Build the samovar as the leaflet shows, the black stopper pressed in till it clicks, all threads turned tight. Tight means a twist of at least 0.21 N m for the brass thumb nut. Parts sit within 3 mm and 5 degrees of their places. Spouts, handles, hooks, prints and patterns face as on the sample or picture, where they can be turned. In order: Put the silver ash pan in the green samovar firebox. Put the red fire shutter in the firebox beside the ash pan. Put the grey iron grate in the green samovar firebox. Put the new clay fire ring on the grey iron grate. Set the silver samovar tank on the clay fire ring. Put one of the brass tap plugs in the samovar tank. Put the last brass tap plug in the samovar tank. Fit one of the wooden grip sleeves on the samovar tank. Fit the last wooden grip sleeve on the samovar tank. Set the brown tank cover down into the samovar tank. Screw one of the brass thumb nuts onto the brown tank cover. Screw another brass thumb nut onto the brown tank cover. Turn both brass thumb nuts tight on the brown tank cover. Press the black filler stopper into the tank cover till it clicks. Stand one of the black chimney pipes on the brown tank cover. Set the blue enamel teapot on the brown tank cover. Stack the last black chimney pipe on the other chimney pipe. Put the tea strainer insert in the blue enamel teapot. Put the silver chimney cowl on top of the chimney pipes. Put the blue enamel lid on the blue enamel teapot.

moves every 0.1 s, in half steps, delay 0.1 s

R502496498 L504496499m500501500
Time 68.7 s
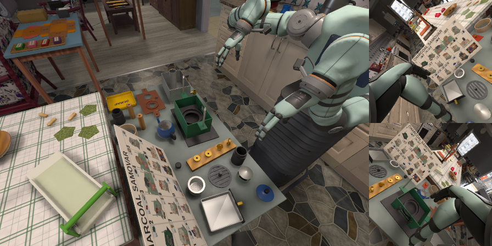C549 R547589415501600500413500451080t513490603i518589604m503590605e569574495 L558585321500600500587500549081t513510603i518411604m503411605e619601343

R498498500500498500500 L503504497t500494501i500506501m500506500
R489504502500494500500 L500516492502500500500t500489501i500511501m500512500e511516470
R481508504500486500500 L499534484503502503500t500489501i500512501m500512500e522528443
R474510507500480500500 L497552475507506504500t500488500i500511500m500512500e535538424
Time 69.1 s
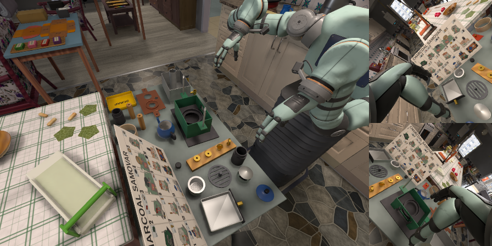C549 R544590415501600500416501446080t513490603i518589604m503590605e570578495 L558589319500600501587500549067t513501605i518421606m503421605e621604337

R470512508502474502500 L495570468513508505500t500489500i500511500m500512500e549540402
R465516509502470502500 L493582464515508507500t500499500i500500499m500501500e563536389
R463516509500468500500 L494588462517508508500t500494500i500503500m500503500e570528390
R461516510500468500500 L496590462517510508500t500498500i500502500m500503500e566522420
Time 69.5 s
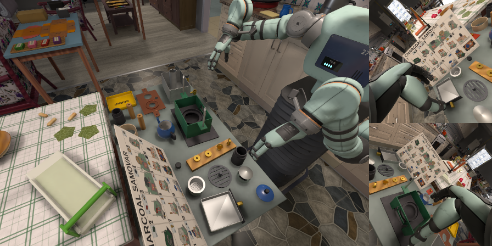C549 R536594417501600500430500428080t513490603i518589604m503590605e572591492 L556607312496599511590499543054t513494605i518427605m503428605e634612315

R461516510502468502500 L494588462517510508500t500496500i500506500m500505500e556524457
R461518510502466502500 L494588462517510508500t500501500i500501500m500501500
R463518511500466502500 L494590462517510508500t500494500i500503500m500501500
R463518509500466502500 L492590461517508508500t500498500i500501500m500501500
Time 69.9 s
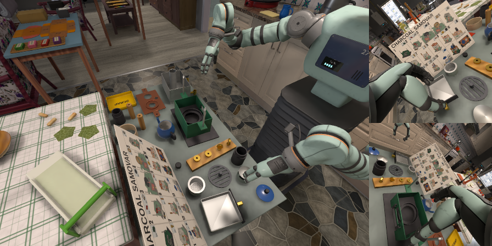C549 R527599420501600499451500413080t513490603i518589604m503590605e572598487 L554628304493597524593498536047t513491605i518432605m504431605e645617308

R466518507502470502500 L493590464514508509500t500497500i500503500
R470518506502474502500e490512471 L495592466514510509500t500493499i500506499m500504499
R480516506502480502500e491512476 L496586472515508507500t499500500i500501500m500501500
R489516504502486500500e496512483 L498576481511506506500t500501500i500498500
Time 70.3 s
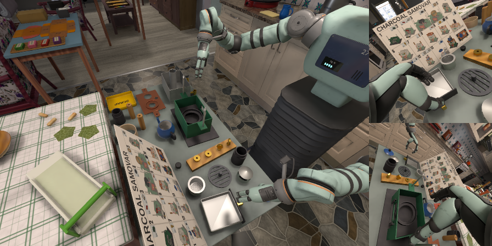C549 R519603421500600500470500405080t513490603i518589604m503590605e570601482 L552648297490593535596499530037t513485604i518436605m504434605e648619308

R496510501500492500500 L500558490507504506500
R502502500 L501538496
R504498501 L502520500502500502500t500501500
hold
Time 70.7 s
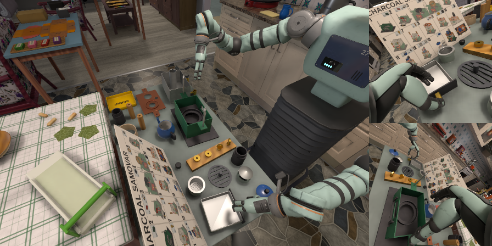C549 R519605422500600500473500404080t513490603i518589604m503590605e570602481 L551658296489591539596500528042t513488605i518433605m504434605e648620309

L502498498500500500500
hold
hold
hold
hold
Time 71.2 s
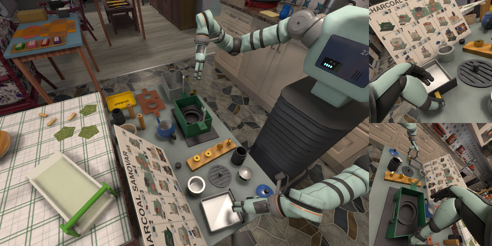C549 R519605421500600500473500404080t513490603i518589604m503590605e570602481 L551659296489591539596500528042t513488605i518433605m504434605e648620309

R504492501 L504494501
L506492501
R504494499
hold
hold
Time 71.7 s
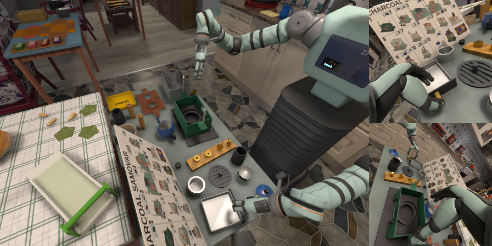C549 R519605422500600500473500404080t513490603i518589604m503590605e570601482 L552658296489591539596500528042t513488605i518433605m504434605e649620309

L500506500
L500516500
L500526500
L502532500
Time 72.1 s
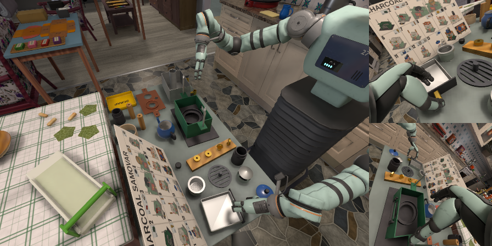C549 R519605422500600500473500404080t513490603i518589604m503590605e570601482 L551661296489591539596500528042t513488605i518433605m504434605e648620309

L502528500
L502518500
L502508500
hold
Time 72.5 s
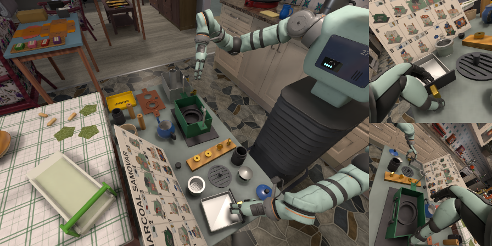C549 R519605422500600500473500404080t513490603i518589604m503590605e570601482 L551667296489591539596500528042t513488605i518433605m504434605e647620310

hold
hold
Lt500495500i500505500m500505500
hold
Lt500495500i500505500m500505500
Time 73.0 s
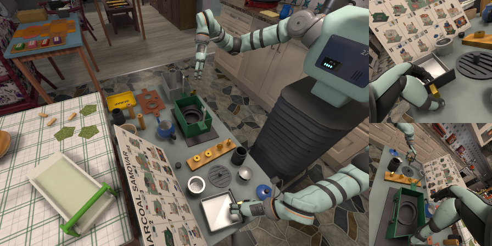C549 R519605422500600500473500404080t513490603i518589604m503590605e570601482 L551667296489591539596500528038t513486605i518435605m504436605e647620310

Lt500495500i500505500m500505500
Lt500496500i500505500m500505500
Lt500496500i500505500m500505500
Lt499500500i500505500m500499500
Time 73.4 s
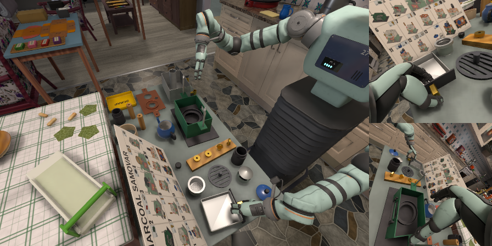C549 R519605422500600500473500404080t513490603i518589604m503590605e570601482 L551667296489591539596500528028t513482605i518441605m504441606e647620310

Lt500496499i500502499m500501499
Lt501489498i500505499m500503499
Lt502483495i500508497m500506498
Lt501483495i500509497
Li499510497m500507498
Lt501484496
hold
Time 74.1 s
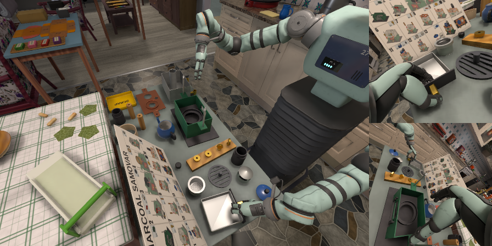C549 R519605421500600500473500404080t513490603i518589604m503590605e570601482 L551667296489591539596500528025t513480604i517442605m503442605e647620310

Li500510498
Le498492489
Le504482470
Le507474459
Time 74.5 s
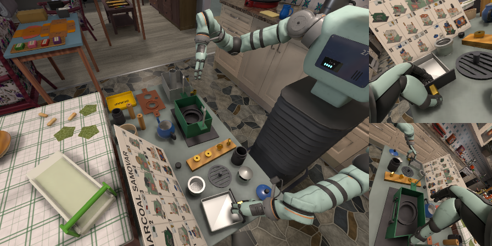C549 R519605422500600500473500404080t513490603i518589604m503590605e570601482 L551667297489591539596500528025t513480604i518443605m503442605e648619307

Le505470458
Le501468459
Le498466461
Le495462464
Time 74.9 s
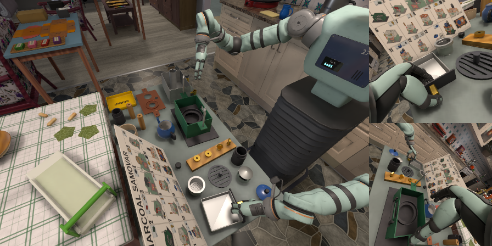C549 R519605421500600500473500404080t513490603i518589604m503590605e570601481 L551667296489592539596500528025t513480604i518443605m503442605e649612298

Le490460469
Le487460475
Le488464481
hold
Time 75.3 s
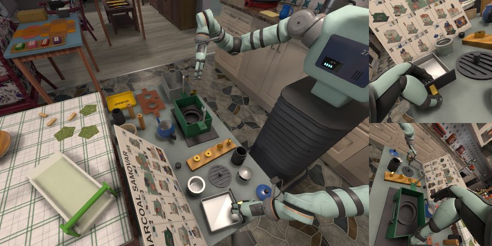C549 R519605421500600500473500404080t513490603i518589604m503590605e570601482 L551667296489591539596500528025t513480604i518443605m503442605e648603291

hold
hold
L504482501
L504464501
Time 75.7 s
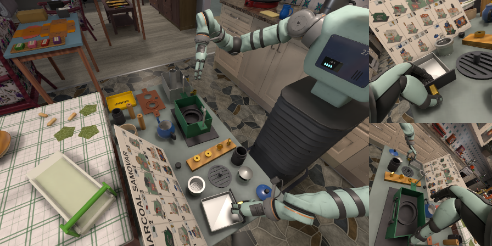C549 R519605421500600500473500404080t513490603i518589604m503590605e570601481 L551666296489591539596500528025t513480604i518442605m503442605e648602290

L505440503
L508422510
L521412527
L533412546500498502500
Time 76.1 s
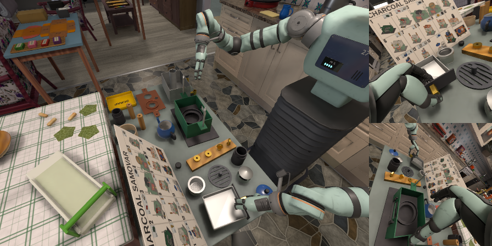C549 R519605421500600500473500404080t513490603i518589604m503590605e570601482 L553651299489592539596500528025t513480604i518442605m503442605e653595283

L544428563
L552444574
L556458583
L557470586502500502500
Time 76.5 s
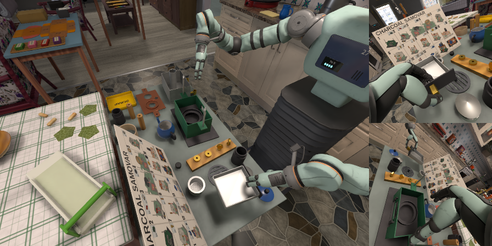C549 R519605421500600500473500404080t513490603i518589604m503590605e570601482 L563639315488592538596501529025t513480604i518442605m503442605e661590278

L559480588502498502500
L559486590e509520504
L556490592500500502500e500526510
L551494595e492536521
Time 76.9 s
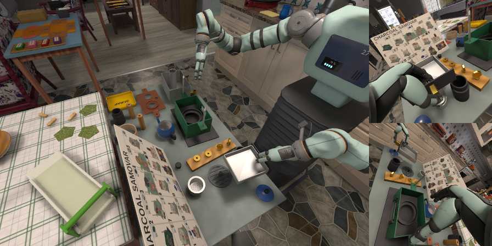C549 R519605421500600500473500404080t513490603i518589604m503590605e570601482 L576636334486591538595502531025t514480604i518442605m503442605e664595279

L543496597500498500500e479542530
L536500600e469548540
L528504600500500502500e462552551
L519508602500500502500e458554563
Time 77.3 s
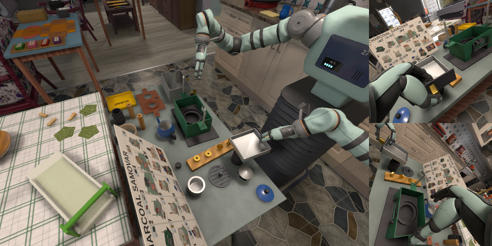C549 R519605421500600500473500404080t513490603i518589604m503590605e570601481 L584637356485592537595503532025t514479604i518442605m503442605e657606288

L509510604e454552574
L501514602500498502500e452546580
L493516601e453540584
L485518599e457532587
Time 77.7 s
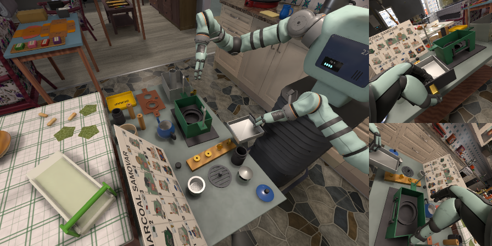C549 R519605422500600500473500404080t513490603i518589604m503590605e570601481 L583641379484592537594503533025t514480604i518442605m503442605e647617306

L478522595501498504500e459522587
L474524593t499485496i500511497e461512586
L470526592e463504586
L464528591500500502500e465496587
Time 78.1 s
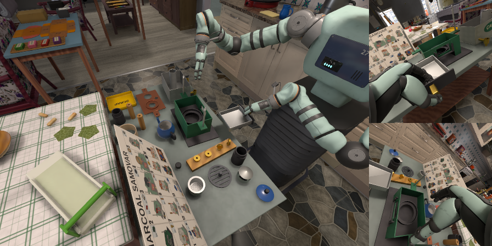C549 R519605422500600500473500404080t513490603i518589604m503590605e570601481 L577647401483591537594504534025t513480604i518442605m503442605e638620326

L461532586500498502500e456480581
L460536581e442456571
L458540565e444444562
L456540544502500502500e455448556
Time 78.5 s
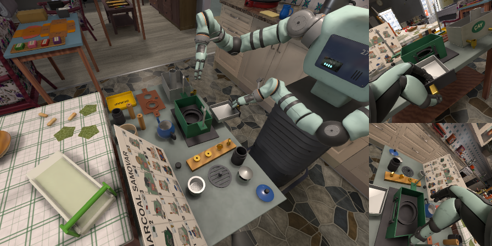C549 R519605422500600500473500404080t513490603i518589604m503590605e570601481 L568656419482592536594505535025t513479604i518442605m503442606e627613343

L465532521e475466540
L477522503e491486523
L489508496500500502500e496496509
Le497500503
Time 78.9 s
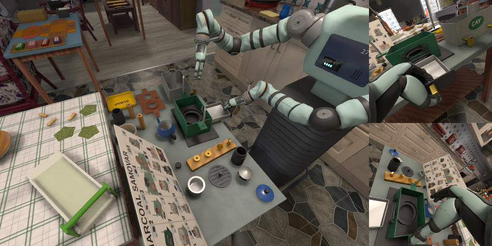C549 R519605422500600500473500404080t513490603i518589604m503590605e570601481 L562662423481591536594505535025t513479604i518442605m503442606e624608349

hold
hold
hold
hold
hold
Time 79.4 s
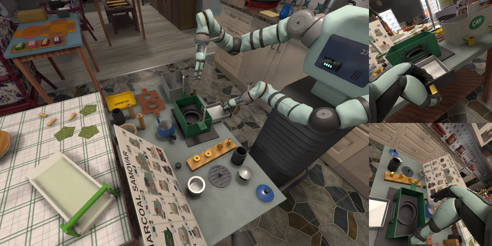C549 R519605422500600500473500404080t513490603i518589604m503590605e570601481 L562662422481591536594506535025t513479604i518442605m503442606e624608349

L503498497
hold
hold
hold
L501498496497502503500
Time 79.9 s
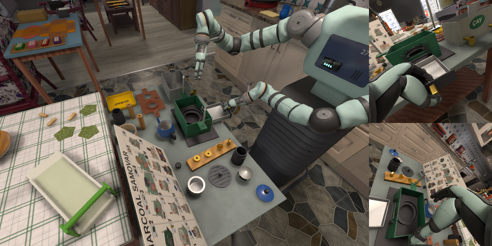C549 R519605422500600500473500404080t513490603i518589604m503590605e570601481 L562662422481591536594506535025t513479604i518442605m503442606e624608348

L498502491497506505500
L499504487497508505500
L499504487495508505500
L494502489497506503500
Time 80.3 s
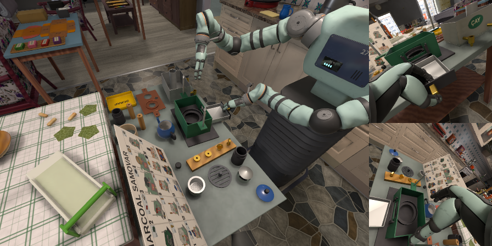C549 R519605422500600500473500404080t513490603i518589604m503590605e570601481 L561664420480592535595509530025t513479604i518442605m503442606e624608346

L490498490500504502500
L488496489
L490496490
L496496491
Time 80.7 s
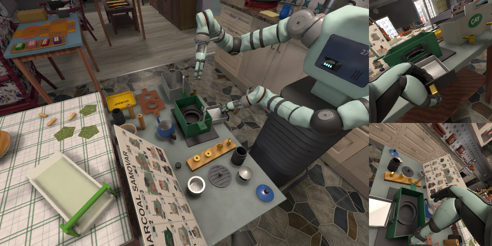C549 R519605422500600500473500404080t513490603i518589604m503590605e570601481 L558665418480592535596510528025t513479604i518442605m503442606e623607345

L500496490
L502496490
L501496494500498502500t501485496i499511497m501508497
L496494501500494502500
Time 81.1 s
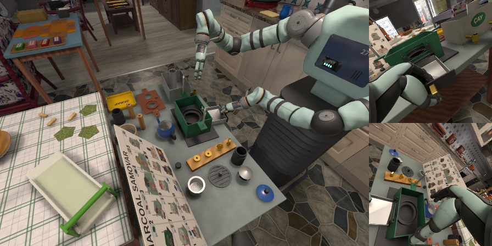C549 R519605422500600500473500404080t513490603i518589604m503590605e570601481 L557665416480592535595510528025t512479604i518442605m503442606e623607344

L488494508500488500500
L482496508500486500500e496492536
L482496506500488502500
L489496502
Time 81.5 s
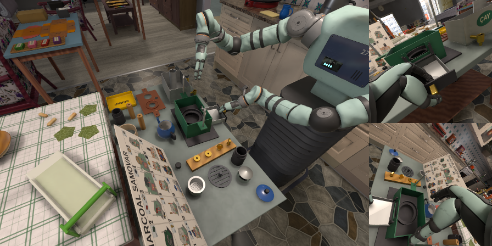C549 R519605422500600500473500404080t513490603i518589604m503590605e570601481 L554665418478592533593510536025t512480604i518442605m504442606e623606351

hold
L502494498
hold
hold
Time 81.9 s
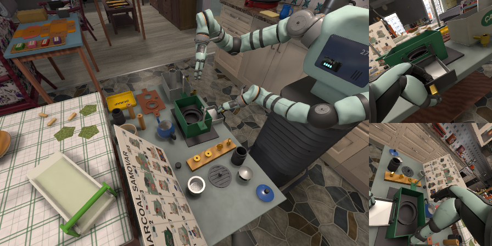C549 R519605421500600500473500404080t513490603i518589604m503590605e570601481 L553665418477592533592510537025t512480604i518442605m504442606e623606351

L497496497
L489496496
L483494494t502485497
L487494493
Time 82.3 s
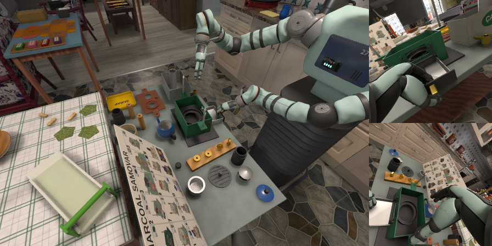C549 R519605422500600500473500404080t513490603i518589604m503590605e570601481 L550665417477592532592510537025t513480604i517442605m504442606e622605352

hold
hold
L502496498
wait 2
L502494498
R504494499 L502492498
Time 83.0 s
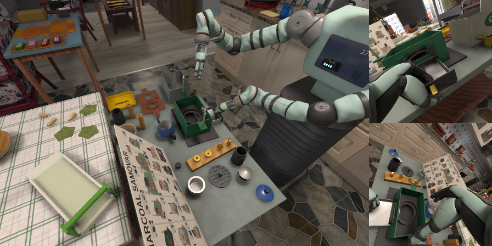C549 R519605422500600500473500404080t513490603i518589604m503590605e570601481 L549665417477592532592510537025t513480605i517442605m504442605e622605353

Re494502501 Le495504497
Re489506502 L504494499500498502500e491514492
R502494498e487508503 Le488522487
Re485508505 Le487524485
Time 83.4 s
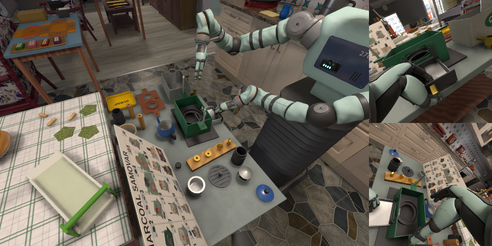C549 R519605422500600500473500404080t513490603i518589604m503590605e568602482 L549665417476592532592511538025t513480605i517442605m504442605e620608351

Re482508506 Le485530485
Re482510508 L502492500e483534482
Re480510508 Le481538484
Re480510506 Le483542484
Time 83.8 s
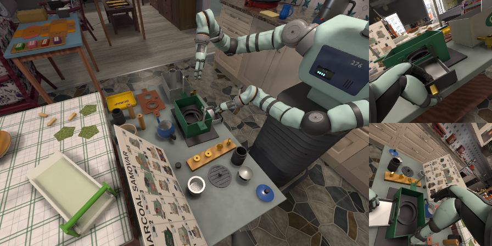C549 R519605422500600500473500404080t513490603i518589604m503590605e565604484 L549664417476592532592511538025t513480605i517442605m504442605e617615347

Re480510506 Le483544486
Re480510506 Le482544488
Re481512504 Le482544490
Re481510502 Le481544492
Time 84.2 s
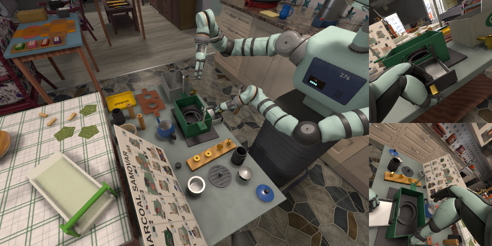C549 R519604422500600500473500404080t513490603i518589604m503590605e560606486 L549664417476592532592510538025t513480605i517442605m504442605e613626343

Re483510502 L502496498e485540495
R504496499e487510501 Le486536497
Re490508500 Le488530499
R504498501e490508500 L504498501e490526500
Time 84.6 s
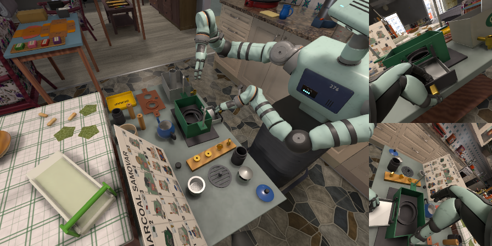C549 R519604421500600500473500404080t513490603i518589604m503590605e557608487 L549664417476592532592511538025t513480605i517442605m504442605e610634342

R502498500e492508498 Le494518501
R502500498 L502498498
L502496498
R504498499
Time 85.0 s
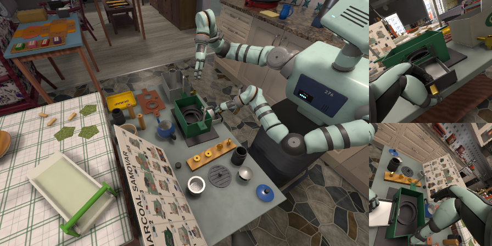C549 R519604422500600500473500404080t513490603i518589604m503590605e557608487 L549665417476592532592511538025t513480605i517442605m504442605e609637343

hold
hold
L497498497
L489498493e487484493
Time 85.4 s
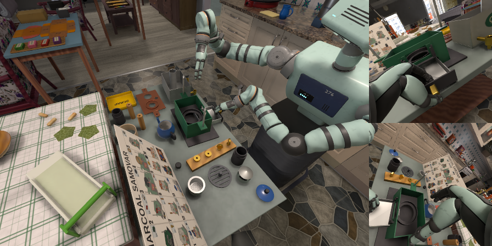C549 R519604422500600500473500404080t513490603i518589604m503590605e557608487 L549665417476592532592511538025t513480605i517442605m504442605e609636343

L483498492e478470489
L477496491e477464491
L479496491t502484496m499507497e485468495
L487496493500500502500e491476496
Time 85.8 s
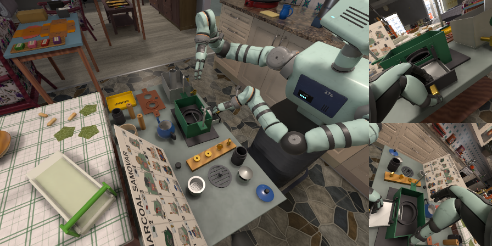C549 R519605421500600500473500404080t513490603i518589604m503590605e557608487 L544665415476592532592511538025t513480605i517443605m504443605e605630341

L495496495
hold
hold
hold
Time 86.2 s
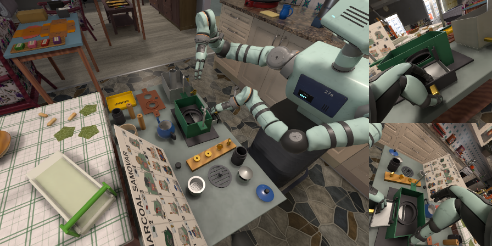C549 R519605422500600500473500404080t513490603i518589604m503590605e557608487 L543665415476592532592511538025t513480605i517443605m503443605e604628340

L502498498500500500500t501492499i500505499m500503499
Lt500499500i500500501m500501500e494488499
Lt500501500i500499500m500499500
L502496500t500501500i500498500m500498500
Lt500502500i500498500m500497500
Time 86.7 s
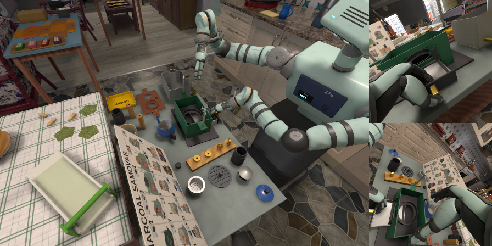C549 R519605421500600500473500404080t513490603i518589604m503590605e557608487 L543665415476592532592511538028t513482605i517441606m503442605e603627340

Lt500502500i500497500m500497500
Lt500505500i500495500m500495500
Lt500504500
Lt500502500
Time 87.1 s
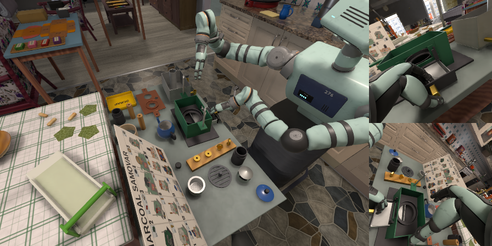C549 R519605421500600500473500404080t513490603i518589604m503590605e557608487 L542665415476592532592511538035t513485605i518437606m503437605e603627340

hold
hold
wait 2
L502494498e494486499
L502488498e491478496
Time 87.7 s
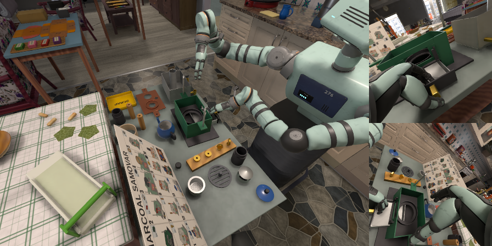C549 R519605421500600500473500404080t513490603i518589604m503590605e557608487 L542665415476592532592511538038t513487605i518436606m503436605e603626340

L504478499e490476498
L504466499498502500500e489466495
L506454499496506501500e485450495
L514458503489512504500e483442494
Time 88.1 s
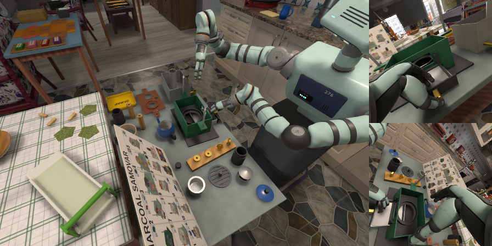C549 R519605421500600500473500404080t513490603i518589604m503590605e557608487 L543658415476592531593512535038t513487605i518436606m503436605e600618339

L521476505482518506500e486446497
L526490504478522507500e490450500
L528496504478524507500e491450502
L528500504478526507500e495458505
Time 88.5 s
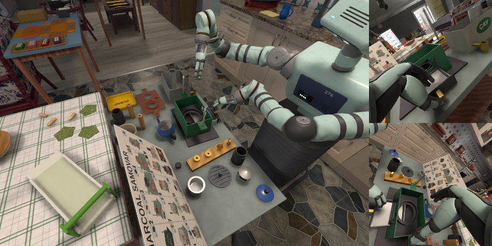C549 R519605421500600500473500404080t513490603i518589604m503590605e557608487 L548656416475595521596522517038t513487605i518436606m503436605e597606339

L526502504476526507500e497474505
L528502504476524507500e499484506
L528502504478524507500e500496502
L526502504478524507500e500510498
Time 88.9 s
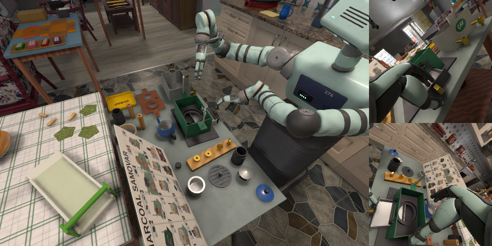C549 R519605422500600500473500404080t513490603i518589604m503590605e557608487 L553657416472596508596529494038t513487605i518436606m503436605e597601339

L528504504478524507500e500512498
L528504504478526507500e500500502
L526506504478524507500e502500502
L522510503478524507500e502514498
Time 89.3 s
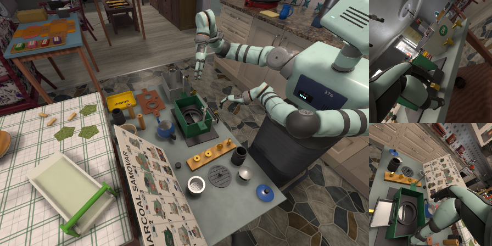C549 R519605421500600500473500404080t513490603i518589604m503590605e557608487 L559659417467594497590531471038t513487605i518436606m503436605e597602339

L513516499476524507500e503524495
L501520496477524509500e502526492
L495520495477526509500e502524490
L493518496478524507500e504524491
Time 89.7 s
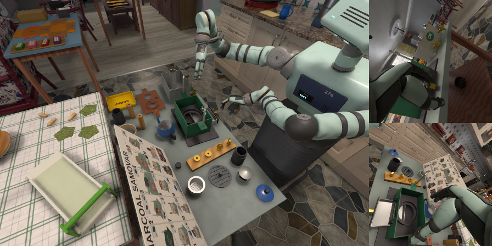C549 R519605421500600500473500404080t513490603i518589604m503590605e557608487 L559663416459591488581529448038t513487605i518436606m503436605e598608338

L491516496480520506500e506522493
L493512496487516505500e504520493
L493510494491512504500e504518493
L491506494493506503500e503516495
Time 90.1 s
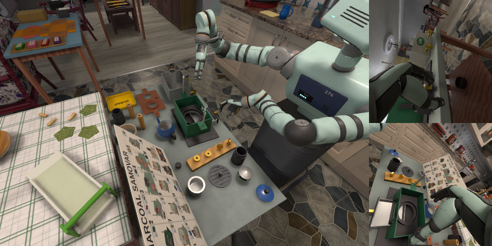C549 R519605422500600500473500404080t513490603i518589604m503590605e557608487 L556667415454587483572525435038t513487605i518436606m503436605e599612336

L489500495e503514495
L485498493e501508494
L476496488
L468496487
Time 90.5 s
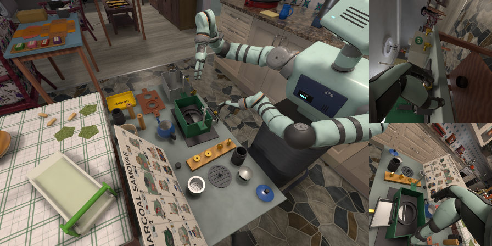C549 R519605422500600500473500404080t513490603i518589604m503590605e557608487 L552667414454587482571525435038t513487605i518436606m503436605e599614335

L464498486m500499500
L465498484
L467496484m500498500
L470496487
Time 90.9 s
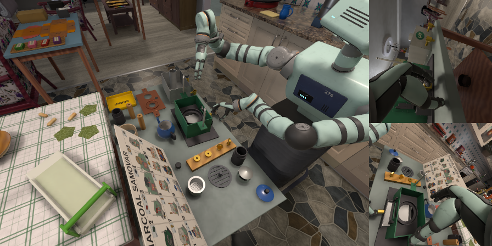C549 R519605421500600500473500404080t513490603i518589604m503590605e557608487 L544667411454587482571525434038t513487605i518436606m503436605e599612334

L478496489
L485496493
L491496494m500498501e500492502
L497496497
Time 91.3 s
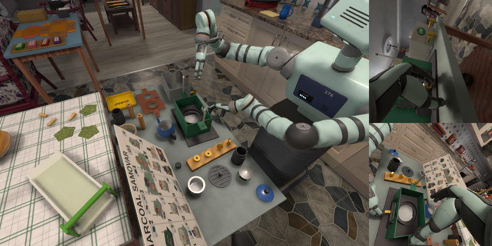C549 R519605421500600500473500404080t513490603i518589604m503590605e557608487 L540667409454587482571525435038t513487605i518436606m504435605e599611334

hold
L500498498
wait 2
R505500487500504500500t500505501i500495501m500494500 L514498503m499497500
R510504472500508500500t500511501i500489501m500489500 L530496505m499496500
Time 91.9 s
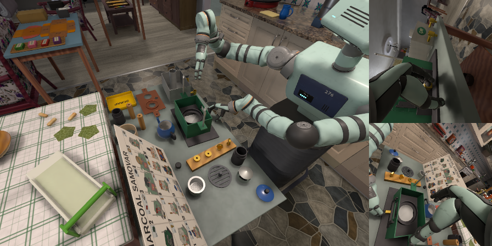C549 R519605421500600500473500404080t513490603i518589604m503589605e556608487 L540667409453587482571525434038t513487605i518436606m504435605e599611334

R517508451500514500500t500511501i500488501m500488500 L543486491502500498500m500499500
R524510432500520502500t500512500i500488500m500488500e480506471 L549474472503498497500m500501500
R525514424500522502500t500511500i500489500m500488500e477508464 L548462443503496495500m500502500e504476437
R523518427500522500500t500512500i500489500m500488500e477506464 L540454421503494495500e510464418
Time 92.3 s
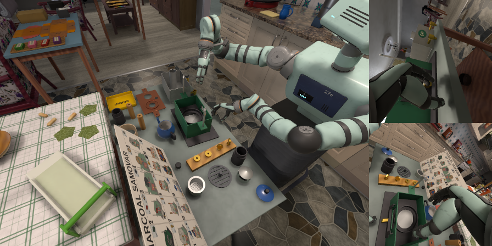C549 R522608409500600500461500408059t513503605i518574606m503575605e553609482 L549664405455588483572525436039t513487605i518436606m503434605e599609324

R515520450500518500500t500513500i500489500m500488500 L534450411504492493500e518462412
R510520476498510500500t500511500i500489500m500488500 L531448409504492491500e526460410
R506510491t500509500i500494500m500495500 L527446408505492489500e534454411
Rt500503500i500495500m500495500 L525448405505490489500e542452413
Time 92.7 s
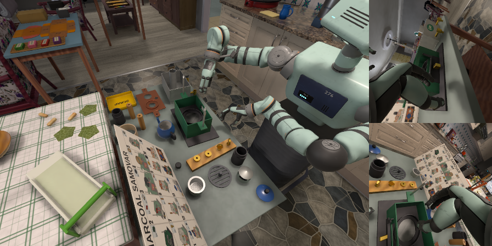C549 R525613400500600500451500413031t513517605i518561606m503561605e551610478 L556653385461591484577523440039t513487605i518436606m503435605e605600304

Ri500498500m500499500 L525450405506490491500e550452415
Rt500503499i500495499m500497499 L526450403506492491500
Rt500502500i500499500m500499500 L528450404505492489500
L532452405505490489500
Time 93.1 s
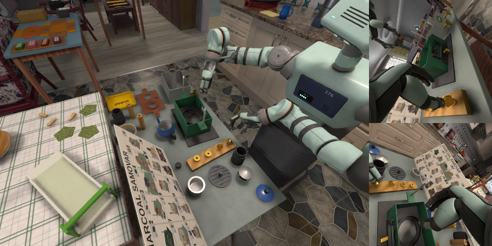C549 R525613400500600500451500413024t513520604i518556605m504558605e551610478 L561643364468594486582520446039t513487605i518436606m503435605e618590286

Ri500502500 L534454405506490491500
L536456404506492491500
L540458404504492491500
L544460405504492491500
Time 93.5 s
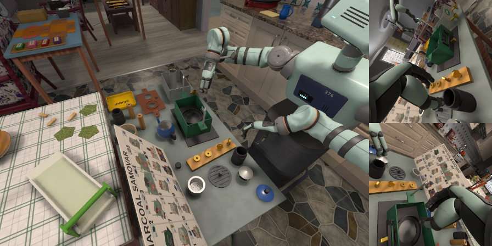C549 R525613400500600500451500413024t513521605i518558605m504558605e551611478 L569634343476596488587516453039t513487605i518436606m503435605e639581272

L546464406507492489500
Re497502493 L548466406507490489500e610468476
L551466409506490491500
L555470410506492491500
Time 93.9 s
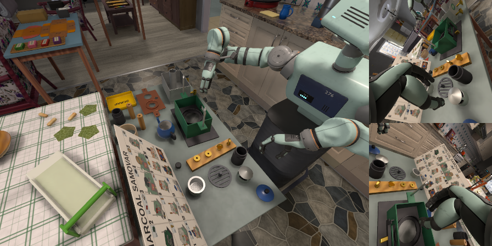C549 R525613400500600500451500413024t513521605i518558605m504558605e551611478 L579627323483598491590512459039t513487605i518436606m503435605e664575266

L557474410505492489500
L559476409505492489500
L561478411506492491500
L563482412506492491500
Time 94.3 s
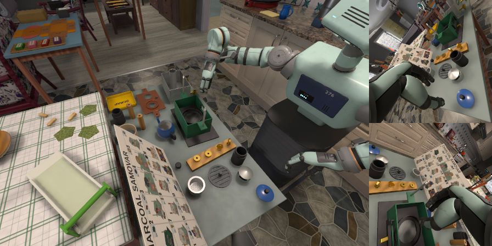C549 R525613400500600500451500413024t513521605i518558605m504558605e551611478 L592622303491599495593507465039t513487605i518436606m503435605e688573267

L565488410504490491500
L563494412504492491500
L557508421504494491500
L547522435504494493500
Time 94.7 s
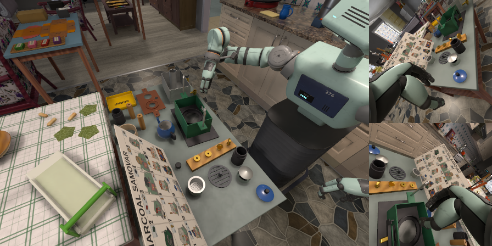C549 R525613400500600500451500413024t513521605i518558605m504558605e551611478 L606620284497600499596502471039t513487605i518436606m503435605e703573273

L530528458
L515526481
L505514495
hold
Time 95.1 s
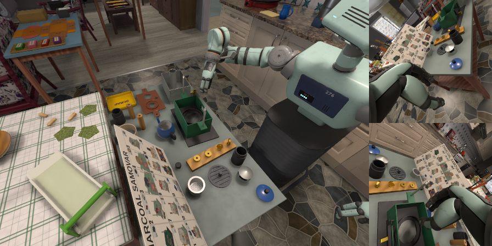C549 R525613399500600500451500413024t513521605i518558605m504558605e551611478 L611627276500600500596500473039t513487605i518436606m503435605e706573274

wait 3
R502498502
L502496502
R502498502
L502498502
hold
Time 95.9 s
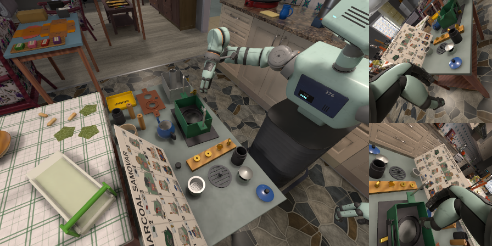C549 R525613400500600500451500413024t513521605i518558605m504558605e551611478 L611627276500600500596500473039t513487605i518436606m503435605e706573274

hold
R502494502e503486507
R503486503500500502500e510452521 L502500502
R503476503e516428528 Le491486494
R503468503e518424522 L502498500e489476493
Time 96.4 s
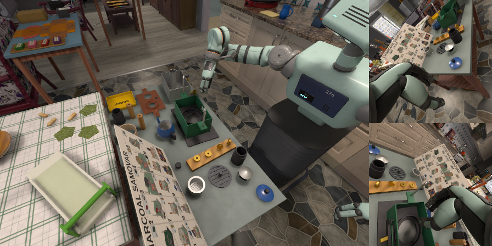C549 R525611400500600500451500413024t513521605i518558605m504558605e554601483 L611627276500600500596500473039t513487605i518436606m503435605e706572274

R503464503e517428516 Le485466493
R502464502e516432510 Le485462493
R500464500e513438505 Le485462493
R500464500e510446502 Le485466495
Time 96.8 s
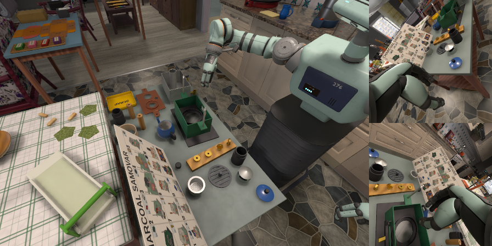C549 R525603400500600500451500413024t513521605i518558605m504558605e557585486 L611627276500600500596500473039t513487605i518436606m503435605e704564273

R500466500e508452500 L502498502e485468495
R502472500e506460499 Le487474495
R502478502e506468499 L502496502e489480495
R500488502e502478498 L502494502e490486498
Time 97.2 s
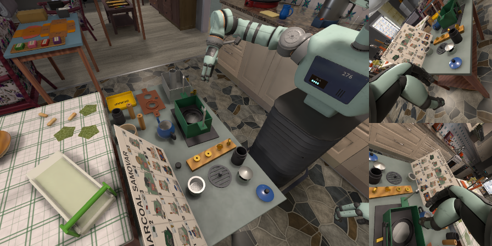C549 R525597400500600500451500413024t513521605i518558605m504558605e560575487 L611627276500600500596500473039t513487605i518436606m503435605e702557272

Re500488498 L502496500
R500498500
R500496500500500500500
hold
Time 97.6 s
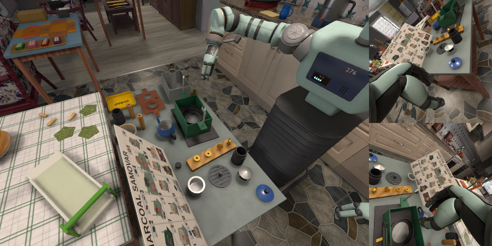C549 R525596400500600500451500413024t513521605i518558605m504558605e560573487 L611627276500600500596500473039t513487605i518436606m503435605e701556272

hold
hold
B506496499
B516490496
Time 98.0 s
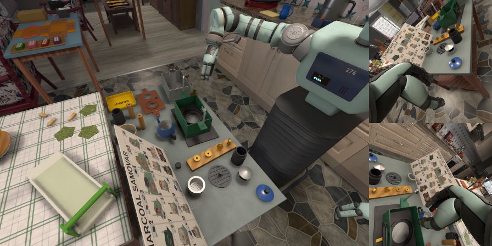C549 R525596400500600500451500413024t513521605i518558605m504558605e559573487 L611627276500600500596500473039t513487605i518436606m503435605e700556272

B527483493
L489498504500500498500 B537476490
B545471489
B549469488
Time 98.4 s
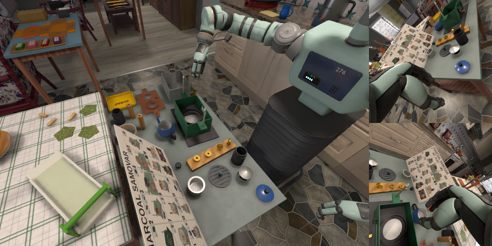C549 R509596404500600500449500414024t513521605i518558605m504558605e542574491 L592627278500600500595500470039t513487605i518436606m503435605e677556272

B549469487
B546471488
B541474490
R510492502 B533479492
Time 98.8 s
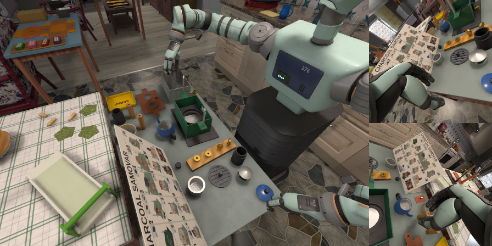C549 R483597412500600500446500416024t513521605i518558605m504558605e522573497 L562627283500600500594500467039t513487605i518436606m503435605e649556274

B522486494
B510494497
L510496497
hold
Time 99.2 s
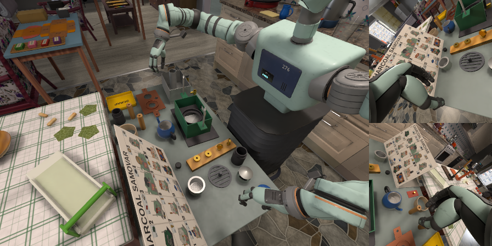C549 R473597415500600500445500417024t513521605i518558605m504558605e516573499 L550627286500600500594500465039t513487605i518436606m503435605e641556274

hold
hold
hold
hold
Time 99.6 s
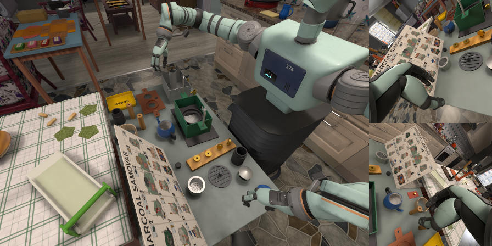C549 R474596415500600500445500417024t513521605i518558605m504558605e516573499 L551627285500600500594500465039t513487605i518436606m503435605e640556274

hold
hold
hold
hold
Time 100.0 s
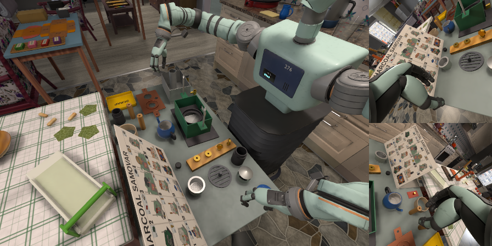C549 R474596415500600500445500417024t513521605i518558605m504558605e516573499 L551627285500600500594500465039t513487605i518436606m503435605e641556274

Re502482500
Re509462507
Re509456505
R504496501e508458501 Le496498499
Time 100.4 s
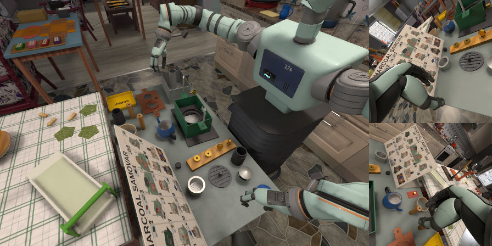C549 R474596415500600500445500417024t513521605i518558605m504558605e517566500 L551627285500600500594500465039t513487605i518436606m503435605e641556274

Re508462499
Re506466497
Re506468497
hold
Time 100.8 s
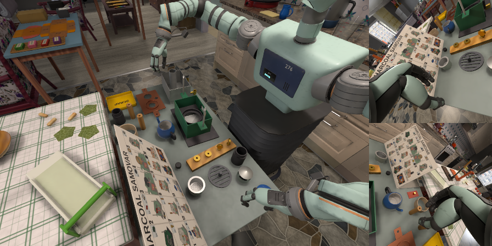C549 R474596415500600500445500417024t513521605i518558605m504558605e520558500 L551627285500600500594500465039t513487605i518436606m503435605e640556274

R502496502
hold
hold
R497506494
R490516483e483502479
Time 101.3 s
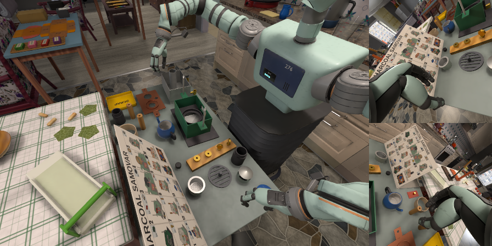C549 R474596415500600500445500417024t513521605i518558605m504558605e519558500 L551627285500600500594500465039t513487605i518436606m503435605e640556274

R482530467500502500500e474510472
R476542452500506500500
R469554443500508500500
R466560437500508502500
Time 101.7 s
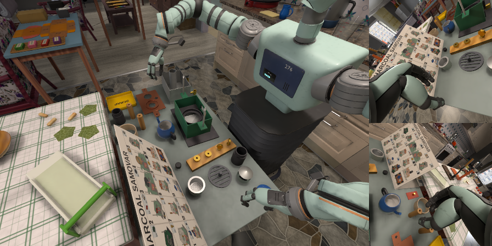C549 R469605406501600501442501418024t513521605i518558605m504558605e512562491 L551627285500600500594500465039t513487605i518436606m503435605e640556274

R467562435498508502500
R465564435498508502500
R465564435500508502500
R467564435500508502500
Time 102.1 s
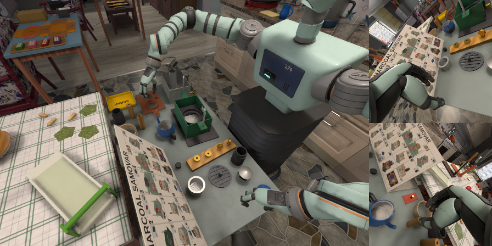C549 R461620391501600500438501422024t513521605i518558605m504558605e503571476 L551627285500600500594500465039t513487605i518436606m503435605e641556274

R465562433498510502500
R465564435498510502500
R464566437500508502500
R466566437500508502500
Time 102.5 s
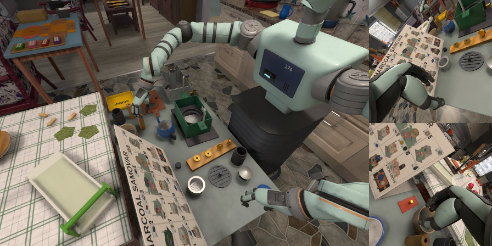C549 R453634376501600500433501426024t513521605i518558605m504558605e499581458 L551627285500600500594500465039t513487605i518436606m503435605e641556274

R468568439498510502500
R471574448500510502500
R479574461500508502500
R486566472
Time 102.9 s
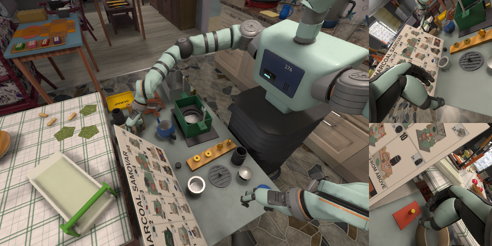C549 R446651363501600501428501430024t513521605i518558605m504558605e502592439 L551627285500600500594500465039t513487605i518436606m503435605e641556274

R492550487498504502500
R498534498
R502514502
R504502503
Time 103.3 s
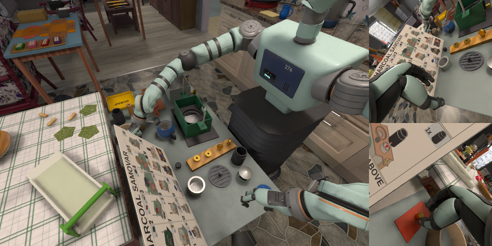C549 R444661360501600500427500432024t513521605i518558605m504558605e504597433 L551627285500600500594500465039t513487605i518436606m503435605e641556274

hold
hold
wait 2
R501496504
hold
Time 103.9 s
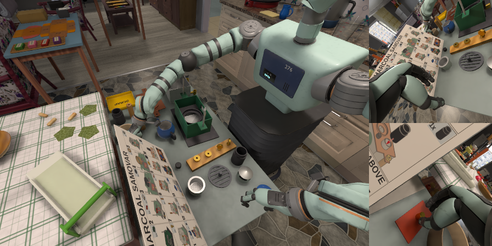C549 R444661360500600500427500432024t513521605i518558605m504558605e505597432 L551627285500600500594500465039t513487605i518436606m503435605e641556274

R503496505
hold
hold
hold
R502502502
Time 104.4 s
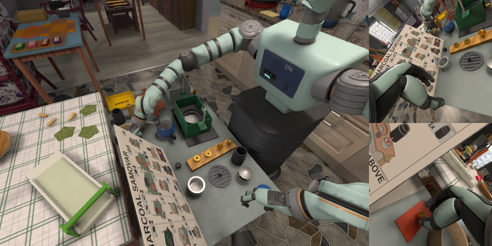C549 R444661360500600500427500432024t513521605i518558605m504558605e504597433 L551627285500600500594500465039t513487605i518436606m503435605e641556274

R502512502
R502520502502500500500
R502526502
R502522502
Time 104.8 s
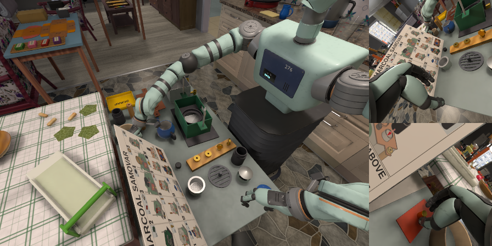C549 R443665360500600501427501432024t513521605i518558605m504558605e506600429 L551627285500600500594500465039t513487605i518436606m503435605e641556274

R504514503
R503506505
hold
hold
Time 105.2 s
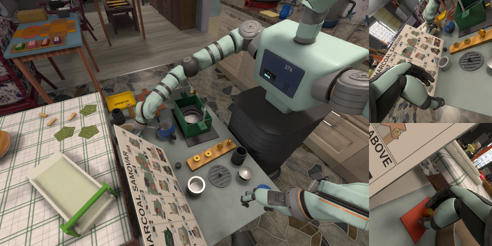C549 R443669360500600501427501432024t513521605i518558605m504558605e508602428 L551627285500600500594500465039t513487605i518436606m503435605e641556274

hold
Rt500506500i500496500m500495500
hold
Ri500495500m500495500
Rt500505500i500495500m500495500
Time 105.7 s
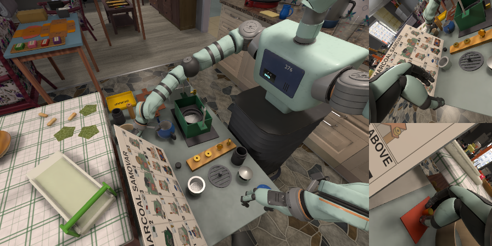C549 R443669360500600501427501432015t513526605i518554605m504553605e507602428 L551627285500600500594500465039t513487605i518436606m503435605e641556274

Rt500505500i500495500m500495500
Rt500505500i500495500m500494500
Rt500500499i500498500m500494500
Rt500504499m500499499
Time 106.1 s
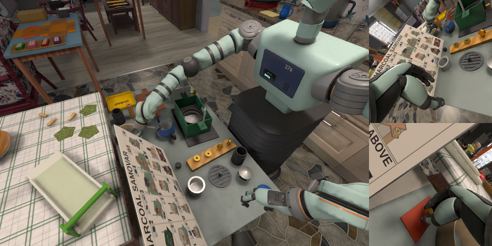C549 R443669360500600501427501432008t513528605i518550606m503548606e507602428 L551627285500600500594500465039t513487605i518436606m503435605e641556274

Rt500508497i500496498m500499498
Rt501513496i500494498m500499498
R503488505t501510497i500495498
R503474505498500500500
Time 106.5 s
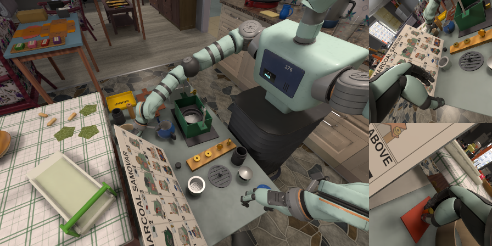C549 R443668360500600501426501432007t513530604i518550605m503549605e507601428 L551627285500600500594500465039t513487605i518436606m503435605e641556274

R507454507499498504500t501507498e480470528
R510432514503494510500
R520422527506488517500t501509497i499494498m500497499
R530420543507484523500t501510497
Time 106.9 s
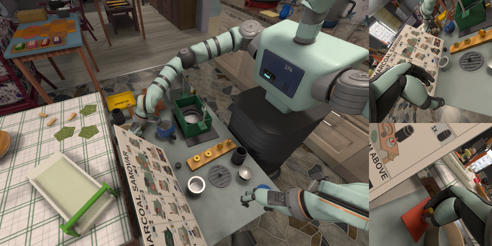C549 R445656363492600503430496429007t513530604i518550605m503549605e502592440 L551627285500600500594500465039t513487605i518436606m503435605e641556274

R537424556509482525500t501511497i499493498m500496499
R540430562511480526500
R543438567513480526500m501496498
R545442567511480526500
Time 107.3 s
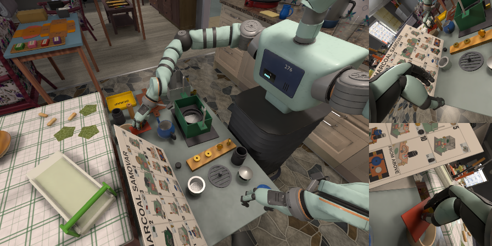C549 R453641376471595507443489419006t513531605i518550605m503548605e500582461 L551627285500600500594500465039t513487605i518436606m503435605e641556274

R543442569510480528500
R543442570510480528500
R545444569513480526500
R545444571513480526500
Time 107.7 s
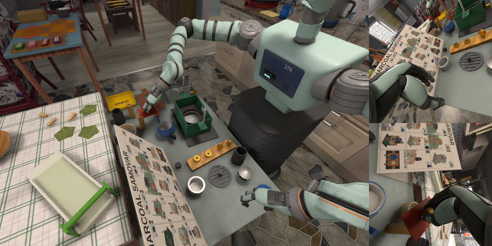C549 R462629391450586509459485410006t513530605i518550605m504548605e504575479 L551627285500600500594500465039t513487605i518436606m503435605e641556274

R543444570510480528500e538458574
R543444570510482528500
R541448568511482526500
R538454564511484522500
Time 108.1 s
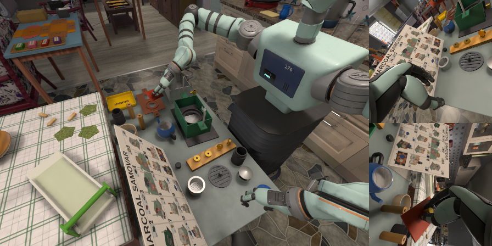C549 R471617406433574506475485404006t513530605i518550605m504548605e515566496 L551627285500600500594500465039t513487605i518436606m503435605e641556274

R531468553508488515500
R523484538505494511500
R513494520
R505496507
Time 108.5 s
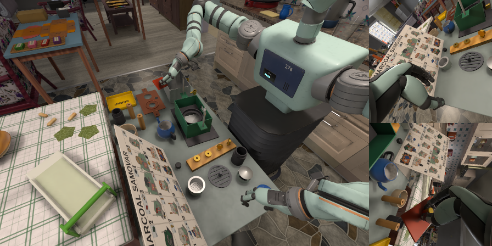C549 R476613414426567505482487402006t513530605i518550605m504548605e522562504 L551627285500600500594500465039t513487605i518436606m503435605e640556274

hold
hold
R502496502
R502492502 L502490502
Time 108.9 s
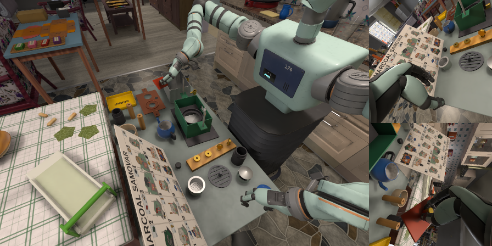C549 R475613415426567505482487402006t513530605i518550605m504548605e523562505 L551627285500600500594500465039t513487605i518436606m503435605e640556274

R504476503500498502500e503496505 L504476503e502494498
R504458503e507488507 L504460503500500502500e504480499
R503448505e505478505 L504450503e504468501
R504448503e504480503 L504448503e502474500
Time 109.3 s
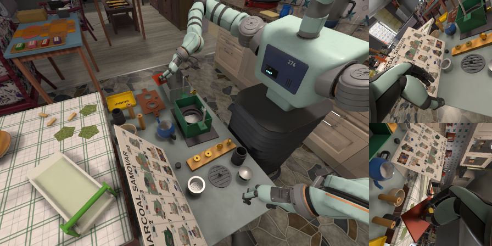C549 R476605415426567504483487402006t513530605i518550605m504548605e525558506 L551619285499600500594501465039t513487605i518436606m503435605e642552275

R502458500e502486500 L502458500e500480498
R500460500e502484500 L500460500e500478498
R500458500e504480501 L500458500e500476498
R502456500e502482498 L502458500e500476498
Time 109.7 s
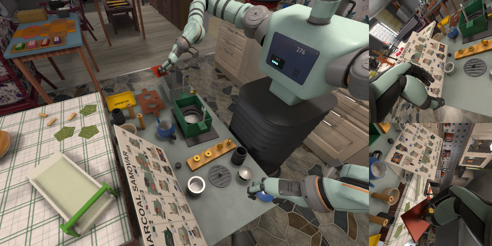C549 R476595415426567504483487402006t513530605i518550605m504548605e526554507 L551609285499600500594501465039t513487605i518436606m503435605e643546275

R502462500e502486498 L502464502e498482498
R500478502e502496498 L500476502e496492497
Re500512498 L500492500500500498500e497506496
Le498512498
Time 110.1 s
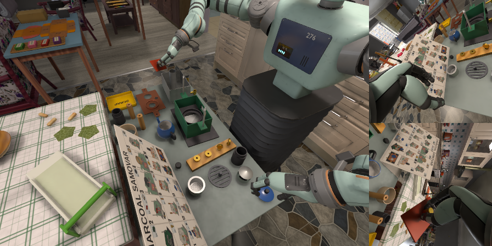C549 R476590415426567504483487402006t513530605i518550605m504548605e527553507 L551604285500600501594500465039t513487605i518436606m503435605e643544274

hold
R502494500500500500500
Rt499510496i499492497m500497499
R506496501
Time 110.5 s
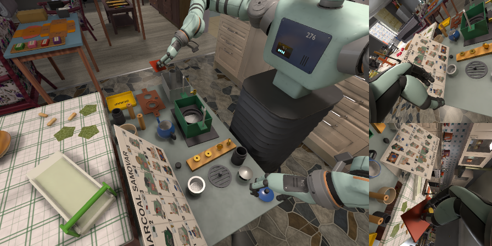C549 R475591415426567504483487402006t513530605i518550605m504548605e527553507 L551605285500600501594500465039t513487605i518436606m503435605e643545274

R511502491500500502500
R519510478501498504500
R532520460505492511500
R546530446506488517500
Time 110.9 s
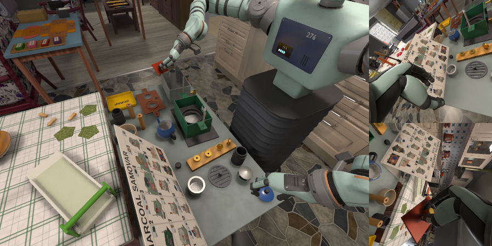C549 R479594409423564503486488402006t512530604i518549605m503549605e524559503 L551604285500600500594500465039t513487605i518436606m503435605e643545274

R555536437507484521500
R562540432511482526500
R567544434510482528500
R572550445509480525500t502511497
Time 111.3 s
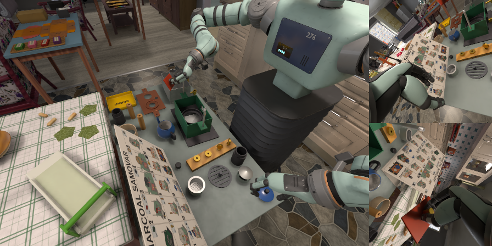C549 R492603394413549497500494400006t512530604i518549605m503549605e520577492 L551605285500600501594500465039t513487605i518436606m503435605e643545274

R579554464511480526500e511568465
R582556487510482528500e520558485
R583554515508480527500e533546512
R580552539511480526500t501507498i500495498m500497499e538528535
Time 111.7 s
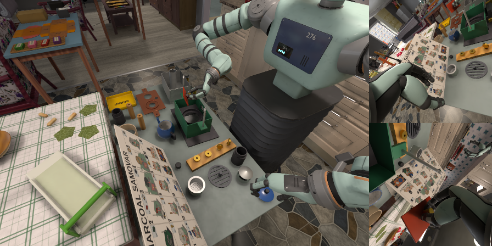C549 R509615390406530487515504401006t513530605i518550605m503549605e525591489 L551605285500600501594500465039t513487605i518436606m503435605e643545274

R573550556511480526500e538510549
R568548564510480528500t500507498e537500555
R562554565511482526500t500508497i499494498e538498549
R557558560509484525500t500510497i499493498e535500541
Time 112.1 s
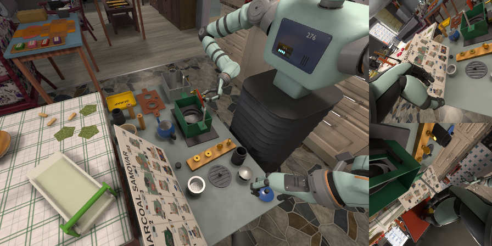C549 R525627403404513474528516405006t513530605i518550605m503548606e534592500 L551604285500600501594500465039t513487605i518436606m503435605e643545274

R546562548509484523500m501496498e527506526
R533562537508486519500e520512513
R517548520505492511500e512512502
R507530509501496504500
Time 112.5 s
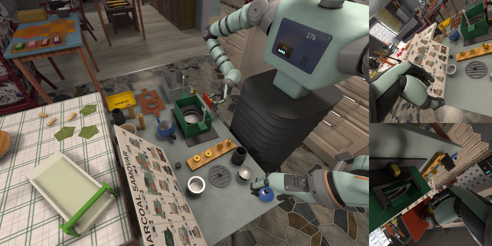C549 R533640411406501465534525409006t513530605i518550605m504548605e539595503 L551604285500600501594500465039t513487605i518436606m503435605e643545274

R504512503
R502502500
hold
hold
hold
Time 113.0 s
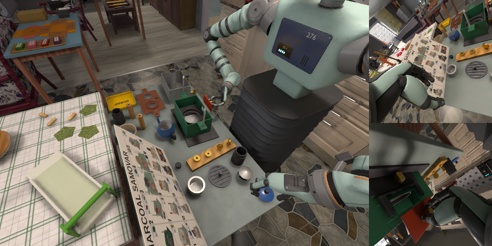C549 R533642411407501465534526410006t513530605i518550605m504548605e539595503 L551604285500600501594500465039t513487605i518436606m503435605e643545274

hold
R500496500
R498498500
hold
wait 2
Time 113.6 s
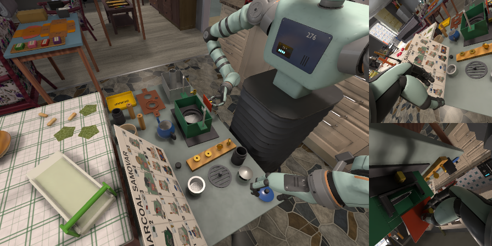C549 R533642411406501465534526410006t513530605i518550605m504548605e539595503 L551604285500600501594500465039t513487605i518436606m503435605e643545274

R496500501501500504500
R488502500503500506500
R484504500503500506500
R486506498501500504500
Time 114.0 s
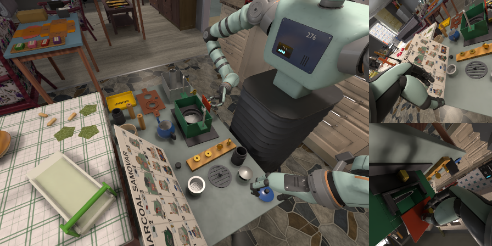C549 R530643410407498465533528410006t513530605i518550605m504548605e538595502 L551604285500600501594500465039t513487605i518436606m503435605e643545274

R494506499
R500506502500500502500
R502510502
R502512502
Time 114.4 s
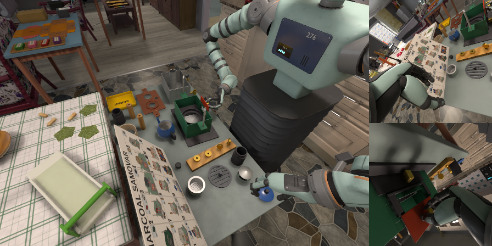C549 R529646410407496464533529410006t513530605i518550605m504548605e539597501 L551604285500600501594500465039t513487605i518436606m503435605e643545274

R500510500
R500506500t501511496m500497498
R502502502
hold
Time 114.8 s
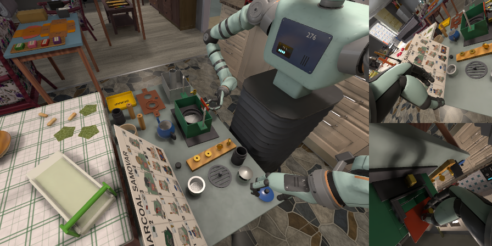C549 R529648410407497464533529410006t513530604i518550605m504549605e539598501 L551604285500600501594500465039t513487605i518436606m503435605e643545274

hold
R502502502
R502508502
R502514500
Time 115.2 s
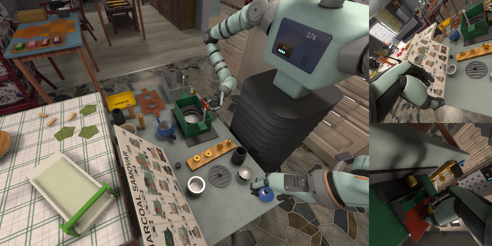C549 R529649410407497464533529410006t513530604i518550605m504549605e539598501 L551604285500600501594500465039t513487605i518436606m503435605e643545274

R502518500500500498500
R502516502
R502514502
R502510502
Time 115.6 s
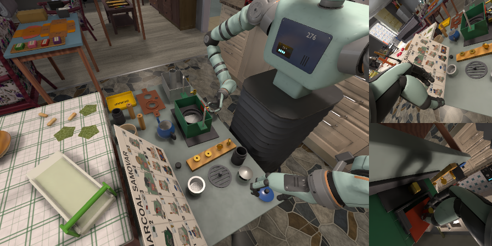C549 R529653410407497464533529410006t513530604i518550605m504549605e541600500 L551604285500600501594500465039t513487605i518436606m503435605e643545274

R502508502
hold
hold
R502498502t501508498i500494498m500497499 L499508510t500496500i500504500m500503500
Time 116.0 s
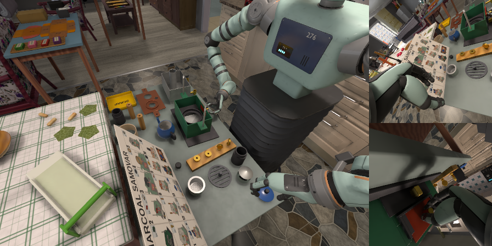C549 R529654410407497464533529410006t513530604i518550605m504549605e541601499 L551604285500600501594500465039t513487605i518436606m503435605e643545274

Rt500503499i500498499m500499499 L495520522500498500500t500494500i500506500m500505500
R504498503t500499500i500501500m500501500 L491534537500496500500t500494500m500505500
R506498503t500499500i500502500m500502500 L485548552498492500500t500498499i500503499m500501499
R515498506t500498500i500502500m500502500e500500500 L482562562498490500500t500493499i500505499m500502500
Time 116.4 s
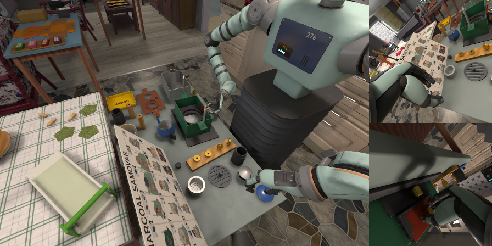C549 R530655411407498464533529410010t513528605i518551605m503550605e541601499 L549613292500600500595500469028t513481605i518441606m503439605e640549273

R527496512t500498500i500502500m500502500e504502503 L481566568500490502500t500499500i500501500m500502500
R531484512498500498500t500494500i500505500m500505500 L480568572500490502500
R529466512499502496500m500505500 L480570572500490502500i500498500
R504442503497504492500 L481570570500488500500
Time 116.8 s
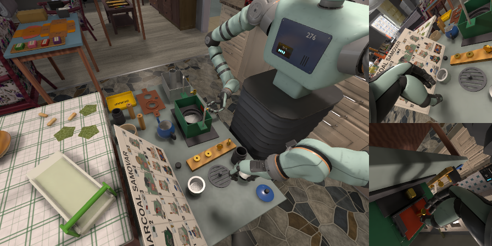C549 R536651413406499465533528410018t513524605i518555605m503555605e542600502 L544629308500600500597500476025t513480605i518442605m503441605e630562273

R475422491496508487500m500502500 L479570568498488500500
R452414482496512481500e467454508 L479574564498488502500
R436414477495514477500e460450501 L482578558500490502500
R431418473494514473500e458450494 L488578543500490502500
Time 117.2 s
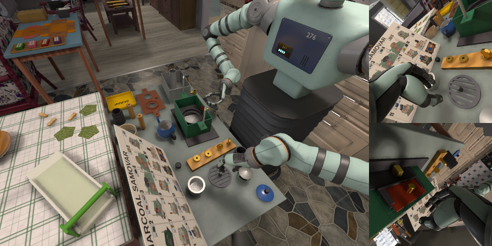C549 R526634410405512473529521407021t513522605i518557605m503556605e536590504 L539646322500600500599500485026t513480605i518442605m503441605e621582279

R427420470492516473500e457450488 L494572529500492500500
R425422472492516473500e458446484 L498554516498494500500
R425424472494516473500e456440480 L501536504
R427424476494516473500 L502516500
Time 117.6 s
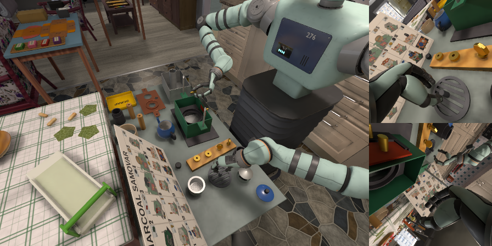C549 R509618403407531483521510403021t513522605i518557605m503556605e526578501 L538659326500600499599500489026t513480605i518442605m503441605e620592285

R428420482494516473500
R430416493494516471500
R433412503494516471500
R440408514494516471500
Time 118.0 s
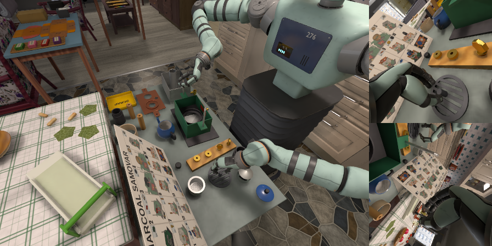C549 R493600402414550492510502401021t513522605i518557605m503556605e521560499 L538660326500600499599500489026t513480605i518442605m503441605e620593285

R448408525494516473500
R456408541494516473500
R465408552494516471500
R476412561494516471500
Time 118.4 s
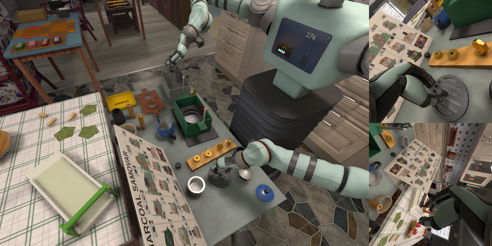C549 R482580410426568499498496400021t513522605i518557605m503556605e527541505 L538660326500600499599500489026t513480605i518442605m503441605e620593285

R483414568494516471500
R492420574494516471500
R497428580494516471500
R501444587494514473500
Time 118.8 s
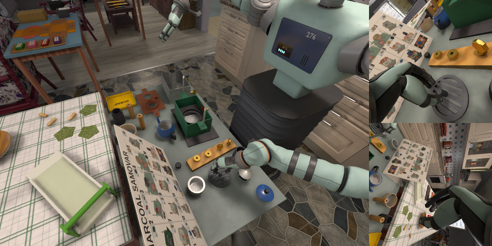C549 R480563427443582503484493401021t513522605i518557605m503556605e540529514 L538660326500600499599500489026t513480605i518442605m503441605e620592285

R502466589496514473500
R501504583496514473500
R500542573496514473500
R501572557496516473500
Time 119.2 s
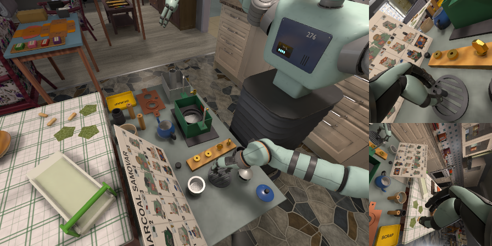C549 R480564445461592504473492404021t513522605i518557605m503556605e552526519 L538660326500600499599500489026t513480605i518442605m503441605e620592285

R501592540496516471500
R500600528494516471500
R499602520494516473500
R500602514496514473500
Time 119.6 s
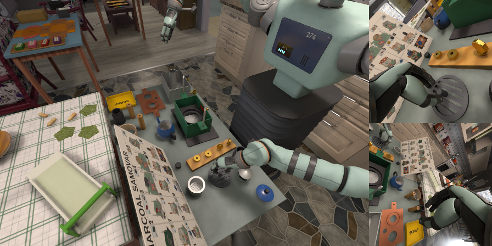C549 R480586452482598503460495409021t513522605i518557605m503556605e550528519 L538660326500600499599500489026t513480605i518442605m503441605e620592285

R503602508496514473500
R501594506497512479500
R501584504498508486500
R502560500499504492500
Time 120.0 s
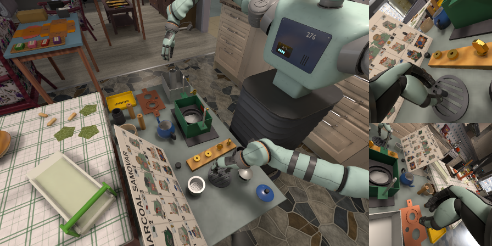C549 R481608454499600500452500413021t513522605i518557605m503556605e542535517 L538660326500600499599500489026t513480605i518442605m503441605e620592285

R504536501499502496500
R504516501
hold
hold
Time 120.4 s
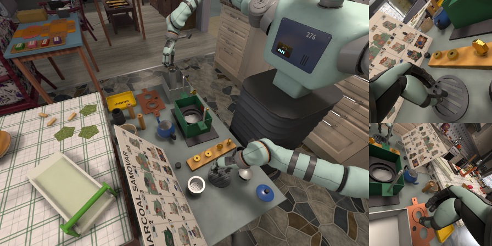C549 R481614454501600500451500413021t513522605i518557605m503556605e540537517 L538660326500600499599500489026t513480605i518442605m503441605e620592285

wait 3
R502496498
hold
R502496498
hold
hold
L502504500502500500500
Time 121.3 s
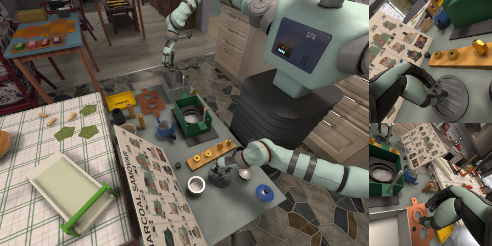C549 R481613453501600500451500413021t513522605i518557605m503556605e540537517 L538660326500600499599500489026t513480605i518442605m503441605e620593285

L502512500
L502520500
L502524500
L502522500
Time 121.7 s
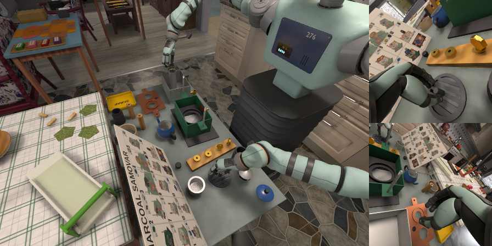C549 R481613453501600500451500413021t513522605i518557605m503556605e540537517 L538664326500600500599500489026t513480605i518442605m503441605e620595286

L504514501
L504506499
hold
hold
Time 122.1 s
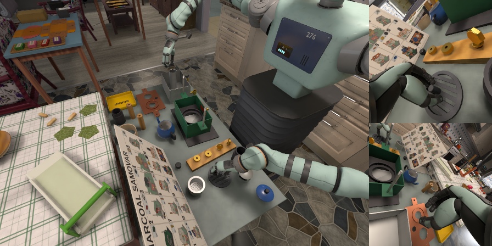C549 R481613453501600500451500413021t513522605i518557605m503556605e540537517 L538667326500600500599500489026t513480605i518442605m503441605e620596287

Lt500496499i500502500m500503500
Lt500493499i500504500m500505500
Lt500494500m500505500
Li500504500m500505500
Lt500497500i500504500m500505500
Lt500496500i500504500m500505500
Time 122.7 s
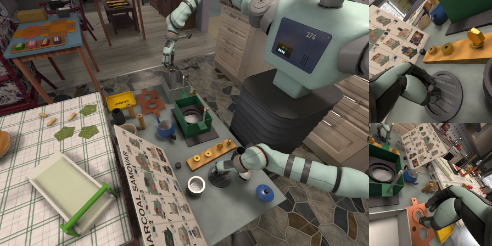C549 R481613453501600500451500413021t513522605i518557605m503556605e540537517 L538667326500600500599500489014t513474605i517446605m503447605e620596287

Lt500495500i500504500m500505500
Lt500495500i500504500m500505500
Lt500501500i501500500m500503500
Lt500494498i500503499m500502499
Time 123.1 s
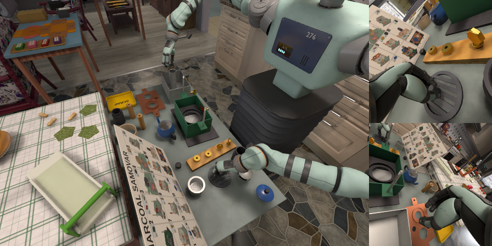C549 R481613453501600500451500413021t513522605i518557605m503556605e540537517 L538667326500600500599500489007t513471605i518450605m503453605e620596287

Lt501488496i500507498m500503498
hold
L502494500t501488496i499507498m501504498
L500482500500500502500
L498464502i499508497
L487442508t501488496
L473428519t501487496i499509497m500504498
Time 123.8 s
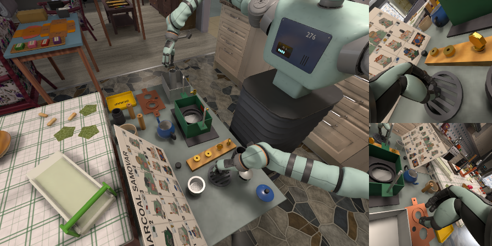C549 R481613453501600500451500413021t513522605i518557605m503556605e540537517 L537662327499600500599501489006t513470604i518450606m504453605e619593286

L451424532500502500500t501486495i499510496
L434430542t501485495m500505498
L423440548
L418448552e413484535
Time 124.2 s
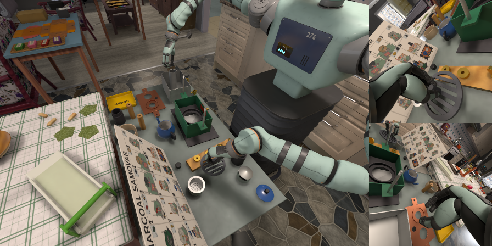C549 R481613453501600500451500413021t513522605i518557605m503556605e540537517 L525647334500600500599500489006t513470604i518450605m503453605e605590289

L420450556502502500500i499511496e412482541
L425452561e417484547
L436452568500502502500e424486552
R504494499 L450448576e430484555
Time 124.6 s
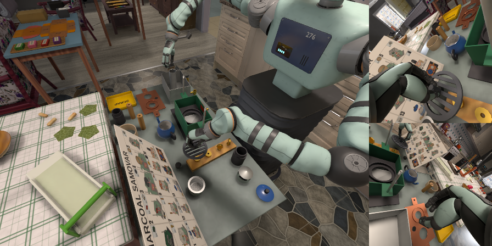C549 R481614453501600500451500413021t513522605i518557605m503556605e540537517 L507637348500600501599500487006t513469605i517450605m503453605e586586299

L466448586e438484556
L484450593500502502500e446484555
L501450595
L515454597
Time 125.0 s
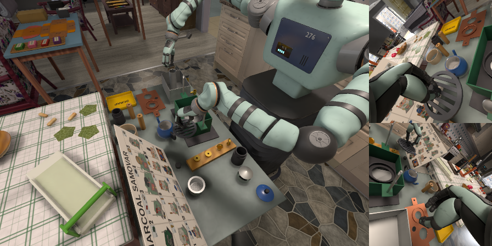C549 R481613453501600500451500413021t513522605i518557605m503556605e541537517 L500627367500600500599500486006t513469605i517450605m503453605e574583311

L527462598502502500500
L533474597
L535502589
L530532579
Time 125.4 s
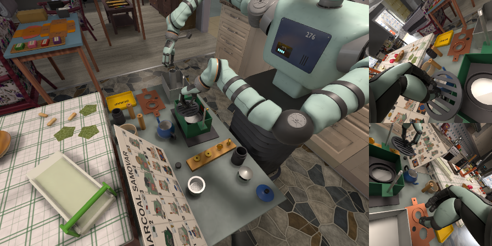C549 R481613453501600500451500413021t513522605i518557605m503556605e541537517 L506621389500600500599500485006t513469605i517450605m503453605e568583323

L524562562500502500500
L519584543
L511588524502502502500e514538530
L507582511e513530520
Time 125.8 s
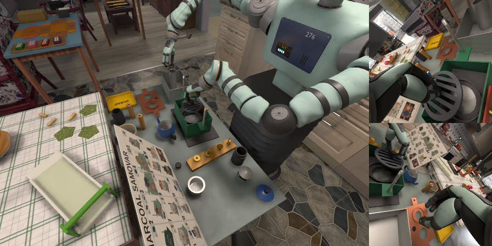C549 R481613453501600500451500413021t513522605i518557605m503556605e540537517 L510637402500600500599500485006t513470605i517450605m503453605e569591333

L506562503
L504538499
L502516498
L502502498
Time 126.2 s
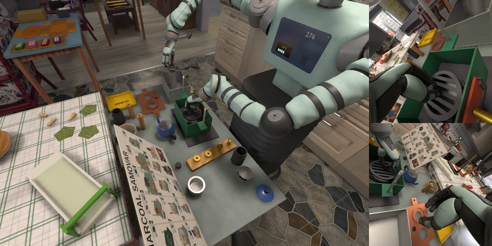C549 R481613453501600500451500413021t513522605i518557605m503556605e540537517 L510649403499600500599501484006t513470605i517450605m503453605e571595335

hold
hold
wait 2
L503496496
hold
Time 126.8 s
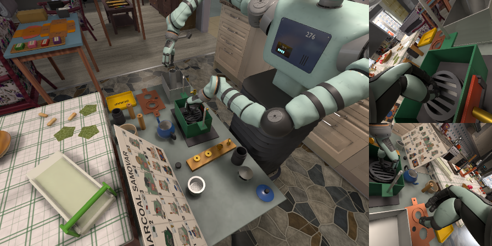C549 R481613453501600500451500413021t513522605i518557605m503556605e540537517 L510649403499600501599501484006t513470605i517450605m503453605e572595334

L504494499
L504494499
hold
hold
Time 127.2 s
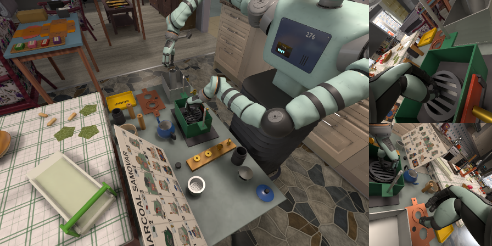C549 R481613453501600500451500413021t513522605i518557605m503556605e540537517 L510649403499600501599501484006t513470605i517450605m503453605e572595334

L502500498500504500500
L504506499500508502500
L504508499
L504506499
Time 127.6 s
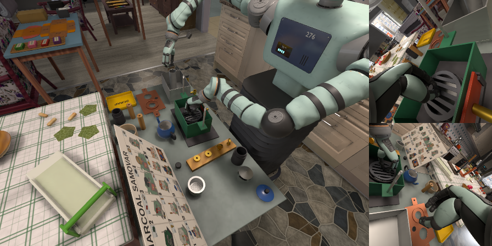C549 R481613453501600500451500413021t513522605i518557605m503556605e540537517 L511651403498600500598502481006t513470605i517450605m503453605e572596334

L504508501
L502510500
L502510498
L502506498
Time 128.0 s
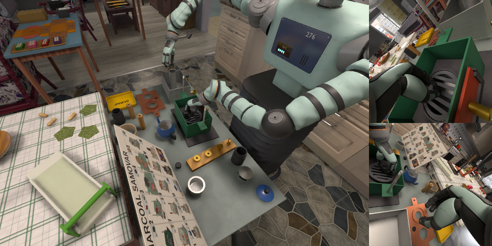C549 R481613453501600500451500413021t513522605i518557605m503556605e540537517 L511654403498600500598502481006t513470605i517450605m503453605e573597335

hold
Lt500486495i500511496
hold
hold
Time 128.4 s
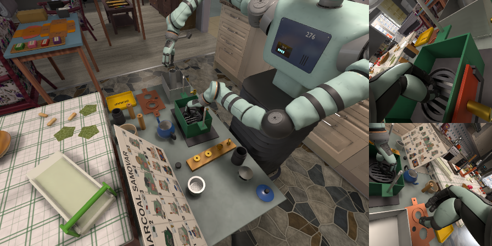C549 R481613453501600500451500413021t513522605i518557605m503556605e540537517 L511655403498600500598502481006t513470605i518450605m503453605e573597335

L502498498t500493498i499506498m500502499
Lt501500500i499500500m500501500
L504496499t500501500i499499500m500499500
Lt500501500i500498500m500498500
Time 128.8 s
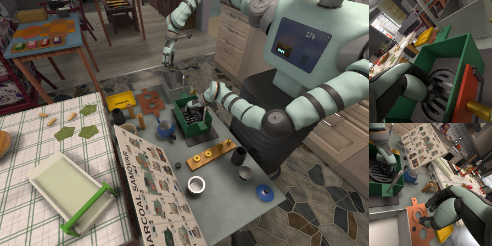C549 R481613453501600500451500413021t513522605i518557605m503556605e540537517 L511655403498600501598502481007t513471605i518449606m503453606e573597335

Lt500502500i500498500m500497500
L502496500t500503500i500497500m500497500
Lt500508500i500492500m500490500
Li500494500m500492500
Li500498500
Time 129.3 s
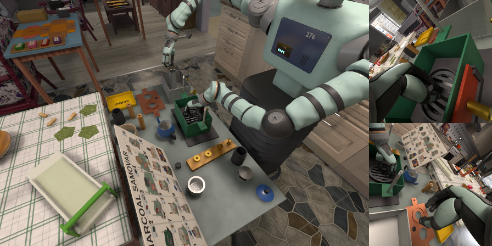C549 R481613453501600500451500413021t513522605i518557605m503556605e540537517 L511655403498600500598502481019t513476605i518443606m503446606e573597335

hold
hold
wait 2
L502496498
L502488498
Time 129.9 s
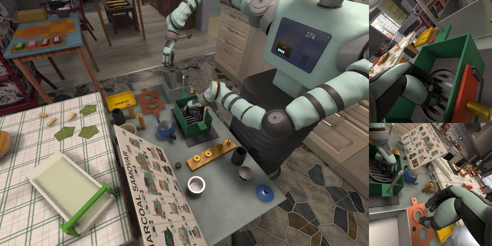C549 R481613453501600500451500413021t513522605i518557605m503556605e540537517 L511655403498600501598502481025t513480605i517442606m503442606e573597335

L502476498
L502458500
L502434500e483472490
L504412499e480462483
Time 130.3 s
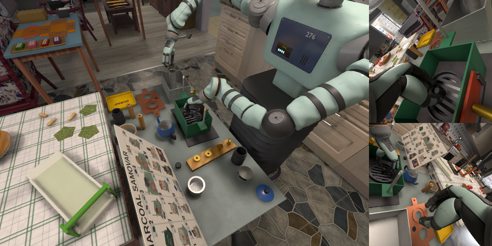C549 R481613453501600500451500413021t513522605i518557605m503556605e540537517 L511646403498600501598502481025t513480605i517442606m503442606e571594333

L505400495e480458481
L506396487500502500500
L509396475498504500500
L515402464498504498500
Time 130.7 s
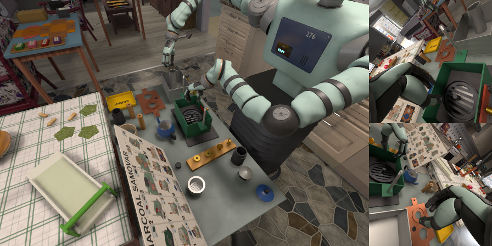C549 R481613453501600500451500413021t513522605i518557605m503556605e540537517 L512624400498600500598502479025t513480605i517442606m503442606e567584326

L521410448500504498500
L525424433
L531440419500502500500
L534458410498504498500
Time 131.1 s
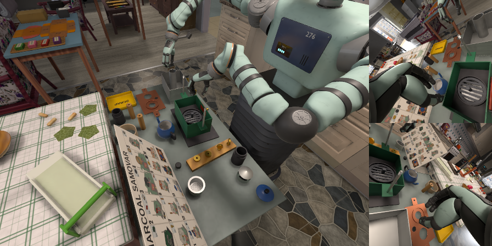C549 R481613453501600500451500413021t513522605i518557605m503556605e540537517 L517607386498600501597502477025t513480605i517442606m503442606e571576312

L535476402498504498500
L536488400
L538492400500502498500
L538496400500504498500
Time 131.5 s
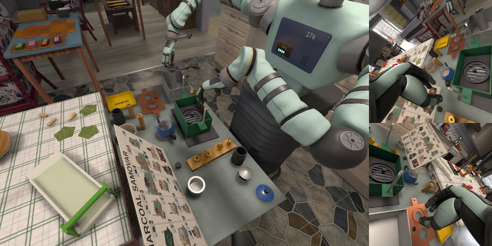C549 R481613453501600500451500413021t513522605i518557605m503556605e540537517 L524603364499600500597501475025t513480605i517442606m503442606e584574294

L538496398
L538496398498502498500
L536496400498504498500
L536496400500504500500
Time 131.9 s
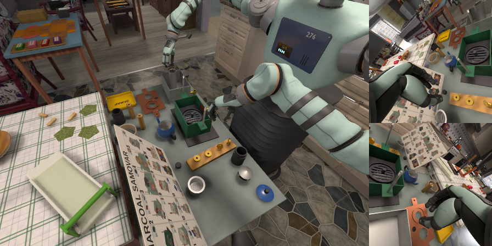C549 R481613453501600500451500413021t513522605i518557605m503556605e540537517 L532603342499600500596501472025t513480605i517442606m503442606e604571281

L538496400500502500500
L538494400500502500500
L536494400498504498500
L536496400e576472488
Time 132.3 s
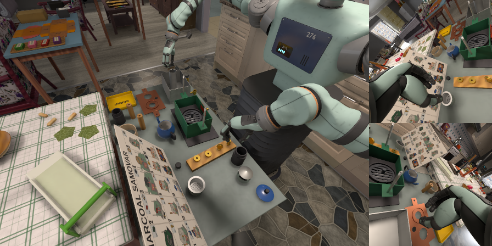C549 R481613453501600500451500413021t513522605i518557605m503556605e540537517 L540602319500600500595500469025t513480605i517442606m503442606e625564274

L535498402500502500500e573478494
L537502402500504500500
L537508402
L532518411498502500500
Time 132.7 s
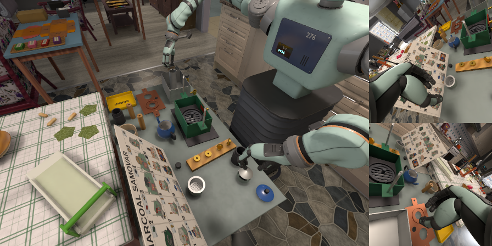C549 R481613453501600500451500413021t513522605i518557605m503556605e540537517 L548603297500600501595501467025t513480605i517442606m503442606e641558273

L528532425498502500500
L521538448
L512534473
L505522491
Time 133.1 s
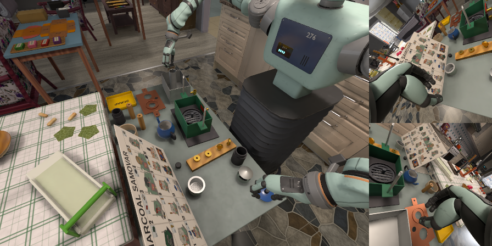C549 R481613453501600500451500413021t513522605i518557605m503556605e540537517 L552611285500600500594500467025t513480605i517442606m503442606e646560274

hold
hold
L502498502
L502498502500502500500
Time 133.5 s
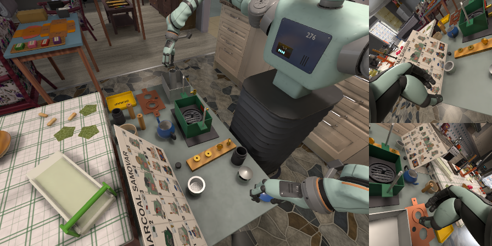C549 R481613453501600500451500413021t513522605i518557605m503556605e540537517 L552612285500600500594500467025t513480605i517442606m503442606e646560274

hold
hold
R502500500 L502496500
R502506500 L502494500
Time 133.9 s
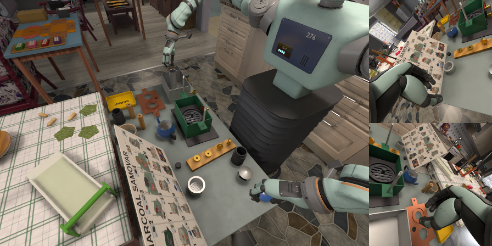C549 R481613453501600500451500413021t513522605i518557605m503556605e540537517 L552612285500600500594500466025t513480605i517442606m503442606e646560274

R502514502e498520502 Le498506498
R502520500e500530502 Le499510496
R502526500e498532500 Le499508496
R500528500e498532500 Le501506496
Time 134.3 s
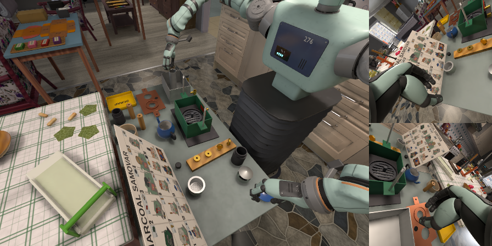C549 R481619453501600500451500413021t513522605i518557605m503556605e540542517 L552613285500600500594500466025t513480605i517442606m503442606e646562274

R500532500e496534499 L502492500e499508496
R502534500e496536497 Le500508498
R504534501e496532497 Le498506498
R502534500e495530495 Le498508500
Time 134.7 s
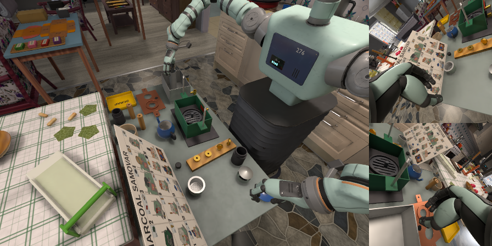C549 R481627453501600500451500413021t513522605i518557605m503556605e540550516 L552612285500600500594500466025t513480605i517442606m503442606e646563273

R502532502e497528496 L502496500e498506500
R502528500e497524494 Le498504502
R502522500e497518494 L502498500e498502502
R502516500e497514495 Le498502502
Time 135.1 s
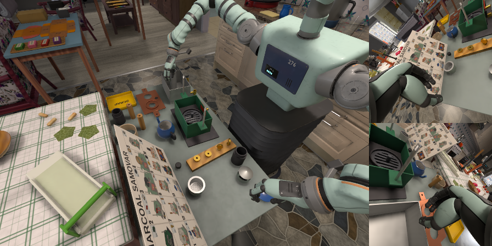C549 R481635453501600500451500413021t513522605i518557605m503556605e539555515 L552612285500600500594500466025t513480605i517442606m503442606e646563274

R504510503e499510496 L504498501e498504502
hold
hold
hold
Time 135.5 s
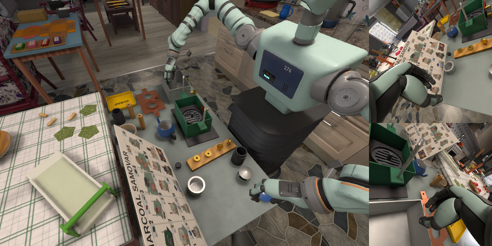C549 R481636453501600500451500413021t513522605i518557605m503556605e539555515 L552612285500600500594500466025t513480605i517442606m503442606e646563274

hold
hold
hold
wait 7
Re497508504
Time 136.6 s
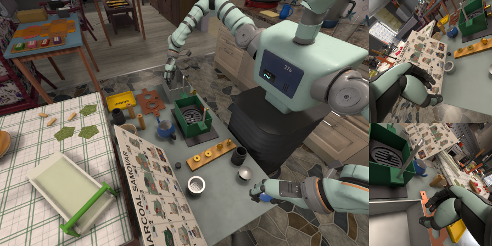C549 R481636453501600500451500413021t513522605i518557605m503556605e539555515 L552612285500600500594500466025t513480605i517442606m503442606e646563274

hold
hold
hold
Re497508504
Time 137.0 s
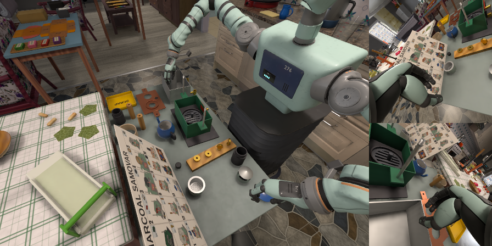C549 R481636453501600500451500413021t513522605i518557605m503556605e539556515 L552612285500600500594500466025t513480605i517442606m503442606e646563274

hold
hold
hold
hold
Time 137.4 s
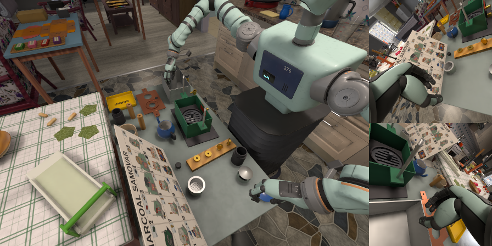C549 R481636453501600500451500413021t513522605i518557605m503556605e540557515 L552612285500600500594500466025t513480605i517442606m503442606e646563274

R491496493500502500500t500496500i500504500m500504500
R476496481500504500500t500490500i500509500m500510500
R456498468500508500500t500485500i500514500m500515500
R439498457500514502500t500482500i500517500m500517500
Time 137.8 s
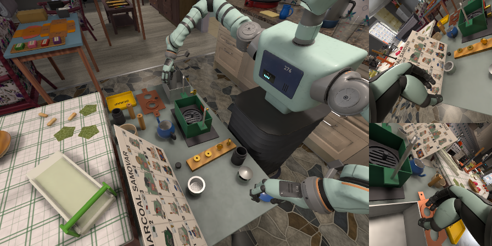C549 R475636449501600500448500415038t513514605i518565605m503565605e534559513 L552612285500600500594500466025t513480605i517442606m503442606e646563274

R428498448500520502500t500481500i500518500m500518500
R419496440500524502500t500483499i499515500m500517500
R418494434500524502500i500511499
R423494431500524502500
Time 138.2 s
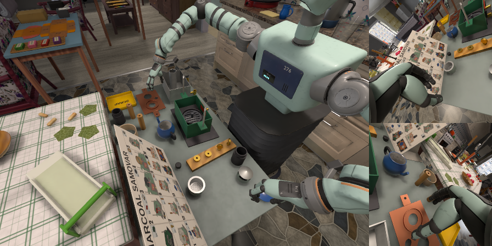C549 R458636436501600500435501424079t512494604i518585605m503586606e520566503 L552612285500600500594500466025t513480605i517442606m503442606e646563274

R427496427500524502500e436516425
R432496422502524502500i500501500e441512417
R439494415501526504500
R448496410499526504500
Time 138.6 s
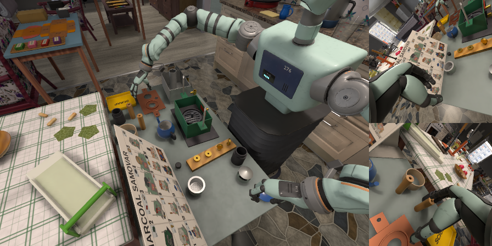C549 R442636419501600500422501438080t512492604i518588605m503587605e507569486 L552612285500600500594500466025t513480605i517442606m503442606e646563274

R456496407500524502500
R461498404500524502500
R465506402499524504500
R471516403499524504500
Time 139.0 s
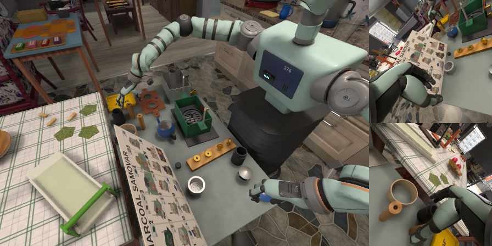C549 R433637397501600500412501453080t512492604i518587605m503587605e500573464 L552612285500600500594500466025t513480605i517442606m503442606e646563274

R476536412500524502500
R478558426500524502500
R485572449500522502500
R494574473500516502500
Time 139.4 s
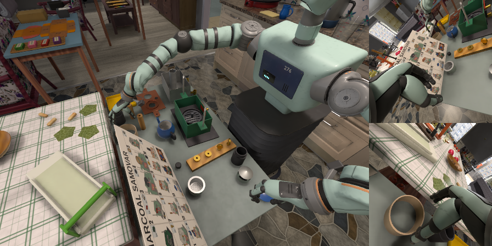C549 R428648381501600500405501469080t512492604i518587605m503587605e500584440 L552613284500600500594500466025t513480605i517442606m503442606e646562274

R499558490500510502500
R502536500500506502500
R504516503
R504504503
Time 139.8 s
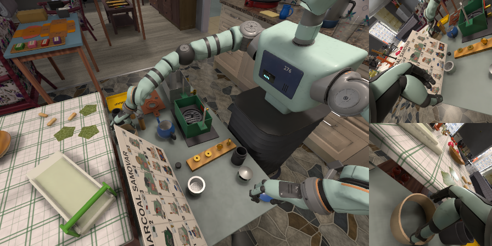C549 R427658379500600500403500474080t512492604i518587605m503587605e502591434 L552612285500600500594500466025t513480605i517442606m503442606e646562274

hold
hold
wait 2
R503496505
R505496507
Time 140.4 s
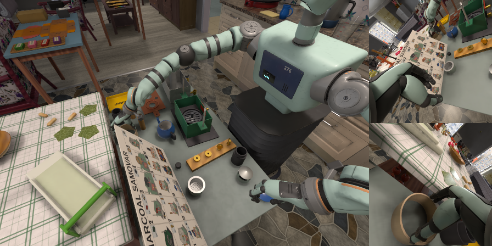C549 R427658379500600500403500474080t512492604i518587605m503587605e502591434 L552613284500600500594500466025t513480605i517442606m503442606e646562274

hold
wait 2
Rt500499500i500501500
Rt500494498i500507497m500503498
Rt500486493i500515492m500511494
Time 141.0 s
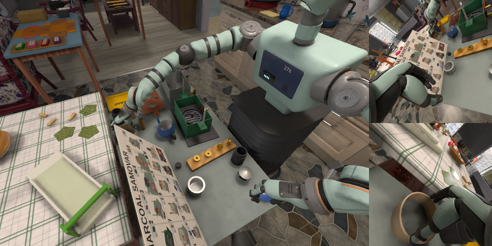C549 R427658379500600500403500474080t512490604i518588605m503588605e502590434 L552613284500600500594500466025t513480605i517442606m503442606e646562274

Rt500482489i500520487m500519490
Rt500483487i500520486m500519489
Rt500489490i500511489m500514490
Ri500505494
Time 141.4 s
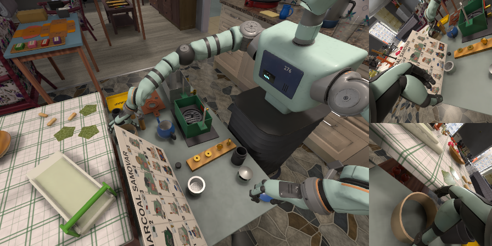C549 R427658379500600500403500474080t513471591i518608592m503608594e502590434 L552613284500600500594500466025t513480605i517442606m503442606e646562274

hold
Ri500502499
R502502502t500504505i500497504m501496504
R502510500i500496504
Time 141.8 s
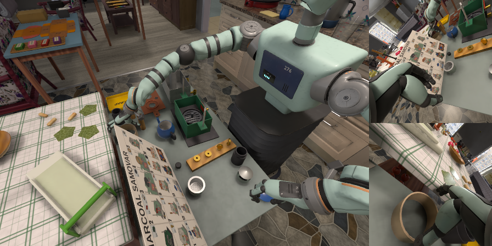C549 R427658379499600500403499474080t513470590i518608591m503609592e502591434 L552612285500600500594500466025t513480605i517442606m503442606e646563274

R504520501t500504504
R502520502i500498501m500500499
R503514505t500505503i500496502m500499500
R505504505t500501500i500499500
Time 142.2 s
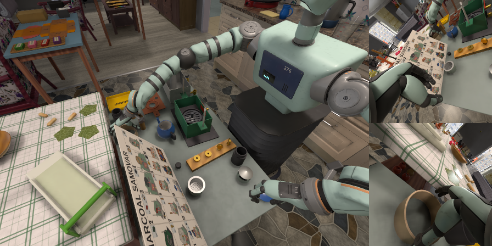C549 R427663379500600500403500474080t513474594i518604594m504606594e503594432 L552613284500600500594500466025t513480605i517442606m503442606e646562274

Ri500498501m500498501
Rt500503501i500496502m500497502
Rt500498499i500501500m500500501
Rt500502501i500498502m500497503
Rt500501501i500499502m500496503
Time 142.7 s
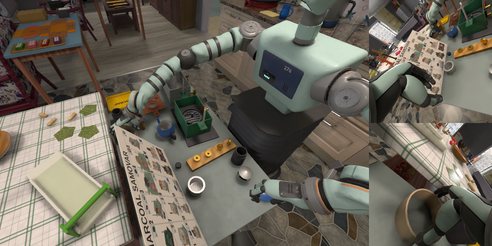C549 R427663379500600500403500474080t513476595i518602595m504604596e503594432 L552613284500600500594500466025t513480605i517442606m503442606e646562274

Ri500497503m500495504
Ri500496503m500495503
Rt500501501i500494503m500495503
Rt500502502i500494504m500495503
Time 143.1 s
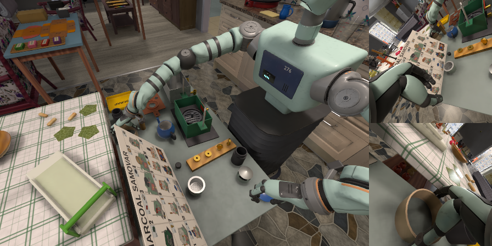C549 R427663379500600500403500474080t513478596i518599599m504598600e503594432 L552613284500600500594500466025t513480605i517442606m503442606e646562274

Rt500504503i500495503m500495503
Rt500504503i500501500m500496503
Rt500504502i500502498m500495502
Rt500499499m500495502
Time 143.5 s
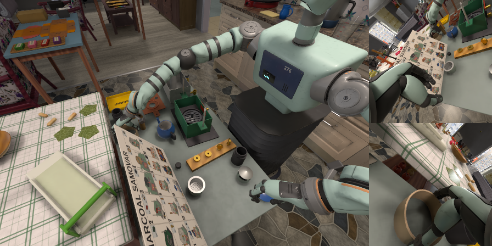C549 R427663379500600500403500474080t513481599i518596601m504593604e503594432 L552613284500600500594500466025t513480605i517442606m503442606e646562274

Rt500501500i500495502m500499500
Rt500507502i500491504m500497500
Rt500513505i500488505m500496501
Rt500514505m500494501
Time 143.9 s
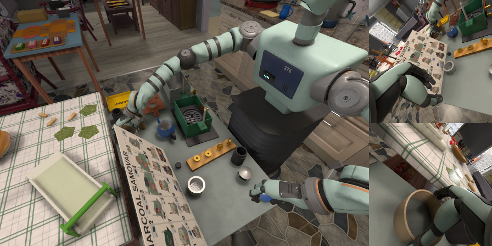C549 R427663379500600500403500474080t513482599i518593602m504592604e503594432 L552613284500600500594500466025t513480605i517442606m503442606e646562274

R504490503498498500500i500489504m500493501
R504478503
R503456505500498500500e488468514
R505432505500494500500e485452524
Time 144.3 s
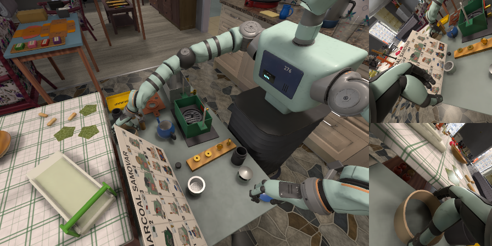C549 R427660379500600500404500473080t513483600i518594602m504591604e502590435 L552613284500600500594500466025t513480605i517442606m503442606e646562274

R507410505500490500500e487446535
R511396508500486500500e491442539
R516394512498484500500e492442543
R522394517498482500500e495444550
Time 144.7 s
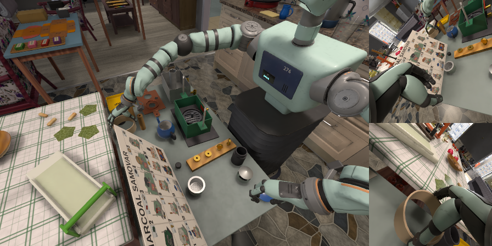C549 R429641380499600500406499465080t513483600i518594602m504592604e499576445 L552612284500600500594500466025t513480605i517442606m503442606e646562274

R531402524500482498500e501446555
R544414534500484498500
R556430544500484500500t498512503
R571454554500482500500
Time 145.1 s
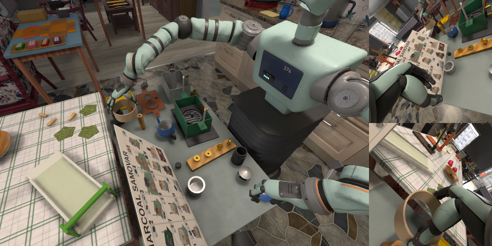C549 R437621386499600500412499453080t513483600i518594602m504592604e500565461 L552613284500600500594500466025t513480605i517442606m503442606e646562274

R580468562500482498500
R582474564500484498500
R582476564500482498500
R584478564500482498500
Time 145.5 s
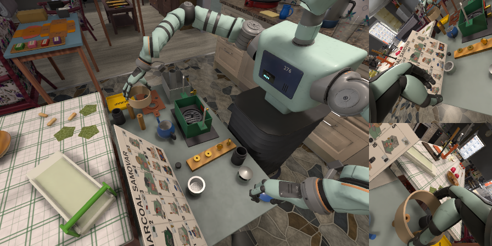C549 R454615399499600500419499442080t513484600i518594602m504592604e507559482 L552613285500600500594500466025t513480605i517442606m503442606e646563274

R580478562500484498500
R573482555500486498500
R560492545500488498500t499510503i499488504m501492502
R540502530
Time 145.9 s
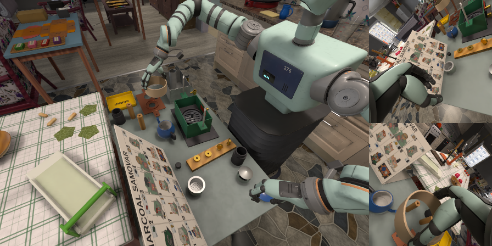C549 R471612412499600499426499433080t513484600i518594602m504592604e518557497 L552612285500600500594500466025t513480605i517442606m503442606e646563274

R522506517500498498500
R509502507
hold
hold
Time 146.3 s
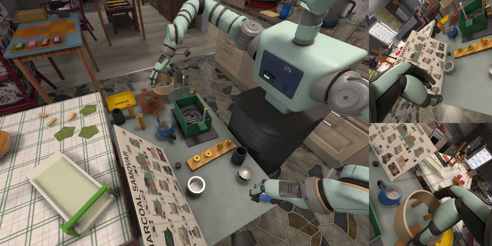C549 R475613415499600499427499432080t513483600i518594602m504592605e520557499 L552613285500600500594500466025t513480605i517442606m503442606e646563274

hold
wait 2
R500498498
hold
Rt500511503i499489503m500493501
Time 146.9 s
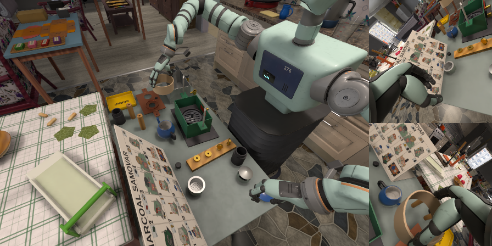C549 R474613415500600500427499432080t513483600i518594602m504592605e519557499 L552613285500600500594500466025t513480605i517442606m503442606e646563274

hold
hold
R502494502
R504488503 L502498502
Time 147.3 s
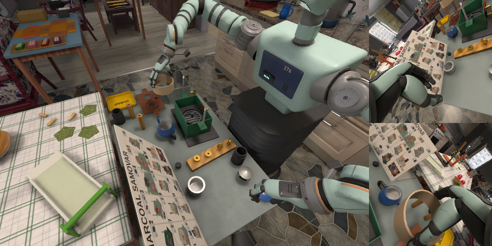C549 R474613415500600500427499432080t513483600i518593602m504592605e519557499 L552612285500600500594500466025t513480605i517442606m503442606e646563274

R504480503e500492500 L502500500e497512494
R502474500e498488500 Le497512494
R504468501e498484498 Le497510494
R504466503e500482498 Le497510494
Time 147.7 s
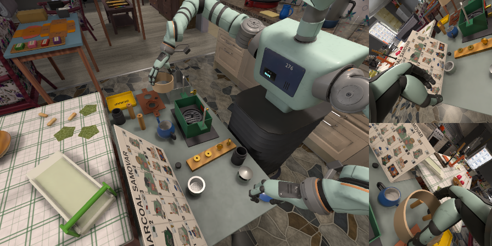C549 R475609415500600499427499432080t513484600i518594602m504592605e520554500 L552613285500600500594500466025t513480605i517442606m503442606e646564273

R502462502e500476498 Le497506495
R500462502e500476498 Le496504497
R502460500e501474496 Le496500499
R502462500e501476496 Le496498501
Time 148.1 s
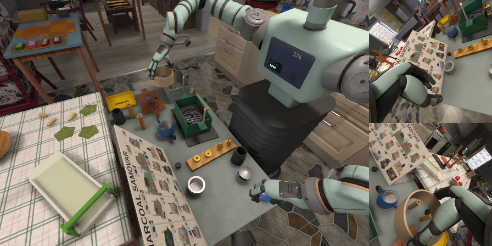C549 R475600415500600499427499432080t513484600i518594602m504592605e521548500 L552613285500600500594500466025t513480605i517442606m503442606e646563273

R500462500e501478496 L502498502e497494504
R500464502e502478498 L504496503e497494504
R502470502e500482498 Le497498504
R502474500
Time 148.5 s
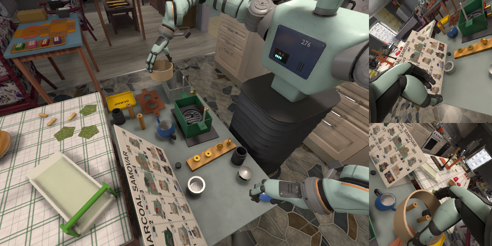C549 R475593415500600499427499432080t513484600i518594602m504592605e521543499 L552613285500600500594500466025t513480605i517442606m503442606e646562274

R500480500e498496498 L500496500e496496501
R500488500e498502498
Re498506498
hold
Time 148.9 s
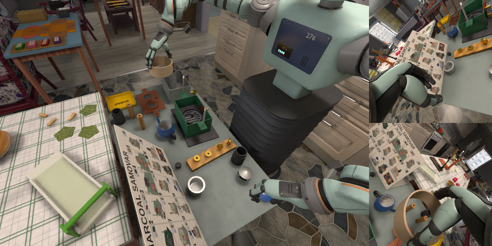C549 R474590414500600500427500432080t513484600i518594602m504592605e521543499 L552613285500600500594500466025t513480605i517442606m503442606e646561274

hold
hold
Rt498510502m500492501
R504498501
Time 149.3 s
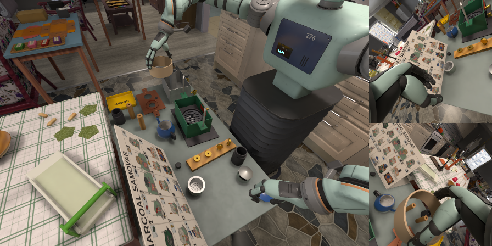C549 R474590415500600500427499432080t513484600i518594602m504592605e521544499 L552613285500600500594500466025t513480605i517442606m503442606e646561274

R512506498500498500500
R525516493500496500500
R542530489500490500500
R556546485500486500500
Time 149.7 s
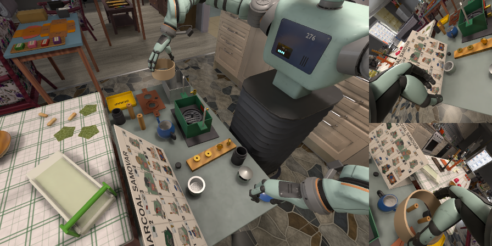C549 R480594413500600500430500429080t513485601i518594601m504592605e521545500 L552613285500600500594500466025t513480605i517442606m503442606e646561274

R567556481500482500500
R574562478500478500500
R576564476500478498500
R574564478500478498500
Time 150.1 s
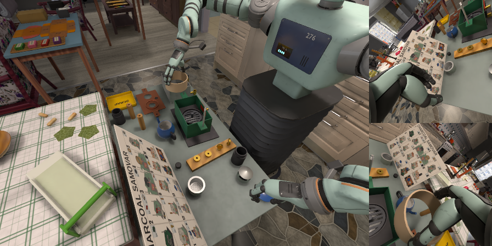C549 R495609408500600500442500419080t513485601i518594601m504592605e520552499 L552613285500600500594500466025t513480605i517442606m503442606e646561274

R569568481500478500500
R561576482500478500500t498508502i500488504m500490501
R546584486500478498500
R531590492500480498500
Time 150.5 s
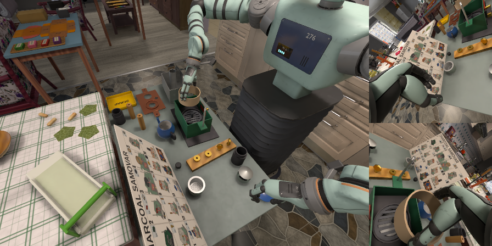C549 R508627404500600500456500410080t513484600i518594602m504592605e519565497 L552613285500600500594500466025t513480605i517442606m503442606e646561274

R521584497498482500500
R512574500500484500500
R506552501500490500500
R502532500
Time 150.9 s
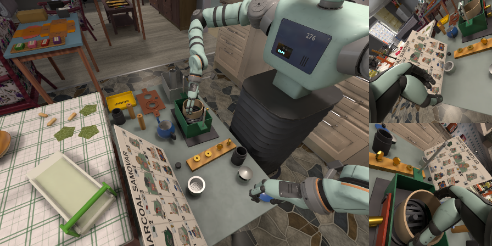C549 R511644403501600500467500406080t513484600i518594602m504592604e521575494 L552613285500600500594500466025t513480605i517442606m503442606e646561274

R502512502
hold
hold
hold
hold
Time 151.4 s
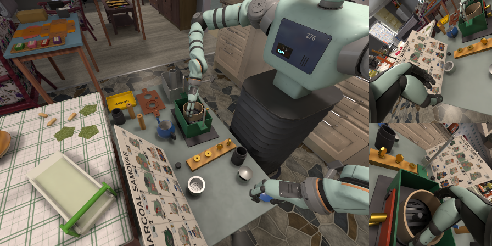C549 R511646403501600500467500406080t513484600i518594602m504592604e521576494 L552613285500600500594500466025t513480605i517442606m503442606e646561274

R500498500500498500500
R496500497498498498500
R494504497499500496500
R496506499499500496500e495496491
R500506500e497498494
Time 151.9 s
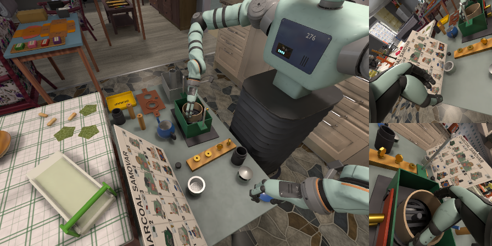C549 R510647402503600499468500405080t513484600i518594602m504592604e520576493 L552613285500600500594500466025t513480605i517442606m503442606e646561274

R502506500
R502508502
R502508502
R502510502
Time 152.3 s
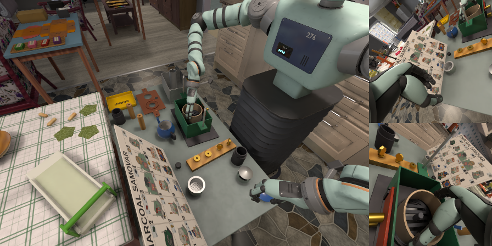C549 R510649402503600499468500405080t513484600i518594602m504592604e521577493 L552612285500600500594500466025t513480605i517442606m503442606e646561274

hold
R502498500
L504496503
Rt498508502i499489504m501491502
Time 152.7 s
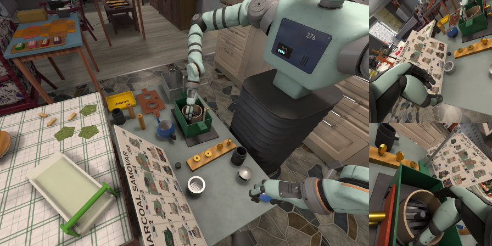C549 R510650402503600499468500405080t513484600i518594602m504592604e521577493 L552613285500600500594500466025t513480605i517442606m503442606e646561274

Rt499506502i499491503m501493502
Rt500502500i500497501m500498500
Rt500499500i500500499m500500499
Rt500499499i500501499m500501499
Rt500498499i500502499m500502499
Rt500498499i500503499m500502499
Rt500496497i500506496m500507495
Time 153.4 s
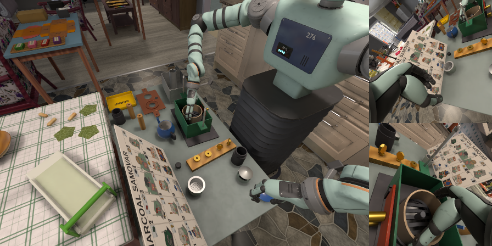C549 R510650402503600499468500405080t513481599i518596600m504594603e521577493 L552613285500600500594500466025t513480605i517442606m503442606e646561274

Rt500494496i500506496m500509494
Rt499497497i500504497
Rt500499499m500504498
hold
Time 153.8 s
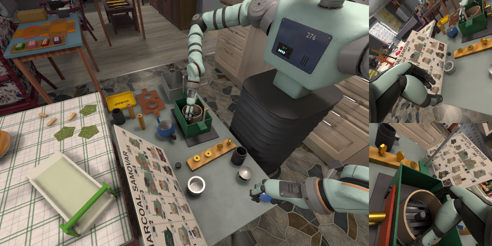C549 R510650402503600499468500405080t513476596i518602597m504602598e521577493 L552613285500600500594500466025t513480605i517442606m503442606e646561274

hold
Re506512501
Re519536509
Re531554512
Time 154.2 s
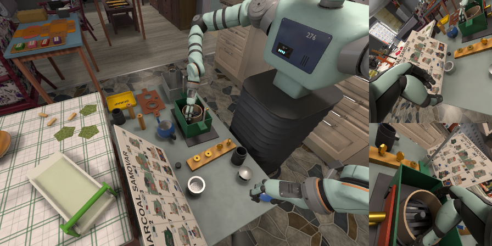C549 R510650402503600499468500405080t513477596i518602597m504603598e523581494 L552613285500600500594500466025t513480605i517442606m503442606e646561274

Re537560511
Re542562506
Re546566500
Re547566494
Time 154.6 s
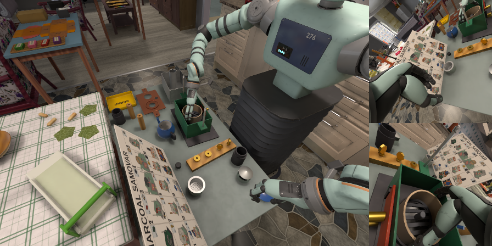C549 R510650402504600499468500405080t513477596i518602597m504603598e532594495 L552612285500600500594500466025t513480605i517442606m503442606e646561274

Re533544494
R500498502
R500498502
hold
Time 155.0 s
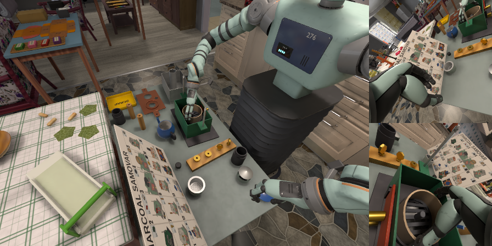C549 R510650402503600499468500405080t513477596i518602597m504603598e536600495 L552613285500600500594500466025t513480605i517442606m503442606e646561274

hold
R502484500
R502466500
R502446502
R499426504500498500500
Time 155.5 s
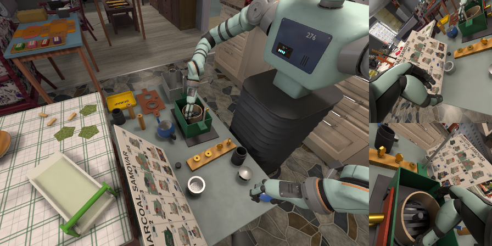C549 R510645402503600499468500405080t513477596i518602597m504603598e534597496 L552613285500600500594500466025t513480605i517442606m503442606e646561274

R497408506500492500500
R495400509500488500500
R488400517500486500500
R480404528500484500500e482434518
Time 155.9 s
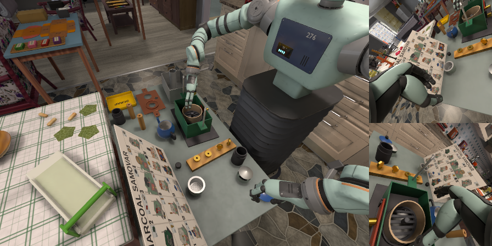C549 R509625404502600499474500403080t513477596i518602597m504603598e527583499 L552613285500600500594500466025t513480605i517442606m503442606e646561274

R468420544500482500500
R456440559500484500500
R449468568500484500500
R443494577500484500500
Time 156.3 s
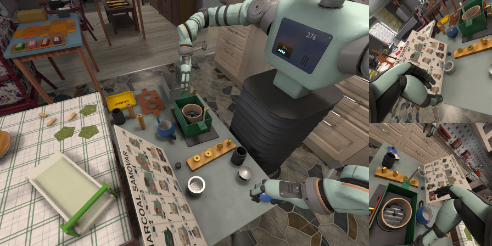C549 R500610414502600500487500401080t513477596i518602597m504603598e528571506 L552613285500600500594500466025t513480605i517442606m503442606e646561274

R443510583500484500500
R448516586502484502500
R458520589502484502500e522506519
R467520595502484502500
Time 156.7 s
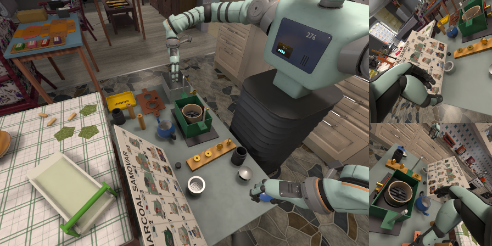C549 R488612433502600500499500400080t513477596i518602597m504603598e533570512 L552612285500600500594500466025t513480605i517442606m503442606e646561274

R477520598502484500500
R485520599502484500500
R493520600502484502500
R499522599502482502500
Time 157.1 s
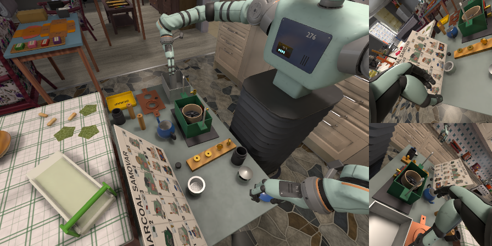C549 R483617454501600499511499401080t513477596i518602597m504603598e539569516 L552612285500600500594500466025t513480605i517442606m503442606e646561274

R503528597502482500500
R504536593504484501500
R504546575504488501500
R505552555502490500500
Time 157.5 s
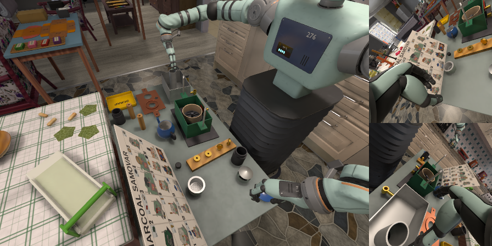C549 R482624475500600500524500403080t513477596i518602597m504603598e543571519 L552612285500600500594500466025t513480605i517442606m503442606e646561274

R504546533502492500500
R502532512
R502516502
hold
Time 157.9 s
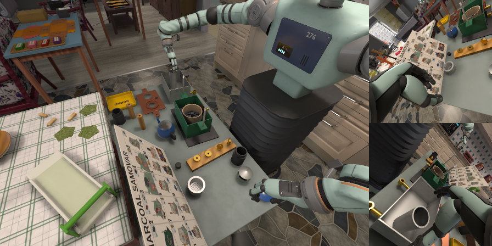C549 R483634481500600500528500404080t513477596i518602597m504603598e542575517 L552612285500600500594500466025t513480605i517442606m503442606e646561274

hold
hold
R502504498t500502501i500496502m499496502
R502514498t500509505i500490506m499490506
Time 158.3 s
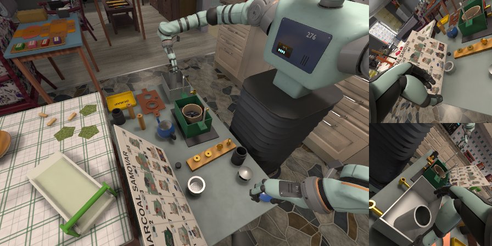C549 R483634481500600501528501404080t513477596i518602597m504603598e542576517 L552612285500600500594500466025t513480605i517442606m503442606e646561274

R502522498t500512507i500487508m500487507
R502528500i500489506m500487505
R502526500t500507504i500487504m500487503
R502516500t500508503i500488502m500489501
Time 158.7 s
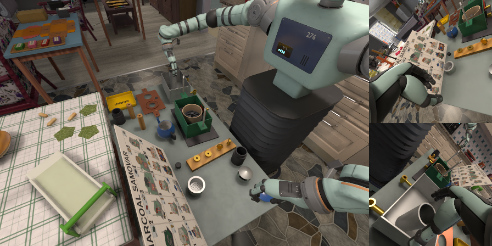C549 R483640481500600500528500404080t513487602i518589604m503589605e542579515 L552612285500600500594500466025t513480605i517442606m503442606e646561274

R502508500t500512502i500493501m500489501
R502500500500500500500t500508501i500495500m500495500
Rt500505500i500496500m500495500
Rt500503500
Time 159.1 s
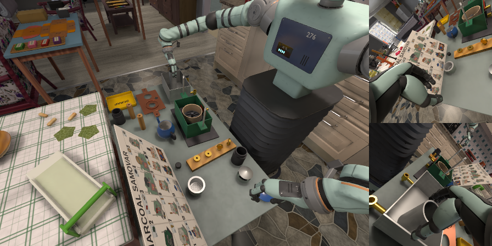C549 R483642481500600500528500404066t513499605i518578606m503578606e542580515 L552612285500600500594500466025t513480605i517442606m503442606e646561274

Rt500504500
Ri500498500
Rt500501500m500498500
Rt500504500i500496500m500495500
Ri500496500
Ri500496500m500495500
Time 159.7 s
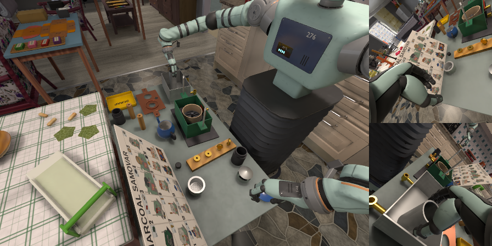C549 R483642481500600500528500404057t513503605i518574605m504573606e542580515 L552612285500600500594500466025t513480605i517442606m503442606e646561274

Rt500504500i500495500m500495500
Rt500504500i500495500m500495500
Ri500495500m500495500
Rt500504500i500495500m500499500
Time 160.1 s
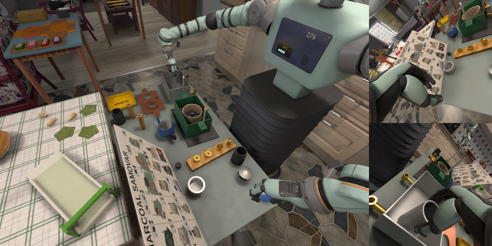C549 R483642481500600500528500404048t513508605i518568605m504568606e542580515 L552612285500600500594500466025t513480605i517442606m503442606e646561274

Rt500504500i500495500
Rt500504500i499500500
Rt500504500i500501500
Rt500505499i500495499m500497499
Rt501516497i500486497m500493498
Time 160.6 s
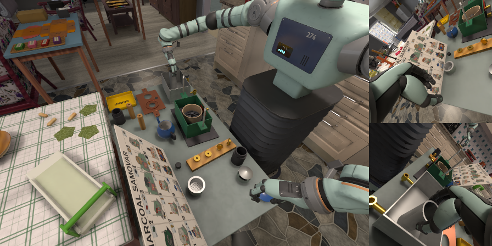C549 R483642481500600500528500404041t513513604i518566605m503567605e542580515 L552612285500600500594500466025t513480605i517442606m503442606e646561274

Rt502527493i499479495m500489497
R502494500t502529492i499478495m500488497
R502482500t502530491i499477494m500487497
R500464500
R500436498i499478494m501488497
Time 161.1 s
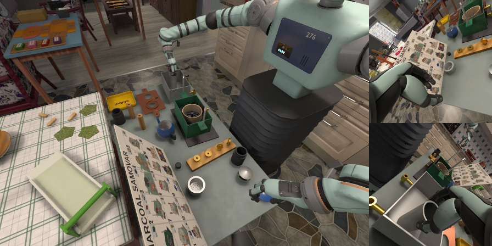C549 R482639481500600501528501404039t513513604i518564605m503566605e542579516 L552612285500600500594500466025t513480605i517442606m503442606e646561274

R503412496
R499396492
R496380485
R489378478496498497500
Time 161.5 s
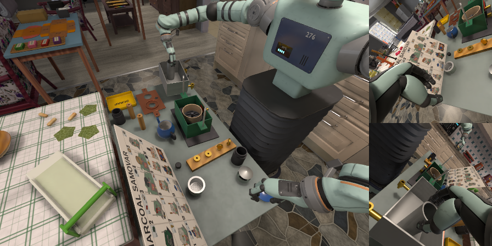C549 R481619480500600501528501404039t512513604i519564605m503566606e542566519 L552612285500600500594500466025t513480605i517442606m503442606e646561274

R484388472
R477396463
R472400454
R465408447
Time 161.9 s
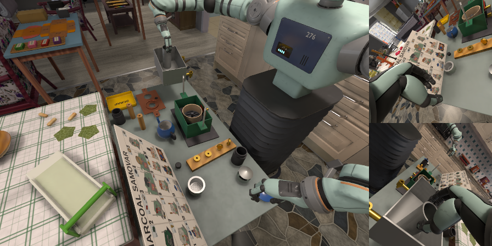C549 R476597472501600501529500404039t512513604i519564605m503566606e535558515 L552612285500600500594500466025t513480605i517442606m503442606e646561274

R462416440496500499500
R457422432
R455428427
R454434423
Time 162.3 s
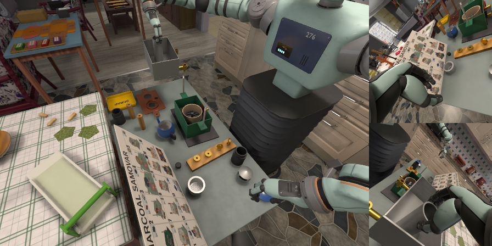C549 R465581457502600500529500404039t512513604i519564605m503566606e522555501 L552612285500600500594500466025t513480605i517442606m503442606e646561274

R458436420496500501500
R469436413
R486434411
R513434415
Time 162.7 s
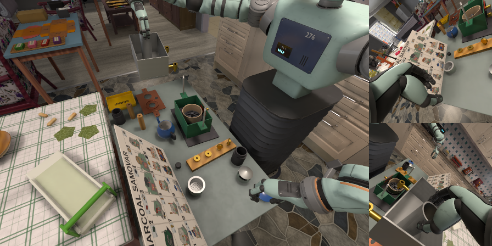C549 R457569439502600499529499404039t512513604i519564605m503566606e512549483 L552613285500600500594500466025t513480605i517442606m503442606e646561274

R541438421
R567448436496500501500t504530491
R587458451
R600470463
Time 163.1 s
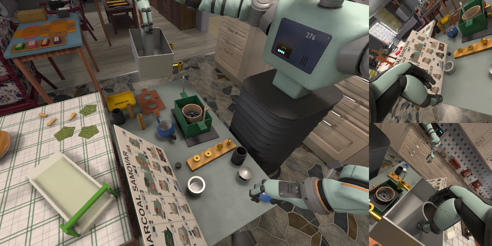C549 R470559424500600499529499404039t513513604i519564605m503566606e513547485 L552613285500600500594500466025t513480605i517442606m503442606e646560274

R605484472496498497500
R604504478
R598526479
R585552481494500497500
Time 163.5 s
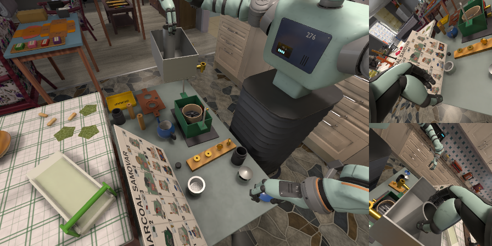C549 R492561418500600499529499404039t513513604i519564605m503566606e518549495 L552612285500600500594500466025t513480605i517442606m503442606e646561274

R571572485
R554586491496498497500
R539594495
R529598496
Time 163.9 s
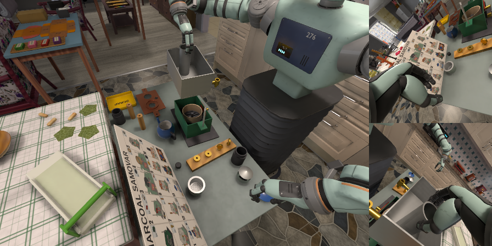C549 R504581415501600498530497405039t513513604i519564605m503566606e522559501 L552613285500600500594500466025t513480605i517442606m503442606e646561274

R521596497
R514590500
R510578501496500499500
R506554501
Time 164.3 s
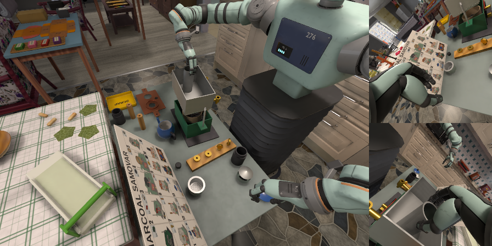C549 R507603414502600497530496405039t513513604i519564605m503566606e526572503 L552613285500600500594500466025t513480605i517442606m503442606e646561274

R504530501
R504510501
hold
hold
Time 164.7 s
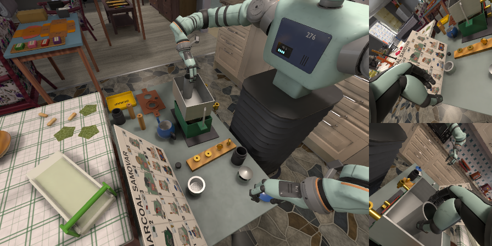C549 R507608414501600496530496405039t513513604i519564605m503566606e527575503 L552613285500600500594500466025t513480605i517442606m503442606e646561274

hold
hold
hold
R504490501
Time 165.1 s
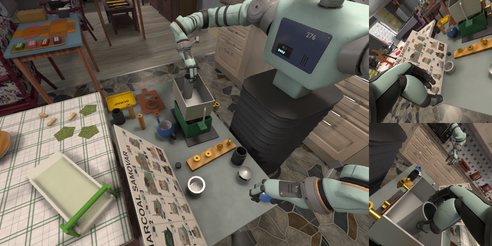C549 R507608414501600497530496405039t513513604i519564605m503566606e527575503 L552613285500600500594500466025t513480605i517442606m503442606e646561274

hold
hold
hold
R498502500490496497500
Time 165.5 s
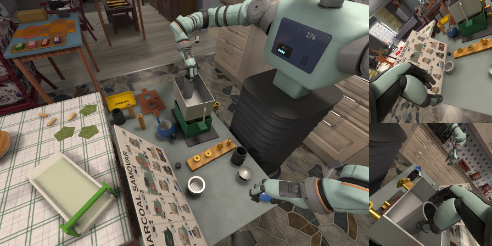C549 R507607414501600497530496405039t513513604i519564605m503566606e527575503 L552613285500600500594500466025t513480605i517442606m503442606e646561274

R496512499483494494500
R498512502485496494500
R500510502
R502506500
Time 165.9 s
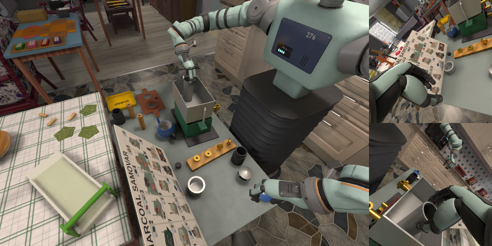C549 R506612414505599488533487406039t513513604i519564605m503566606e529580503 L552612285500600500594500466025t513480605i517442606m503442606e646561274

R506502499
R508498497496500499500
R510496499494500499500
R511498508492500501500
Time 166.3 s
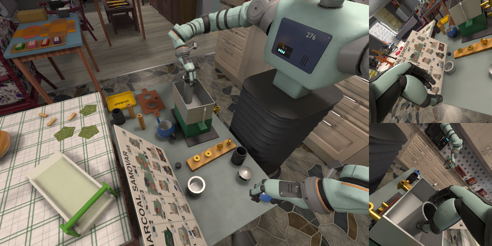C549 R507613413505599487533486406039t513513604i519563605m503566606e530581503 L552613285500600500594500466025t513480605i517442606m503442606e646561274

R514500514490500503500
R516498514492500501500
R515496510
R507496505498500498500
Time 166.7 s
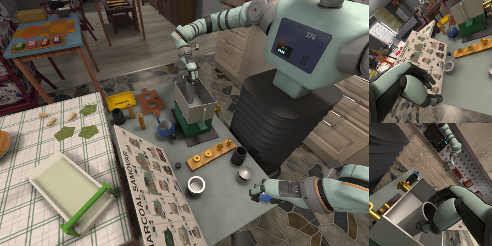C549 R510614416504598483533482407039t513513604i519563605m503565606e534582507 L552612285500600500594500466025t513480605i517442606m503442606e646561274

R498500500501500496500
R492502497501500494500
R490500497501500492500
R490500497501500492500
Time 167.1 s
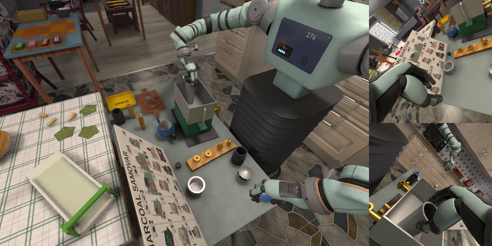C549 R508615415508598484532483407039t513513604i519563605m503566606e532583505 L552613285500600500594500466025t513480605i517442606m503442606e646561274

R492500497501500494500
hold
R500496500
hold
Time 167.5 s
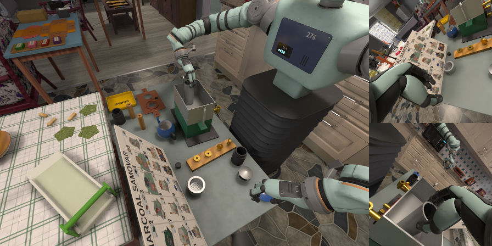C549 R507616414510598485531483407039t513513604i519563605m503565606e531583503 L552612285500600500594500466025t513480605i517442606m503442606e646561274

hold
R500500500500500500500t503524494i498484496m501491497 L498502514500502498500t500498500i500501500m500501500
Rt501508499i499494499m500497499 L496508530502506498500i500502500m500502500
R502496502t500499500i500501500m500501500 L494514546504516497500
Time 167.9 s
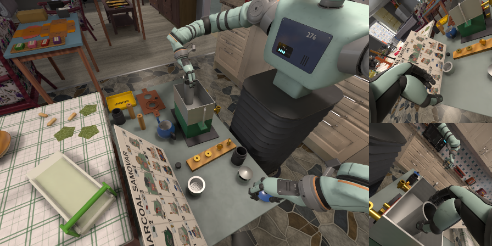C549 R507616414510599486531484407040t513512604i518564605m503566605e530583503 L552614288501600501593500464023t513479605i517443606m503443606e645562274

R502494502t500499500i500501500m500501500 L492520557507526495500
R500484502t500499500i500502500m500502500 L492522563509530493500
R502472502t500498500i500502500m500502500 L491522565509532491500
R499462504500502500500t500495500i500505500m500506500 L491522565509534491500
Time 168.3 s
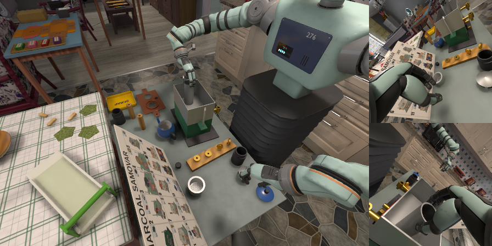C549 R507613414510598486531483407045t513510604i519566605m503568606e530581503 L550619301507600506583497444021t513478605i517444606m503444606e637570275

R495458507500506500500t500492500i500509500m500509500 L491522565509536491500
R484470516504514501500t500494500i499508500m500506500 L489524565509534491500
R473486523506520503500t500497500 L489524565509534491500
R464496529506528503500i499501500 L491522565509534491500
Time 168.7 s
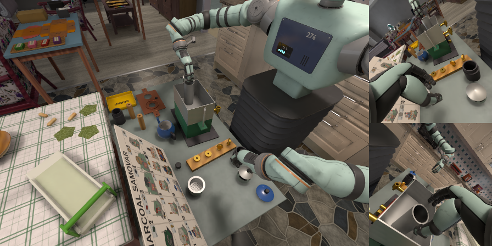C549 R503607417508599487522486403059t513503604i518575606m503575606e530576506 L547625316516598510564497424021t513478605i517444606m503444606e624578277

R459502535508534501500 L491522567509534493500
R459504537510534503500t500501500e512488518 L491524567509534493500
R459504537510534503500 L491524565509534491500
R457504537510536503500 L489522565509534491500
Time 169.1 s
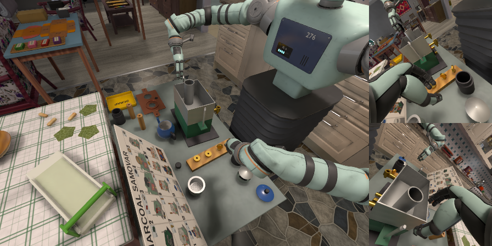C549 R493608425504600492496492400059t513504604i518575606m503575606e533572510 L545631331526596511542499409021t513478605i517444606m503444606e611585283

R457504535510536503500 L489522565511534491500
R462508531508532503500 L492526563509534491500
R468510528508526503500 L492528563509534493500
R479512519506520503500 L492532559509534493500
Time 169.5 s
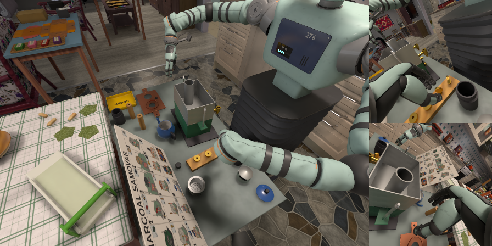C549 R483611433501600498472499404058t513504604i518575606m503575606e534569513 L543637345535593510516505401021t513478605i517444606m503444606e596590293

R489514511504512503500 L493540556509532493500
R495508505502506500500 L496546548509530493500
L497548536507528495500
L499544520504518497500
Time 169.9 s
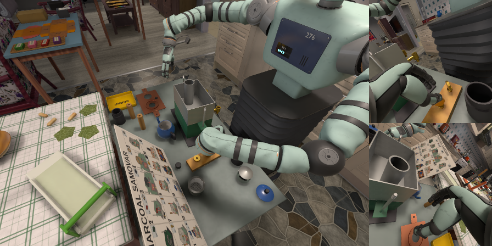C549 R481613435501600500466500406058t513504604i518575606m503575606e535569513 L541648356543590507492511401021t513478605i517444606m503444606e585595307

L501532508502510498500
L502516502
hold
hold
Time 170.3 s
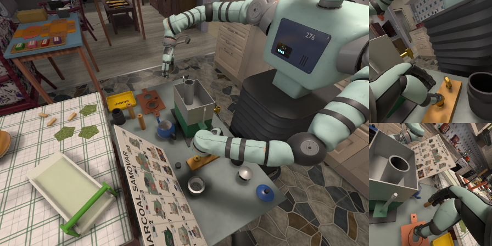C549 R481613435501600500466500406058t513504604i518575606m503575606e534569513 L541653357544590506488513402021t513478605i517444606m503444606e583597312

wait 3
R502498498
R503498496
hold
hold
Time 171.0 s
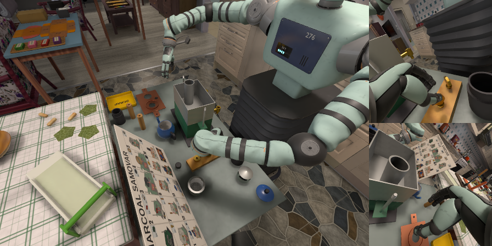C549 R481613434501600500466500406058t513504604i518575606m503575606e534569513 L541653357544590506488512401021t513478605i517444606m503444606e583597311

hold
L502504498502498500500
L503512496502494500500
L504520497502494500500
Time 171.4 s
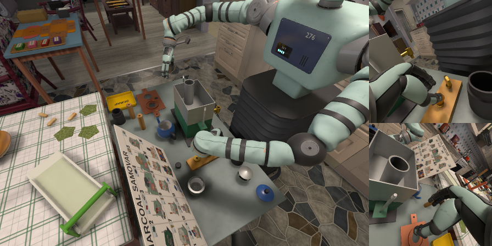C549 R481613434501600500466500406058t513504604i518575606m503575606e534569513 L541654357544590508490513401021t513478605i517444606m503444606e583598312

L504524499502496500500
L502520500
L502514500
L502506498
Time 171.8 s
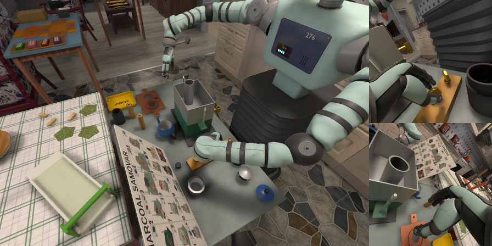C549 R481613434501600500466500406058t513504604i518575606m503575606e534569513 L541659357544589509492514401021t513478605i517444606m503444606e584600314

hold
hold
Lt500496500i500504500m500504500
Lt500494500i500506500m500506500
Lt500494500i500506500
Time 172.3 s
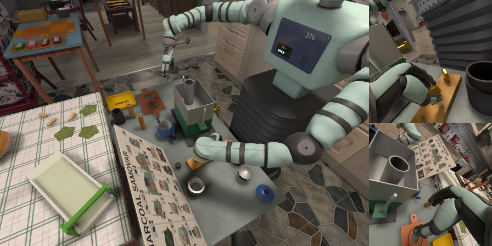C549 R481613434501600500466500406058t513504604i518575606m503575606e534569513 L541660357544590509492514401015t513475605i517447606m503447606e584600314

Lt500494500i500507500m500506500
Lt499494500i500507500m500506500
Lt499494500i500507500m500506500
Lt500497499i500503499m500502499
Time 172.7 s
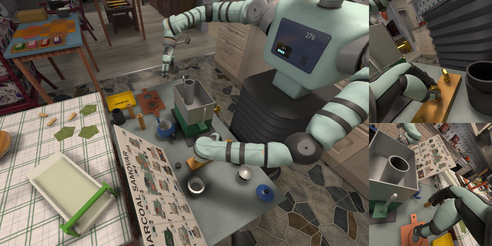C549 R481613434501600500466500406058t513504604i518575606m503575606e534569513 L541660357544590509492514401005t513471606i518453607m503453606e584600314

Lt500493498i500505498
Lt501488496i500507497m501503498
Lt501486495i499508497m501504498
L502494500
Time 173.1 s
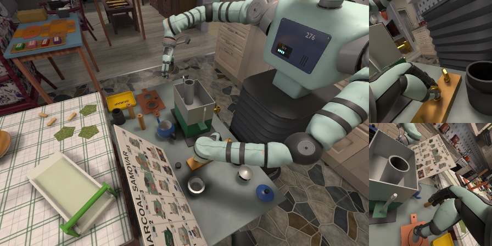C549 R481613434501600500466500406058t513504604i518575606m503575606e534569513 L541660357544590509492514401004t513470605i518454606m504453606e584600314

L504482501
L504466499500498502500i500509497
L504444499500490502500
L504428501502482500500
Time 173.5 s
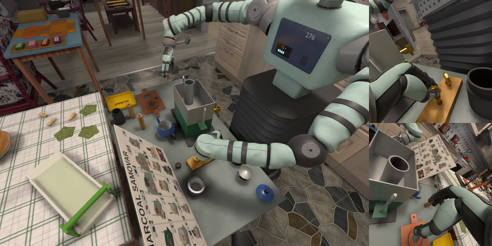C549 R481613434501600500466500406058t513504604i518575606m503575606e534569513 L541653357542590510495514401003t513469605i518454606m504453606e586598309

L505428505502474498500
L507436511500468498500
L508442515500464500500
L510446519502462500500
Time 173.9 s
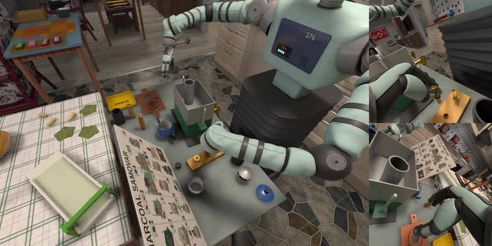C549 R481613434501600500466500406058t513504604i518575606m503575606e534569513 L542638360539590520518513403003t513470605i519454606m504453606e593595299

L511450526502464498500
L510452530502464498500
L512456534502464500500t502487495i498508496
L515460538502464500500
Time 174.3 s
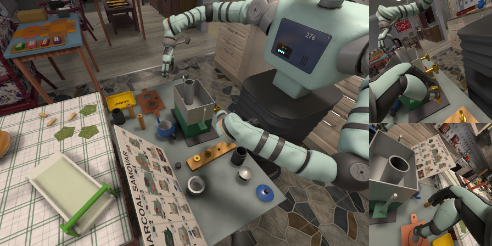C549 R481613434501600500466500406058t513504604i518575606m503575606e534569513 L544628367532590531545514412003t513470605i518454606m504453606e600594293

L515466540500464500500
L515470542500464500500
L516472547500464498500
L516474549500462498500
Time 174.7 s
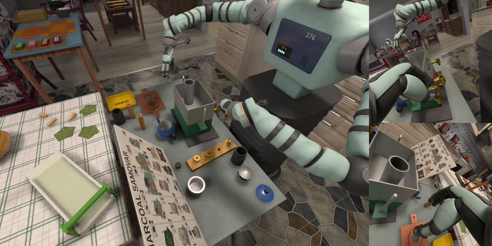C549 R481613434501600500466500406058t513504604i518575606m503575606e534569512 L546622377523590538568513428003t513469605i517454606m504453605e603593291

L512476550502462500500
L509480552502464500500e494532527
L505482551500464500500e487540541
L501482553500464500500e481542550
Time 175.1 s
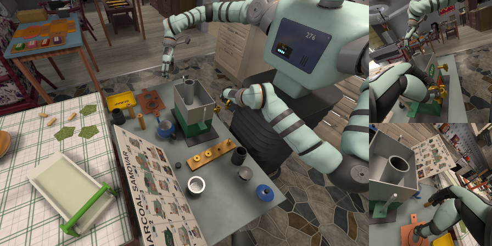C549 R481613434501600500466500406058t513504604i518575606m503575606e534569512 L547617388512590543585513450003t513469605i517454606m504453605e601599297

L499484554500462500500
L495488554500462500500
L491494553500464500500
L487496551500464502500t503488496
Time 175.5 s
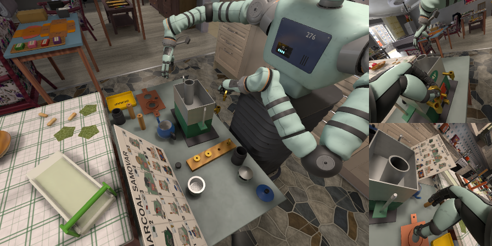C549 R481613434501600500466500406058t513504604i518575606m503575606e534569512 L545615401499590544596513476003t513469605i517454606m504453605e595608312

L483498550500462502500
L481502550500462500500
L479504550500464500500
L480506548500464500500
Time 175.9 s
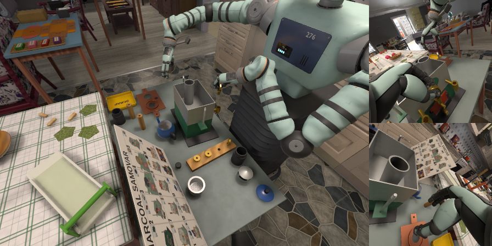C549 R481613434501600500466500406058t513504604i518575606m503575606e534569512 L540616412487590542599513504003t514469605i517454606m504453605e592616332

L478508547500462500500e492510588
L478510547500464500500e478492574
L476512547500468500500e466478560
L476514545500470500500e463472552
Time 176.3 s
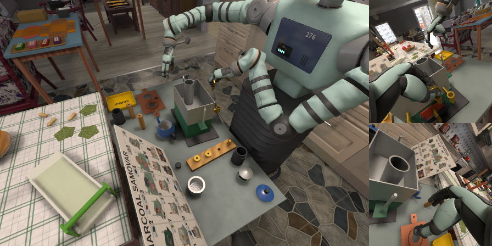C549 R481613434500600500466500406058t513504604i518575606m503575606e534569512 L534619423476590537594513530003t514469605i517454606m504453605e588615349

L481516534500478500500e467472536
L489516523500488502500e476478517
L497508510t500488496i500509497e485486506
hold
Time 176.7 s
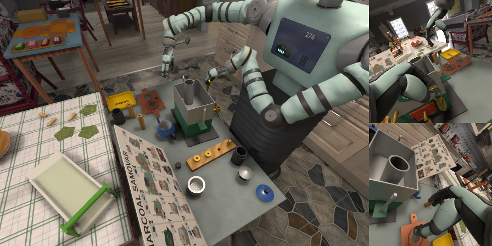C549 R481613434501600500466500406058t513504604i518575606m503575606e534569512 L530622429471590534590513541003t514469605i517453606m504453605e583610355

L502498498
hold
hold
L496502497
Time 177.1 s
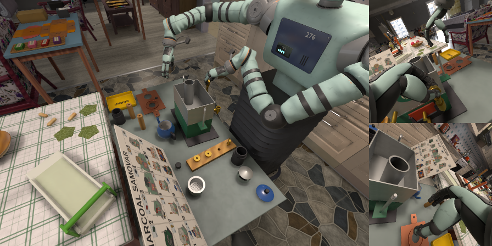C549 R481613434501600500466500406058t513504604i518575606m503575606e534569512 L530622429471590534590513541003t514470605i518454606m504453605e583610354

L493506495498502500500e481484487
L497506496e478480485
L501508496e485486488
L502512498e489490490
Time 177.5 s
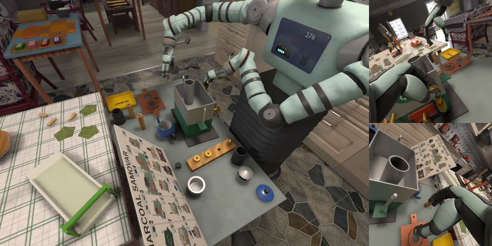C549 R481613434501600500466500406058t513504604i518575606m503575606e534569512 L529625428472590534591513540003t514470605i518454606m504453605e579607352

L504514501e489488492
L504514501e489488492
L502512498e489488492
L502510498e489488492
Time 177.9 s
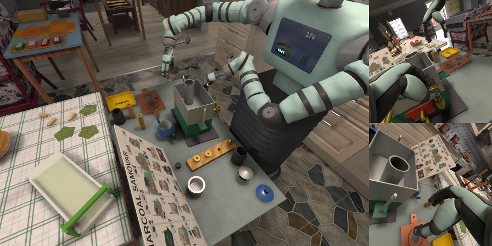C549 R481613434501600500466500406058t513504604i518575606m503575606e534569512 L529628428472590534591514540003t514470605i518454606m504453605e577605350

L502506498e489488494
L502502498
hold
hold
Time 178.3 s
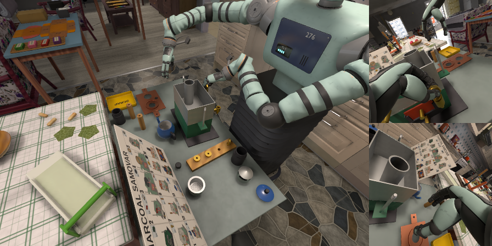C549 R481613434501600500466500406058t513504604i518575606m503575606e534569512 L529629428472590534591513540003t514470605i518454606m504453605e576603349

L502498500500494500500e499498508
L502498500500488500500e500500516
hold
L504498499500496500500
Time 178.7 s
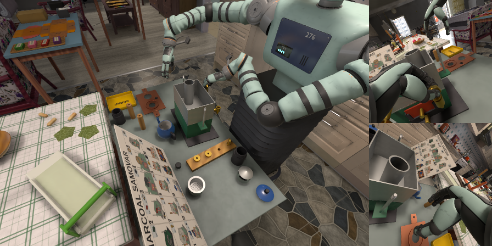C549 R481613434501600500466500406058t513504604i518575606m503575606e534569512 L529629428470590532589513545003t514470605i518454606m504453605e576604351

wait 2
Lt501491497i499506498m500502499
Lt500497499i500502499m500501499
Lt500501500i500499500m500499500
Lt500501500i500499500m500499500
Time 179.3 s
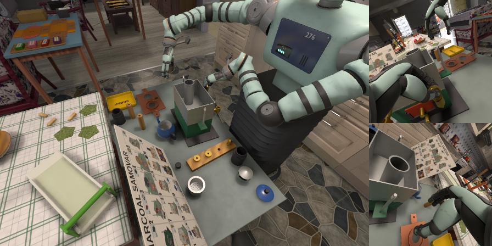C549 R481613434501600500466500406058t513504604i518575606m503575606e534569512 L529629428470590532588513545006t514471605i518452606m504452605e576604352

Lt500502500i500498500m500498500
Lt500503500i500498500m500498500
Lt500505500i500494500m500495500
Lt500503500m500496500
Lt499501500i500497500
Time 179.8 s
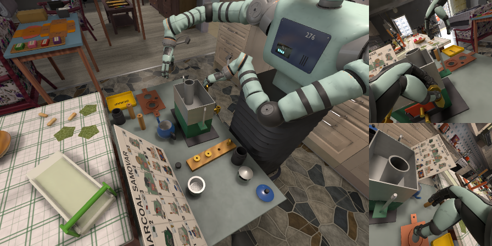C549 R481613434501600500466500406058t513504604i518575606m503575606e534569512 L529630428470590532588513545013t514474605i518449606m504449605e576604352

hold
hold
hold
L504484501t500503500i500498500m500497500e488484500
L506466501e476470499
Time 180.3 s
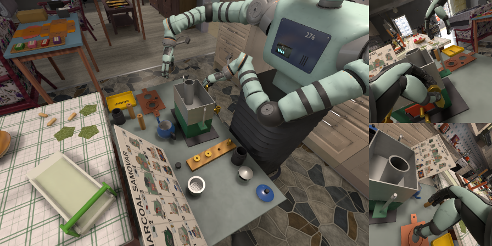C549 R481613434501600500466500406058t513504604i518575606m503575606e534569512 L529628428470590532588513546016t513475605i518447606m504446605e575603352

L506442499500502500500t500502500e464454495
L505422495500504500500e455436488
L503410478500508500500e450418469
L501408460500514500500e457420448
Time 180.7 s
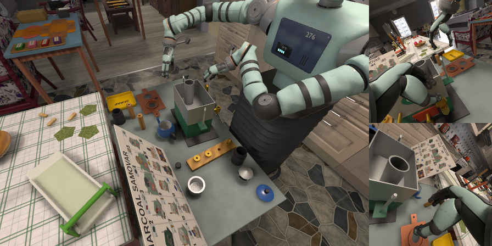C549 R481613434501600500466500406058t513504604i518575606m503575606e534569512 L530613426471590533590513542020t513477605i518445606m504444605e566589348

L499428435500516500500e478446424
L497452415500514500500e501468403
L499480401500514500500
L502502395500516500500
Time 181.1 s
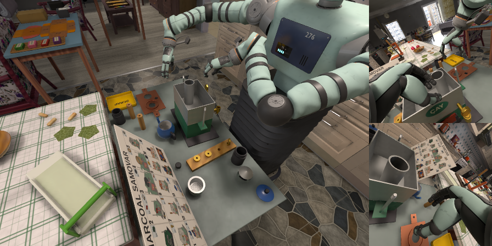C549 R481613434501600500466500406058t513504604i518575606m503575606e534569512 L529602409475590537594513532020t513477605i518445606m504444605e566581327

L512520397500516500500
L523530402500516500500
L536540410498516500500e576502397
L545548419498516500500e583502408
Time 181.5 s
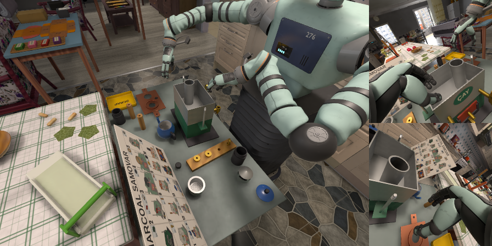C549 R481613434501600500466500406058t513504604i518575606m503575606e534569512 L534609387479590539597514519020t513477605i518445606m504444605e581582302

L552556428500516498500e591506421
L555562435500514498500e596504432
L554568441500514500500
L549576450500516500500
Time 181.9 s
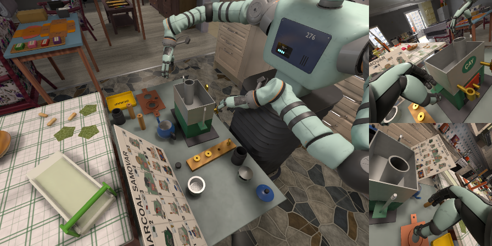C549 R481613434501600500466500406058t513504604i518575606m503575606e534569512 L545623372484590541599514508020t513477605i518445606m504444605e602583286

L542584459500516498500
L533590466500516498500
L521588477500514500500e535518497
L514580486500510500500e518522504
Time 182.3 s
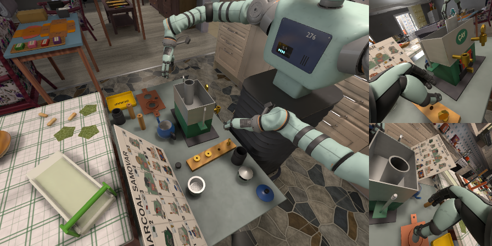C549 R481613434501600500466500406058t513504604i518575606m503575606e534569512 L552643365490590543599513496020t513477605i518445606m504444605e615587283

L509558495500506498500
L504536499
L502516498500500500500
L502502500
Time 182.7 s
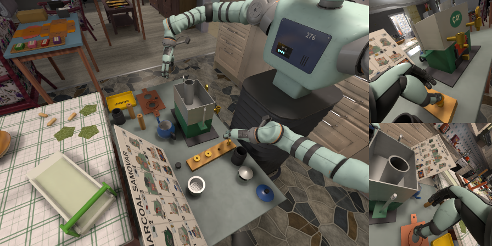C549 R481613434501600500466500406058t513504604i518575606m503575606e534569512 L553653364492590543599513493020t513477605i518445606m504444605e617591284

hold
hold
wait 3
L500498502
hold
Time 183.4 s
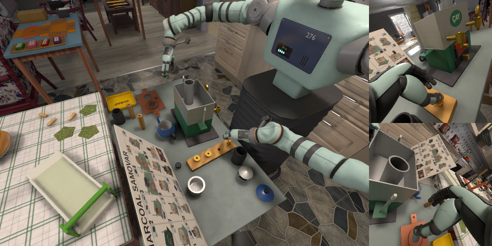C549 R481613434501600500466500406058t513504604i518575606m503575606e534569512 L553653364492590543599513493020t513477605i518445606m504444605e617591285

hold
hold
L503510496
L504522497
L504526499500498502500
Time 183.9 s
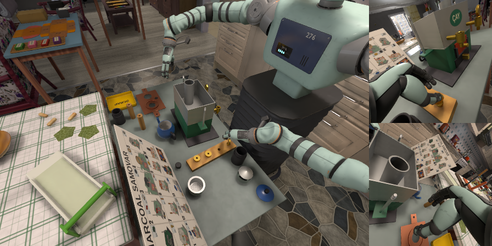C549 R481613434501600500466500406058t513504604i518575606m503575606e534569512 L553655364492590543599513493020t513477605i518445606m504444605e617593285

L502526498
L500514498
L502502500
hold
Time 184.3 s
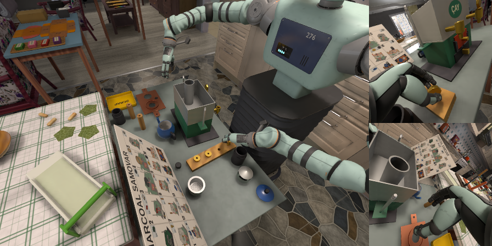C549 R481613434501600500466500406058t513504604i518575606m503575606e534569512 L553660364491590543599513494020t513477605i518445606m504444605e619595287

hold
Lt500496500i500505500m500503500
Lt500493500i500507500m500505500
Li500508499m500505500
Lt500494500i500508499m500505500
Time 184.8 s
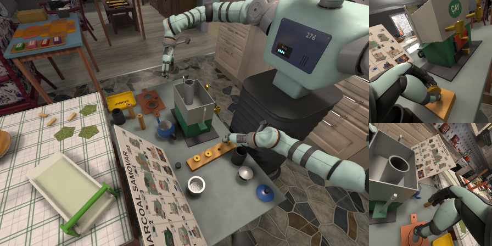C549 R481613434501600500466500406058t513504604i518575606m503575606e534569512 L553660364491590543599513494010t513472605i518451606m504448605e619596287

Lt500494500i500507500m500505500
Lt500499500i499501500m500505500
Lm500506500
Lt500494498i499506498m500501499
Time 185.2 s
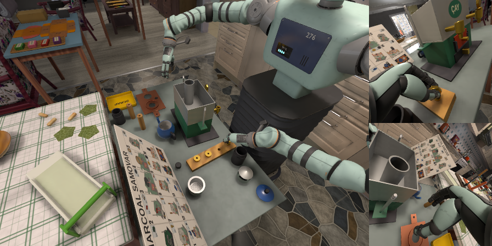C549 R481613434501600500466500406058t513504604i518575606m503575606e534569512 L553660364491590543599513494006t513471606i518453606m504453606e619595287

Lt501488497i500508498m500501499
Lt501484495i499511497m500501498
L502496500i499510496m500503498
L502484500i499511496
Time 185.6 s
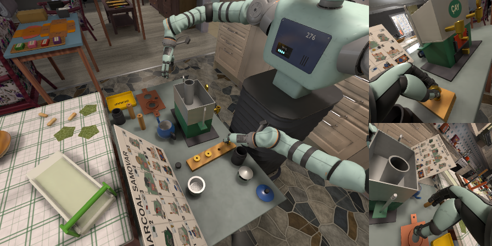C549 R481613434501600500466500406058t513504604i518575606m503575606e534569512 L553660364491590543599513494004t512469605i518454607m504452605e619595287

L500468502t502487495
L499452508500498498500e483476490
L498438518500492498500e478480495
L491428537500484500500e472502510
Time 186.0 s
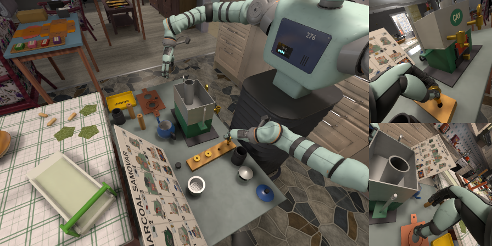C549 R481613434501600500466500406058t513504604i518575606m503575606e534569512 L552650366490590543599512497004t512469605i519455606m504452605e616591285

L485422554500478500500e460526529
L482418562500474500500e450540546
L483418566500472502500e443550563
L483420566500472502500e439556581
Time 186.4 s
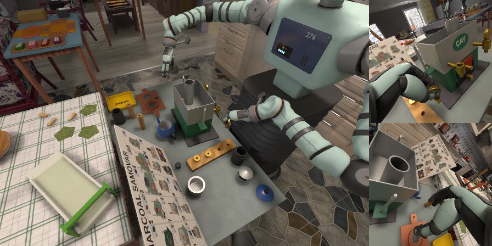C549 R481613434501600500466500406058t513504604i518575606m503575606e534569512 L548633379482590540598512516004t512469605i519455606m504452605e605599295

L481422564500472500500e439556597
L484430558500476500500e448552606
L485444552500480502500e462544604
L488476543498482502500e477530582
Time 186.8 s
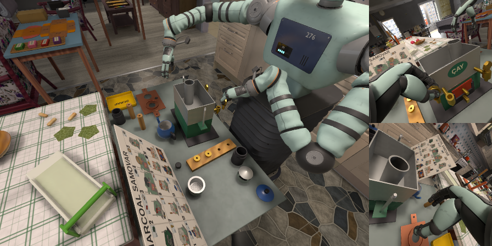C549 R481614434501600500466500406058t513504604i518575606m503575606e534569512 L544618393476590537594511533004t512469605i519455606m504452605e594611317

L494504531498486502500e491518553
L498520516500492502500
L499524504500496502500
L502516498
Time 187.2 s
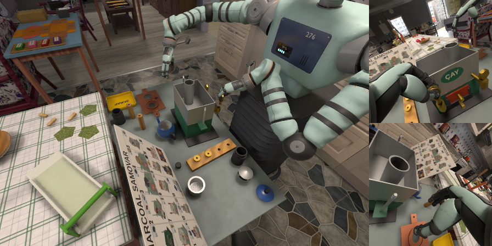C549 R481613434500600500466500406058t513504604i518575606m503575606e534569512 L542621397472590534591512540004t512469605i519455606m504452605e593614324

hold
hold
hold
L502498498504492499500
L503498496506486497500
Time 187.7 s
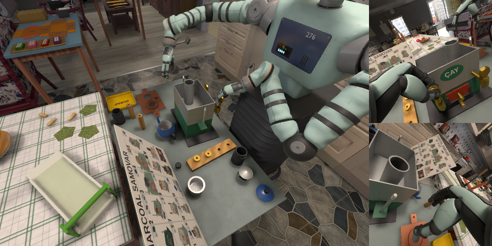C549 R481613434501600500466500406058t513504604i518575606m503575606e534569512 L542622397472590534590512541004t512469605i519455606m504452605e595615325

L502498498507486495500
L502498498504486497500
L502498498502492498500
Lt503487496
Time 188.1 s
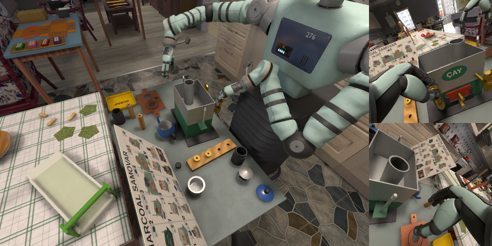C549 R481613434501600500466500406058t513504604i518575606m503575606e534569512 L542623397471589535586508551004t512469605i519455606m504452605e597618330

hold
hold
L497500496502496500500
L493504495502494500500e494496497
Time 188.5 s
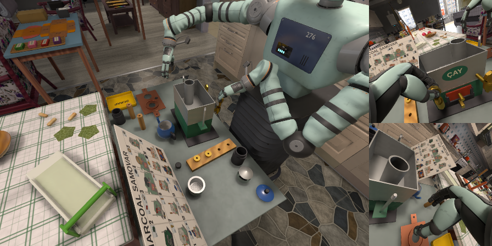C549 R481613434501600500466500406058t513504604i518575606m503575606e534569512 L542623397471589535586507551004t512470605i519455606m504452605e598618330

L497506496500496500500e493496495
L500508498
L502512498
L502516498
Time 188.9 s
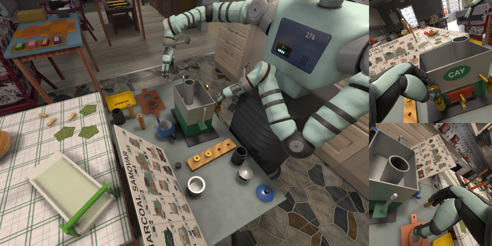C549 R481613434501600500466500406058t513504604i518575606m503575606e534569512 L541625396471589535584507553004t512470605i519455606m504452605e597618328

L502516498
L502512500
L502508500
L504506499
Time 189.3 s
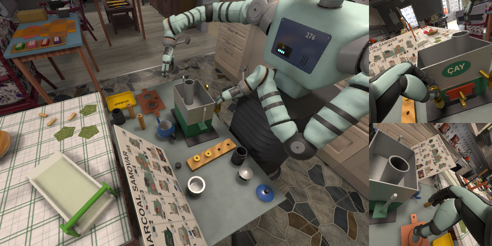C549 R481613434501600500466500406058t513504604i518575606m503575606e534569512 L541629396471589535584507553004t512470605i519455606m504452605e597617327

L504504499
hold
hold
Lt502490497i499508497m500503499
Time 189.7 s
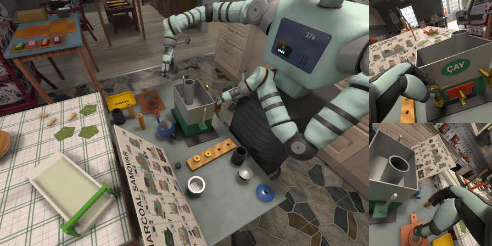C549 R481613434501600500466500406058t513504604i518575606m503575606e534569512 L541629396470589535584507553004t513469605i519455606m504452605e598617327

Lt501497499i499503499m500501500
Lt500501500i500499500m500499500
Lt500501500i500499500m500499500
Lt500502500i500498500m500498500
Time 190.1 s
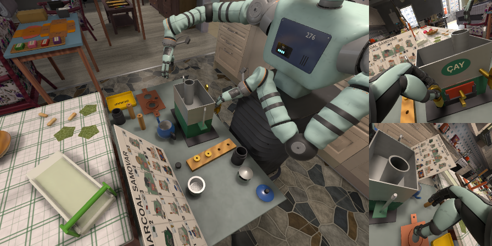C549 R481613434501600500466500406058t513504604i518575606m503575606e534570512 L541630396471589535584507553006t513471605i519453607m503451606e598617327

Lt500502500i500498500m500497500
Lt500505499i500493499m500494499
Lt500503500m500496500
Li499495499m500499500
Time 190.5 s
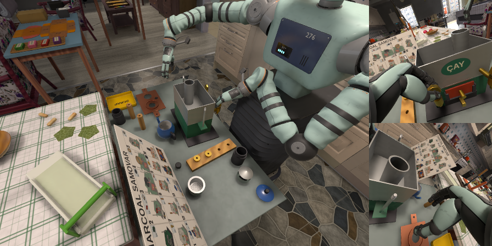C549 R481613434501600500466500406058t513504604i518575606m503575606e534569512 L541630396471589535584507553013t513474605i519449606m503447605e598617327

Li499498500
Li499500500
Lt500499499
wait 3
R496498487500502502500t500503500i500498500m500497500 L504484501
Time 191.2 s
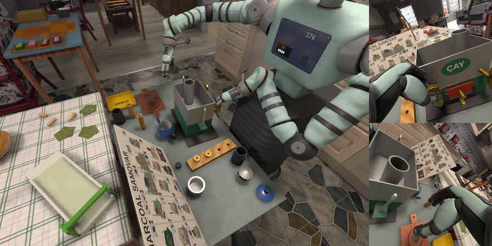C549 R481613434501600500466500406058t513504604i518575606m503575606e534569512 L541630396471589535584507553015t513474604i518446605m503447605e598617327

R485500474500506502500t500506500i500496500m500495500 L506468499e497500510
R474502454500516500500 L505450495500502500500e494500513
R464504439500524500500t500505500i500496500m500495500 L502438484498504500500e494500513
R457504428500530500500t500504500i500496500m500495500 L497440459494510499500e492490483
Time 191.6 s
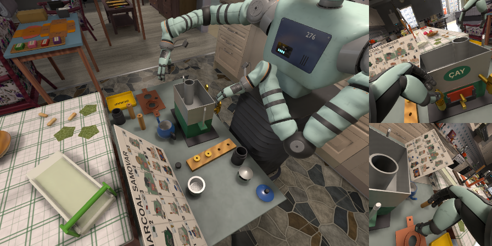C549 R475615425501600500456500410049t513509604i517571606m503570606e528574504 L541620395472589535585507552015t513474604i518446605m503447605e597618329

R454504421500536502500t500501500i501500500m500499500 L491450432492516499500e491474444
R453504417500538502500t500505500i500497500m500499500 L488466412488520498500e496456409
R453506417500536502500t499501500m500499500 L485478401486522498500e507442390
R453506417499536504500t500504500i500497500m500497500 L483484399488522496500
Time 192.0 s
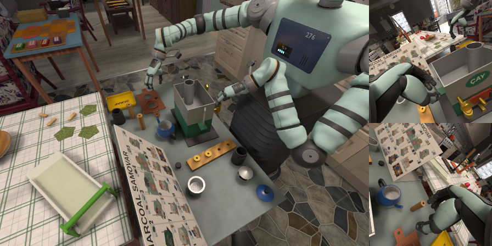C549 R464617407501600500434501425042t513513604i518568606m503568606e518579487 L538613376478592531592509538015t513474604i518446605m503447605e597609311

R454506419499538504500t500499500i500499500m500499500 L485490399488522496500
R454504421500538502500t500499500 L489492400488524496500
R452506421500536502500 L493492398486524498500
R452512421500536502500 L500494397486522498500
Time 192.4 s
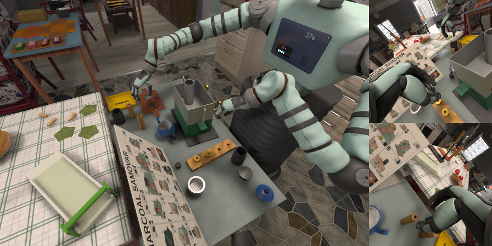C549 R453619390501600500416501446041t513512604i518567606m503567606e512581465 L535611353486596525598509520015t513474604i518446605m503447605e608595290

R456522423500536502500 L503496400488522496500
R464536437499534504500 L509496400488524496500
R474548454499528504500 L515494399486524498500
R485544476500518502500 L521494402486524498500
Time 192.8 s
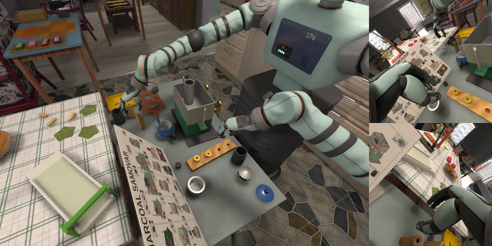C549 R444627375500600500405500469042t513512604i518567606m503567606e513580441 L537611330492598518600508501015t513474604i518446605m503447605e623583279

R497532494500510502500 L525496406486524496500
R500514500 L529496407486522496500
L532496407486522496500
R504498503 L534496408486524496500e547466494
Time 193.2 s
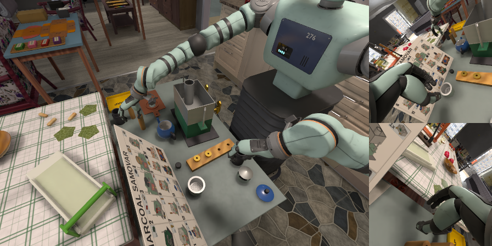C549 R443632374500600500404500473042t513512604i518567606m503567606e514581437 L543610308497599510598505483015t513474604i518446605m503447605e637570275

L536498410486524496500
L533502416488520498500
L528504427490514499500
L521508450492510497500
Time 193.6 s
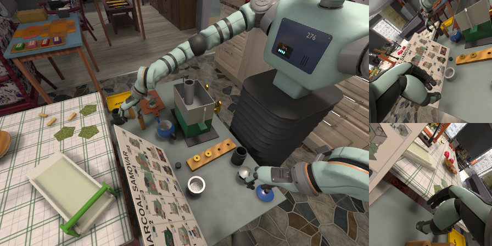C549 R443632374499600500404499473042t513512604i518567606m503567606e514581437 L551611289499600502595502469015t513474604i518446605m503447605e645565275

L514510472
L508504489498502500500
L502498500
hold
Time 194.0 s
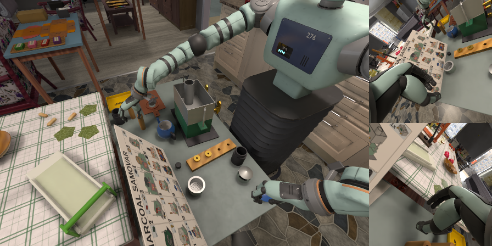C549 R443632374499600500404499473042t513512604i518567606m503567606e514581437 L552613284500600500594500466015t513474604i518446605m503447605e647565275

hold
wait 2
R501496504 L501498504
R501496506 L501496506
hold
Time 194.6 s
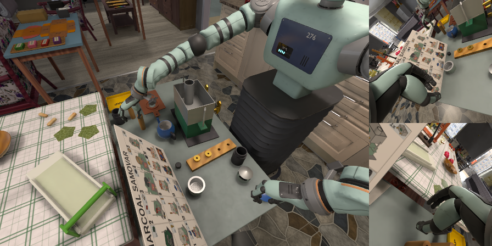C549 R443632374499600500404499473042t513512604i518567606m503567606e514581438 L552613285500600500594500466015t513474604i518446605m503447605e646565275

hold
L502498502
hold
B500496500
B500486500
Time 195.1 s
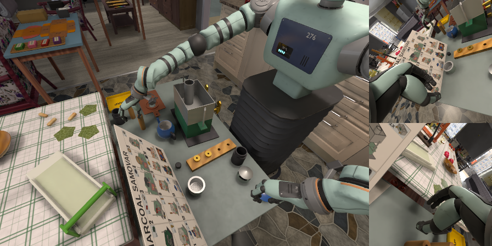C549 R443632374499600500404499473042t513512604i518567606m503567606e514581438 L552613285500600500594500466015t513474604i518446605m503447605e646565275

B499471499
B498458499
B498449499
B498445499
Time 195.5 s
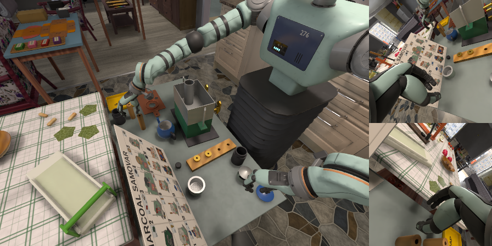C549 R438632388499600500404499473042t513512604i518567606m503567606e507581455 L546613298500600501594501466015t513474604i518446605m503447605e639565291

B498445499
B498451499
L505500493 B498461499
B499474500
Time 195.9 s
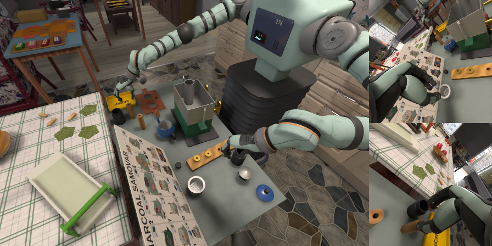C549 R428632411500600500404500473042t513512604i518567606m503567606e499581475 L536613321500600500594500466015t513474604i518446605m503447605e630565311

B500489500
hold
hold
hold
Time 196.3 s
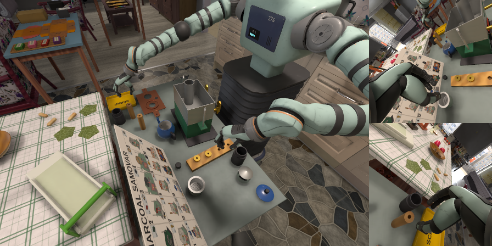C549 R427632414499600500404500473042t513512604i518567606m503567606e498581477 L535613324500600500594500466015t513474604i518446605m503447605e629565314

hold
hold
hold
hold
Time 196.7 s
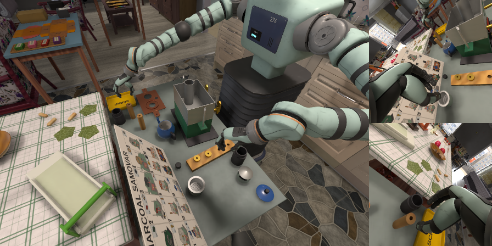C549 R427632415499600500404499473042t513512604i518567606m503567606e498581477 L535613324500600500594500466015t513474604i518446605m503447605e629565314

hold
hold
L502496502
R501504504e503514492 L501494504
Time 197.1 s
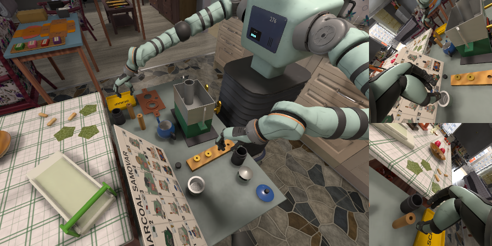C549 R427632414499600500404499473042t513512604i518567606m503567606e498581477 L535613324500600500594500466015t513474604i518446605m503447605e629565314

R501514504e507534491 Le496506498
R502524502e507550491 L500494502e497508496
R502528502e503556492 Le497508494
R502530502e503562494 L502496502e497510494
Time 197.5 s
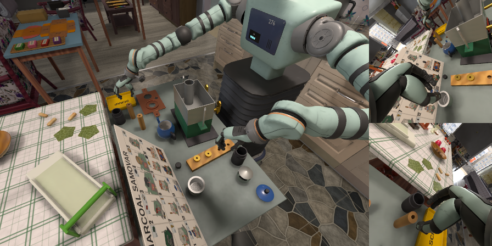C549 R427636414500600500404500473042t513512604i518567606m503567606e500591476 L535613324500600500594500466015t513474604i518446605m503447605e629566313

R499526504500500500500e503560492 Le499510496
R501522504e505554491 L502496502e497508496
R504512502e507542489 Le496508498
Re510526485
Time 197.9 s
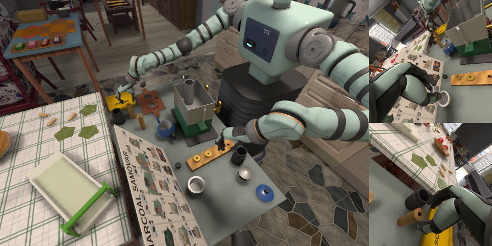C549 R427643414500600500404500473042t513512604i518567606m503567606e501604475 L535613324500600500594500466015t513474604i518446605m503447605e629567312

hold
hold
hold
hold
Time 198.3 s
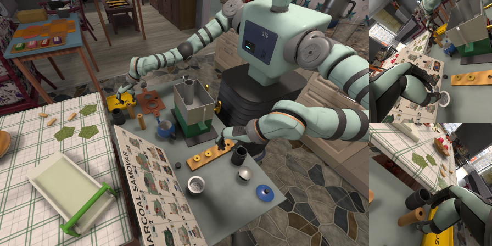C549 R427643414500600500404500473042t513512604i518567606m503567606e502605474 L535613324500600500594500466015t513474604i518446605m503447605e629568312

hold
E508500
E530500
E555500
E568500
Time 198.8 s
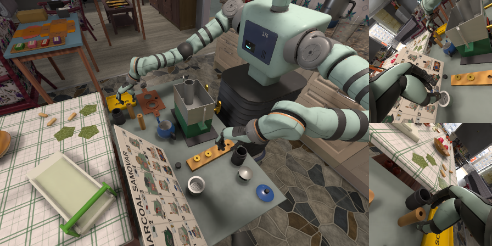C549 R427643414500600500404500473042t513512604i518567606m503567606e502605474 L535613324500600500594500466015t513474604i518446605m503447605e629568312

E557500
hold
hold
hold
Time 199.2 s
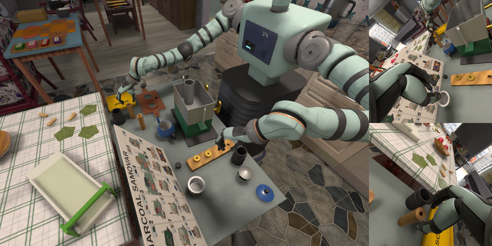C549 R427643414500600500404500473042t513512604i518567606m503567606e502605474 L535613324500600500594500466015t513474604i518446605m503447605e629568312

hold
hold
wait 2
R502502501
R503510499
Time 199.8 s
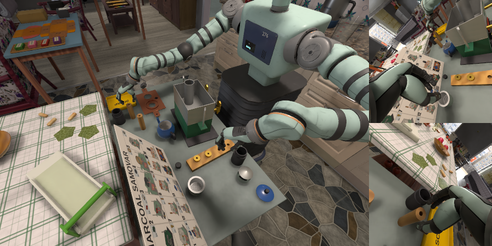C549 R427643414500600500404500473042t513512604i518567606m503567606e502605474 L535613324500600500594500466015t513474604i518446605m503447605e629568312

R503520499
R504526502
R503522503
R501514503
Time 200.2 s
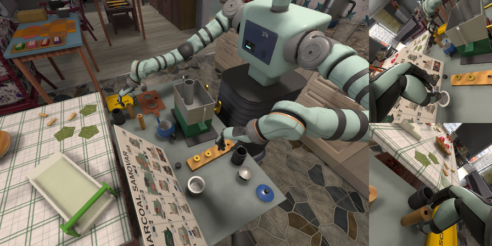C549 R427648414500600500404500473042t513512604i518567606m503567606e502606473 L535613324500600500594500466015t513474604i518446605m503447605e629568312

R501506503
hold
hold
Rt500503500i500497500m500496500
Rt500505500i500495500m500494500
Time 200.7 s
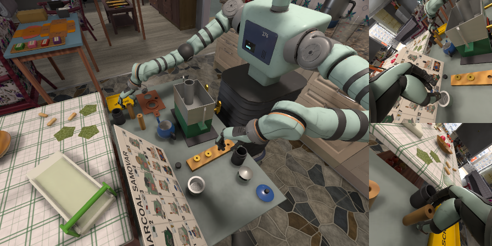C549 R427650413500600500404500473042t513512604i518567606m503567606e503606473 L535613324500600500594500466015t513474604i518446605m503447605e629568312

Ri500495500
Rt500504500i500494500m500494500
Rt500504500i500494500m500494500
Rt500504500i500494500m500494500
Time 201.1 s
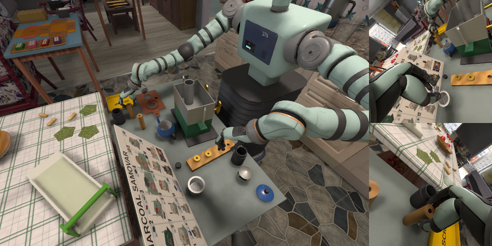C549 R427650414500600500404500473030t513517604i518560606m503560606e503606473 L535613324500600500594500466015t513474604i518446605m503447605e629568312

Rt500504500i500494500m500494500
Rt500504500i500494500m500494500
Rt500499500i500499500m500494500
Rt500504499i500497499m500498499
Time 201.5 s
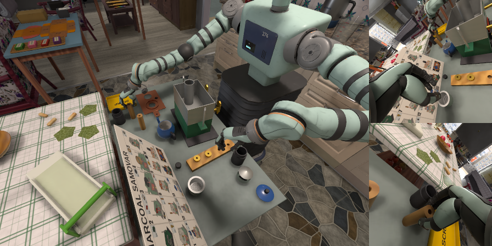C549 R427650414500600500404500473022t513519605i518555606m503553606e503606473 L535613324500600500594500466015t513474604i518446605m503447605e629568312

Rt500509498i500495498
Rt501514497i500493498m501498498
Rt500510498i500495499
Rt501510498i499494498m501496498
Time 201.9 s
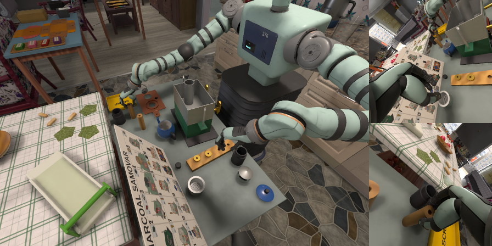C549 R427650414500600500404500473020t513521604i518554605m503554606e503606473 L535613324500600500594500466015t513474604i518446605m503447605e629568312

hold
hold
hold
R502496501e486484511
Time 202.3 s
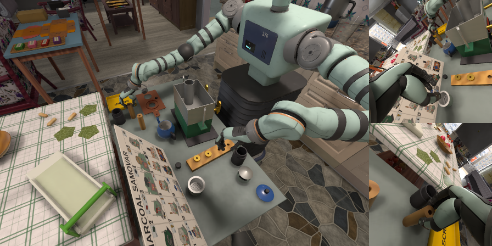C549 R427650414500600500404500473020t513520604i518554605m504553605e503606473 L535613324500600500594500466015t513474604i518446605m503447605e629568312

Re475470521
Re473464521
Rt501511498i500493499m500496499e476460513
R503496503t501513497i500493498e480460511
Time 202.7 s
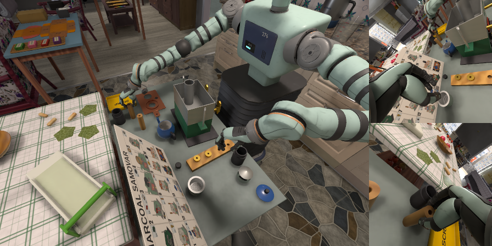C549 R427650413499600500404500473020t513520604i518554605m504553605e497599478 L535613324500600500594500466015t513474604i518446605m503447605e629568312

Rm500495498e481460507
Ri499492498e481458502
Rt501509498i499495499m500496499e485460500
hold
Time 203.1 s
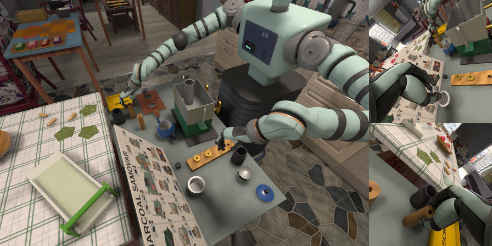C549 R427650413499600500404500474020t513521604i518554605m504553605e493590479 L535613324500600500594500466015t513474604i518446605m503447605e629568312

Ri500494498
hold
hold
R503482503
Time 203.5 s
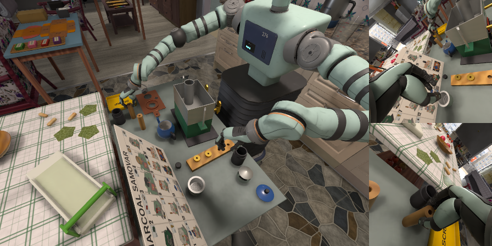C549 R427650413500600500404500473020t513521604i518554605m503553606e492590479 L535613324500600500594500466015t513474604i518446605m503447605e629568312

R503464503
R513442506
R527426508500502500500e487466534
R544418514
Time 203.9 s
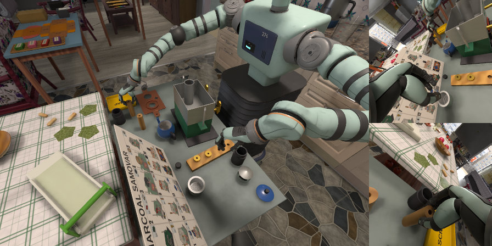C549 R429641414500600500404500474020t513521604i518554605m503553606e490585485 L535613324500600500594500466015t513474604i518446605m503447605e629568312

R560416519500502500500t500511497i499493498m500495498
R571420522t500512497
R580426522498502499500t501513497i499492498
R584430523499504497500
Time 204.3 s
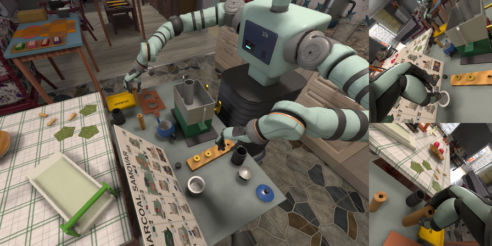C549 R442624417499600500403499475020t513521604i518554605m503553606e488577497 L535613324500600500594500466015t513474604i518446605m503447605e629568312

R584432523e497456531
R584434523501502498500
R584434523
R584432523501502498500
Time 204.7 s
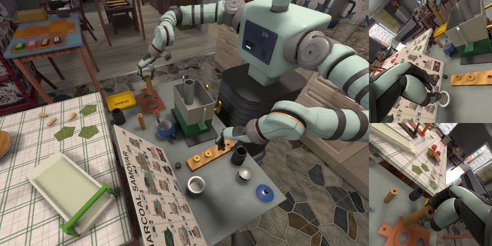C549 R461609422499600499403499477020t513521604i518553606m503553606e488568504 L535613324500600500594500466015t513474604i518446605m503447605e629568312

R584432523501504498500
R584434523
R585436521
R587438522501502498500
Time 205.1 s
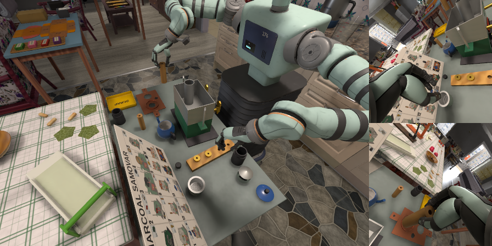C549 R479595427499600499402499479020t513521604i518554606m503553606e489554506 L535613324500600500594500466015t513474604i518446605m503447605e629568312

R584448523
R572470520501502498500
R559494516
R537514510501502498500 L501498503
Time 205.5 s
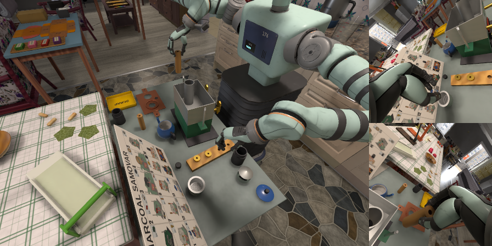C549 R496587431499600499402499480020t513521604i518554606m503553606e491542505 L535613324500600500594500466015t513474604i518446605m503447605e629568312

R515522505
R505516504501500498500
R503504503
hold
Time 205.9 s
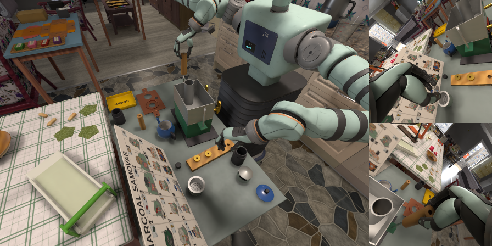C549 R499591432500600499402500481020t513521604i518554606m503553606e491543504 L535613324500600500594500466015t513474604i518446605m503447605e629568312

hold
R502500501
R500504500499500502500t500513497
R500506500
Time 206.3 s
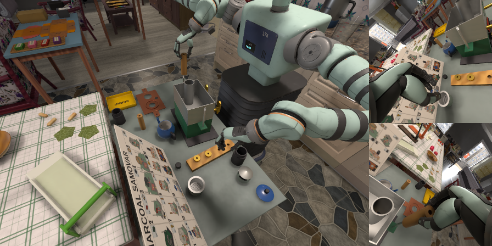C549 R499592432500600499402500481020t513521604i518554606m503553606e490543504 L535613324500600500594500466015t513474604i518446605m503447605e629568312

R501508503499500502500 L501496503
R501510503e495520496
R501510503
R501508503
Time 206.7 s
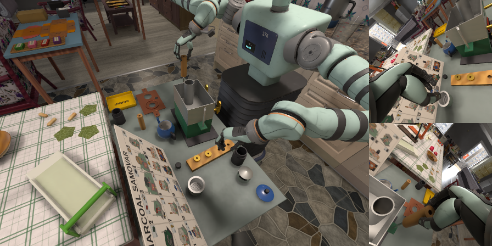C549 R499594431499600499402499481020t513521604i518553606m503553606e490546503 L535613324500600500594500466015t513474604i518446605m503447605e629568312

R501506503
R501504503
hold
hold
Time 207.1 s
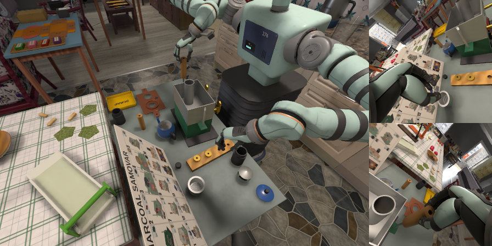C549 R499596431499600499402498481020t513521604i518553606m503553606e489547503 L535613324500600500594500466015t513474604i518446605m503447605e629568312

hold
R503506503
R503518503
R501532503
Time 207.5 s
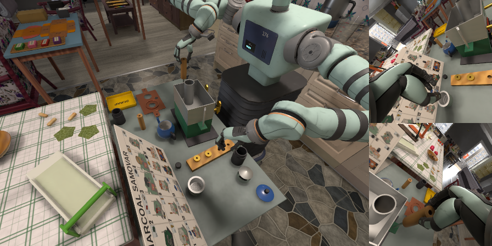C549 R499598432499600499402498481020t513521604i518553606m503553606e489548503 L535613324500600500594500466015t513474604i518446605m503447605e629568312

R501544503
R501554503
R501560503
R503560503
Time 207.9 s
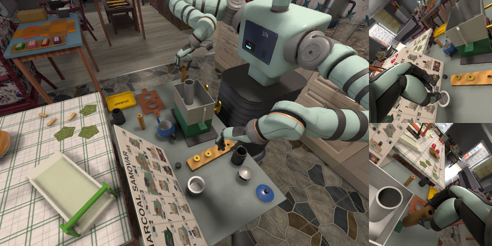C549 R499611431499600499402498481020t513521604i518553606m503553606e488557502 L535613324500600500594500466015t513474604i518446605m503447605e629568312

R503554503
R503544503e500550500
R503532503e500538500
R503520503
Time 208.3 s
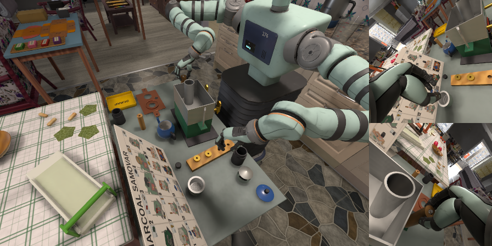C549 R499621431499600499402498481020t513521604i518554606m503554606e487567501 L535613324500600500594500466015t513474604i518446605m503447605e629568312

R503512503
hold
hold
R501500503
R501502503
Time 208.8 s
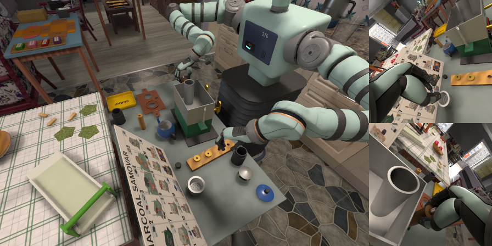C549 R499623431498600499402498481020t513521604i518554606m503554606e487568501 L535613324500600500594500466015t513474604i518446605m503447605e629568312

hold
hold
Rt500509498i500494498m500495498
Rt500503499i500498499m500498499
Rt500499500i500501500m500501500
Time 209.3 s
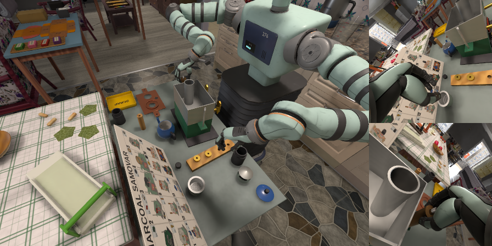C549 R499623431498600499402498481020t513521604i518554605m503554605e487568502 L535613324500600500594500466015t513474604i518446605m503447605e629568312

Rt500499500i500502500m500502500
Rt500498500i500502500m500502500
Rt500498500i500502500m500503500
Rt500495500i500507500m500507500
Rt500491500i500511500m500511500
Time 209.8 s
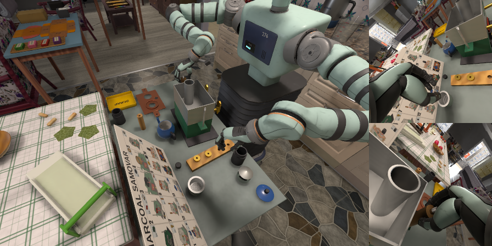C549 R499624432499600499402498481026t513519604i518557606m503557606e487569502 L535613324500600500594500466015t513474604i518446605m503447605e629568312

Rt500493500m501509500
Rt500496500i500505500
hold
hold
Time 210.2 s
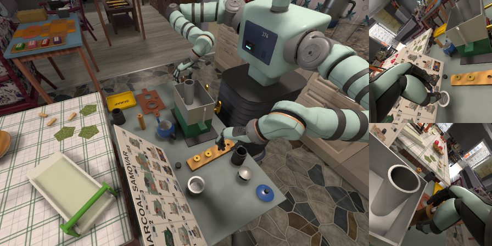C549 R499624432499600499402498481043t513511604i518567606m504567606e487569502 L535613324500600500594500466015t513474604i518446605m503447605e629568312

hold
R502496501
R502492501t500501500
R501484503
R501472503
R501450503
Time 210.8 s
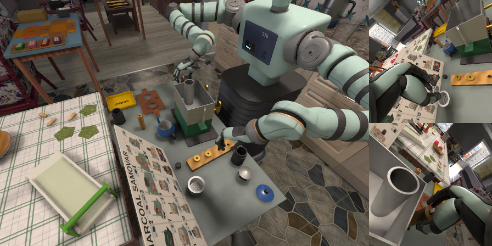C549 R499621431499600499402498481042t513512604i518567606m504567606e487566501 L535613324500600500594500466015t513474604i518446605m503447605e629568312

R499432502
R485436500
R467452496
R442476491500498500500
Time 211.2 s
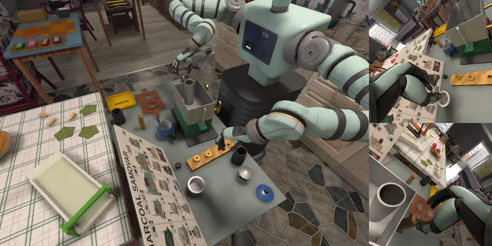C549 R496609431499600499402498481042t513512604i518567606m504567606e488557504 L535613324500600500594500466015t513474604i518446605m503447605e629568312

R422502488
R412522486500498500500e500552513
R410534481500496500500
R413540473
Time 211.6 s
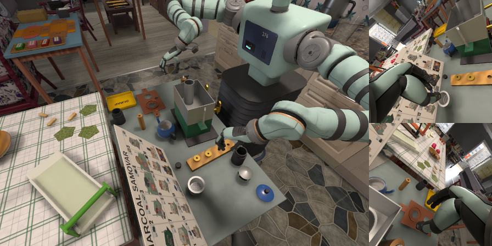C549 R479610427500600500402500479042t513512604i518567606m504567606e488566506 L535613324500600500594500466015t513474604i518446605m503447605e629568312

R417542464499498502500
R425542452499496502500
R433542440
R441542431499498502500
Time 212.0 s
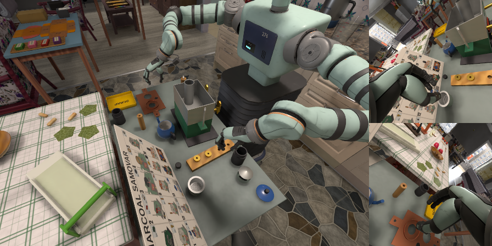C549 R461620418500600500403500477042t513512604i518567606m504567606e488575497 L535613324500600500594500466015t513474604i518446605m503447605e629568312

R448544426499498502500
R455548426499496502500
R461554431499496502500
R470560446
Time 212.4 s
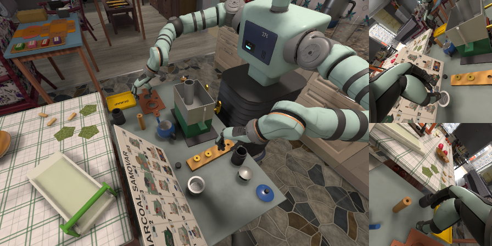C549 R449630401501600501403501475042t513512604i518567606m504567606e490581478 L535613324500600500594500466015t513474604i518446605m503447605e629568312

R480562462499498502500
R489550480
R496534494
R500516500
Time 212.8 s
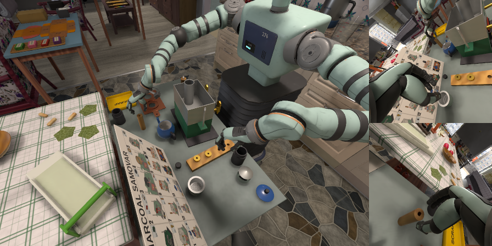C549 R445642394501600501403501474042t513512604i518567606m504567606e494586469 L535613324500600500594500466015t513474604i518446605m503447605e629568312

R504504502
hold
hold
R501510503499498502500
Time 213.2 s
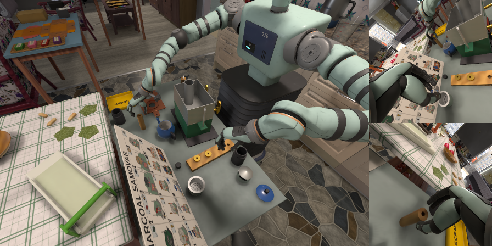C549 R445644393501600500404501474042t513512604i518567606m504567606e494587469 L535613324500600500594500466015t513474604i518446605m503447605e629568312

R503522503
R503524503
R501522503
R502512501
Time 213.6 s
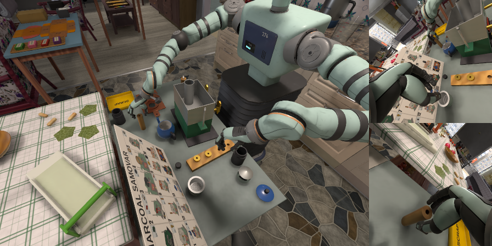C549 R445649394500600500404500473042t513512604i518567606m504567606e496590468 L535613324500600500594500466015t513474604i518446605m503447605e629568312

hold
hold
hold
Rt500505500i500495500m500494500
hold
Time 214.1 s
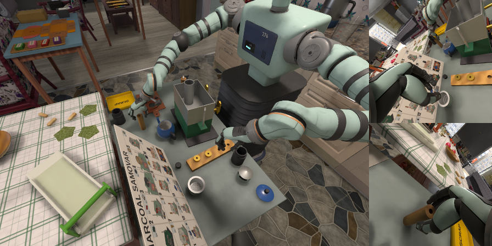C549 R445650393500600500404500473040t513513604i518566606m504566606e496590468 L535613324500600500594500466015t513474604i518446605m503447605e629568312

Ri500494500m500494500
Rt500504500i500494500m500494500
Rt500504500i500494500m500494500
Ri500493500m500494500
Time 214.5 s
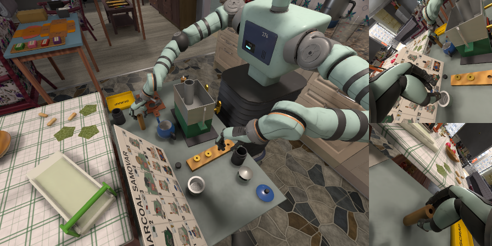C549 R445650393500600500404500473027t513518605i518558606m504558606e496590468 L535613324500600500594500466015t513474604i518446605m503447605e629568312

Rt500504500i500493500m500494500
Rt499504500i500493500m500494500
Rt499500500i500499499m500496499
Rt500506499i500496499m500498499
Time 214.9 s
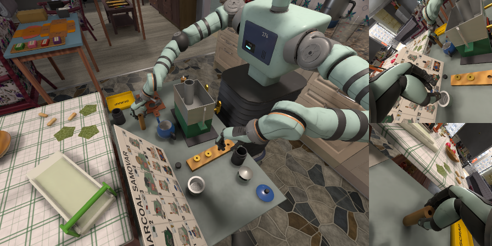C549 R445650393500600500404500473022t513518605i518554606m504553606e496590468 L535613324500600500594500466015t513474604i518446605m503447605e629568312

Rt501511497i499493497m500498498
R503498503t502515496i499491497m500497498
R503490503
R502476505t501514497i500490497m500495499
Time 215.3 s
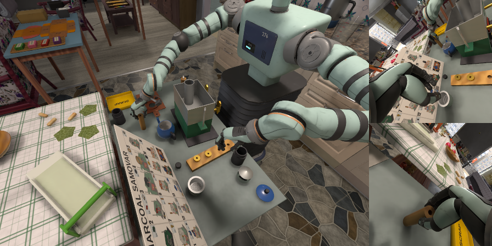C549 R445650393500600500404500473020t513520604i518554605m503553605e496590468 L535613324500600500594500466015t513474604i518446605m503447605e629568312

R505456503e490476507
R513436500500498500500t501513497e488466512
R528420497500496500500e487464514
R543412493500494500500e487464514
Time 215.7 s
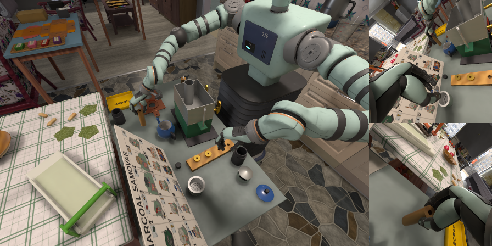C549 R448637393499600500404499471020t513520604i519553606m503552606e493583472 L535613324500600500594500466015t513474604i518446605m503447605e629568312

R553412489500492500500e490464508
R561416486501492498500e492464503
R566418486501492498500e494462495
R569422483501492498500
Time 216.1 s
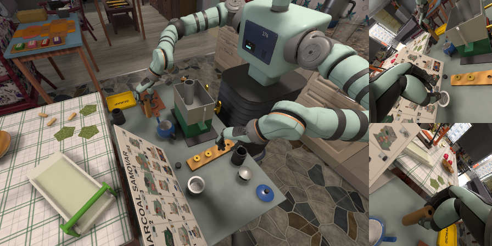C549 R461619390499600500406499466020t513520604i519553606m503552606e490575473 L535613324500600500594500466015t513474604i518446605m503447605e629568312

R572422482500492500500
R576426484500492500500
R577430485501492498500
R579432481501492498500
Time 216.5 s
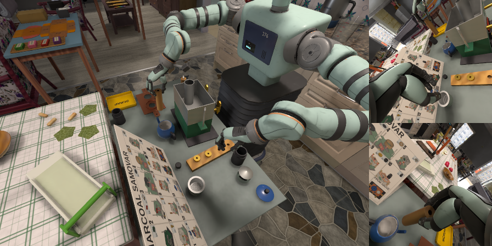C549 R477603386499600500408499460020t513520604i519553606m503552606e490566470 L535613324500600500594500466015t513474604i518446605m503447605e629568312

R582436480501492498500
R586442480499492497500
R589446479498492499500
R591450480500492500500
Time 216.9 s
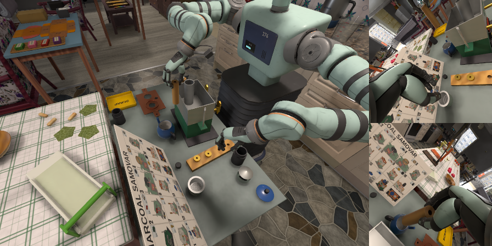C549 R496591381500600499411499454020t513520604i519553606m503552606e493556463 L535613324500600500594500466015t513474604i518446605m503447605e629568312

R591460480501494498500
R594470477501492498500
R586488480500492500500
R568508487
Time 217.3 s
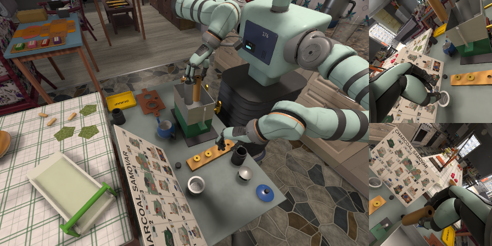C549 R516585375499600500414500449020t513520604i519553606m503552606e500547453 L535613324500600500594500466015t513474604i518446605m503447605e629568312

R545522492
R521526497498498499500
R506520501
R501508503501498498500
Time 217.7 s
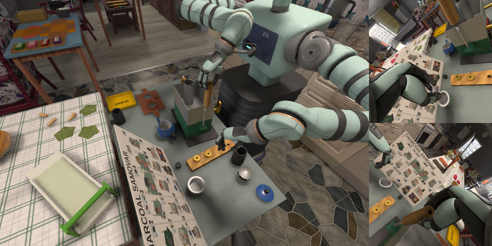C549 R522591374500600499414499448020t513520604i519553606m503552606e502548450 L535613324500600500594500466015t513474604i518446605m503447605e629568312

Rt502514497i498490497
R503496503500500500500
hold
hold
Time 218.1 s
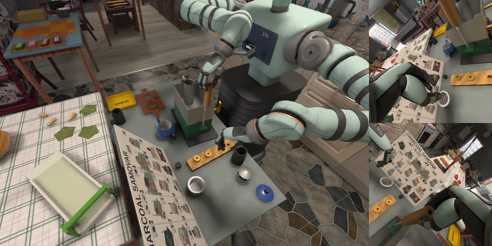C549 R522591374500600500415500448020t513520605i517554606m503552606e502548450 L535613324500600500594500466015t513474604i518446605m503447605e629568312

R497502501503500499500
R495508497504500500500
R496508498504500502500
R499506502e500516496
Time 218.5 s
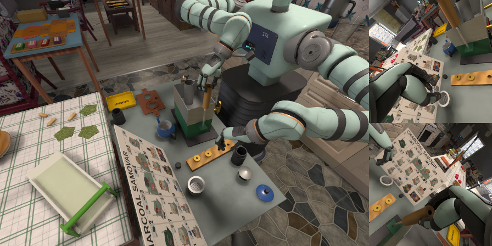C549 R521593373500600503415501448020t514520605i517554606m503552606e502549449 L535613324500600500594500466015t513474604i518446605m503447605e629568312

R501508503500500500500
R500510504
R500508504
R501506503
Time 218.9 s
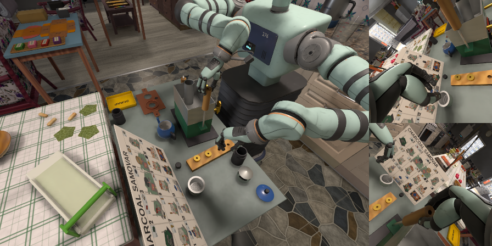C549 R521595373500600503415501448020t514520605i517554606m503552606e502552448 L535613324500600500594500466015t513474604i518446605m503447605e629568312

R501502503
hold
hold
R501506503
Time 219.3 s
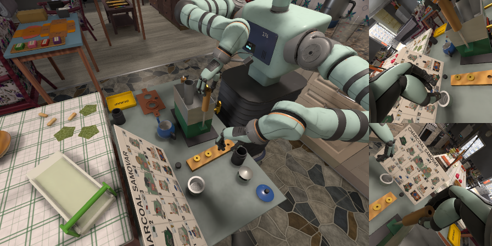C549 R521596373500600503415501448020t514520605i517554606m503552606e502552448 L535613324500600500594500466015t513474604i518446605m503447605e629568312

R501518503
R503532503
R503544503
R501556503t500513497
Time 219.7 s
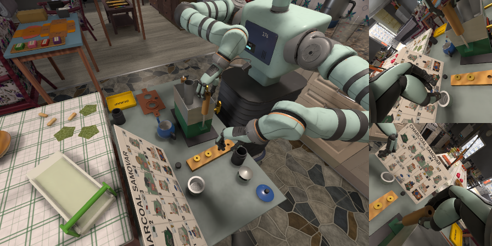C549 R521604373500600503414502448020t514520605i517554606m503552606e501557448 L535613324500600500594500466015t513474604i518446605m503447605e629568312

R501560503
R501558503
R501556503e503548499
R501544503e502542501
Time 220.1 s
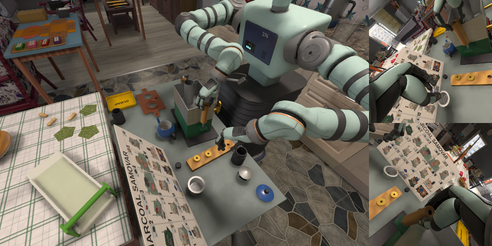C549 R521618373500600503415502448020t513520605i517553606m503552606e502567448 L535613324500600500594500466015t513474604i518446605m503447605e629568312

R500530504
R503518503
R503510503
R501504503
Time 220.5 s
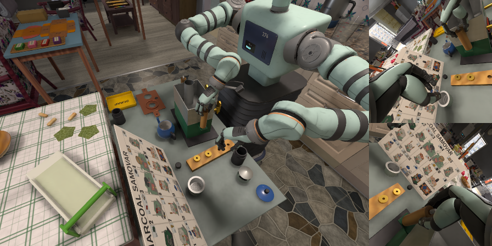C549 R521623373500600503415501448020t513520605i517553606m503552606e502571448 L535613324500600500594500466015t513474604i518446605m503447605e629568312

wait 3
Rt500507499i500495499m500498499
Rt501500500i500499500m500499500
R503498503t500499500i500501500m500501500
Rt500499500i500502500m500502500
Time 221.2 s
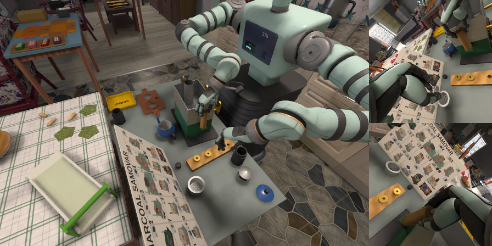C549 R521623373500600503415501448023t513519605i517555606m503553606e502571448 L535613324500600500594500466015t513474604i518446605m503447605e629568312

Rt500498500i500502500m500503500
R501496503t500497500i500503500m500503500
Rt500493500i500509500m500511500
Rt500488499i500514499m500515499
Rt500488499i500514499m500515499
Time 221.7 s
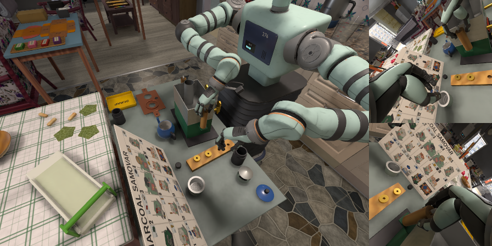C549 R521623373500600503415501448034t513514605i517561606m503560606e502571448 L535613324500600500594500466015t513474604i518446605m503447605e629568312

Rt500493500
hold
Rm501502500
hold
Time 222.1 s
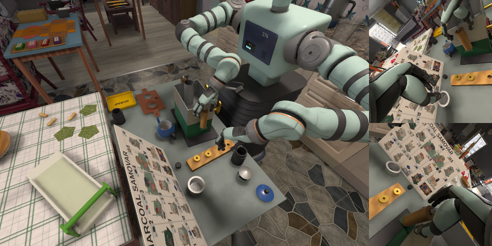C549 R521623373500600503415501448055t513505605i517572605m504573605e502571448 L535613324500600500594500466015t513474604i518446605m503447605e629568312

R501496503
R501488503
R501476503
R501458503
R500434504500498500500
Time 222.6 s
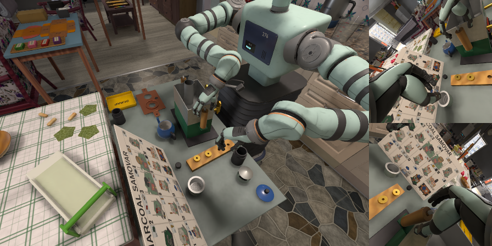C549 R521618373500600503415501448055t513505605i517572605m504573605e501568448 L535613324500600500594500466015t513474604i518446605m503447605e629568312

R488430512500494500500
R466442522500490500500
R442464535500480500500
R421486547500470500500
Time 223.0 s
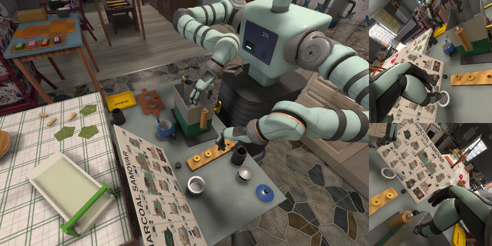C549 R514606377500600503420501440055t513505605i517572605m504573605e496563456 L535613324500600500594500466015t513474604i518446605m503447605e629568312

R411502554500466500500
R409514555500464500500
R411522556500464500500
R416528558500464500500
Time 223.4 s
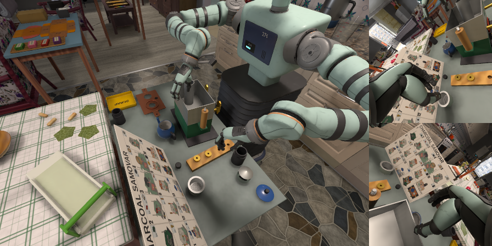C549 R494609389500600502439502421055t513505605i517572605m504573605e489572479 L535613324500600500594500466015t513474604i518446605m503447605e629568312

R421532563500462500500
R424538564500462500500e504544581
R429542569498462499500
R436546572500462500500
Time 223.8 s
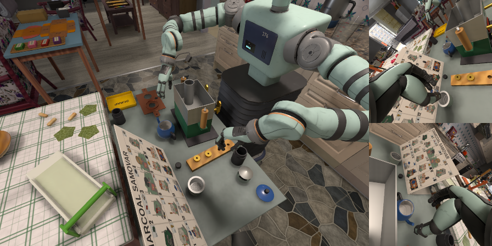C549 R476618403500600501464501407055t513505605i517572605m504573605e489581498 L535613324500600500594500466015t513474604i518446605m503447605e629568312

R440548574500462500500
R444550573500464500500
R450554576500464500500
R456558577499462502500
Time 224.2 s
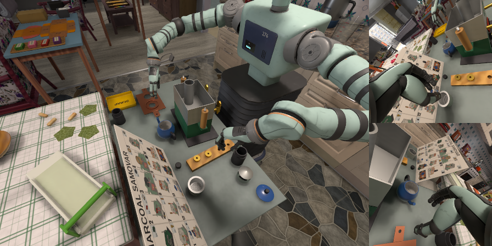C549 R463630419501600501491501400055t513505605i517572605m504573605e492587509 L535613324500600500594500466015t513474604i518446605m503447605e629568312

R458560577499462502500
R460562576500462500500
R464564574500462500500
R465570572502462501500
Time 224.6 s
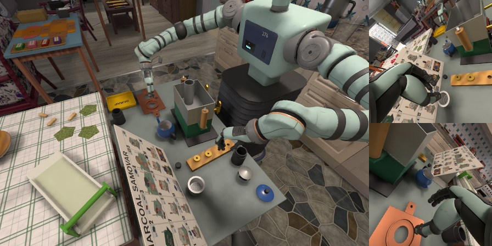C549 R454645436501600500520500402055t513505605i517572605m504573605e495594512 L535613324500600500594500466015t513474604i518446605m503447605e629568312

R468572560502466501500
R475570550499472502500
R484560535501480503500
R494544517502488501500
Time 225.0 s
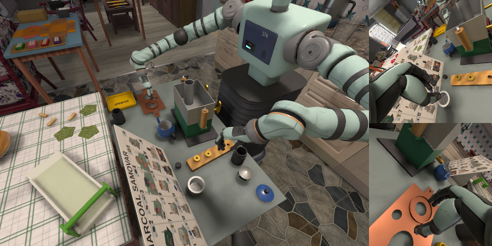C549 R448661447501600499541499409055t513505605i517572605m504573605e496600503 L535613324500600500594500466015t513474604i518446605m503447605e629568312

R499524506502494501500
hold
R502498501
hold
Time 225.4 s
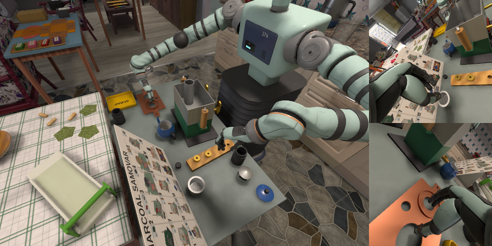C549 R448664447500600500543500410055t513505605i517572605m504573605e496600500 L535613324500600500594500466015t513474604i518446605m503447605e629568312

hold
R500508500
R498518499499500502500
R498522499
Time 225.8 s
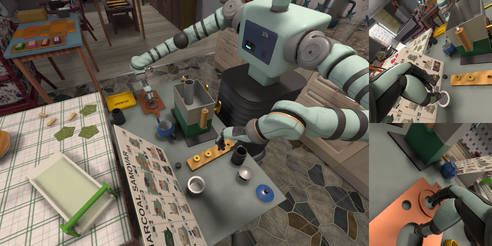C549 R447667447500600500543500410055t513505605i517572605m504573605e496601498 L535613324500600500594500466015t513474604i518446605m503447605e629568312

R502520501
R504510500
hold
hold
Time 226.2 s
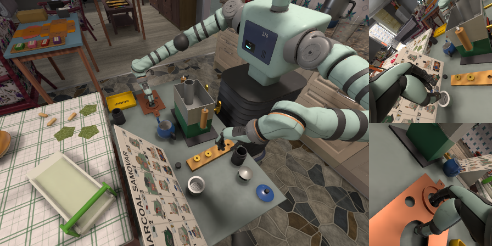C549 R447670447500600500543500410055t513505605i517572605m504573605e497602495 L535613324500600500594500466015t513474604i518446605m503447605e629568312

Rt500502500i500496500m500497500
Rt500504500i500494500m500495500
Rt500504500
Rt500504500i500495500m500495500
Rt500504500i500498500m500495500
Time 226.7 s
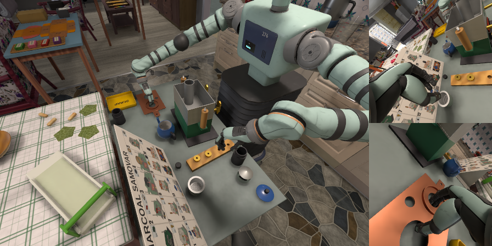C549 R447670447500600500543500410046t513509605i517567605m504568605e497602496 L535613324500600500594500466015t513474604i518446605m503447605e629568312

Rt500504500i500500501m500495500
Rt500504500i500501500m500501500
Rt500504500i500497500m500499500
Rt501513498i500491499m500496499
Rt501520496i500486498m500492498
R504494502t501521496i500486498m500492498
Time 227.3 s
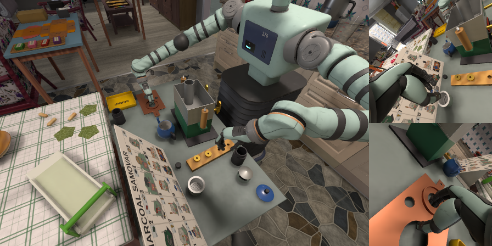C549 R447670447500600500543500410040t513513605i518566605m504566605e497602496 L535613324500600500594500466015t513474604i518446605m503447605e629568312

R504482502t501522495i500484497m500490498
R504466502
R504440502
R507418503502500501500i499485497
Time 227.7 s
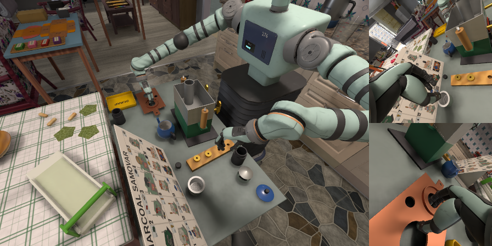C549 R447663447499600500543500410040t513513605i518565605m504565605e496600501 L535613324500600500594500466015t513474604i518446605m503447605e629568312

R512398508
R517390510500502500500
R521392512
R523394513501502498500e493448543
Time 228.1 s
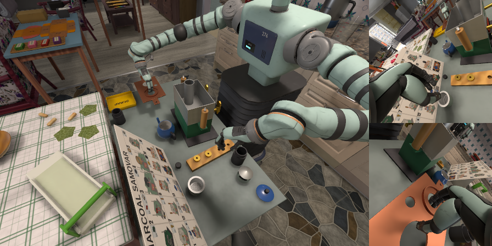C549 R451641449499600501542502409040t513513605i518565605m504565605e495592514 L535613324500600500594500466015t513474604i518446605m503447605e629568312

R524394515503502499500e495444540
R526394516502502501500e497444536
R524404515500502500500
R521418512501502498500
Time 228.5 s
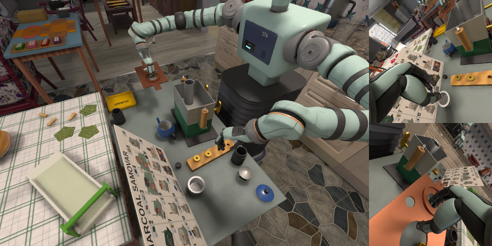C549 R456620452498600503540504409040t513513605i518565605m504565605e495580523 L535613324500600500594500466015t513474604i518446605m503447605e629568312

R516444509
R510468507
hold
R504492502
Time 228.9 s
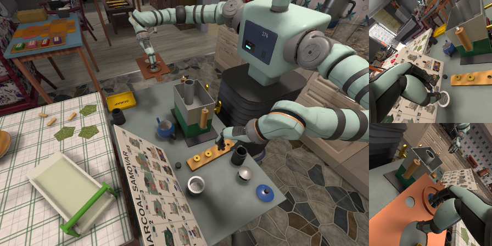C549 R458613453499600504540504408040t513513605i518565605m504565605e495576525 L535613324500600500594500466015t513474604i518446605m503447605e629568312

hold
hold
hold
hold
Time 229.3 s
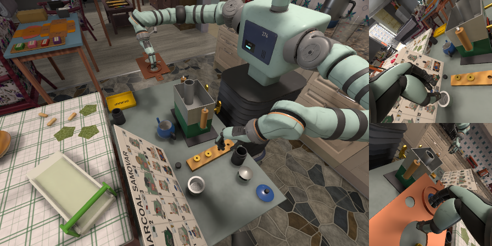C549 R458612453499600504540504408040t513513605i518565605m504565605e495576525 L535613324500600500594500466015t513474604i518446605m503447605e629568312

R502496501
hold
hold
R503494499
hold
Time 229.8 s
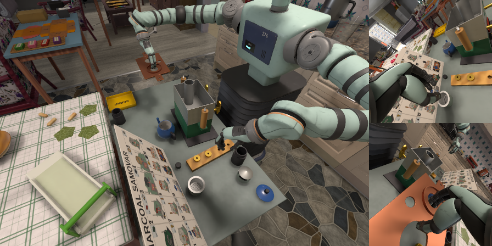C549 R458613453499600504540504408040t513513605i518565605m504565605e495576525 L535613324500600500594500466015t513474604i518446605m503447605e629568312

hold
Rt503522495
R504488502 L502498501
R504480502e502490496 Le496504500
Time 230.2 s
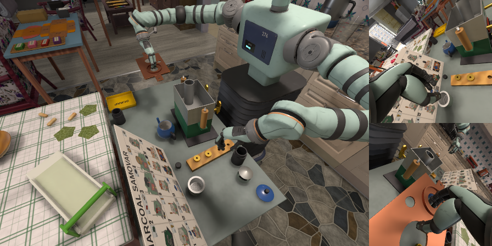C549 R458612453499600504540504408040t514513605i518565605m504565605e495576525 L535613324500600500594500466015t513474604i518446605m503447605e629568312

R502474501499500502500e503484493 L504498502e497500503
R504470502e504480491 Le497500503
R504470502e504476491 Le494502504
R502466501t500522495e504472491 Le494500504
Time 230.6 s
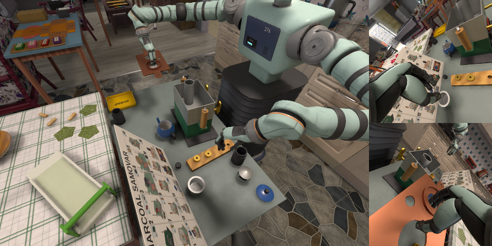C549 R458607453498600503540504408039t514513605i518565605m504565605e496571524 L535613324500600500594500466015t513474604i518446605m503447605e629567313

R502462501e504468491 L502502501e496496505
R502458501e504466491 L502500501e495496506
R504456502e505466489 Le497496507
R504456502e505464489 Le496494509
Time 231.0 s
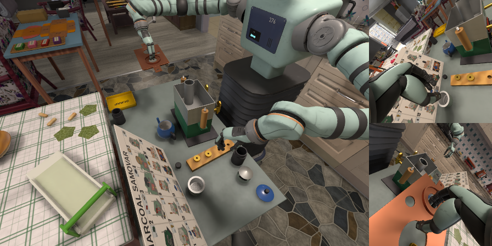C549 R458598453498600503540504409039t514513605i518565605m504565605e497564523 L535613324500600500594500466015t513474604i518446605m503447605e629565314

R502454501e505460489 Le496490509
R502454501e505460489 Le496490509
R502456501e504462491 Le495492511
R502458501e504464491 Le495490511
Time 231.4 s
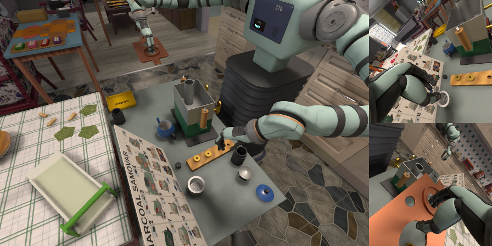C549 R458589453498600503540504408039t513513605i518565605m504565605e499555521 L535613324500600500594500465015t513474604i518446605m503447605e629563316

R502462501e504464491 Le495488511
R502464501e504466491 L502496501e495488511
R504466502e504470491 Le495488511
R504472502e503476493 Le496490509
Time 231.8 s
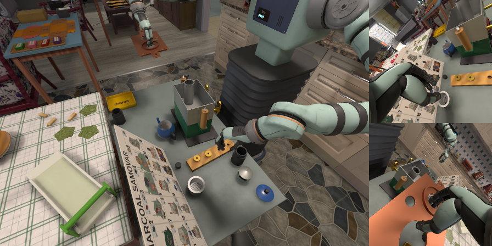C549 R458582453498600503540504409039t513513605i518565605m504565605e500547520 L535613324500600500594500466015t513474604i518446605m503447605e628559318

R502478501e501482494 L504496502
R502482501e499488493 Le497498503
R502486501
hold
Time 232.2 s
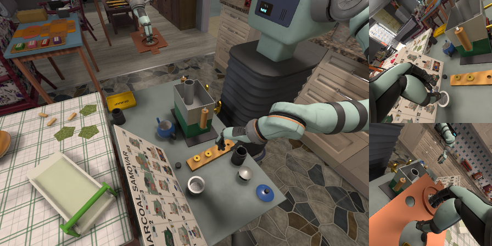C549 R458579453498600503540504408039t513513605i518565605m504565605e500544520 L535613324500600500594500466015t513474604i518446605m503447605e628558319

hold
hold
hold
Rt499522495
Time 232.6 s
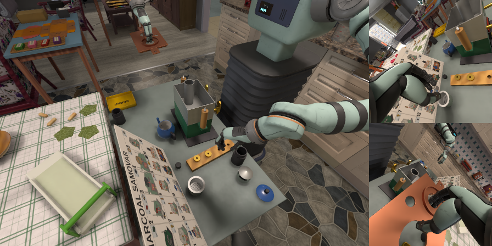C549 R458579453498600503540504408039t513513605i518565605m504565605e500545520 L535613324500600500594500466015t513474604i518446605m503447605e628558319

R505494498
R513496491
R526500481
R542506466500502500500
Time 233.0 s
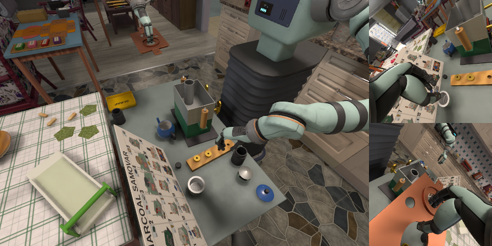C549 R460580451498600503540504408040t511512604i518564605m504565605e501545520 L535613324500600500594500466015t513474604i518446605m503447605e628558319

R555512453t502522495m500490497
R567516441500502500500
R574518435 L502496501
R574520435500502500500
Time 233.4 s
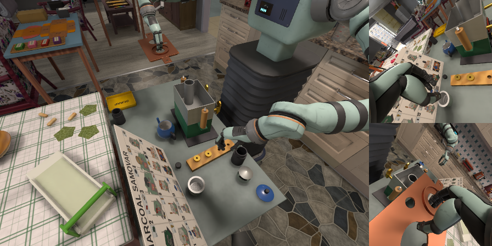C549 R474585438498600504539505408040t511512604i518564605m504565605e501550518 L535613324500600500594500466015t513474604i518446605m503447605e628558319

R574520435
R573520437500502500500t503523495
R573518437
R573518437500502500500
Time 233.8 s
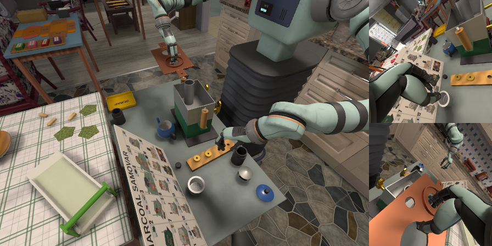C549 R490591423498600505537506407040t512512604i518564605m504565605e501555511 L535613324500600500594500466015t513474604i518446605m503447605e628558319

R573522437
R570530438500502500500
R563536445e513536447
R550546459
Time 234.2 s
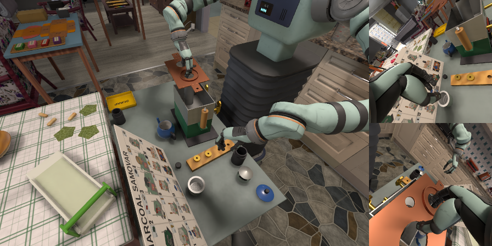C549 R505598409498600506536507407040t513512604i518564605m504565605e502561499 L535613324500600500594500466015t513474604i518446605m503447605e628558319

R534550474500500500500
R518540489
R507524499
R501510503
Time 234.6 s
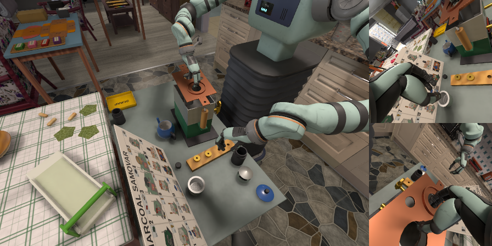C549 R510608405498600507536507407040t513512604i518564605m504565605e505567495 L535613324500600500594500466015t513474604i518446605m503447605e628558319

hold
hold
hold
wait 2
R500492504
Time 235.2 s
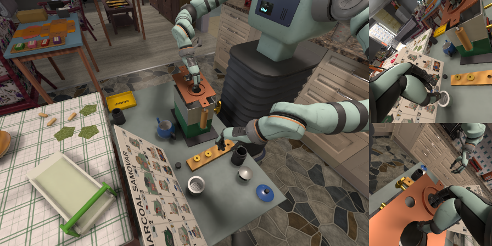C549 R510609405498600507536507407040t513512604i518564605m504565605e506567495 L535613324500600500594500466015t513474604i518446605m503447605e628558319

hold
hold
R504502506494500508500
R504510506490500513500
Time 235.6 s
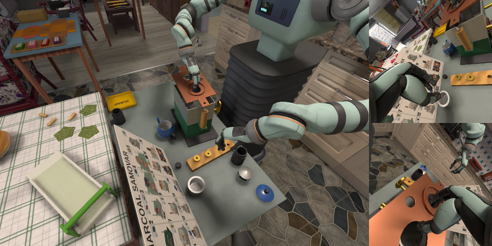C549 R510609405496600505536506407040t513512604i518564605m504565605e506568497 L535613324500600500594500466015t513474604i518446605m503447605e628558319

R504510506494500508500
R503506503498500504500
R501504503
R501502503
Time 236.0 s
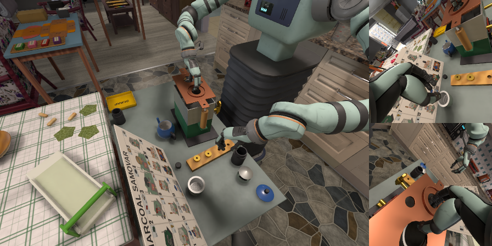C549 R510612405492600502536505407040t513512604i518564605m504565605e507571498 L535613324500600500594500466015t513474604i518446605m503447605e628558319

hold
R501496503
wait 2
R501498503t501512499i500493499m500495499 L492494512500498500500t500506500i500494500m500494500
Rt501500500i500499500m500499500 L480490524500494500500t500512500i500489500m500488500
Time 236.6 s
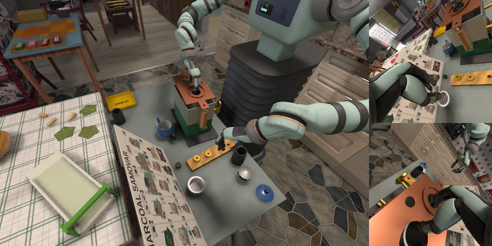C549 R510613405491600502536505407040t513512604i518564605m504565605e507571498 L534613325500600500594500466017t513475604i518446605m503446605e627558319

R501496503t500499500i500501500m500501500 L466484541502488501500t500515500i500486500m500485500
R501492503t500499500i500502500m500502500 L453480555502480501500
R501484503t500499500i500502500m500503500 L443476566502472501500
R500474504t500498500i500503500m500503500 L441472576502468501500
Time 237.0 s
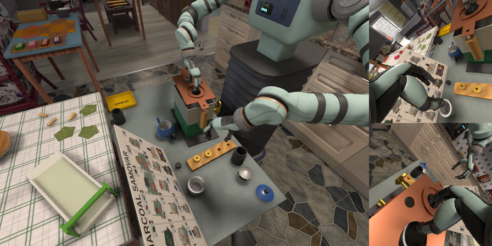C549 R510611405492600502536505407044t513510605i518567606m504567605e507570498 L524610336500600502598501481044t513489604i518432606m503432605e619560320

R498466508500508500500t500496500i500505500m500505500 L449472587504468502500i500499500
R499464513498518499500t500497500 L464472593504468502500e445534523
R498472514497526501500 L484470598504466502500
R495484520497532501500 L500472601504466502500
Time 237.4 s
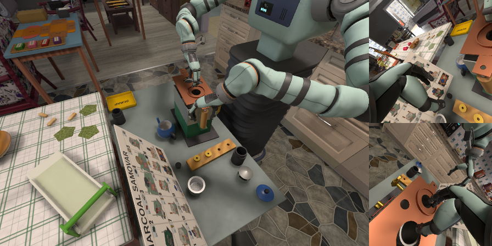C549 R509605407492600503524504403052t513507605i518571606m503571605e505567501 L516604356498600503600501506046t513490604i518432606m503431605e607567324

R494490522497534501500 L511480600504468502500
R493494521499534502500 L518492594504468502500
R493496521499534502500 L516512576504472502500
R493496521498536499500 L513530554502480501500
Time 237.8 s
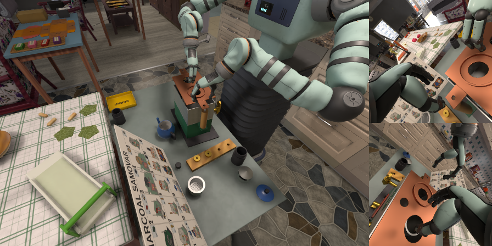C549 R507604412492600503497503400052t513506605i518571606m503572605e506568506 L518603376496600505596503529046t513490604i518431606m503431605e599575332

R493496521498536499500e512514517 L508534530503488499500
R495496520499534502500 L506528511503492499500
R496496518499534502500 L504514502
R495496520497534501500 L503504499
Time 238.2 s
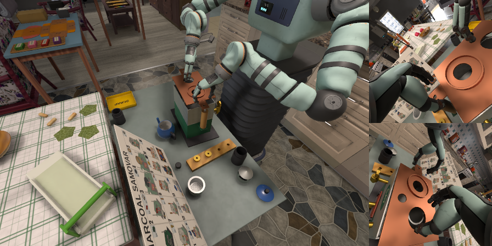C549 R506603416493600504470502405052t513506605i518571606m503572605e508570509 L519609380496600506593502536046t513490604i518431606m503431605e599580337

R494498522497534501500
R493498521499534502500
R493496521499534502500
R495496520499534502500
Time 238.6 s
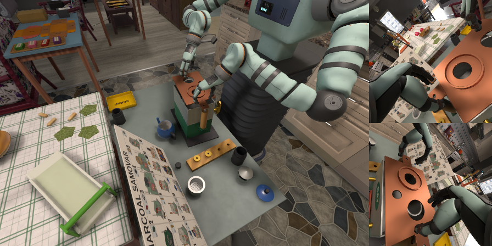C549 R504603421493600504446500416052t513506605i518571606m503572605e510573511 L519610379496600506593502535046t513490604i518431606m503431605e599580337

R495496520500534500500
R495496520500536500500
R493496521499536502500
R493496521497534501500
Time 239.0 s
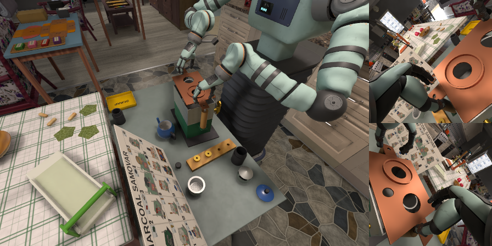C549 R502603425494600506425500434052t513506605i518571606m503572605e512576511 L519610379496600506594502535046t513490604i518431606m503431605e599580337

R494498522497534501500
R495502520499534502500
R494504517499530502500
R495506515500526500500
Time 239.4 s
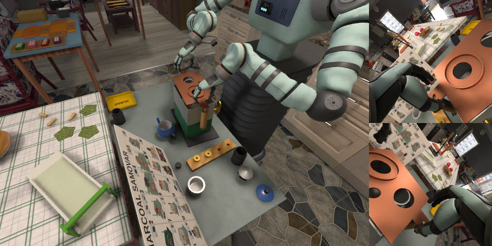C549 R500604429495600505411498454052t513506605i518571606m503572605e515579510 L519610379496600506594502535046t513490604i518431606m503431605e599580337

R499506513500520500500
R501508507499514502500
hold
hold
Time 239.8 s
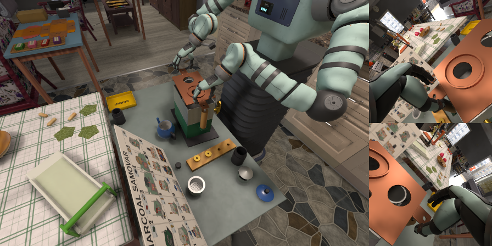C549 R500606431496600505406498465052t513506605i518571606m503572605e517582509 L519610379496600506594502535046t513490604i518431606m503431605e599580337

R502498501
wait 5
L503498499
hold
L502496501
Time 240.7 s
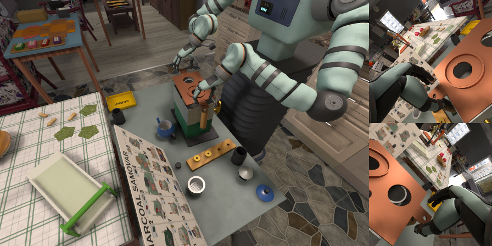C549 R500606431495600505407498464052t513506605i518571606m503572605e517582509 L519610379496600506594502535046t513490604i518431606m503431605e599580336

hold
R503502499501500498500t500505500i500496500m500495500 L502502501t500497500i500501500m500501500
R503510497504502495500 L502512501500502496500t500492500i500504500m500502500
R501516498504502495500t500501500i500499500m500499500 L502516501501502494500t500497500i500501500m500501500
R501518498502500496500t500505500i500497500m500499500 L500518500502500496500t500501500i500501500m500501500
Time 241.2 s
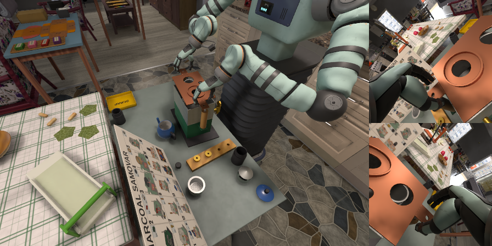C549 R500608430498600508406501465045t513510605i518568606m504568605e518583508 L519612379498600506594499535040t513485604i518434606m503432605e599580337

R502514501t500502500i500498500m500499500 L500514500
Rt500503500 L502504501
Rt500508499i500494499m500496499
Rt499500500i500500499m500499500
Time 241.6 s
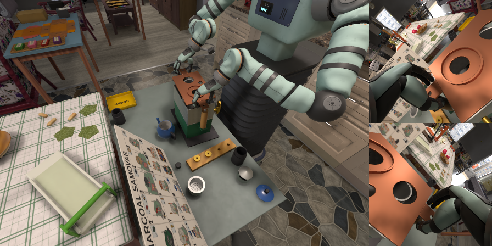C549 R500611430499600508406502465040t513514605i518565605m504567605e518583508 L519614379499600507594499535043t513488604i518433606m503433605e599580337

Ri500501500
Rt500503500i500496500m500495500 Lt500495500i500505500m500505500
Ri500496501m500495500
Rt500505500i500495500m500495500 Li500506500m500505500
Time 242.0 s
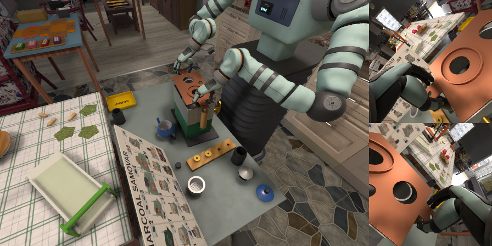C549 R500611430499600508406502465033t513517604i518562605m504562605e518583508 L519614379499600507594499535036t513485604i518437606m503436605e599580337

Rt500504500i500495500m500495500 Lt500496500i500506500m500505500
Rt500504500i500494500m500495500 Lt500497500i500506500m500505500
Rt500501500i500499500m500499500 Lt500497500i500501500m500505500
Rt500506499i500498499m500499499 Lt500501500m500503500
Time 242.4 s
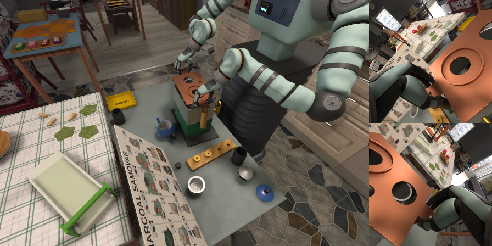C549 R500610430499600508406502465029t513517605i518559606m504559606e518583508 L519614379499600507594499535030t513483604i518441606m503441606e599580337

Rt501511498i500496499m500498499 Lt500496500i500504499m500501500
Rt501510498i500495499 Lt501492499i500508499m500502499
Rt501511498i500493499m500496499 L502498501t501489498i500508498
R502496501498500499500 L503492499498500499500t501489498i500508498m500504499
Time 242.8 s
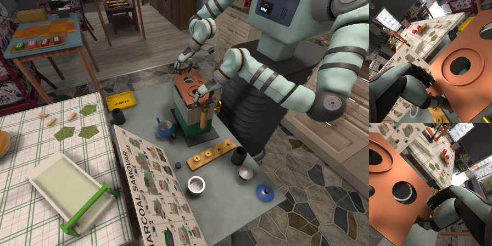C549 R500610430499600508406502465028t513519605i518560605m504560605e518583508 L519614379499600507594499535028t513483605i518442606m503442605e599580337

R502494496494500499500 L503482497494500499500
R503496493492500498500 L505480494491498500500
R506502492490498498500 L506484492489498499500t500489498
R506502492491498500500e496496505 L506488492492500498500
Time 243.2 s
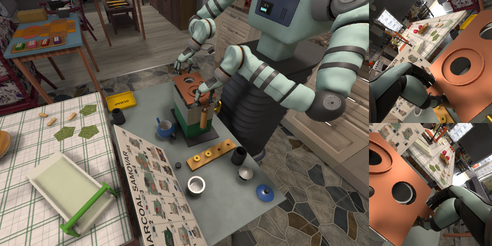C549 R500611429500600502407501464028t513519605i518559606m504560605e518583510 L520612377500600501593500536028t513483605i518442605m503442606e598580337

hold
L503494499
R502496501
hold
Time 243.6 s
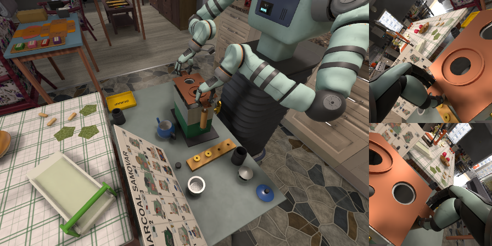C549 R501611428500600500407500464028t513519605i518559606m504560605e518583510 L520611376500600500594500535028t513483605i518442605m503442606e598579336

R502498501
R499500502501502498500 L499498502
R499502502 L497502501501502498500
R502504501 L500504500
R502506501 L502504501
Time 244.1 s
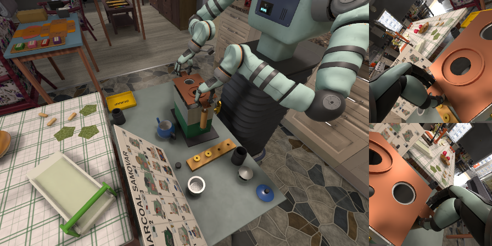C549 R500612428501600501406501465028t513519605i518559606m504560605e518583510 L520612376501600500594499535028t513483605i518442605m503442606e598579337

R502508501 L501508503
R503508503 L501508503
R503506503 L504506502
R502504501 L504504502
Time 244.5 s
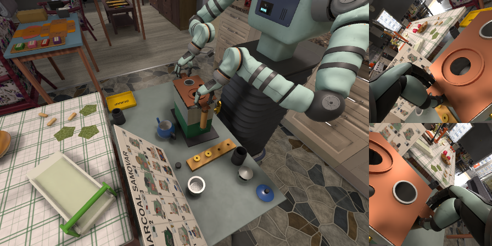C549 R500615428501600501406501465028t513519605i518559606m504560605e519583510 L520614377501600500594499535028t513483605i518442605m503442606e598580337

R502502501 L502502501
R502500501 L502500501
hold
hold
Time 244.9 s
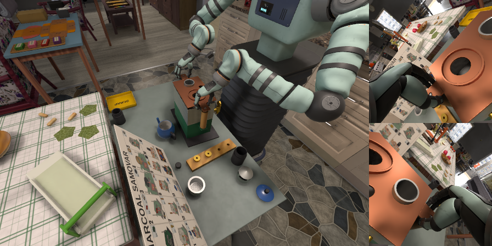C549 R500616428501600501406501465028t513519605i518559606m504560605e519584510 L520616377501600500594499535028t513483605i518442605m503442606e599581337

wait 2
R504498502 L502498501499500502500
R504500502 L502502501
R504502502 L502504501
R502504501 L502506501
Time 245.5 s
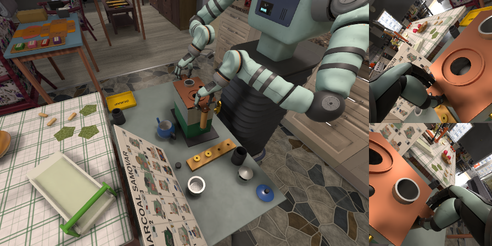C549 R501617428501600501406501465028t513519605i518559606m504560605e519584511 L520617377500600500594500535028t513483605i518442605m503442606e599581337

R502506501 L502504501
R502504501 L502504501
R502502501 L504502502
R502500501 L504500502
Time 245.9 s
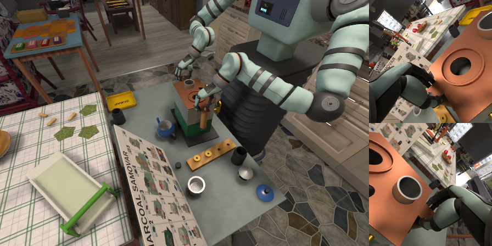C549 R500619428501600501406501465028t513519605i518559606m504560605e519584511 L520618376500600500594500535028t513483605i518442605m503442606e600582338

R502498501 L502498501
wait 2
Rt500505499i499497499m500498499 Lt501495499i500504499m500502499
Rt501500500i500499500m500499500 Lt501500500i500501500m500501500
Rt500499500i500501500m500501500 Lt500501500i500499500m500499500
Rt500499500i500502500m500502500 Lt500501500i500498500m500498500
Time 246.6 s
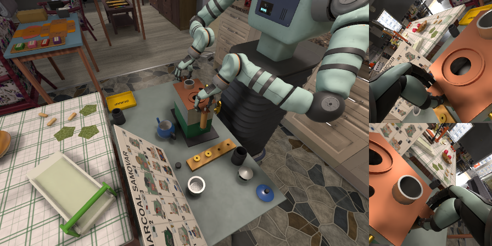C549 R500619428501600501406501465031t513517605i518561606m503561605e519584511 L520619376500600500594500535031t513484605i518441606m503441606e600582338

Rt500498500i500503500m500503500 Lt500502500i500497500m500497500
Rt500497500i500503500m500503500 Lt500503500i500497500m500497500
Rt500494500i500506500m500505500 Lt500506500i500493500m500493500
Rt500495500 Lt500503500
Rt500497500i500503500
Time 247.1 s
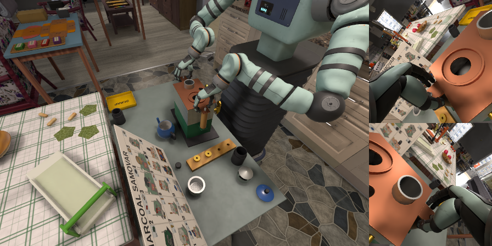C549 R500619428501600501406501465040t513513605i518566606m503566605e519584511 L520619376500600500594500535041t513489605i518435606m503435606e600581338

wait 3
R502496501
L502496501
R502488501 L502490501
R502476501 L502480501
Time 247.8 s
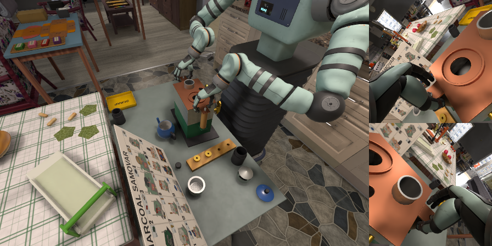C549 R500618428501600501406501465042t513512605i518567606m503567605e519584511 L520618376500600500594500535043t513489605i518433606m503433606e600581338

R499458502500498500500 L503464499
R493436506499492502500e479476502 L501444498
R476430513500484500500 L502444490500502500500
R451434526500474500500 L501458478
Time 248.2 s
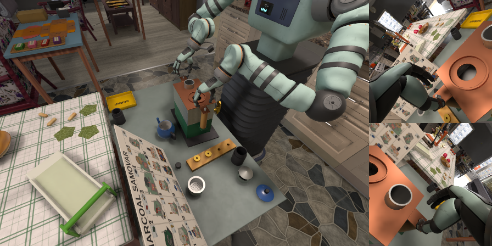C549 R498606429500600500409501459042t513512605i518567606m503567605e515579512 L520608375500600500594500534043t513489605i518433606m503433606e598578336

R431448536500468500500 L501484465500502500500
R419464542500464500500 L500514452
R418474550500464500500 L499542445500502500500
R423476562500464500500 L500562443500504500500
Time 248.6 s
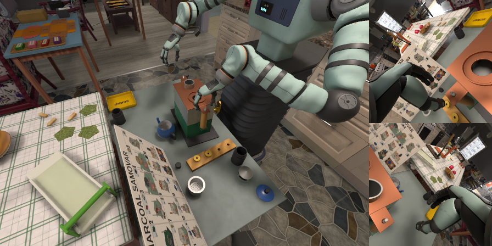C549 R480598438501600501423501436042t513512605i518567606m503567605e511566526 L519611365500600500595500533043t513489605i518433606m503433606e603576331

R437476575499462502500 L502576448e532502493
R453476588499462502500 L502582453499504502500
R467480595499464502500 L501584459499504502500
R477488597500464500500e533470562 L500586462499504502500
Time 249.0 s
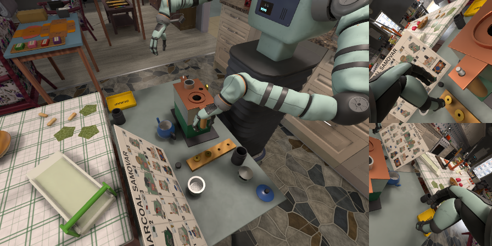C549 R469593457500600500444500417042t513512605i518567606m503567605e515556542 L519630354500600500595500530043t513489605i518433606m503433606e609577331

R483504589500466500500e532486545 L496588465
R488526569502472501500 L492588465500502500500
R493536543502480501500 L487584470500504500500
R498534519502488501500 L485572475
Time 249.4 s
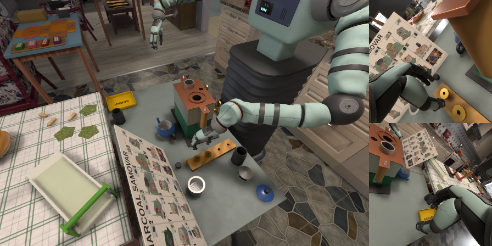C549 R465598473500600499462499407042t513512605i518567606m503567605e521555549 L517649347500600500596500527043t513489605i518433606m503433606e607581335

R502524505500494500500 L486556483
R504508502500498500500 L487536490499502502500
L494520495
hold
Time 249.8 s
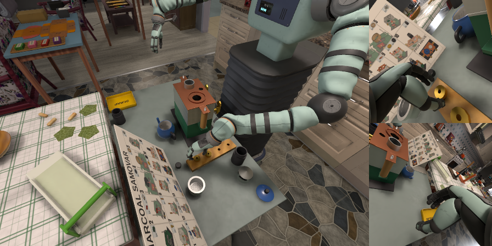C549 R465601474500600500465499406042t513512605i518567606m503567605e522557549 L514659344500600500597500526043t513489605i518433606m503433606e603584339

hold
hold
hold
hold
L501508503
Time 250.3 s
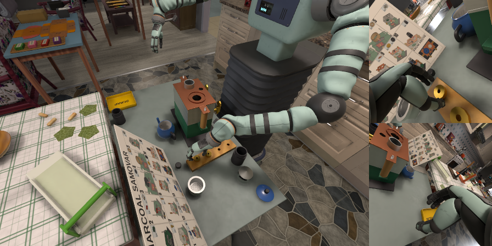C549 R465601474500600500465500406042t513512605i518567606m503567605e522557549 L514659344500600500597500526043t513489605i518433606m503433606e603584339

L501518503503498499500
L502520501
L503518499500500500500
L503510499
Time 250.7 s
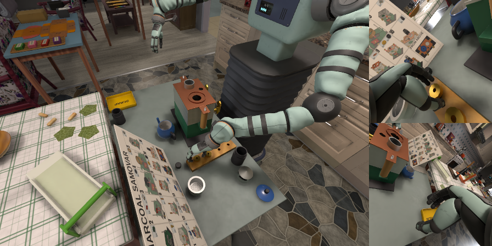C549 R465601474500600500465500406042t513512605i518567606m503567605e522557549 L514664344500600501596500527043t513489605i518433606m503433606e601585341

hold
L502498501
hold
Lt500495500i500503500m500503500
Lt500493500i500505500m500506500
Li500505500
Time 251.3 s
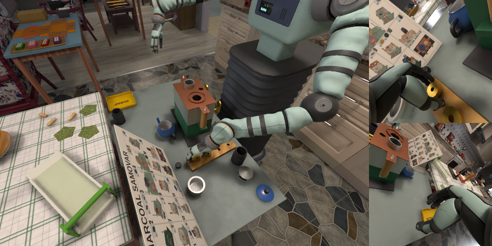C549 R465601474500600500465500406042t513512605i518567606m503567605e522557549 L514665344500600500596500526037t513485605i518436606m503436606e601586342

Lt500495500i500506500m500506500
Lt500496500i500506500m500506500
Lt500496500i500506500m500506500
Lt499496500i500506500m500506500
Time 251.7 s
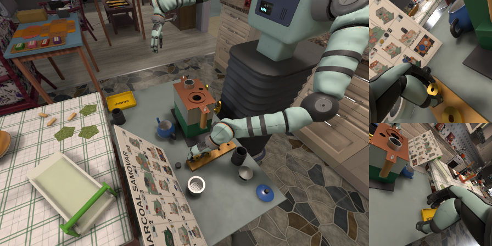C549 R465601474500600500465500406042t513512605i518567606m503567605e522557549 L514665344500600500596500526026t513480605i518442606m503442606e601586342

Lt500499499i500502499m500501499
Lt500492498i499505498m500502498
Lt501486496i499508497m500504498
L503494499t501482495i499510497m500506498
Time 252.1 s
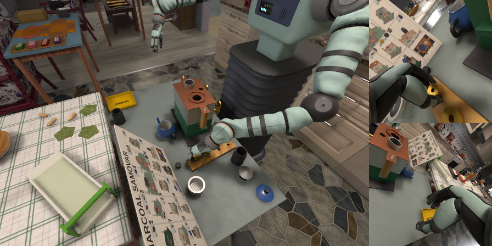C549 R465601474500600500465500406042t513512605i518567606m503567605e522557549 L514665344500600500596500526023t513480604i518444605m503444605e601586342

L503484499
L503468499499500502500t502484496
L502444501499502502500
L501422503500504500500e510466463
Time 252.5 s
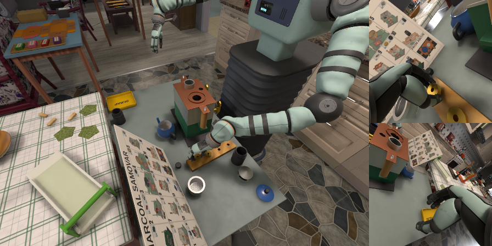C549 R465601474500600500465500406042t513512605i518567606m503567605e522557549 L514658344500600500597500526022t513479604i518444605m503444605e604584338

L500406504500506500500e508456458
L501398507500508500500
L499394511500510500500
L500394515501510498500
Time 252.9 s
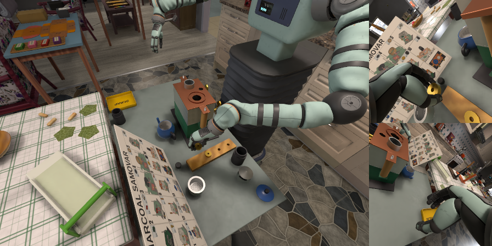C549 R465601473500600500465500406042t513512605i518567606m503567605e522557549 L514636345499600499598501520022t513479604i518444605m503444605e606574329

L498394523501510498500
L497398531500510500500
L493404545502510501500
L491412558503510499500
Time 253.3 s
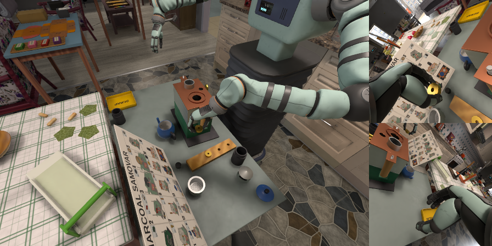C549 R465601473500600500465500406042t513512605i518567606m503567605e522557549 L513615353499600500599501513022t513479604i518444605m503444605e604565325

L488434574501510498500
L485456590500510500500e444494516
L485474599500512500500
L486484602500512500500
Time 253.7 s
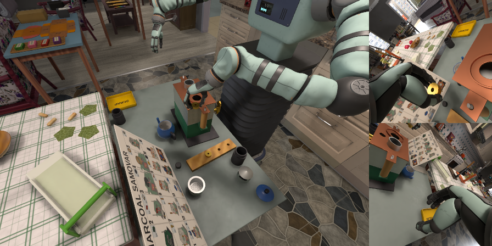C549 R465601473500600500465500406042t513512605i518567606m503567605e522557549 L509604371500600499600500505022t513479604i518444605m503444605e592563328

L486488603500510500500
L486490603502510501500
L486490602502510501500
L485490601500510500500
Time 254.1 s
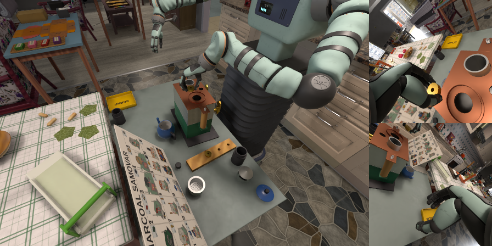C549 R465601474500600500465500406042t513512605i518567606m503567605e522557549 L506603395500600500600500497022t513479604i518444605m503444605e579567339

L485490601500510500500
L486490602502510501500
L486496602502510501500
L488506598502510501500
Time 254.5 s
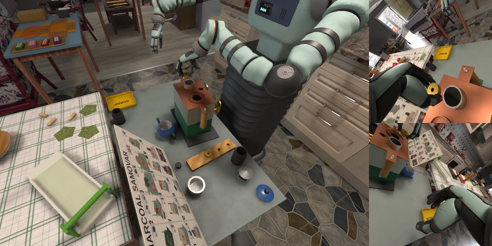C549 R465601474500600500465500406042t513512605i518567606m503567605e522557549 L502602418500600499599500489022t513479604i518444605m503444605e566568354

L490520584502508501500
L493536563502506501500
L496536533
L501528512499502502500
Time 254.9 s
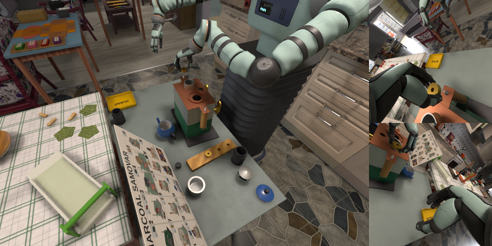C549 R465601474500600500465500406042t513512605i518567606m503567605e522557549 L499609432500600500599500485022t513479604i518444605m503444605e562571365

L504514500
L503504497
L503498499502500501500
hold
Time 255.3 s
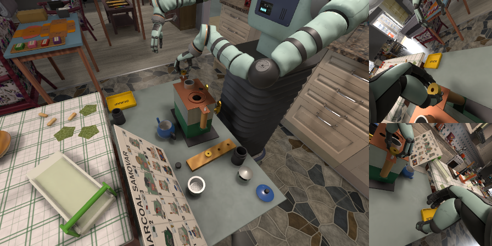C549 R465601474500600500465500406042t513512605i518567606m503567605e522557549 L499611433500600500599500484022t513479604i518444605m503444605e563572366

hold
L501502498501500498500t500484496
L500506496
L502508496
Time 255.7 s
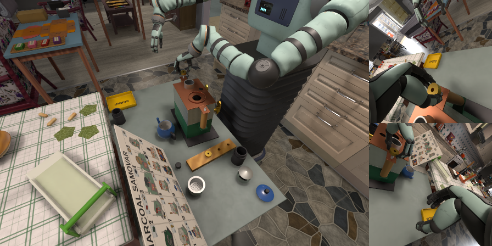C549 R465601474500600500465500406042t513512605i518567606m503567605e522557549 L499612432501600500599499484022t512479604i518444605m503444605e563573366

L503510499
L503510499
L503508499
L503504499
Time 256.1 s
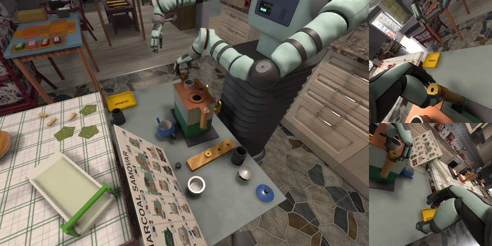C549 R465601474500600500465500406042t513512605i518567606m503567605e522557549 L499615432501600500599499484022t512479604i518444605m503444605e564574366

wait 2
Lt502488497i500508498m501503499
Lt500496499i500503499m500501499
Lt500501500i500499500m500499500
Lt500501500i500498500m500499500
Lt500502500i500498500m500498500
Lt500502500i500498500m500497500
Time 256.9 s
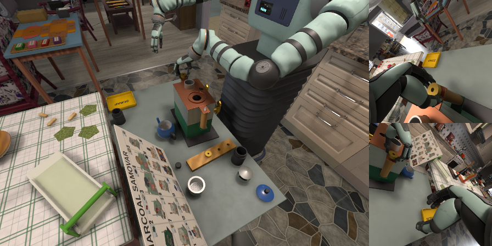C549 R465601474500600500465500406042t513512605i518567606m503567605e522557549 L499615432501600500599499484026t512481604i518442605m503443605e564574366

Lt500505500i500495500m500493500
Lt500507500i500492500m500491500
hold
hold
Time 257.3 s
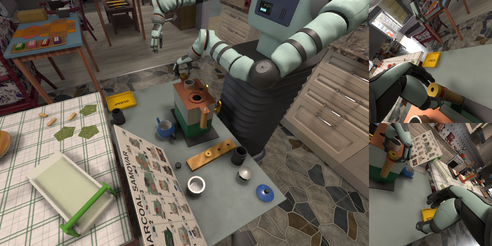C549 R465601474500600500465500406042t513512605i518567606m503567605e522557549 L499615432501600500599499484040t512487604i518435605m503435605e564574366

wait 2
Lm501500500
L503496499t501500500
L503492499
L503482499
L503472497e491484496
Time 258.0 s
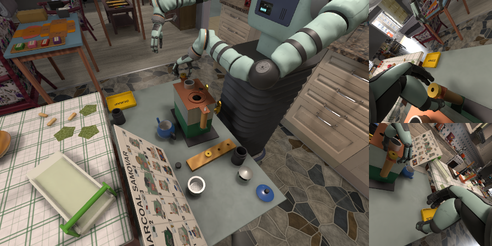C549 R465601474500600500465500406042t513512605i518567606m503567605e522557549 L499614432501600500599499484042t513488604i518434605m504433605e563573366

L502454490
L502440477
L502446448
L503454422500498500500
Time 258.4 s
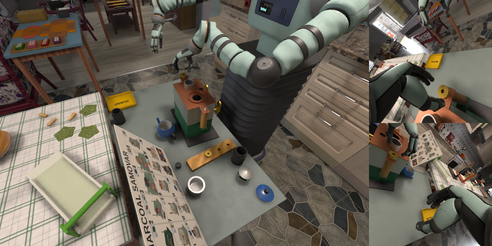C549 R465601474500600500465500406042t513512605i518567606m503567605e522557549 L499604428501600500599500484042t513488604i518434605m504433605e563568360

L504468405
L505484399
L507494398498498499500
L511500399
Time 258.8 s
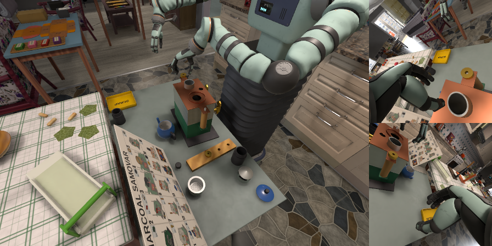C549 R465601473500600500465500406042t513512605i518567606m503567605e522557549 L499599407500600500599500485042t513488604i518434605m504433605e571565345

L516508402500498500500
L525516403
L534522406500498500500
L541528411
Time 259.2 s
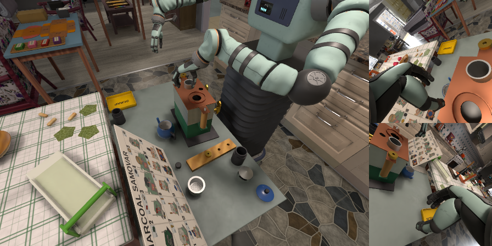C549 R465601474500600500465499406042t513512605i518567606m503567605e522557549 L503602386500600500599500487042t513488604i518434605m504433605e585564333

L547534416500498500500
L551540422500496500500
L553546428
L552554434
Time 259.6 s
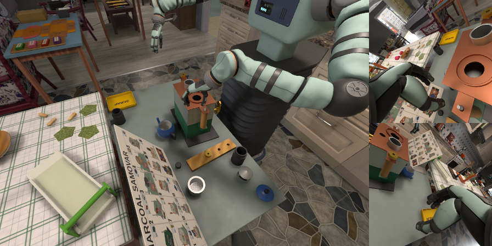C549 R465601473500600500465500406042t513512605i518567606m503567605e522557549 L513611367500600501599500489042t513488604i518434605m504433605e602565325

L546566442498498499500
L540574450
L534582459500498500500
L528590467
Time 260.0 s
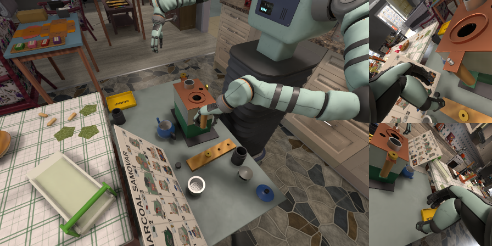C549 R465601473500600500465500406042t513512605i518567606m503567605e522557549 L523626355500600500599500490042t513488604i518434605m504433605e614569325

L522594477500498500500
L515594483
L509586491499498502500
L506574496
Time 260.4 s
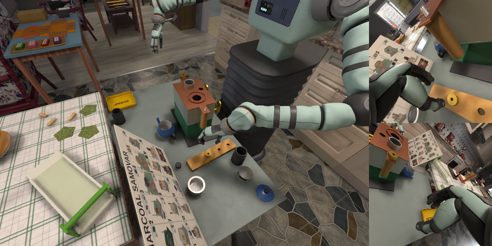C549 R465601473500600500465500406042t513512605i518567606m503567605e522557549 L527648350501600500600499491042t513488604i518434605m504433605e615577330

L505554498
L504534500
L503516499
hold
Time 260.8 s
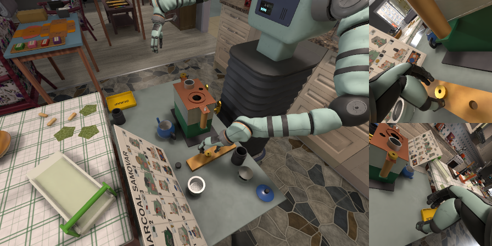C549 R465601473500600500465500406042t513512605i518567606m503567605e522557549 L528659349500600500600500491042t513488604i518434605m504433605e614581333

hold
hold
L501506503498498499500
L501516503
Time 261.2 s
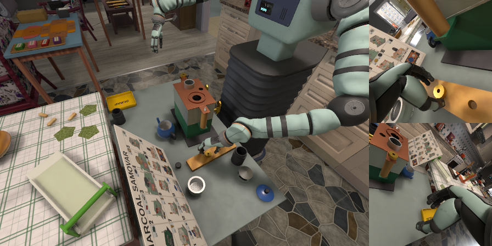C549 R465601473500600500465500406042t513512605i518567606m503567605e522557549 L527660349500600500600500492042t513488604i518434605m504433605e614582334

L501520503
L502518501
L500508500
L500500500
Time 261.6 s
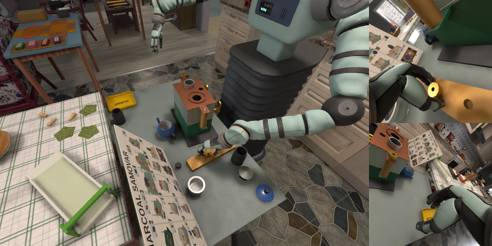C549 R465601473500600500465500406042t513512605i518567606m503567605e522557549 L527664350500600499600499492042t513488604i518434605m504433605e613583336

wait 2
Lt500497500i500503500m500502500
Lt500495500i500505500m500504500
Lt500495500m500504500
Lt500495500i500505500m500504500
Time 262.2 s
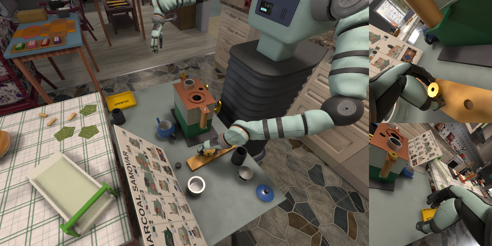C549 R465601473500600500465500406042t513512605i518567606m503567605e522557549 L527664349500600499600499492037t513486604i518437605m504436605e612583336

Lt500496500i500504500m500504500
Lt500496500i500504500m500504500
Lt500496500i500504500m500504500
Lt500496500i500504500m500504500
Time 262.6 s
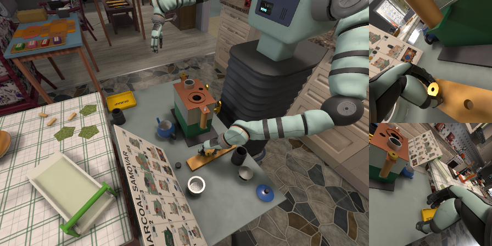C549 R465601473500600500465500406042t513512605i518567606m503567605e522557549 L527664349500600499600499492027t513481604i518442605m504440605e612583336

Lt500499500i499500500m500504500
Lt500501500m500504500
Lt500494499i499504499m500501500
Lt501487497i500508498m500502499
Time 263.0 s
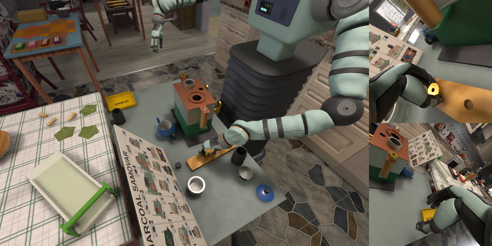C549 R465601473500600500465500406042t513512605i518567606m503567605e522557549 L527664349500600499600500492026t513481605i517442605m504444605e612583336

L502496501t500489498i500506499m500500499
L502486501502500501500t500489498i500506499m500502499
L503470499t501489497i500507498m500503499
L504446502501502503500t501488497i500509498m500505499
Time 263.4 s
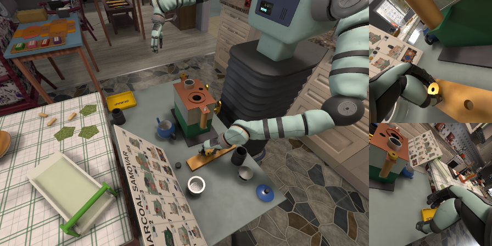C549 R465601473500600500465500406042t513512605i518567606m503567605e522557549 L527663350500600500600500492023t513478604i518443605m504442605e613582334

L503424503i500510498
L502410505500502500500t502486496i499511497
L499400511501504498500t502485496i499512497m500505498e501450463
L497398516501504498500t502484495
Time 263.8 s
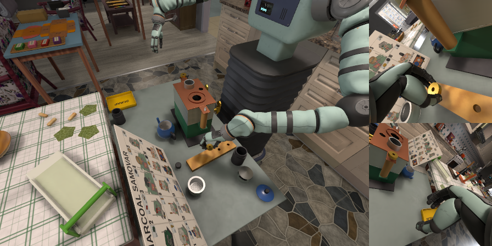C549 R465601473500600500465500406042t513512605i518567606m503567605e522557549 L527646350499600500600501491022t513478604i518443606m504443605e617574327

L494398522500504500500
L495400531500504500500
L493406539500504500500i499512496
L491412549502504501500
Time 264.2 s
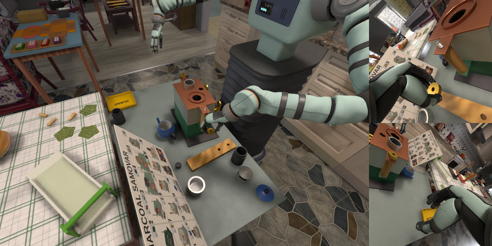C549 R465601473500600500465500406042t513512605i518567606m503567605e522557549 L526624356500600499599500488022t513478604i518443606m503444605e615565323

L489420557503504499500
L487444562
L487470562500502500500
L491494544
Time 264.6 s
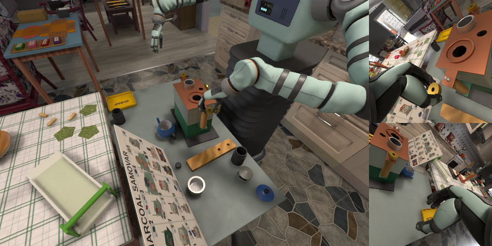C549 R465601473500600500465500406042t513512605i518567606m503567605e522557549 L523610369500600500599500485022t513478604i517444605m503444605e606564323

L496508527500502500500
R503496499
L502500501
hold
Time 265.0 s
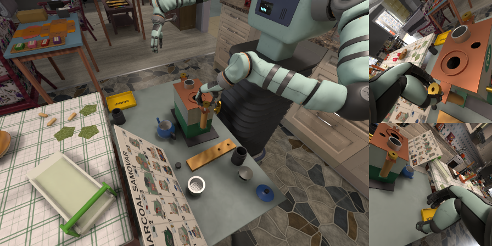C549 R465601474500600500465500406042t513512605i518567606m503567605e522557549 L522611374500600500599500484022t513478604i517444605m503444605e604566325

hold
L500500500504500502500
L499506497505500503500
L501510498
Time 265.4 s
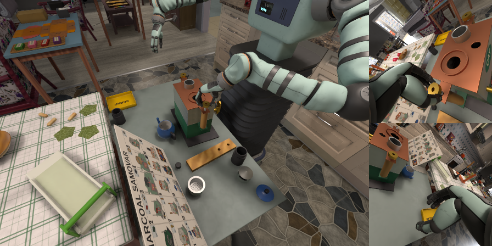C549 R465601473500600500465500406042t513512605i518567606m503567605e522557549 L521611374499600502599501484022t513478604i517444605m503444605e605567325

L503510499
L503510499
L502510501
hold
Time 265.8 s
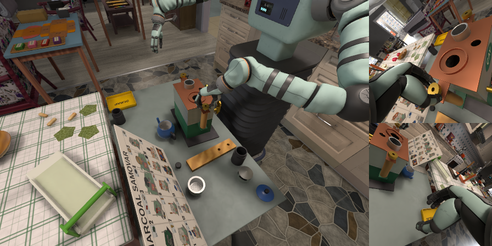C549 R465601473500600500465500406042t513512605i518567606m503567605e522557549 L521614374499600502599501484022t513478604i517444605m503444605e605568326

hold
hold
R511496490500498500500t500504500i500498500m500499500
R522496475500494500500t500509499i500495499m500497499
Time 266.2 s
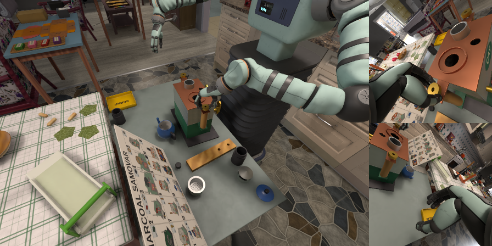C549 R466601473500600500465500406042t513512605i518567606m503567605e522557549 L521615374499600502599501484022t513478604i517444605m503444605e605568326

R538494456500488500500t500504500i500498500m500499500
R552492440500480500500t500499500m500499500
R561492429500474500500
R567492421500470500500
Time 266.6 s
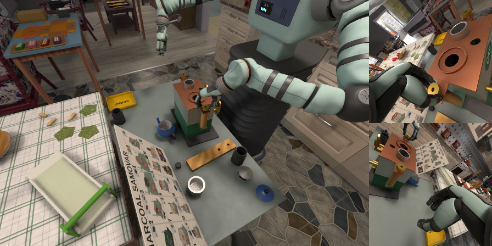C549 R476601460500600500479500402037t513515605i518565606m503565605e519559544 L521615374499600502599501484022t513478604i517444605m503444605e605568326

R568490419500470500500
R568492419500470500500
R567498421500470500500e477528441
R565504426500472500500e482532439
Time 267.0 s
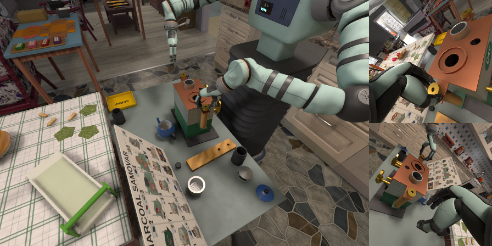C549 R491600442499600501502501400038t513514605i518565606m503565605e513563533 L521615374499600502599501484022t513478604i517444605m503444605e605568326

R551522442499476497500
R536540459499480497500
R521540479500486500500
R510532493499492502500
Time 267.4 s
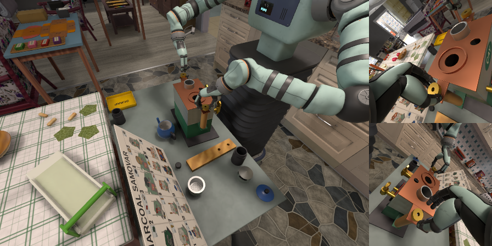C549 R499607432500600501518501402038t513514605i518565606m503565605e513570524 L521615374499600502599501484022t513478604i517444605m503444605e605568326

R504516500
R502502501
hold
hold
R501508503t500502500i500498500
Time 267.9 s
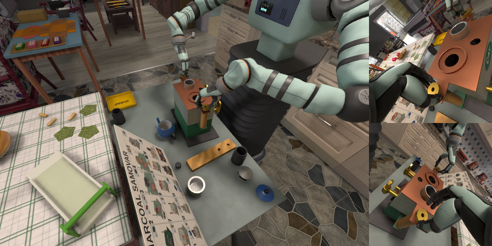C549 R500610432499600500519500402038t513514605i518565606m503565605e513571524 L521615374499600502599501484022t513478604i517444605m503444605e605568326

R499518502499500497500t500506499i500495499m500498499
R500520500t500502500i500498500m500499500
R502518501t500506499i500496499m500497500
Rt500499500i500501500m500498500
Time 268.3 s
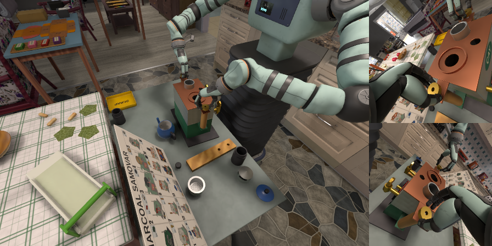C549 R499615432501600500519500402032t513518604i518561605m504564605e515574523 L521615374499600502599501484022t513478604i517444605m503444605e605568326

R504500502m500499500
hold
hold
R501496498501502503500t500502500i500498500m500498500 L503500499496502498500t502483496i500513496
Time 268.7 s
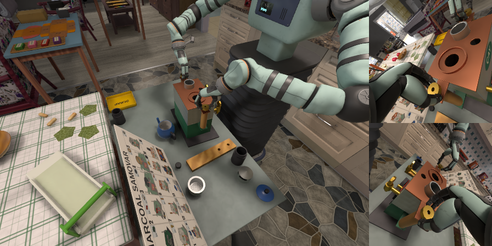C549 R499615432501600500519500402032t513517604i518562605m504562605e515574523 L521615374499600502599501484022t513478604i517444605m503444605e605568326

R502496496501506503500t500504500i500496500m500496500 L503500499495506497500t502482495i500514496m501505499
R503498497500516500500i500496500m500495500 L503500499496516498500
R503498499500530500500t500499500i500496500m500496500 L504500500500530500500
R502496501499548502500i500496500m500496500 L504500500500560500500
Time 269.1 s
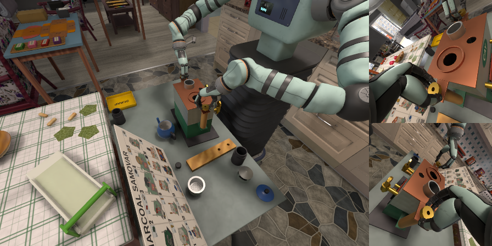C549 R499615432500600500506500400026t513519604i518558605m504558605e516575524 L521615374500600500596500472022t513478604i518444605m504444605e605566325

R503496499499562502500i500496500m500496500e525528507 L504500500501586498500
R501498498500566500500t500501500i499500500m500501500 L504500500501594498500
R500498500500568500500t500508499i499496499m500498499 L505500498500596500500e458490509
R501496503499570502500t501515497i499492498m500496499 L504500500500598500500
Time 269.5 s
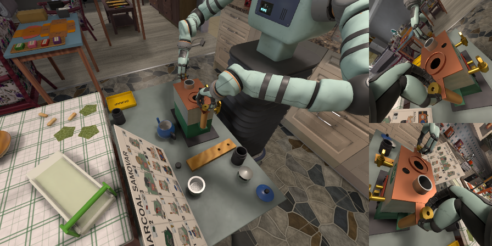C549 R499615431500600501458501409025t513519604i517557605m504557605e522581524 L522615373500600500556500417022t513477604i518443606m504443605e598558323

R502496501499570502500t502519495i500488496m500494498 L504500500500600500500
R503496499500570500500 L504500500500600500500
R503496499500568500500t503518495i500487496m500494498 L504500500501598498500
R503496499499568502500i499487496 L504500500501598498500t504482495i498515495m500506498
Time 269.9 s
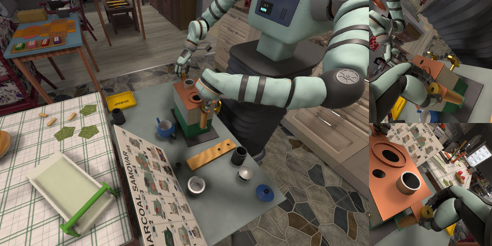C549 R499615431500600500417500444021t512521604i518555605m503555605e529591516 L522615373500600500484500401022t512478604i518444605m504443605e583558330

R503496499500568500500 L504500500498598499500
R503496499502568501500 L504500500497598501500
R504498500502570501500 L505500498498598499500
R504498500502570501500 L503500497498598499500
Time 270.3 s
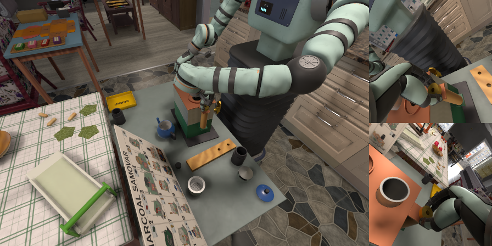C549 R499615432500600500400500494021t512521604i518555605m503554605e543601499 L522615373500600500421500439022t513479605i516444605m504445605e569556341

R503496499502568501500 L503500497500598500500i501513496
R503498499502568501500e552504411 L503500497500598500500
R504498500502562501500t503516495i499490497m500497499e531494428 L503500499497592501500e472482527
R505496498501538503500t503515496i499491497m500498499 L503498499497558501500
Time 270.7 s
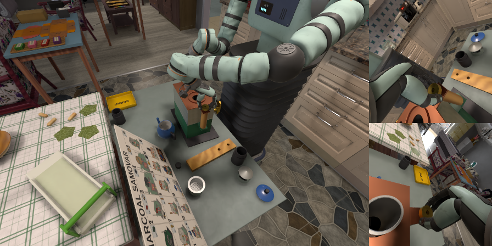C549 R499615432500600500410500543021t513521604i518555605m503554605e554603480 L521615373500600501400500507022t513479605i518445605m504445605e561552348

Rt502514496
R503498499500502500500t502512497i499490497
hold
L503500497
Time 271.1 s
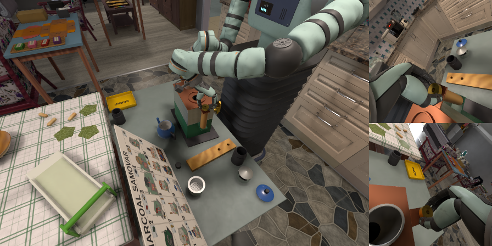C549 R499615432500600501413500549021t513521604i518556605m503555605e556602478 L521615373500600500401500516022t514479605i518445605m504445605e561552349

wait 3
R501496498
hold
hold
R503498499500498500500t501510497i500492498 Lt501485496i499510497m500503499
R503496497498490499500t500504500i500497500m500499500e482500520 L504500495500490500500t500495499i500503499m500501500
R502496496497452501500t500499500i500501500m500501500 L504500495500452500500t500501500i500499500m500499500
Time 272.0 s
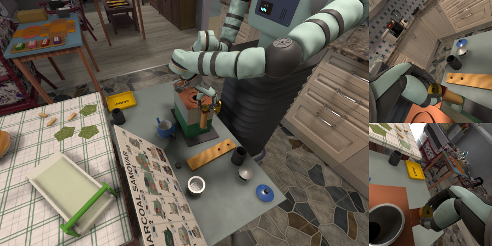C549 R499615431500600500411500546022t512521604i518557605m503555605e554602480 L522615373500600500401500513022t513480605i517445605m503445605e561552349

R501496498499412502500t500498500i500501500m500501500 L506500496498416499500t501501500i500498500
R503498499500396500500t501498500i500502500m500502500e382458642 L505500498498400499500t502501500i500498500m500498500
R503498497501392498500t500498500i500502500m500502500 L503498499500396500500t502501500i500497500m500497500
R504496500501392498500t500496500i500503500m500503500 L502498501502396501500t500503500i500495500m500495500
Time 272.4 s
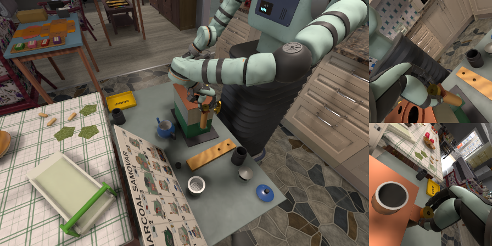C549 R499615431499600500403499474027t513518604i518559606m503558605e531594507 L522615373501600499416500446027t513482605i518442605m504442605e567553342

R505496503499392497500 L504498502501396503500m500495500
R505496504499392497500t500497500 L504496502500396500500t499501500m500496500
R503494503499392497500t500499500i500501500m501502500 L502496501500396500500m500498500
R501494503499392497500t500501500m501502500 L502498501501396503500
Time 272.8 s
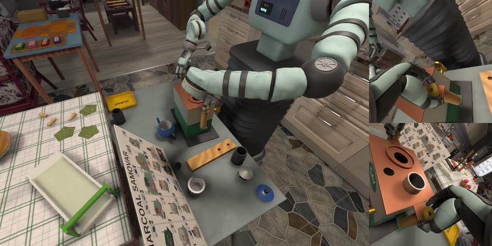C549 R500615431500600501453501412033t512515604i518561606m503560605e517576525 L522615373501600499480499402034t513484605i518438605m503437605e581555330

R499496502498392499500i500501500 L503498499501396503500m500501500
R499496502498394499500e464456481 L501498498502396501500e565486464
R497494501498394499500 L502498501502396501500
R500494500498392499500 L501496503501398503500
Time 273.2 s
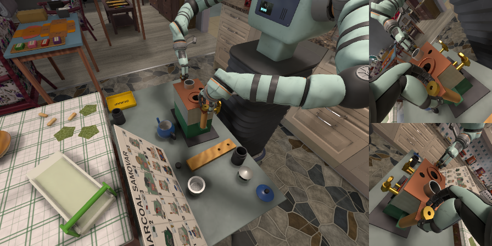C549 R500615432499600501532501405033t513516604i518562606m504562605e509565523 L522616373502600499555498417034t513484605i518437605m504437605e595553322

R502496501501392498500 L501496503501398503500e535510492
R500496500501392498500 L503496503501398503500
R501496498500392500500 L501496503501398503500
R502496501500392500500 L499496502498396504500
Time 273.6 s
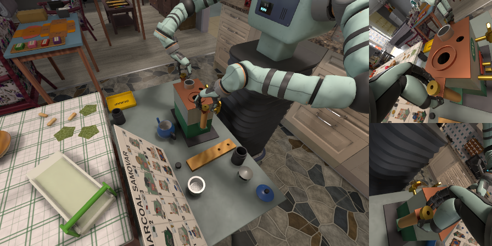C549 R499615431500600500591500459033t513516604i518562606m504562605e503562505 L522616373502600500598498480034t513484605i518437605m504438605e601559323

R502496501502392501500 L499494502498396504500
R500496500502392501500 L499494502499398502500
R499496502502392501500 L501496503497398501500
R501496503502394501500 L501496503497396501500
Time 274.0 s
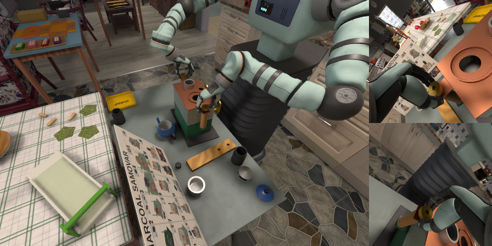C549 R499615431500600499592500539033t513516604i518562606m504562605e501557487 L521615373501600501583499556034t513484605i518438605m504438605e595575334

R502496501501400503500e501476445 L501496503497404501500
R500496500499438502500 L503498503496442500500
R501496503500480500500 Le491514524
hold
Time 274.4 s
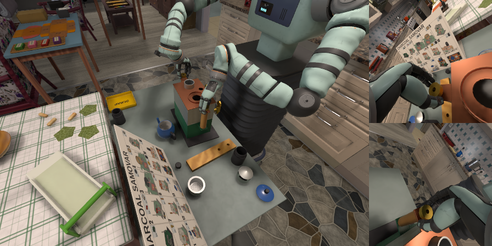C549 R499615432500600499563501577033t513516604i518562606m504562605e502554480 L521615373500600500550500587034t513484605i518438605m504438605e591586348

R503498499502500501500
hold
L502496501
hold
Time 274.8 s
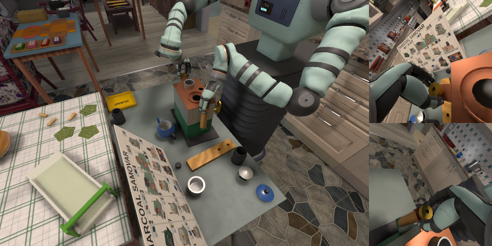C549 R499615431500600500563500578033t513516604i518562606m504562605e502554479 L521615373500600499550500587034t513484605i518438605m504438605e591585347

hold
R502498505
hold
hold
hold
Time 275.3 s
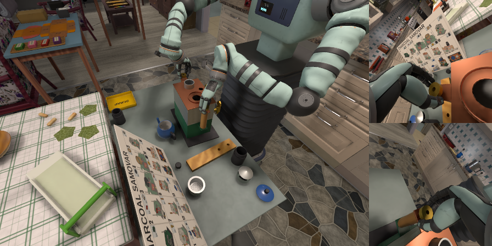C549 R499615432500600500563500577033t513516604i518562606m504562605e502554480 L521615373500600499550500587034t513484605i518438605m504438605e591585348

R499496502500502500500t500505500i500494500m500495500 L502496505502502501500t500493499i500504500m500505500
R498496504500506500500 L501494507502504501500
R499496502500516500500t500505500i500494500m500495500 L500494504500516500500t500494500i500504500m500505500
R501496503500530500500t500501500i500494500m500495500 L501496503500532500500t500501500i500504500m500505500
R501498503500558500500i500498499m500499500 L502498501501558498500i500504500m500505500
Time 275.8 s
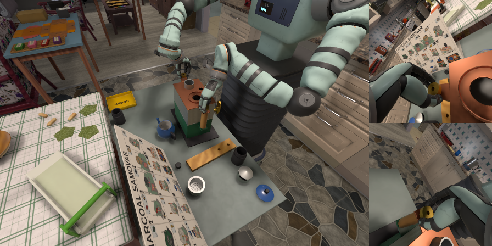C549 R499615432500600500570500571025t512520604i518557606m504558605e501554481 L521615374500600500558500582025t512480605i518441605m504442605e591582343

R502498501500584500500t501507498i500494498m500498499 L502498501503586499500t501495499i500502500m500501500
R503498499498596499500t502515496i499491497m500496498 L503496503502598501500t501487497i500506498m500502498
R502496501497598501500t502519495i499487496m500493497 L504496506502600501500t502481495i500510497m500504498
R504496502500598500500t501517495 L503496503502600501500t501482494i499512496m500506497
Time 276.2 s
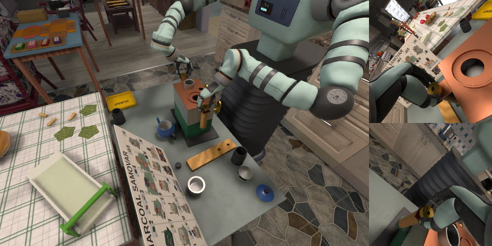C549 R499615432500600500599500515022t514522604i518556605m503557605e501557494 L521615374501600500595499530022t513478604i518442605m503444605e599568328

R502496501500596500500i499486496m500493498 L503496503503600499500t502483495i499513497m501507498
R502496501498596499500t500517495 L505496504503600499500i499513496
R502498501497596501500 L505496504503598499500
R502498501499596502500 L503496503502598501500m501508497
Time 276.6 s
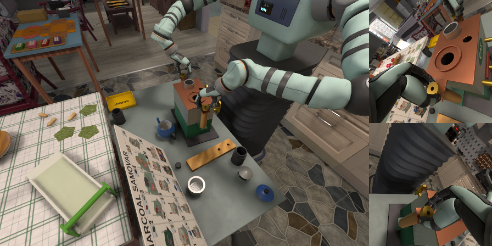C549 R499615432500600501583500444021t514522604i518556605m503557605e503560512 L522615374501600499590499456021t511476604i517442605m503443605e599553321

R500496500498598499500 L503496503502598501500
R500498500497598501500 L503496503503598499500
R499498502499596502500 L503496503503602499500
R499498502500596500500 L505496504502602501500
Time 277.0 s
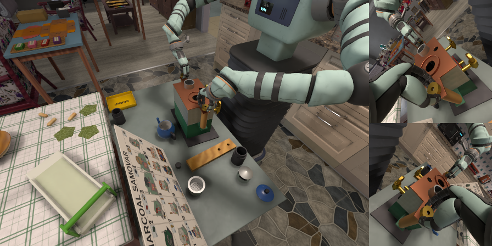C549 R499615432500600501522501402021t514522604i518556606m503557605e507560525 L522615373500600500536500407021t511477604i517442605m504444605e590552324

R499498502500596500500e526536516 L505496504500600500500
R499496502499596502500 L505496504498600499500
R499496502499598502500 L505494504498602499500t504483495
R499498502499600502500 L505494503498602499500
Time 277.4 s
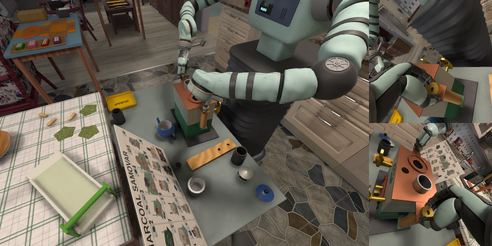C549 R499615431501600500451501413021t514522604i518556606m503556605e513570525 L521615373500600501461500408021t511478604i517443605m504444605e575553334

R499496502499598502500 L505496503498600499500
R499496502501598503500 L505496503498600499500
R498496504501598503500t498518495 L504494500498602499500t504481494i500511497m500506498
R500496504501598503500 L504494500497602501500
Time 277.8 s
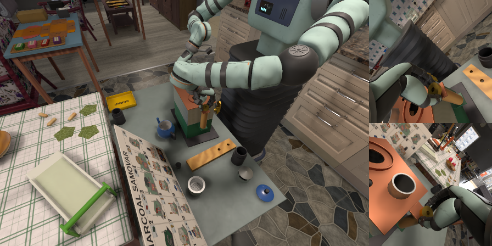C549 R499615431501600499404501471021t514521604i518555605m503555605e522587510 L521615374500600501408500461021t512479604i517444605m504445605e563551345

R500496504502590501500 L504496502497594501500
R503496503502554501500 L504496500498558499500
R503496503503518503500t499520494i499490497 L503494499498520499500
hold
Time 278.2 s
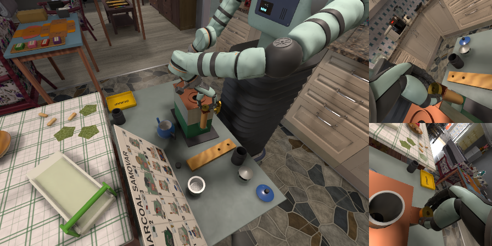C549 R499615431501600499403501523021t513521605i518554605m503556605e537598495 L522615374500600502401500514021t513479604i518444605m503446605e560551349

hold
R504496506t499514496i499491497m501496498 L504494500496500500500t501485496i500508498m500503499
R504496506501488503500t500505499i500497499m500499499 L504494500495490502500t500495499i500503499m500501499
R504496506501450503500t500499500i500500499m500501500 L504494500497454503500t500501500i500499500m500499500
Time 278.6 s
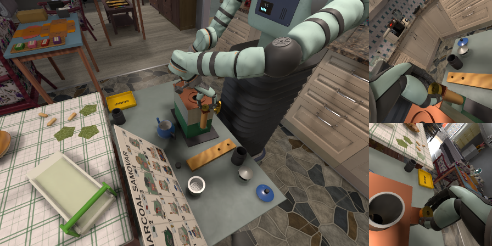C549 R499615431500600499403500522022t513521604i518555606m504556605e536597496 L521615374500600500401500513022t513479604i518444605m503446605e560551349

R504496506502412501500t499498500i500501500 L504494500497416501500t501501500i500498500m500499500
R504496506503396499500t499498500i500501500m500502500 L504496502497400501500t502501500i500497500m500498500
R503496503503392499500t499498500i500501500m500503500 L504498500499396502500t502501500i500497500m500497500
R504496500501390498500t500496500i500505500m500505500 L505498498501396503500t501503500i500496500m500494500
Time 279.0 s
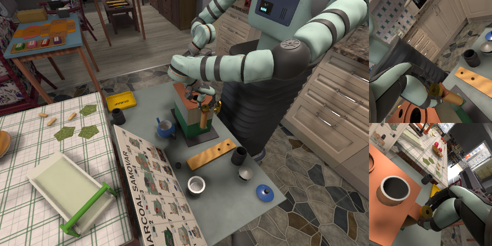C549 R499615432499600501408499460026t513519605i519558606m503558605e517579518 L522615374499600499412499452027t512482605i518442605m503444605e567551341

R506496501501390498500t500497500i499505499 L504498500502396501500t500502500e560510446
R505496503501390498500 L504498500502394501500
R502496505501392498500i499501500 L504500500500396500500
R499496506499392497500 L502500501500396500500
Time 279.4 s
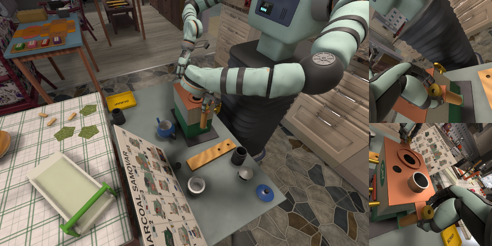C549 R500616432499600502467502405034t513516605i518563605m503562605e509561527 L522615374500600498474498404033t513484605i518438605m503438605e582553329

R497494505499394497500 L501498503501394503500
R497492503499396497500t500501500e477484459 L502498501501394503500
R499494502499394497500 L502498501501396503500
R502494501498396499500 L503498503501400503500
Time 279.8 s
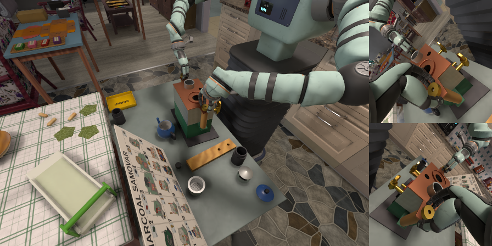C549 R499615432499600502546502411033t513516605i517563605m503562605e503556518 L522615373501600498551498414033t513484605i518438605m503438605e595550321

R501494503500398500500 L504498506501402503500e537530497
R500496504501396498500 L502498505501400503500
R499496502501394498500 L499496502501396503500
R499496502502394501500 L499494502500396504500
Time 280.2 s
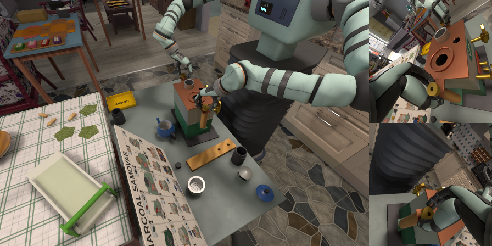C549 R500615432500600500596500470033t513517605i517563605m503562605e500556500 L522615374501600499596498474033t513484605i518438605m503438605e601560323

R498496504501394503500 L500496500498394504500
R498496504501396503500 L500498500499394502500
R498496504502400501500t499500500 L501496503497400501500
R498496504502434501500 L503496503496436500500
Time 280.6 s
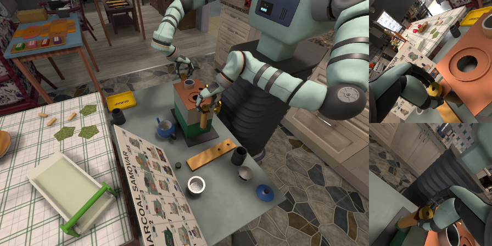C549 R500615432500600500588500548033t513516605i517563605m503562605e500553484 L521615373500600501586500551033t513484605i518438605m503438605e594575335

R498494504 L503496503496478500500
R500496504502496501500
hold
Rt500503500i500497500m500498500 L502498501500500500500t500496500i500502500m500502500
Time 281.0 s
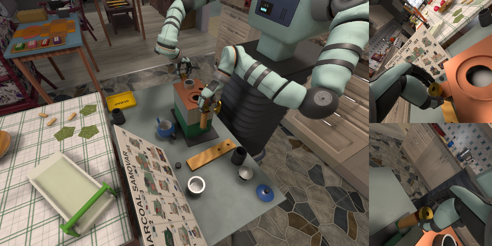C549 R499615432500600501576499565033t513516605i517563605m503562605e501552482 L522615374500600499575501567033t513484605i518438605m503438605e593578338

R500496500499502502500t500505500i500495500m500495500 L500500500502502501500t500493500i500504500m500505500
R500498500497506501500t500506500i500494500 L499500502503506499500i500504500
R502498501498516499500t500501500i500494500m500495500 L501498503501514498500t500494500i500504500m500505500
R502498501500528500500t500499500i500494500m500495500 L501496503500528500500t500500499i500504500m500505500
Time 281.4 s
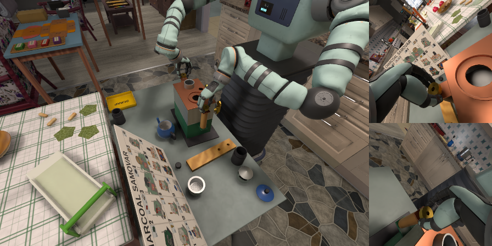C549 R499615432500600500579500562026t513519605i517558606m503558605e500553483 L521615374500600500577500564025t513479605i518441605m503442605e594577336

R503498503500560500500i500499500m500495500 L501498503500558500500t500497499i500501500m501501500
R504498502500592500500t500506499i500496499m500499499 L504498502501586498500t501489497i500505499m501502499
R502498501500604500500t501514497i500493498m500498499 L504498502501600498500t501483496i500509498m501504498
R501498503497608501500t502521494i500488496m500497498 L503498503502602501500t501480494i499512496m500506497
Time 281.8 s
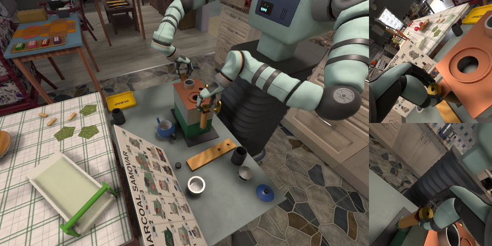C549 R499615432499600501599500513024t512519605i518555606m503555605e500555494 L521615374501600499598499518023t513478604i518442605m503443605e600565326

R501496503497608501500t504521494i499488496m500495498 L505498504502602501500i499512496
R503496503498608499500t504521494i499487496 L505498504503602499500i499512496m500507497
R503498503498608499500t505520494m501495498e516500589 L504496502501602498500
R503498503497610501500 L502496501500602500500t504482495m501508498
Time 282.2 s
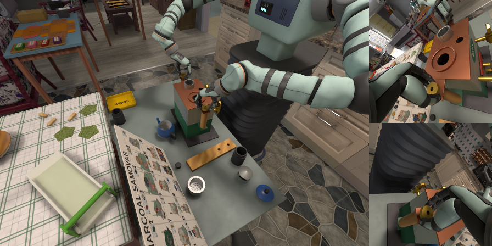C549 R499615432499600501577501436021t511521604i518555605m503555605e502556514 L522616374501600499582499443022t511477604i517442605m503443605e598551321

R503498503499610502500i499486495 L502496501502602501500
R503498503500608500500 L503496503502602501500
R504498502498606499500e520514538 L503496503502602501500
R505498503497608501500 L503496503502604501500
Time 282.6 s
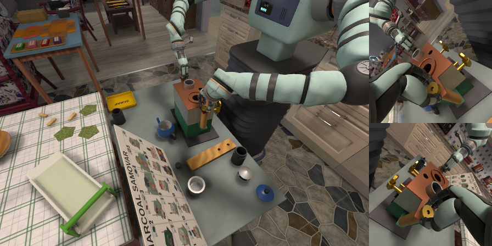C549 R499615432500600502505502400021t511522604i518556605m504556605e506556526 L522616373500600499519499402022t512477604i517442605m503443605e587553326

R504496502497610501500 L505496504500602500500
R502496501497610503500 L505496503498602499500
R502496501498610504500 L504496502498602499500
R502496501499610502500 L504496502498602499500
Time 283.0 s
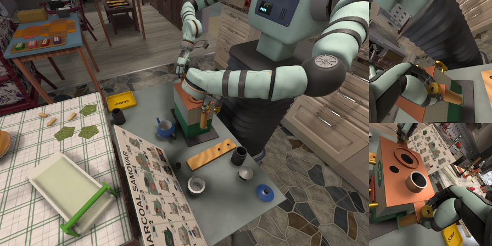C549 R499616432501600501430501429021t512522604i518556605m504555605e512571521 L521616373500600500444500417022t513478605i517443605m503444605e571553337

R502496501499610502500 L504496502498602499500
R502496501501604503500 L504496502498596499500
R503496499501566503500 L504496500498562499500
R503494499501524503500 L504496500498522499500
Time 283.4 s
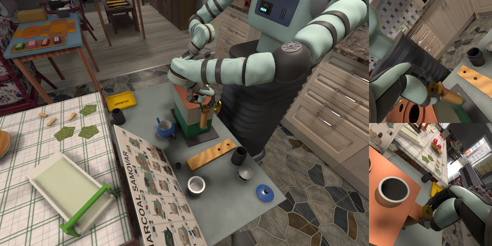C549 R499616432501600499400501498021t513521604i518556605m504554605e523588505 L521616374500600501403500475022t513478605i517443605m503445605e562551347

hold
R502496501501500503500t503514497i499489497m500497500 L504496500499500502500
hold
Rm500497499 Lt501480493i500511497m501505498
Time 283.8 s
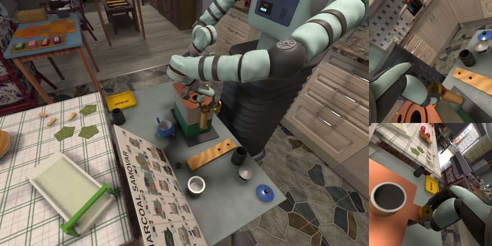C549 R499615432500600500400500503022t513521604i518556605m504554605e523588505 L521616374500600500402500480022t513478605i517443605m503445605e562551347

hold
Ri500489497
R503496499m500498499
hold
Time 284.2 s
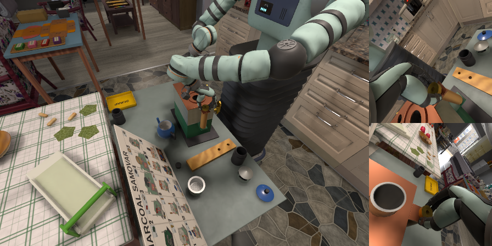C549 R499615432500600500400500502022t513520605i518555605m504554605e523588504 L521616374500600500402500480022t513478604i518443605m504444605e562551347

Rt502516496
Rt503518495i499488496m500497499
Rt503520494i499486496m500496499
hold
R503494499t502511497i500492498m500498499 Lt501489498i500506499m500503499
R503494497500498500500t500501500i500499500m500500499 L507494499498496499500t500499500i500501500m500501500
R504494495500478500500t500499500i500501500m500501500 L509494500498478499500t500501500i500499500m500499500
R503494497500438500500t500498500i500502500m500502500 L506494501500442500500t500501500i500498500m500498500
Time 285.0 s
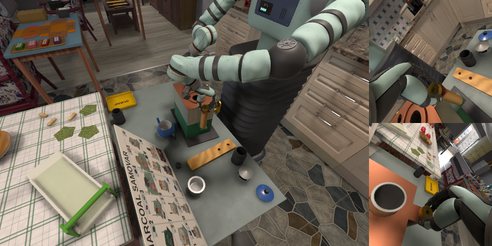C549 R499615431500600500400500495024t513519605i518557606m503555605e521587506 L522615374500600500404500473025t512481605i518443605m503444605e563551346

R505496498500410500500t500498500i500502500m500502500 L506496501500414500500t501500499i500497500m500497500
R507496499501400498500t500497500i500502500m500503500 L504496500500404500500t501501499i500496500m500496500
R506496501501398498500t500496500i500505500m501506500 L504498500499404502500t502501499m500496500e555506448
R504496502498398499500t500498500i500504499 L504498500499404502500i500499500
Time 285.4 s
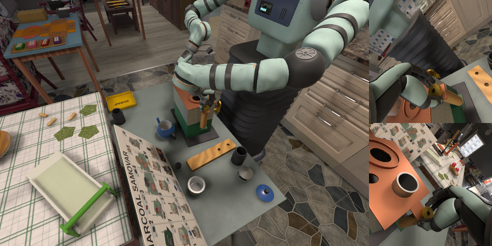C549 R500615431500600501429501430030t513516605i518560606m503559605e511569522 L522615374500600499442499419031t513483604i518439605m503440605e572552336

R504498502499398497500m500503500 L503498499500404500500
R501498503501398498500t500501500 L502498501502404501500t500501500m500499500
R499496502499398497500 L502498501501402503500
R499496502499400497500 L500496500501402503500i500499500
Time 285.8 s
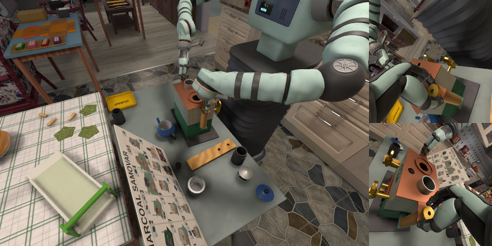C549 R500615432499600501499501400033t513516605i518562605m503562605e505554525 L522615374501600499511499401033t513484604i518439605m503438605e587553326

R500496500499400497500 L502498501502404501500e552478469
R503494499499398497500 L504498502502404501500
R502494501499398497500 L504496502499404502500
R504496502501400498500 L502494505499406502500e528518495
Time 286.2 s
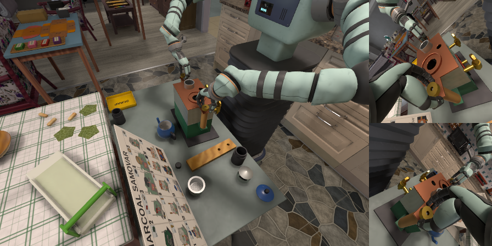C549 R499615432500600500569500428033t513516605i518562605m503562605e501553514 L522616373502600498575498434033t513484604i518438605m503438605e596548320

R503496499500400500500 L500496504501406503500
R503498499500398500500 L500496500501406503500
R502498501502398501500 L500496500501404503500
R501496503502398501500 L500498500499404502500
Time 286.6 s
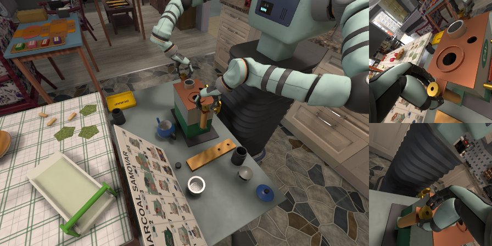C549 R499615432500600499600500496033t513516605i518562605m503562605e499553496 L522615374501600501600499500033t513484604i518438605m503438605e599560323

R501496503502398501500 L500498500497404501500
R502498501502400501500 L501496503497404501500
R502498501504420502500 L501496503497424501500
R501496503503458503500 L501498503496462500500
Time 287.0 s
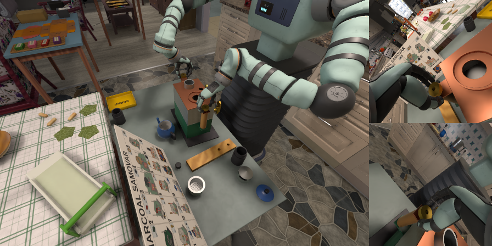C549 R499615432501600500578500563033t513516605i518562605m503562605e500551481 L521615373500600501578500563033t513484604i518438605m503438605e592573334

hold
R502498501500498500500
hold
hold
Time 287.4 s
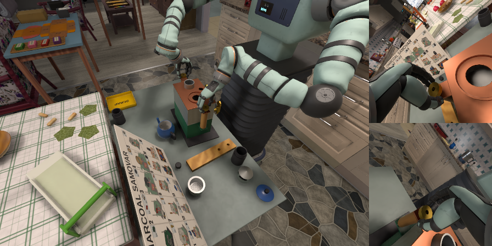C549 R499615432500600500574500567033t513516605i518562605m503562605e500551481 L521615374500600499575500566033t513484604i518438605m503438605e591574336

hold
hold
R503498503 L504496502
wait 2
R501498503500502500500t500503500i500499500m500498500 L499498502502502501500t500499500i500501500m500502500
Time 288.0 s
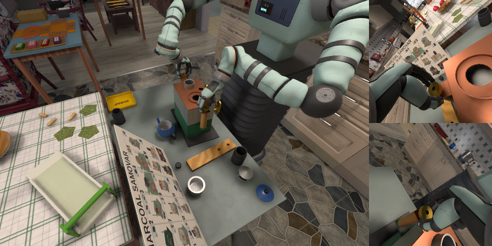C549 R499615432500600500574500567033t513516605i518562605m503562605e500551481 L522615374500600499575500566033t513484604i518438605m503438605e592574336

R500498504500506500500t500506500i500496500m500495500 L497498503503504499500t500496500i500504500m500505500
R501498503500516500500 L499498502503516499500m500505500
R503498503500532500500t500501499i500496500m500495500 L501498503500532500500t500496500i500504500m500505500e512474475
R503498503499564502500t500500499i500496500m500495500 L504498502500560500500t499497500i500504500m500505500
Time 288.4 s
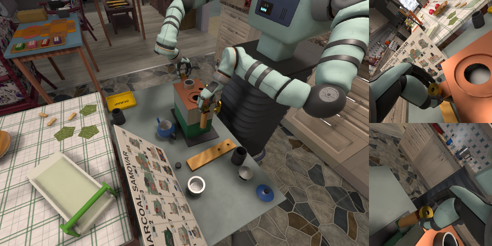C549 R499615432500600500583500556027t512519605i518559605m503557605e500551483 L521615374501600500583499555026t513481604i518442605m503443605e593571333

R503498503499594502500i500496500m500495500 L504498502502588501500t499502500i500504500m500505500
R504496502500606500500i500498500m500499500 L503496503502600501500t499500500i499500500m500501499
R502496501498606499500t501507499i499498499m500498499 L505496504502602501500t500494499i499504499m500502499
R501498503498606499500t502515497i499494498m500497498e505506590 L505498504502602501500t501486497i499509498m500505498
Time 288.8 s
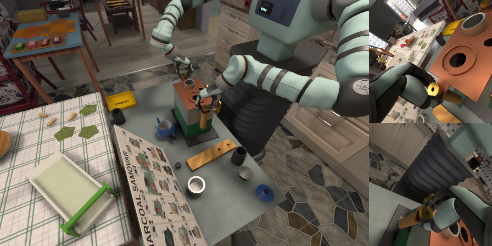C549 R499615432499600501599501484025t512518604i518556605m503555605e499554499 L521616374501600500599499487025t513480604i517442605m503444605e599558323

R503498503498604499500t503521495i499490497m501495498 L505496504502600501500t502482495i500512496m501507497
R503498503498602499500t503519495 L504496502502594501500
R503498503497600501500t503519495i500489497m501493498 L503496499500592500500t503483495i500512496m501508497
R503498503499602502500 L504494502500594500500
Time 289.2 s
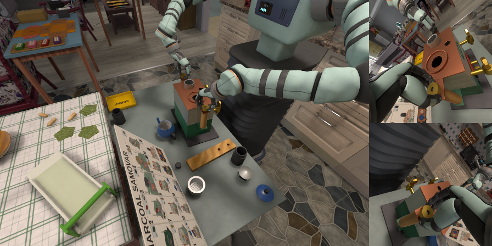C549 R499615432499600501558501419022t512521604i518556605m504555605e502553517 L521616374501600499565499424021t513478604i518443605m504444605e594547321

R503498503500602500500 L504494502502596501500
R505498503498602499500m500492497e517508539 L504494502502598501500
R506498501497602501500e530548531 L504494502502598501500
R504498502497604501500 L505494504500598500500
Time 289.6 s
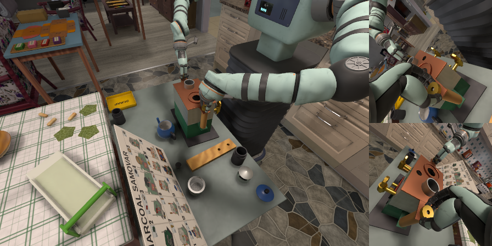C549 R499616432500600501485502401021t512522604i519556605m504556606e506555526 L521616373500600501496501400021t513478604i518443605m503444605e583551327

R502498501499608502500 L505494503500600500500
R502498501498610504500 L504494502500602500500
R502498501498610504500 L504494502499602502500
R501496503499610502500 L504494502497602501500
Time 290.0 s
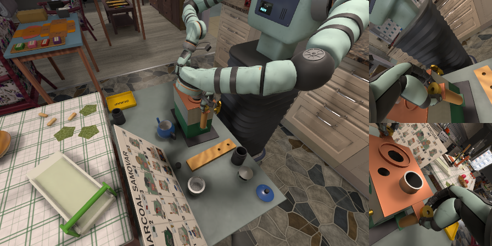C549 R499616432501600500417501445021t513521604i519556605m504556605e512572519 L521616374500600502427501432021t513478604i518444605m503445605e569551339

R501496503501608503500 L504496500498602499500
R502496501501582503500 L504494500498578499500
R502496501500538504500 L502494501497536501500
R504496502501510503500
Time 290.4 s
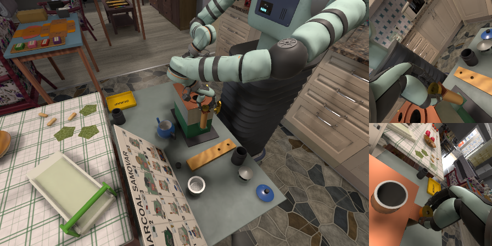C549 R499616432500600500400500500021t513521604i519555605m504555605e521586506 L521616374500600501402500480021t514479604i518444605m503445605e562550347

hold
hold
Rt501509498i499495499m500496499 L504494500498498499500t500491498i500506499m500503499
R502496501500490500500t500501500i500501500m500500501 L504492500498490499500t500501500i500501500m500501500
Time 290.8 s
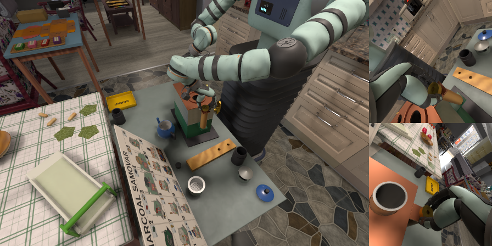C549 R499616432500600500400500500022t513521604i519556605m503555605e521587505 L521616374500600500402500480022t514479604i518444605m503445605e562550347

R502496501500454500500t500499500m500501500 L504492500497456501500i500499500m500499500
R504496502500418500500t500499500i500502500m500502500 L506494501497422501500t500501500i500498500m500498500
R504496502500402500500t499498500i500502500m500502499 L504496500500408500500t501501500i500497500m500497500e538502456
R504496500500398500500t500498500i500502500m500503500 L504498500502404501500t501501500i500497500m500497500
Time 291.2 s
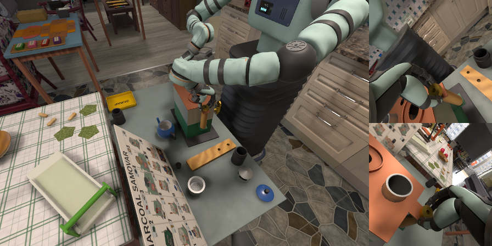C549 R499616432500600501413500451026t514519605i519559605m503557606e513574518 L522615374500600499424500435027t513482604i518442605m503443605e567550340

R504496500501398498500t499497500i500504500m500505500 L504498500502404501500t501502500m500497500
R504496500501398498500i499504500 L503498499500404500500i500498500m500496500
R504496502499396497500i499502500 L502498501499404502500t500501500
R501496503499398497500 L502498501501404503500e565492455
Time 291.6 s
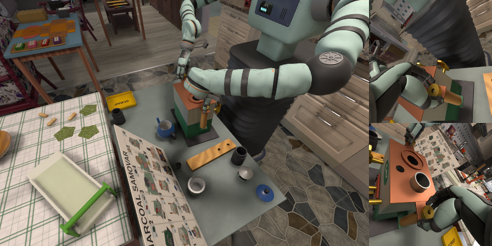C549 R500616432500600502473502404033t513517605i518563605m503562606e507557526 L522615374501600498486498401032t514484604i518439605m503439605e581551329

R497494501498400499500 L502498501502404501500t499500500i500499500m500499500
R497494501498402499500 L502498501501406503500
R500494500497402497500 L502498501501406503500
R503494499497402497500 L504496502501408503500i500499500
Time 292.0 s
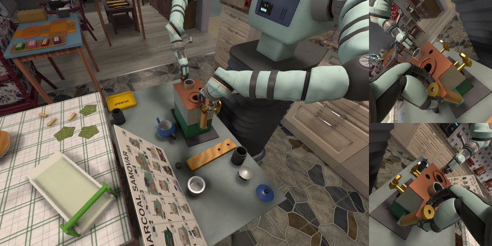C549 R499616432499600501546501411033t513516605i518562605m503562606e502551519 L522616373501600498556498417033t513484604i518438605m503438605e593546321

R503496499498404499500 L505496504502412501500
R502496501500406500500 L502496505502412501500
R502496501502404501500 L499496502499408502500
R500496500502402501500 L498496499498404504500
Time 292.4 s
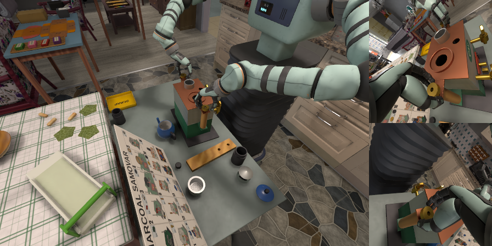C549 R500615432500600500594500466033t513516605i518562605m503562606e499553504 L522615374502600499596498471033t513484604i518438605m503438605e597550321

R500498500502400501500 L501496498498404504500
R501498503502400501500 L500496500499404502500
R499496502502400501500 L500498500499404502500
R499498502501404503500 L501498503497408501500
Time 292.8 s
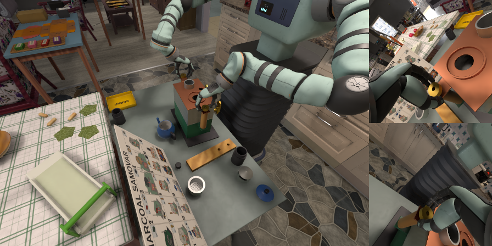C549 R499615432501600499591499541033t513516605i518562605m503562606e499551486 L521615374500600501590500543033t513484604i518438605m503438605e593564328

R499498502503436503500 L501496503496438500500
R501496503503476503500 L501498503496476498500
hold
R502498501500500500500 L504498502
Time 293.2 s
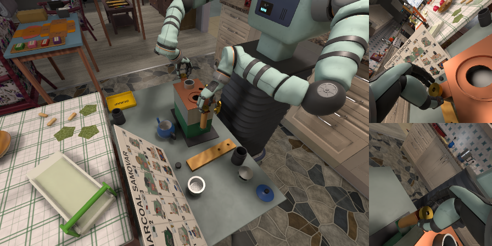C549 R499615432500600500576500565033t513516605i518562605m503562606e500551481 L521615374500600500575500566033t513484604i518438605m503438605e589570334

hold
L502498501500500500500
Rt500503500i500498500m500497499 Lt500498500i500501500m500502500
R501498503499502502500t500506500i500495500m500494499 L502498501500502500500t500495500i500504500m500506500
R499498502499504502500i500495500 L504500502502504501500
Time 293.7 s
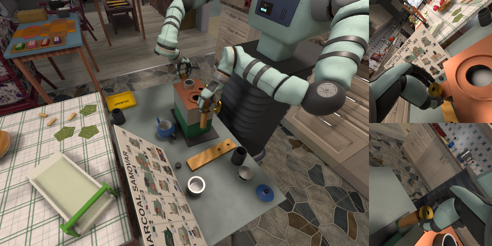C549 R499616432500600500576500565029t513518605i518561605m503560605e500551481 L521615373500600499575500566030t513482604i518439605m503440606e589570333

R500498500500514500500t500505500i500495500m500495500 L503500503502514501500t500496500i500504500m500506500
R502496501500528500500t500499500i500495500m500496500 L501498503500526500500t500496500i500499500m500501500
R504496502500556500500t500505499i500496499m500499500 L503498503500550500500t500498500i500501500m500502499
R504498502500588500500t501513497i499492498m500497499 L503498503500576500500t500491498i499506499m501504498
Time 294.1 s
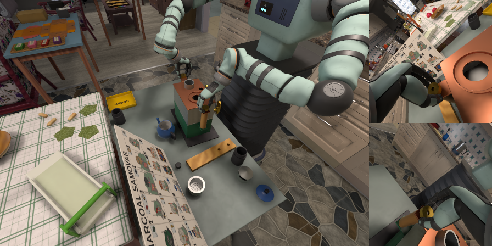C549 R499615432500600500590500544024t513520605i518557606m503557606e500551485 L522616374500600500588500547025t513479605i518440605m503443606e592566329

R502498501499604502500t502521494i499489497m500495498 L502498501500588500500t500485495i499511497m501507497
R502498501497606501500i499489497e498506585 L502496501502592501500t501483494i499512497m501508497e526436462
R502498501498606499500t502520493i499487496m500493497 L504496502502592501500t501485496i500509498m500507498
R502496501498608499500t501519494 L505496503503592499500t501488496i500508498m500506498
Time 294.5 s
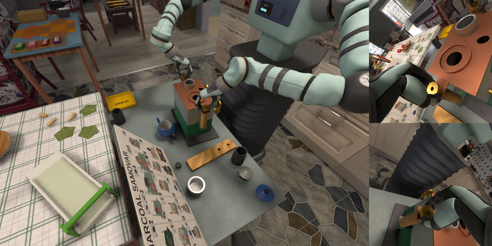C549 R499616432499600501594501465021t513522604i518556605m503557605e499553503 L522616374500600499598500480022t513477604i518442605m503444605e598553321

R503496499497604501500 L505496504501588498500t501486496i500509498
R503496499497600501500 L504496502500584500500t501485495i500511497m501508497
R502498501497600501500 L502496501500584500500
R500498500499600502500 L502496501500584500500
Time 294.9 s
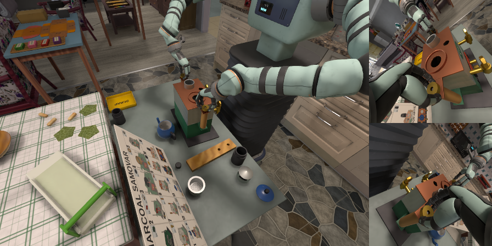C549 R499616432499600501541501409021t513522604i518556605m503556605e502551520 L522616373500600499565499424021t513477604i518442605m503443605e592542320

R502498501500598500500e513500534 L503496503503586499500
R503498499497598501500e525544527 L503496503503586499500
R500498500497600501500 L505496504500586500500
R500498500499604502500 L505496504500588500500
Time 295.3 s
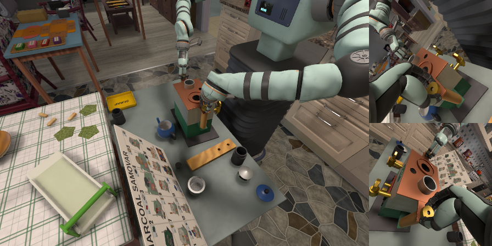C549 R499616432501600501467501406021t513522604i518556605m503556605e507558526 L522616373500600500505500400022t512478604i518443605m503444605e584548326

R500496500499608502500 L505496503500590500500
R497496501498610504500 L505494503498592499500t503483495i499508497m501506498
R497496501500610504500 L505496503498592499500
R499496502501610503500 L504496502498592499500
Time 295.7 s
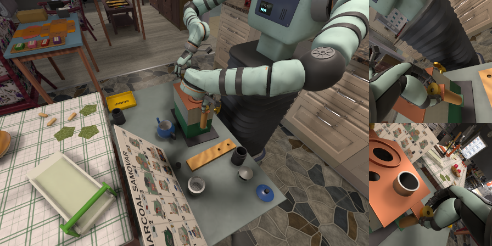C549 R499616431500600500408500461021t514521605i518555605m503555605e513575516 L522616373500600501440501420022t512479604i518444604m503445605e571550336

R499496502501590503500 L504494502497576501500
R501496503501546503500 L505494503497540501500
hold
L505496503498502499500
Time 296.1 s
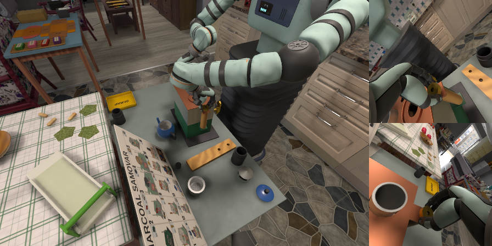C549 R499616431500600500400500502021t513521605i518555605m503555604e520586505 L522616373500600501416500446022t513479604i518444604m503445605e565549342

hold
R501496503500500500500
R502496501t500513497i499494498m501497499 L506494501497498501500t501489497i500504499m500503499
R504494502500498500500t500502500i500499500m500499500 L508494502496496500500t500498500i500501500m500501500
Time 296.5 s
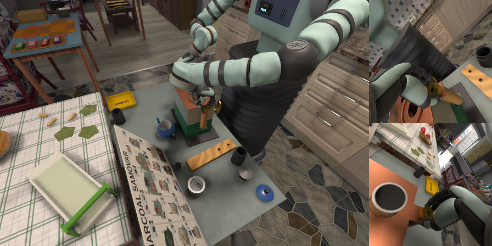C549 R499616431499600500400500502021t513521605i518555605m503555605e520586505 L522616373500600501416500446022t513479604i518444604m503445605e565549342

R504494502501480498500t500499500i500501500m500501500 L508494502496482500500t500501500i500499500m500499500
R504496500503442499500t500499500i500501500m500501500 L508494502497450501500t500501500i500498500m500498500e523494473
R504496500501410498500t500498500i500502500m500502500 L506496501498422499500t501500500i500497500m500497500e541496459
R505498503501398498500t499498500i500503500m500503500 L504496500500414500500t501500499i500496500m500497500
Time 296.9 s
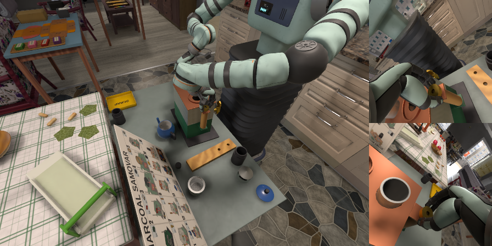C549 R499616431500600501407500464026t514518605i518557605m503557605e513576514 L522615374500600499438499421027t513483604i518442604m503444605e570548336

R504498502501396498500t499496500i500505500m500505500 L504498502499412502500t501501499i500498500m500497500
R504498500499396497500t499498500i500504500 L502498501499412502500i500501500
R504498502499396497500 L502498501501412503500t500501500i500501500
R504496502499396497500 L502498501501412503500i500500501m500497500e554484463
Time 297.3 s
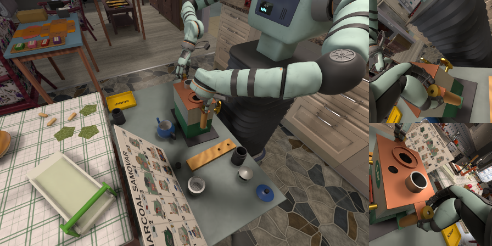C549 R500616432500600502460501408033t513516605i518562605m503561605e507560526 L522616374500600498500498400030t513484604i518441604m503441605e584548326

R502496501499398497500 L502498501502414501500i500498501
R497496501499400497500 L500498500499414502500i500497501
R496494500498400499500 L501498498499414502500
R500494500496402498500 L504496502501416503500e524480487
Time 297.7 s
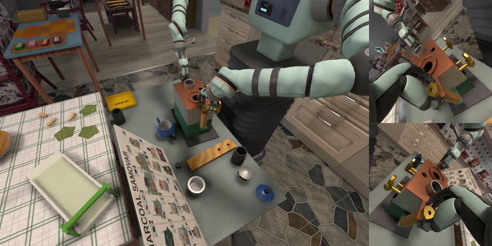C549 R499616432499600502535502406034t513516605i518562605m503562605e502550521 L522616373501600498562498421033t513484604i518439605m503438605e591541321

R503494499499402497500 L506496507502418501500e532528493
R503494499501402498500 L502496505501416503500e532560502
R503496499501400498500 L499496497498414504500
R500496500500400500500 L499496497498412504500
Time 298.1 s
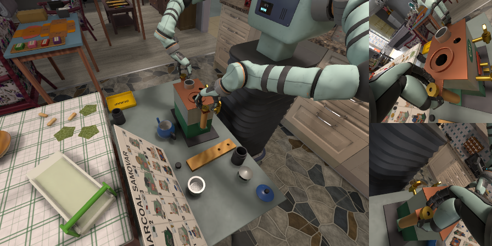C549 R500615432500600500590500457034t513516605i518562605m503562605e499552505 L522616374501600499597499474034t513484604i518438605m503437605e597550321

R499498502500400500500 L498498499499412502500
R499498502502400501500 L500496500499412502500
R499498502502400501500 L502496501499414502500
R500496500501400503500 L502498501497414501500
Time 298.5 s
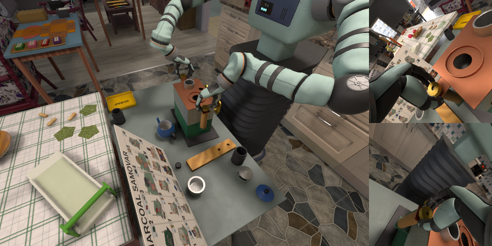C549 R499616432501600499595499532034t513516605i518562605m503562605e499551487 L522615374500600500592500539034t513484604i518438605m503438605e594563327

R502496501501412503500 L502498501496424500500e460548548
R501496503503452503500 L501498503497458501500
R501496503501486503500 L501498503
hold
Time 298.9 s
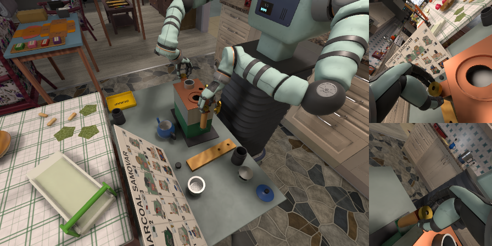C549 R499615432500600500574500568034t513516605i518562605m503562605e500550481 L522615374499600500572501569034t513484604i518438605m503438605e589570334

hold
R500500500502502501500t500507500i500496500m500497501 L500498500499502497500t499497501i500505500m500504500
R500500500502506501500t500508500i500495500m500496501 L500500500499506497500t499496501i500506500m500505500
R502498501502518501500t500508499i500494500m500495500 L500500500500516500500t500496500i500506500
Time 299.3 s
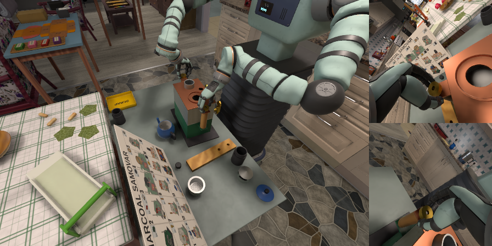C549 R499616432500600501575500566027t513520605i518560606m503560606e500550480 L522616374501600499574500567029t513482605i518441606m503441605e589569334

R502498501499532502500t500502500i500494500m500494500 L502498501500530500500t500495500i500501500m500505500
R503498503499562502500t500501499i500499499m500494499 L503496503501556498500t500495500m500505500
R505498504500594500500t500502499i499497499m500499499 L503496503501580498500t500501500m500505500
R503498503498606499500t501510498i499494499m501499499 L503496503503590499500t500497499i500506499m500501500e533442456
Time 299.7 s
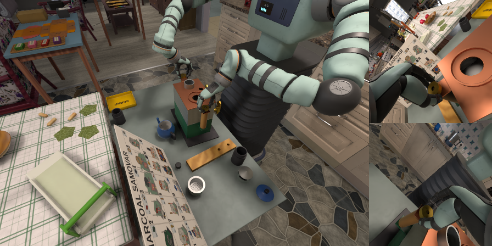C549 R499616431499600501597500525024t511519605i518557605m503555605e499552488 L522616373501600499595499532024t513479605i518441606m503445606e594563327

R501498503497608501500t503519495i499490498m501498499 L502496505503592499500t501490497i500511497m501502498
R502498505499608502500t505523493i500488497m500495498e502504591 L504498506503592499500t501483495i499514496m501504497
R504496506498608499500m500495498 L506498505503590499500t502482495i499515496m501506498
R505496504498604499500i499487496 L506496505503588499500m500506498
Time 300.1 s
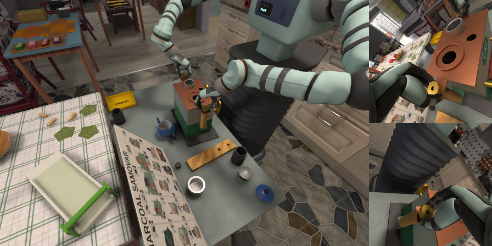C549 R499616431500600501584501446021t510522604i518556606m503554605e500553508 L522616373501600499593498463021t511477604i518442605m503444605e597549320

R505498503499600502500 L506496505503584499500t504484495
R505498503499602502500t506520494 L505496503501582498500
R505498503499602502500 L505496503501584498500
R508498502497600501500e516506538 L506496505503586499500
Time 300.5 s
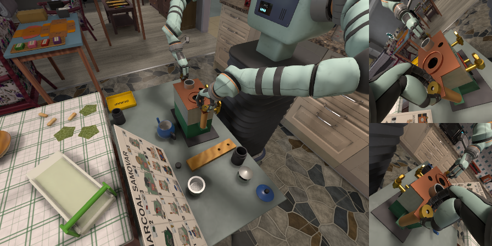C549 R499616432499600502522502402021t511522604i517557606m503554604e502549521 L521616373501600498553498415021t512477604i518442606m503444605e591543321

R509498500497598501500e528546530 L507496503503586499500
R509498500497600501500e532570512 L507496503501588498500
R507496499498606504500 L507496503501590498500
R505496498498610504500 L507496503501592498500
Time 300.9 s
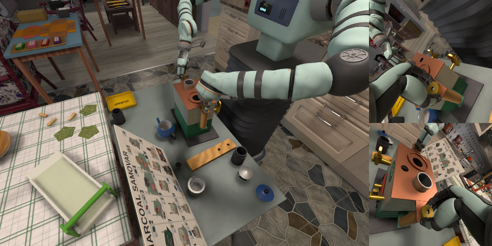C549 R499616432500600502448502415021t510522604i517557605m503555605e508562525 L521616373500600499489499401021t511477604i518443606m503445605e581548328

R503496497498610504500 L508496502501592498500
R503496497499610502500 L509496500499592497500
R503496497499610502500t506520493i500487496 L507496499499592497500t505481495i500512496
R504496495500584504500 L507496499499572497500
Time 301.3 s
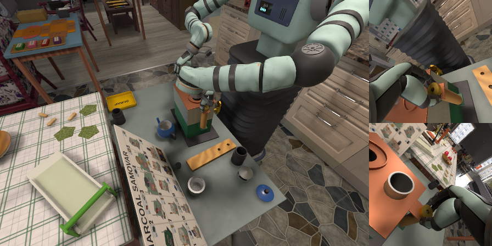C549 R499616432502600500402501482021t511522604i517556605m503554604e516580511 L521616374500600500427500431021t511479604i518444606m503446605e568549339

R504496495502538505500 L507496499498536499500
R503496495501510503500
Lt505480494m501503499
hold
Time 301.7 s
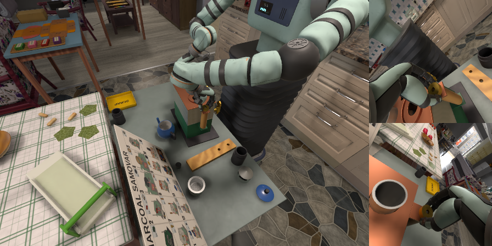C549 R499616432500600500400500499021t511522604i518556605m503554604e519585506 L521616374500600499418499443021t512479604i518444605m503446605e565549342

R503494495t503511498i500494499m500498500 L508496497501500498500t503490498i499506499m500501500
R504492491502498501500t501500500i500500501m500499500 L509494495501498498500t499500500i499500500m499500500
R504492491502474501500t500499500i500501500m500501500 L511494496501476498500t500501500i500499500m500499500e511494485
R503494493500434500500t501499500i500502500m500502500 L510496498501440498500t501501500i501498500m500499500
R504494495500408500500t501499499i500502499m500502499 L507496499500418500500t501501500i501497500m500498500
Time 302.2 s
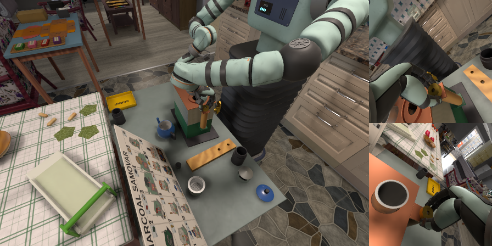C549 R499616431500600501401500484024t510519604i518557606m503556605e514578511 L522616373500600500427500432025t510482605i518444606m503445605e569548337

R505494498500400500500t501498499i500503499m500502499e463418571 L504496500500412500500t501501500i500497500m500498500
R504496502501400498500t501497500i500504500m500504500 L504498502500410500500t501503500i500495500m500494500
R501498503501400498500t501497500 L504498502500410500500t501502500m501494499
R501498503499398497500m500503501 L504498502501410498500m501495499e555486462
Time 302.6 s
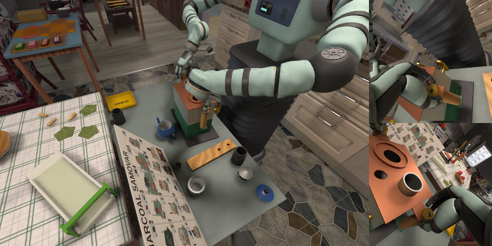C549 R500616431499600502439501421031t512517604i518561605m503559605e508562523 L523616373500600499485499401031t511483605i518439606m503439605e583548327

R501498503499398497500t501500500m500502500 L501498503501410498500t501500500m501498500
R501496503499400497500 L502498501500410500500m500501501
R499496502501402498500 L504498502499410502500i499500500
R498494499501404498500 L503498503500412500500m500501500e519472487
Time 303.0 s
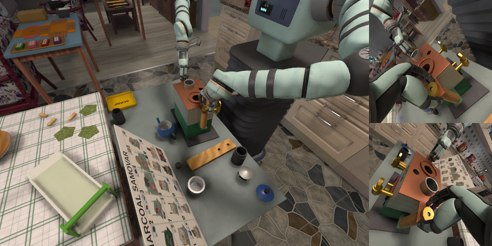C549 R500616431499600502511502401033t512516604i518562606m503562605e502548521 L522616373502600498552498415034t512484605i518437606m503437605e591541321

R503494499499406497500 L504496506502418501500e526514492
R502496501499406497500 L502496505501418503500
R504496502501402498500 L500498500499414502500
R504496500500400500500 L499496497499410502500m500501500
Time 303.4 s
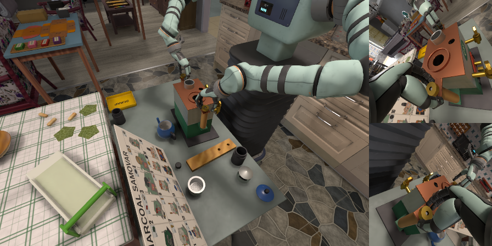C549 R499616431500600501575501434033t513516604i518562606m503562605e499551509 L523616374502600500593498463034t512484605i517437606m503437605e597548320

R503496499500400500500 L499496497499410502500
R502496501502400501500 L498496499497410501500
R501498503504400502500 L500498500496408500500
R499498502504400502500 L502498501496410500500
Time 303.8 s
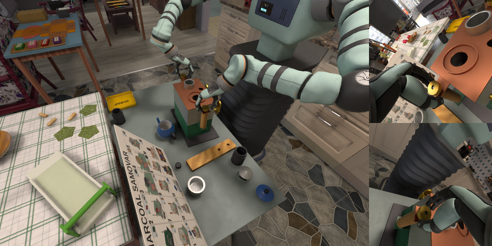C549 R500615431500600499600500504033t513516604i518562606m503562605e499551491 L522616373501600501595498531034t513484605i517437606m503438605e593561326

R499498502502400501500 L502498501497410501500
R501498503502416501500 L501496503497426501500e460540550
R501498503501456503500 L501496503496462498500
R502496501501488503500 L501498503
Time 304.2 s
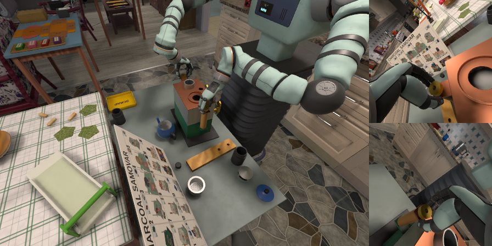C549 R499616431501600500577500564033t513516604i518562606m503562605e500550480 L522616373500600501562499578034t513484605i517437606m503438605e586569335

L503498503498498499500
hold
L502498501
R501498503t500504501i500495500m500496501 Lt500495500i500506500m500505500
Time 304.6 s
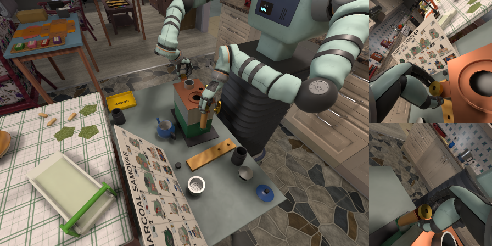C549 R499615431500600500575500566033t513516604i518562606m503562605e500550480 L522616373501600500561500580034t513484605i517437606m503438605e585570336

R501500507500502500500i500494500 L499500502500502500500t500494500
R501500507500508500500t500505500i500494500m500495500 L498500504500508500500i500506500m500505500
R502498505499520502500t500506500i500500499m500494500 L500498504500520500500i500501500m500505500
R503498503499540502500t500501500m500494500 L501498503502538501500t501500500m500505500
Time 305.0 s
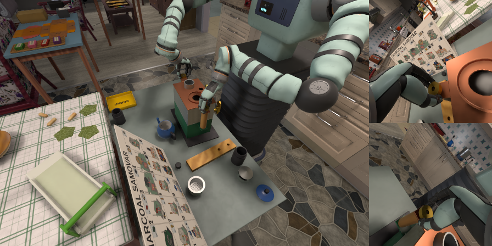C549 R499616432499600500580500560025t512519605i518558606m503557605e500550482 L522616373501600500567500575025t512480605i517441606m503443605e586569335

R501498503500574500500i500501500m500494500 L501498503502564501500m500505500
R504498502498598499500t501507499i499495500m500498499 L503498503500584500500t501493498i500507498m500501499e538448451
R503498503497606501500t502515496i499490498m501496497 L503496503500590500500t500486496i500511497m500502498
R500498504498608499500t503521493i499487496m501496497e499504588 L502496505502592501500t500487497m500503498
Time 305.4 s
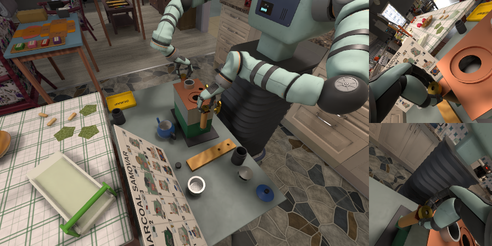C549 R499616431499600501600501497022t511520605i518556605m503554605e499552495 L521616373501600499597499526022t513478604i518442606m503445605e594559325

R502498505498608499500t504521494m501495498 L504496506502592501500t501487496i500511497m500504498
R505498504500608500500t505521494i500488497m500494498 L504496506503592499500t502486496i500512497m501505498
R505496504497606501500t505520494 L506496507503590499500t503485496i499513496
R505496504497602501500t506520494 L506496505503586499500t503483495i499515496m501506498
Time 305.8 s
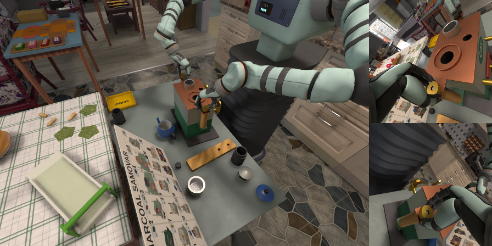C549 R499616431499600501565502424020t510522604i518556605m503554605e501551514 L521617373501600500590499457021t511477604i518442605m503445605e596546320

R505498504497596501500i499488496 L505496504500580500500t504483495m500507498
R505498504497592501500 L505496503500574500500t505483495e478502510
R508498502498590499500e514512531 L505496503501576498500
R509498500498590499500e526552525 L507496503503580499500
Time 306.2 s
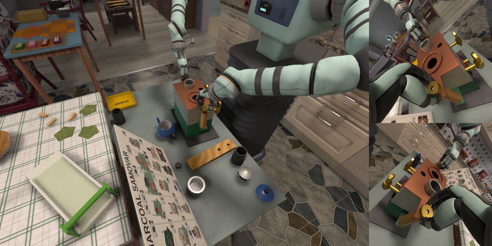C549 R499616432500600501500501400020t510522604i518556605m503554605e503550524 L521617373500600499551499414021t512477604i517442606m503445605e590543321

R509498500499596502500 L506496505503584499500
R507498499499604502500 L507496503501588498500
R505496498497610501500 L509496504500592500500
R505496498498610504500 L508496502500592500500
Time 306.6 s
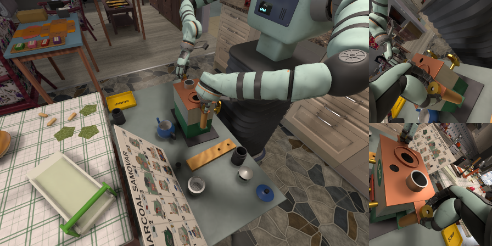C549 R499616432501600501430501429020t510522604i518556605m503554605e509565523 L521617374500600500487500401021t512478604i517443606m503446605e581549328

R505496498498608504500t507519494i499487496 L508496502499592497500
R503496497499608502500 L508496502498592499500
R503496497501584503500 L507494499500572500500t505480494i500513496m501504498e451494544
R504496495503540503500t505520494m500496499 L507494499498536499500
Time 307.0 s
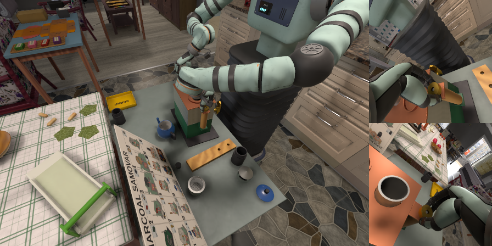C549 R499616432501600499400501496020t512521604i518556605m503553605e518583507 L521616374500600501431500428021t512479604i517444606m503447605e569549338

L507496499498510499500
hold
hold
R503494493499498502500t503511497i500493498m500498499 L508494497498498499500t503490497i499506498m500502499
R504494491499490502500t501500500i500500501m501500500 L511492496498494499500t500501500i500501500m500501500
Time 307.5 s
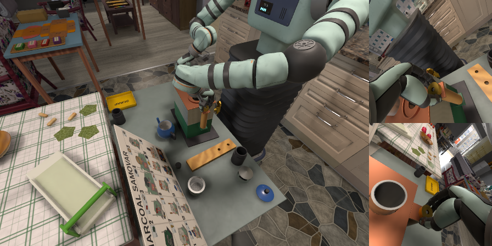C549 R499616432500600500400500501020t512521604i517556605m503553605e519584506 L521616374500600500428500431021t512479604i518444606m503446605e568548339

R504494491500456500500t500499500i500501500m500501500 L511492496499476497500i500499500m500499500
R506494492502422501500t501499500i500502500m500502500 L508494497499458497500t501501500i500498500m500498500
R507494494502406501500t501499500i500502500 L505496498500452500500t501500500i500497500m500498500
R505496498501404498500t501498500i500503500m500501500e465422566 L507498499500450500500t501501500i500496500m500498500
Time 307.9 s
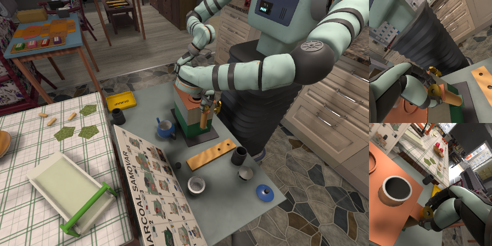C549 R499616431499600501408499461026t511519605i518558605m502557606e511572516 L522616373501600500445500416026t511482605i518443606m503444605e573548334

R504496500499404497500t501495500i500504500m501506499 L504498500500450500500t501504500i500494500m500494500
R502496501499404497500t500496500 L502498501500450500500t501502500i500496500m501494500
R502498501501404498500t500499500 L502496501500450500500e533494476
R504498502501404498500 L502498501500450500500m501499500
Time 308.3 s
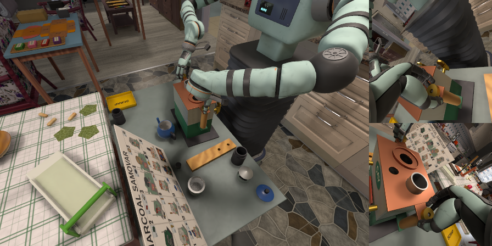C549 R500616431499600501459501409034t512515605i518562606m503562605e506556525 L523616373501600499481500402034t512484605i518438606m503438605e581548328

R501496503499404497500 L502498501500450500500
R499496502499406497500 L502496501499450502500m500501500
R500494500501406498500 L504498502501450503500
R503494499501404498500m500499500 L504498502502450501500
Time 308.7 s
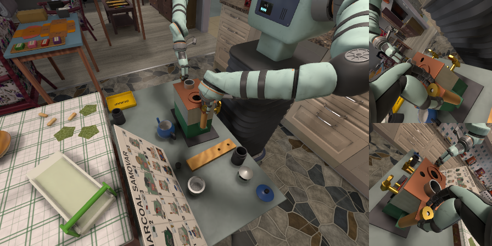C549 R499616431498600501530501405033t512516605i518562606m503563605e501547519 L522616373501600499520499402034t512484605i518438606m504438605e588546323

R504496500501404498500 L502496501500452500500e517478486
R503496499501404498500 L502496501500452500500
R502496501501404498500 L502498501500450500500
R502496501500410500500 L502498501499454502500
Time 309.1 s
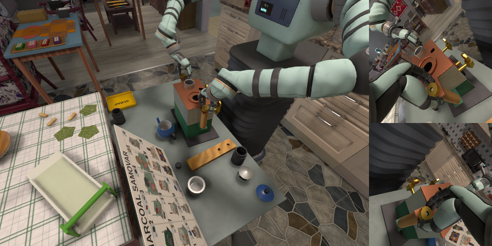C549 R499616431500600500586500449033t512516605i518562606m503562605e499551505 L522616373501600499555499417034t512484605i518438606m504438605e591541321

R502498501502444501500 L502496501499472502500
R502498501502480501500 L503496503500490500500
L503496503
hold
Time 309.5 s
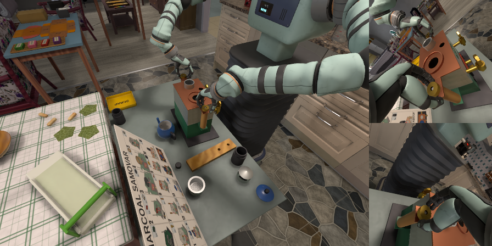C549 R499616431500600500598500482033t512516605i518562606m503562605e498551498 L522616373501600500569499428034t512484605i518437606m504437606e592539320

Rt500503500i500496500m500498501 Lt500497500i500504500
R502498505502502501500t500506500i500494500m500496501 L499498502502502501500t500494500i500506500
R500500509502506501500m500495500 L497498503502506501500i500506500
R501500507500516500500t501500500i500494500m500494500 L497498501500516500500t500495500i500500499
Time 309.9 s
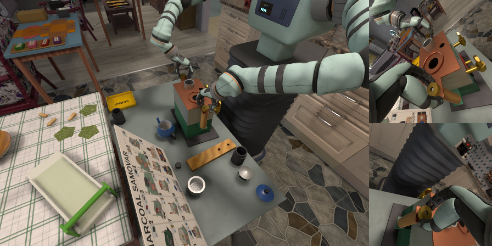C549 R499616432500600501598501480028t512518605i518558606m503559606e498551499 L522616374500600500568500427029t512481605i518441606m504438606e591540320

R503498503500532500500i500499500m500494500 L500498500499530502500t500495500
R502498501499562502500m500497500 L502498501500550500500t500497499i500505499m500502499
R500498500499588502500t501509498i500494498m500498498 L504498502500568500500t501491497i499511498m500504498
R499498502499598502500t501517496i500489497m500496497e510488573 L501498503500576500500t501485495i499516497m500506498
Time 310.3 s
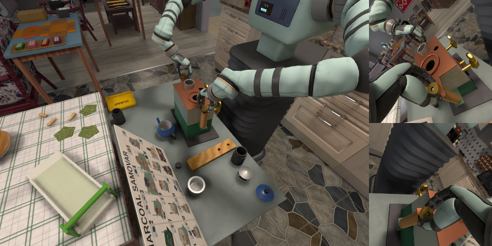C549 R500616432499600501585501447026t513518605i518557606m503556606e500551510 L522616373500600500543500410025t513477605i518441605m504439605e589545322

R499498502497602501500t502522494i499487496m500494497 L499496502500578500500t501483495i499514496m500506499
R499498502497598501500 L499496502500576500500
R499498502497594501500t501518495i499487496 L499496502499572502500t500483494i500513496
R502498501497592501500m501493498e515512533 L499496502497570501500t500482494
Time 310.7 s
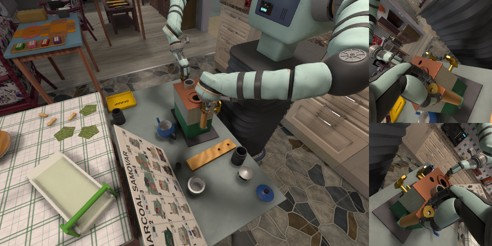C549 R500616432499600502525502403021t513522604i518555605m503556605e501546522 L522616373500600501486501401021t514477604i517444605m504442604e579549329

R502498501497592501500t501517495e526552530 L501496503498572499500
R499498502497596501500 L500496504498574499500
R497496503497598501500 L500496504497574501500
R497494503497574503500 L501496503497556501500
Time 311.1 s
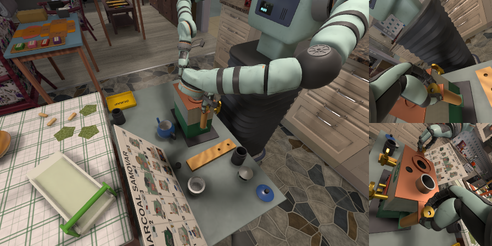C549 R500616431501600501456501410021t512522604i519554605m504556605e507559524 L522616373500600501436501423021t514477604i519445605m504443605e569549338

R498496504498534504500 L503496503498526499500
L502496505
hold
Rt501517495i498488496 Lt499483495i499510497
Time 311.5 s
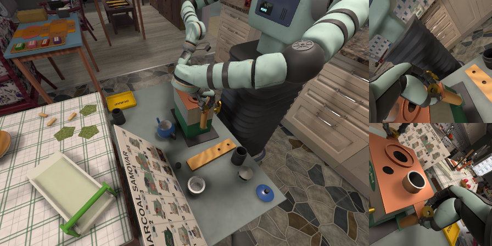C549 R499616431500600500435500424021t513522604i519554605m504556605e508563523 L522616373500600501423501436021t514477604i519445605m504443604e567549340

R500494504t501508498i499494498m500497499 L502496505496498500500t499492498i499505499m500501500e495492502
R500494504500496500500t500499500i501500500m500501500 L504496506495496502500t500501500i500499500m500499500
R500494504500470500500i501501500 L503496508496470500500
R502496505501432498500t500499500i500501500m500502500 L502496505497432501500t500501500i500498500m500498500
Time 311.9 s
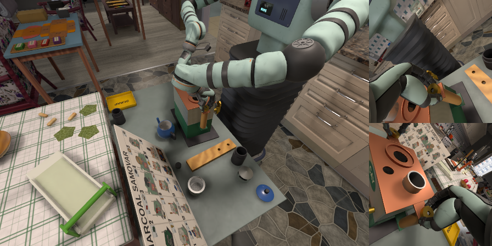C549 R499616431500600500438500421023t514520604i519556606m504557606e507561524 L522616373500600500426499433024t514480605i518445605m504442605e568548338

R503498503501408498500t499498500i499501500m500502500 L503496503499410502500t500501500i500498500m500497500
R504496502501404498500t499497500i500502500m500503500 L504498500499404502500t500501500i500497500m500496500
R502494501500404500500t499496500i499504499m500504499 L504498500499404502500t501501499i500497500e561488453
R500494500498404499500t499498500m500504499e483482466 L503498499501404503500m500499500
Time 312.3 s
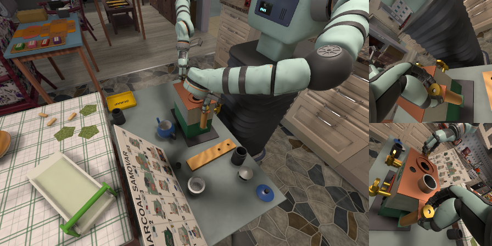C549 R499616432500600502501502400030t513518604i519560606m504561606e502546523 L522616374500600498484498401030t513483605i519442605m504439605e581547327

R500494500498404499500 L502498501501404503500t501501500i500498500
R502496501499404497500m500501500 L502498501499404502500t500501500i500498500
R502494501499430497500m500499500 L502496501501430503500t499501500
R503496499498470499500i500499500 L501496503503470503500t499500500i499499500m500499501
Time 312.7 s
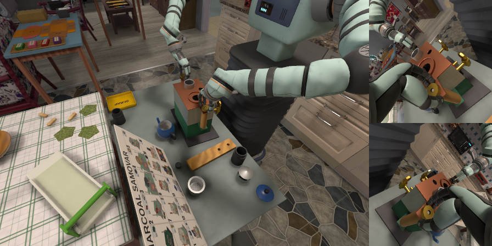C549 R499616432500600500566500425034t513517604i518563605m504563605e500550514 L522616374500600497552498415032t514484604i519439605m504438605e590541321

Li499499500
hold
Ri500501500 L504496502500500500500i500501500m500501500
R502496501t500505500i500496500m500496500 L504496500501502498500t500495500i500505500m500505500
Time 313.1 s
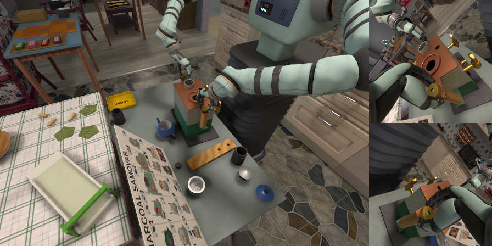C549 R499616432500600500571500429033t513516604i518562605m504562605e500550513 L522616374500600499558499419033t513484604i518438605m503437605e591541321

R503496499502502501500 L503498499503504499500m500505500
R501498498502512501500t500505500m500496500 L501498498503512499500i500505500m500505500
R503498499500524500500t500499500i500496500m500496500 L503498499500522500500t500496500i500505500m500506500
R504498500500538500500t500499500i500496501m500496501 L503498499500548500500t500498499i500502499m500502499
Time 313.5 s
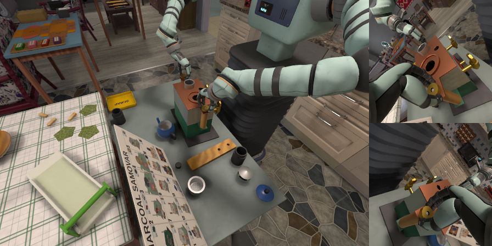C549 R499616432500600501566501425026t513520605i518558605m504558605e500549515 L522616374500600500552500415025t513480604i518442606m503442606e590542321

R502498501500554500500m500496501 L503498499500580500500t500491498i500507498m500503498
R502498501499562502500i499500500m500498500 L504498500500598500500t500484495i499511496m500505497
R502498501499564502500t501509498i499496498 L504498502500604500500t501483495i499512497m500507498e430514547
R502496501500564500500t501516497i499491497m500496498 L502496501500604500500t501483495
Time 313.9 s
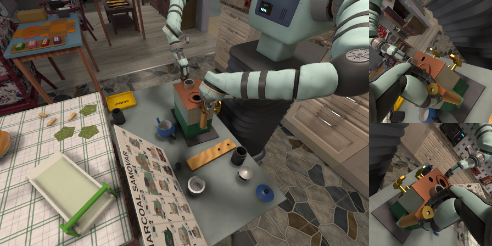C549 R499616432499600501530501405025t512518605i518556606m504556606e501546521 L522616373500600500493500400022t513478604i517444605m503443605e580548329

R501496503500564500500t502520494i500488496m500494497 L502496501500604500500
R502496501497548501500 L502496501498576499500m501506498
R502494501497522501500t502519494i499487496m500492497 L501496503498532499500i500510497
Rt501515496i499489497m500493498 L504496502497508501500
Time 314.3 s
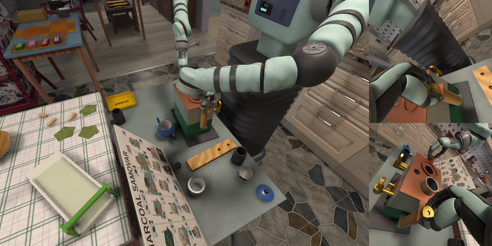C549 R499616432500600501491501400021t513522604i518555605m503556605e502547523 L522616373501600501435501424021t514478604i517445605m503444605e569549337

Rt501513497i499490498 L504496502
Rt501514496i499489497 Lt499483495i500509497
Rt501507499i500495499m500497499 L503496503498498499500t499492498i500504499m500502499
R502496501500496500500t500501500i500501500m500501500 L503496503498496499500t501500500i499500500m500499500
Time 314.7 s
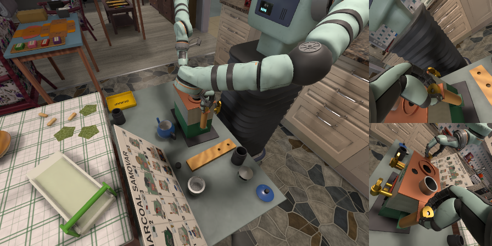C549 R500616431500600501490501401021t513521604i518555605m503556606e502547524 L522616373500600500434500425021t514478604i518445605m503444605e569548337

R502496501500480500500t500499500 L503496503499474502500t500501500i500499500
R502496501500458500500i500502500m500502500 L503496503499440502500t500501500i500498500m500498500e535496468
R502496501500446500500t500499499i500502499m500503499 L504498502500420500500t500501500i500498500m500497500
R503496499500442500500t500497499i500503499m500504499 L503498499500416500500t500502500i500496500m500496500
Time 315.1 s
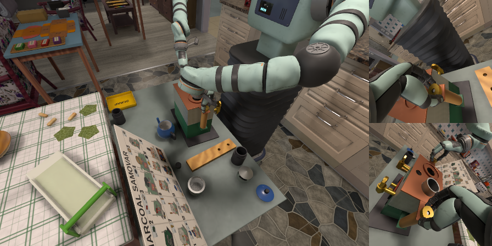C549 R499616432500600501512501401026t513519605i518558606m503557606e500543520 L522616374500600499460499408026t514482604i518443605m503442605e576548331

R503496499500440500500t499496500i500505500m500505500 L503498499500416500500t500502500
R502496501498442499500i500504500m500503500 L503496499501416503500t501502500m500498500
R504498502500442500500t500499500 L502496501501416503500t500501500i500498500m500498500e545474468
R504498502500442500500 L502498501499416502500t499500500i500498500
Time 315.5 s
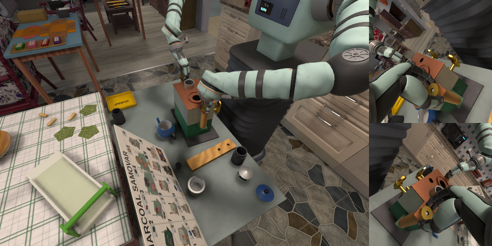C549 R499616432500600500554500416034t512515604i518562605m503562605e499546515 L522616374500600499524499403031t514484604i518440605m503439605e588544323

R502496501500456500500t500501500 L502498501500438500500
L501496503502474501500
R501498503500496500500 L501496503502494501500t499500500
hold
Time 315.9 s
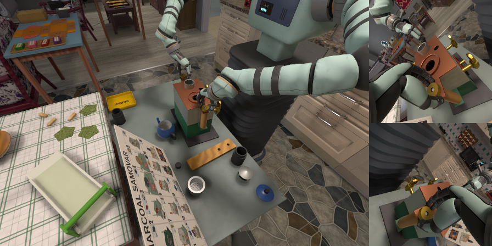C549 R499616431500600500573500432033t513516604i518562605m503562605e499548511 L522616374500600499557499418033t513483604i518438605m503438605e590540321

Lt499499500
R504498502502502501500t500505500i500496500m500495500 L504498502499502502500t500495500i500504500m500505500
R504500502502504501500 L503498499501504503500
R504500502500512500500i500496500 L503498499502512501500t500495500i500504500m500505500
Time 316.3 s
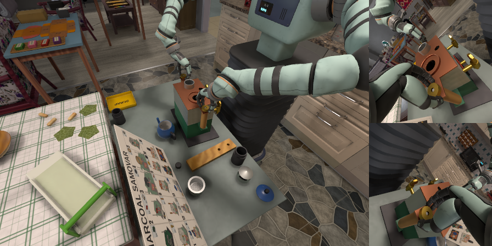C549 R499616432500600500573500432030t513518604i518561605m503560605e499548511 L522616374500600500556500417029t513481604i518440605m503440605e591541321

R502498501500524500500t500499500i500496500m500495500 L502498501500524500500t500496500m500501500
R502498501500538500500i500496500m500495500 L502498501498548499500t500498500i500499500
R503498499499554502500i500496500 L504498500498580499500t500494498i500504499m500503499
R502498501499564502500i500496500m500501500 L504498500500598500500t500488497i500509498m500505498
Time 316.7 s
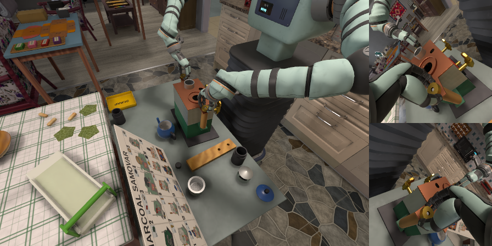C549 R500616432500600501555501417025t513518605i518556605m503556606e500546517 L522616373500600499530499405025t513478605i518441605m503441606e587546324

R499498502499566502500t501506499i499499499m501498499 L501498503500602500500t501483495i499512497m501508498
R498498504500564500500t501513497i499495498m501495498 L499496502498604499500m501508497e422504554
R501496503498564499500t502520495i499490496m501492497 L499496502498604499500t500483495m501508498
R502496501497548501500t502516496i500490497m500493497 L501496503498576499500
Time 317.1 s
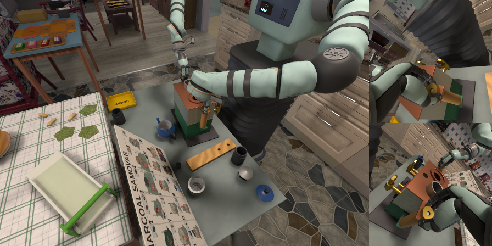C549 R499616432500600501509501400023t512520604i518556605m504556605e500542521 L522616373499600501453500411020t515476604i517444605m503443605e572548335

R502496501497522501500t502513497i500492498m500494498 L503496503498534499500t499483494
Rt502511497m500495498 L503496503t498482494m500506498
hold
Rt502511498i499493498 Lt497483495i500508498
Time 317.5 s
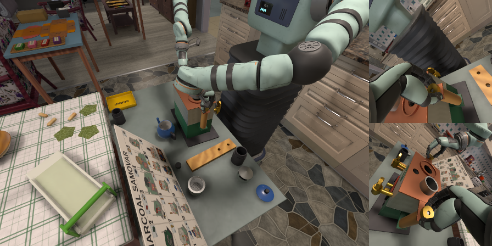C549 R499616431500600500493500400022t512520604i518555605m503555605e501544522 L522616373500600501433501426020t515477604i517445605m503444605e569548337

R504494502500498500500t501506499i500497499m500498499 L502496505497498501500t499492498i500504499m501503499
R504492502500496500500t500501500i500501500m500501500 L502494505497496501500t500501500i499500500m501500500
R504494502502482501500t500499500i500501500m500501500 L502494505497474501500t500501500i500499500m500499500
R504494502503458499500t500499500i500502500m500502500 L502496505497440501500t500501500i500498500m500498500
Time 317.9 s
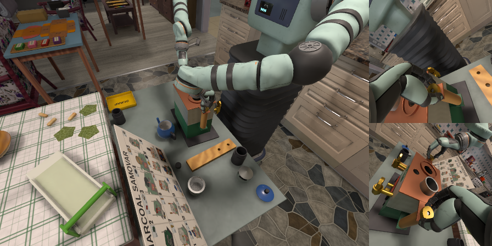C549 R499616432500600500497500400024t512519604i518556605m503556605e500542521 L522616373500600500436500423023t516479605i517444605m503443605e571548336

R504496500501446498500t500498500i500502500m500502500 L504496502500420500500t499501500i500498500m500497500e547496460
R504496500500442500500t500497500i500502500m500502500 L504498500502416501500t500501499i500496500m500496500
R504496500498440499500t500499500m500502500 L502498501501416503500t500502499i500496500m500496500
R504496502498440499500t500499500i500502500m500504500 L502498501499414502500i500498500
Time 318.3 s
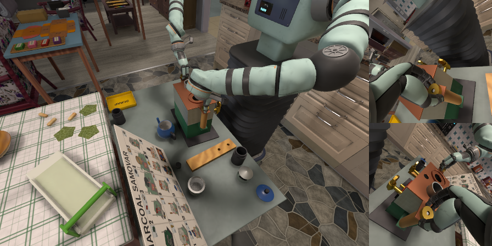C549 R500616432500600501537501407029t512517604i518559605m503559605e499542517 L522616374500600499490499401029t515482604i517441605m503440605e582547327

R504498502500442500500t501500500i500502500 L502498501500414500500e547478469
R502498501500442500500 L502498501502416501500t499501500
R500498500500458500500 L502496501501440503500t498501500i500499500
R500496500500482500500 L502496501501474503500
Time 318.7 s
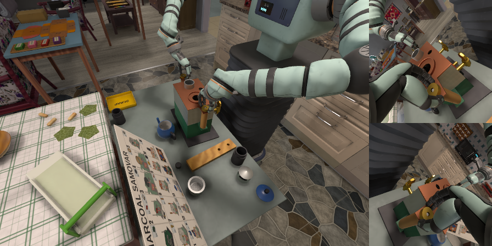C549 R500616432500600500573500431032t513517604i518561605m503562605e498546510 L522616374500600499550499413032t515483604i517439605m503438605e590541321

L501496503502494501500
hold
Ri499500500m500499500 Lt499501501m500501500
R501498503t500505500i499496500m500495500 L502498501500502500500t499496501i500504501m500505500
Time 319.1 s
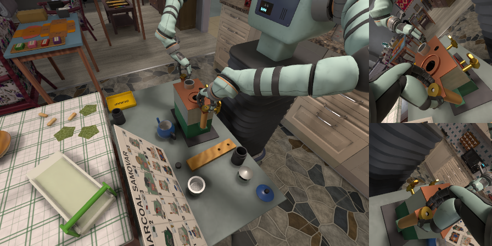C549 R500616432500600500575500434032t513517604i518561605m503562605e498546510 L522616374500600499556500417033t514484604i517438605m503438605e591541321

R500500504500502500500 L502498501500504500500i500504500
R500500504500512500500i500496500m500495500 L500498500501512498500t500495500i500504500m500505500
R502498501500524500500t500498500i500496500m500495500 L502498501500522500500t500494500i500506500m500505500
R502498501500536500500i500501500m500495500 L504498502500548500500t500494500i501500500m500500499
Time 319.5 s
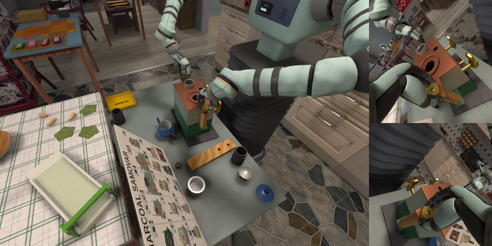C549 R499616432500600500571500429025t512520604i518558605m503558606e499546512 L521616374500600500550500413025t513480605i517442605m503442606e590543322

R502498501500546500500t501505499i500498499m500499499 L503498499500580500500t500495499i500503499m500502499
R502498501501552503500t501513497i500494498m500497498 L503498499500598500500t500489497i500507498m501504498
R499498502501556503500t502520495i500489497m500495497 L502496501500602500500t500484495i499512497m501507498e427512548
R499498502500556500500i499489497m500494497 L499496502500602500500t499483494i500512497m501508498
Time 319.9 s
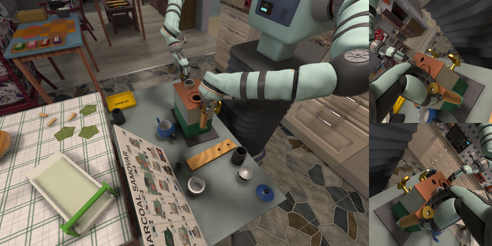C549 R499616432499600501541502409022t513521604i518556605m503556605e499542518 L522616373500600500490500400022t514477605i518443605m503442605e579548329

R500496500498554499500t501514497i499491498m501494498 L499496502498604499500t499482494i500512497m500509498
R502496501497538501500t501515496i499490497 L501496503498576499500
R502496501499516502500t501516495i499489497m501494498 L501496503498534499500t498481494i499510497
R502496501500504500500m500493498
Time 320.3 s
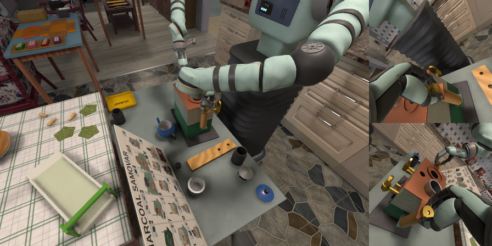C549 R499616432500600500510500400021t513522604i518556605m504556605e499538519 L522616373500600501433501425020t516478605i518445605m503445605e569549338

Rt501514496i499490497m500494498
Rt501515496m500493498 Lt496482494m501506498
R500496500t500508498i500495499m500497499 L501496503497498501500t498491498i500505499m501503499
R499494497t500501500i501500500m501500500 L499494502t500501500i501500500m500501500
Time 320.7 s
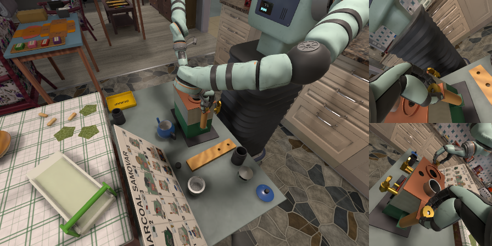C549 R499616432500600500509500400021t513522604i518556605m503556605e499538519 L522616373500600500432500426020t517478605i518445605m503445605e569548338

R501494498499492502500t500499500i500501500m500501500 L499494502497492501500i500499500m500499500
R501496498499480502500t500499500i500502500m500502500 L502496501498482499500t500502500i500499500m500498500
R500498500500460500500t500499500i499502500m500503500 L502496501500460500500t499502500i499498500m500497500
R502498501503432499500t499498500i500503500m500504500 L502498501499432502500t499503500i500497500m500497500e542496462
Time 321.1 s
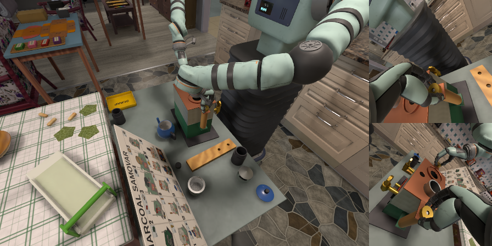C549 R499616432499600500520500402026t514519604i518558605m504558605e499539518 L522616374500600499441499419025t517480605i518443605m503443606e571548335

R504496500501412498500i500503500 L503498499499414502500t498504500i500494500m500495500
R504496500498404499500i500502500 L503498499502406501500t497503500
R504496500498426499500m500501500 L503498499501404503500i500498500e561486458
R504496500500466500500t500499500m500501500 L503498499501404503500t498500500
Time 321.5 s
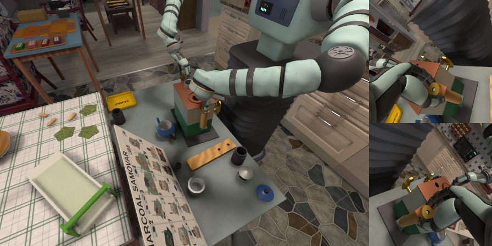C549 R499616432500600500575500434031t513518604i518561605m504561605e498546509 L521616374500600498504498400033t515484605i518437606m503438606e584546325

L504496502501410503500t498500500
L504498502499418502500
L503496503501428503500
L502496505504456502500
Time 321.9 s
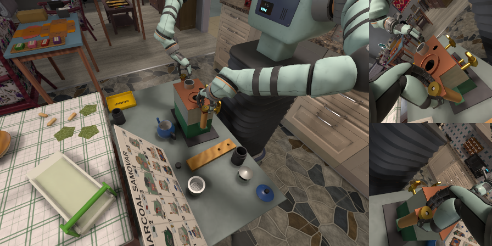C549 R499616432500600500580500440032t513517604i518561605m504562605e498546508 L522616373500600498565498424034t513484605i518438606m503438606e590538321

Ri500501500
L502498501500498500500
hold
hold
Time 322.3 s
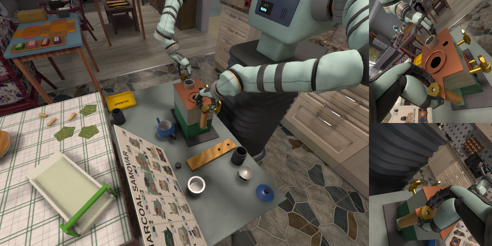C549 R499616431500600500580500440032t513517604i518562605m504562605e498546508 L521616374500600499574500433034t513484605i518438606m503438606e591538320

R501498503t500503500i500498500m500497500 L503500499t500496500i500504500m500504500
R499500502t500505500i500496500m500495500 L501500498502500501500t500493500i500506500m500506500
Ri500496500m500495500 L501500498i500506500m500506500
R502498501t499501500i500496500m500495500 L500498500500500500500t500494500m500506500
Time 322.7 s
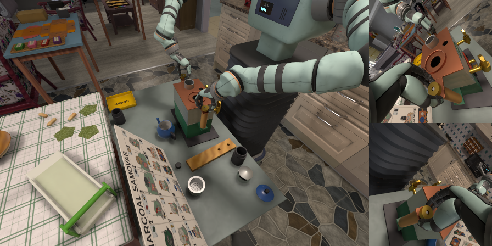C549 R499616432500600500580500440027t513519604i518560605m504559605e498546508 L521616373500600500574500432026t513480605i518441606m503442606e591538320

Rt499499500i500495500m500495500 L502498501t500499499i500501499m500506499
Rt499500500i499500500m500499500 Lm500507499
Rt501513497i500494498m500497498 Lt500491498i499507499m501503499
R501498503500502500500t502525492i499487496m500493497 L502498501500502500500t502478494i499515496m501506497
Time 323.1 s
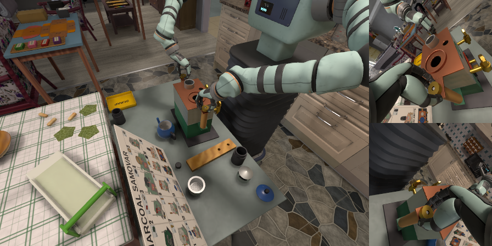C549 R499616432500600500580500440025t513520605i517558605m504556605e498546508 L521616373500600500574500432023t513479604i518442605m503445606e591538320

R502498501500506500500t503533487i500480493m500490496 L502496501500506500500t503468488i499522493m501510495
R502498501500510500500t503530488i499481493m500489496 L502496501500512500500t504467486i499523492m500511495e492494503
R502498501500518500500t503530488i499481493m500488496 L502498501500518500500i499523491
R504498500500526500500 L502498501500524500500
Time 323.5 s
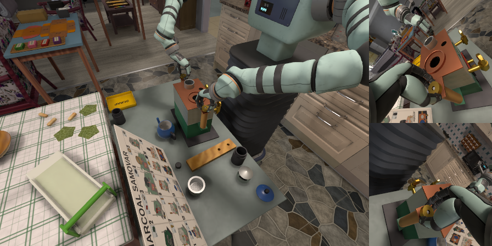C549 R499616432500600500574500433021t513522604i518556605m503555605e498546510 L521616373500600500567500426019t513477605i518443606m503446605e590538321

R503496499500530500500t503530487i499481493 L502498501498530499500
R502498501500532500500 L502498501498532499500
R504498502500534500500 L502498501500534500500
R504496502500532500500e500486515 L504498502500532500500
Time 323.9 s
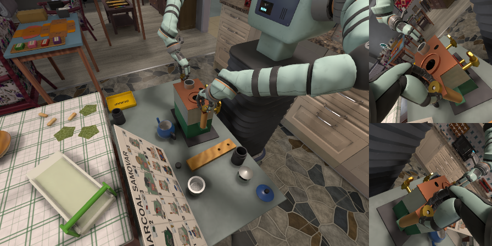C549 R499616432500600500556500417020t513522604i518556605m503555605e499544515 L521616373500600500548500412019t515477605i519443606m502447605e589542322

R504496500500518500500 L504496502500520500500
hold
Lt500468486
hold
R502498501500504500500 L504498502499504502500
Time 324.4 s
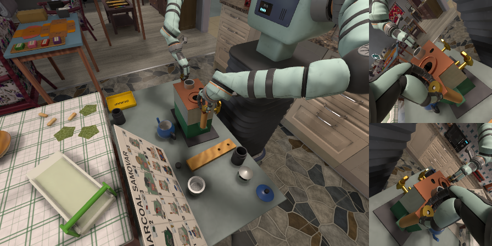C549 R499616432500600500549500413020t513522604i518556605m502555606e499542516 L521616373500600500540500409019t516477605i519443606m502448605e588543322

R502498501500518500500 L504498502499518502500
R504498500499532502500 L504496502500532500500
R504498500499536502500 L504498502500538500500t499468486
R503496499500534500500 L504498502500536500500
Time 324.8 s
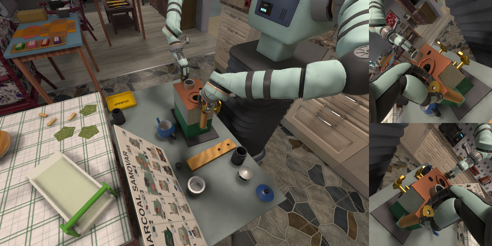C549 R499616432500600500534500406020t513522604i518555605m502555606e499539518 L521616373500600500525500403019t516477605i519443606m502448605e586546324

R503496499500522500500e497482497 L504496502500522500500
R504496500500508500500
Lt498468486m502507497
L504496500498502499500
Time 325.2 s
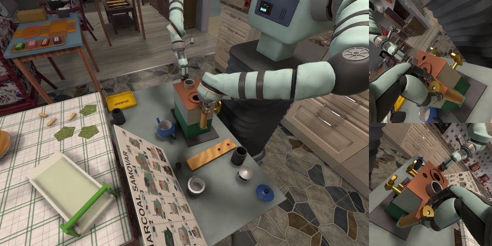C549 R499616432500600500521500402020t513522604i518555605m502555606e499537518 L521616373500600501512501401018t516477605i519443606m502448605e584546325

hold
hold
Lt497468486
Rm502488494
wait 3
Rt501516495i499491497m500494498 L506496501499518502500
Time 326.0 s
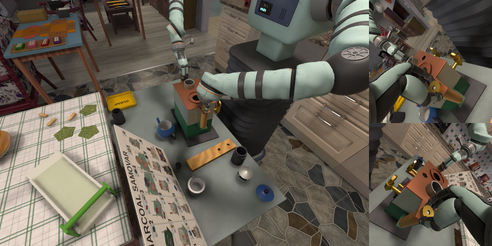C549 R499616432500600500521500402020t513522604i518555605m504555605e499537518 L520616373500600500512500401019t515477605i519443606m504448605e584546325

R503494499500496500500t499500500i500499500m499500500 L506496501499534502500
R503494499500488500500t500499500i500501500m500501500 L506498501498538499500t496468486e468502521
R504494500500474500500t500499500i500501500m500502500 L506498501498538499500
R502496501502444501500t500499500i500502500m500502500 L506496501500524500500
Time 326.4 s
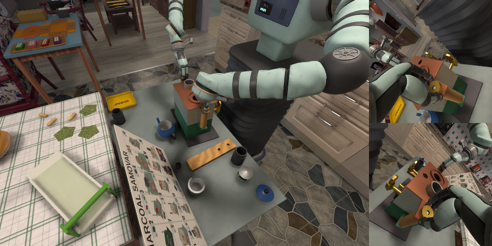C549 R499616432500600500528500404025t513519605i518557605m504557605e499538517 L520616373500600500489500401019t515477605i519443606m504448605e579547329

R502496501502414501500t500498500i500503500m500503500
R504496500500400500500t499495500i500506500m500504500
R506496501498406499500t500497500i500506500m500504500
R506496501498442499500i499503500
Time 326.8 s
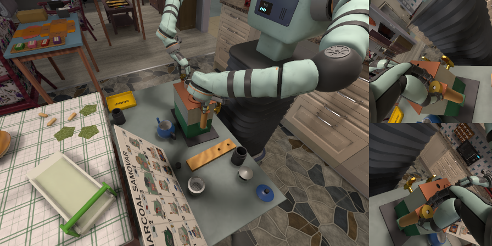C549 R499616432500600500580500440032t513517605i518562605m504560605e498546507 L520616374500600501483501401019t515477605i519443606m504448605e579547329

Ri499499500
hold
hold
R502498501502500501500t500503500i500498500m500497500 L506496501498520499500t496467485i498524490m501506497
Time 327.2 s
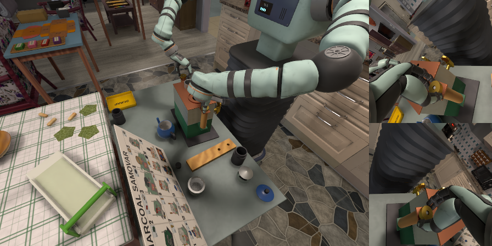C549 R499616432501600500589499454034t513516605i517563605m504562605e498546505 L520616374500600501483501401019t515477605i519443606m504448605e579547329

R502500501503500503500t500505500i500496500m500495500 L507496503498536499500
Rt500505500i500496500m500495500 L508498502498540499500
R504496502500500500500t500505500i500496500m500495500 L506496501500538500500
Rt499500500i500495500m500495500 L505496503497524501500t496467484i492521491m501509496
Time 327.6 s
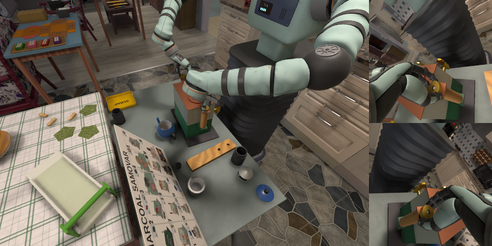C549 R499616432499600501589501454026t513519605i517559605m504558605e498546504 L521617374500600501461501408018t515477605i525446605m503447605e573548333

Ri501500500m500497500 L505496503497510501500
Rt501513497i500493498m500496498
R504498502500502500500t502526491i500486495m500493496
R501498503500506500500t503531488i499483494m500492496 Lm501513495
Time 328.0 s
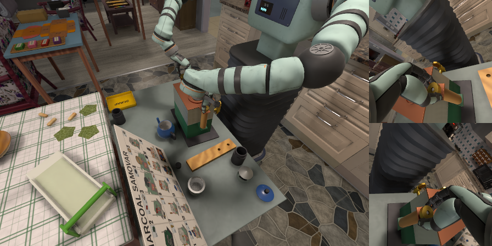C549 R499616432499600501589501454023t513519605i518556605m504555605e498546504 L522616373500600500454500411020t512477605i517445605m503444606e573548334

R501498503500512500500t503533486i499484494m500492496
R502496501500518500500i499483494m500491496
R502496501500524500500t504532486e501492518
R502496501497530501500m501490496
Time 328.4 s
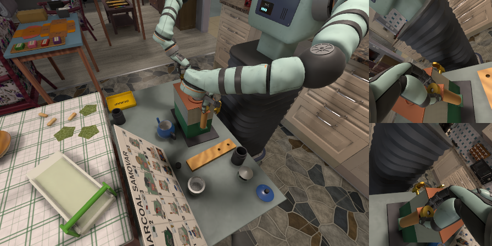C549 R499616432500600501583501445020t512522604i518555604m503555605e498545507 L522617373500600500454500411020t512477605i516445605m504444606e573548334

R502496501497534501500
R502496501500536500500
R502496501500532500500
R502496501498520499500
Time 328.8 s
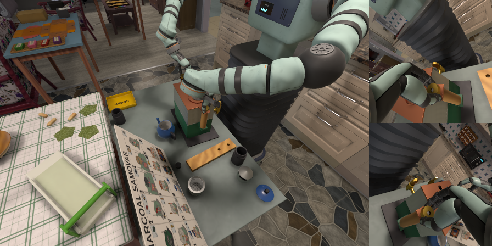C549 R499616432499600501567502426020t511522604i519554604m504556605e498544513 L522617373500600500454500411020t512477605i516445605m504444606e573548334

Lt500467485i501521492
hold
hold
R502496501500516500500t508531487m500488496 L501496503t498474490i497515495m500510497
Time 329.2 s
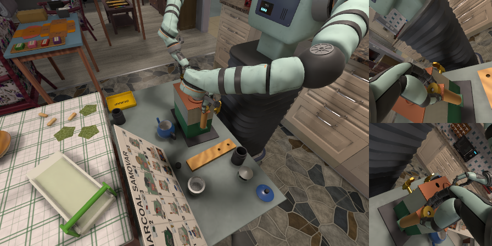C549 R499616432500600501563501422020t511522604i519554604m504556605e499544513 L522616373500600500454500411019t513477605i521446605m504444606e573548334

R502496501499532502500e499484511 L504494502500496500500t498491498i498505499m500503499
R502496501499538502500 L502494501500488500500t499500500i499499500m500499500
R504496502500536500500 L501494503497474501500t500501500i499498500m500499500
R504496502500522500500 L501496503497444501500t500501500i499498500m500498500e532490473
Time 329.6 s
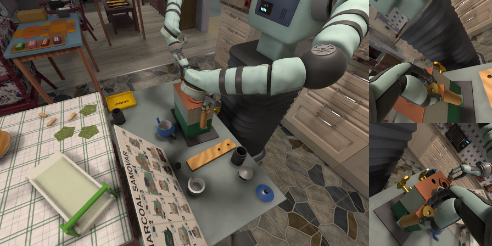C549 R499616432500600501543501410020t513523604i519554605m504556605e499540517 L522616373500600500460500408023t512479605i520445605m504443606e575548332

L502498501500418500500t500501500i499497500m500498500
L503496499500406500500t500505499i500495499m500495499
L503496499500404500500t501506499i499493499
L502498501499406502500t501504499i499495500e537462473
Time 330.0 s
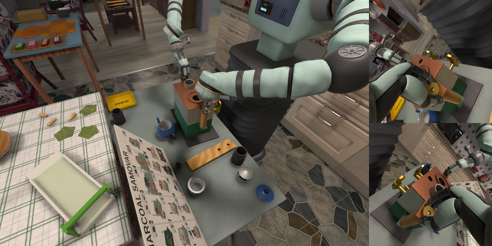C549 R500616432500600501538501407020t513523604i519554605m504556605e499540517 L521616373501600499521499402030t512483605i519440605m504440606e587544323

L502498501499412502500t500501500i499499501
L503496503503444503500t500499500
L503494503504480502500i499501500
L502496501t500499500
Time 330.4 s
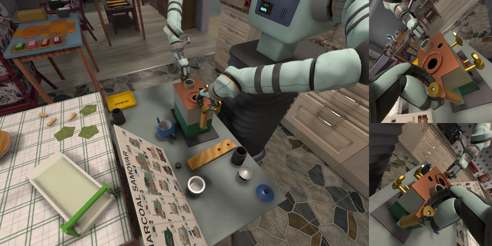C549 R500616432500600501538501407020t513523604i519554605m504556606e499540517 L522616374500600500567500426035t513485604i518438606m503437605e590537321

L502498501500500500500t500499500
hold
Rt505526489i498486494m500489495 Lt500499500i500502500m500502500
R500496500t502512497i499494498m500495498 L502498501t500495500i500505500m500505500
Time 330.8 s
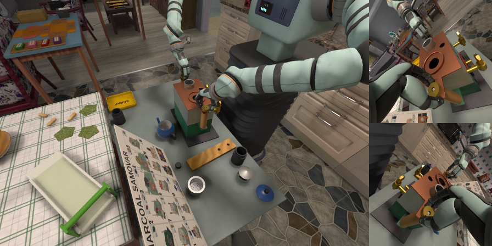C549 R500616432500600501538501407020t513523604i519554605m504556605e499540517 L521616374500600500567500426033t513484604i518438605m503438605e590537321

Rt500499500i501500500m500501500 L502500501
R500494500500492500500i501501500 L502500501499500502500i500505500m500505500
R500494500500478500500t500499500i500501500m500502500 Lt500496500i500501500m500505500
R499496502502450501500t500499500i500502500m500502500 Lt500501500m500505500
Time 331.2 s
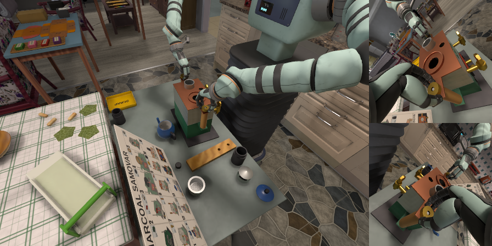C549 R499616432500600501545501411024t514520604i519557605m504558606e499541516 L521616374499600500567500426025t513480604i518442606m503443605e590537321

R499498502502418501500t500496500i500504500m500504500 Lt500497499i500503499m500501499
R502498501501404498500t499494500i499506500m500504500 Lt501485496i500512497m500504498
R502496501501404498500t499496500i498506500e492512422 L503498499500502500500t502476492i499516495m500507497
R503496499500434500500i499503501m500501500 L503498499500506500500
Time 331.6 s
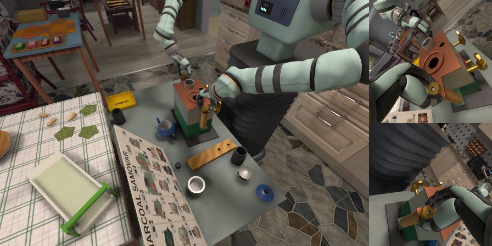C549 R499616432500600501591500459034t513516605i519563605m504562606e497546503 L521617374500600500567500426021t513478604i518443605m503445605e590537321

R503496499500474500500i499499500 L502496501500510500500i499516495m500507497
Rt500501500i500498500 L502496501500516500500t502476491i499518494m501508497
L502498501500522500500t502474490i500520493m501509497
R501498503 L502498501500528500500
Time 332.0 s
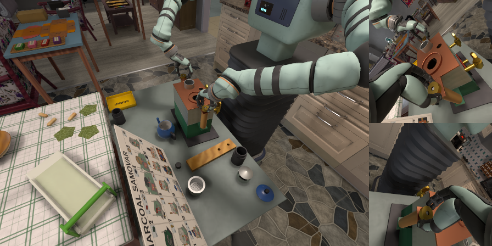C549 R499616432500600500595500470033t513516605i518562605m504563606e497546500 L521617373500600500558500418020t514477604i517443605m503445605e590540321

Rm499500500 L502498501498532499500t501471488i500522492
L504498502500534500500t500470487i498523491m501509496
L504496502500534500500t498470487m501508497
L504496502500524500500t496471487
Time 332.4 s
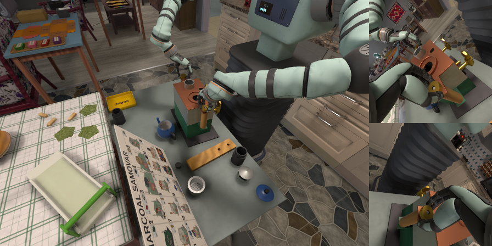C549 R499616432500600501595500470033t513517605i518562605m503563606e497546500 L521617373500600500536500407019t519476604i515443605m503447605e588544323

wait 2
Lt493471488i503524491
hold
Lt492471487
R503498503
Lt491471487
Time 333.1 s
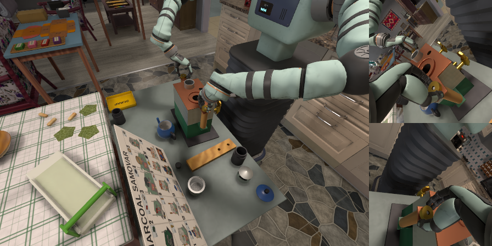C549 R499616432500600501595500470033t513517605i518562605m503563606e497546500 L521617373500600500533500405019t519476604i513443605m503447605e587544323

hold
Lt490471486i504525490
hold
R502498501t500504500i500496500m500495500 L503498503500508500500e491498505
R501498498t500505500i500495500m500494500 L503498503500524500500
R501500498m500494500 L503496503500536500500t491470485i504526489m501508496
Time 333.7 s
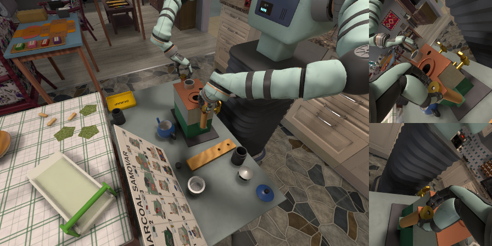C549 R499616432500600501595500470029t513518605i518560605m503560606e497546500 L521617373500600500528500404019t516477604i513443605m503447605e586544324

Rt500504500i500495500m500494500 L502496505500540500500
Rt500502499i500498499m500498499 L504498506499534502500
Rt501515496i499490497m501494498 L510496502498520499500t512475489i501524490m501507497
Rt502526490i499481494m501490496 Lt513489497i501521492
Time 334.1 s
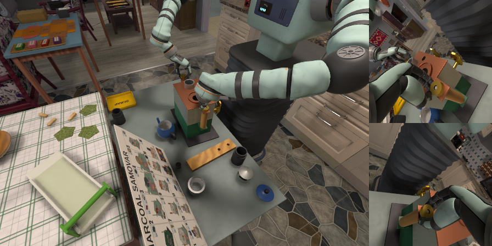C549 R499617432500600500595500470024t513522604i518559605m503558606e497546500 L519617375499600500504501400000t503456594i516449604m504451603e582546327

Rt503531486i499477491m501486494 Lm500509497
R503496497500504500500t503529487i499478492 Lt510492497i496519492m500511496
R503496497500508500500t503530487m501485494 Lt512490496i502521491m500511496
R505496498502512501500 Lm501512496
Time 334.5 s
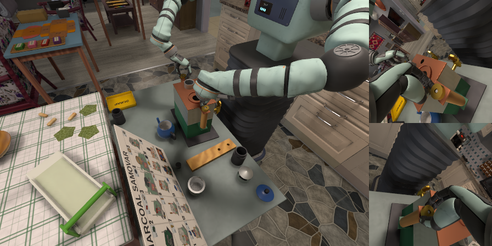C549 R499617432500600500595500468020t513524604i519556605m503557605e497546501 L520616375500600500502500400000t504454596i516450604m504450604e581546327

R505496498501520503500 Lt511489495i499522490m500512495
R503496497499526502500t504530486 Lt511488494m500513494
R503496497500530500500 Lt511487494i498523490
R503496497500534500500
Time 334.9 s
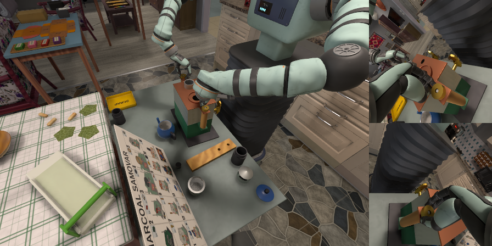C549 R499617432500600500588500453020t510524604i519555605m504558606e498546505 L520616376500600500503500400000t504454597i517451605m503451605e581546327

R503496497500534500500 Lt511486493i499524489m502514494
R502496496500530500500t510531486
Lt512485492i497525488m501515493
hold
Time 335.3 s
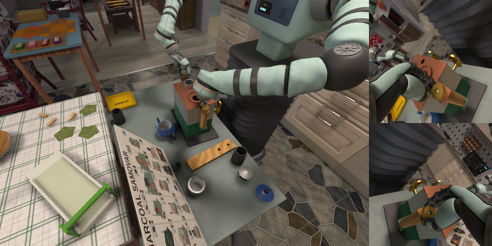C549 R499617433500600500576500435019t508524604i519554605m504559606e498546510 L520616376500600500503500400000t504454597i517451606m506451606e581546327

Rt512531486m500483493
hold
R502496496t508520493i498489496m500489496 L508498488t511486492i497524488m499515493
R501496498t501504499i500498499m500498499e498494499 L506488496t510496498i498516493m499510495
R500496500500500500500t499499500i500501500m500501500 L504478500t508511505i499503498m497502498
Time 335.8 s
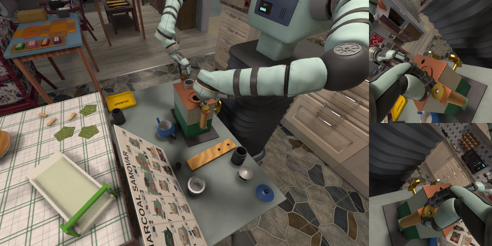C549 R499617433500600500576500435020t509524604i519554605m504559606e498545510 L520615376500600500503500400000t506454598i519453606m509451606e581546327

Rt499499500i500501500m500501500 L501474498t505519506i500495500m495498499
R500498500t500498500i500502500m500502500 L499478497i500492501m498497499
Rt500498500i500502500m500502500 Li500493501m499497500
Rt502494500i499506500m500505500
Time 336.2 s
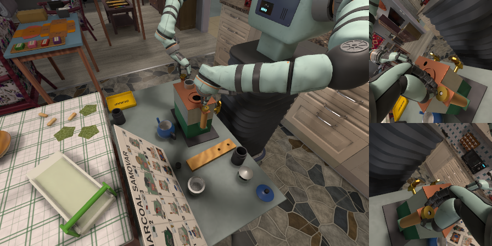C549 R499617432500600500576500435025t508521604i520557605m504561606e498545510 L520611375500600500503500400008t512470604i518450605m504449605e581543326

Rt503495500i498507500
Rt504497500i498507500m499504499
Ri499502500 Lt500504500i500496500m500496500
Ri499498500m499500499 Lt500510500i500491500m500490500
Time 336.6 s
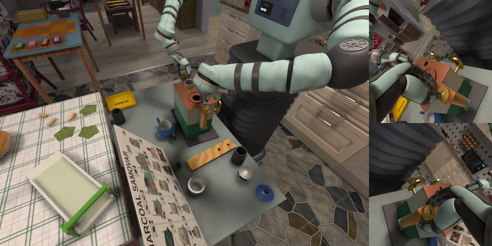C549 R499617433500600500576500435036t511516604i518564605m504565605e498545510 L520611376500600500503500400012t513473604i518448605m504448606e581543326

Rm500497500 L502500501t500512500i500489500m500488500
Li500491500
hold
hold
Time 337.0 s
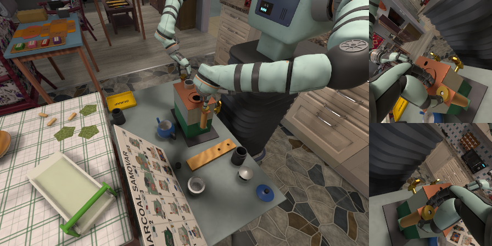C549 R499617433500600500576500435033t512516604i517562605m503563605e498545510 L520612376500600500503500400034t513484604i518437605m504437606e581543327

hold
L508502493
L513510486
L511516490502500501500
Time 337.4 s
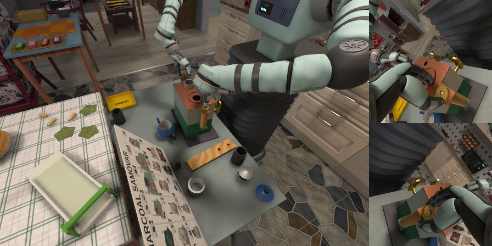C549 R499617433500600500576500435033t512516604i517562605m504562605e498545510 L521613375500600500503500400036t513485604i518436605m504436606e582544326

L507518494
L503510499
hold
hold
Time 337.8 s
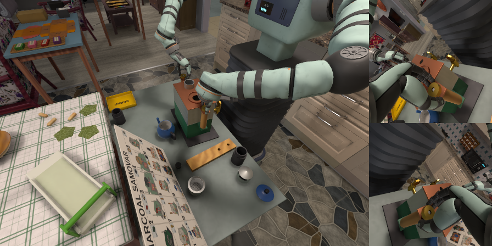C549 R499617433500600500576500435033t512516604i517562605m504562605e498545510 L522616373500600501503501400036t513485604i518436605m504436606e583546326

hold
R503494497 Lt500497500i500502500m500502500
R505494494501496503500 Lt501490499i500506499m500504499
R504494495501488503500 Lt500496500i500503500m500502500
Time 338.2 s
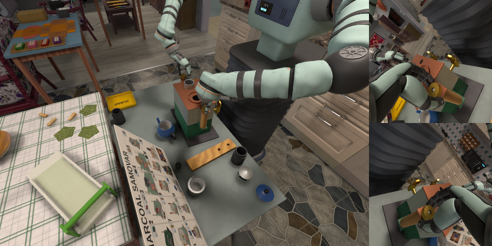C549 R499616432500600500576500435033t512516604i517562605m504562605e498545509 L522616374500600501503501400034t513484604i518437605m504437606e583546326

R503496499500482500500 Lt500501500i500499500
R502498501500484500500 Lt499504500i500498500m500499500
R501498503500492500500
R501496503500496500500 Lt500502500
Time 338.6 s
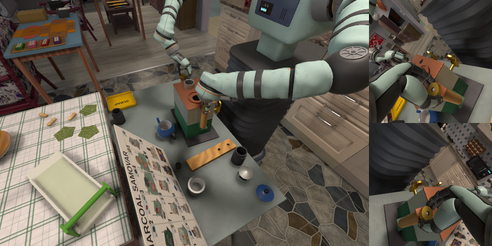C549 R499616432499600500583501444033t512516604i517562605m504562605e498545507 L522616373500600501503501400032t513483604i518438605m504438605e583546326

hold
hold
hold
R503500499t501504500i500496500m500496500
hold
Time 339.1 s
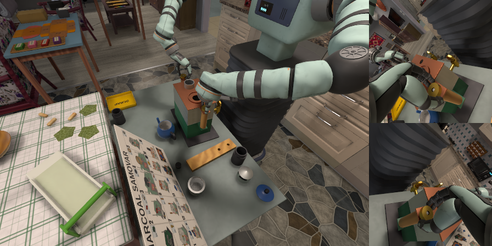C549 R499616432500600500583501445033t512516604i517562605m504562605e498545507 L522616374500600501503501400033t513484604i518438605m504438605e583546326

R502500501m500496500
Rt500503500i500497500m500496500
Rt500498500i500496500m500496500
Ri500501500m500496500
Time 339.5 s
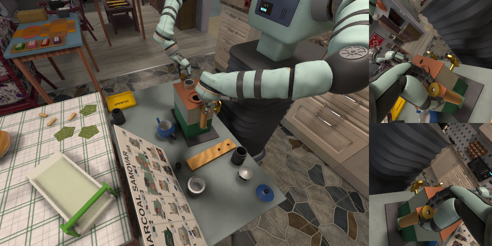C549 R499617432500600500583500445026t513518604i517557605m504557605e498546507 L522616374500600501503501400033t513484604i518438605m504438605e583546326

R502498501498502499500t500505499i500498499m500499499
Rt502519495i500490497m500495498 L502498501
R501496503500506500500t502525493i500485496m500493497
R504496502500512500500t502519495i500488497m500494498
R504496502500518500500t502521493i499486495m500493497
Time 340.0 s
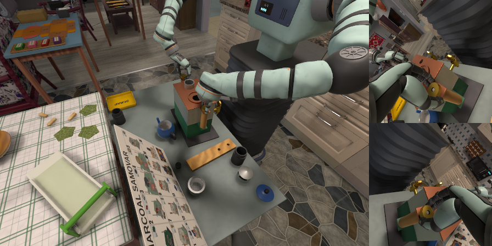C549 R499617432500600500581500441022t513521604i518556605m503555605e498546508 L521616373500600501503501400033t513484604i518438605m504438605e583546326

R504496502500524500500t503523492i499485495
R504496502500530500500t504526490i499483494m501492497
R504496502500532500500t505523492i499486495m501494498
R504496502500532500500t506521493i499487496e501486518
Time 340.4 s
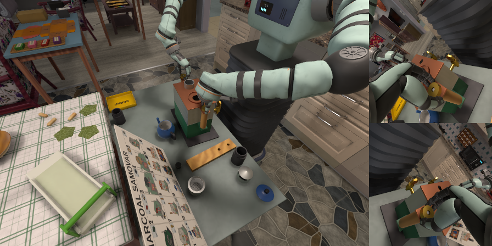C549 R499617432500600500568500427020t510522604i518555604m503555604e499545513 L522616374500600501503501400033t513484604i518438605m504438605e583546326

R504496502500532500500t507525491i499485495m500493497
R504496500500520500500t508527489i499483494m500491496
Rt509531487i499481493m500490496
R504496502t510531487
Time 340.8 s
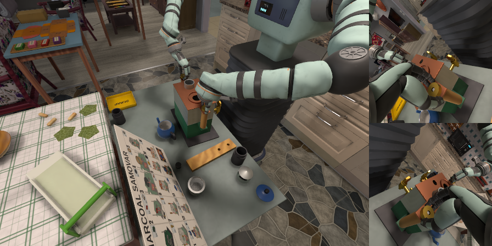C549 R499617432500600500554500416020t508522604i519555605m503555604e499542515 L521616374500600501503501400033t513484604i518438605m504438605e583546326

hold
R506496501500502500500i497481492
R506496501500516500500
R505496503499532502500t511531486
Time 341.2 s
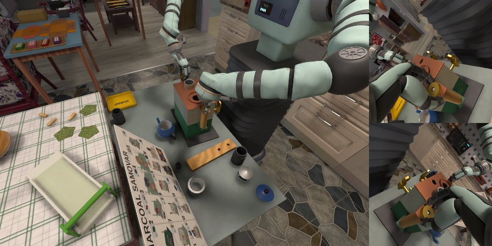C549 R499617432501600500549500413020t509522604i519555605m503554604e499542516 L521616373500600501503501400033t513484604i518438605m504438605e583546326

R505496503499538502500
R504496500500536500500
R504496500500522500500
hold
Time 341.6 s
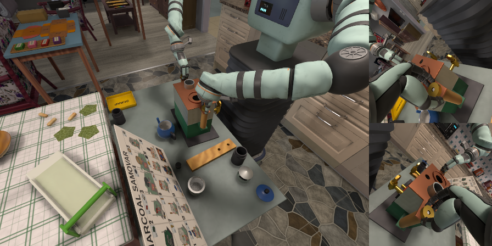C549 R499617432500600500527500404020t509522604i518555605m503555604e499538518 L521616374500600501503501400033t513484604i518438605m504438605e583546326

Rt512531486
hold
Rt510524491i499485494m501493497
Rt503509498i499495498m500498499
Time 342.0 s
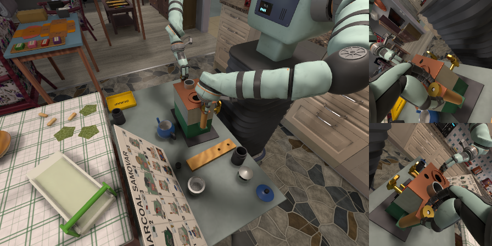C549 R499617432500600500527500404020t510522604i518555605m503555604e499538518 L521616374500600501503501400033t513484604i518438605m504438605e583546326

R504494500500496500500t499500500i500501500m500501500
R504494500500488500500t499499500i500501500m500501500
R504494502502476501500t500499500i500501500m500502500
R502496501502446501500t500499500i500502500m500502500
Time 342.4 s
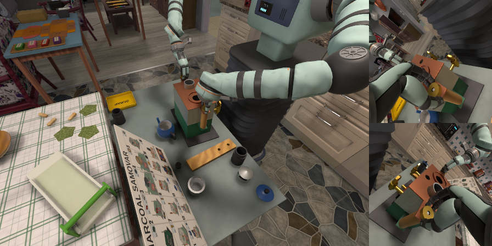C549 R499616432500600500536500407025t509520604i518558605m502557605e499539517 L522616374500600501503501400033t513484604i518438605m504438605e583546326

R501498503500418500500t501495500i500505500m500505500
R502498501500408500500t502495500i500506500m501505500
R500498500500414500500t503496500i500503500m501504500e491512432
R500496500500446500500t503499500
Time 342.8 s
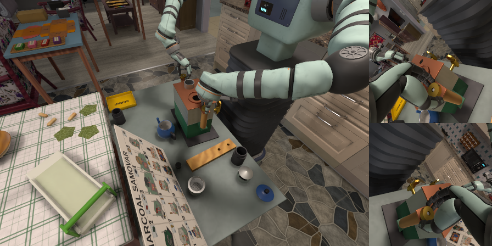C549 R499616432500600499585500447034t511515604i518563605m503562605e498545506 L521616374500600501503501400033t513484604i518438605m504438605e583546326

Rt502501500
hold
hold
R501498503t500502501i499498501m500498501
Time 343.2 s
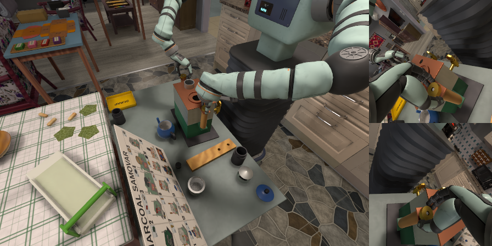C549 R499616432500600500589500454034t512516604i518563605m503563605e497545504 L522616373500600501503501400033t513484604i518438605m504438605e583546326

R499500502502500501500t500504501i499496501m500496501
Rt500504500m500496500
Rt500506500i500494500m500494500
Rt500506500i500493500m500494500
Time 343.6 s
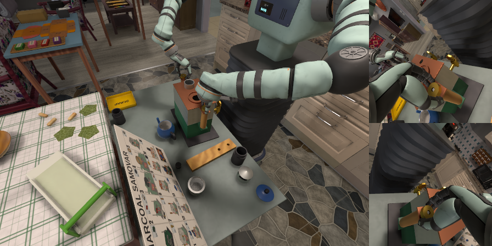C549 R499616432500600501589500454026t513520605i517559606m503558605e497545504 L521616373500600501503501400033t513484604i518438605m504438605e583546326

Rt500500499i500495500
Rt501507498i500494498m500498499
R502498501500502500500t502521493i500487495m500495497
R501498503500506500500t504532487i499480491m501491495
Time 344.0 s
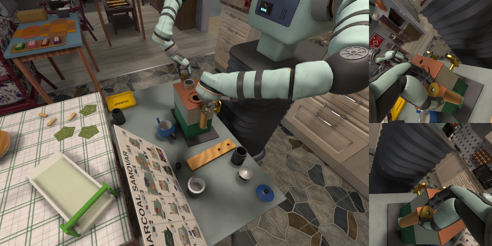C549 R499617432500600501589500454022t513521604i518556605m503556605e497545504 L522616373500600501503501400033t513484604i518438605m504438605e583546326

R501498503500512500500t504534485i499478491m501490495
R504496502500518500500m501490496
R504496502500524500500
R504496502500530500500i498478491
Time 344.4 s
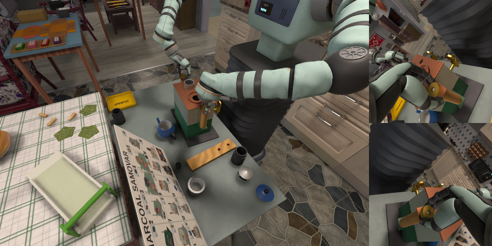C549 R499617432500600501582500442020t510523604i519555605m504556605e498545507 L521616373500600501503501400033t513484604i518438605m504438605e583546326

R504496502500532500500t508533485m500489496
R504496502497534501500
R502496501497532501500
R502496501500518500500
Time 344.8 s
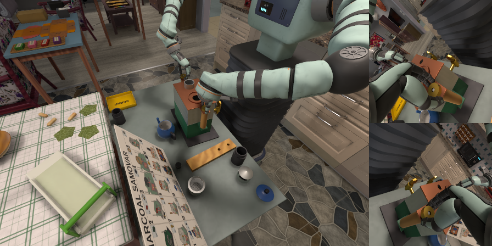C549 R499617432500600500565500424021t509522604i515556605m503556605e498544513 L522616374500600501503501400033t513484604i518438605m504438605e583546326

hold
R502496501500502500500
Rt511533485
R502496501500504500500
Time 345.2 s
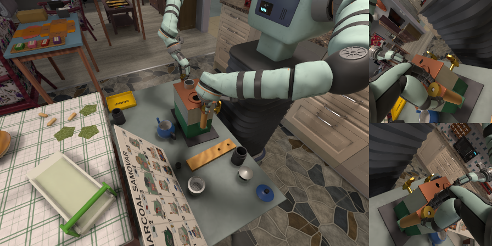C549 R499617432500600500563500422021t509522604i515556605m503556605e498544513 L522616373500600501503501400033t513484604i518438605m504438605e583546326

R502496501500518500500
R504496502500532500500
R504496502500538500500
R504496502499536502500e499478511
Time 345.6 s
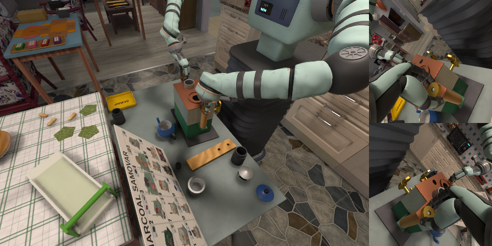C549 R499617432500600501546500411021t510522604i515556605m503556605e499542516 L521616373500600501503501400033t513484604i518438605m504438605e583546326

R504496502499522502500
R502496501500508500500
hold
hold
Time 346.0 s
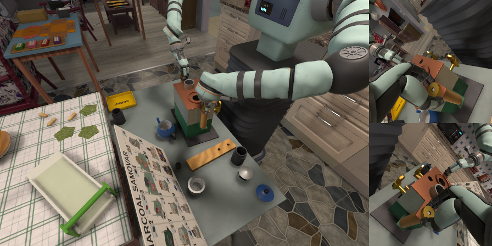C549 R500617432500600500538500407021t510522604i515556605m503556605e499539517 L522616373500600501503501400033t513484604i518438605m504438605e583546326

R504496502500518500500
R502496501500534500500
R502496501500540500500
R501496503499538502500t512534484
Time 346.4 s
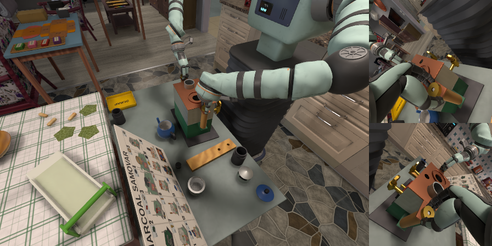C549 R500617432500600501519501402021t509522604i515556605m503556605e498536517 L522616373500600501503501400033t513484604i518438605m504438605e583546326

R502496501499524502500
hold
R501496503500502500500
hold
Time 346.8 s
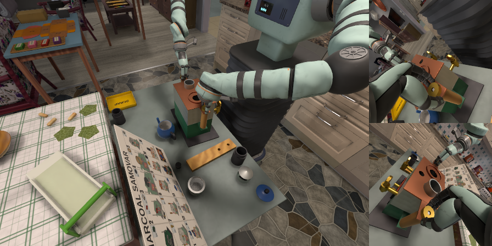C549 R500617432500600500509500400021t509522604i515556605m503556605e498535517 L521616373500600501503501400033t513484604i518438605m504438605e583546326

hold
Rt510526490i502482494m500492497
R499494502500498500500t504509498i501494499m500497499
R499494502500490500500t500499500i499501500m500501500
R501494503500482500500i498501500m500501500
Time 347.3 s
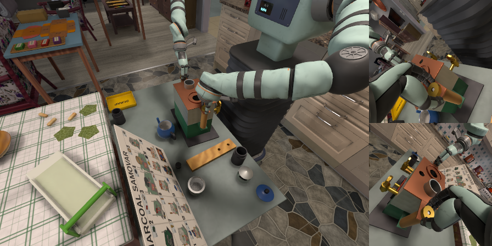C549 R499616432500600500512500401022t509522604i516557606m503556605e498534517 L522616373500600501503501400033t513484604i518438605m504438605e583546326

R502494501500486500500t499498500i499501500m500502500
R502496501500492500500t500498500i499501500m500502500
Rt501494500i500505500m500505500
Rt502495500i501506499
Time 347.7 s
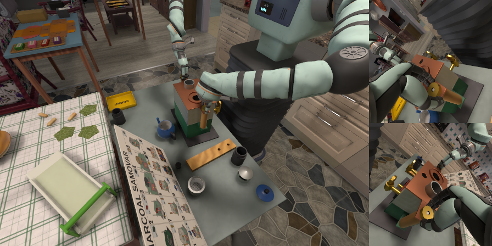C549 R499616432500600500521500402027t509519604i514559606m503559605e498535517 L522616373500600501503501400033t513484604i518438605m504438605e583546326

Rt503497500i503504499m500502500
Ri503500500
Rt502504500i502497500m500497499
R503500499t501505500i501496500m500494499e498496495
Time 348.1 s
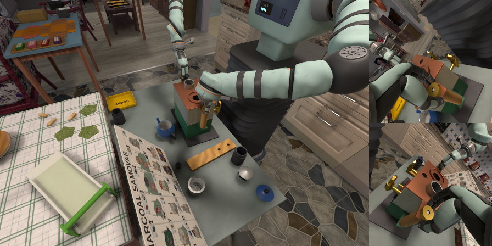C549 R499616432500600500521500402034t512516604i517563605m503562605e498535517 L522616374500600501503501400033t513484604i518438605m504438605e583546326

R501502498499500502500i500495500m500495500
Rt501504500i500496500m500496500
Rt500501500i500496500m500496500
Rt500498500i500496500m500495500
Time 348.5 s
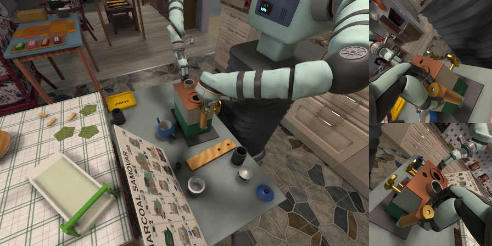C549 R499617432500600500521500402025t512520604i518558605m503556605e498534516 L522616374500600501503501400033t513484604i518438605m504438605e583546326

Rt500501500i500499500m501500500
Rt501514497i500493498m501497499
R504498502500502500500t503527492i499485495m501493497
R504496502500506500500t504533486i499479492m500489495
R504496500500512500500
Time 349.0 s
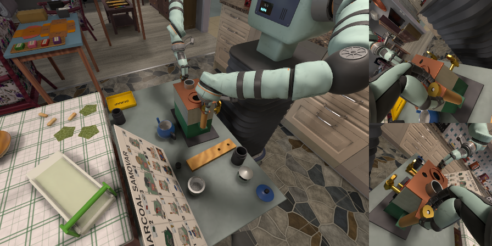C549 R499617432500600500519500402021t512522604i517556605m504555605e498534516 L521616374500600501503501400033t513484604i518438605m504438605e583546326

R504496500500518500500t505532486i500478491m500487495
R504496500500524500500
R504496500500530500500t507532486
R506496501500534500500t508532486i495480492
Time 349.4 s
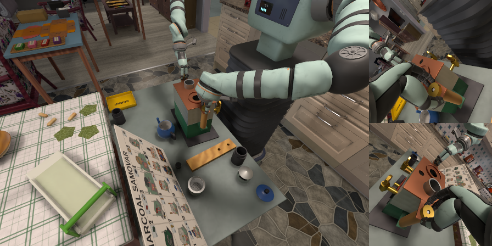C549 R499617432500600500504500400019t509523604i523554605m503554605e498534517 L521616373500600501503501400033t513484604i518438605m504438605e583546326

R506496501500534500500
R506496501499532502500t511532485
R504496500499520502500t514532485m501486494
hold
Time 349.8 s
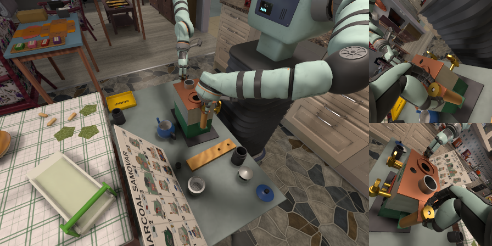C549 R500617432500600500481500402019t504523603i519553605m502556605e500541521 L522616374500600501503501400033t513484604i518438605m504438605e583546326

Rt518533485
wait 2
R502496501t519534485
hold
Rt520534484
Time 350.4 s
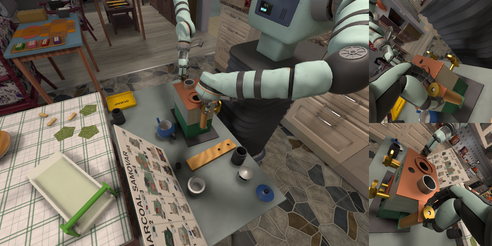C549 R500617432500600500480500402019t505522603i519553605m502555605e500541521 L521616374500600501503501400033t513484604i518438605m504438605e583546326

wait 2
R500494500t512519495i498490496m501493497
R500492500500500500500t499500500i500499500m500499500
R502492501500490500500t499499500i500501500m500501500
R502494501502482501500t499499500i500501500m500502500
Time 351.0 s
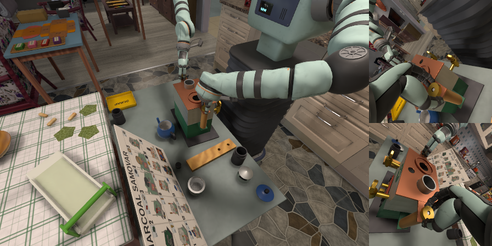C549 R500616431500600500484500401022t504520604i519555605m502556606e500539520 L522616374500600501503501400033t513484604i518438605m504438605e583546326

R502496501502480501500t500499500i500502500m500502500
R502496501500482500500t500498500i500502500m500503500
Rt504494500i500507500m500505500
R502498501500498500500t506496500i499506500
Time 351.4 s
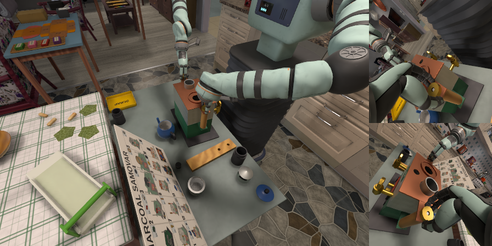C549 R499616431500600500496500400028t505518604i519558605m502560606e498535518 L522616373500600501503501400033t513484604i518438605m504438605e583546326

Rt506498500i499504500m501503499
Rt505500500i499501500
Ri499500500m501500500
hold
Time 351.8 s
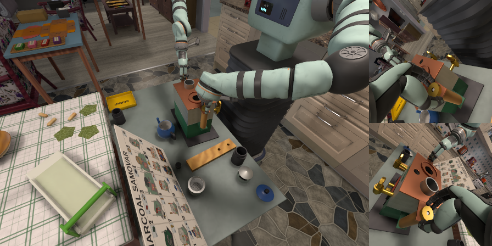C549 R499616432500600500496500400034t512516604i518562605m503562605e498535518 L522616374500600501503501400033t513484604i518438605m504438605e583546326

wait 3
R502500501t501504500i500496500m500495500
R501500503
Ri500496500m500495500
R504498502t500504500i500496500m500495500
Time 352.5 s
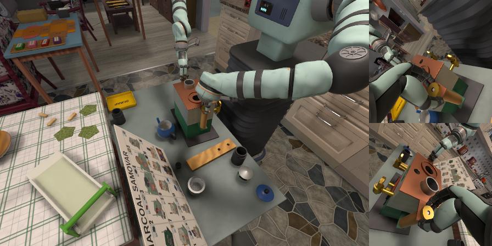C549 R499617432500600500496500400027t513519604i518559605m504558605e498535518 L522616373500600501503501400033t513484604i518438605m504438605e583546326

Ri500496500m500495500
Rt500499500i500499500m500499499
Rt501511498i500493498m500496498
R502498501498502499500t502524492i499485495m500492496
R504498502498506499500t504533486i499479492m500488495
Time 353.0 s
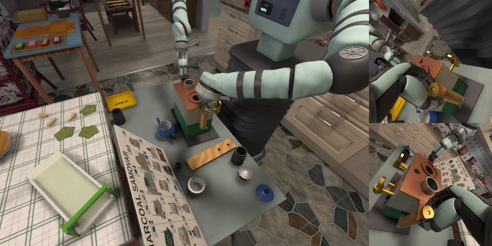C549 R499617432500600500496500400023t513520604i518556605m503556605e499536518 L522616373500600501503501400033t513484604i518438605m504438605e583546326

R504496502500512500500t502525491i499485495m501491497
R502496501500518500500t502520493i499487495m501492497
R502496501499524502500i499487496
R502498501499530502500t502522492i499486495m500491496
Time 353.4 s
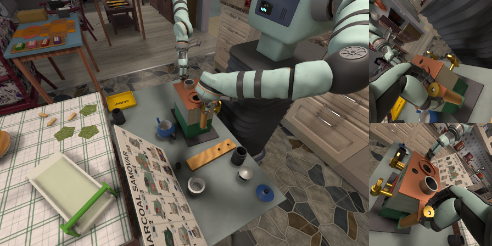C549 R500617432500600500485500401021t512522604i518555605m504556605e500540521 L522616373500600501503501400033t513484604i518438605m504438605e583546326

R502498501500534500500t504525490i499485494m500489495
R502496501500534500500t506528488i499483493m500488495
R499496502500532500500t507529488i499482493m501486495
R497496501500520500500t508529488
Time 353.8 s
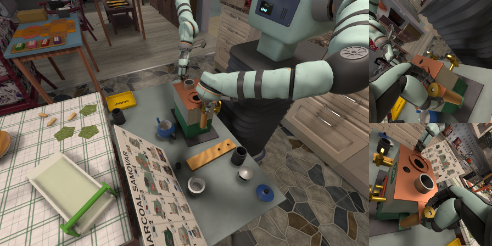C549 R500617431500600500461500408020t509523603i518554604m503557605e502547522 L522616373500600501503501400033t513484604i518438605m504438605e583546326

Ri499484493
hold
Rt510530487i498485494m499486494
R498496504499504502500
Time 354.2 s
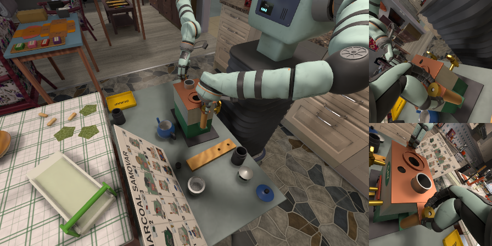C549 R500617431500600500456500410019t509523603i519552604m504557605e502548522 L522616373500600501503501400033t513484604i518438605m504438605e583546326

R498496504499518502500
R497496503500532500500t511530487e502516492
R497496503500538500500
R497496503500538500500
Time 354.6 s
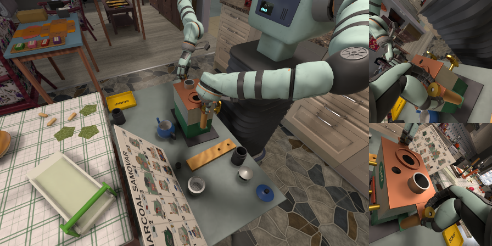C549 R500617431500600499440500420020t509523603i518552604m503558605e503551521 L522616373500600501503501400033t513484604i518438605m504438605e583546326

R496496505500524500500
Rt513530487m500485494
R495496506501504503500
hold
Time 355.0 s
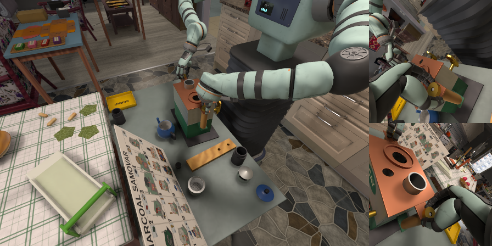C549 R500617431500600499432500426020t509522604i518552604m503558605e503553520 L522616373500600501503501400033t513484604i518438605m504438605e583546326

hold
R496496505500518500500
R496496505500534500500t513531486
R495496506500540500500
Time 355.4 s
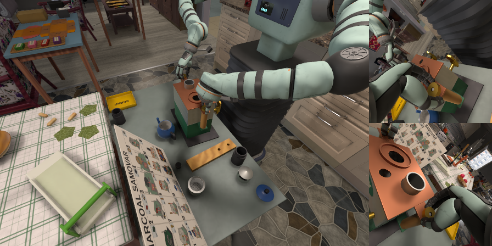C549 R500617430500600499424500435013t518528603i518551604m503557605e503556518 L522616373500600501503501400033t513484604i518438605m504438605e583546326

R495498511502538501500t503523489m501484493
R498496514502524501500t494510495i499484493m501484494
Rt494509496m501485495
Ri500484493
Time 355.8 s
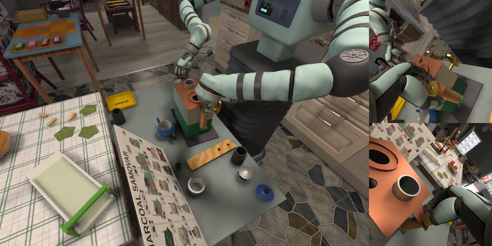C549 R500617429500600499414500449000t521543597i515547603m503553605e504559515 L521616373500600501503501400034t513484604i518438605m504438605e583546326

R502498519502502501500t496511495i502483493m501485495
R502498519t496512494m501484494
Rt495513493i498482492m500483493
R504498515t496512493
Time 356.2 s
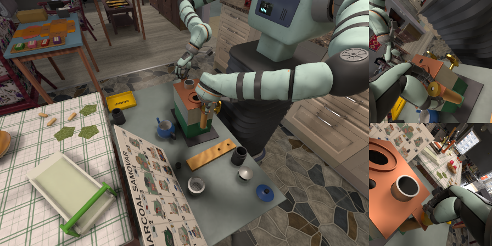C549 R499616429499600499413499450000t522544598i516548604m504553607e504559515 L521616373500600501503501400034t513484604i518438605m504438605e583546326

R504492511500500500500t495505497i500486494m500487494e495490496
R505482504t492493504i500496499m501495498
R507476503t491483506i501504501m501501499
R510476502t492483506i501505501m501502499
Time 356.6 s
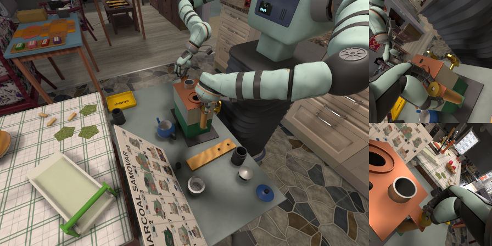C549 R499613430499600499413499450000t518539601i517548605m503551606e503557514 L521616374500600501502501400034t513484604i518438605m504438605e583546326

R506486501
R501494498
hold
hold
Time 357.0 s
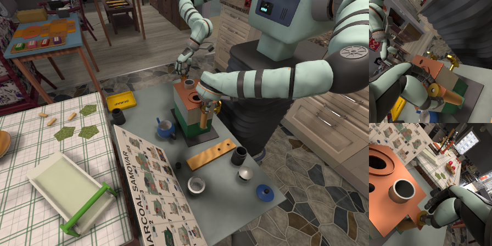C549 R499612430499600499413499450013t513526605i517553605m504553605e502556514 L522616373500600501503501400034t513484604i518438605m504438605e583546326

hold
hold
hold
hold
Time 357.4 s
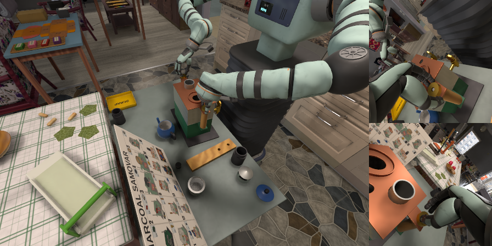C549 R499612430499600499413499450014t513526605i517553605m504553605e502556514 L522616374500600501503501400034t513484604i518438605m504438605e583546326

hold
hold
R501496503t500494500i500505500m500505500
Rt500489500i500511500m500511500
R502496501
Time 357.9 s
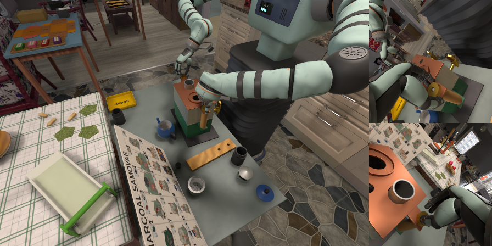C549 R499612430500600499413499450022t513522605i517557605m504557605e502556514 L522616373500600501503501400034t513484604i518438605m504438605e583546326

hold
hold
hold
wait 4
R503504508
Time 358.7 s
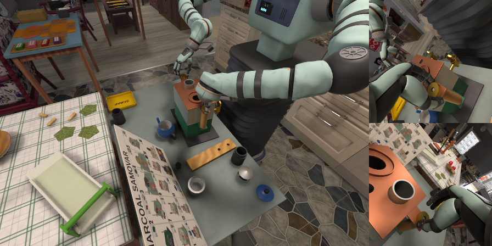C549 R499612430499600499413499450035t513515605i517564605m504564605e502556514 L522616373500600501503501400034t513484604i518438605m504438605e583546326

R503512512
R504518511
R504518506501500498500
R504510502
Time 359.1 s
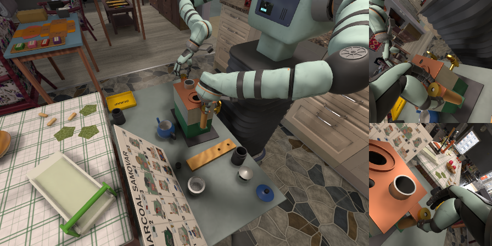C549 R500615432500600499413499450035t513515605i517564605m504564605e503558516 L522616374500600501503501400034t513484604i518438605m504438605e583546326

hold
hold
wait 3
R500498500
hold
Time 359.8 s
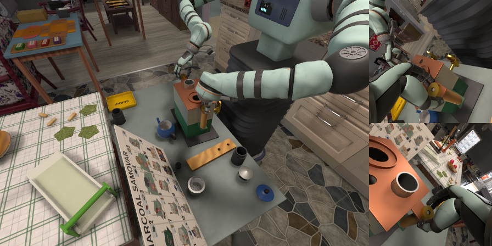C549 R500616431500600500413500450035t513515605i517564605m504564605e503558516 L522616373500600501503501400034t513484604i518438605m504438605e583546326

R500496500
hold
hold
R503498503502498501500t500501500i500499500
R503498503502496501500m500499500
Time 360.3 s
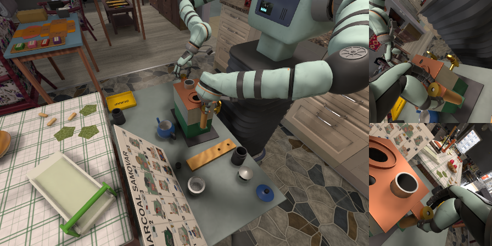C549 R499616431500600500414500450035t513515605i517564605m504564605e503558515 L522616373500600501503501400034t513484604i518438605m504438605e583546326

R502498501499488502500
R502498501500476500500
R502498501500456500500
R502498501500436500500
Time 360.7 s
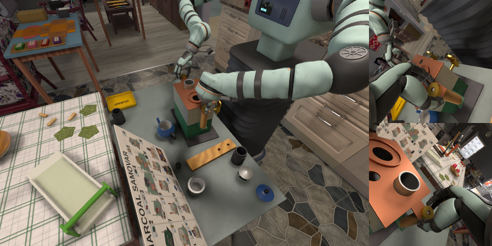C549 R499616431500600500422500438034t513516605i517563605m504563605e503555519 L522616373500600501503501400034t513484604i518438605m504438605e583546326

R503498503500428500500e490446522
R503496503501426498500
R504496502501424498500
R502496501498430499500
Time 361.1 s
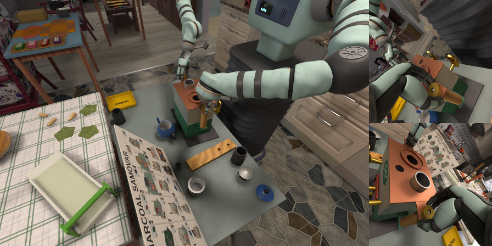C549 R500617432500600501466501406034t513516605i517563605m504563605e500543521 L522616374500600501503501400034t513484604i518438605m504438605e583546326

R500496500498458499500
hold
hold
hold
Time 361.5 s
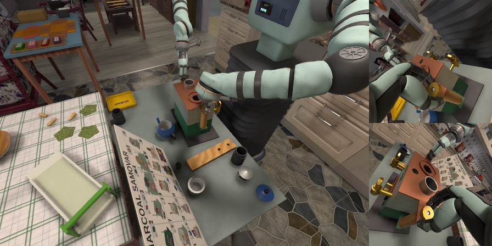C549 R500616432500600500492500400034t513516605i517563605m504563605e499537519 L521616373500600501503501400034t513484604i518438605m504438605e583546326

hold
R501498503t500503500i500497500m500498500
R499498502t500505500i500495500m500496500
Ri500495500m500496500
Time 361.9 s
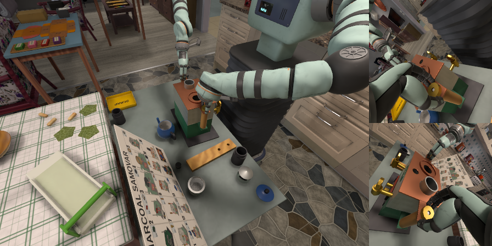C549 R499616432500600500491500400031t513517605i517561605m504562605e499537519 L522616374500600501503501400034t513484604i518438605m504438605e583546326

Rt500505500i500495500m500496500
Rt499500500m500496500
Rt500499500i501500500m500496500
Rt500502499i500498499m499500500
R504498502500502500500t501516496i500490497m500497499
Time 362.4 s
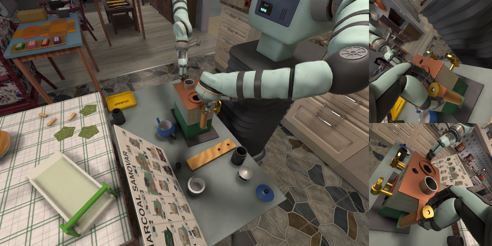C549 R499616432500600500491500400025t513519605i518558606m504557605e499537519 L522616373500600501503501400034t513484604i518438605m504438605e583546326

R504498502500506500500t502527491i499482494m500493497
R504498502500512500500m501492497
R504498502500518500500
R503496499500524500500t505524491i499482494m500492497
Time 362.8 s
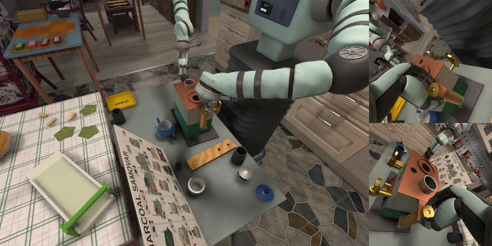C549 R499617432500600500483500402021t510523604i518556605m504557605e500540521 L522616374500600501503501400034t513484604i518438605m504438605e583546326

R503496499500530500500t506527489i499480493m500490496
R502496501500532500500t508531487i499479492m500489496
R502496501500534500500t510533485i499478491
R502496501499532502500m500488495
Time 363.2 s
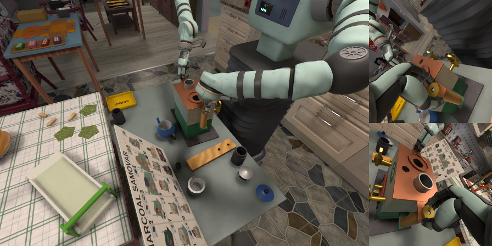C549 R500617432501600500460501408020t506523604i520554605m503557605e501546522 L522616373500600501503501400034t513484604i518438605m504438605e583546326

R502496501499520502500t513532485
hold
hold
Rt514531486i492479491
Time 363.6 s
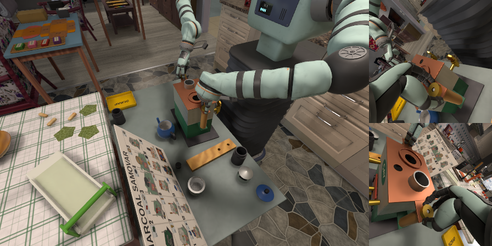C549 R499617432500600500452500412017t507524603i525553605m502555604e502548522 L521616374500600501503501400034t513484604i518438605m504438605e583546326

R506496496500502500500
R506496496500514500500t515531485i492478490
R505496498500528500500
R503496497500534500500
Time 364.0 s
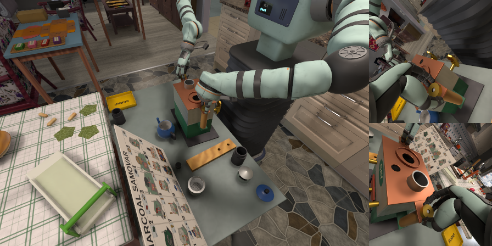C549 R500617432500600500442500418018t514524604i521554605m501556605e503551522 L522616374500600501503501400034t513484604i518438605m504438605e583546326

R500496500500532500500
R499496502500520500500
Rt507530486i497479491m503486495e497496492
Rt494522489i498483492m503489496
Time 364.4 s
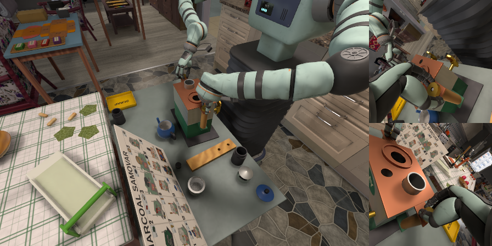C549 R500617430500600500431500428000t524545596i517549604m502555604e503554519 L522616373500600501503501400034t513484604i518438605m504438605e583546326

Rt493506498
Rt494505499i501484493m501491497
Rt494507497i501482492m500489496
hold
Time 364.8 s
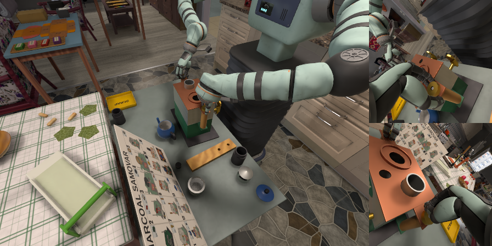C549 R500616430500600499431500428000t523548595i516549604m504554605e503553519 L522616373500600501503501400034t513484604i518438605m504438605e583546326

hold
hold
Rt494505497i501482492
Rt493499501i501487495m501492497
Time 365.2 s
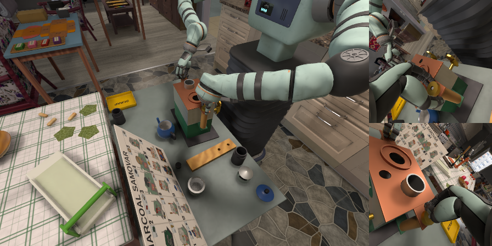C549 R500616430500600499431500428000t523549595i516548604m503553605e503553519 L522616373500600501503501400034t513484604i518438605m504438605e583546326

Rt492493504i501492497m501495498
Rt491486506i500498500m501497499
Rt490481507i500501501m500498500
R499496511t491481507
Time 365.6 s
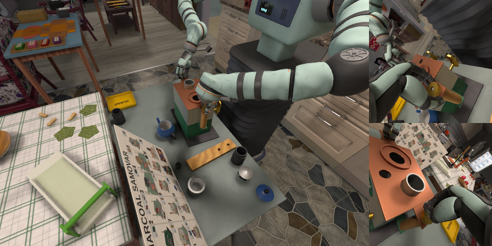C549 R500616430500600499431500428000t523546596i517551605m504555605e503553519 L522616373500600501503501400034t513484604i518438605m504438605e583546326

R502488505t490481508i500501500m500499500
R505480503t490480508i501503500m500501500
R505476504t491481507i501505500
R503482503t493484504
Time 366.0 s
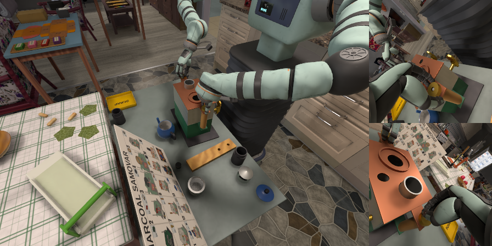C549 R500613430500600500430500428012t515529604i518553606m503555606e502552519 L522616374500600501502501400034t513484604i518438605m504438605e583546326

Rt497493501
R501496498t499498500
hold
R502496501
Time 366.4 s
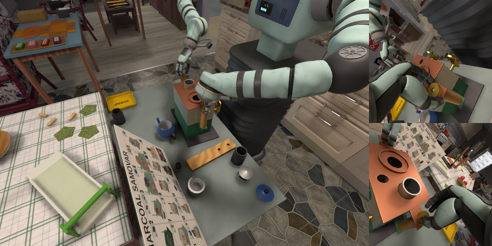C549 R500612430500600500430500428020t512523605i518556606m503555606e502551518 L521616373500600501503501400034t513484604i518438605m504438605e583546326

Re503506503
Re514534508
Re526558514
R502498501e534568513
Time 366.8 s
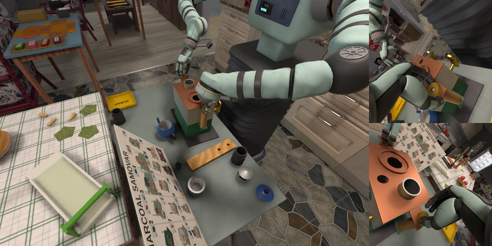C549 R500612430500600500431500428020t512523605i518556606m503555606e505558520 L522616373500600501503501400034t513484604i518438605m504438605e583546326

Re538570509
Re538568504
R502498501e526544501
hold
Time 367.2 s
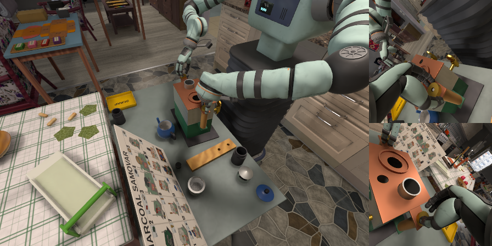C549 R500612430501600500431500428020t512523605i518556606m503555606e512571522 L522616373500600501503501400034t513484604i518438605m504438605e583546326

hold
hold
R502498501500494500500t500497500i500503500m500503500
R502496501500490500500t500492500i500507500m500508500
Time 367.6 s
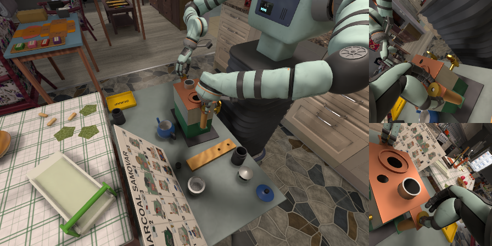C549 R500612430500600500432500427020t512523605i518556606m503556606e512570522 L522616373500600501503501400034t513484604i518438605m504438605e583546326

R501496503500482500500
R501498503500474500500
R501498503500470500500
R503498503500466500500
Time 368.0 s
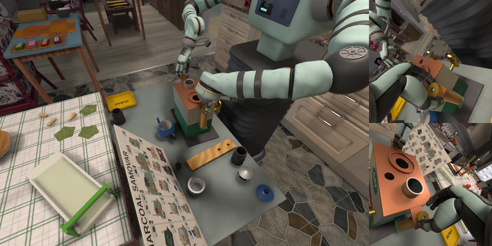C549 R500612430500600500446500416034t512516605i518563606m503563606e511567524 L522616374500600501503501400034t513484604i518438605m504438605e583546326

R504498502500464500500
R502498501498466499500
R501498503500466500500
R501498503500464500500
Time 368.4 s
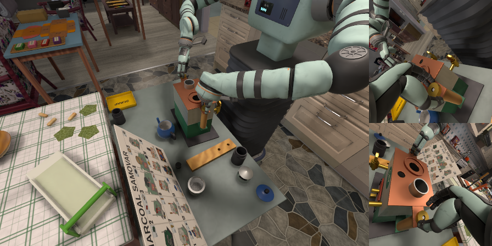C549 R500612430500600500471500404035t512515605i518563606m503563606e509562526 L522616374500600501503501400034t513484604i518438605m504438605e583546326

R501496503500464500500
R503496503500464500500
R502498501500466500500
R502498501500466500500
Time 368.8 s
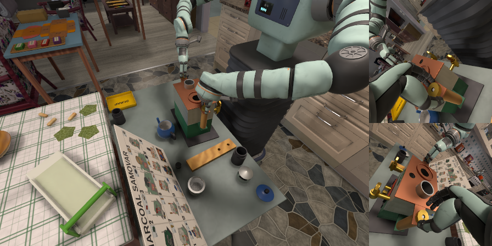C549 R500612431500600500498500400035t512515605i518563606m503563606e507558526 L522616374500600501503501400034t513484604i518438605m504438605e583546326

R503498503500464500500
R501496503500464500500
R502496501500464500500
R502498501500464500500
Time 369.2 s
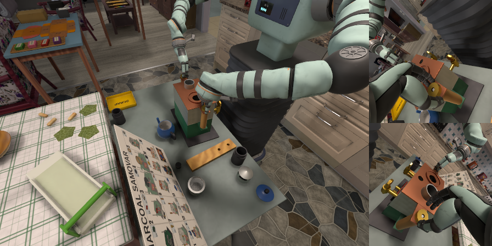C549 R500612431500600500525500403035t512515605i518563606m503563606e505556524 L522616374500600501503501400034t513484604i518438605m504438605e583546326

R502498501500464500500
R501498503500466500500
R501498503499470502500
R502496501499472502500
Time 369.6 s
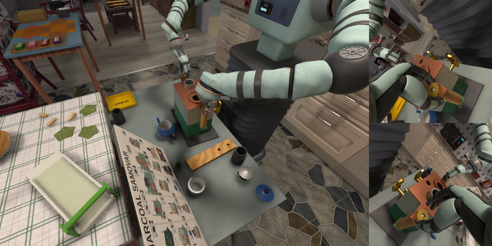C549 R500612431500600499549499413035t512515605i518563606m503563606e504556520 L522616373500600501503501400034t513484604i518438605m504438605e583546326

R504496502500480500500
R502498501502488501500
R502498501502494501500
R501498503500498500500
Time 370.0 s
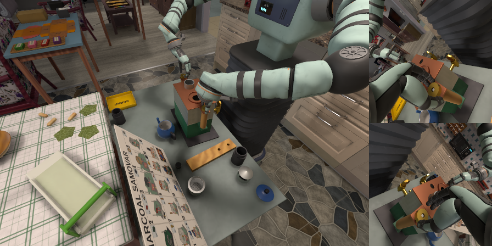C549 R500612431500600500559500419035t512515605i518563606m503563606e503556518 L522616373500600501503501400034t513484604i518438605m504438605e583546326

hold
hold
R503504503
R503512503
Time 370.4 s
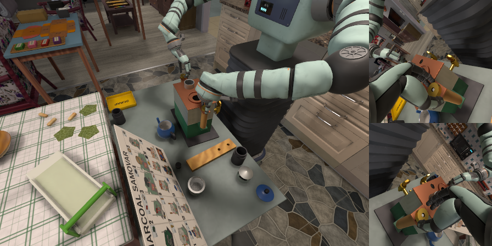C549 R500613432500600500559500419035t512515605i518563606m503563606e504557518 L522616373500600501503501400034t513484604i518438605m504438605e583546326

R501514503
R501512503502500501500
R502508501
R502502501500500500500
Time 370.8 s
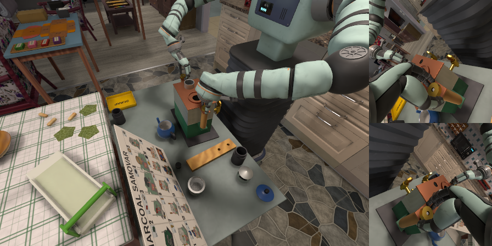C549 R499616432500600500559500419035t512515605i518563606m503563606e504558517 L522616373500600501503501400034t513484604i518438605m504438605e583546326

hold
R502496501
Rt500504500i500496500m500497500
R501498498t500506500i500494500m500494500
Ri500494500
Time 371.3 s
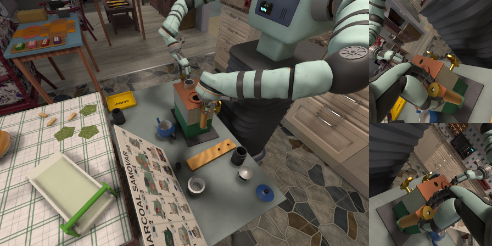C549 R499616432500600500559500419029t512518605i518560606m503561606e504559517 L522616374500600501503501400034t513484604i518438605m504438605e583546326

R500498500t500505500i500494500m500494500
Rt501500500i500494500m500494500
Rt500499500i500498500m500494500
Rt501507498i499494498m500498499
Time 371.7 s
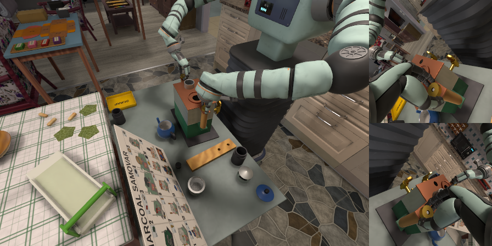C549 R499616432500600500559500419025t513518605i518556606m503555606e504559517 L522616373500600501503501400034t513484604i518438605m504438605e583546326

Rt501520494i499488495m500496497
R501498503500502500500t503529490i499482493m500493496
R502496501500504500500t503527491
R502496501500508500500
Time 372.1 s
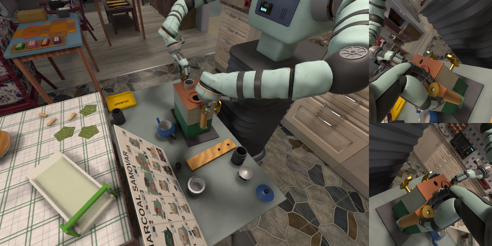C549 R499616432500600500558500418021t512521604i518555605m503555605e504559517 L521616374500600501503501400034t513484604i518438605m504438605e583546326

R502496501500514500500t504525491
R502496501500520500500t505528490i499481493m501491497
R503496499500526500500t506529488i499480492m501491496
R503496499500530500500
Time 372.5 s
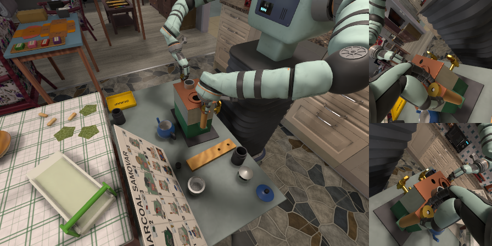C549 R499616432500600501545500411020t509522604i519555605m503555605e505558520 L522616374500600501503501400034t513484604i518438605m504438605e583546326

R504496502499530502500i497481493
R504496502499526502500
R503496499498516499500t511529489m500489496
hold
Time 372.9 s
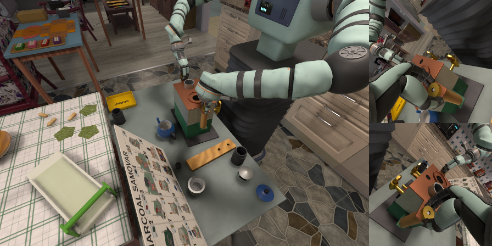C549 R500616432500600500529500404020t509522604i518554605m504556605e506558523 L522616374500600501503501400034t513484604i518438605m504438605e583546326

R498496499500502500500
hold
hold
R498496499499512502500
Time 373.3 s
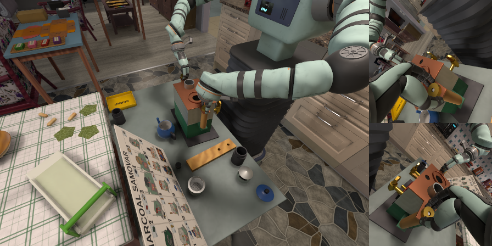C549 R500616432501600500528500404020t512522604i517553605m503556605e506558523 L522616374500600501503501400034t513484604i518438605m504438605e583546326

R498496499499522502500
R496496498502526501500
R496496500500524500500
R496496500499516502500
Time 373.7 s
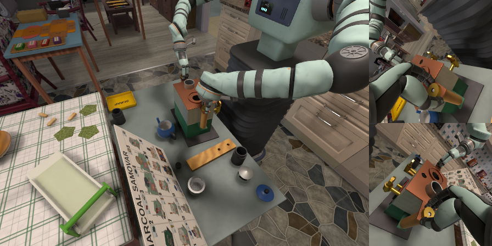C549 R500616432501600500512500401020t510522604i517553605m503557606e507558525 L522616374500600501503501400034t513484604i518438605m504438605e583546326

Rt510529488i499484493m500488495
R494496499500502500500
hold
hold
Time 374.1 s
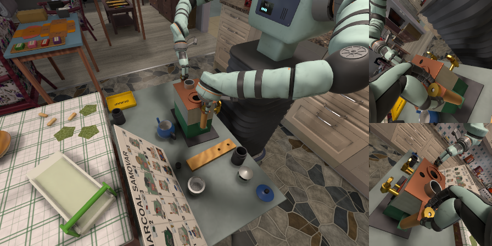C549 R500616432501600500510500400020t510522604i517552605m503556605e507558525 L522616374500600501503501400034t513484604i518438605m504438605e583546326

R494496499500512500500
R491496500500524500500
R491496500501528503500
R491496500501526503500
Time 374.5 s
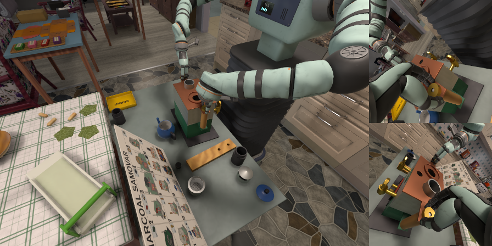C549 R501616432501600500497500400020t509522604i517552605m503557605e507559526 L522616373500600501503501400034t513484604i518438605m504438605e583546326

R488496501499518502500
Rt504528489i500485494m501488496
hold
Rt495511495
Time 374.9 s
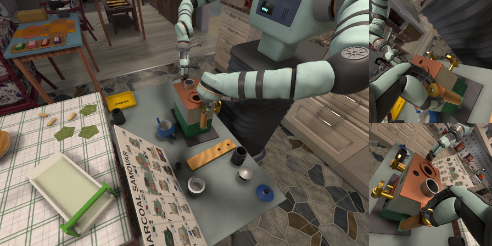C549 R501617431501600500490500400000t522537600i518546603m504554605e508560526 L522616373500600501503501400034t513484604i518438605m504438605e583546326

R488494508t496513494i498487494m500489496
R496486505500500500500t494507498i498492497m500492497
R501478503t492494502i499502500m500498499
R500472504t491483505i501510502m500503500
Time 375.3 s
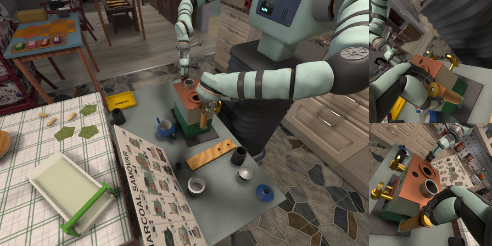C549 R501615430501600500490500400000t521539600i517546603m504553605e508559526 L522616373500600501503501400034t513484604i518438605m504438605e583546326

R498474504t491482505m500504500
R501484503i500508502
R504492502t498494501
hold
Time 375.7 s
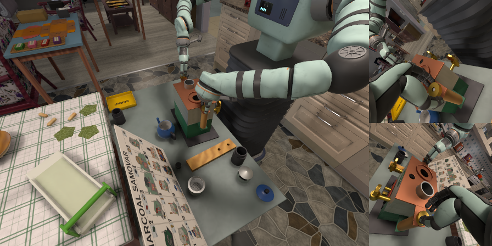C549 R501611431501600500490500401022t513522605i518556605m504557605e507557527 L521616374500600501503501400034t513484604i518438605m504438605e583546326

hold
hold
hold
Rt500495500i500506500m500505500 Lt500502500i500497500m500497500
Rt500492500i500508500m500508500
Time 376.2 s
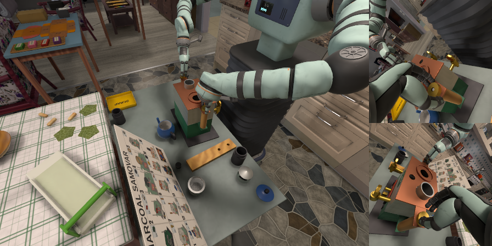C549 R501611431501600500490500400023t513522604i517557606m504557605e507557527 L522616373500600501503501400034t513484604i518438605m504438605e583546326

R502496501t500493500 L502496501m500498500
hold
hold
hold
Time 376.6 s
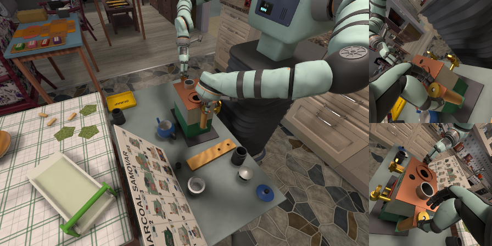C549 R501611431501600500490500400038t513514604i517564606m503565605e507557526 L521616373500600501503501400038t513486604i518435605m504435605e583546326

L502496501
R502496501
R502488501 L504490502
R502476501 L504480502
R497460507500502500500 L500470496499498502500
R487442518500506500500 L492462488499496502500e498474495
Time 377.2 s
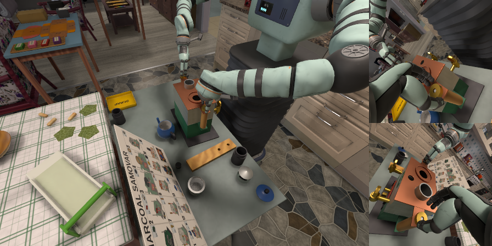C549 R501608431501600500490500401038t513514604i517564606m503565605e506554527 L522613374500600501503501400038t513486604i518435605m504435605e584544325

R472440538500508500500 L479462473500492500500
R454450558500510500500 L464464453500486500500
R442464573500510500500 L453466439500480500500
R437478579502512501500 L448470432500478500500
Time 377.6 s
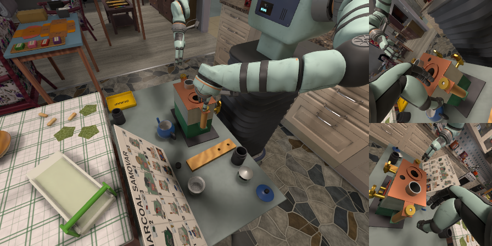C549 R492597441501600499483500401038t513514604i517564606m503565605e508543538 L515606365499600501511501401038t513486604i518435605m504435605e582540325

R435482580502512501500 L445470428500478500500
R435484580500512500500 L443470428498478499500e472512522
R435486580500512500500 L447474429497478501500e468524527
R435490578502512501500 L451484434497478501500e463524533
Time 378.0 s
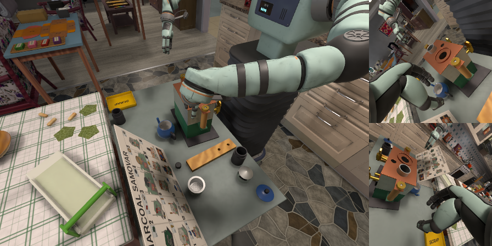C549 R477593459501600499474500403038t513514604i517564606m503565605e514536547 L502599349500600501528501404038t513486604i518435605m504435605e576542329

R445506567502510501500 L461504445497480501500e459524536
R459530551502510501500 L474528461500484500500e462524540
R474538532 L484536477499488502500e470522532
R491534516499504502500 L493532490497494501500
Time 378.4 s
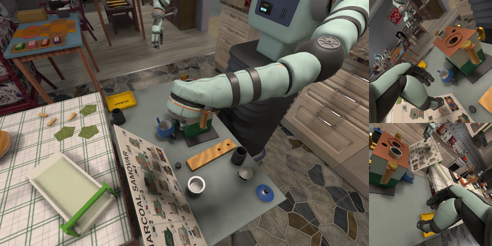C549 R466597472501600500467500406038t513514604i517564606m503565605e517537550 L494602339500600501541501409038t513486604i518435605m504435605e569547337

R500522504 L502522496
R503508499
R505498498502500501500
L504498500500498500500
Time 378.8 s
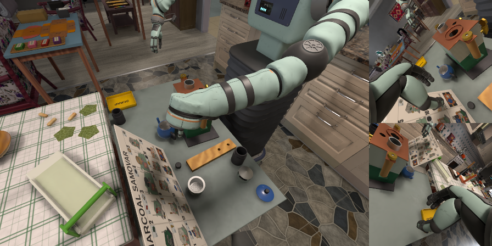C549 R465602473500600500466500406038t513514604i517564606m503565605e517539549 L494606338500600500542500409038t513486604i518435605m504435605e568548339

hold
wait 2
L504496502
R503498499
hold
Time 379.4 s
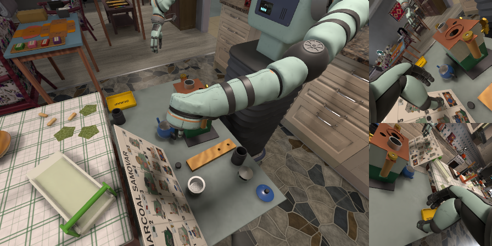C549 R465602473500600500466500406038t513514604i517564606m503565605e517539549 L493607338500600500543500410038t513486604i518435605m504435605e568548338

hold
R503496499
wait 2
L504498502
Re498504499 L504502502e498512504
R503494499e498506499 L504508500e499522502
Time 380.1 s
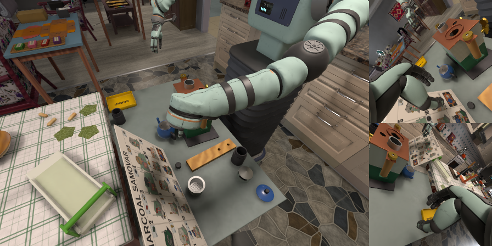C549 R465602473500600500466500406038t513514604i517564606m503565605e517539549 L494607338500600500543500410038t513486604i518435605m504435605e568549338

Re497508501 L503512499e499526502
Re497508501 L503514499e497526501
Re497510501 L504518502e500530500
Re499510502 L504520502e501534498
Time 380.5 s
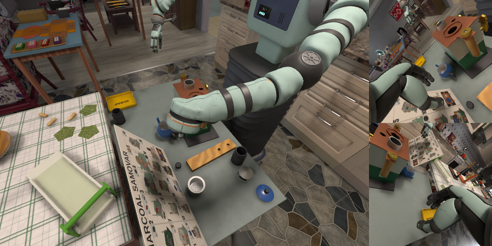C549 R465601473500600500466500406038t513514604i517564606m503565605e517540550 L493611338500600500543500410038t513486604i518435605m504435605e569555338

Re499512502 L504522500e500538496
Re497514501 L504526500e501542494
Re498514504 L503530499e499544493
R503494499e498516504 L502532501e499546493
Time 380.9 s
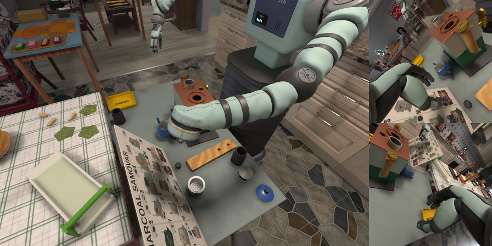C549 R465602473500600500466500406038t513514604i517564606m503565605e517543551 L494618338500600500543500410038t513486604i518435605m504435605e570565336

Re499518502 L502534501e499548493
Re499518502 L503536499e499550493
Re499518502 L504538500e500552491
Re499518502 L504538500e500552491
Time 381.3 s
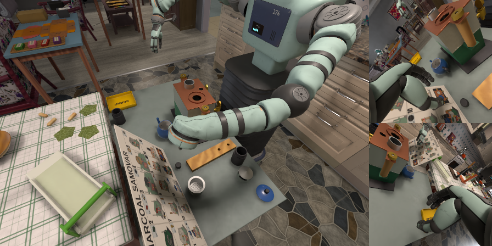C549 R465601473500600500466500406038t513514604i517564606m503565605e517546552 L494628338500600500543500410038t513486604i518435605m504435605e571576334

Re497518501 L503540499e499552493
Re498518499 L502542501e497552492
Re500518500 L504542502e497554492
R504496502e500520500 L504536500e500550491
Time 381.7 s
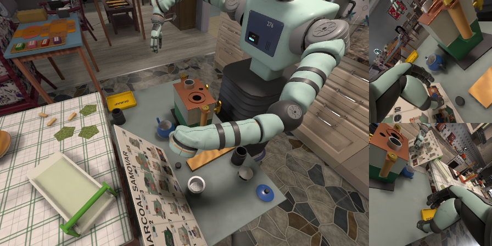C549 R465601473500600500466500406038t513514604i517564606m503565605e517550552 L494638338500600500543500410038t513486604i518435605m504435605e571588331

Re498520499 L503532499e498546490
Re499520497 L502532501e496546489
Re497520497 L502534501e499548488
Re497522497 L503536499e499550488
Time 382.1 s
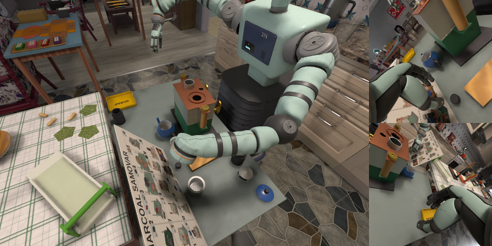C549 R465601473500600500466500406038t513514604i517564606m503565605e518553552 L493646338500600500543500410038t513486604i518435605m504435605e572599328

R503498499e497524497 L503536499e499550488
Re498522495 L504534502e497548488
Re500522496 L504532502e497546488
Re498524495 L503528499e498544486
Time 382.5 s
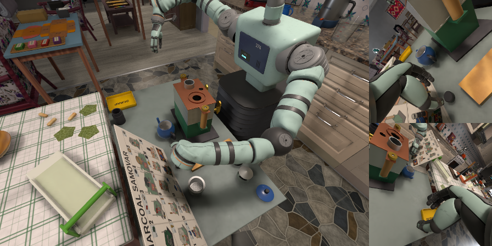C549 R465601473500600500466500406038t513514604i517564606m503565605e518557552 L494654338500600500543500410038t513486604i518435605m504435605e573610325

Re498526495 L502524501e496544485
R503498499e498526495 L502522501e496542485
Re496522494 L503520499e496534489
R502498501e495518496 L502516501e496526494
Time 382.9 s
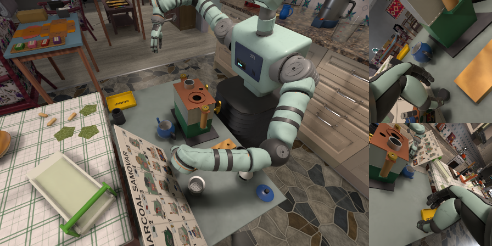C549 R465601473500600500466500406038t513514604i517564606m503565605e519561551 L494660337500600500543500410038t513486604i518435605m504435605e573619321

Re495516496 L504512502e495518496
R504500502 L504510502e495516497
Le496512500
R502502501
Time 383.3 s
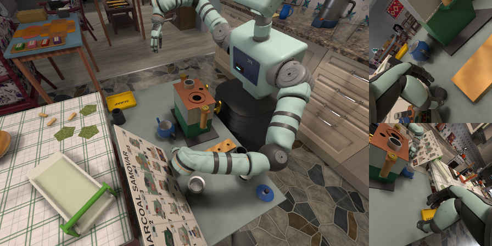C549 R465601473500600500466500406038t513514604i517564606m503565605e520563550 L494662338500600500543500410038t513486604i518435605m504435605e574622320

R502500501
hold
hold
hold
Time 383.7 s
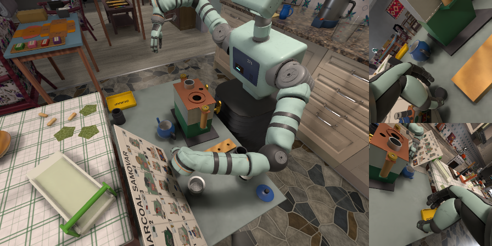C549 R465601473500600500466500406038t513514604i517564606m503565605e520563550 L494662338500600500543500410038t513486604i518435605m504435605e574622320

L501512498
L501522498
L501524498
L502524501
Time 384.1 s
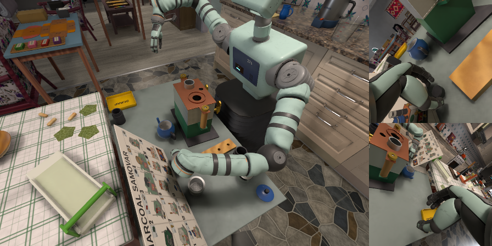C549 R465601473500600500466500406038t513514604i517564606m503565605e520563550 L493666337500600500543500410038t513486604i518435605m504435605e573624321

L502514501
hold
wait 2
Lt500495500i500505500m500505500
hold
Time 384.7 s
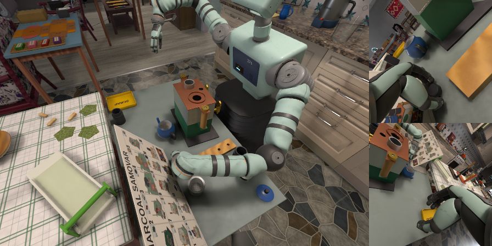C549 R465601473500600500466500406038t513514604i517564606m503565605e520563550 L493668337500600500543500410038t513486604i518435605m504435605e573625322

Lt500495500m500505500
Lt500496500i500504500m500505500
Lt500497500i500504500m500505500
Lt500497500m500505500
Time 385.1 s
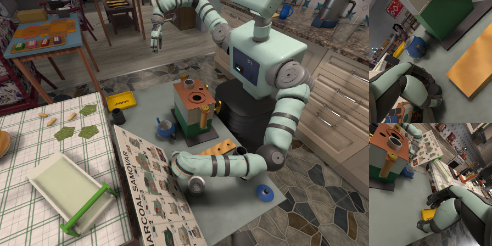C549 R465601473500600500466500406038t513514604i517564606m503565605e520563550 L493668337500600500543500410026t513480604i518441605m504442605e573625322

Lt500496500i500504500m500505500
Lt500501500i500504500m499500500
Lt500499500i500499500m500501500
Lt500493499i500502500m500503499
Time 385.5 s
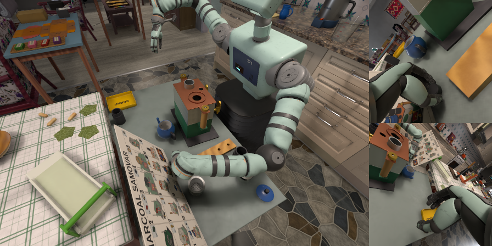C549 R465601473500600500466500406038t513514604i517564606m503565605e520563550 L493668337500600500543500410023t513480605i518444605m503444606e573625322

Lt501486496i499505498m500505498
Lt501488497i499507498
L504490500t501488497i499508498m500506498
L504476500500502500500
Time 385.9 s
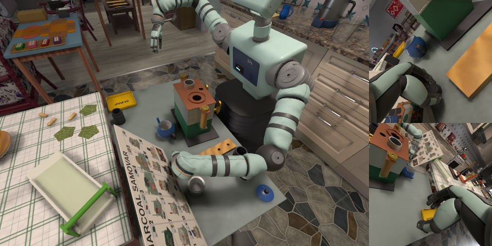C549 R465602473500600500466500406038t513514604i517564606m503565605e519563550 L493668337500600500543500410020t513477604i517444605m503445605e573625321

L504456502
L504436502t500489497i500507498
L505420504
L505406509500502500500
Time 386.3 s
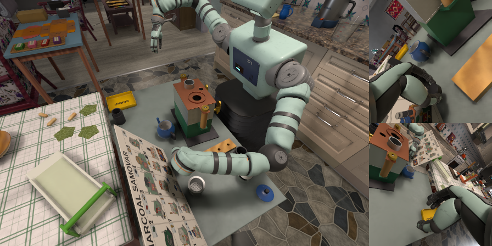C549 R465602473500600500466500406038t513514604i517564606m503565605e520563550 L494657337500600500542500409020t513478604i517444605m503446605e573618318

L507400514t500488497
L509400519500502500500t500486496i500508498
L512402527t500484496i500509498m501506498
L516406536502502501500t501484495i500509497
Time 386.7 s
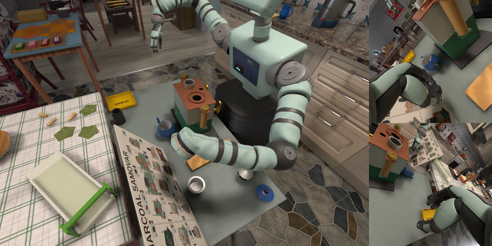C549 R465602473500600500466500406038t513514604i517564606m503565605e519563550 L495636341500600499541499409020t513478604i518445605m503446605e573607315

L520412547
L524420557501502498500
L526428567501504498500
L529438575
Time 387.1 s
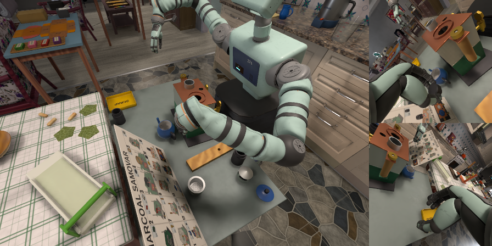C549 R465602473500600500466500406038t513514604i517564606m503565605e519563550 L499617353500600499540499408020t513477604i518445605m503445605e572598314

L531446580502502501500
L531454585
L534462588
L535468591503502499500
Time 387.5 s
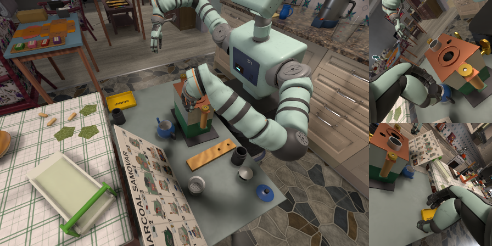C549 R465602473500600500466500406038t513514604i517564606m503565605e519563550 L506606371499600499538499408020t513477604i518445605m503445605e569592315

L535476591503504499500
L536484594
L536494594500502500500
L536508594
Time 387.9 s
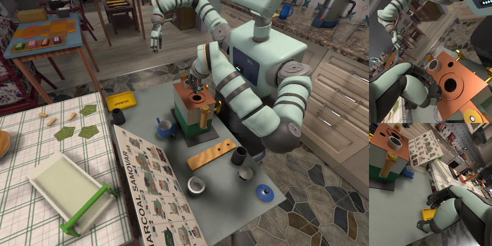C549 R465602473500600500466500406038t513514604i517564606m503565605e519563550 L514602392500600499537499407020t513477604i518445605m503445605e561587319

L532522583502502501500
L525538564e467532524
L517542541
L509536519502502501500t501487497i499508498
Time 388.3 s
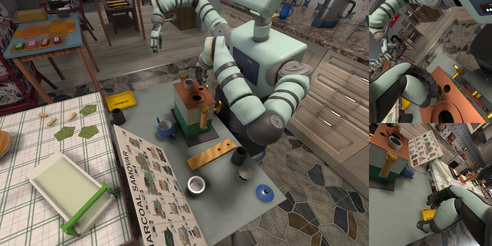C549 R465602473500600500466500406038t513514604i517564606m503565605e519563550 L520609408500600499536499407020t513477604i518445605m503445605e554591324

L505522504t501489498i499506499m500505498
hold
hold
L502496501
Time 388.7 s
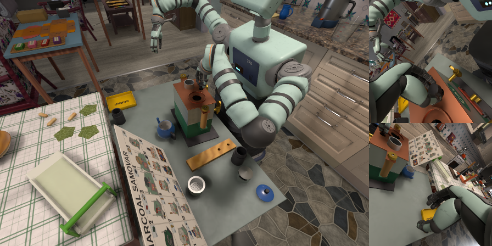C549 R465602473500600500466500406038t513514604i517564606m503565605e519563550 L520613409500600499535500406020t513478605i518444605m503445605e554594325

hold
L503500499t501483495i499510497m501507498
L501506498t501482494i499511496m501507497
L499510497503500499500t501481494i499512496m501508497
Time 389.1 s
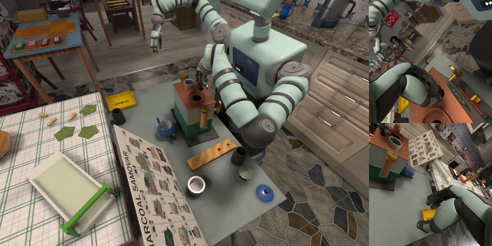C549 R465602473500600500466500406038t513514604i517564606m503565605e519563550 L520613410499600499535500406020t513477605i518445605m503445606e554594325

L501510498
L503506499500500500500
L504504500
L504504502
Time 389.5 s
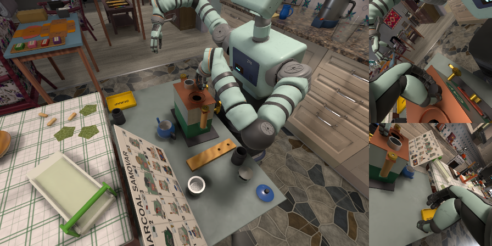C549 R465602473500600500466500406038t513514604i517564606m503565605e519563550 L520616409500600500535500406020t513477605i517445605m504446605e554596324

L503506499
L503508499t502480493m500508497
L503510499t502477492i500514496m500509497
L501512498t502475491i500515495m500510497
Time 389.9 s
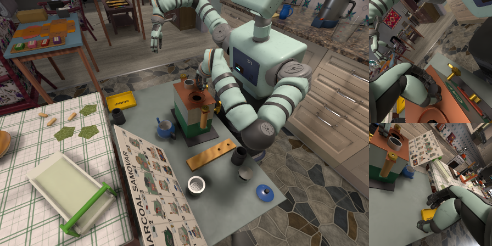C549 R465602473500600500466500406038t513514604i517564606m503565605e519563550 L520616410500600500535500406019t513478604i517445605m503446605e554597324

L501512498t503474490
L503512499i499515495
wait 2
L502506501t502480494i499511497m501508498
L502502501t501484496i499508498m501506498
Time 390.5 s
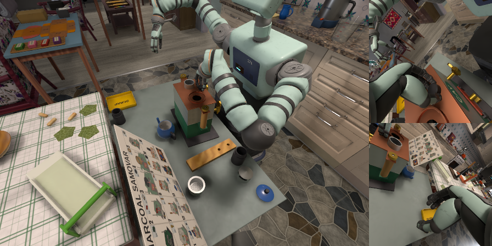C549 R465602473500600500466500406038t513514604i517564606m503565605e519563550 L520617409500600500535500406019t513477604i518446605m503446605e554597324

L503500499t501487497i499506498m501505498
L503498499t500489498i499505499m500504499
L503496499t500491498i499504499m500503499
L503496499t500492498i500503499
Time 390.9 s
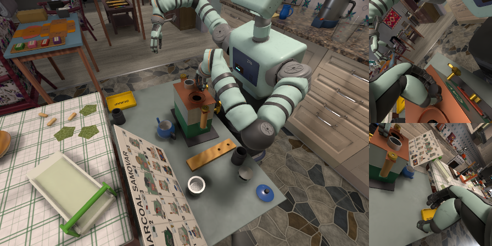C549 R465602473500600500466500406038t513514604i517564606m503565605e519563550 L520616410500600500535500406020t513479605i518445605m503446606e554596324

L503496499t500493498i500503499
Lt500494499i500502499m500503499
hold
Lt500494499
Li500502500
Lt500495499m500502499
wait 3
R495502491t500495500i500505500m500505500 L503496499t500497500i500501500m500501500
R487508481500502500500t500489500i500511500m500510500 Lt500501500i500500499m500501500
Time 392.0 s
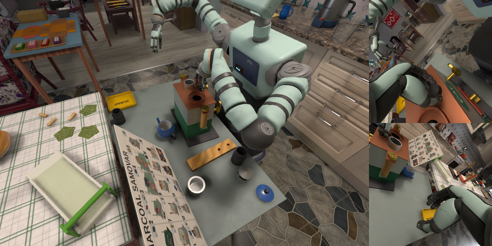C549 R464602472500600500466500406039t513513604i518565606m503566605e518564550 L520616409500600500535500406022t513479605i518444605m503445606e554596324

R475516464500508500500t500488500i500512500m500511500 L503494499i500499500m500499500
R463522450500512500500t500492500 L503492499t500502500i500498500m500498500
R454528437499514502500e422566455 L503482499t500502500i500497501m500497500
R448532430499516502500 L503470497t500503500i500497500m500497500
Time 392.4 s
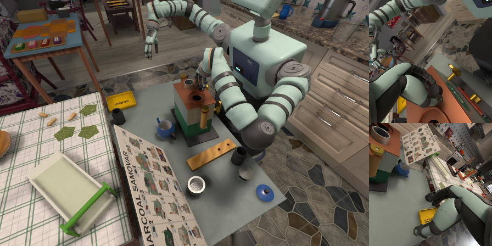C549 R456608462501600500458500409061t512503605i518577606m503576605e504577544 L520614410500600500535500406026t513481605i518442606m503443606e554595324

R447534427499518502500 L501456487502496501500t500504500i500495500m500493500
R447534427499520502500 L499444473502492501500
R446534427501520503500 L495454445500484500500
R446534427501518503500 L489472418500478500500i499499500
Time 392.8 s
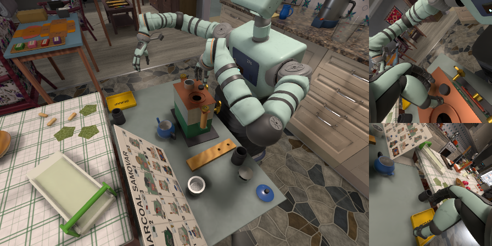C549 R443616446501600500446501416062t512502605i518577606m503577605e490587529 L519605403499600500542501409035t513484605i518438606m503437606e558587321

R446534427499518502500 L488492402500476500500m501500500e565508459
R446534427499520502500 L488504396500474500500t500500499m501501500
R445534428501520503500 L490512397500472500500m501501500
R447534429500518504500 L497514397500472500500m500500499
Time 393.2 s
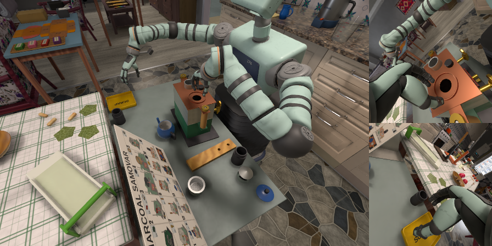C549 R430624430501600501434501425062t512502605i518577606m503577605e481594510 L515605380500600501559501419035t513485604i517437606m504437606e575589312

R447536429498518504500 L506514397498472499500m500500499
R448538432499520502500 L514516398498472499500
R449544435499520502500 L523516398498472499500
R451552440500518504500 L532516400498472499500
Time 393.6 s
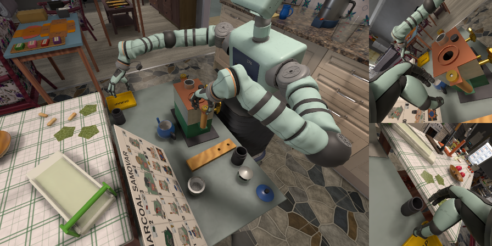C549 R418634414502600500424501435062t512502605i518577606m503577605e479598489 L518609357500600501575501434035t513485604i517437606m504437605e595588307

R463556452500514504500 L539516406500472500500
R475556469499512502500 L546516409499474502500
R485544484499508502500 L549522412498474499500
R495530497 L549530417499472497500
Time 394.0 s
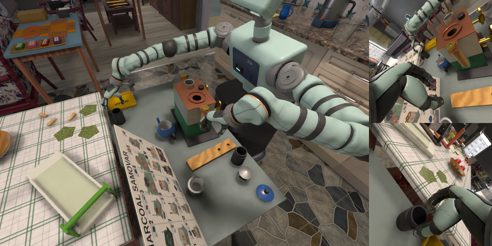C549 R412646406501600500419501442062t512502605i518577606m503577605e481602474 L527614336499600501587501451035t513485604i517437606m504437605e618578309

R498516504499502502500 L542542431498476499500
L532550449498482499500
L520544470500488500500
L510532487500494500500
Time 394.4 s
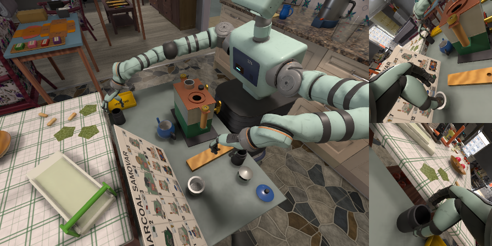C549 R411648406500600500418500442062t512502605i518577606m503577605e481603473 L533624324499600501593501464035t513485604i517437606m504437605e626563316

R504496502 L505516498
L505502503
hold
hold
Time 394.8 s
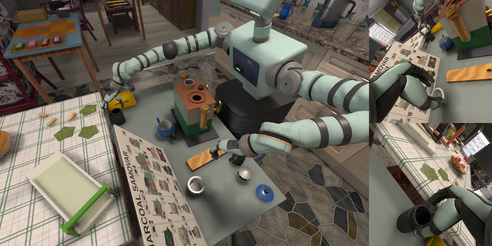C549 R411648405500600500418500442062t512502605i518577606m503577605e481603473 L534627323499600501594501465035t513485604i517437606m504437605e626564315

hold
hold
R503496503
R502496505 L505496504
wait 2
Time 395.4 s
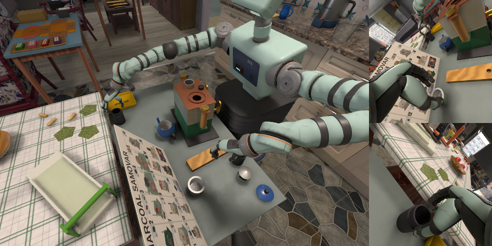C549 R411648406500600500418500442062t512502605i518577606m503577605e481603474 L534627323500600501594501465035t513485604i517437606m504437605e626563315

hold
R503508503
R505518504499500502500
R503522503
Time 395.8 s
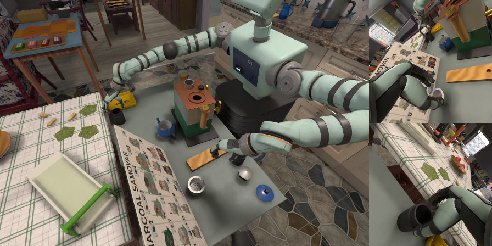C549 R411650406500600500418500442062t512502605i518577606m503577605e481604474 L534627323500600501594501465035t513485604i517437606m504437605e626564315

R503520503
R503512503
hold
hold
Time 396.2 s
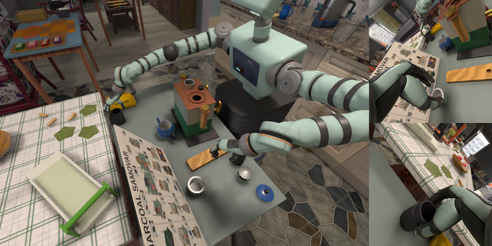C549 R411654406500600500418500442062t512502605i518577606m503577605e481606474 L534627323500600501594501465035t513485604i517437606m504437605e626563315

hold
Rt500505500i500496500m500495500
hold
Rt500505500m500495500
Rt500504500i500496500m500495500
Rt500504500i500496500m500495500
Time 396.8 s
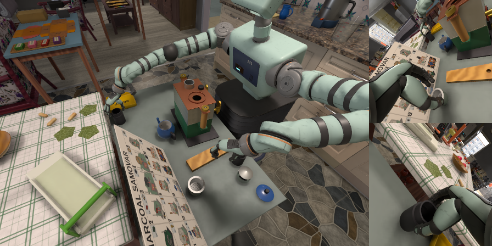C549 R411654406500600500418500442053t513507605i517573606m503572605e481606474 L534627323500600501594501465035t513485604i517437606m504437605e626563315

Rt500504500i500496500m500495500
Rt500504500i500496500m500495500
Rt500504500i500496500m500495500
Rt500499500i500495500m500501500
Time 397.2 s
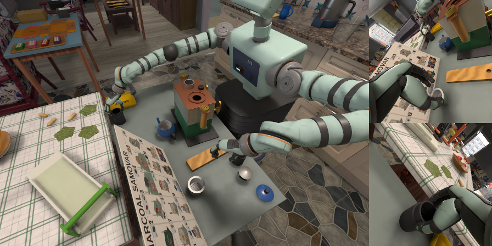C549 R411654406500600500418500442044t513510605i517567606m503566605e481606474 L534627323500600501594501465035t513485604i517437606m504437605e626563315

Ri500495500m500501500
Rt500504500i500498500m500498500
Rt501512499i500495499m500495499
Rt501519498i500492499m500494499
Rt501518497i500491498
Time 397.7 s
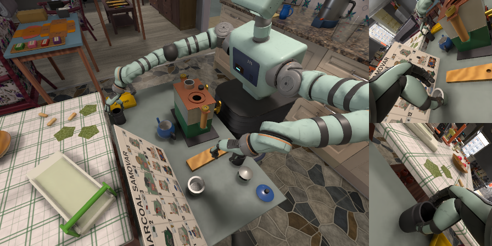C549 R411654406500600500418500442042t513511605i518566605m503565605e481606474 L534627323500600501594501465035t513485604i517437606m504437605e626563315

R504488502t501518497i500489498m500493499
R504474502
R507454503500496500500m500492498 L505496503
R518434504500492500500
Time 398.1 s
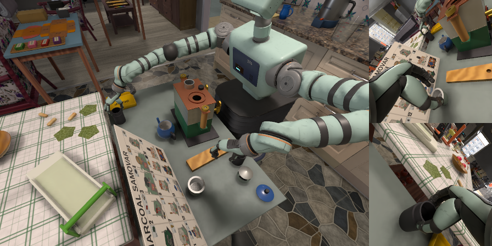C549 R411650406500600500419500442041t513512605i518566605m503566606e481604475 L534627323500600501594501465035t513485604i517437606m504437605e626563316

R535420505500488500500
R551414508501480498500e490466542
R562414509499476497500
R568416509498476499500
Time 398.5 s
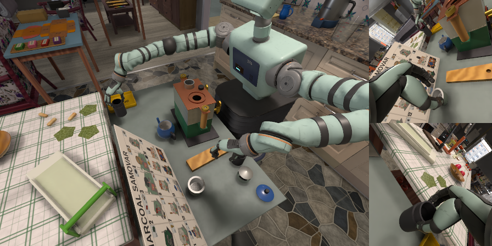C549 R420633407500600500426500433041t513512605i518566605m503565605e479597485 L534627323500600501594501465035t513485604i517437606m504437605e626563316

R573422509500474500500
R577426509501474498500
R580428508501474498500
R582428509501474498500
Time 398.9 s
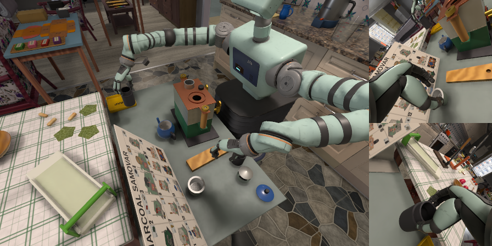C549 R436617408499600500440499420041t513512605i518566605m503565605e478591494 L534627323500600501594501465035t513485604i517437606m504437605e626563316

R584432510499474497500
R585434511499474497500
R588438510501474498500
R591440509501474498500
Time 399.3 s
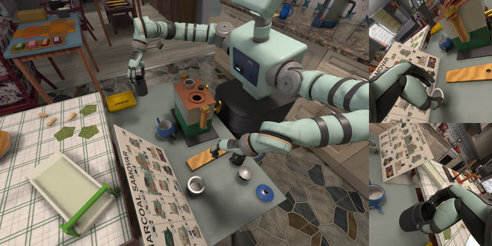C549 R454603410499600500457499410041t513512605i518566605m503565605e479584499 L534627323500600501594501465035t513485604i517437606m504437605e626563316

R592444509499474497500
R594448510499474497500
R596454511501474498500
R599458510501474498500
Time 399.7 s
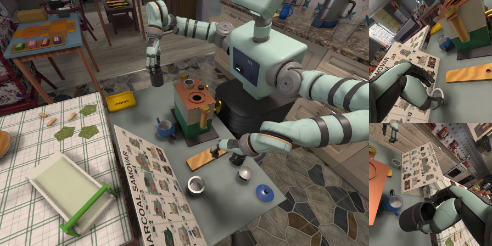C549 R475592412499600500476500403041t513512605i518566605m503565605e480577502 L534627323500600501594501465035t513485604i517437606m504437605e626563316

R599464510501476498500
R601472511501476498500
R594486510499476497500
R577506509499482497500
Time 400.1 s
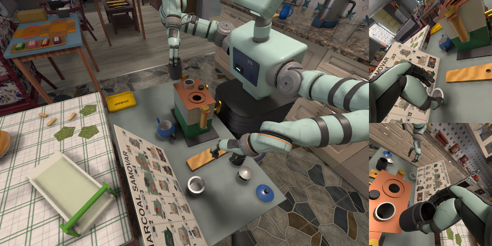C549 R496586414499600500494500400041t513512605i518566605m503565605e481572502 L534627323500600501594501465035t513485604i517437606m504437605e626563316

R554522507501488498500
R529526504501492498500
R512520503
R504508502
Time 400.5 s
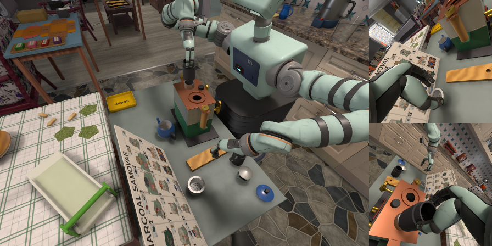C549 R506591415499600500502500400041t513512605i518566605m503565605e481574502 L534627323500600501594501465035t513485604i517437606m504437605e626564315

hold
hold
R503502499
R503508497499500502500
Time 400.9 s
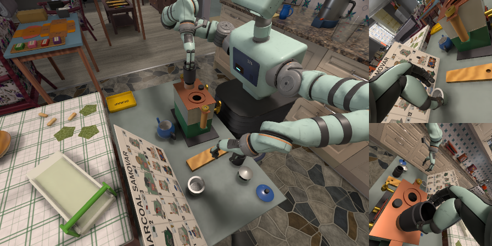C549 R506592414500600500502500400041t513512605i518566605m503565605e481575501 L534627323500600501594501465035t513485604i517437606m504437605e626563316

R502510501
R501512503
R501514503
R501518503
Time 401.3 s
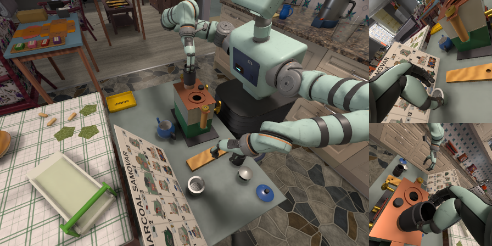C549 R506595414499600500502500400041t513512605i518566605m503565605e480577502 L534627323500600501594501465035t513485604i517437606m504437605e626563316

R501518503
R501516503
R501512503
R502508501
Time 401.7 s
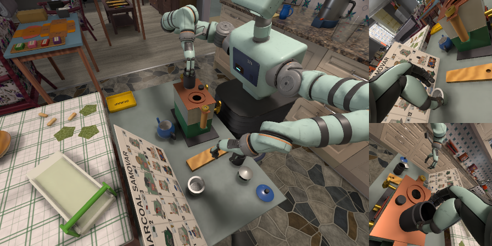C549 R506600414499600500502500400041t513512605i518566605m503565605e480579502 L534627323500600501594501465035t513485604i517437606m504437605e626563316

R504504502
hold
hold
R501496503t500513498i499492499m501494499 L495500511500502500500t500503500i500497500m500497500
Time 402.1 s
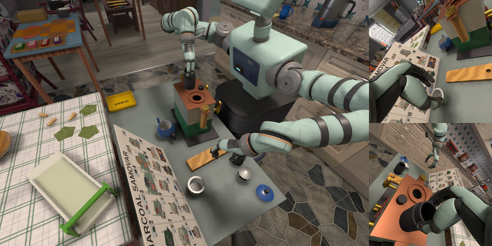C549 R506600414499600500502500400041t513512605i518565605m503565605e480580502 L534627323500600501594501465035t513485604i517437606m504437605e626563316

Rt500504500i500497500m500498500 L486504522500506500500t500508500i500491500m500491500
Rt500499500i500501500m500501500 L473510534500512500500t500514500i500486500m500486500e476616461
R502492501t500499500i500501500m500501500 L459514545499520502500t500517500i500483500m500483500e450632460
R502482501t500499500i500502500m500502500 L451516554499528502500t500517500i500485500m500483500
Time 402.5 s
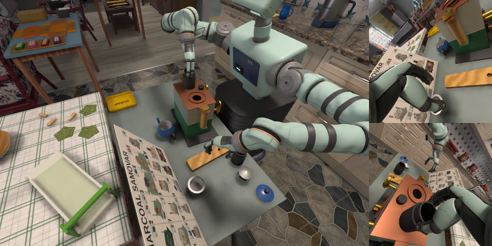C549 R507600414499600500502500400044t513510605i518567605m503566605e480580502 L528630330499600501590501456060t513497604i517424606m503424605e620584308

R498470504t500498500i500502500m500503500 L446516561498534499500i500489499m500489500
R494452513499502502500t500495500i500506500m500506500 L445514563498534499500
R489446524499504502500t500493500i500507500m500508500 L447516562500534500500
R476462542500506500500t500495500i500506500 L447516562499534502500
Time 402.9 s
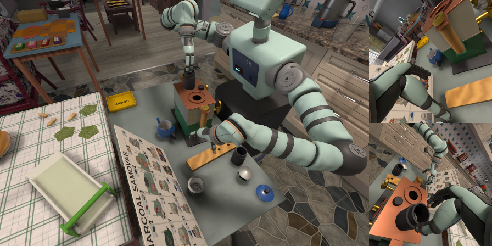C549 R505591416498600500501500400053t513506605i518572605m503572606e481574504 L515634343501600500576500434081t513508604i518413605m503413605e601601307

R461488561500510500500 L447518562499534502500
R450512576500512500500 L446518561500534500500
R445530582500514500500 L446518561500534500500
R446538585501514498500e543530593 L446518561499534502500
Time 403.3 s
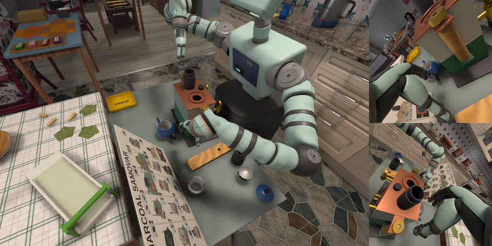C549 R494593431499600499492499400059t513503605i518575605m503575605e487577522 L503639357501600500555500417081t513508604i518413605m503413605e580610312

R446540583501514498500 L448516560499534502500
R446540583502514501500 L449516558499534502500
R446540583502514501500 L447520557499534502500
R445540581500514500500 L447518557499534502500
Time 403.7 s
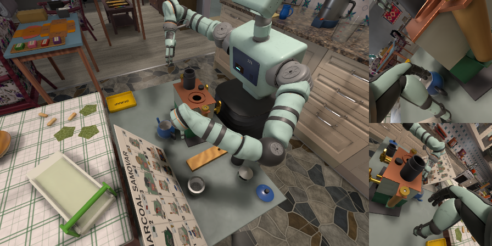C549 R481603450499600500481499402059t513503605i518575605m503575605e502578542 L490644370500600500531499405081t513508604i518413605m503413605e562613323

R445542581500514500500 L448520555500532500500
R448546580502514501500 L452520553500528500500
R452552575503514499500 L459522547499524502500
R462560559502512501500 L472520531501516503500
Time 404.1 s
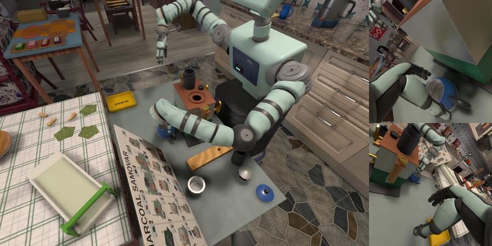C549 R469614467500600499470500405059t513503605i518575605m503575605e516566550 L479649382501600499508499400081t513508604i518413605m503413605e547614338

R474564543502510501500 L486516516501508503500
R488550525 L495508506
R498534510
R503516503499502502500
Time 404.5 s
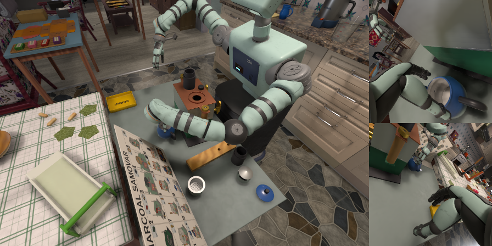C549 R464626473500600500466500406059t513503605i518575605m503575605e517565550 L477652384500600500505500400081t513508604i518413605m503413605e544614341

R504502502
hold
hold
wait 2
R505496498
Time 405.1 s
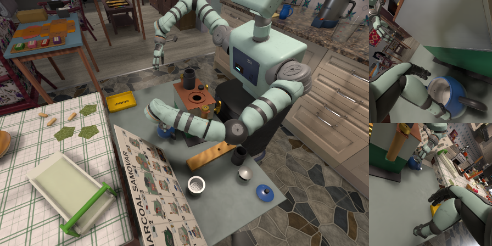C549 R464627474499600500465499406059t513503605i518575605m503575605e518565550 L477652384500600500505500400081t513508604i518413605m503413605e545614341

L502498496
hold
L503496499
hold
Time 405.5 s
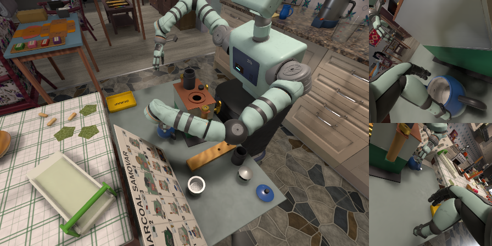C549 R465627473499600500465499406059t513503605i518575605m503575605e518565550 L477652384500600500505500400081t513508604i518413605m503413605e545614341

hold
Lt500501500i500499500m500499500
Lt500506498i500492497m500495498
Lt499514493i500484492m500487494
Lt500519488i500480487m500481489
Lt499517487i500483487m500482488
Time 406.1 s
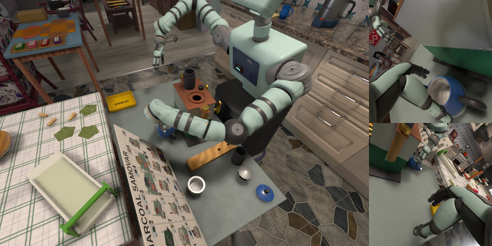C549 R465627473499600500465499406059t513503605i518575605m503575605e518565550 L477652384500600500505500400081t512521598i517400599m503402600e545614341

Li500488490m500488491
Lt499505495i500495494m500494495
Lt501502498
Li500500499
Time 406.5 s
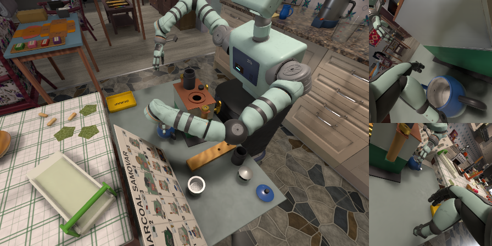C549 R465627473499600500465499406059t513503605i518575605m503575605e518565550 L477652384500600500505500400081t512531589i518390590m503390591e545614341

L503502499t501496504i500507505m500506505
L504512500500502500500t500490508i500506505m500510508
L504524500i500506505m500505505
L503534499t500498502i500505504m500505504
L503534499i500505504m500503502
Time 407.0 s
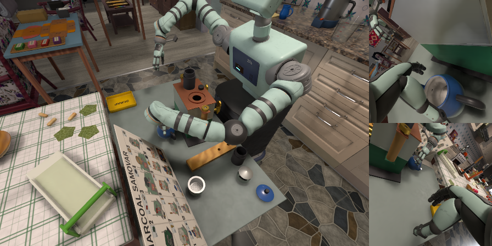C549 R465627473499600500465499406059t513503605i518575605m503575605e518565550 L477656384500600500504500400081t512523596i517396595m503397597e545617342

L503526497t500502499
L503514499t500499501
L504504502t500497502
Lt500498501i500503501m500502500
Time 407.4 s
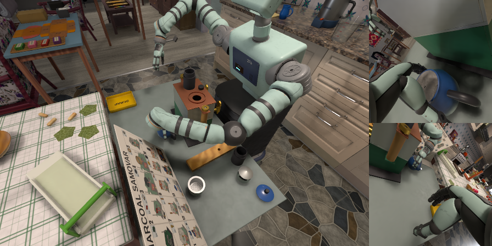C549 R465627473499600500465499406059t513503605i518575605m503575605e518565550 L477662384500600500504500400081t513523596i517400598m503400599e545619343

L503496499i500501500m500501500
Lt500499501
Lt500495503i500504503m500504503
hold
Li500505503m500504503
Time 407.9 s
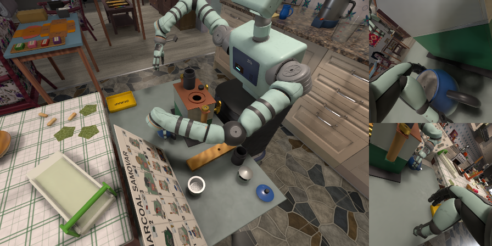C549 R465627473499600500465499406059t513503605i518575605m503575605e518565550 L477662384500600500504500400081t513520599i517403600m503402601e545619343

Lt500497502i500507504m500505503
Lt500498501i500507503m500505503
Lm500505503
Lt500496502i501500500m500505501
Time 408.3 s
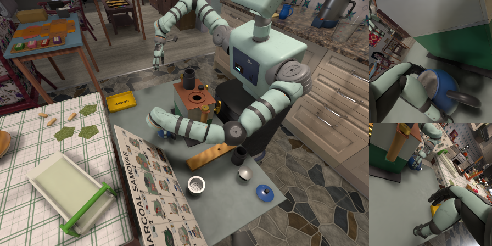C549 R465627473499600500465499406059t513503605i518575605m503575605e518565550 L477662384500600500504500400081t512516601i517410604m503408604e545619343

Lt500495503m500506501
Lm500505500
Lt500499501i500499500m500505500
Lt500493502i500503501m500502500
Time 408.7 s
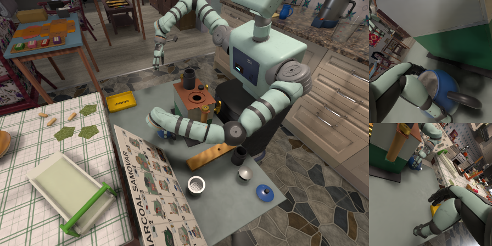C549 R465627473499600500465499406059t513503605i518575605m503575605e518565550 L477662384500600500504500400081t512513602i518409603m503413605e545619343

Lt500481504i499511503m500506501
Lt501468505i499519504m500510501
R503496499 Lt501467504i499519504m500513501
L503492499i499520504m501515501
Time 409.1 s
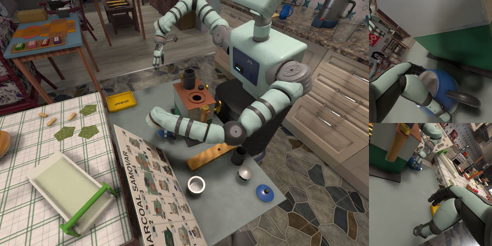C549 R465626473499600500465499406059t513503605i518575605m503575605e517565550 L477661384500600500504500400081t513509603i518410604m503412605e545619343

L501478498i499521504
L503454499500496500500t499471502
L504430500500490500500
L505410498500482500500
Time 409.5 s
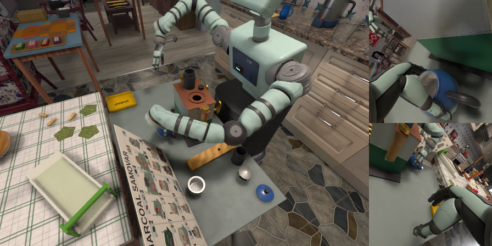C549 R464627473499600500465499406059t513503605i518575605m503575605e518565550 L477655384500600499506499400081t513509604i518412604m503413606e545615341

L505398498500474500500
R504496502 L507396499502468501500
L510396498502466501500
L511394496500464500500
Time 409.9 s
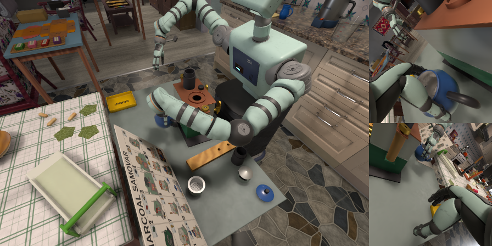C549 R464626473499600500465499406059t513503605i518575605m503575605e518565550 L477634383500600499527499404081t512509603i518412604m503413606e547605333

L513394495500464500500
L518396495502466501500
L521398492502464501500
L530402487500464500500
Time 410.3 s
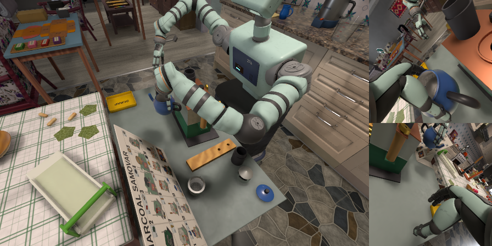C549 R464626473499600500465499406059t513503605i518575605m503575605e518565550 L480611382499600499553500415081t512509603i518412604m503413606e551590327

L541406482500466500500t502471503i498519503
L556418479501466498500
L573434481501466498500
L581454496500466500500
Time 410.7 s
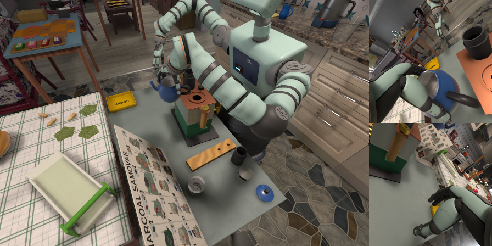C549 R464626473499600500465499406059t513503605i518575605m503575605e518565550 L490592379500600499574500432081t513510603i518412604m503413606e561577320

L579474519500468500500
L573498542501470498500
L565524560501468498500
L551542561503468499500
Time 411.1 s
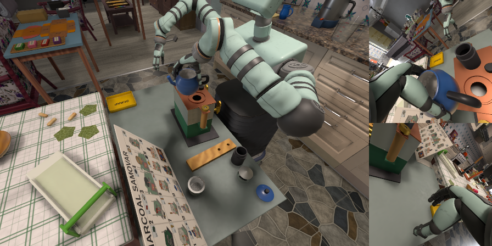C549 R465626473499600500465499406059t513503605i518575605m503575605e518565550 L507590384500600499588500453081t513510603i518413604m503413606e569569318

L536556545502474501500
L523554526500482500500t499470503i499517503
L512540512501490498500
L507522503
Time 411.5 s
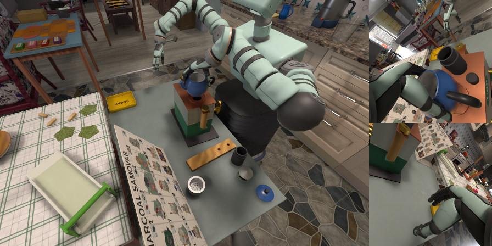C549 R464626473499600500465499406059t513503605i518575605m503575605e517566550 L513602393499600499595500470081t513510603i518413604m503413606e566569319

L504506500
hold
hold
L504500500497498501500
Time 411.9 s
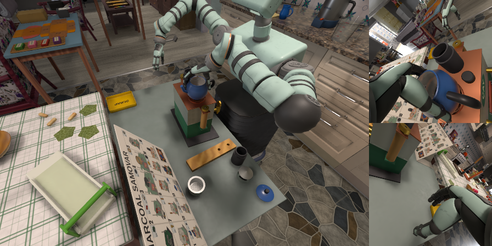C549 R465626473499600500465499406059t513503605i518575605m503575605e517565550 L514604393500600499595500470081t512510603i518413604m503413606e566569319

L504506500496498500500
L504506502
L504506502
L503508499
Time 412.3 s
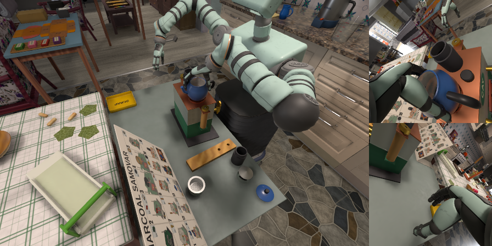C549 R465626473499600500465499406059t513503605i518575605m503575605e517565550 L514606394500600497596499471081t512510603i518413604m503413606e565570319

L503508499
L502506501
L502504501
hold
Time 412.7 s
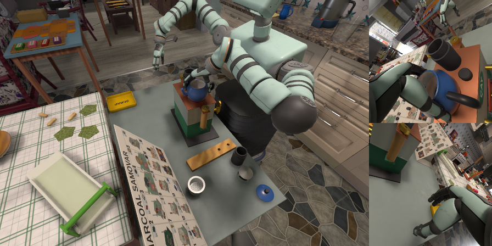C549 R465626473499600500465499406059t513503605i518575605m503575605e517565550 L514608394500600498596499471081t512510603i518413604m503413606e565571319

hold
L503500499t500485503i499508502m500507500
Lt501500500i500501500m500500501
Lt500501500i500499500m500499500
L503498499t500501500i500499500m500498500
Lt500501500i500498500m500498499
Lt500501500i500498500m500497499
Lt501506496i500493496m500492495
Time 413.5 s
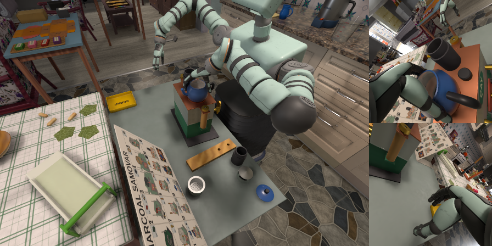C549 R465626473499600500465499406059t513503605i518575605m503575605e517566550 L514608394500600497596499471081t512514602i518409603m503411605e565571319

Lt500508495i500491494m500491495
Lt501505497i500491493m500494496
Lt501501499i500495496
Li500500499
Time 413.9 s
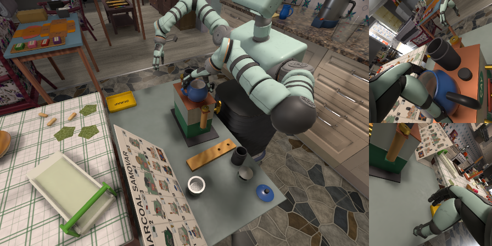C549 R465626473499600500465499406059t513503605i518575605m503575605e517565550 L514608394500600497596499471081t512520599i518402600m503403601e565571319

Lt500499500
hold
L503496499
L503488499
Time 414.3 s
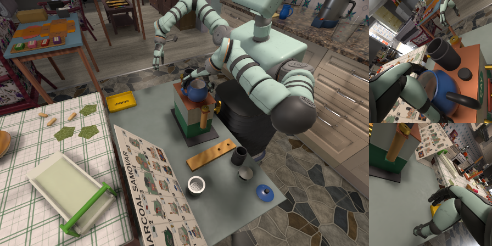C549 R465626473499600500465499406059t513503605i518575605m503575605e517565550 L514608394500600497596499471081t513519599i518402599m503402600e565571319

L503476499e499496502
L503458499e502488501
L503440497
L502436481500504500500
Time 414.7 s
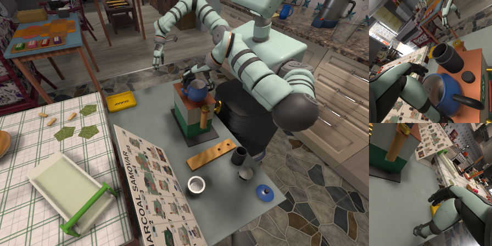C549 R464626473499600500465499406059t513503605i518575605m503575605e518565550 L514600393500600498596499471081t513519599i518402599m503402600e566567320

L504452458500510500500
L504474429500516500500
L503498407500522500500
L506518397500524500500
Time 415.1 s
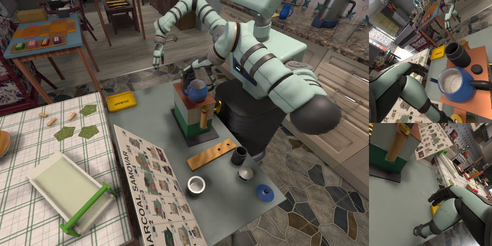C549 R465626473499600499465499406059t513503605i518575605m503575605e517565550 L514594379500600498592499460081t513519599i518402599m503402600e578570313

L507530398500524500500
L516538404500526500500
L527548411500526500500
L541556424498526499500
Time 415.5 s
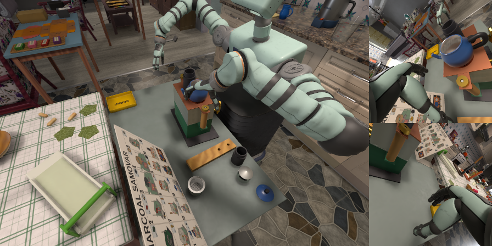C549 R465626473499600500465499406059t513503605i518575605m503575605e518565550 L517603357499600499582500443081t513519599i518402599m503402600e597578308

L556564440498526499500
L567568456498526499500
L573568470498526499500
L578570483501526498500
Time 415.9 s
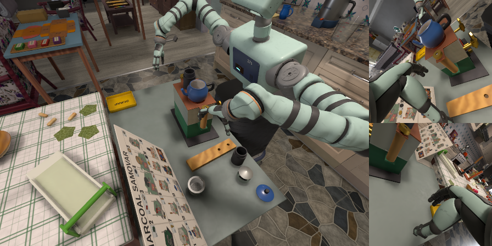C549 R465626473499600500465499406059t513503605i518575605m503575605e518565550 L531618347499600499569500428081t513519599i518402599m503402600e616577309

L581570491501526498500
L581570496499526497500
L582570498499526497500
L579566496500524500500
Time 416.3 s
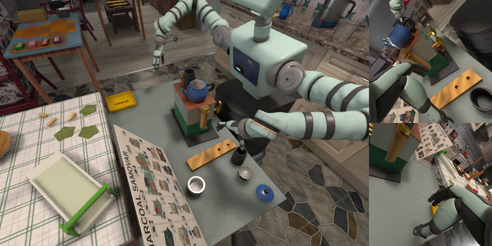C549 R465626473499600500465499406059t513503605i518575605m503575605e517566550 L549635346500600499554499416081t513519599i518402599m503402600e627565315

L570562497500522500500
L554552498501516498500
L534536498501510498500
L518520499
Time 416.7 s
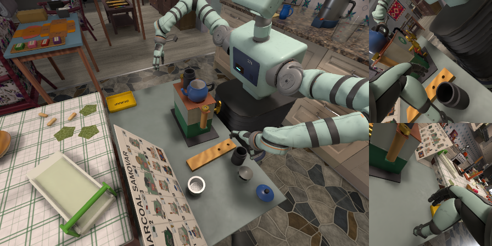C549 R465626473499600500465499406059t513503605i518575605m503575605e517566550 L560647345500600500544500410081t513519599i518402599m503402600e628562317

L508506502
hold
hold
hold
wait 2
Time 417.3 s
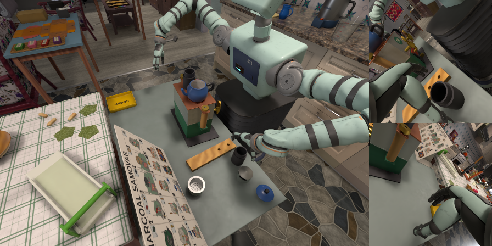C549 R465626473499600500465499406059t513503605i518575605m503575605e517566550 L561648345500600500543500410081t513519599i518402599m503402600e628563316

L502498501
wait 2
L501508503499500502500t500498501i500504502m501502502
L501518503t500493504i500509505m501507505
L502522501t500489505i500512506m500511505
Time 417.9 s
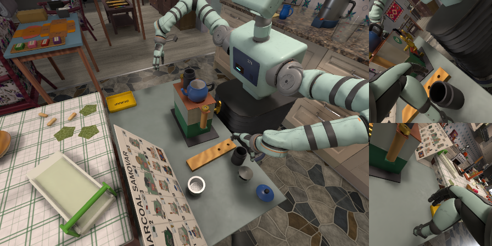C549 R465626473499600500465499406059t513503605i518575605m503575605e517566550 L561650345500600500543500410081t513517600i518405601m504404602e628565315

L502520501t500489504i500512504m500513503
L502510501t500487503i500512502m500512501
Lt500490501i500506500m500511500
L502498501t500495500i500504500m500505500
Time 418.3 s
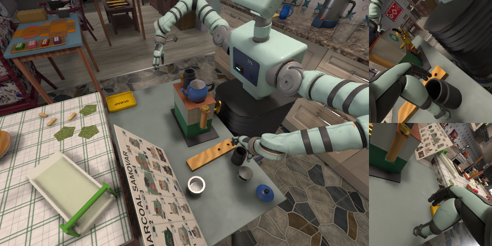C549 R465626473499600500465499406059t513503605i518575605m503575605e517566550 L561653345500600500543500410070t512502605i518420605m504419605e627567314

Li500503500m500504500
Lt500499500i500502500m500501500
Lt500494501i500504500m500503500
Lt500495500i500504500m500504500
Lt500496500i500505500m500505500
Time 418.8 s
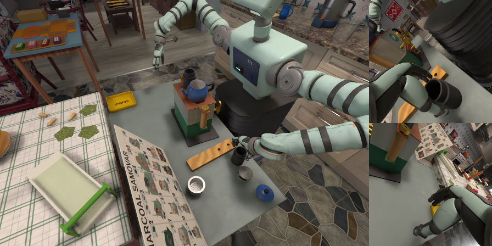C549 R465626473499600500465499406059t513503605i518575605m503575605e517566550 L561654345500600500543500410062t513498605i518424605m504424605e627567314

Lt500497500i500505500m500505500
Lt500496500i500505500m500505500
Li500505500m500505500
Lt500497500i500505500m500505500
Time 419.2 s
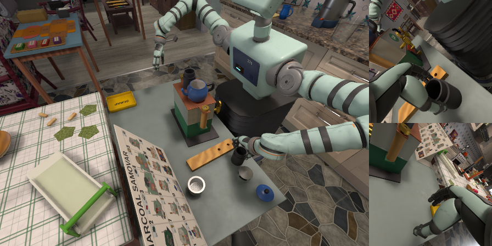C549 R465626473499600500465499406059t513503605i518575605m503575605e517566550 L561654345500600500543500410052t513494605i518430605m504430605e627567314

Lt500496500i500505500m500505500
Li500505500m500505500
Lt500496500i500505500m500505500
Lt500500499i500501500m500501500
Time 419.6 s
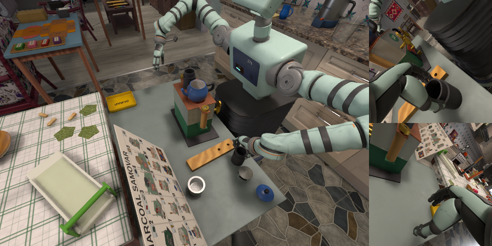C549 R465626473499600500465499406059t513503605i518575605m503575605e517566550 L561654345500600500543500410044t513491605i518435605m504435605e627567314

Lt500493499i500504499m500501499
Lt501486499i500507499m500503499
Lt501482498i500510498m500505499
L502494501
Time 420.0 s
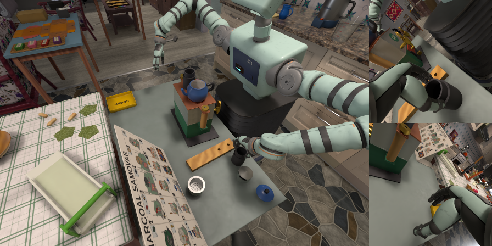C549 R465626473499600500465499406059t513503605i518575605m503575605e517566550 L561654345500600500543500410042t513490604i518435605m504435605e627567314

L503482499t501483498i499512498m500507499
L503468499
L489446499
L472426503t501482497
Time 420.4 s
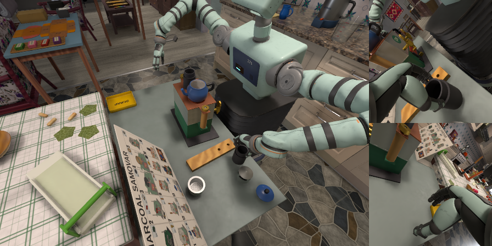C549 R465626473499600500465499406059t513503605i518575605m503575605e517566550 L560647345500600500543500410041t513490605i518436605m503436605e628563316

L453420502502498501500
L437420502502494501500
L428424502500494500500
L422426502500494500500
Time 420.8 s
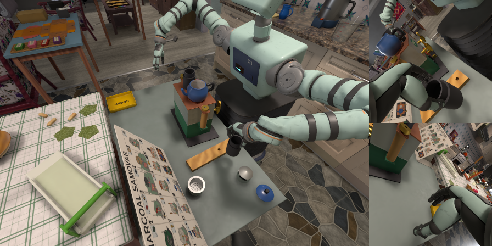C549 R465626473499600500465499406059t513503605i518575605m503575605e517566550 L546629346500600500545500411041t513490604i518436605m503436605e625569313

L420430503502494501500e426578464
L419432504502494501500e411560474
L418432506499492502500
L417434508499492502500
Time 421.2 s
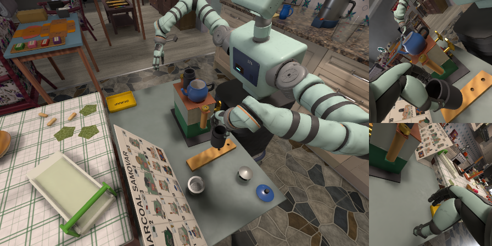C549 R465626473499600500465500406059t513503605i518575605m503575605e518565550 L528615346500600500550500413041t513490604i518436605m503436605e606583307

L419434513500494500500
L423432520500494500500
L427430530499494502500
L434430542499494502500
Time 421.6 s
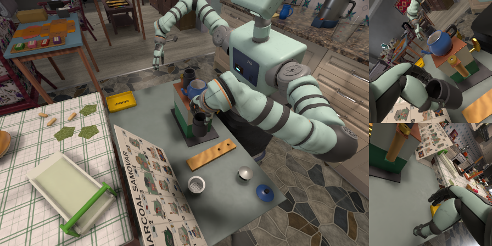C549 R465626473499600500465500406059t513503605i518575605m503575605e518565550 L510600350501600500553500415041t513490604i518436605m503436605e584582309

L446430555499492502500
L458432567501492503500
L473436578501494503500
L487442586501494503500
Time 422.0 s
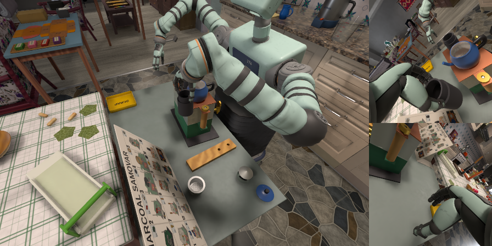C549 R465626473499600500465500406059t513503605i518575605m503575605e518565550 L499585365500600500557499418041t513490604i518436605m503436605e569574316

L501450593501494503500
L511456595502494501500
L519460597502494501500
L524466597500494500500
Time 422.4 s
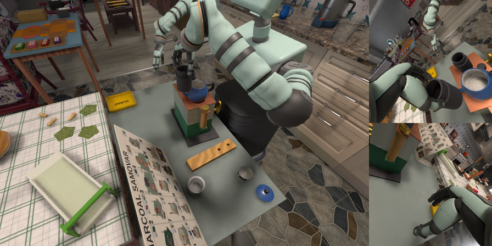C549 R465626473499600500465500406059t513503605i518575605m503575605e518565550 L500576387500600500561500421041t513490604i518436605m503436605e561565324

L525472599500494500500t500483497
L523478599502494501500
L521494589
L519510573502498501500
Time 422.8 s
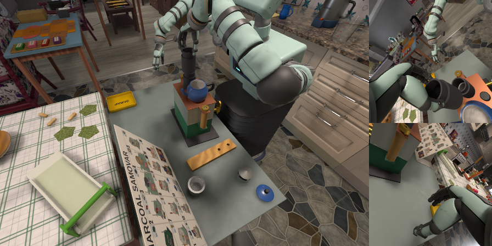C549 R465626473499600500465499406059t513503605i518575605m503575605e518565550 L505572408500600499564499424041t512490604i518436605m503436605e554557333

L512520545
L507522519
L505514504
hold
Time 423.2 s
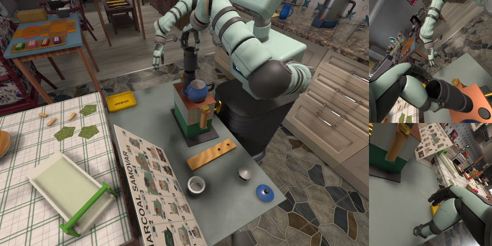C549 R465626473499600500465499406059t513503605i518575605m503575605e518565550 L506577415500600500565500424041t512490604i518436605m503436605e552558335

hold
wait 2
L503496497
hold
hold
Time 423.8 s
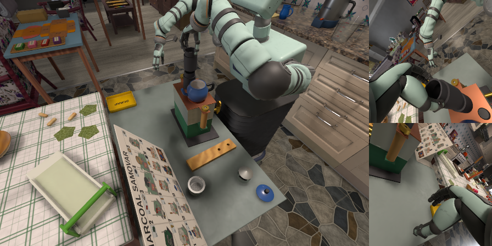C549 R465626473499600500465499406059t513503605i518575605m503575605e518565550 L506577415500600500565500424041t512490604i518436605m503436605e552558335

hold
L502502496498500504500
L500506496
L502508496499500502500
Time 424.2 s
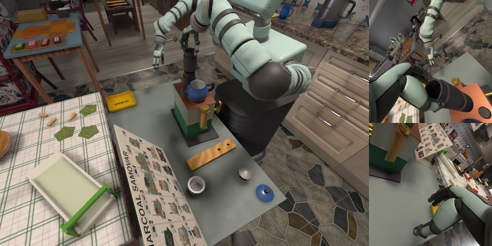C549 R465626473499600500465499406059t513503605i518575605m503575605e518565550 L506578414498600499565500424041t512490604i518436605m503436605e552559335

L501510498
L503514499
L504516500
L503516499
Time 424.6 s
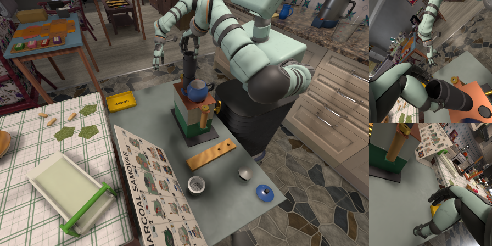C549 R465626473499600500465499406059t513503605i518575605m503575605e518565550 L506581414498600499565500424041t512490604i518436605m503436605e551561334

L503514499
L503510499
L503508499
hold
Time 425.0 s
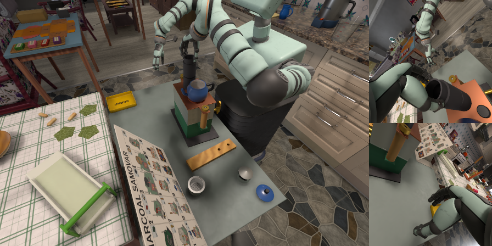C549 R465626473499600500465499406059t513503605i518575605m503575605e518565550 L506585414498600499565501424041t512490604i518436605m503436605e551563333

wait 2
L502498501
hold
L504496502
hold
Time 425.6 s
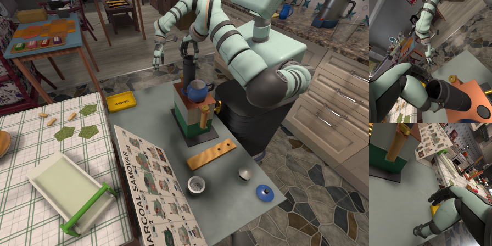C549 R465626473499600500465499406059t513503605i518575605m503575605e518565550 L506585415498600499565501424041t512490604i518436605m503436605e551562333

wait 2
Lt500491499i500506499m500504499
Lt501500500i500501500m500501500
Lt500501500i500499500m500499500
L503496499t500501500i500498500m500498500
Lt500501500i500497500m500497500
Lt500502500i500497500m500497500
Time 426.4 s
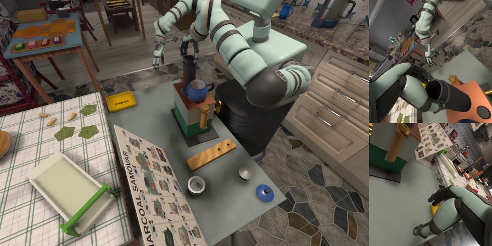C549 R465626473499600500465499406059t513503605i518575605m503575605e518565550 L506585415498600499565500424046t512492604i518434605m503434606e551562334

Lt500507500i500491500m500490500
Lt500512500i500486500m500486500
Lt500515500i500483500m500482500
Lt500510499
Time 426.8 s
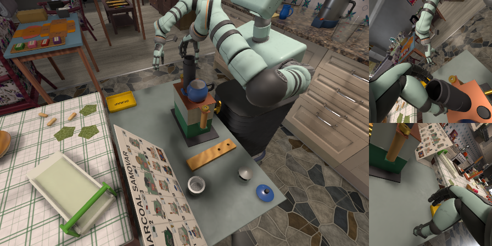C549 R465626473499600500465499406059t513503605i518575605m503575605e518565550 L506585415498600499565500424071t512503605i518419606m503421606e551562334

Li500494499
hold
hold
L503496499
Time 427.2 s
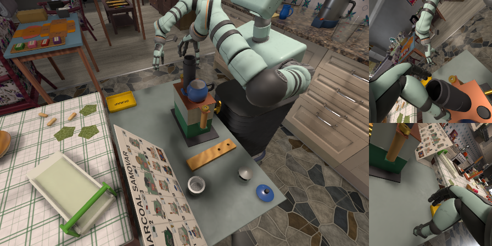C549 R465626473499600500465499406059t513503605i518575605m503575605e518565550 L506585415498600499565500424080t512508604i518416606m503414606e551562334

L503488499
L503478499
L503466495
L502454486
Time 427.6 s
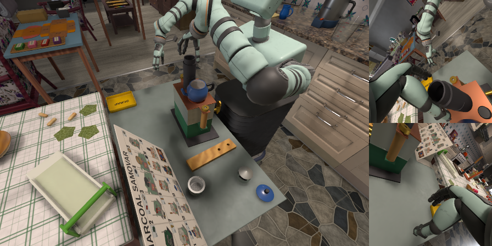C549 R465626473499600500465499406059t513503605i518575605m503575605e518565550 L505580414498600499565500424080t512508604i518417606m503414606e551560334

L497458468499498502500
L489478442
L486502421
L483522408501498498500
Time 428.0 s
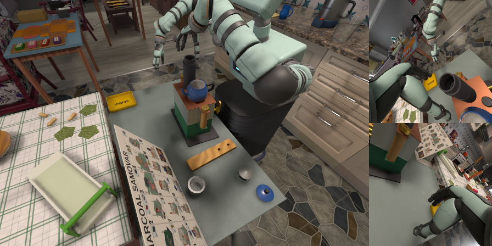C549 R465626473499600500465499406059t513503605i518575605m503575605e518565550 L503576403498600499566501425080t512508604i518417606m503413606e556561329

L482532406
L483538408500498500500
L486544410
L490548412
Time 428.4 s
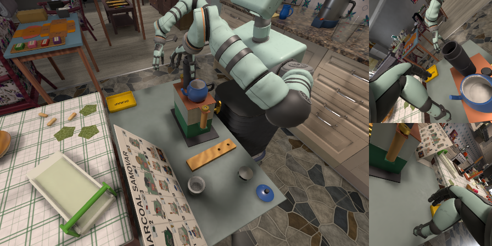C549 R464626473499600500465499406059t513503605i518575605m503575605e518565550 L499585382498600500567501425080t512508604i518417606m503413606e564571320

L496550412498498499500
L500554414
L503556418500498500500
L508558420500496500500
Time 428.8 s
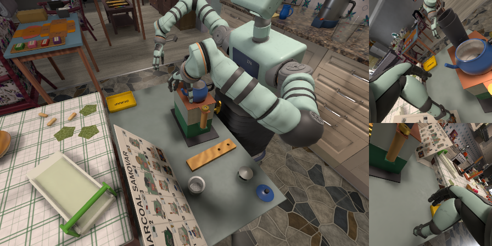C549 R465626473499600500465499406059t513503605i518575605m503575605e518565550 L498598363499600500568501426080t512508604i518417606m503413606e573580313

L513560420
L516564422498498499500
L519564425
L522564429498498499500
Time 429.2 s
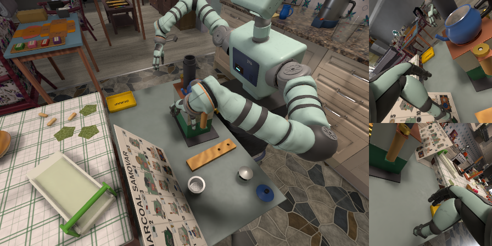C549 R465626473499600500465499406059t513503605i518575605m503575605e518565550 L501613345499600500569501427080t512508604i518416606m503413606e583588309

L524566429
L525568430500498500500
L526570433
L527572436498498499500
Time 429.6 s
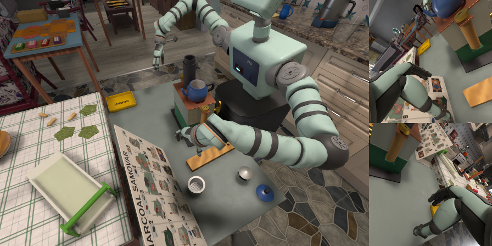C549 R465626473499600500465499406059t513503605i518575605m503575605e518565550 L506628330499600500570501428081t512508604i518416606m503413606e593594307

L524574438
L522576442500498500500
L521576450500496500500
L517572459
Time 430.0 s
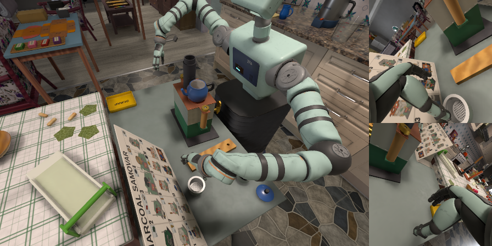C549 R465626473499600500465499406059t513503605i518575605m503575605e518565550 L511646317499600500571501430081t512508604i518416606m503413606e598601307

L511558472
L506540487498500499500
L503524497
hold
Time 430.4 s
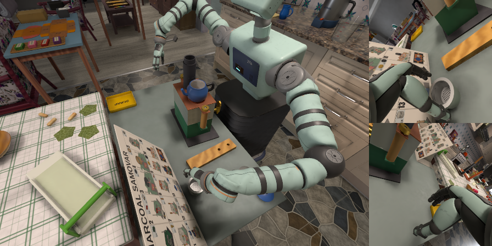C549 R465626473499600500465499406059t513503605i518575605m503575605e518565550 L512657312500600500571500430081t512508604i518416606m503413606e598606308

hold
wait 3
L501496503
hold
hold
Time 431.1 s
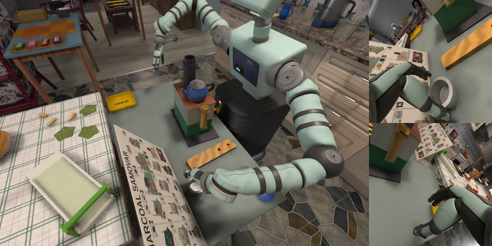C549 R465626473499600500465499406059t513503605i518575605m503575605e518565550 L512657313500600499571500430081t512508604i518415606m503413606e598606308

hold
L501508503
L500518504
L501520503501500498500e489508504
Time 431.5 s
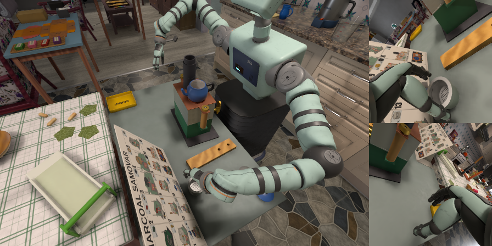C549 R465626473499600500465499406059t513503605i518575605m503575605e518565550 L512659313499600500571500430081t512508604i518415606m503413606e598608308

L502518501e489506504
L502510501
hold
L502498501
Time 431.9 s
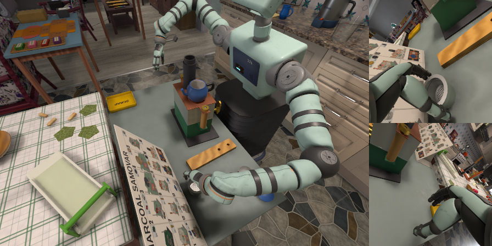C549 R465626473499600500465499406059t513503605i518575605m503575605e517565550 L512662313500600500571500430081t512508604i518415606m503413606e597608309

hold
Lt500494501i500501500m500502500
Lt500492501i500503500m500504500
Lt500492501i500502500
Lt500494500i500499499m500504500
Lt500495500m500504500
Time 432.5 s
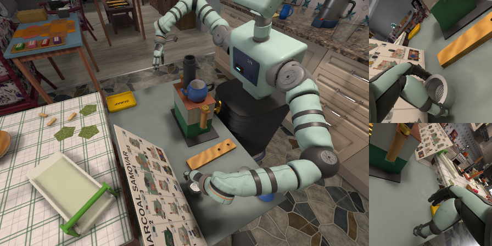C549 R465626473499600500465499406059t513503605i518575605m503575605e517565550 L512662313500600500571500430070t512501605i517420607m503417606e597608309

Lt500501500i500493498m500504500
Li500493498m500504500
Lm500504499
Lm500505500
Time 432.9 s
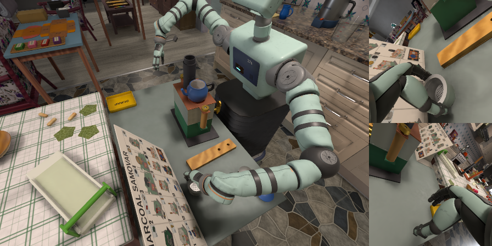C549 R465626473499600500465499406059t513503605i518575605m503575605e517565550 L512662313500600500571500430069t512501604i517416606m503422606e597608309

Lm500505500
Lm500505500
Lt500496501i500499500m500501500
Lt501487501i500505501m500502500
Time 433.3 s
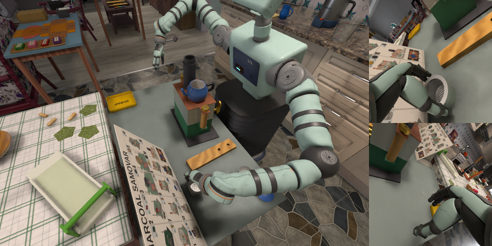C549 R465626473499600500465499406059t513503605i518575605m503575605e517565550 L512662313500600500571500430069t512502604i517415606m503426605e597608309

Lt501479500i500510502m500504499
L502494501t501480500i500511502m501507499
L502484501t500483499i500508501m501511498
L503468499501500503500m501513499
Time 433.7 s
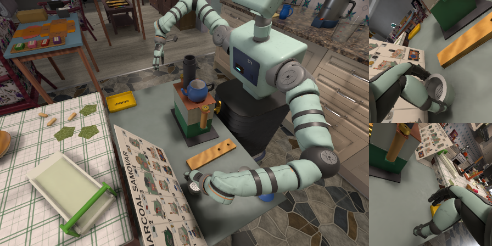C549 R465626473499600500465499406059t513503605i518575605m503575605e517565550 L512661313500600500571500430061t513496605i518421607m503423605e597608308

L504444502
L503422508500498500500t499483499
L502408519500496500500
L502402529500494500500
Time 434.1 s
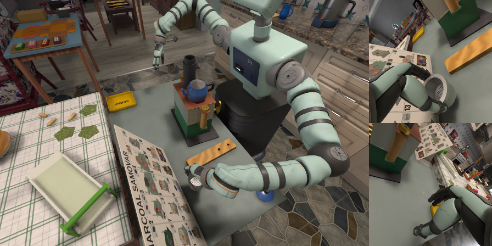C549 R465626473499600500465499406059t513503605i518575605m503575605e518565550 L512646315499600500573501431061t513497605i518422607m503424605e599600307

L502402538500494500500
L503406546502494501500
L504410554502492501500
L505414562501492498500
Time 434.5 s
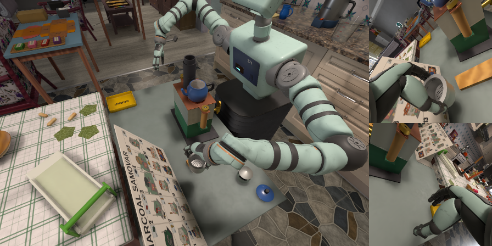C549 R465626473499600500465500406059t513503605i518575605m503575605e517565550 L512625325499600500576501435061t513497605i518422607m503424605e601590306

L505418566501494498500
L502420572502494501500
L503424574502494501500
L505428575502494501500
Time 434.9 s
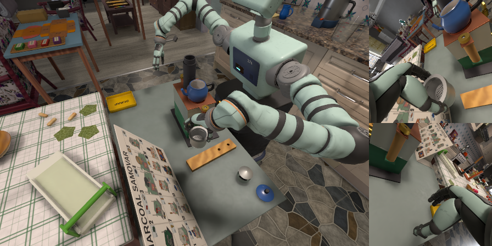C549 R465626473499600500465500406059t513503605i518575605m503575605e517566550 L513608341500600500580500439061t513497605i518422607m503424605e598582307

L505432579502492501500
L504434581500492500500
L504438583500494500500
L504442588502494501500
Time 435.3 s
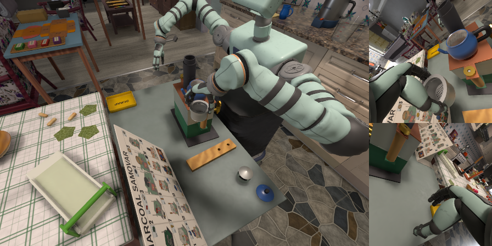C549 R465626473499600500465500406059t513503605i518575605m503575605e517566550 L513593359499600499583500444061t513497605i518422607m503424605e590575309

L505446590503494499500
L506452593503494499500
L507462596502492501500
L506472593502492501500
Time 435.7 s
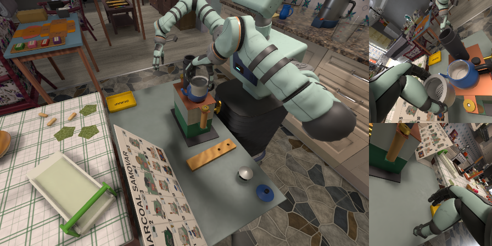C549 R465626473499600500465500406059t513503605i518575605m503575605e517565550 L514584379500600500586500449061t513497605i518422607m503424605e577567314

L505494579502496501500
L504516559502498501500
L502524534502498501500
L503524512
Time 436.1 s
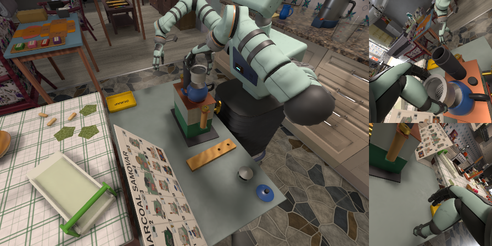C549 R464626473499600500465499406059t513503605i518575605m503575605e517566550 L514586393500600500587500451061t513497605i518422607m503424605e569564319

L504514502
hold
L504498500
hold
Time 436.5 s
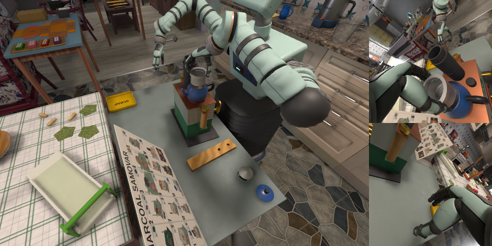C549 R465626473499600500465499406059t513503605i518575605m503575605e517565550 L514588394500600500587501451061t513497605i518422607m503424605e568565319

L503498499
L502502496498500499500
L503508497
L503510499
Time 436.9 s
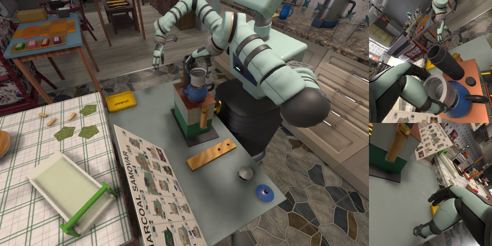C549 R465626473499600500465499406059t513503605i518575605m503575605e517565550 L514589393500600500587500451061t513497605i518422607m503424605e568565319

L503510499
L503514499
L503518499
L503522499
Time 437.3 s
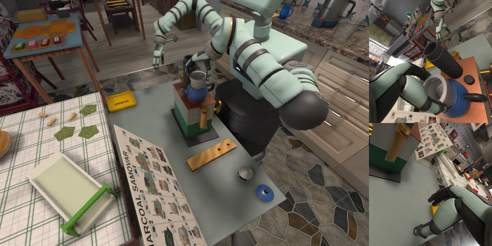C549 R465626473499600500465499406059t513503605i518575605m503575605e517565550 L514593393500600500587500451061t513497605i518422607m503424605e568567318

L503524499
L502520501
L504516502
L504512500
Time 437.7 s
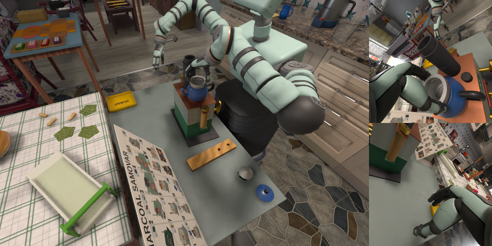C549 R465626473499600500465499406059t513503605i518575605m503575605e517565550 L514598394500600500587500451061t513497605i518422607m503424605e568570318

L503508499
hold
hold
Lt499487500i499503501m501508500
Lt500496500i500501500m500503500
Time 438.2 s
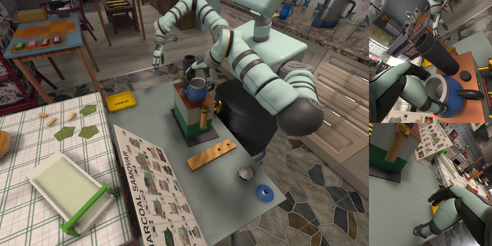C549 R465626473499600500465499406059t513503605i518575605m503575605e517565550 L514600394500600500587500451062t513497605i518422607m503423605e568571318

Lt500501500i501500500m500499500
Lt500501500i501500500m500499500
Lt500501500i500498500m500498500
Lt500501500i499497499m500497500
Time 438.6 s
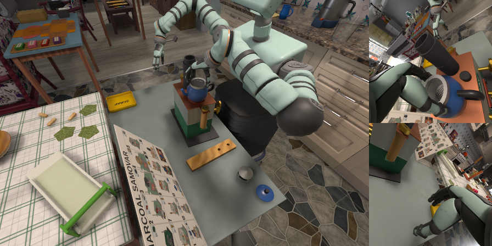C549 R465626473499600500465499406059t513503605i518575605m503575605e517566550 L514600394500600500587500451066t512500605i518421607m503422605e568571317

Lt500505500i499493498m500494500
Lt500506500i500492498m500493500
hold
Li500498500
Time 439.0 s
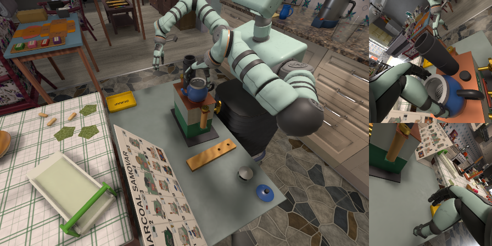C549 R465626473499600500465499406059t513503605i518575605m503575605e517565550 L514600393500600500587500451079t512506605i518413605m503415606e568571317

Li500501500
L503496499i500502501
L503492499
L503482499
L503472499
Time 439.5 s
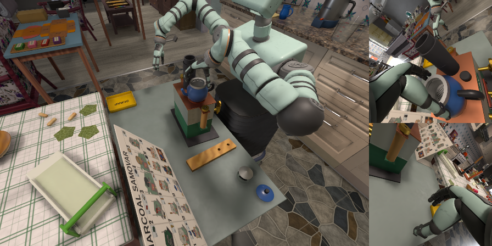C549 R465626473499600500465499406059t513503605i518575605m503575605e517565550 L514598393500600500587500451079t512506605i518415605m503415606e568570318

L503458488499502502500
L502452472497506501500
L502468444500512500500
L500490419500516500500
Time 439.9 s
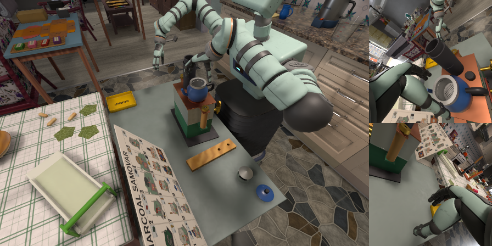C549 R465626473499600499465499406059t513503605i518575605m503575605e517565550 L514590387500600499585500447079t512506605i518415606m503415605e573568316

L499512403500520500500
L500526399500522500500
L504534401498524499500
L507540404498524499500
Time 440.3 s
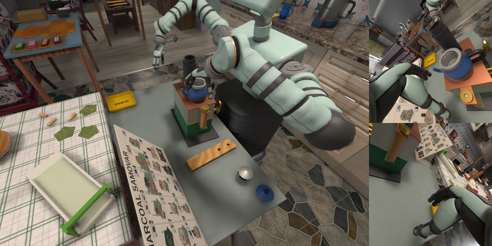C549 R465626473499600500465499406059t513503605i518575605m503575605e517565550 L514596365500600500575500433079t512506605i518415606m503415605e586577309

L515546410498524499500
L528552416498524499500
L540558424500524500500
L549562432500524500500
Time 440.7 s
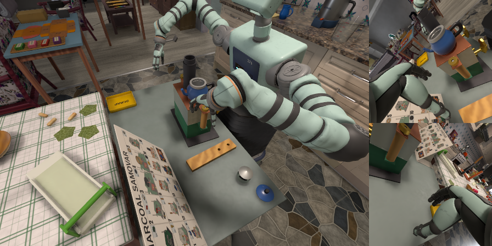C549 R465626473499600500465499406059t513503605i518575605m503575605e517565550 L519608346500600500561500421079t512506605i518415606m503415605e599583307

L559566443498524499500
L566566453498524499500
L570566462498524499500
L573568470498524499500
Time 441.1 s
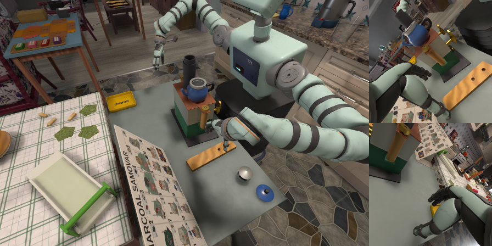C549 R465626473499600500465499406059t513503605i518575605m503575605e517565550 L533623335500600500546500411079t512506605i518415606m503415605e614583307

L576568473498524499500
L577566476498524499500
L578568479498524499500
L577568480500524500500
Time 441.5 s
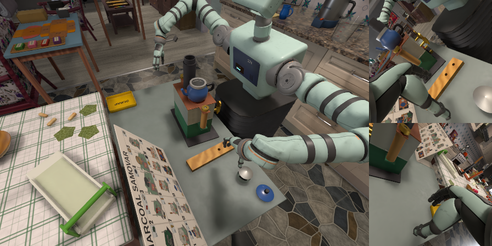C549 R465626473499600500465499406059t513503605i518575605m503575605e517566550 L550639329499600499529499404079t512506605i518415606m503414605e624576311

L570564482501522498500
L558556483499516497500
L541542488498510499500
L525528494
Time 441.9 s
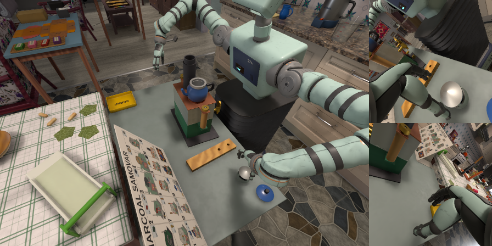C549 R465626473499600500465499406059t513503605i518575605m503575605e517566550 L562652325500600500517500401079t512506605i518415606m503415605e626574312

L513512500500502500500
L506502501
hold
hold
L501508503t500498500i500501500m500502500
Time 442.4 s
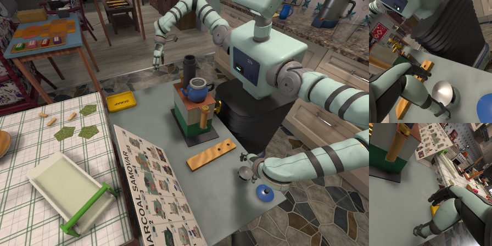C549 R465626473499600500465499406059t513503605i518575605m503575605e517566550 L564654325500600500516500401079t512506605i518415606m503414605e626574312

L500522504500498500500i499500500m501500500
L501534503t500494501i500503501m500502500e497532492
L502544501t500499500i500503500m500503500e495536491
L502538501t500496501i500502501m500501500e499536493
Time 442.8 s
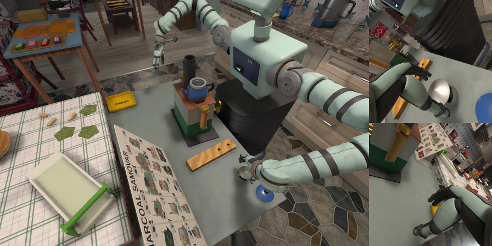C549 R465626473499600500465499406059t513503605i518575605m503575605e517566550 L563661325500600500517500401074t512503605i518416606m504416605e626581310

L502526501t500501499i500498499m500501500e500528496
L503512503t500501500i500498500
Lt500496501i500502501m500502500
Lt500501500i500501500m500501500
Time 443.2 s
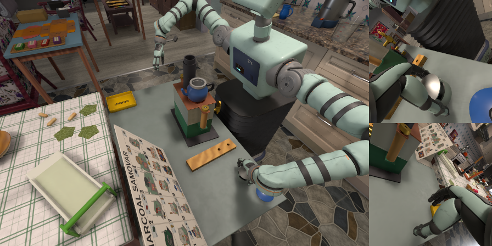C549 R465626473499600500465499406059t513503605i518575605m503575605e517566550 L563666325500600500517500401073t513503605i518416606m503417605e626584310

Lt500498500
Lt500503499i500497499m500502500
Lt500499499i500502499m500505500
Lt500498500
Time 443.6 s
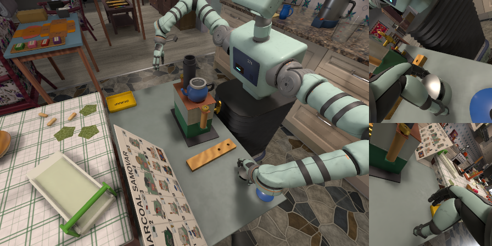C549 R465626473499600500465499406059t513503605i518575605m503575605e517566550 L563666325500600500517500401071t513502605i518417606m503419605e626584310

Lt500497500i500504500m500505500
Lt500496500i500504500m500505500
Li500505500m500505500
Lt500497500m500505500
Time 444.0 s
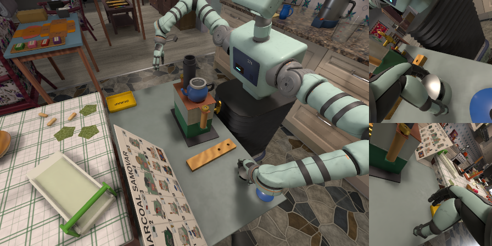C549 R465626473499600500465499406059t513503605i518575605m503575605e517566550 L563666325500600500517500401062t513498605i518422606m504425605e626584310

Lt500497500i500504500m500505500
Lt500497500i500504500m500505500
Lt500497500i500505500m500505500
Lt500502500i500504500m500500499
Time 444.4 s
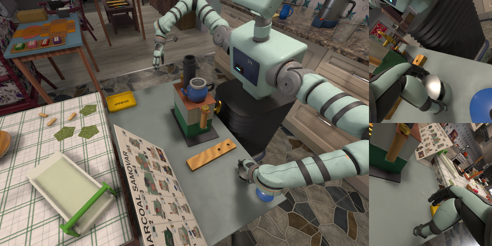C549 R465626473499600500465499406059t513503605i518575605m503575605e517566550 L563666325500600500517500401054t513495605i517427605m504430606e626584310

Li500505500
Li500505500m500499500
Lt500501500i500505500
Lt500497500i500501500m500501500
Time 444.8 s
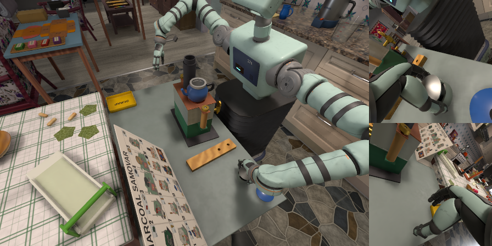C549 R465626473499600500465499406059t513503605i518575605m503575605e517566550 L563666325500600500517500401054t513498605i517432605m504430605e626584310

Lt500490500i500504499m500503499
Lt501484500i500507499m500505499
Li500509499
L502496501t501485499i500511499m500506500
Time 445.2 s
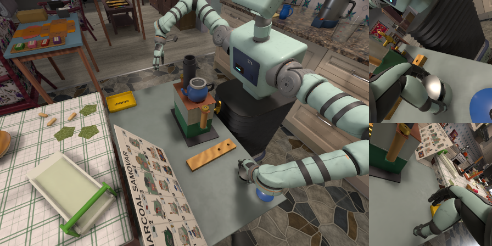C549 R465626473499600500465499406059t513503605i518575605m503575605e517566550 L563666325500600500517500401050t513494605i518432605m503432605e626584310

L503484499500498500500
L501468498m500506499
L491448505500498500500
L482428511
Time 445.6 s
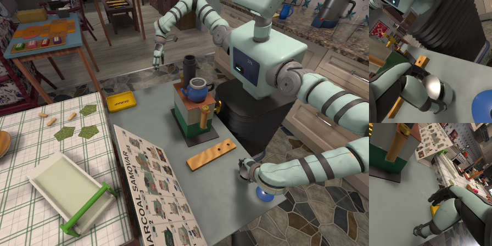C549 R465626473499600500465500406059t513503605i518575605m503575605e517566550 L563660325500600500518500402049t513495605i518433605m503433605e626579311

L466418517500498500500
L453416525500496500500
L445418530500496500500
L440420530502496501500
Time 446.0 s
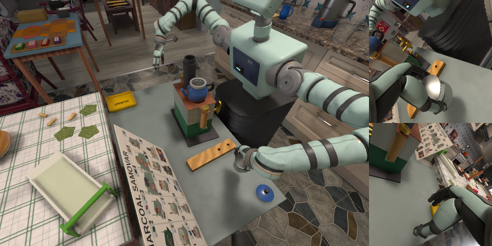C549 R465626473499600500465499406059t513503605i518575605m503575605e517566550 L552642330501600499520499402049t513495605i518433605m503433605e624577310

L437424531502496501500
L437426533500496500500
L436426534499496502500
L436428534501496503500
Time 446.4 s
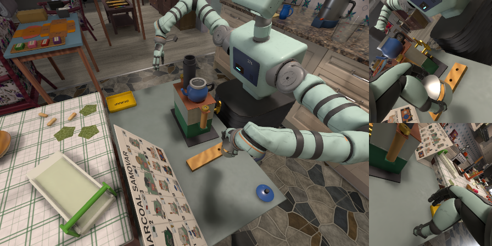C549 R465626473499600500465500406059t513503605i518575605m503575605e517566550 L538625337500600499523499403049t513495605i518433605m503433605e612585307

L437428537502496501500
L437428541500494500500
L442430546
L444430551501496503500
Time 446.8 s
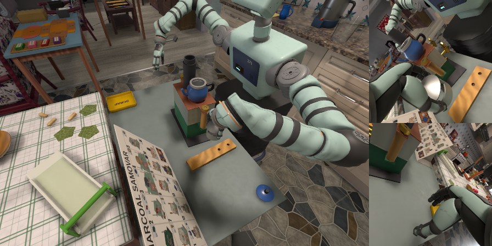C549 R465626473499600500465500406059t513503605i518575605m503575605e517565550 L523610346501600499526499403049t513495605i518433605m503433605e594586307

L448430555501496503500
L455430561502496501500
L460432568502496501500
L467434571499496502500
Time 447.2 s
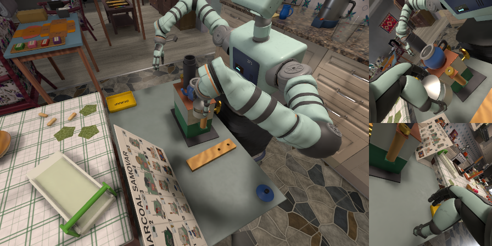C549 R465626473499600500465500406059t513503605i518575605m503575605e518565550 L512595360501600500529500404049t513495605i518433605m503433605e577581312

L474436576499496502500
L480440581501496503500
L488444585502496501500
L493448587502496501500
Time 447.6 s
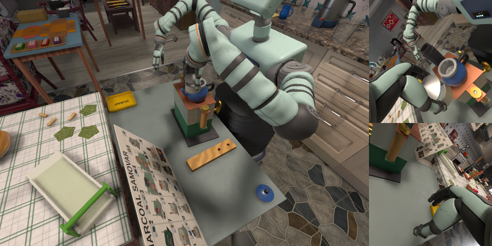C549 R465626473499600500465500406059t513503605i518575605m503575605e518565550 L507582378501600499532499405049t513495605i518433605m503433605e564572319

L496450591501496503500
L499454592501496503500
L501460593502496501500
L501468593502496501500
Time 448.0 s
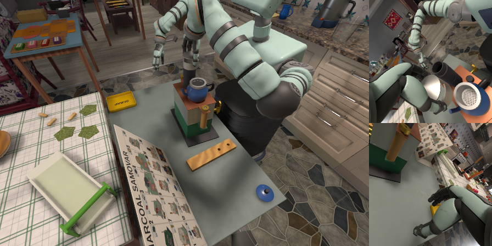C549 R465626473499600500465500406059t513503605i518575605m503575605e518565550 L506572399500600499535499406049t513495605i518433605m503433605e554563330

L502484582
L500502566502498501500
L501516540
L503520517
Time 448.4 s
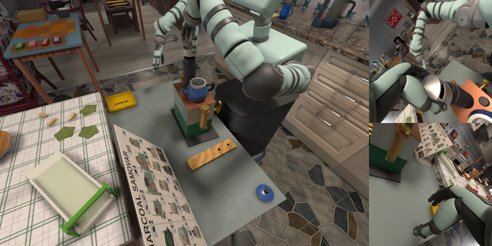C549 R464626473499600500465499406059t513503605i518575605m503575605e518565550 L505573414500600499536499407049t513495605i518433605m503433605e548561337

L503512503
hold
hold
L504498500
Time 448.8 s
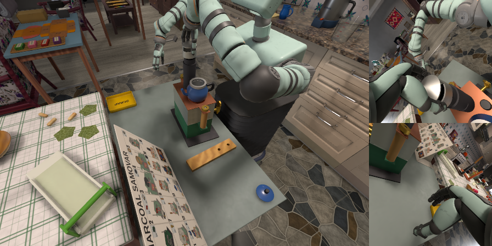C549 R465626473499600500465499406059t513503605i518575605m503575605e518565550 L505574415500600500536500407049t513495605i518433605m503433605e548562337

L505498498500498500500
L503498497501490503500
L504496500501484503500
L505496503501480503500
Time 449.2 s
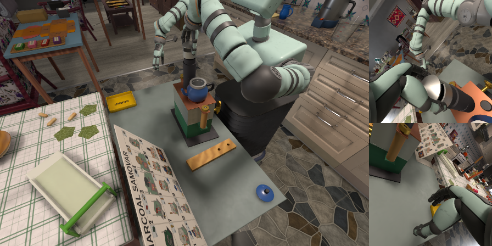C549 R464626473499600500465499406059t513503605i518575605m503575605e518565550 L506575415499600500542500409049t513495605i518433605m503433605e549561336

L505498503503480503500
hold
hold
L503496499500500500500
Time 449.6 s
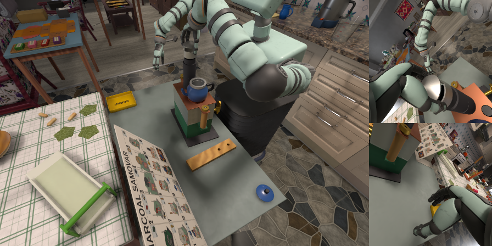C549 R465626473499600500465499406059t513503605i518575605m503575605e518565550 L506575415498600501550502414049t513495605i518433605m503433605e550560335

hold
L503496497500498500500
L503500497500494500500
L503504499498490499500
L503504499
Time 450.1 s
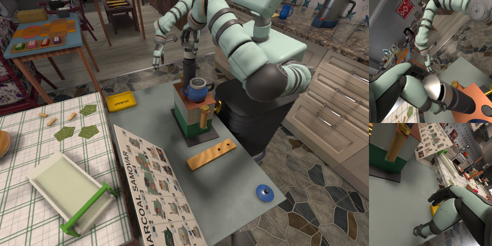C549 R465626473499600500465499406059t513503605i518575605m503575605e518565550 L506575415498600501553502415049t513495605i518433605m503433605e551559335

L503506499
L503512499
L503516499
L503516499
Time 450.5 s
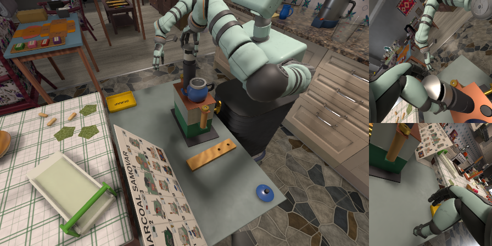C549 R465626473499600500465499406059t513503605i518575605m503575605e518565550 L506578415499600500555501416049t513495605i518433605m503433605e551561335

L503514499500498500500
L503510499
L504506500
L504502500
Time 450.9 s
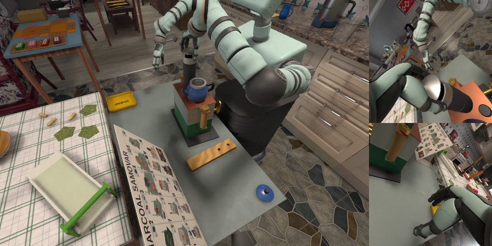C549 R465626473499600500465499406059t513503605i518575605m503575605e518565550 L506581415499600500555501417049t513495605i518433605m503433605e550562334

hold
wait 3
L503498497t502485499i498510498m501505499
hold
hold
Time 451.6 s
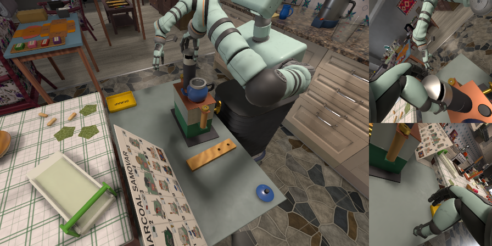C549 R465626473499600500465499406059t513503605i518575605m503575605e518565550 L506582415499600500555501417049t514495605i517433605m504433605e551562334

hold
L505498498500510500500
L505498498500518500500t500485499i500510499
L503498499500520500500
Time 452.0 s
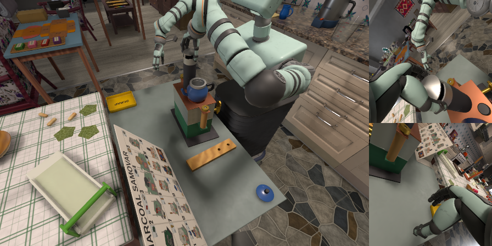C549 R465626473499600500465499406059t513503605i518575605m503575605e518565550 L506582415499600500549501413049t514495605i517433605m504433605e550564334

L503496499500518500500
L503496499502510501500
hold
hold
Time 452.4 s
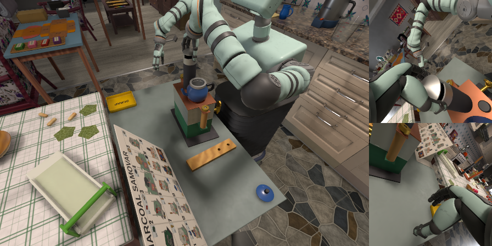C549 R464626473499600500465499406059t513503605i518575605m503575605e518565550 L506582415498600501542501409049t514495605i517433605m504433605e549565334

L504498500t499489499i500508499m500504499
Lt500496500i500503500m500501500
Lt500501500i500499500m500499500
Li500498500
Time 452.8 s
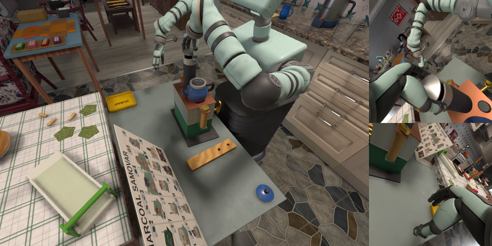C549 R465626473499600500465499406059t513503605i518575605m503575605e518565550 L506582415498600501542501409052t513496604i517432605m504432605e549566334

Lt500502500i500498500m500498500
Lt500502500i500498500m500497500
Lt500505500i500493500m500492500
Lt500507500i500489500m500489500
Lt500505500
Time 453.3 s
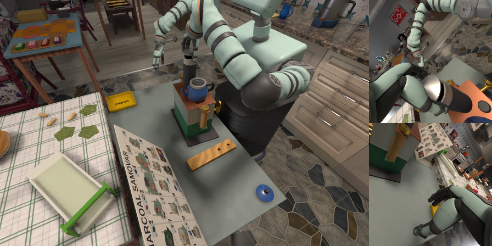C549 R465626473499600500465499406059t513503605i518575605m503575605e518565550 L506582415498600501542501409064t513501604i518425605m504424605e549566334

Lt499501500
hold
hold
Le495510502
Le481534509
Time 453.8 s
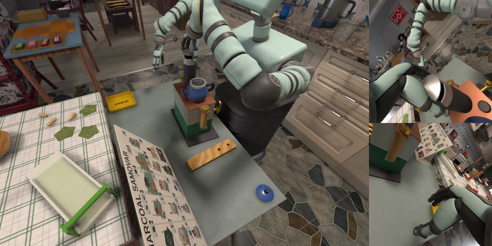C549 R465626473499600500465499406059t513503605i518575605m503575605e518565550 L506582415498600501542501409070t513502604i518420605m504420605e548566334

Le468554516
Le466562522
Le469556525
hold
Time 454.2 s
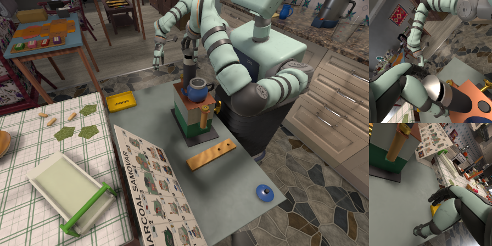C549 R464626473499600500465499406059t513503605i518575605m503575605e518565550 L506582415499600501542502409070t513502604i518420605m504420605e542578338

hold
hold
L503484499
L503466499
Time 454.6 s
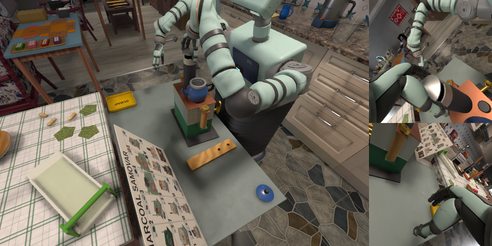C549 R465626473499600500465499406059t513503605i518575605m503575605e518565550 L506581415499600501542501409070t513502604i518420605m504420605e542578339

L503444497
L507428494
L516428483
L526440468500498500500e518468490
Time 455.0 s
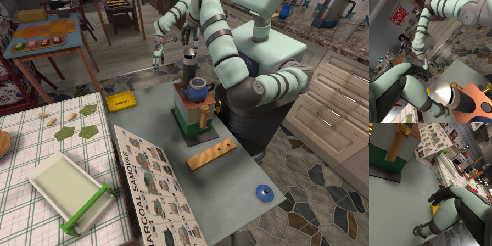C549 R464626473499600500465499406059t513503605i518575605m503575605e518565550 L507569414499600501542501409070t513502604i518420605m504420605e544567340

L537470449500496500500
L547500431500494500500
L553524423500494500500
L555542424499494497500
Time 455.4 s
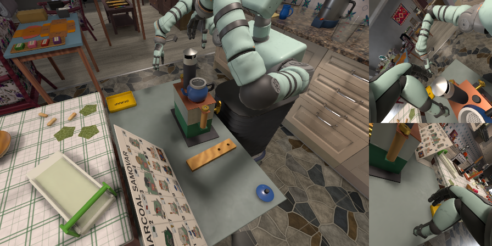C549 R465626473499600499465499406059t513503605i518575605m503575605e518565550 L515565402498600501545502411070t513502604i518420605m504420605e553568329

L553552428499494497500
L552556429498494499500e571552440
L551558431498494499500e575558446
L550560430499494497500
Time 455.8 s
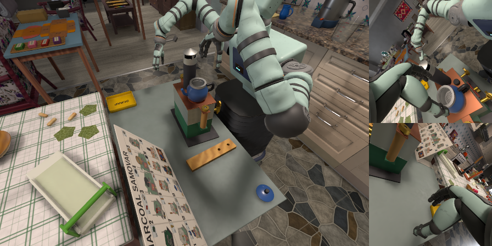C549 R465626473499600499465499406059t513503605i518575605m503575605e518565550 L526577386498600500549501413070t513502604i518420605m504420605e570579315

L550562430499494497500
L550562430499494497500
L550560430499494497500e604552475
L551560431498494499500e603552486
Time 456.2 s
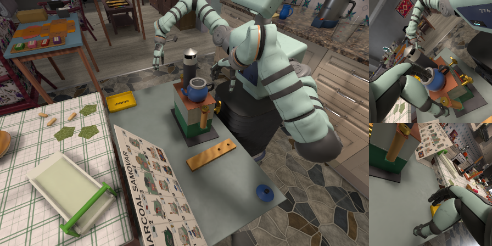C549 R465626473499600499465499406059t513503605i518575605m503575605e517565550 L537590370499600501554501416070t513502604i518420605m504420605e592591307

L551562433498492499500e604554495
L549562432499494497500e595558504
L550560430499494497500e586564513
L550562430499494497500e579568521
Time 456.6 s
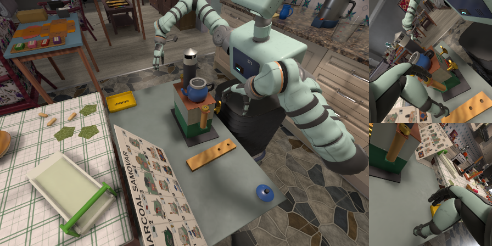C549 R465626473499600499465499406059t513503605i518575605m503575605e517565550 L547604355499600501558502418070t513502604i518420605m504420605e614605308

L550562430496494498500e572568526
L551560433496494498500e566564533
L551560433499492497500e562556537
L549560432499492497500e557550539
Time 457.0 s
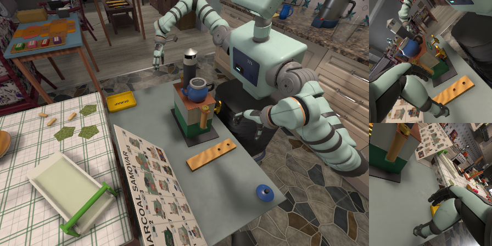C549 R465626473499600500465499406059t513503605i518575605m503575605e517566550 L558618340499600501562501421070t513502604i518420605m504419605e630620315

L549562432496494498500e549546538
L549564432496494498500e543542540
L548566434499494497500
L547566436499492497500e537522535
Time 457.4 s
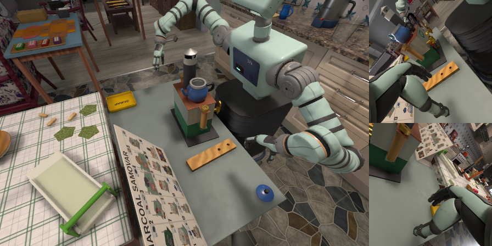C549 R465626473499600500465499406059t513503605i518575605m503575605e517566550 L568632324499600500566501425070t513502604i518420605m504419605e640629324

L546570438498492499500e529524533
L542572442496494498500e514532531
L535572452496496498500e505532527
L527568464498496499500e505524522
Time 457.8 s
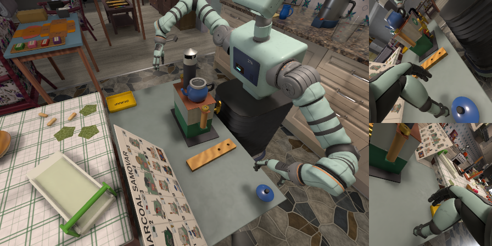C549 R465626473499600500465499406059t513503605i518575605m503575605e517566550 L577648311500600500569500428070t513502604i518420605m504419605e644635331

L518552480
L510534492
L503516497
hold
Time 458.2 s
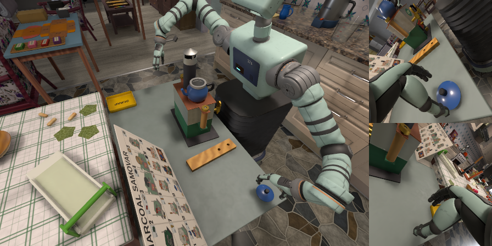C549 R465626473499600500465499406059t513503605i518575605m503575605e517566550 L580658307500600500570500429070t513502604i518420605m504419605e644639334

hold
hold
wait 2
L501498503
hold
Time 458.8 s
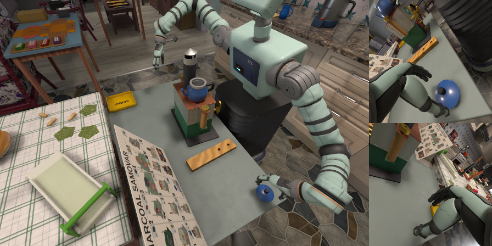C549 R465626473499600500465499406059t513503605i518575605m503575605e517566550 L580659307500600500570500429070t513502604i518420605m504419605e644639334

hold
hold
L502508505t500494500i500506500m500506500
L501518507500498500500t500489500i500511500m500512500
L502522505t500488500i500512500m500512500
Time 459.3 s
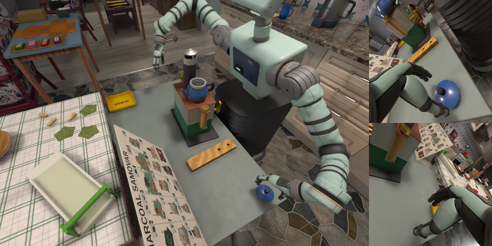C549 R465626473499600500465499406059t513503605i518575605m503575605e517566550 L580660308500600500571500429065t513500605i518423605m504422605e644641336

L502522501t500489500i500512500m500512500
L502512501t500489500i500511500m500511500
Lt500490500i500505500m500505500
Lt500497500i500505500m500505500
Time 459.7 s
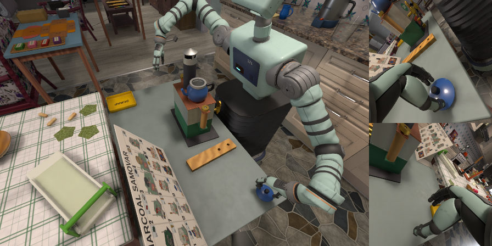C549 R465626473499600500465499406059t513503605i518575605m503575605e517566550 L580665308500600500571500430036t513486605i517437605m504437605e643643338

Lt500497500
Lm500502500
Li500502500m500502500
Lt500495500i500505500m500505500
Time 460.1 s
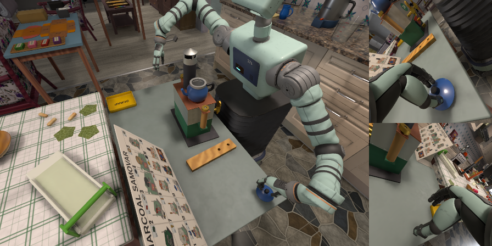C549 R465626473499600500465499406059t513503605i518575605m503575605e517566550 L580664308500600500571500430029t513482605i517441605m504440605e643643338

Lt500495500i500505500
Lt500495500i500505500m500505500
Lt500495500i500505500m500505500
Lt500495500i500505500m500505500
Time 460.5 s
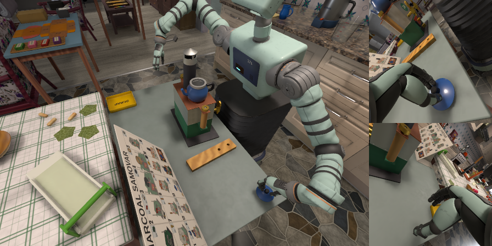C549 R465626473499600500465499406059t513503605i518575605m503575605e517566550 L580664308500600500571500430018t513477605i517447605m504446605e643643338

Lt500495500i500506500m500505500
Lt500495500i500506500m500505500
Lt500499500i500501500m500505500
Lt500497499i500503499m500501500
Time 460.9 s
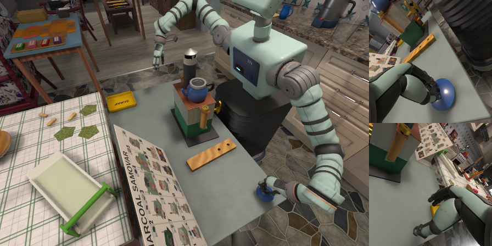C549 R465626473499600500465499406059t513503605i518575605m503575605e517566550 L580664308500600500571500430011t513475605i518450606m504452606e644643338

Lt500493498i500505498m500501499
Lt501488496i500508497m500502498
L502496501t501490497i500507498
L502486501
L500470500
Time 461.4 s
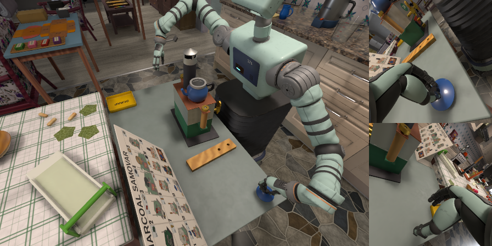C549 R465626473499600500465499406059t513503605i518575605m503575605e517566550 L580664308500600500571500430009t513473605i518451606m504451605e644642337

L493448506e504472478
L484430515502500501500t501490497i499507497e502464468
L470420526502502501500e496458461
L458418534t501489497i499508497m500503499e487456457
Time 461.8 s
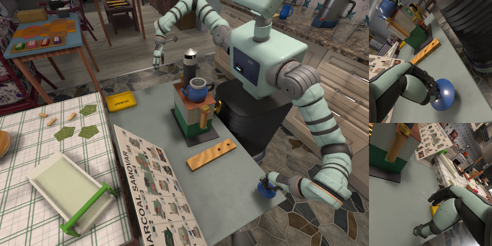C549 R465626473499600500465500406059t513503605i518575605m503575605e517566550 L578652310500600500571500429009t513473604i518451606m504451605e645634330

L449420538t502488497i499509497e476456456
L446424541500502500500e467458456
L445424543e459456455
L444428545m500504498e454456457
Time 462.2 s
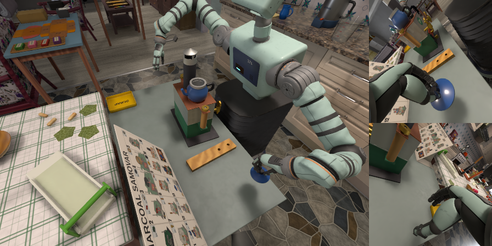C549 R465626473499600500465499406059t513503605i518575605m503575605e517566550 L566635318501600499570499428009t513472605i518451606m503451605e638624321

L441430548
L441430548501502503500
L442432550
L443432553e437444469
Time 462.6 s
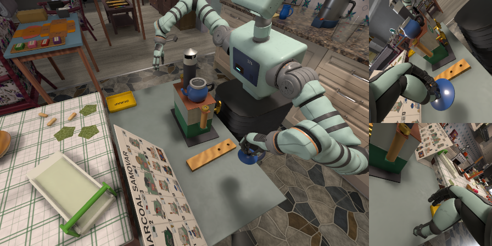C549 R465626473499600500465500406059t513503605i518575605m503575605e517566550 L553620329501600499569499427009t513472605i518451606m503452605e627611312

L444434556502502501500e433444474
L446436561
L447438564
L449440567503502503500e423454491
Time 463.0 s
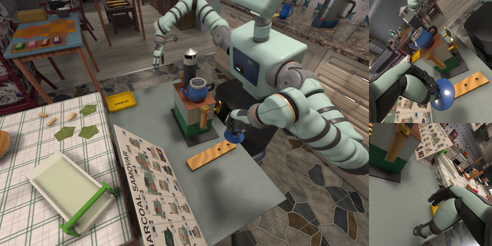C549 R465626473499600500465500406059t513503605i518575605m503575605e517566550 L540606342502600499568498427009t513472605i518451606m503452605e612596307

L451442572e411468497
L454444576e404474502
L457448579501502503500
L460452583
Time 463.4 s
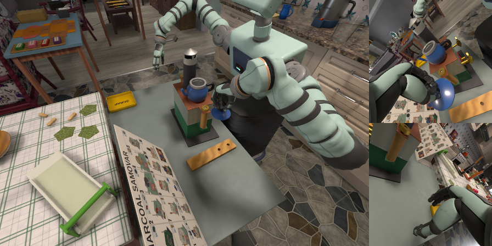C549 R465626473499600500465500406059t513503605i518575605m503575605e517566550 L529594358501600500567499426009t513472605i518451606m503452605e592588307

L461454585501502503500
L464458589
L465466592501502503500
L465474590e409480544
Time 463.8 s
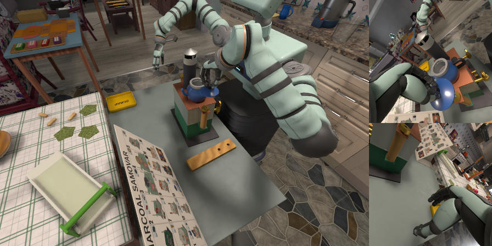C549 R465626473499600500465500406059t513503605i518575605m503575605e517565550 L521585377501600500566499425009t513472605i518451606m503452605e572580314

L469490578e421496543
L475508563501502503500e443506533
L486520540
L497524516
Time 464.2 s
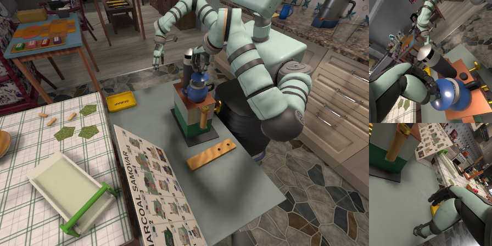C549 R464626473499600500465499406059t513503605i518575605m503575605e518565550 L514585392501600500566499425009t513472605i518451606m503452605e560580321

L503514503
hold
L502496501
hold
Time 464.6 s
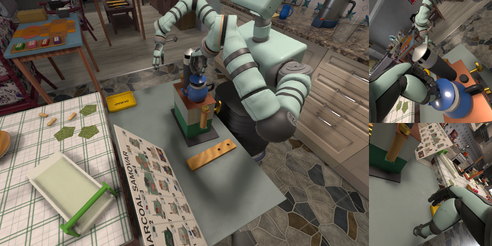C549 R465626473499600500465499406059t513503605i518575605m503575605e518565550 L514588393500600500566500424009t513472605i518451606m503452605e559581321

hold
L503500497
L505504498503500499500
L504508500
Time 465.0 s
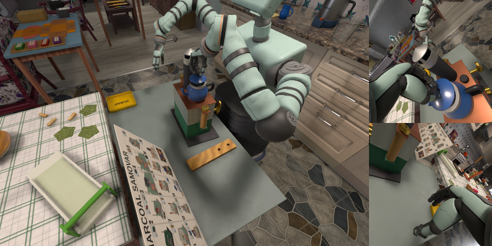C549 R465626473499600500465499406059t513503605i518575605m503575605e518565550 L514589393500600501566500424009t513472605i518451606m503452605e560582320

L503512499
L502512501
L502510501
hold
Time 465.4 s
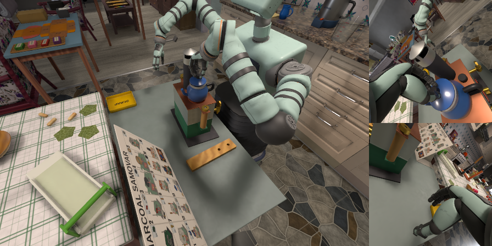C549 R465626473499600500465499406059t513503605i518575605m503575605e518565550 L514592394501600501566501424009t513473605i518451606m503452605e560584320

hold
hold
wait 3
L503498497
hold
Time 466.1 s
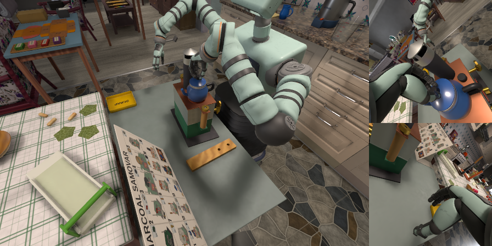C549 R465626473499600500465499406059t513503605i518575605m503575605e518565550 L514592393501600501566501424009t513472605i518451606m503452605e560585320

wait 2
Lt501494498i499505498m500501499
L503496499t500499500i500501500m500501500
Lt500501500i500499500m500499500
Lt500501500i500498500m500498500
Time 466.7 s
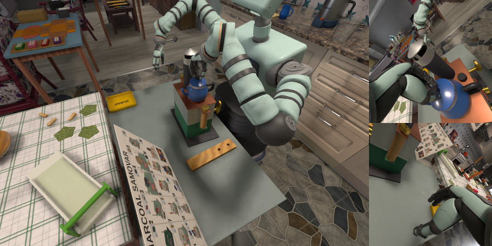C549 R465626473499600500465499406059t513503605i518575605m503575605e518565550 L514592393501600501566501424012t513474605i518449606m503450605e560584320

Lt500502500i500498500m500497500
Lt500503500i500497500m500497500
Lt500507499i500492499m500492500
Lt500505499
hold
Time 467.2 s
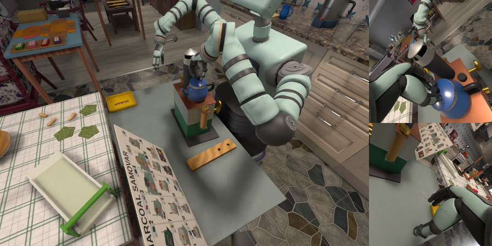C549 R465626473499600500465499406059t513503605i518575605m503575605e518565550 L514592393501600501566501424023t512479604i518443605m503444605e560584320

Li500498500
hold
L502496501
L502490501
L504480500
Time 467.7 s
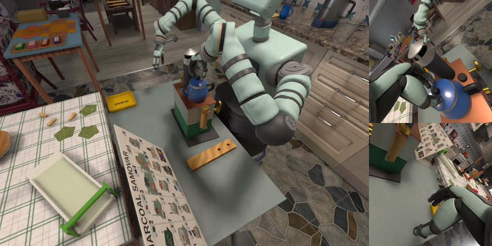C549 R465626473499600500465499406059t513503605i518575605m503575605e518565550 L514591394501600501566501424026t512480604i518441605m503442605e560584320

L506472496
L507466490
L513466473
L519470449
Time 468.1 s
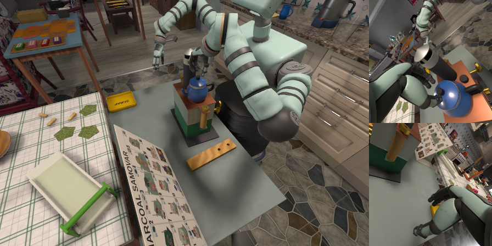C549 R464626473499600500465499406059t513503605i518575605m503575605e518565550 L515585391501600501566501424026t512480604i518441605m503442605e562579319

L525474430e548502472
L531478418e558506469
L534480412e564506470
L534480412
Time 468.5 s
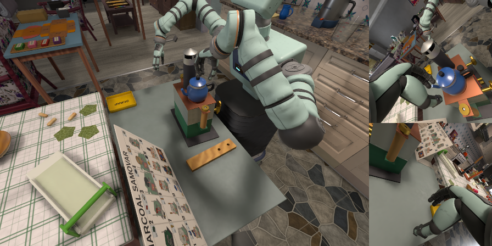C549 R465626473499600500465499406059t513503605i518575605m503575605e518565550 L521580373500600502566501424026t512480604i518441605m503442605e575580312

L531482418
L526488428
L521498446
L513506466
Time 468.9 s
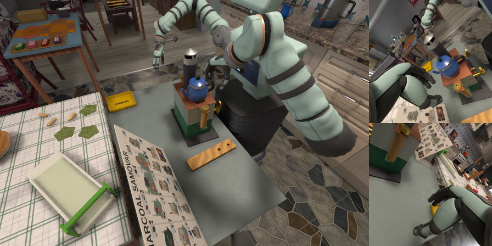C549 R465626473499600500465499406059t513503605i518575605m503575605e518565550 L526578358500600502565501424026t512480604i518441605m503442605e588580309

L508508484
hold
hold
hold
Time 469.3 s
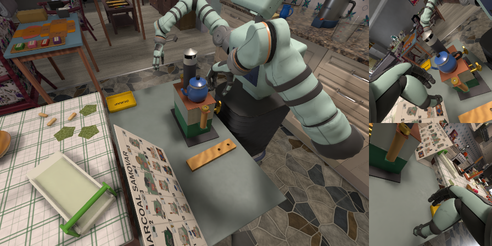C549 R465626473499600500465499406059t513503605i518575605m503575605e518565550 L527580356500600501566501424026t512480604i518441605m503442605e590581308

hold
hold
hold
hold
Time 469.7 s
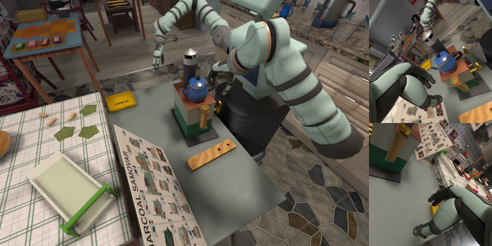C549 R465626473499600500465499406059t513503605i518575605m503575605e518565550 L527580356501600501566501424026t512480604i518441605m503442605e590581308

hold
hold
hold
hold
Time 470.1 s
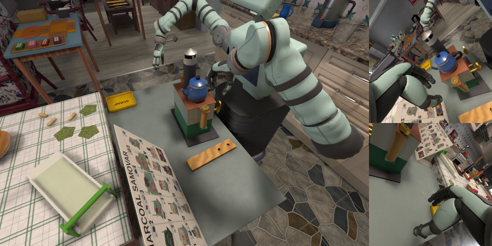C549 R465626473499600500465499406059t513503605i518575605m503575605e518565550 L527580356501600501566501424026t512480604i518441605m503442605e590581308

done
